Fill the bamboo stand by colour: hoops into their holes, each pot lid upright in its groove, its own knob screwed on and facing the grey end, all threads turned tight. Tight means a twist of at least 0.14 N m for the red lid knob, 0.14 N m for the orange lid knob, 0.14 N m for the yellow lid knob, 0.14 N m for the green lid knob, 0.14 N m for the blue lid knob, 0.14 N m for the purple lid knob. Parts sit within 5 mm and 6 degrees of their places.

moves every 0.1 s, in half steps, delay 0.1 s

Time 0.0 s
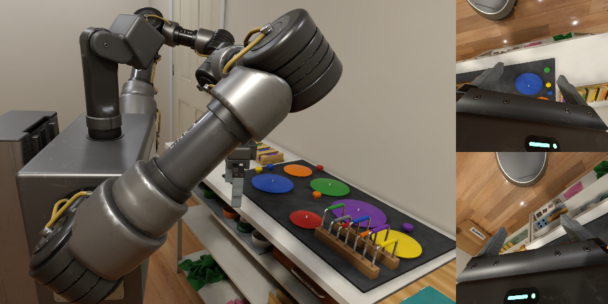C521 R508590422500600500489500599110e521509361 L501587543500600500489500599110e438508539

hold
R500496500 L500496500
R500488500e500488500 L500488500e500488500
R500476500e500476500 L500476500e500476500
R499464498e500464500 L499464498e500464500
R499454498e498456499 L499454498e499458498
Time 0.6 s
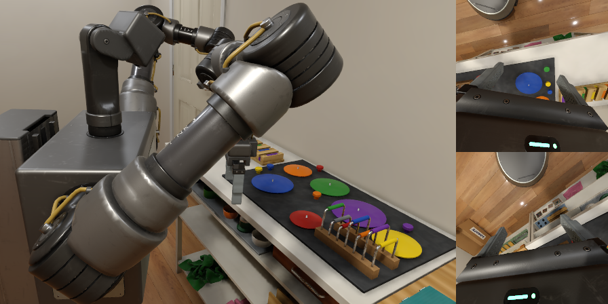C521 R508588422500600500489500599110e521507361 L501585543500600500489500599110e438505538

R499446498e495452497 L499446498e499452496
R500452500e498454499 L500452500e499454498
R500454500e500456500 L500454500e499454498
R500456500e500458500 L500456500e500456500
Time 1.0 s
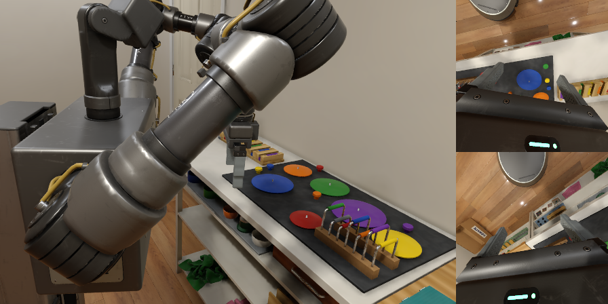C521 R508578422500600500489500599110e520497360 L501575542500600500489500599110e438496538

R500460500e502458499 L500458500e500458500
R500460500e500458500 L500458500e501458502
R500456500e500456500 L500456500e500456500
R500454500e500456500 L499454498e500456500
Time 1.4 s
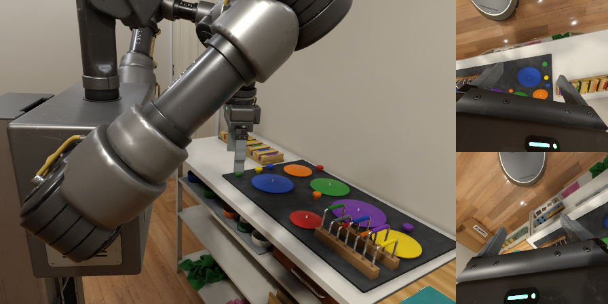C521 R508569422500600500489500599110e520489360 L501566543500600500489500599110e438487538

R499456498e500456500 L499456498e500456500
R499458498e500458500 L500458500e500456500
R500458500e500456500 L500458500e500456500
R500458500e500458500 L500456500e500458500
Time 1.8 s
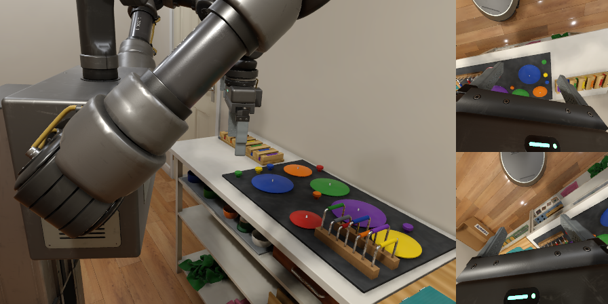C521 R508560422500600500489500599110e520479360 L501556542500600500489500599110e438478538

R500460500e502460499 L500458500e501460502
R499460498e502460499 L500460500e501460502
R499458498e500458500 L499460498e500458500
R500460500e502458501 L499462498e501458502
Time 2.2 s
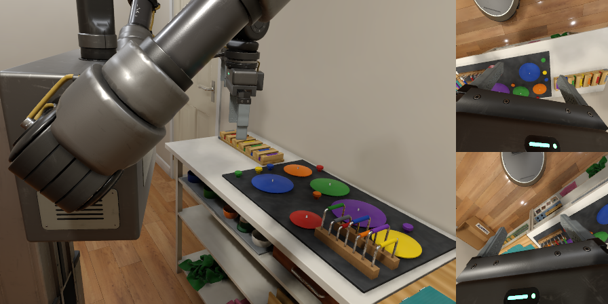C521 R508551422500600500489500599110e520471360 L501548543500600500489500599110e438469538

R500470500e505464505 L499470498e500464506
R500482500e505478503 L500482500e500478506
R500494500
hold
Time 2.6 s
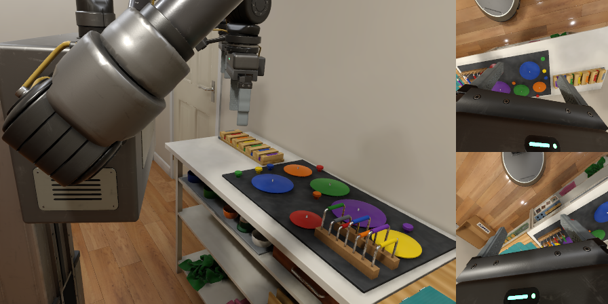C521 R508545422500600500489500599110e521464361 L501542542500600500489500599110e438462539

L500498500
hold
hold
R510498483500506500500
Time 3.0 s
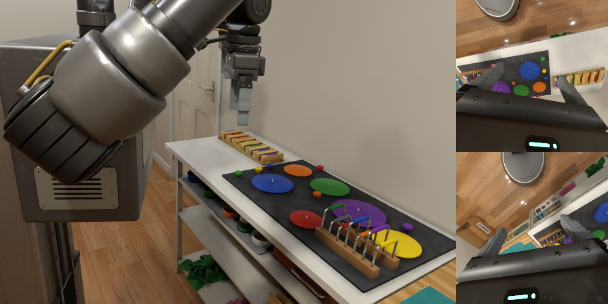C521 R508545422500600500489500599110e521464361 L501542543500600500489500599110e438462539

R523500464500512500500
R538500443500520500500
R548500428500526500500e501490423
R551498417500530500500e494488414
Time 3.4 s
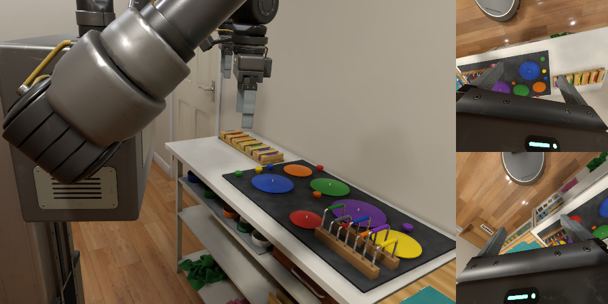C521 R512545416500600500496500600110e523464354 L501542543500600500489500599110e438462539

R551498415500532500500e498496413
R548498420500530500500
R550500426500528500500
R541500440500522500500e490500444
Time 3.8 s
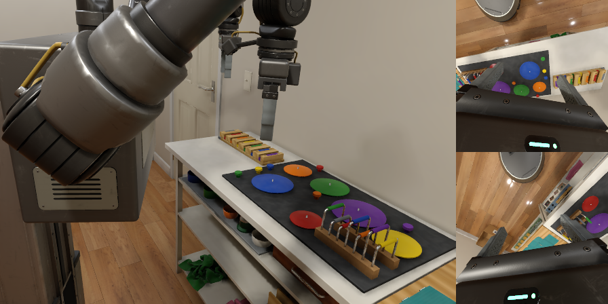C521 R523545399500600501518499598110e523464336 L501541542500600500489500599110e438462539

R529500456498516501500e481488464
R514498477e483486484
R502498493499502498500e493494496
hold
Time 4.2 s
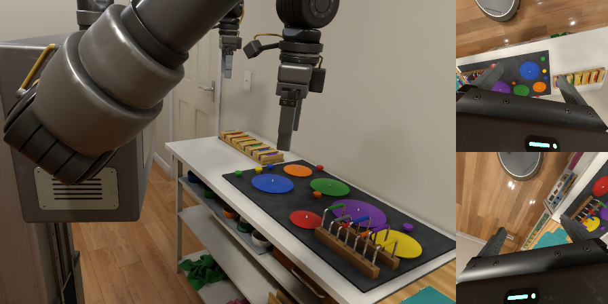C521 R530545390499600500530500596110e521463328 L501542542500600500489500599110e438462539

hold
hold
R502500499 B500500495
B500500482
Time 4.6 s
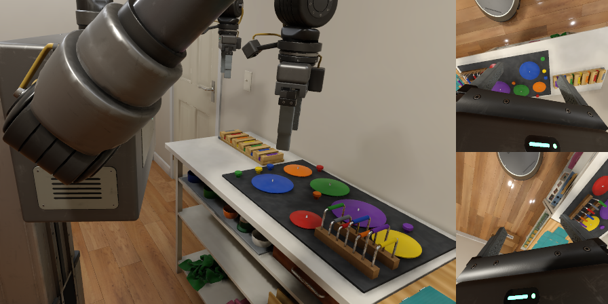C521 R529545390500600500530500595110e521463327 L501542543500600500489500599110e438462539

B500500464
R499500496 L503498495 B500500449
B500500440
R502500493 L505498495 B500500438
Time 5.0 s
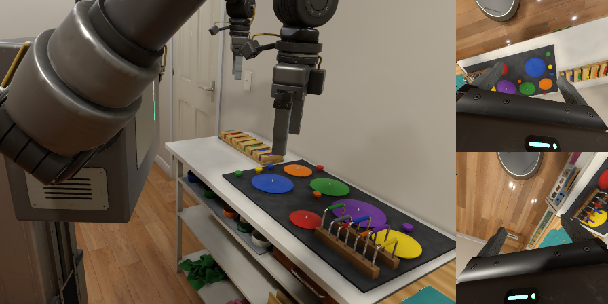C521 R527545381500600500538500592110e513463320 L513542536500600500498500600110e450462538

R501500496500502500500 B500500443
L498500501 B500500456
R497498505500500500500 B500500473
L495500505
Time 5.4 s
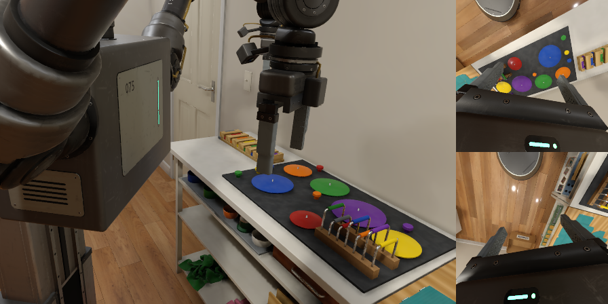C521 R522545364500600500554500584110e498463307 L534541519500600500514500599110e472462532

R500498506 L496500507
hold
hold
hold
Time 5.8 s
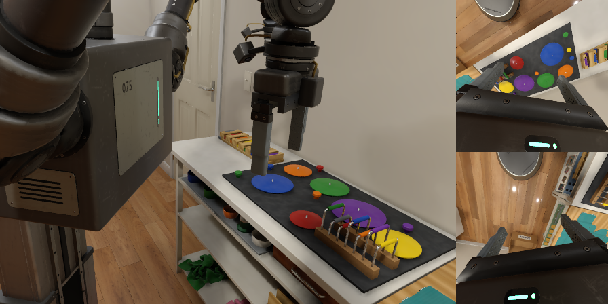C521 R521545364500600500555500584110e496463306 L535542519500600500516500599110e474462532

hold
hold
hold
hold
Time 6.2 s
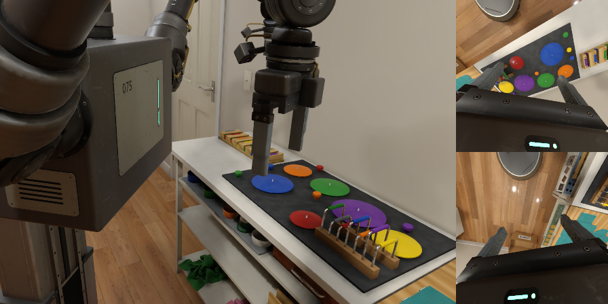C521 R522545364500600500555500584110e496463306 L535541518500600500516500599110e474462532

hold
L499502502498500501500
L498508507496500499500
L496516514491502498500
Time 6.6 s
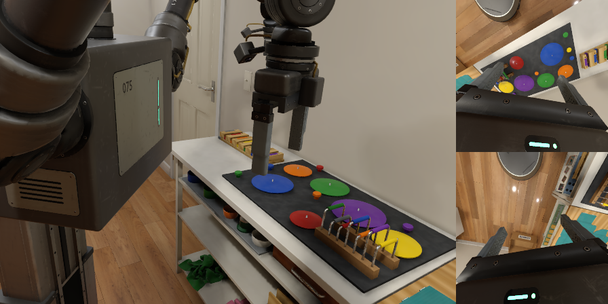C521 R522545364500600500555500584110e496463306 L535542519500600500516500599110e473462532

L495524520484504496500
L493534527480506495500
L493546527478508496500
L494556524474510495500
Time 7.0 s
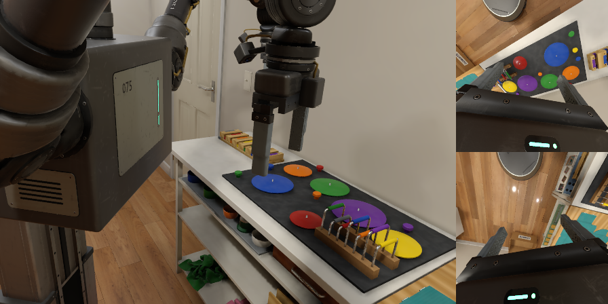C521 R521545364500600501555500584110e496463306 L534546522502599490519510598110e470470539

L498568515469512494500e486592562
L502580506467516493500e493608562
L504592493467520493500e502620558
L510602478466524491500e512626549
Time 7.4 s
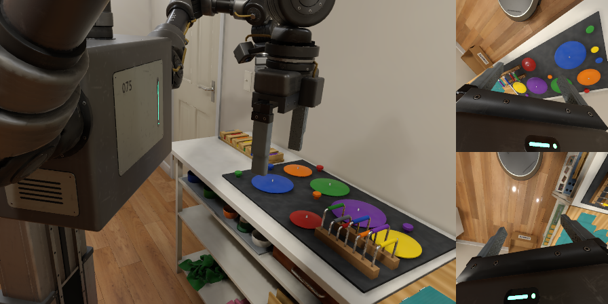C521 R521545364500600501555500584110e496463306 L534560526504595469528529592110e467487551

L517606458464528489500e525632539
L522604438463534488500e539634526
L527602418465538485500e553632512
L530596400468542484500e568626497
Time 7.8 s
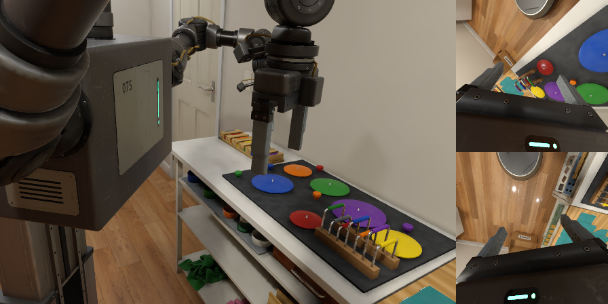C521 R521544364500600500555500584110e496463306 L537581518502583445547548574110e472514560

L532586387470544483500e580616481
L532578377472546483500e591608468
L532564370476548480500e596586456
L526552370479548479500e595572448
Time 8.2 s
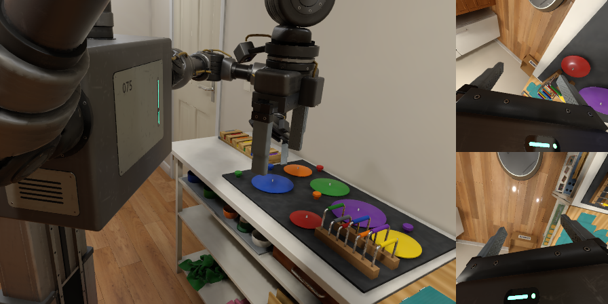C521 R521544364500600500555500584110e496463306 L543600496491569428572554543110e489539556

L522540373481548478500e593556440
L516532381484546480500e592542436
L513524392488542480500e586526436
L508518404491538482500e574514439
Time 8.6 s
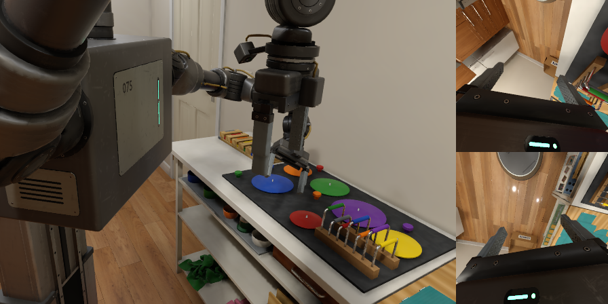C521 R522545364500600500555500584110e496463306 L548609470475561425589546507110e509552544

L506512417493536483500e566510440
L504508432496530485500e554506447
L502506448496524487500e542500459
L499504461497518490500e532498468
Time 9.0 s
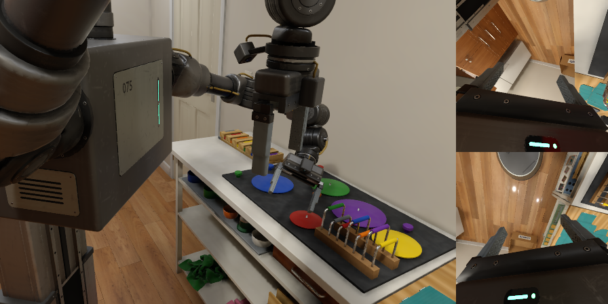C521 R522545364500600500555500584110e496463306 L550612452463561430592534482110e523554532

L499502475498512494500e523500477
Le508498491
L499500498
L500500500500500500500
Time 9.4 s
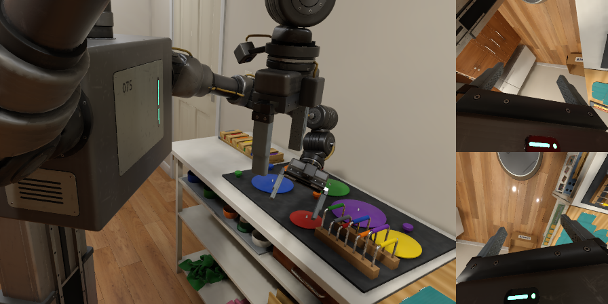C521 R522545364500600500555500584110e496463306 L550613446460562433591530472110e527554527

hold
hold
L512498497503506495460
L526498495505512488460e528474475
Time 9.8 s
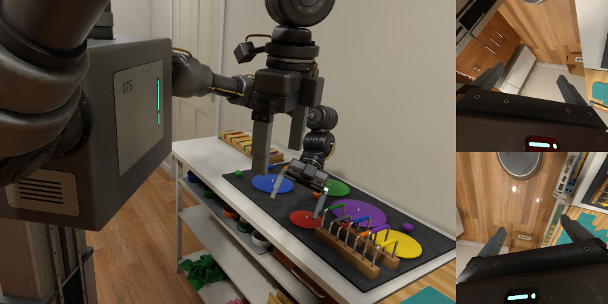C521 R521545364500600500555500584110e496463306 L550613446459562433591530472110e528554527

L543498492510518483460e546458456
L557500490514522477460e553442444
L565500488516524475460e556440432
L568498489515526473460e551438429
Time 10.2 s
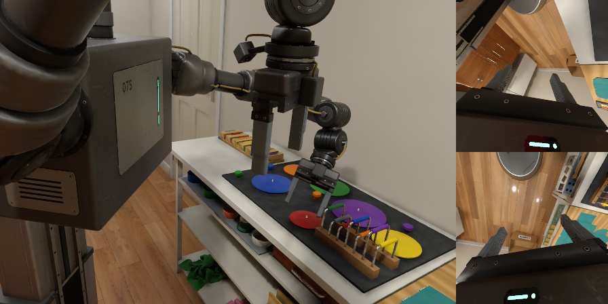C521 R521545364500600500555500584110e496463306 L558613445459570442590521463072e536546519

L568498491515526473465e550442426
L568498491518526474500e543444417
L568496491518524474500e535446417
L570496491518524474500e528450415
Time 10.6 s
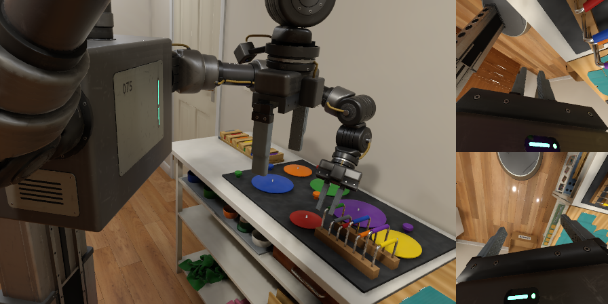C521 R522545364500600500555500584110e496463306 L572612443464583457585510448022e546534504

L568498491518524474500e523464419
L566498492518526476500
L565494494518526476500
L563496495518526476500
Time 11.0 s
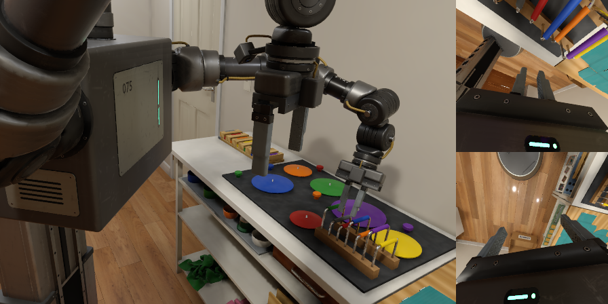C521 R522545364500600500555500584110e496463306 L586612442473593473576503435022e551526486

L562498497518526474500
L558500498516526477500
L554498499516526477500
L551498498516526477500
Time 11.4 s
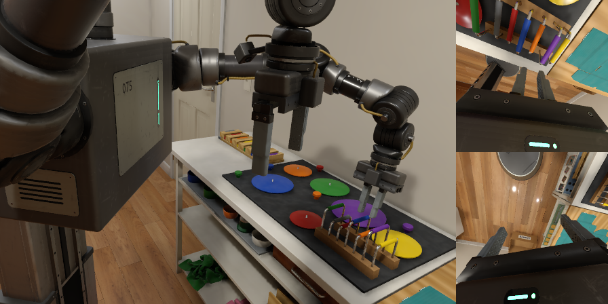C521 R521545364500600500555500584110e496463306 L599611441486598489562500422022e553523471

L541498499513520480500
L529498498508514485500
hold
L504500501
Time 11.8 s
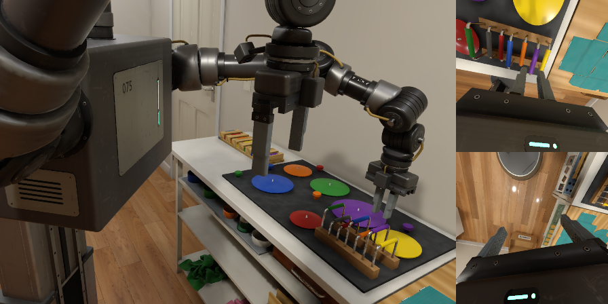C521 R522545364500600500555500584110e496463306 L608611441498600499550500413022e553522464

hold
L500500500500500500500
hold
L500510500
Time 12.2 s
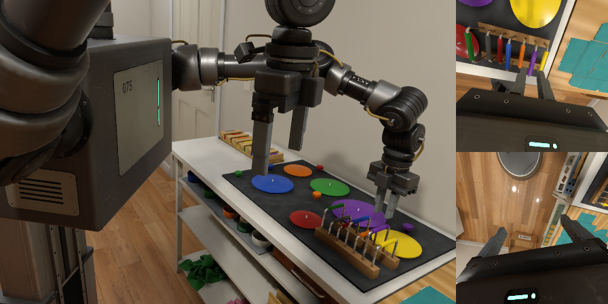C521 R522545364500600500555500584110e496463306 L608611441500600500549500413022e553522464

L500528500
L500544500
L501550502
L501548502501500498500
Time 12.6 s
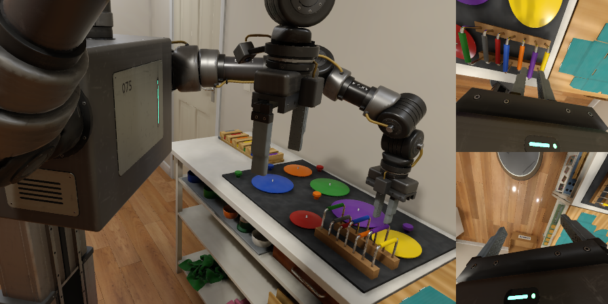C521 R521545364500600500555500584110e496463306 L608615441500600500549500413022e553525463

L501544502e501542496
L500530500
L500516500
hold
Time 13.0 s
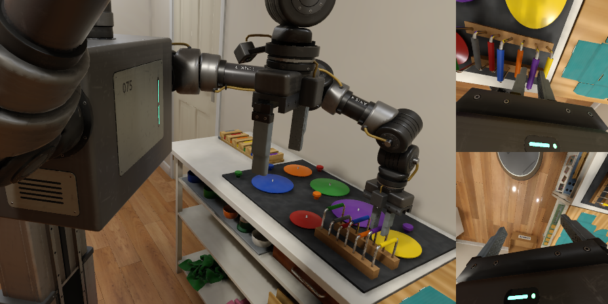C521 R522545364500600500555500584110e496463306 L608624441500600500549500413022e553533462

hold
L498498501500500500478
hold
hold
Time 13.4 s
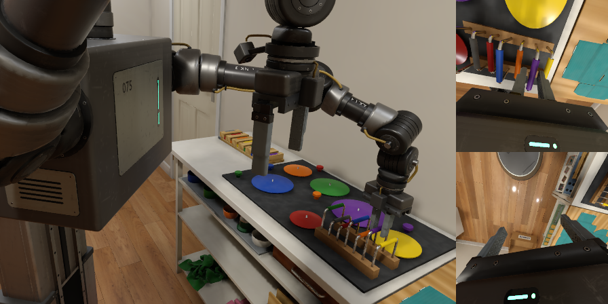C521 R521545364500600500555500584110e496463306 L608625441501600500549500413020e553533461

hold
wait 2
L500486500
L500474500
L500464500
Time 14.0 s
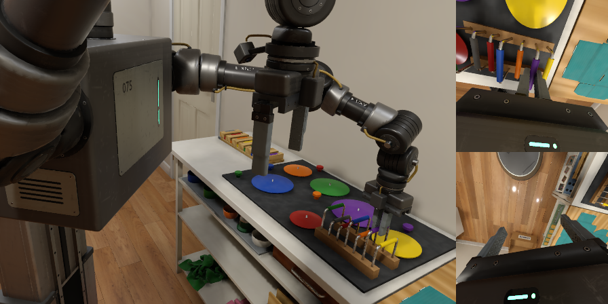C521 R522545364500600500555500584110e496463306 L608624441500600500549500413011e553533462

L500464500
L500462500
L500458500
L498446501
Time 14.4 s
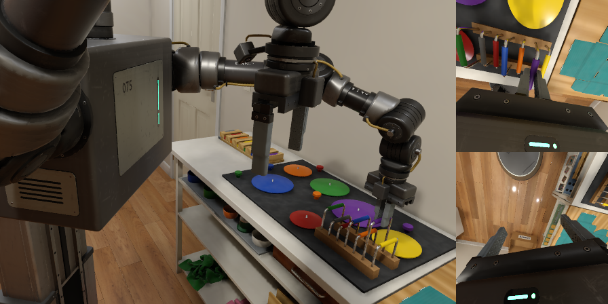C521 R521545364500600500555500584110e496463306 L609617441501600500549500413011e553528463

L499430498
L500410500
L498402499
L498412501
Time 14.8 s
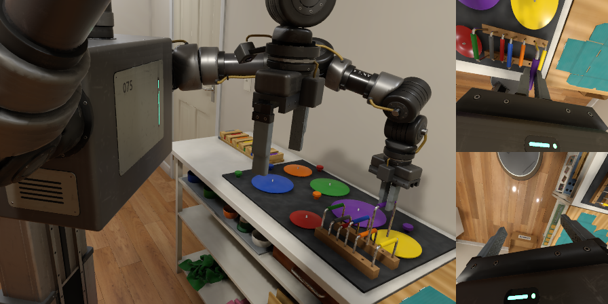C521 R522545364500600500555500584110e496463306 L609603441501600500549500413011e553518464

L498436501
L500468500
L500490500
L500500500
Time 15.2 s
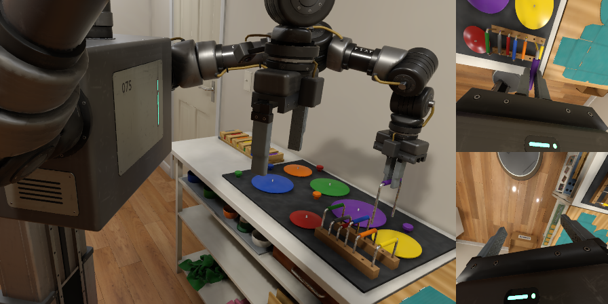C521 R521545364500600500555500584110e496463306 L608589441501600500549500413011e551510464

hold
hold
B500500502
B500500507
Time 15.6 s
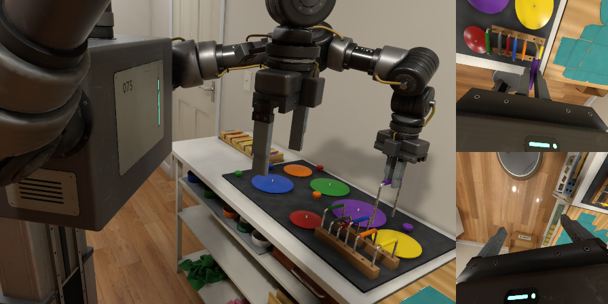C521 R522545364500600500555500584110e496463306 L609589441500600500549500413011e551510463

B500500516
B500500525
L500500506 B500500534
B500500541
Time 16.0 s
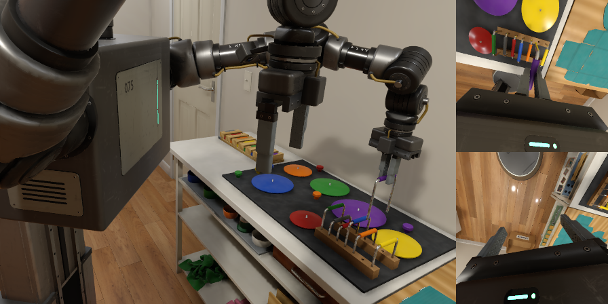C521 R523545367500600501551499586110e501463309 L607589448500600501553500415011e549510468

R499500504 L499500504 B500500548
B500500554
L498500501 B500500560
B500500566
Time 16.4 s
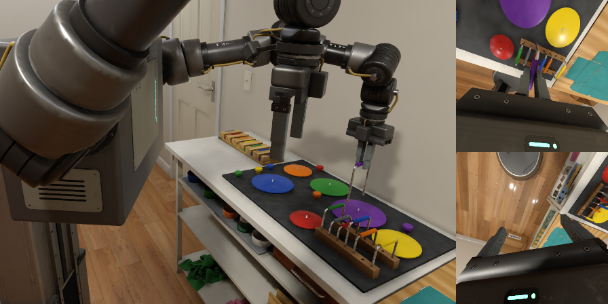C521 R528545381500600500539500592110e513463319 L599589473500600500564500423011e539510485

L499498502 B500500572
R499498502 B500500576
B500500578
B500500582
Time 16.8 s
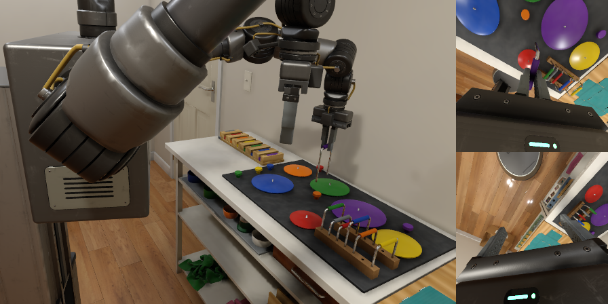C521 R531545401500600500519500598110e529463339 L582589506500600501579500438011e520510506

R498500501 B500500582
L498498499 B500500583
B500500584
B500500584
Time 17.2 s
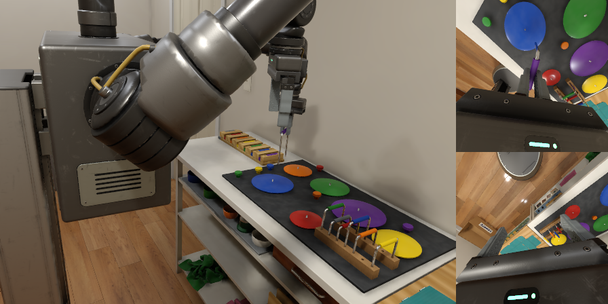C521 R529545426500600500494500600110e543463365 L552589540500600501591500459011e493510524

B500500582
B500500579
B500500576
B500500572
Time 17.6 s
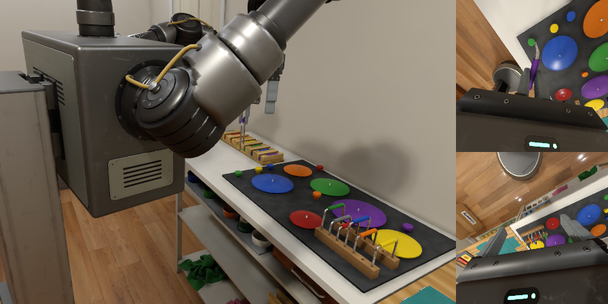C521 R521545450500600500470500596110e549463393 L516589566500600500598500482011e462510536

B500500567
B500500560
B500500554
R501500498 B500500548
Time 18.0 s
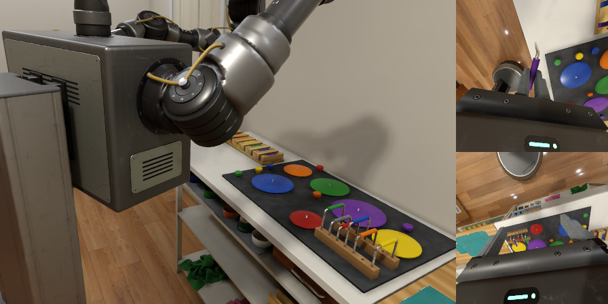C521 R510545467500600500452500588110e549463417 L482589580500600501600500503011e435510540

L503500497 B500500541
B500500533
R501500498 B500500524
R503500497 L502498499 B500500516
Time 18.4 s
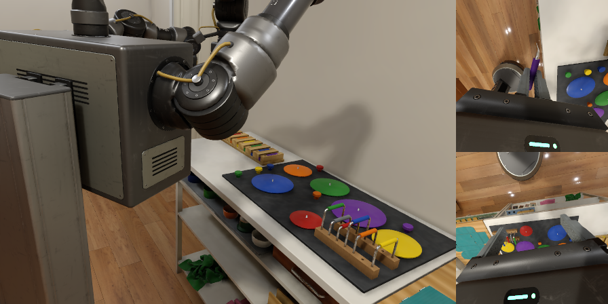C521 R501545476500600500441500581110e547463432 L460589584500600501599500515011e418510539

L504498499 B500500508
B504500502
B514500500
R502500501 L502500501 B527500499
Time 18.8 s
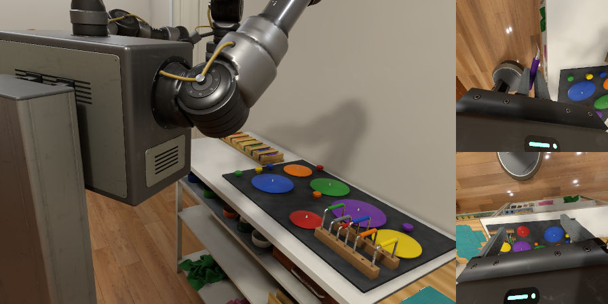C521 R500545478500600500439500579110e546463436 L455589585500600501598500518011e415510539

B538500499
B548500500
B556500500
B560500500
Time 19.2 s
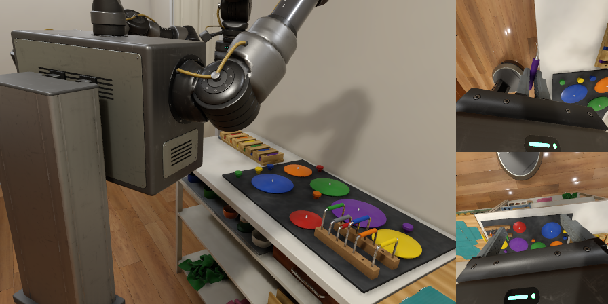C521 R507544491500600501439499579110e554463449 L462589598500600501598500518011e422510552

B561500500
B559500500
B554500500
B546500500
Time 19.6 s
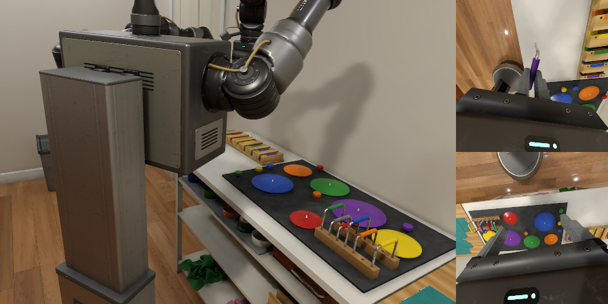C521 R519545515500600500439500579110e566463472 L474589622500600501598500518011e435510575

B537500500
B525500499
B512500499
B503500497
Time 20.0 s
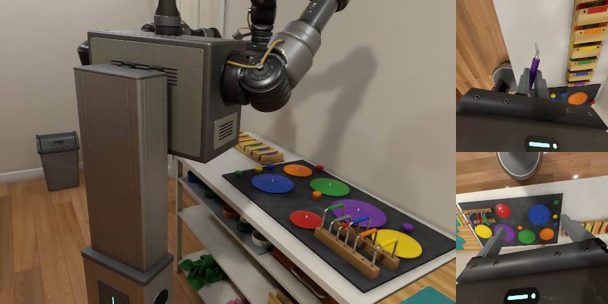C521 R528545530499600500439500579110e573463486 L483590637500600500598500518011e442510589

B499500491
B499500481
R504500499 L504500499 B500500471
B501500461
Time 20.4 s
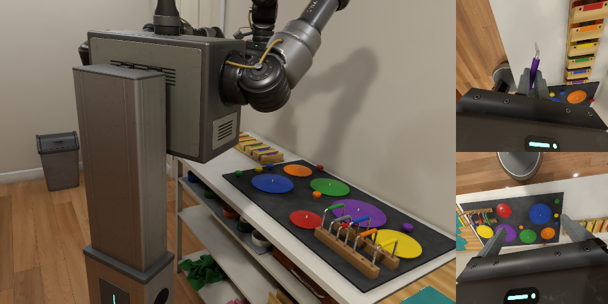C521 R528544527500600500441500581110e574463484 L487589636500600501599500516011e446510590

B501500453
R503500497 B500500447
L501496496 B500500439
B500500434
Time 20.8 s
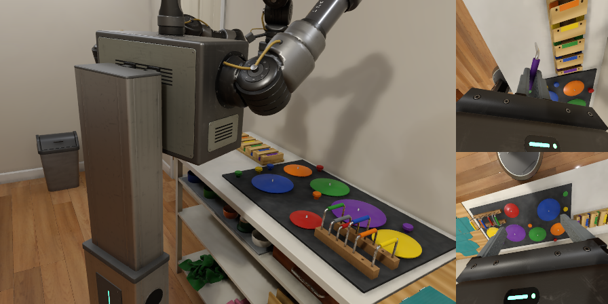C521 R539545518500600500452500588110e577463468 L512590631500600500600500502011e464510591

B500500428
B499500424
B500500422
R501500496 L501498498 B500500419
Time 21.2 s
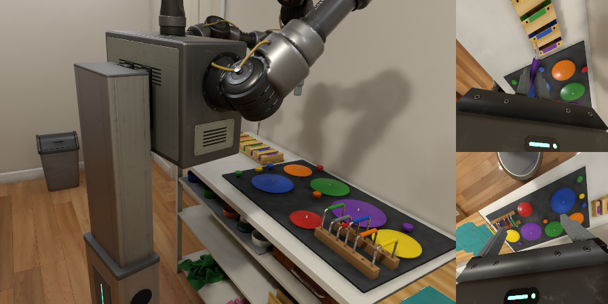C521 R549545499500600500472500596110e577463443 L546589615500600501598500481011e492510586

B500500416
L499498498500502500500 B500500416
B500500418
B500500421
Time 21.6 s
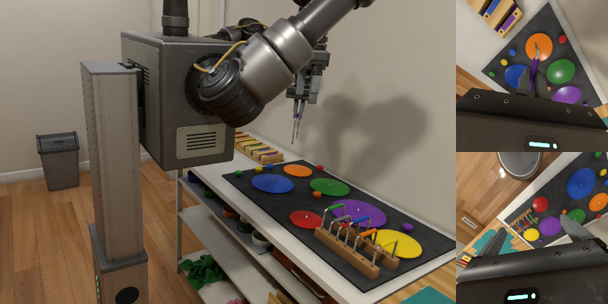C521 R557545475500600500496500600110e570463414 L583589589500600500590500457011e523510573

B500500423
B500500428
B500500433
B500500439
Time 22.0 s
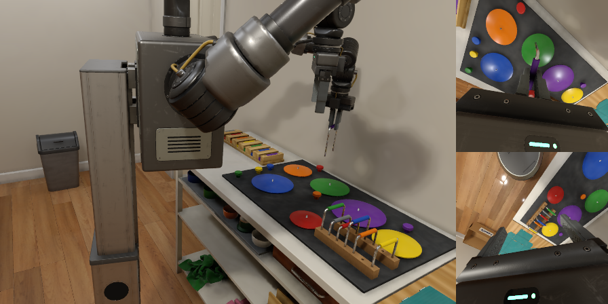C521 R558545453500600500519500598110e557463390 L610589557500600500578500438011e548510555

R499500502 L498498501 B500500446
L497498503 B500500453
B500500461
L499500504 B500500470
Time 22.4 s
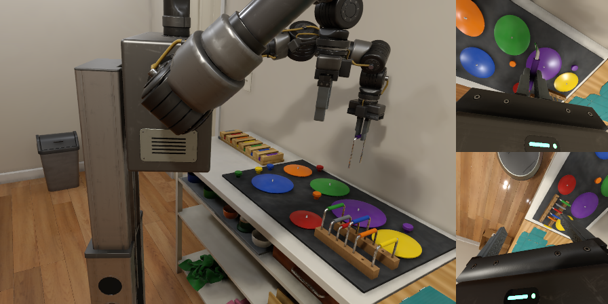C521 R556545436500600501535499594110e545463374 L624589531500600501567500425011e563510540

B500500479
L499500502500498500500 B500500488
R501498504 L499500504
hold
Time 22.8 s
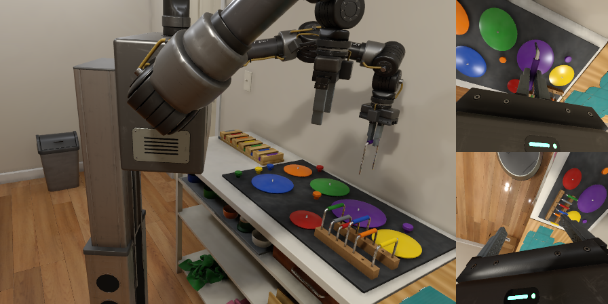C521 R554545429500600501541499591110e539463369 L628589519500600501562500421011e568510532

hold
R498500501
hold
hold
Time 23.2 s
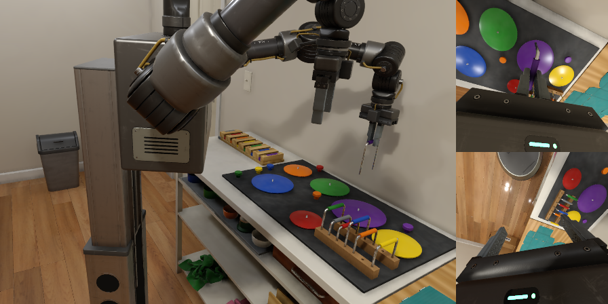C521 R554545430500600500541500591110e539463369 L628589520500600500562500422011e568510532

hold
L498498501
hold
hold
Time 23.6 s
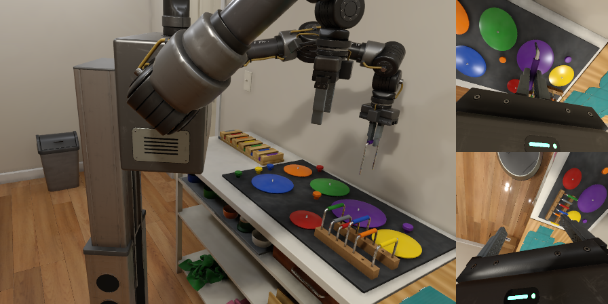C521 R554545430500600500541500591110e539463369 L628589520500600501562500422011e568510533

L487502520
L472506541500502500500e484480569
L455508567e473476603
L443510585500504500500e466484614
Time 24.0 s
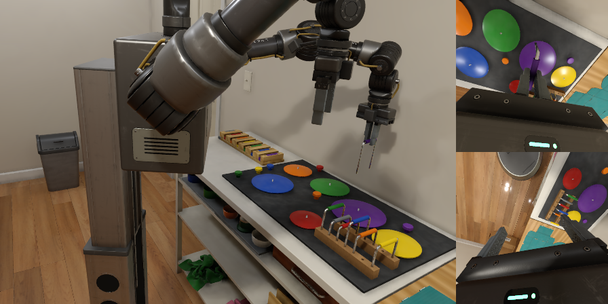C521 R555545429500600501541499591110e539463369 L626590524500600501562501421011e567509540

L437512595e459492618
L437514595498504501500e454496609
L439514592e449498600
L438514590501504502500
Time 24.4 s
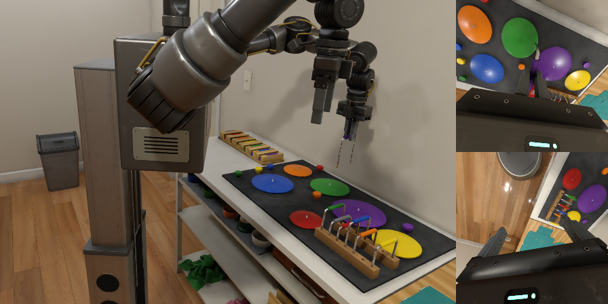C521 R554545430500600500541500591110e539463369 L614592542501600500560500420011e558506563

L439512592500504500500
L437512593500504500500
L437514595
L437514595501504502500
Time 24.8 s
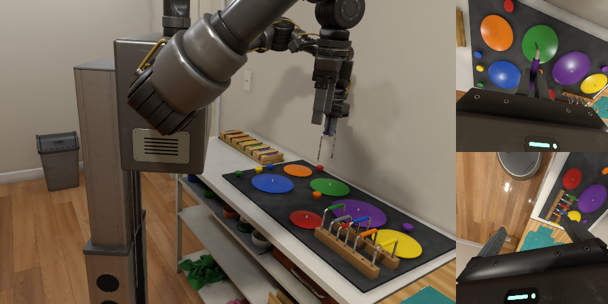C521 R554545430500600501541500591110e539463369 L601595560501600500558500418011e546507581

L439514592
L439514592500504500500
L439514594
L439512592500504500500
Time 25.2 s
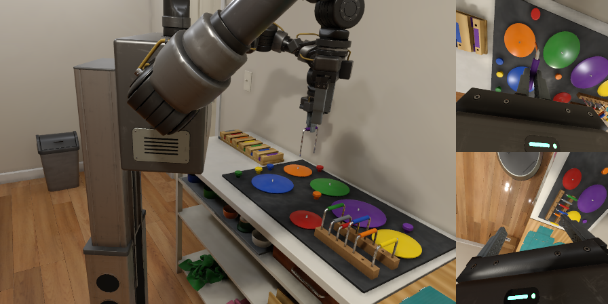C521 R554545430500600500541500591110e539463369 L588599580500600500556500417011e532510596

L439512594
L439514592500504500500
L437514593
L440514590502504501500
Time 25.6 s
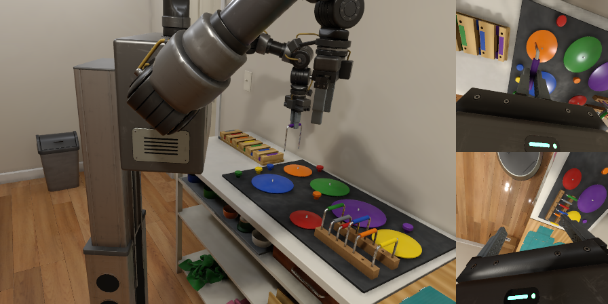C521 R554545430500600500541500591110e539463369 L576601599500600499554499416011e518514606

L444518587
L449526577500504500500
L465536554500502500500
L480540531
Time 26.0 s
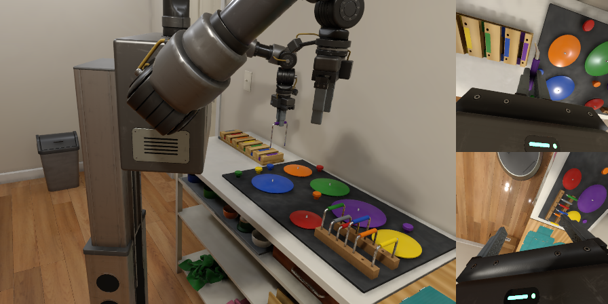C521 R554545430500600500541500591110e539463369 L564605617500600500551500414011e506519611

L493526510
hold
hold
hold
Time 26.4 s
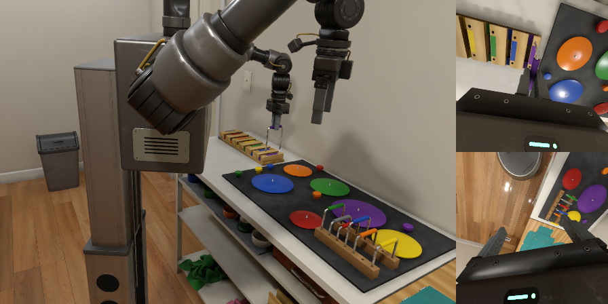C521 R555545430500600500541500591110e539463369 L561611621500600500551500414011e505522612

hold
hold
hold
L500502500
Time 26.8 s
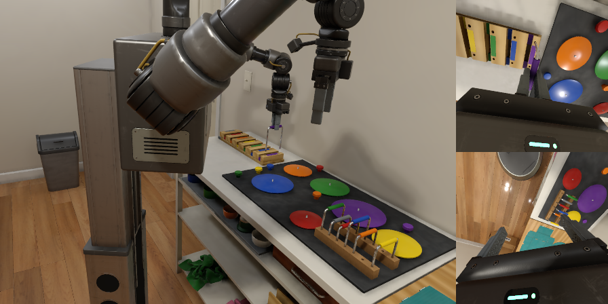C521 R554545430500600500541500591110e539463369 L561611621500600500551500414011e505522612

L499506498
L499508498
L498510499
L498510499
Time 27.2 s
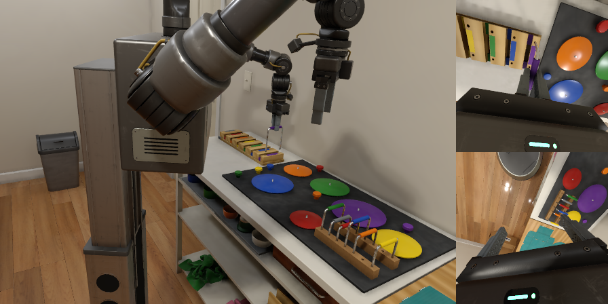C521 R554545430500600500541500591110e539463369 L561612621500600500551500414011e505522612

L498508499
L500508500
L500508500
L499508498
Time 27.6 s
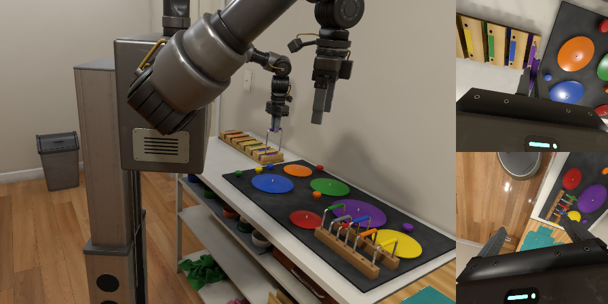C521 R554545430500600500541500591110e539463369 L561614621500600500551500414011e505523612

L498510499
L498510501
L500510500
L502510499e501514502
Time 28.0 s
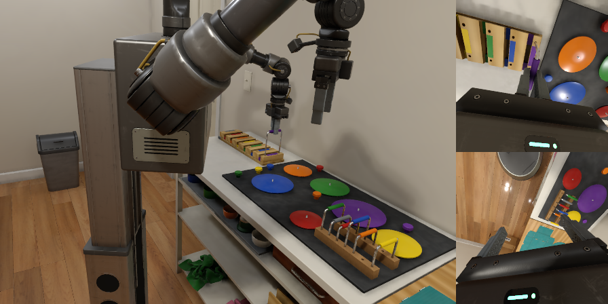C521 R554545430500600500541500591110e539463369 L561616621500600500551500414011e505524612

L499512498
L498512501
L500514500
L500516500
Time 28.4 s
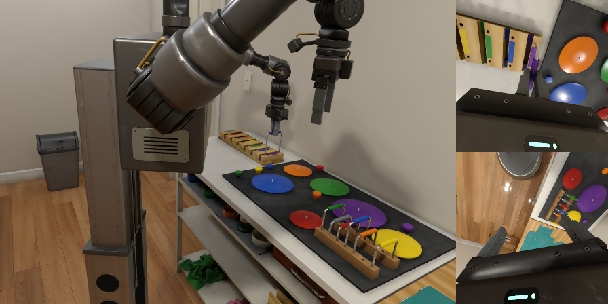C521 R554545430500600501541500591110e539463369 L561618620500600500551500414011e505526612

L500516500
L501516502
L501518502
L501518502
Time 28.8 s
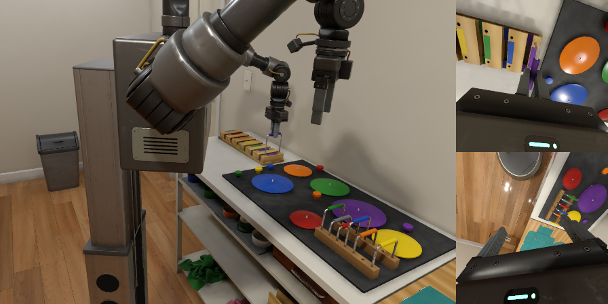C521 R554545430500600501541500591110e539463369 L561620620500600500551500414011e506526612

L501518502
L501518502
L501518502
L501518502e501514502
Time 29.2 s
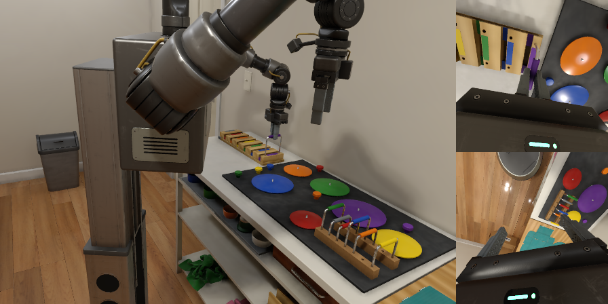C521 R554545430500600501541500591110e539463369 L561623620500600500551500414011e507527612

L501516502e500514500
L501514502e500512500
L501502502e499494498
Le499494502
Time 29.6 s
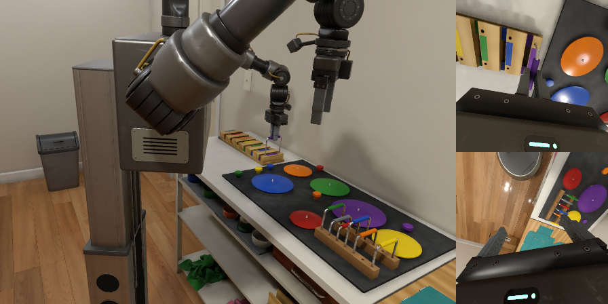C521 R554544429500600501541499591110e539463369 L561624620500600500551500414011e507529612

hold
hold
hold
hold
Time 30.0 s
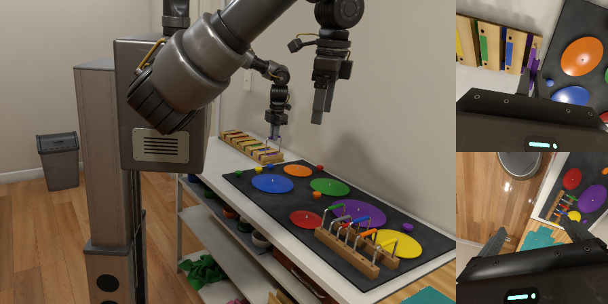C521 R554545430500600500541500591110e539463369 L561624620500600500551500414011e506528612

L501502502500500500513
hold
hold
hold
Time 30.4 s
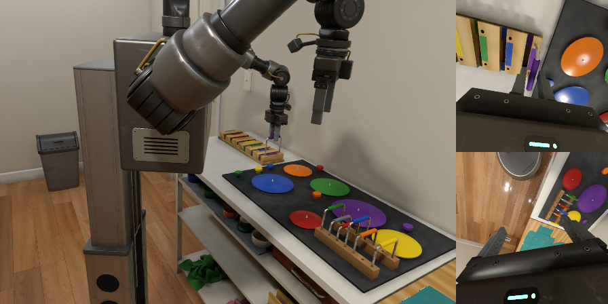C521 R554545430500600500541500591110e539463369 L561624620500600500551500414024e506528612

hold
hold
hold
L500474500
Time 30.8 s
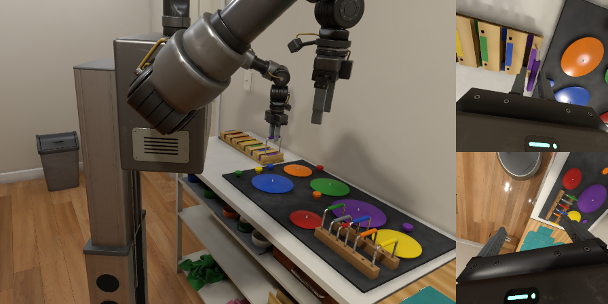C521 R554545430500600500541500591110e539463369 L561624620500600500551500414024e506528612

L501448496500500500497
L504430476
L508432454
L517452422
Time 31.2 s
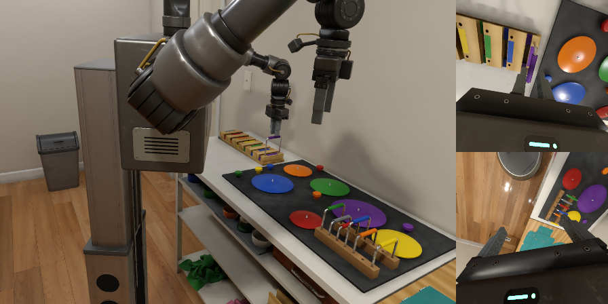C521 R554545430500600500541500591110e539463369 L561616619500600500551499414021e504526613

L525478397
L528494386
L527500384e550484479
L527504384
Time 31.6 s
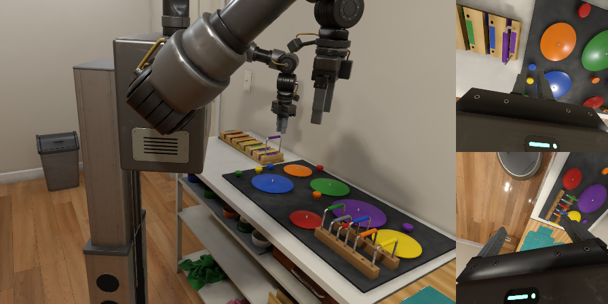C521 R554545430500600500541500591110e539463369 L566609600500600500551500414021e509523611

L527506384
L525506385500502500500
L527506384
L527506384e578490447
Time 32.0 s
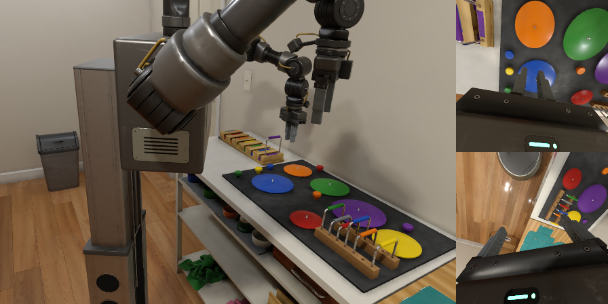C521 R554545430500600500541500591110e539463369 L571610576500600501551501414021e522521604

L527506384
L527504384
L527504382
L527506384
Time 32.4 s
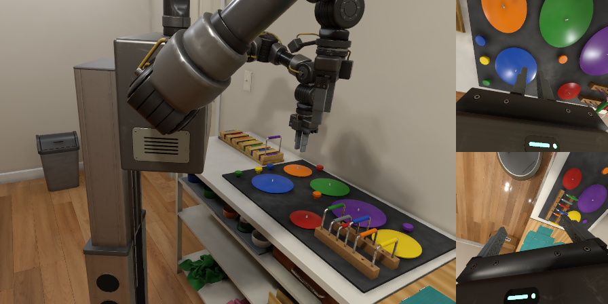C521 R554545430500600500541500591110e539463369 L577611552500600501550501414021e539520593

L526506387e570500418
L526506387e565496415
L527504382e563482401
L527506384e557484399
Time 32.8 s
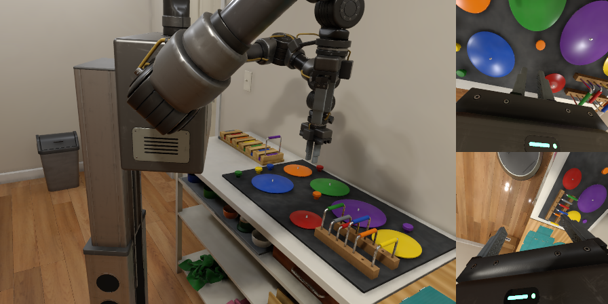C521 R554545430500600500541500591110e539463369 L583612529500600501550501414021e554520576

L528504386500502500500
L528504386
L527506384
L527506384
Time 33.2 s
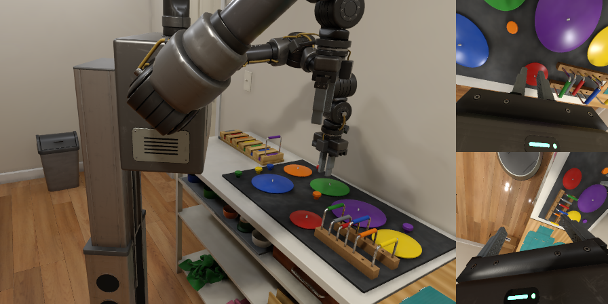C521 R554545430500600500541500591110e539463369 L589613505500600501550501413021e565519554

L525506385
L525504385
L526504387e509504385
L527504389
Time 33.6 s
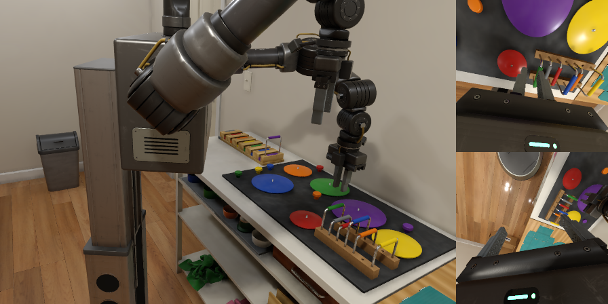C521 R554545430500600500541500591110e539463369 L595615481499600501550501413021e570522531

L526506393
L520504409
L516504433
L509502464
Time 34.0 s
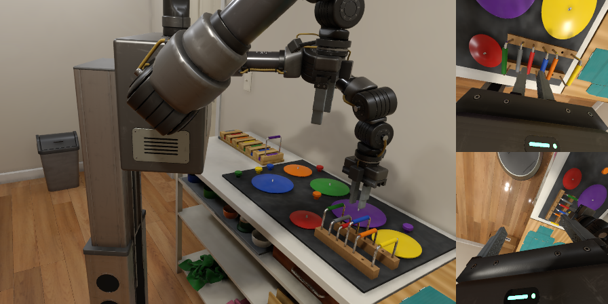C521 R554545430500600500541500591110e539463369 L600616459499600501550501413021e569524507

hold
hold
hold
hold
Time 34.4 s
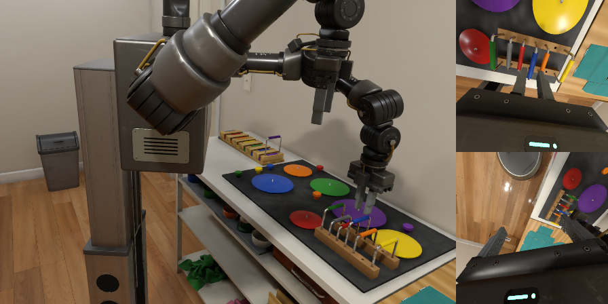C521 R554545430500600500541500591110e539463369 L601616455500600501550501413021e568525501

L502512499500502500500
L502528499
L501538502
L501538502499500498500
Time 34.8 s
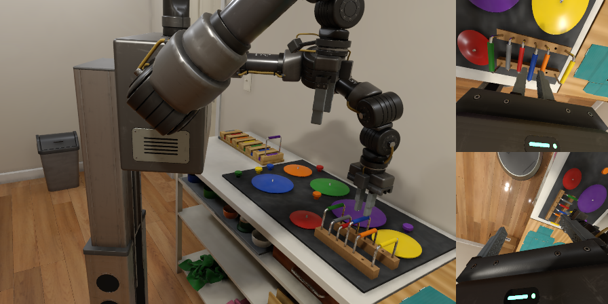C521 R554545430500600500541500591110e539463369 L601619455500600500549500413021e568527501

L501536502
L500530500
L500516500
hold
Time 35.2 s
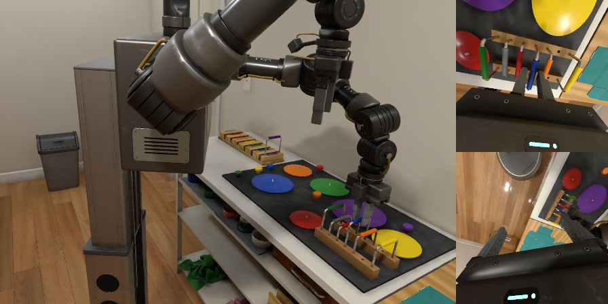C521 R554545430500600500541500591110e539463369 L601626455500600500549500413021e568532500

L500500500
L500500500500500500479
hold
hold
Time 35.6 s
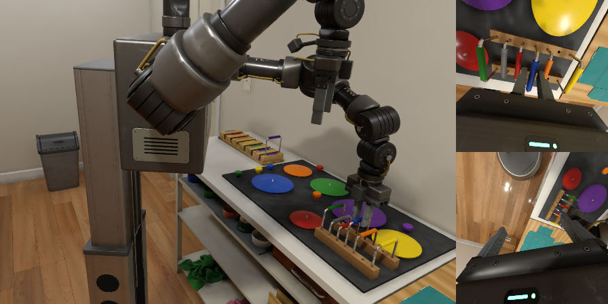C521 R554545430500600500541500591110e539463369 L601627455501600500549500413017e568532500

hold
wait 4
L500486500
L500472500
L500462500
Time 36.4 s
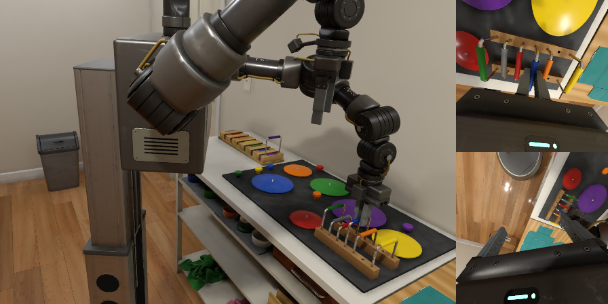C521 R554545430500600500541500591110e539463369 L601626455500600500549500413011e568532500

L498462501
L498460501
L501454504498500501500
L505440511493500496500
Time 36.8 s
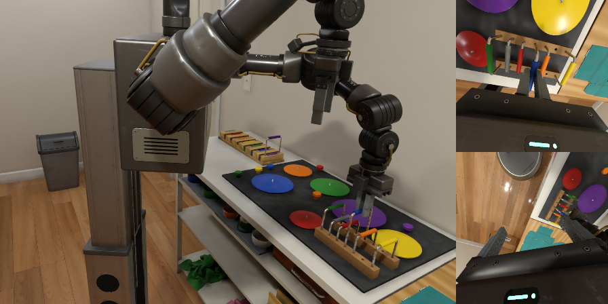C521 R554545430500600500541500591110e539463369 L601618455501600500549500413011e569526502

L510428522489496491500
L513422544483492484500
L511424568482488482500e501450627
L503442591485486483500e493460635
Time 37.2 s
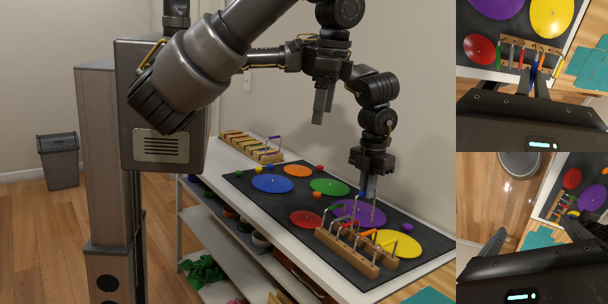C521 R554545429500600501541499591110e539463369 L603604459507599493551490414011e570518515

L492460604490486488500e484476633
L484478611492488494500e476488629
L479484610493492496500
L477484608489500499500
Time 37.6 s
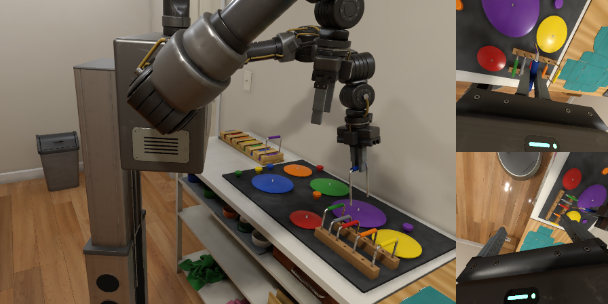C521 R554545430500600500541500591110e539463369 L602595479518597486557478421011e567512543

L474480607483506499500
L472478606481510499500
L470478606481514499500
L468480607485514500500e416508615
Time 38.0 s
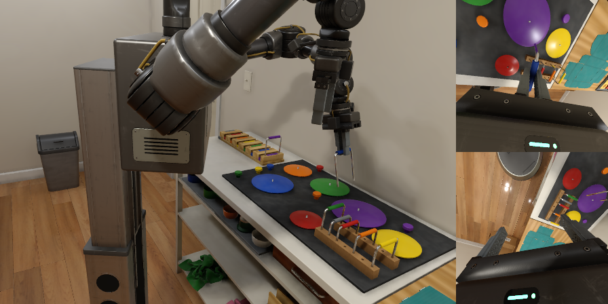C521 R554545430500600501541500591110e539463369 L597591501519595475555469422011e555513571

L467482605488514501500e414502599
L465490605492512502500
L466496607497510503500
L467500609
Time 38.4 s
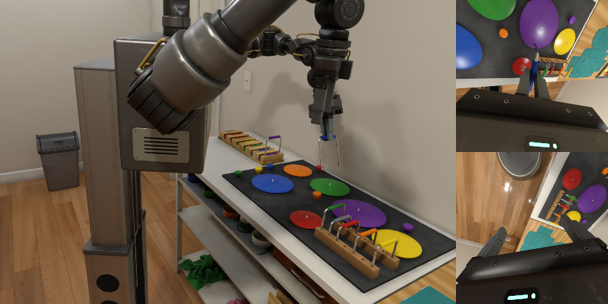C521 R554545430500600500541500591110e539463369 L590588524516592465547462421011e538514592

L465506612501504504500
L465510612503504503500
L465512612507504504500
L464514608509502504500
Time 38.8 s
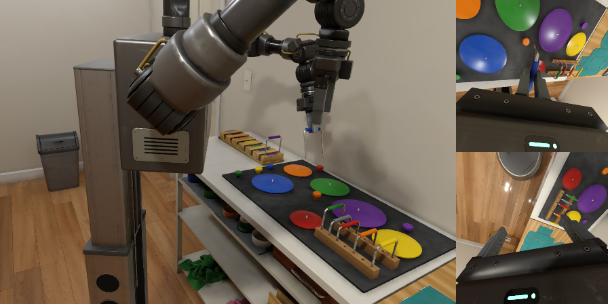C521 R554545430500600500541500591110e539463369 L583589547513593465545463419011e522518604

L463516610509502504500e447508525
L465518610510500506500e449504525
L465520610512500505500
L463524610514498504500
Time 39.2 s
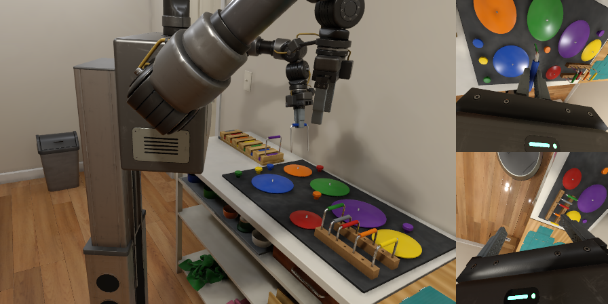C521 R554545430500600501541500591110e539463369 L575592569510595470545469416011e511520610

L463524610514498504500
L465524610514498506500
L465526610514498506500
L463528610516498506500
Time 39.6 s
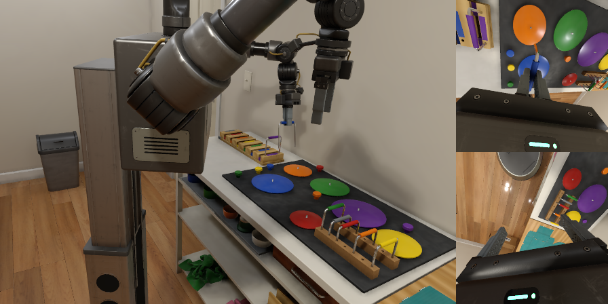C521 R554545430500600500541500591110e539463369 L568597592507597478546477414011e503522613

L463528610518496505500
L463528612518496505500
L464530608518496505500
L465534605518496505500e494500500
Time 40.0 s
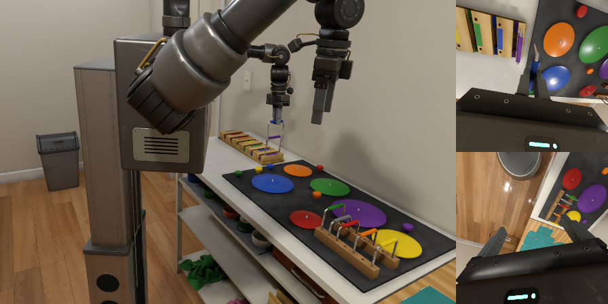C521 R554545430500600500541500591110e539463369 L560603614503599489549488413011e499525614

L470538594518496505500e499502502
L481542566
L488546537
L496530514
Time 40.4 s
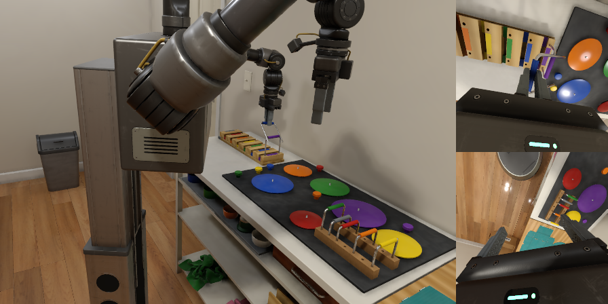C521 R554545430500600500541500591110e539463369 L553611633500600498551498414011e499526614

hold
hold
hold
hold
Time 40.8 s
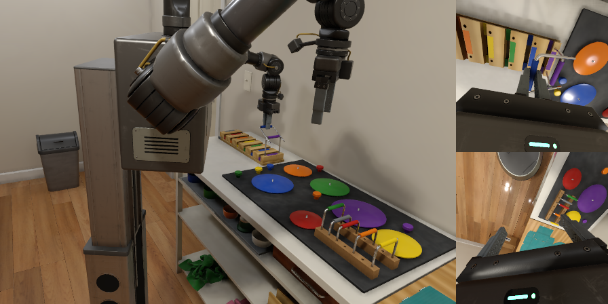C521 R554545430500600500541500591110e539463369 L553615635500600499551499414011e499527614

hold
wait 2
L499498498
hold
hold
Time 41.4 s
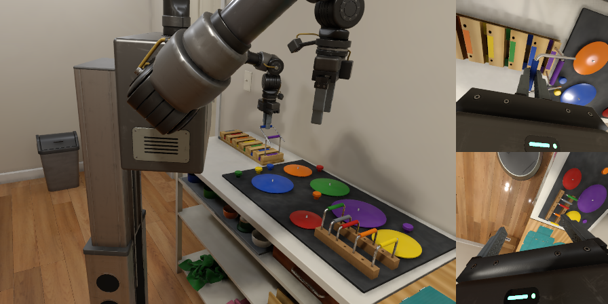C521 R554545430500600500541500591110e539463369 L553615634500600499551499414011e499527614

hold
L502502499
L502506499
L500508500502500499500
L500510500
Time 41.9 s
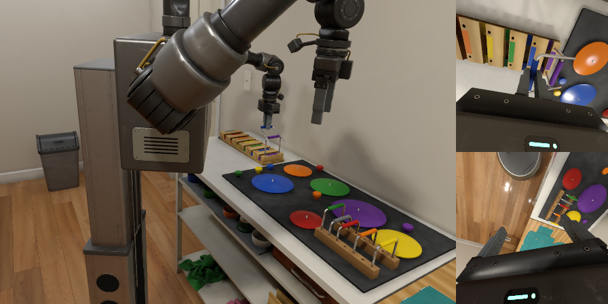C521 R554545430500600500541500591110e539463369 L553615634500600499551499414011e499527614

L500510500
L498510501501500502500
L498510501
L500512500
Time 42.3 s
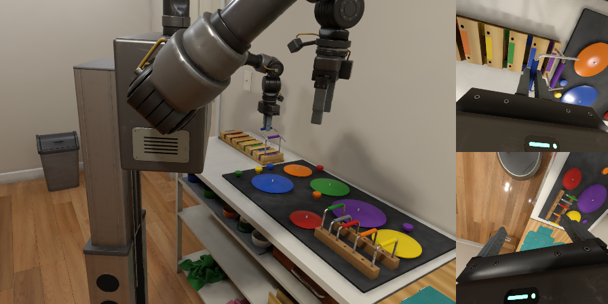C521 R554545430500600500541500591110e539463369 L553617634500600500551500414011e500528614

L500512500
L499512498
L499510498
L500512500
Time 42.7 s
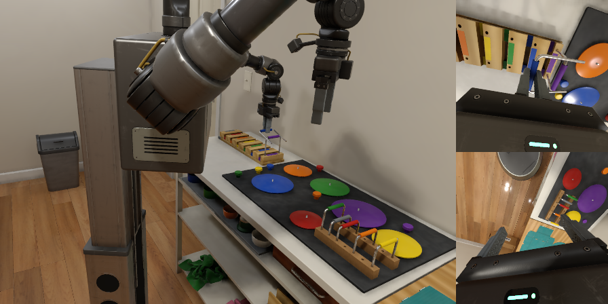C521 R554545430500600500541500591110e539463369 L553620634500600500551500414011e500528614

L500512500
L500512500
L500510500
L500512500
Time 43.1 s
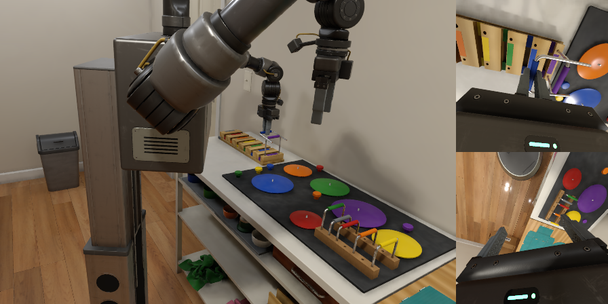C521 R554545430500600500541500591110e539463369 L553622634500600500551500414011e501529614

L500512500
L500512500
L500510500
L500512500
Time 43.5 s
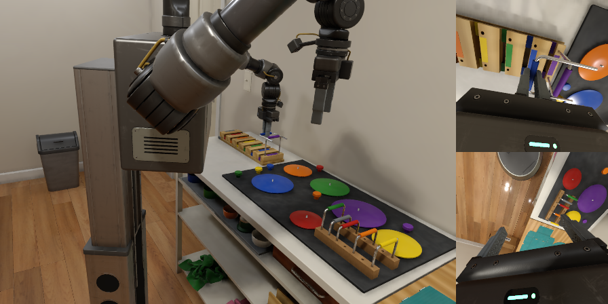C521 R554545430500600500541500591110e539463369 L553624634500600500551500414011e502530613

L500512500
L500512500
L500512500
L500512500
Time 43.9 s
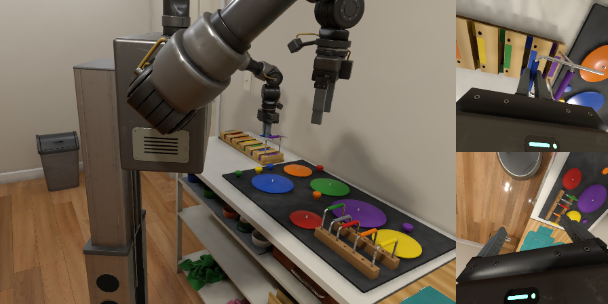C521 R554545430500600500541500591110e539463369 L553627634500600500551500414011e502530613

L500508500
L500504500
hold
hold
L500502500500500500513
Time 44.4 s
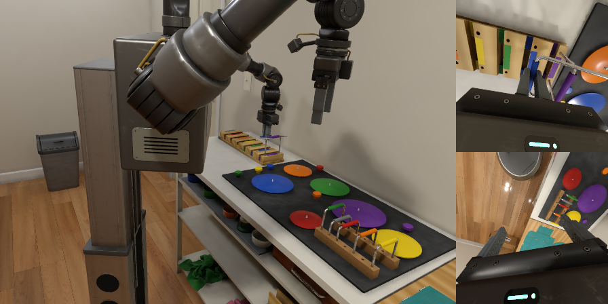C521 R554545430500600500541500591110e539463369 L553628634500600500551500414011e503531613

hold
hold
L500500500
hold
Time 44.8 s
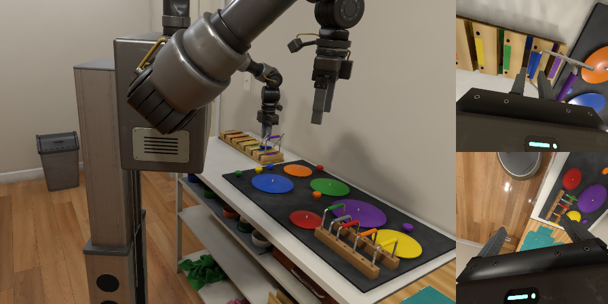C521 R554545430500600500541500591110e539463369 L553628634500600500551500414024e503531613

hold
hold
hold
hold
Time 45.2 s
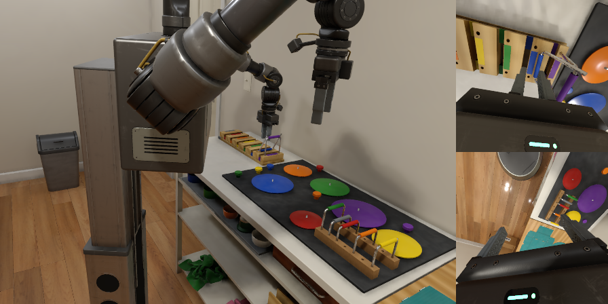C521 R554545430500600500541500591110e539463369 L553628634500600500551500414024e503531613

L500480500
L500458500
L500438500
L498432499
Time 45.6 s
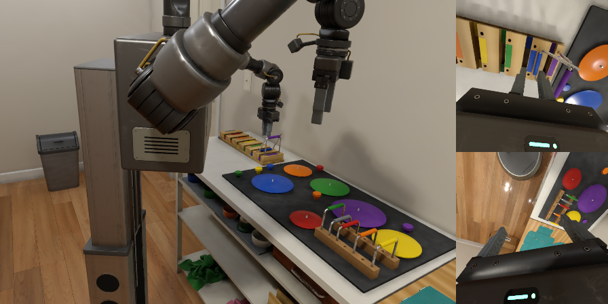C521 R554545430500600500541500591110e539463369 L553623634500600500551500414024e502530613

L499436498
L498450501
L500472500
hold
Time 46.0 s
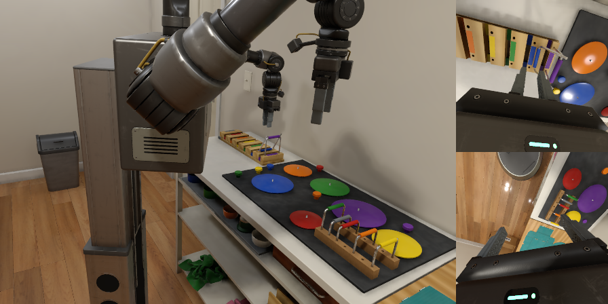C521 R554545430500600500541500591110e539463369 L553611634500600500551500414024e499527614

hold
hold
hold
L497500505502498499500
L491500526505494495500
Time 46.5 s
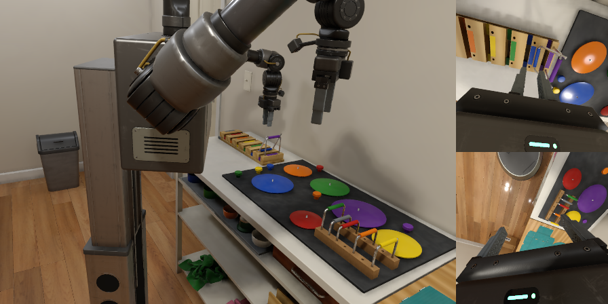C521 R554545430500600500541500591110e539463369 L553611634500600500551500414024e499527614

L478502560510488485500
L459502599516478477500
L435502624520472474500
L419498631522468475500
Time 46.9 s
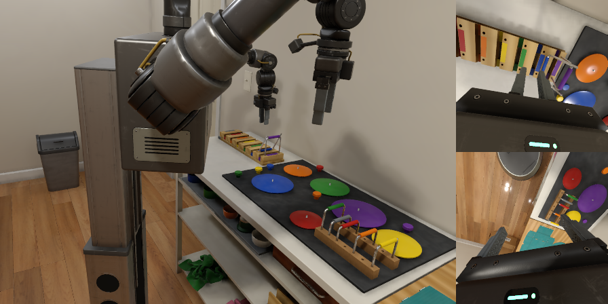C521 R555545430500600501541500591110e539463369 L549611646509599507558501419024e490529616

L413496618523470479500
L430496584519476486500
L457498547512486492500
hold
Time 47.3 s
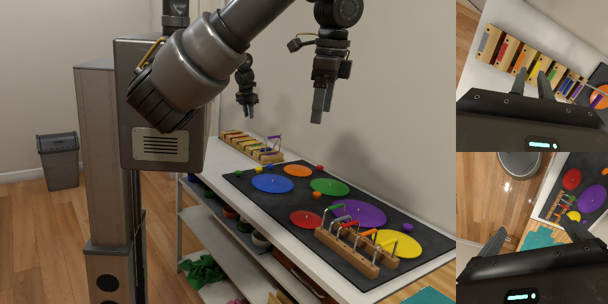C521 R554544430500600500541500591110e539463369 L533611669520595524574502432024e472534617

hold
L502500499
hold
hold
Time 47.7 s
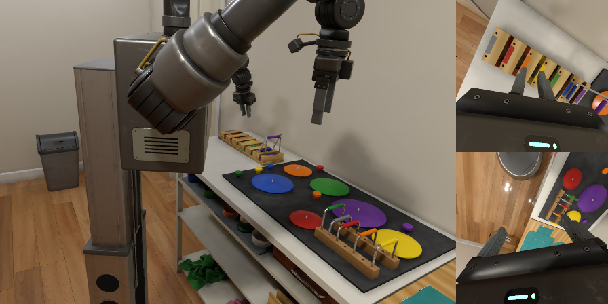C521 R555545430500600500541500591110e539463369 L531611671520594526575502434024e469535617

hold
L492498477
L484496452
L472494425
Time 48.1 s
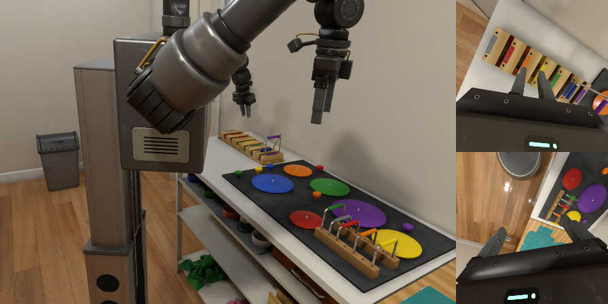C521 R554545430500600500541500591110e539463369 L531611670520594526575502434024e468535616

L464492408
L458492397e430494487
L464492402e440474488
L470494417e460464491
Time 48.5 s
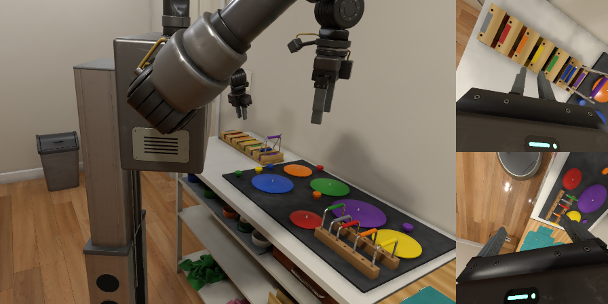C521 R554545430500600500541500591110e539463369 L524609652520594527575503434024e454537614

L481496439e473470493
L489498468
L497500488
hold
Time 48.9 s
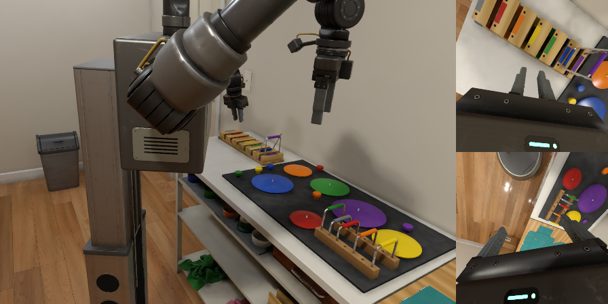C521 R554545430500600500541500591110e539463369 L520608639520594527575503434024e447531612

hold
hold
B500500498
B500500491
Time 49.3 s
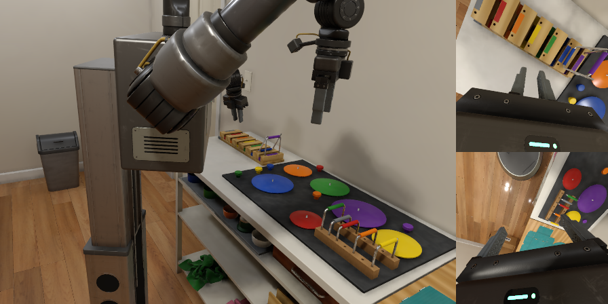C521 R554545430500600500541500591110e539463369 L519609639520594526575502434024e447531612

B500500481
B500500471
L503498497 B500500462
R501500496 B500500454
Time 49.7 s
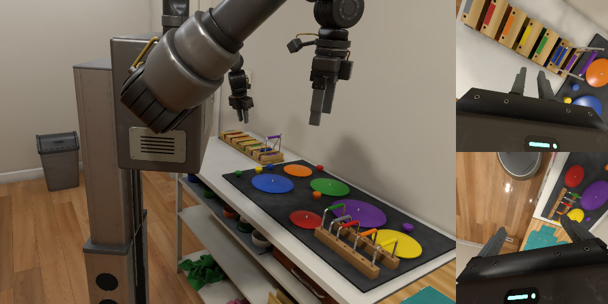C521 R553544425500600500546500589110e534463365 L528609636522594525572502430024e455531613

B500500445
R499500496 B500500439
B500500432
L501500498 B500500427
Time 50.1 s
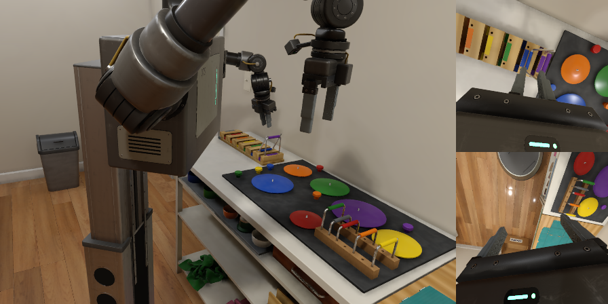C521 R547545411500600500559500581110e519463354 L556609623525594522560502420024e479531611

B500500422
B500500421
B500500419
R498500499 B500500418
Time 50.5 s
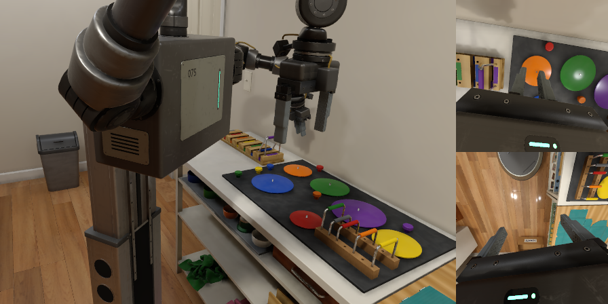C521 R534545392500600500576500565110e494463343 L591609596529594515540502409024e514531603

B500500417
B500500420
B500500424
B500500428
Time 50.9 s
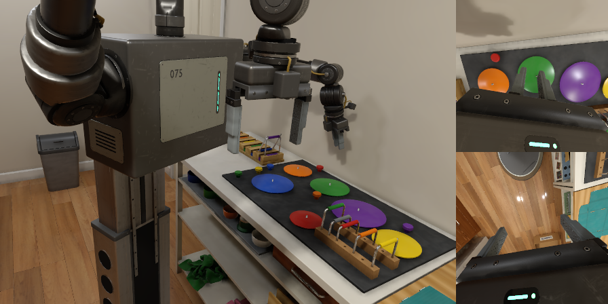C521 R516545375500600500589500545110e465463337 L621609560532594508517502401024e548531585

B500500433
B500500438
B500500446
R500500500 L499498502 B500500455
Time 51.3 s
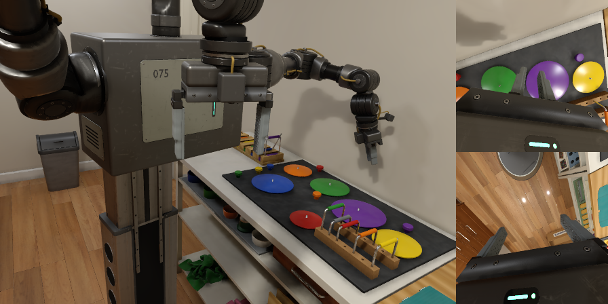C521 R498545365500600500597500526110e441463338 L638609525533594501497502400024e572531564

B500500463
B500500472
B500500482
R502500501 L499502504 B500500492
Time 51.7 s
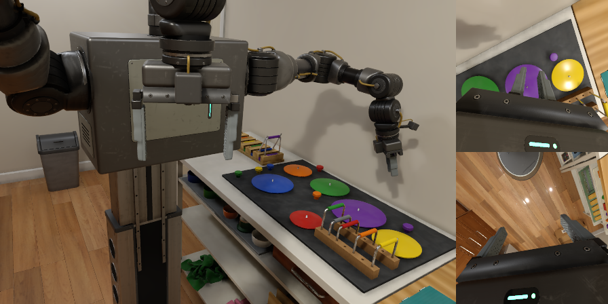C521 R487545361500600500599500515110e427463341 L645608504533594497485502401024e583531550

B495500498
B484500501
B470500501
B458500501
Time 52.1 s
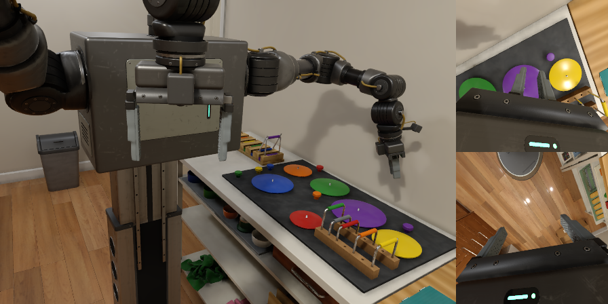C521 R485545362500600501599500513110e424463344 L644609503533594497484503401024e583531551

L493494510 B448500500
B441500500
B437500500
B438500500
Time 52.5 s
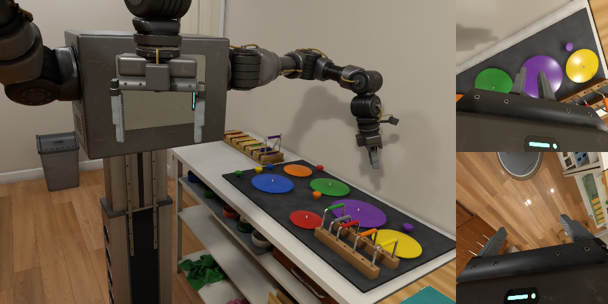C521 R473545381500600500599500513110e414463362 L633608522533594497484502401024e571531569

B439500500
B445500500
R500500500 B453500500
B464500500
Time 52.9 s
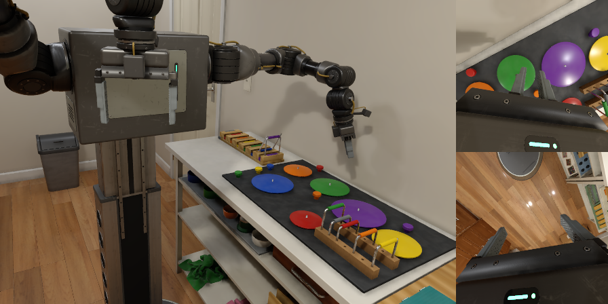C521 R460545403500600500599500513110e400463384 L619608544533594497484502401024e558531591

B477500500
B491500501
B499500504
B501500511
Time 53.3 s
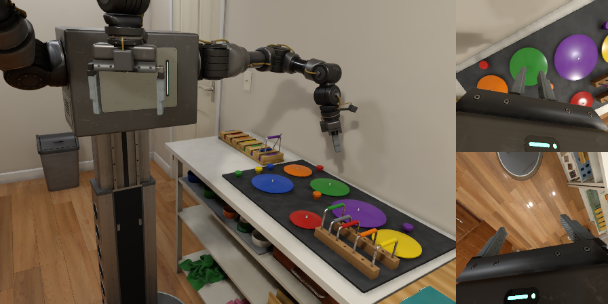C521 R454544414501600500599499513110e394463393 L613608554533594496484502401024e552531600

B500500519
B500500527
R496496509 L496500509 B500500535
L498500507 B500500542
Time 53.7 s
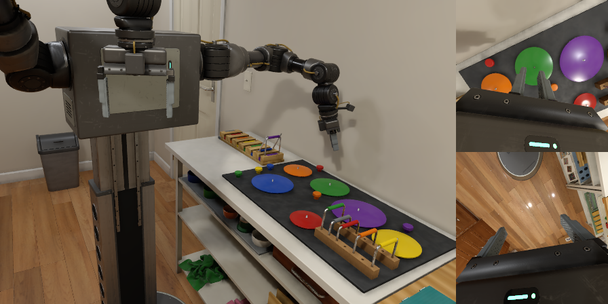C521 R459545413500600501598500518110e400463391 L611608561533594499489503401024e548531606

B500500548
L501500498 B500500553
R501500498 B500500559
B500500565
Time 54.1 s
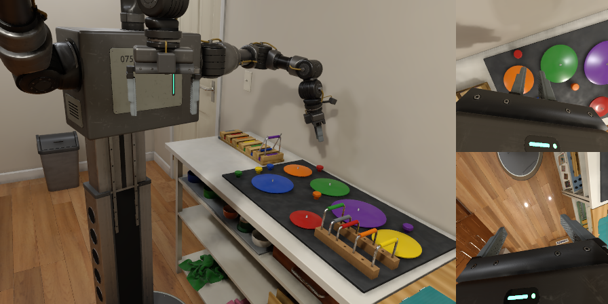C521 R472545419500600500595500532110e417463389 L602609587533594503503502400024e533531622

R499498504 L497500505 B500500569
B500500575
B500500578
B500500581
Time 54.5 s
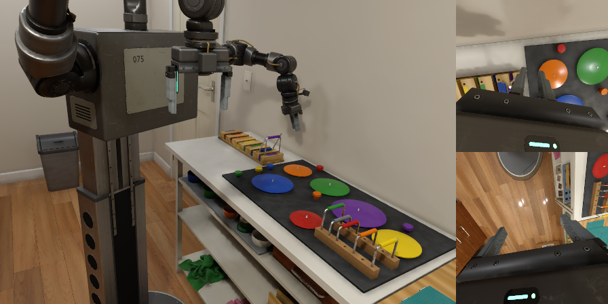C521 R489544431500600500586500550110e441463390 L582609622532594510523502403024e507531641

B500500583
R498500501 L498498501 B500500585
B500500585
B500500586
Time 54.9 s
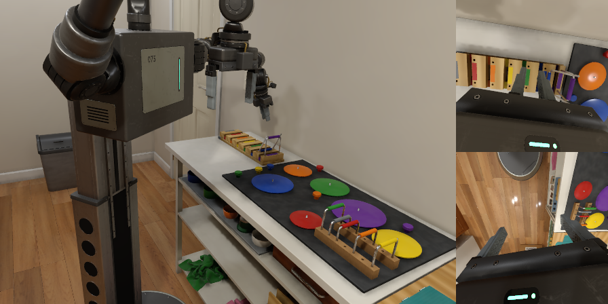C521 R507545448500600500572500570110e470463397 L550609656528594517546502411024e472531657

B500500584
B500500582
B500500579
B500500579
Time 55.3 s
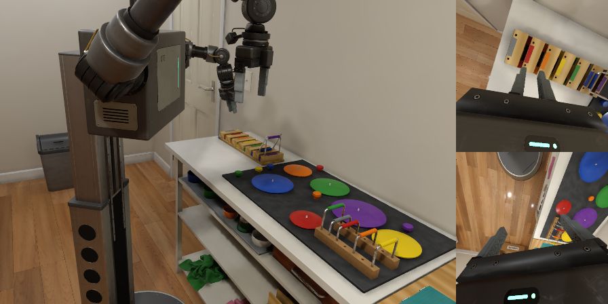C521 R519545470500600500552500585110e496463411 L509609682523594524567502425024e434531663

B500500574
B500500569
B500500565
L501500498 B500500559
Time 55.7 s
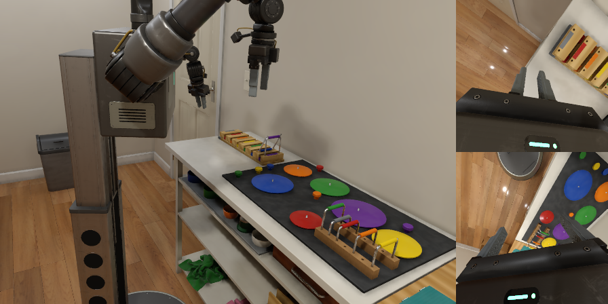C521 R525545492500600500531500595110e516463429 L468609696517594528582502442024e399531661

B500500554
B500500547
R499500498 L502498499 B500500540
B500500534
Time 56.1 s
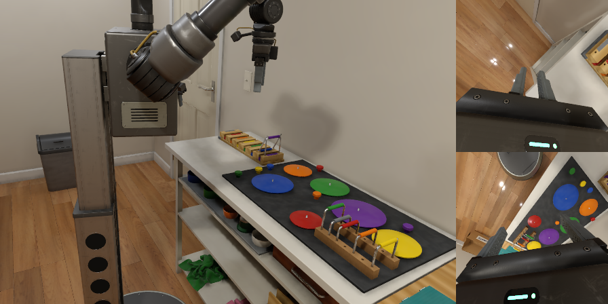C521 R526545508500600500516500599110e528463445 L437609700513594531590502456024e374531655

R501500498 B500500527
L502500499 B500500518
R501500498 B500500510
R501500496 L504498499
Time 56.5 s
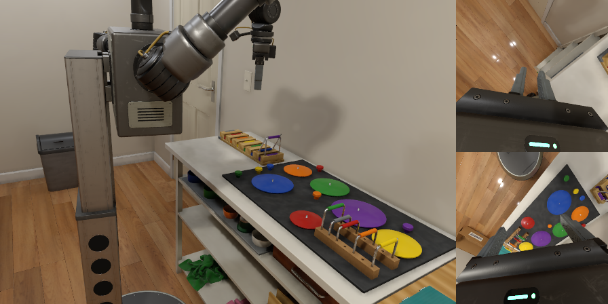C521 R526545516500600500507500600110e533463453 L421609700510594532593502464024e363531650

hold
hold
R500500500
hold
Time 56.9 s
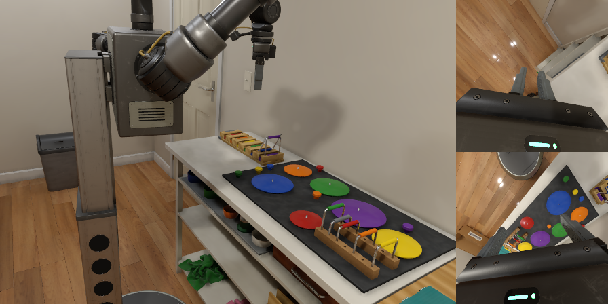C521 R526545516500600500507500600110e533463453 L421608700510594532593502464024e362531650

hold
hold
hold
L527502494504512499540
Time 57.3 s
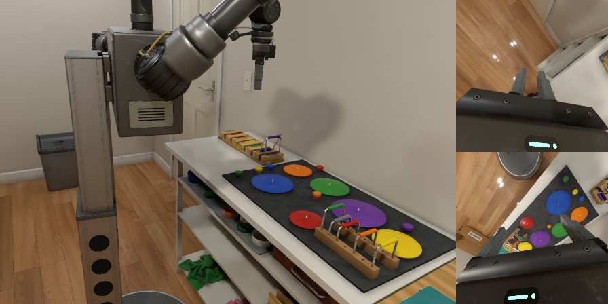C521 R526545516500600500507500600110e533463453 L421609700510594532593502464024e362531650

L557506488507524496540
L589512483511536495540
L609514480512546492540
L620516474514550490540e534508524
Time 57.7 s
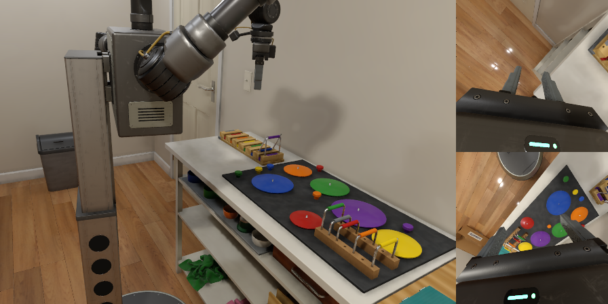C521 R526545516500600500507500600110e533463453 L434610698519592534585502447051e365531652

L621516472513550488540e536510525
L622514468511552487538e543508525
L619514464510554485500e544508523
L620514460508554483500
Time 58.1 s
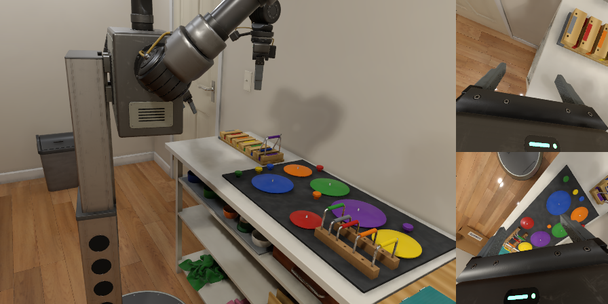C521 R526545516500600500507500600110e533463453 L458614692538587532561502421108e373533657

L620516455508554483500
L617514452505552482500
L616514448505554482500
L611514446503552482500
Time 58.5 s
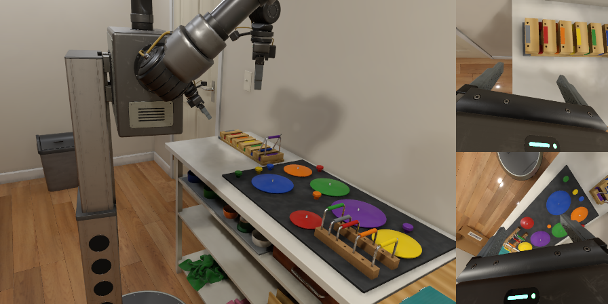C521 R526545516500600500507500600110e533463453 L483617683557580518528501404110e386533663

L612514441501554481500
L609514438499554482500
L607514436499554482500
L604516433497552482500e607514511
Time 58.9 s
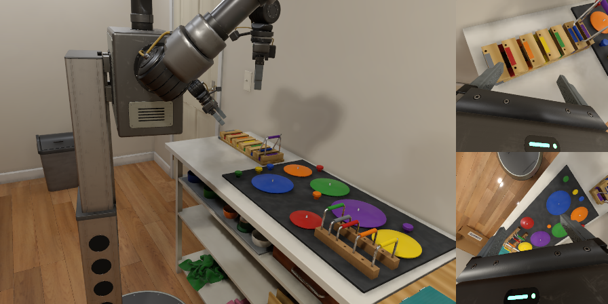C521 R526545516500600500507500600110e533463453 L506620671569572494490501401110e403534668

L601514430495552483500
L600512426493552483500
L593514424491550484500
L594514419489552484500
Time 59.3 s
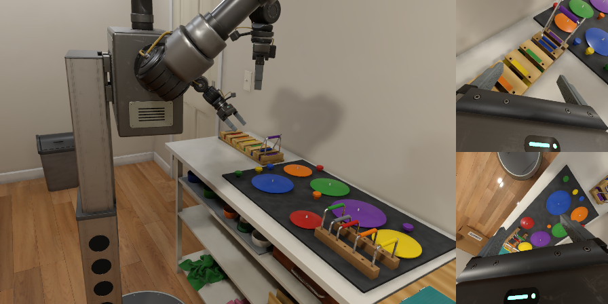C521 R526545516500600500507500600110e533463453 L526623657569563465455501411110e426538670

L589514419490552486500
L587514419488550489500
L581514421488548489500
L568512433489540491500
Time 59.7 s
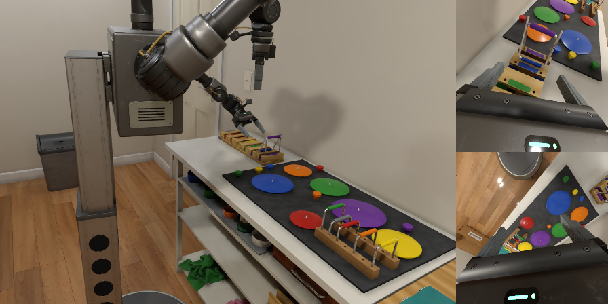C521 R526545516500600500507500600110e533463453 L545626640557553437426500433110e451547663

L549506453492528494500
L524502474495516497500
hold
hold
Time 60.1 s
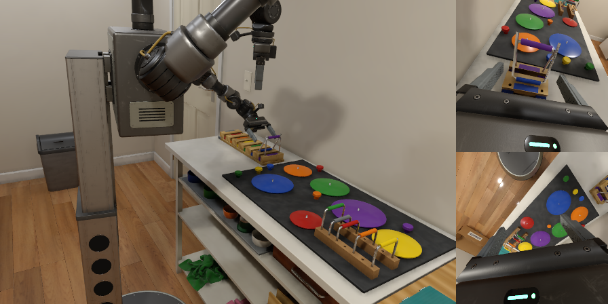C521 R527545516500600500507500600110e533463453 L554628632546547425414500448110e468556653

hold
L501500502
hold
hold
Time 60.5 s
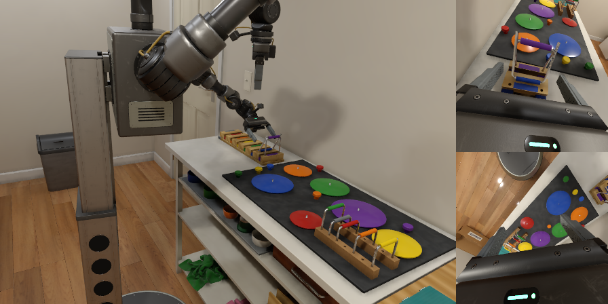C521 R526545516500600500507500600110e533463453 L553628632546547425415500448110e468556653

L506510490
L510520483500498500500
L514524477
L514522477
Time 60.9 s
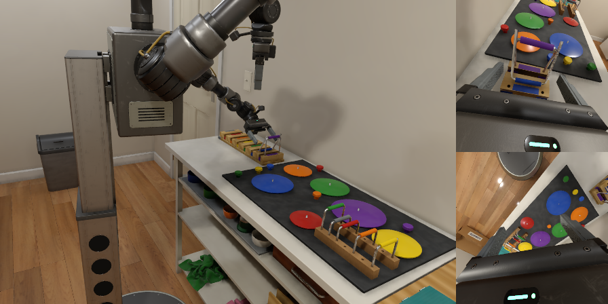C521 R526545516500600500507500600110e533463453 L555630630547547425415500447110e469558652

L512520478498500499500
L512514482
L507508488500500500500
hold
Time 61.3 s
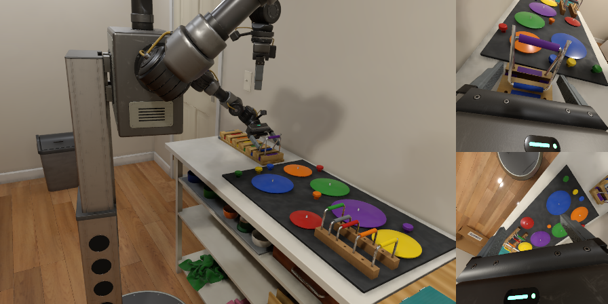C521 R526545516500600500507500600110e533463453 L558634626547546425415500447110e472562648

hold
hold
L500500500500500500460
L500500500500500500460
L500500500500500500460
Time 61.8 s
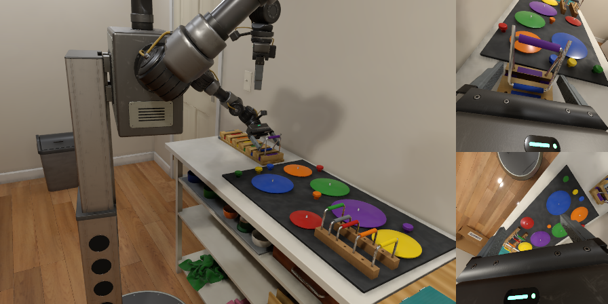C521 R526545516500600500507500600110e533463453 L558634625547547425415500447106e472562648

L500498500500500500460
L500498500500500500490
L500498500500500500490
L500500500500500500490
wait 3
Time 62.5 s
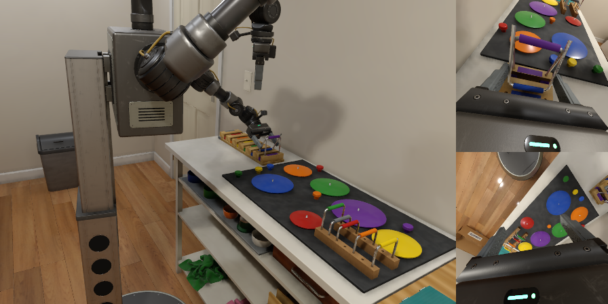C521 R526545516500600500507500600110e533463453 L558634626547547425415500447089e472562648

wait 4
L498500501
hold
hold
hold
L494486508
L490472515
L488464522
L485462521
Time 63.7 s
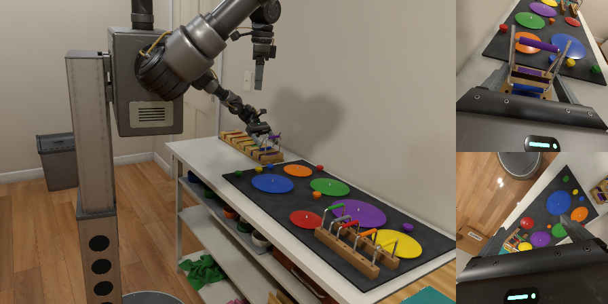C521 R526545516500600500507500600110e533463453 L557631627547547425415500447089e471560650

L483454519
L479450514502498501500
L463472502512494507500
L447500490521488515500
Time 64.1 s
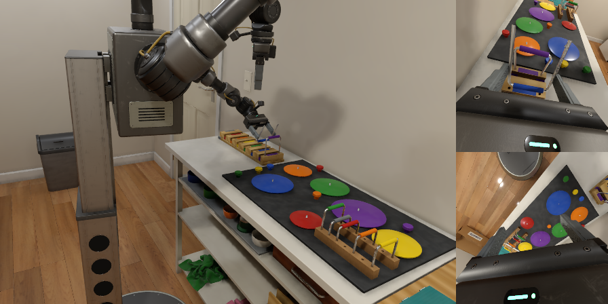C521 R526545516500600500507500600110e533463453 L553623631547547426415500447089e466552656

L444518485526486518500
L449522488527486521500
L455522488527486521500e473464514
L456522490527484523500e479478512
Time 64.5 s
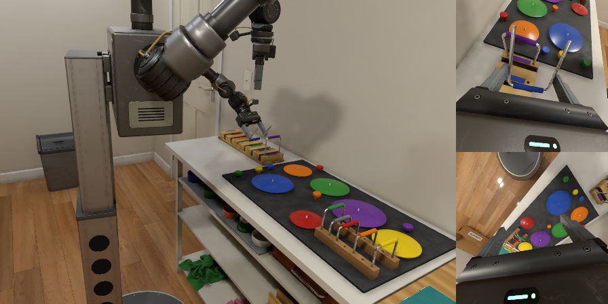C521 R526545516500600500507500600110e533463453 L543625629547564439421500439089e458539662

L453524488528484525500e483480507
L451524489528484525500e501478502
L449524488526484526500e506482498
L448526486526484526500e513498496
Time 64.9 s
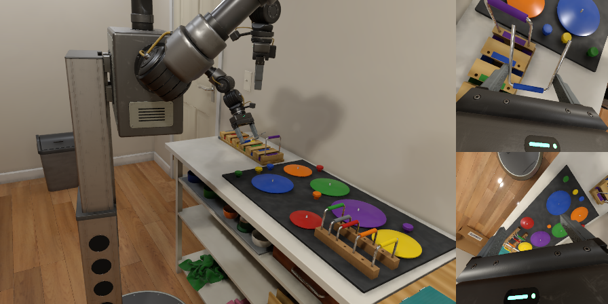C521 R526545516500600500507500600110e533463453 L533629627541581459429500430089e455535664

L451526487524484526500
L451528489523484529500
L451528489523482531500
L451530487523482531500
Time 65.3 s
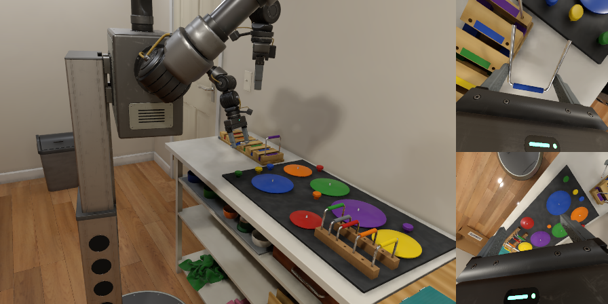C521 R526545516500600500507500600110e533463453 L523635624528594478437500422089e458534662

L449536488523484529500
L448540486518486528500e550526469
L457536489515488525500e542532472
L473526493512490520500e535524476
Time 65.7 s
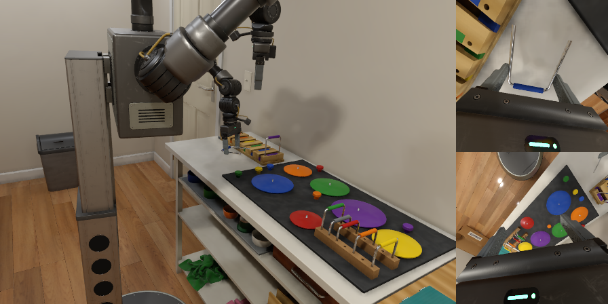C521 R526545516500600500507500600110e533463453 L512642621509599495447500415089e469535657

L486514496
L495504497501498504500
hold
hold
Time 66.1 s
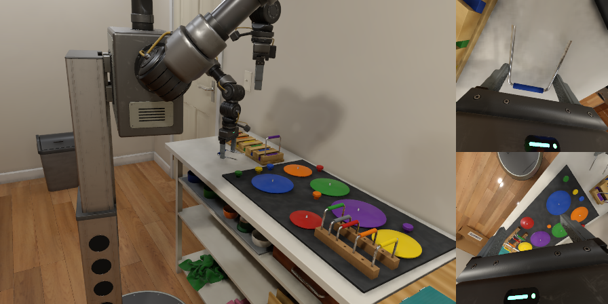C521 R526545516500600500507500600110e533463453 L509646620500600500451500413089e473539654

hold
L500502500
L500504500
L498506501502500501500
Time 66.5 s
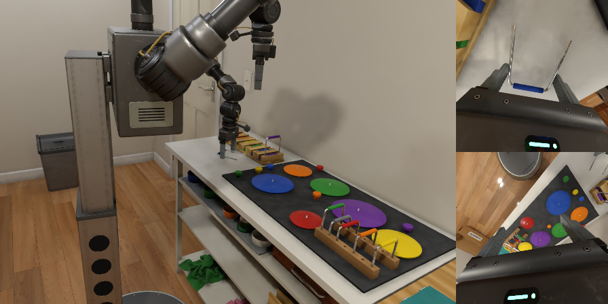C521 R526545516500600500507500600110e533463453 L509646620500600500451500413089e473539654

L498506501
L500508500501500502500
L500508500501500502500
L500508500
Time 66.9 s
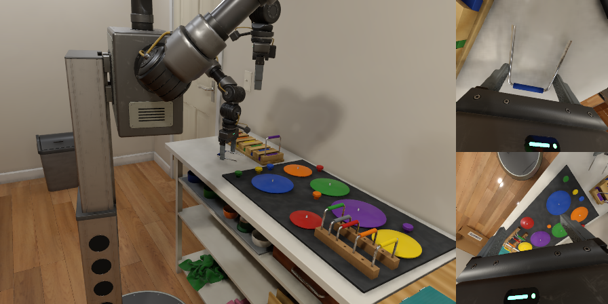C521 R526545516500600500507500600110e533463453 L509648621499600501451500413089e474540653

L498508501501500502500
L498508501501498502500
L500508500
L500508500
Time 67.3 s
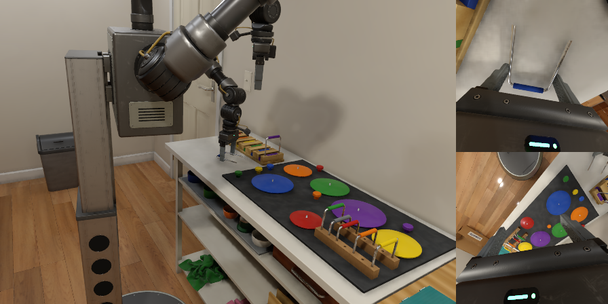C521 R526545516500600500507500600110e533463453 L508650621498600501451500413089e475541652

L499508498
L500508500
L500508500
L500508500
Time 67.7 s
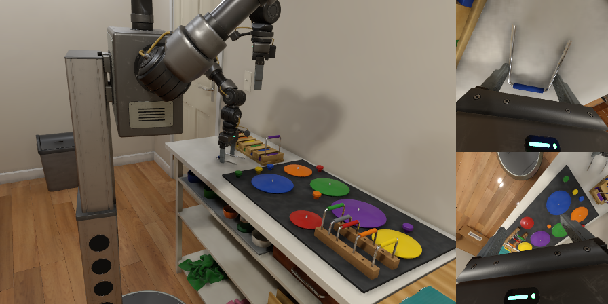C521 R526545516500600500507500600110e533463453 L508651621498600501452500413089e475542652

L499510498
L499510498
L500500500
hold
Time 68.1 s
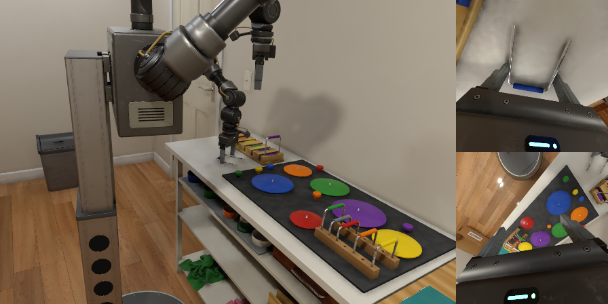C521 R526545516500600500507500600110e533463453 L508652621498600501451500413089e476543651

hold
hold
hold
hold
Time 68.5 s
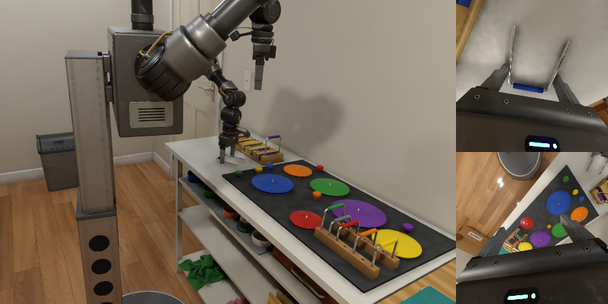C521 R526545516500600500507500600110e533463453 L508652621498600501451500413089e476543651

L499500498500500500521
hold
hold
hold
hold
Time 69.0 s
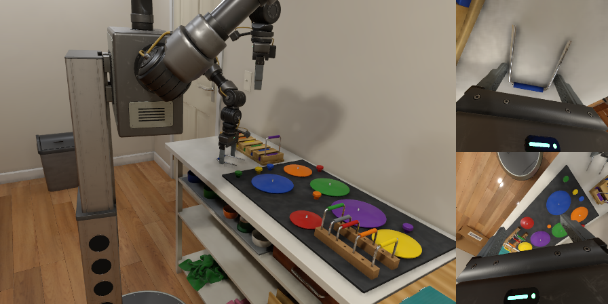C521 R526545516500600500507500600110e533463453 L508652621498600501452500413104e476543651

hold
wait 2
L498490501499500498500
L498482501496500493500
L500484500491500484500
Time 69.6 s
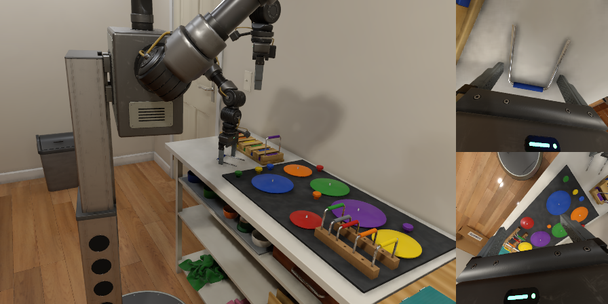C521 R526545516500600500507500600110e533463453 L508652621498600501451500413110e475543652

L500492500487500475500
L500496500483500469500
L499494502481500468500
L501494502481500468500
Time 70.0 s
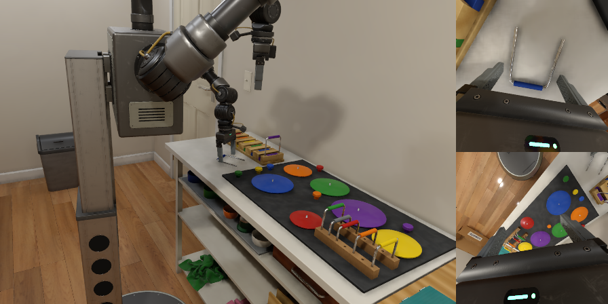C521 R526545516500600500507500600110e533463453 L508650620513599493451500413110e463543659

L500496500482500466500
L500496500482500466500
L500496500480500466500
L500496500480500466500
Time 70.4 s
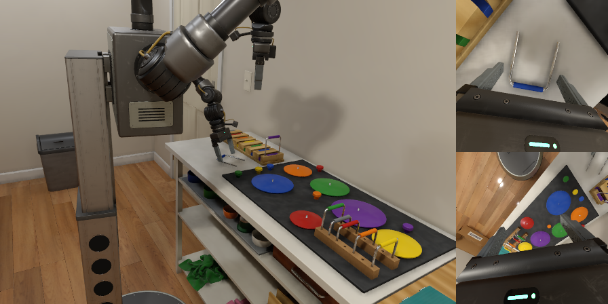C521 R526545516500600500507500600110e533463453 L508649621536591481451500413110e445546665

L500498500482500466500
L500498500482500466500
L500500500481500468500
L500500500480500466500
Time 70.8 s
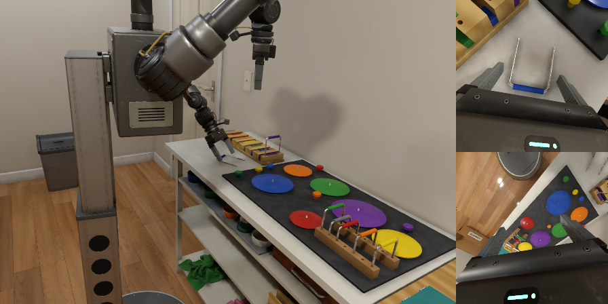C521 R526545516500600500507500600110e533463453 L508648621556577469451500413110e431551667

L500500500482500466500
L500500500482500468500
L500500500483500469500
L500500500487500475500
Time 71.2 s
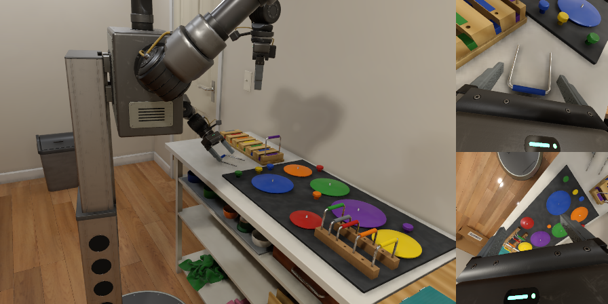C521 R526545516500600500507500600110e533463453 L508648621571558461451500413110e425558666

L500500500490500480500
L499500498493500490500
hold
hold
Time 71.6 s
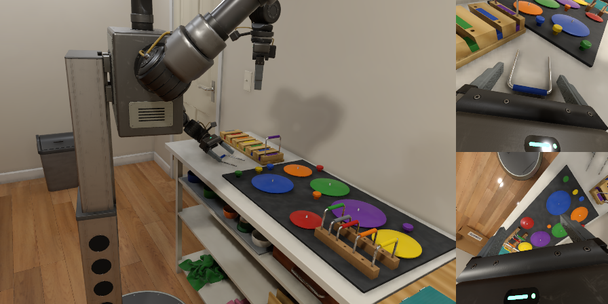C521 R526545516500600500507500600110e533463453 L508648621578544456451500413110e423563664

hold
L502506499
L504512499
L504510499500498500500
hold
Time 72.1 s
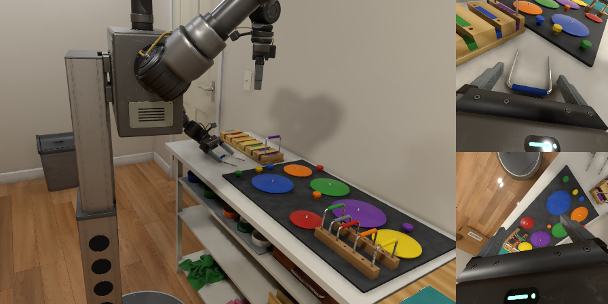C521 R526545516500600500507500600110e533463453 L509649621578544456451500413110e424564664

L499502498
hold
L499500498500500500460
L500498500500500500460
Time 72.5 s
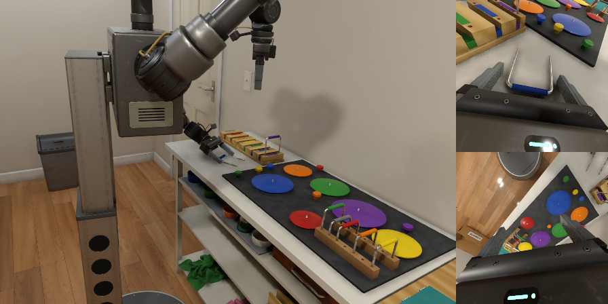C521 R526545516500600500507500600110e533463453 L509650621579544457452500412110e424565663

L500500500500500500460
L500500500500500500460
L500500500500500500490
L500500500500500500490
L500500500500500500490
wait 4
L500484500e502486506
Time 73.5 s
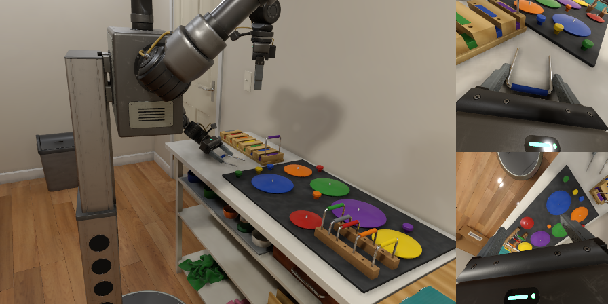C521 R526545516500600500507500600110e533463453 L509650621579544457452500412089e424565663

L499468498
L502458499
L502456499497496503500
L507452502489484512500
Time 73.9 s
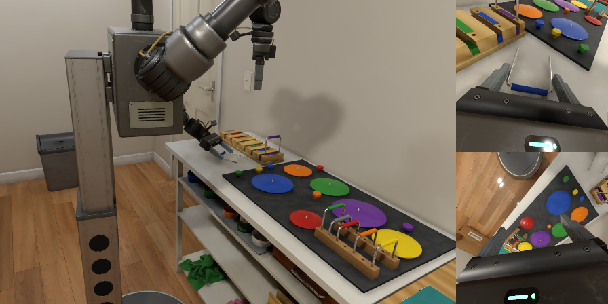C521 R526545516500600500507500600110e533463453 L509645621579544457452500412089e423561665

L509448504479472521500
L514448506474466526500
L517452508473462529500
L521456509473460529500
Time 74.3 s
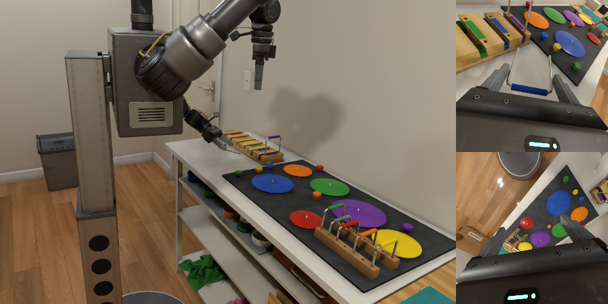C521 R526545516500600500507500600110e533463453 L511635621580549465469484406089e419554667

L519464509473460529500
L522468510471460529500
L524472512471460529500
L527476513471460529500e532476503
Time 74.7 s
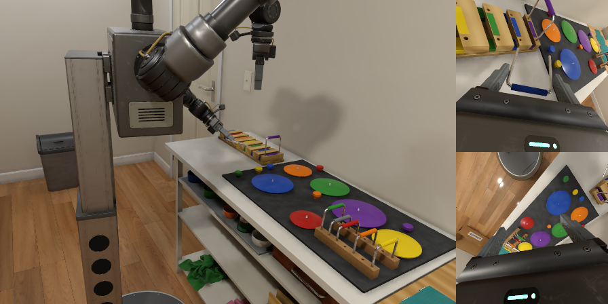C521 R526545516500600500507500600110e533463453 L515627623577559476501461408089e419548668

L529480513471460529500e540474503
L533480514471460529500
L537482514471458529500
L542482515471458529500
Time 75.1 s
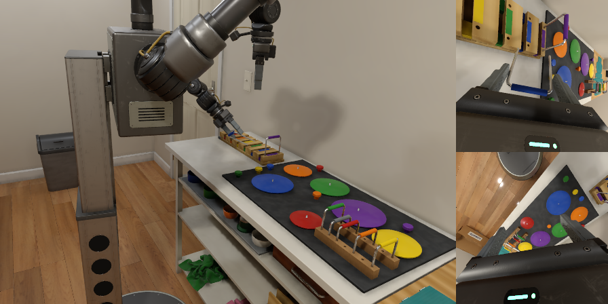C521 R526545516500600500507500600110e533463453 L521623626569570484535447423089e426544669

L544484517471458529500
L545486518471458529500
L546488516471458529500
L546490514471458529500
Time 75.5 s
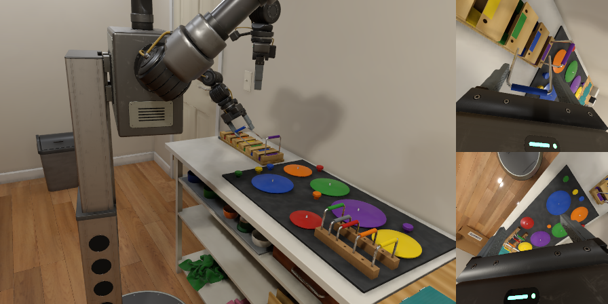C521 R526545516500600500507500600110e533463453 L530619630559580487565444449089e438540668

L545492512471460529500
L543496511471460529500
L538498510471460531500
L536502509471460531500e567488473
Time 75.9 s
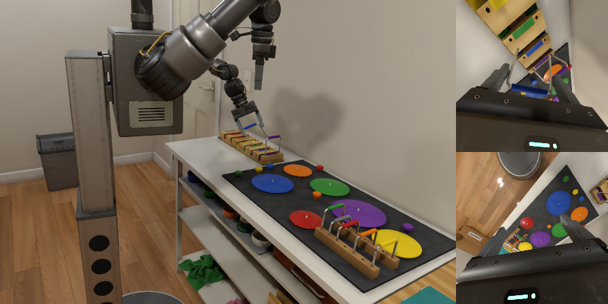C521 R526545516500600500507500600110e533463453 L539618633545588484586453483089e453537664

L533502507473460529500
L533506505473460529500
L533506505472460527500
L530506504474458526500
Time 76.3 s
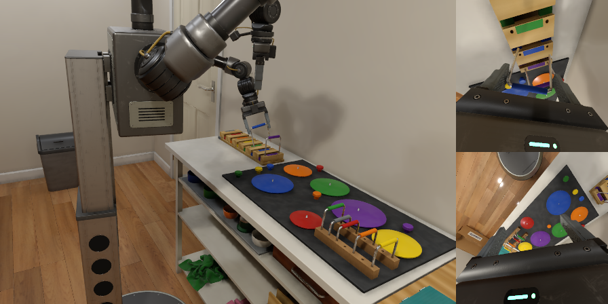C521 R526545516500600500507500600110e533463453 L546619634531592476594472517089e466536659

L524506504476460526500
L519504501479468522500
L513502502483478515500
L509500502491488507500
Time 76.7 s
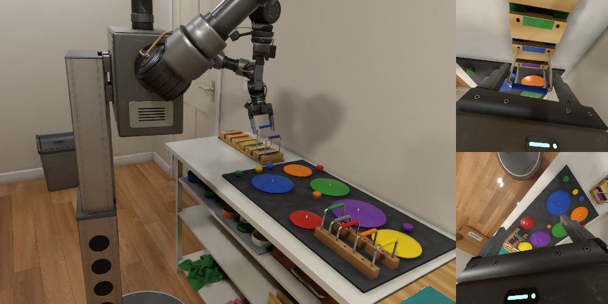C521 R526545516500600500507500600110e533463453 L551620635522592467589495546089e476538651

hold
hold
L498500501500500500500
hold
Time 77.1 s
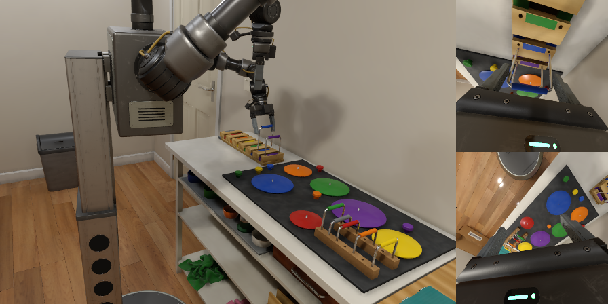C521 R526545516500600500507500600110e533463453 L552620635521591465586500551089e479539650

hold
hold
L500502500500502500500
L500506500
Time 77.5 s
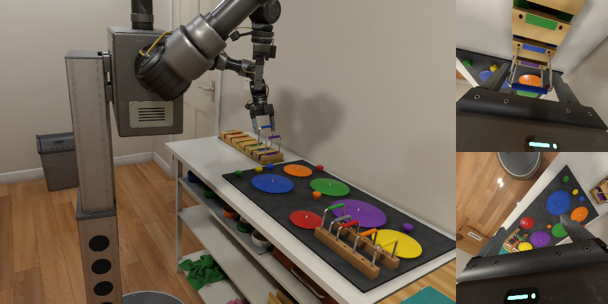C521 R526545516500600500507500600110e533463453 L552620635521591464586500551089e479539650

L500508500498504501500
L498506501
L498506499
L498506501500502500500
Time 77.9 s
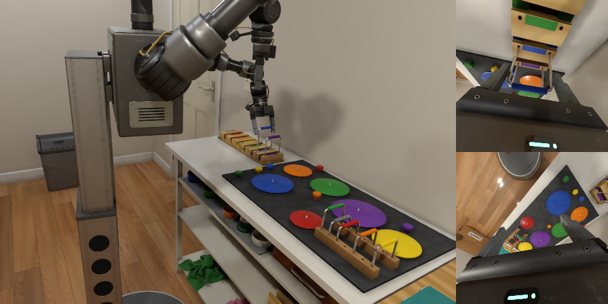C521 R526545516500600500507500600110e533463453 L552622635520591463587501549089e480539649

L500506500
L500506500
L499508498
L500508500
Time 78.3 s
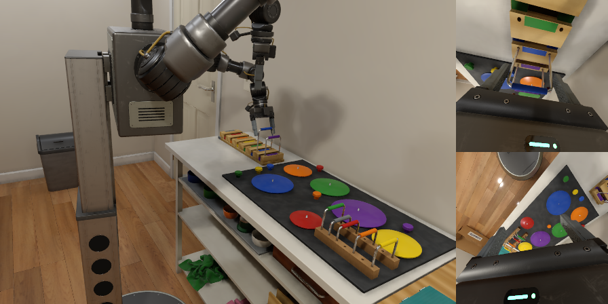C521 R526545516500600500507500600110e533463453 L552623635520591463588501548089e480540648

L500506500
L500506500
L500508500
L500512500
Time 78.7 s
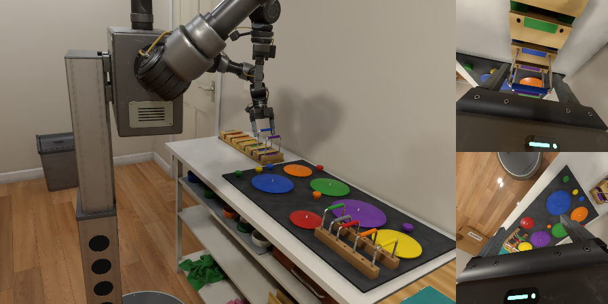C521 R526545516500600500507500600110e533463453 L552625635520591463588500548089e481541648

L500512500
L500512500
L500500500
hold
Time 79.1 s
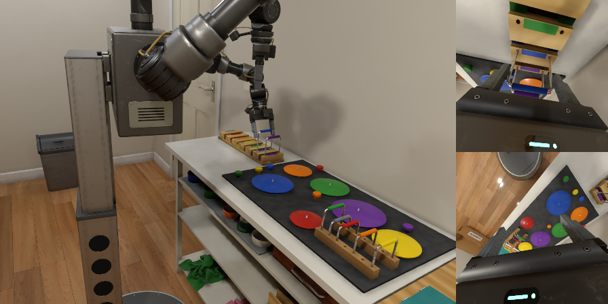C521 R526545516500600500507500600110e533463453 L552626636520591463588500548089e481542648

hold
hold
hold
hold
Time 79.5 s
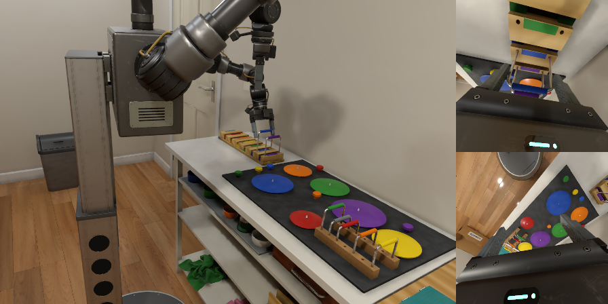C521 R526545516500600500507500600110e533463453 L552626636520591463588501548089e481542648

hold
L499502498
L499506498
L499510498
L500514500
L500518500
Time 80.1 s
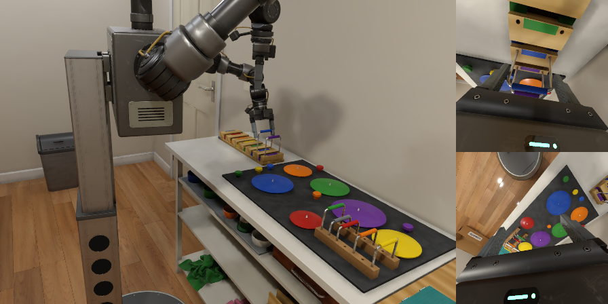C521 R526545516500600500507500600110e533463453 L552626635520591463588500548089e481542648

L500520500
L500520500
L500518500
L500518500
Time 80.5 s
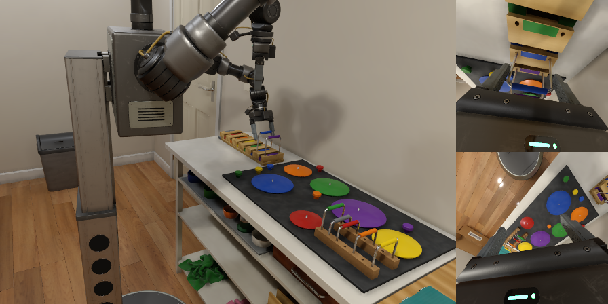C521 R526545516500600500507500600110e533463453 L552628635520591463588500548089e481543647

L500520500
L500520500
L500520500
L500518500
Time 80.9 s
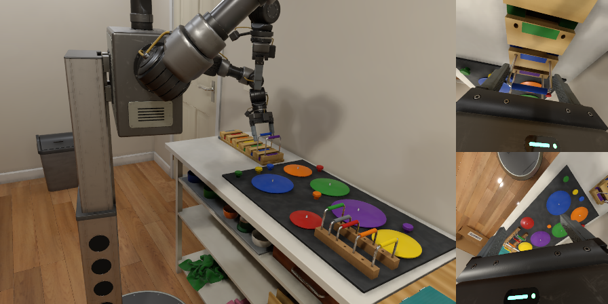C521 R526545516500600500507500600110e533463453 L552630635520591463588500548089e482545646

L498520501
L498520501501500502500
L502502501500500500500
L501502502501500502500
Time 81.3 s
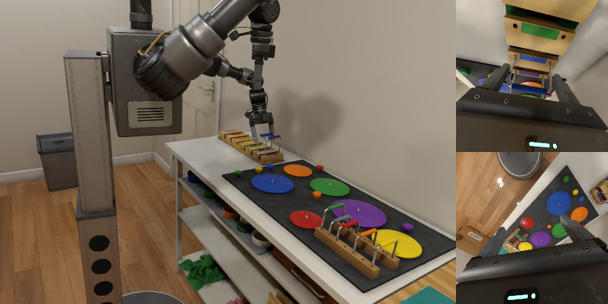C521 R526544516500600501507499600110e533463453 L552631635521590462588500548089e482545646

hold
hold
hold
hold
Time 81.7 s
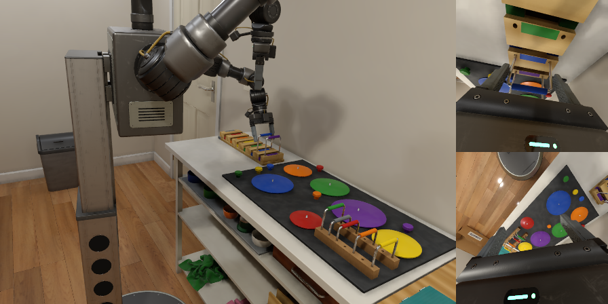C521 R526545516500600500507500600110e533463453 L552631635520590462588501548089e482545646

L500502500501500502521
L498504501
hold
hold
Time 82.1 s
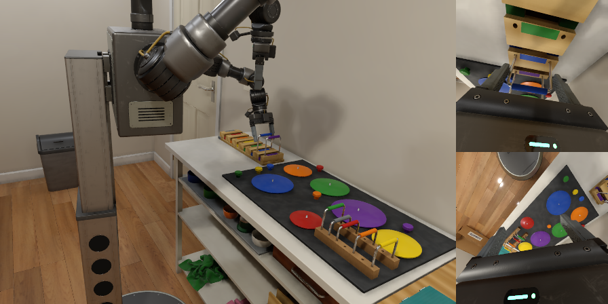C521 R526545516500600500507500600110e533463453 L552631635520591462588501548091e482545646

hold
hold
hold
hold
L500476500
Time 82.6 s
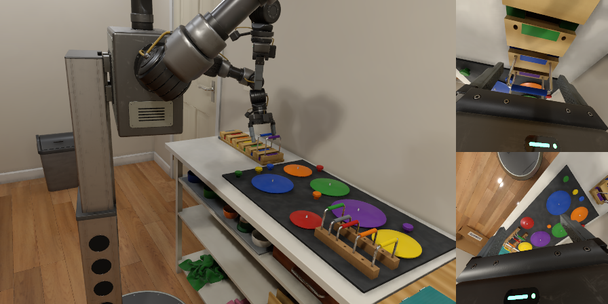C521 R526545516500600500507500600110e533463453 L552631635519591462588501548110e482545646

L499450498
L502428499
L499422498499500498500
L499428498
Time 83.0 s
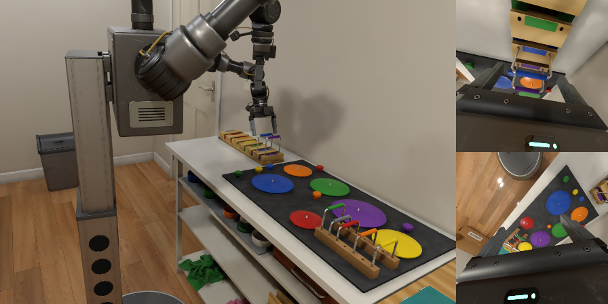C521 R526545516500600500507500600110e533463453 L552621635520591463588501548110e481540648

L500442500
L501466498
hold
L500500500
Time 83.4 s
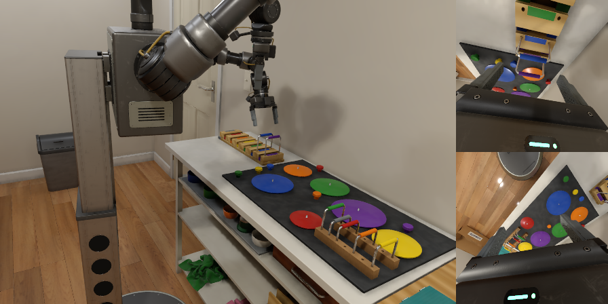C521 R526545516500600500507500600110e533463453 L552611635520590462588500548110e479534650

hold
hold
B500500498
B500500490
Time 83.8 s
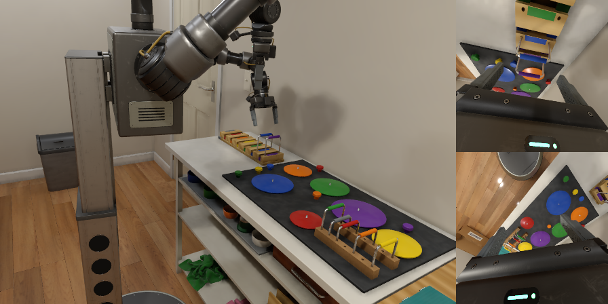C521 R526545516500600500507500600110e533463453 L552611635520590462588500548110e479534650

B500500479
L501500496 B500500467
B500500457
R500500494 L503498495 B500500447
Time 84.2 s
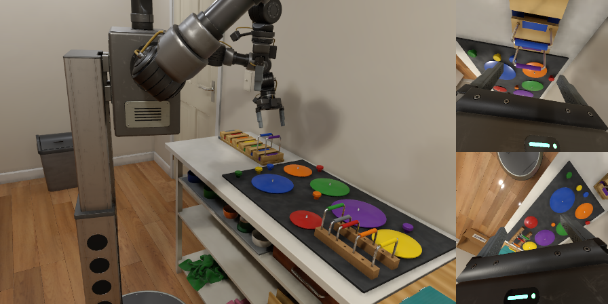C521 R526545509500600500514500599110e530463448 L561611626518590461591500542110e486534647

B500500439
B500500433
R499500498 L499500498 B500500427
B500500423
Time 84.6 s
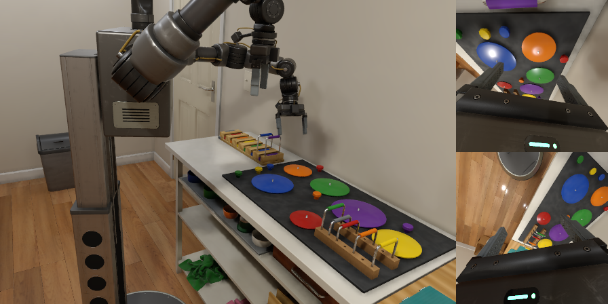C521 R525545490500600500532500595110e518463430 L581611599510590458597500524110e510534634

B500500422
L499498498 B500500419
B500500420
B500500423
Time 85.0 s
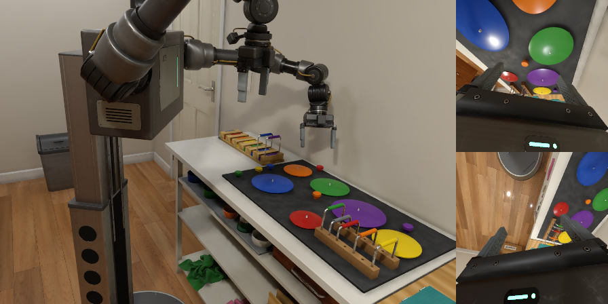C521 R518545467500600500553500585110e497463411 L598611560500590457600501500110e537534611

B500500426
B500500432
B500500439
B500500446
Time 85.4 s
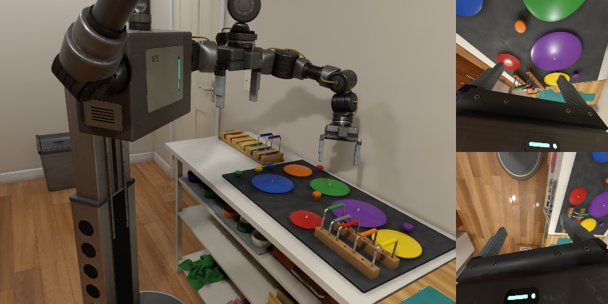C521 R507545449500600501570500571110e474463398 L605611522491590458598501479110e557534585

L499500502 B500500456
B500500466
R501498504 L501500504 B500500475
L501500504 B500500487
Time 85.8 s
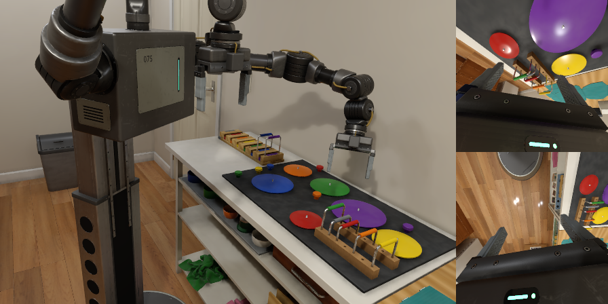C521 R499545439500600501578499562110e459463393 L605611500486590460594500467110e566534566

R503500503 L502500506
hold
hold
hold
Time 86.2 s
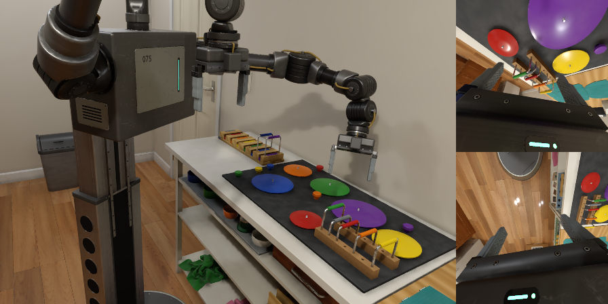C521 R499545439500600500579500561110e456463392 L605611498485590460594500466110e568534563

hold
R498500499
hold
hold
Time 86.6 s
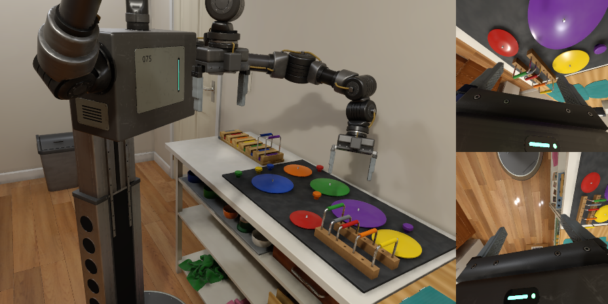C521 R499545439500600500579500561110e456463392 L605611498485590460594500466110e568534563

hold
L494502493504506499460
L487506483509514495460
L479508471513524494460
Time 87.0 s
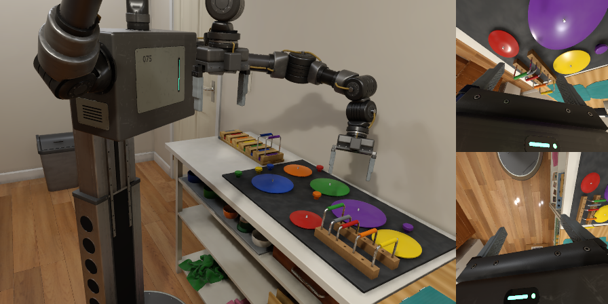C521 R499545439500600500579500561110e456463392 L604611498484591462593501463099e568534562

L476510465516530491460
L473512462518532491460
L473514464518532489460
L473512464517534487474
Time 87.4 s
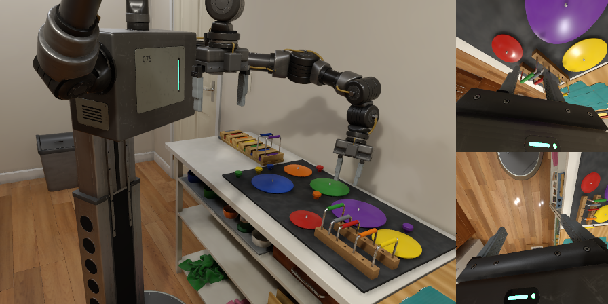C521 R499545439500600500579500561110e456463392 L600614490484596476583500445041e568531550

L474512466517534485500
L473512462515534485500
L475512461515532485500
L476512461514532484500
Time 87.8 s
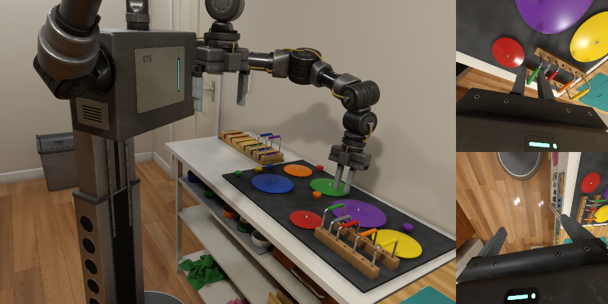C521 R499545439500600500579500561110e456463392 L594616483489599490568500426023e566530537

L477510463512532484500
L482508472509526487500
L488506479506518490500
L493504490
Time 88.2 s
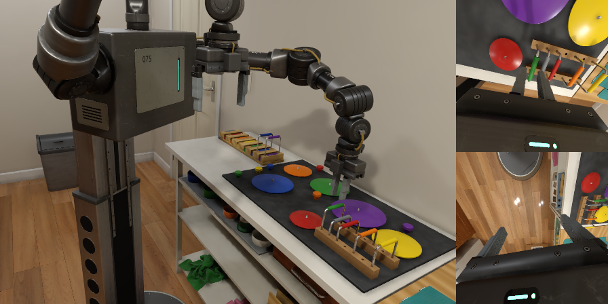C521 R498545438500600500579500561110e456463392 L590618476498600499551500414023e563529527

hold
L500500500500500500500
hold
hold
L500512500
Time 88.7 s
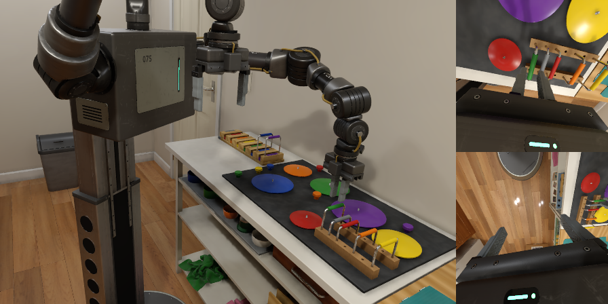C521 R499545439500600500579500561110e456463392 L590619475500600500549500413023e562529525

L500526500
L500538500
L500536500500502500500
L500534500
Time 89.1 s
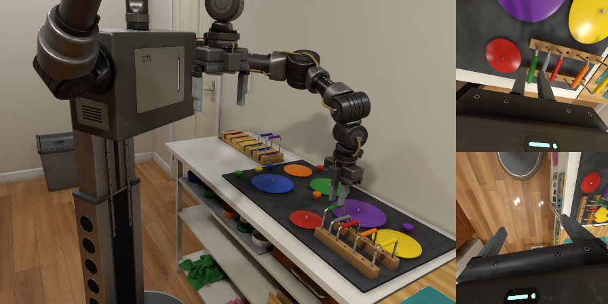C521 R498545439500600500579500561110e456463392 L590623475500600500550500413023e562532525

L500526500
L500516500
hold
hold
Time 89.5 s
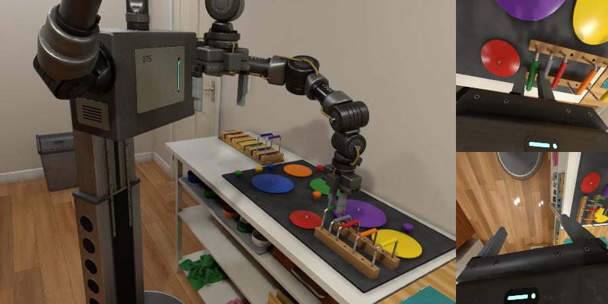C521 R499545439500600500579500561110e456463392 L590629475500600500549500413023e562535523

L500498500500500500478
hold
hold
L498500501
hold
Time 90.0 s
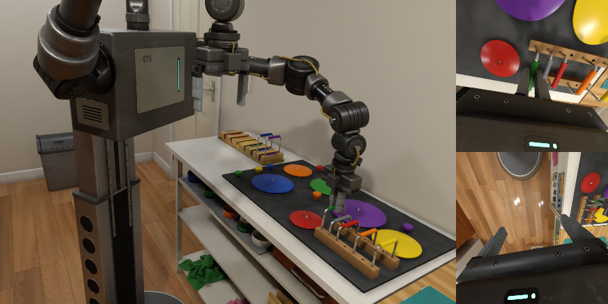C521 R499545439500600500579500561110e456463392 L590629475500600500549500413011e562535523

hold
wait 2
L500486500
L500472500
L500462500
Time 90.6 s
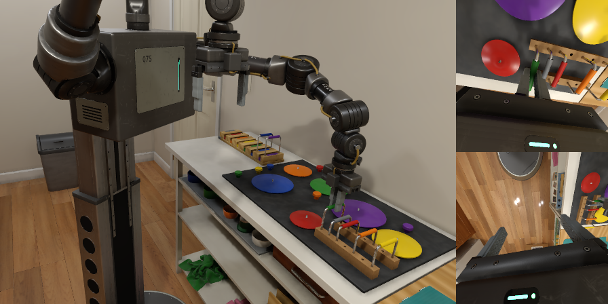C521 R499545439500600500579500561110e456463392 L590627475500600500549500413011e562535524

L498462501
L500458500
L500452500
L499438498e502448508
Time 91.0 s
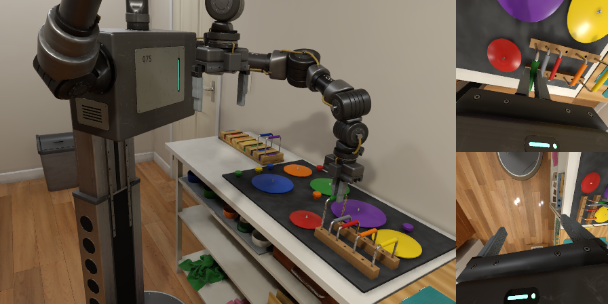C521 R499545439500600500579500561110e456463392 L590619475500600500549500413011e562530525

L500424500e497430505
L500424500e495434505
L498438501e495450504
L498464501e496472501
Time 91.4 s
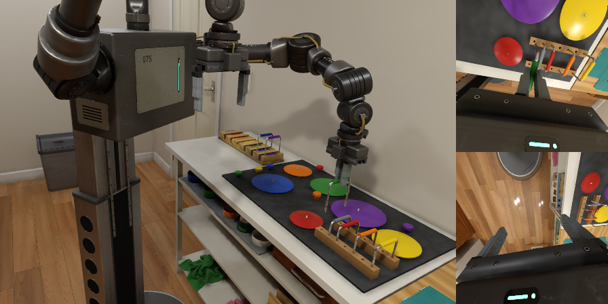C521 R499545439500600500579500561110e456463392 L590605475500600500549500413011e562518526

Le498488501
L500500500
hold
hold
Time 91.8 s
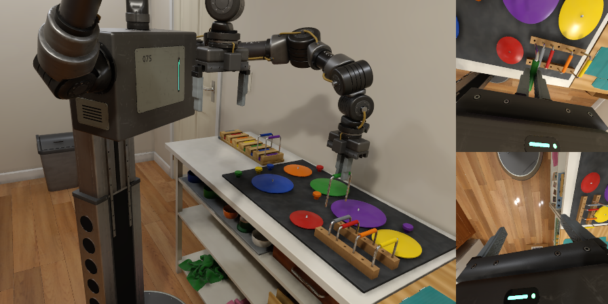C521 R499545439500600500579500561110e456463392 L590602475500600500549500413011e562514526

B500500503
B500500514
B500500529
L502500506 B500500544
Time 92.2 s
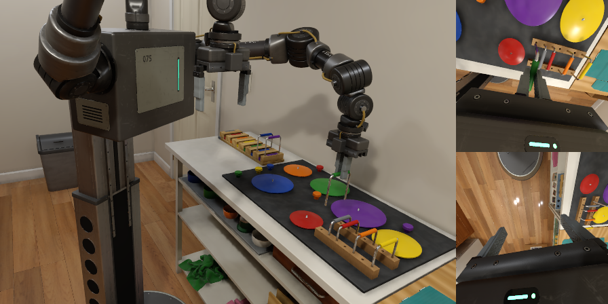C521 R500545440500600501578499563110e458463393 L590601479500600501551501414011e561514528

R504500507 B500500555
L502500508 B500500565
B500500571
R499498502 L499498502 B500500573
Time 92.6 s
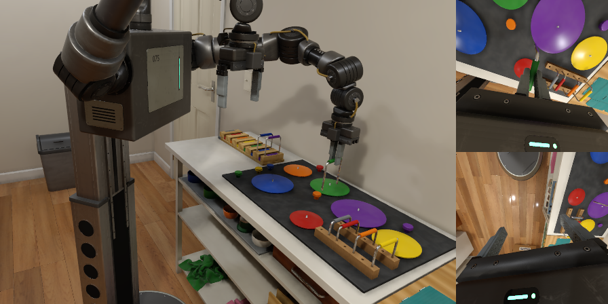C521 R511545454500600500566500575110e476463399 L593602508500600500565500424011e556514549

L498498501 B500500573
B500500569
B500500560
L499500498 B500500550
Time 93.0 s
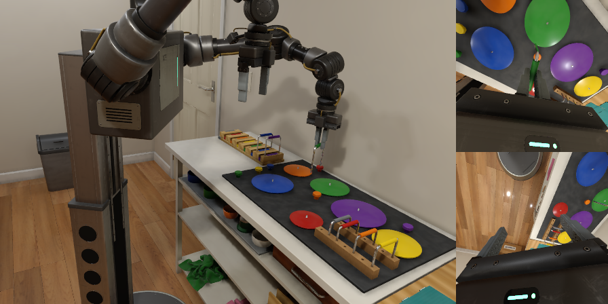C521 R520545473500600500549500587110e498463412 L589602543500600500579500439011e545514576

R499500496 B500500537
L498498494 B500500522
L500498494
R498500492 L500498492
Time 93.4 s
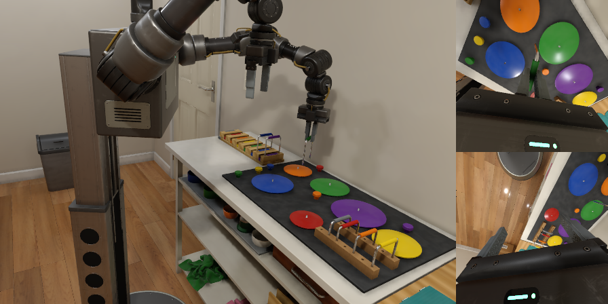C521 R523545483500600500540500592110e509463421 L585602559500600500585500447011e536514590

hold
hold
hold
hold
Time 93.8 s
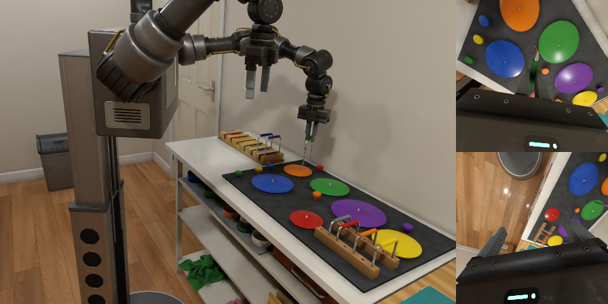C521 R523545482500600501540500592110e509463421 L585602557500600500585500447011e536514589

hold
hold
L489496520500508500500
L477492544501516502500
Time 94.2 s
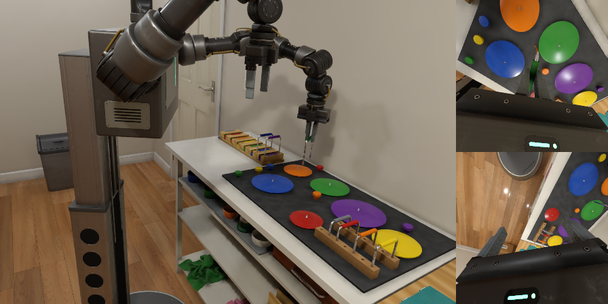C521 R523545482500600500540500592110e509463421 L585602558500600500585500447011e536514589

L464486572501522502500
L455484592500524500500
L450482602499522498500
L447480600499518498500
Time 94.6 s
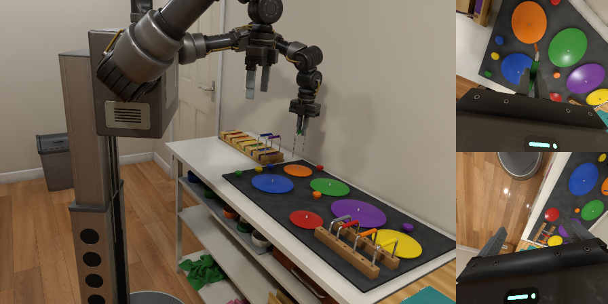C521 R523545482500600500540500592110e509463421 L578599573500600500575501434011e532511604

L448480596499514496500
L448480596499510496500e438484597
L449482598499506496500e431482592
L449482600
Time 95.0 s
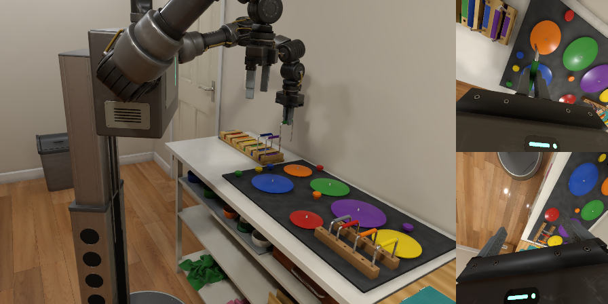C521 R523545482500600501540500592110e509463421 L567595593503600500569498427011e520508625

L450484602499502498500
L450484603
L452490603501504502500
L454496602503506503500
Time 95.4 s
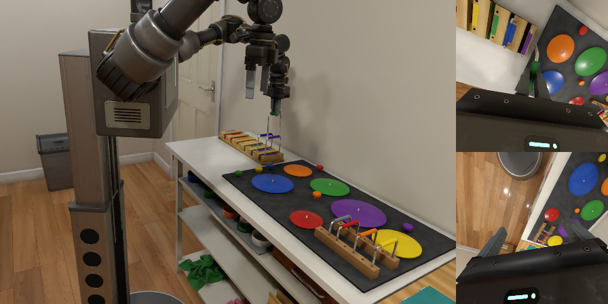C521 R523545482500600500540500592110e509463421 L557592614504600499568496426011e505506642

L457506604504508507500
L459518603505512509500e461510530
L465542595505518509500e473518522
L474562584502520508500e482526518
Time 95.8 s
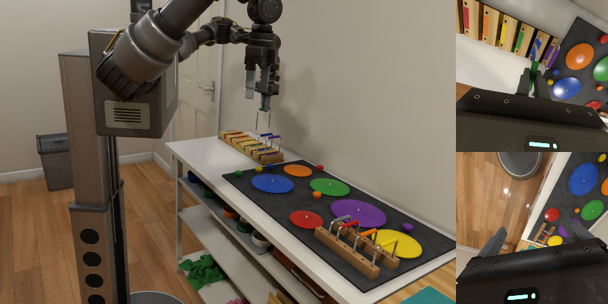C521 R523545482500600500540500592110e509463421 L548594636499600501562501421011e493509651

L483580563500518500500
L492588544498516494500
L498578521498510492500e489550513
L498558509e496540507
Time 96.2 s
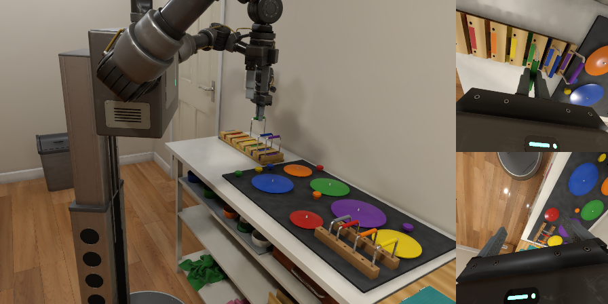C521 R523545482500600500540500592110e509463421 L544611648499600500552501414011e490516655

L500530500
hold
hold
L499498498
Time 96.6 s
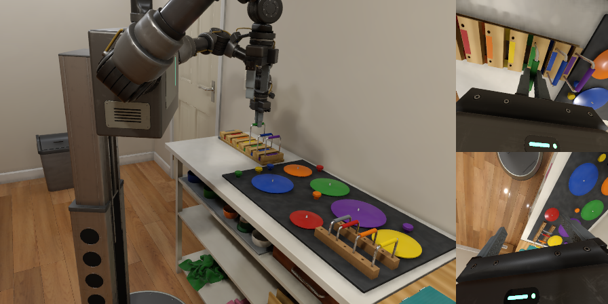C521 R523545482500600500540500592110e509463421 L544617648500600500551500414011e490521656

hold
L500502500
L500504500
L502506499
L502508499501500502500
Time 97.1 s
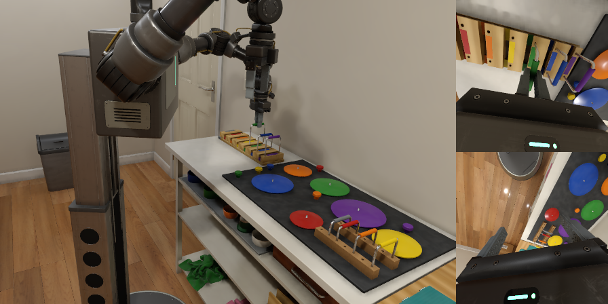C521 R523545482500600500540500592110e509463421 L544617648500600500551500414011e490521656

L501508498
L499508498
L500508500
L500510500
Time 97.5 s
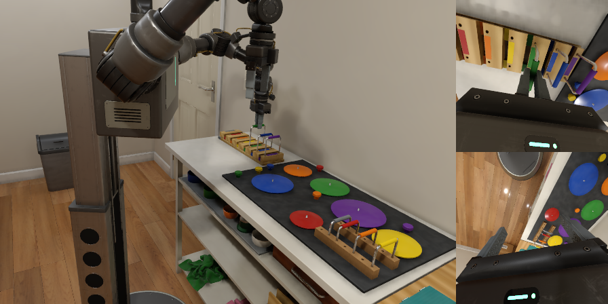C521 R523545482500600500540500592110e509463421 L545619648499600500551500414011e491522655

L500510500e502512499
L500510500e499516502
L500510500e500516500
L500512500
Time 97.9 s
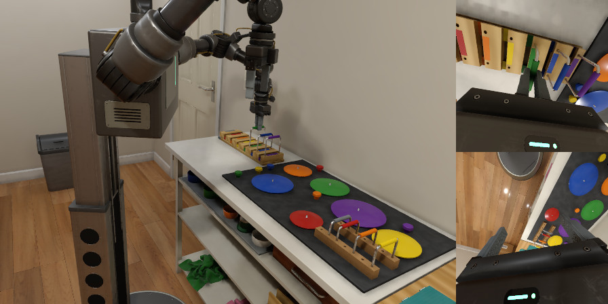C521 R523545482500600500540500592110e509463421 L545621648500600500551500414011e491524655

L500512500
L500512500
L500516500498500501500
L500518500
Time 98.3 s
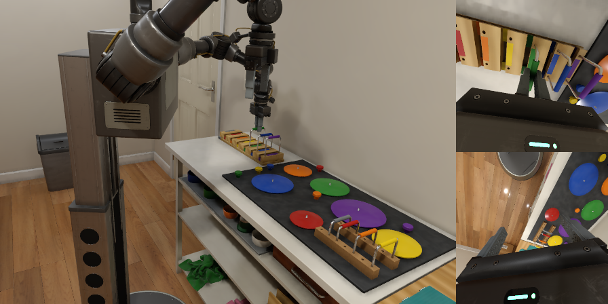C521 R523545482500600500540500592110e508463421 L545623648500600500551500414011e491526655

L500518500
L500516500
L500516500
L500516500
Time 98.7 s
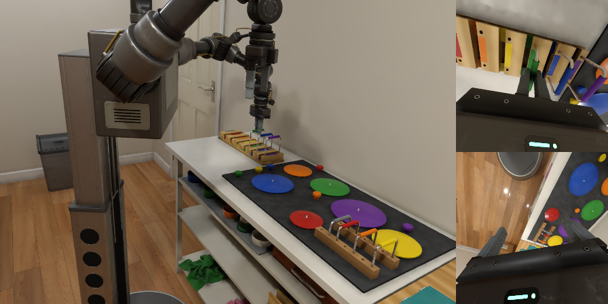C521 R523545482500600500540500592110e508463421 L545625648499600500551500414011e492527655

L500518500
L500518500
L498516501
L499516502
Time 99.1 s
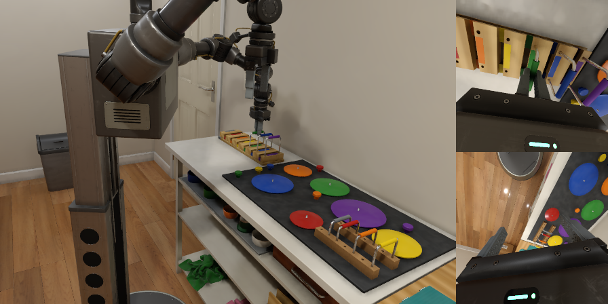C521 R523545482500600500540500592110e508463421 L545628648499600500551500414011e493528655

L499518502
L501502502
hold
hold
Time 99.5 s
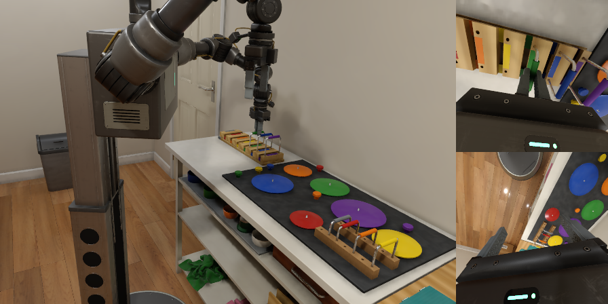C521 R523545481500600501540499592110e508463421 L545628648500600500551500414011e493528655

hold
hold
hold
L500502500502500499513
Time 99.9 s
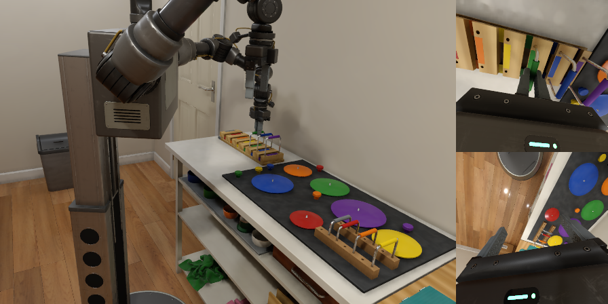C521 R523545482500600500540500592110e508463421 L545628648500600499551500414011e492528655

hold
L498502501500500500500
hold
hold
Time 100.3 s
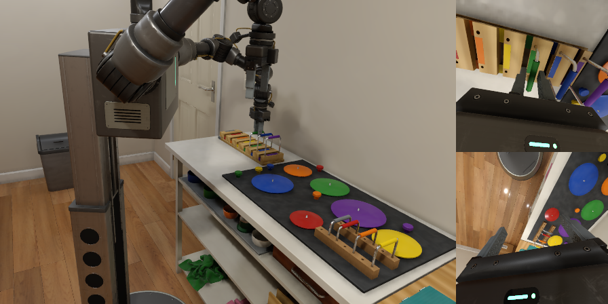C521 R523545482500600500540500592110e508463421 L545628648499600500551500414024e492528655

L500498500
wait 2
L500496500
L500482500
L501462498
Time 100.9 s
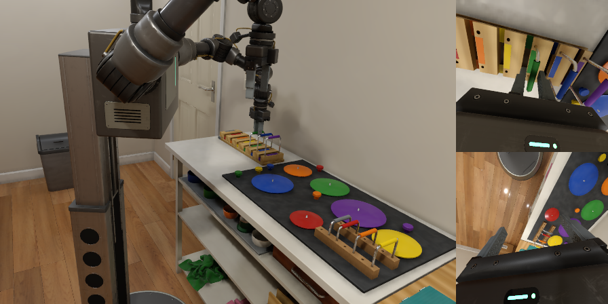C521 R523545482500600500540500592110e508463421 L545628648499600500551500414024e492528655

L501444498
L499434498
L499440498
L500452500
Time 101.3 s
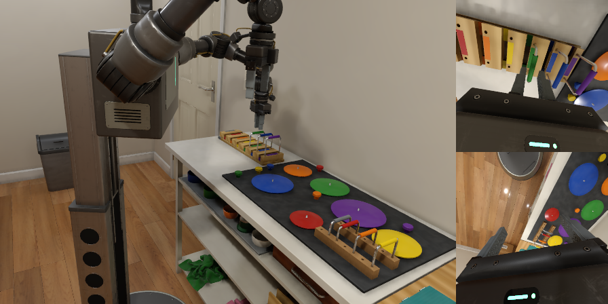C521 R523545482500600500540500592110e508463421 L545618648500600500551500414024e490524656

L500474500
hold
hold
hold
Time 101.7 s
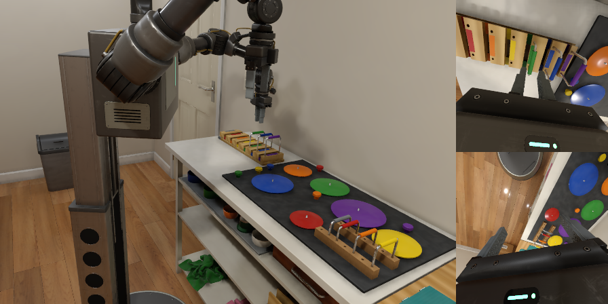C521 R523545482500600500540500592110e508463421 L545611648500600499551500414024e489521656

hold
B500500498
B500500492
B500500482
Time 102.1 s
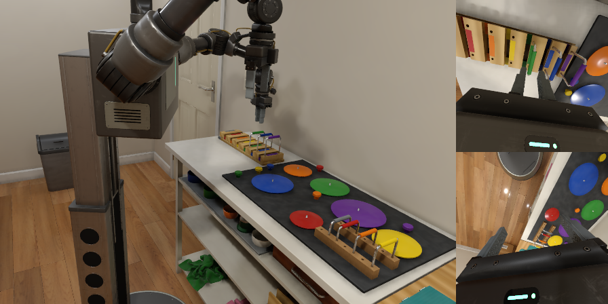C521 R523545482500600500540500591110e508463421 L545611647500600499551500414024e489521656

B500500471
B500500462
R500500494 L503498495 B500500454
B500500446
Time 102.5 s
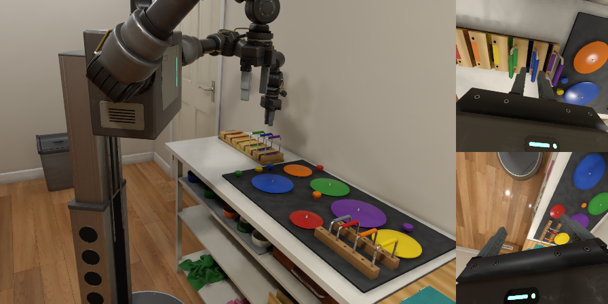C521 R520545473500600500549500587110e501463415 L558611636499600499543500410024e500522651

B500500439
B500500434
L499500498 B500500428
R498500499 B500500423
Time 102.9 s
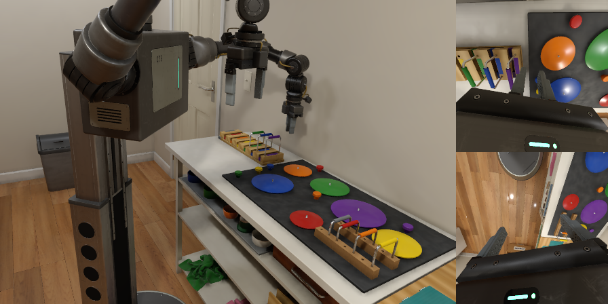C521 R512545456500600500564500577110e484463403 L579611609499600500525500403024e524521636

B500500420
B500500419
L499498498 B500500417
B500500418
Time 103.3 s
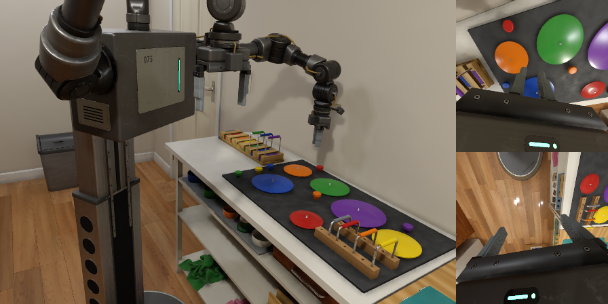C521 R497545437500600500580500559110e457463392 L599612569499600500501500400024e552522609

B500500419
B500500421
B500500426
L499500502 B500500429
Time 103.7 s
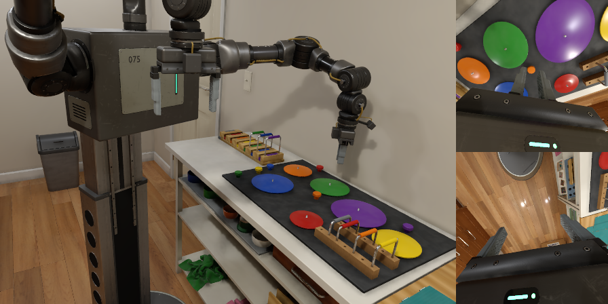C521 R478545422500600500592500539110e429463388 L609611527499600500478500402024e572521576

B500500436
B500500442
B500500450
L501500502 B500500459
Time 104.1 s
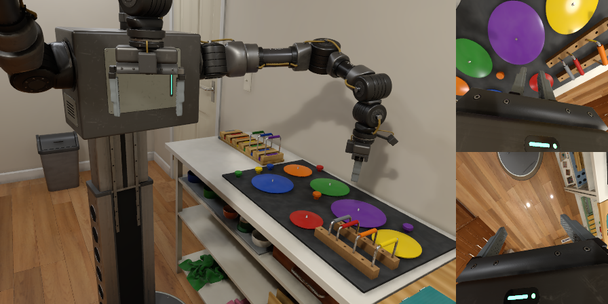C521 R461545414500600500598500521110e405463390 L609611493499600500460500408024e583522546

R502500501 L501500504 B500500467
B500500476
B500500486
L501500504
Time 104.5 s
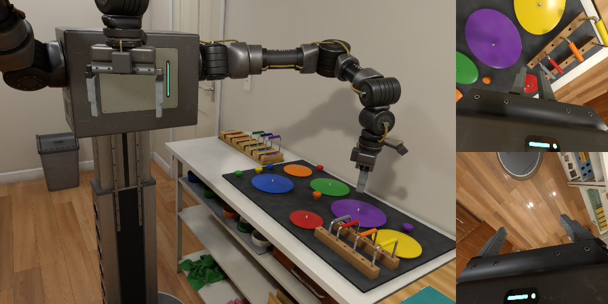C521 R453545411500600500599500512110e393463393 L607611477499600500452500412024e586522530

hold
hold
R501500502
R500500500
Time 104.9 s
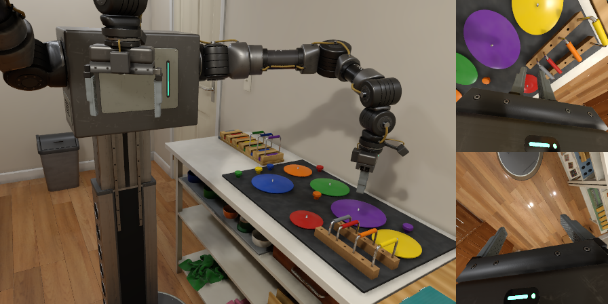C521 R453545412500600500599500512110e392463393 L607612477499600500452500412024e586522529

hold
hold
hold
L502504479500486500497
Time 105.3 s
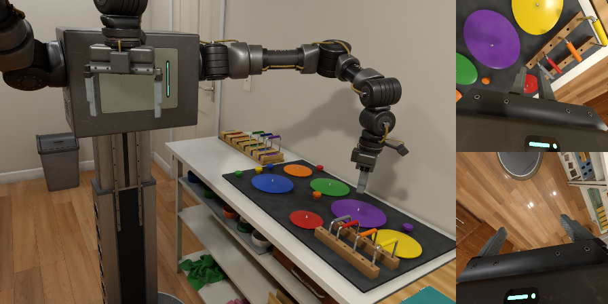C521 R453545412500600500599500512110e393463393 L607611477499600500452500412024e586522529

L506510455500468500500
L510516424500450500500
L511520406500436500500
L512522397499430498500
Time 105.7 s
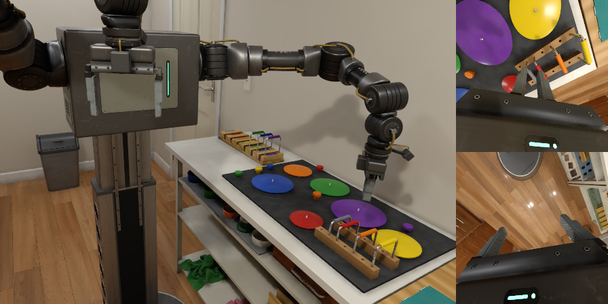C521 R453545412500600500599500512110e393463393 L609614466499600500476500403021e586523520

L512522395499428498500
L512522397499428498500
L512522403500432500500
L511518420500444500500
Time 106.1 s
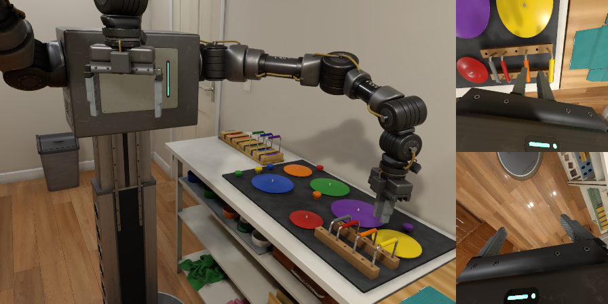C521 R453545412500600500599500512110e393463393 L611619445499600500526500404021e582529497

L506512442501460498500
L504504470501478498500
hold
hold
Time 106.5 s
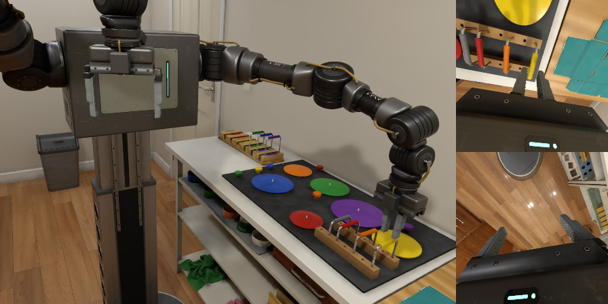C521 R453545411500600500599500512110e393463393 L612621434500600501549501413021e573534478

hold
L502500499
hold
hold
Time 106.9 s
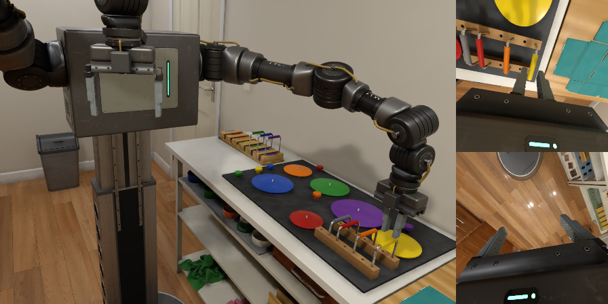C521 R453545412500600500599500512110e393463393 L613621435500600500549500413021e573534478

hold
L499512502
L501526502
L501536502
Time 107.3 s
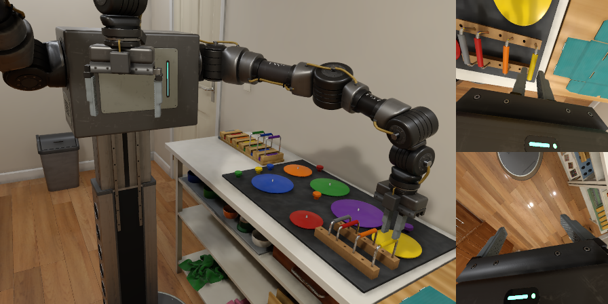C521 R453545412500600500599500512110e393463393 L613622435500600500549500413021e573535477

L500536500
L500534500
L500526500498500499500
L500514500
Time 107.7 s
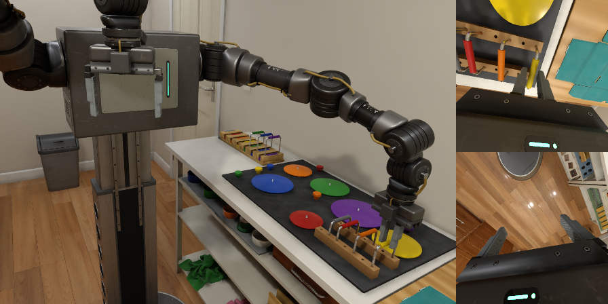C521 R453545412500600500599500512110e393463393 L613629435500600500549500413021e571540475

hold
hold
hold
L498500499500500500479
hold
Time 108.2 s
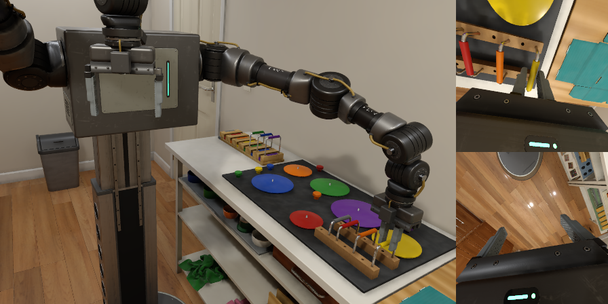C521 R453545412500600500599500512110e393463393 L613631435500600499549499413021e571541476

hold
hold
hold
hold
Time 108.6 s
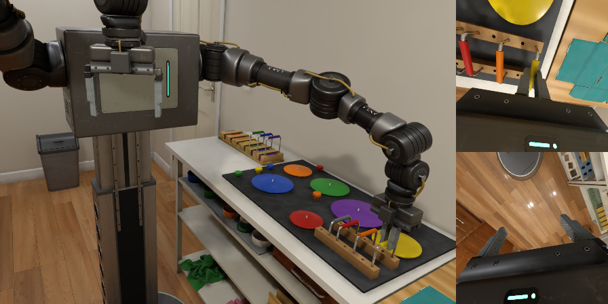C521 R453545412500600500599500512110e393463393 L613631435500600499549499413011e571541477

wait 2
L500486500
L500472500
L500464500
L501466502
L500462500
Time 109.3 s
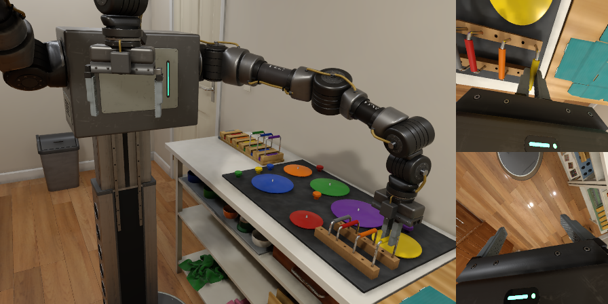C521 R453545412500600500599500512110e393463393 L613627435500600499549499413011e573538478

L500460500
L500448500
L498434501e509448510
L498414501e506430513
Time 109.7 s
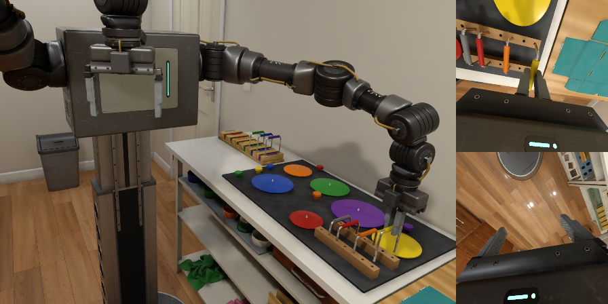C521 R453545412500600500599500512110e393463393 L613618434500600499549499413011e574533480

L495402504e502418514
L480404516e510420537
L464410527e517418560
L458446535e519444565
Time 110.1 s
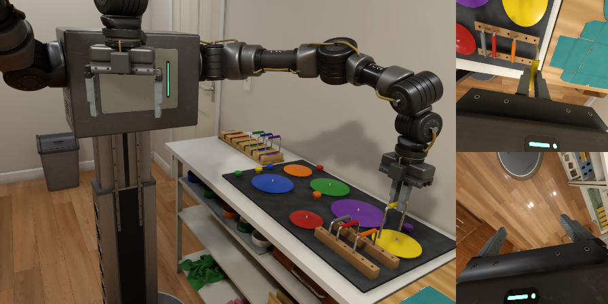C521 R453545411500600500599500512110e393463393 L611599435501600499549499413011e576517485

L462476534e515466552
L475496522e509484531
hold
hold
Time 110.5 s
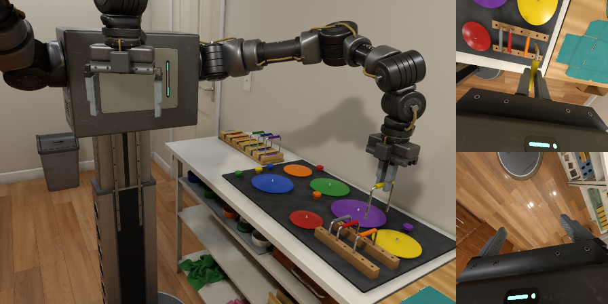C521 R453545412500600500599500512110e393463393 L604592442501600499549499413011e579508496

hold
hold
B500500502
B500500508
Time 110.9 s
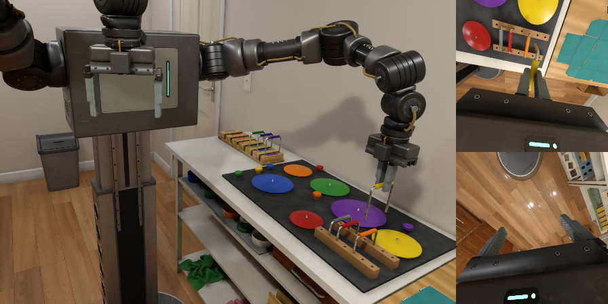C521 R453545411500600500599500512110e393463393 L604592441500600500549500413011e579508496

B500500518
B500500528
L503500503 B500500538
R503500503 B500500546
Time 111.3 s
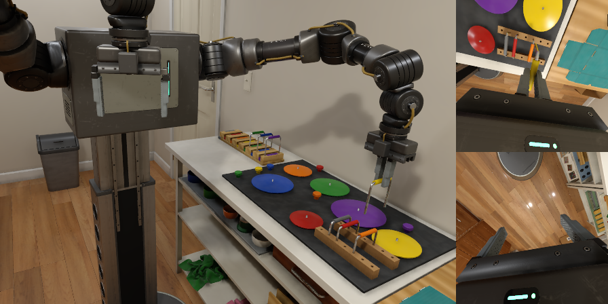C521 R457545413500600500599499516110e398463392 L606592449500600500553499415011e579508503

B500500554
L499500504 B500500561
R501498502 B500500566
B500500572
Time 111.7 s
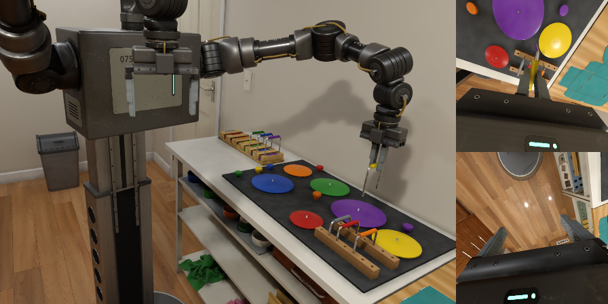C521 R472545419500600500595500531110e416463389 L614592479500600500566499424011e578508527

B500500576
B500500579
L499498502 B500500581
B500500582
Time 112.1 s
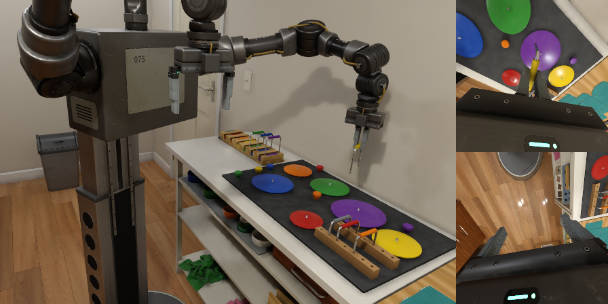C521 R491545431500600500585500552110e444463390 L615592521500600500581499441011e570508561

R498500501 B500500583
B500500581
B500500578
B500500575
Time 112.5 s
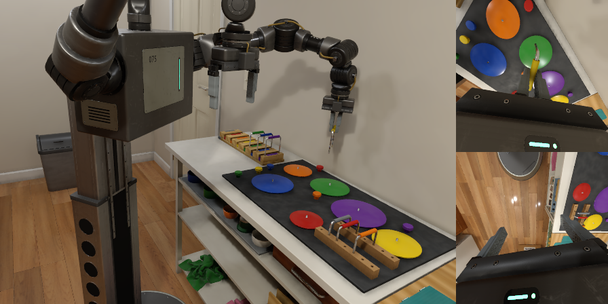C521 R508545449500600500570500571110e472463397 L606592567501600500593499462011e553508594

L499498498 B500500570
B500500565
B500500558
R499500496 B500500551
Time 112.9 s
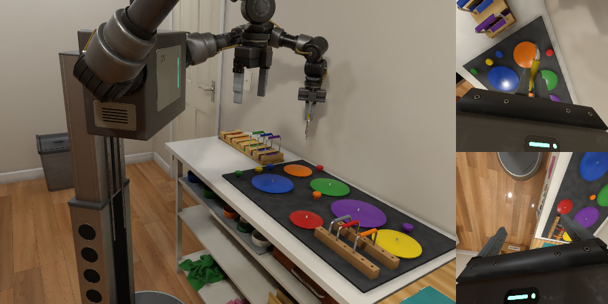C521 R518545468500600500554500584110e494463410 L590592604501600500599499483011e532508619

B500500544
L501498496 B500500534
B500500525
R499500496 B500500515
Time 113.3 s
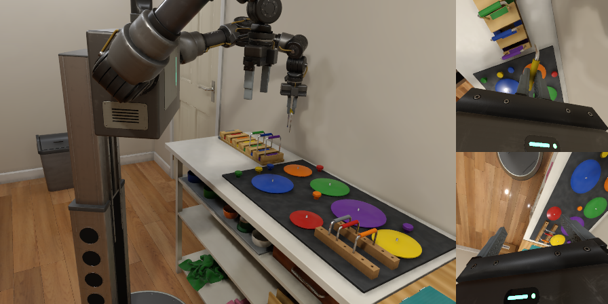C521 R523545480500600500542500591110e507463419 L576592625501600500600499496011e516508632

L501500496
hold
L501498498
R499500498
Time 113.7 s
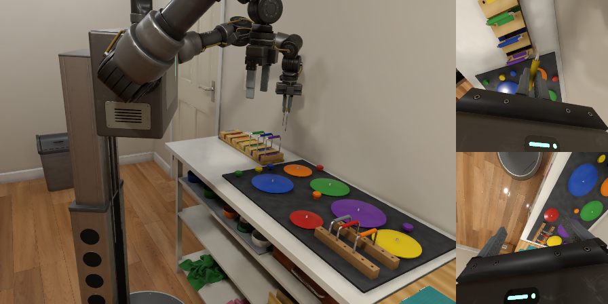C521 R523545483500600500539500592110e509463421 L573592628501600500600499499011e513508634

hold
hold
L489500512500508500500
L476502524499518498500
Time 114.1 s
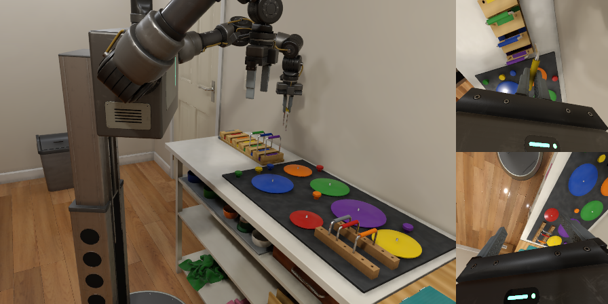C521 R523545483500600500540500592110e509463421 L573592628501600500600499499011e513508634

L461504538501528498500
L451504547501534498500
L446504553501538496500
L444504553501538496500
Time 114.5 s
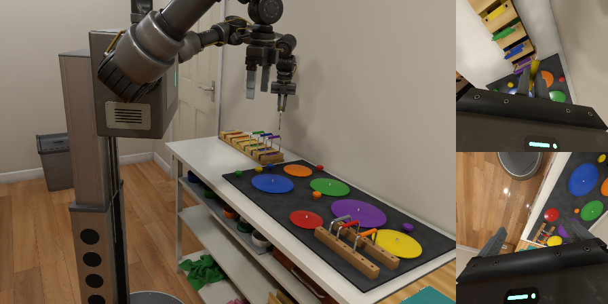C521 R523545482500600500540500592110e509463421 L566593635502600500598498481011e506508641

L446504551503540495500
L448506550505540495500
L450508550505538496500
L449508548506538498500
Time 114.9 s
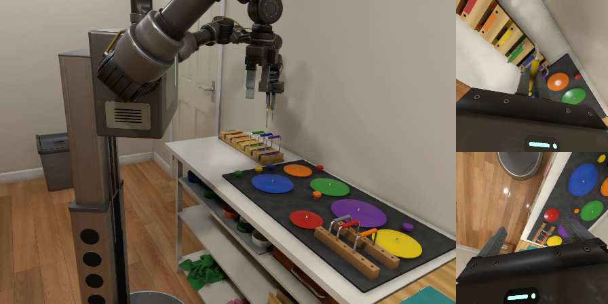C521 R523545483500600500540500592110e509463421 L555594645506600501589495455011e493509652

L449514548504540501500
L450522545505538503500
L454536542503538510500
L458552537501536512500
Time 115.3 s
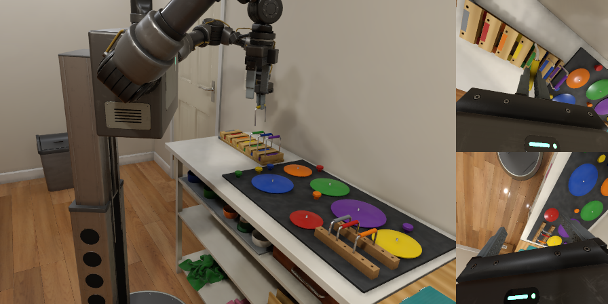C521 R523545483500600500540500592110e509463421 L545597655506600502573497432011e482512658

L465572529499536511500e494542510
L474582518495530505500e494550510
L482578511497520503500e498548507
L493558504e499536504
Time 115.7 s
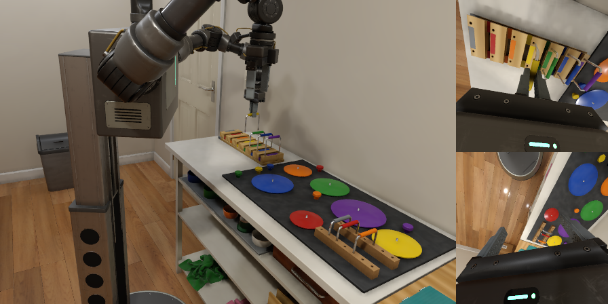C521 R523545482500600501540500592110e509463421 L537611661500600501554501416011e481519660

L498532499
L499510498
hold
hold
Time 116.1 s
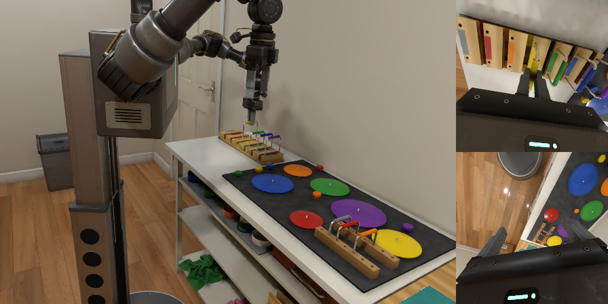C521 R523545483500600500540500592110e509463421 L536619662500600500551500414011e481524660

hold
L500502500
L500504500
L499506498498500499500
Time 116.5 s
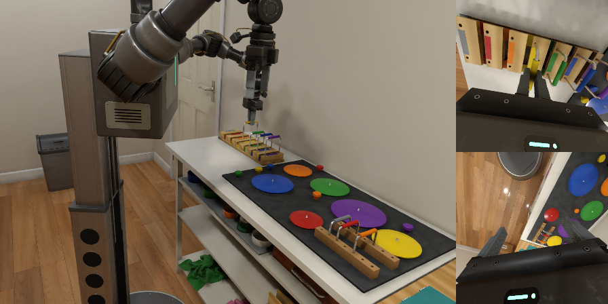C521 R523545483500600500540500592110e509463421 L536619662500600500551500414011e481524660

L499506498
L498508499
L498508501
L500508500
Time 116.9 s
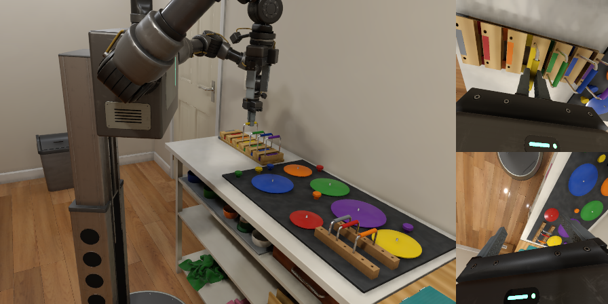C521 R523545482500600500540500592110e509463421 L536621662500600499551499414011e481525660

L500510500e499512502
L499510498e500512500
L498510501e500510500
L500510500
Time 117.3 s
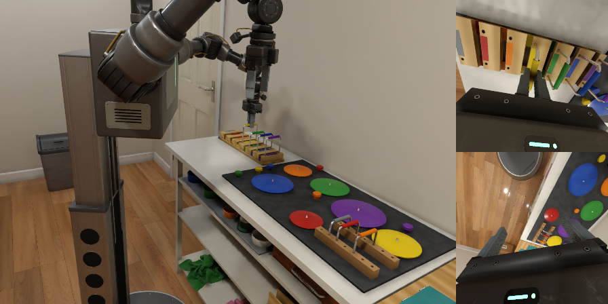C521 R523545482500600500540500592110e509463421 L536623662500600499551499414011e481527660

L500510500
L499514498
L500514500
L500516500
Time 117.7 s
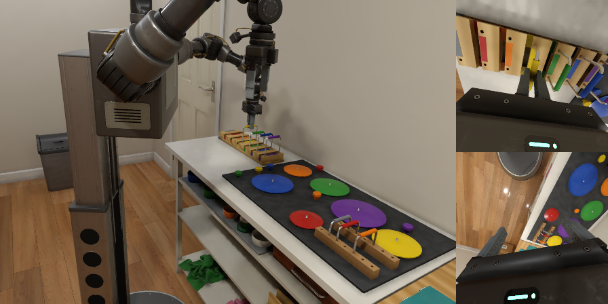C521 R523545482500600500540500592110e509463421 L536624662500600499551499414011e482528660

L500518500
L500520500
L499518502
L499518502
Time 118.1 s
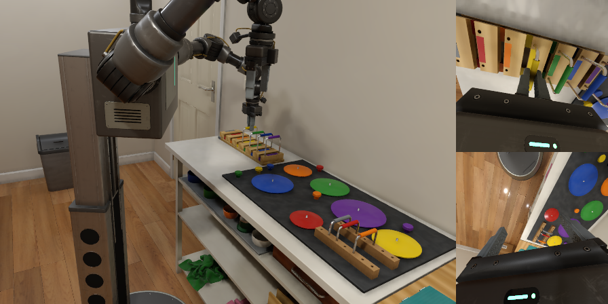C521 R523545482500600501540500592110e509463421 L536626661500600499551499414011e482529660

L499518502
L498518501
L500520500
L500520500
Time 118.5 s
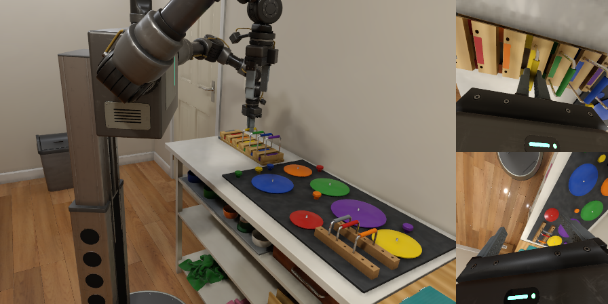C521 R523545482500600501540500592110e509463421 L536629661501600499551499414011e483530660

L499518502
L501500502
hold
hold
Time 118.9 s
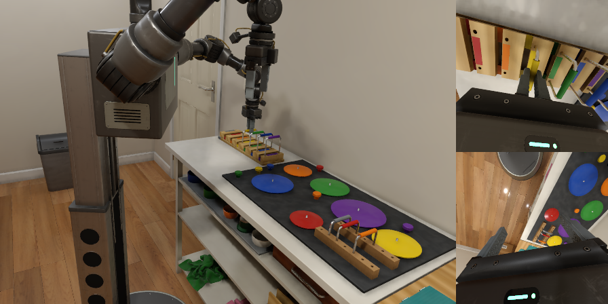C521 R523545482500600501540499592110e509463421 L536630661501600499551499414011e483530660

hold
hold
hold
L500502500500500500513
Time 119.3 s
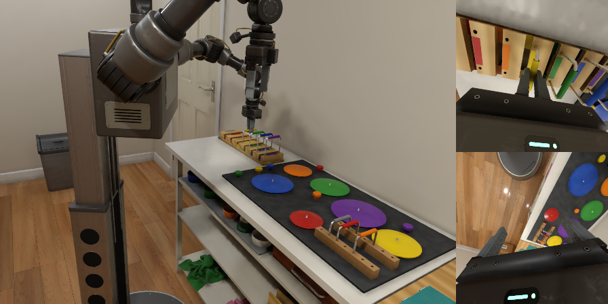C521 R523545482500600500540500592110e509463421 L536630662500600499551499414011e483530660

hold
hold
hold
hold
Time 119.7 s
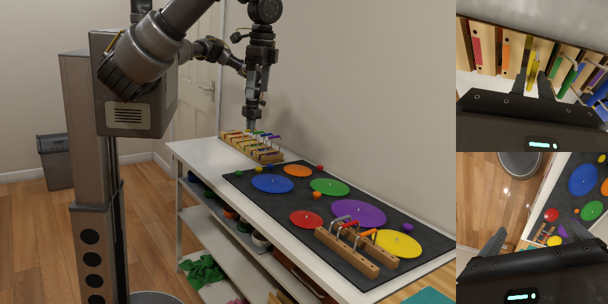C521 R523545483500600500540500592110e509463421 L536630662500600499551499414024e483530660

hold
L498480499
L498462501
L500444500
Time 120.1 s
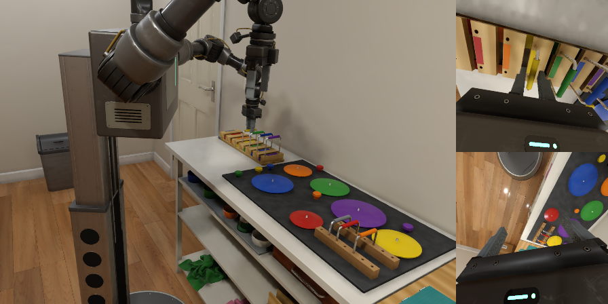C521 R523545483500600500540500592110e509463421 L536628662500600499551499414024e483530660

L498438499
L491432490
L480438481
L474458476
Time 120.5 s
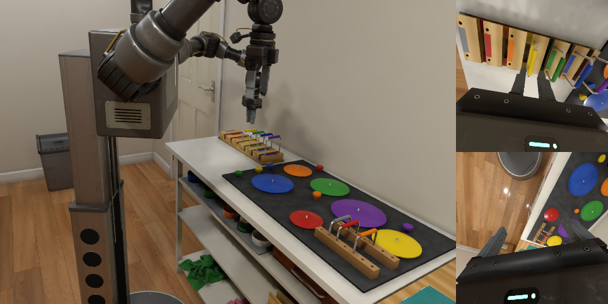C521 R523545483500600500540500592110e509463421 L535615660501600499551499414024e479525661

L474482476
L481496485
hold
L499502498
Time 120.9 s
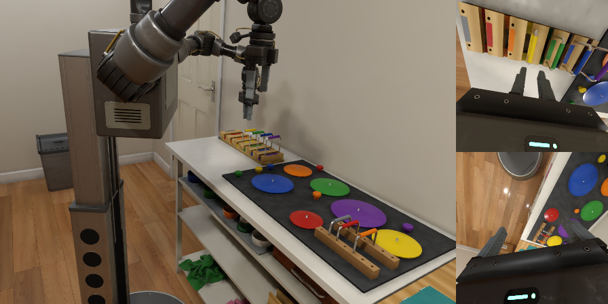C521 R523545482500600500540500592110e509463421 L531611657501600499551499414024e473524663

hold
hold
hold
hold
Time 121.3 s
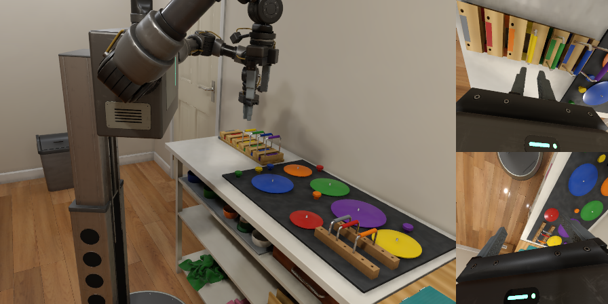C521 R523545482500600500540500592110e509463421 L531611656500600499551499414024e473524663

B500500495
B500500485
B500500473
L503498497 B500500462
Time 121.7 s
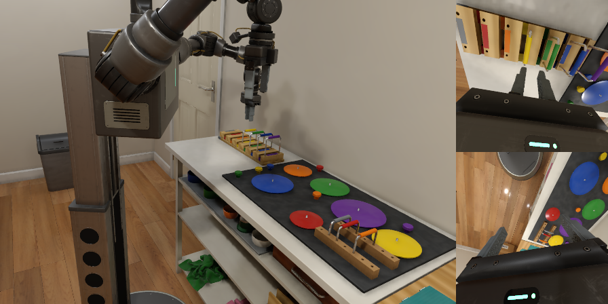C521 R522545480500600500542500591110e508463420 L535612654500600498549498413024e476524662

R500500494 B500500453
L503498495 B500500445
R499500496 B500500438
B500500429
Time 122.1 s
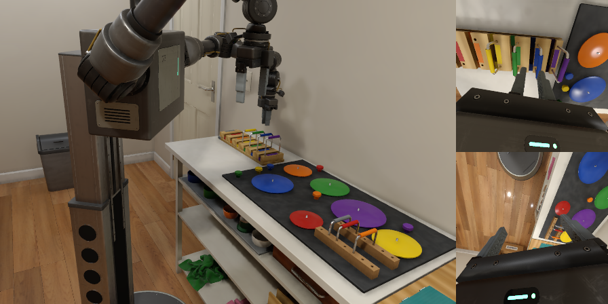C521 R517545466500600500555500584110e495463410 L555611636500600499536499407024e496524654

L499498498 B500500425
B500500423
B500500421
R498500499 B500500419
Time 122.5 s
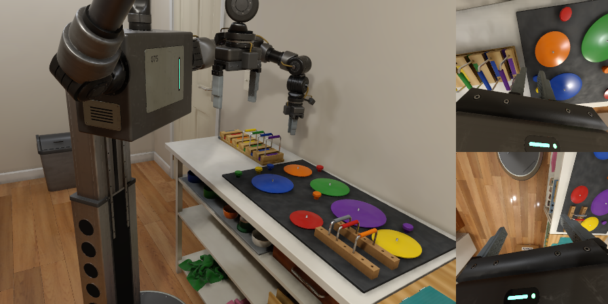C521 R506545447500600500572500569110e472463397 L581611604500600499514499401024e527524636

B500500420
B500500423
B500500428
B500500432
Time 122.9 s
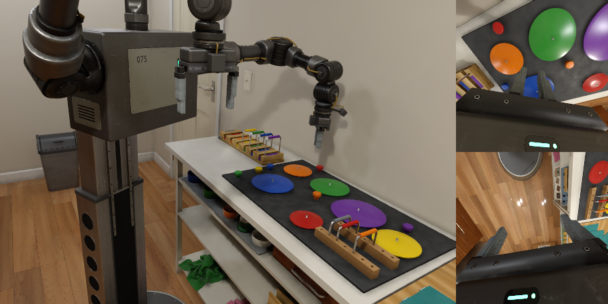C521 R489545430500600500586500551110e444463389 L599611565499600499490499400024e554524608

B500500438
B500500446
R501500502 B500500456
B500500466
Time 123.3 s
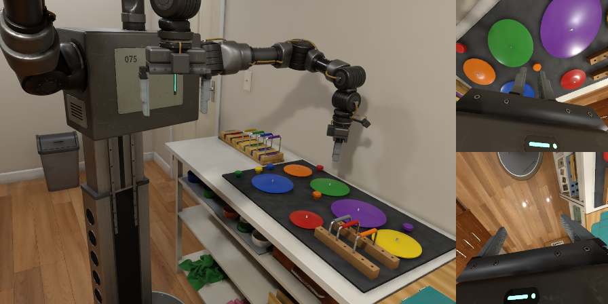C521 R474545420500600500594500535110e422463388 L606611534499600499473499404024e570524583

L499500504 B500500476
B500500487
R503500503 L502500506
L501500504
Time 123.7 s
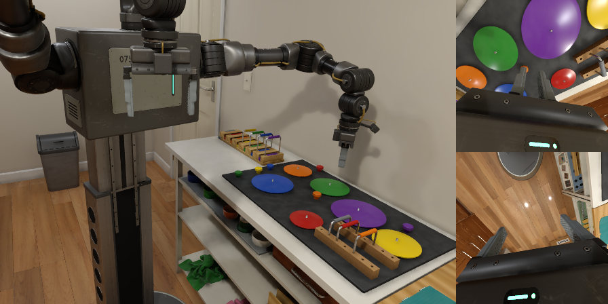C521 R469545417500600500596500529110e413463389 L607611523499600499467499406024e576524572

hold
hold
hold
hold
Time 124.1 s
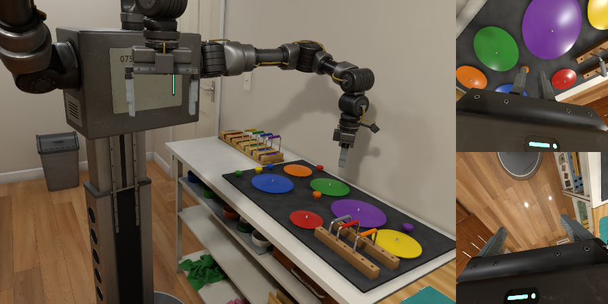C521 R470545418500600500596500529110e413463389 L607611524499600499467499405024e575524572

L498502478500494500497
L497508453500486500497
L498512426500476500500
L499514407500470500500
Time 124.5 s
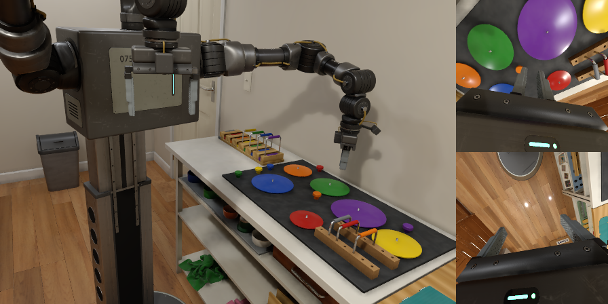C521 R469545418500600500596500529110e413463389 L607612518499600499474499404021e577524569

L497514393502466499500
L494514391502466499500
L494516391500466500500
L495516393500466500500
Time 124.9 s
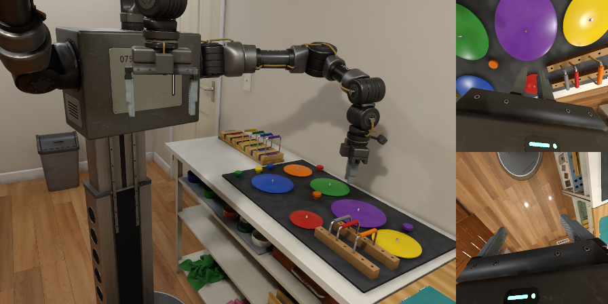C521 R469545418500600500596500529110e413463389 L606615497500600500497500400021e581525550

L495516395500466500500
L497514393499466498500
L497516393499466498500e488510393
L497516393500466500500
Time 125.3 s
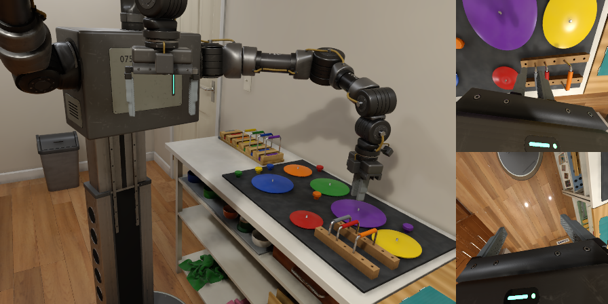C521 R469545418500600500596500529110e413463389 L606619475500600500522500402021e582528529

L497514395500466500500
L494512400500468500500
L496512420499474498500
L498508442499482498500
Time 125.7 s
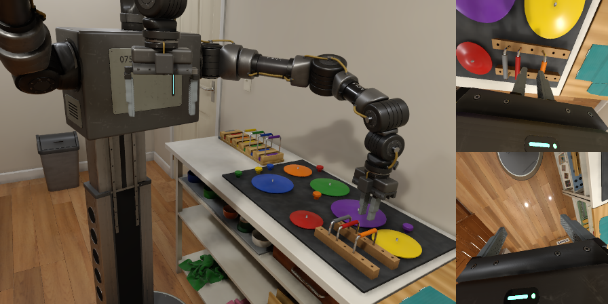C521 R469545418500600500596500529110e413463389 L605622454499600500544500410021e577531505

L498504470
L499500490
L501500502500500500500
hold
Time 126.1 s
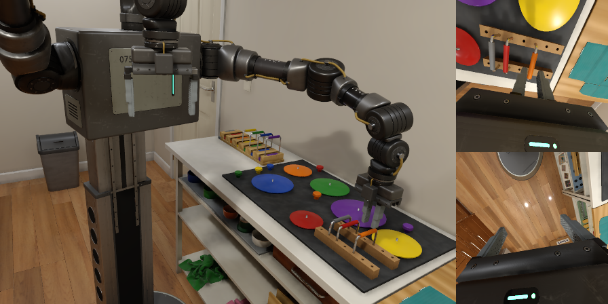C521 R469545418500600500596500529110e413463389 L605623448500600500549500413021e572534496

hold
L500512500
L502526499
L501536502
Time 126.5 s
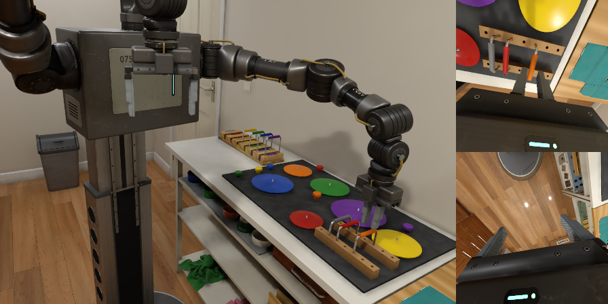C521 R469545418500600500596500529110e413463389 L605624448500600500549500413021e572534496

L501536502
L501532502499498498500
L500528500
hold
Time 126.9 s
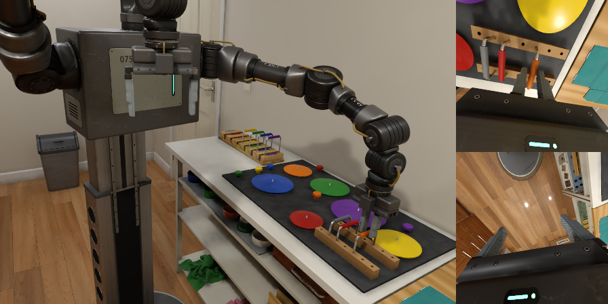C521 R469545418500600500596500529110e413463389 L605631448500600500550500413021e571539494

L500504500
hold
L500500500500500500479
hold
hold
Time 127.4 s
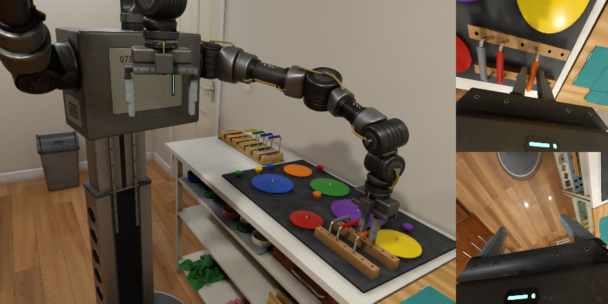C521 R469545418500600500596500529110e413463389 L605633448500600500550500413021e571540494

hold
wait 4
L500484500
L500470500
L500460500
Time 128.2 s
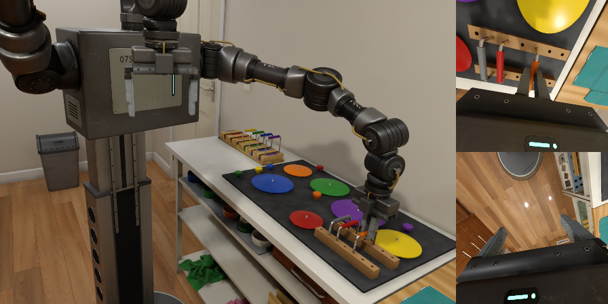C521 R469545418500600500596500529110e413463389 L605632448500600500550500413011e571540494

L499458502
L500452506498500501500
L499446513497502503500
L500436529489504505500
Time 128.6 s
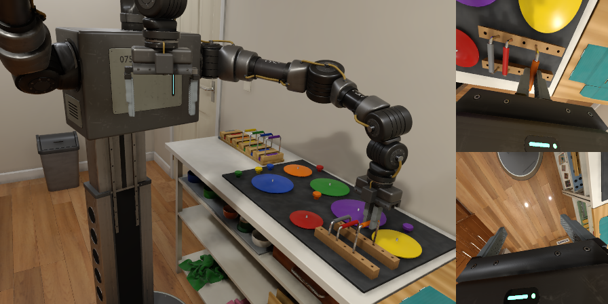C521 R469545418500600500596500529110e413463389 L605623449501600499550499413011e573534497

L498430551479504508500
L495432576470502511500
L492440598466502512500e531478689
L486452610468498511500
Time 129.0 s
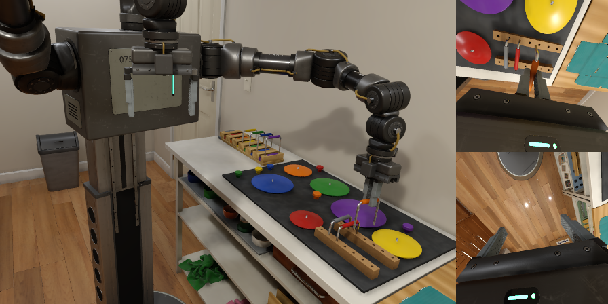C521 R469545417500600501596500529110e413463389 L605610458496599487548490413011e581527520

L478466612471496508500
L472476614475492507500
L470484613479492506500
L467490618483492505500
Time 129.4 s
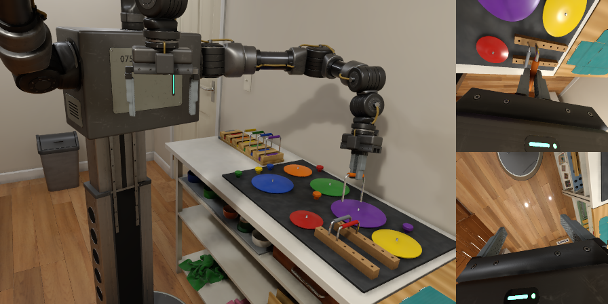C521 R470545418500600500596500529110e413463389 L601602480492594466551475418011e580527558

L465494618485492504500
L464496621487492504500
L461494619490494503500
L459494618492496502500
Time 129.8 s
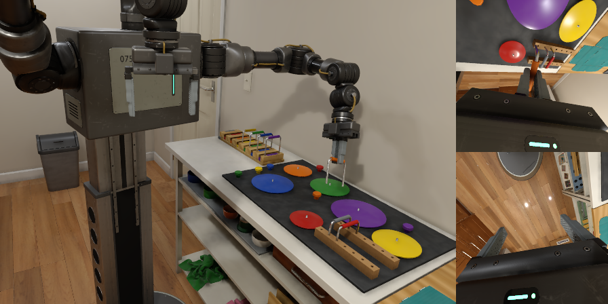C521 R470545418500600500596500529110e413463389 L594601504492589455557467424011e568530587

L458494616495496504500e417510596
L458494616
L458494616497498505500
L458494616
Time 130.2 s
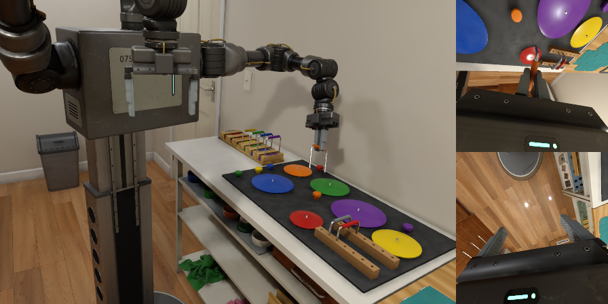C521 R469545418500600500596500529110e413463389 L585599529492587451559465427011e550531608

L457492618
L456490616503504503500e421474552
Re500500500 L454490617e424450540
L454488615503504503500e428442531
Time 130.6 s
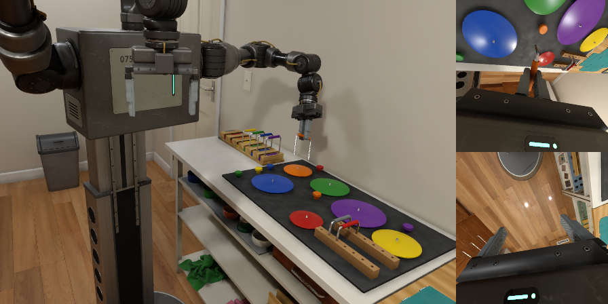C521 R469545418500600500596500529110e413464389 L576598553490587451560466428011e532529621

L456486616503504503500e432428525
L455490619507506502500e442432514
L455486619507506502500e450440508
L454488617507508502500
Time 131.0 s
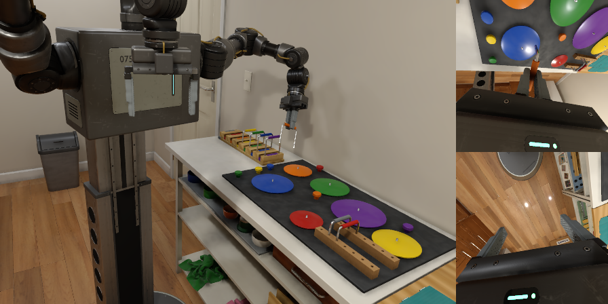C521 R469545418500600500596500529110e413463389 L567595577487588454558469425011e518516626

L455488619507508502500e469434494
L453488619509508502500e480430487
L453488619511508501500e486442487
L452492617513508501500
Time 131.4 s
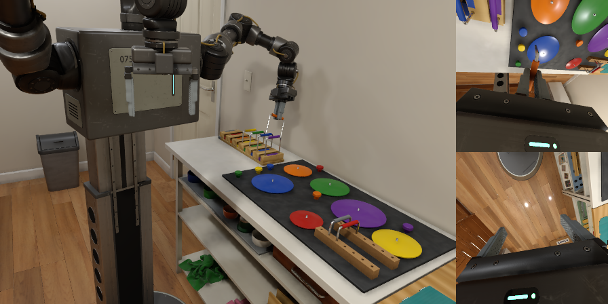C521 R469545418500600500596500529110e413463389 L557593602483589458554473420011e511503626

L453494619513508501500
L453496621515508500500
L455500619515508500500
L453506619516508498500
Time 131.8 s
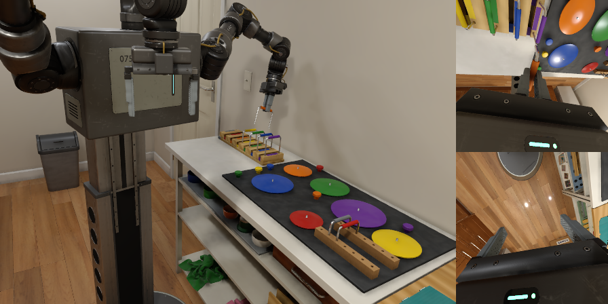C521 R469545418500600500596500529110e413463389 L548591626481593467550480416011e510496623

L453514619517508495500
L454524617521504492500
L456536614523502492500
L458554608523498487500e463546525
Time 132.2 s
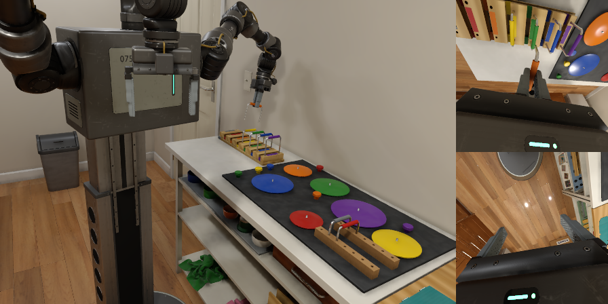C521 R469545418500600500596500529110e413463389 L538594651483596479545489412011e510496623

L463570596523494485500e450560529
L470586579522490481500
L480592560521488479500
L489586534515490485500e452572520
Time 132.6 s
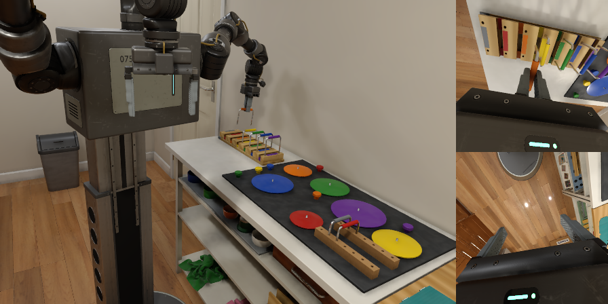C521 R469545418500600500596500529110e413463389 L530607671493600493548498412011e501507629

L496568516
L501540504
L504516499502500499500
hold
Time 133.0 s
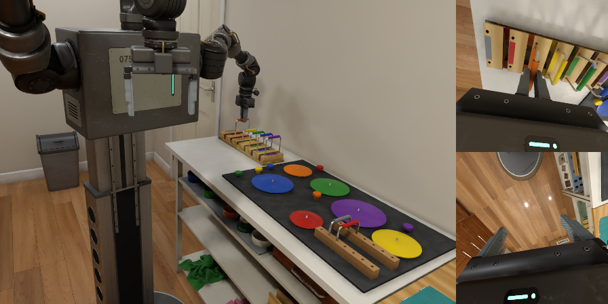C521 R469545418500600500596500529110e413463389 L528620676499600499551500414011e496518631

hold
hold
hold
hold
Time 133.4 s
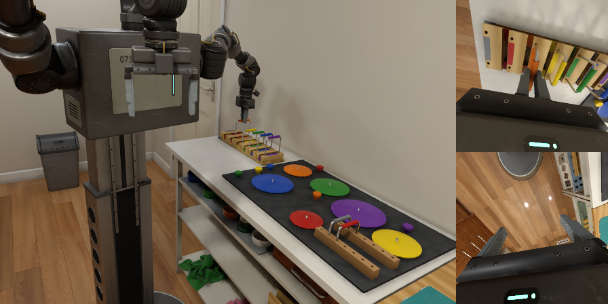C521 R469545418500600500596500529110e413463389 L528621676500600500551500414011e496519631

hold
L499500498
L499500498
hold
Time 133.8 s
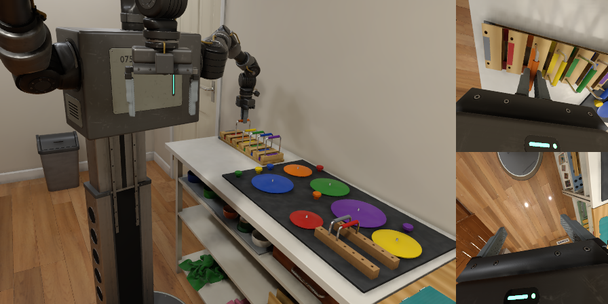C521 R470545418500600500596500529110e413463389 L528621676499600500551500414011e496519631

hold
hold
L500502500
L500506500
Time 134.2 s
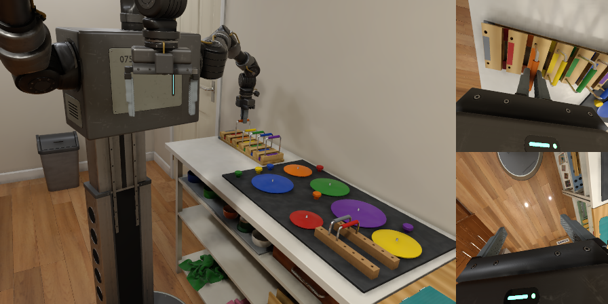C521 R469545418500600500596500529110e413463389 L528621676500600500551500414011e496519631

L500510500
L500512500498500499500
L500512500
L500510500
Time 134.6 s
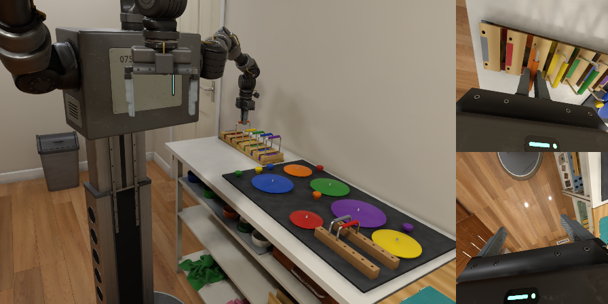C521 R469545418500600500596500529110e413463389 L528623676500600499551499414011e496520632

L500510500
L500510500
L500510500
L500512500
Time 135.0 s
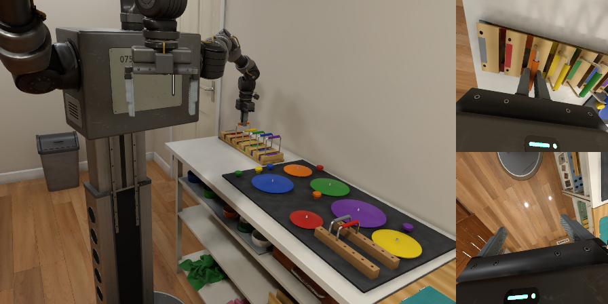C521 R469545418500600500596500529110e413463389 L528625676500600499551499414011e497522632

L500514500
L500514500
L500516500
L500518500
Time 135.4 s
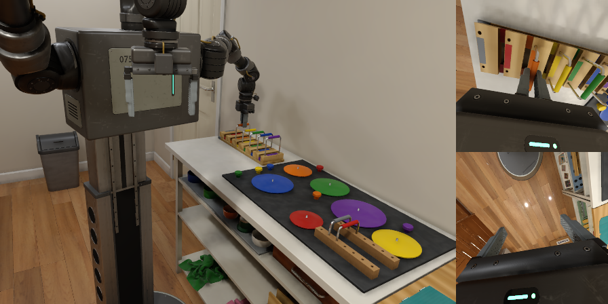C521 R469545418500600500596500529110e413463389 L528627676500600499551499414011e497524632

L500518500
L500518500
L500518500
L499518498
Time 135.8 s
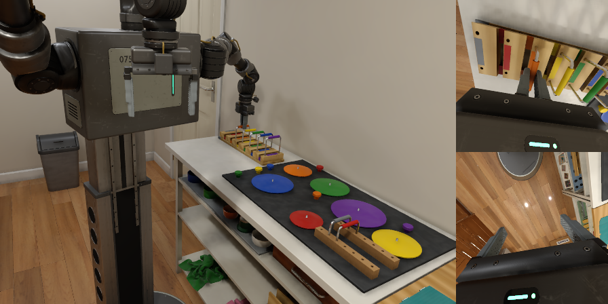C521 R469545418500600500596500529110e413463389 L528629676500600499551499414011e497525632

L500518500
L500518500
L500518500
L500518500
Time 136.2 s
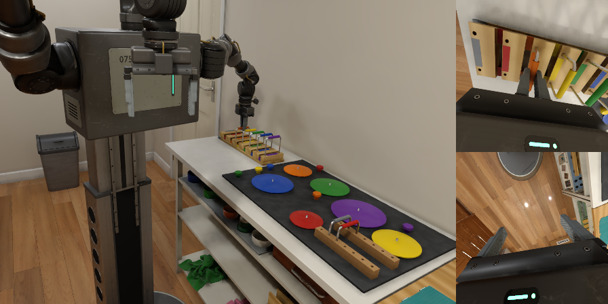C521 R469545418500600500596500529110e413463389 L528632676500600499551499414011e498527632

L501502502
L502502499
hold
hold
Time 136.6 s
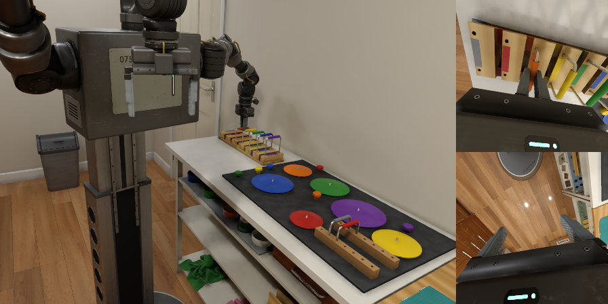C521 R469545418500600500596500529110e413463389 L528632676500600499551499414011e498528632

hold
hold
L500502500500500500513
hold
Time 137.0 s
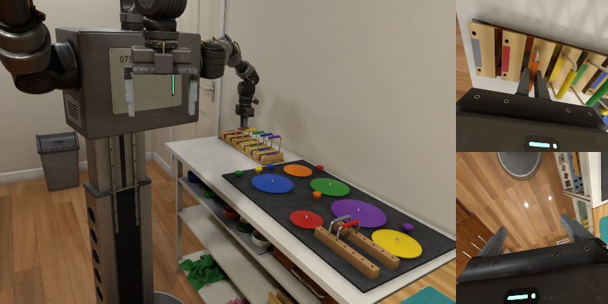C521 R469545418500600500596500529110e413463389 L528632676500600499551499414011e498528632

hold
hold
hold
L499498498
hold
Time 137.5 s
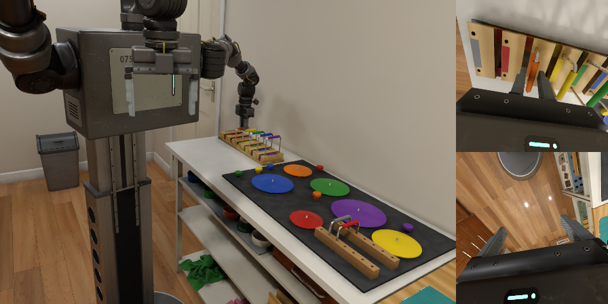C521 R469545418500600500596500529110e413463389 L529632676500600499551499414024e498528632

hold
hold
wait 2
L500476500
L500450500
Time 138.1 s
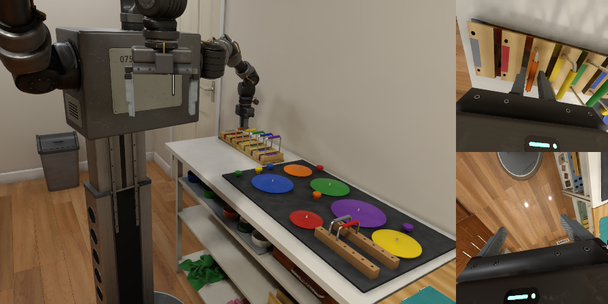C521 R469545418500600500596500529110e413463389 L529632676500600499551499414024e498527632

L498426501
L496418495
L488426466
L480444437
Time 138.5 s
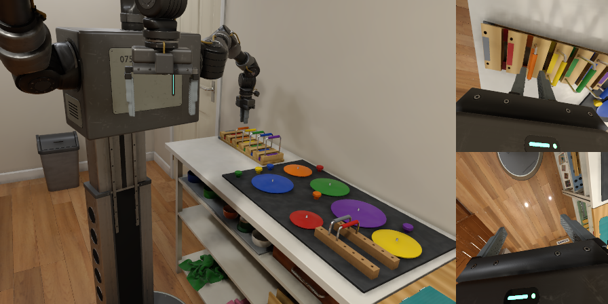C521 R469545418500600500596500529110e413463389 L528619676500600500551500414024e496517631

L478468429
L481488441
L490500465e480484495
Le499492498
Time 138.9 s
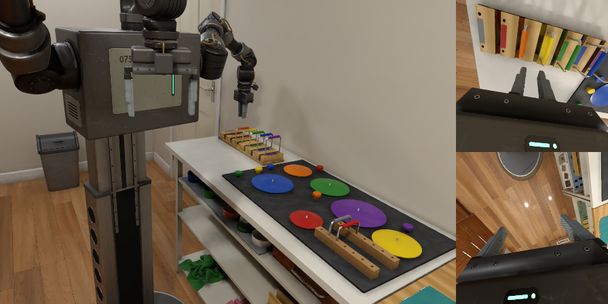C521 R469545418500600500596500529110e413463389 L524611663500600500551500414024e484506629

hold
hold
hold
hold
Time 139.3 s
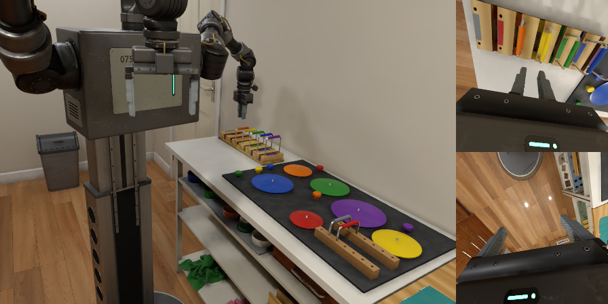C521 R470545418500600500596500529110e413463389 L524611662500600499551499414024e484505629

hold
L498498499
hold
hold
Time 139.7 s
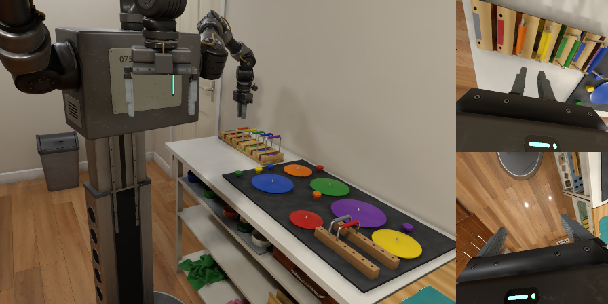C521 R469545418500600500596500529110e413463389 L524611661500600499551499414024e484505629

hold
hold
B500500497
B500500489
B500500476
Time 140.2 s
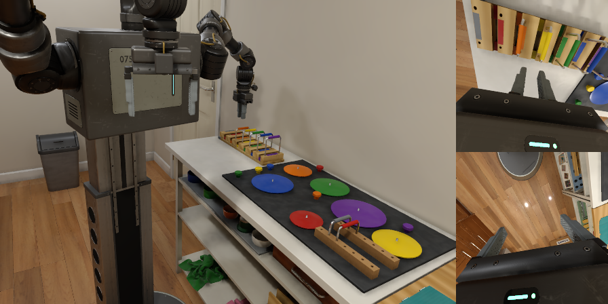C521 R469545418500600500596500529110e413463389 L524611661500600499551499414024e484505629

L501500498 B500500463
R497500497 B500500452
L501498498 B500500443
L501498498 B500500435
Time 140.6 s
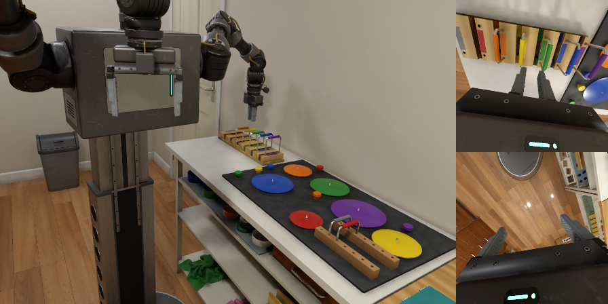C521 R460545414500600500598500519110e401463391 L539611651500600499542499409024e496505623

B500500428
B500500425
L500500500 B500500421
B500500422
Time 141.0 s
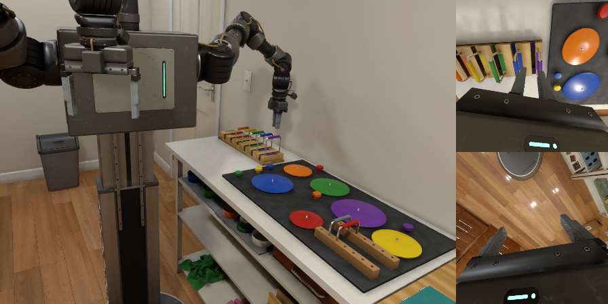C521 R440545409500600500600500498110e377463399 L566611624500600499522499403024e518505606

B500500423
B500500429
B500500434
B500500443
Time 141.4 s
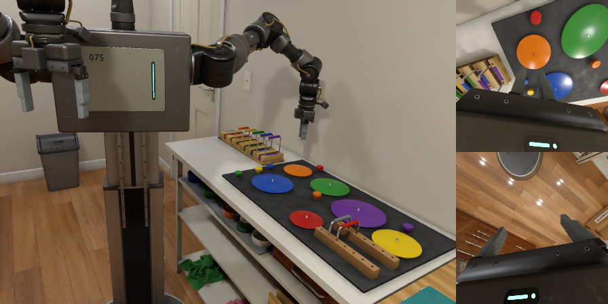C521 R417545409500600500597500476110e354463413 L589611589500600499500499400024e538505582

B500500452
L499500502 B500500463
B500500475
L499500504 B500500488
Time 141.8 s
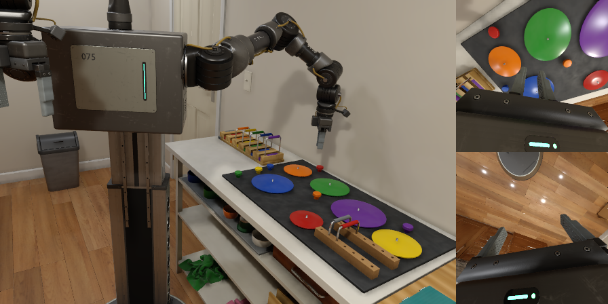C521 R402545411501600500592500462110e341463425 L599611565500600499485499401024e548505565

R502500501
hold
R502500499
L500500500
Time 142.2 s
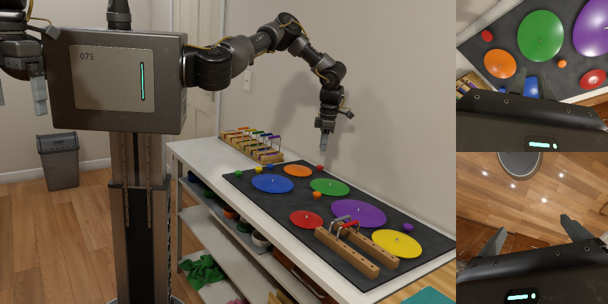C521 R400545412500600500592500460110e339463426 L600611561500600499483499401024e549505563

hold
hold
hold
hold
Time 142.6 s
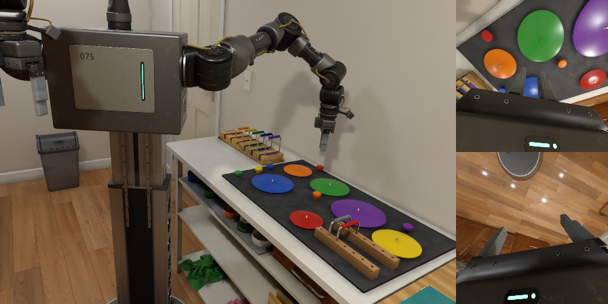C521 R400545412500600500592500460110e339463426 L600611562500600499483499401024e549505563

L500504479503496503497
L499508452505490505500
L497512424509484508500
L496514405509480510500
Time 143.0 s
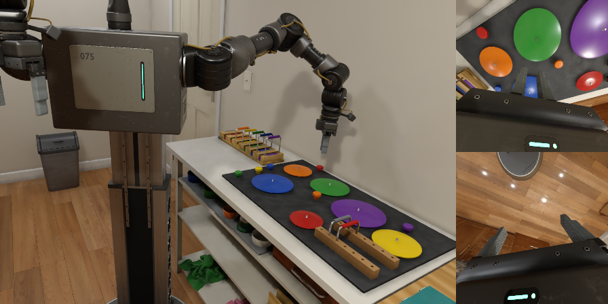C521 R401545412500600500592500460110e339463426 L600612556497600502488501401021e551505561

L495516395510480512500
L497516393507478510500
L496516391506478507500e549528453
L496516391505478503500
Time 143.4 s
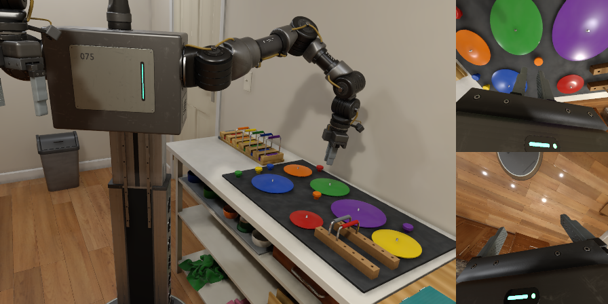C521 R401545412500600500592500460110e339463426 L599615534490599507503507400021e561507552

L497514393504478499500
L496514391503478495500
L496516389500478492500
L496516389497480488500e529532463
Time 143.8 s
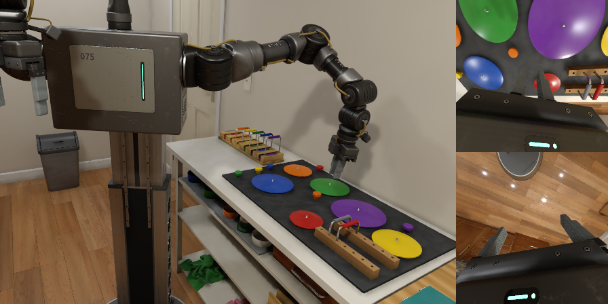C521 R401545412500600500592500460110e339463426 L599618512490599508518509402021e570512543

L497516393497480490500e531534456
L497514393498480494500e534532445
L496514391499480496500
L496514389496480495500
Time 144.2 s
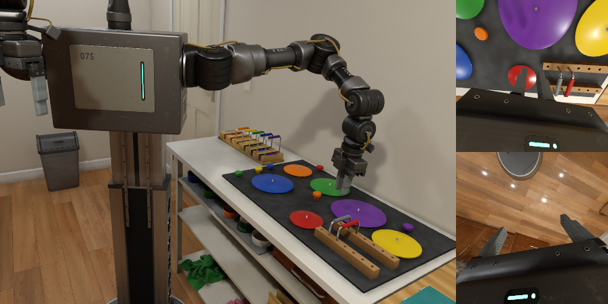C521 R401545412500600500592500460110e339463426 L598622490495600505533507406021e576519533

L494512391495480495500
L495510393494480493500
L495508416495484495500
L497506438495488495500e511518466
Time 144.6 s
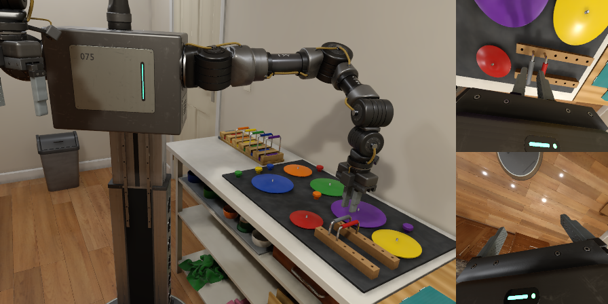C521 R401545412500600500592500460110e339463426 L598624467499600502546502411021e583524518

L500502469
L499500490
hold
hold
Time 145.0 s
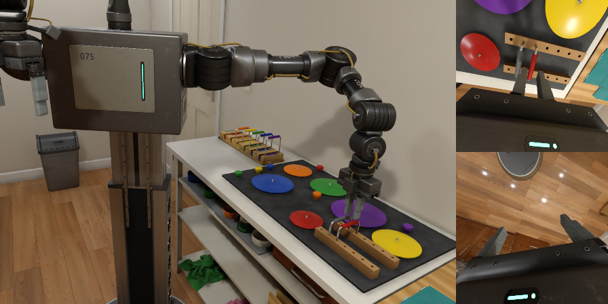C521 R401545412500600500592500460110e339463426 L597625462500600500549500413021e584526513

hold
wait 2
L502500499
hold
hold
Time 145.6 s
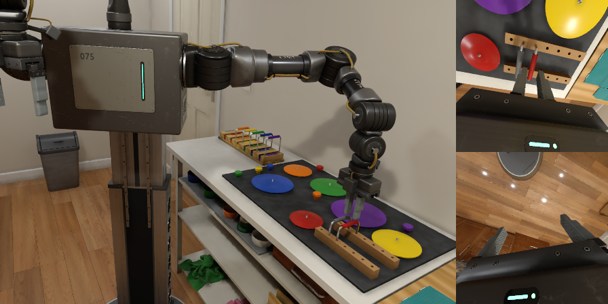C521 R401545412500600500592500460110e339463426 L598625462500600500549500413021e584526513

L500500500
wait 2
L500512500
L498526501
L498534501
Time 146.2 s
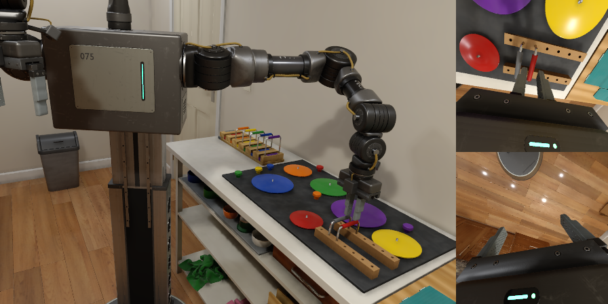C521 R401545412500600500592500460110e339463426 L598627462500600500549500413021e584526513

L498536501
L500532500
L500526500
L500514500
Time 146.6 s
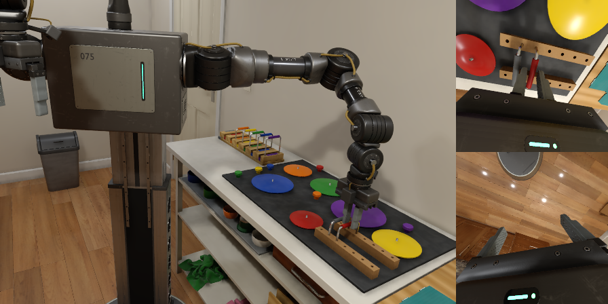C521 R401545412500600500592500460110e339463426 L598634462500600500549500413021e585527510

L498504501
hold
L498500501500500500479
L500500500
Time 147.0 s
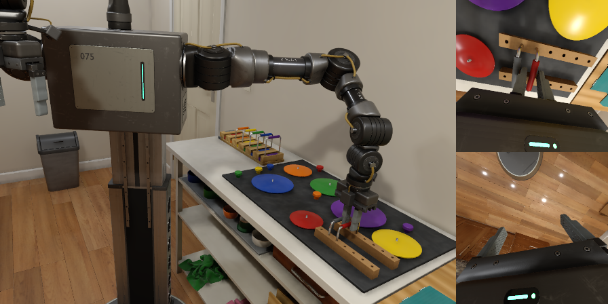C521 R401545412500600500592500460110e339463426 L597635462500600500549500413021e585528509

hold
hold
hold
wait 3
L500486500
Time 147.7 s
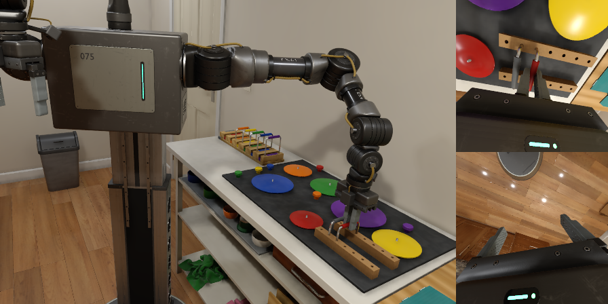C521 R401545412500600500592500460110e339463426 L598635462500600500549500413011e585528509

L500472500
L498464501
L498462501
L500458500
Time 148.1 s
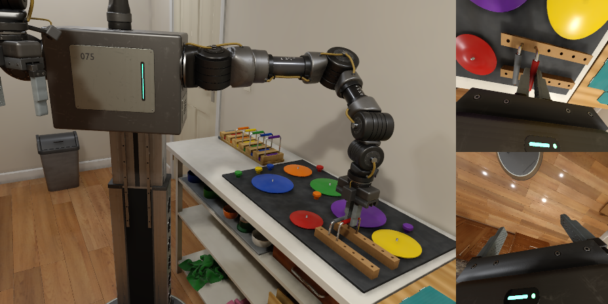C521 R401545412500600500592500460110e339463426 L598630462500600500549500413011e585527511

L500452500e495500520
L500440500e494492523
L500424500e494474516
L499406502e493448510
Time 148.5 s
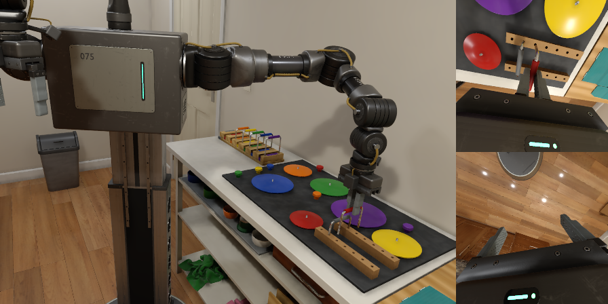C521 R401545412500600500592500460110e339463426 L598620461500600500549500413011e584525515

L498396501e491436511
L496410501e490444503
L498432499e492454500
L500464500
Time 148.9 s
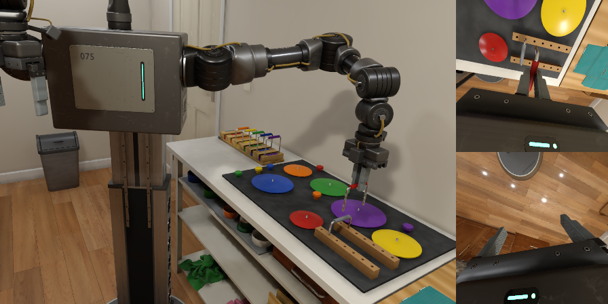C521 R400545412500600500592500460110e339463426 L597601462500600500549500413011e582514517

L502488499
hold
hold
hold
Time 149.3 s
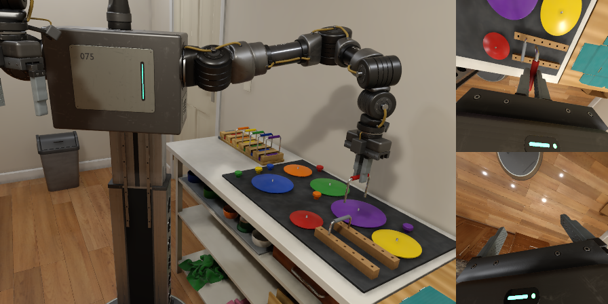C521 R401545412500600500592500460110e339463426 L598596462500600500549500413011e581511517

B500500502
B500500508
B500500518
B500500528
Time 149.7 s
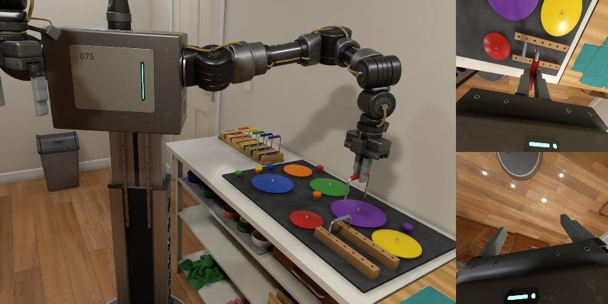C521 R401545411500600500592500461110e340463425 L598596463500600500550500413011e581511519

B500500537
R502500501 L501500504 B500500545
L501500504 B500500554
R500500500 L499500502500498500500 B500500560
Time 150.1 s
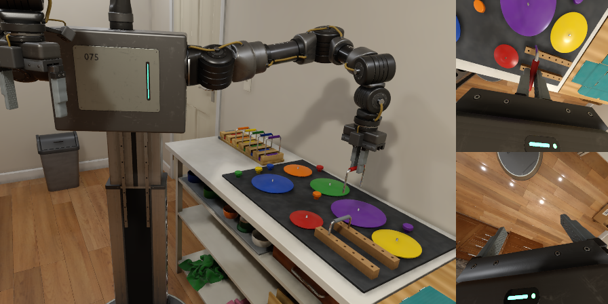C521 R412545409500600500596500470110e349463417 L602597481500600500559500419011e579511535

B500500566
L501498502 B500500572
R501498502 B500500576
B500500579
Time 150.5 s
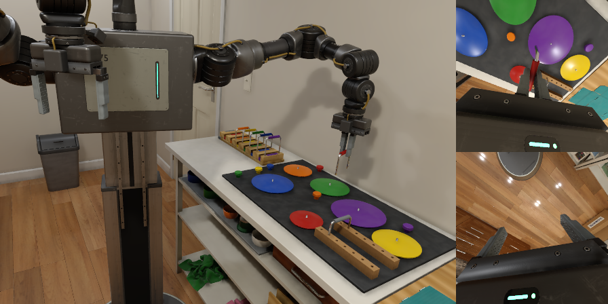C521 R431545408500600500599500490110e368463403 L603597516500600500574500433011e571511564

R501500502 B500500582
B500500582
L498500501 B500500582
B500500581
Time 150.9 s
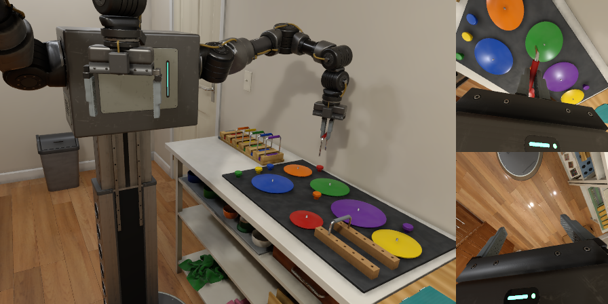C521 R455545412500600500599500513110e395463393 L597597558500600500588500452011e553511597

B500500579
B500500575
B500500570
B500500566
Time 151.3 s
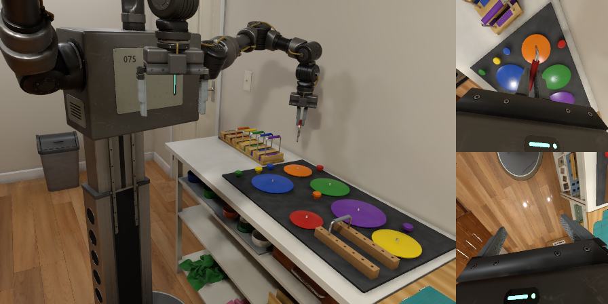C521 R477545422500600500593500536110e423463389 L580597597500600500597500474011e529511624

B500500560
L499498498 B500500551
B500500544
R497500497 B500500535
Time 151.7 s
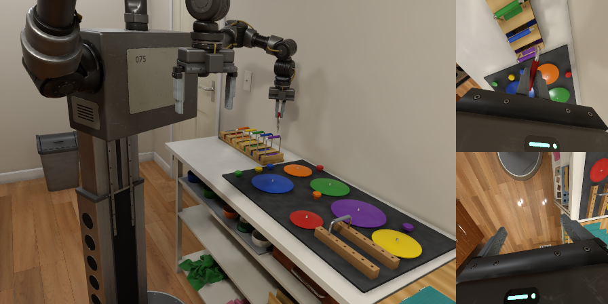C521 R492545432500600500585500553110e445463390 L562597623500600500600500492011e506511641

L501498496 B500500526
B500500517
R499500496 L501498496
L501500498
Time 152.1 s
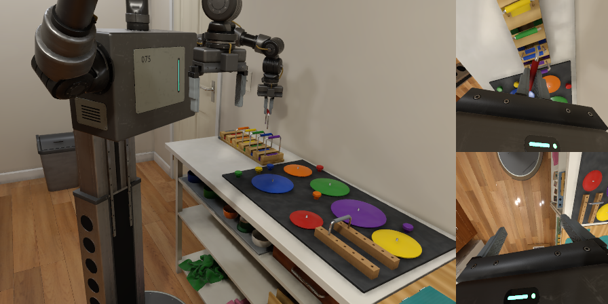C521 R497545438500600500580500559110e454463392 L552596633500600500600500500011e495511647

hold
hold
L500498500500502500500
hold
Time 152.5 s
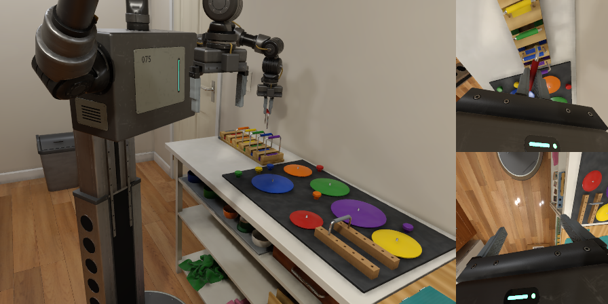C521 R498545437500600500580500560110e454463392 L552597633500600500600500500011e496511647

L498500501
hold
hold
hold
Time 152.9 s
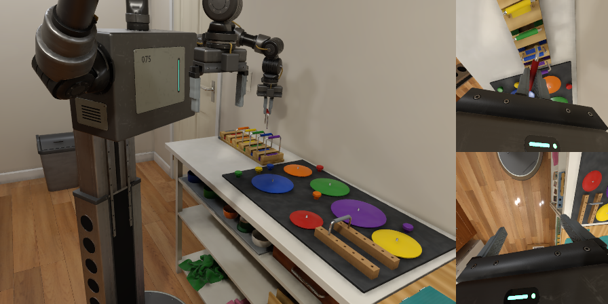C521 R497545438500600500580500560110e454463391 L552597633500600500600500499011e496511647

L490502517500508500500e491484498
L482508538500518500500e482466497
L467512561500530500500e475450493
L461512574500536500500e473456493
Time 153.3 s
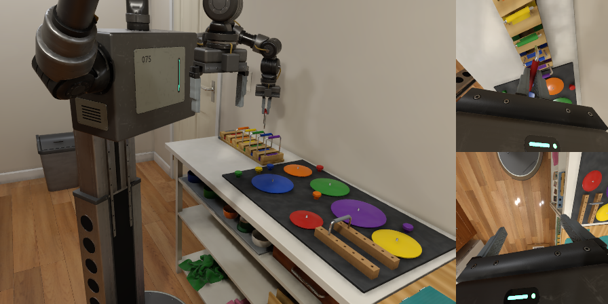C521 R498545437500600500580500560110e454463391 L550598638500600500600500491011e494508646

L458512580501540502500e474472497
L458514578501540502500
L457516577501542504500
L456516573501542504500
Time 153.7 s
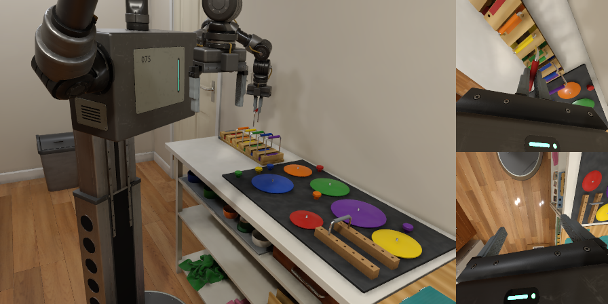C521 R497545437500600500580500560110e454463391 L541601654498600500593502463011e489501646

L457514568501542504500
L457514568501540504500
L455514567501540504500
L455516569501540502500
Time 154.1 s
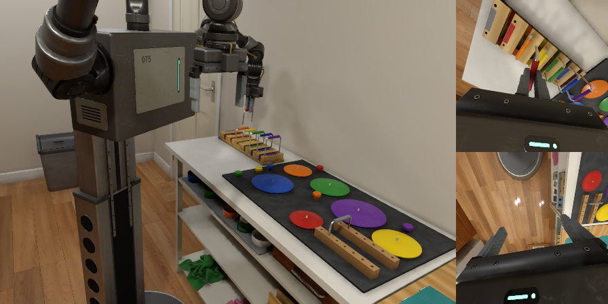C521 R497545437500600500580500560110e454463391 L532604669495600501578504438011e488500645

L454520571500542500500
L456528573499540498500
L463548569498532494500
L475568557495522491500
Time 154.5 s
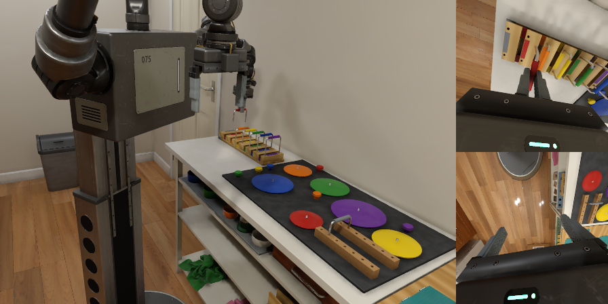C521 R497545437500600500580500560110e454463391 L523609683496600502558503418011e488501646

L486572533498512492500
L498558513
L502534499e502528506
hold
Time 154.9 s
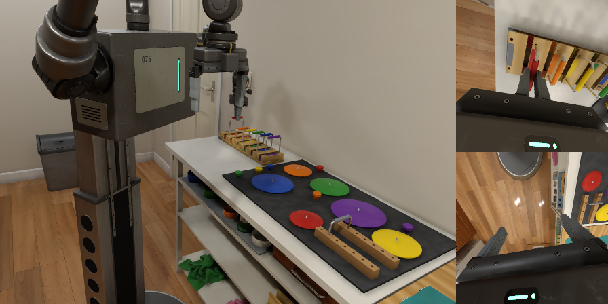C521 R497545438500600500580500560110e454463391 L520623690500600500551500414011e489511648

hold
hold
hold
L498502501
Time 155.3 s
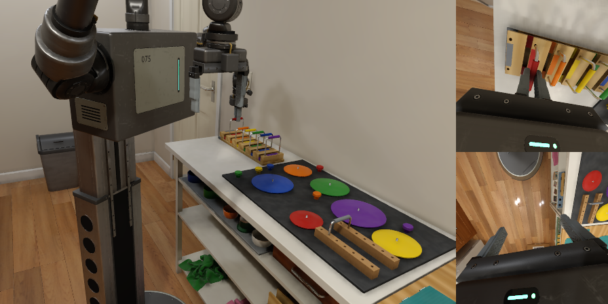C521 R497545437500600500580500560110e454463391 L520623689500600500552500414011e489513648

L500508500498500501500
L499510498
L499510498
L498510499501500502500
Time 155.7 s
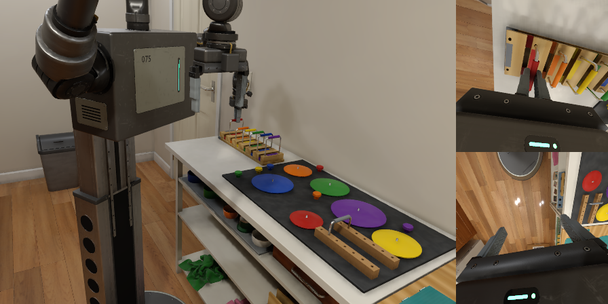C521 R498545438500600500580500560110e455463391 L520625689500600499552499414011e490514649

L498510501
L500510500
L502510499
L499512498
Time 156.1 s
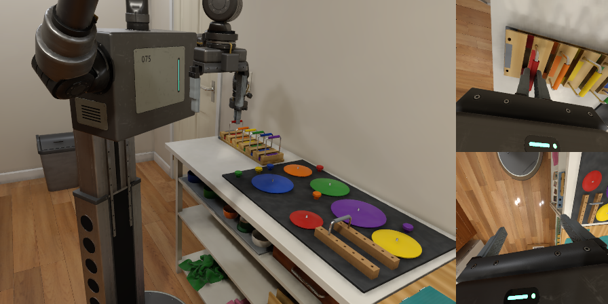C521 R497545438500600500580500560110e454463391 L520627689499600500551500414011e491516649

L498512499
L498512499
L500514500
L500516500
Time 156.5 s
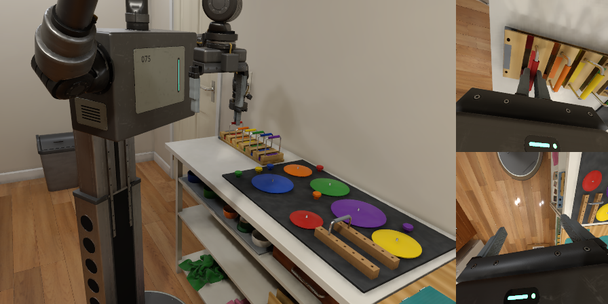C521 R497545437500600500580500560110e454463391 L520629689500600500552500414011e491517649

L500518500
L499518498
L499518498
L499516498
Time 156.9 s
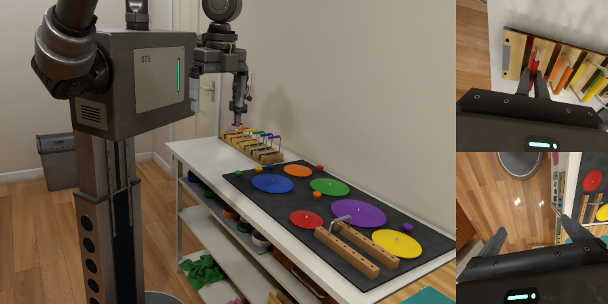C521 R497545437500600500580500560110e455463391 L520631689500600500552500414011e492519649

L500516500
L500518500
L499518498
L499518498
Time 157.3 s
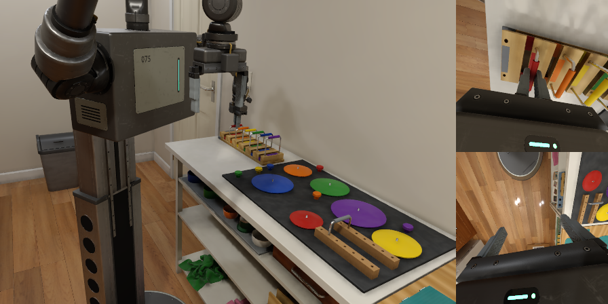C521 R497545437500600500580500560110e455463391 L520633689500600500552500414011e493521649

L499518498
L500516500
L500500500
hold
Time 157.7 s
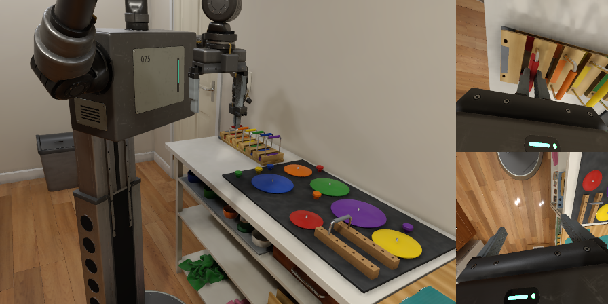C521 R497545437500600501580499559110e455463391 L520634689500600500552500414011e493522649

hold
hold
hold
hold
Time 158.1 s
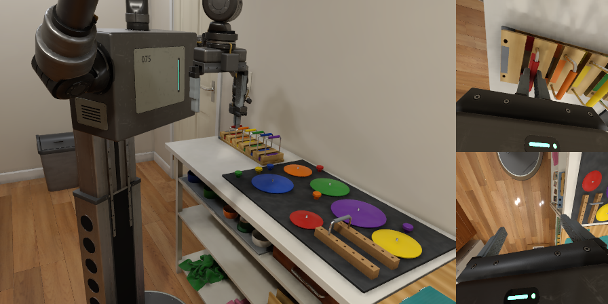C521 R497545437500600500580500560110e454463391 L520634689499600499552500414011e493521649

L499502498500500500513
hold
hold
hold
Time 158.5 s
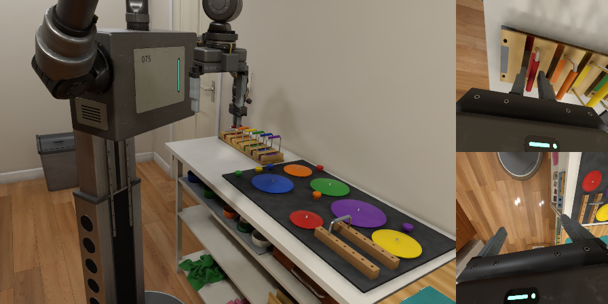C521 R497545438500600500580500560110e454463391 L520634689499600500552500414024e493521649

L500498500
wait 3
L500476500
L501452496498500499497
L502434479493496498500
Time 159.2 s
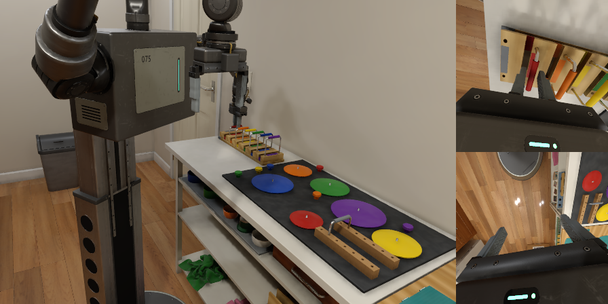C521 R497545438500600500580500560110e454463391 L520633689499600500552500414024e493520649

L506428457486492494500
L515436427479488491500
L522450402474486489500
L527468390474486489500
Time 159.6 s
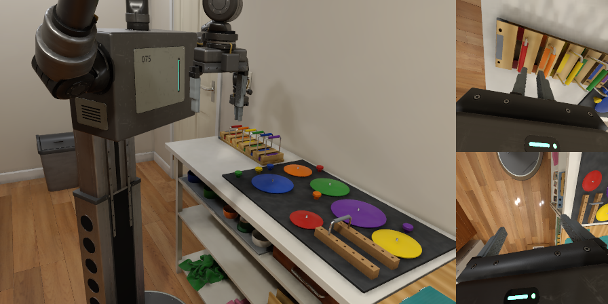C521 R497545437500600500580500560110e455463392 L522619681503600491556491417021e486509648

L530480385476488490500
L531490383481490493500e459504503
L532498385484492494500
L532502385486492494500
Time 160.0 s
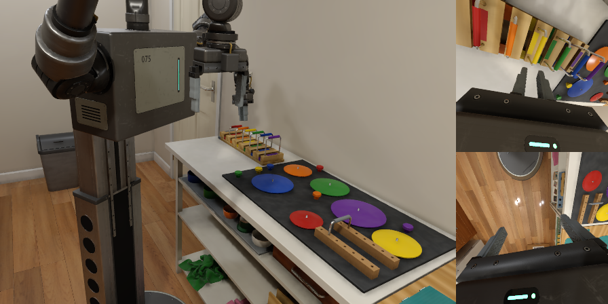C521 R497545438500600500580500560110e455463391 L528614658512597477561475425021e477506648

L532506387488494495500
L534510386491494496500
L533512389491496498500
L535512388494496500500
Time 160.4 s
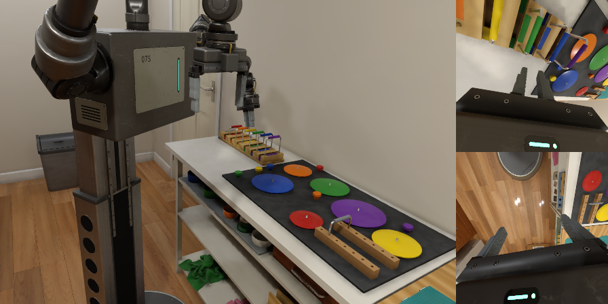C521 R497545437500600500580500560110e454463391 L535615635516594470564467431021e475510649

L535514390494498500500e538532504
L535514390496498501500e549532503
L536514392e565534496
L538514392499498502500e577534493
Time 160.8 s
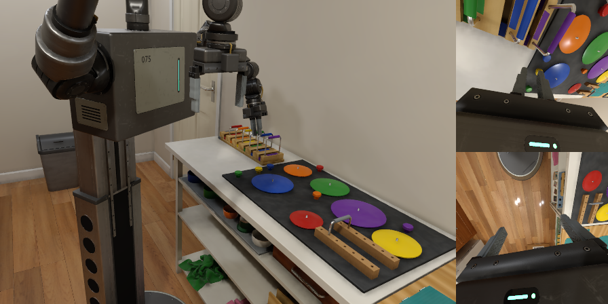C521 R497545437500600500580500560110e454463391 L542618612517593467565464433021e482516650

L538514392499498504500
L538512392499500504500
L536514394502502506500
L536514394502502506500
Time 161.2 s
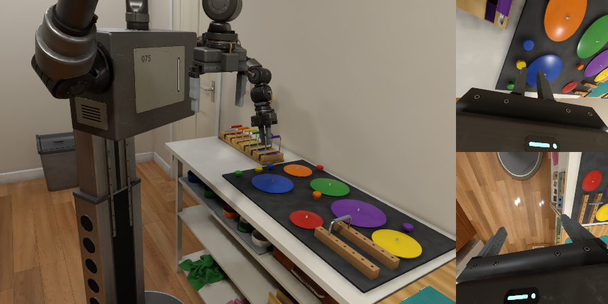C521 R497545438500600500580500560110e455463391 L550621590515593466567466434021e500522647

L538512393504500507500
L538510393504500507500
L540508393504502507500
L540508393504504507500
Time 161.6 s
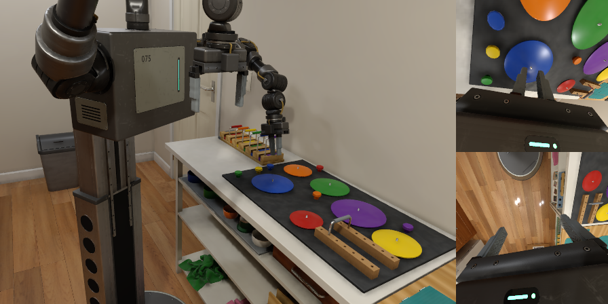C521 R497545438500600500580500560110e455463391 L558624568510594468568470433021e523531638

L539508395507504509500
L539506395507504509500
L539504395507504509500e590520393
L539502395509504508500
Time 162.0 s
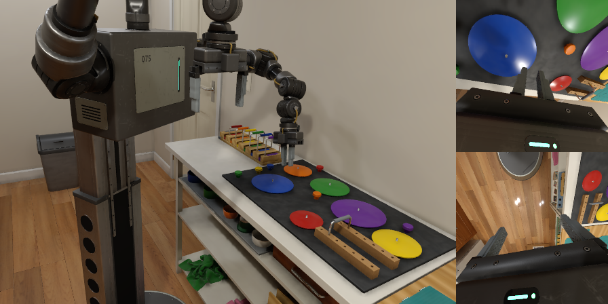C521 R497545437500600500580500560110e455463391 L566626547503596472568477430021e543539620

L541500395509504508500
L539500395509506508500
L539500395510506507500
L539498395510508506500
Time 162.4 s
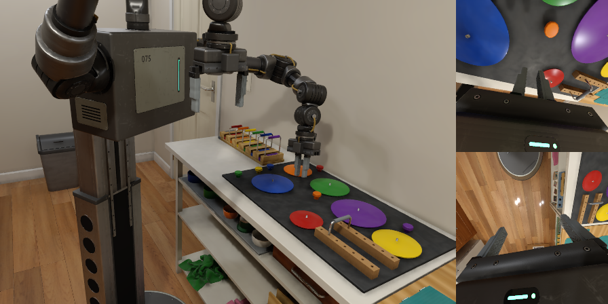C521 R497545437500600500580500560110e455463391 L575626525496597477567485427021e559542596

L537496396510508506500e538492362
L537496396511508503500e529474354
L537496396513510501500e518468349
L535496395512512499500e505462343
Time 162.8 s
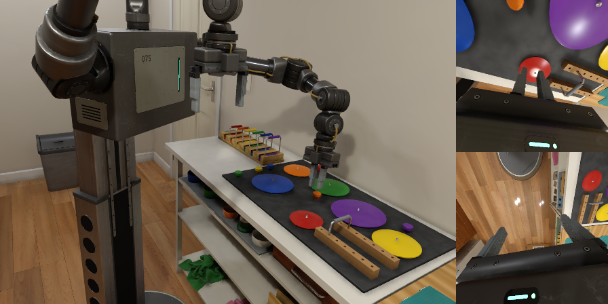C521 R498545438500600500580500560110e455463391 L583626504491598485563494422021e568540567

L535494395511512495500
L533494395512512490500
L529498398511514487500
L522500415508514485500
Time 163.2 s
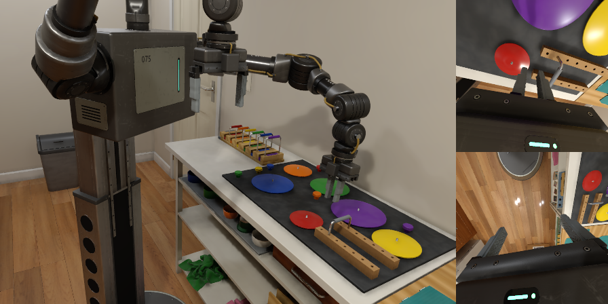C521 R497545437500600500580500560110e455463391 L590625482492600494556500417021e566535535

L516500439507510488500
L508502469504506493500
hold
hold
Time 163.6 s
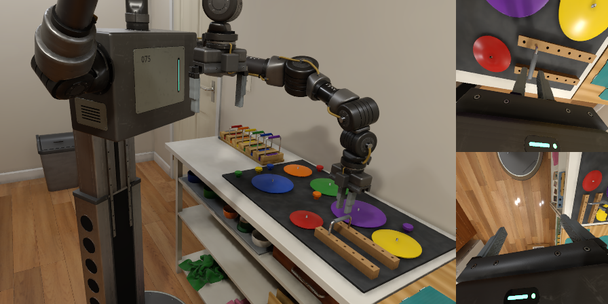C521 R497545437500600500580500560110e455463391 L593624468500600500549500413021e559535514

hold
L500500500
L499506498
L498518499
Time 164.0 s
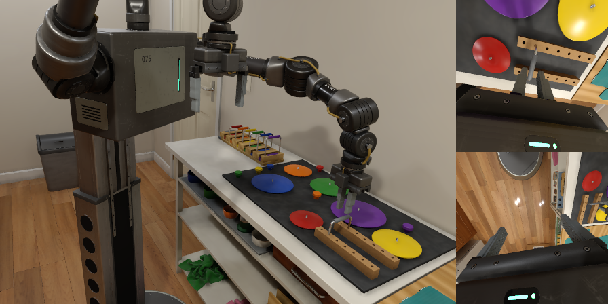C521 R498545438500600500580500560110e455463391 L594625468500600500549500413021e559535515

L498532501
L498538501
L498536501
L498530501
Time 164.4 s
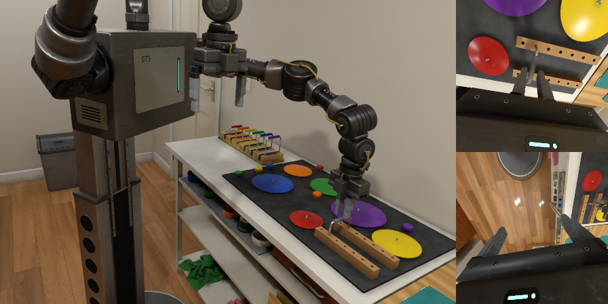C521 R497545437500600500580500560110e454463391 L593630468500600500549500413021e558539513

L500520500
hold
hold
hold
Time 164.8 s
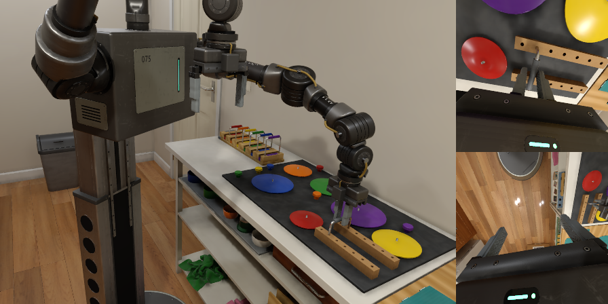C521 R497545437500600500580500560110e455463391 L593635468500600500549500413021e557542512

L500500500500498500479
hold
L500500500500500500500
hold
hold
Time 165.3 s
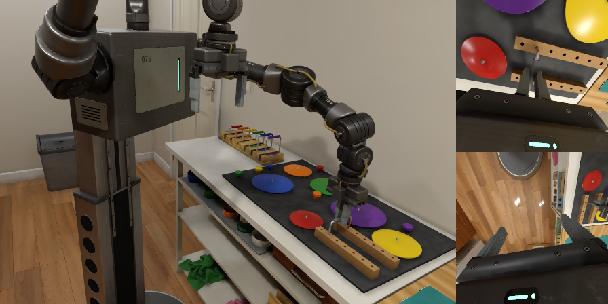C521 R497545437500600500580500560110e455463391 L593635468500600500550500413011e557542512

hold
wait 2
L498484501
L498468501
L500458500
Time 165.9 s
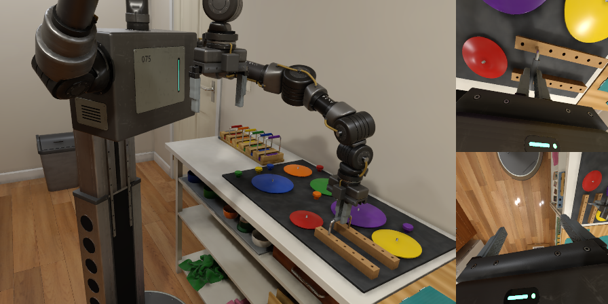C521 R497545437500600500580500560110e455463391 L593633468500600500549500413011e557542513

L499460502
L498454507
L494448514499498502500
L491438536493496506500e531446572
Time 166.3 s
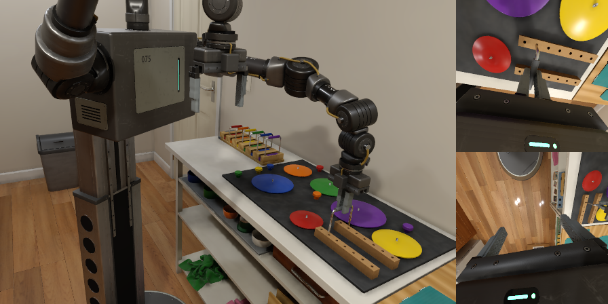C521 R497545437500600500580500560110e455463391 L593624469500600500549500413011e559536516

L482438561491494511500e540440605
L477442588487490512500
L473450603484490511500
L474458613483492507500
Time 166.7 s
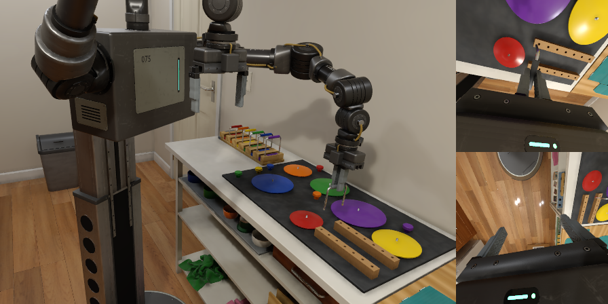C521 R497545437500600501580500560110e454463391 L589612482495600492554496416011e566525536

L473466616484494501500
L473474618484496496500
L474480620486496494500
L474484620487496491500
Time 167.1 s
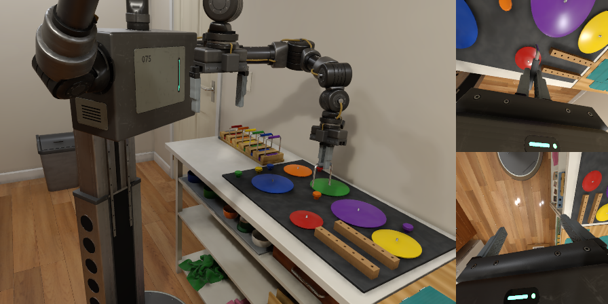C521 R498545437500600500580500560110e455463391 L584605506496598480557486419011e567523571

L472488622490498488500e448500646
L472490620492500488500e438502640
L471492618492500488500e426506633
L469494619492500488500e413516626
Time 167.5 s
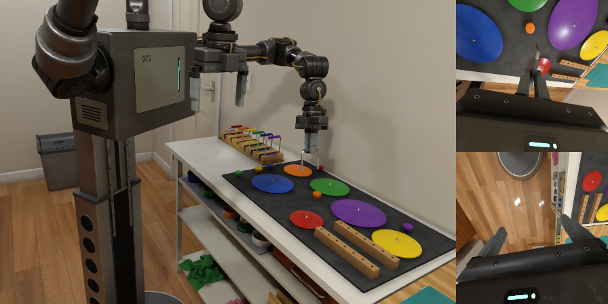C521 R498545438500600500580500560110e455463391 L578603531505596473557475421011e557524602

L469494619495500489500e407526618
L469492619497500488500e396522609
L468496621499500490500
L463496619499502490500
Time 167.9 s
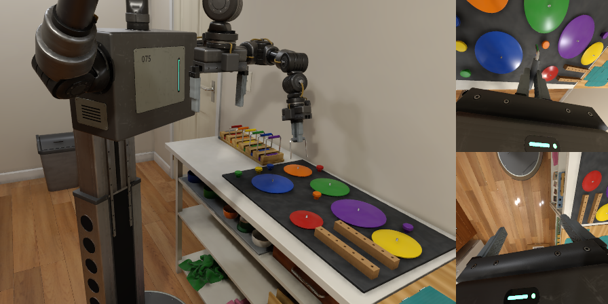C521 R497545438500600500580500560110e454463391 L572602555513594470554468422011e538528627

L463494619500502492500
L461494619502500493500
L459496620503500495500
L457496618503502497500e385492543
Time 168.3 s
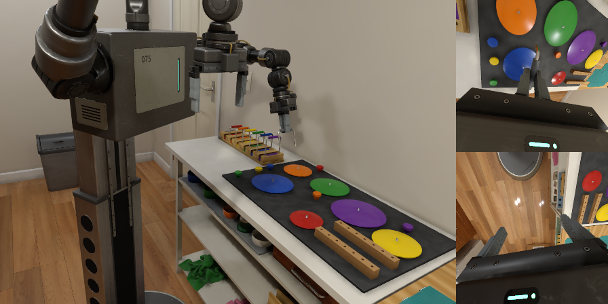C521 R497545437500600500580500560110e455463391 L564600580519594470552465422011e513532643

Re499500498 L459496618506502498500e393470532
L457494618e400462522
L456494616506500500500e409458515
L454494617508502500500e417464509
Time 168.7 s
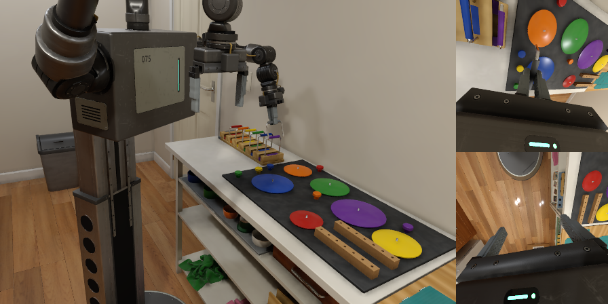C521 R497545437500600500580500559110e455463391 L555600604519594472550466420011e490528650

L452496617509502502500e430474503
L450498618509502504500e438468501
L450498618510500506500e451454497
L450498618512500507500e465454495
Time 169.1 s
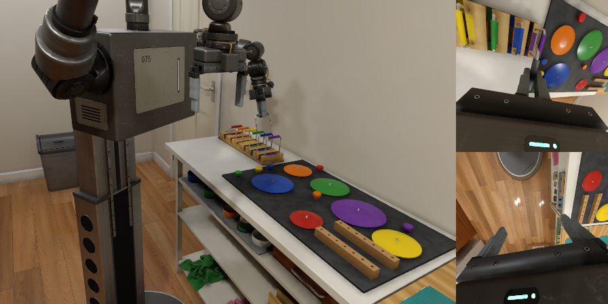C521 R497545438500600500580500560110e455463391 L545599629518596478550472418011e474521651

L448500617512500507500e471460494
L447504615512502507500e484474494
L448506617513500509500
L448508617513500511500
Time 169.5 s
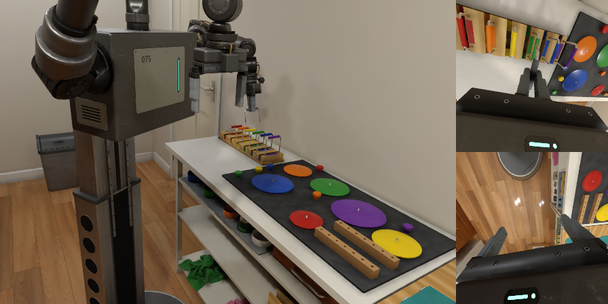C521 R497545437500600500580500560110e455463391 L534599653513598485550481416011e468513650

L446512617513500511500
L445520615512500511500
L449528612511500509500
L452538609511500509500
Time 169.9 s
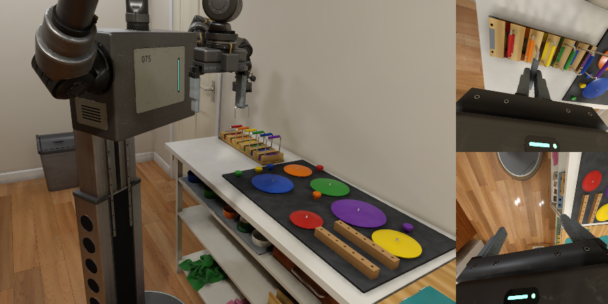C521 R497545437500600500580500560110e455463391 L523602677505600493551491415011e471510649

L455548606510500507500
L461564596508500506500
L469572580507500502500e543568506
L482570553e533572505
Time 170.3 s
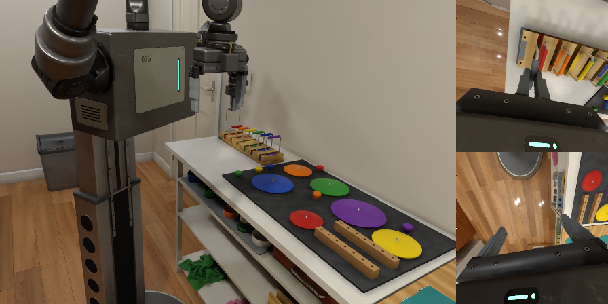C521 R497545437500600500580500560110e455463391 L514613698501600498551498414011e480515650

L493560527e525560501
L500538508
L502512499
hold
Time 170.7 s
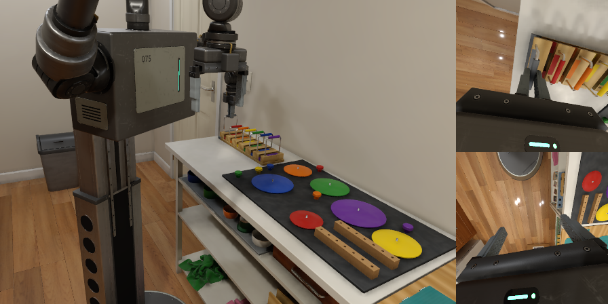C521 R497545438500600500580500560110e455463391 L512623703501600500552499414011e486527650

hold
hold
L499502498
L499506498
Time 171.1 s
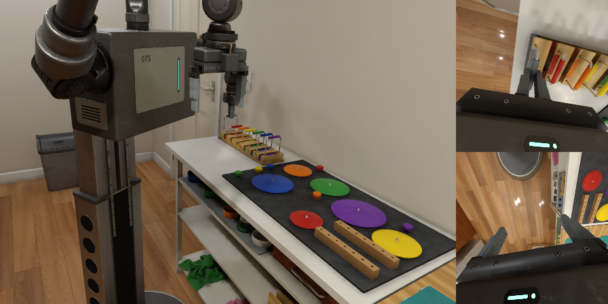C521 R497545437500600500580500560110e455463391 L512623703501600500552500414011e486527650

L499508498501500502500
L499510498
L499510496
L499508496
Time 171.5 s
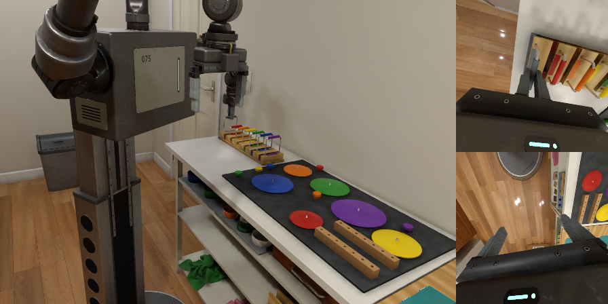C521 R497545437500600500580500560110e455463391 L512625703500600500552500414011e486528650

L499508498502502501500
L500510500
L500510500500500500500
L500510500
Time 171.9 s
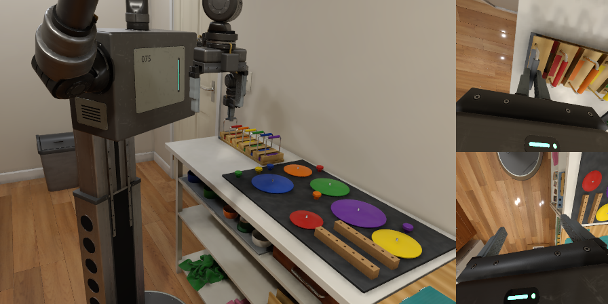C521 R497545438500600500580500560110e455463391 L511627702499600501551501414011e486529650

L499510498
L499512498
L499514498
L500516500
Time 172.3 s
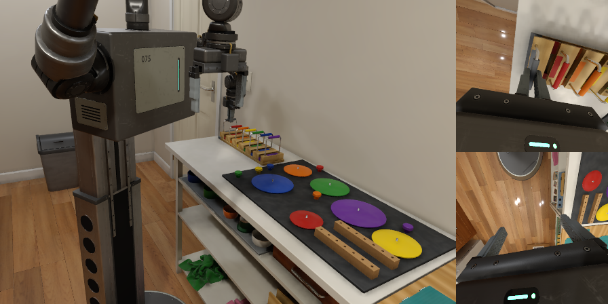C521 R497545437500600500580500560110e455463391 L512629703499600501551501414011e487531650

L500516500
L500516500
L500516500
L500516500
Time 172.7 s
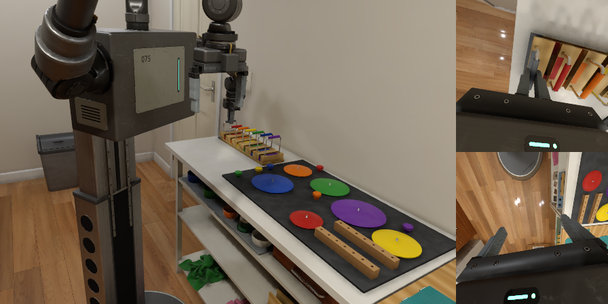C521 R497545437500600500580500560110e455463391 L512631702500600501551501414011e487533650

L500516500
L500516500
L500516500
L500516500
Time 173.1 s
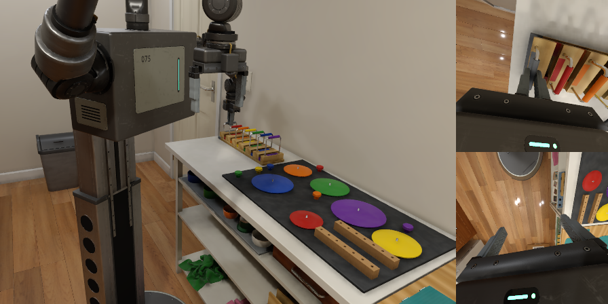C521 R497545437500600500580500560110e455463391 L512633702500600501551501414011e488534650

L500516500
L500500500
hold
hold
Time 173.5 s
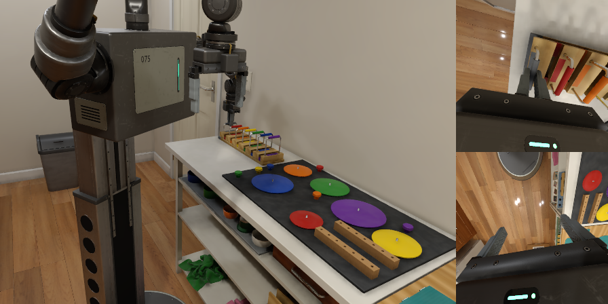C521 R497545437500600500580500560110e455463391 L512634702499600501551501414011e489535650

hold
hold
hold
L500502500500500500513
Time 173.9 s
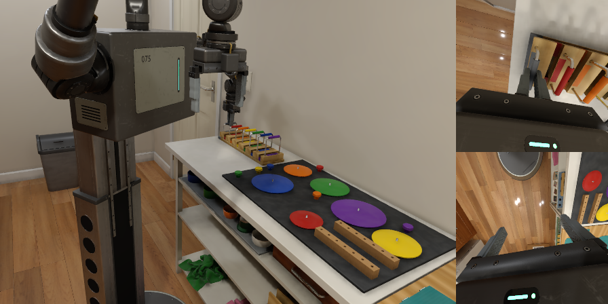C521 R497545437500600500580500560110e455463391 L512634702499600501551501414011e488535650

hold
hold
hold
hold
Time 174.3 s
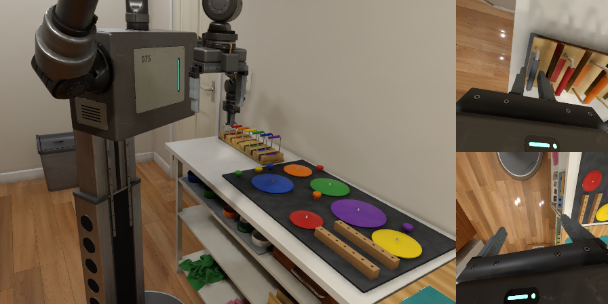C521 R497545437500600500580500560110e455463391 L512634703499600500551501414024e488535650

L499498498
hold
hold
hold
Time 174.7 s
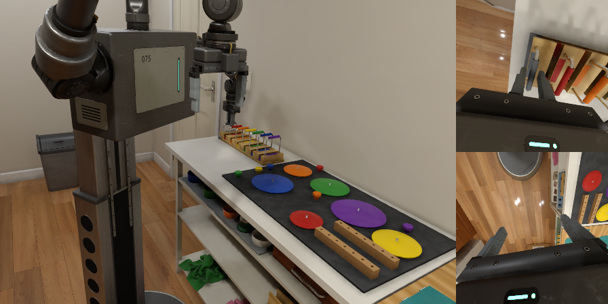C521 R497545437500600500580500560110e455463391 L512634702499600500551501414024e488535650

hold
L498480501
L498458501
L498436501
L499426496
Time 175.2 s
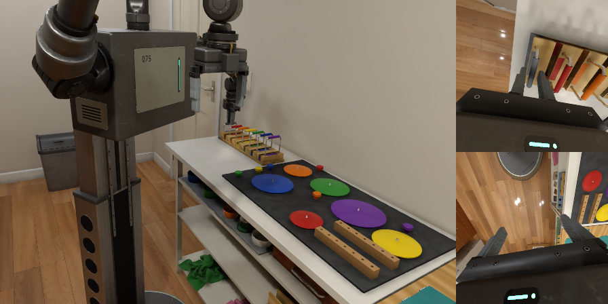C521 R498545438500600500580500560110e455463391 L512630703499600501551501414024e487532650

L495422481
L489426462
L482448437
L477472413e407464495
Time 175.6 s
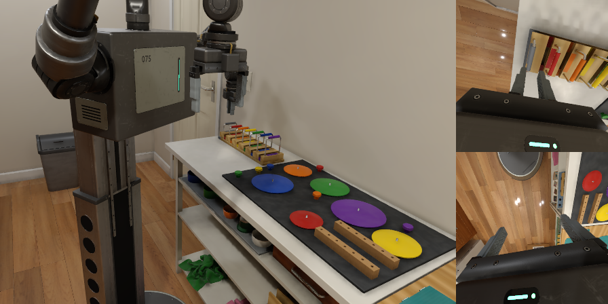C521 R498545438500600500580500560110e455463391 L511615699499600501551501414024e480518650

L474490401e407482493
L476498407
L481502424
L486502444
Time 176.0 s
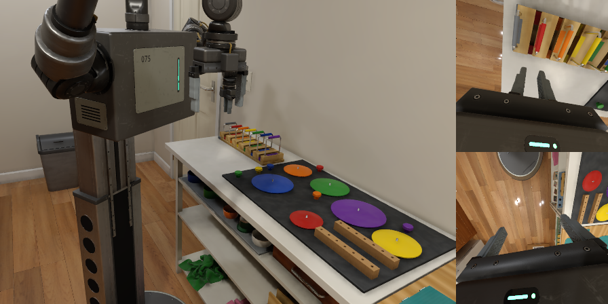C521 R497545437500600500580500560110e455463391 L506611681499600501551502414024e462513649

L493502469
hold
hold
hold
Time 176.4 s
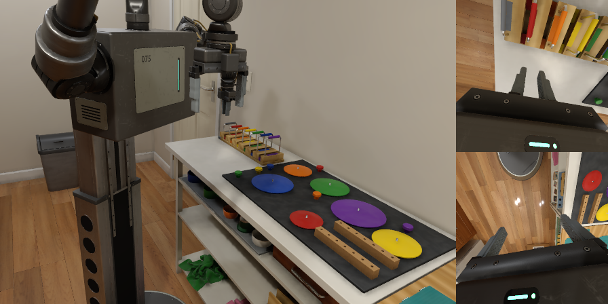C521 R497545437500600500580500560110e455463391 L504611673499600501551501414024e457512648

hold
B500500499
B500500492
B500500479
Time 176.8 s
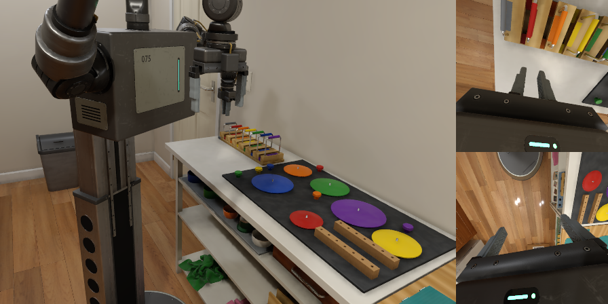C521 R497545437500600500580500559110e455463391 L504611673499600501551501414024e457512648

R499500498 B500500464
L501498498 B500500451
L503498495 B500500440
R497500497 B500500432
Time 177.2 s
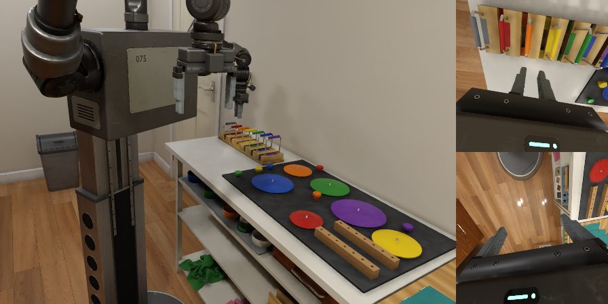C521 R489545430500600500587500550110e443463389 L523612663500600500541501409024e470512644

B500500427
R498500499 B500500427
L500500500 B500500427
B500500433
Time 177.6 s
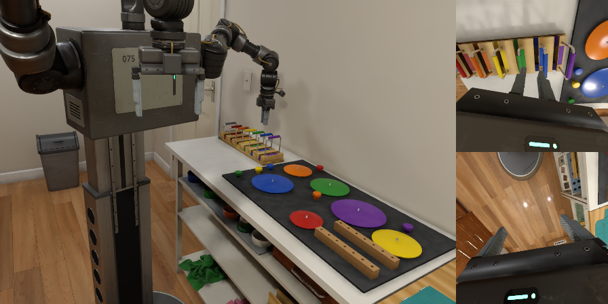C521 R470545418500600500595500530110e418463388 L554611639500600501520501402024e498512632

R500500500 B500500442
L499500502 B500500453
B500500466
L497500505 B500500481
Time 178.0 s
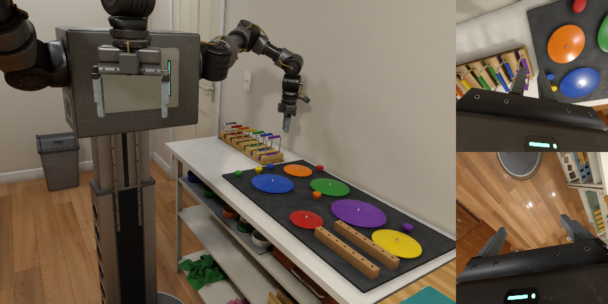C521 R455545412500600500599500514110e397463392 L574611616500600501504501400024e519512618

B504500494
R503500503 B515500500
L500500500 B529500501
B537500500
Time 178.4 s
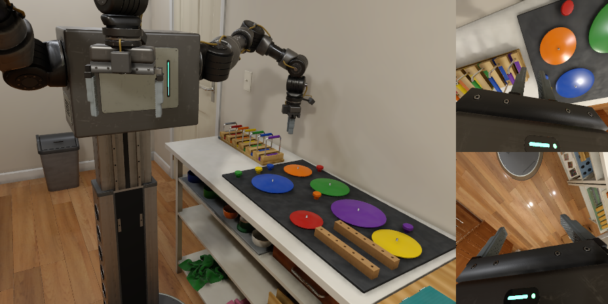C521 R454544410501600500599499512110e394463391 L577612611500600500502500400024e524512612

B534500500
B521500500
B507500495
B500500482
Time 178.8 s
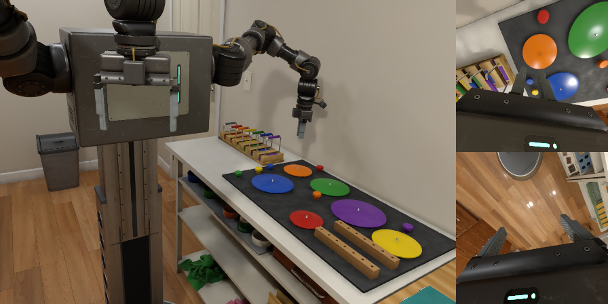C521 R463546395500600501599500512110e401463379 L585611597499600502502502400024e530512601

R487490520 L490500515 B498500465
R494498502 L499500498 B499500449
B500500438
L508498483 B501500432
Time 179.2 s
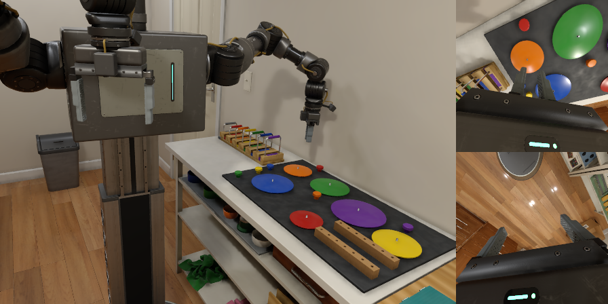C521 R449544398501600499600500501110e391463383 L594612584500600500491500400024e539512592

B501500432
B500500437
B499500446
B499500459
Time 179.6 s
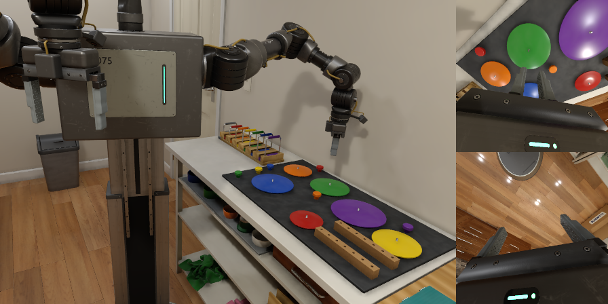C521 R430545395500600500598500481110e369463394 L609611549500600501471501404024e557512569

L500502500 B500500476
R505502495 L501502498
R505500496 L501500502
hold
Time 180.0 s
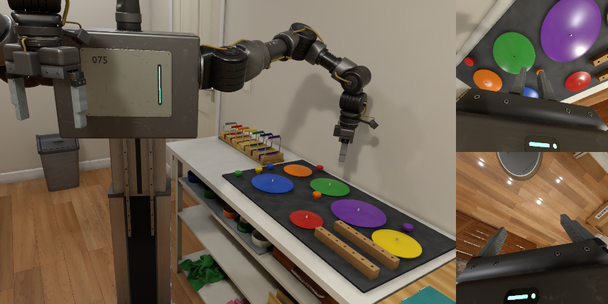C521 R424545395500600500597500475110e361463400 L612611538500600501465501406024e563512559

hold
hold
hold
hold
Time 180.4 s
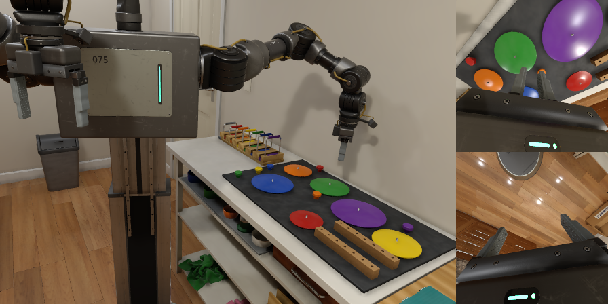C521 R424545396500600500597500475110e362463400 L612611539500600501466501406024e562512559

hold
hold
R499500502
L500500500500500500522
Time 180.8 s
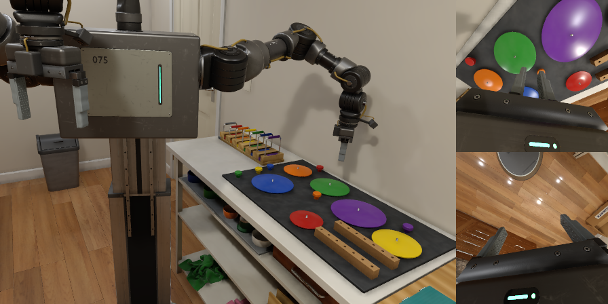C521 R425545395500600500597500475110e362463400 L612611539500600501466501406024e562512559

L509506487500488500500
L522512469500474500500
L539524447500456500500
L552532433500440500500
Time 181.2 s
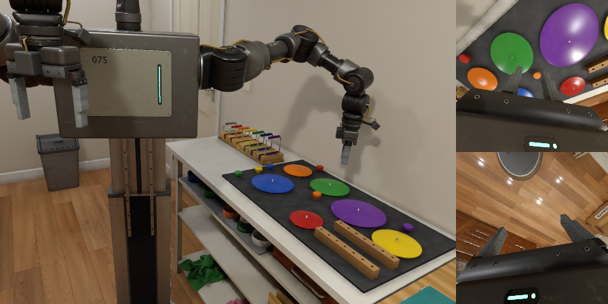C521 R424545395501600500597500475110e362463400 L615613535500600501477501403045e565513558

L558536425500432500500
L561536420500428500500
L561536420500428500500e558554427
L560536419500428500500e556552420
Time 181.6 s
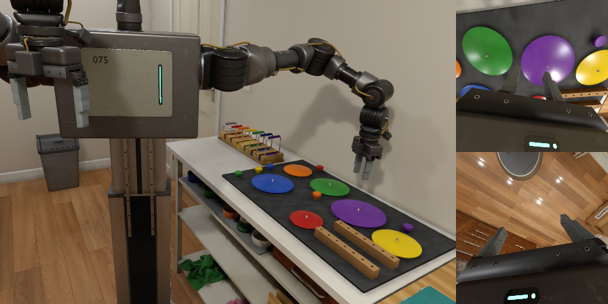C521 R425545395500600500597500475110e362463400 L627621520499600500525500403046e577522546

L559536421499428498500e549544417
L559536421501428498500e547536408
L559536421502430499500e544528392
L559538421500430500500e543526382
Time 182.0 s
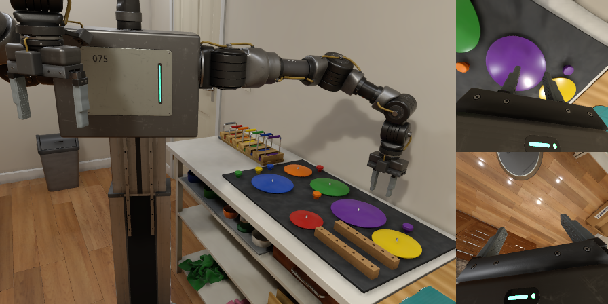C521 R424545396500600500597500475110e362463399 L639628503499600500570500428046e588532529

R499498498 L561532422499430498500e537510373
L560530425501432498500
L547526439501444498500
L534520453499458498500
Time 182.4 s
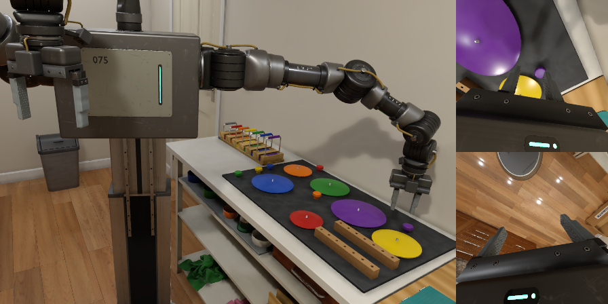C521 R425545395500600500597500475110e362463400 L652635488500600500595500469046e596535502

L518514476500474500500
hold
hold
L499500502
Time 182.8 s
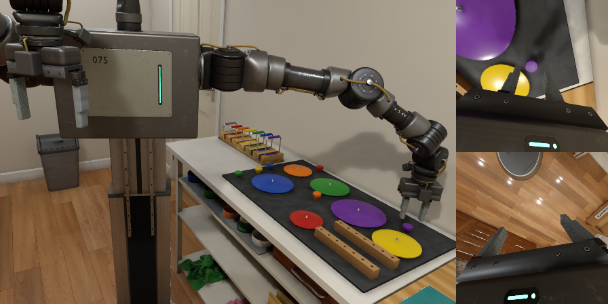C521 R424545395500600500597500475110e362463400 L655638483500600501599500484046e596538490

hold
L500504500
L498516501
L498528501
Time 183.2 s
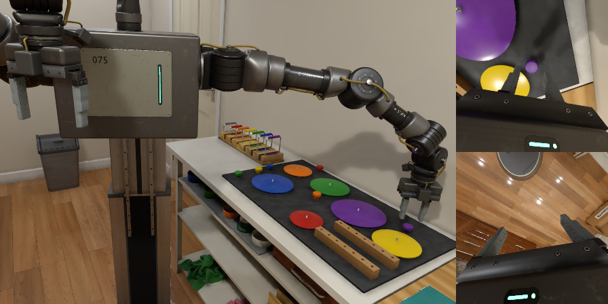C521 R424545395500600500597500475110e362463400 L655638483500600500599500484046e596538490

L501536502
L501538502498500499500
L498532501
L498524501e498526499
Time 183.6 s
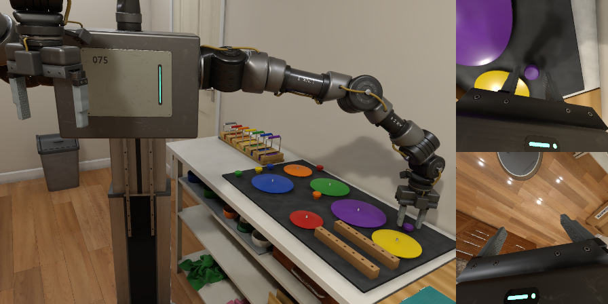C521 R424545395500600500597500475110e362463400 L655646483500600500599500484046e596542488

hold
hold
hold
L500500500500500500460
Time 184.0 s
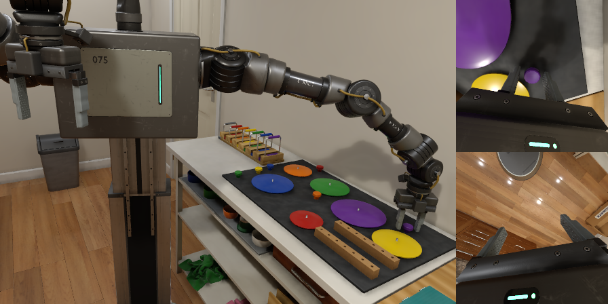C521 R424545395500600500597500475110e362463400 L655648483500600499599500484046e595545488

L500500500500500500460
L500500500500500500460
L500498500500500500490
L500498500500500500490
L500498500500500500490
hold
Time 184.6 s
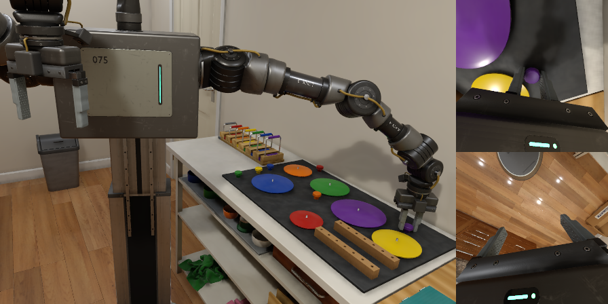C521 R424545395500600500597500475110e362463400 L655648483500600499599500484030e595545488

L498500501
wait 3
L502476499
L498452501
L478436502500498500500
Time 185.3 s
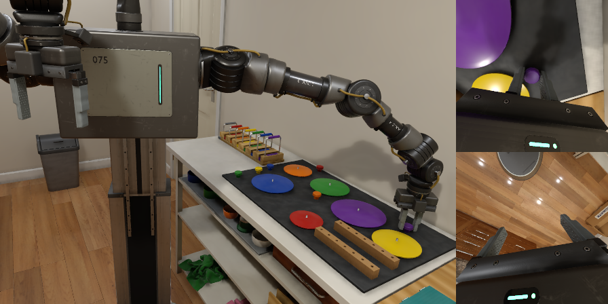C521 R425545395500600500597500475110e362463400 L655646483500600500599500484030e596544488

L451438503
L420456504
Re498500501 L398478506501502502500e482466611
L391492506e478472600
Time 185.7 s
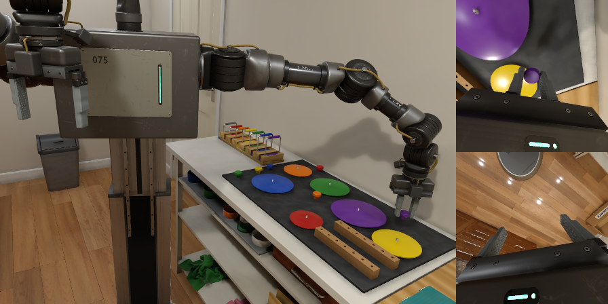C521 R424545395500600500597500475110e362463400 L646635484501600500599499485030e595534504

L393496505e478480583
L411500500
L434500500
L465502500
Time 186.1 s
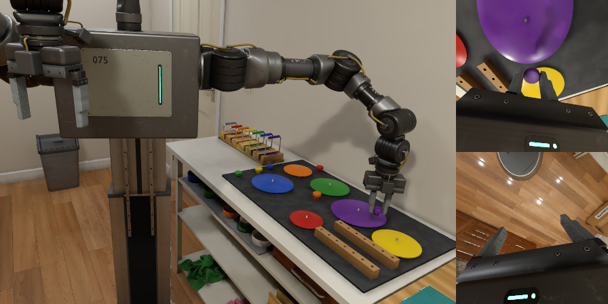C521 R424545395500600500597500475110e362463400 L626634485501600500599499484030e591529522

L485502500
hold
hold
hold
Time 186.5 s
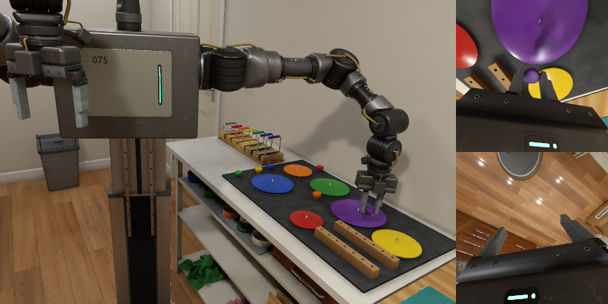C521 R424545395500600500597500475110e362463400 L621634484500600500599500484030e590529524

B500500503
B500500511
B500500524
R502500501 L501500504 B500500537
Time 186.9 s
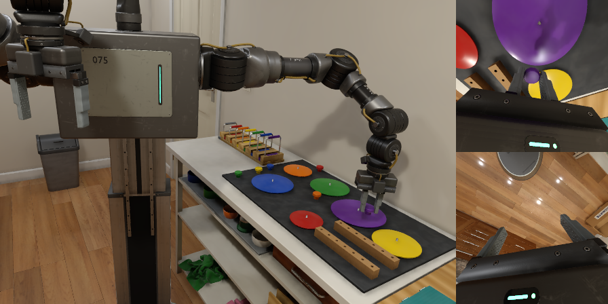C521 R425545395500600500597500476110e363463399 L621634486500600500599500485030e590529525

B500500548
B500500557
R502498501 L501500504 B500500565
B500500571
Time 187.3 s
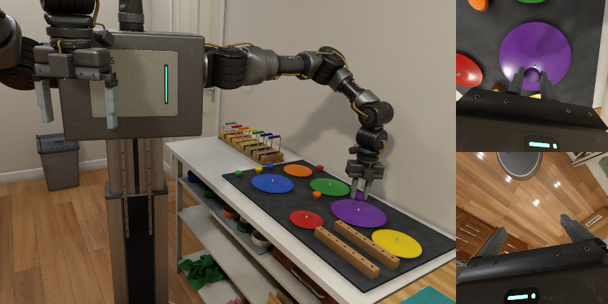C521 R439545395500600500599500489110e376463390 L621634512500600500600500499030e584529546

B500500575
L498500501 B500500577
B500500578
B500500577
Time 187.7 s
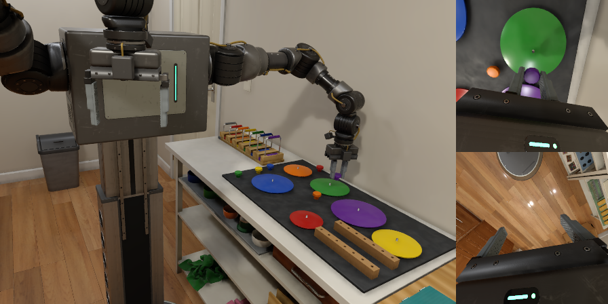C521 R461545398500600500599500511110e401463380 L612634552500600500598500520030e569529578

B500500573
B500500565
B500500559
L499498498 B500500549
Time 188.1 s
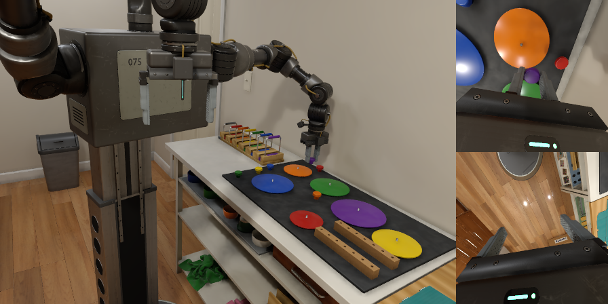C521 R482545406500600500595500533110e427463375 L596634590500600500591500541030e548529605

B500500538
B500500527
R497502497 L501498496 B500500515
L503498495
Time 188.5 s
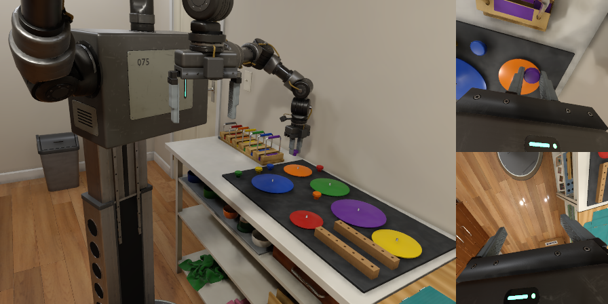C521 R492545413500600500590500544110e441463375 L583634608500600500585500552030e534529618

R497500497
hold
hold
hold
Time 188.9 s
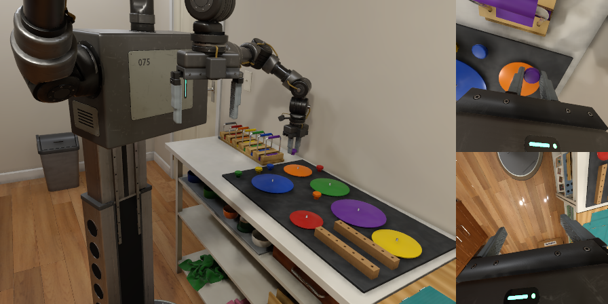C521 R492545413500600500590500545110e442463375 L583634609500600500585500553030e533529618

hold
L510500476500494500500
L520500446500486500500
L531500418500478500500
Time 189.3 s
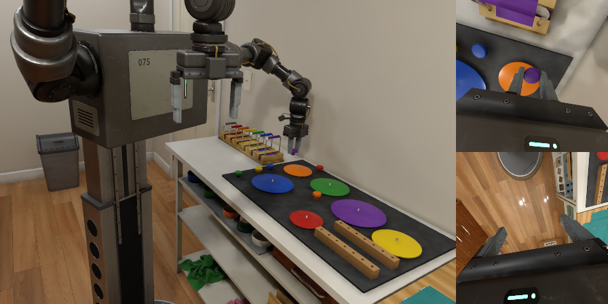C521 R492545413500600500590500545110e442463375 L583634608500600500584500554030e534529618

L538500400500474500500
L542500392500472500500
L543500388500470500500
L542500390500470500500
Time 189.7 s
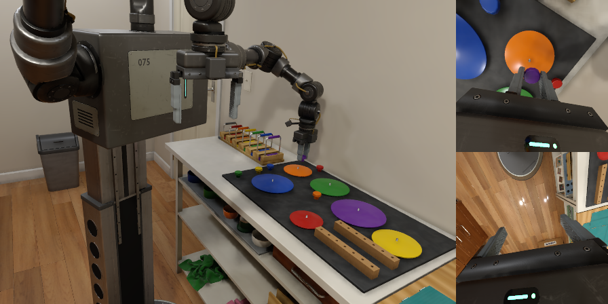C521 R492545413500600500590500545110e442463375 L591634589501600500574500568030e545531611

L543500388500470500500
L544502390500470500500
L543502388498470501500
L542502390500470500500e566506419
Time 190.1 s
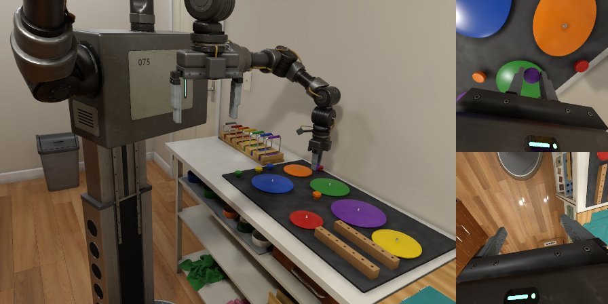C521 R492545413500600500590500545110e442463375 L600635566501600500558500582030e559534599

L543500388500470500500
L543498388500470500500
L542500390500470500500
L542500390500470500500
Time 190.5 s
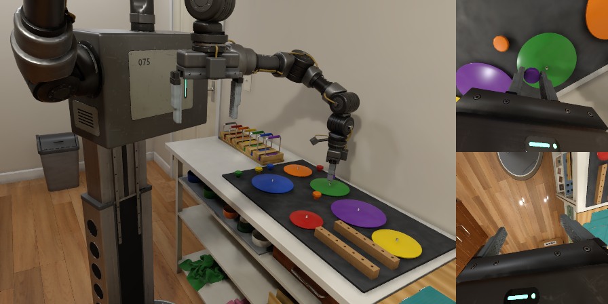C521 R492545413500600500590500545110e442463375 L609635543500600500539500592030e572535581

L542500390500470500500
L544502390500470500500
L543500394499472498500
L533500412499478498500e518506410
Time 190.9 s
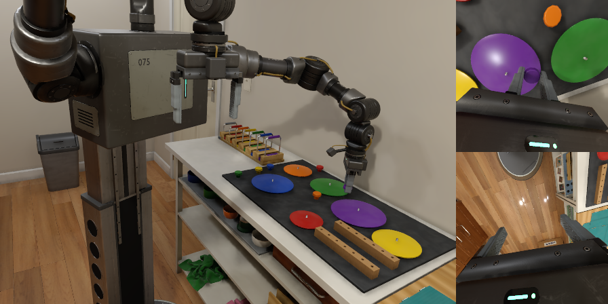C521 R492545413500600500590500545110e442463375 L618635521499600500518500598030e580539560

L523500435499482498500
L513498465
hold
hold
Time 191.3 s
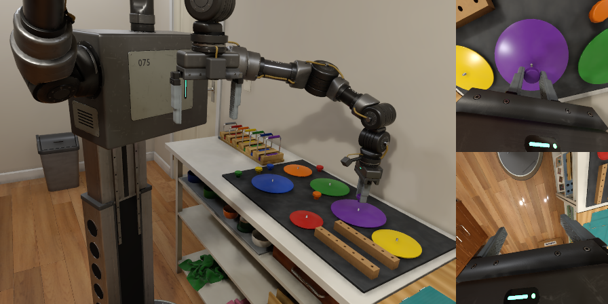C521 R492545412500600500590500545110e442463375 L623635506500600500505500600030e583540545

hold
L500500500
L499510498501500502500
L498526501
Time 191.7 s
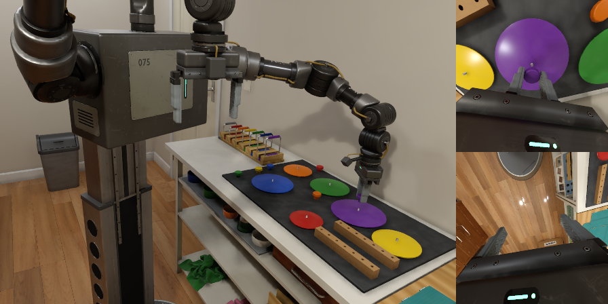C521 R492545413500600500590500545110e442463375 L623635507500600500505500600030e583540545

L497534503
L499530502
L500522500
L500518500
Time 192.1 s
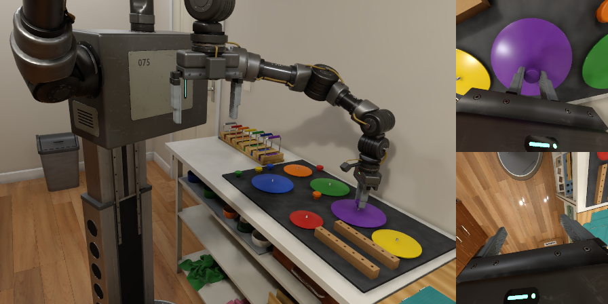C521 R492545413500600500590500545110e442463375 L623641507499600500505500600030e583544543

L498514501
hold
hold
hold
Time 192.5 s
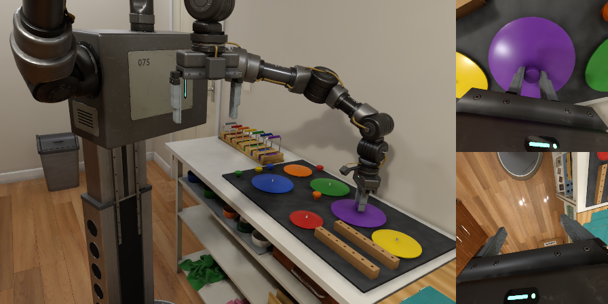C521 R492545413500600500590500545110e442463375 L623643507500600500505500600030e583545542

L499502498500506500500
L499506498500542500500
L500508500500582500500
L500508500500604500500
L500510500501606502500
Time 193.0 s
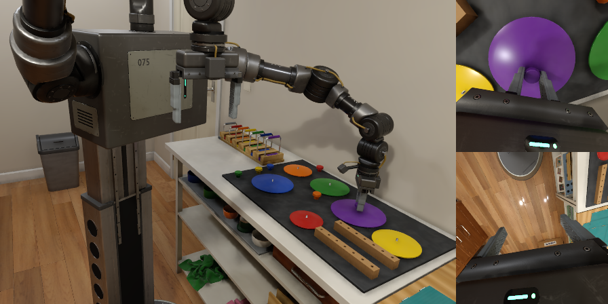C521 R492545413500600500590500545110e442463375 L623643507500600500533500595030e583544542

L500510500501606502500
L500512500500608500500
L500512500500610500500
L499512498500610500500
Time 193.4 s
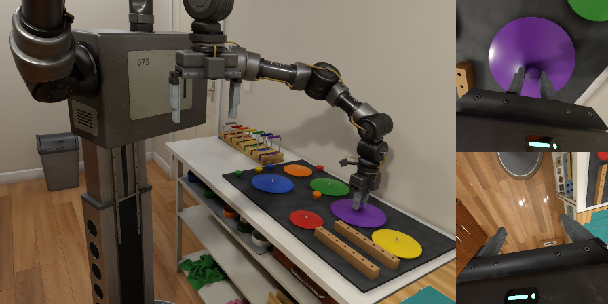C521 R492545413500600500590499545110e442463375 L623643507500600501588500548030e583542540

L499512498500610500500
L499510498502610499500
L499512498502608499500
L499512498500610500500
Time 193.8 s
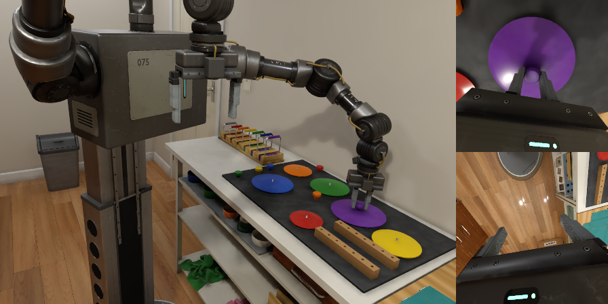C521 R492545413500600500590500545110e442463375 L623643507501600501596500473030e584539539

L499512498500610500500
L499510498500608500500
L499512498500608500500
L499512498501610502500
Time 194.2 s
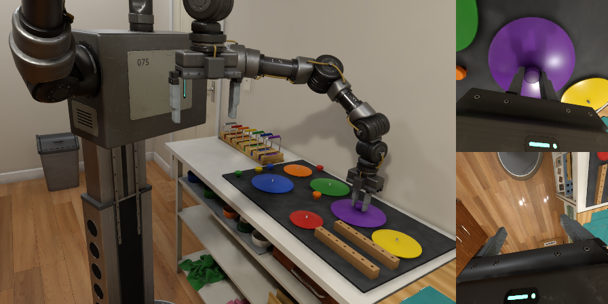C521 R492545413500600500590499545110e442463375 L623643507501600500551500414030e584535537

L499512498501610502500
L499512498500610500500
L499512498500608500500
L498512499500608500500
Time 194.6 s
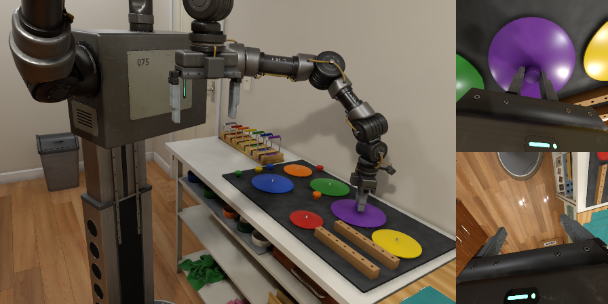C521 R491545413500600500590499545110e442463375 L623644507501600500477500403030e584532535

L498512499500608500500
L498512499502610501500
L498512501502608501500
L498510501500608500500
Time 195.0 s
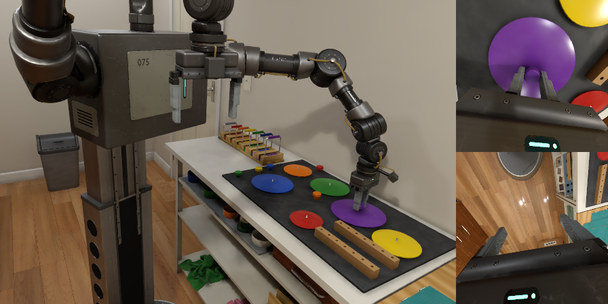C521 R492545413500600500590500545110e442463375 L623644507501600499417500445030e585530534

L499510498500608500500
L499512498500610500500
L500512500500610500500
L500510500500608500500
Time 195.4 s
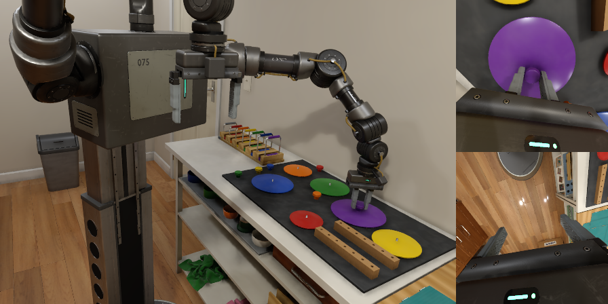C521 R492545413500600500590500545110e442463375 L623644507500600499402500518030e585531533

L500512500500608500500
L500512500500582500500
L500512500500542500500
hold
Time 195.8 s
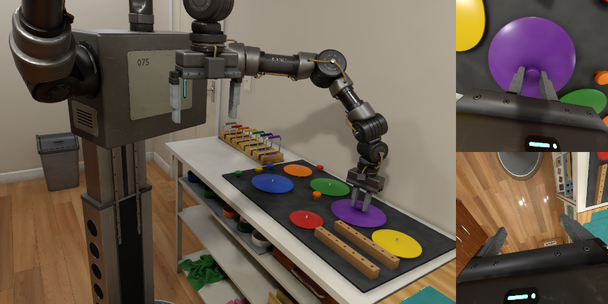C521 R492545413500600500590499545110e442463375 L623644507500600500436500577030e584531533

hold
L502502499500500500516
hold
hold
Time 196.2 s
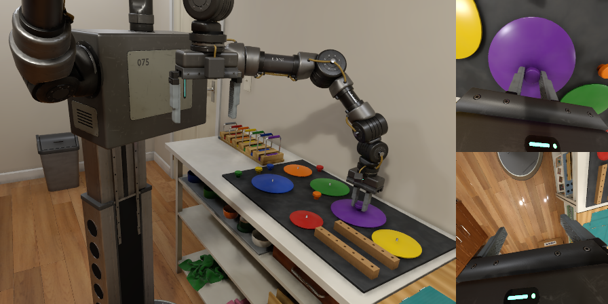C521 R492545413500600500590500545110e442463375 L623644507500600500440500580031e584531533

hold
hold
L498496499500468500500e501516516
L496494499500420500500
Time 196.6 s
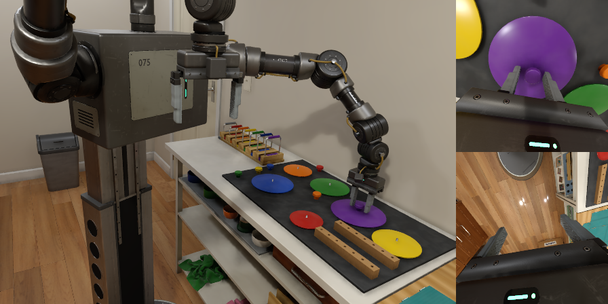C521 R492545413500600500590500545110e442463375 L623644507500600500440500580046e585531533

L497494503500386500500
L497498503500376500500
L499500502500376500500
L498500499500376500500
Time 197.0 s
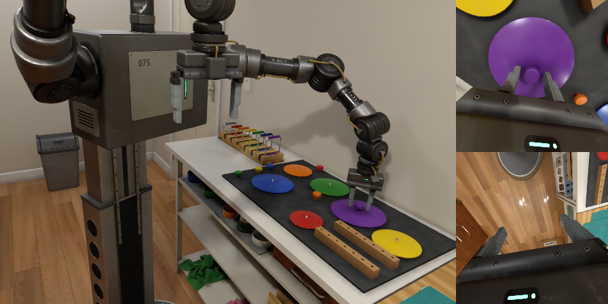C521 R492545413500600500590500545110e442463375 L623643507500600499403500523046e584535539

L499498498500372500500
L500500500500372500500
L501500502500374500500
L500500500500374500500
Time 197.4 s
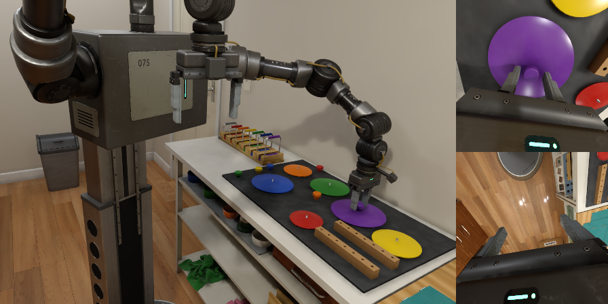C521 R492545413500600500590500545110e442463375 L623643507500600500421500439046e584540542

L500500500500374500500
L500500500500374500500
L499500498500372500500
L499500498500374500500
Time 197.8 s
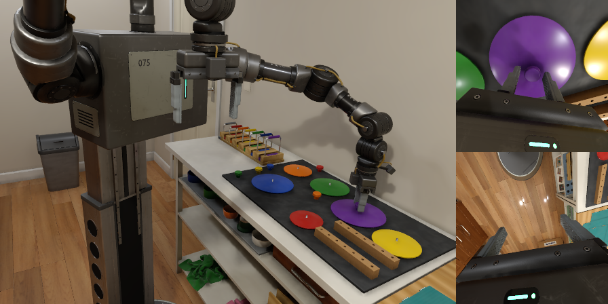C521 R492545413500600500590500545110e442463375 L623643507501600500499500400046e583545544

L500500500500374500500e496514501
L501500502500376500500
L500500500500372500500
L498502501500374500500
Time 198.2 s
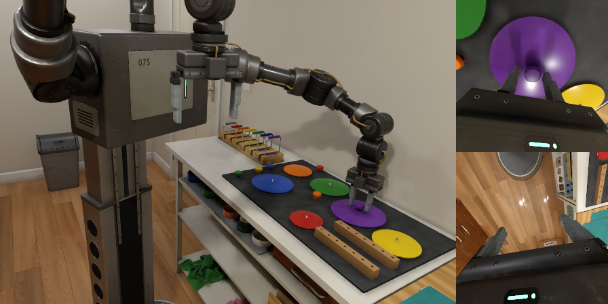C521 R492545413500600500590500545110e442463375 L623643507501600500577500437046e582548544

L498500501500374500500
L500500500500374500500
L499500498500372500500
L498500499500376500460
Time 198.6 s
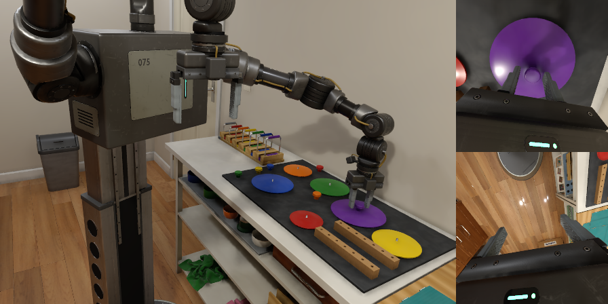C521 R492545413500600500590500545110e442463375 L623643507500600501598500522046e581552544

L500500500500404500460e498506501
L500500500498452501460
L500498500498488501460
L498498501500500500500
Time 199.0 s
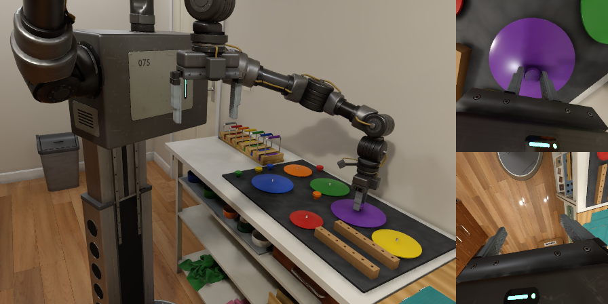C521 R492545413500600500590500545110e442463375 L623643507500600500565500576031e581554544

hold
hold
L499498498
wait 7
L498498501500510500500
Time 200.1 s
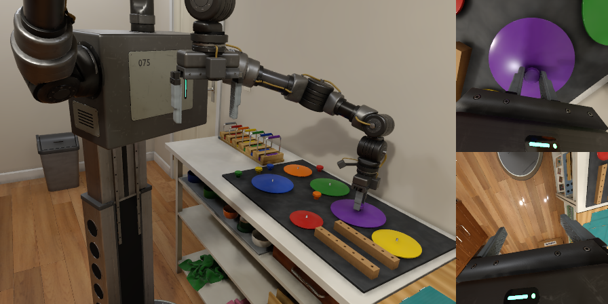C521 R492545413500600500590500545110e442463375 L623643507500600500564500576030e581554544

L498502501500546500500
L500506500500582500500
L500512500500600500500
L500514500500606500500
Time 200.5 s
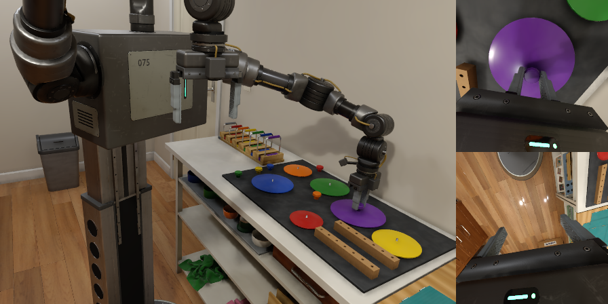C521 R492545413500600500590500545110e442463375 L623643507500600500589500546030e581553544

L500514500500604500500
L498514501500606500500
L498514501500606500500
L498514499502608499500
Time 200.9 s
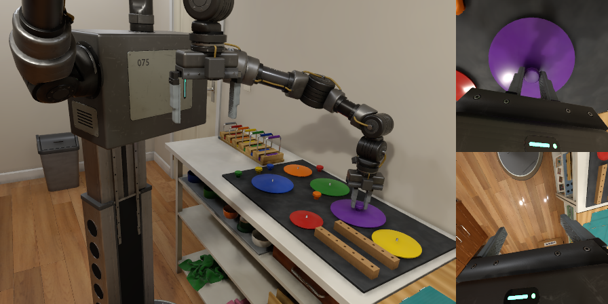C521 R492545413500600500590500545110e442463375 L623643507500600500597500475030e582551544

L498514499502608499500
L498514499501606502500
L496514499501606502500
L496512501501606502500
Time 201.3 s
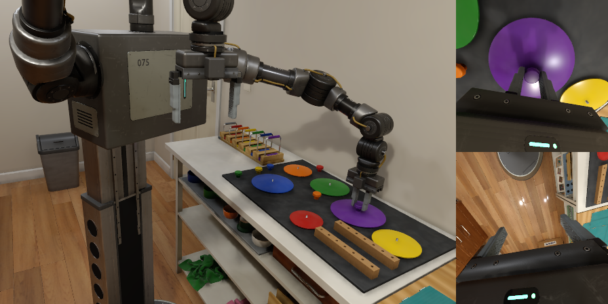C521 R492545413500600500590500545110e442463375 L623643507501600500554500416030e582548543

L496512501501606502500
L496514501501604502500
L496514501501606502500
L496512501502606499500
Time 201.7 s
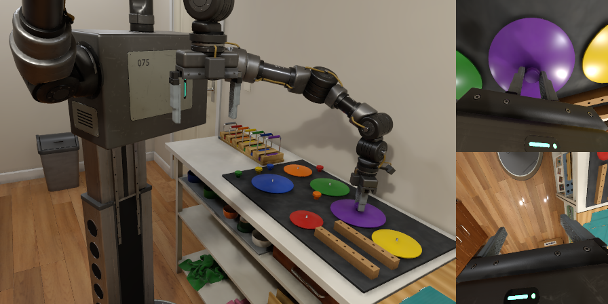C521 R492545413500600500590500545110e442463375 L623643507501600499482500402030e583545543

L496512501502604499500
L497514503502604501500
L497514503502606501500
L497512503502606501500
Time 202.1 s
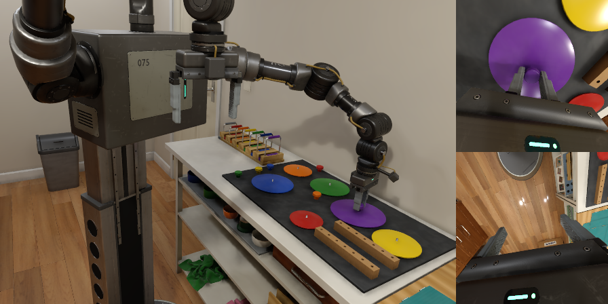C521 R492545413500600500590500545110e442463375 L623643506501600499420500440030e583542542

L497512503502604501500
L497514503502606499500
L497514503500608500500
L499512502500606500500
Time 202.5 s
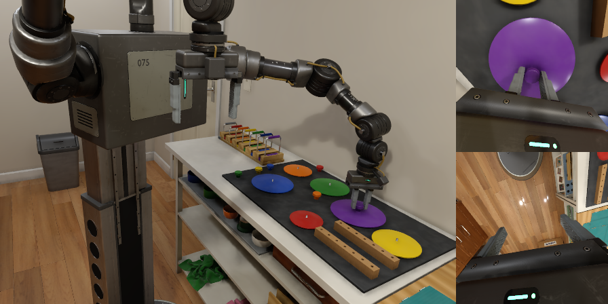C521 R492545413500600500590500545110e442463375 L623643506501600499401501510030e584539540

L499512504502606501500
L499514504502604501500
L499514504502574499500
L499514504500536500500
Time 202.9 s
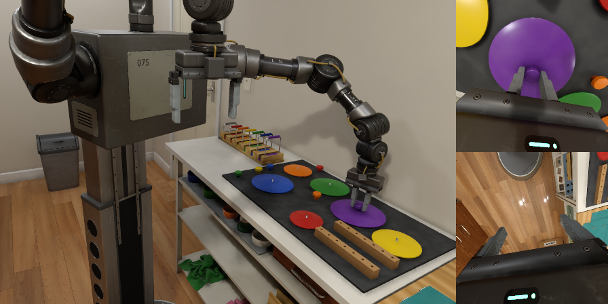C521 R491545413500600500590499545110e442463375 L623643506500600499432500574030e584535538

hold
L501514502501500502500
hold
hold
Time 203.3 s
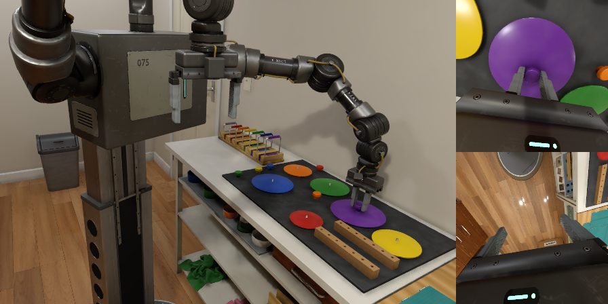C521 R492545413500600500590499545110e442463375 L623643506500600499439500579030e584535537

L502502499500500500516
hold
hold
hold
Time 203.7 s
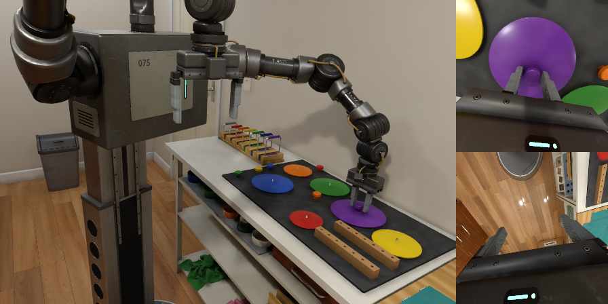C521 R492545413500600500590500545110e442463375 L623644506500600499439500579045e584534537

L498498501500484500500
L497498503502440499500
L495500504502396501500e497526518
L497500503501376502500
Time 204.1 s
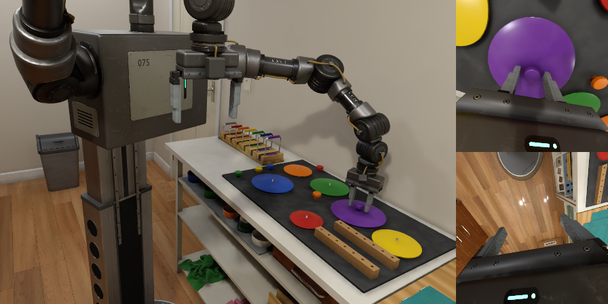C521 R492545413500600500590500545110e442463375 L622643507500600500420500560046e584535538

L501500502500374500500
L500500500500374500500
L498500501500376500500
L498500501500372500500
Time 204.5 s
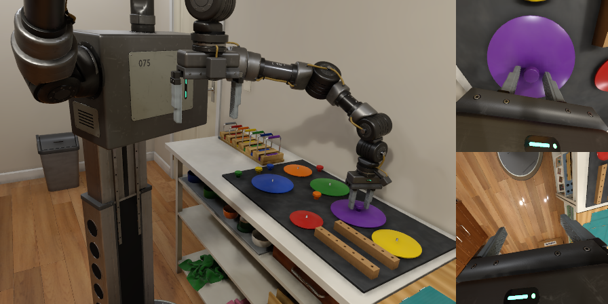C521 R492545413500600500590500545110e441464375 L622644507499600500403499476046e584541541

L500500500500372500500
L500500500500374500500
L500500500500374500500e497514505
L500500500500372500500
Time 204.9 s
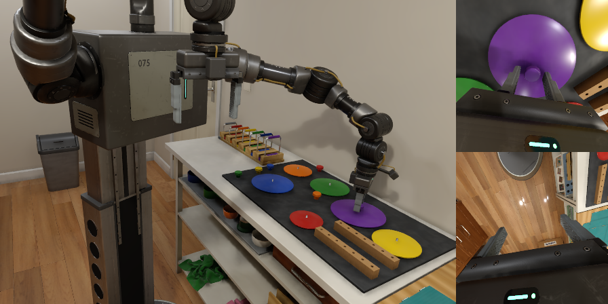C521 R492545413500600500590500545110e441464375 L622644507500600499459499409046e583546544

L500500500500372500500
L500500500500374500500
L500500500500374500500
L500500500500374500500
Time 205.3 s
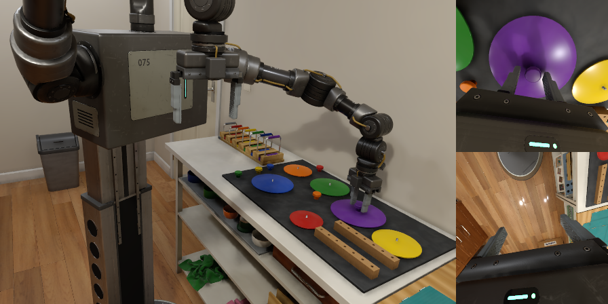C521 R492545413500600500590500545110e442463375 L622643507500600499546499411046e582549545

L500500500500374500500
L500500500500374500500
L498500501501372502500
L499500498500374500500e498510499
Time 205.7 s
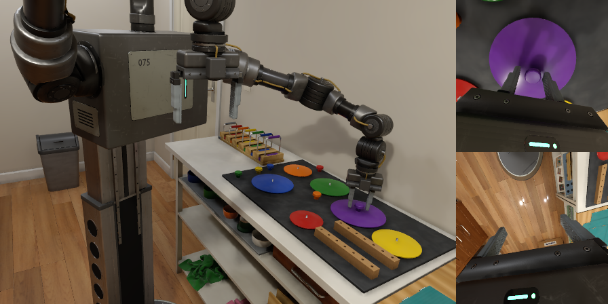C521 R492545413500600500590500545110e442463375 L623644507501600500598499481046e581553545

L499500498500374500500
L500500500500374500500
L498500501500386500460e499504498
L500500500500434500460
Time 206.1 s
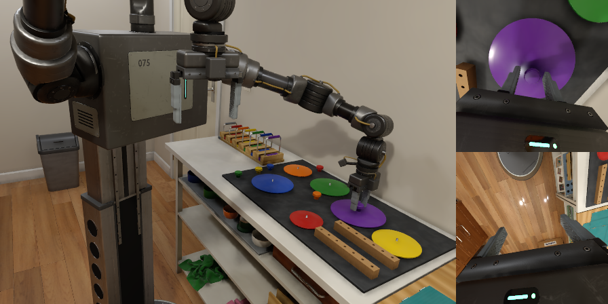C521 R492545413500600500590500545110e442463375 L622644507500600500576500564046e580556545

L500498500500478500460
L500500500500496500460
L498500499500500500490
L499500498500500500490
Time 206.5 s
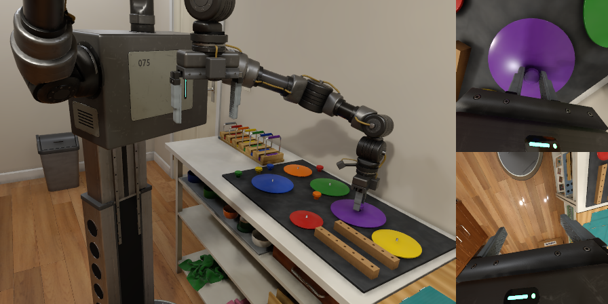C521 R492545413500600500590500545110e442463375 L622644507500600501563499578030e580555545

L500500500500502500490
L500500500
hold
hold
hold
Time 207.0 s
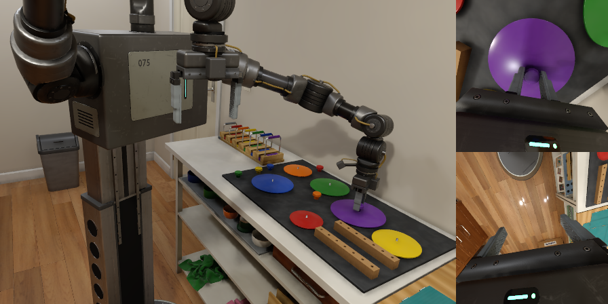C521 R492545413500600500590500545110e442463375 L622644507500600500563499577030e580555545

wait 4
L500502500
hold
hold
hold
L500502500500512500500
L500506500500548500500
L500508500500586500500
L500510500500604500500
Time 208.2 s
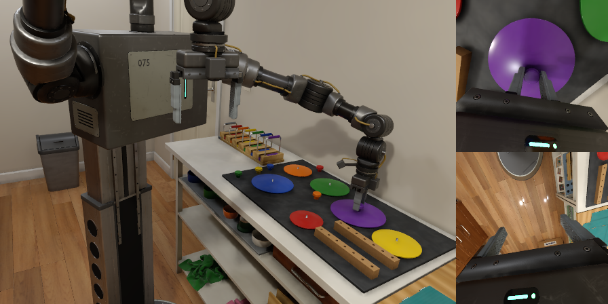C521 R492545413500600500590500545110e442463375 L622644507500600500573499568030e580555545

L498510501500608500500
L498512499500606500500
L498512499500608500500
L498512499500608500500
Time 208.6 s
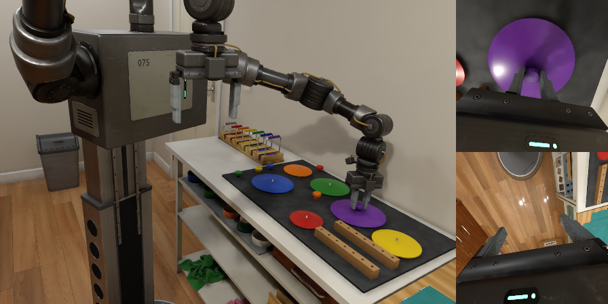C521 R492545413500600500590500545110e442463375 L623644507501600500600499502030e581553545

L496512499502608501500
L496512499502606501500
L496512501501606502500
L496512501501608502500
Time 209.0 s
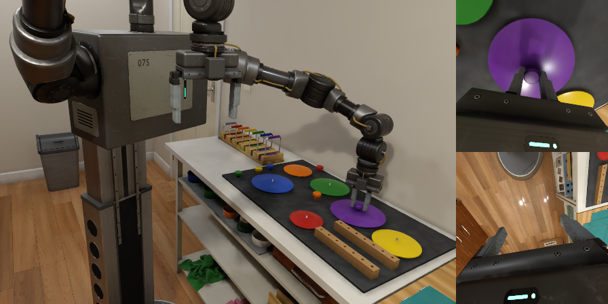C521 R492545413500600500590500545110e442463375 L623644507501600500575499434030e582550544

L494512502501608502500
L494512502501608502500
L495512504502608501500
L495512504502606499500
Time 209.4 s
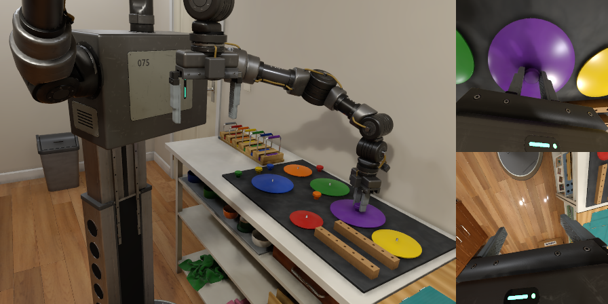C521 R492545413500600500590500545110e442463375 L623644506500600499509499400030e582547543

L495514504502606501500
L495512505502608501500
L495512505502608501500
L496514507502608501500
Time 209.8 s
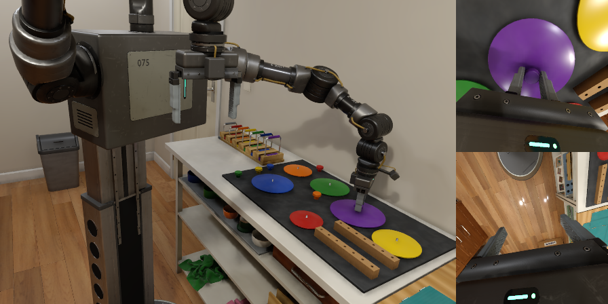C521 R492545413500600500590499545110e442463375 L623644506500600499439499420030e583544542

L498514507502606501500
L498514507502606499500
L498512509502606499500
L500514508502608499500
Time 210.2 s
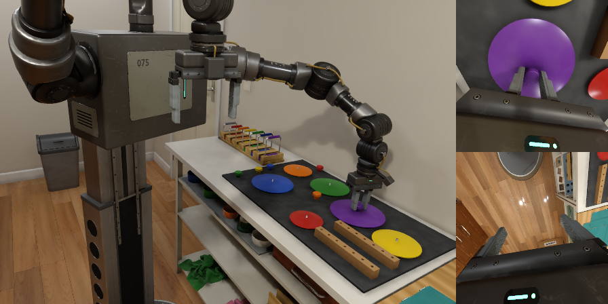C521 R491545413500600500590499545110e442463375 L622644506500600499402500482030e584541541

L500514508502608499500
L500514508502608499500
L502514508502604499500
L502514508502572499500
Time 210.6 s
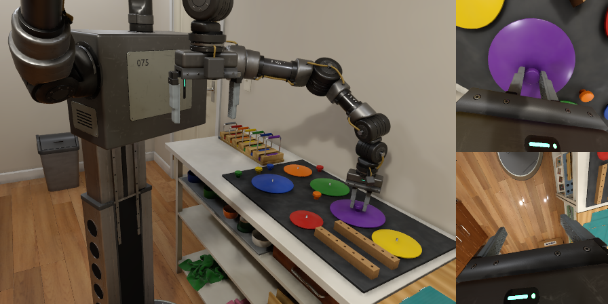C521 R491545413500600500590499545110e442463375 L622644506500600499416500555030e584538539

L504514507502532499500
hold
hold
L504504501500500500516
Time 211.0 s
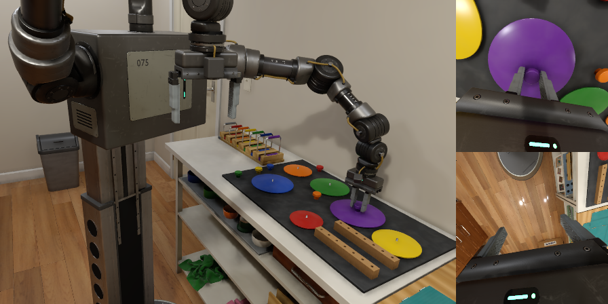C521 R491545413500600500590499545110e442463375 L622644506500600500438500578030e584536538

hold
hold
hold
L498496499500498500500
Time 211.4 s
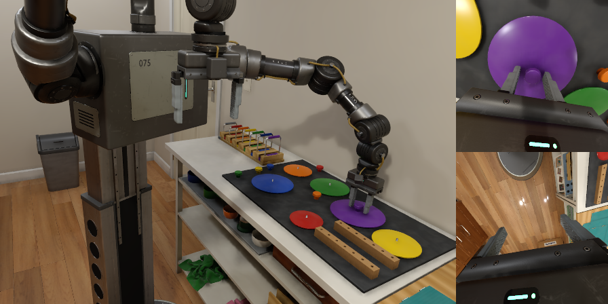C521 R493545413500600500590500545110e442464375 L623645506499600500438500578046e584536538

L496494501502460499500
L497494505501412498500
L500496508501382498500
L502500506500374500500
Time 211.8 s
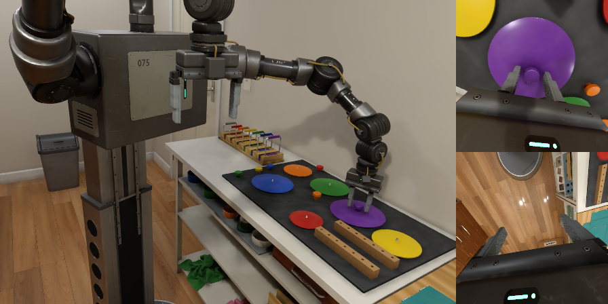C521 R492545413500600500590500545110e442463375 L622643507500600501412500548046e584537539

L501500502500374500500
L498500499500374500500
L498498499500374500500
L500500500500374500500
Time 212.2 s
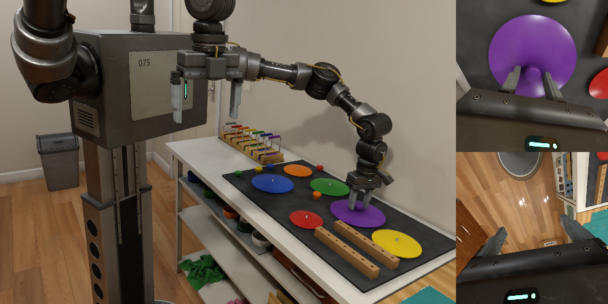C521 R492545413500600500590500545110e442463375 L622643507500600500408500462046e583542542

L500500500500374500500
L500502500500372500500
L500500500500374500500
L500500500500374500500
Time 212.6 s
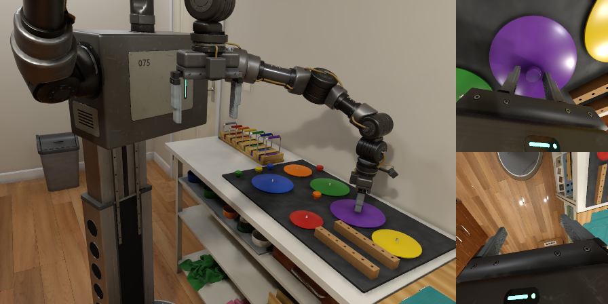C521 R492545413500600500590500545110e442463375 L622644507499600500472500404046e583546543

L500500500500374500500e497512505
L498500501500374500500
L499500498500374500500
L500500500500374500500
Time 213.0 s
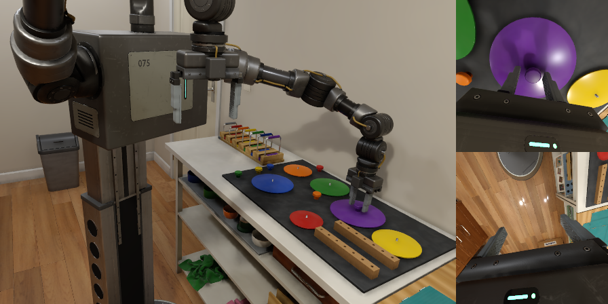C521 R492545413500600500590500545110e441464375 L622643507500600499558500419046e582549545

L500500500500374500500
L500500500500374500500
L500500500500374500500
L498500501500378500460
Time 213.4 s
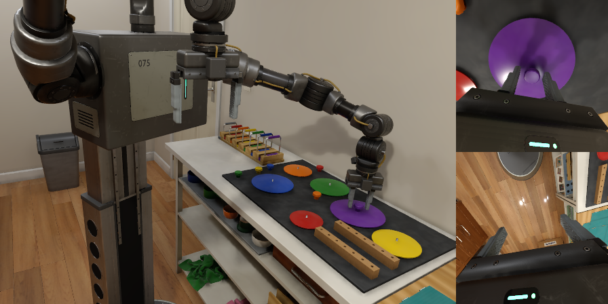C521 R492545413500600500590500545110e441464375 L622643507500600499600500496046e581553546

L500500500500416500460
L500500500500464500460
L499498498500492500467
hold
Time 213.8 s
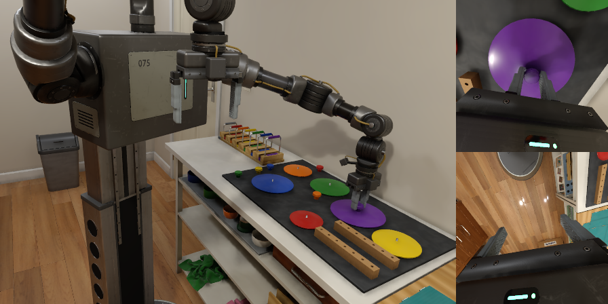C521 R492545413500600500590500545110e441464375 L622644507501600500590500543030e580556546

hold
hold
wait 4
L500498500500516500500
L500504500500554500500
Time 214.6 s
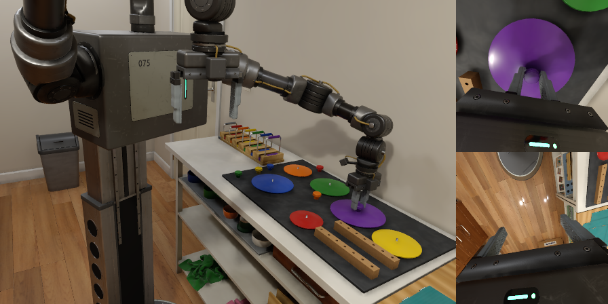C521 R492545413500600500590500545110e441464375 L622644507501600500591500543030e580556546

L498508501500586500500
L498512501500600500500
L498512501500604500500
L498512501500606500500
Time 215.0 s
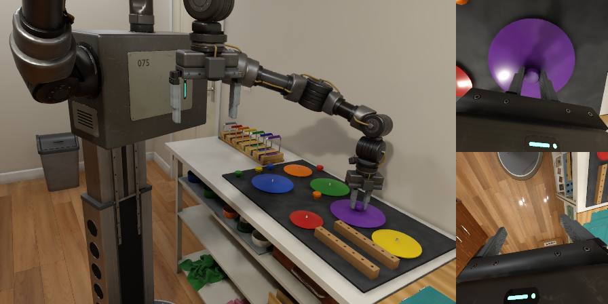C521 R492545413500600500590500545110e442464375 L622644507500600499599499486030e581554545

L496514501502606501500
L496514501502604499500
L494514502500604500500
L494512502501606502500
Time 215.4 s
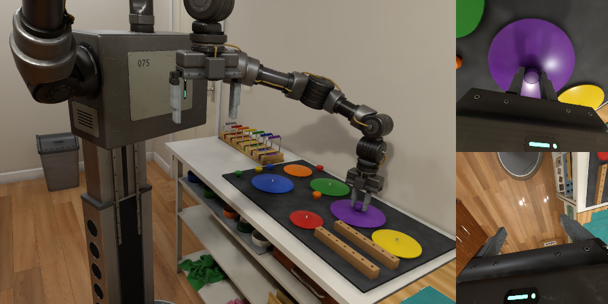C521 R492545413500600500590500545110e442464375 L623644507501600499564499423030e581552545

L495514504502606501500
L495514504502606501500
L495514505502604501500
L495512505502604501500
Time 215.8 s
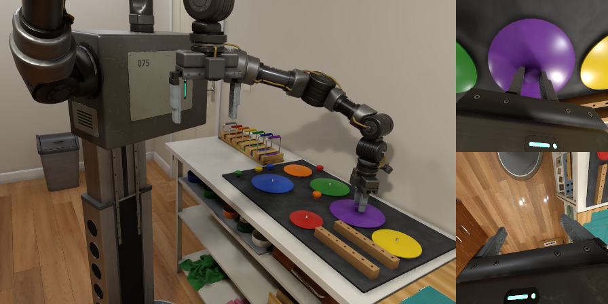C521 R492545413500600500590500545110e442464375 L623644506500600499495499400030e582549544

L495514505502606501500
L496514507502604501500
L496514507502606499500
L498514509502604499500
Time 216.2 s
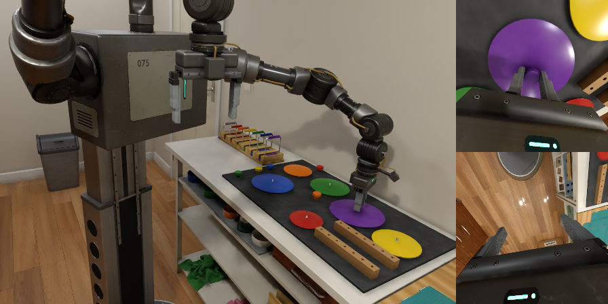C521 R492545413500600500590499545110e441464375 L622644506500600499430499429030e583547543

L498514509502592499500
L498514509504576499500
L500514508504558499500
L501514510502542499500
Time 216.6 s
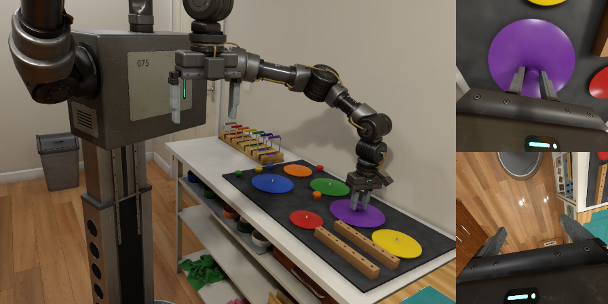C521 R491545413500600500590499545110e441464375 L622644506500600500402500481030e583544542

L501514510502526501500
L500514508
hold
hold
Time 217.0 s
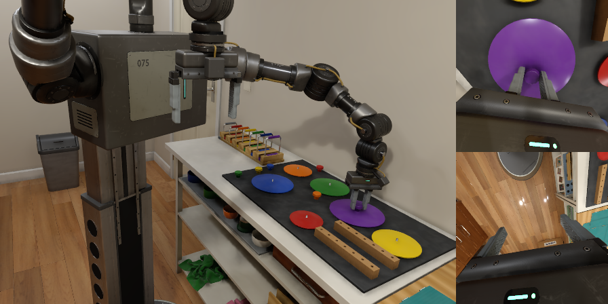C521 R492545413500600500590499545110e442464375 L622644507500600500400500495030e583543542

L502502499500500500500
hold
hold
hold
hold
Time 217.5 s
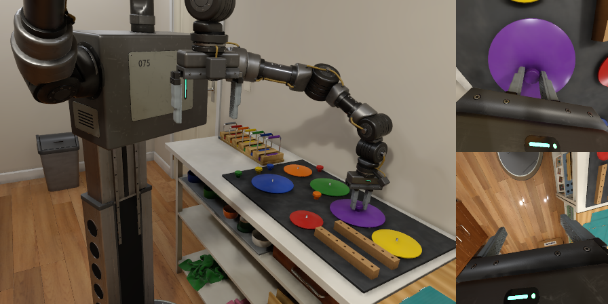C521 R492545413500600500590500545110e442464375 L622644506500600500400500495030e583543542

L500502500500500500516
hold
hold
hold
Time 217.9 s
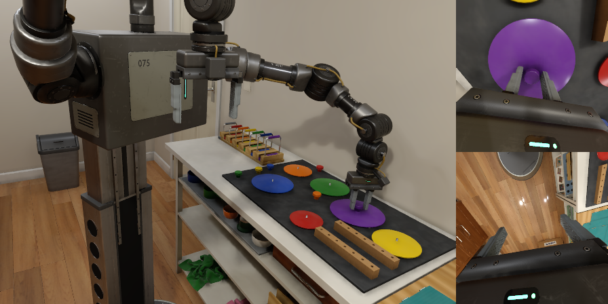C521 R492545413500600500590500545110e441464375 L622644506500600500400500495044e583543542

hold
hold
L497482503
L496464507
L495452505490490493500
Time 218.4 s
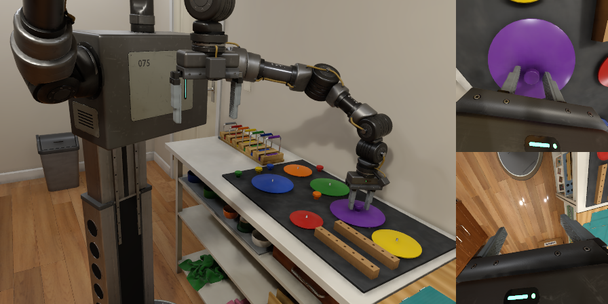C521 R492545413500600500590500545110e441464375 L622643506500600500400500495046e583542542

L494452502479478483500
L499464498470472473500
L503480497466472468500
L505492496466472468500
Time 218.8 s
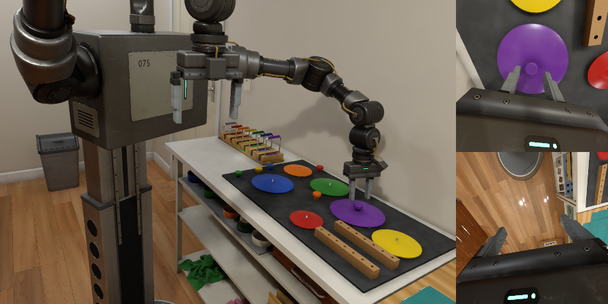C521 R492545413500600500590500545110e442464375 L622634507512599488402510483046e581538559

L507496496465470471500
L507500496461470474500
L505502496457470475500
L502502499456472477500
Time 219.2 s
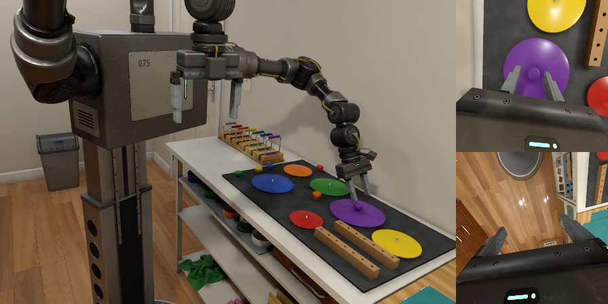C521 R492545413500600500590500545110e441464375 L623633506536588470412522459046e574541576

L502504501455474480500
L501508502455476480500
L499514502453476480500
L499514502453476482500
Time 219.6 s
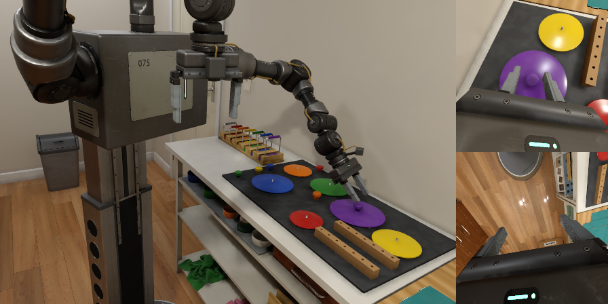C521 R492545413500600500590500545110e441464375 L624633506556569455425518436046e568546585

L499510504454478484500
L499508504463484486500
L497508503473488487500e499540482
L498504501485494492500
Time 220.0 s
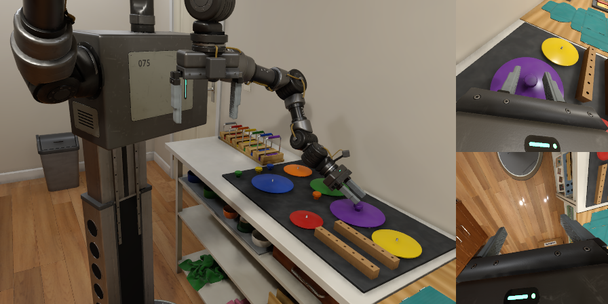C521 R492545413500600500590500545110e441464375 L623635507570547446438504422046e565555585

hold
hold
L500502500500500500500
hold
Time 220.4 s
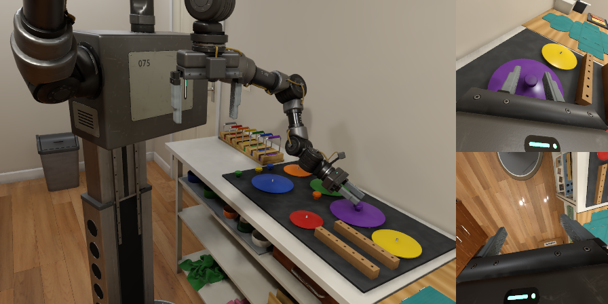C521 R492545413500600500590500545110e441464375 L623636507573541445440501420046e566558584

L500500500
hold
hold
L499500498
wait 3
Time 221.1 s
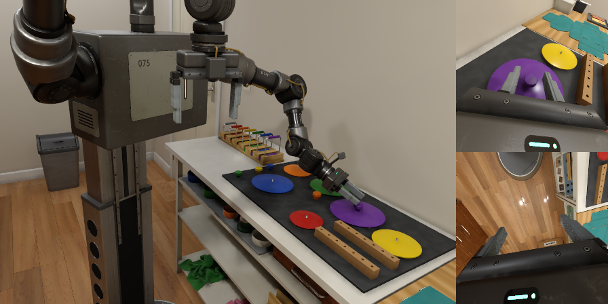C521 R492545413500600500590500545110e442464375 L623636507573541445440501420046e566558583

L501514496500498500500
L502530493498498501500
L503536495
L502532499
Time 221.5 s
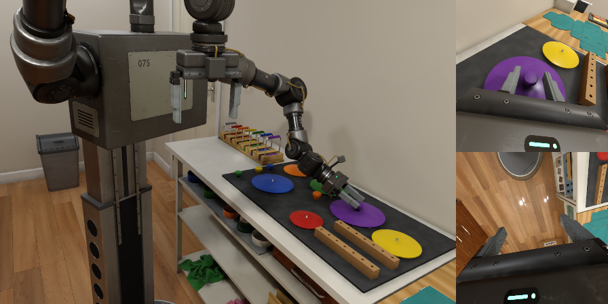C521 R492545413500600500590500545110e441464375 L624640506573541446441500420046e566560581

L500520500
hold
hold
L498498501500500500460
L500498500500500500460
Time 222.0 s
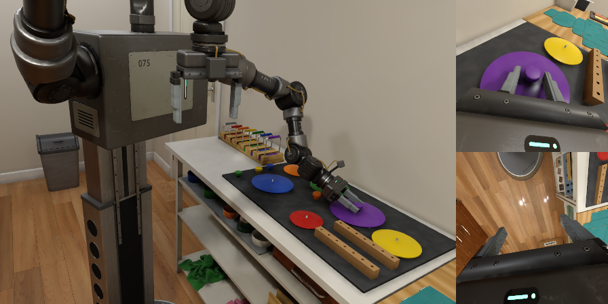C521 R492545413500600500590500545110e441464375 L624643506573541446441500420046e566564579

L500500500500500500460
L500500500500500500460
L500500500500500500469
hold
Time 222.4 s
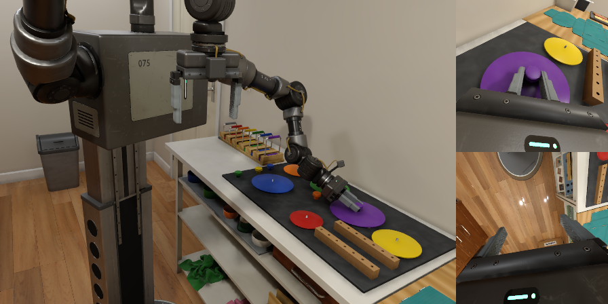C521 R492545413500600500590500545110e441464375 L624643506573541446441500420031e566564579

hold
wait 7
L500480500
L500458500
L500434500
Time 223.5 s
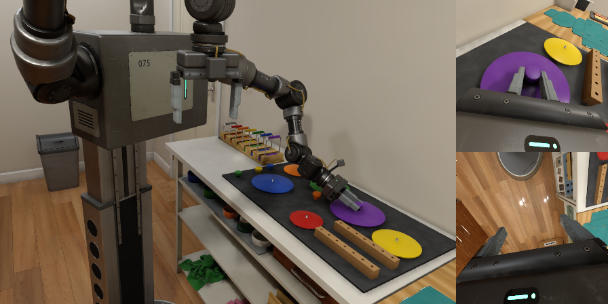C521 R492545413500600500590500545110e441464375 L624641506573541446441500420030e566563580

L498422501
L498404501
L500396500499500498500
L496394501
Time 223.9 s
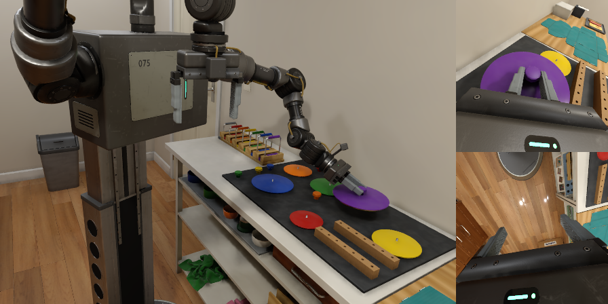C521 R492545413500600500590500545110e442464375 L624625506573541446441500419030e565553587

L492400500
L484422502
L478448504
L484476502
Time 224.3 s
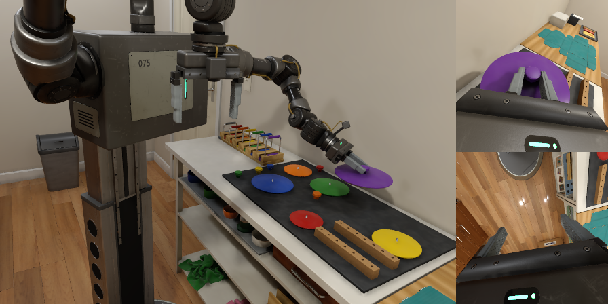C521 R492545413500600500590500545110e442464375 L621607507574541446441500419030e560542596

L494490500
hold
hold
hold
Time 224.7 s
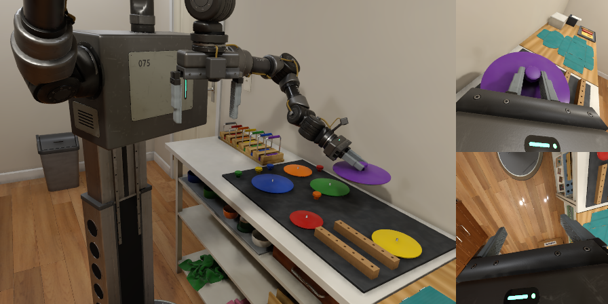C521 R492545413500600500590500545110e442464375 L620605507574541446441500419030e559540597

B500500502
B500500509
B500500519
B500500531
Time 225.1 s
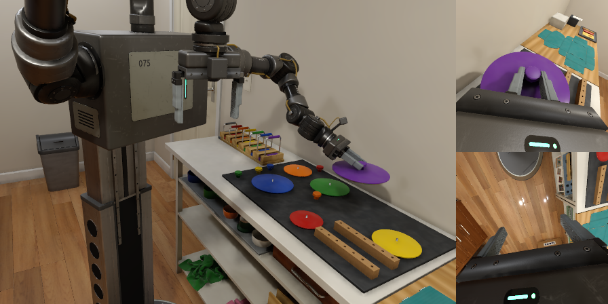C521 R493545413500600500589500546110e443464375 L620605509574541447442500419030e558541598

R501500504 L499500504 B500500542
L500500506 B500500551
B500500558
L499498502 B500500565
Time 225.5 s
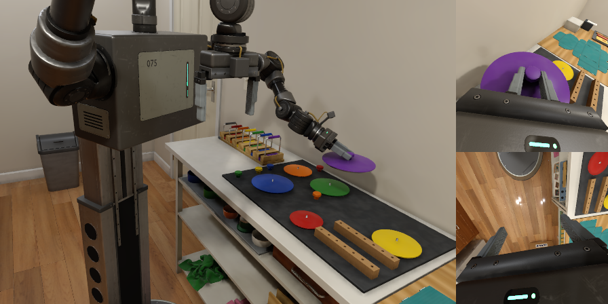C521 R504545422500600500582500557110e457464377 L616605534581541457453500412030e545541612

L496496501 B500500571
R500498500 B500500575
B500500580
R499500502 L499498502 B500500580
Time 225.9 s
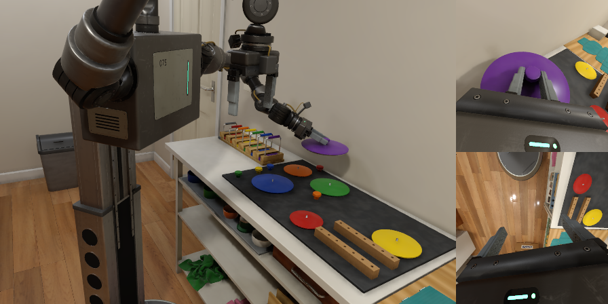C521 R518545439500600501568500574110e481464384 L603605572588541476473500404030e518540633

B500500580
B500500579
B500500575
L499498496 B500500571
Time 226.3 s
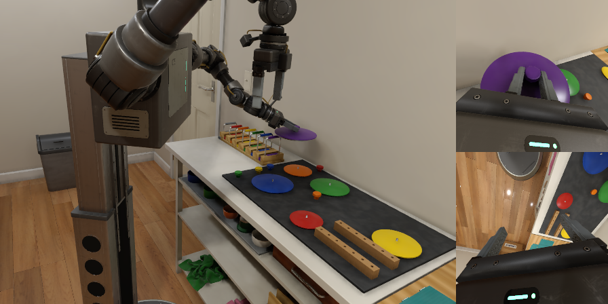C521 R529545460500600500549500587110e505464398 L580605611591541497497500400030e483540649

B500500563
B500500557
B500500549
L501496498 B500500540
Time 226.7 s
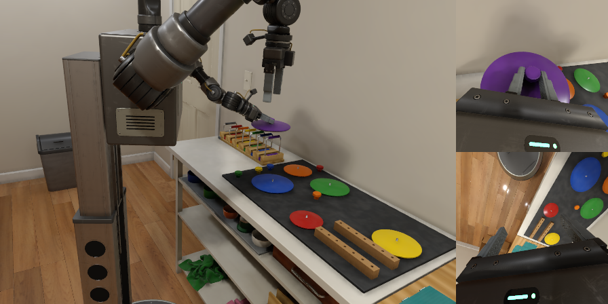C521 R533545478500600500532500595110e523464414 L556605635590541514515500401030e453540655

R499500496 B500500529
L503496495 B500500519
hold
R501500496 L503498495
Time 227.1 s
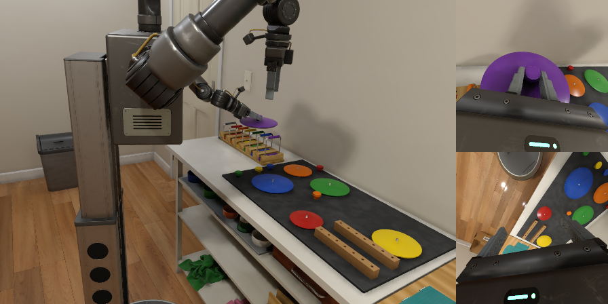C521 R534545486500600500524500597110e530464423 L545605644589541521523500403030e437540656

hold
hold
hold
hold
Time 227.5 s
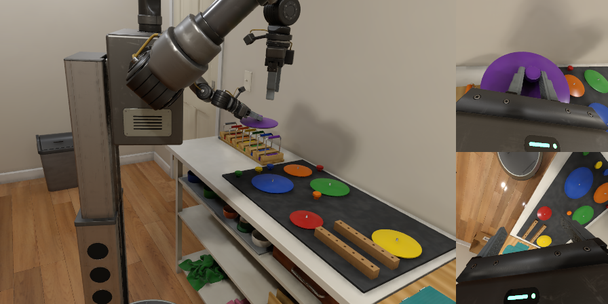C521 R534545485500600500524500597110e530464422 L546605643589541521523500403030e438541656

L499494498490496503500
L502490493481490505500
L506484490467484507500
L506482486459480510500
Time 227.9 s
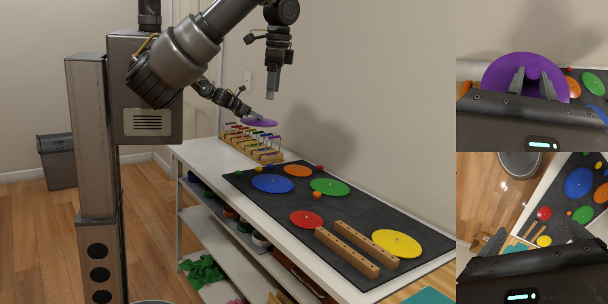C521 R534545485500600500524500597110e530464422 L546604643587545521527492404030e437540656

L509478487456474513500
L508476485459472516500
L508476485459470518500
L506480484459468518500
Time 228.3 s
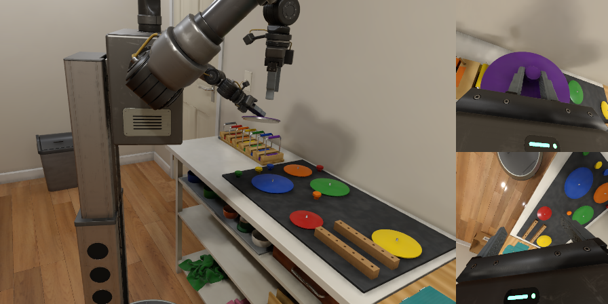C521 R534545485500600500524500597110e530464422 L548600640578559520545468417030e439537657

L504482484462466519500
L504484484464464521500
L504484486464462521500
L504486486466462520500
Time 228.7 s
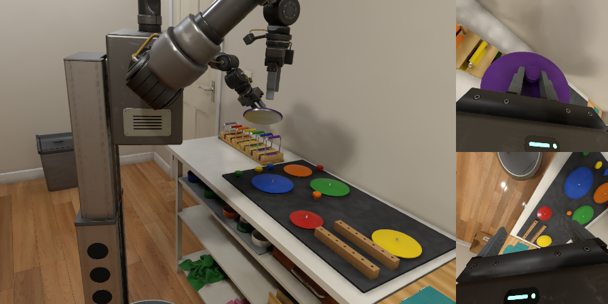C521 R534545485500600500524500597110e530464422 L549597637565574520568456442030e449535656

L502486487466462520500
L502488485466462518500
L502490485466462518500e549482490
L502492485463462517500e541476490
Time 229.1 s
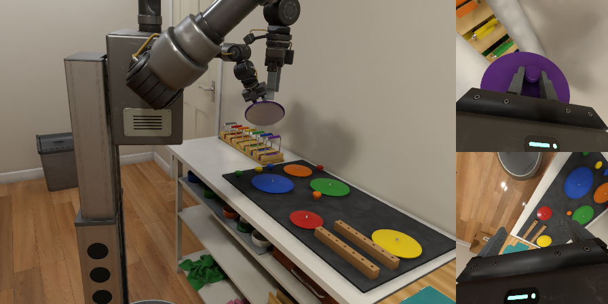C521 R534545485500600500524500597110e530464422 L549594635549586515586456474030e462533654

Re499500498 L502494487463462515500e529476492
L503496489462464513500e519480493
L505496488460466513500e515486496
L506496492458470514500e513486494
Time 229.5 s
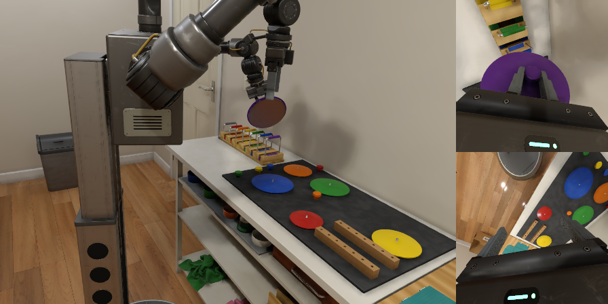C521 R534545485500600500524500597110e530464422 L550593632537593503593463509030e469529653

L510498491456472514500e517492493
L514498492457474516500e523486492
L518498491460474520500e534486488
L520498490464474519500e539486483
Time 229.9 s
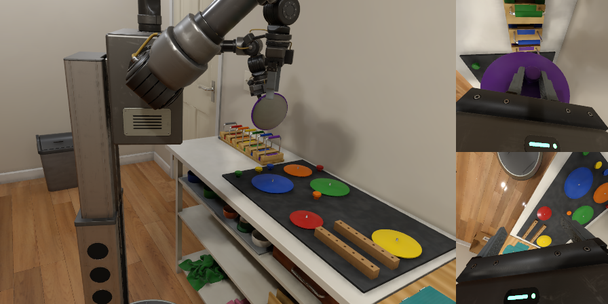C521 R534545485500600500524500597110e530463422 L552593631527594480591481536030e472526651

L518498491471478516500e537490483
L513496494479484512500e529492485
L505496496488492508500e518492491
hold
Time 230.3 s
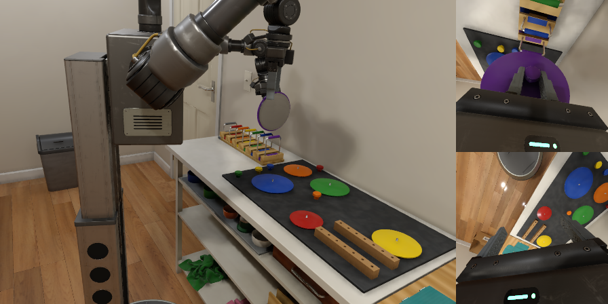C521 R534545485500600500524500597110e530463422 L556593629521592466586500551030e480524648

hold
hold
hold
hold
L499518498499498498500
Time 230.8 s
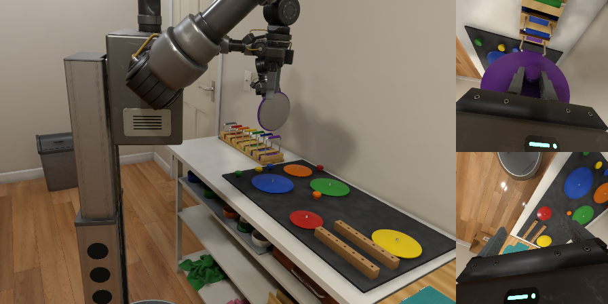C521 R534545485500600500524500597110e530464422 L556593629520591465586500551030e481523648

L498542499
L498564499
L499574498
L499582498
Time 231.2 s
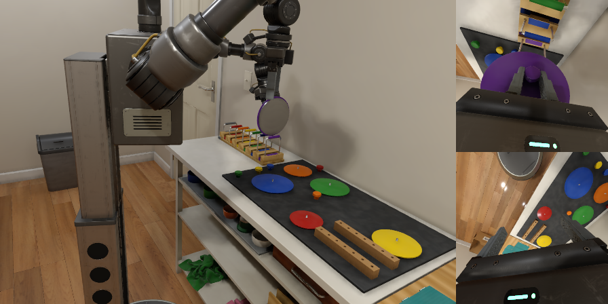C521 R534545485500600500524500597110e530464422 L556601629521591465586500552030e480527648

L499580498
L499564498
L499544498
L498530501
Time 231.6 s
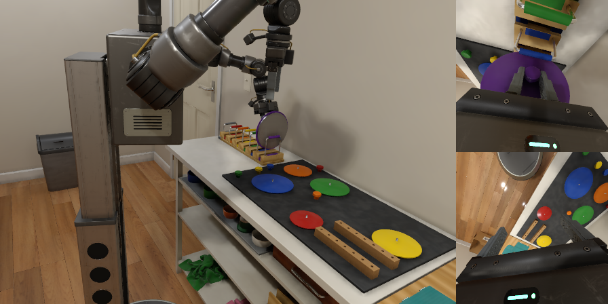C521 R534545485500600500524500597110e530464422 L556617629521591465586500552030e482535647

L498526501
L498524499
L499522498
L500512500
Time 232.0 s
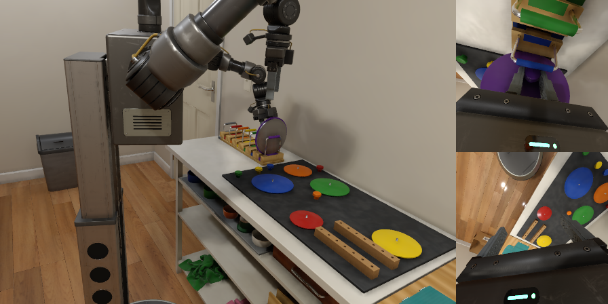C521 R534545485500600500524500597110e530464422 L556623629521591465586500552030e483539647

L500502500
hold
hold
hold
hold
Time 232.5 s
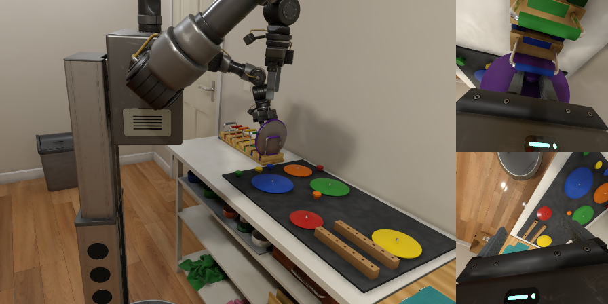C521 R534545485500600500524500597110e530464422 L556625629521591465586500552030e483540646

hold
hold
L499498498500500500516
hold
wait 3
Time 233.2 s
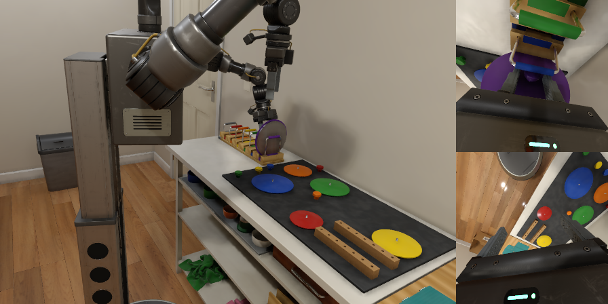C521 R534545485500600500524500597110e530464422 L556625629521591465586500552046e483539646

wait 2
L497478505
L494456508
L490438509e482466511
L485432506502500499500e479460514
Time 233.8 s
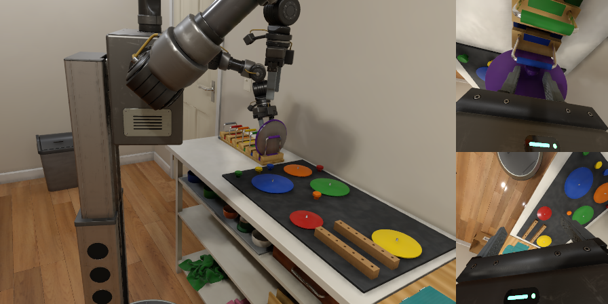C521 R534545485500600500524500597110e530464422 L555619630522591465586500552046e482537647

L479420500505502495500
L470410490509506493500
L465410471510514493500
L467422449511522495500
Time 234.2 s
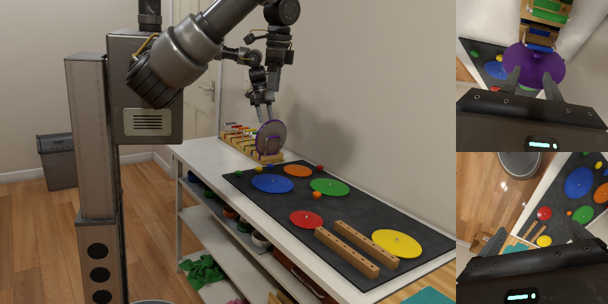C521 R534545485500600500524500597110e530463422 L551603629524592469587494549046e474529651

L476452424518536497500
L489492410525548501500e548476480
L503532410529556508500e587470461
L513560421532560512500e609480444
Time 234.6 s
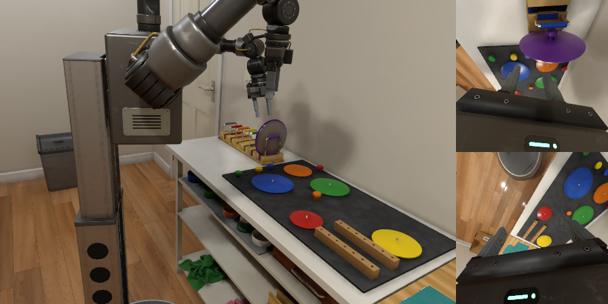C521 R534545485500600500524500597110e530463422 L546596614518596476597488523046e475524650

L519578434532560512500e616496432
L522586444530560510500e612500425
L520594455526560509500e602512421
L521594465521560509500
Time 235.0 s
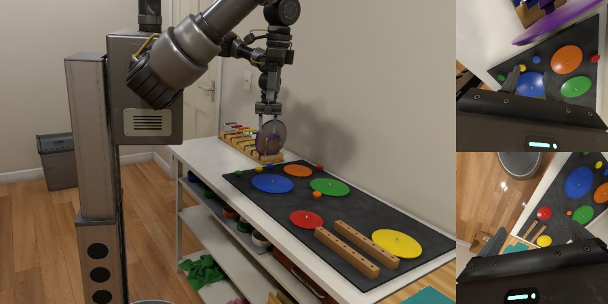C521 R534545485500600500524500597110e530464422 L550612601503600494597496478046e498522637

L523598471514562504500
L523594477506558500500
L517580485499548498500
L512558490495536497500
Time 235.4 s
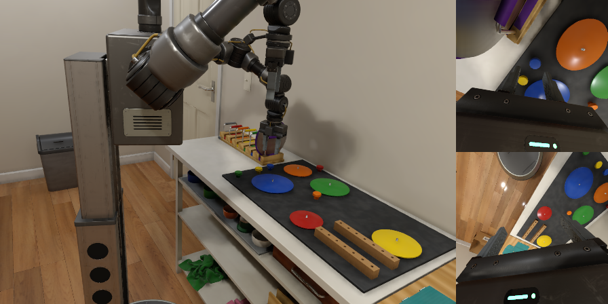C521 R534545485500600500524500597110e530464422 L555632595499600502580502440046e512530624

L505530496495520497500
L501510498
hold
hold
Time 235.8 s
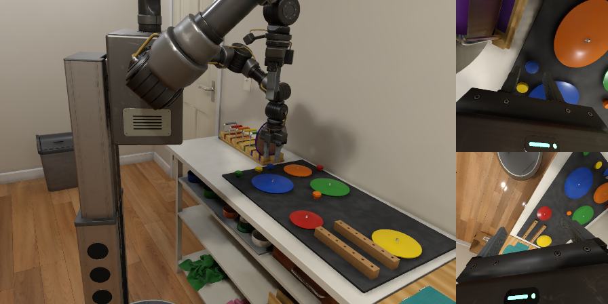C521 R534545485500600500524500597110e530464422 L556638594500600500572500430046e514535622

hold
L498520501
L498542501
L498552501
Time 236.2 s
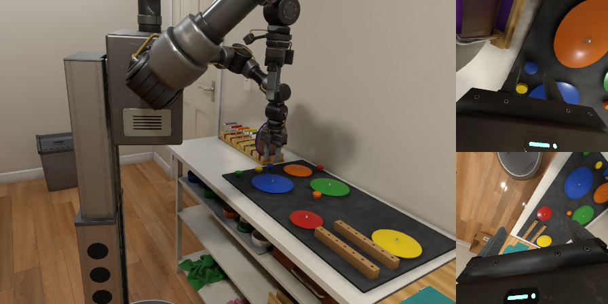C521 R534545485500600500524500597110e530464422 L556640594500600500572500430046e514535622

L500544500
L499526498
L499508498
hold
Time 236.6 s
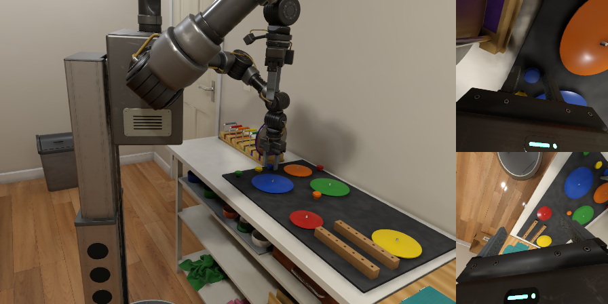C521 R534545485500600500524500597110e530464422 L556648594500600500572500430046e514541621

L498498501500500500460
L500500500500500500460
L500500500500500500460
hold
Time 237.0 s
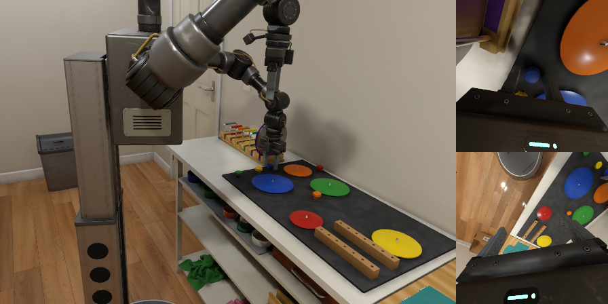C521 R534545485500600500524500597110e530464422 L556648594500600500572500430040e514542621

L500498500500500500467
hold
hold
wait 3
L499478496
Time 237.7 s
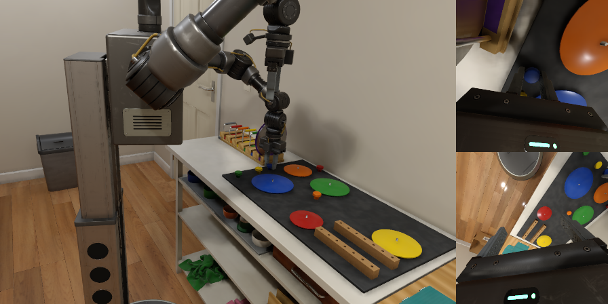C521 R534545485500600500524500597110e530464422 L556647594500600500572500430030e514541621

L499456490500498500500
L498448470500486500500
L497460451501472502500
L496474441501464502500
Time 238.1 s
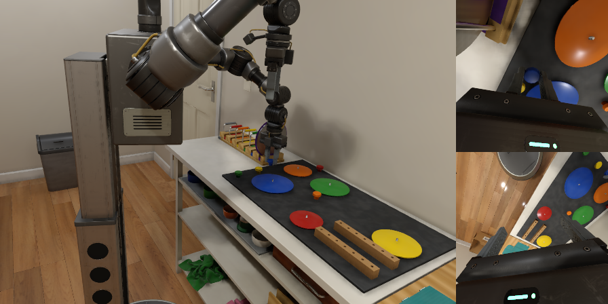C521 R534545485500600500524500597110e530464422 L556640590500600500576500435030e514538621

L498484440500462500500
L498492440500462500500
L497494437500462500500
L495496437501462502500
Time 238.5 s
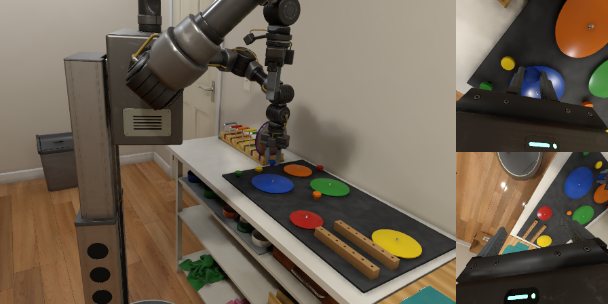C521 R534545485500600500524500597110e530464422 L555636577500600500591500458030e518538617

L497496437500462500500
L498496434500462500500
L496494435500464500500
L496494443500470500500
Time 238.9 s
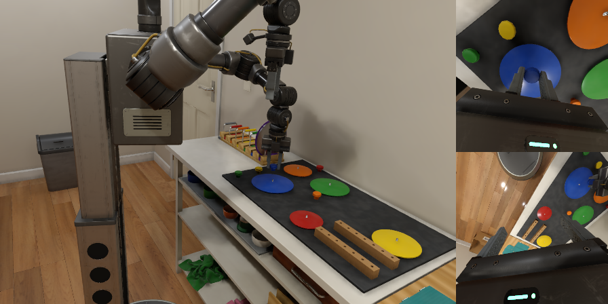C521 R534545485500600500524500597110e530464422 L555636564500600500599500484030e522540609

L496496457500478500500e515500471
L497498476500488500500
L500498492
hold
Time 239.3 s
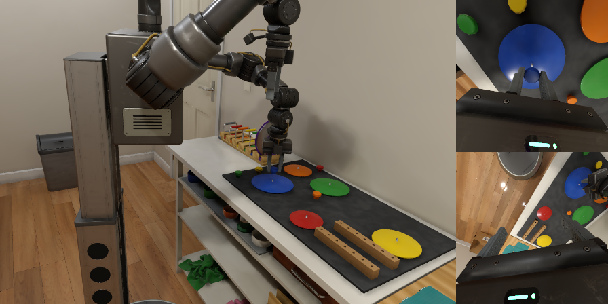C521 R534545485500600500524500597110e530463422 L554635556500600500600500497030e525541603

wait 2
L500500500
hold
L501500502500498500500
hold
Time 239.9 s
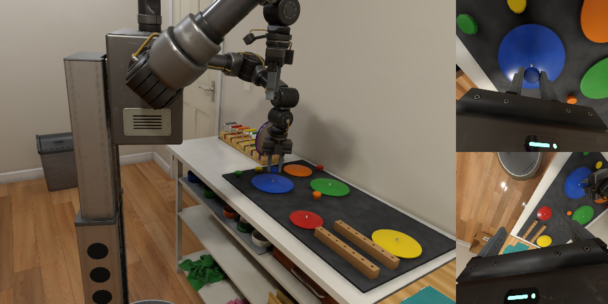C521 R534545485500600500524500597110e530463422 L554635557500600500600500497030e525541603

hold
hold
L498518499
L497534497
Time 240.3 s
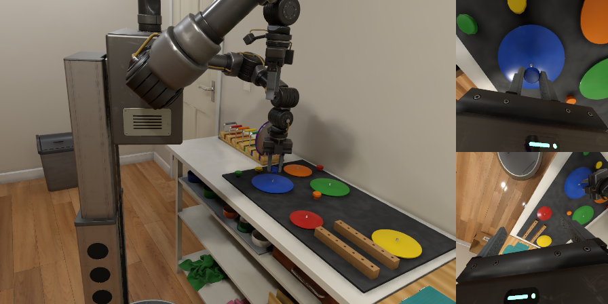C521 R534545485500600500524500597110e530463422 L554635557500600500600500498030e525541603

L498534499
L500524500
L500520500
L498518499
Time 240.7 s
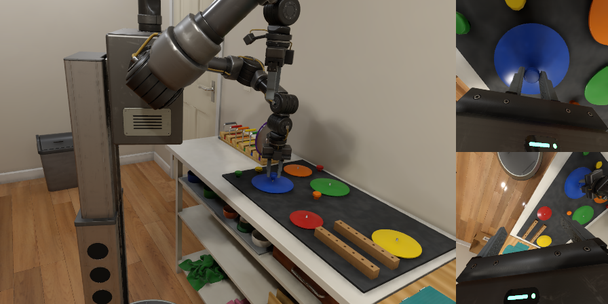C521 R534545485500600500524500597110e530463422 L554641557500600500600500498030e525545602

hold
L500504500
hold
hold
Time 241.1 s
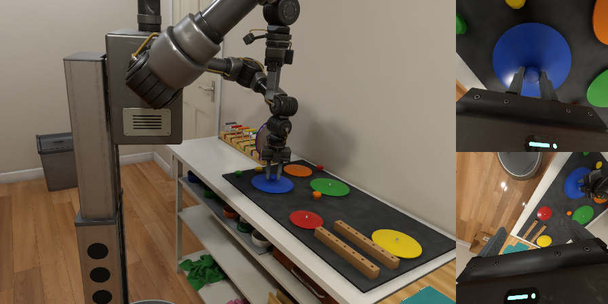C521 R534545485500600500524500597110e530463422 L554643557500600500600500498030e525547602

hold
L500504500500522500500
L500506500500562500500
L500508500500594500500
L500510500500606500500
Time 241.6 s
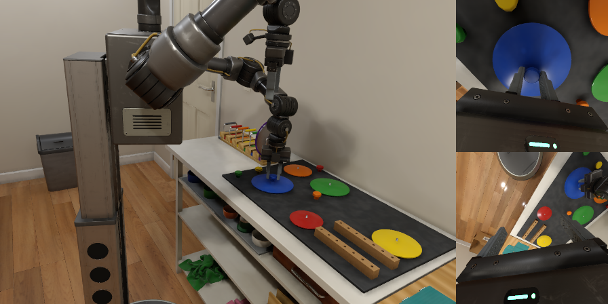C521 R534545485500600500524500597110e530463422 L554643557500600500598500480030e525546602

L500510500500606500500
L500510500500604500500
L500510500500606500500
L500510500500606500500
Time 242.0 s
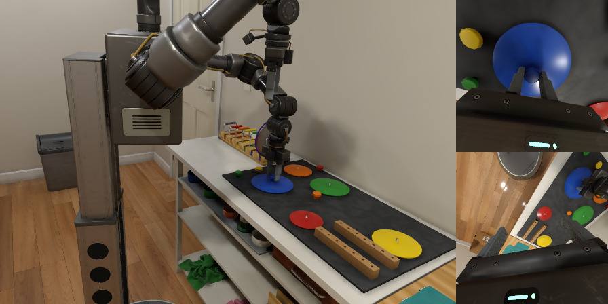C521 R534545485500600500524500597110e530463422 L554643556500600500559500419030e527542600

L500510500500606500500
L500512500500606500500
L500510500500606500500
L500510500500606500500
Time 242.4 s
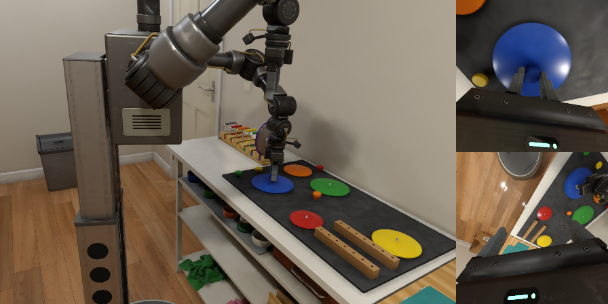C521 R534545485500600500524500597110e530463422 L554643556500600500489500401030e528538599

L500510500500606500500
L501512502500606500500
L501510502500606500500
L501510502500606500500
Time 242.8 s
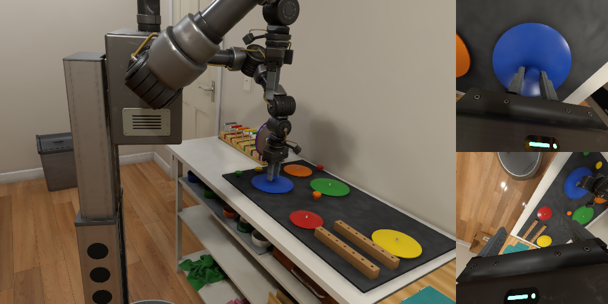C521 R534545485500600500524500597110e530463422 L554643556500600500424500435030e529534596

L501512502500606500500
L501510502500606500500
L501510502500606500500
L501512502500608500500
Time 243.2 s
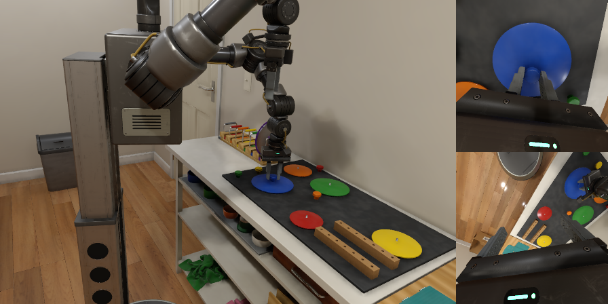C521 R534545485500600500524500597110e530463422 L554643556500600499400500503030e530529593

L501510502500606500500
L501510502500606500500
L501510502500584500500
L501510502500544500500
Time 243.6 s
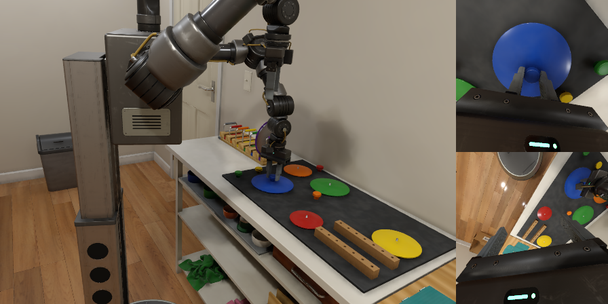C521 R534545485500600500524500597110e530463422 L554643556500600500428500570030e532525588

hold
hold
L502502501500500500516
hold
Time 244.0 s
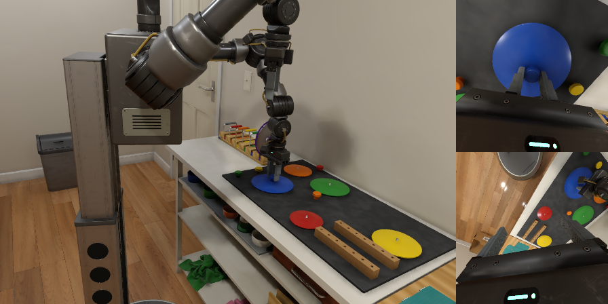C521 R534545485500600500524500597110e530463422 L554643556500600500443500582030e532524587

hold
hold
hold
hold
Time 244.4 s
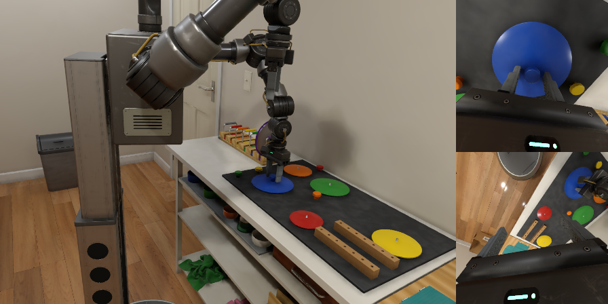C521 R534545485500600500524500597110e530463422 L554644557499600500443500582046e532524587

L498498499500492500500
L497498497499452498500e489538541
L498498499501406498500e483570563
L497498505502378499500
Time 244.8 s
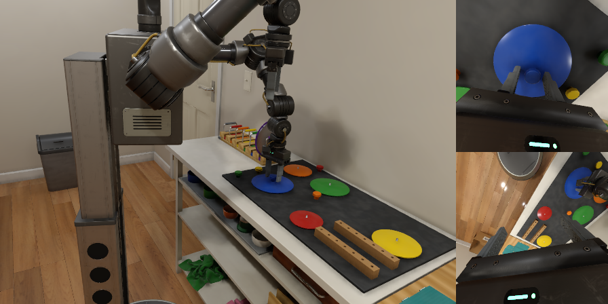C521 R534545485500600501524500597110e530463422 L554643556500600500427500568046e531526590

L499498504500372500500
L500500500500372500500
L499500496500374500500
L499500496500376500500
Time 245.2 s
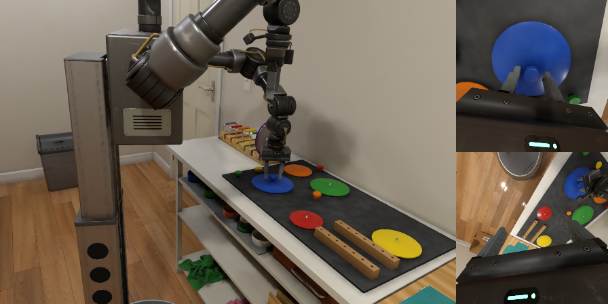C521 R534545485500600500524500597110e530464422 L554643557500600500401500485046e528537598

L500500500500372500500
L501502502500374500500
L500502500500374500500
L500500500500374500500e497512503
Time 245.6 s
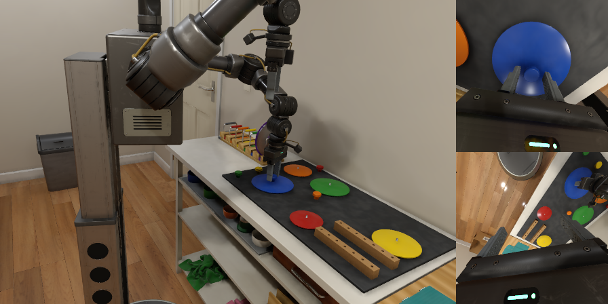C521 R534545485500600500524500597110e530464422 L554643556500600500450500414046e526543601

L500500500500372500500
L499498498500374500500
L498502499500372500500
L500500500500374500500e493522504
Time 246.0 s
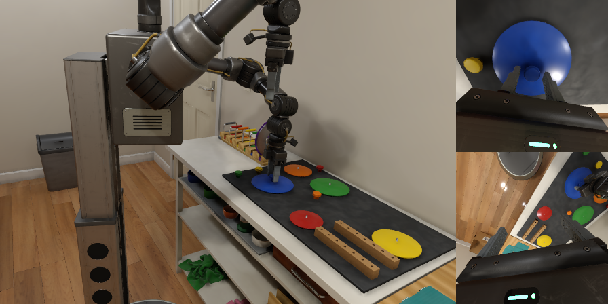C521 R534545485500600500524500597110e530464422 L554643556500600500536500407046e525547602

L500500500500372500500e498504501
L500500500500376500500
L499500498500374500500e502496499
L500500500500374500500
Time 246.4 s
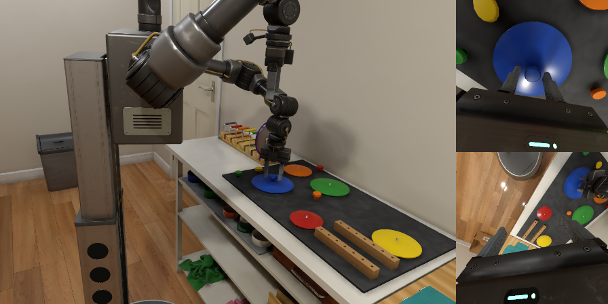C521 R534545485500600500524500597110e530463422 L554643556500600500596500471046e524550603

L500498500500374500500e500502500
L499500502501374502500e500496500
L500500500500372500500e501498498
L502500499500374500500e500498500
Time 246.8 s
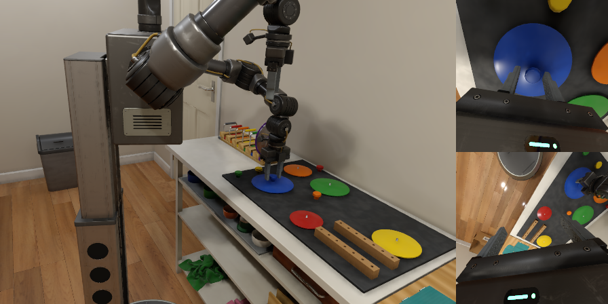C521 R534545485500600500524500597110e530463422 L554643557500600500583500556046e524550603

L499500498500380500460e500500500
L500500500500424500460
L500500500500470500460
L500500500
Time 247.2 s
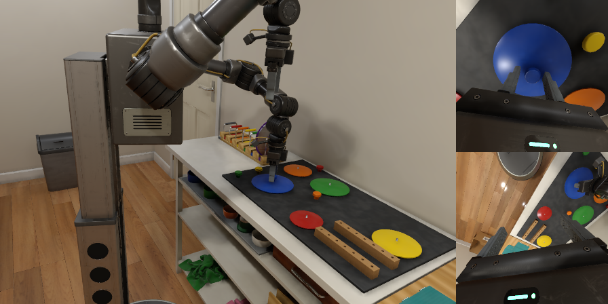C521 R534545485500600500524500597110e530463422 L554643556500600500530500595040e524550603

L500500500500500500467
hold
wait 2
L500502500498522501500
L500506500500562500500
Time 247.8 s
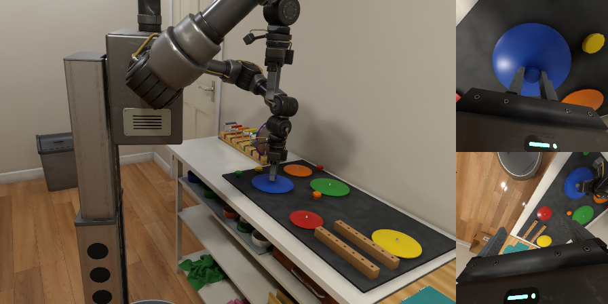C521 R534545485500600500524500597110e530463422 L554643556500600500530500595030e524550603

L498510499500594500500
L498512499500606500500
L498512499500606500500
L498510499500606500500
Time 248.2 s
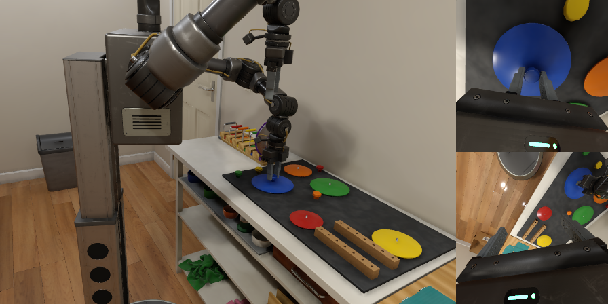C521 R534545485500600500524500597110e530463422 L554643556501600500581500559030e525548602

L498512499501606502500
L498512499501608502500
L498512499500606500500
L498512499500608500500
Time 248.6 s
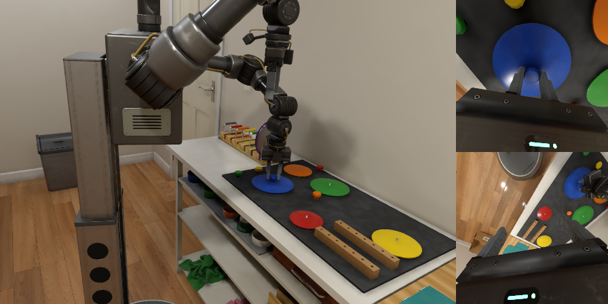C521 R534545485500600500524500597110e530463422 L554643557500600500599500488030e526544601

L496512499501608502500
L496512499501608502500
L496512499500606500500
L496512499501608502500
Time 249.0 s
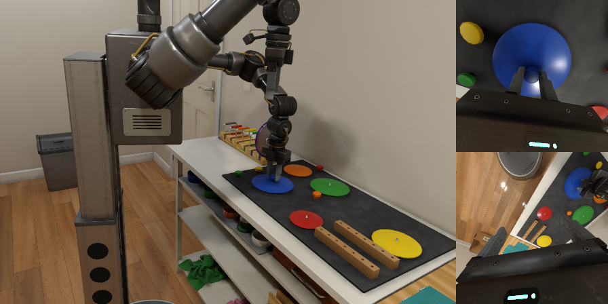C521 R534545485500600500524500597110e530463422 L554643556500600500565500424030e527540600

L496512499501608502500
L496512499501606502500
L496512499501608502500
L496512499501606502500
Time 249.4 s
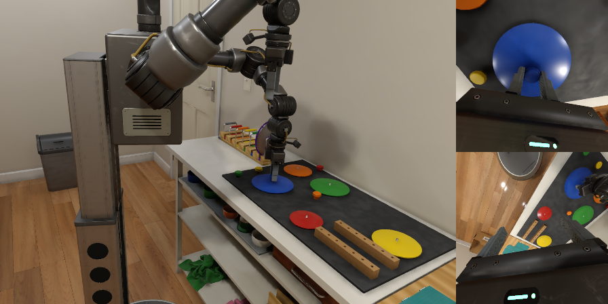C521 R534545485500600500524500597110e530463422 L554643556500600500495500400030e529536597

L496512501501608502500
L496512501500608500500
L496512501500608500500
L496512501502606499500
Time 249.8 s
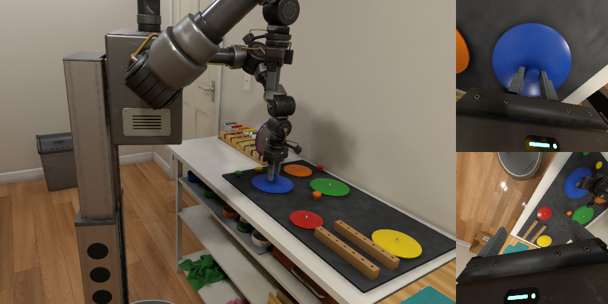C521 R534545485500600500524500597110e530463422 L554643556500600500429500430030e530532594

L496512501502608499500
L496510501502608501500
L497510503501608502500
L497512503501608502500
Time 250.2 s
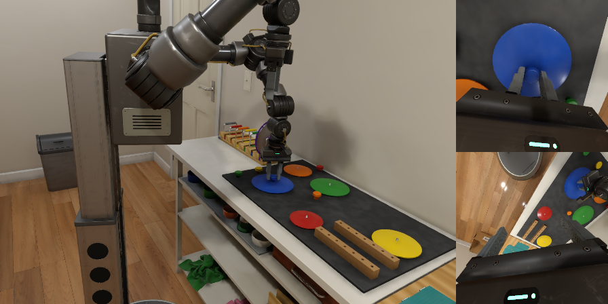C521 R534545485500600500524500597110e530463422 L554643556501600500400501498030e531527590

L497512503500606500500
L499512502500608500500
L499510502502602501500
L499510502502570499500
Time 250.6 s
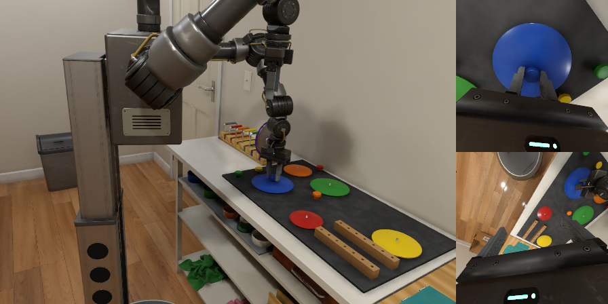C521 R534545485500600500524500597110e530463422 L554643556501600500425501566030e532523586

hold
L499510502501506502500
hold
hold
L501500502500500500516
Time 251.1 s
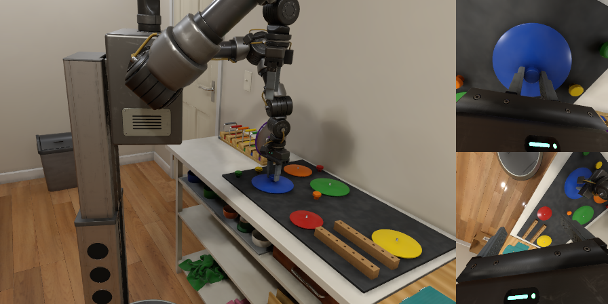C521 R534545485500600500524500597110e530463422 L554643556501600500441501581030e533521584

hold
hold
L500500500
hold
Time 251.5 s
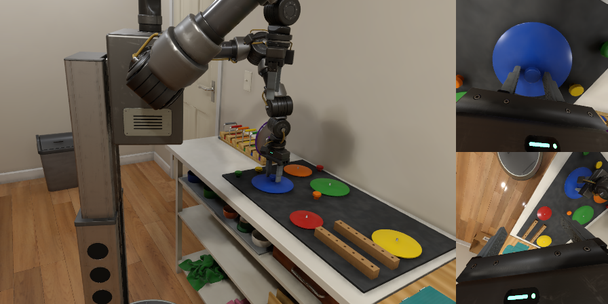C521 R534545485500600500524500597110e530463422 L554643556501600500441501581046e533521584

hold
L499500498501478502500e497514518
L499502498501432502500e488554560
L498502499501392502500e474590584
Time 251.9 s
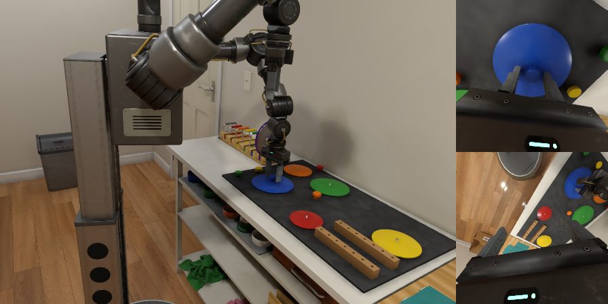C521 R534545485500600500524500597110e530464422 L554643556500600500433500574046e532522585

L497500505500376500500e476590569
L499500504500376500500
L500500500500376500500
L501498496500374500500
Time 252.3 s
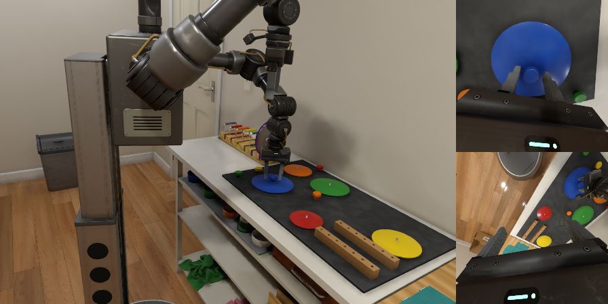C521 R534545486500600500524500597110e530464422 L554643557500600500400500497046e528538599

L499500498500374500500
L500500500500374500500
L498502501500374500500e493518506
L500502500500372500500
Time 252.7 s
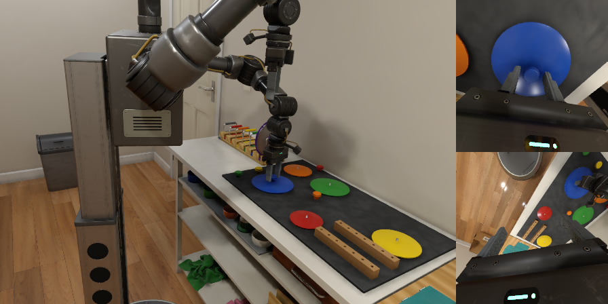C521 R534545485500600500524500597110e530464422 L554643556500600499440499420046e526544602

L499500498500372500500
L499500498500374500500
L502500499500374500500e493522504
L500500500500374500500e499506498
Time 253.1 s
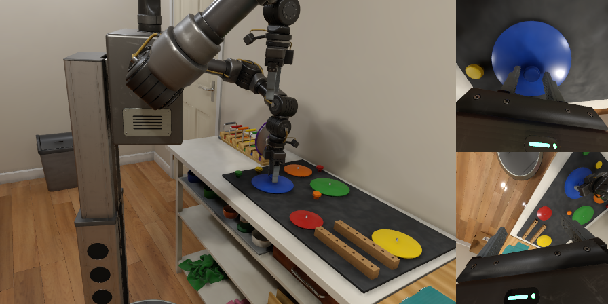C521 R534545485500600500524500597110e530464422 L554643556500600499526499403046e524549603

L501500502500372500500e501502498
L500500500500374500500e501500498
L498500501500376500500e501500498
L499498498500374500500e503494497
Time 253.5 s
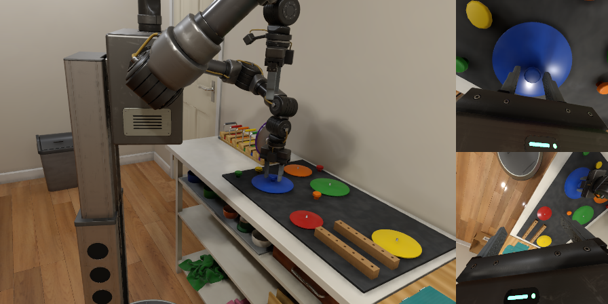C521 R534545485500600500524500597110e530463422 L554643556501600500591499459046e524550603

L499500498500372500500e501500498
L500500500500374500500e501498498
L498500501500374500500e501500498
L500500500500372500500e500500500
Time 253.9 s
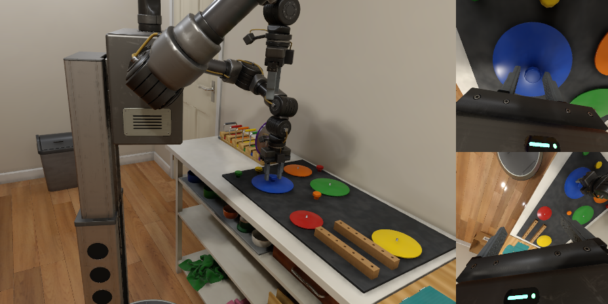C521 R534545485500600500524500597110e530463422 L554643556501600500589499546046e524550603

L500500500498372501500e500500500
L500500500498396501460e502494499
L500500500500442500460
L500500500500482500460
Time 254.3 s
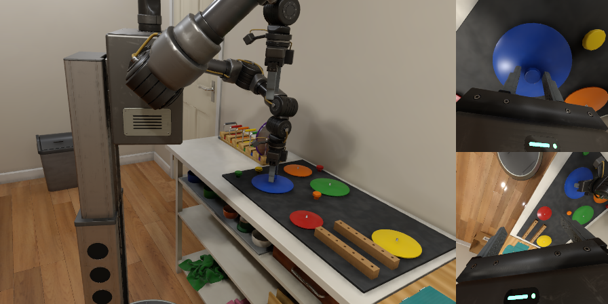C521 R534545485500600500524500597110e530463422 L554644556500600500530500596037e524549602

L500498500500498500469
hold
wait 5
L498498499
hold
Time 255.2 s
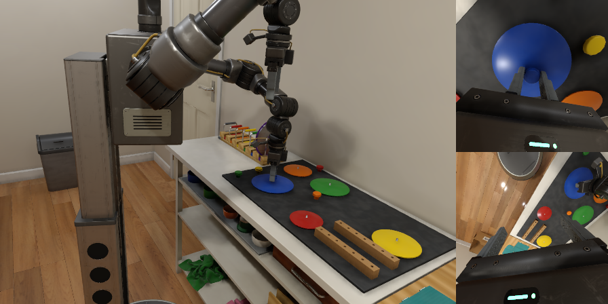C521 R534545485500600500524500597110e530464422 L554644556500600500527500596030e524549602

hold
hold
L500500500500520500500
L500504500500558500500
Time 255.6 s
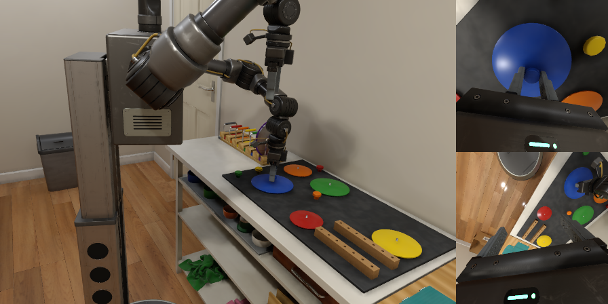C521 R534545485500600500524500597110e530464422 L553644556500600500528500596030e524549602

L500508500500590500500
L500512500500604500500
L499514498500606500500
L499514498500608500500
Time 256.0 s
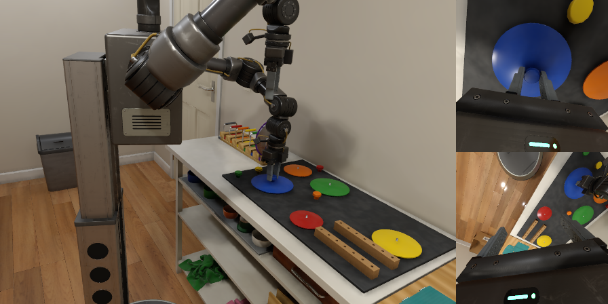C521 R534545485500600500524500597110e530464422 L554644556500600500578500562030e525547602

L499512498500608500500
L499512498500608500500
L499512498500608500500
L499512498500608500500
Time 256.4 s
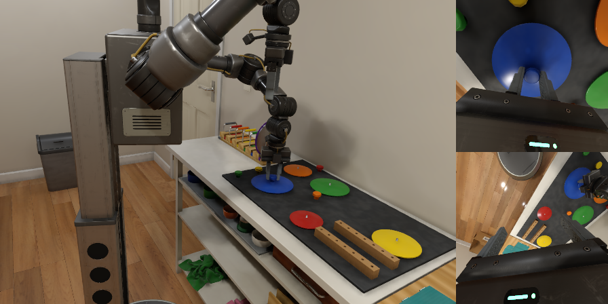C521 R534545485500600500524500597110e530464422 L554644556501600500600499491030e526543601

L498512499500606500500
L498512499500606500500
L498510499500608500500
L498512499500606500500
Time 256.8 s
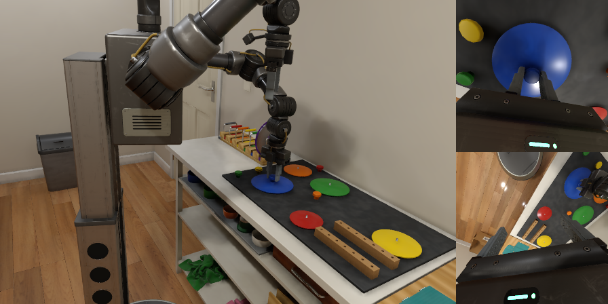C521 R534545485500600500524500597110e530464422 L554644556500600500566500425030e528539599

L498512499500606500500
L498512499500606500500
L498512499500608500500
L496512499501608502500
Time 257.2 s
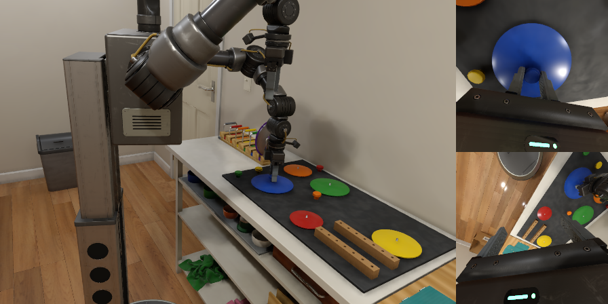C521 R534545485500600500524500597110e530464422 L554644556501600500497500400030e529535597

L496512499501606502500
L496512501501608502500
L496512501500606500500
L496512501500606500500
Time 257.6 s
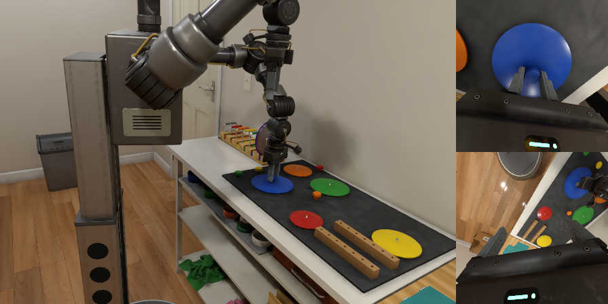C521 R534545485500600500524500597110e530464422 L554644556500600499429500429030e530531593

L496512501501606502500
L498512501502608501500
L498512501502608499500
L498512501500608500500
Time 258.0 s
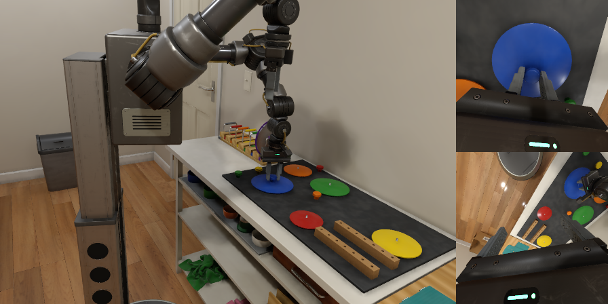C521 R534545485500600500524500597110e530464422 L554644556500600500400500496030e532526589

L499512502500608500500
L499512502500606500500
L499512502500604500500
L499512502500574500500
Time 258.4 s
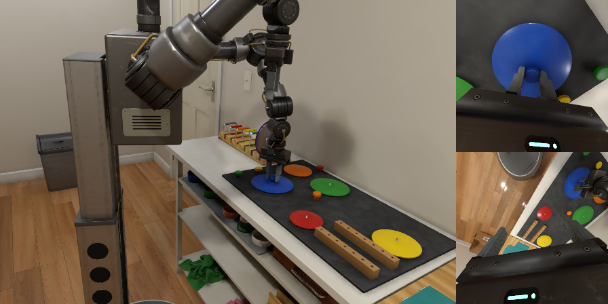C521 R534545485500600500524500597110e530464422 L554644556500600500424500566030e533522584

L501512502500534500500
hold
hold
hold
L502502501500500500516
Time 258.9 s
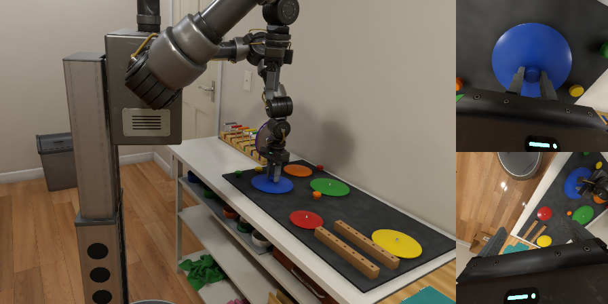C521 R534545485500600500524500597110e530464422 L554644556500600500442500582030e533522583

hold
hold
hold
L498498499500480500500e497510518
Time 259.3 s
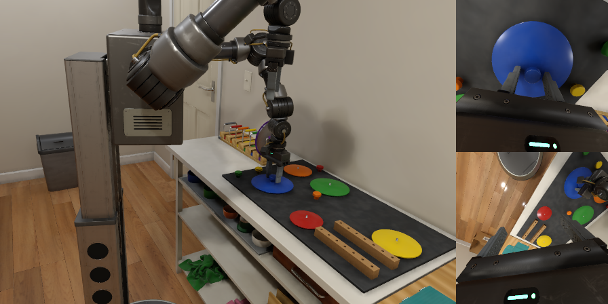C521 R535545485500600500524500597110e530464422 L554644556500600500442500582046e533522583

L495496497500434500500e487546558
L495496497500394500500e476586586
L499498502500376500500e472588577
L500500506500372500500
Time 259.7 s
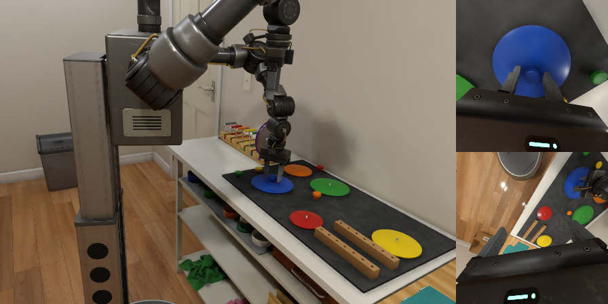C521 R534545485500600501524499597110e530464422 L553643555500600500409500543046e530531593

L501502502500376500500
L501500496500374500500
L499500496500374500500
L499500498500374500500
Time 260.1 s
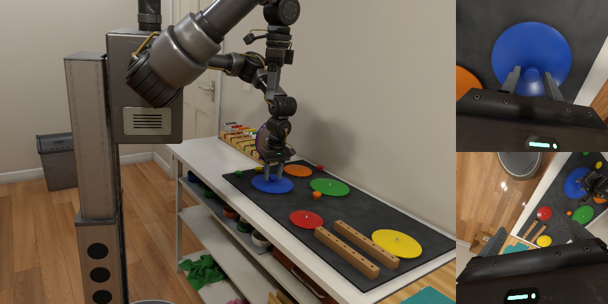C521 R534545485500600500524500597110e530463422 L553643556500600500411500455046e527541600

L501500502500376500500e494520508
L501502502500374500500
L500500500500374500500e495516505
L499500498500374500500
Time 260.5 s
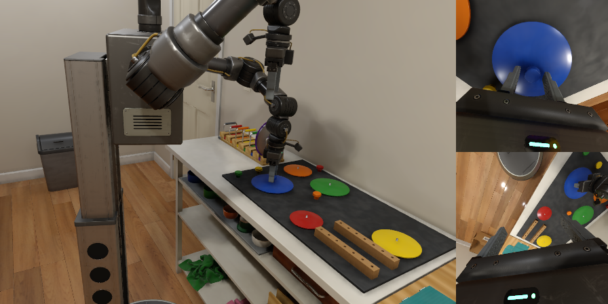C521 R534545485500600500524500597110e530464422 L553644556500600499479499402046e525546602

L499500498500374500500
L500500500500374500500e496514501
L500500500500374500500e499504498
L500500500500372500500e501498498
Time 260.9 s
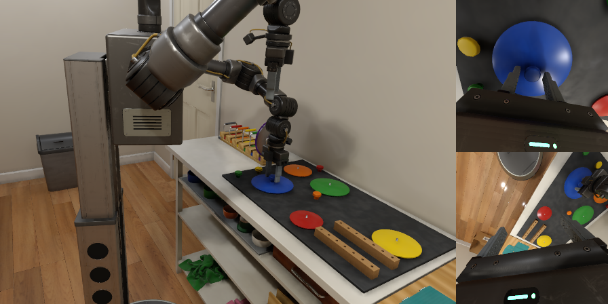C521 R534545485500600500524500597110e530464422 L553643556500600500563499422046e524550603

L498500501500374500500e501502498
L500500500500374500500e503496497
L500500500500374500500e501500498
L500500500500374500500e501498498
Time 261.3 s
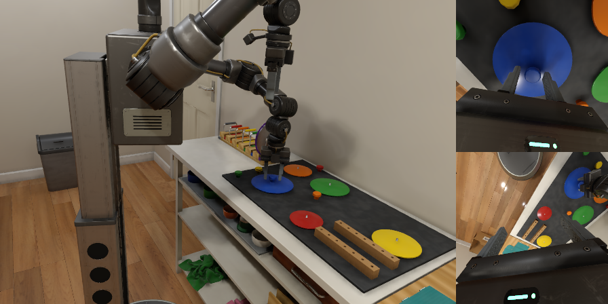C521 R534545485500600500524500597110e530464422 L553644556501600500600499501046e524550603

L500500500500372500500e501500498
L500500500500392500460
L499500498498438501460
L498500501498478501460
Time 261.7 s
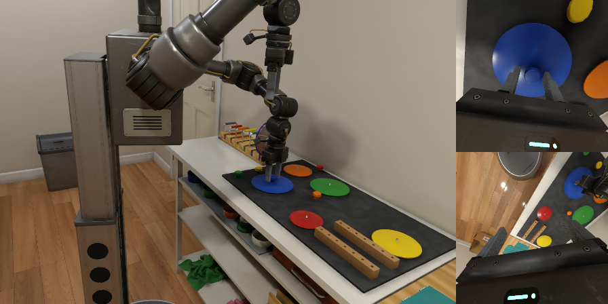C521 R534545485500600500524500597110e530464422 L553644556500600501569499573041e524550602

L498500501500498500466
hold
hold
L500500500
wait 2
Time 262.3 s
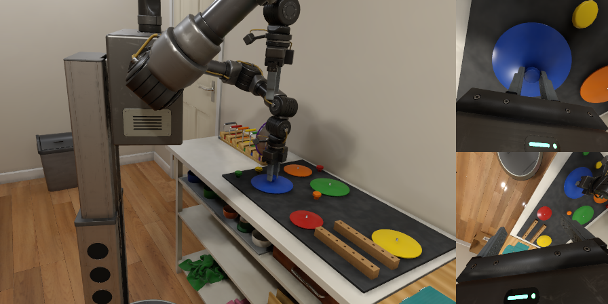C521 R534545485500600500524500597110e530464422 L553644556500600500566500575030e524551603

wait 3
L500502500
hold
hold
L500502500500516500500
L500506500500554500500
L500508500500590500500
L500510500500606500500
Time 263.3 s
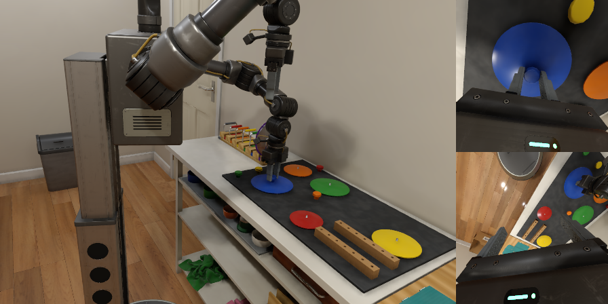C521 R534545485500600500524500597110e530464422 L553644556500600500577500564030e524550603

L500510500500608500500
L500510500500608500500
L500510500500608500500
L500512500500610500500
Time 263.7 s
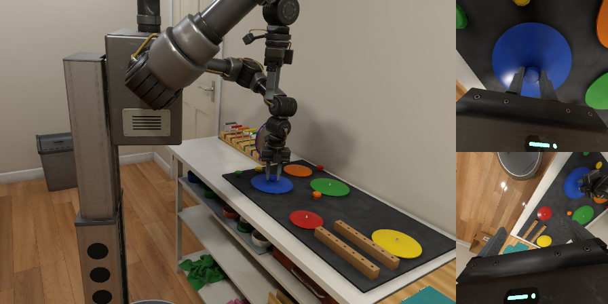C521 R534545485500600500524500597110e530464422 L553644556500600500600500494030e525547602

L500512500500610500500
L500510500500608500500
L500510500500608500500
L500510500500610500500
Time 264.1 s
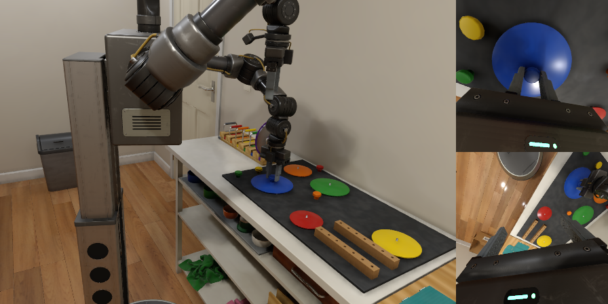C521 R534545485500600500524500597110e530464422 L553644556500600500568500427030e526543601

L500510500500610500500
L500512500500610500500
L500512500500608500500
L500510500500610500500
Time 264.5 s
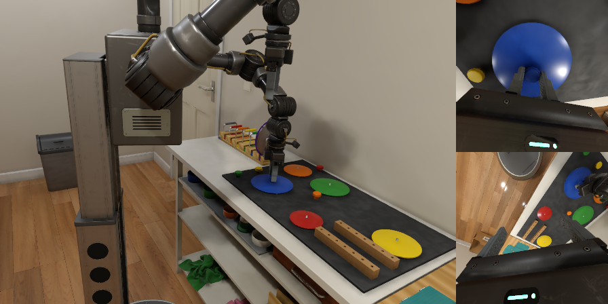C521 R534545485500600500524500597110e530464422 L553644556500600500498500400030e528539599

L500510500500610500500
L500510500500610500500
L500512500500610500500
L500512500500608500500
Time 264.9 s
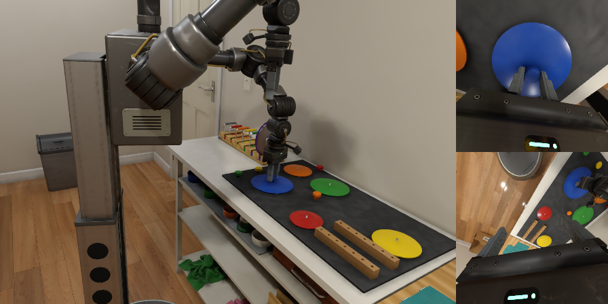C521 R534545485500600500524500597110e530464422 L553644556500600500429500430030e529534596

L500510500500602500500
L500510500500586500500
L500512500500566500500
L500512500500548500500
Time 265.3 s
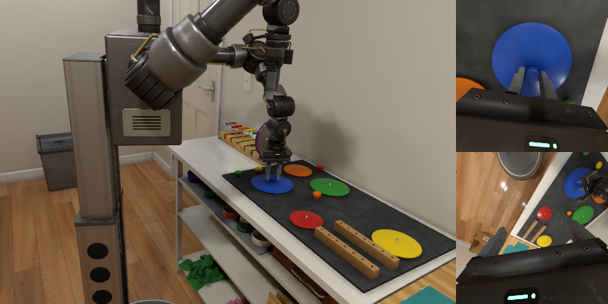C521 R534545485500600500524500597110e530464422 L553644556500600500400500491030e531530592

L500512500500532500500
L499510502500518500500
L499510502
hold
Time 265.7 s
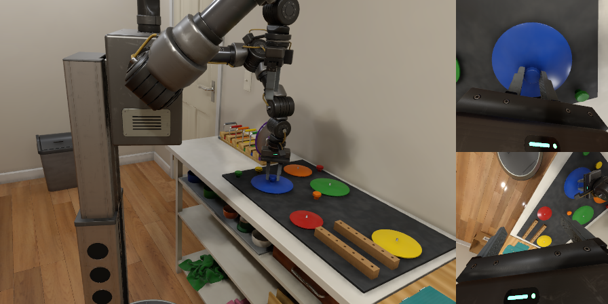C521 R534545485500600500524500597110e530464422 L553644556500600500401500514030e531529591

hold
L501500502500500500500
hold
hold
hold
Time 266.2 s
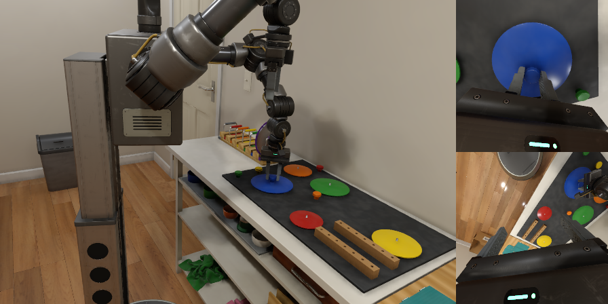C521 R534545485500600500524500597110e530464422 L553644556500600500401500515030e531529591

hold
L499500498500500500516
hold
hold
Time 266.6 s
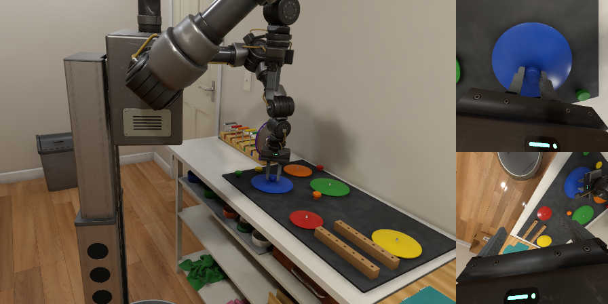C521 R534545485500600500524500597110e530464422 L554644556500600500401500515030e531529591

hold
L500500500
hold
hold
L498480499500502500500e496496514
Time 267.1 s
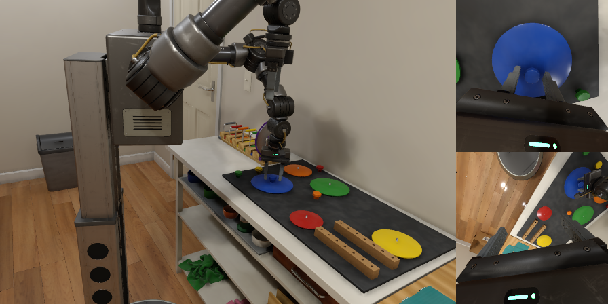C521 R534545485500600500524500597110e530464422 L554644556500600500401500515046e531529591

L498464499496500499500e488492532
L499466496482488495500e473508572
L502480491468474490500e461528596
L502490491459466489500
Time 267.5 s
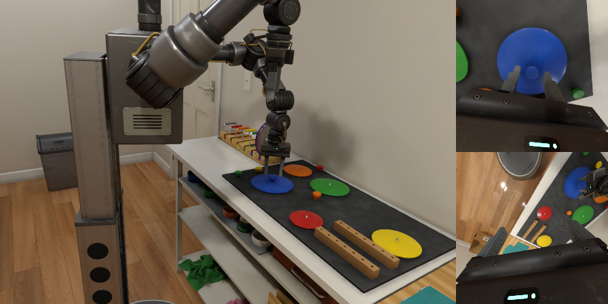C521 R534545485500600501524499597110e530463422 L553638555502600492400503509046e528528598

L506490492456464485500
L506490490456466485500
L507492490456466485500
L507494490458464483500
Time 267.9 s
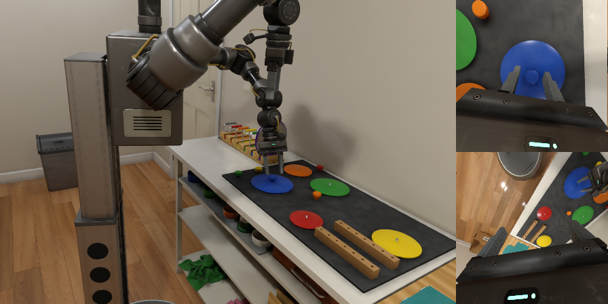C521 R534545485500600500524500597110e530464422 L555636553517592465402512482046e517536619

L507496494458462483500
L505494496458462483500
L504494499460462482500
L502496501460462482500
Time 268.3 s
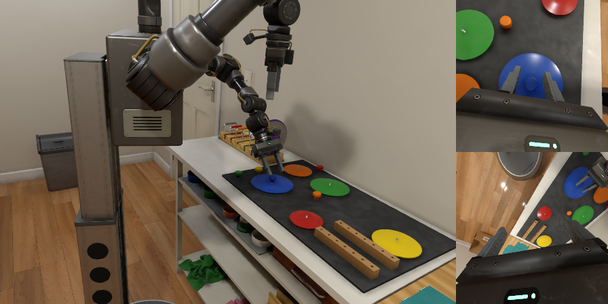C521 R534545485500600500524500597110e530464422 L556635552539576448413513453046e502548632

L499500504460462482500
L496502509461464480500e431568520
L491506513461466480500
L489506513468472482500
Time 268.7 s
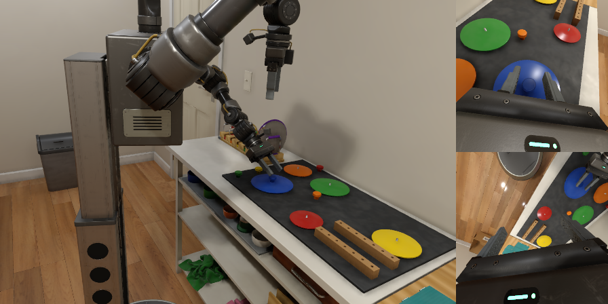C521 R534545485500600500524500597110e530464422 L556635553562554444430507429046e487561639

L491506511475480486500
L495504505487488491500
hold
hold
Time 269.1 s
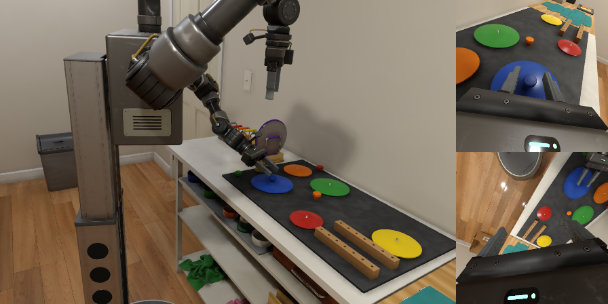C521 R534545485500600500524500597110e530464422 L554636556573541446440501420046e479571639

hold
hold
L499516498498500501500
L501530498
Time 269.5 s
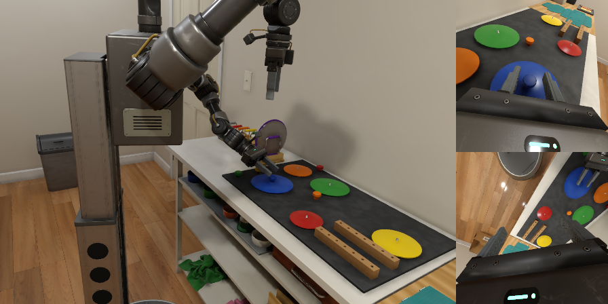C521 R534545485500600500524500597110e530464422 L554636555574540445440502420046e479572639

L501536498499500502500
L502532499
L500520500
hold
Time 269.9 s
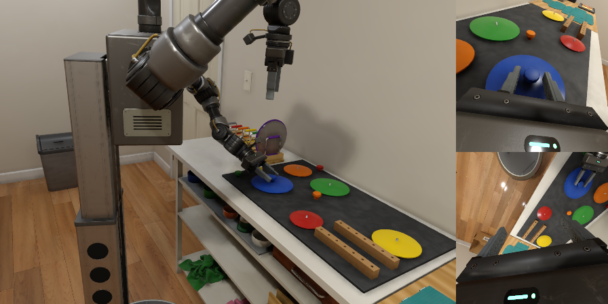C521 R534545485500600500524500597110e530464422 L555643555573541445440500420046e479575636

L499500498
L500500500500500500460
L500500500500500500460
L500500500500500500460
hold
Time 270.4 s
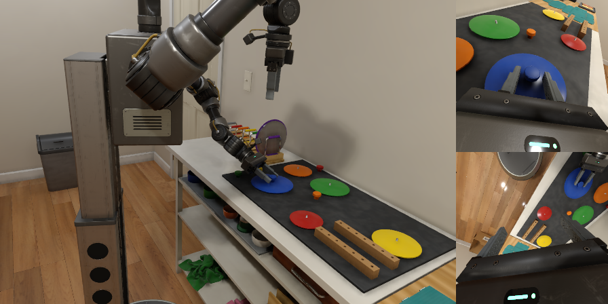C521 R534545485500600500524500597110e530464422 L555643555573541445440500420038e479576636

L500500500500500500469
hold
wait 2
L500478500
L500452500499498502500
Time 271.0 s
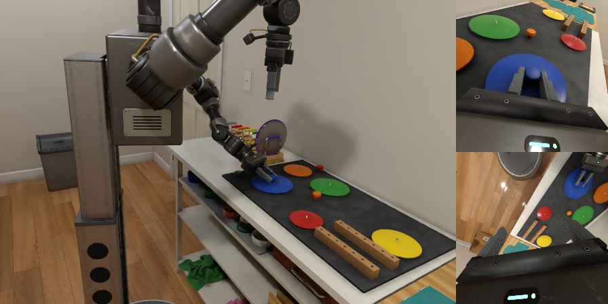C521 R534545485500600500524500597110e530464422 L555643555573541445440500420030e479576636

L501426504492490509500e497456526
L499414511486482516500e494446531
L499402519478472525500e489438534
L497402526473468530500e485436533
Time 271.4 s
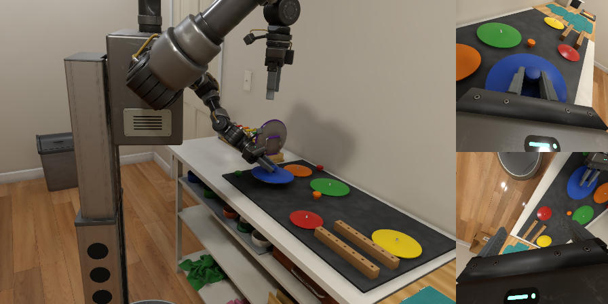C521 R534545485500600500524500597110e530464422 L555631556574543448446492416030e478568640

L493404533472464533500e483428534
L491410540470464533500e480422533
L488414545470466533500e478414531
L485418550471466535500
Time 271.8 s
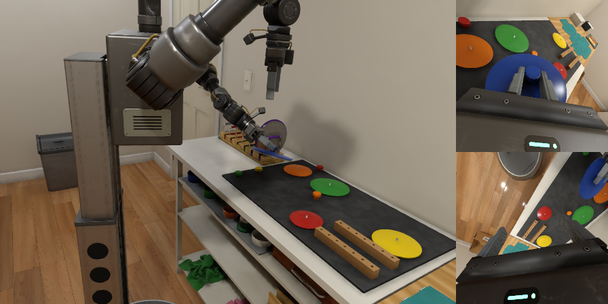C521 R534545485500600500524500597110e530464422 L553611563575551457472466410030e475554647

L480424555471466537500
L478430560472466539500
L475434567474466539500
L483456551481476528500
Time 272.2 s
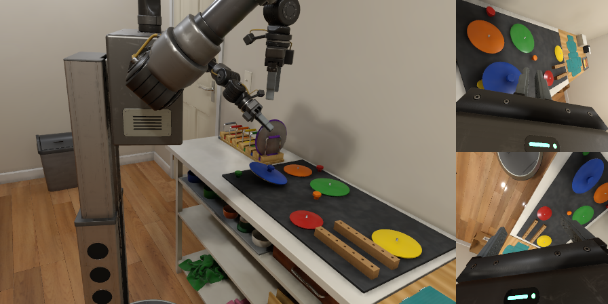C521 R534545485500600500524500597110e530464422 L549595574571560463505444417007e468536653

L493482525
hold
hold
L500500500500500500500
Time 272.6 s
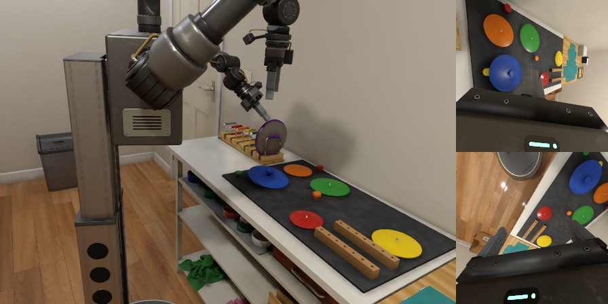C521 R534545485500600500524500597110e530464422 L547589580567566465520439424000e463530654

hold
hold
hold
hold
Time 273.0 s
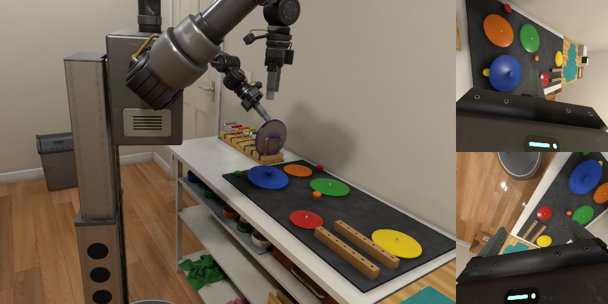C521 R534545485500600500524500597110e530464422 L547589580567566465520439424000e463530654

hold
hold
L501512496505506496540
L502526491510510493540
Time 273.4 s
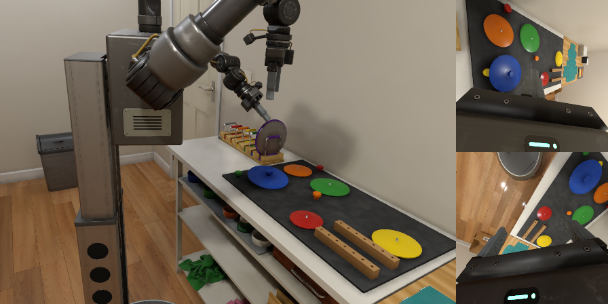C521 R534545485500600500524500597110e530464422 L547589580567566465520439424000e463530654

L504542486518516489540
L505550482521522486539
L505556480522524481500
L505556480521524479500
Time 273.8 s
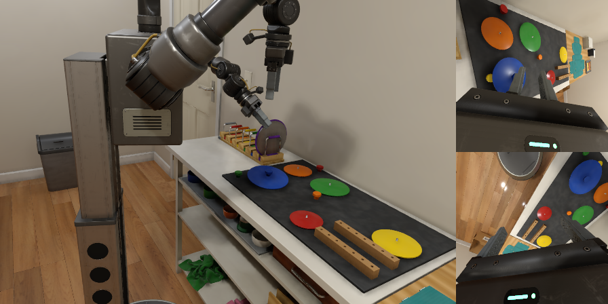C521 R534545485500600500524500597110e530464422 L548597578568565465507447416036e466535653

L505556480521524479500
L505556480521526479500
L505556480521526478500
L507556479518524476500e511548487
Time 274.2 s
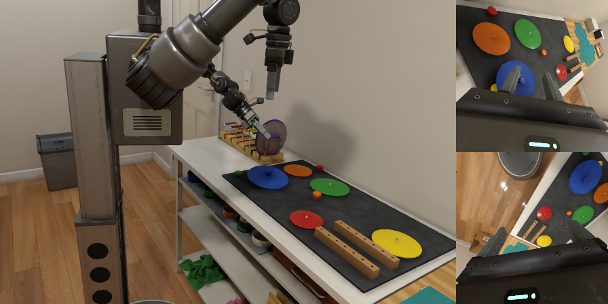C521 R534545485500600500524500597110e530464422 L549609574570561462485461409046e468545652

L507556479518524474500e509548487
L504556478516524475500e510548485
L504556478516524475500
L504554478515524473500
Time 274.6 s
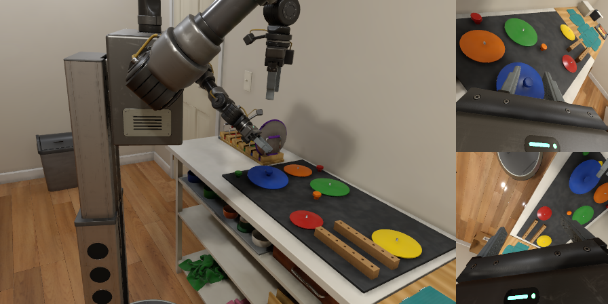C521 R534545485500600500524500597110e530464422 L550621569573554457464477410046e470555649

L504554478513526473500
L503550480511524474500
L503542482509518479500
L502532487506514484500
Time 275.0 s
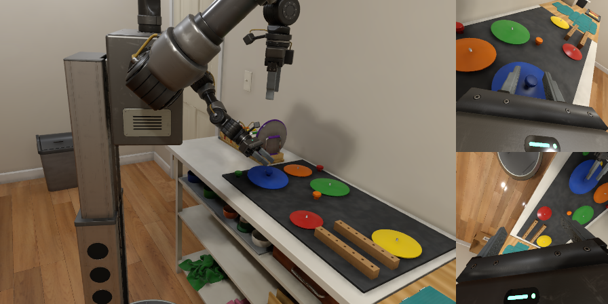C521 R534545485500600500524500597110e530464422 L551631565573544449446493416046e472565644

L502516493
hold
hold
hold
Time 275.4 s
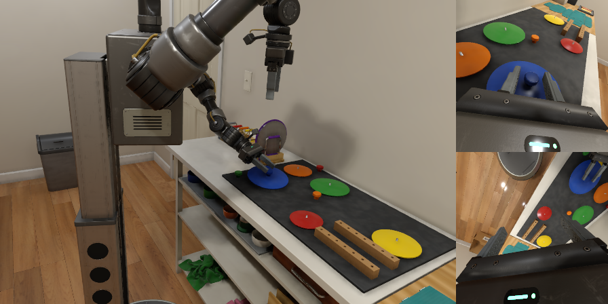C521 R534545485500600500524500597110e530464422 L552636563573541445440500420046e474569642

L505510505
L512522507502500499500
L514530504
L509530502
L505530503
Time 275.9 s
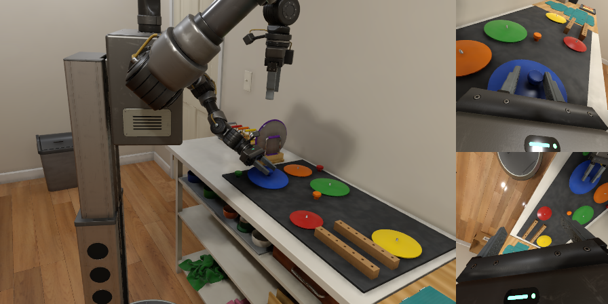C521 R534545485500600500524500597110e530464422 L554640564573541446440500420047e475570641

L501526504
L497526503501500502460
L497526503501500504460
L499526502502500506460
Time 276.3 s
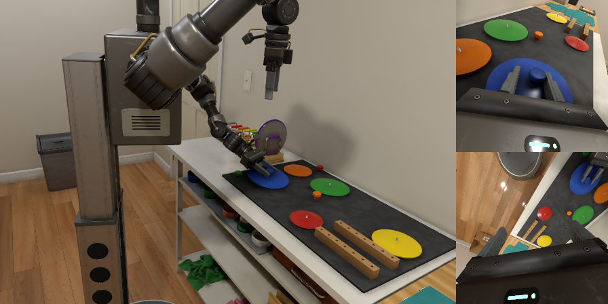C521 R533545485500600501524499597110e530464422 L554641564574538445440501420046e475573639

L498526507502498508468
hold
hold
hold
hold
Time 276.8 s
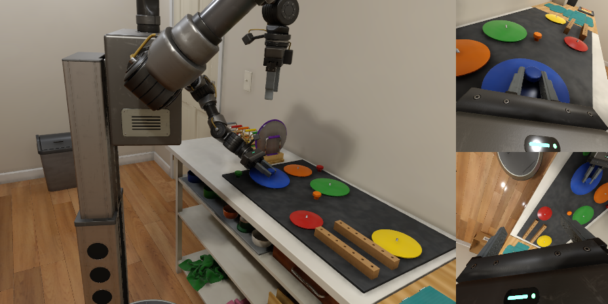C521 R534545485500600501524499597110e530464422 L555641563574538445440501420031e475573639

hold
L503504503500500500500
hold
hold
hold
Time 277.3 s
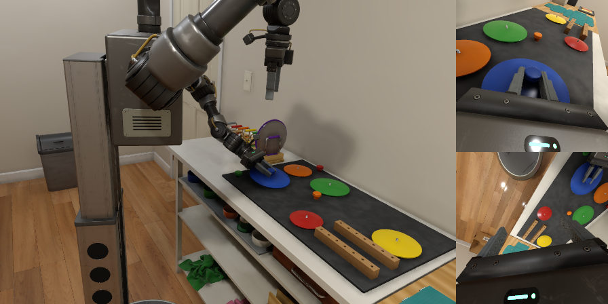C521 R534545485500600500524500597110e530464422 L555641564574538445440501420030e475573639

hold
L500500500
hold
hold
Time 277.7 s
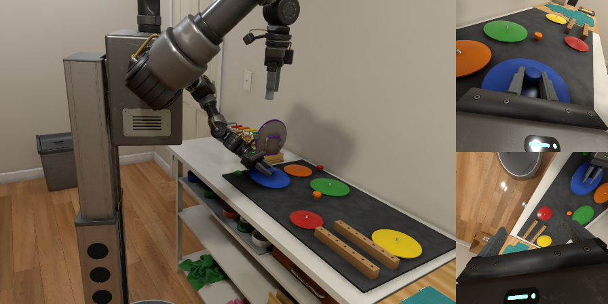C521 R534545485500600500524500597110e530464422 L555641564574538445440502420030e475573639

hold
hold
hold
hold
hold
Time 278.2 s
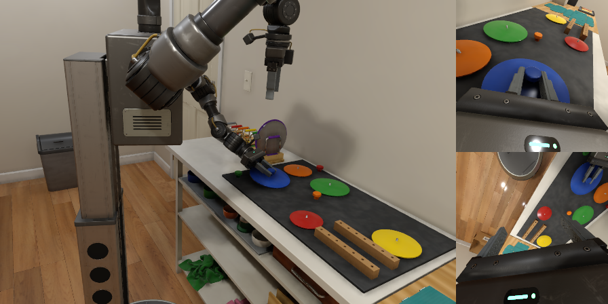C521 R534545485500600500524500597110e530464422 L555641564574538445440501420030e475573639

L500500500500500500516
hold
hold
hold
hold
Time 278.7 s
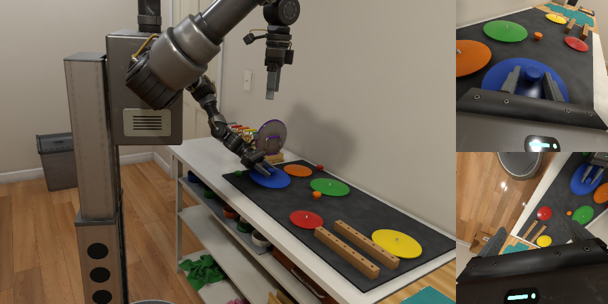C521 R534545485500600500524500597110e530464422 L555641564574538445440501420046e475573639

hold
L496498501502498506500
L495492504
L497480505501500504500
L499472502
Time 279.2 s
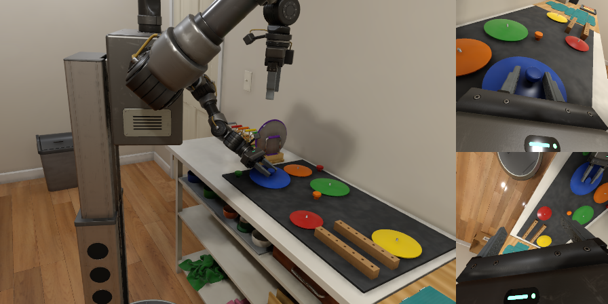C521 R534545485500600500524500597110e530464422 L554641564574540446441501420046e475572640

L500478500
hold
hold
hold
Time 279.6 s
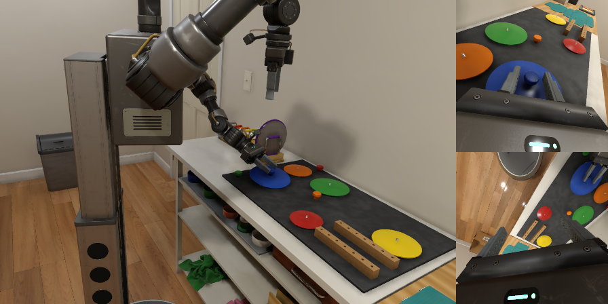C521 R534545485500600500524500597110e530464422 L554637564573541445440500420046e474569642

L507510504
L514522506
L516530506
L511530503
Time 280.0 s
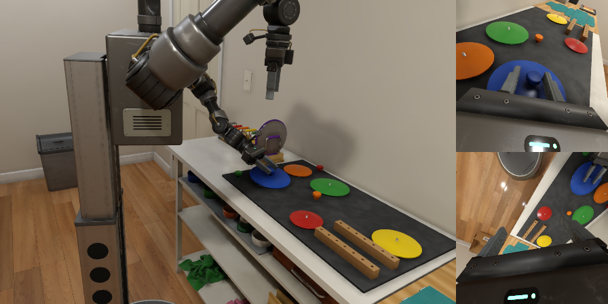C521 R534545485500600500524500597110e530464422 L556639565573541445440500420046e475570641

L505530505
L501530502
L497530503503498503460
L497530505501500504460
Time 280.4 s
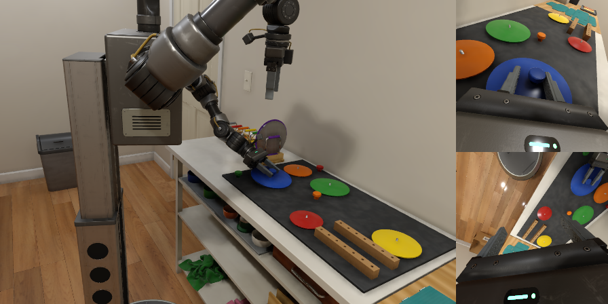C521 R534545485500600501524499597110e530464422 L557642565574539445440501420047e476573639

L497530505501500504460
L496530509501498504462
hold
hold
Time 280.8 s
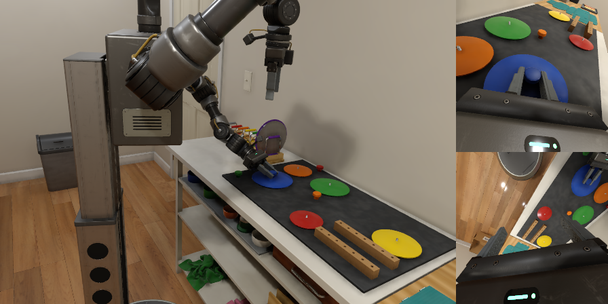C521 R534545485500600500524500597110e530464422 L557644565574540445440500420031e476574638

hold
hold
hold
hold
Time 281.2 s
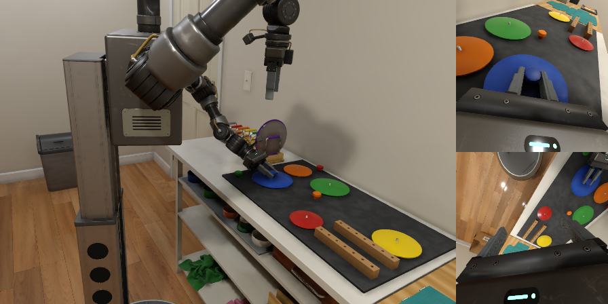C521 R534545485500600501524500597110e530464422 L557644565574539445440500420030e476574638

hold
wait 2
L502502501500500500500
hold
hold
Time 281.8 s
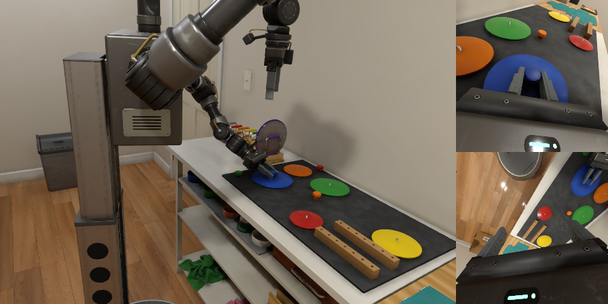C521 R534545485500600500524500597110e530464422 L557644565574539445440500420030e476574638

hold
hold
L500500500
hold
hold
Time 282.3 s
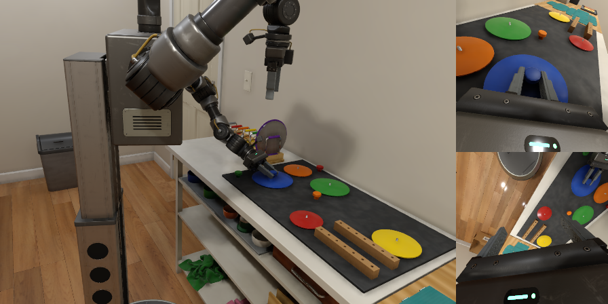C521 R534545485500600500524500597110e530464422 L558644565574539445440500420030e476574638

hold
L500500500500500500516
hold
hold
hold
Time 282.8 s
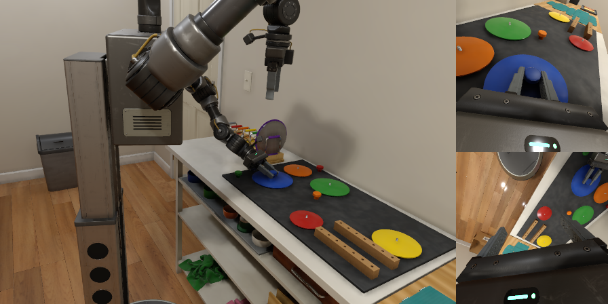C521 R534545485500600500524500597110e530464422 L558644565574539445440500420038e476574638

hold
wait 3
L498486501503500503500
L497472503
L497460503
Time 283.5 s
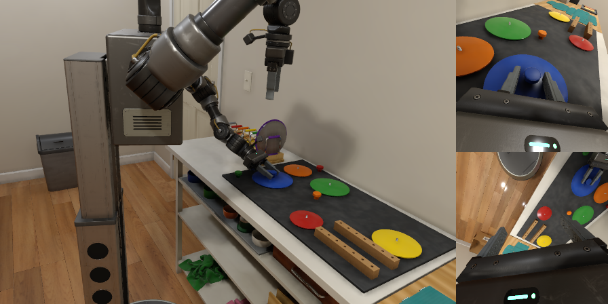C521 R534545485500600500524500597110e530464422 L557643565573540445440500420046e476573639

L498460501
L500472500
hold
hold
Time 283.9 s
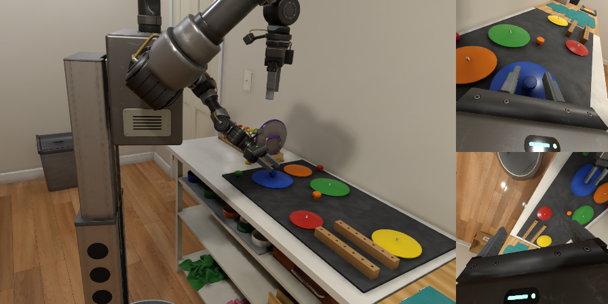C521 R534545485500600500524500597110e530464422 L557636566573541446440500420046e475568642

hold
L500514500
L499530502
L499538502
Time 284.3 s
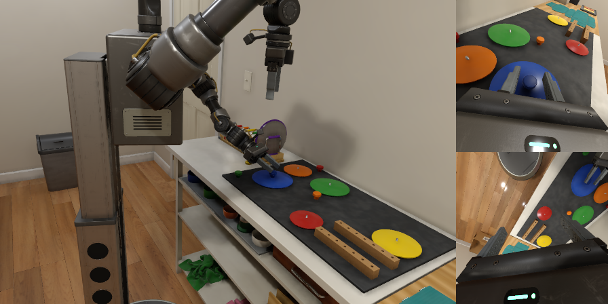C521 R534545485500600500524500597110e530464422 L557638566573541445440500420046e475569642

L498536501
L500522500
hold
hold
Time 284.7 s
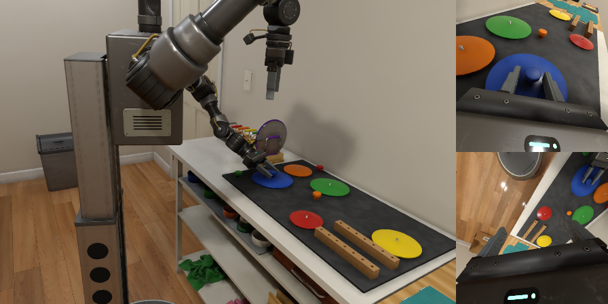C521 R534545485500600500524500597110e530464422 L557644566573541445440500420046e475573639

L498498501498498501460
L500500500498498501460
L500500500500500500460
L500500500500500500469
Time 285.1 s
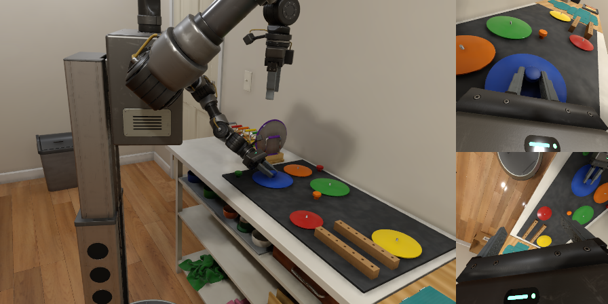C521 R534545485500600500524500597110e530464422 L557643566574540446441499419031e475573639

L500500500500500500500
hold
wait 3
L498478501
L499454502
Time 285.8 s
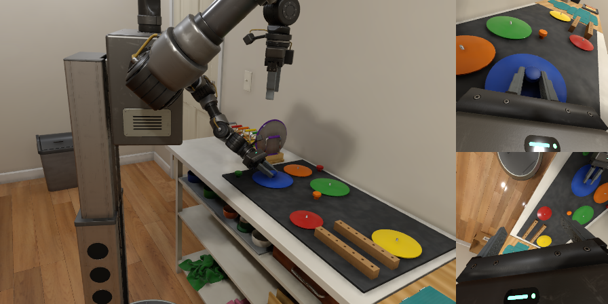C521 R534545485500600500524500597110e530464422 L557643566573541446441499420030e475573639

L497430511496490509500
L491422519491480521500e485440533
L485410529488472530500e479426537
L483408536485466535500e477420536
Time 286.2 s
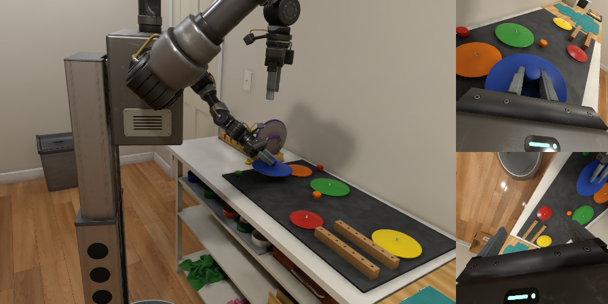C521 R534545485500600500524500597110e530464422 L556629569574546451449491414030e472565644

L478406540484462538500e474418532
L474410541483460536500e477418527
L472414541481460537500
L471418544481460537500
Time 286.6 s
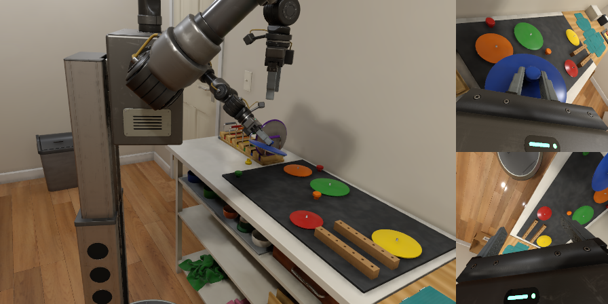C521 R534545485500600500524500597110e530464422 L551611577571560465478471407030e467548651

L467424547481458535500
L464428550480456533500
L465432554478456533500
L466438555476458532500
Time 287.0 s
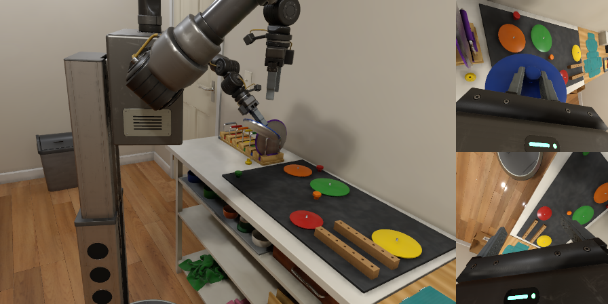C521 R534545485500600500524500597110e530464422 L544595587565572475514457411030e463534654

L465444560473456530500
L466450564473456530500
L469454567473456529500
L475460567472458527500
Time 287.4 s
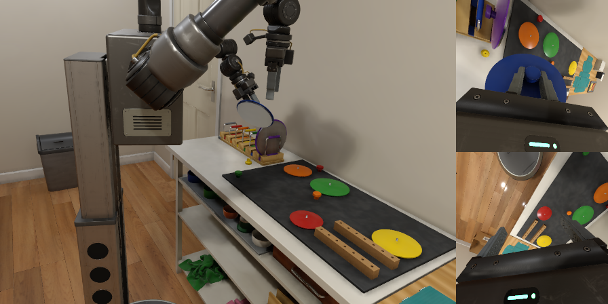C521 R534545485500600500524500597110e530464422 L537584599555581479549448430030e455526656

L480466568470458527500
L484472569470458527500
L489482572470456525500
L495490570470456525500
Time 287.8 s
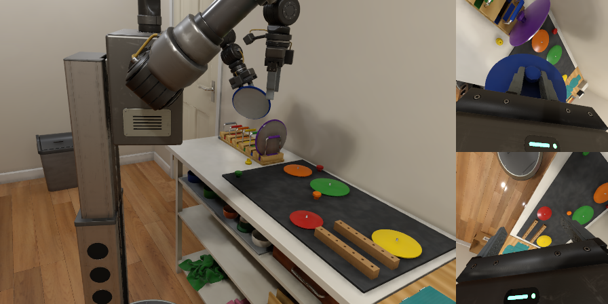C521 R534545485500600500524500597110e530464422 L532578613546586477576449459030e447524656

L503498568472458525500
L508504566472458525500
L516516564474456526500e522494498
L523526558474456526500e536490494
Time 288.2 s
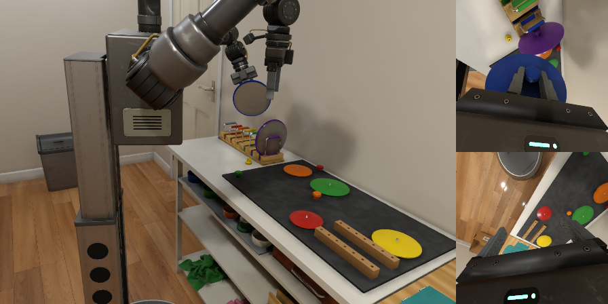C521 R534545485500600500524500597110e530464422 L533578628538588472591459496030e446524656

L532536553477458527500
L536544548479458529500
L543554540482458532500
L545560533484458532500
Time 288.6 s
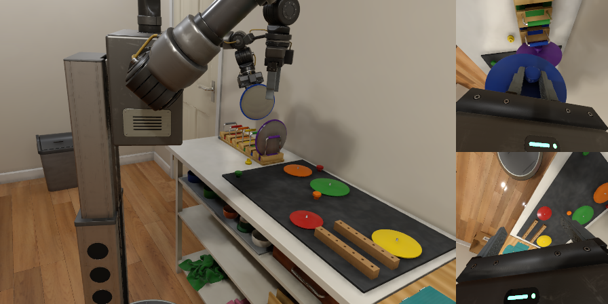C521 R534545485500600500524500597110e530464422 L539587638529590467593480530030e456523655

L540556524487466527500
L531542514493476519500
L516522506496488509500
L504504501
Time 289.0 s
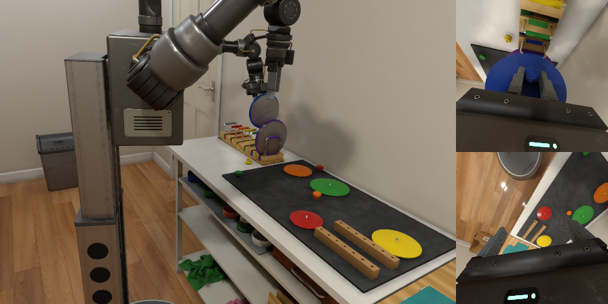C521 R535545485500600500524500597110e530464422 L547597643521592465587500550030e473524651

hold
hold
hold
hold
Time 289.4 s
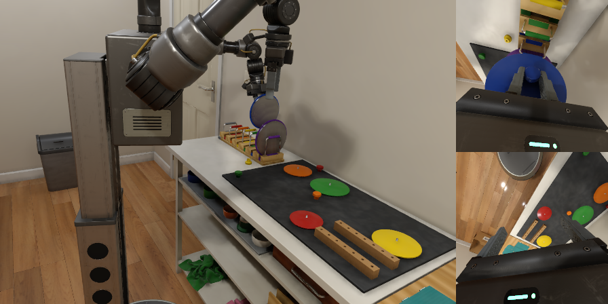C521 R534545485500600500524500597110e530464422 L547597643521591465586500551030e474525650

L501518498498498501500
L501538498
L501560498
L501570498
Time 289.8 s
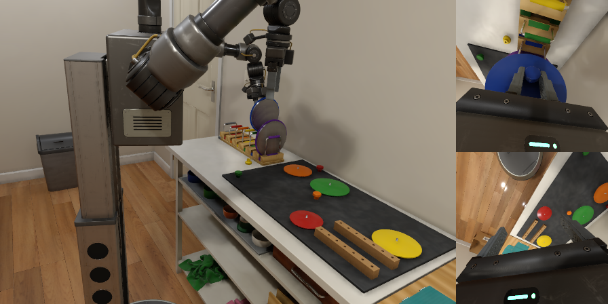C521 R534545485500600500524500597110e530464422 L548603643521591465586500551030e475527650

L499578498
L501572498
L499558498
L499542498
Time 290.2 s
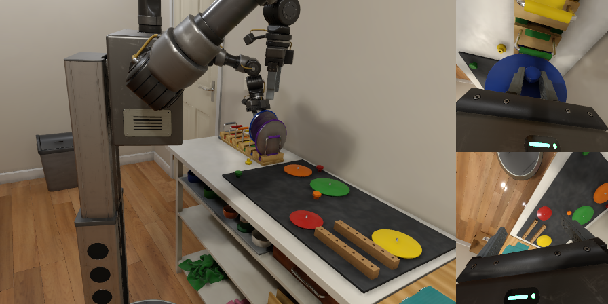C521 R534545485500600500524500597110e530464422 L548618643520591465586501551030e477534650

L499528498
L499524498e503506497
L498522501e503504497
L500520500
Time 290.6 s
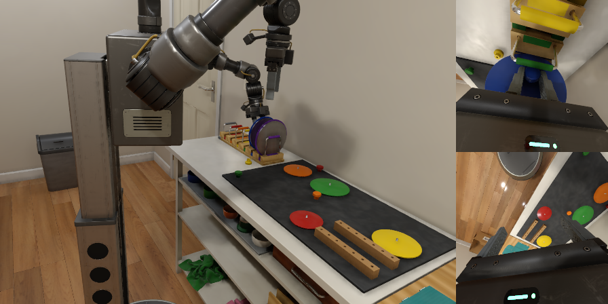C521 R534545485500600500524500597110e530464422 L548625642521591465586500551030e478537649

L500512500
hold
hold
L498498499500498500500
hold
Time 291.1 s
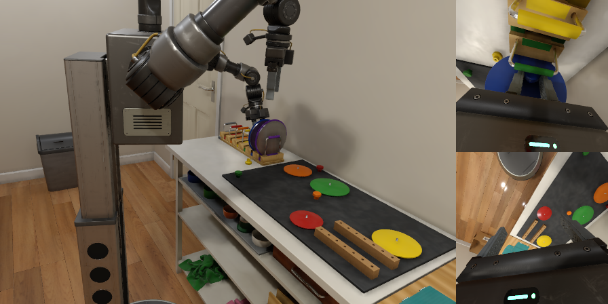C521 R534545485500600500524500597110e530463422 L548627642521591465586500551030e479538648

hold
L500498500
L502498499500500500516
hold
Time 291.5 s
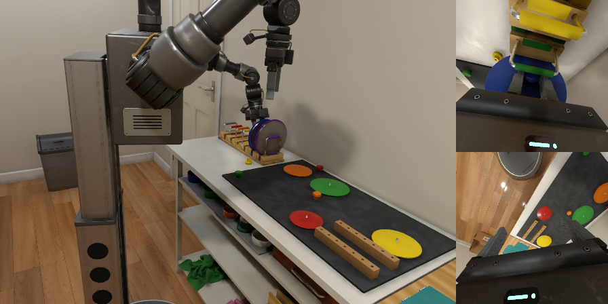C521 R534545485500600500524500597110e530463422 L548627642521591465585500552030e478539649

hold
hold
L498500501
hold
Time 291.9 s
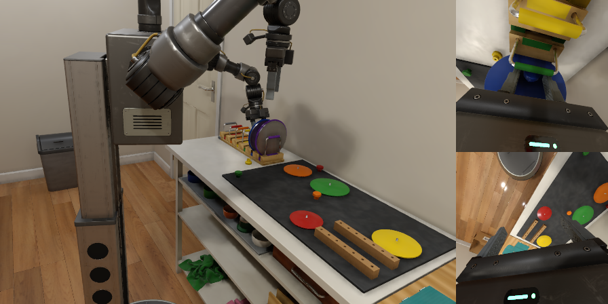C521 R534545485500600500524500597110e530463422 L548627642521591465585500552046e478538648

hold
hold
L497478503
L493456506
L491438511500502500500
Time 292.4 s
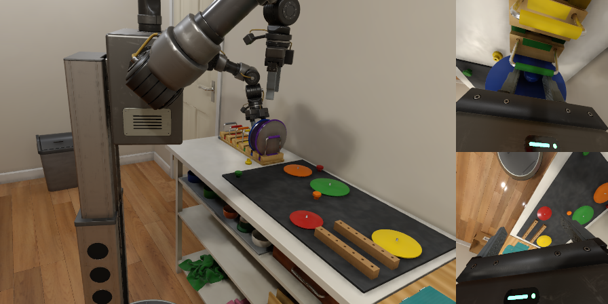C521 R534545485500600500524500597110e530463422 L548626643521591465585500552046e478538649

L482434509502504501500
L453448495505510509500
L421470479509518516500
L406494460511522518500
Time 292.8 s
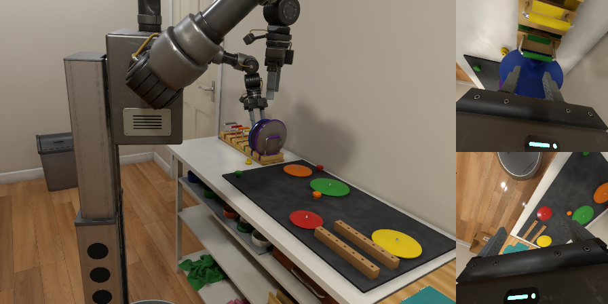C521 R534545485500600500524500597110e530463422 L543614644518592466587501549046e473532651

L406512446512524511500
L418526432512526505500
L430532422513526501500e463504508
L450536412513528496500e486504502
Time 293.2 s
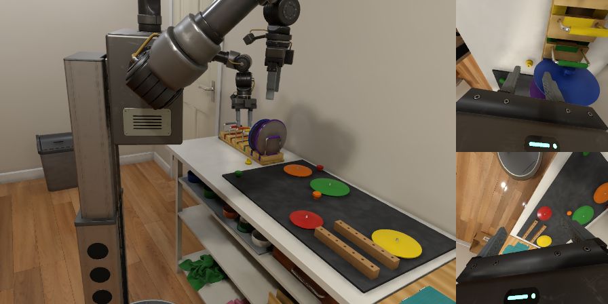C521 R534545485500600500524500597110e530464422 L525615634505596472594505535046e463531654

L469536407514526492500
L484536401516526491500
L496536397516526491500
L505534399514524492500
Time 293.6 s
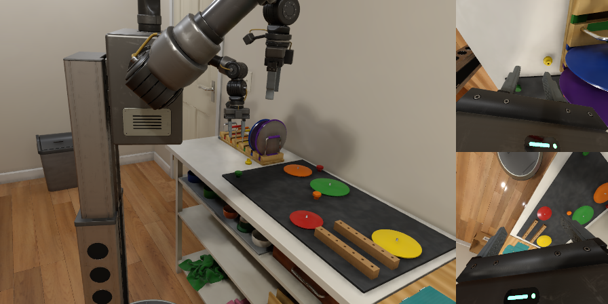C521 R534545485500600500524500597110e530463422 L517623615505598482599498517046e464533654

L508534398515524494500e601518461
L511532399514522498500
L513532399513522502500
L507532400512520505500
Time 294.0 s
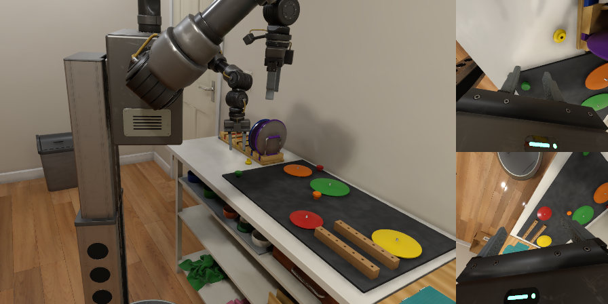C521 R534545485500600500524500597110e530464422 L519630594507599492600493499046e484537646

L504532403510520507500
L503526422507516509500
L501520444504510507500
L500510469503506503500
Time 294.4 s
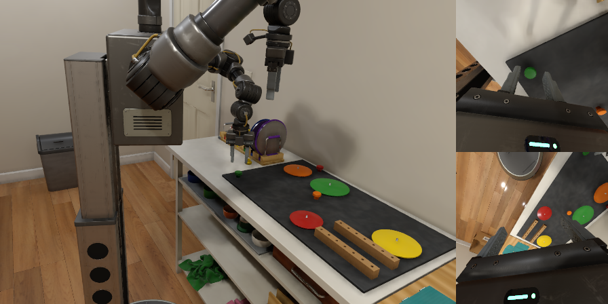C521 R534545485500600500524500597110e530464422 L520636575502600499599498485046e506543630

L497504490
hold
hold
hold
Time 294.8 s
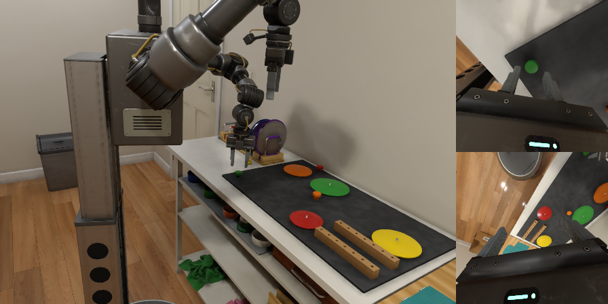C521 R534545485500600500524500597110e530464422 L520638571500600500598500482046e510545625

L500520500e499510498
L500540500e499522496
L498548501
L500540500498500501500
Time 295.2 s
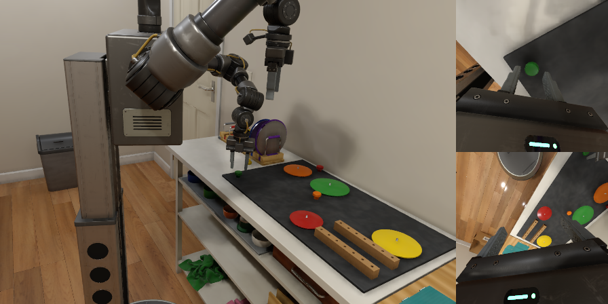C521 R534545485500600500524500597110e530464422 L520642571500600500598500482046e510547625

L500526500
L500510500500500500500
hold
L499498498500500500460
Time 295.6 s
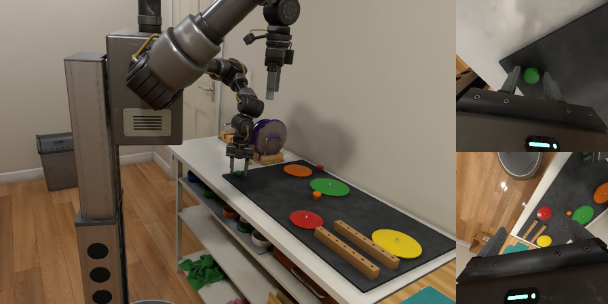C521 R534545485500600500524500597110e530464422 L520648571500600499598500482046e509551624

L500498500500500500460
L501500502500500500460
L501500502500500500469
L500500500
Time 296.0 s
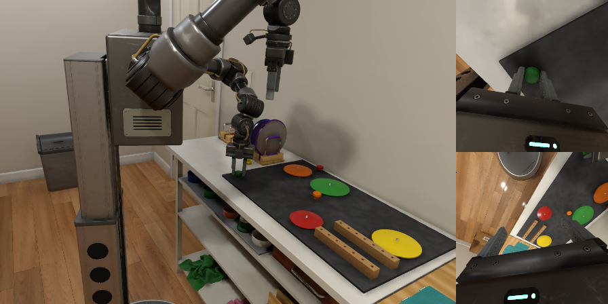C521 R534545485500600500524500597110e530464422 L520647571500600500598500482031e509551624

hold
hold
L500488500
L500474500
L500468500
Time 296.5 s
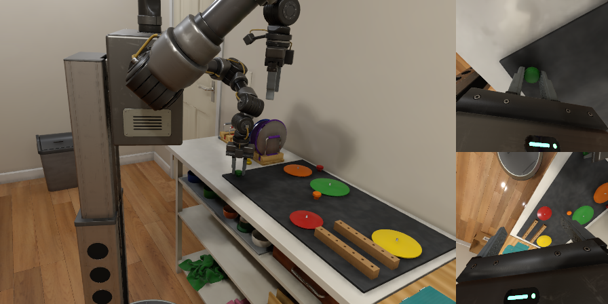C521 R534545485500600500524500597110e530464422 L520646571500600500598500482030e509550624

L498472499
L498482501
hold
hold
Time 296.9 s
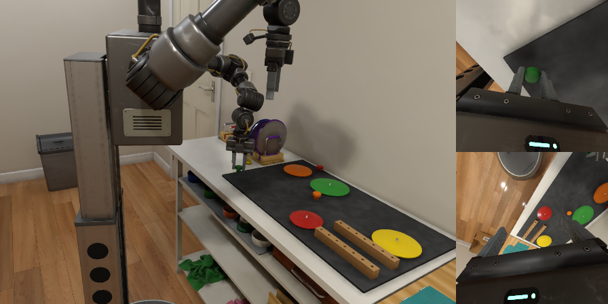C521 R534545485500600500524500597110e530464422 L520641571500600500598500482030e509547625

hold
B500500497
B500500486
B500500471
L501500496 B500500456
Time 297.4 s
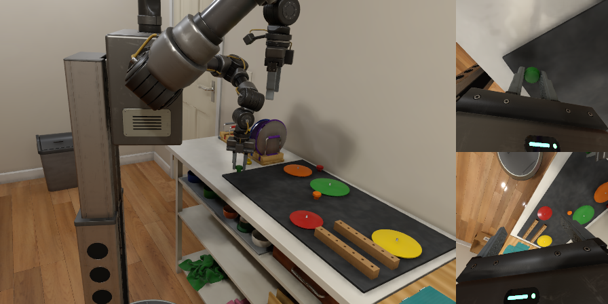C521 R534545484500600500526500597110e529464421 L521641570500600499598500481030e511547624

R500500494 B500500444
R500500494 L503498495 B500500435
B500500429
R498500499 B500500426
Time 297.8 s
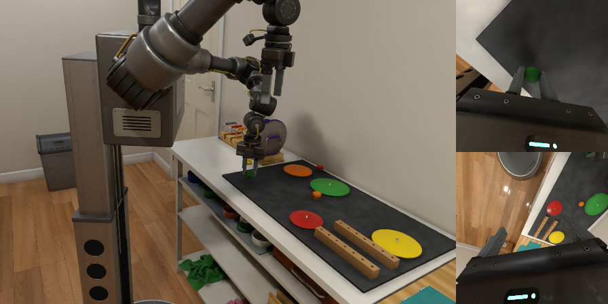C521 R531545468500600500540500591110e516464407 L532641555499600500594500466030e530547611

B500500428
B500500432
B500500440
B500500451
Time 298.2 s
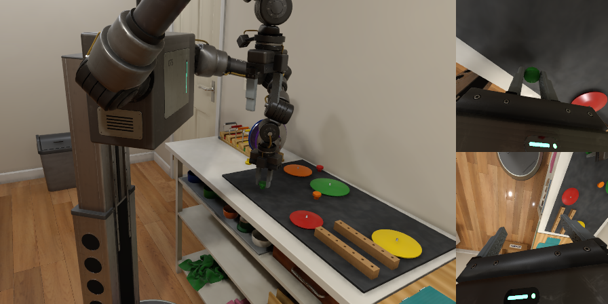C521 R523545448500600500559500581110e496464392 L543641533499600500585500447030e553547587

B500500463
L499500502 B500500478
hold
R502500506 L499500504
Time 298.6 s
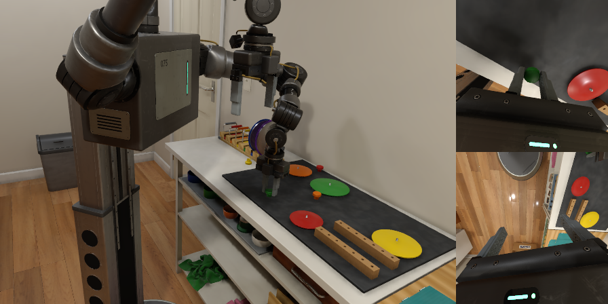C521 R517545438500600501568499573110e483464385 L546641520499600500578500437030e563547573

hold
hold
hold
R499500496 L499500498
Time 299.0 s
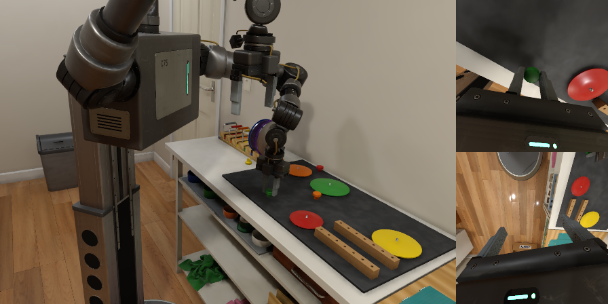C521 R517545439500600500568500573110e483464385 L546641521499600500578500437030e563547573

hold
hold
hold
L520496511500486500500
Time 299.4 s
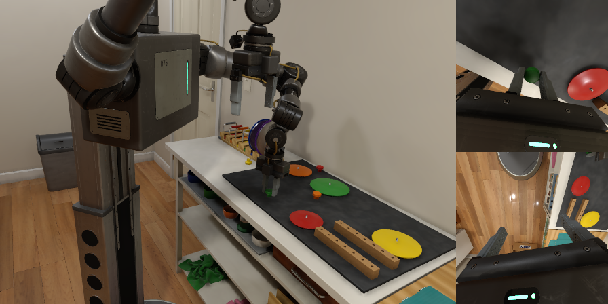C521 R517545438500600500568500573110e483464385 L546641521499600500578500437030e563547573

L543490521500470500500
L563488532500454500500
L571490536500444500500
L567492537500430500500
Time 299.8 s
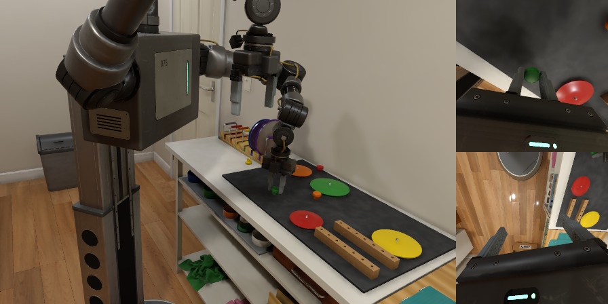C521 R517545438500600500568500573110e483464385 L554640524499600500588500453030e562545579

L559492533499422498500
L559492531501418498500
L563492530502420499500e495488518
L568492533500418500500
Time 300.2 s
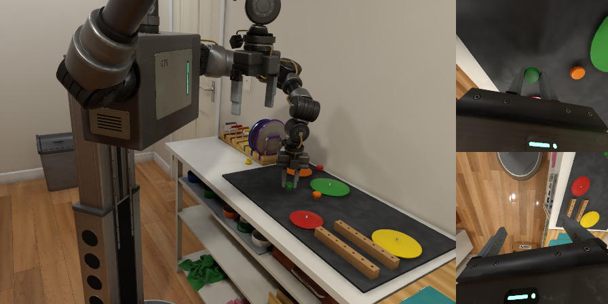C521 R517545439500600500568500573110e483464385 L567638531500600499600500504030e559544586

L572492536500418500500
L573494537500418500500
L574492539500418500500
L567494537501420498500
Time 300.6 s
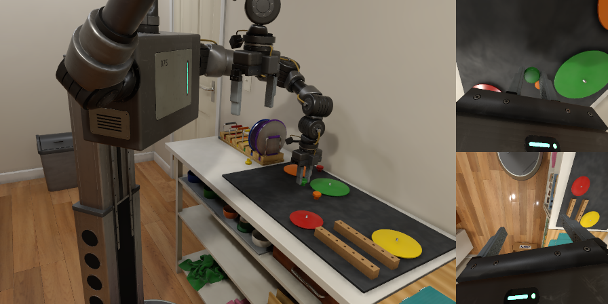C521 R517545438500600500568500573110e483464385 L581637539500600500581501559030e558542589

L564494534501420498500
L560494529500418500500e504500491
L558494529500418500500e506500486
L565494531500428500500e509502479
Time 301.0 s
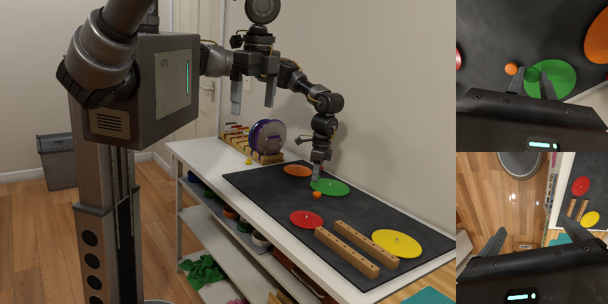C521 R517545438500600500568500573110e483464385 L594636546500600500535500594030e558543588

L571498536502438499500e510502470
L566498533501450498500
L554500528501462498500
L530500517499478498500
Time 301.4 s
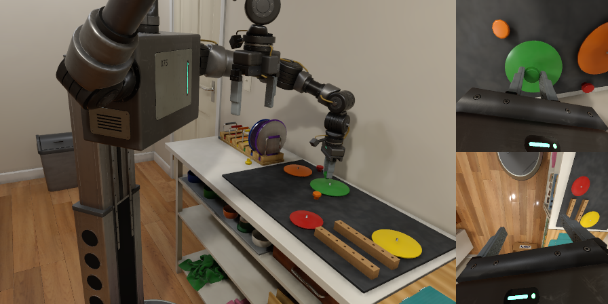C521 R517545438500600500568500573110e483464385 L608635553500600500490500600030e561543583

L510500506500492500500
hold
hold
hold
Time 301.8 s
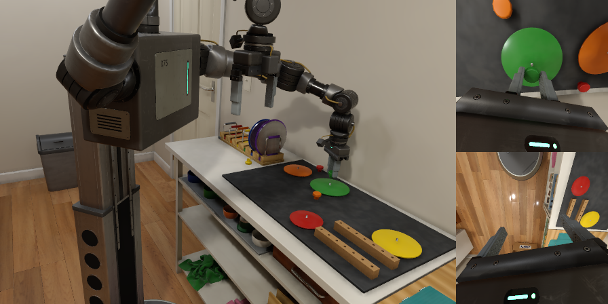C521 R517545438500600500568500573110e483464385 L612635555500600500480500598030e561544580

L500516500
L498532501
L498534501
L500524500
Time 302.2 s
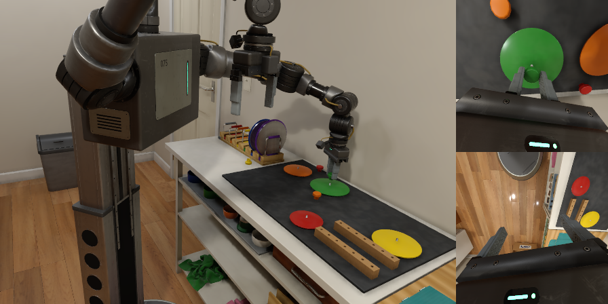C521 R517545438500600500568500573110e483464385 L612638555500600500480500598030e561546579

L500518500
L498516501
L498514501
hold
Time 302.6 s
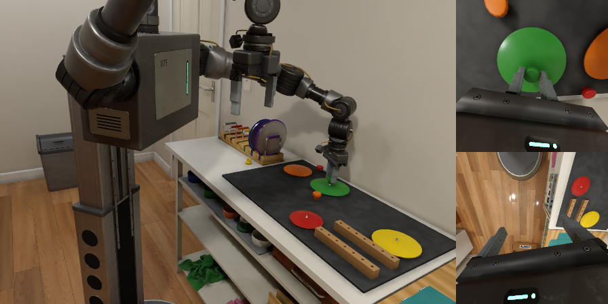C521 R517545438500600500568500573110e483464385 L612641555501600500480500598030e561548578

hold
L498498499
L496482499
L498466499501500502500
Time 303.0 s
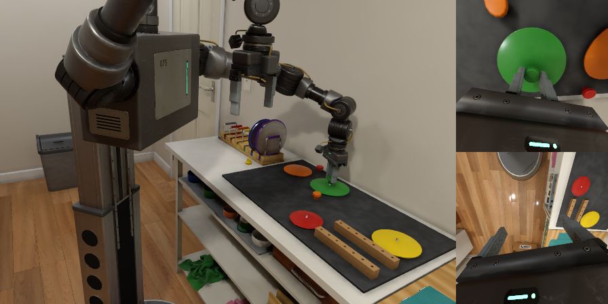C521 R517545438500600500568500573110e483464385 L611641555500600500480500598030e561548579

L496460499
L498472499
hold
hold
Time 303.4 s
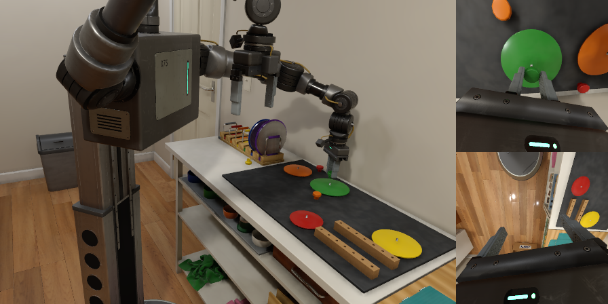C521 R517545438500600500568500573110e483464385 L611635555500600500480500598030e561544580

hold
L500500500
L500508500
L500524500
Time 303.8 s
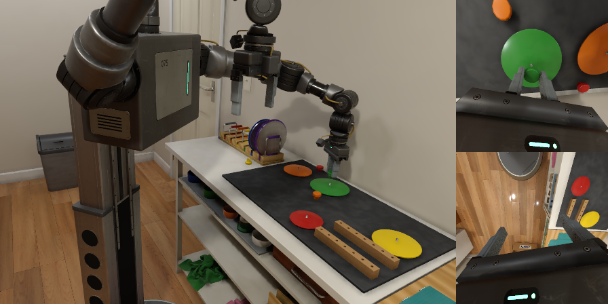C521 R518545438500600500568500573110e483464385 L611635555499600500480500598030e561544580

L502534499499500498500
L502530499
L502522501
L500518500
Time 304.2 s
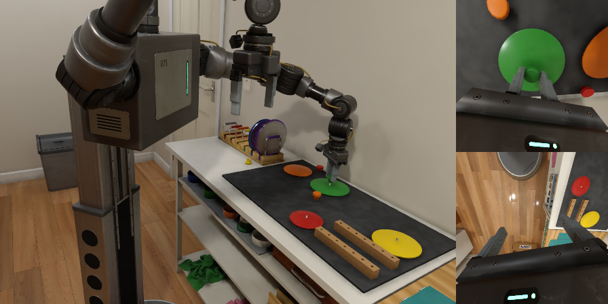C521 R517545438500600500568500573110e483464385 L611640555500600500480500598030e561548579

L498514501
L498512501500500500500
hold
hold
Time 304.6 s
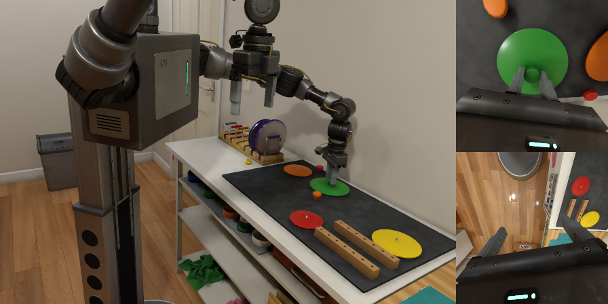C521 R517545438500600500568500573110e483464385 L611643555500600499480501598030e561549578

hold
L500502500502506501500
L500506500502540501500
L500508500502578499500
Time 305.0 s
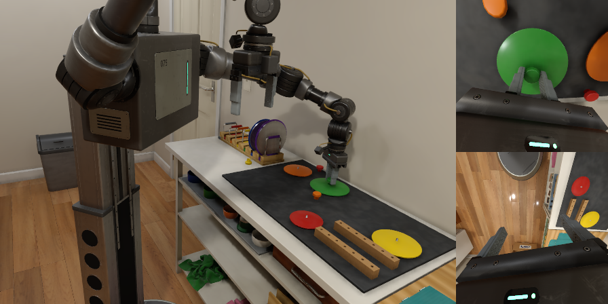C521 R517545438500600500568500573110e483464385 L611643555500600499482501598030e561549579

L500508500502600499500
L500510500502606499500
L500512500502606499500
L500512500502606499500
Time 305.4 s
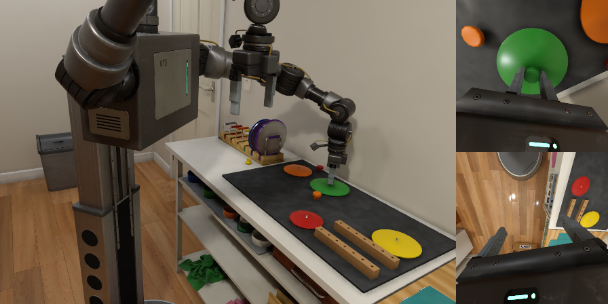C521 R517545438500600500568500573110e483464385 L612643555500600499542501591030e562547578

L500512500502606499500
L499512498502606499500
L499512498502606499500
L499512498502606499500
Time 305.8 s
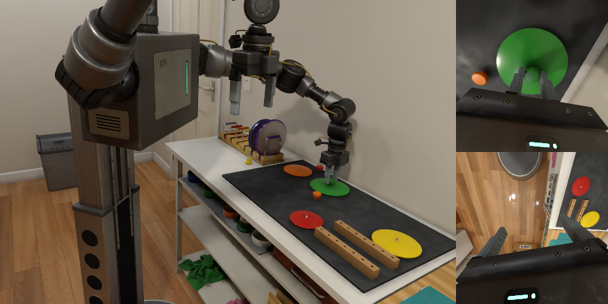C521 R517545438500600500568500573110e483464385 L612643555500600499592500539030e563544577

L499514498502608499500
L499514498500606500500
L498512499500608500500
L498512499500606500500
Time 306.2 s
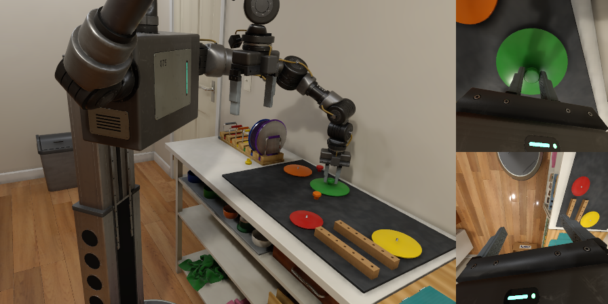C521 R517545438500600500568499573110e483464385 L612643555500600500594500466030e563541575

L498512499500606500500
L498514499500606500500
L498514499501606502500
L498512499501606502500
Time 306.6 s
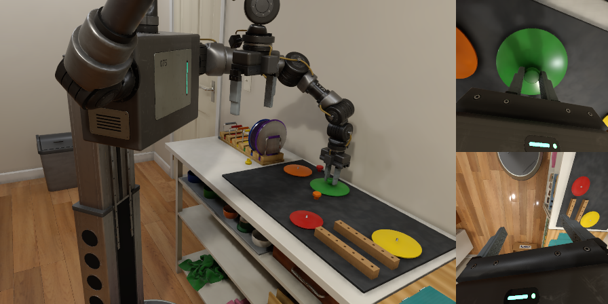C521 R517545438500600500568500573110e483464385 L612643555501600500547500412030e564537573

L498512499501604502500
L498514501501606502500
L498514501501606502500
L498512501501604502500
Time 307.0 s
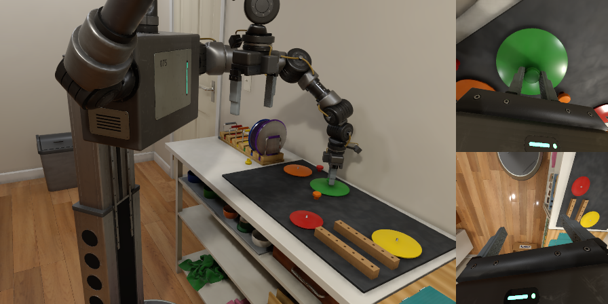C521 R517545438500600500568500573110e483464385 L612643555501600500475500403030e565534571

L498514501501606502500
L498514501500606500500
L498514501500606500500
L498512501500606500500
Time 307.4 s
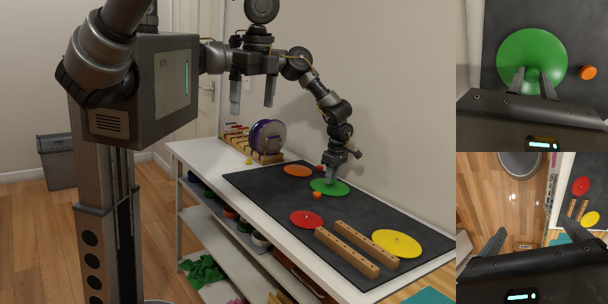C521 R517545438500600500568499573110e483464385 L612643555501600500416500445030e565532570

L498512501502606499500
L498514501502604499500
L498514501500604500500
L500514500500606500500
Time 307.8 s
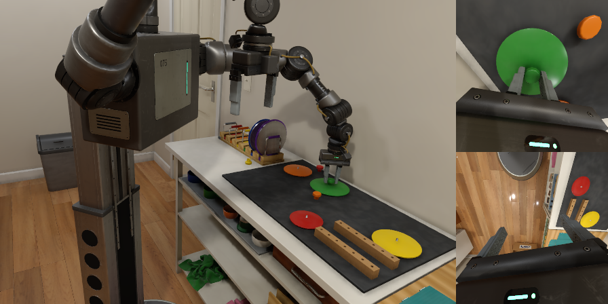C521 R517545438500600500568500573110e483464385 L612643555501600500401501516030e565532570

L500512500500594500500
L500512500500556500500
hold
hold
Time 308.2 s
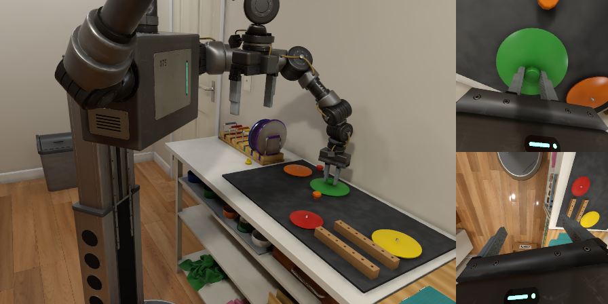C521 R517545438500600500568499573110e483464385 L612643555501600500427501569030e565532570

L502502499500500500516
hold
hold
hold
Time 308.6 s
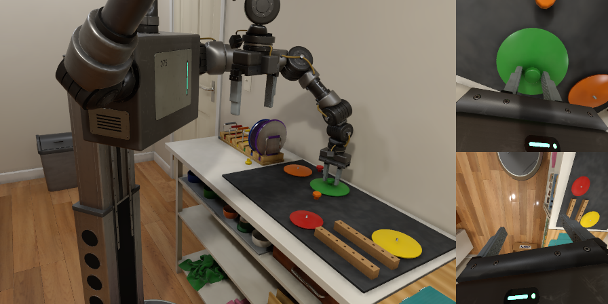C521 R517545438500600500568500573110e483464385 L612644555501600500428500570046e565532570

L498498501500498500500
L498496499500466500500e496516516
L496496499501418502500e490540532
L497498503499384502500
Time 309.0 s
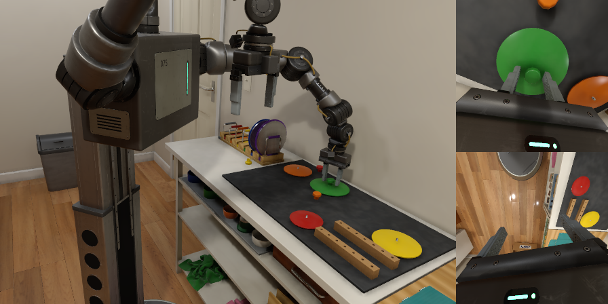C521 R517545438500600500568500573110e483464385 L612643554500600500423500564046e565533571

L499500504499374502500
L500500500500374500500
L499498498500376500500
L498500499500374500500
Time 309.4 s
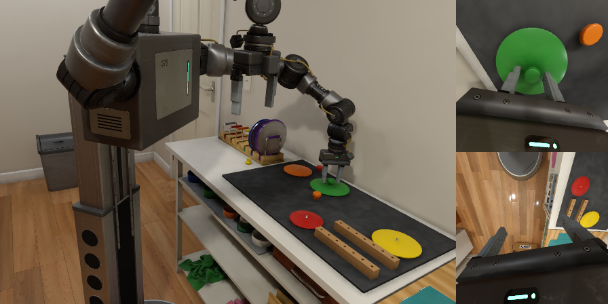C521 R518545439500600500568500573110e483464385 L612643555500600499401499484046e563540576

L500500500500374500500
L500500500500374500500
L500500500500374500500
L500502500500372500500
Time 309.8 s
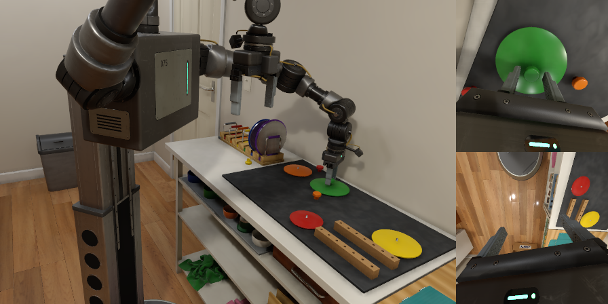C521 R517545438500600500568500573110e483464385 L611643555500600499451499413046e562545578

L500500500500376500500
L500500500500374500500
L500500500500372500500
L500500500500372500500
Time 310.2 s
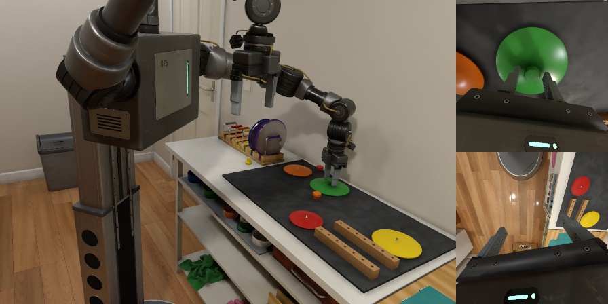C521 R517545438500600500568500573110e483464385 L611643555501600500537499407046e561550579

L500500500500376500500e499512496
L500500500500372500500
L499500498500372500500
L498500499500374500500
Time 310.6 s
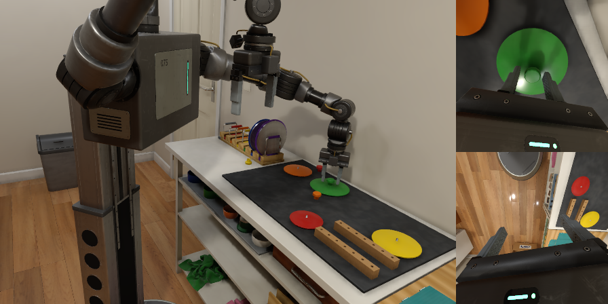C521 R517545439500600500568500573110e483464385 L612643555501600500596499471046e560553579

L500500500500374500500
L500500500498374501500e501506496
L500500500498374501460
L500498500500410500460e502498499
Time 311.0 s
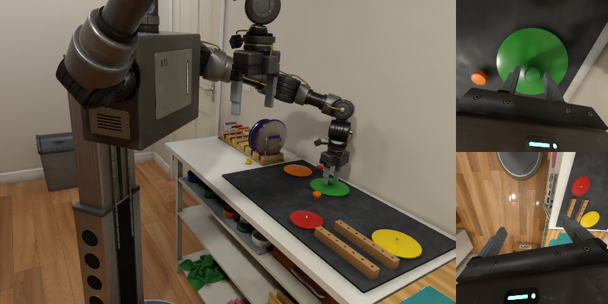C521 R517545438500600500568500573110e483464385 L611643555500600501582500558046e559556578

L498500501500456500460
L498500501500490500490
L500500500500500500490
L500500500500502500490
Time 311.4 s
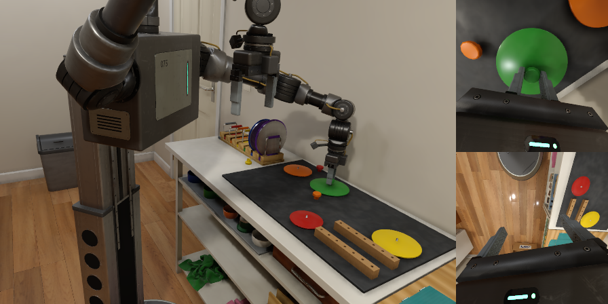C521 R517545438500600500568500573110e483464385 L611643555500600500552500585030e560556578

hold
L500500500500500500500
hold
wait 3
L500502500500512500500
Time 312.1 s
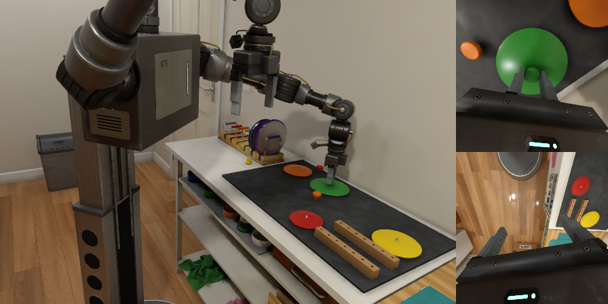C521 R517545438500600500568500573110e483464385 L611643555500600500552500585030e560556578

L500506500500550500500
L500510500500584500500
L500512500500600500500
L500514500500604500500
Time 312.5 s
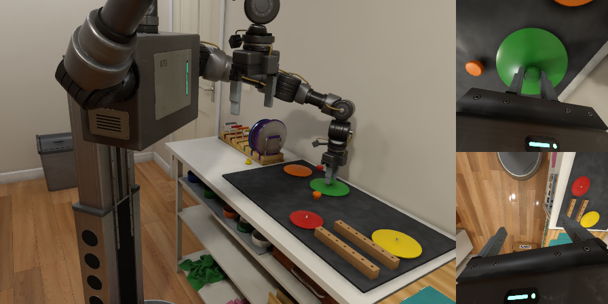C521 R517545438500600500568499573110e483464385 L611643555500600500581500558030e560555578

L500514500500606500500
L500514500502608499500
L500514500502606499500
L500514500500604500500
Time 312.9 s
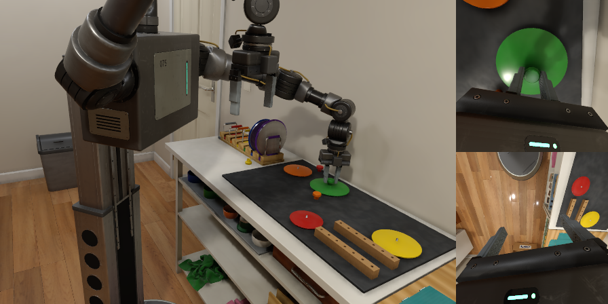C521 R517545438500600500568499573110e483464385 L611643555501600500599499488030e561552578

L500514500500606500500
L500514500500606500500
L500514500500606500500
L500514500500606500500
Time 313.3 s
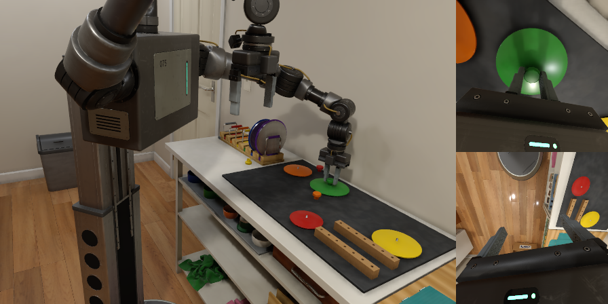C521 R517545438500600500568499573110e483464385 L611643555501600500566499425030e561549578

L500514500500606500500
L498514501500604500500
L498514501500606500500
L498516501501608502500
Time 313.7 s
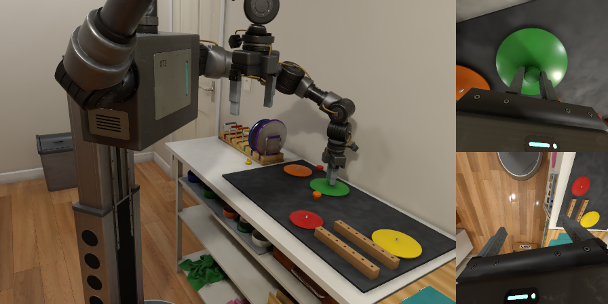C521 R517545438500600500568499573110e483464385 L611643555501600499498499400030e562546578

L498516501501608502500
L498514501501606502500
L498514501500604500500
L498514501500606500500
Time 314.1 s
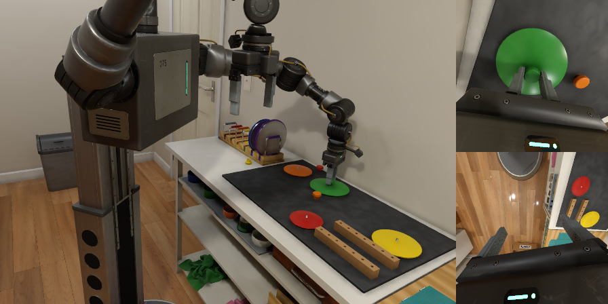C521 R517545438500600500568499573110e483464385 L611643555500600499431499428030e563543576

L498516501502606499500
L498514501502606499500
L498514501502606501500
L498514501501606502500
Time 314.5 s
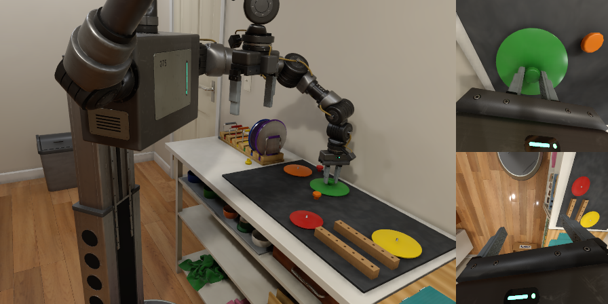C521 R517545438500600500568499573110e483464385 L611643555500600499400500493030e564539575

L498516501501606502500
L498514501501604502500
L498514501501572502500
L498514501501534502500
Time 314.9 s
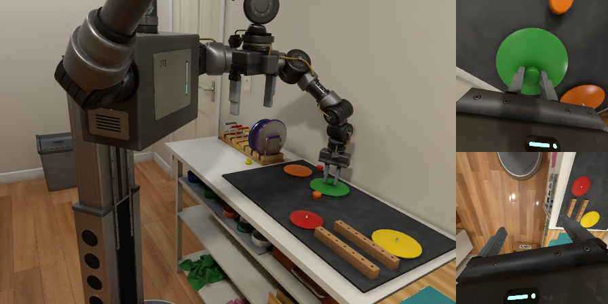C521 R517545438500600500568499573110e483464385 L611643555500600500420500560030e565535572

hold
hold
L502502501500500500516
hold
hold
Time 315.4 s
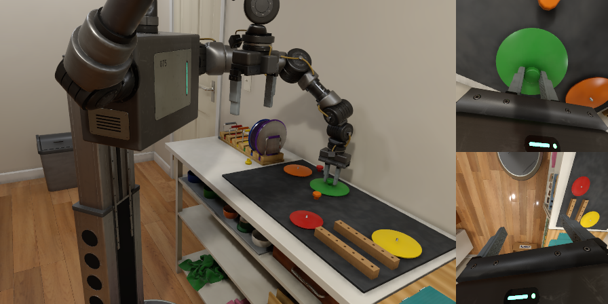C521 R517545438500600500568500573110e483464385 L611643555500600500425500566030e565534571

hold
L498498499500498500500
L495498497500460500500e498516513
L495498497500412500500
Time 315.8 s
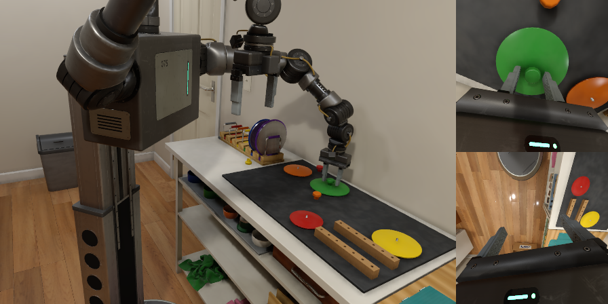C521 R517545438500600500568500573110e483464385 L612644555500600500425500566046e565534571

L496500501501382502500
L498500501500374500500
L500500500500376500500
L500500500500376500500
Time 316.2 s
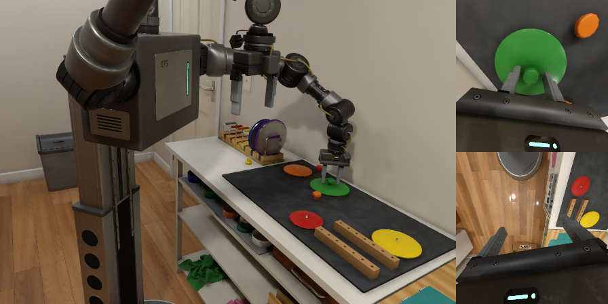C521 R517545439500600500568500573110e483464385 L611644555500600500400500498046e564539575

L499500498500374500500
L499500498500374500500
L500500500500374500500
L499502502500374500500
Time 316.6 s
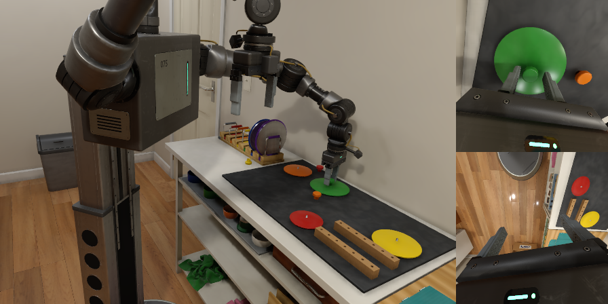C521 R517545438500600500568500573110e483464385 L611643554500600499439500421046e562544577

L500500500500374500500e497516503
L500500500500374500500
L499500498500374500500
L500500500500374500500
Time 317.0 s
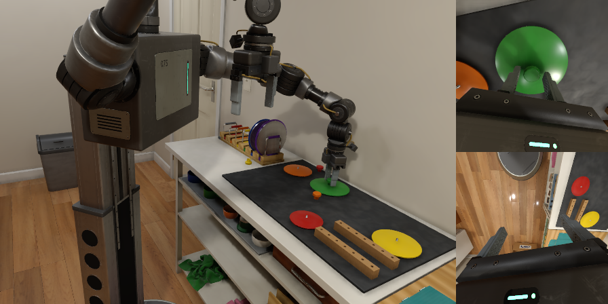C521 R517545439500600500568500573110e483464385 L611643555500600499524499403046e561548579

L500500500500374500500
L500500500500376500500
L500500500500372500500
L500500500500374500500
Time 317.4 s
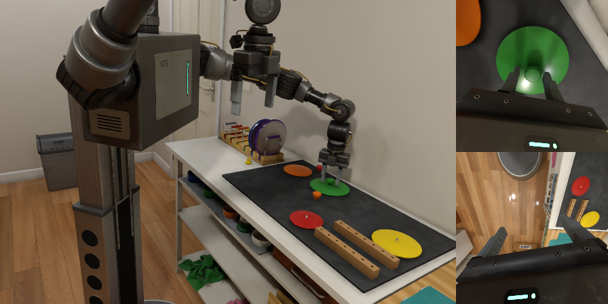C521 R517545438500600500568500573110e483464385 L611644555501600500591499458046e560552579

L498500501500374500500
L500500500500374500500
L498500501500372500500e501508496
L499500498500374500460e501500496
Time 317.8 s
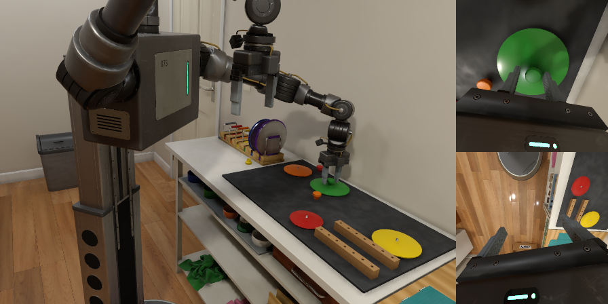C521 R517545438500600500568500573110e483464385 L611644555501600501590499544046e559556579

L500500500500414500460
L499498498498462501460
L500498500500492500460
L500500500500500500490
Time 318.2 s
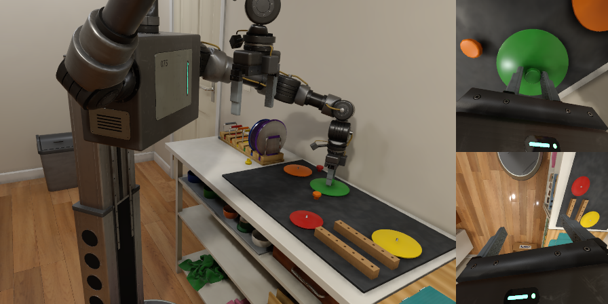C521 R517545438500600500568500573110e483464385 L611644555500600500548500588031e559557578

L500500500500502500490
L500500500500502500490
hold
hold
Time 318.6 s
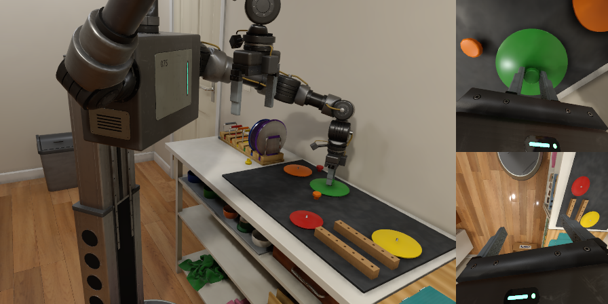C521 R517545438500600500568500573110e483464385 L611644555500600501548499588030e559557578

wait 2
L500502500500514500500
L500506500500552500500
L500510500500588500500
L500512500500604500500
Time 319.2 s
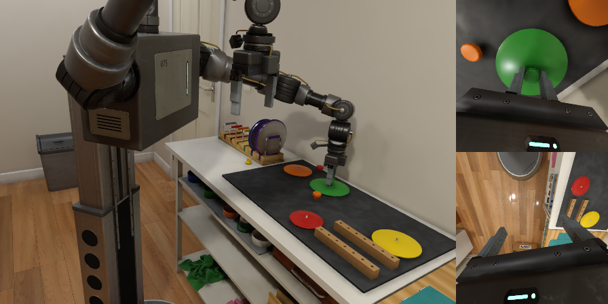C521 R517545438500600500568500573110e483464385 L611644555500600501560499580030e560556578

L498512501500606500500
L498514499500606500500
L498514499500608500500
L498514499501608502500
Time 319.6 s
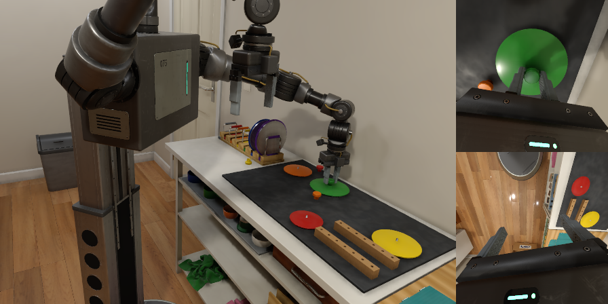C521 R517545438500600500568500573110e483464385 L611644555501600500598499520030e560554578

L498514499502606501500
L498514499502606499500
L496514499501606502500
L496514499501608502500
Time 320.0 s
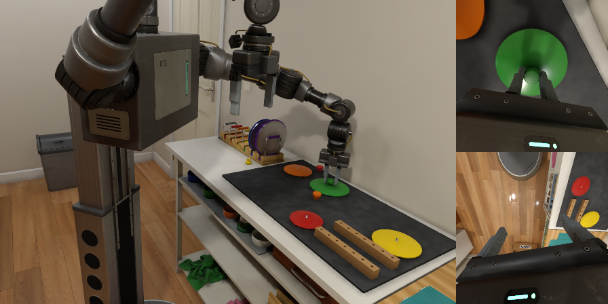C521 R517545438500600500568500573110e483464385 L612644555501600500585499448030e561551578

L496514499501608502500
L496516499501606502500
L496516499501606502500
L494514500501606502500
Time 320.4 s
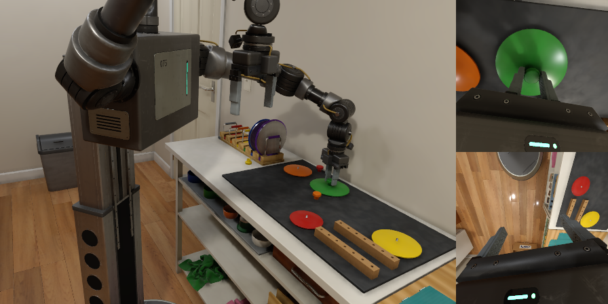C521 R517545438500600500568500573110e483464385 L612644554501600499527499404030e562548578

L494514502501606502500
L494514502502608501500
L494514502502606501500
L494516502502606501500
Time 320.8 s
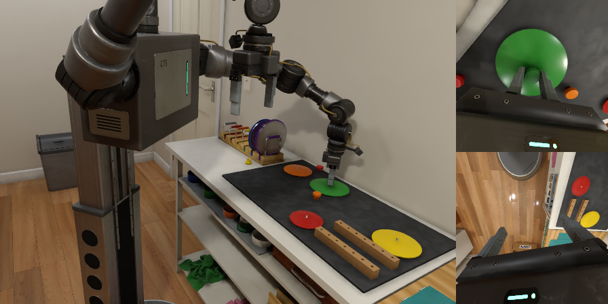C521 R517545438500600500568500573110e483464385 L612644554501600499455499411030e562544577

L495514504502606501500
L495514504502606501500
L497514503502608501500
L497516503502604501500
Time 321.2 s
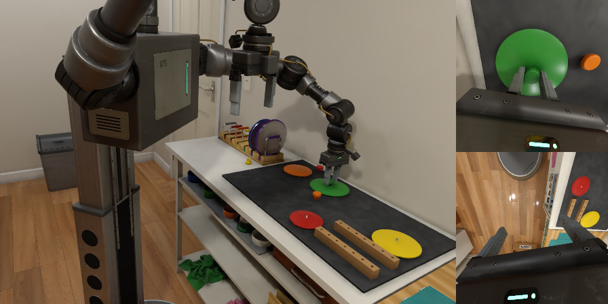C521 R517545438500600500568499573110e483464385 L611644554501600499406500465030e563541575

L497516503501606502500
L497514503501606502500
L497514503501602502500
L497514505501568502500
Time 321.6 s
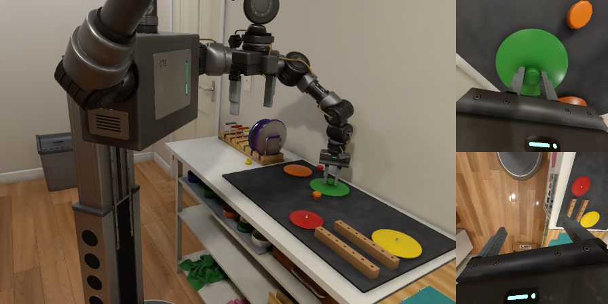C521 R517545438500600500568499573110e483464385 L611644554500600500407500537030e564537573

L499514504500530500500
hold
L499514504502502501500
hold
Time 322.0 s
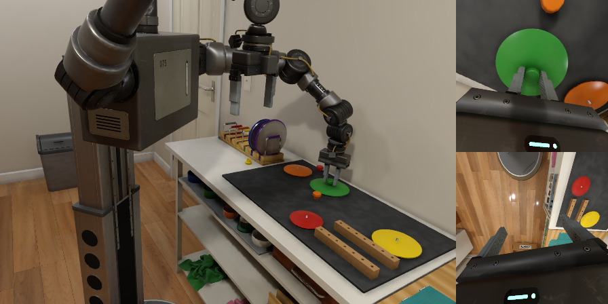C521 R517545438500600501568499573110e483464385 L611644554500600499422500563030e565535572

hold
L502502501500500500516
hold
hold
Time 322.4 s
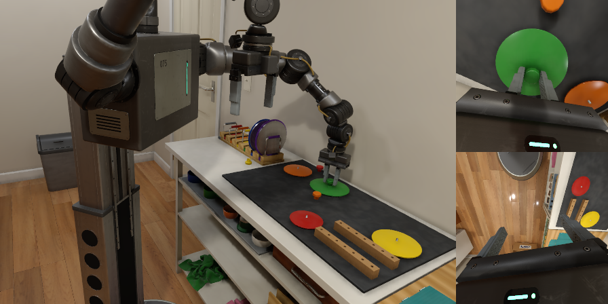C521 R517545438500600500568500573110e483464385 L611644554500600500423500563030e565535572

hold
hold
hold
L498500499500478500500e498512509
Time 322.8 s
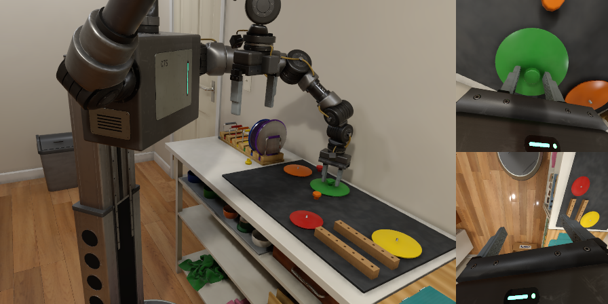C521 R517545438500600500568500573110e483464385 L611644554500600500423500563046e565535572

L496498501500430500500
L495496504501390502500
L499496502500376500500
L498500501500374500500
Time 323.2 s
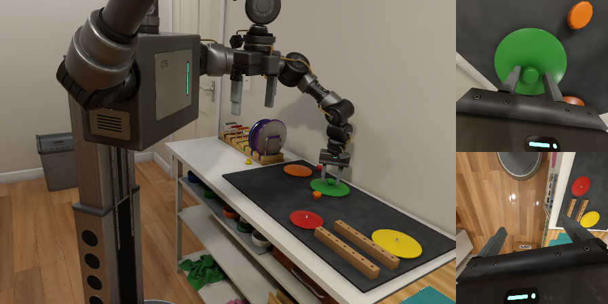C521 R517545439500600500568500573110e483464385 L611643554499600500401499515046e564538574

L498500501500372500500
L499500498500374500500
L500500500500374500500
L500500500500374500500
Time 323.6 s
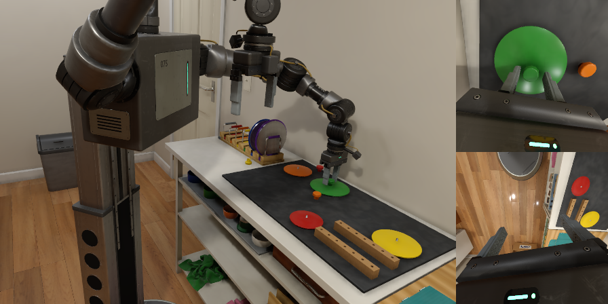C521 R517545438500600500568500573110e483464385 L611643554500600500426500432046e563543577

L501500502500374500500
L500500500500374500500
L500500500500374500500
L499500498500374500500e496516501
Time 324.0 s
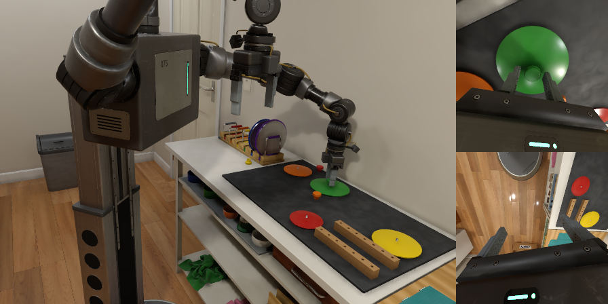C521 R517545438500600500568500573110e483464385 L611643555500600500507500400046e561548579

L500502500500374500500
L500500500500374500500
L498502501500374500500
L500500500500374500500
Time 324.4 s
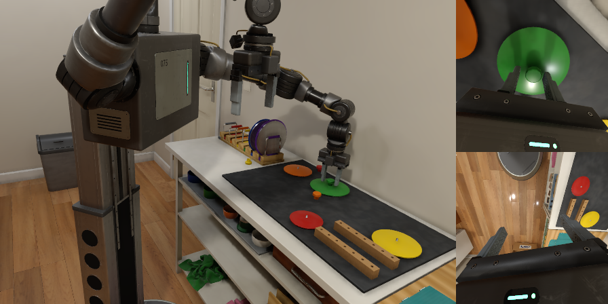C521 R517545438500600500568500573110e483464385 L611644555501600500582499443046e560551579

L500500500500374500500
L499500498500374500500
L499500498500374500500
L498500501500396500460
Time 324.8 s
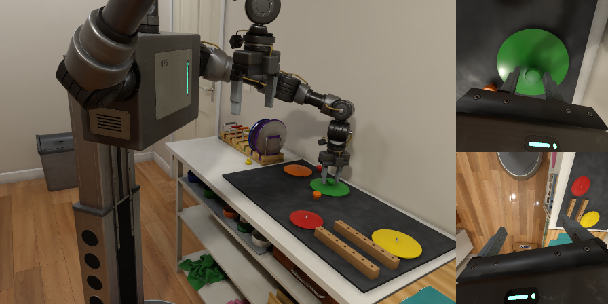C521 R517545438500600500568500573110e483464385 L611644555501600500596499529046e559555579

L500498500500444500460
L500500500500482500460
L500500500500498500462
hold
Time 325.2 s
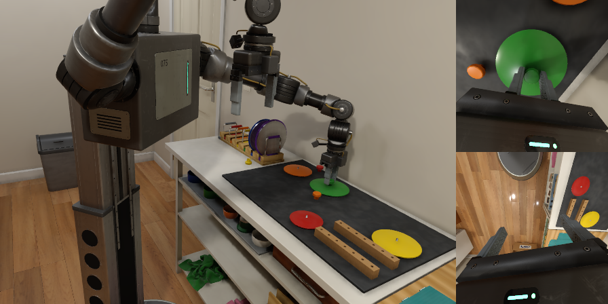C521 R517545438500600500568500573110e483464385 L611644555500600501579499562031e559557578

hold
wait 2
L500502500500520500500
L500506500500560500500
L500510500500592500500
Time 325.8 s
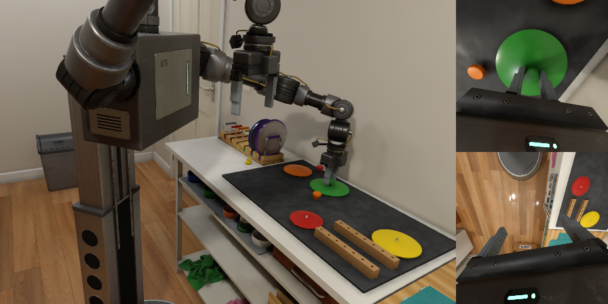C521 R517545438500600500568500573110e483464385 L611644555500600501582499558030e559557578

L499512498500606500500
L498514499500608500500
L498514499501610502500
L496514499501610502500
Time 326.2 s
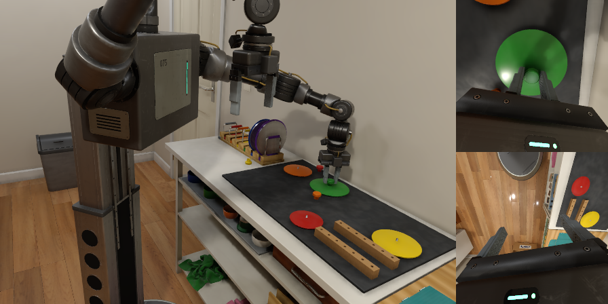C521 R517545438500600500568500573110e483464385 L611644555501600500600499493030e560555579

L496514499501608502500
L496514499501610502500
L496514499501610502500
L494514500501612502500
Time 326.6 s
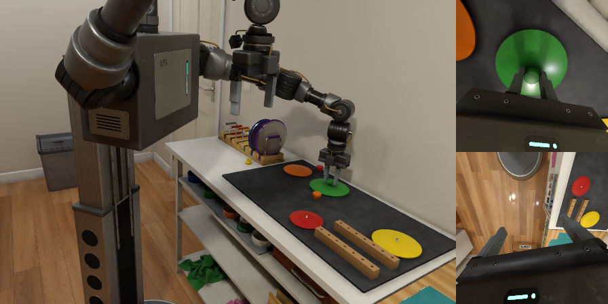C521 R517545438500600500568500573110e483464385 L611644555501600499568499427030e560552578

L494514500502610501500
L494514502502608501500
L494514502501610502500
L495514504501610502500
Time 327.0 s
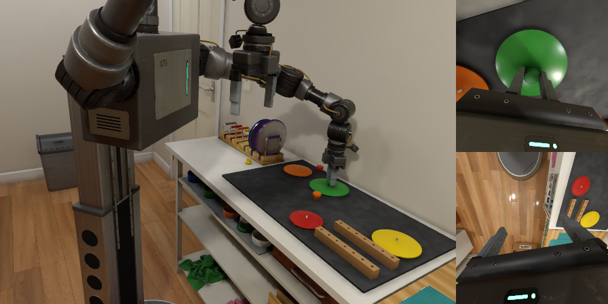C521 R517545438500600500568500573110e483464385 L611644554501600499497499400030e561549578

L495514504502608501500
L495516505502608501500
L495516505502598501500
L495516505502580499500
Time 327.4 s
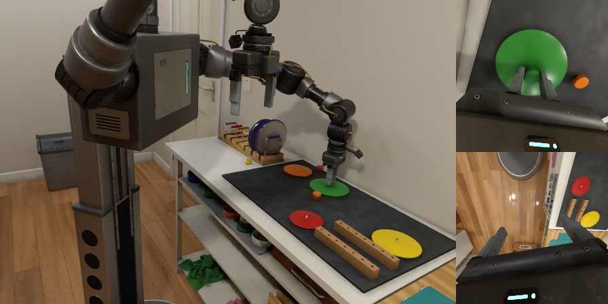C521 R517545438500600500568499573110e483464385 L611644554500600499429499430030e562545577

L496514507502560499500
L496514507501542502500
L498514507501526502500
L497514505501514502500
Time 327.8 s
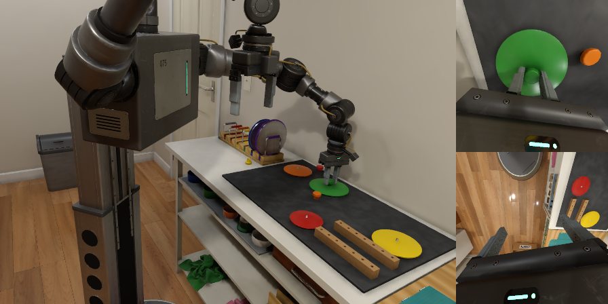C521 R517545438500600501568499573110e483464385 L611644554500600499406500467030e563543577

hold
hold
L502502501500500500500
hold
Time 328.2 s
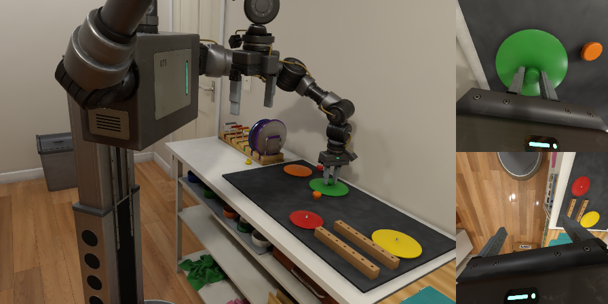C521 R517545438500600500568499573110e483464385 L611644554500600499404500471030e563543577

hold
hold
hold
L500500500
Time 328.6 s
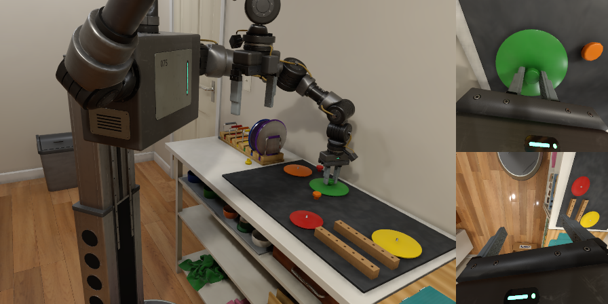C521 R517545438500600500568500573110e483464385 L611644554500600499404500472030e563543577

hold
hold
hold
L500500500500500500516
hold
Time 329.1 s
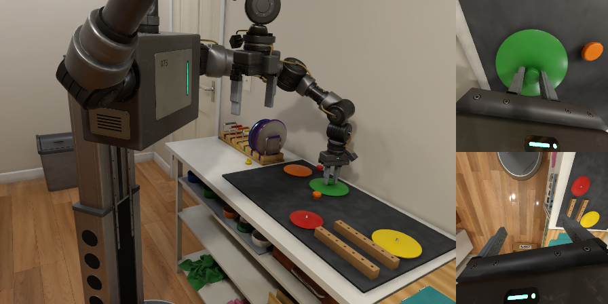C521 R517545438500600500568500573110e483464385 L611644554500600499404500471030e563543577

hold
hold
hold
hold
L496484501501502502500
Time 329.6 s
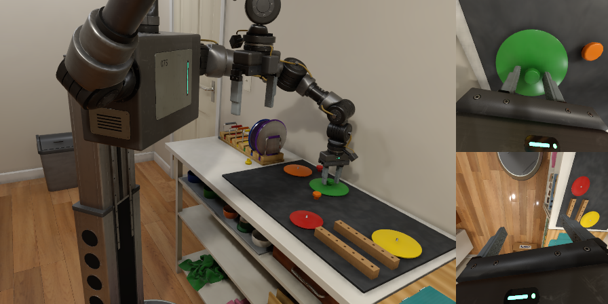C521 R517545438500600500568500573110e483464385 L611644554500600499404500472046e563543577

L494472502500500500500
L498468501497488488500
L502474499493476475500
L506482500492470465500
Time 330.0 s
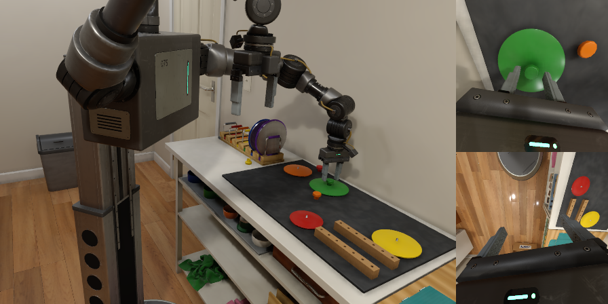C521 R517545438500600500568500573110e483464385 L611640554503600499405502469046e562540581

L510490499490468459500
L510496499486468458500
L510496497484468459500
L508496498481470462500
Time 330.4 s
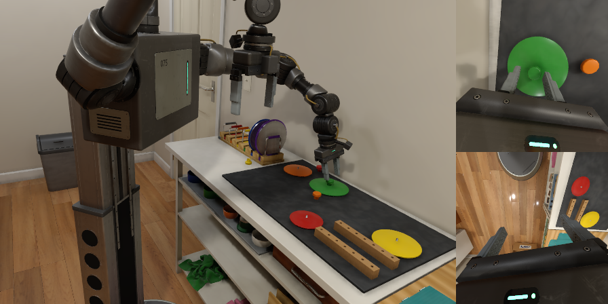C521 R517545439500600500568500573110e483464385 L613637554530595496418524448046e555540596

L506496498477470463500
L504496501475470463500
L502494501471472465500
L500496500467474466500
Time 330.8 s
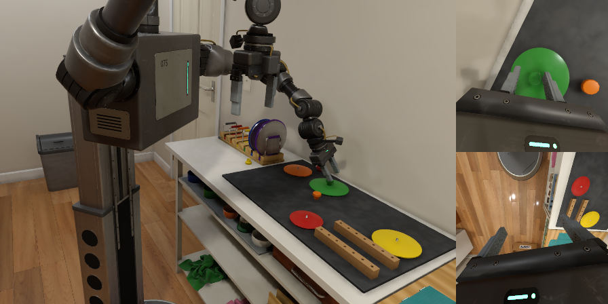C521 R517545438500600500568500573110e483464385 L614636554556583492439534428046e548545606

L498498501466474468500
L496500501462476469500
L494500502461480472500
L490502503459484472500e477540508
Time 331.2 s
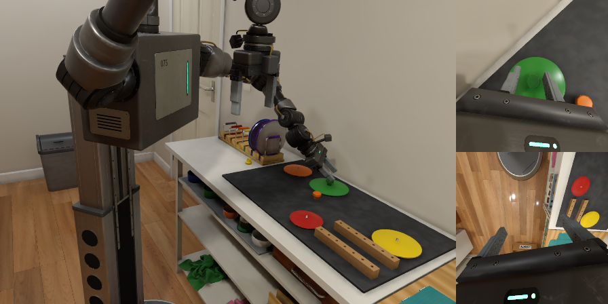C521 R517545438500600500568500573110e483464385 L614635554575565487462525411046e540552613

L490504501459488472500
L490504501466492476500
L492504500475496484500
L498500499487500491500
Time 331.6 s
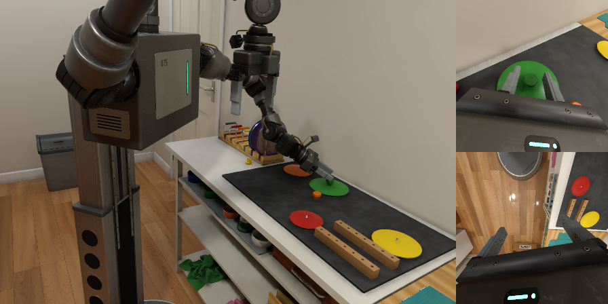C521 R517545438500600500568500573110e483464385 L612636555586546480474506404046e536560614

L499500498495500495500
hold
hold
hold
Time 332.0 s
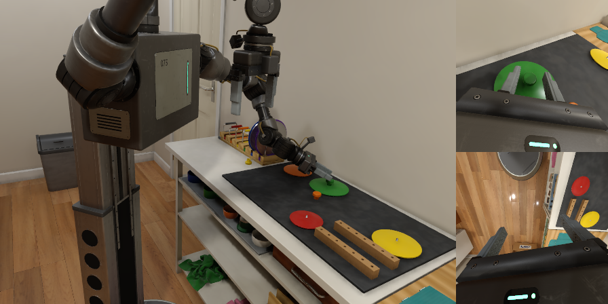C521 R517545438500600500568500573110e483464385 L611636555588541477475500403046e535563614

L506512498
L510526499499500498500
L508534498
L504532499
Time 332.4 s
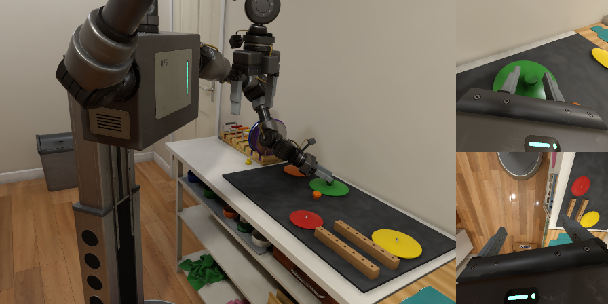C521 R517545438500600500568500573110e483464385 L612639555588541477475501403046e536564612

L500520500
hold
hold
L500500500500500500460
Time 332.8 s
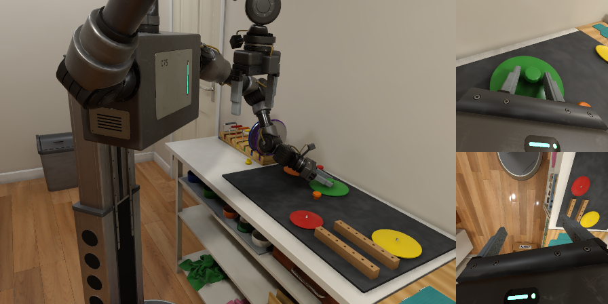C521 R517545438500600500568500573110e483464385 L613643554589540477475500403046e536568610

L500500500500500500460
L500500500500500500460
L500500500500500500460
hold
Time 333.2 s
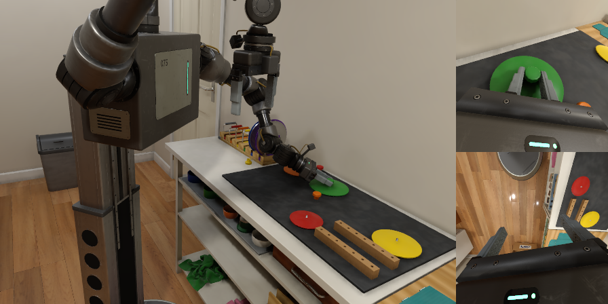C521 R517545438500600500568500573110e483464385 L613643554589540477475500403031e536568610

hold
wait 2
L498478501
L497454503499500502500
L492432515492496509500
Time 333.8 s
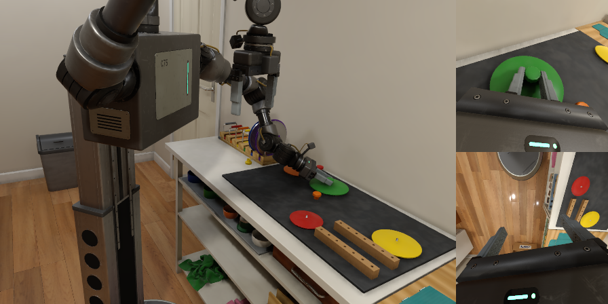C521 R518545438500600500568500573110e483464385 L613641555588541477475500403030e536567611

L482424526484492517500
L470416540476486524500
L462412550470480527500
L458412558470474527500
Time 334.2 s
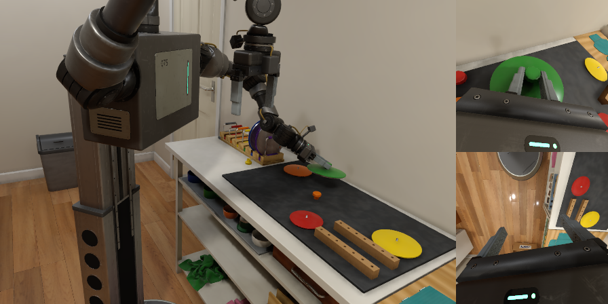C521 R517545438500600500568500573110e483464385 L608626561584549478483485403030e531554622

L459414561472472525500
L458418564471468523500
L455418569469464523500
L451424570471462521500
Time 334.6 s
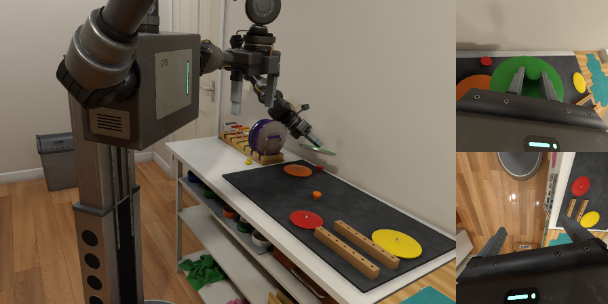C521 R517545438500600500568500573110e483464385 L599609573579559484508464407030e516538634

L450426572471460521500
L448430575471458521500
L447432577470458519500e426484525
L446436580470458519500
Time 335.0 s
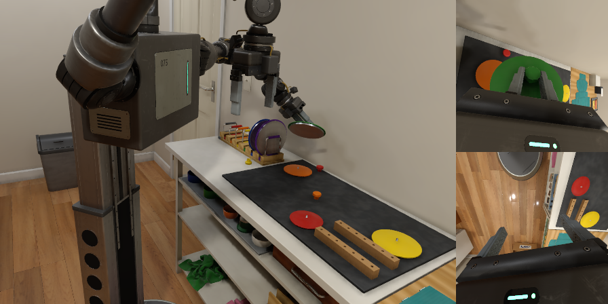C521 R517545439500600500568500573110e483464385 L589594588573568492538449423030e501530641

L446442580468458519500
L442444583467458522500
L441448583467458522500e428490510
L439454586467458522500e433494506
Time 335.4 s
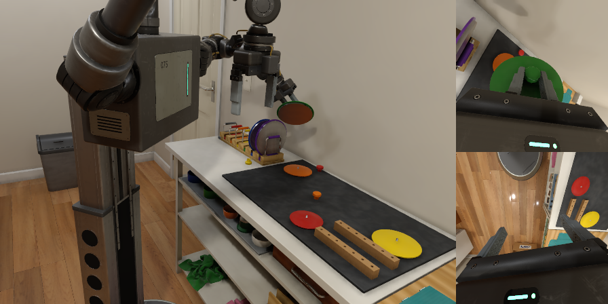C521 R517545439500600500568500573110e483464386 L577582605565576496564442450030e485527645

L440462588469460521500e433496506
L436472589469462521500e435480500
L434478591467462524500e437462497
L434490591468464528500e450448493
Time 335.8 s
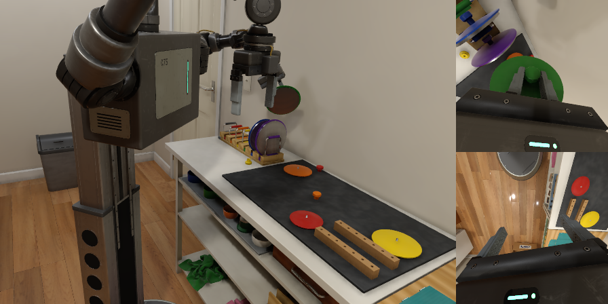C521 R517545439500600500568500573110e484463385 L564575623554584494582446483030e471525645

L436500591470466527500e464440489
L438518588473466529500e481450491
L439534586474466532500
L445554576474468532500e522478498
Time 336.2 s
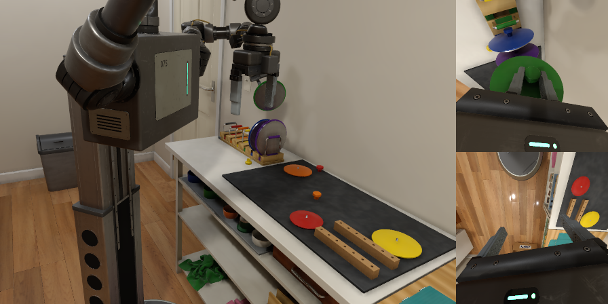C521 R517545438500600500568500573110e483464385 L551577641538591486592464515030e463514644

L453572567473468530500e537488500
L461584555472468527500e540506503
L470586540471470523500
L477570523473476516500
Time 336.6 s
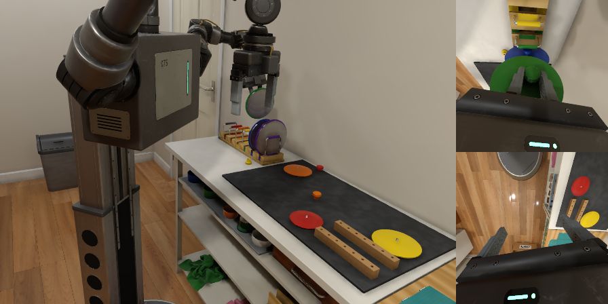C521 R517545439500600500568500573110e483464385 L542592654523594474591489541030e470512644

L485550515480482510500
L493526506
L498508499496496501500
hold
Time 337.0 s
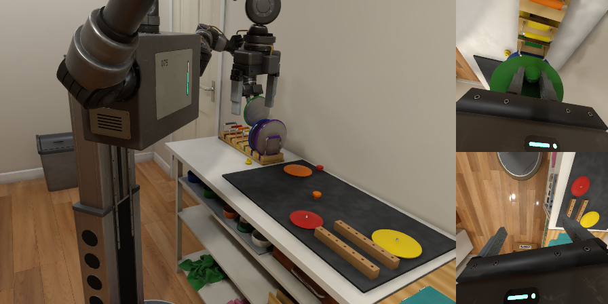C521 R517545439500600500568500573110e483464385 L539602657521591465586500551030e476517645

hold
hold
hold
L500516500
L500536500500502500500
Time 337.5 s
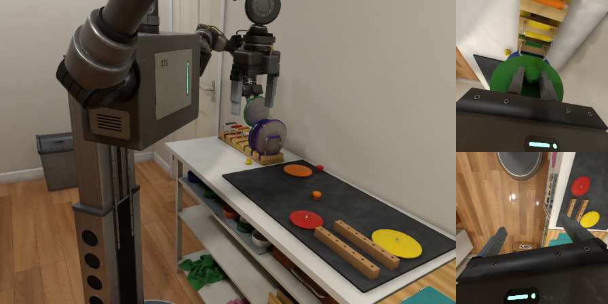C521 R517545439500600500568500573110e483464385 L539602657521591465586500552030e476518645

L501556498
L501566498
L501570498
L500564500
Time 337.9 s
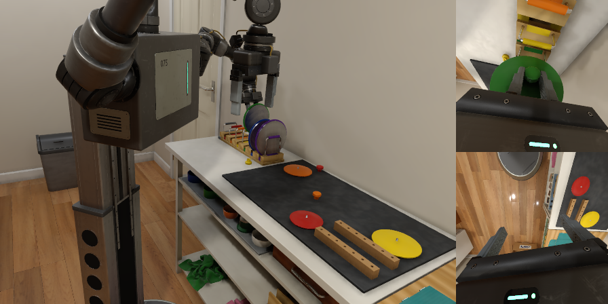C521 R517545438500600500568500573110e483464385 L539612656520591464586500551030e479522645

L499550498
L498534499
L498524499
L498522501
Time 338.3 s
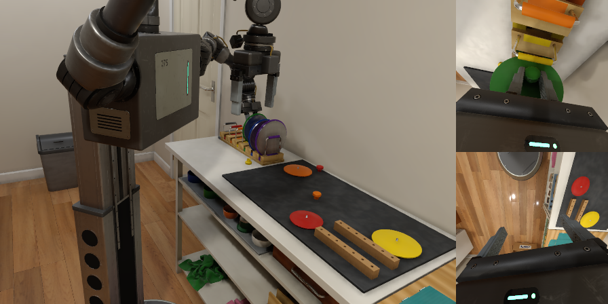C521 R517545439500600500568500573110e483464385 L540624656520591465586500551030e482526645

L500522500
L500520500
hold
L499502498
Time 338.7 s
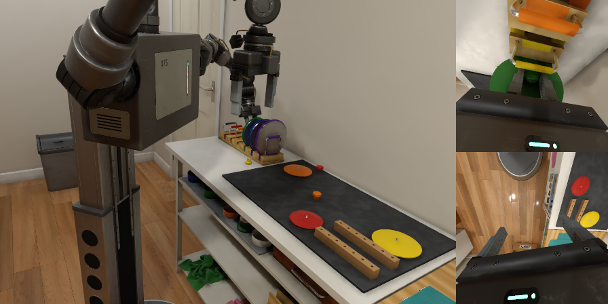C521 R517545439500600500568500573110e483464385 L539628657520591465586500551030e483528645

hold
hold
hold
hold
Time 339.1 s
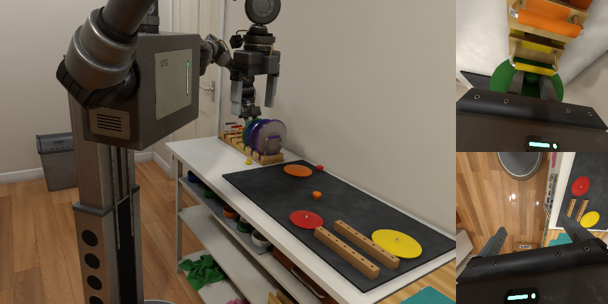C521 R517545438500600500568500573110e483464385 L539629656520591465586500551030e484529645

L500500500500500500516
hold
hold
hold
hold
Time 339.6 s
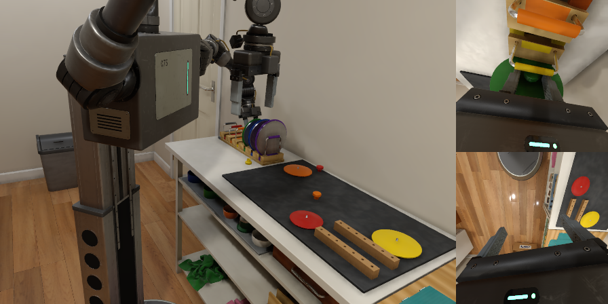C521 R517545439500600500568500573110e483464385 L540629656520591465586500551046e484529645

hold
L497478503
L496456507
L494440508
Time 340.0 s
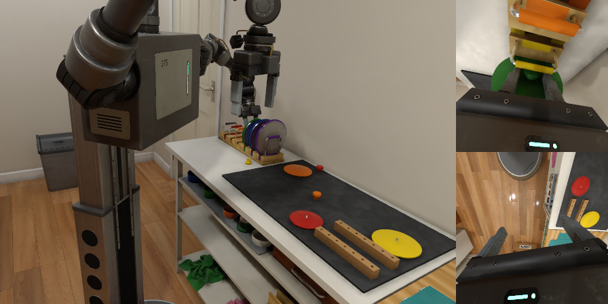C521 R518545439500600500568500573110e483464385 L539626657521591465586500551046e483528645

L494432508
L495418505e479472500
L497408503
L498402499
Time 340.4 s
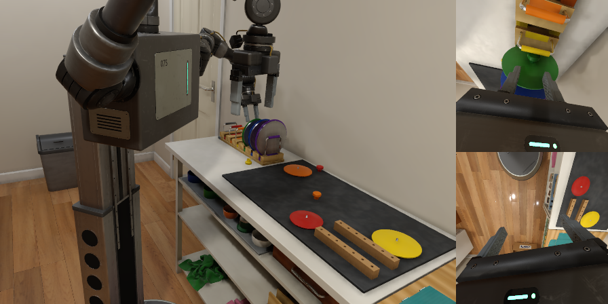C521 R517545438500600500568500573110e483464385 L538611658521591465586500551046e479522645

L496404493
L491424484
L488450479
L491476484
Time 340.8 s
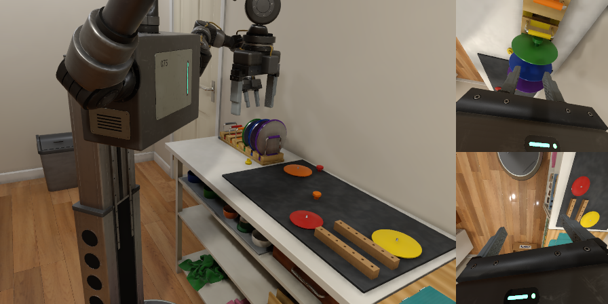C521 R517545438500600500568500573110e483464385 L537594657521591465586500551046e474514644

hold
L500500500
hold
hold
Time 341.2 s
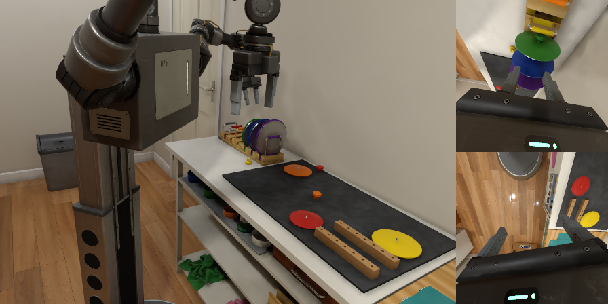C521 R517545439500600500568500573110e483464385 L536592655521591465586500551046e472513644

B500500495
B500500481
L501500498 B500500462
R501500496 B500500448
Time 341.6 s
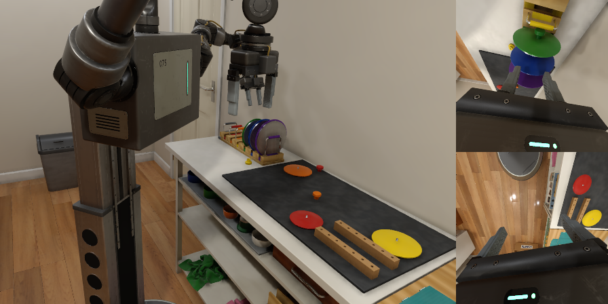C521 R515545436500600500571500571110e481464384 L542592652519591464588500548046e475513643

R500502494 L505498495 B500500443
B500500446
R498500499 B500500458
B500500477
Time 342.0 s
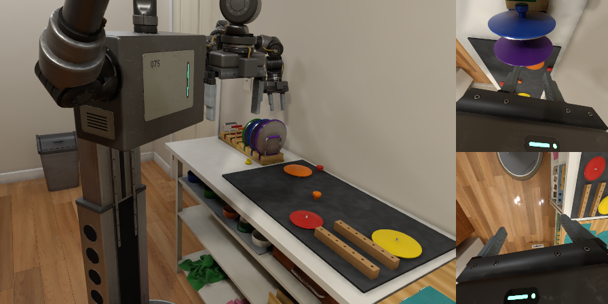C521 R505545423500600501581500559110e463464378 L566592632513591462594500533046e498513635

L495500505 B497500494
R502498508 L496502507 B489500501
R500498506 B478500502
B467500501
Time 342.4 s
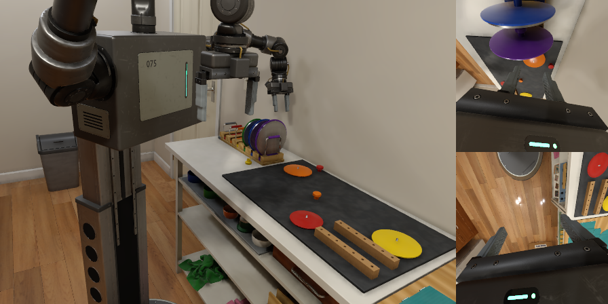C521 R502545423500600501582500557110e457464378 L567592630512591461595501531046e502512633

B458500500
B450500500
B442500500
B437500500
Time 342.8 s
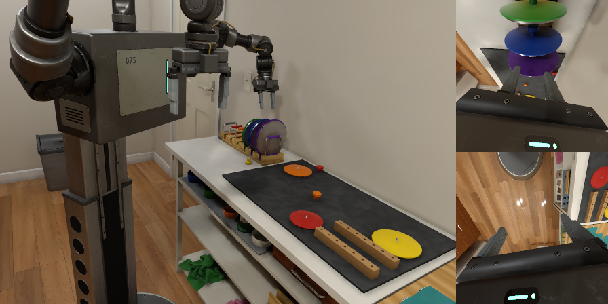C521 R484545433500600500582500557110e442464387 L550592641512591461595500531046e487513642

B433500500
B433500500
B432500500
B434500500
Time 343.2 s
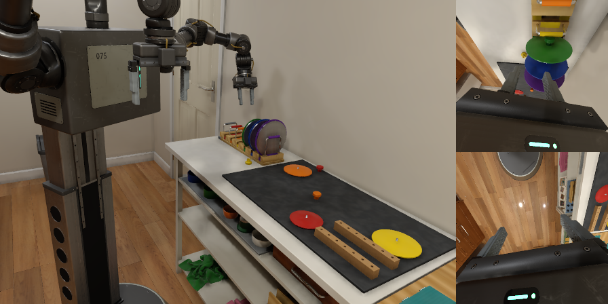C521 R460545448500600500582500557110e418464402 L526592656512591461595500531046e464513657

B439500500
B445500500
B454500500
B462500500
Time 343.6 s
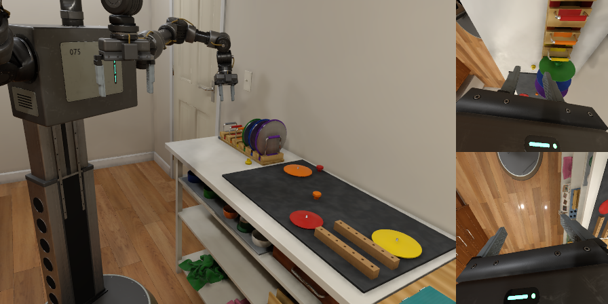C521 R438545462501600500582499557110e396464415 L503592669513591461595500531046e441513670

B472500500
B483500500
B493500502
B499500509
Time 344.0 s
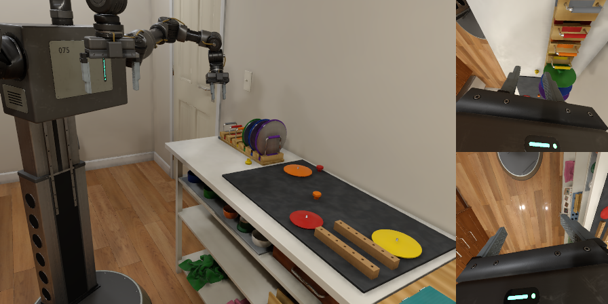C521 R429545467501600500582499557110e385464422 L494592675513591461595500531046e430513677

B501500521
L501500502 B500500536
R499498504 B500500549
B500500560
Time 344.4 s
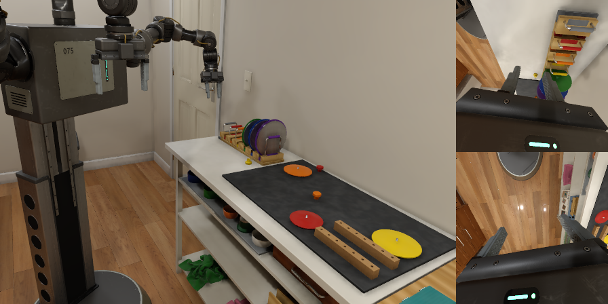C521 R436545471500600501578500563110e391464424 L485592683515592462593500538046e422513681

L495500505 B500500568
L498500501 B500500573
B500500575
B500500574
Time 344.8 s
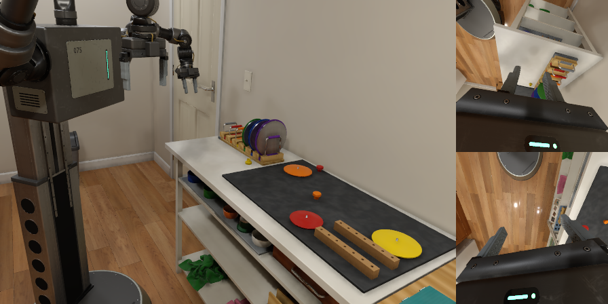C521 R447545489500600500563500577110e413464432 L452592706523591466583500556046e393512690

R498500501 B500500571
B500500563
B500500554
B500500543
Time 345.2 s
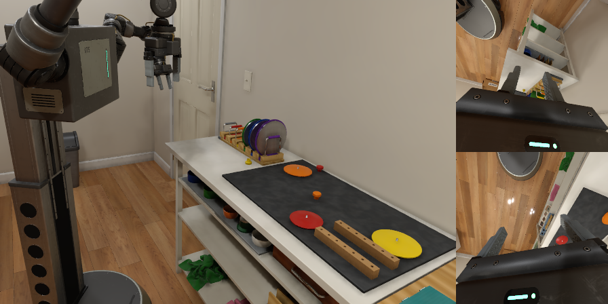C521 R455545507500600500547500588110e435464445 L417592721529591471570500571046e361512693

L503498497 B500500530
R500500494 L505498496 B500500515
R500500494 L505500496
hold
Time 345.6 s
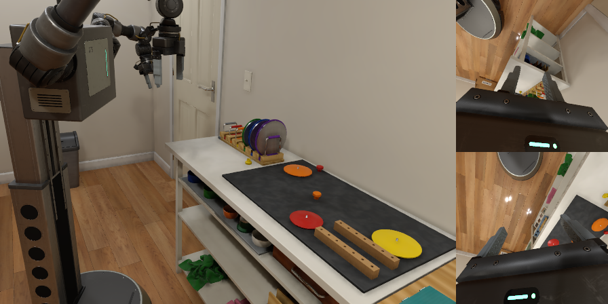C521 R458545514500600500540500592110e443464453 L403592725531591473564500577046e347512692

hold
L500498500
hold
hold
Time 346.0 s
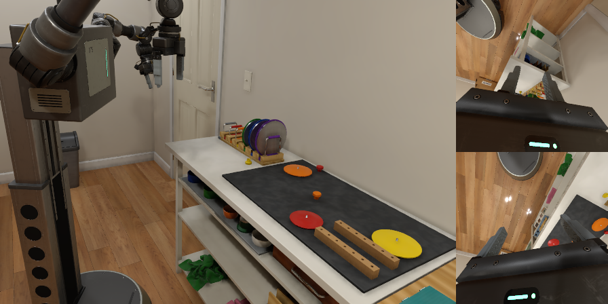C521 R458545514500600500540500592110e443464452 L404592725531591474564500576046e347513693

hold
L503500495
L517506481502504499500
L533514464502506499500
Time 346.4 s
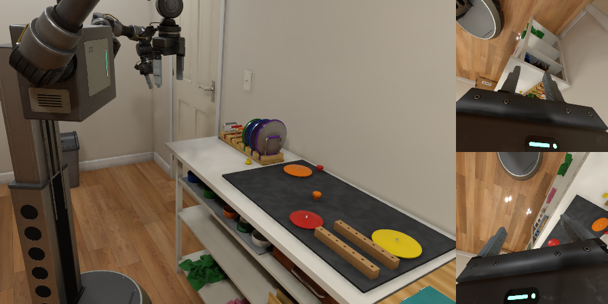C521 R458545514500600500540500592110e443464452 L404592724531591474565500576046e347513693

L555522445503510497500
L570528430505514496500
L578532422509518495500
L581532421509520495500
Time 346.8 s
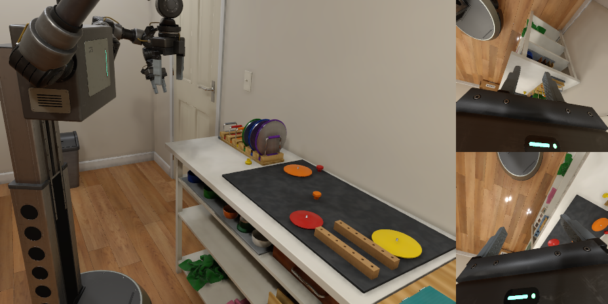C521 R458545514500600500540500592110e443464452 L416597712530592474571497571046e347516693

L582530423513524494500
L581530425515526494500
L583532425517526493500
L583532427519528493500
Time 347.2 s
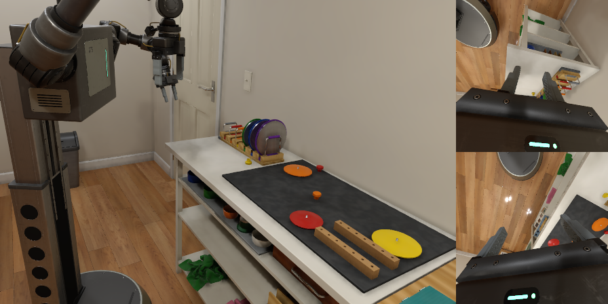C521 R458545514500600500540500592110e443464452 L433604696529593478582488556046e354521696

L583530427522530490500
L583530427524530491500
L583532427528532490500
L586532428530532489500
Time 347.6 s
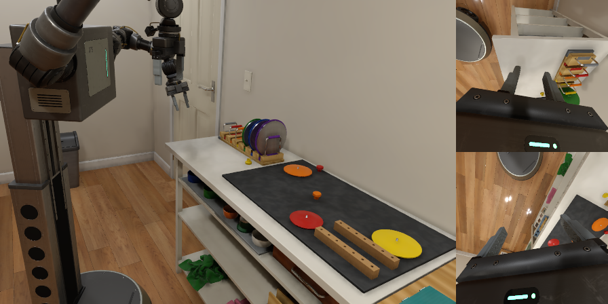C521 R458545514500600500540500592110e443464452 L450610681531594487590475535046e368526699

L584532428532532489500
L586532428534534488500
L582530429537534490500
L585530426538534489500e627546470
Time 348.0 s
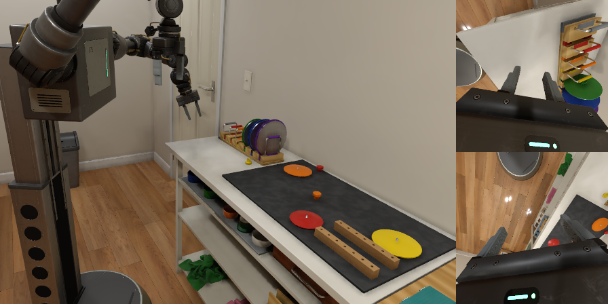C521 R458545514500600500540500592110e443464452 L468617667537593500593463506046e390534699

L585530426540534489500e630542459
L583530427542532486500
L581532427542532486500
L581532427542532488500
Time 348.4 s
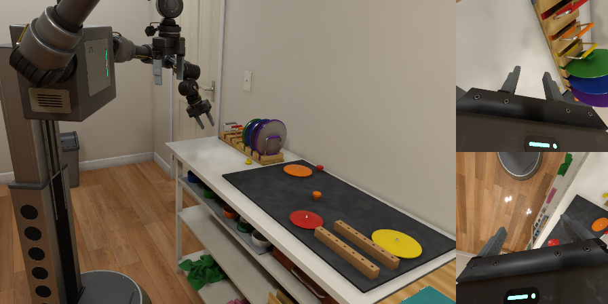C521 R458545514500600500540500592110e443464452 L485624652546587516587459473046e416544691

L583532427544532487500
L581532427544530487500
L581532427546528487500
L584532428546528487500
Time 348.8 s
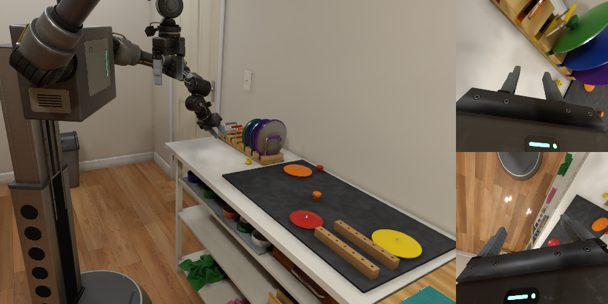C521 R458545514500600500540500592110e443464452 L503630637559575530574465442046e438554674

L587534432546526487500e572526396
L588532436546524487500e573508390
L589530441546520487500
L589528446546518487500
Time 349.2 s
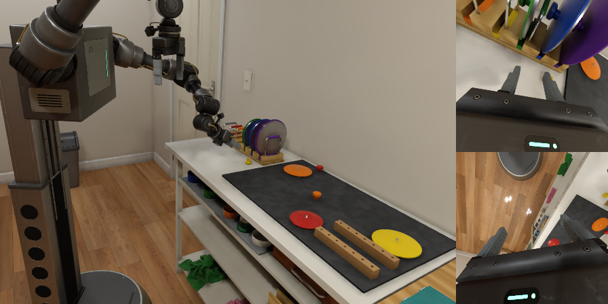C521 R458545514500600500540500592110e443464452 L521637623571558540559483421046e454560653

L573522458538514489500
L556514470528510490500
L530508487515504494500
hold
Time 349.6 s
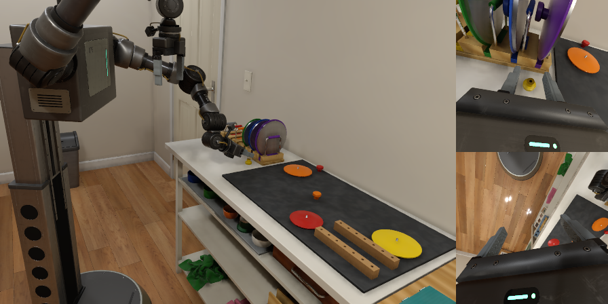C521 R458545513500600500540500592110e443464452 L535641614579541546551499414046e464562630

L499502504500500500500
hold
hold
L501516502
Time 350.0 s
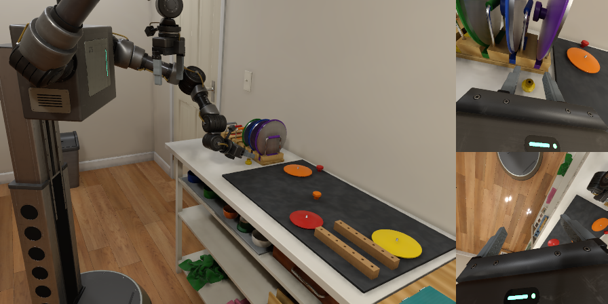C521 R458545514500600500540500592110e443464452 L535641614579540546551500414046e464562628

L501530502
L501536502501500502500
L501532502
L500526500
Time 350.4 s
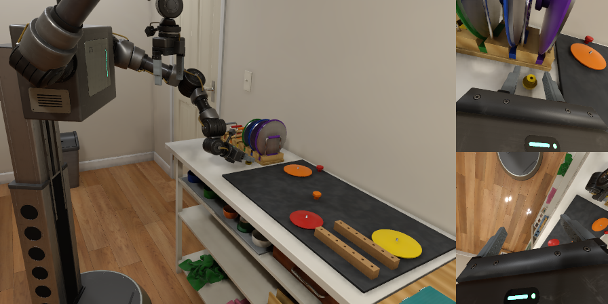C521 R458545514500600500540500592110e443464452 L536647615579541547551500414046e464565625

L498518501
L499508498
hold
L500500500
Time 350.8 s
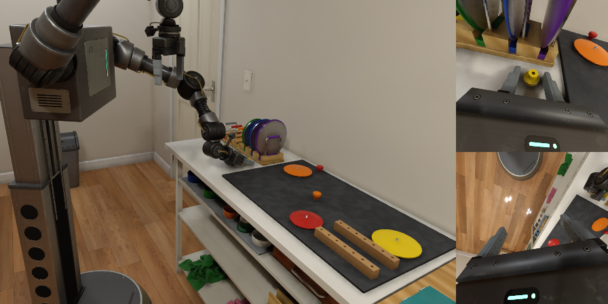C521 R458545514500600500540500592110e443464452 L535650615579541547551500414046e464567623

L498500501500500500460
L500500500500500500460
L500500500500500500460
L500500500500500500460
hold
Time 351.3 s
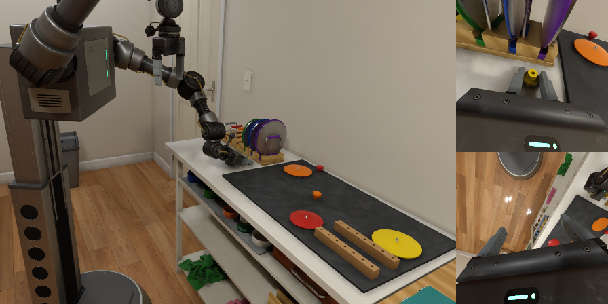C521 R458545514500600500540500592110e443464452 L535650615578541546551500414031e464567623

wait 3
L495480497
L488460493
L483444490
L478436488
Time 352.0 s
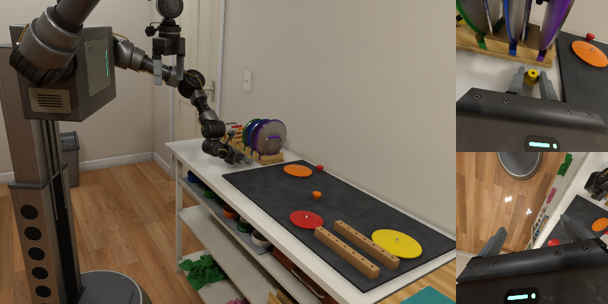C521 R458545514500600500540500592110e443464452 L534646614579541546551500414030e464565626

L483418490
L492404494
L498396499e482506540
L500398500e476528532
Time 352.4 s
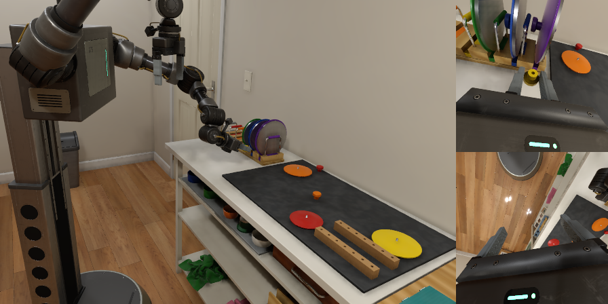C521 R458545514500600500540500592110e443464452 L531630612578541546551500414030e462563635

L502400499e465554529
L502404499e452574522
L501406502e453574511
L497418505e464558504
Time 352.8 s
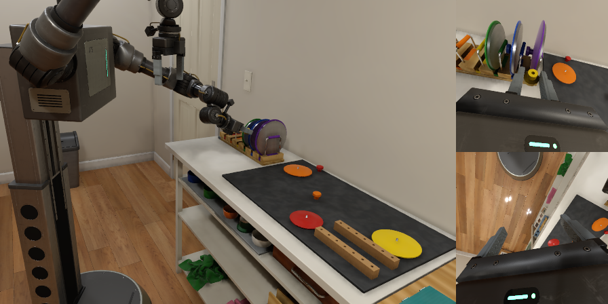C521 R458545514500600500540500592110e443464452 L531610611578542546551500414030e455572641

L497440505e479534498
L499468502e491516498
hold
hold
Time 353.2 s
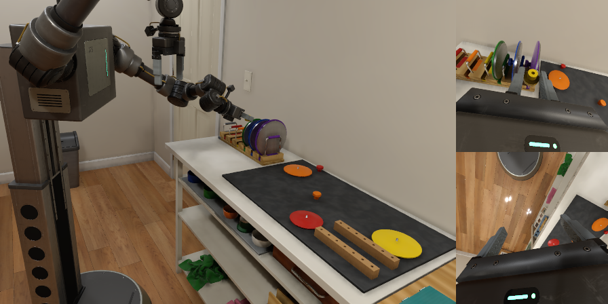C521 R458545514500600500540500592110e443464452 L531597612578541546551500414030e450581641

L499502498
hold
hold
hold
B500500496
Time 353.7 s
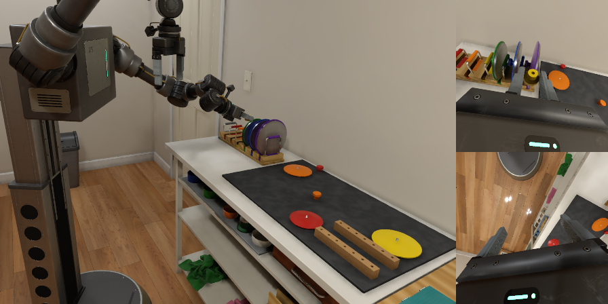C521 R458545514500600500540500592110e443464452 L531597612579541547551500414030e450581641

B500500489
B500500482
B500500476
R499500496 L501498496 B500500469
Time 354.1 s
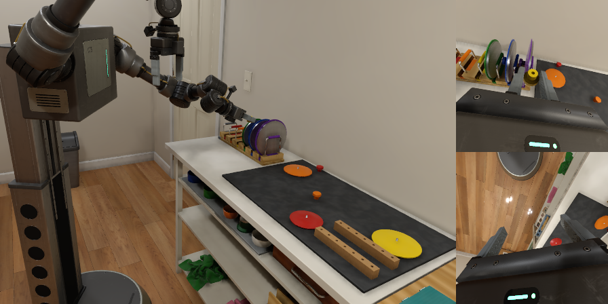C521 R457545510500600500543500590110e441464450 L533597606580541544548500412030e452581639

B500500462
B500500457
L499500498 B500500452
L499500498 B500500446
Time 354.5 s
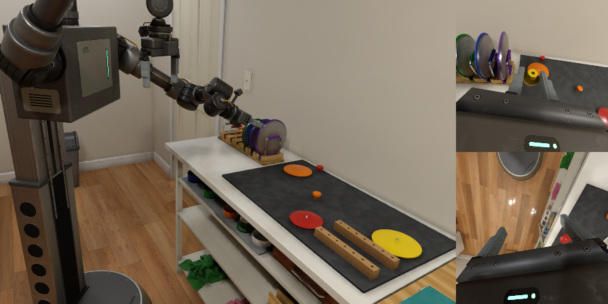C521 R453545499500600500553500585110e431464442 L540597585585541534537500407030e462581628

B500500441
B500500436
R498500499 B500500432
R498500499 L499498498 B500500428
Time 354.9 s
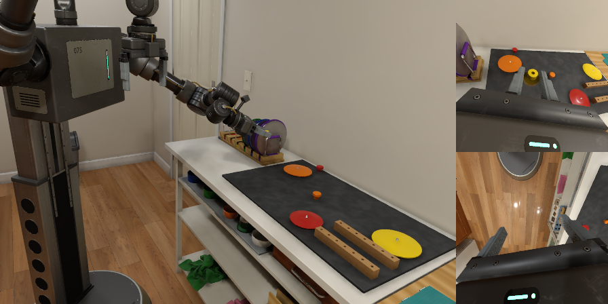C521 R444545483500600500568500574110e413464431 L545597552589541518520500402030e476581609

B500500424
B500500422
L498500499 B500500420
B500500416
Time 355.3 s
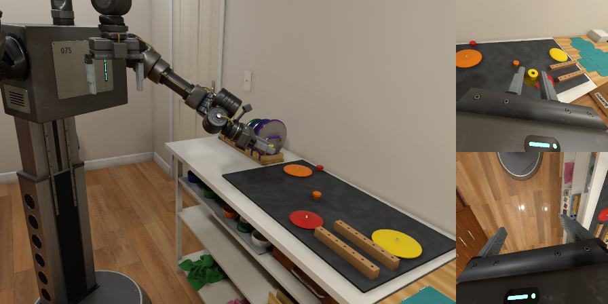C521 R429545466500600500583500556110e388464423 L544597510591541498497500400030e489581582

B500500415
B500500414
B500500414
R498498501 B500500413
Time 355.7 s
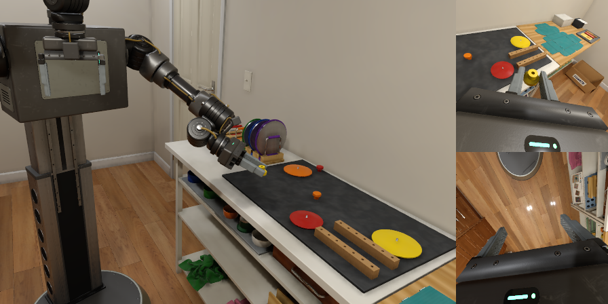C521 R408545451500600500594500534110e358464420 L530597465588541475472500404030e496581548

B500500415
B500500414
B500500417
B500500418
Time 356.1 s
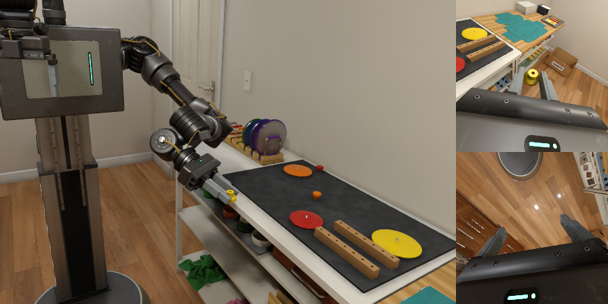C521 R384545442500600500600500509110e327464425 L506597425578541453449500414030e493581514

B500500421
B500500426
B500500430
B500500432
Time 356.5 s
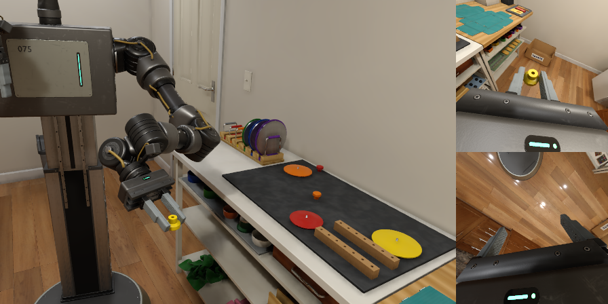C521 R361545439501600500599500486110e301464436 L475597394566541437431500428030e484581484

B500500436
L501498502 B500500442
R500500500 B500500448
L502500501 B500500453
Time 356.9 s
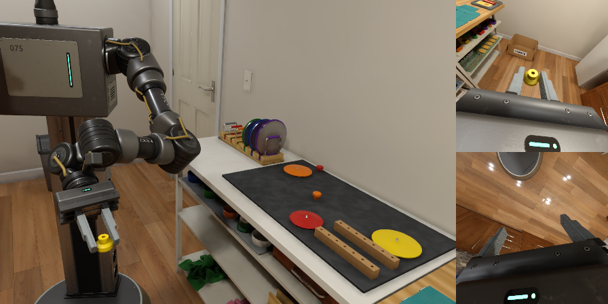C521 R343545441501600500595500468110e282464449 L447597376553541426418500442030e471581462

B500500458
R502500501 B500500465
L502500501 B500500471
R502500499 B500500477
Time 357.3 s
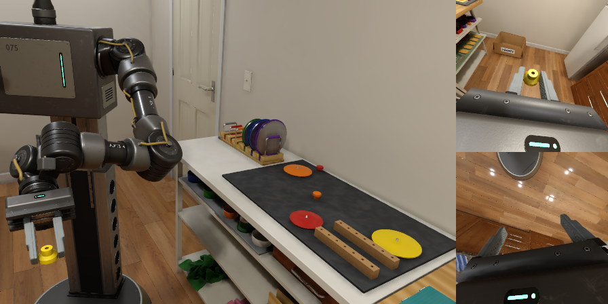C521 R331545444501600500590500457110e272464460 L427597367544541420412500452030e460581448

B500500484
L502498501 B500500491
B499500496
R502500501 B492500499
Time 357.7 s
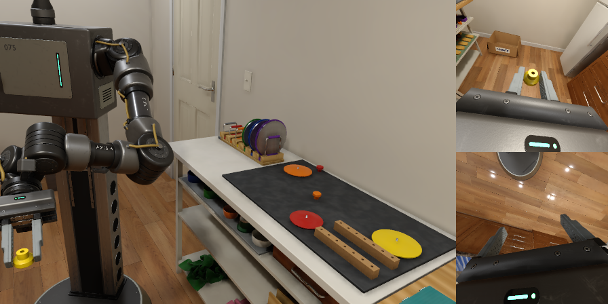C521 R327545445501600500588500453110e268464465 L420597365540541418410500456030e456581443

B480500500
B468500501
L501492512 B457500500
B447500500
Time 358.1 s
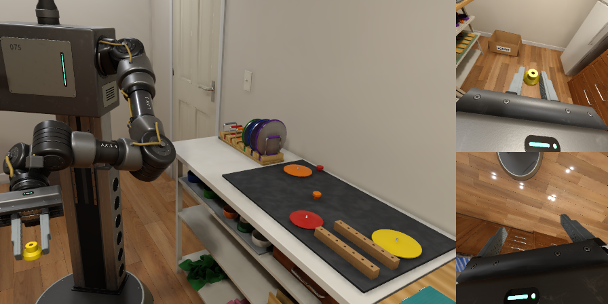C521 R328546454500600501588500453110e268464472 L421598373540541418410501456030e456581451

B441500499
B436500500
B435500499
B435500499
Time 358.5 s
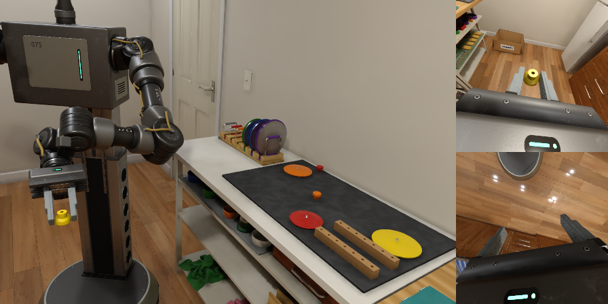C521 R330545481500600500588500453110e270464497 L422597400540541418410500456030e458581475

B438500499
B444500500
B451500500
B461500500
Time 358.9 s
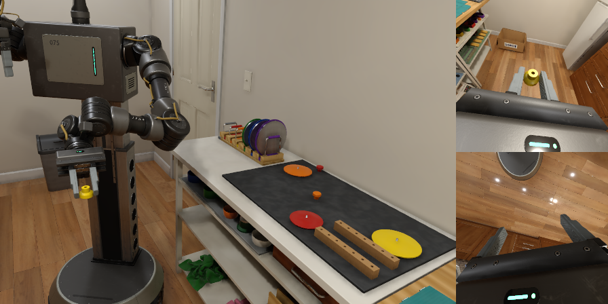C521 R332545507500600500588499453110e272464523 L424597426540541418410500456030e460581501

B473500500
B486500500
B496500503
B500500512
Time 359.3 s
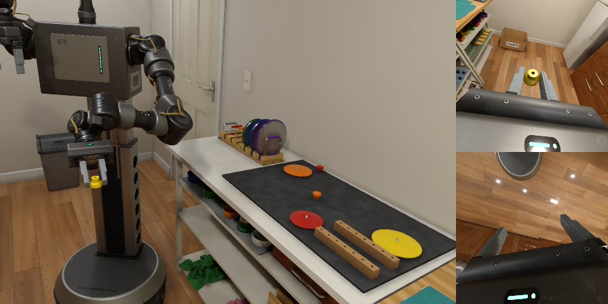C521 R333545518500600500588499453110e273464536 L425596436540541418410500456030e460581514

B501500526
R504498501 L504500501 B500500540
B500500552
R507498504 L506498507 B500500561
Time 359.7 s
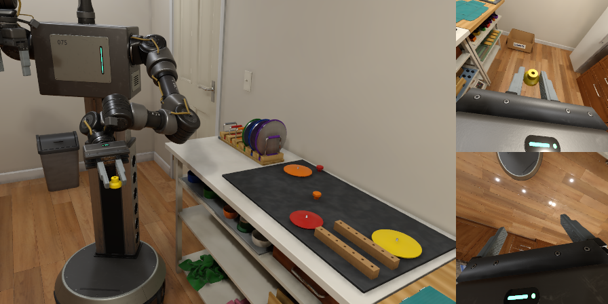C521 R340545513501600500592499461110e278464529 L440597441547541422414501449030e467581520

B500500569
L502502499 B500500574
R499500498 B500500576
B500500576
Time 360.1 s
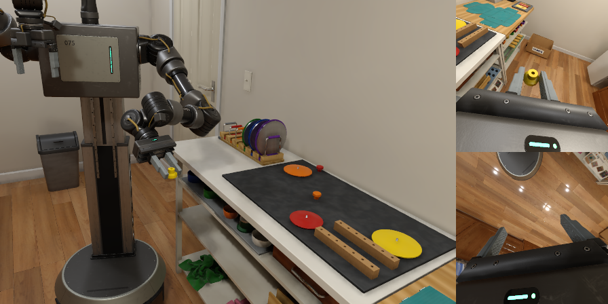C521 R362545510500600500598500480110e296464514 L474597460562541433427500432030e483581542

B500500572
B500500568
B500500558
B500500548
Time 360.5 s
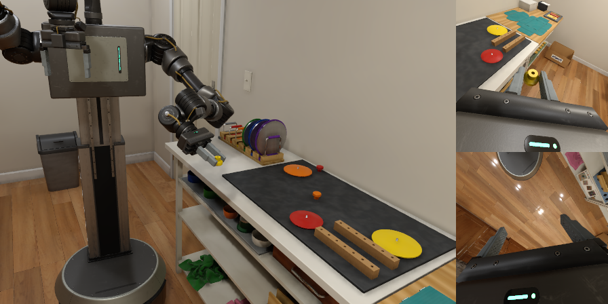C521 R383545512500600500600500501110e318464501 L503597486575541447442500418030e495581569

L495498497 B500500536
R496500499 B500500523
R496500499 L497498497 B500500509
L497500497
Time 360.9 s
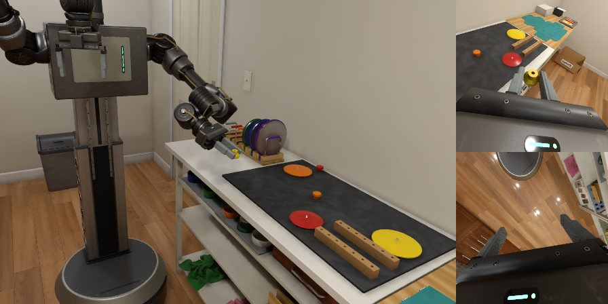C521 R392545514500600500599500511110e331464496 L514597499579541455450500413030e499581584

hold
R498500499
L500498500
hold
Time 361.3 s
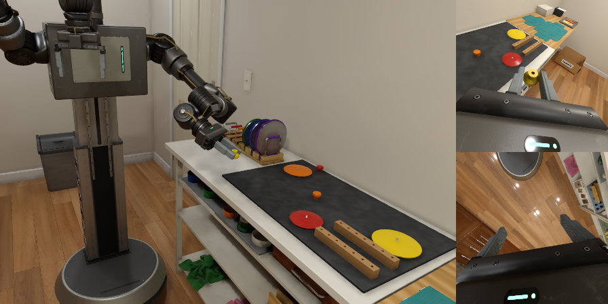C521 R391545513500600500599500511110e331464496 L513597499579541455450500413030e499581584

hold
hold
hold
L502508508509508495500
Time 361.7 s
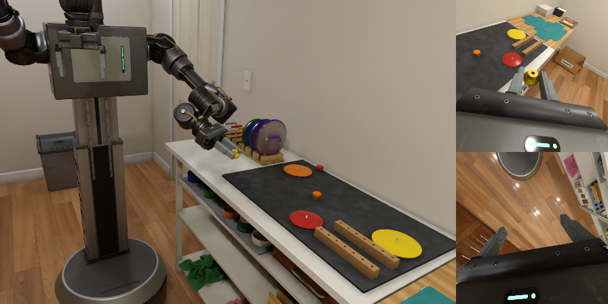C521 R392545514500600500599500511110e331464496 L513597499579541455450500413030e499581584

L506518515518516491500e526484524
L513528523529524485500e543466536
L515534529537530483500e552452537
L515538531543534482500e551442533
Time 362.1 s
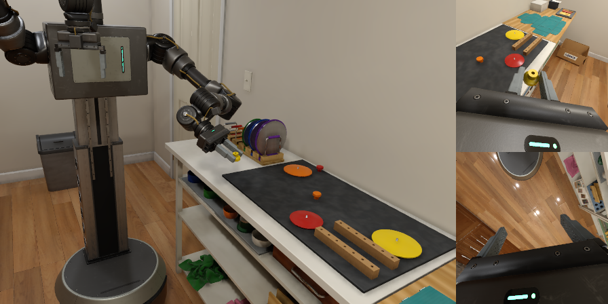C521 R392545513500600500599500511110e331464496 L515601502577542451441517421030e503578588

L513538530545536483500e546434522
L513538530545534483500e539430514
L513536530545532483500
L513534530546532485500
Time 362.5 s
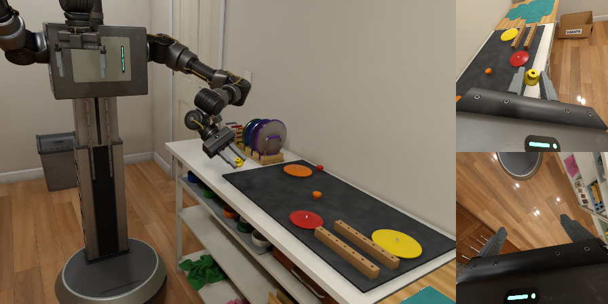C521 R392545514500600500599500511110e331464496 L518609508570548447429547448030e513564593

L513532530546532485500
L511532532548532484500
L511530530548530484500
L510528528548530484500
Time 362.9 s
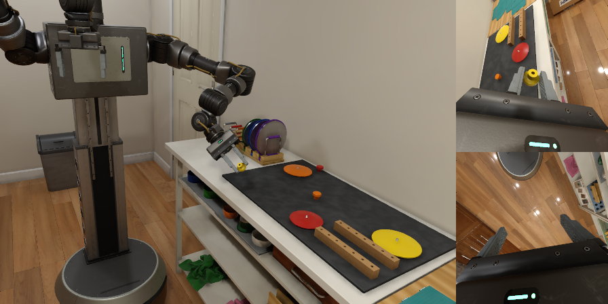C521 R392545514500600500599500511110e331464496 L520616515564558450427567484030e517553595

L512528528547528483500
L513528530547530483500
L513526532547530483500
L514528534545530483500e502478491
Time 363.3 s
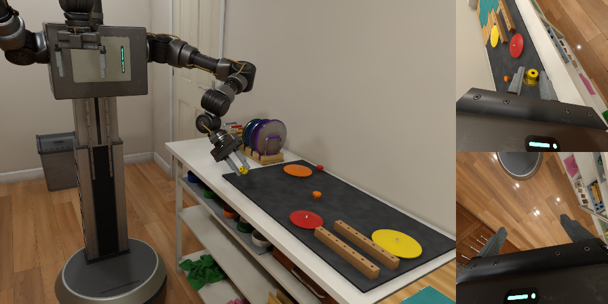C521 R392545513500600500599500511110e331464496 L522622521562566457437574523030e518550595

L514528534545532483500e500480492
L518528532545532483500
L518528532545532483500
L518530532545532483500
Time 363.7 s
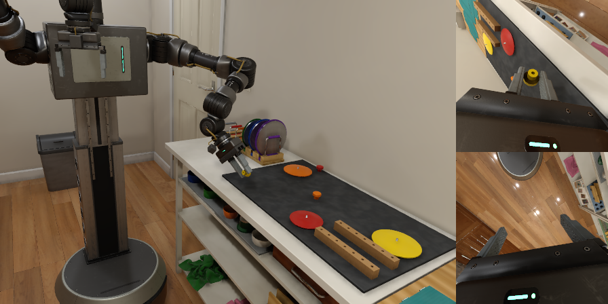C521 R392545514500600500599500511110e331464496 L526628528561571466455567559030e518546594

L519530532545532483500
L521530531546532485500
L521528529546532485500
L521530531548532486500
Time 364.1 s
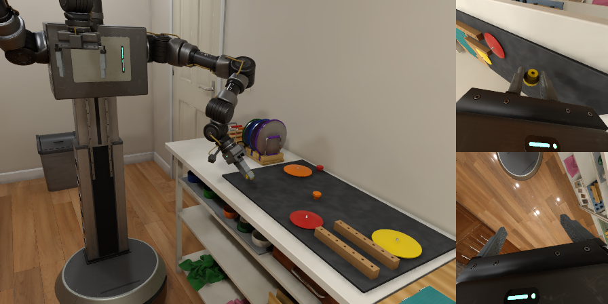C521 R392545514500600500599500511110e331464496 L530634534563574475479547586030e518546592

L521530531546532487500
L518526528547534489500
L515522523543532490500
L513516517537526492500
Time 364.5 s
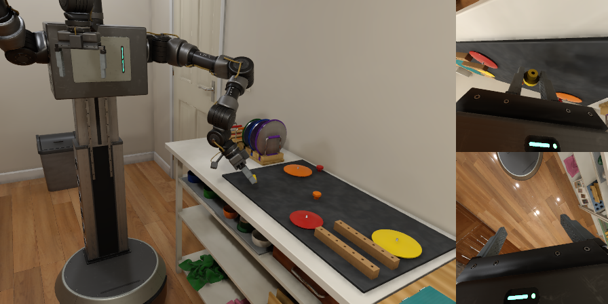C521 R392545514500600500599500511110e331464496 L534640540565575485504516599030e517546589

L510512512527520494500
L504506507
L501502504504504499500
hold
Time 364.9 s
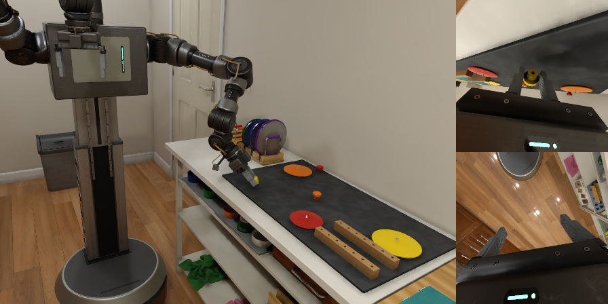C521 R392545513500600500599500511110e331464496 L536642542566575489516500599030e515546587

hold
hold
L500514500499498498500
L500530500
L500532500
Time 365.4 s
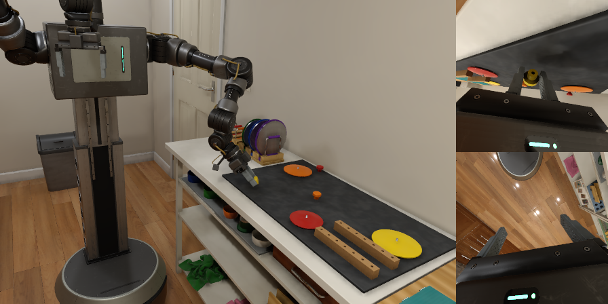C521 R392545514500600500599500511110e331464496 L536643542566574489516500599030e515546586

L499522498
L498512501
hold
hold
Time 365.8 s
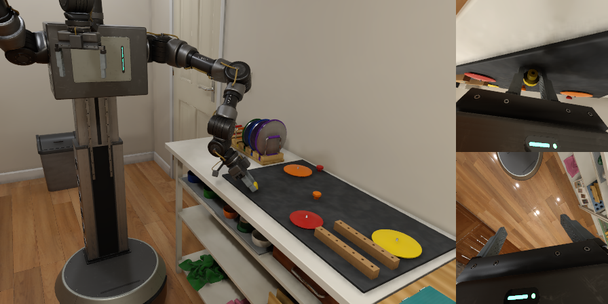C521 R392545513500600500599500511110e331464496 L536648542566574489516500599030e514550585

L500498500500500500516
hold
hold
hold
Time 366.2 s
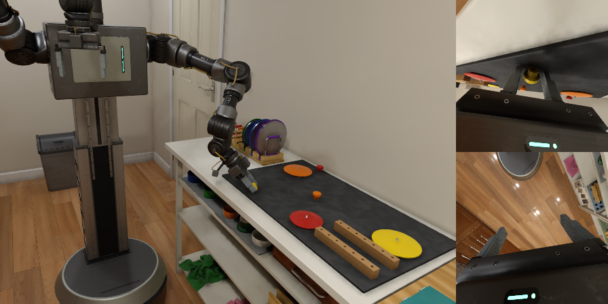C521 R392545514500600500599500511110e331464496 L536648542566574489516500599046e514550585

hold
L500500500
hold
hold
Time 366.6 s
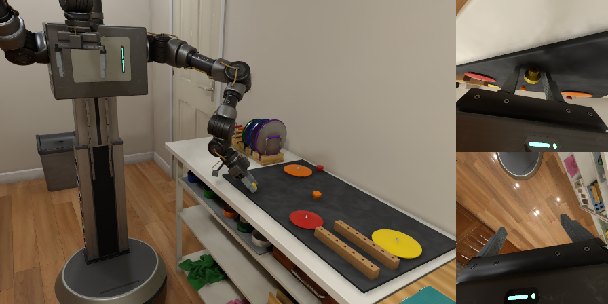C521 R392545514500600500599500511110e331464496 L536648542566574489516500599046e514550585

hold
hold
hold
hold
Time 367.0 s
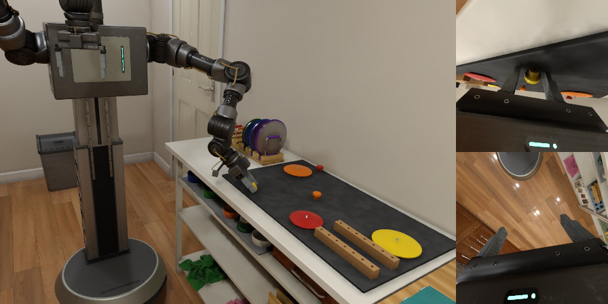C521 R392545514500600500599500511110e331464496 L536648542566574489516500599046e514550585

hold
hold
hold
hold
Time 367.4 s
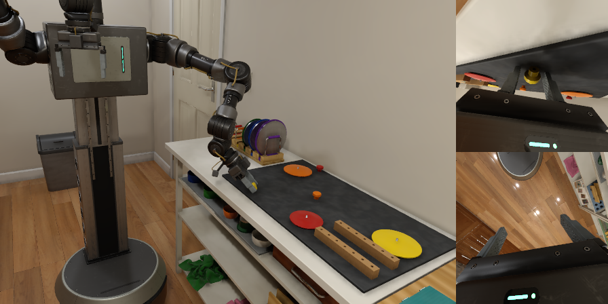C521 R392545514500600500599500511110e331464496 L536648542566574489516500599046e514550585

hold
hold
hold
L500482500
L500464500
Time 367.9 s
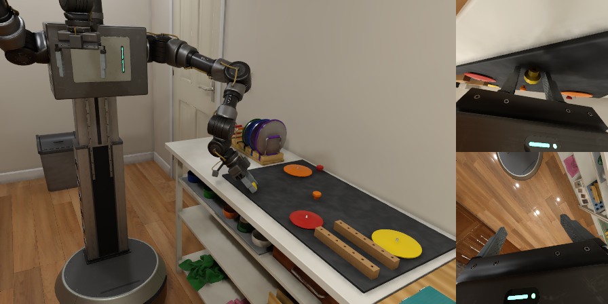C521 R392545514500600500599500511110e331464496 L536648542566574489516500599046e514550585

L500450500
L498446501
L498448501
L500458500
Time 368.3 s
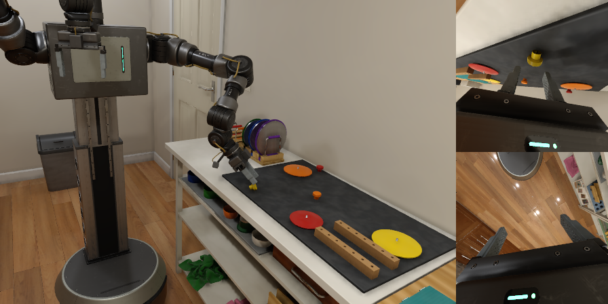C521 R392545514500600500599500511110e331464496 L535637542566574489516500599046e516544587

L500476500
hold
hold
hold
B502500500
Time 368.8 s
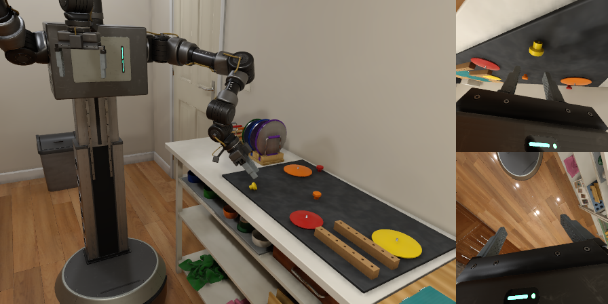C521 R392545514500600500599500511110e331464496 L536633542566574489516500599046e516541587

B507500500
B514500500
B521500500
B528500500
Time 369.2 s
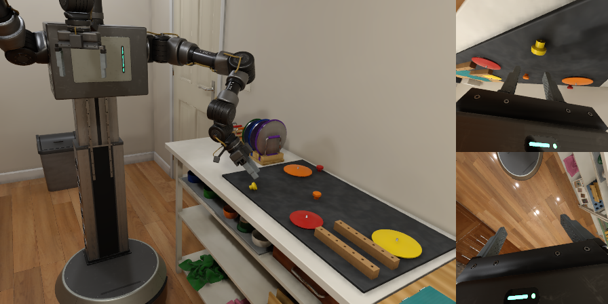C521 R393545512501600500599499511110e333464493 L537633541567574489516500599046e518541585

B536500501
B542500501
B548500501
B553500500
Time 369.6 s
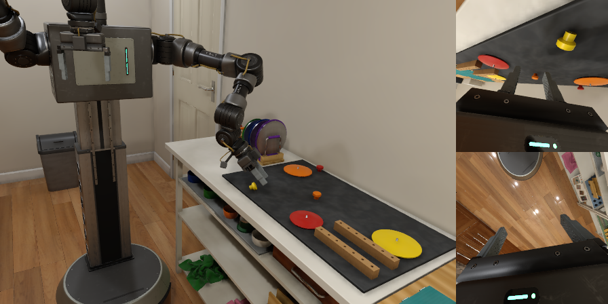C521 R400545499500600500599500511110e340464481 L544633528567574489516500599046e525541572

B558500500
B561500500
B565500501
B569500501
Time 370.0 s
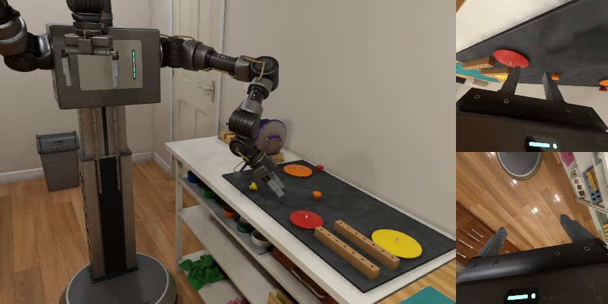C521 R413545478500600500599500511110e352464460 L557633507566574489516500599046e537541551

B572500501
B572500501
B572500501
B573500501
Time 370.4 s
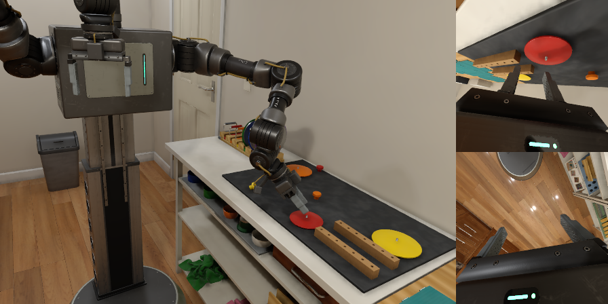C521 R428545452500600500599500511110e368464434 L572633481566574490516500599046e553541526

B573500500
B570500500
B567500501
B565500501
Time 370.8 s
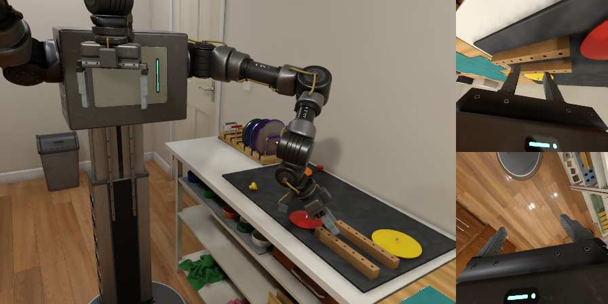C521 R444545425500600500599500511110e384464407 L588634455566574490515500599046e568541500

B559500501
B555500500
B550500500
B545500500
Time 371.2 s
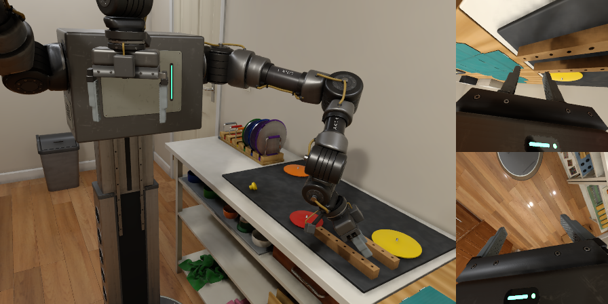C521 R458545402500600500599500511110e397464385 L601634433566574490515500599046e582541477

B538500501
B531500501
B525500500
B518500500
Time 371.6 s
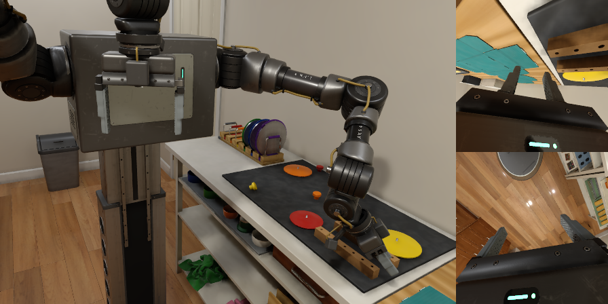C521 R467545388500600501599500512110e406464370 L610634418566574490515500599046e590541463

B510500500
B503500503
B500500515
B499500534
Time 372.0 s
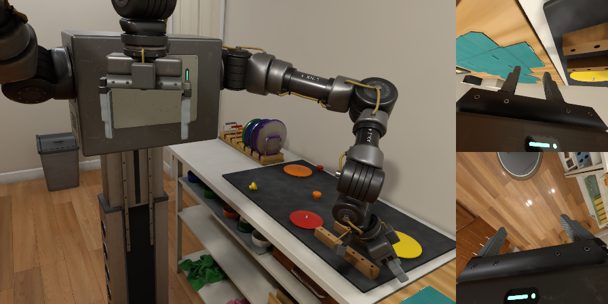C521 R469545383500600501599500512110e409464365 L613634414566574490515500599046e593541459

L502500506 B500500550
R509500502 B500500554
R509500502 L505504505 B500500546
L500500500 B500500532
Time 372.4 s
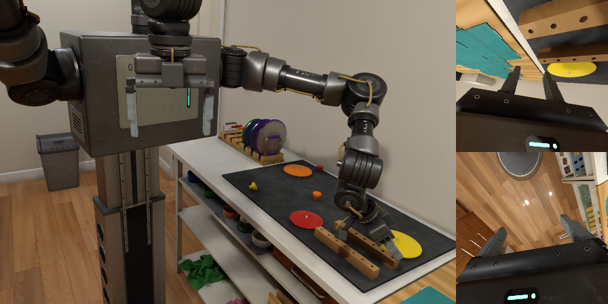C521 R481545388500600500597500524110e423464362 L620633437567574498502500600046e595541478

hold
R488500495 L493494491
hold
hold
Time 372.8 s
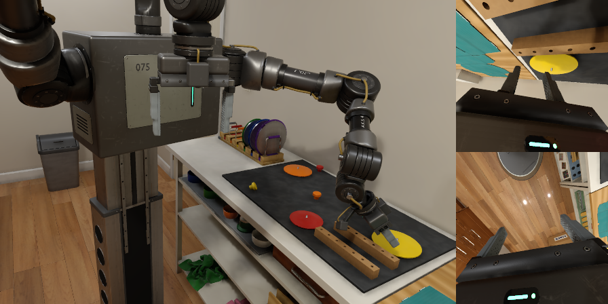C521 R486545391500600500595500530110e430464362 L622633447567574502497500600046e594541487

hold
hold
hold
hold
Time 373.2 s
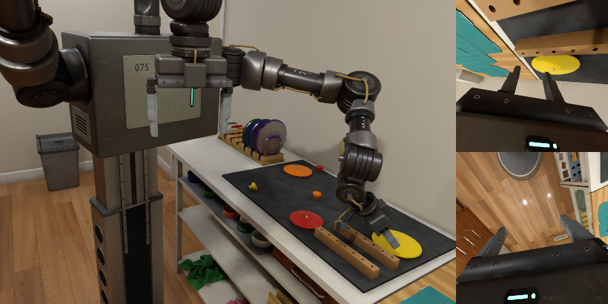C521 R486545390500600500596500529110e430464361 L622634446567574502497500600046e594541486

hold
hold
L491500519493486506500
L479498543485470515500
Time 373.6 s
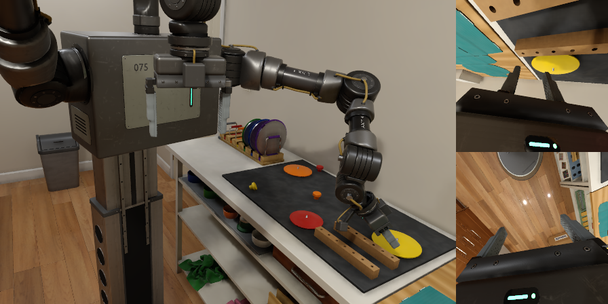C521 R486545390500600500596500529110e430464361 L622633446567574502497500600046e594541486

L465496566477454521500e513476544
L456496579472440527500e514470558
L450498579474432532500e513464559
L448502575479430535500e509472560
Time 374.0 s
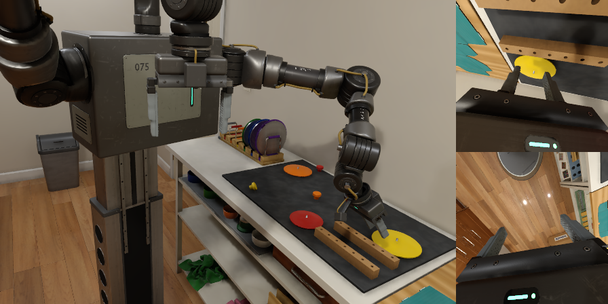C521 R486545390500600500596500529110e430464361 L615633458555583509467512594046e596537495

L450504566483428534500e507484560
L451504562486426533500e505492561
L452504557488424532500
L452504551490424530500
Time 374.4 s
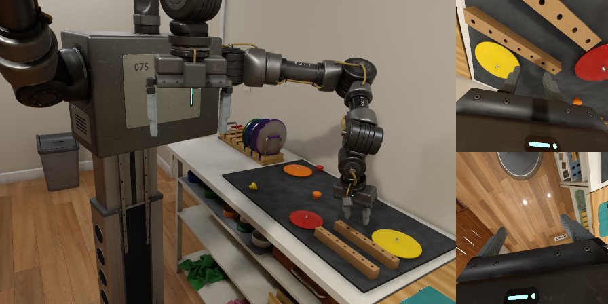C521 R486545390500600500596500529110e430464361 L605633472527595518423510563046e598533507

L453504547491424526500
L456504544493424521500
L460504541495422518500
L458506537496420516500
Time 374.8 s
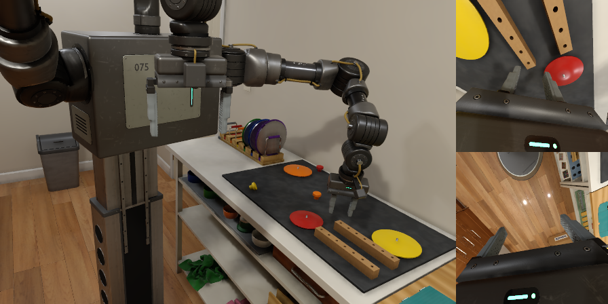C521 R486545390500600500596500529110e430464361 L595634482499598518401497514046e597535520

L460506534497420511500
L462504534498420507500
L464504533499420504500
L465504531503418503500
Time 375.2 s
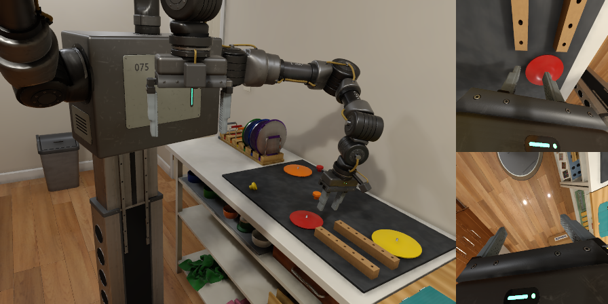C521 R486545390500600500596500529110e430464361 L587635489483598510410488459046e595537534

L468504528506420498500
L469506530509418495500
L469506530510420493500
L469504532512420492500
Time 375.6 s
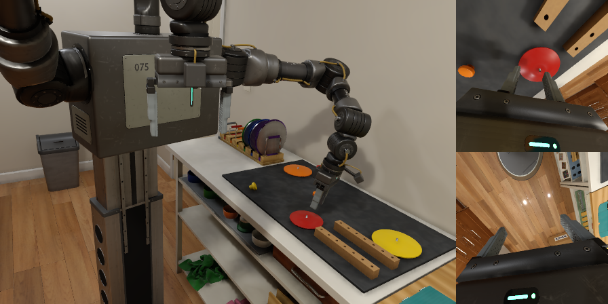C521 R486545390500600500596500529110e430464361 L581636495480598502447491416046e591538546

L469504532514422492500
L471504531518422491500
L472504533522422490500
L472504533524422491500e506496490
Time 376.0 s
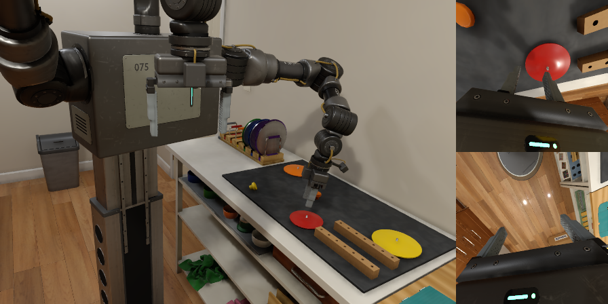C521 R486545390500600500596500529110e430464361 L574637501485599503500503400046e588538552

L468504534527424492500
L468502534529424492500
L467502536533426493500
L469502536536426494500
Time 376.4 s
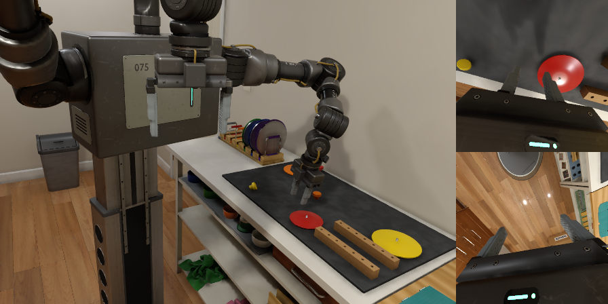C521 R486545390500600500596500529110e430464361 L568638508487598514552518417046e589539549

L467502536537426498500
L465500537537426500500
L463498538540430503500e508506477
L461498538541430505500e505508482
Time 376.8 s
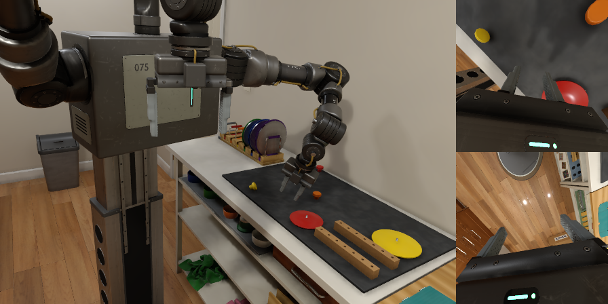C521 R486545390500600500596500529110e430464361 L561638516478593529586533460046e591541544

L460498536541432507500e502506493
L458496537543432511500
L458496537541432513500
L457496539542432517500
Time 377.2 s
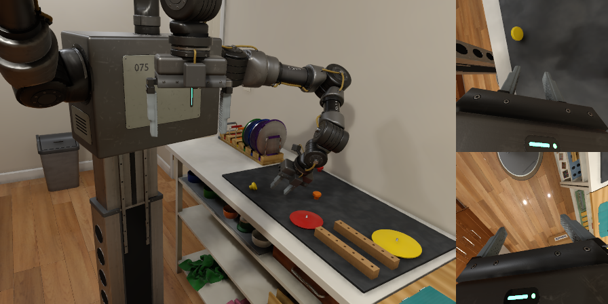C521 R486545390500600500596500529110e430464361 L553638524456581539590541516046e592543541

L457496539543434519500
L457494537543436519500
L457496537543436519500
L457498539545436518500
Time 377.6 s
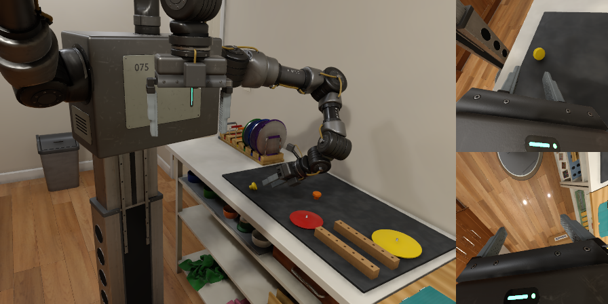C521 R486545390500600500596500529110e430464361 L544637531429562534565538566046e590546546

L458502543547438512500
L463504544547444505500
L469506538541454499500
L479506527532468495500
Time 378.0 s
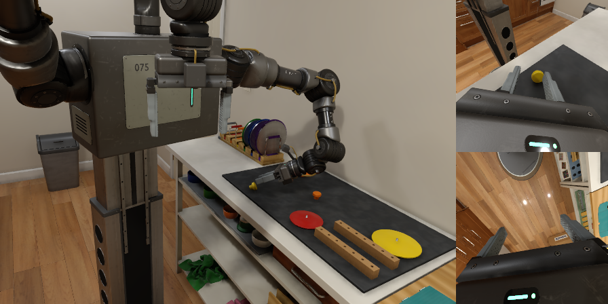C521 R486545390500600500596500529110e430464361 L536637540413546516526515595046e586548553

L489504512515484496500
L497502503506494498500
hold
hold
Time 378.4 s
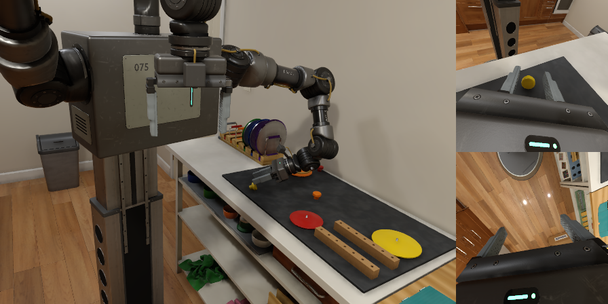C521 R486545390500600500596500529110e430464361 L533638543412546509511500599046e584547558

hold
L498512499
L498526499
L497532497
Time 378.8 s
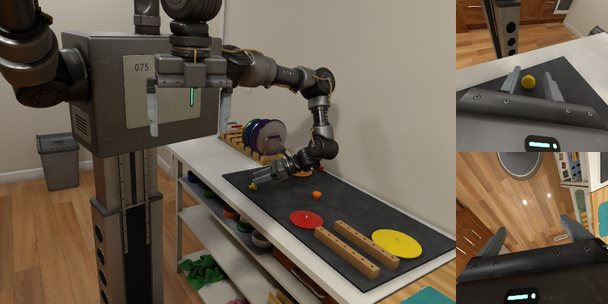C521 R486545390500600500596500529110e430464361 L533639543412546509511500599046e584547557

L499530498
L499526498
L498520501
L498512501
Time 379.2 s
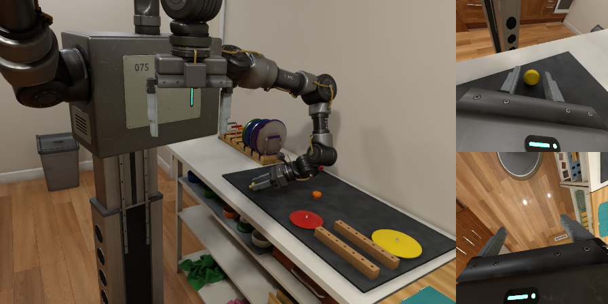C521 R486545390500600500596500529110e430464361 L533645543412546510511500599046e585552553

hold
hold
L500500500499500498460
L500500500500500500460
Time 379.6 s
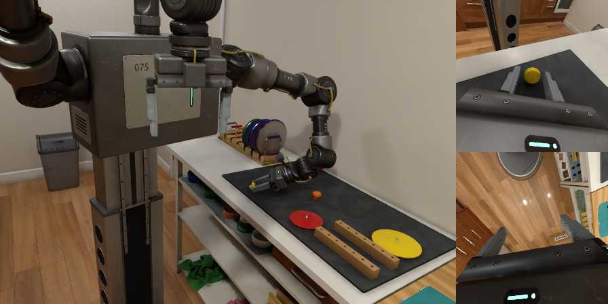C521 R486545390500600500596500529110e430464361 L532647543412546510511500599046e585553552

L500500500500500500460
L500500500500500500460
hold
hold
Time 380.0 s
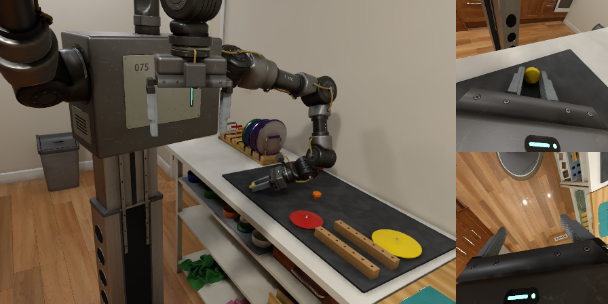C521 R486545390500600500596500529110e430464361 L532647543412546509511500599030e585553553

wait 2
L504476499
L510456493499500498500
L535458471498500494500
L562470447499500488500
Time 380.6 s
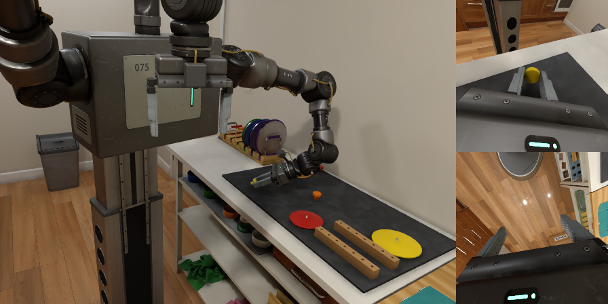C521 R486545390500600500596500529110e430464361 L534641542413548509511500599030e584550555

L583484433498498480500
L590492429498498471500
L592496428497498468500e509474487
L596496427496498466500
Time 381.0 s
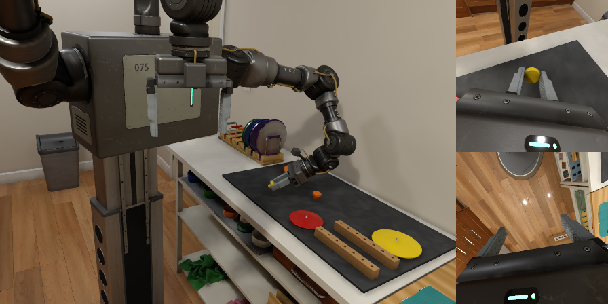C521 R486545390500600500596500529110e430464361 L551638528421561508510500600030e586545554

L595496425496496466500
L595496425498496470500
L597496425498498470500
L599496424498498470500
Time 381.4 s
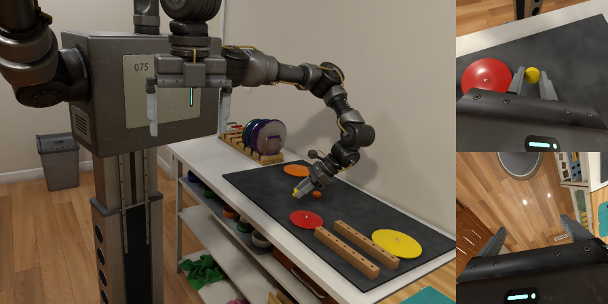C521 R486545390500600500596500529110e430464361 L571637513437577505507500600030e589542549

L599494424498498470500
L597494425498498471500e520492445
L597494425498498471500e520486438
L599492424498498470500
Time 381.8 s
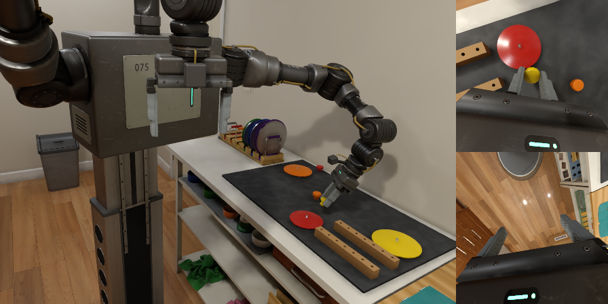C521 R486545390500600500596500529110e430464361 L592636498454589503506500600030e593541539

L598492427500498469500
L600494426499498467500
L600494426498498465500
L598494427498496465500
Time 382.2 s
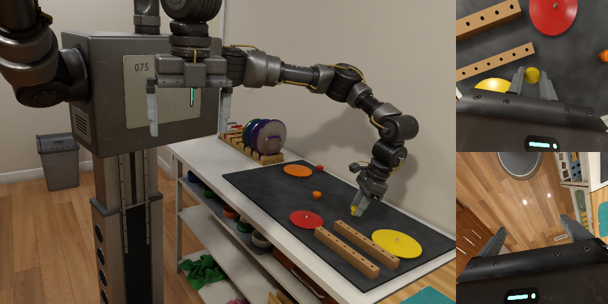C521 R486545390500600500596500529110e430464361 L612635483475597501504500600030e596540526

L596496427499496467500
L592500430500498471500e500496421
L575504443500500479500
L555506459500500485500
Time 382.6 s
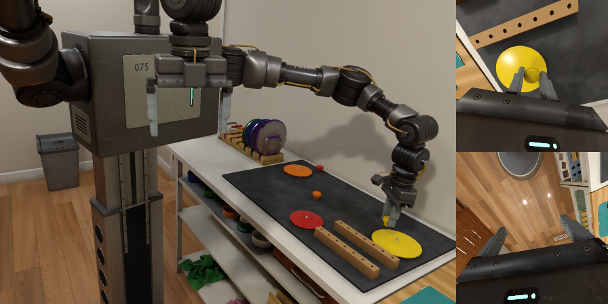C521 R486545390500600500596500529110e430464361 L632634468495600501502499600030e598539511

L529506479
hold
hold
hold
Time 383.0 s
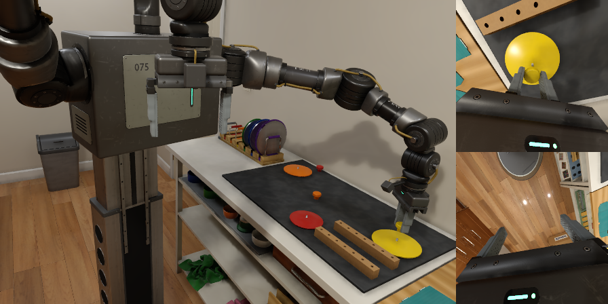C521 R486545390500600500596500529110e430464361 L637635464500600501502499600030e597540502

hold
L500518500
L498534501499500502500
L499536502
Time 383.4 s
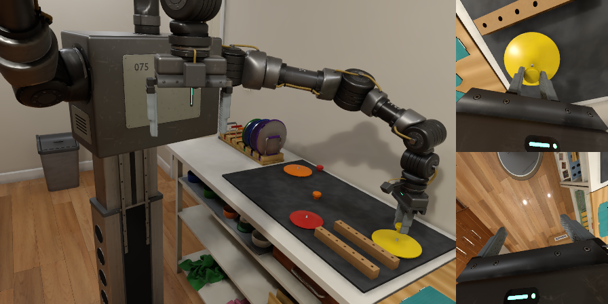C521 R486545390500600500596500529110e430464361 L637637464500600500502500600030e597541502

L500526500
L500520500
L500516500
L498510501
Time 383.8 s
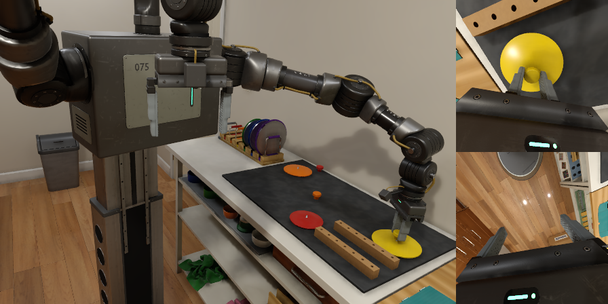C521 R486545390500600500596500529110e430464361 L637643464499600500502500600030e596545500

hold
hold
hold
L500506500500522500500
L500508500500562500500
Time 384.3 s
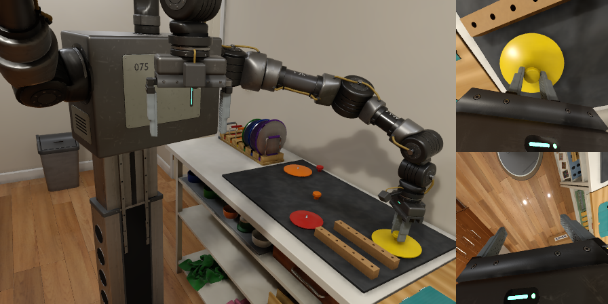C521 R486545390500600500596500529110e430464361 L637643465499600500502500600030e596546500

L500510500500592500500
L500512500500606500500
L500512500500606500500
L500514500500606500500
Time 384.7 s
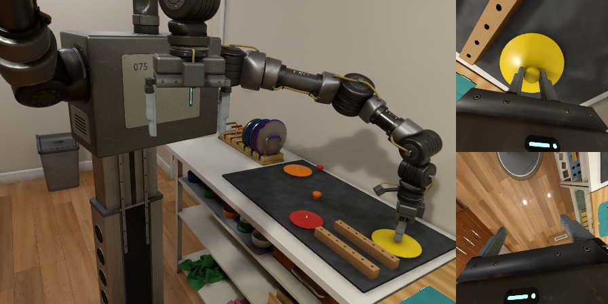C521 R485545390500600500596499529110e430464361 L637643465499600500554500584030e596544499

L500514500500606500500
L500514500500608500500
L500514500502608499500
L500514500502606499500
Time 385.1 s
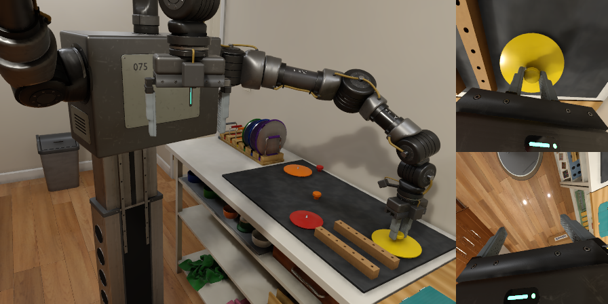C521 R485545390500600500596499529110e430464361 L637643465500600500597500525030e597541498

L500514500502606499500
L500514500500606500500
L500514500500606500500
L500514500500608500500
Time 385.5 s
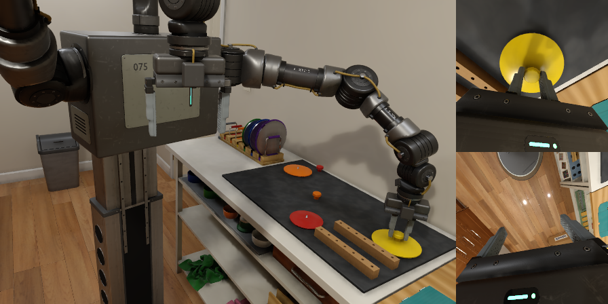C521 R485545390500600500596499529110e430464361 L637643465501600501589500454030e597538497

L500514500502608499500
L500514500502606499500
L500516500500606500500
L500514500501608502500
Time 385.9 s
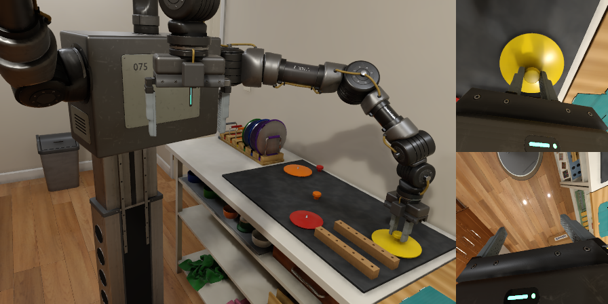C521 R485545390500600500596499529110e430464361 L637643465502600500534500406030e597535495

L500514500501608502500
L500516500500606500500
L500516500500608500500
L500514500500608500500
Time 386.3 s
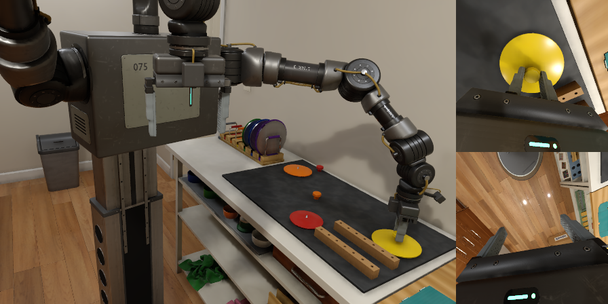C521 R485545390500600500596499529110e430464361 L637643464501600499461500408030e597533494

L500514500502606499500
L500514500502606499500
L500514500502606499500
L500514500500606500500
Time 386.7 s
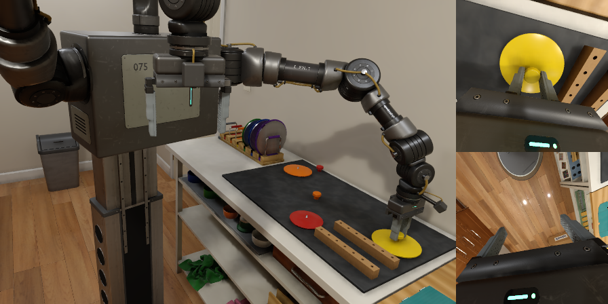C521 R485545390500600500596499529110e430464361 L637643464501600499408501460030e597533494

L500514500500606500500
L500514500500608500500
L500514500502606499500
L500514500502606499500
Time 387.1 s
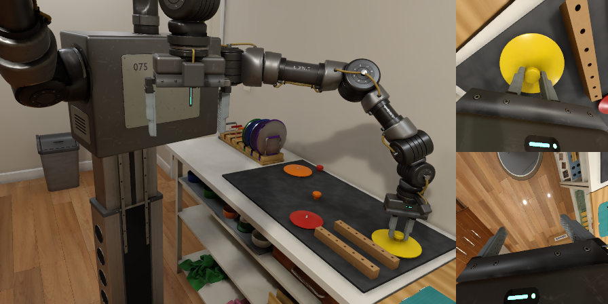C521 R485545390500600500596499529110e430464361 L637643464500600498405501533030e597533494

L500516500500606500500
L500516500500576500500
L500516500500536500500
hold
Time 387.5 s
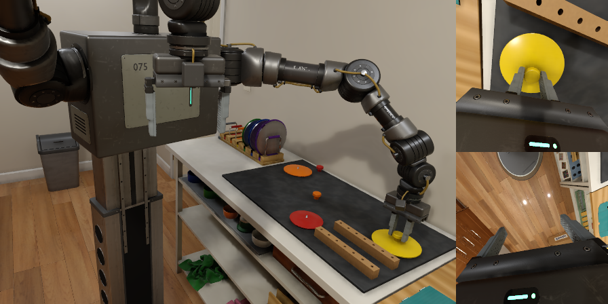C521 R485545390501600500596499529110e430464361 L637643464500600499446501584030e597534494

hold
L504504499500500500516
hold
hold
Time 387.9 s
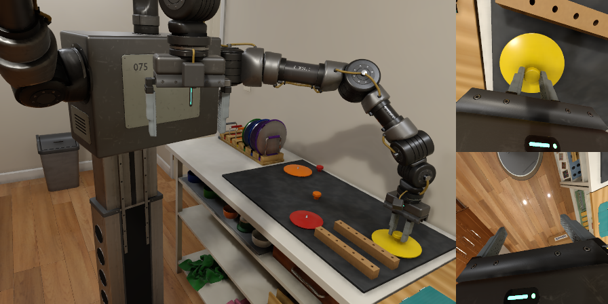C521 R486545390500600500596500529110e430464361 L637643464500600499450500586030e597534494

hold
L498498501500498500500
L494494502500466500500e504512515
L492492502501418502500
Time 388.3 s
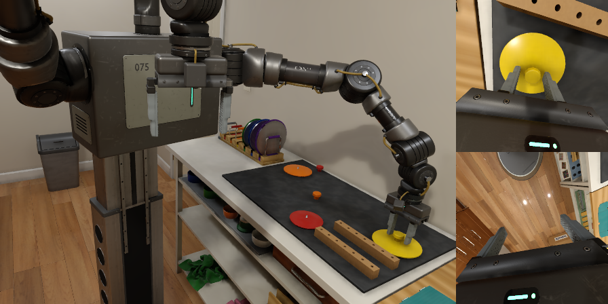C521 R486545390500600500596500529110e430464361 L637644464500600499448500585046e597534494

L494494502501384502500
L498500501500376500500
L500500500500376500500
L500500500500374500500
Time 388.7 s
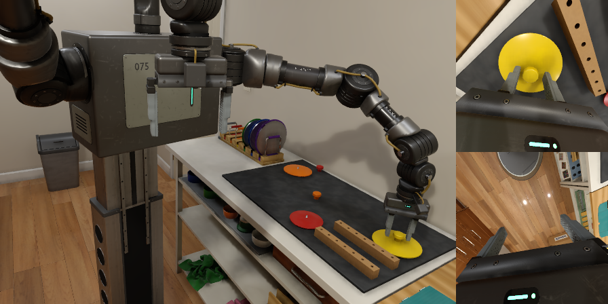C521 R486545390500600500596500529110e430464361 L637643465500600499402500522046e597537498

L499498498500374500500
L500500500500372500500
L501500502500374500500
L498502501501374502500
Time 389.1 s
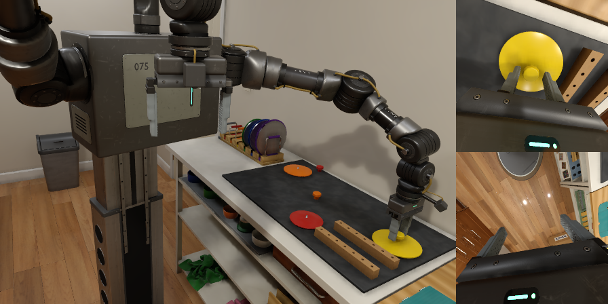C521 R486545390500600500596500529110e430464361 L637643464500600499422500437046e597542501

L500500500500374500500
L500500500500374500500
L500500500500374500500
L498500501500372500500
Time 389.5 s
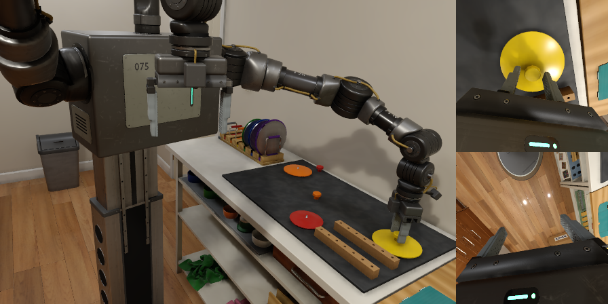C521 R486545390500600500596500529110e430464361 L637643465501600500501500400046e596547502

L500500500500376500500
L500500500500376500500
L498500501500376500500
L498500501500374500500
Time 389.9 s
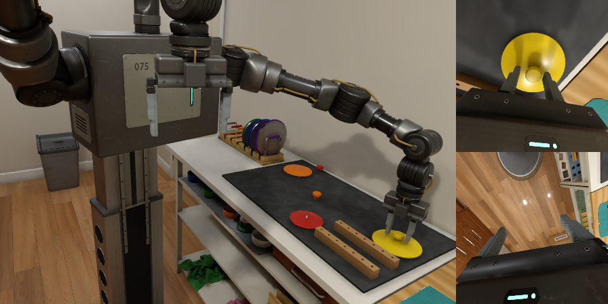C521 R486545390500600500596500529110e430464361 L637643465501600500578499438046e595551503

L500500500500374500500
L499500498500374500500
L499500498500374500500
L498500501500374500460e498508499
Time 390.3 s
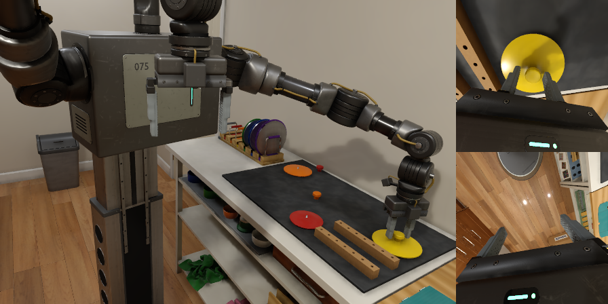C521 R486545390500600500596500529110e430464361 L637643464500600501597499522046e594554502

L500500500498408501460
L500500500500456500460
L499500502500490500463
hold
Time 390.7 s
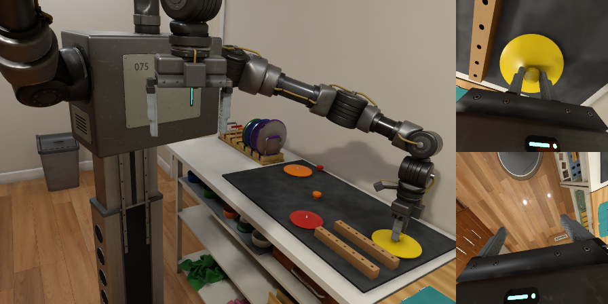C521 R486545390500600500596500529110e430464361 L637643464500600501573500569030e594556502

hold
hold
L500502500500514500500
L500506500500550500500
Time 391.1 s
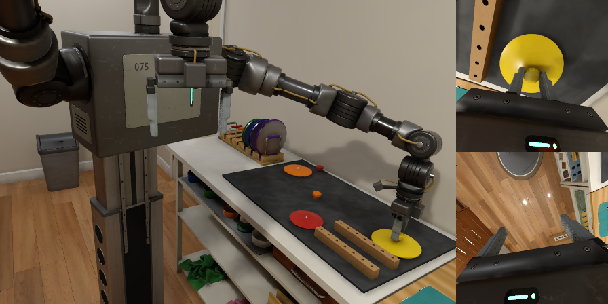C521 R486545390500600500596500529110e430464361 L637643465500600500573500568030e594556502

L500510500500584500500
L500512500500602500500
L499514498500606500500
L499514498502606499500
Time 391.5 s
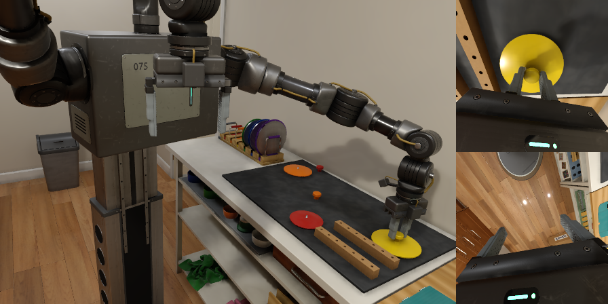C521 R485545390500600500596499529110e430464361 L637643465500600500599500517030e594554502

L498514499502608499500
L498514499502606499500
L498514499501606502500
L496514499501606502500
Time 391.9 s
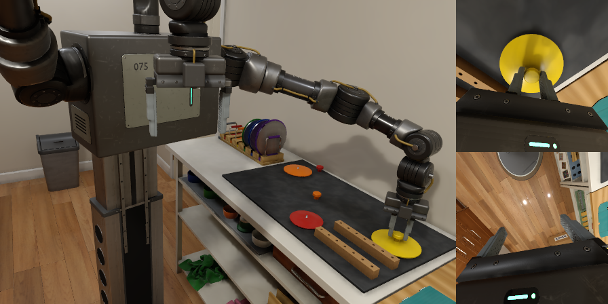C521 R486545390500600500596500529110e430464361 L637643465501600500584499446030e595552502

L496514499501608502500
L496514499501606502500
L496516501502608501500
L496516501502608499500
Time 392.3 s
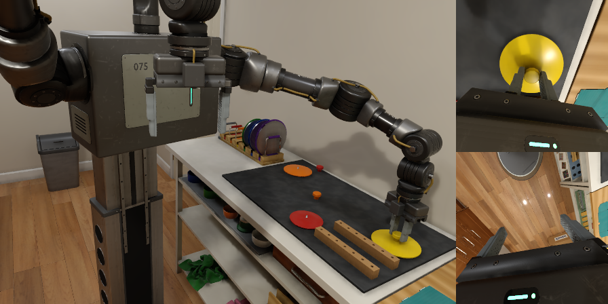C521 R486545390500600500596500529110e430464361 L637643464501600499525499403030e596549502

L496514501502606501500
L496514501502606501500
L496516501502606501500
L497516503502606501500
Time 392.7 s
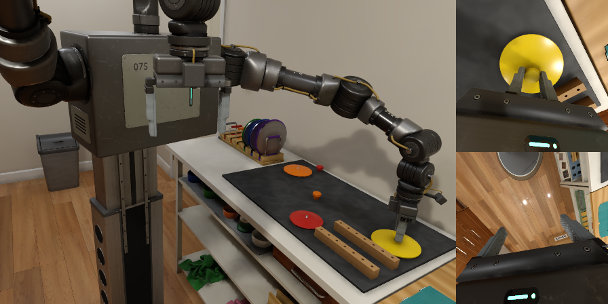C521 R486545390500600500596500529110e430464361 L637643464501600499452500412030e596546501

L497514503502606501500
L497516503502606501500
L497516505502606501500
L497516505502608499500
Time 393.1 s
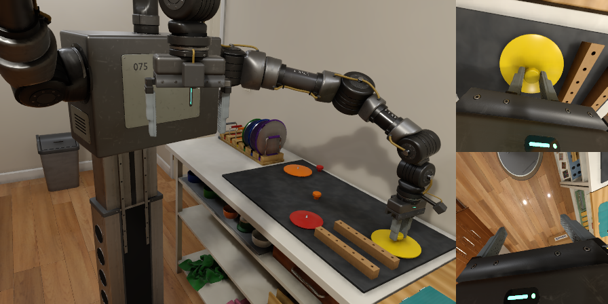C521 R485545390500600500596499529110e430464361 L637643464500600499406500467030e597543500

L497514505502606499500
L499516504502606499500
L499516504502606501500
L499516504502606501500
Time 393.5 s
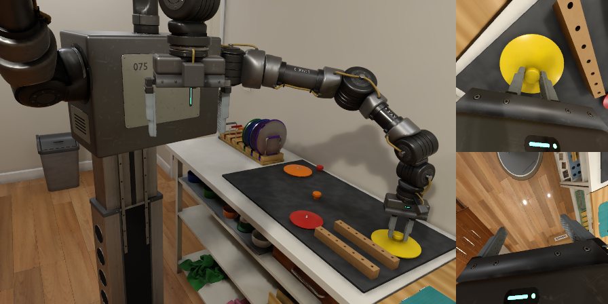C521 R485545390500600500596499529110e430464361 L636643464500600499408500540030e597540499

L501516504502604499500
L501514504500572500500
L501514504501532502500
hold
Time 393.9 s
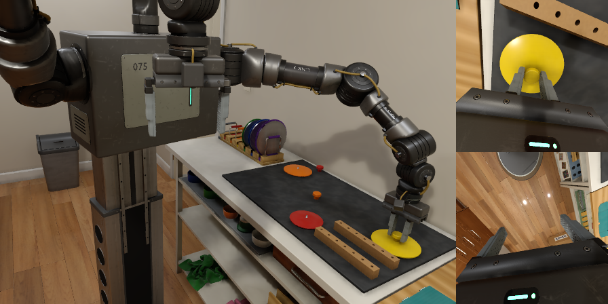C521 R485545390501600500596499529110e430464361 L636643464500600499446500584030e597537497

hold
L502502499500500500516
hold
hold
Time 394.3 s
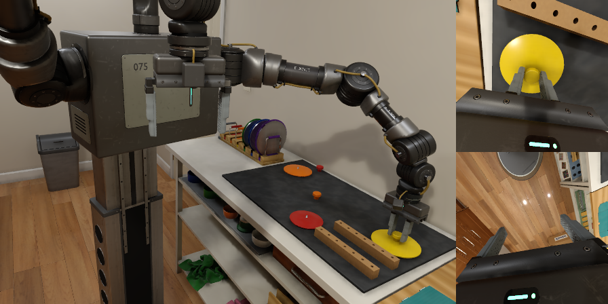C521 R486545390500600500596500529110e430464361 L636643464500600499447500585035e597536497

hold
L498498501500498500500
L499498502502460499500
L499498502502412499500
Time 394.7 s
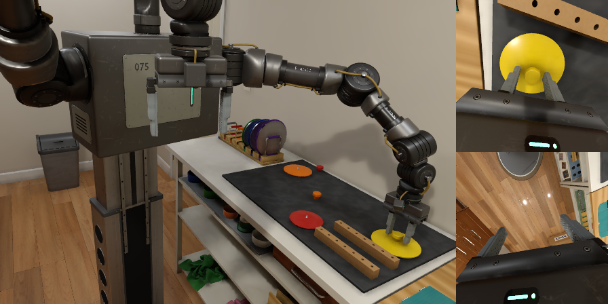C521 R486545390500600500596500529110e430464361 L637644464499600500445500583046e597536497

L499500502502382499500e501530516
L499500504500376500500
L499500502500372500500
L500500500500374500500
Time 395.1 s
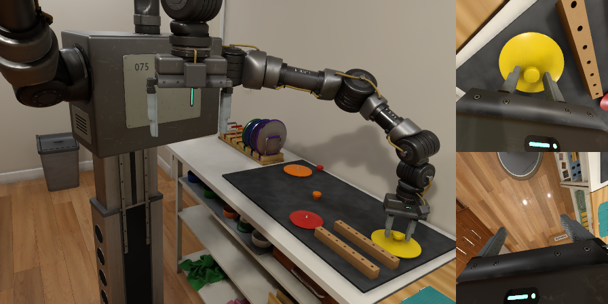C521 R486545390500600500596500529110e430464361 L636643465500600500401500517046e597541500

L498500499501374502500
L500500500500374500500
L500500500500374500500
L500500500500374500500
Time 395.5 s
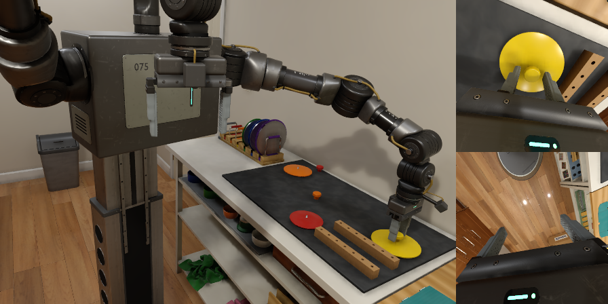C521 R486545390500600500596500529110e430464361 L636643465500600500425500433046e596546501

L500500500500374500500e499512502
L500500500500374500500
L499500498500374500500
L498500501500372500500
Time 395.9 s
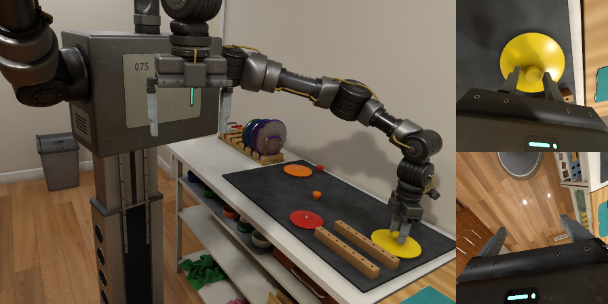C521 R486545390500600500596500529110e430464361 L637643465500600499506499400046e596549502

L500500500500374500500
L500500500500374500500
L500500500500374500500
L500500500500376500500
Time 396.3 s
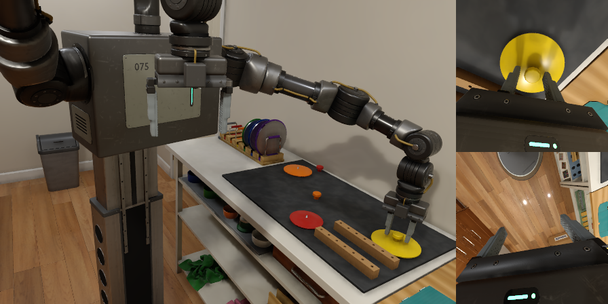C521 R486545390500600500596500529110e430464361 L637643464500600499582499442046e595553503

L500500500500374500500
L498500501500376500500
L498500501500372500500
L500500500500378500460e498506494
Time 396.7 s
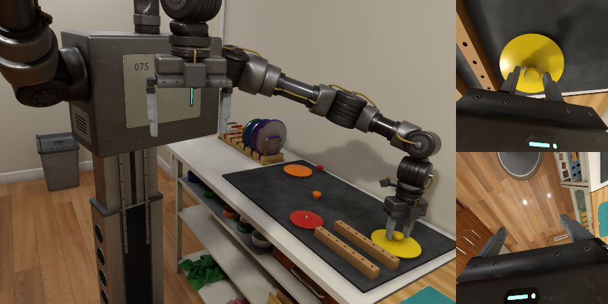C521 R486545390500600500596500529110e430464361 L636643465501600500596499527046e594556503

L500500500500412500460
L500500500500460500460
L498500501500492500460
L500500500500500500490
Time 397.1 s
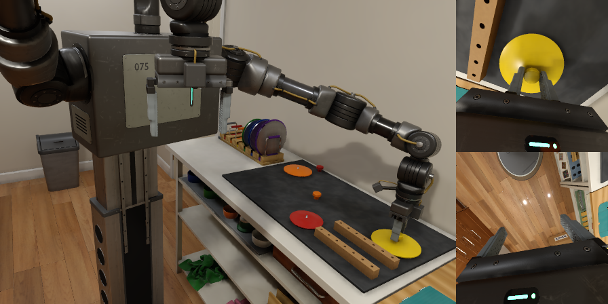C521 R486545390500600500596500529110e430464361 L636643465501600500571499571031e594557503

L500500500500502500490
L500500500500502500490
hold
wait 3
L500502500500514500500
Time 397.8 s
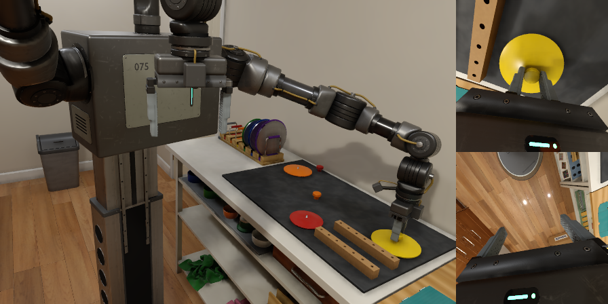C521 R486545390500600500596500529110e430464361 L636643465501600500571499570030e594557503

L500506500500552500500
L500510500500588500500
L500512500500604500500
L500514500500608500500
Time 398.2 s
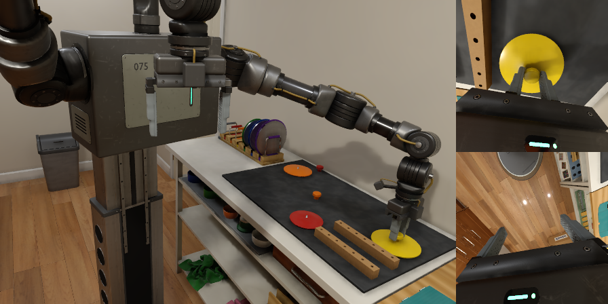C521 R486545390500600500596500529110e430464361 L636644465501600500590499544030e594556503

L500514500500608500500
L498514501500606500500
L498514499502608499500
L498516499502608499500
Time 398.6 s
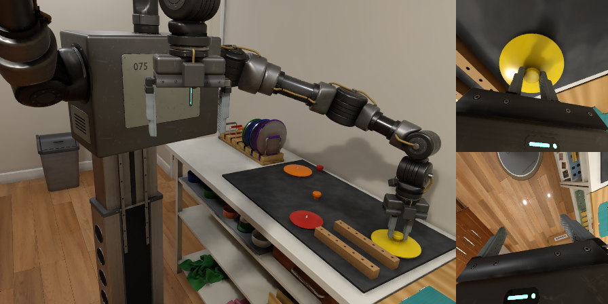C521 R485545390500600500596499529110e430464361 L637644465501600499596499472030e595554503

L498516499502608501500
L496514499501606502500
L496514501501608502500
L496516501502608501500
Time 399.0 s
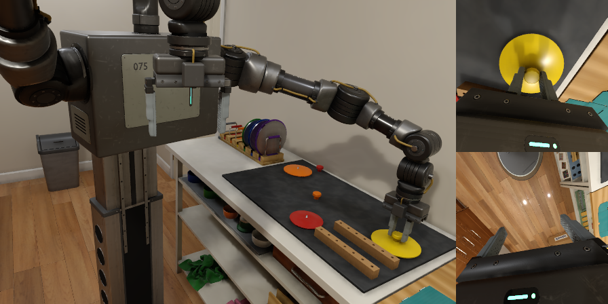C521 R485545390500600500596499529110e430464361 L637644464501600499551499414030e595552502

L496516501502608499500
L496514501502606499500
L496514501502606501500
L497516503502608501500
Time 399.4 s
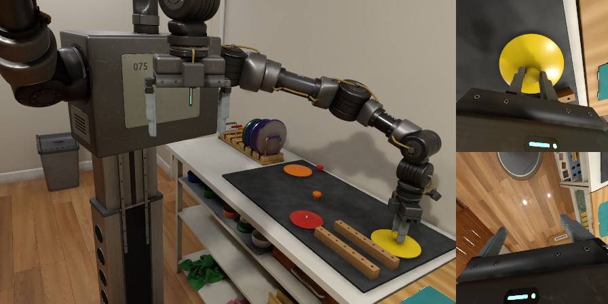C521 R485545390500600500596499529110e430464361 L637644464501600499479499402030e596549502

L497516503502608501500
L497516503502606501500
L497516503502606501500
L497514505502606501500
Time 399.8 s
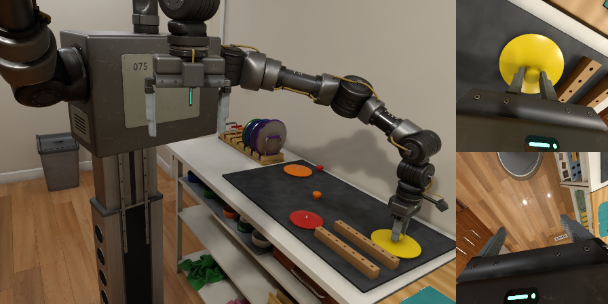C521 R485545390500600500596499529110e430464361 L637644464500600499418499443030e596546500

L497516505502606499500
L497516505502606499500
L499516504502608499500
L499516504502608499500
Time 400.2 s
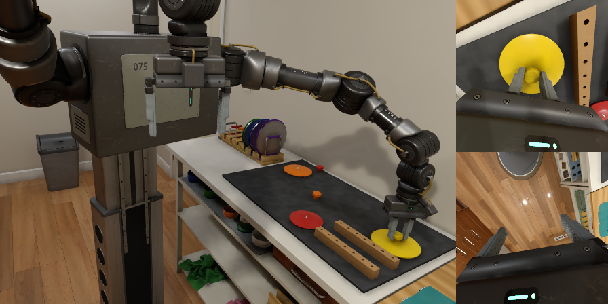C521 R485545390500600500596499529110e430464361 L636644464500600499401500513030e597542499

L499516504502608499500
L499516504502602499500
L501514504502570499500
hold
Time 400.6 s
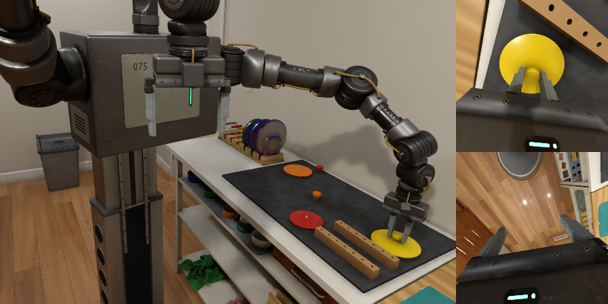C521 R485545390501600500596499529110e430464361 L636644464500600500435500576030e597539497

L501514504
hold
hold
L502502499500500500516
hold
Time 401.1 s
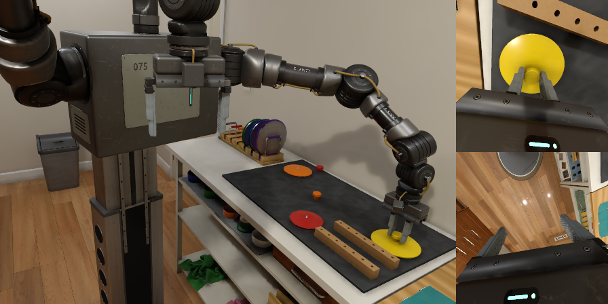C521 R485545390500600500596499529110e430464361 L636644464500600500446500584030e597538497

hold
L501502502
hold
hold
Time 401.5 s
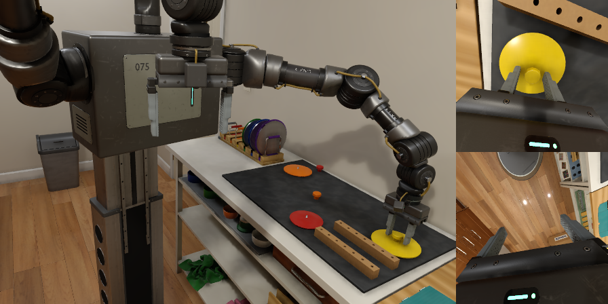C521 R486545390500600500596500529110e430464361 L637644464500600500446500584046e597538497

L498498501501478502500
L499498502501432502500
L497498503501392502500
L497498503500376500500
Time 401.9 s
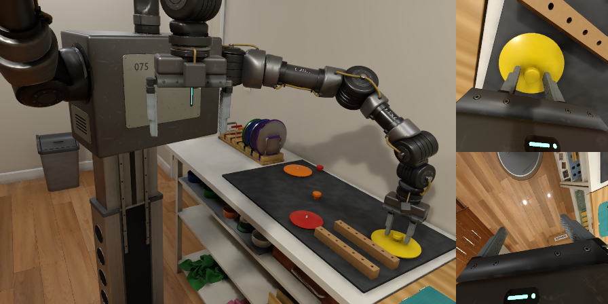C521 R486545390500600500596500529110e430464361 L636644464499600500423499563046e597539498

L498498501500374500500
L500498500500374500500
L500500500500374500500
L500500500500374500500
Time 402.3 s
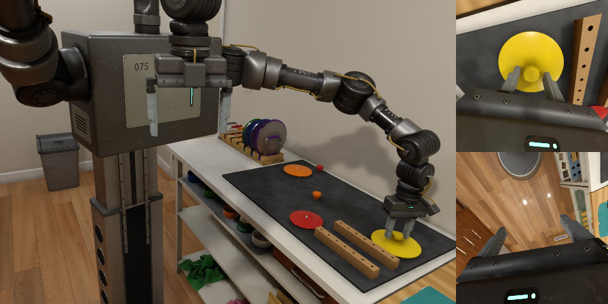C521 R486545390500600500596500529110e430464361 L636643465499600500402499479046e597543501

L500502500500374500500
L500500500500372500500
L500500500500374500500
L499500498500374500500
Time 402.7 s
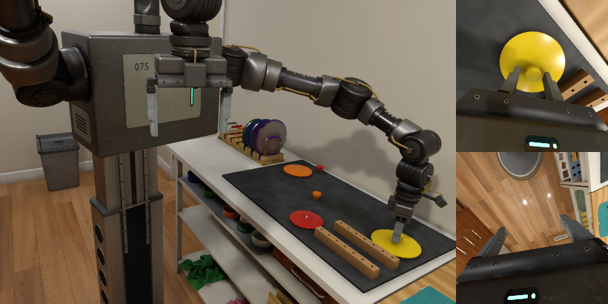C521 R486545390500600500596500529110e430464361 L636644465500600499455499410046e596547502

L500500500500374500500
L500500500500374500500
L500500500500374500500
L498500501500372500500
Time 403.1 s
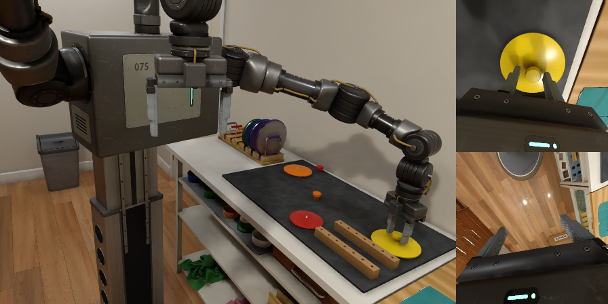C521 R486545390500600500596500529110e430464361 L636644465501600499542499409046e595551503

L498500501500374500500
L500500500500374500500
L500500500500374500500
L499500498500374500500
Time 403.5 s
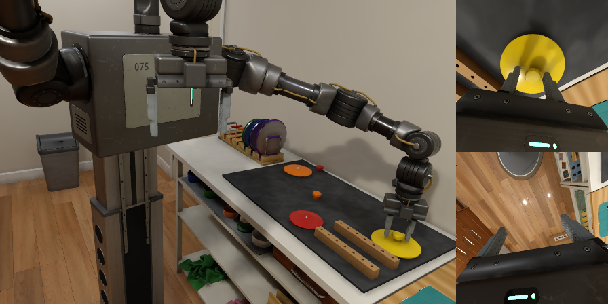C521 R486545390500600500596500529110e430464361 L636644465501600500597499476046e594555504

L500500500500396500460
L500500500500444500460
L498500501500482500460
L498500501500498500460
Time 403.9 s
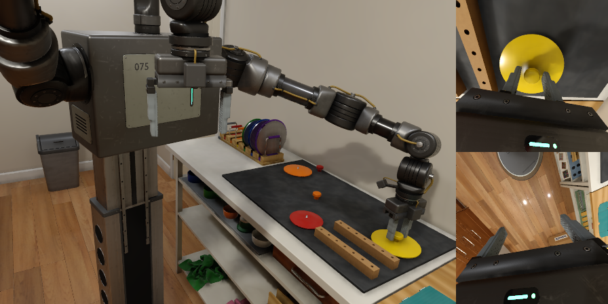C521 R486545390500600500596500529110e430464361 L636644465501600501594499534035e594557503

L500500500500502500490
L500500500500502500490
L500500500500500500490
hold
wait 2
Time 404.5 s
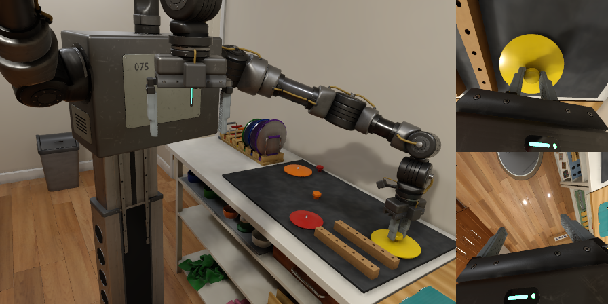C521 R486545390500600500596500529110e430464361 L636644465501600501594499534030e594557503

hold
L500502500500518500500
L500506500500558500500
L500510500500590500500
L500512500500602500500
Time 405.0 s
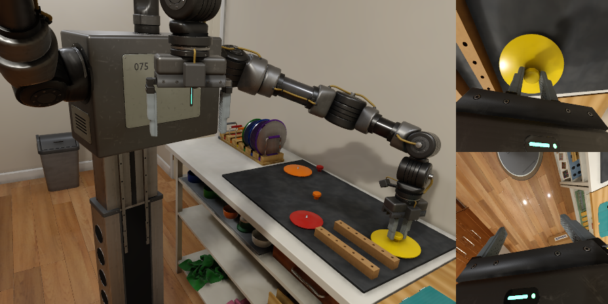C521 R486545390500600500596500529110e430464361 L636644465501600500600499509030e594557503

L500512500500606500500
L498514501500606500500
L498514501500606500500
L498514501500606500500
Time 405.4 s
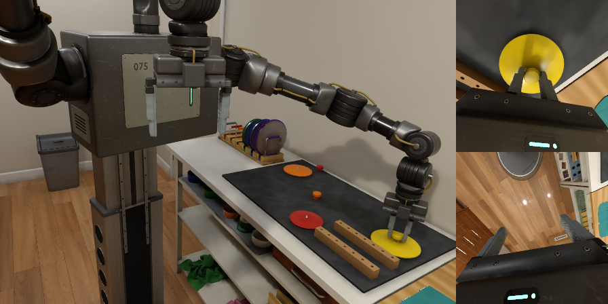C521 R486545390500600500596500529110e430464361 L637644465501600499580499440030e594555503

L496514501502606499500
L496516501502606499500
L496516501502606501500
L494514502502606501500
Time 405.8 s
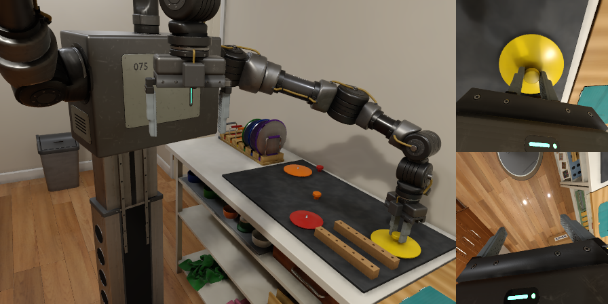C521 R486545390500600500596500529110e430464361 L637644464501600499518498402030e595552503

L495514504502606501500
L495516504502606501500
L497516503502604501500
L497516505502606501500
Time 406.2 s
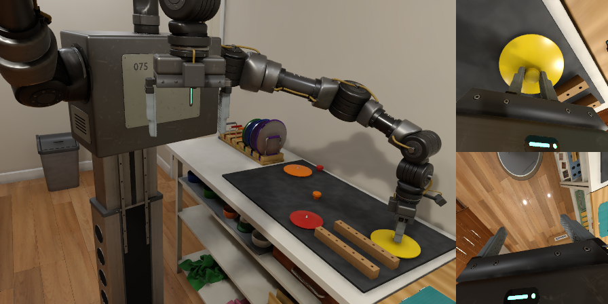C521 R485545390500600500596500529110e430464361 L637644464500600498448499415030e596550502

L497514505502606501500
L497516505502596501500
L498516507502580499500
L498516507502562499500
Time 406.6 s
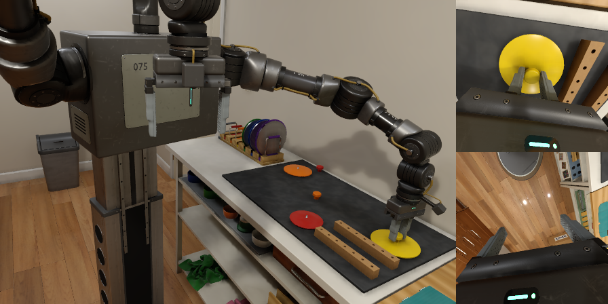C521 R485545390500600500596499529110e430464361 L636644464499600499406499467030e596547501

L498516507502544501500
L499516504502528501500
hold
hold
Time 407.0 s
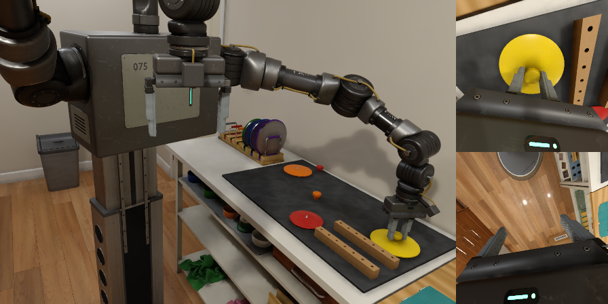C521 R485545390500600500596499529110e430464361 L636644464499600499400499492030e596545500

L502502499500500500500
hold
hold
hold
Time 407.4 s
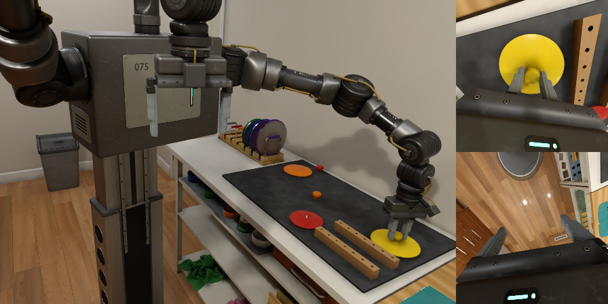C521 R486545390500600500596500530110e430464361 L636644464499600499400499493030e596545500

hold
L500500500
hold
hold
hold
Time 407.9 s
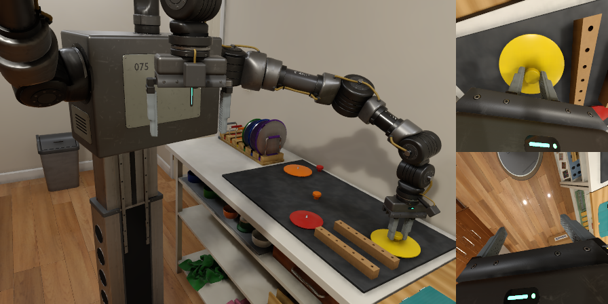C521 R486545390500600500596500529110e430464361 L636644464499600499400499493030e596545500

L500500500500500500516
hold
hold
hold
hold
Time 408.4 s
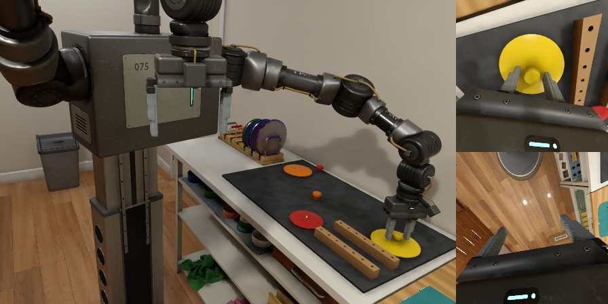C521 R486545390500600500596500529110e430464361 L636644464499600499400499493046e596545500

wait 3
L499492502500504500500
L497482503
L497466503
L496452501
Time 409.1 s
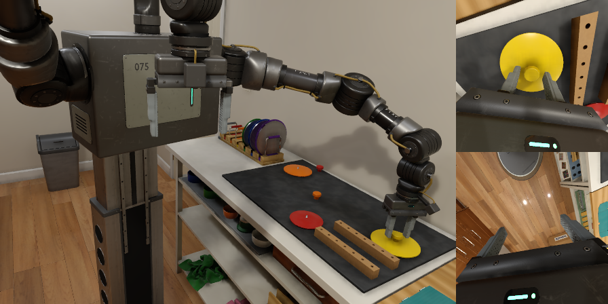C521 R486545390500600500596500529110e430464361 L636642465499600500400499494046e597544502

L499452502
L500462500
L500480500
hold
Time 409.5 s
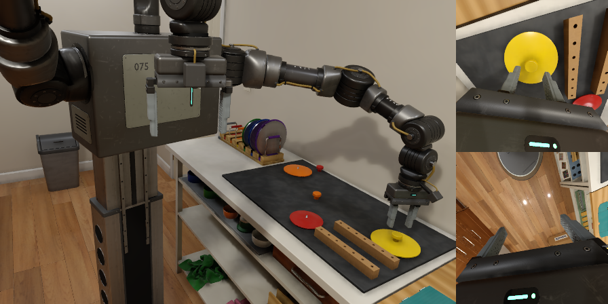C521 R486545390500600500596500529110e430464361 L636633465500600499400500494046e598539505

hold
B500500499
L498500501 B500500489
B500500472
L496498495 B500500454
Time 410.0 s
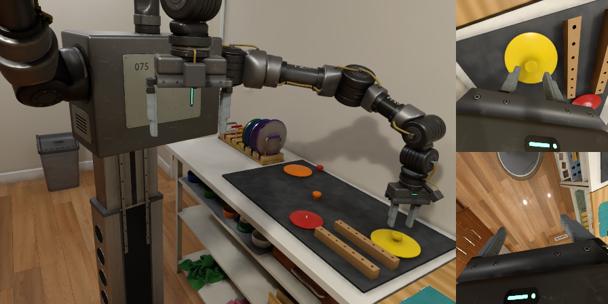C521 R485545390500600500596500529110e429464361 L636633463499600499400499495046e598538504

R494500493 L496498493502500499500 B500500445
L496498493 B500500445
B500500456
R501500504 B500500474
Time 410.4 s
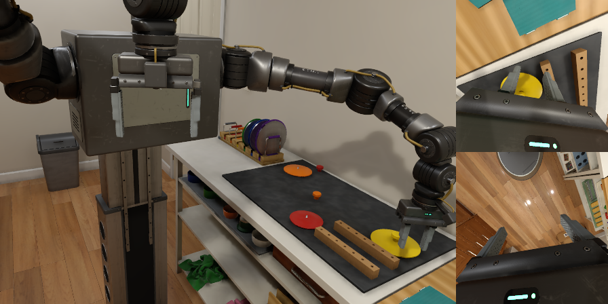C521 R471545384500600500599500514110e411464365 L631633434499600500401499510046e599538480

L505500509 B497500491
L507502509 B486500500
B470500501
B456500500
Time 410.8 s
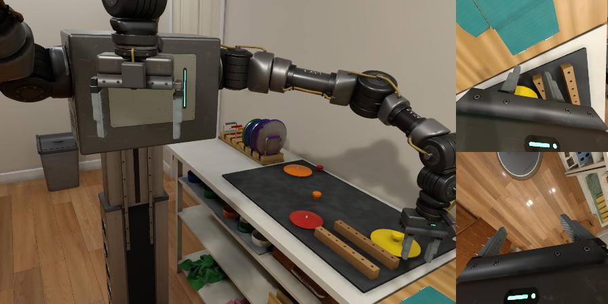C521 R466546384500600501600500509110e405464368 L628633427499600501401499515046e598538475

B448500500
R485494515 B448500500
B455500499
B467500499
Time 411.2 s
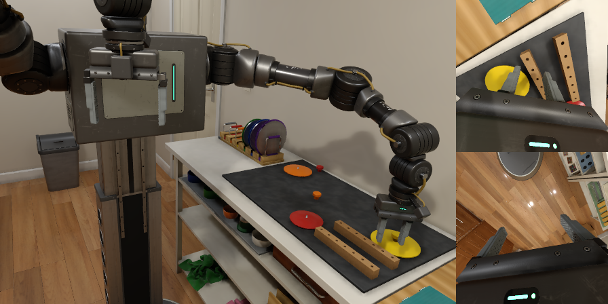C521 R455545404501600500600499510110e395464386 L617632446500600500401500515046e588538492

B483500500
B496500507
B501500523
R501502498 L501500502 B501500541
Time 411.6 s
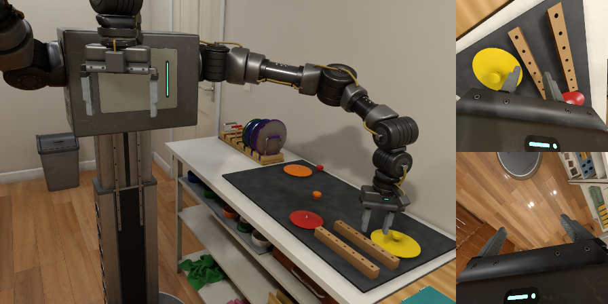C521 R451545412500600500600500510110e391464394 L613633455499600500401500514046e584538501

B500500553
L502498514 B500500553
R502496508 L502500506 B500500546
B500500528
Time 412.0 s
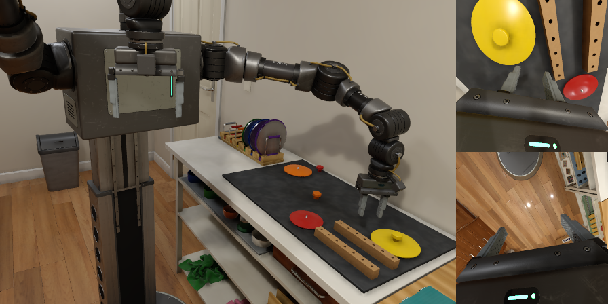C521 R465545416500600500597500523110e407464390 L619633481499600500400499500046e583538523

L497498488
R493502490 L494496487
hold
hold
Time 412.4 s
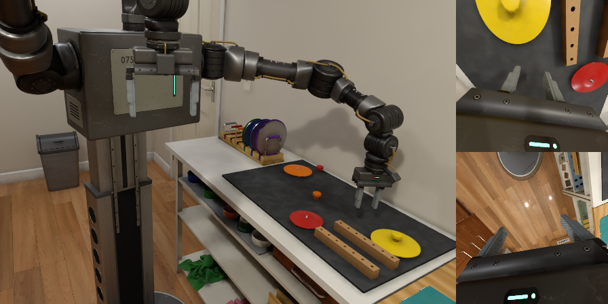C521 R470545417500600500596500528110e413464389 L620633489499600500400499496046e582538530

hold
hold
hold
L499500498
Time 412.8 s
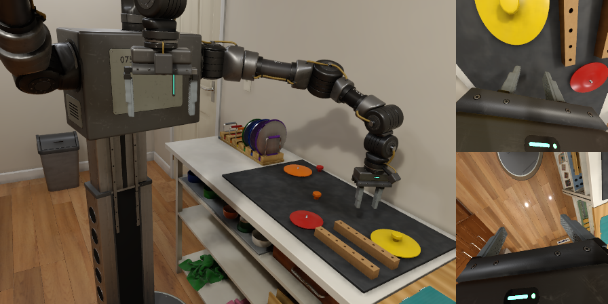C521 R469545417500600500596500528110e413464389 L620633490499600500400499496046e582538530

hold
R498500501
hold
L506502492494494493500
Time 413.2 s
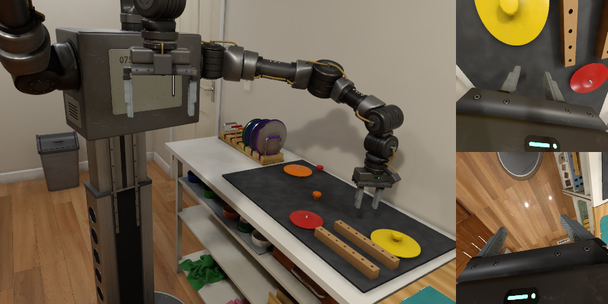C521 R469545417500600500596500528110e413464389 L620633489499600500400499496046e582538530

L513504480486486487500
L518506468476478480500
L522504460468472474500
L523502462463468471500
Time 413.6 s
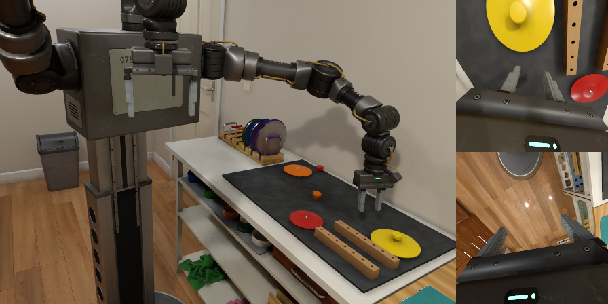C521 R469545417500600500596500528110e413464389 L622634486508599492401507487046e583539535

L520502469459466472500
L518500474457468473500
L516498477457470475500
L516498475456470475500
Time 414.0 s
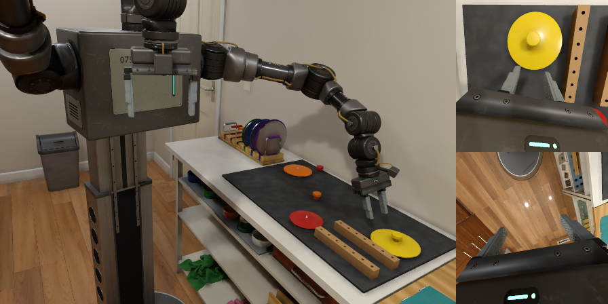C521 R469545417500600500596500528110e413464389 L627634479531590470410518461046e581544550

L518498474454470476500
L519500472454470478500
L522500469454472478500
L525506462452474478500
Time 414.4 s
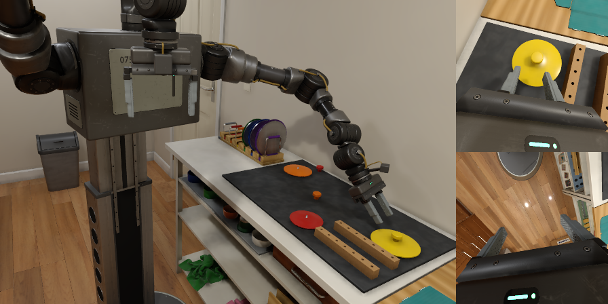C521 R469545417500600500596500528110e413464389 L631634474553571454424517438046e578550558

L526508459453474480500
L523508462460480482500
L518506470469486486500
L510504483483492492500e495526474
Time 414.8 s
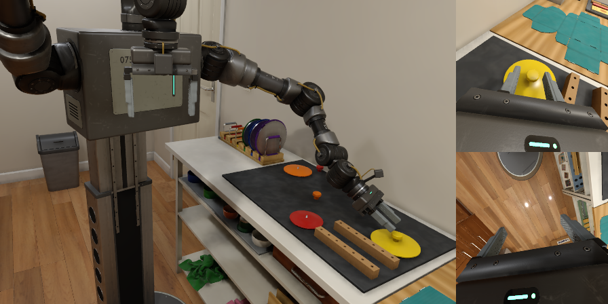C521 R469545417500600500596500528110e413464389 L636635466570547446438504422046e576562553

hold
hold
hold
hold
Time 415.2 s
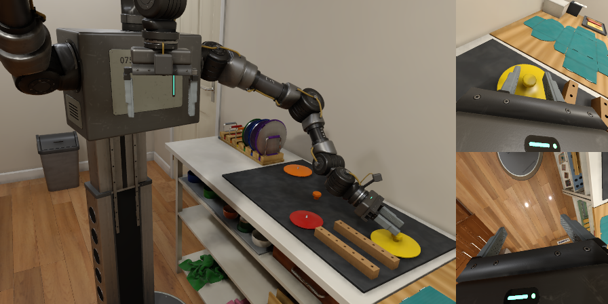C521 R469545417500600500596500528110e413464389 L637636464573541446441500420046e575566550

L502514499
L503530497499500498500
L501538498
L501534498
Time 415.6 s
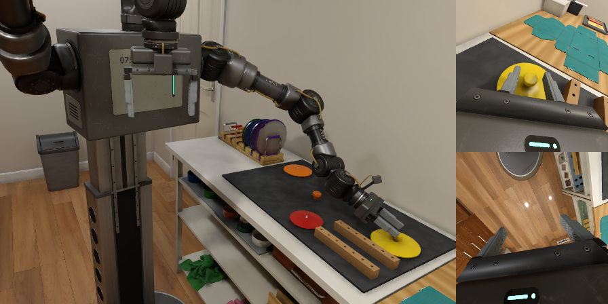C521 R469545417500600500596500528110e413464389 L637639464573541446440500420046e574568549

L502518501
L500506500
hold
L498500501500500500460
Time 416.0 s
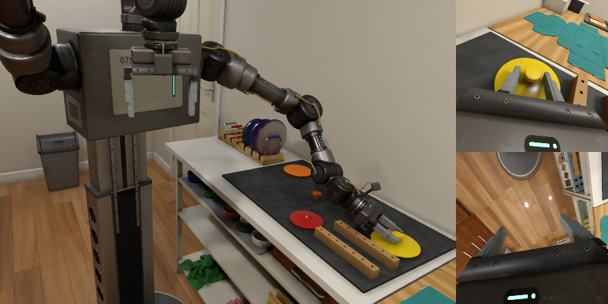C521 R469545417500600500596500528110e413464389 L638643464574540446440500420046e573571546

L500500500500500500460
L500500500500500500460
hold
L498500501500500500469
hold
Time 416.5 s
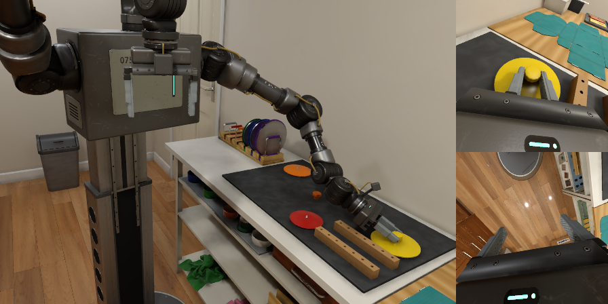C521 R469545417500600500596500528110e413464389 L638643464574540446440500420030e573571546

hold
hold
L500500500
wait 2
L500482500
L500464500
L502446499
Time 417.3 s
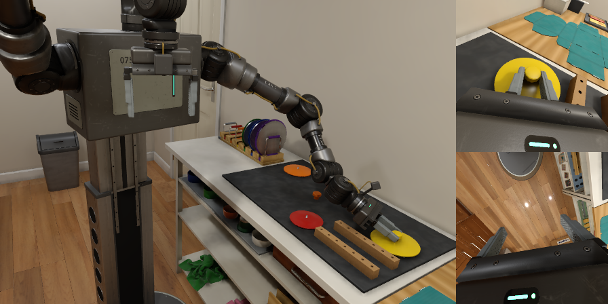C521 R469545417500600500596500528110e413464389 L638641464574540446441500420030e573570547

L494440502
L474444511
L454458521
L451476524
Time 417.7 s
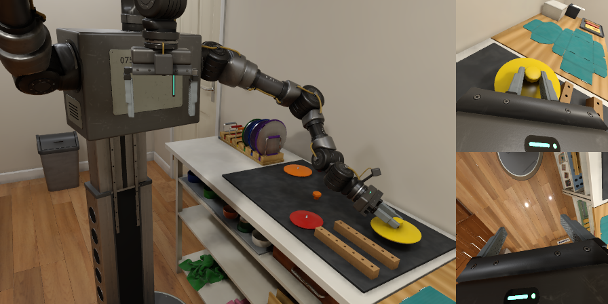C521 R469545417500600500596500528110e413464389 L634631465574541446441500420030e575564553

L460490520
L478498510
hold
L498500501
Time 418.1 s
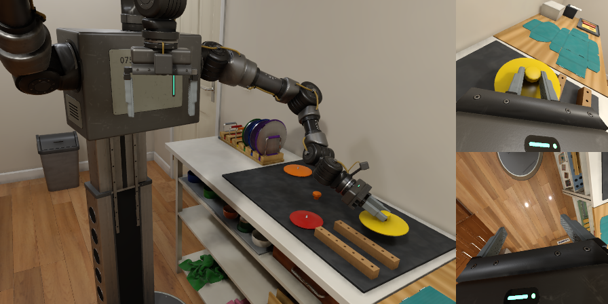C521 R469545417500600500596500528110e413464389 L628629469574540446440500420030e575561559

hold
hold
L500498500
B500500501
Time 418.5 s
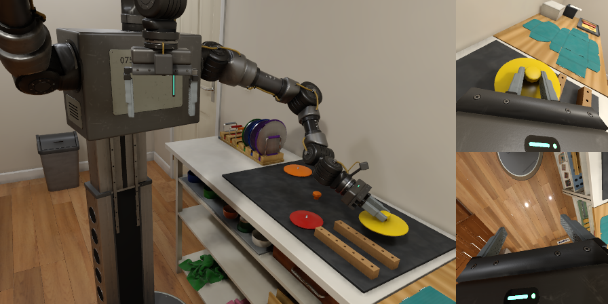C521 R469545417500600500596500528110e413464389 L627629469574540446440500420030e575562559

B500500509
B500500525
L501498504 B500500542
R504498505 L502500508 B500500556
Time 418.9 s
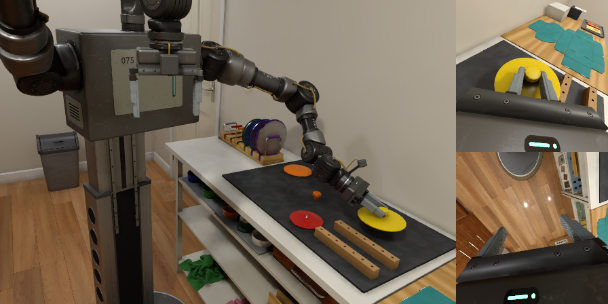C521 R473545418500600501595499533110e416464389 L629629477576540449444500417030e573562563

B500500564
L499500504 B500500569
B500500564
B500500557
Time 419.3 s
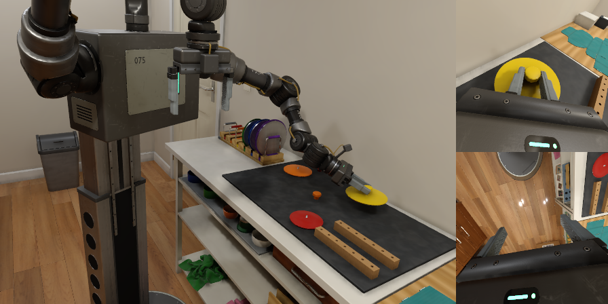C521 R490545430500600500587500550110e439464389 L632629518584540464461500408030e561561590

B500500546
B500500531
L499498496
R497500497 L500498494
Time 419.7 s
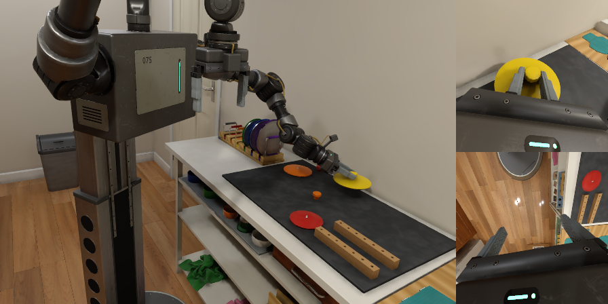C521 R499545438500600500580500560110e455464392 L629629542588540475472500404030e548561607

hold
hold
hold
hold
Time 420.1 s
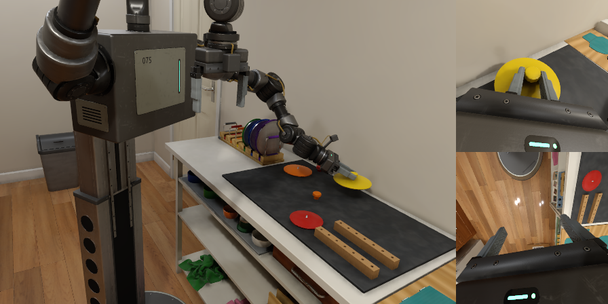C521 R498545437500600500580500560110e455464391 L629629540588540475472500404030e548562607

R501500502
hold
hold
hold
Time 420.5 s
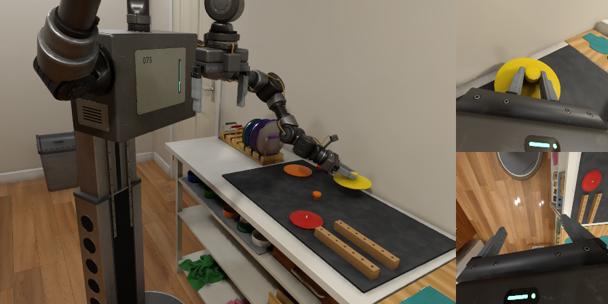C521 R498545437500600500580500560110e455464391 L629629541588540474472500404030e548562607

hold
hold
L487488518495494505500
L474478539493488510500
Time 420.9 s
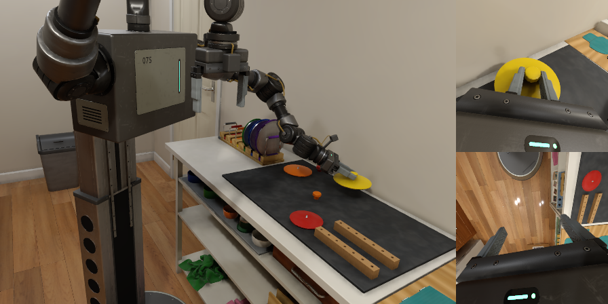C521 R498545437500600500580500560110e455464391 L629629541588541475472500404030e548562607

L461464561488480518500
L451454576483476521500
L447444584481472522500
L445440586483470521500
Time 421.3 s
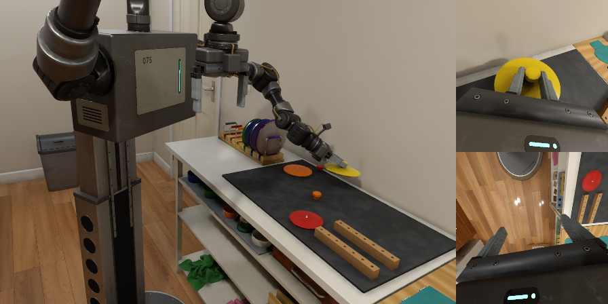C521 R498545437500600500580500560110e455464391 L620621554585550483487488402030e543553618

L447438584483468521500
L449438583483468519500
L451438583482466518500
L449438585483466519500
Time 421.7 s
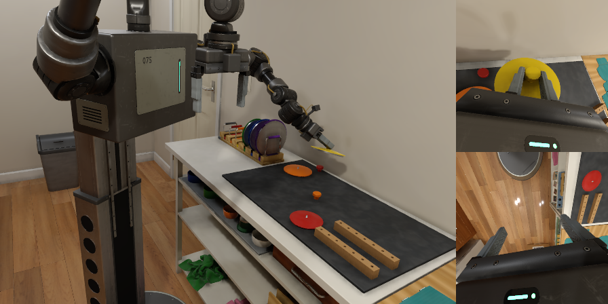C521 R498545437500600500580500560110e455464391 L609609571580560494512476404030e532539631

L447440586483466519500
L449442585482466518500
L449444583482466518500
L448446581482466518500
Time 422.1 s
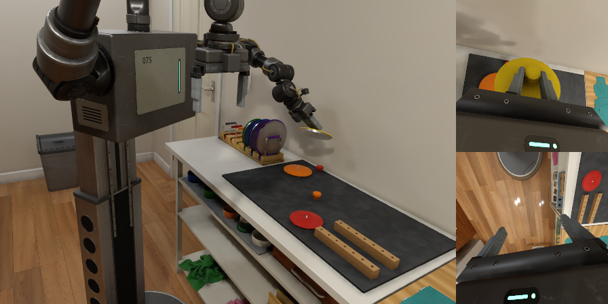C521 R498545437500600500580500560110e455464391 L599597588572569504537467413030e521529638

L446448582482466518500e439478528
L446450582482466516500
L446454580480466516500
L444458580480466516500
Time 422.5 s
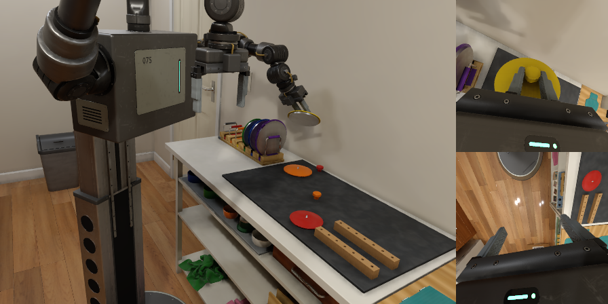C521 R498545437500600500580500560110e455464391 L588586604562578510559462429030e509524644

L443462578480466516500e432456515
L443466577479466514500e426442511
L441470577477468515500e425448507
L440474575477468515500
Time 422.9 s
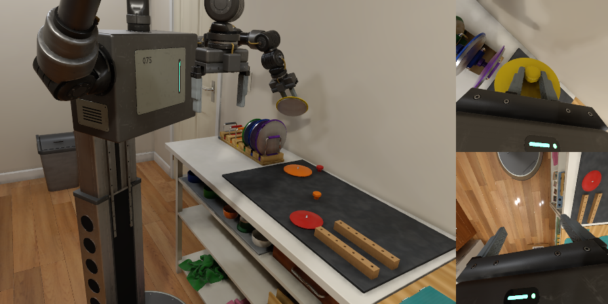C521 R498545437500600500580500560110e455464391 L576579621550586511578460452030e494515648

L441480577477468515500
L439488578479468514500e435470500
L440494573479468512500e440464494
L438500574477468513500e445474495
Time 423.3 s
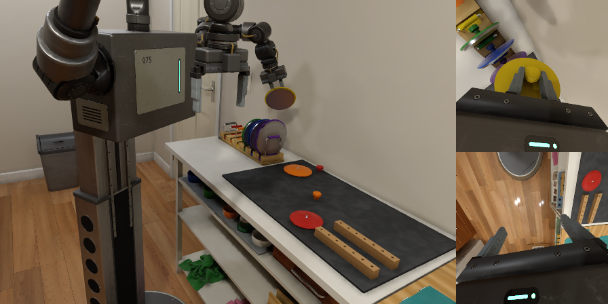C521 R498545438500600500580500560110e455464391 L564576636539592507590463477030e480509648

L437506570477468513500
L435514570477468513500
L438526567479470512500
L440534567477470513500
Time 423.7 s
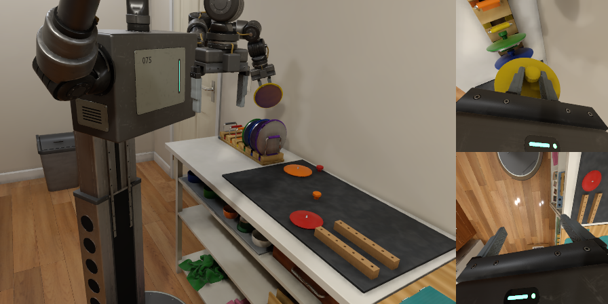C521 R498545437500600500580500560110e455464391 L551578651530595499595470505030e470505648

L441542563475470513500
L446548557474470511500
L450556550474472511500
L456562542472474512500
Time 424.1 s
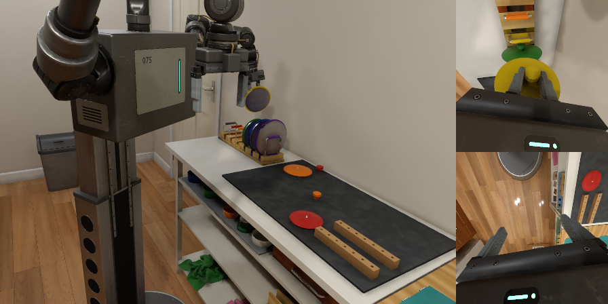C521 R498545437500600500580500560110e455464391 L539587663524596486594481530030e466508648

L464566533472476510500
L474566526471478508500
L482554518475482507500
L490536509483486505500
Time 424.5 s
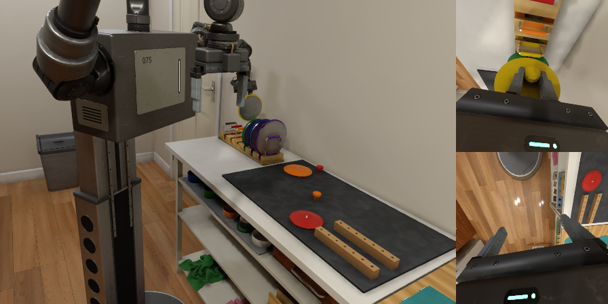C521 R498545437500600500580500560110e455464391 L532601670521593470588496547030e471516650

L495516504490492503500
L496504499
hold
hold
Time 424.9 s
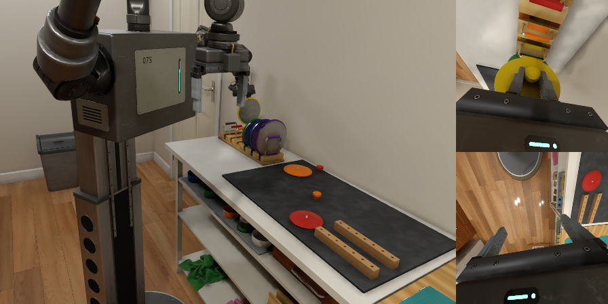C521 R498545437500600500580500560110e455464391 L531605671521591465586500552030e476519650

hold
hold
L502522499498502499500
L501546498
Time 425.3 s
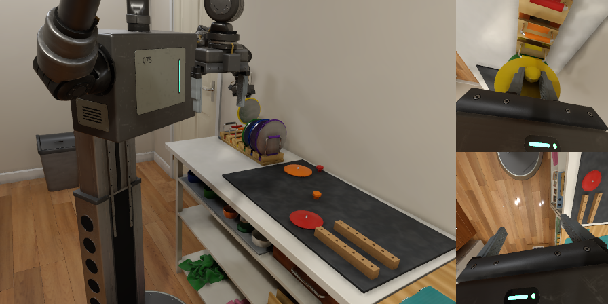C521 R498545437500600500580500560110e455464391 L531605671521591465586500552030e475519650

L501568498
L501578498
L501572498
L499556498
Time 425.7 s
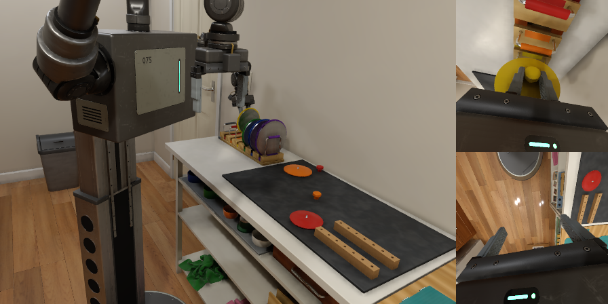C521 R498545437500600500580500560110e455464391 L531620670521591464586500551030e478527651

L499540498
L499530498
L498526499
L498524501
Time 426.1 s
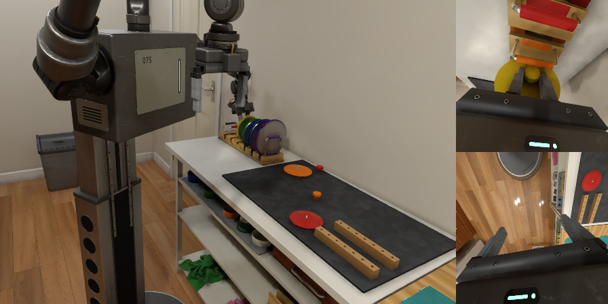C521 R498545437500600500580500560110e455464391 L531628670521591464586500551030e480533651

L500514500
L500504500
hold
hold
hold
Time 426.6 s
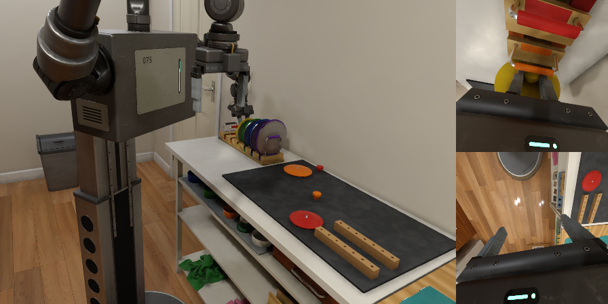C521 R498545438500600500580500560110e455464391 L531631670521591464586500551030e481536651

hold
L500500500500500500516
hold
hold
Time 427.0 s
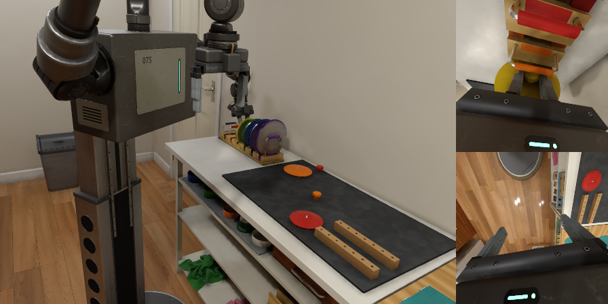C521 R498545437500600500580500560110e455464391 L531631670521591464586500551032e481536651

hold
hold
hold
L497478503
L496454507
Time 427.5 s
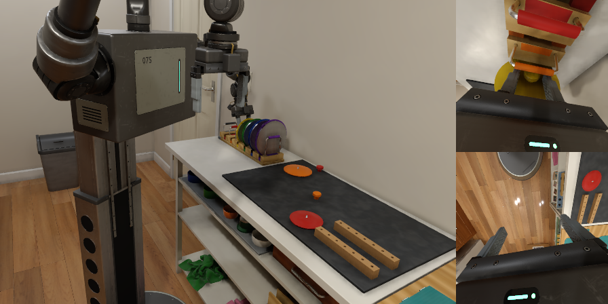C521 R498545437500600500580500560110e455464391 L531631670521591464586500551046e481536651

L490436509e485466500
L490426507500498500500
L490414501501494502500
L494404485499492502500
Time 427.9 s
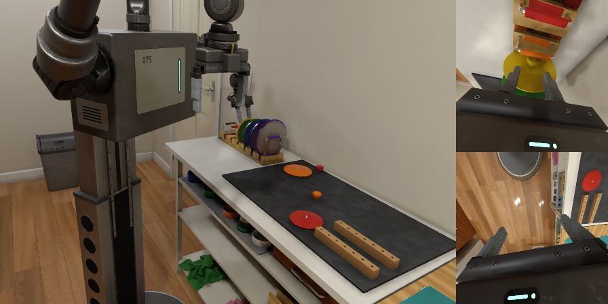C521 R498545437500600500580500560110e455464391 L530617672521591465585500552046e478529651

L507408459498490501500
L521418434495486497500e438466495
L534436415495486495500e445482495
L542450405494488493500
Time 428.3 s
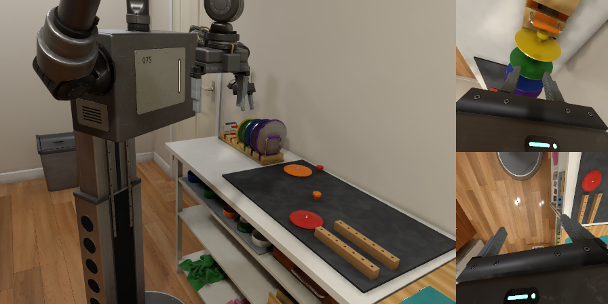C521 R498545437500600500580500560110e455464391 L532600663524591466581501559046e468519650

L548466399492488494500
L550478397492488494500
L550486397495490495500
L550492397495492495500
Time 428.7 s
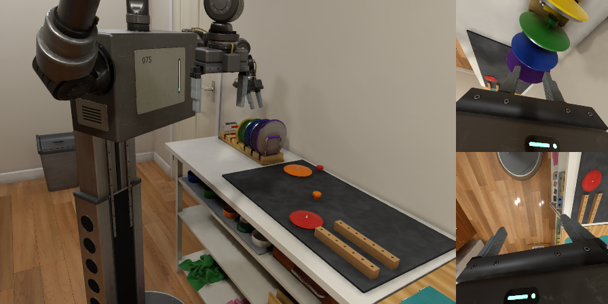C521 R498545437500600500580500560110e455464391 L542593642531588465576500565046e461522650

L549498395497492497500
L550504397498494499500
L550510397498494501500e555526503
L550516398500494500500e565526502
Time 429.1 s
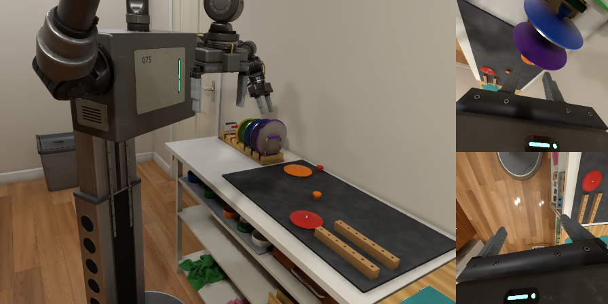C521 R498545437500600500580500560110e455464391 L552593621534587465572500569046e466528651

L546522400501496504500e581520500
L544526400504496505500
L545532402506496507500
L544534404507498509500
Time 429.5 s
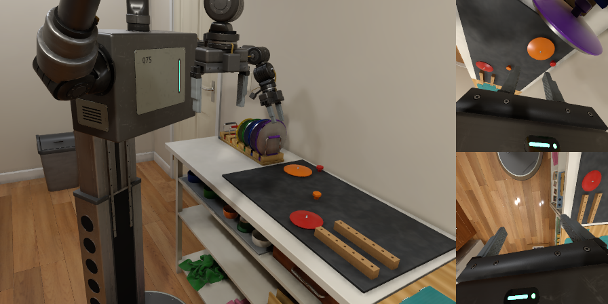C521 R498545437500600500580500560110e455464391 L562598600533589468569500572046e482532651

L544540404507498510500
L540544407510498512500
L540548407512498513500
L538550408512498513500
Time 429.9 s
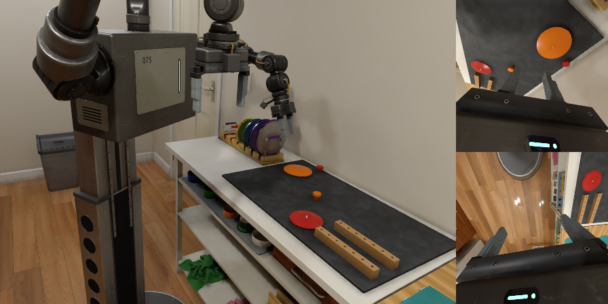C521 R498545437500600500580500560110e455464391 L571606581526593474568501573046e508531645

L539552410512498513500
L538554412513498515500
L538554414515498515500
L536554415515498515500e605518387
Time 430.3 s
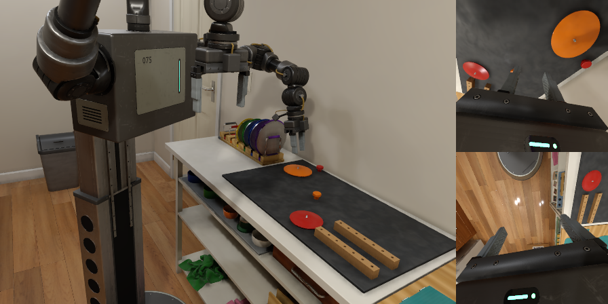C521 R498545437500600500580500560110e455464391 L579618563516597483567502574046e536533628

L536554413515498515500e595514380
L538554414514496513500e584512372
L538554414513496511500
L535550419513496511500
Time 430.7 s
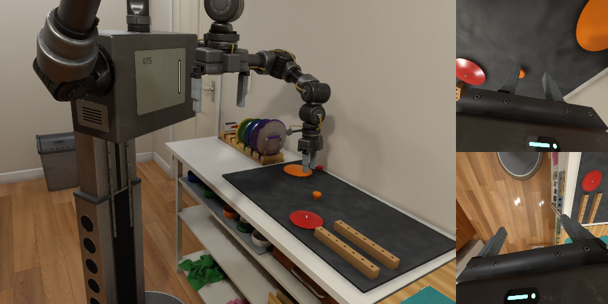C521 R498545437500600500580500560110e455464392 L587629545507600493565501576046e556536603

L528542432511496509500
L522530452506498507500
L511516474503500503500
hold
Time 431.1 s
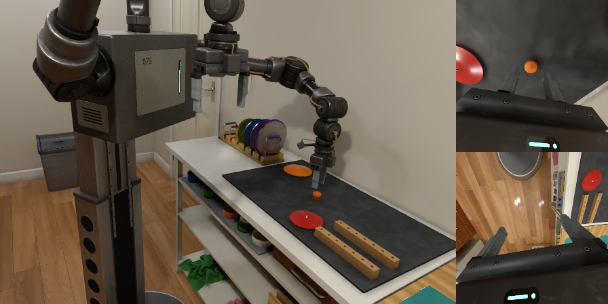C521 R498545437500600500580500560110e455464392 L593637532500600500564500577046e565541581

hold
hold
hold
L500522500
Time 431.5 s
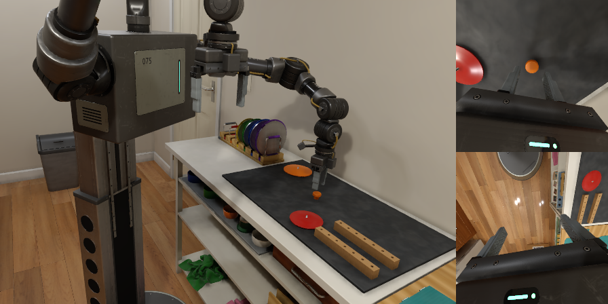C521 R498545437500600500580500560110e455464392 L593637532500600500564500577046e566542579

L500542500
L499550502
L499542502
L498526501
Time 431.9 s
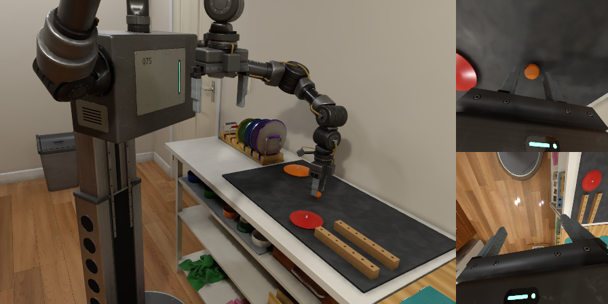C521 R498545437500600500580500560110e455464391 L593645532500600500564500577046e565546578

L500510500
hold
L498500501499500498460
L498500501500500500460
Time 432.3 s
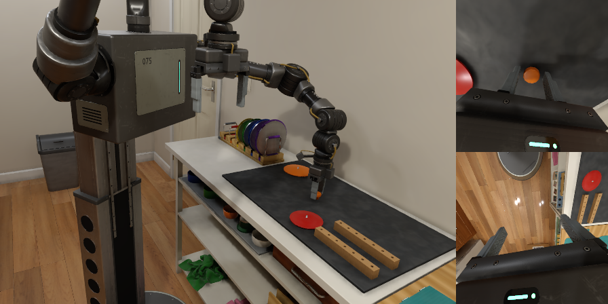C521 R498545437500600500580500560110e455464391 L593648532500600500564500577046e565548577

L500500500500500500460
L502500499500500500460
hold
hold
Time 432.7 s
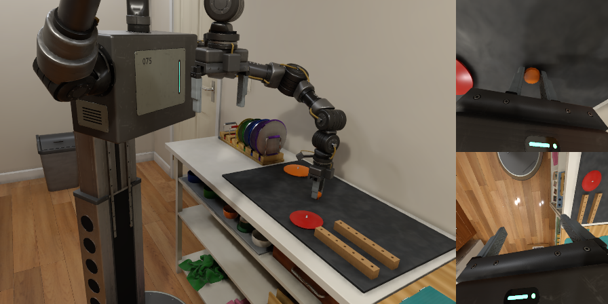C521 R498545437500600500580500560110e455464392 L593648532500600500564500577030e565548577

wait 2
L499478504
L497460511500496500500
L497460532500484500500
L494474554500472500500e489480549
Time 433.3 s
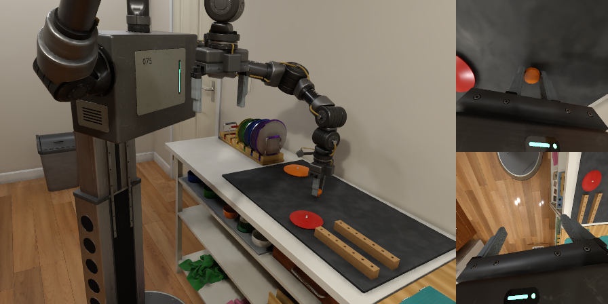C521 R498545437500600500580500560110e455464392 L593644533501600500563500578030e565546580

L493486571500466500500
L492490575500464500500
L493492579501462502500
L493492579501462502500
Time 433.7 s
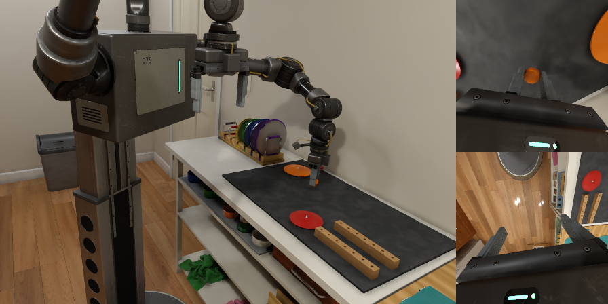C521 R498545437500600500580500560110e455464391 L591640546501600500544500590030e562543591

L491492579500462500500
L491492577500462500500
L491492579500462500500
L493490579500462500500
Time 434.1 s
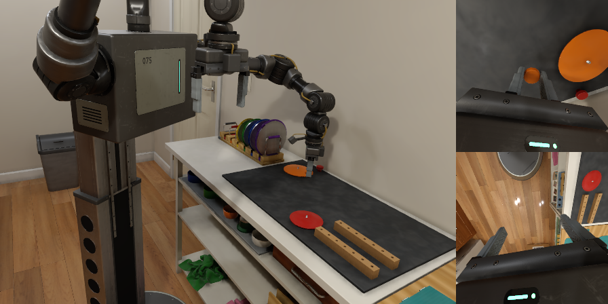C521 R498545437500600500580500560110e455464391 L590638562500600500518500598030e555541604

L495490576500464500500
L493492577500464500500
L493492577500462500500
L494492573500464500500
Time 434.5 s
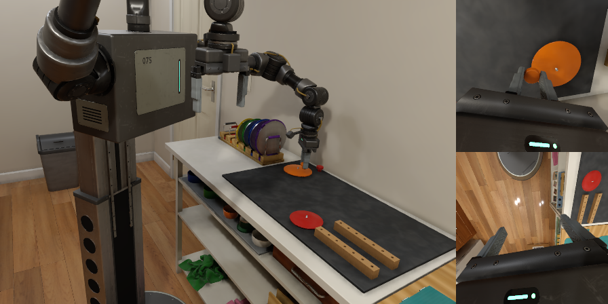C521 R498545437500600500580500560110e455464391 L588636579500600500492500600030e548540615

L494494560500472500500
L496496543500480500500
L498498521500488500500
L498498507
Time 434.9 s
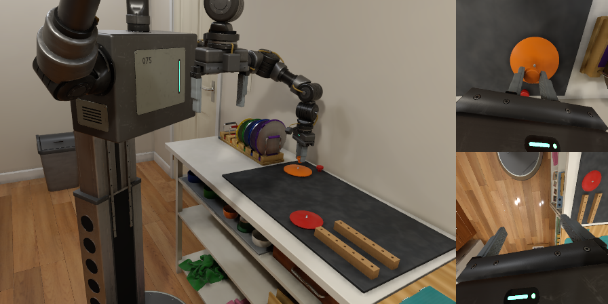C521 R498545438500600500580500560110e455464391 L587635591500600500471500596030e542538622

hold
hold
L500500500
L500510500
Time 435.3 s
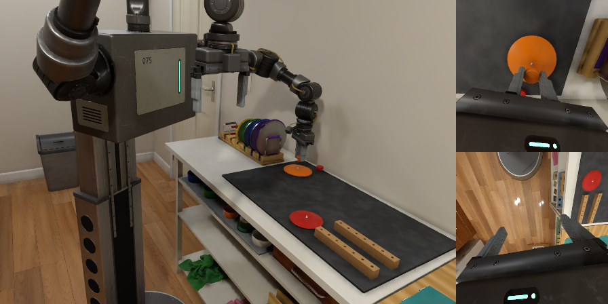C521 R498545437500600500580500560110e455464391 L587635592500600500469500595030e542538622

L498526499501500502500e511502488
L497534497
L501528498
L500522500
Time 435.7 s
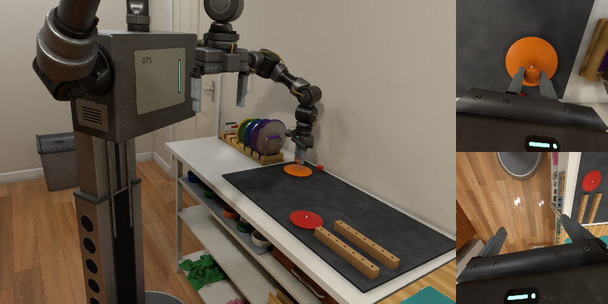C521 R498545437500600500580500560110e455464391 L587639592499600500469500595030e544539620

L500518500
L498514501
hold
hold
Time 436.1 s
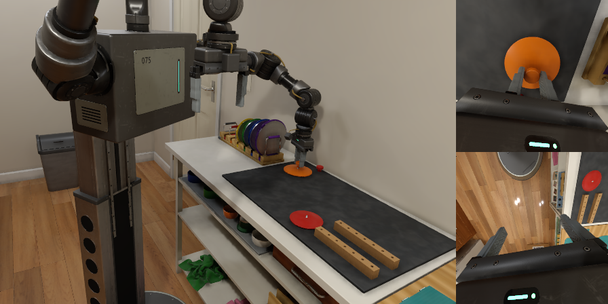C521 R498545437500600500580499560110e455464391 L587642592500600500469500595030e544540620

hold
L496498499
L494480500499500502500
L496462499
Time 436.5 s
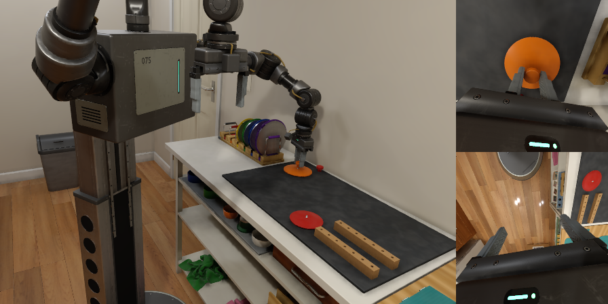C521 R498545437500600500580500560110e455464391 L586642592500600500469500595030e544540620

L494458500
L496472499
L498488499
hold
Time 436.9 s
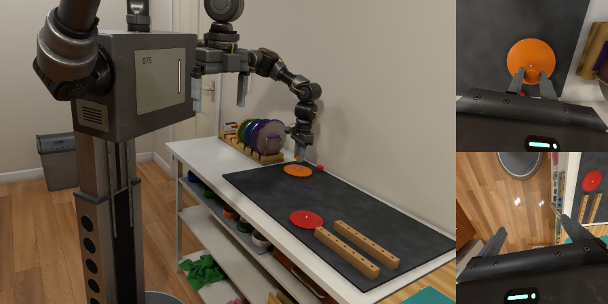C521 R498545437500600500580500560110e455464391 L586635592499600500469500595030e542538622

hold
hold
L502518501
L502534501
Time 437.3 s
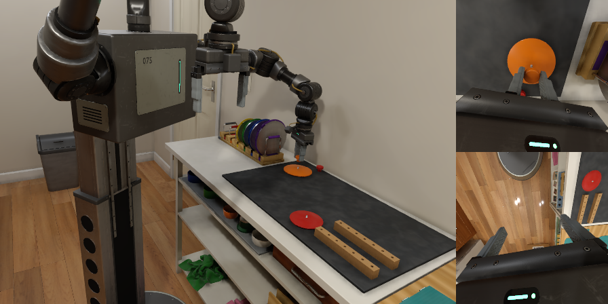C521 R498545437500600500580500560110e455464391 L586635592499600500469500595030e542537622

L502536501
L502526501
L502522499
L500518500
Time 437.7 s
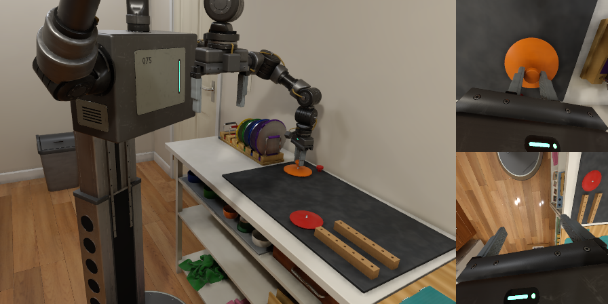C521 R498545437500600500580500560110e455464391 L586641592499600500469500595030e544540620

hold
L498504501500500500500
hold
hold
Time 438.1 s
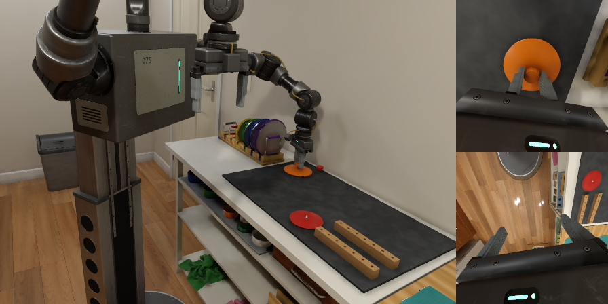C521 R498545437500600500580500560110e455464391 L587643592499600500469500595030e544541619

L498504501498508501500
L498506501500542500500
L498510501500580500500
L498512501501600502500
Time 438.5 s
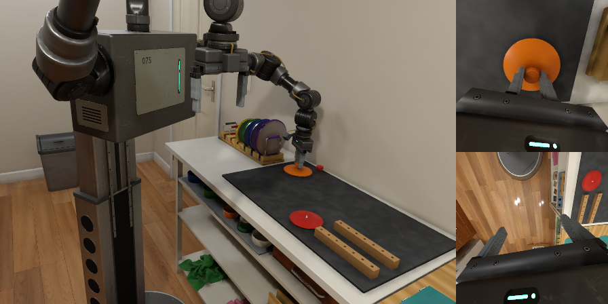C521 R498545437500600500580500560110e455464391 L586643592499600500487500599030e544541619

L498512501501606502500
L498512501501606502500
L500514500501606502500
L498514501501606502500
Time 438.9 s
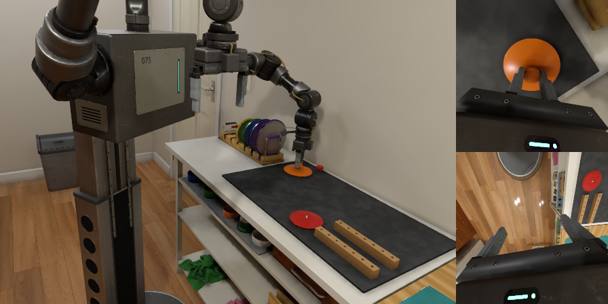C521 R498545437500600500580499560110e455464391 L587643592499600501557500582030e545541619

L498512501500608500500
L498512501500608500500
L500514500501606502500
L498514499501608502500
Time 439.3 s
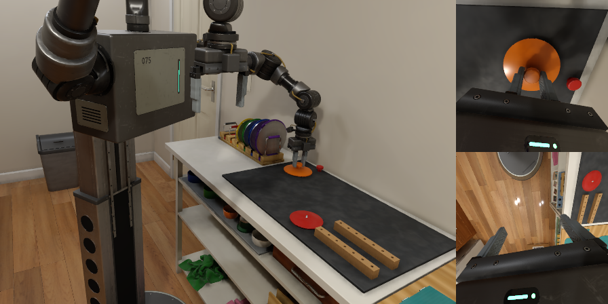C521 R498545437500600500580500560110e455464391 L587643592500600501598500522030e545540619

L498514499500608500500
L498514499500606500500
L498514501501606502500
L498514501501606502500
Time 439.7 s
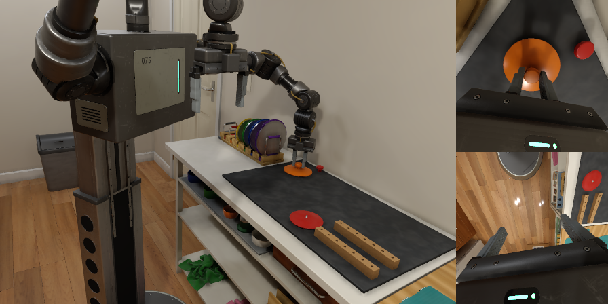C521 R498545437500600500580499560110e455464391 L587643592501600502586500449030e544540619

L498512501500606500500
L498514501501606502500
L498514501501606502500
L498514501500606500500
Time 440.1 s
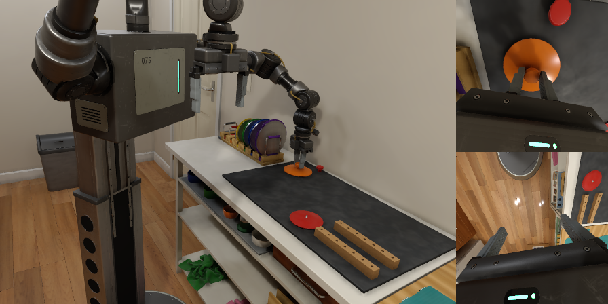C521 R498545437500600500580499560110e455464391 L587643592502600501529500404030e544539620

L498514501500608500500
L498514501502608501500
L498514501502608501500
L498514501501608502500
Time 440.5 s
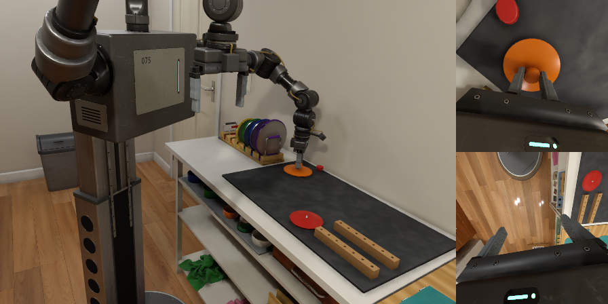C521 R498545437500600500580499560110e455464391 L587643592502600499456500410030e544539620

L498514501501606502500
L498514501500606500500
L498514501500606500500
L499514502501608502500
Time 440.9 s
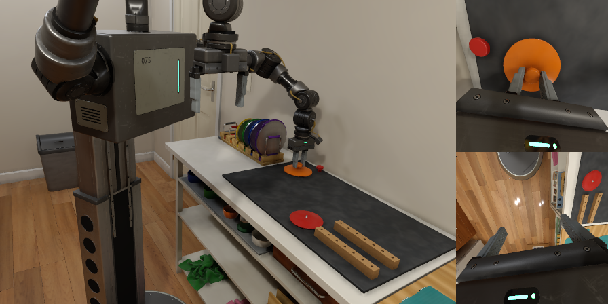C521 R498545437500600500580499560110e455464391 L587643591501600498407501463030e544538620

L499514502502608501500
L499514502502606499500
L499514502500582500500
hold
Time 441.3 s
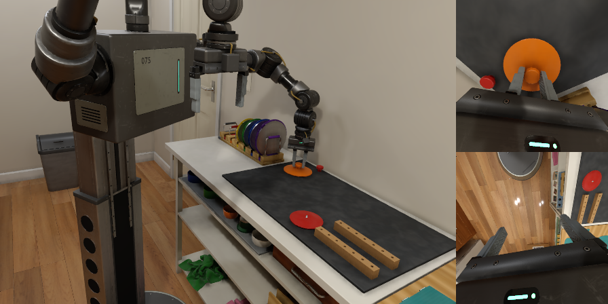C521 R498545437500600500580499560110e455464391 L587643591500600498407501536030e545538619

L499514502501512502500
hold
hold
L502502501500500500516
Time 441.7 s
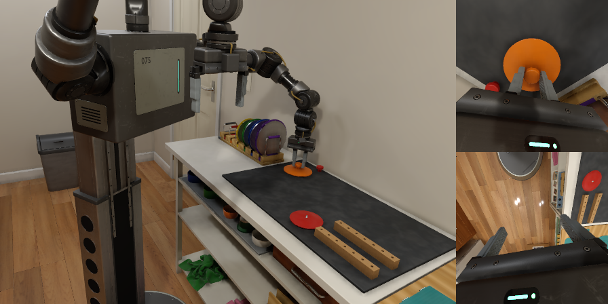C521 R498545437500600500580499560110e455464391 L587643591500600498411501545030e545538619

hold
hold
hold
L498498499500488500500
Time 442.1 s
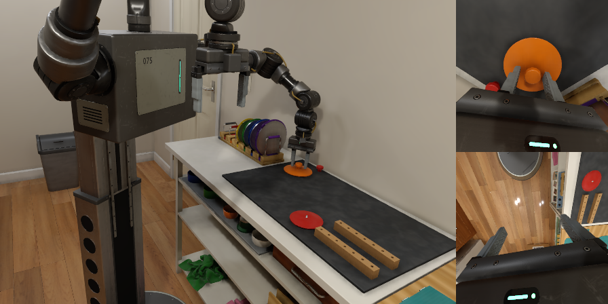C521 R499545438500600500580500560110e455464391 L587644592500600498411500545046e545538619

L496494499502446501500
L494494500502400501500
L498496501502378499500
L500498500500374500500
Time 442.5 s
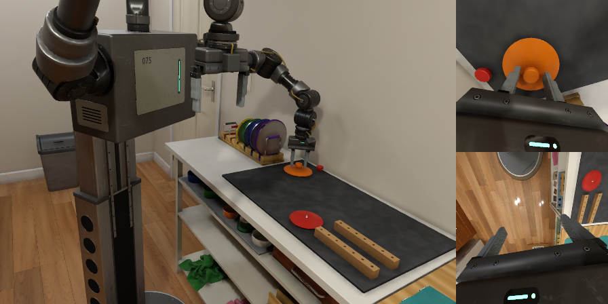C521 R498545437500600500580500560110e455464391 L586643591500600499400500499046e545538619

L500498500500374500500
L500500500500376500500
L499500498500374500500e500500500
L499500498500374500500
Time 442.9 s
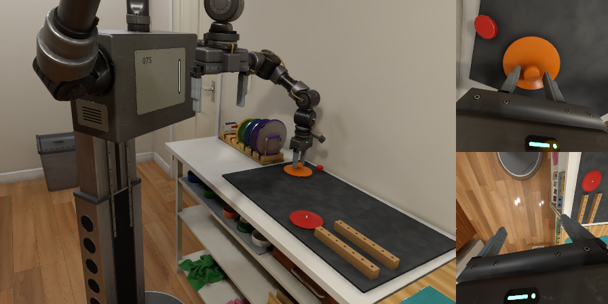C521 R498545437500600500580500560110e455464391 L586643592500600500438500422046e544540620

L499500498500374500500
L498500501500374500500
L499500502500374500500
L500500500500374500500
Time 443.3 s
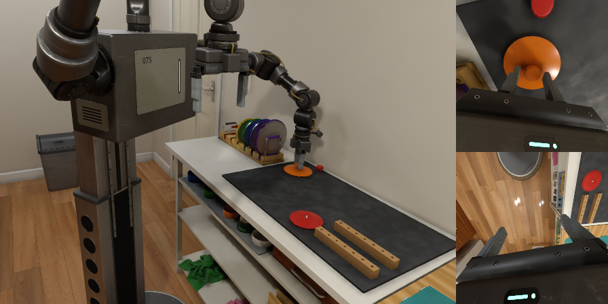C521 R498545437500600500580500560110e455464391 L586643592500600500523500403046e543540620

L500500500500374500500
L500500500500372500500e500500500
L500500500500372500500
L499500498500372500500
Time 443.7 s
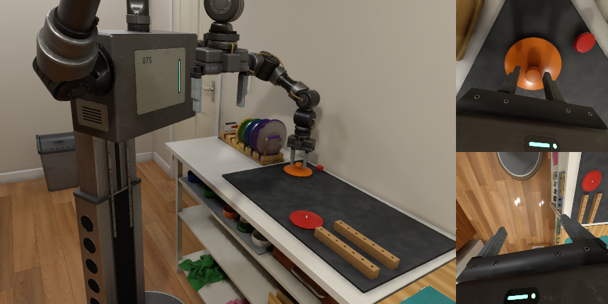C521 R498545437500600500580500560110e455464391 L586643592501600500590500457046e543541621

L498500501500376500500
L500500500500374500500
L500500500500374500500
L499500498500372500500
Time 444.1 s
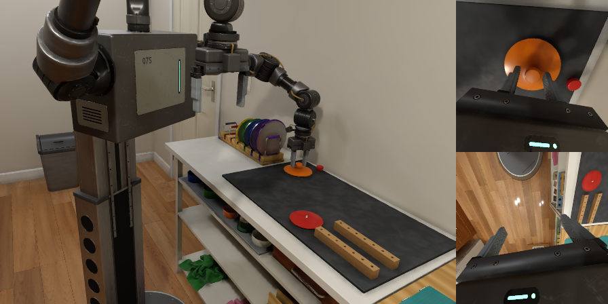C521 R498545437500600500580500560110e455464391 L586643592500600501590499544046e543542621

L500500500500374500500e503500497
L500500500498386501460
L500498500498428501460
L498500501500472500460
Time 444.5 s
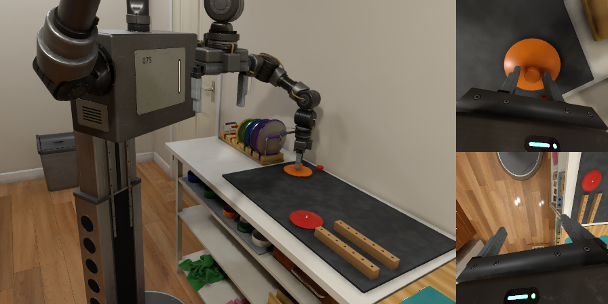C521 R498545437500600500580500560110e455464391 L586643592500600500528500596045e543543621

L500500500500496500462
hold
hold
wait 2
L500502500500510500500
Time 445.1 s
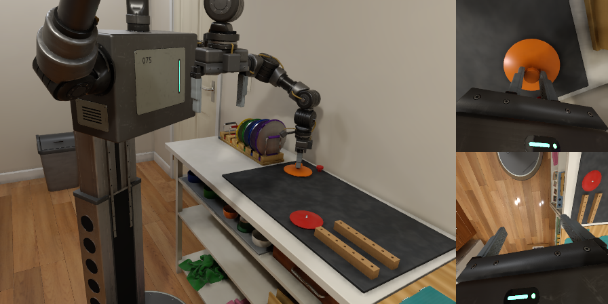C521 R498545437500600500580500560110e455464391 L586643592500600500523500597030e543543621

L500506500500546500500
L500508500500582500500
L500512500500602500500
L499512498500606500500
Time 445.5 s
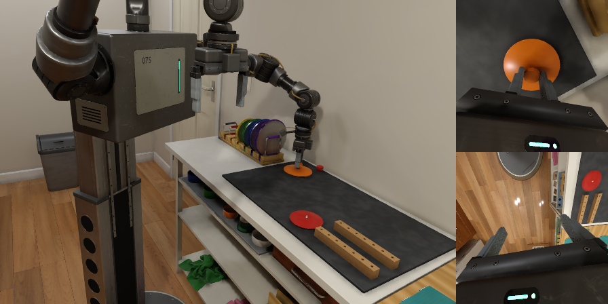C521 R498545437500600500580500560110e455464391 L586643592500600500550500587030e543543621

L499514498500606500500
L498514499500608500500
L498514499500608500500
L497514497501608502500
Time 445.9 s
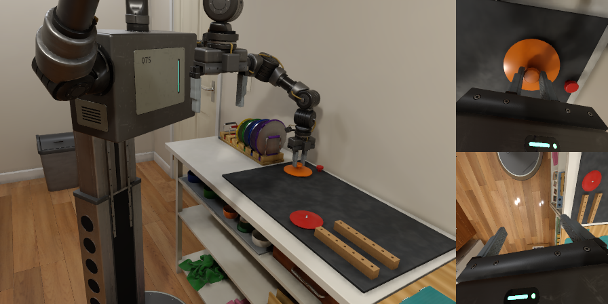C521 R498545437500600500580500560110e455464391 L587643592501600500595499531030e543543621

L497514497501608502500
L495514497501608502500
L495514497501608502500
L496514499501606502500
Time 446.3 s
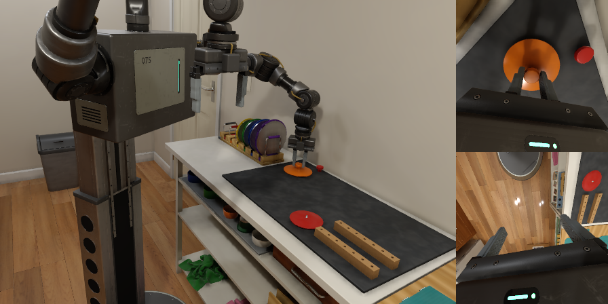C521 R498545437500600500580500560110e455464391 L587643592501600500590499457030e543542620

L496514499501606502500
L496516499501608502500
L494514500501606502500
L494516502501608502500
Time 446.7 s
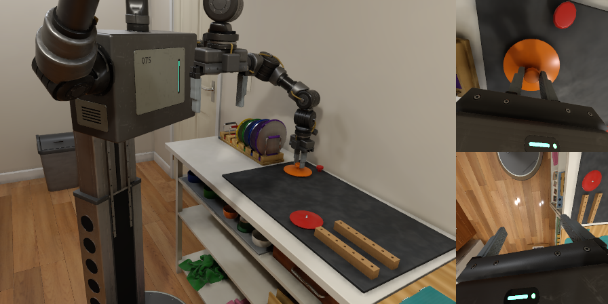C521 R498545437500600500580500560110e455464391 L587643591501600500538499407030e543542620

L494514502501606502500
L494516502502606501500
L495516504502608501500
L495514504502608501500
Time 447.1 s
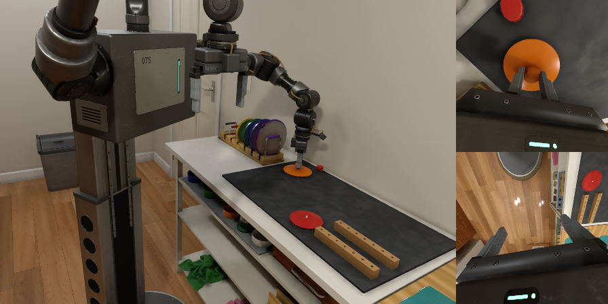C521 R498545437500600500580499560110e455464391 L587643591501600499465500406030e543541620

L495514505501608502500
L495516505501608502500
L495516505502606501500
L497516505502606501500
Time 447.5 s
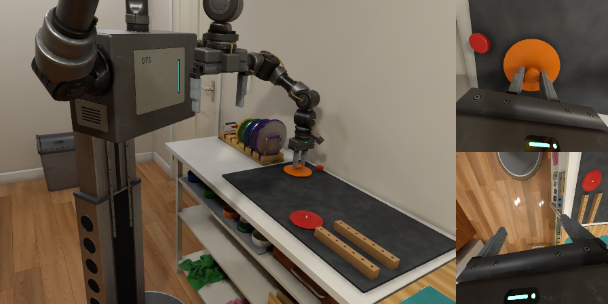C521 R498545437500600501580499560110e455464391 L587643591501600499410500456030e543541620

L498516507502606501500
L498516507501604502500
L498516507501576502500
L500514506502536501500
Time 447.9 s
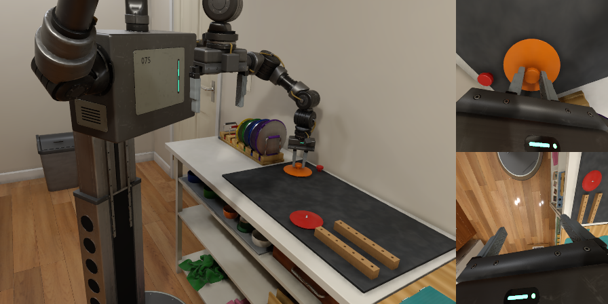C521 R498545437500600501580499560110e455464391 L586643591500600499404500528030e544541620

hold
L500514506500502500500
hold
hold
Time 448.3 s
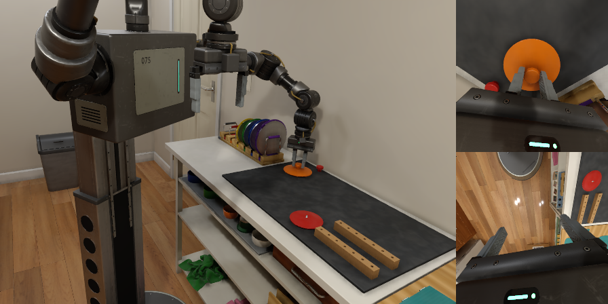C521 R498545437500600501580499560110e455464391 L586643591500600499410501543030e544540620

L502502501500500500516
hold
hold
hold
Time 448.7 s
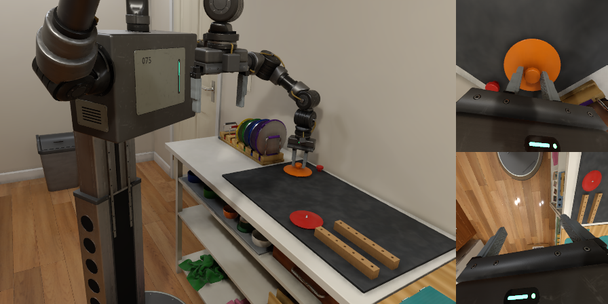C521 R498545437500600500580500560110e455464391 L587643591500600499410501543043e544540620

L498498501502486499500
L496498501502442501500
L497500503502398501500
L499500502501378502500
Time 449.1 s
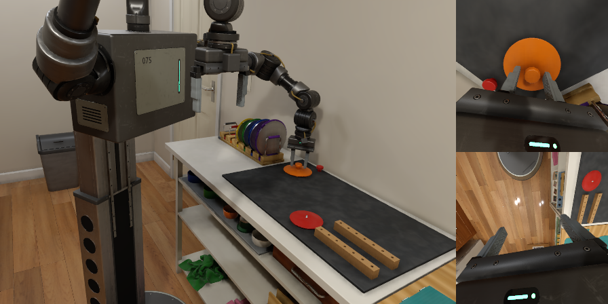C521 R498545437500600500580500560110e455464391 L586643591500600500404500527046e544541620

L499500502500374500500
L498500501500374500500
L500500500500374500500
L499500498500372500500
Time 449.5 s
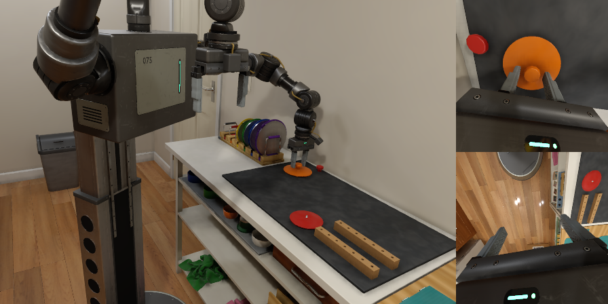C521 R498545437500600500580500560110e455464391 L586643592499600500417499444046e543542620

L500500500500374500500e497500503
L500500500500372500500
L500500500500374500500
L500500500500372500500
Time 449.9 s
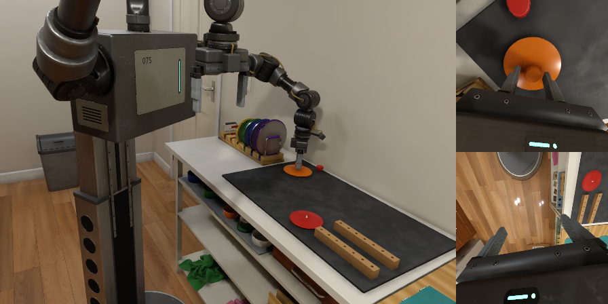C521 R498545437500600500580500560110e455464391 L586643592500600499493499400046e543543621

L500500500500374500500
L500500500500374500500
L500500500500372500500
L500500500500372500500e500498500
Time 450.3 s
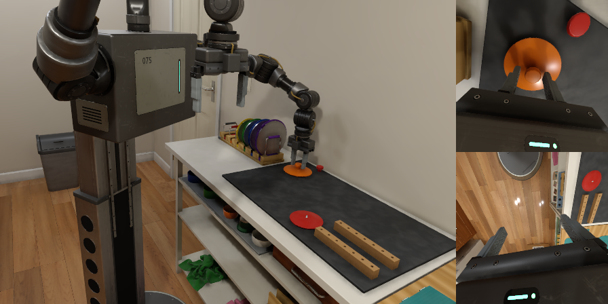C521 R498545437500600500580500560110e455464391 L586643592500600499574499432046e542544621

L500500500500374500500
L499498498500372500500
L499500498500372500500
L498500501500374500500
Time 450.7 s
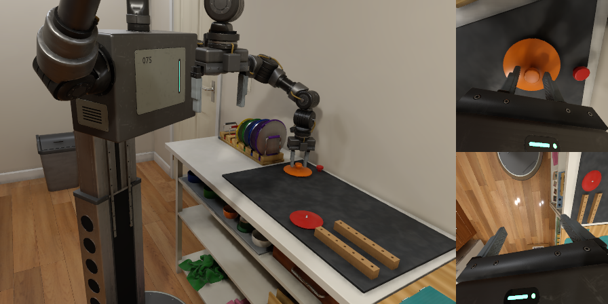C521 R498545437500600500580500560110e455464391 L586643592501600500599499516046e542544621

L500500500500374500500
L500500500500374500500
L500500500500390500460
L500500500500434500460
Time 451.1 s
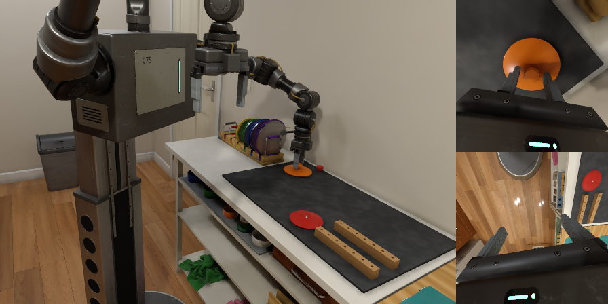C521 R498545437500600500580500560110e455464391 L586643592501600501549499587046e541546621

L498500501500474500460
L500500500500496500460
hold
hold
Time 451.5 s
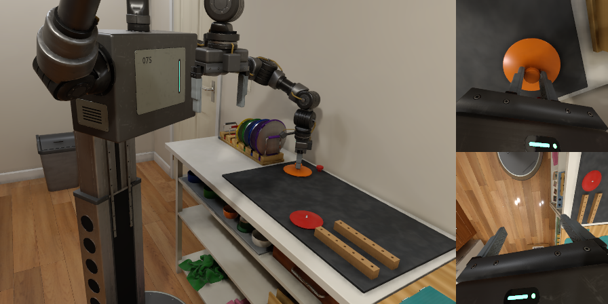C521 R498545437500600500580500560110e455464391 L586643592500600501521499598030e541547621

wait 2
L499500498500512500500
L499506498500550500500
L500510500500586500500
L500516500500602500500
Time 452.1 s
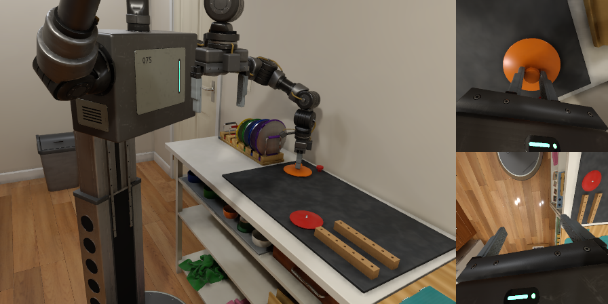C521 R498545437500600500580500560110e455464391 L586643592501600501535499594030e541547621

L500516500500604500500
L498514499501608502500
L498514499501608502500
L498516499501608502500
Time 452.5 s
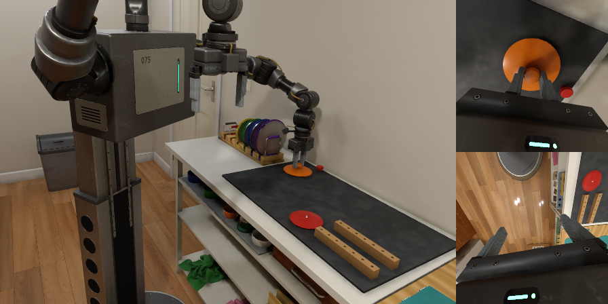C521 R498545437500600500580499560110e455464391 L586644592501600500588499547030e541546621

L498516499501606502500
L498516499501606502500
L498514499501608502500
L498514499501608502500
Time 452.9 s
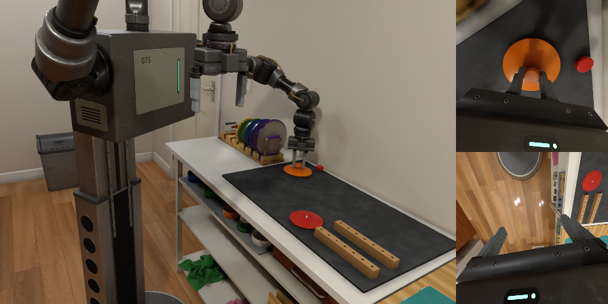C521 R498545437500600500580499560110e455464391 L587644592501600500597499475030e542546621

L496516499501608502500
L496516499501606502500
L496516499501606502500
L496514499501606502500
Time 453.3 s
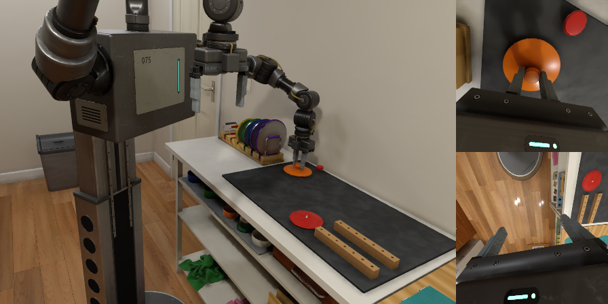C521 R498545437500600500580499560110e455464391 L587644592501600499553499416030e542545621

L496516499501606502500
L496516499501606502500
L496516499501608502500
L496516499501606502500
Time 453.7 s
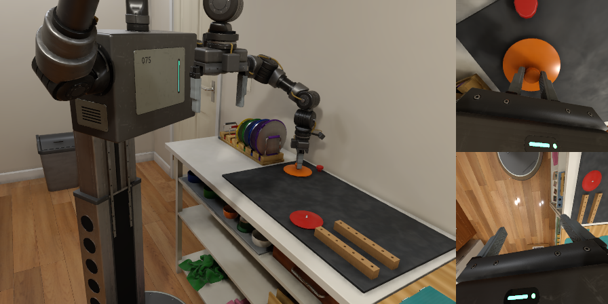C521 R498545437500600500580499560110e455464391 L587644591500600499482499402030e542545621

L496516501501606502500
L496514501502608501500
L496516501502608501500
L496516501501608502500
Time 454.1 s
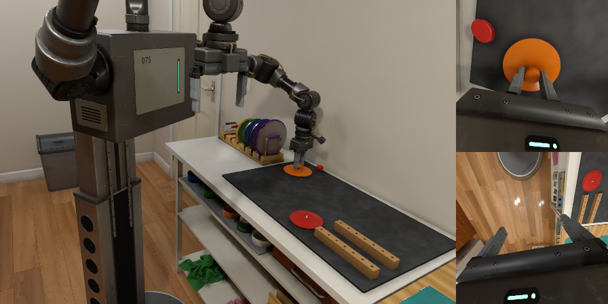C521 R498545437500600500580499560110e455464391 L587644591500600499421499439030e543544620

L496514501501606502500
L497516503501606502500
L497516503501604502500
L497516503500572500500
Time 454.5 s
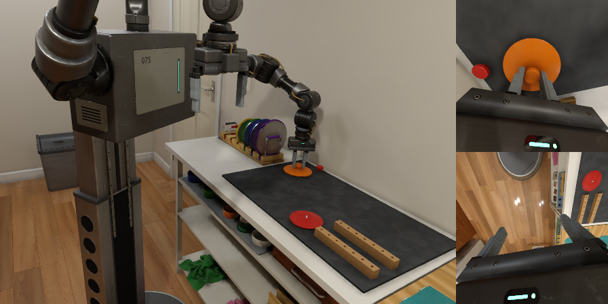C521 R498545437500600500580499560110e455464391 L586644591500600500400500510030e543544620

L497516503501534502500
hold
L499516502501502502500
hold
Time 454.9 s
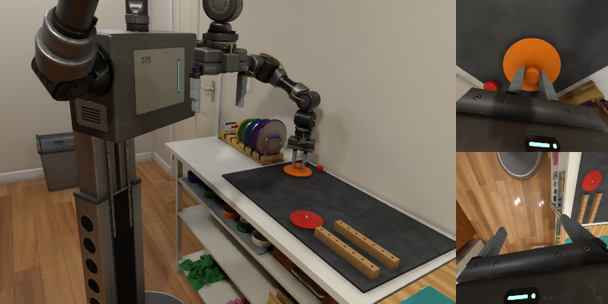C521 R498545437500600500580499560110e455464391 L586644591500600500409500541030e543543620

L502502501500500500516
hold
hold
hold
hold
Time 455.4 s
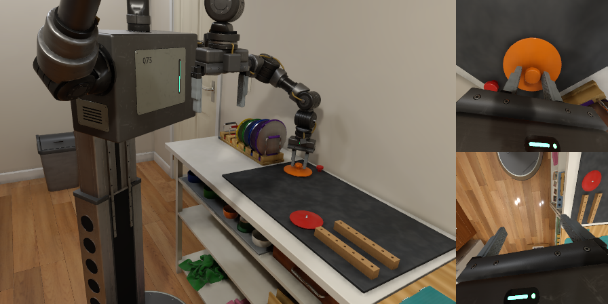C521 R498545438500600500580500560110e455464391 L587644592500600500409500541046e543544620

hold
L498498501500482500500
L496496501499436502500
L494496502498396501500
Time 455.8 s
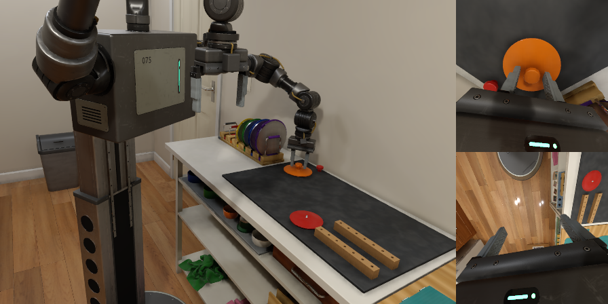C521 R498545437500600500580500560110e455464391 L587644591500600500407500537046e543543620

L496498499500378500500
L498498499500374500500
L499500498500374500500
L500500500500374500500
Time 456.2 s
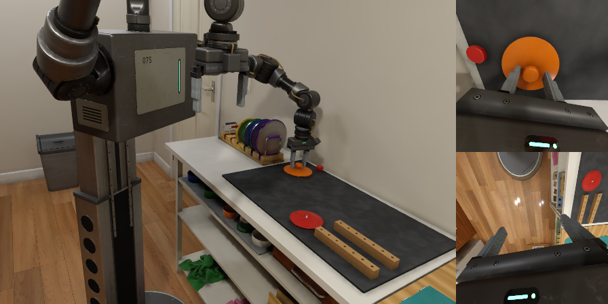C521 R498545437500600500580500560110e455464391 L586643591499600499409499459046e542544621

L500500500500374500500
L500500500500374500500
L500500500500374500500
L500500500500374500500e500498500
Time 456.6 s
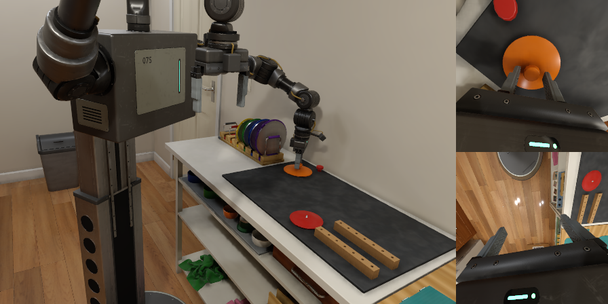C521 R498545437500600500580500560110e455464391 L586643591500600499475499403046e541545622

L500500500500372500500
L500500500500372500500
L500500500500374500500
L500500500500372500500
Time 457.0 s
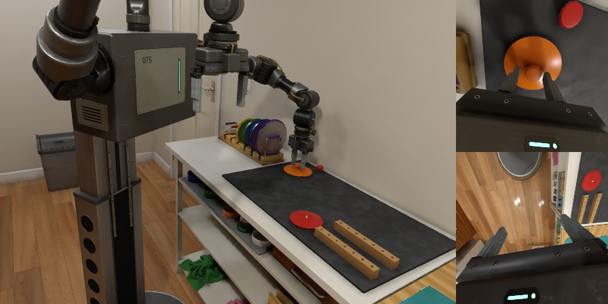C521 R498545437500600500580500560110e455464391 L586643592500600500560499420046e541546622

L500500500500374500500
L498500501500374500500
L499500498500374500500
L499500498500374500500
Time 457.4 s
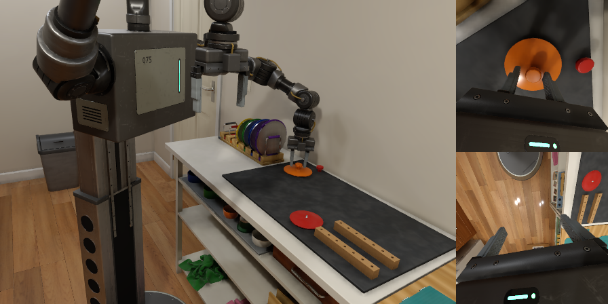C521 R498545437500600500580500560110e455464391 L586643592501600500600499498046e540547622

L500500500500372500500
L499500502500372500500e500500500
L500500500500374500500
L500498500500392500460
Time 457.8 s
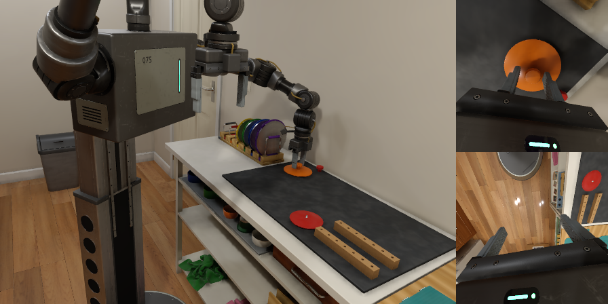C521 R498545437500600500580500560110e455464391 L586643592500600501564499577046e540548622

L499500498500436500460
L500498500500478500460
L498500501500498500460
L498500501500502500490
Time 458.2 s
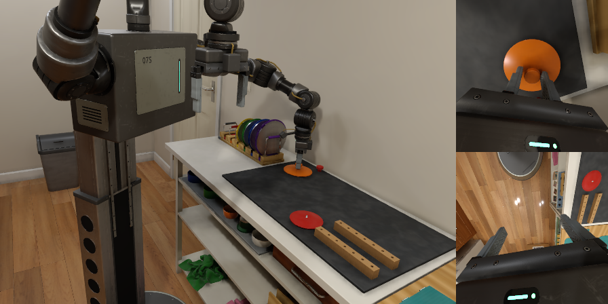C521 R498545437500600500580500560110e455464391 L586643591500600501519499598031e541549621

L498500501500502500490
L500500500500500500490
hold
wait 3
L500502500500516500500
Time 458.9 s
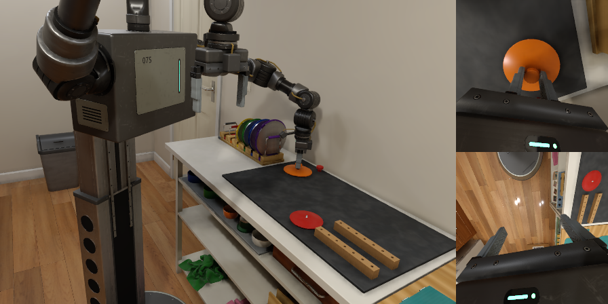C521 R498545437500600500580500560110e455464391 L586643592500600501519499598030e540549621

L500506500500554500500
L500510500500590500500
L499512498500606500500
L499514498501610502500
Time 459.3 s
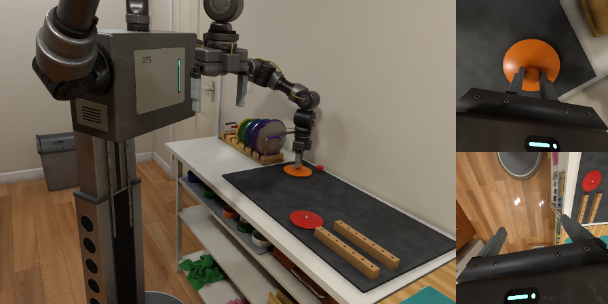C521 R498545437500600500580500560110e455464391 L586643592501600501550499587030e540549622

L499514498501610502500
L497516497501608502500
L497516497501610502500
L497514497501610502500
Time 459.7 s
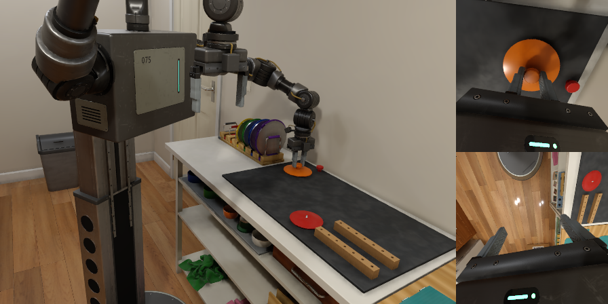C521 R498545437500600500580500560110e455464391 L586643592501600501596499529030e541548622

L495514497501610502500
L495516497501610502500
L495516497501610502500
L495514497501610502500
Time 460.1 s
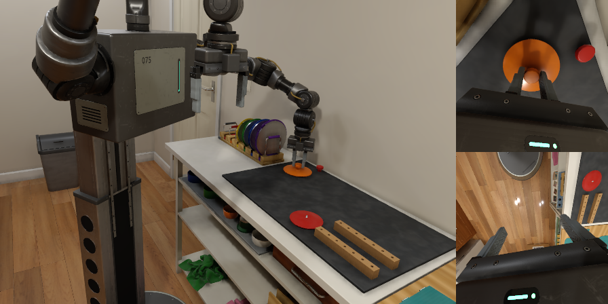C521 R498545437500600500580500560110e455464391 L587643592502600500589499455030e541547622

L493514498501608502500
L494516500501608502500
L494516500501610504500
L494516502501610504500
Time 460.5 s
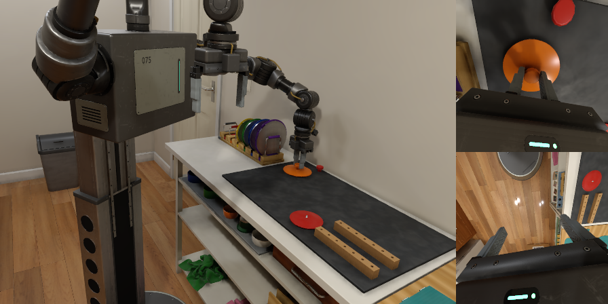C521 R498545437500600500580500560110e455464391 L587643591502600499533499406030e541547622

L494516502501608502500
L494516502502596501500
L495516504502578501500
L495516504502558501500
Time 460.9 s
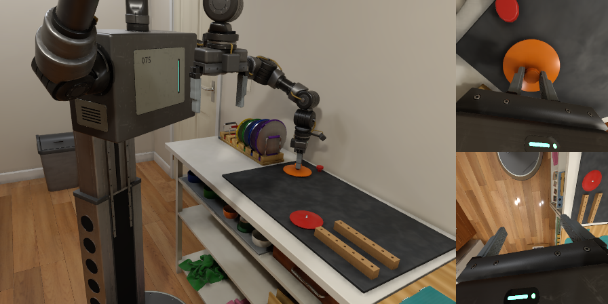C521 R498545437500600501580499560110e455464391 L587643591501600499462499408030e541546621

L495516505501542502500
L495516505501526502500
hold
hold
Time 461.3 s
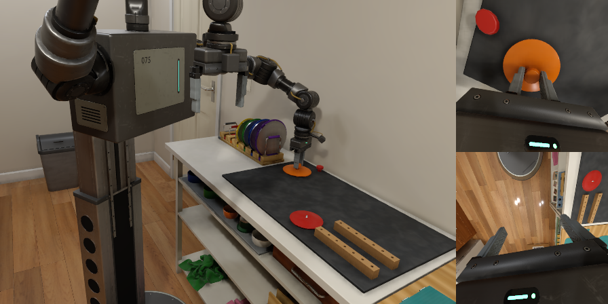C521 R498545437500600501580499560110e455464391 L586644591501600499436500423030e541546622

L502502501500500500500
hold
hold
hold
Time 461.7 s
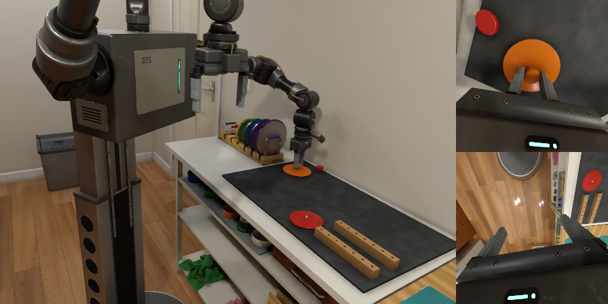C521 R498545437500600500580500560110e455464391 L586644591501600499436500423030e541546622

hold
L500500500
hold
hold
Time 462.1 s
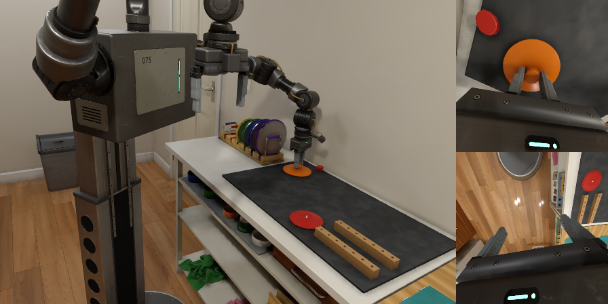C521 R498545437500600500580500560110e455464391 L586644591501600499436500423030e541546622

hold
L499500498500500500516
hold
hold
L500500500
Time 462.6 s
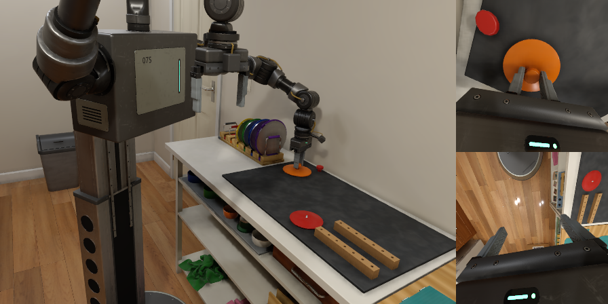C521 R498545437500600500580500560110e455464391 L586644591501600499436500423034e541546622

hold
hold
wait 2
L498486501501504502500
L496470501501502502500
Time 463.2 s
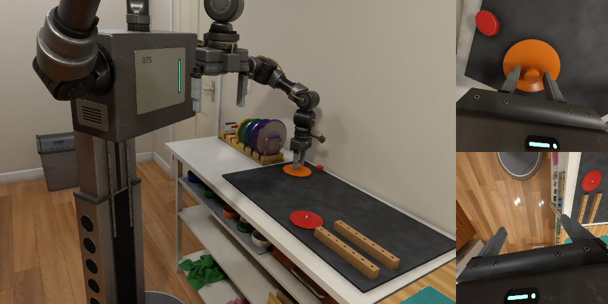C521 R498545437500600500580500560110e455464391 L586644591501600499436500423046e541546622

L506454500496494495500
L516448499490484488500
L527444501487478483500
L534444501486474479500
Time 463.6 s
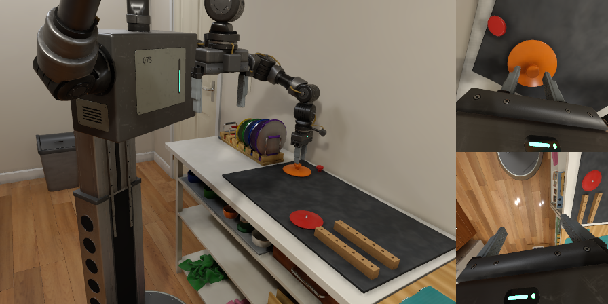C521 R498545437500600500580500560110e455464391 L588636591504600496438500421046e539542625

L538446502488472479500
L538446502488472479500
L538446502487474477500
L537446504489474476500
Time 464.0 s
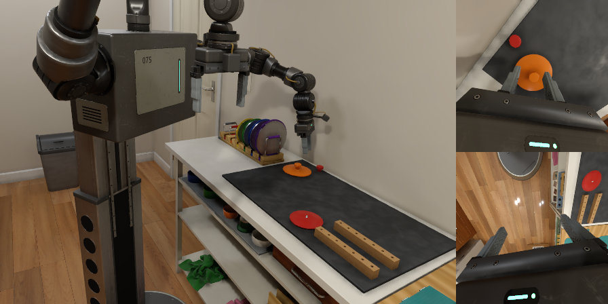C521 R498545437500600500580500560110e455464391 L595624592520597490455500411046e533537630

L537444504491474476500
L538444504493472475500
L537446504493474475500
L533448505495476476500
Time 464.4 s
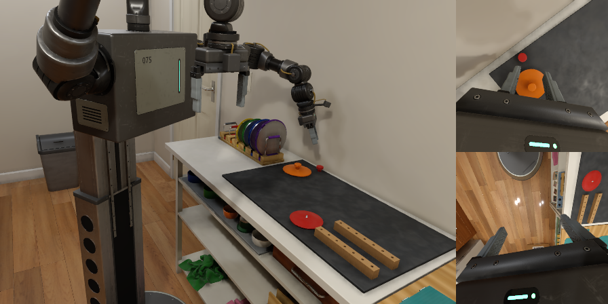C521 R498545437500600500580500560110e455464391 L603613593539591489473500404046e528532634

L528456504496480480500
L520468503498484486500
L511484501500492492500
L504494501
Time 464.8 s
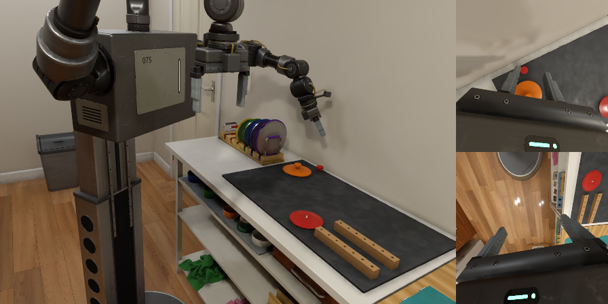C521 R498545437500600500580500560110e455464391 L608604594552585493487500401046e526530636

hold
hold
hold
B500500496
B500500483
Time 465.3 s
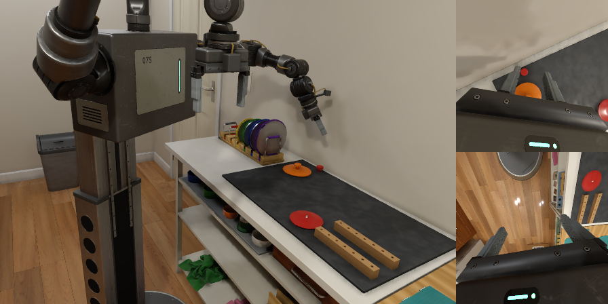C521 R498545437500600500580500560110e455464391 L609603594554584494488501401046e525530636

B500500465
L500500494 B500500449
R498502492 B500500439
L500498492 B500500434
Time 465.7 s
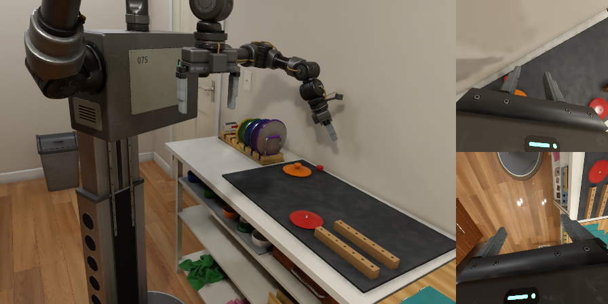C521 R490545430500600500586500550110e445464389 L618603573553584488477500403046e536530627

R497500497 B500500438
B500500448
B500500461
L500500506 B500500478
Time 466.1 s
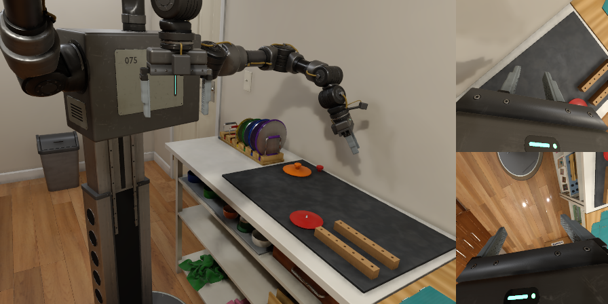C521 R475545419500600501594499535110e423464388 L626603538550584479460501408046e557531605

L502500506 B498500494
R503500503 L502500506 B490500500
L499500504 B480500501
B469500500
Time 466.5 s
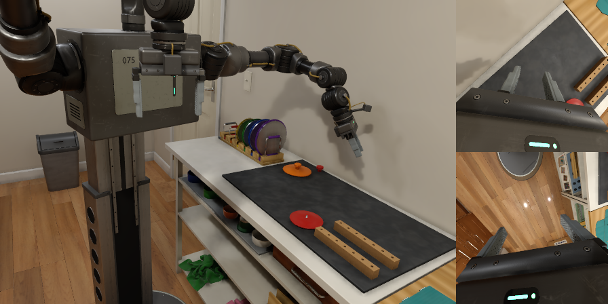C521 R472546420500600501595500532110e417464389 L626604535549584478458501409046e559530601

B460500500
B451500500
B444500500
B438500500
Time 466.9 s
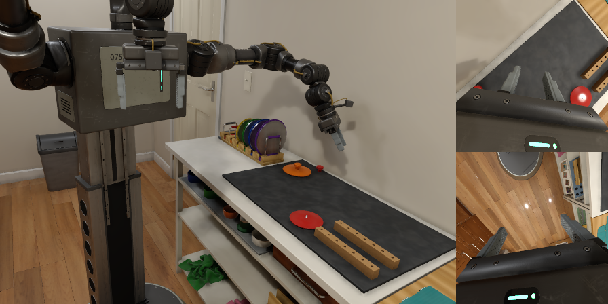C521 R459545434500600500595500532110e406464401 L612603549549584478458501409046e548530613

B434500500
B432500500
B432500499
B433500499
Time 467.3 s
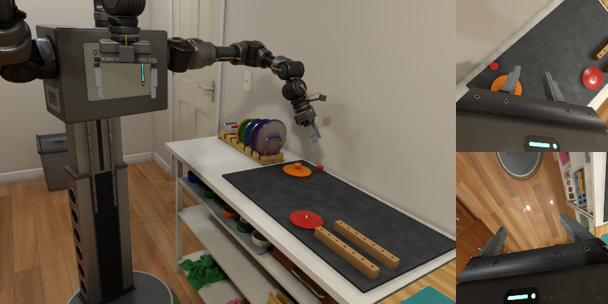C521 R440545455500600500595500532110e387464422 L593603570549584478458501409046e529530633

B436500499
B441500500
B447500500
B454500500
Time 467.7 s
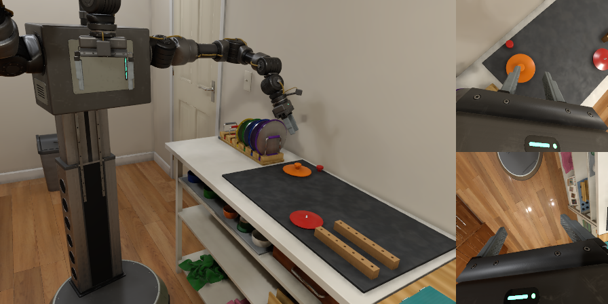C521 R421545475500600500595500532110e368464442 L575603589550584478458501409046e511530653

B464500500
B474500500
B484500500
B494500498
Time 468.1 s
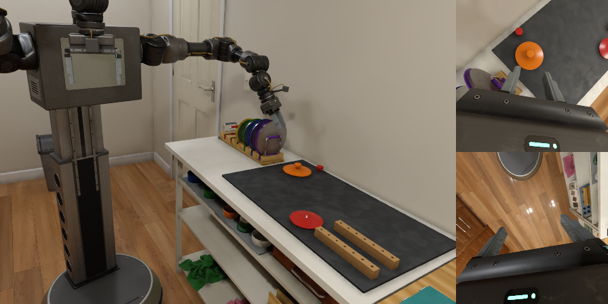C521 R411545486501600500595499532110e357464454 L565603600550584477458500409046e499530665

B500500490
B501500481
B500500481
hold
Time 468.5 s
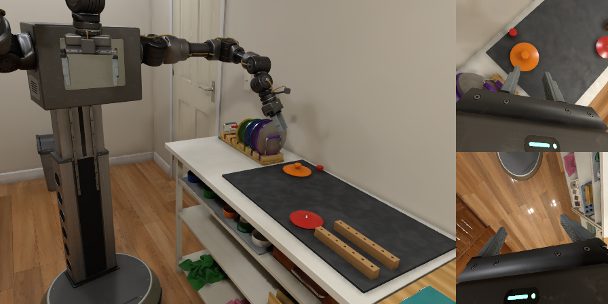C521 R409545484500600500596500529110e353464455 L566604593548584476455500411046e501530662

hold
hold
hold
hold
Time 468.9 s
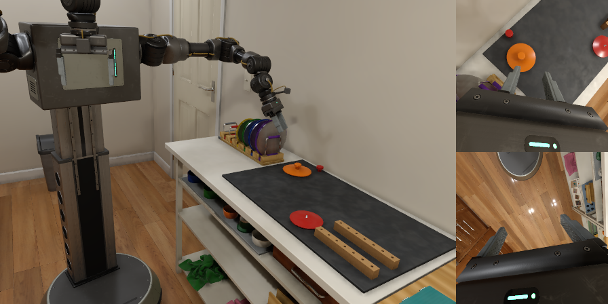C521 R407545484500600500596500528110e351464455 L566603591548584476454501411046e502530660

L499500498
hold
hold
hold
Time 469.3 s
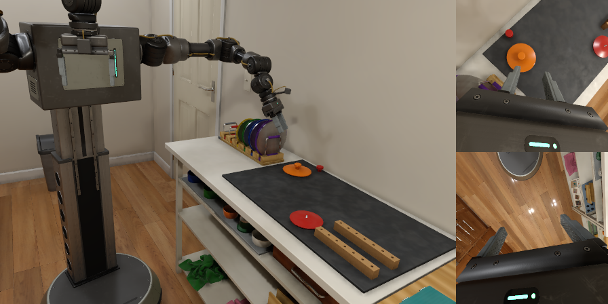C521 R407545483500600500596500528110e351464455 L566603591548584476454501411046e502530660

hold
L505508496501494496500
L507516494501488489500
L512528490501480483500
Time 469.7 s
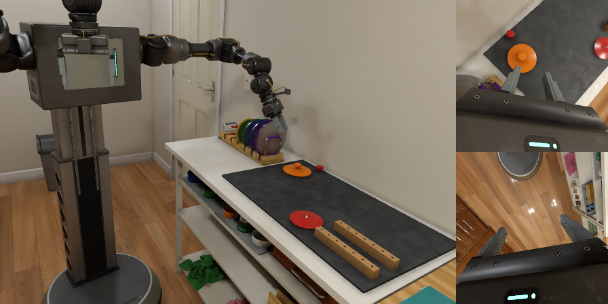C521 R408545484500600500596500528110e351464455 L566604591551583477457502410046e502530660

L516536489502476479500
L519540486501472475500
L522542490501472473500
L523540492501472473500
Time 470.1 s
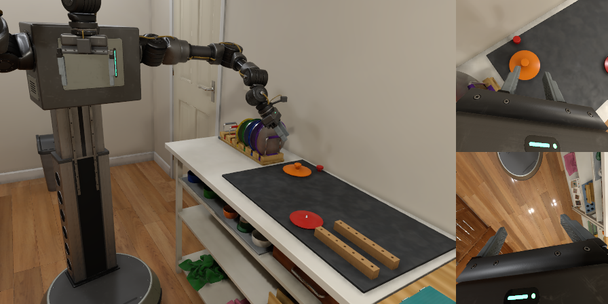C521 R407545484500600500596500528110e351464455 L570612589566574488474508404046e506535655

L521540494503472474500
L522538496503472474500
L522536498503472474500
L525538501503474472500
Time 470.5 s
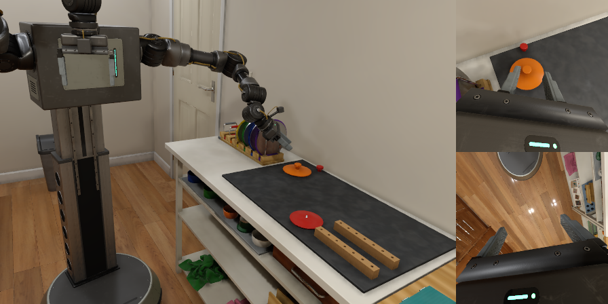C521 R407545484500600500596500528110e351464455 L575620588579561504495513401046e510545646

L529542506500474471500
L537550514492480473500
L543556519487486477500
L540546518484494482500
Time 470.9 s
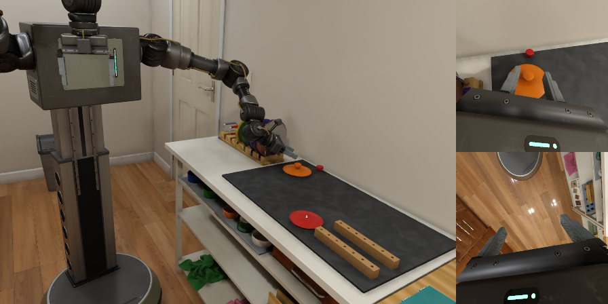C521 R407545483500600500596500528110e351464455 L581630590587546517514509401046e512554637

L532534510485500490500
L518518505490504494500
hold
hold
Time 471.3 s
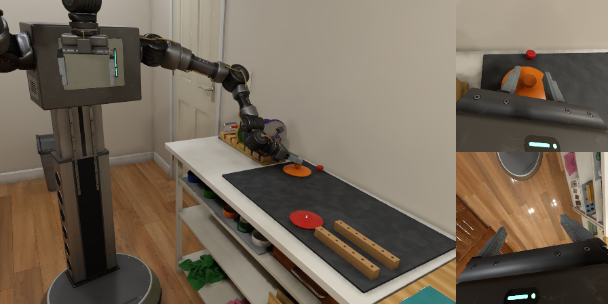C521 R408545484500600500596500528110e351464455 L587636592590541514515500401046e512558633

hold
hold
L502514501
L502530501
L501538502
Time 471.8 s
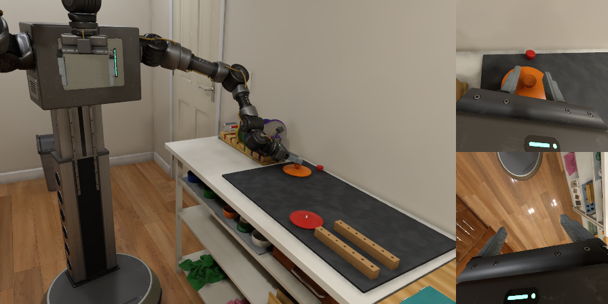C521 R407545484500600500596500528110e351464455 L587637592590540513515500401046e512558632

L500534500
L500518500e502508485
hold
L500498500
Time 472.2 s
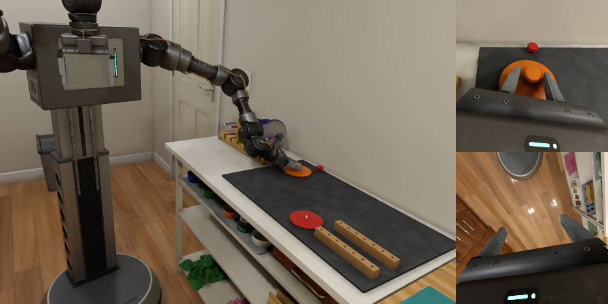C521 R407545484500600500596500528110e351464455 L587643592590541513514500401046e512562629

L500500500498498501460
L500500500498500501460
L500500500500500500460
L501498502500500500460
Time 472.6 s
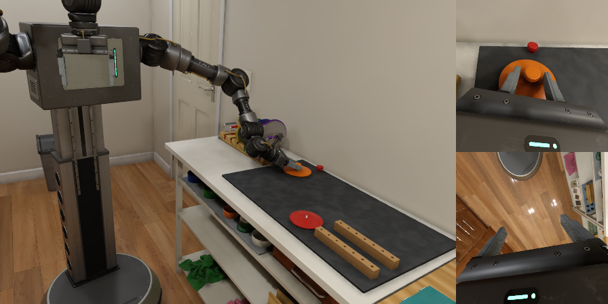C521 R407545484500600500596500528110e351464455 L587643592590541513515499401044e512562629

L500498500500500500469
hold
hold
hold
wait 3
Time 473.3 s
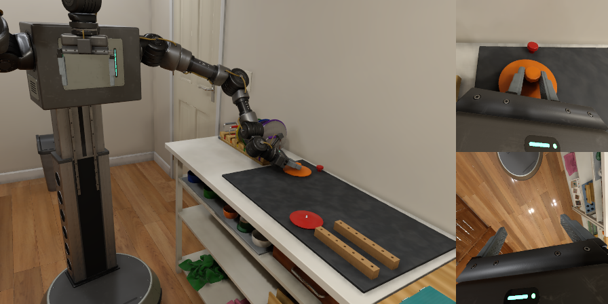C521 R407545484500600500596500528110e351464455 L587643592590541513515500401030e512562629

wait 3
L498476501
L500454500
L500434500
L498422501
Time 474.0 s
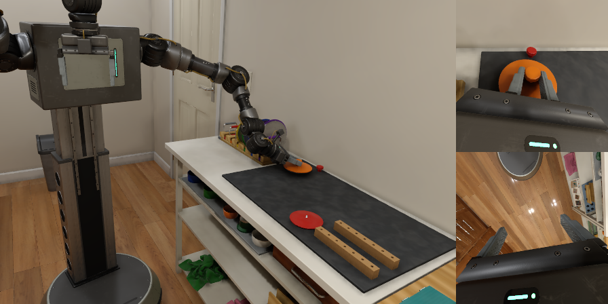C521 R408545483500600500596500528110e351464455 L588637592590541513515500401030e512559631

L500406500
L500396500
L500392500
L500390500
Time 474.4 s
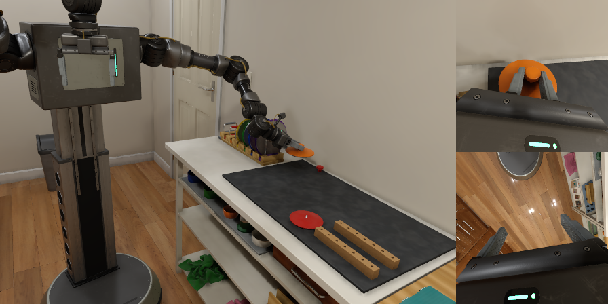C521 R407545484500600500596500528110e351464455 L587618592590541513515500401030e512550640

L500390500
L494394500
L477406500
L461418501
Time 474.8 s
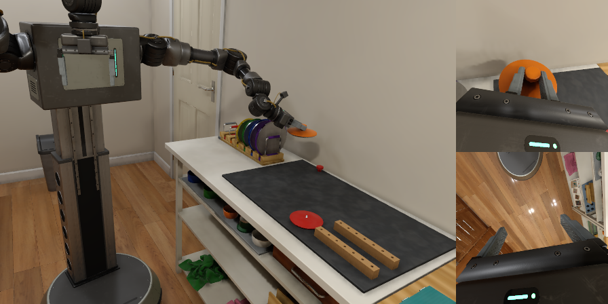C521 R407545484500600500596500528110e351464455 L586596592590541513514500401030e510542647

L451444503
L452472505
L468492503
hold
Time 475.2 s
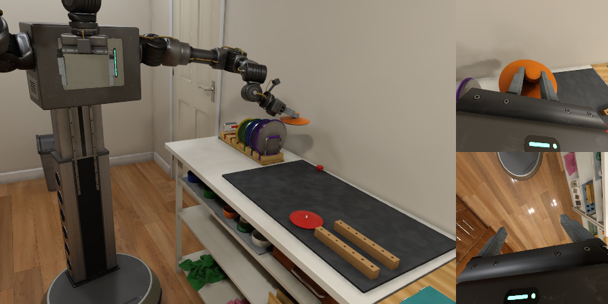C521 R407545484500600500596500528110e351464455 L577586593591541513514500401030e511540646

hold
hold
hold
hold
hold
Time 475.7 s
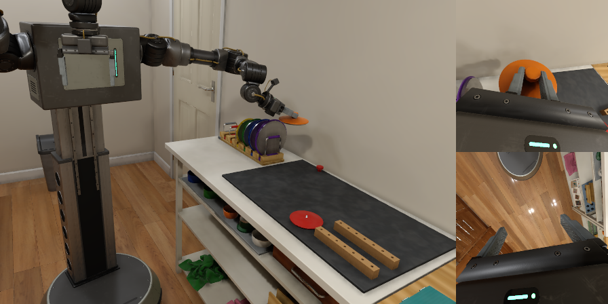C521 R408545484500600500596500528110e351464455 L576586593590541513515500401030e511542644

Le501492496
hold
L498500501
hold
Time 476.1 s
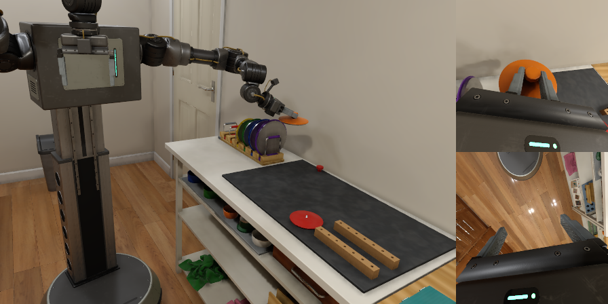C521 R407545484500600500596500528110e351464455 L576586593590541513515500401030e512541643

hold
L500498500
B500500502
B500500511
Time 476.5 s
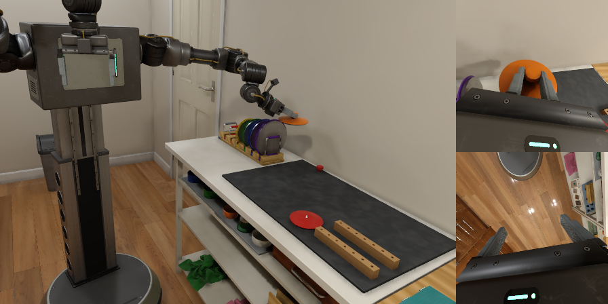C521 R407545484500600500596500528110e351464455 L576586593590541513515500401030e512541643

B500500525
L499500504 B500500541
B500500553
R504498505 L500500506 B500500563
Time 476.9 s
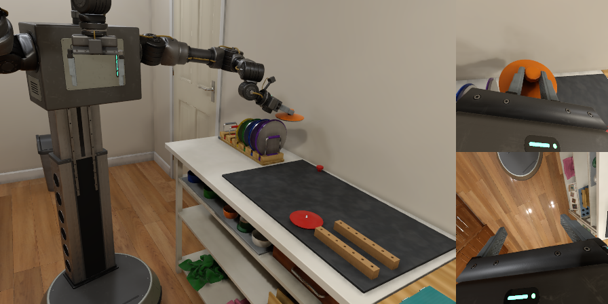C521 R415545487500600501593499536110e359464455 L574586611589541521523500403030e507541653

L499498504 B500500569
L499498502 B500500573
L496498501 B500500574
B500500572
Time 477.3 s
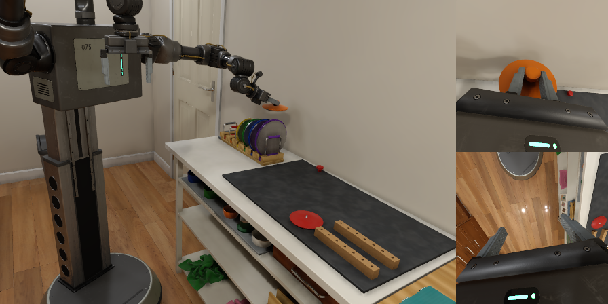C521 R433545500500600500584500555110e383464456 L562587654582541539543500410030e488540680

R498500501 B500500565
B500500557
L501498498 B500500546
B500500534
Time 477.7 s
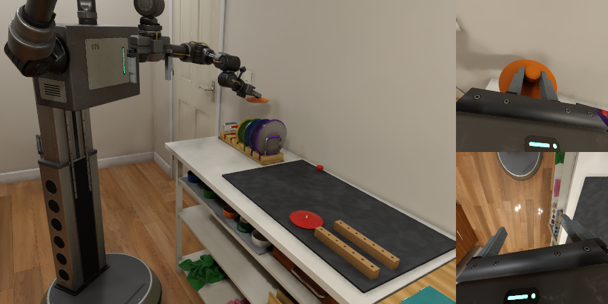C521 R445545514500600500572500569110e406464462 L543587689574541554559500419030e465540702

R496500495 L500496494 B500500519
L500498494
R498500494 L502498493
hold
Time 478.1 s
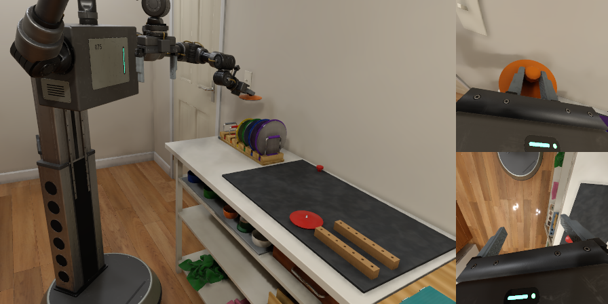C521 R448545518500600500569500573110e414464465 L537587698571541557563500422030e456540708

hold
hold
hold
hold
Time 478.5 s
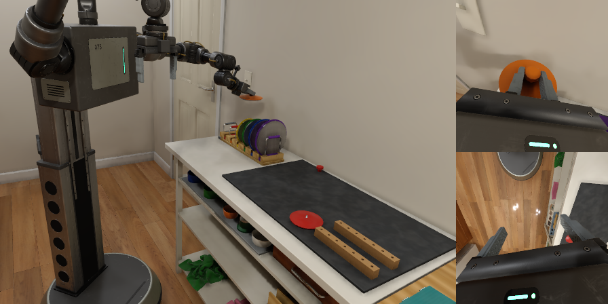C521 R448545517500600500569500573110e413464465 L538587697571541557563500422030e457541708

hold
L497506497490496501500
L495514495475492501500
L495522495461488503500
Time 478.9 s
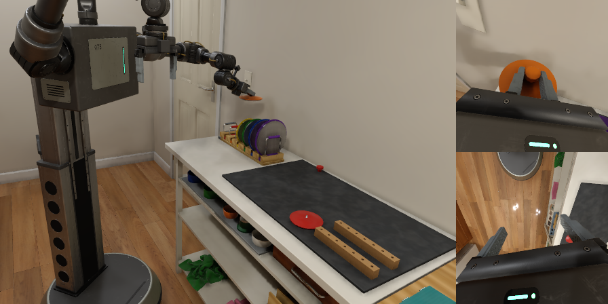C521 R448545517500600500569500573110e413464465 L538588697570544556564496423030e457541708

L493526496453486503500
L490528494448482506500
L487526491448480506500
L487522491448476508500
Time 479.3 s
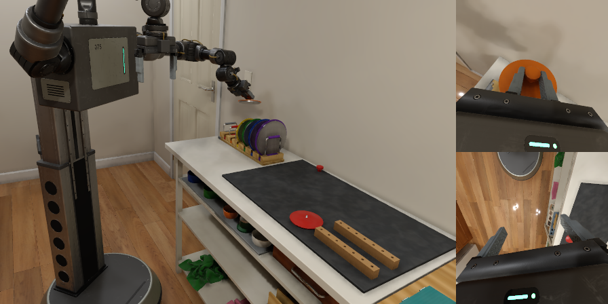C521 R448545517500600500569500573110e413464465 L536593696562563546573474436030e454538710

L490520493451474510500
L489518491451474512500
L487518491452474514500
L485518490452472514500
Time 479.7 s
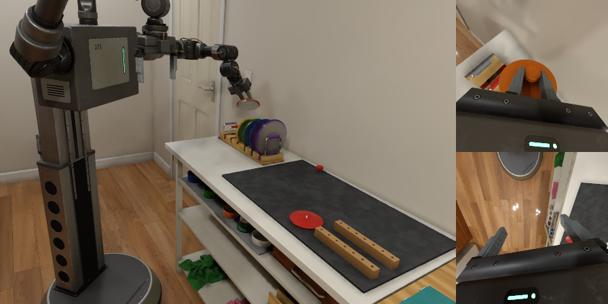C521 R448545517500600500569500573110e413464465 L534598694550581530584462463030e453537711

L484516488452470514500
L482518487454470515500
L481520485455470517500
L479522483455470517500
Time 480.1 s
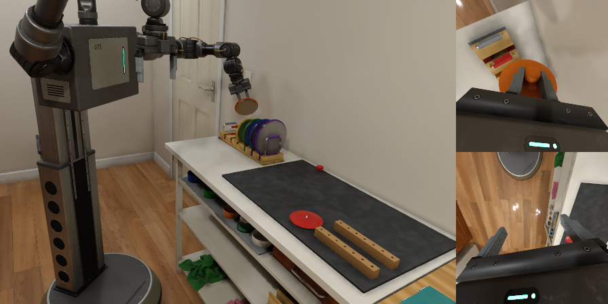C521 R448545517500600500569500573110e413464465 L530602691537592510593464494030e452536711

L478522481455470517500
L479520483457470516500
L478518481457468516500
L481516483457464518500
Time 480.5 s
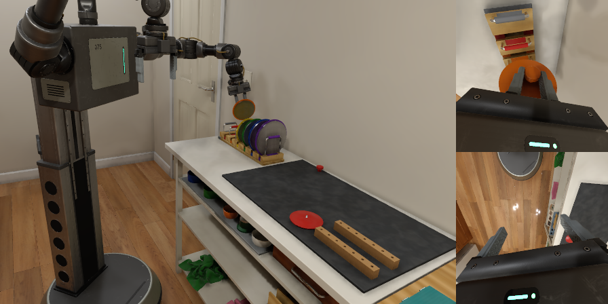C521 R448545517500600500569500573110e413464465 L526607688526596487594478525030e451536712

L483512484461466517500
L488508487468472513500
L489506491477480508500
L493502496488488503500
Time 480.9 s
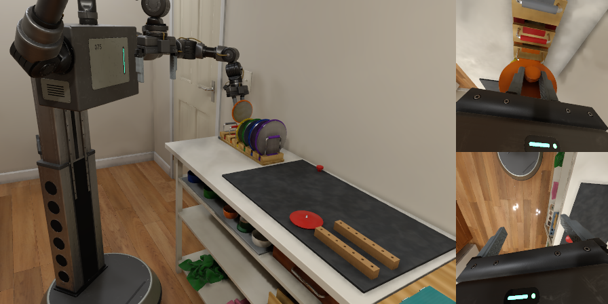C521 R448545517500600500569500573110e413464465 L523609685521592468587497549030e449536713

L498500499
hold
hold
hold
hold
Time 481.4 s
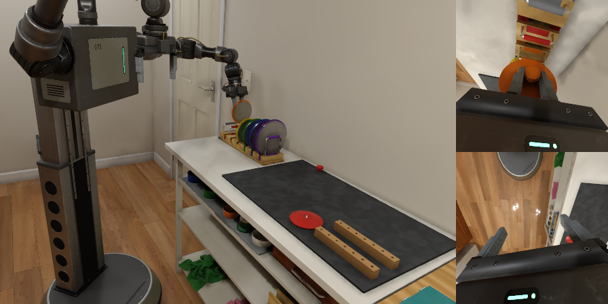C521 R448545517500600500569500573110e413464465 L523610685521591466586500552030e448536714

hold
hold
L500498500498500501500
hold
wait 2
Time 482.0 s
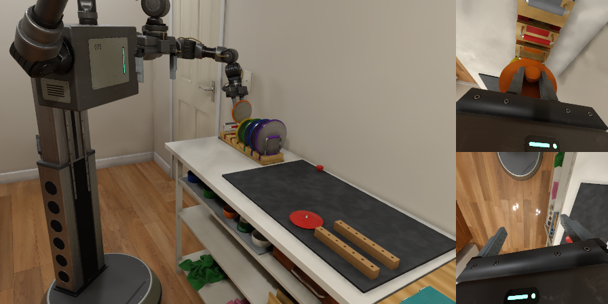C521 R448545517500600500569500573110e413464465 L523610685521591465586500552030e448536714

L499520498
L501542496499500498500
L500566494
L501572498499500498500
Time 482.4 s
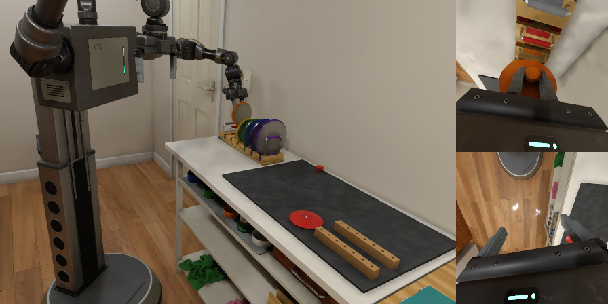C521 R448545517500600500569500573110e413464465 L523614684521591465586500552030e449538713

L499564498
L499550498
L500534500
L498528501
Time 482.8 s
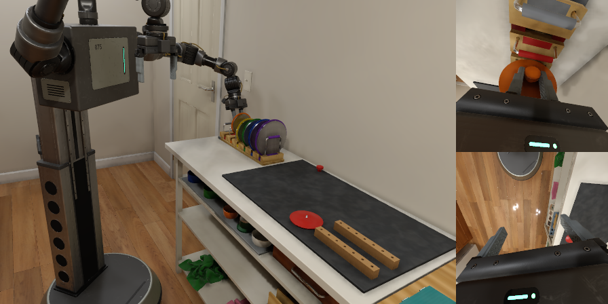C521 R448545517500600500569500573110e413464465 L523627684522591464586500551030e450542712

L499524498
L499524498
L500516500
hold
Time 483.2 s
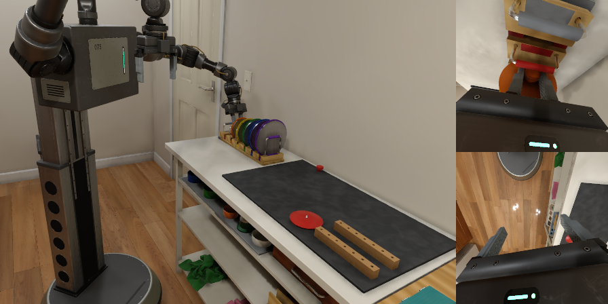C521 R448545517500600500569500573110e413464465 L523633683522591465586500552030e451545711

hold
hold
hold
L500502500500500500516
hold
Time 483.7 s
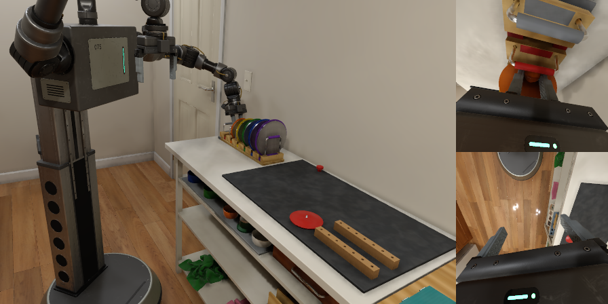C521 R448545517500600500569500573110e413464465 L523633684522591464586500552030e451545711

hold
hold
hold
hold
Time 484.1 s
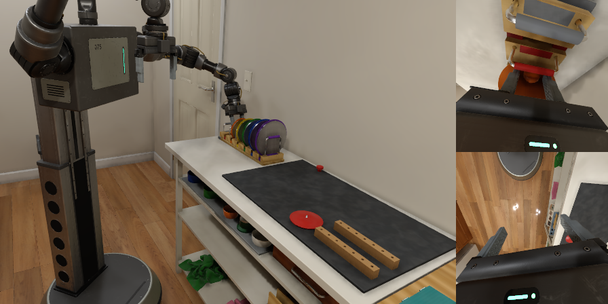C521 R448545517500600500569500573110e413464465 L523634684522591464586500552046e451545711

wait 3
L497478503
L494454508
L493434510
L494428508
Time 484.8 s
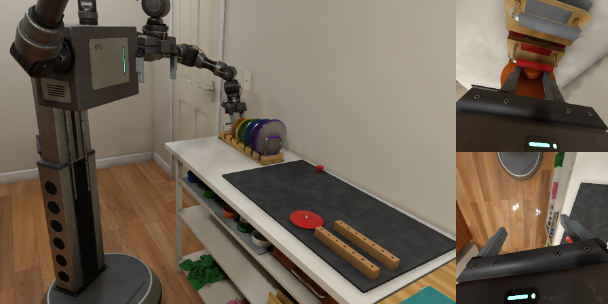C521 R448545517500600500569500573110e413464465 L523630684522591464586500552046e450543712

L495414505
L499402502
L499394502
L500396500
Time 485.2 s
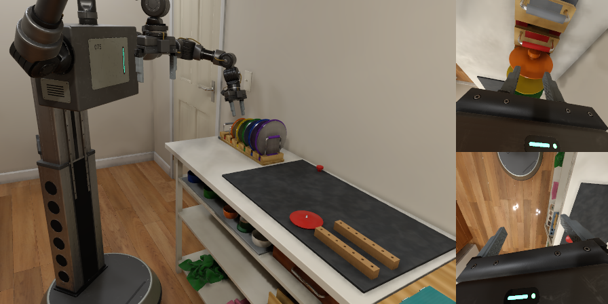C521 R448545517500600500569500573110e413464465 L522612686522591464586499552046e446536715

L499412498
L499436498
L499466498
hold
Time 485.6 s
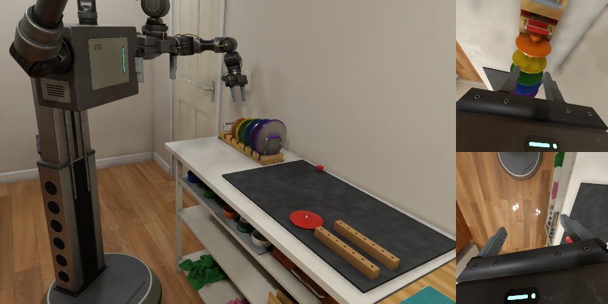C521 R448545517500600500569500573110e413464465 L522594686522591465586499552046e446532715

hold
hold
hold
B500500496
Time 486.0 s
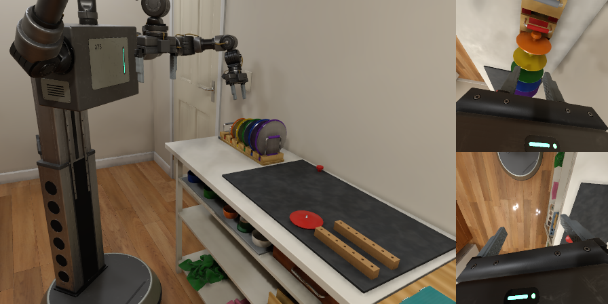C521 R448545517500600500569500573110e413464465 L522593686522591464586500552046e446532715

B500500484
B500500467
R499500496 L503498495 B500500451
B500500440
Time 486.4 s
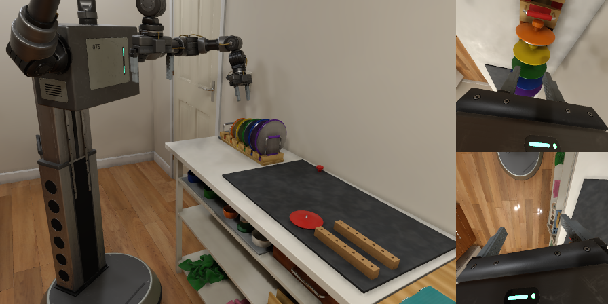C521 R444545513500600500573500568110e408464463 L529593676520591463589500546046e453532711

B500500434
L499500496 B500500432
R498500499 B500500435
L499500502 B500500443
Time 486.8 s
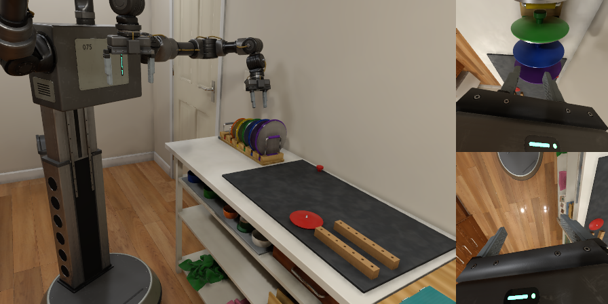C521 R430545497500600500585500552110e386464456 L546593641512591460596500528046e477533691

R499500502 B500500455
B500500469
L499500504 B500500486
R503498503 L500500506 B506500498
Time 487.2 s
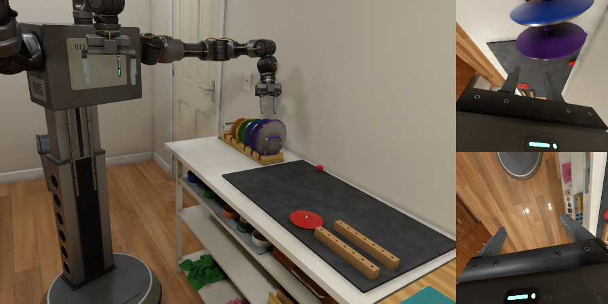C521 R420545490500600501591499542110e369464454 L552593618507591459599500516046e493533674

B517500501
B531500501
B543500500
B553500500
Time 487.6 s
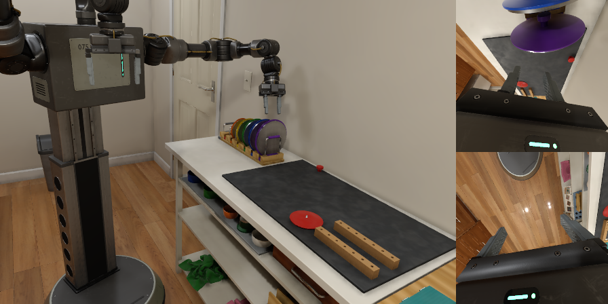C521 R426544486501600500591499542110e374464450 L558592615508591458599499516046e498532670

B559500500
B564500500
B563500500
B560500500
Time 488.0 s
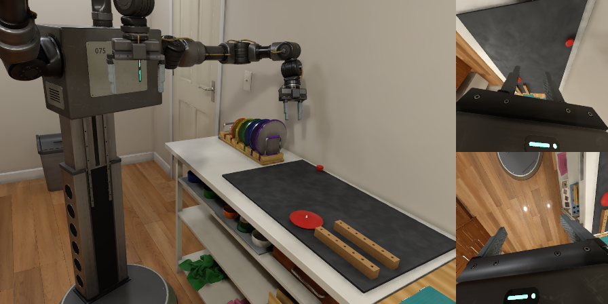C521 R447545467500600500591500542110e392464434 L578593596507591459599500516046e517532654

L497498503 B556500500
B548500500
R496500501 B537500500
B523500500
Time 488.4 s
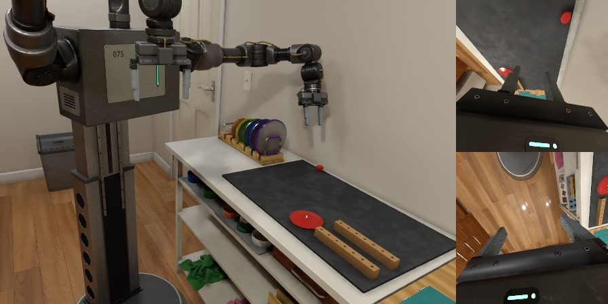C521 R464545452500600501591500542110e410464418 L596593581507591459599500516046e534532638

L493496506500500500500 B510500499
L492494509 B502500492
B499500476
L496496499 B499500458
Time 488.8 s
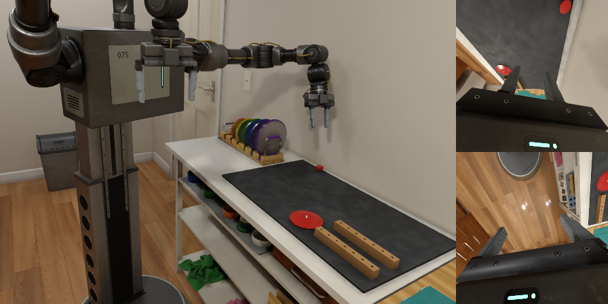C521 R465545450500600500591500541110e414464414 L599593577506591459599500514046e540533632

L501500489 B500500443
R501504487 L502502487 B500500435
B500500434
B500500440
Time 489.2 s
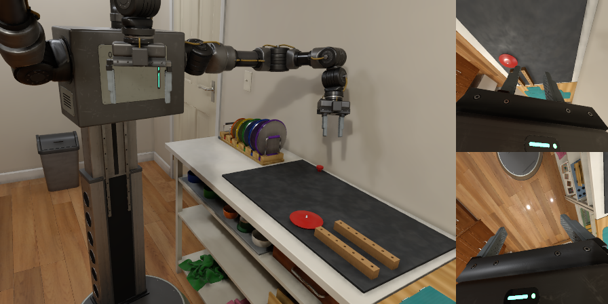C521 R450545441500600500597500524110e396464415 L604593543499591459600500497046e554533612

B500500450
B500500464
B500500481
R506500500 L502502501
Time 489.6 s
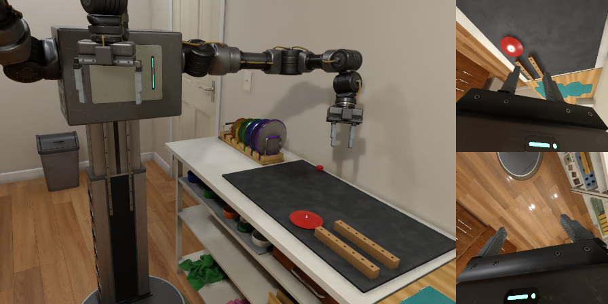C521 R436545437501600500599499511110e377464419 L602593517494591459599500484046e564533589

L503500503
L502500506
hold
hold
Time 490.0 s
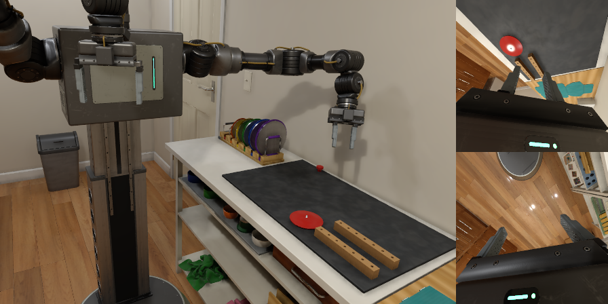C521 R437545437500600500599500511110e377464419 L603593518493591459599500484046e564533588

L498498499
hold
hold
hold
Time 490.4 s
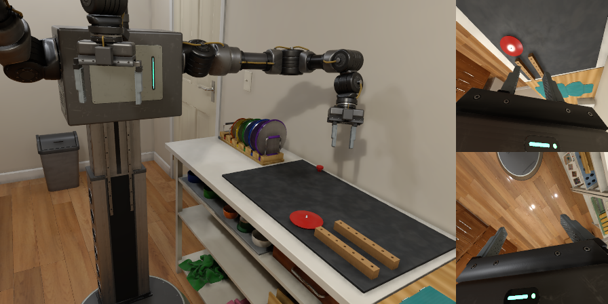C521 R437545437500600500599500511110e377464419 L603593518493591459599500484046e564533588

hold
L498502515495486505500
L499504534491472513500
L499508556483454521500
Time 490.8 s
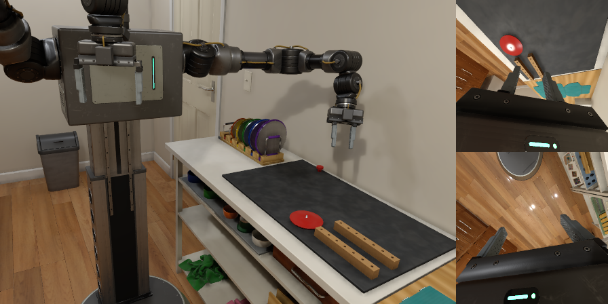C521 R437545437500600500599500511110e377464419 L603593520494590457599502490046e563532590

L499510571478442525500
L495512585479436529500
L496516588484434532500
L497524592490432532500e449478562
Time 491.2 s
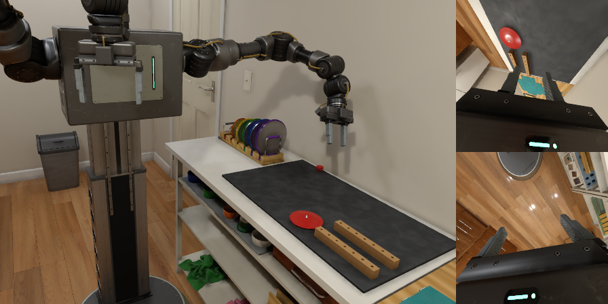C521 R437545438500600500599500511110e377464419 L602596534498583444594521528046e554519606

L500532594496430530500
L500540596502428530500
L502546595510430528500
L504556595516432527500
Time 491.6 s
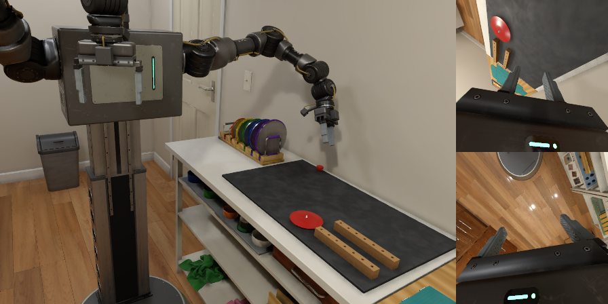C521 R437545437500600500599500511110e377464419 L602603554509583445562539568046e544516617

L509564589522432525500
L514572587522430525500
L519574582520432526500
L523576581518434528500
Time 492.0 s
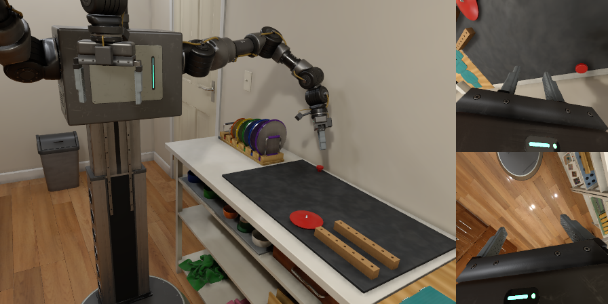C521 R437545437500600500599500511110e377464419 L604616572516591462515535592046e543517618

L523576581521434531500
L520572578527440530500
L516566572533444528500
L510550556531458522500
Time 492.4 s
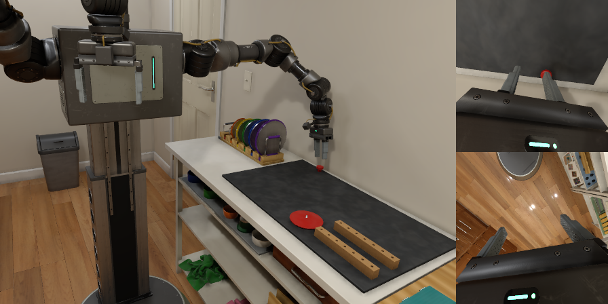C521 R437545438500600500599500511110e377464419 L609632589507598484466518592046e551524610

L505532538527472515500
L502514520517486508500
L500504506
L498498501502500499500
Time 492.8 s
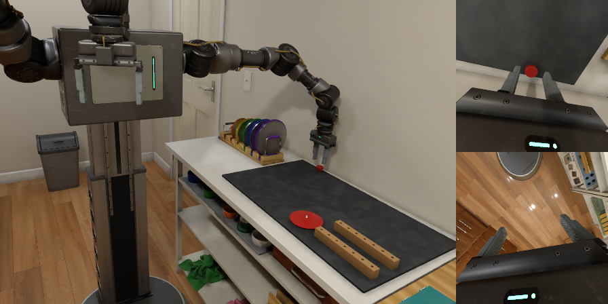C521 R437545437500600500599500511110e377464419 L610638596499600500449500586046e558532600

hold
hold
L507512502
L512526507
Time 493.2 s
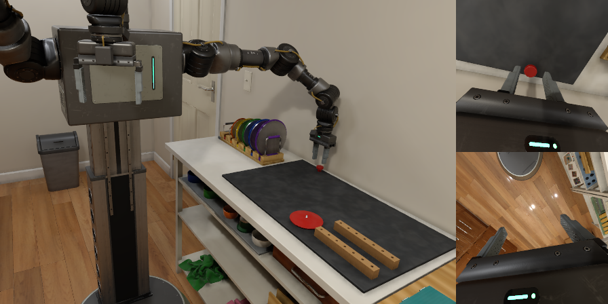C521 R437545437500600500599500511110e377464419 L610638596500600500449500586046e558532600

L512534507
L510534506
L505534503499500498500
L501528502
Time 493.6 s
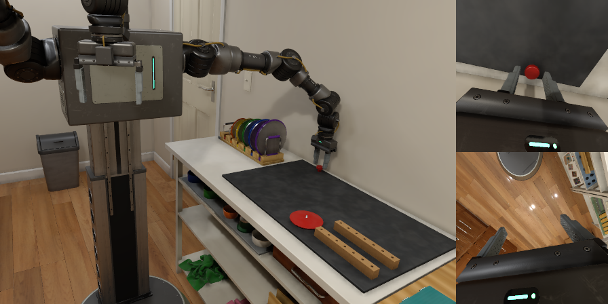C521 R437545437500600500599500511110e377464419 L612645597500600500449500586046e560536596

L498516501
hold
hold
L500498500500500500460
L500498500500500500460
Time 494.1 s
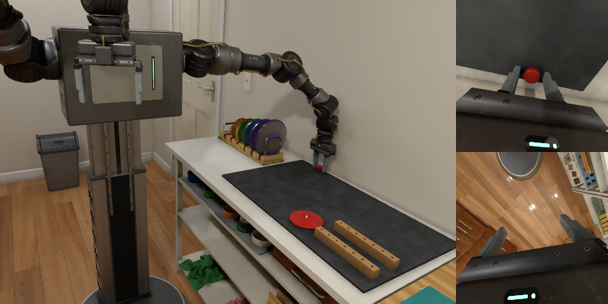C521 R437545437500600500599500511110e377464419 L612648597500600500449500586046e561538594

L500498500500500500460
L499500498500500500467
hold
hold
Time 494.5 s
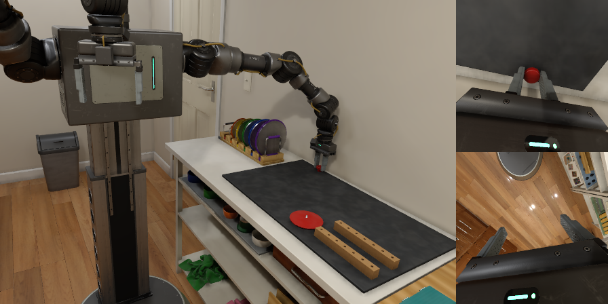C521 R437545437500600500599500511110e377464419 L612647597500600500449500586030e561538594

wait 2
L491480492
L480462481500502500500
L470460452500510500500
L466474422500522500500
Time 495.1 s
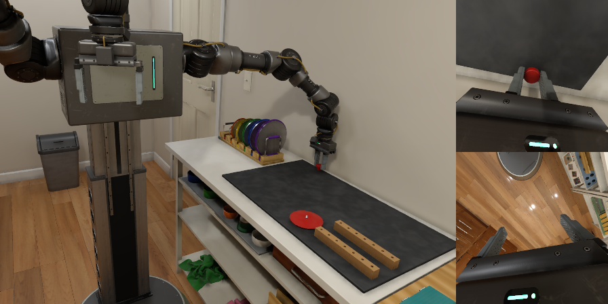C521 R437545437500600500599500511110e377464419 L610644595500600500450500586030e560535597

L463486400500528500500
L462492394501530502500
L463494390501530502500
L464494394501532502500
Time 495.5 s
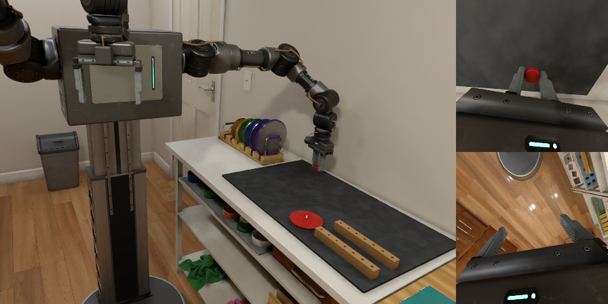C521 R437545437500600500599500511110e377464419 L603640577501600500466500594030e559532599

L461492393500532500500
L461492391500530500500
L461494393500530500500
L463494390498530501500
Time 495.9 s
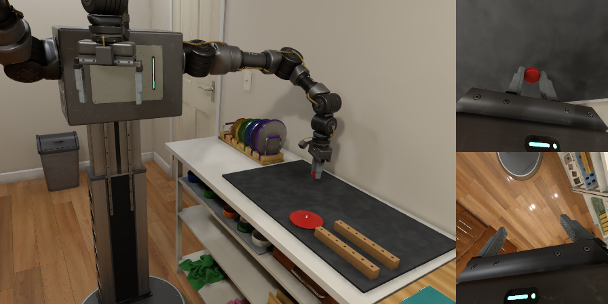C521 R437545437500600500599500511110e377464419 L596639555501600501487500599030e562535593

L464494394500530500500e523516442
L463494392500532500500
L464492394500530500500
L462494394501530502500
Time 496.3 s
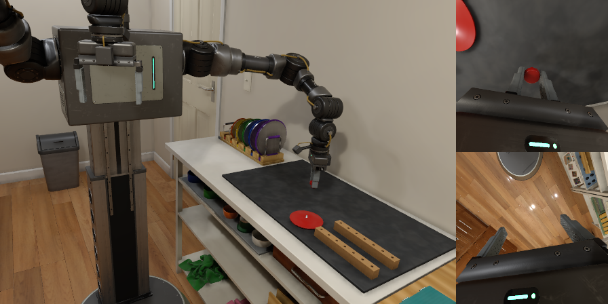C521 R437545437500600500599500511110e377464419 L588637532501600500509500600030e566539581

L461492393501530502500
L463494390500532500500
L464494394500530500500
L465494400500528500500
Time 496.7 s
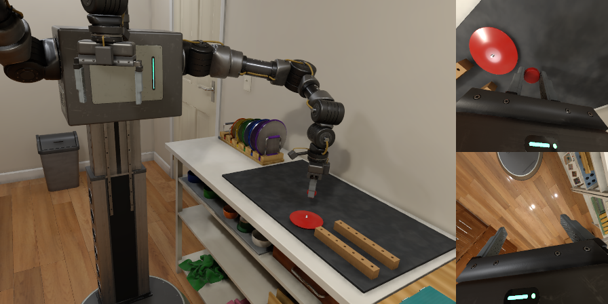C521 R437545437500600500599500511110e377464419 L581636510500600500531500595030e570543564

L470494417500524500500
L477496440500518500500
L489496468
hold
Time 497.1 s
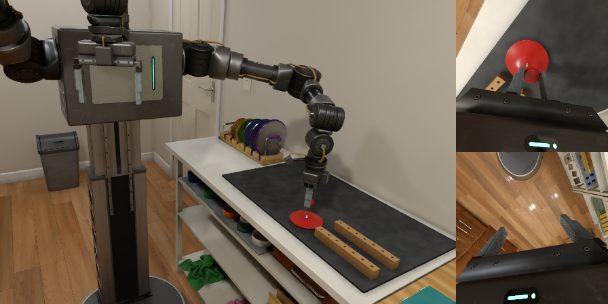C521 R437545437500600500599500511110e377464419 L575635493500600501547499588030e570545549

L500500500
hold
hold
L498518501
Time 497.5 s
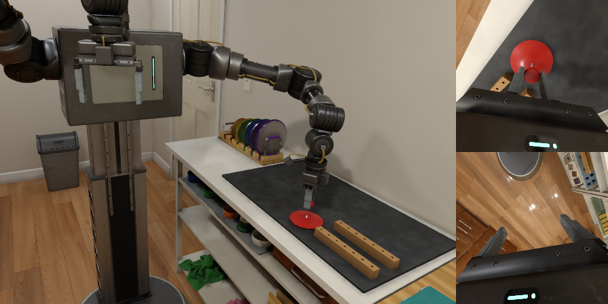C521 R437545437500600500599500511110e377464419 L574635491500600500548500588030e570545547

L498534501
L498536501
L501526502
L500520500
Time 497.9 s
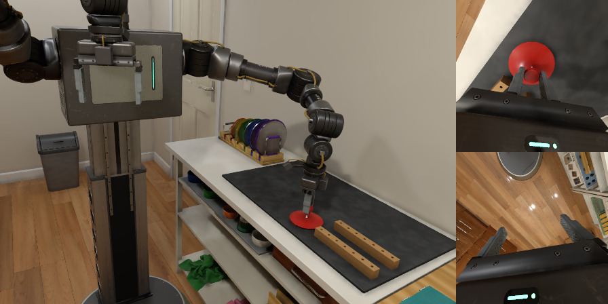C521 R437545437500600500599500511110e377464419 L574640492500600501547499588030e569548547

L498516501
L498512501
hold
hold
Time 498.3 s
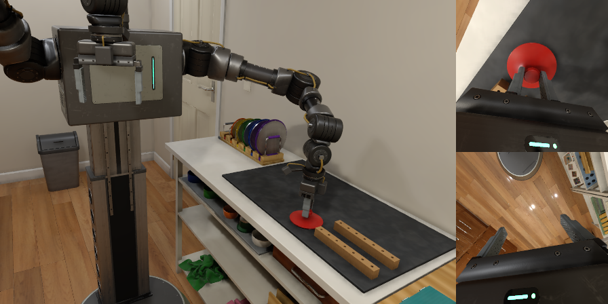C521 R437545437500600500599500511110e377464419 L574643492500600500547500588030e569549546

L500506500499524502500
L500510500501564502500
L500512500500596500500
L500514500500608500500
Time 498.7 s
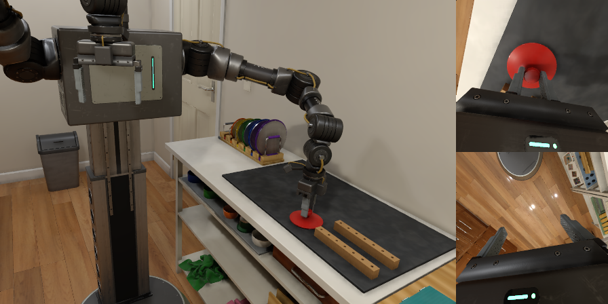C521 R437545437500600500599500511110e377464419 L574643492500600501570500571030e569549546

L499514498501608502500
L499516498501608502500
L499516498500608500500
L499516498500608500500
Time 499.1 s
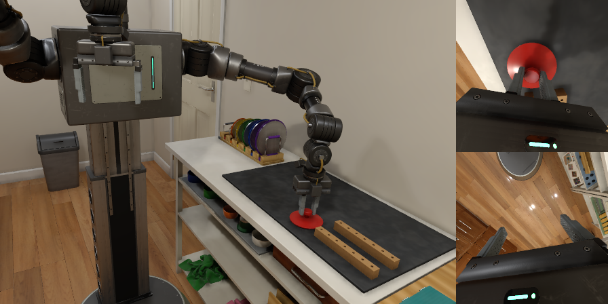C521 R437545438501600500599499511110e377464419 L574643492500600500600500504030e569548545

L498516499500610500500
L498516499501610502500
L498516499502610501500
L498514499502610499500
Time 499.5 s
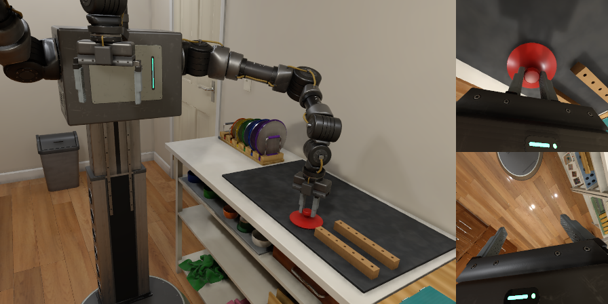C521 R437545438500600500599500511110e377464419 L574643492501600500575500434030e570546545

L498516499500610500500
L498516499501608502500
L498516499501608502500
L496516501501610502500
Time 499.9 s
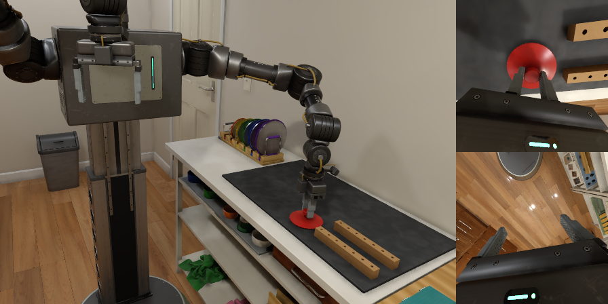C521 R437545438501600500599499511110e377464419 L574643492501600500509500400030e570545544

L496514501501610502500
L496516501502608501500
L496516501502610501500
L498516501502610501500
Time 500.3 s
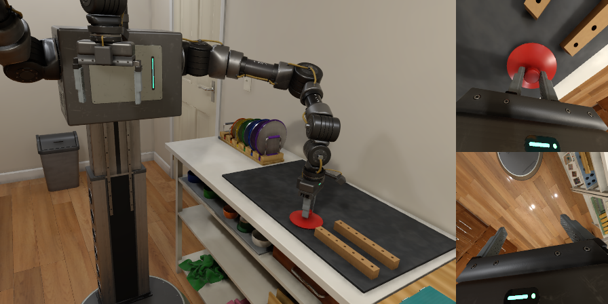C521 R437545437500600500599500511110e377464419 L574643491501600499437500422030e570543544

L498516501501608502500
L498516501500608500500
L499516502500610500500
L499516502502610499500
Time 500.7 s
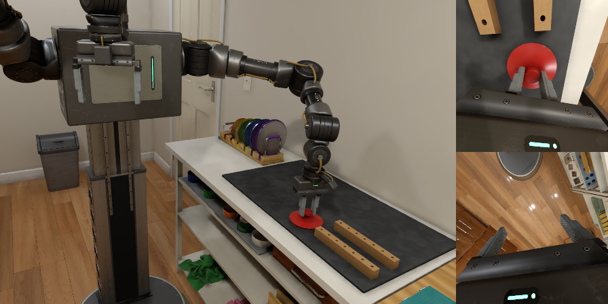C521 R437545438501600500599499511110e377464419 L574643491501600499401501487030e570541543

L499516502502610501500
L499516502502610501500
L499516502501608502500
L501516502501610502500
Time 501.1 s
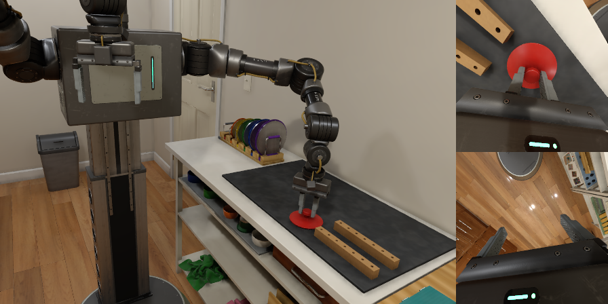C521 R437545437501600500599499511110e377464419 L574643491500600499419501559030e570539542

L501516502500610500500
L501516502502598499500
L501516502502562499500
hold
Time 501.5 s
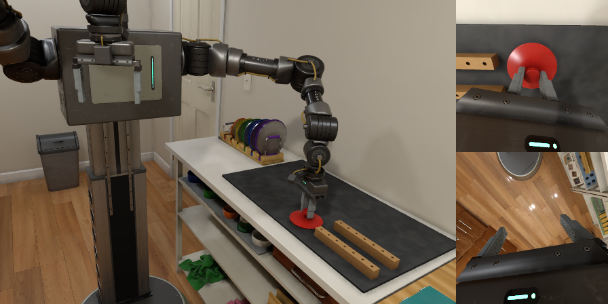C521 R436545438501600500599499511110e377464419 L574643491500600499477501597030e570537540

L501516502501506502500
hold
hold
L504502499500500500516
hold
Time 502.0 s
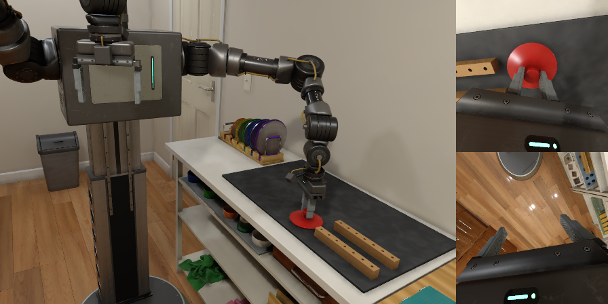C521 R437545438501600500599499511110e377464419 L574643491500600499482501598030e570537540

hold
hold
hold
L496496501501468502500
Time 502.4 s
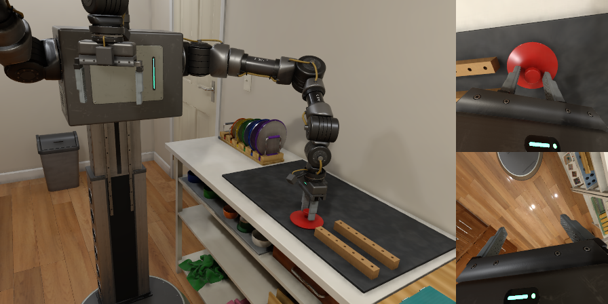C521 R437545437500600500599500511110e377464419 L575644491500600499482501598046e570537540

L494494502501420502500
L497496503502386501500
L499500502501374502500
L500500500500372500500
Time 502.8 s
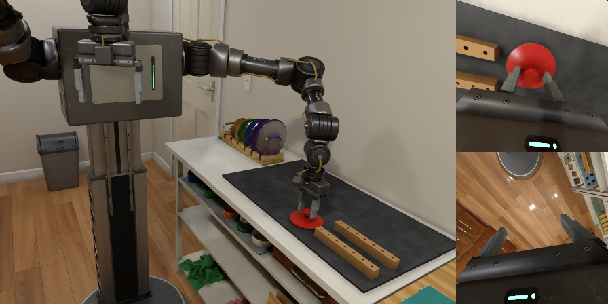C521 R437545437500600500599500511110e377464419 L574643492499600500440500580046e570538542

L500500500500374500500
L499500498500376500500e499508504
L500500500500374500500
L500500500500374500500
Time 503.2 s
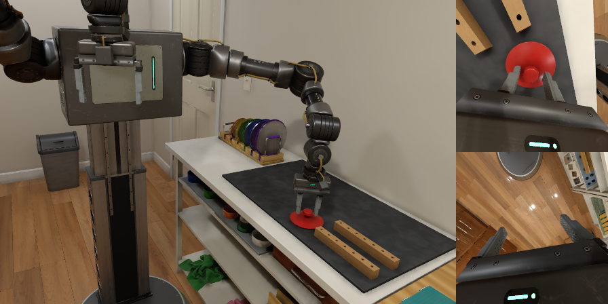C521 R437545437500600500599500511110e377464419 L574643492499600499400499502046e570541544

L501500502500372500500
L501500502500372500500
L500500500500372500500
L500500500500374500500e499508498
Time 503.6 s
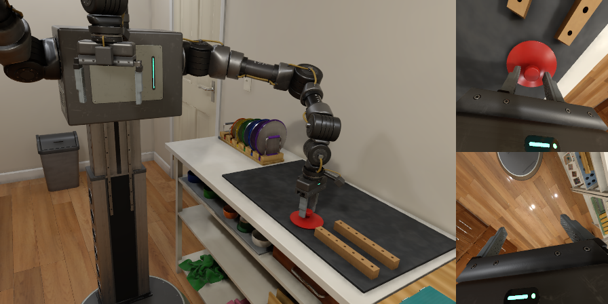C521 R437545437500600500599500511110e377464419 L574643492500600499436499423046e570544545

L498500499500374500500
L498500499500374500500
L498500501500374500500
L501500502500374500500
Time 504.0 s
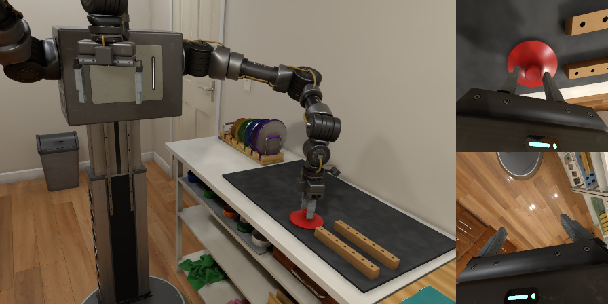C521 R437545437500600500599500511110e377464419 L574643492501600500520499402046e570546546

L500500500500374500500
L500500500500374500500
L500500500500374500500e499506496
L500500500500374500500
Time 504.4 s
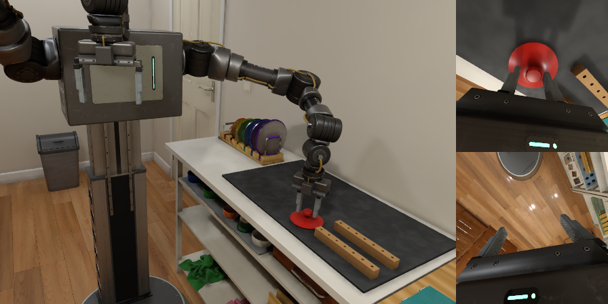C521 R437545437500600500599500511110e377464419 L574643492501600500589499455046e569550547

L498500501500376500460
L498500501500404500460
L500500500500452500460
L500500500500486500466
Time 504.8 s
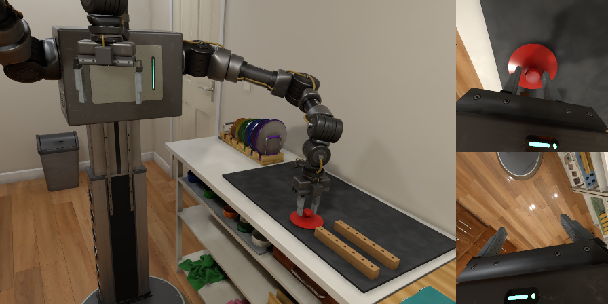C521 R437545437500600500599500511110e377464419 L574643492501600501594499535034e569551547

hold
hold
L500502500500510500500
L500506500500546500500
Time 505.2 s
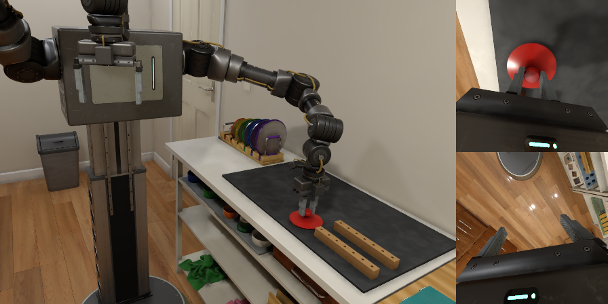C521 R437545437500600500599500511110e377464419 L574643492501600501591499541030e569552547

L500510500500584500500
L500514500500604500500
L500516500500606500500
L498516501500606500500
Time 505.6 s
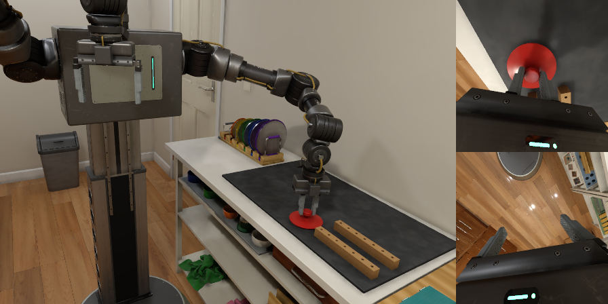C521 R437545438500600500599499511110e377464419 L574643492501600500600499493030e569551547

L498516501502608501500
L498516501502608501500
L498516501502608501500
L496518501501608502500
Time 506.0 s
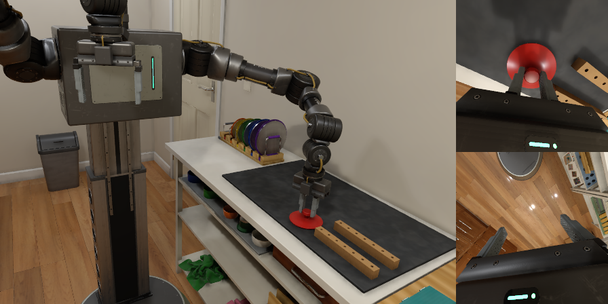C521 R437545438500600500599500511110e377464419 L574643492501600500569499428030e569549546

L496516501501608502500
L496518501502606501500
L496518501502608499500
L495518504500608500500
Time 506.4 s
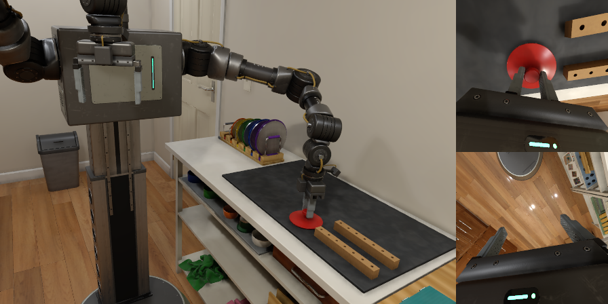C521 R437545437500600500599500511110e377464419 L574643491501600499502499400030e569548546

L495516504501608502500
L495518504502608501500
L495518505502608501500
L497518505502608501500
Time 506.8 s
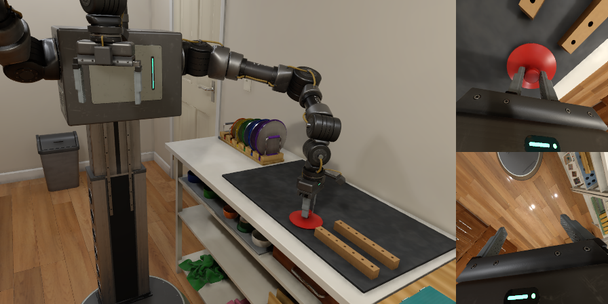C521 R437545437500600500599500511110e377464419 L574643491501600498434499425030e570546546

L497516505502610501500
L497518505502608501500
L498518507502606499500
L498518507502608499500
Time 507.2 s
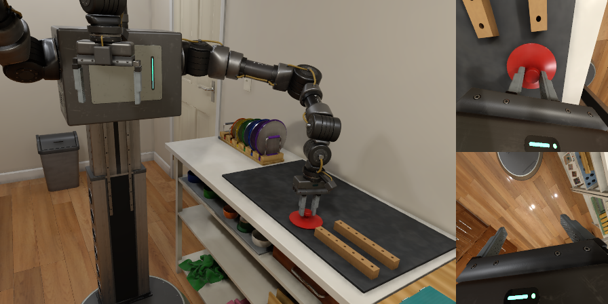C521 R437545437501600500599499511110e377464419 L574643491500600498400499491030e570545545

L500518506502608499500
L500518506504606501500
L500518506502608499500
L502518506502608499500
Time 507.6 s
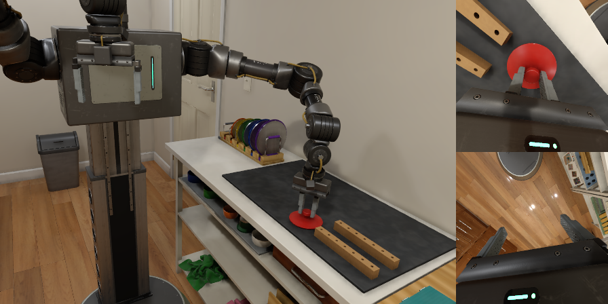C521 R436545437501600500599499511110e377464419 L574643491499600499421500561030e570543544

L502518506502606501500
L502518506502578501500
L502518506502536499500
hold
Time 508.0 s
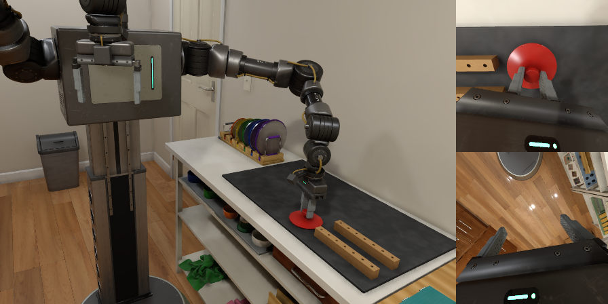C521 R436545437501600500599499511110e377464419 L573643491499600499477500597030e570541542

hold
L504502499500500500516
hold
hold
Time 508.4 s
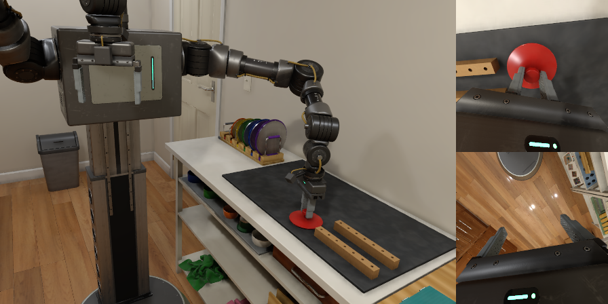C521 R437545437500600500599500511110e377464419 L574643491500600499480501598035e570541543

hold
L496498501502486501500
L495496504502442501500
L497496503502398501500
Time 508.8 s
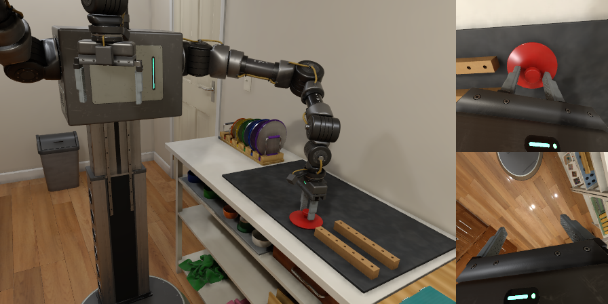C521 R437545437500600500599500511110e377464419 L574643491499600500472499596046e570541542

L499498504500380500500
L501500502500374500500
L500502500500372500500
L499500498500372500500
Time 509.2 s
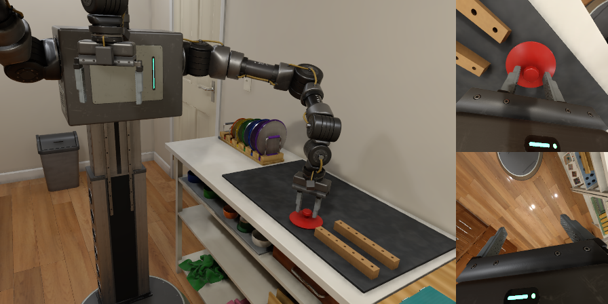C521 R437545437500600500599500511110e377464419 L574643492499600500410499543046e570544544

L498500501500374500500e500508506
L500500500500374500500
L502500499500372500500
L500500500500374500500
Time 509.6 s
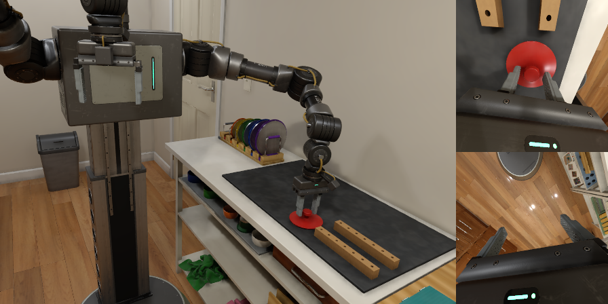C521 R437545437500600500599500511110e377464420 L574643491499600499410499456046e570546546

L498500501500374500500
L500500500500374500500
L500500500500374500500
L500500500500376500500e498508501
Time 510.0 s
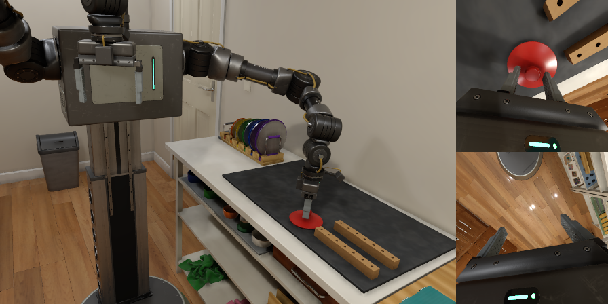C521 R437545437500600500599500511110e377464420 L574643492500600499479499402046e569549547

L500500500500374500500
L500500500500374500500
L498500501500372500500
L500500500500372500500e499506496
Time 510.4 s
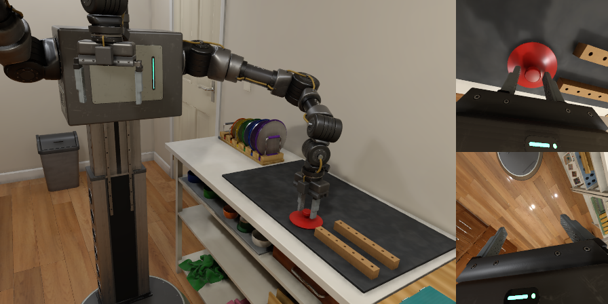C521 R437545437500600500599500511110e377464419 L574643492501600499563499422046e569551548

L500500500500374500500e501494496
L500500500500372500500
L498500501500372500500e500496494
L498500501501388502460
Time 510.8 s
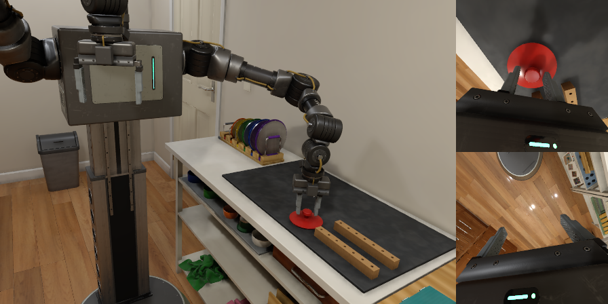C521 R437545437500600500599500511110e377464419 L574643492502600500600498501046e569552547

L500498500500432500460
L501500502500476500460
L501500502500498500460
L500500500500500500490
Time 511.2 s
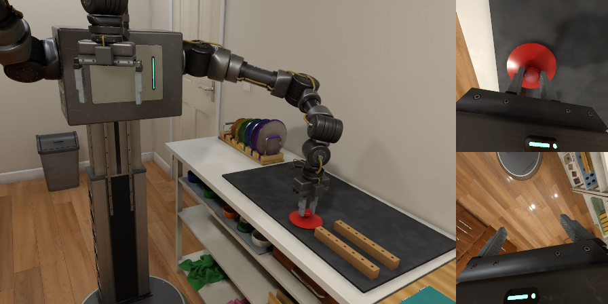C521 R437545437500600500599500511110e377464419 L574643492501600501591499541031e569552547

L500500500500500500490
L500500500500500500490
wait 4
L500502500500514500500
L500506500500550500500
L500510500500586500500
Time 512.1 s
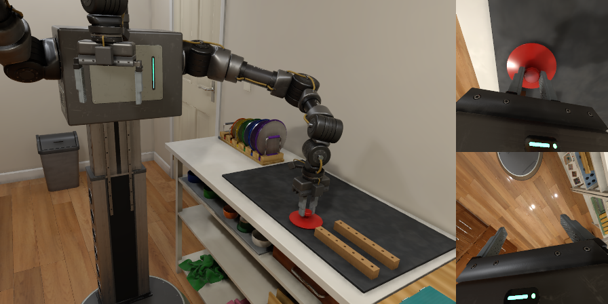C521 R437545437500600500599500511110e377464419 L574643492501600501592499538030e569552547

L500514500500602500500
L500516500500606500500
L498516501500606500500
L498516501501608502500
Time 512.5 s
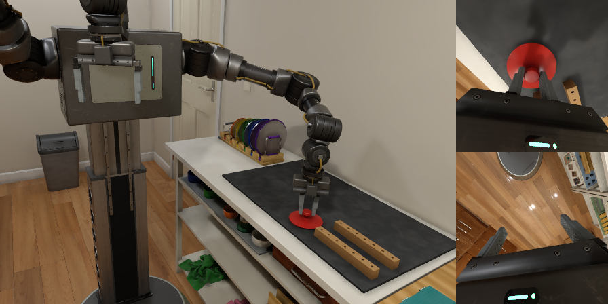C521 R437545438501600500599499511110e377464419 L574643492502600500597498474030e569551547

L498516501502608501500
L496518501502606499500
L496518501502606499500
L496516501502606501500
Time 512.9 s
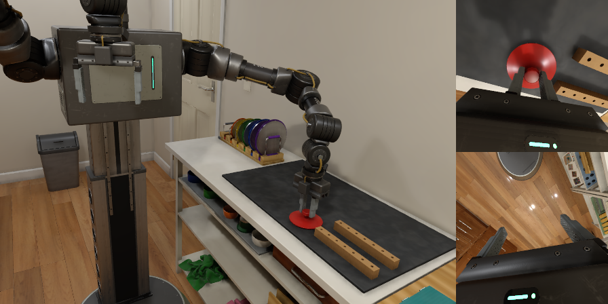C521 R437545438500600500599500511110e377464419 L574643492502600499553498415030e569549547

L496516501502608501500
L494518502502608501500
L494518502502606501500
L495518504502608501500
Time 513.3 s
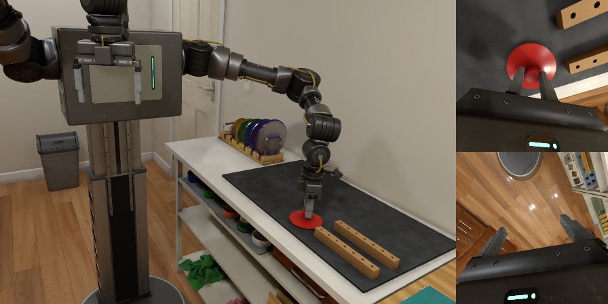C521 R437545437500600500599500511110e377464419 L574643491501600498482498402030e570548547

L495518504502610501500
L495516504502608501500
L495518505502608501500
L495518505502606501500
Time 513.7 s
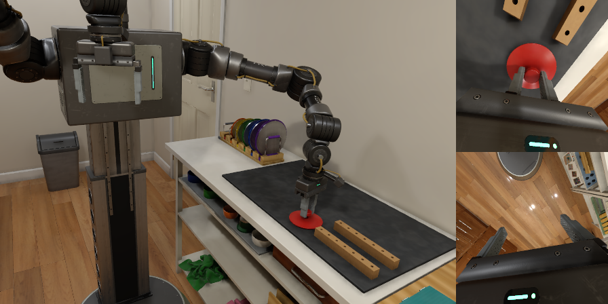C521 R437545437500600500599499511110e377464419 L574643491500600498419499441030e570546546

L497518505502606501500
L497518505504606501500
L497518505502606499500
L498518507502608499500
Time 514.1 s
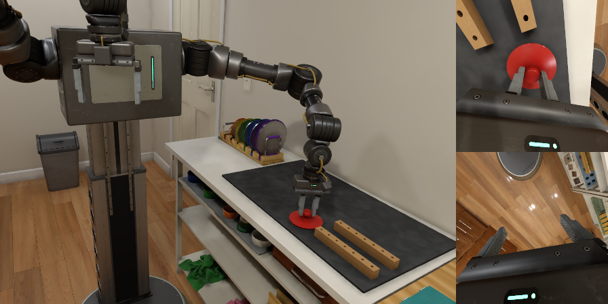C521 R437545437501600500599499511110e377464419 L574643491499600499401499511030e570544544

L500518506502608501500
L500518506502608501500
L500518506502608501500
L500518506502604499500
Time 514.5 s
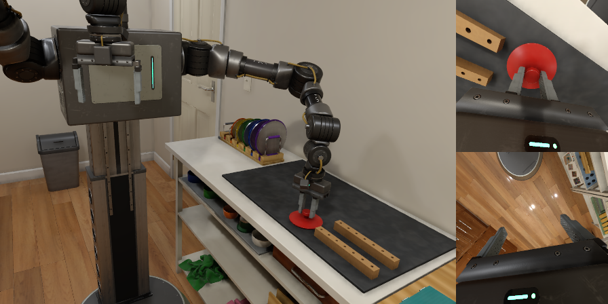C521 R436545437501600500599499511110e377464419 L573643491499600500435500576030e570542543

L501518504502572499500
L501518504502532501500
hold
hold
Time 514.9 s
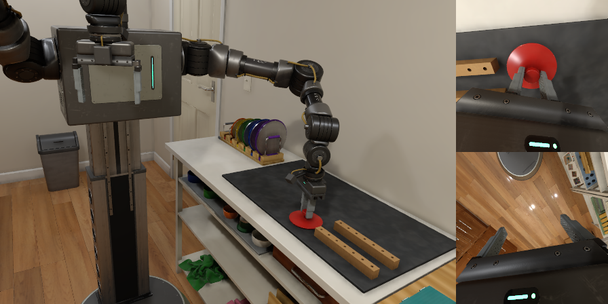C521 R436545437501600500599499511110e377464419 L573643491500600500480500598030e570541542

L504502499500500500516
hold
hold
L498502501
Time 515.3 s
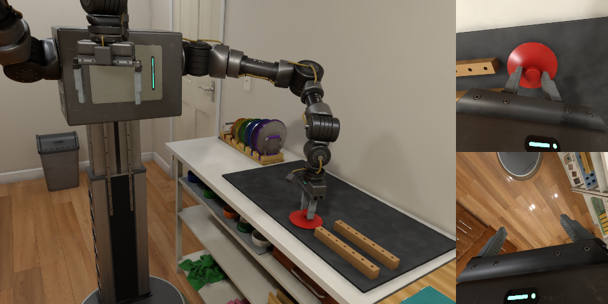C521 R437545437500600500599500511110e377464419 L574644491500600500480500598046e570541542

L496498501500496500500
L495498504502460501500
L495498505502414501500
L497500503500382500500
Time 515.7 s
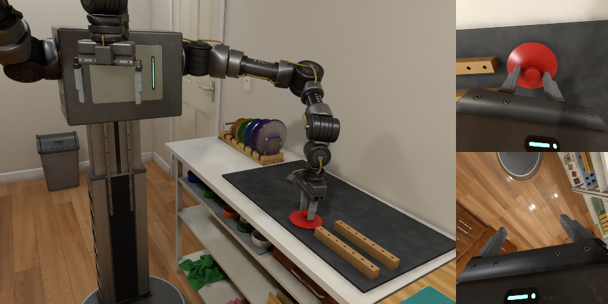C521 R437545437500600500599500511110e377464419 L574643491499600501471499596046e570541542

L501500502499374498500
L501500502500374500500
L500498500500372500500
L498500499500374500500e499508504
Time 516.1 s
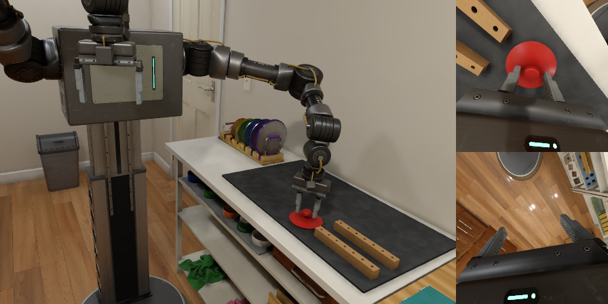C521 R437545437500600500599500511110e377464419 L573644492499600500409499541046e570544544

L499500498500374500500
L500500500500372500500
L500500500500372500500
L500500500500374500500
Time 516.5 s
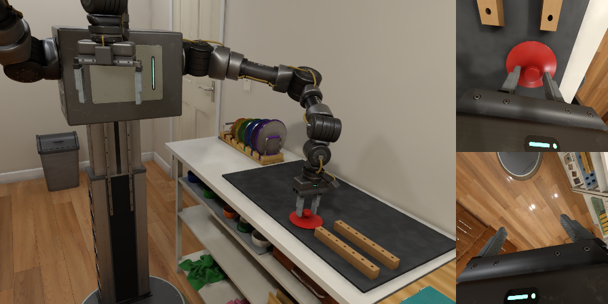C521 R437545437500600500599500511110e377464419 L573643492499600499412499453046e570547546

L500500500500374500500
L500500500500374500500
L500500500500374500500e499508502
L500500500500374500500
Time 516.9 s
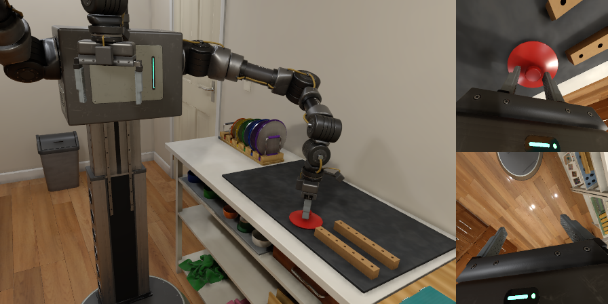C521 R437545437500600500599500511110e377464419 L573643492500600499481499402046e569550547

L500500500500374500500
L498500501500374500500
L500500500500374500500
L500500500500374500500e500498494
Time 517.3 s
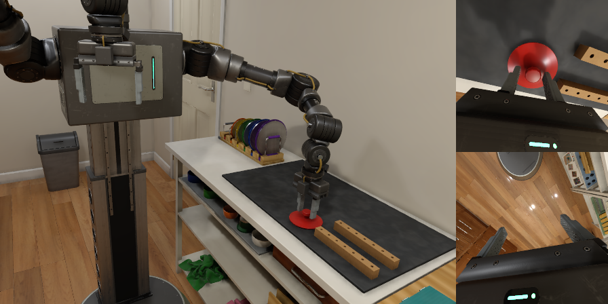C521 R437545437500600500599500511110e377464419 L573643492501600499565499424046e569552548

L500500500501376502460
L499500498500412500460
L498500501500460500460
hold
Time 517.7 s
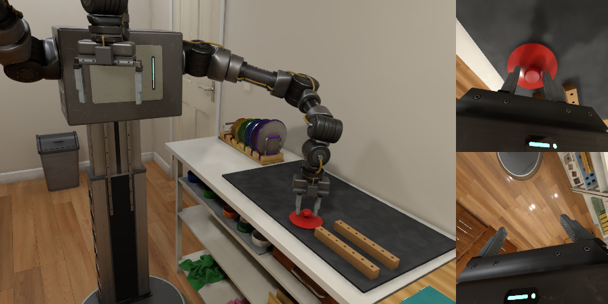C521 R437545437500600500599500511110e377464419 L573643492501600500600499493046e569552547

L501500502500500500468
L500500500500500500500
hold
hold
L500502500500516500500
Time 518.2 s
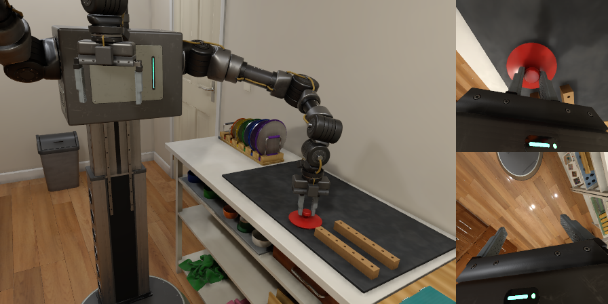C521 R437545437500600500599500511110e377464419 L573643492501600500600499497030e568553547

L500508500500554500500
L500512500500590500500
L500514500500606500500
L500516500502608499500
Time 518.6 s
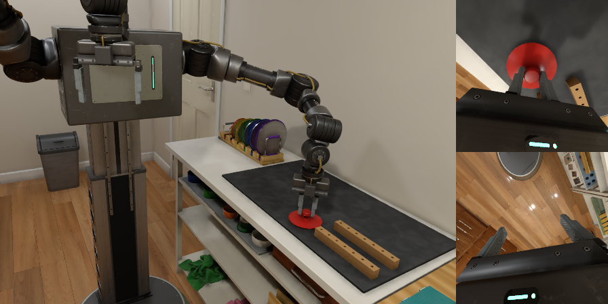C521 R437545437500600500599500511110e377464419 L573643492501600499594499465030e569552547

L498516501502608499500
L498518501500610500500
L498516501501610502500
L498516501501610502500
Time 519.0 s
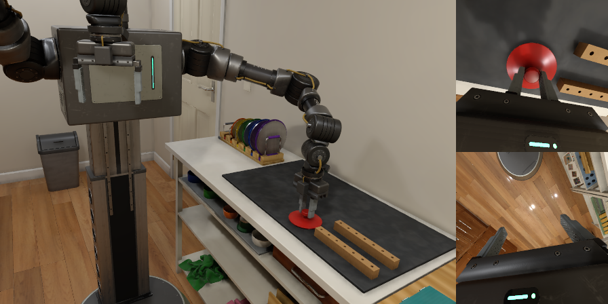C521 R437545437501600500599499511110e377464419 L574644492501600499544498410030e569551547

L498518501502608501500
L499516502502610499500
L499516502500610500500
L499518502501610502500
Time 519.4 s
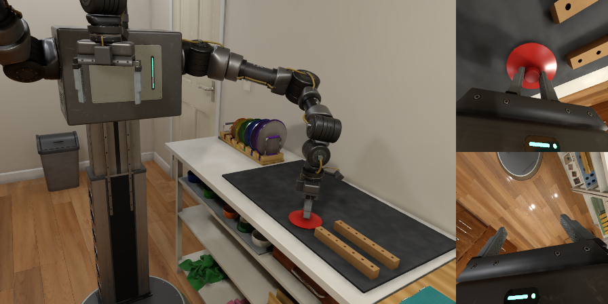C521 R437545438501600500599499511110e377464419 L574644491501600499470499405030e569549547

L497518503502608501500
L497518503502608499500
L499516502502610501500
L499516502502608501500
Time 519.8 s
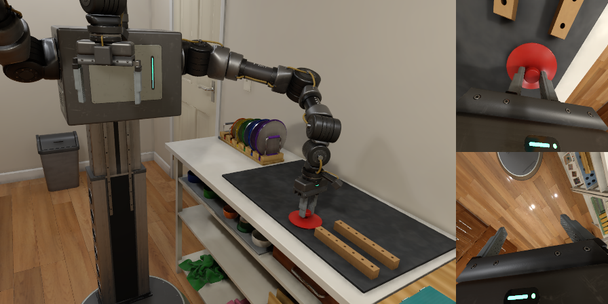C521 R437545437501600500599499511110e377464419 L573644491500600499412500452030e570547546

L499518504502600501500
L499518504501582502500
L499518504500564500500
L499518504500546500500
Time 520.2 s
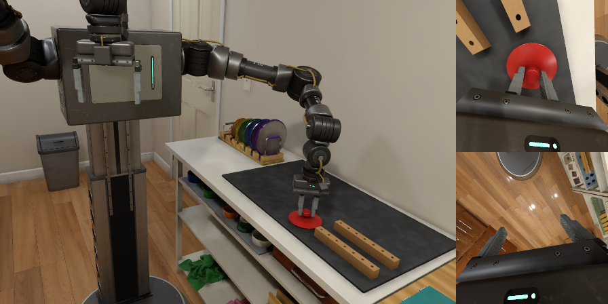C521 R436545437501600500599499511110e377464419 L573644491499600499402500517030e570546545

L499516504502528501500
L499516504502514501500
hold
hold
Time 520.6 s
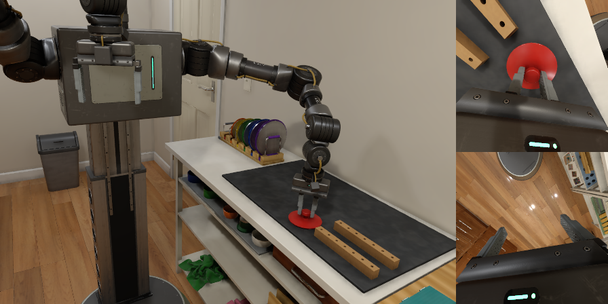C521 R437545437500600500599499511110e377464419 L573644491500600500407500537030e570545544

L502502499500500500500
hold
hold
hold
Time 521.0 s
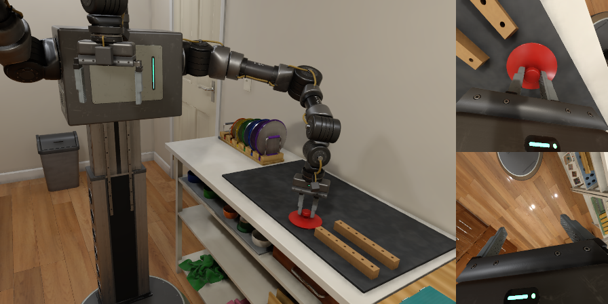C521 R437545437500600500599500511110e377464419 L573644491500600500407500538030e570545545

hold
L500500500
hold
hold
hold
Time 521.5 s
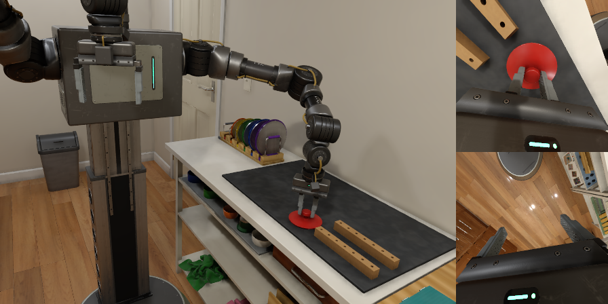C521 R437545437500600500599500511110e377464419 L573644491500600500407500538030e570545545

L500500500500500500516
hold
hold
hold
hold
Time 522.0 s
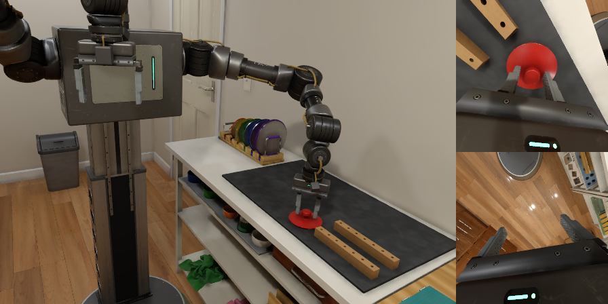C521 R437545437500600500599500511110e377464419 L573644491500600500407500538046e570545545

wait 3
L499494502501502502500
L497484505
L497466503500502500500
L496452501
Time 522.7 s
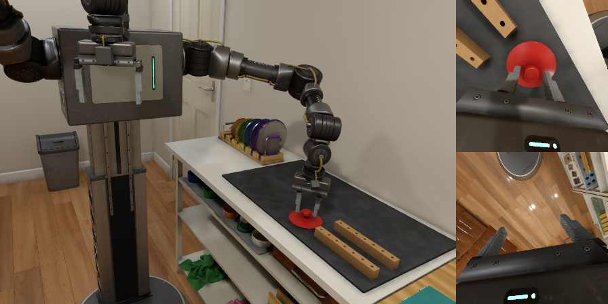C521 R437545437500600500599500511110e377464419 L573642492499600500408499539046e570544545

L498452501
L501464502
L500480500
hold
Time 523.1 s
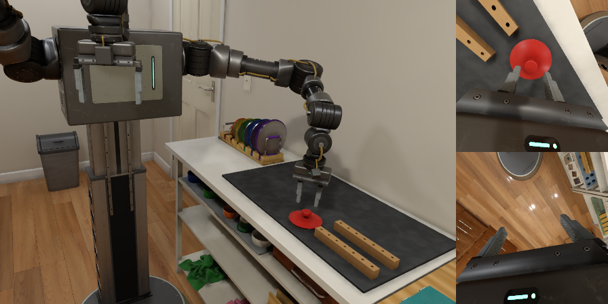C521 R437545437500600500599500511110e377464419 L573633492499600500408500539046e571540548

hold
hold
hold
B500500503
B500500513
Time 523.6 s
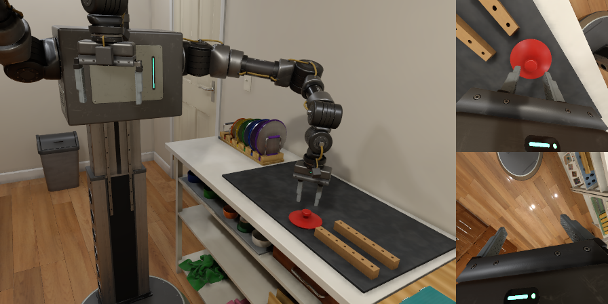C521 R437545437500600500599500511110e377464419 L573633492499600500408499539046e571540548

B500500528
L503500503 B500500544
R505500505 B500500556
L502502506 B500500564
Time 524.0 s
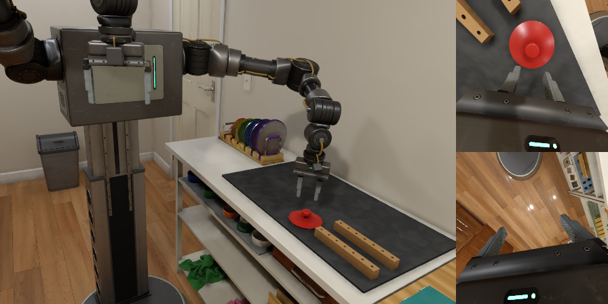C521 R444545439501600500598499518110e385464417 L575633504499600500405499532046e569540559

L501500504 B500500571
B500500573
L498498501 B500500574
B500500570
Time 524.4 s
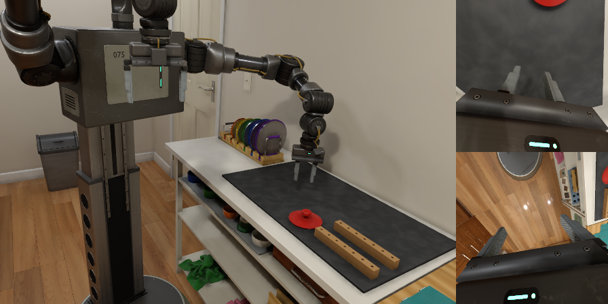C521 R463545448500600500593500538110e410464414 L579633539499600500401499512046e561540591

B500500564
L499500498 B500500555
B500500543
L499498496 B500500529
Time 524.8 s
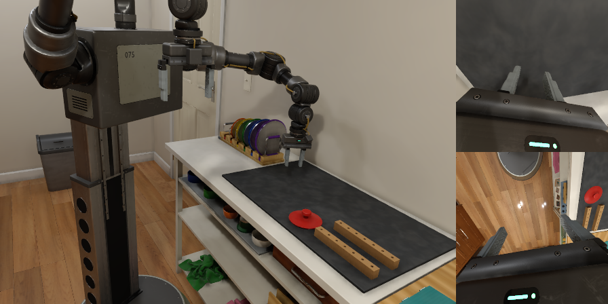C521 R479545460500600500584500555110e433464416 L575633571499600499400499493046e547540619

L498498494 B500500514
R496500495 L500498494
hold
hold
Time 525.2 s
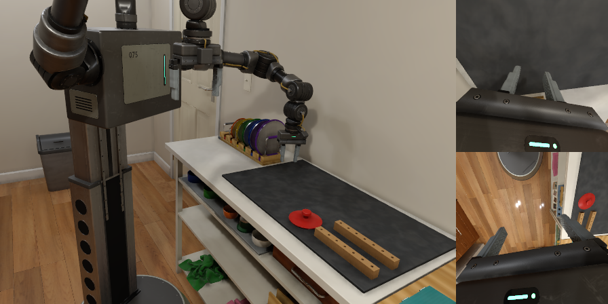C521 R483545464500600500580500559110e439464418 L572633579499600499401499487046e542540626

hold
hold
L501502481491500498500
L500502454483500499500
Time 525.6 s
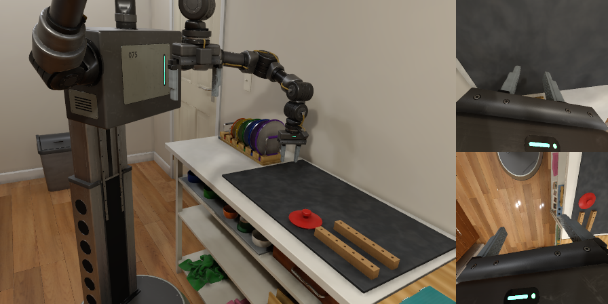C521 R482545463500600500580500559110e439464417 L572633579499600499401499488046e543540626

L499504430472500497500
L498506413465500495500
L499506407461498494500
L499506402459498495500
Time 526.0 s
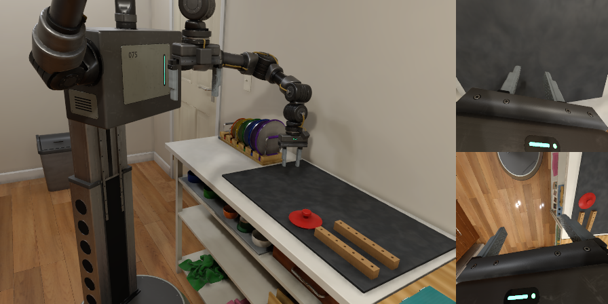C521 R482545463500600500580500559110e439464417 L573634566502598482401499488046e542542626

L501506402459500495500
L501504402459500495500
L499504401459498495500
L499504402459498495500
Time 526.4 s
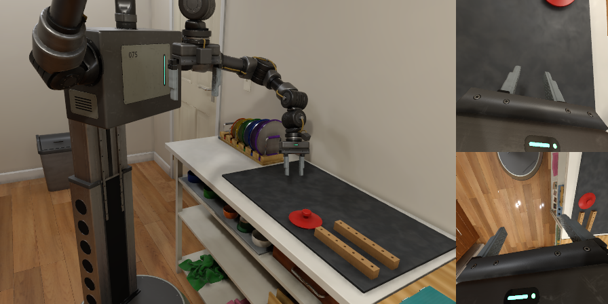C521 R482545463500600500580500559110e439464417 L573635546505590456401499487046e541549626

L500502404459500493500
L500502404459500493500
L500502404459498493500e497548474
L500502404459498495500
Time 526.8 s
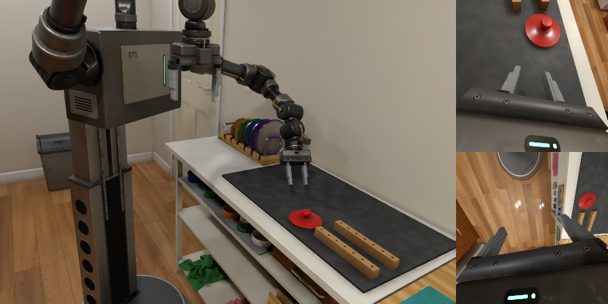C521 R482545463500600500580500559110e439464417 L573636526509574433401499487046e540558623

L500500404461498494500
L500500406460498493500
L500500406459498493500
L501500415461498494500
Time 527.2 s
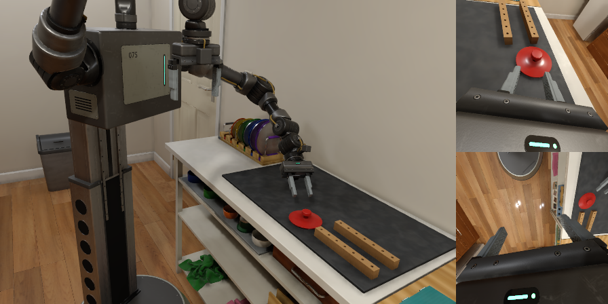C521 R482545463500600500580500559110e439464417 L573636507512552415401500486046e539569615

L499500430469498494500
L498500449478500496500
L500500471487500498500
hold
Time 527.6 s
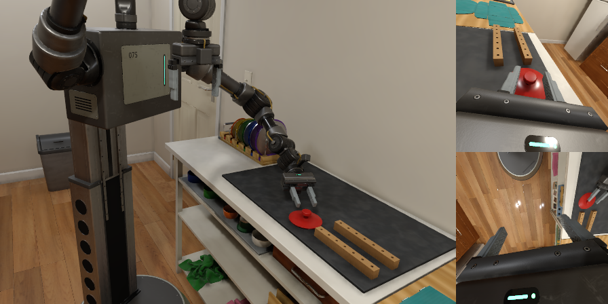C521 R482545463500600500580500559110e439464417 L573636492514532406401500486046e536580605

hold
hold
hold
L500516500
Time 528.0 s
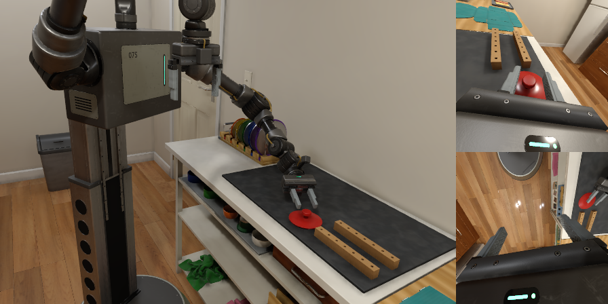C521 R482545463500600500580500559110e439464417 L573636491514529405401500485046e536582603

L501530498
L501538498
L501532498
L499522498
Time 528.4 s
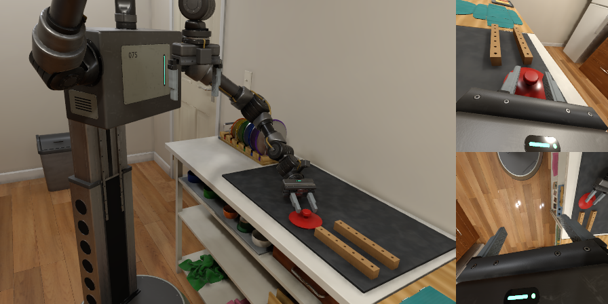C521 R482545463500600500580500559110e439464417 L574641490514529405401500486046e535584601

hold
hold
L500498500500498500460
L500498500500498500460
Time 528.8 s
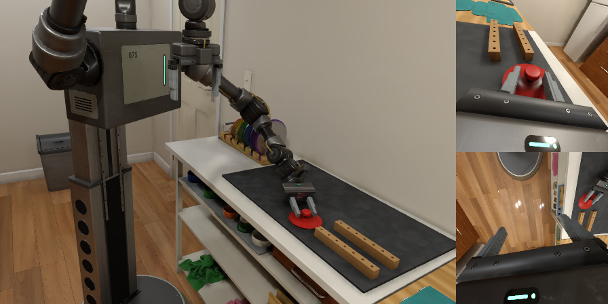C521 R482545463500600500580500559110e439464417 L574643490514529405401500486046e534586599

L500500500500500500460
hold
hold
hold
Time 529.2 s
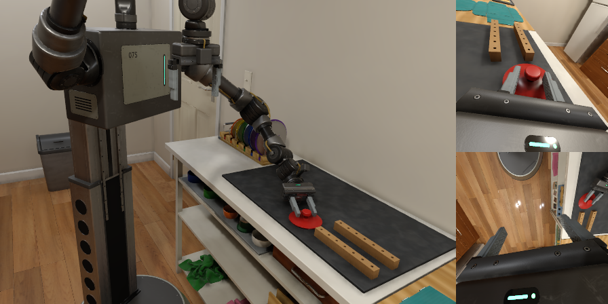C521 R482545463500600500580500559110e439464417 L574643490514529405401500485046e534586599

L500498500500500500460
L500498500500500500469
hold
hold
L498500501
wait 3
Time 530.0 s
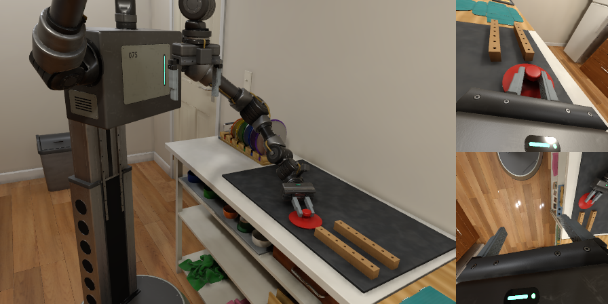C521 R482545463500600500580500559110e439464417 L574643490514529405401500485030e534586599

L501478502
L500454506
L496434522499498511500
L489428541498496523500
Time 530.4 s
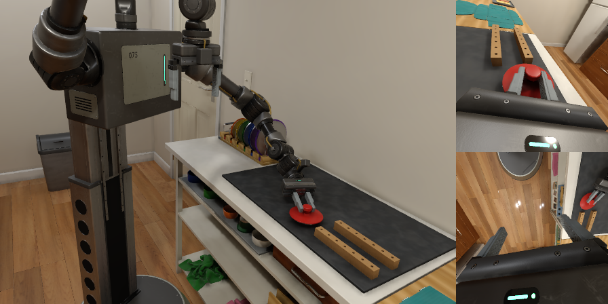C521 R482545463500600500580500559110e439464417 L574638491514530406401499485030e535583602

L484420561497492532500
L480422574498490538500
L476428584499486540500
L475432588501482539500
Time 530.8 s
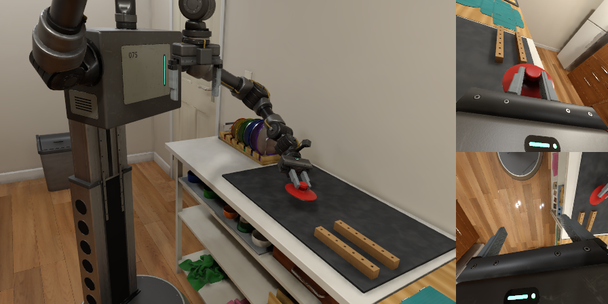C521 R482545463500600500580500559110e439464417 L570622504513532406405476478030e535574618

L474440591505480538500
L475444594507478538500
L472450597508474537500
L470454600508472537500
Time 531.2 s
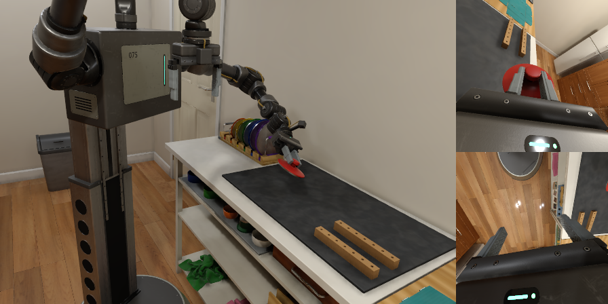C521 R482545463500600500580500559110e439464417 L565610523518539410420453463030e530561637

L466460601510470537500
L467464603512470536500
L467466605514468535500
L465470604514468535500
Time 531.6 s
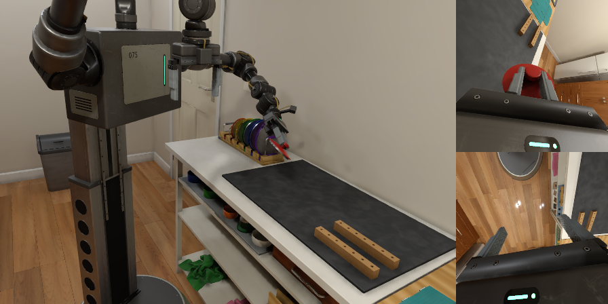C521 R482545463500600500580500559110e439464417 L558602544525552418444439444030e519545654

L463474604514466535500
L464476608512464536500
L463476610512464536500
L462478608512464536500e419426536
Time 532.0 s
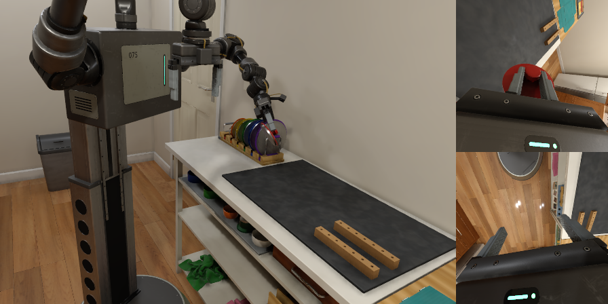C521 R482545463500600500580500559110e439464417 L550596566529566430476435428030e506527664

L460480609512464534500
L460482609510462535500
L461484611510462535500
L460484609509462533500
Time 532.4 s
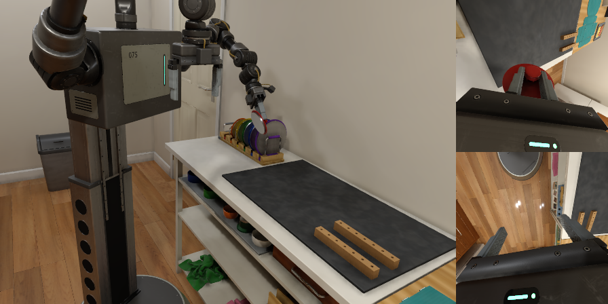C521 R482545463500600500580500559110e439464417 L542592588528578444512439422030e489511670

L460486609507460531500
L459488611507458531500
L461488611505458532500
L461490611504458530500
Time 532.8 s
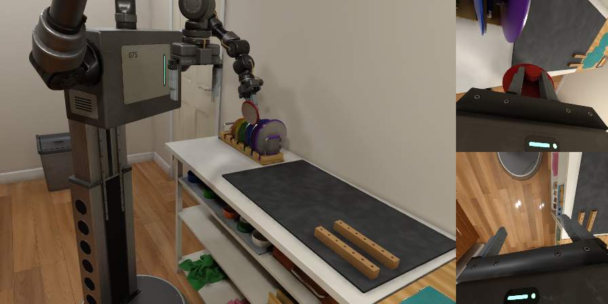C521 R482545463500600500580500559110e439464417 L533589611524586455547449428030e472497670

L460492609504456528500
L460494609501454527500
L462496608501454525500
L463498612501452525500
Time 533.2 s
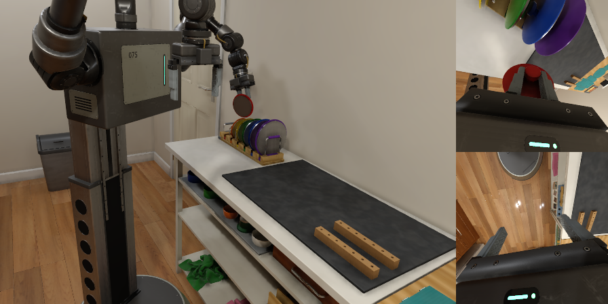C521 R482545463500600500580500559110e439464417 L525588633520591463576462447030e461488667

L465502610500452523500
L467506609498452521500
L469510611497450520500
L473516610497448518500
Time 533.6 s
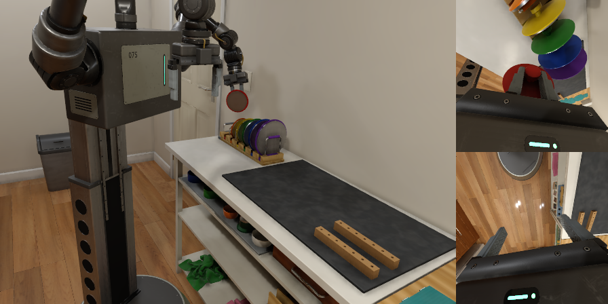C521 R482545463500600500580500559110e439464417 L518589656517593468594476478030e455485665

L476524607497448518500
L481532607496446516500
L487544601498448515500
L494558595498450513500
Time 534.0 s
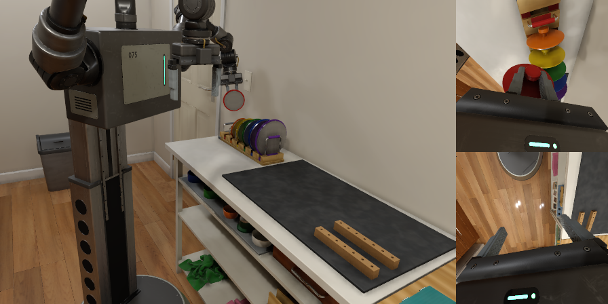C521 R482545463500600500580500559110e439464417 L513594678517594472598487515030e455489668

L503572584498454513500
L512578571498458513500
L515570552498470513500
L514554534498480509500
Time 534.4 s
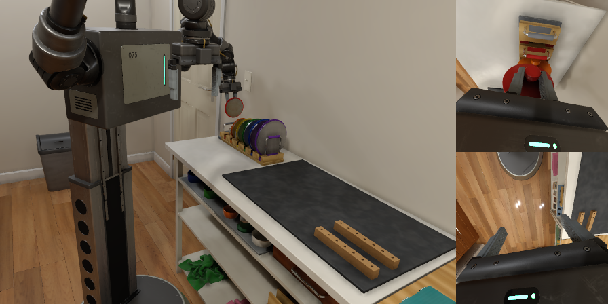C521 R482545463500600500580500559110e439464417 L513609695516595474589497545030e462503673

L510528514499490504500
hold
hold
hold
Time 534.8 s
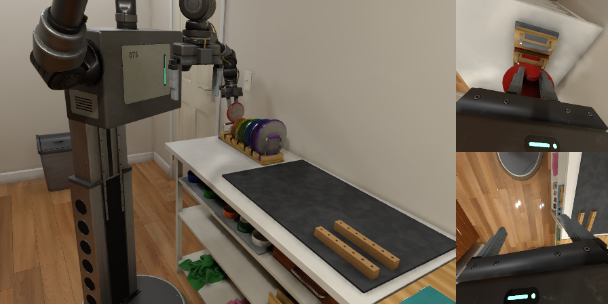C521 R482545463500600500580500559110e439464417 L515614698515596475586501551030e467510674

hold
L500500500
L500506500
L499524498
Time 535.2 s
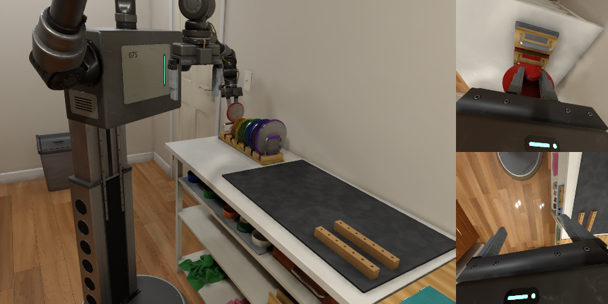C521 R482545463500600500580500559110e439464417 L515614698515596475586500551030e467510674

L499542496
L501558496
L501564498
L501556498
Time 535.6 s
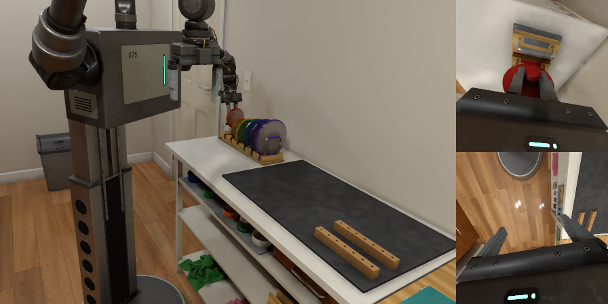C521 R482545463500600500580500559110e439464417 L515624697515596474586500551030e469515675

L499540498
L499528498
L499522498
L500522500
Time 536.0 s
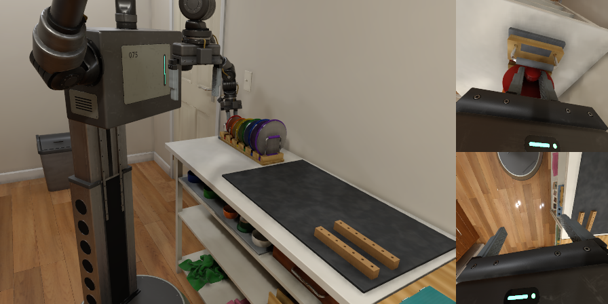C521 R482545463500600500580500559110e439464417 L515632697515596474586500551030e471522676

L500522500499500498500
hold
hold
L499500498
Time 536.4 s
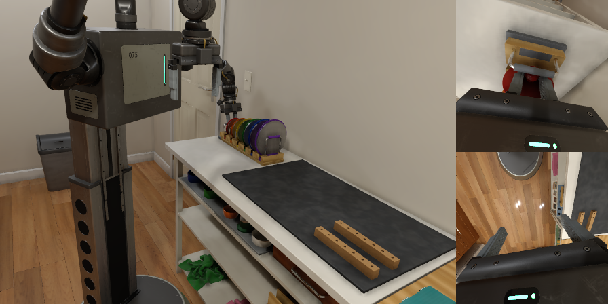C521 R482545463500600500580500559110e439464417 L515635697516595474586500551030e472525676

hold
L499500498500500500516
hold
hold
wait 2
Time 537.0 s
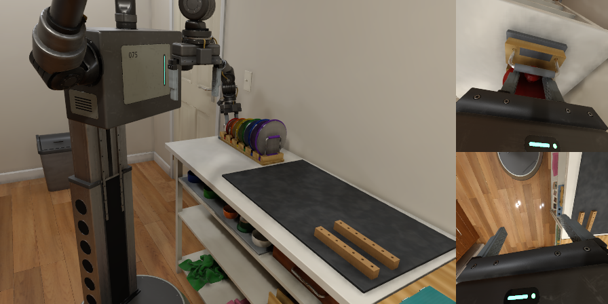C521 R482545463500600500580500559110e439464417 L515636697516595474586500551046e472525676

hold
L499480502
L498458507
L494442508
L494434508
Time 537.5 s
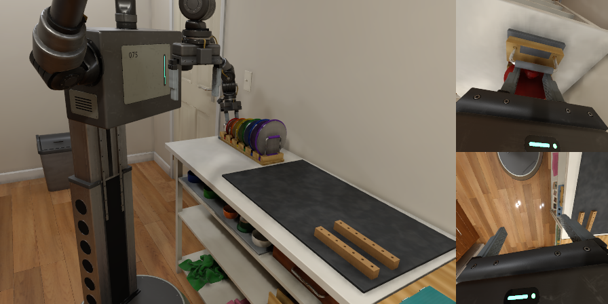C521 R482545463500600500580500559110e439464417 L515632698516595474586500551046e471522676

L494424508
L493414506500500500540
L487410499500500500540e470438490
L477414492500500500540e461440488
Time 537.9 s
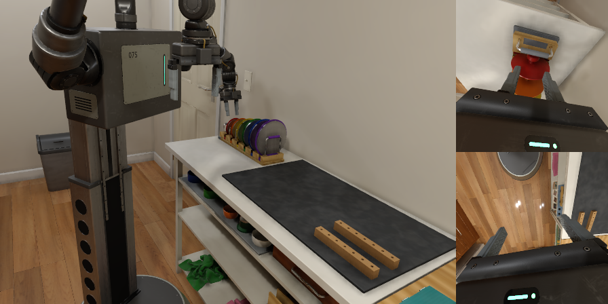C521 R482545463500600500580500559110e439464417 L514616699516595475586500551050e467511675

L457428479498500501540e444444487
L437446468498500501531e431448484
L426462461
L425470457
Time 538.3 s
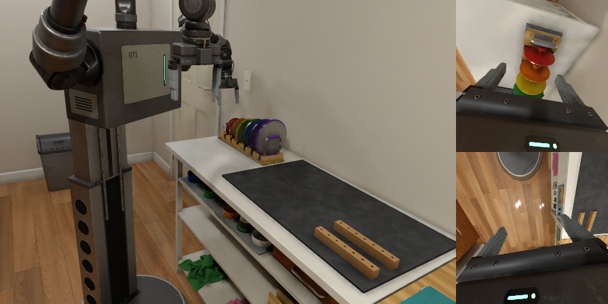C521 R482545463500600500580500559110e439464417 L506601696515596475586500551108e456499672

L437478462
L455484473
L475492486
hold
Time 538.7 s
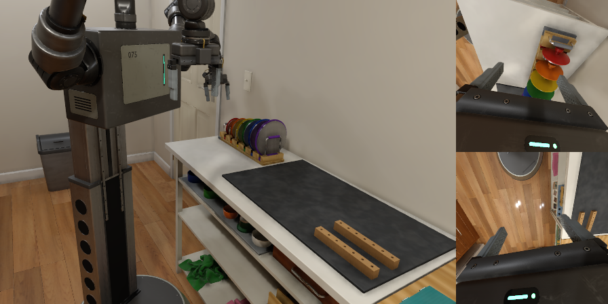C521 R482545463500600500580500559110e439464417 L493596688516595475586499551110e443492668

hold
hold
hold
hold
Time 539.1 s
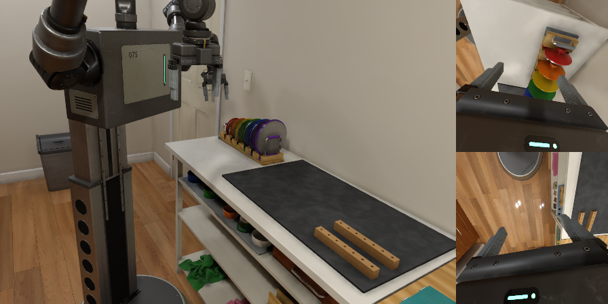C521 R482545463500600500580500559110e439464417 L492596688515595474586500551110e442492667

hold
hold
hold
hold
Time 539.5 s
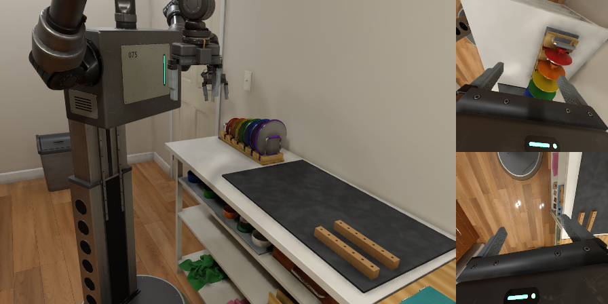C521 R482545463500600500580500559110e439464417 L492596688515595474586500551110e442492667

hold
hold
hold
hold
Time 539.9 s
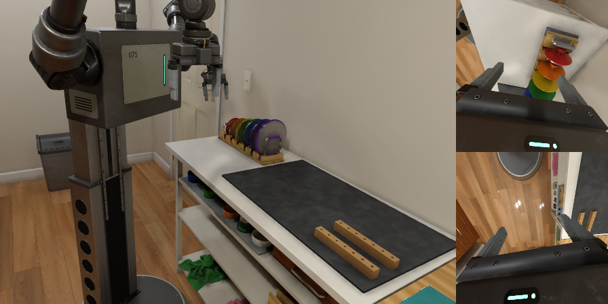C521 R482545463500600500580500559110e439464417 L492596688515595474586500551110e442492667

hold
hold
hold
hold
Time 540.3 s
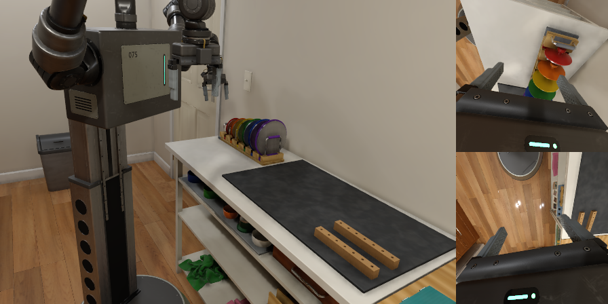C521 R482545463500600500580500559110e439464417 L492596688515595474586500551110e442492667

done
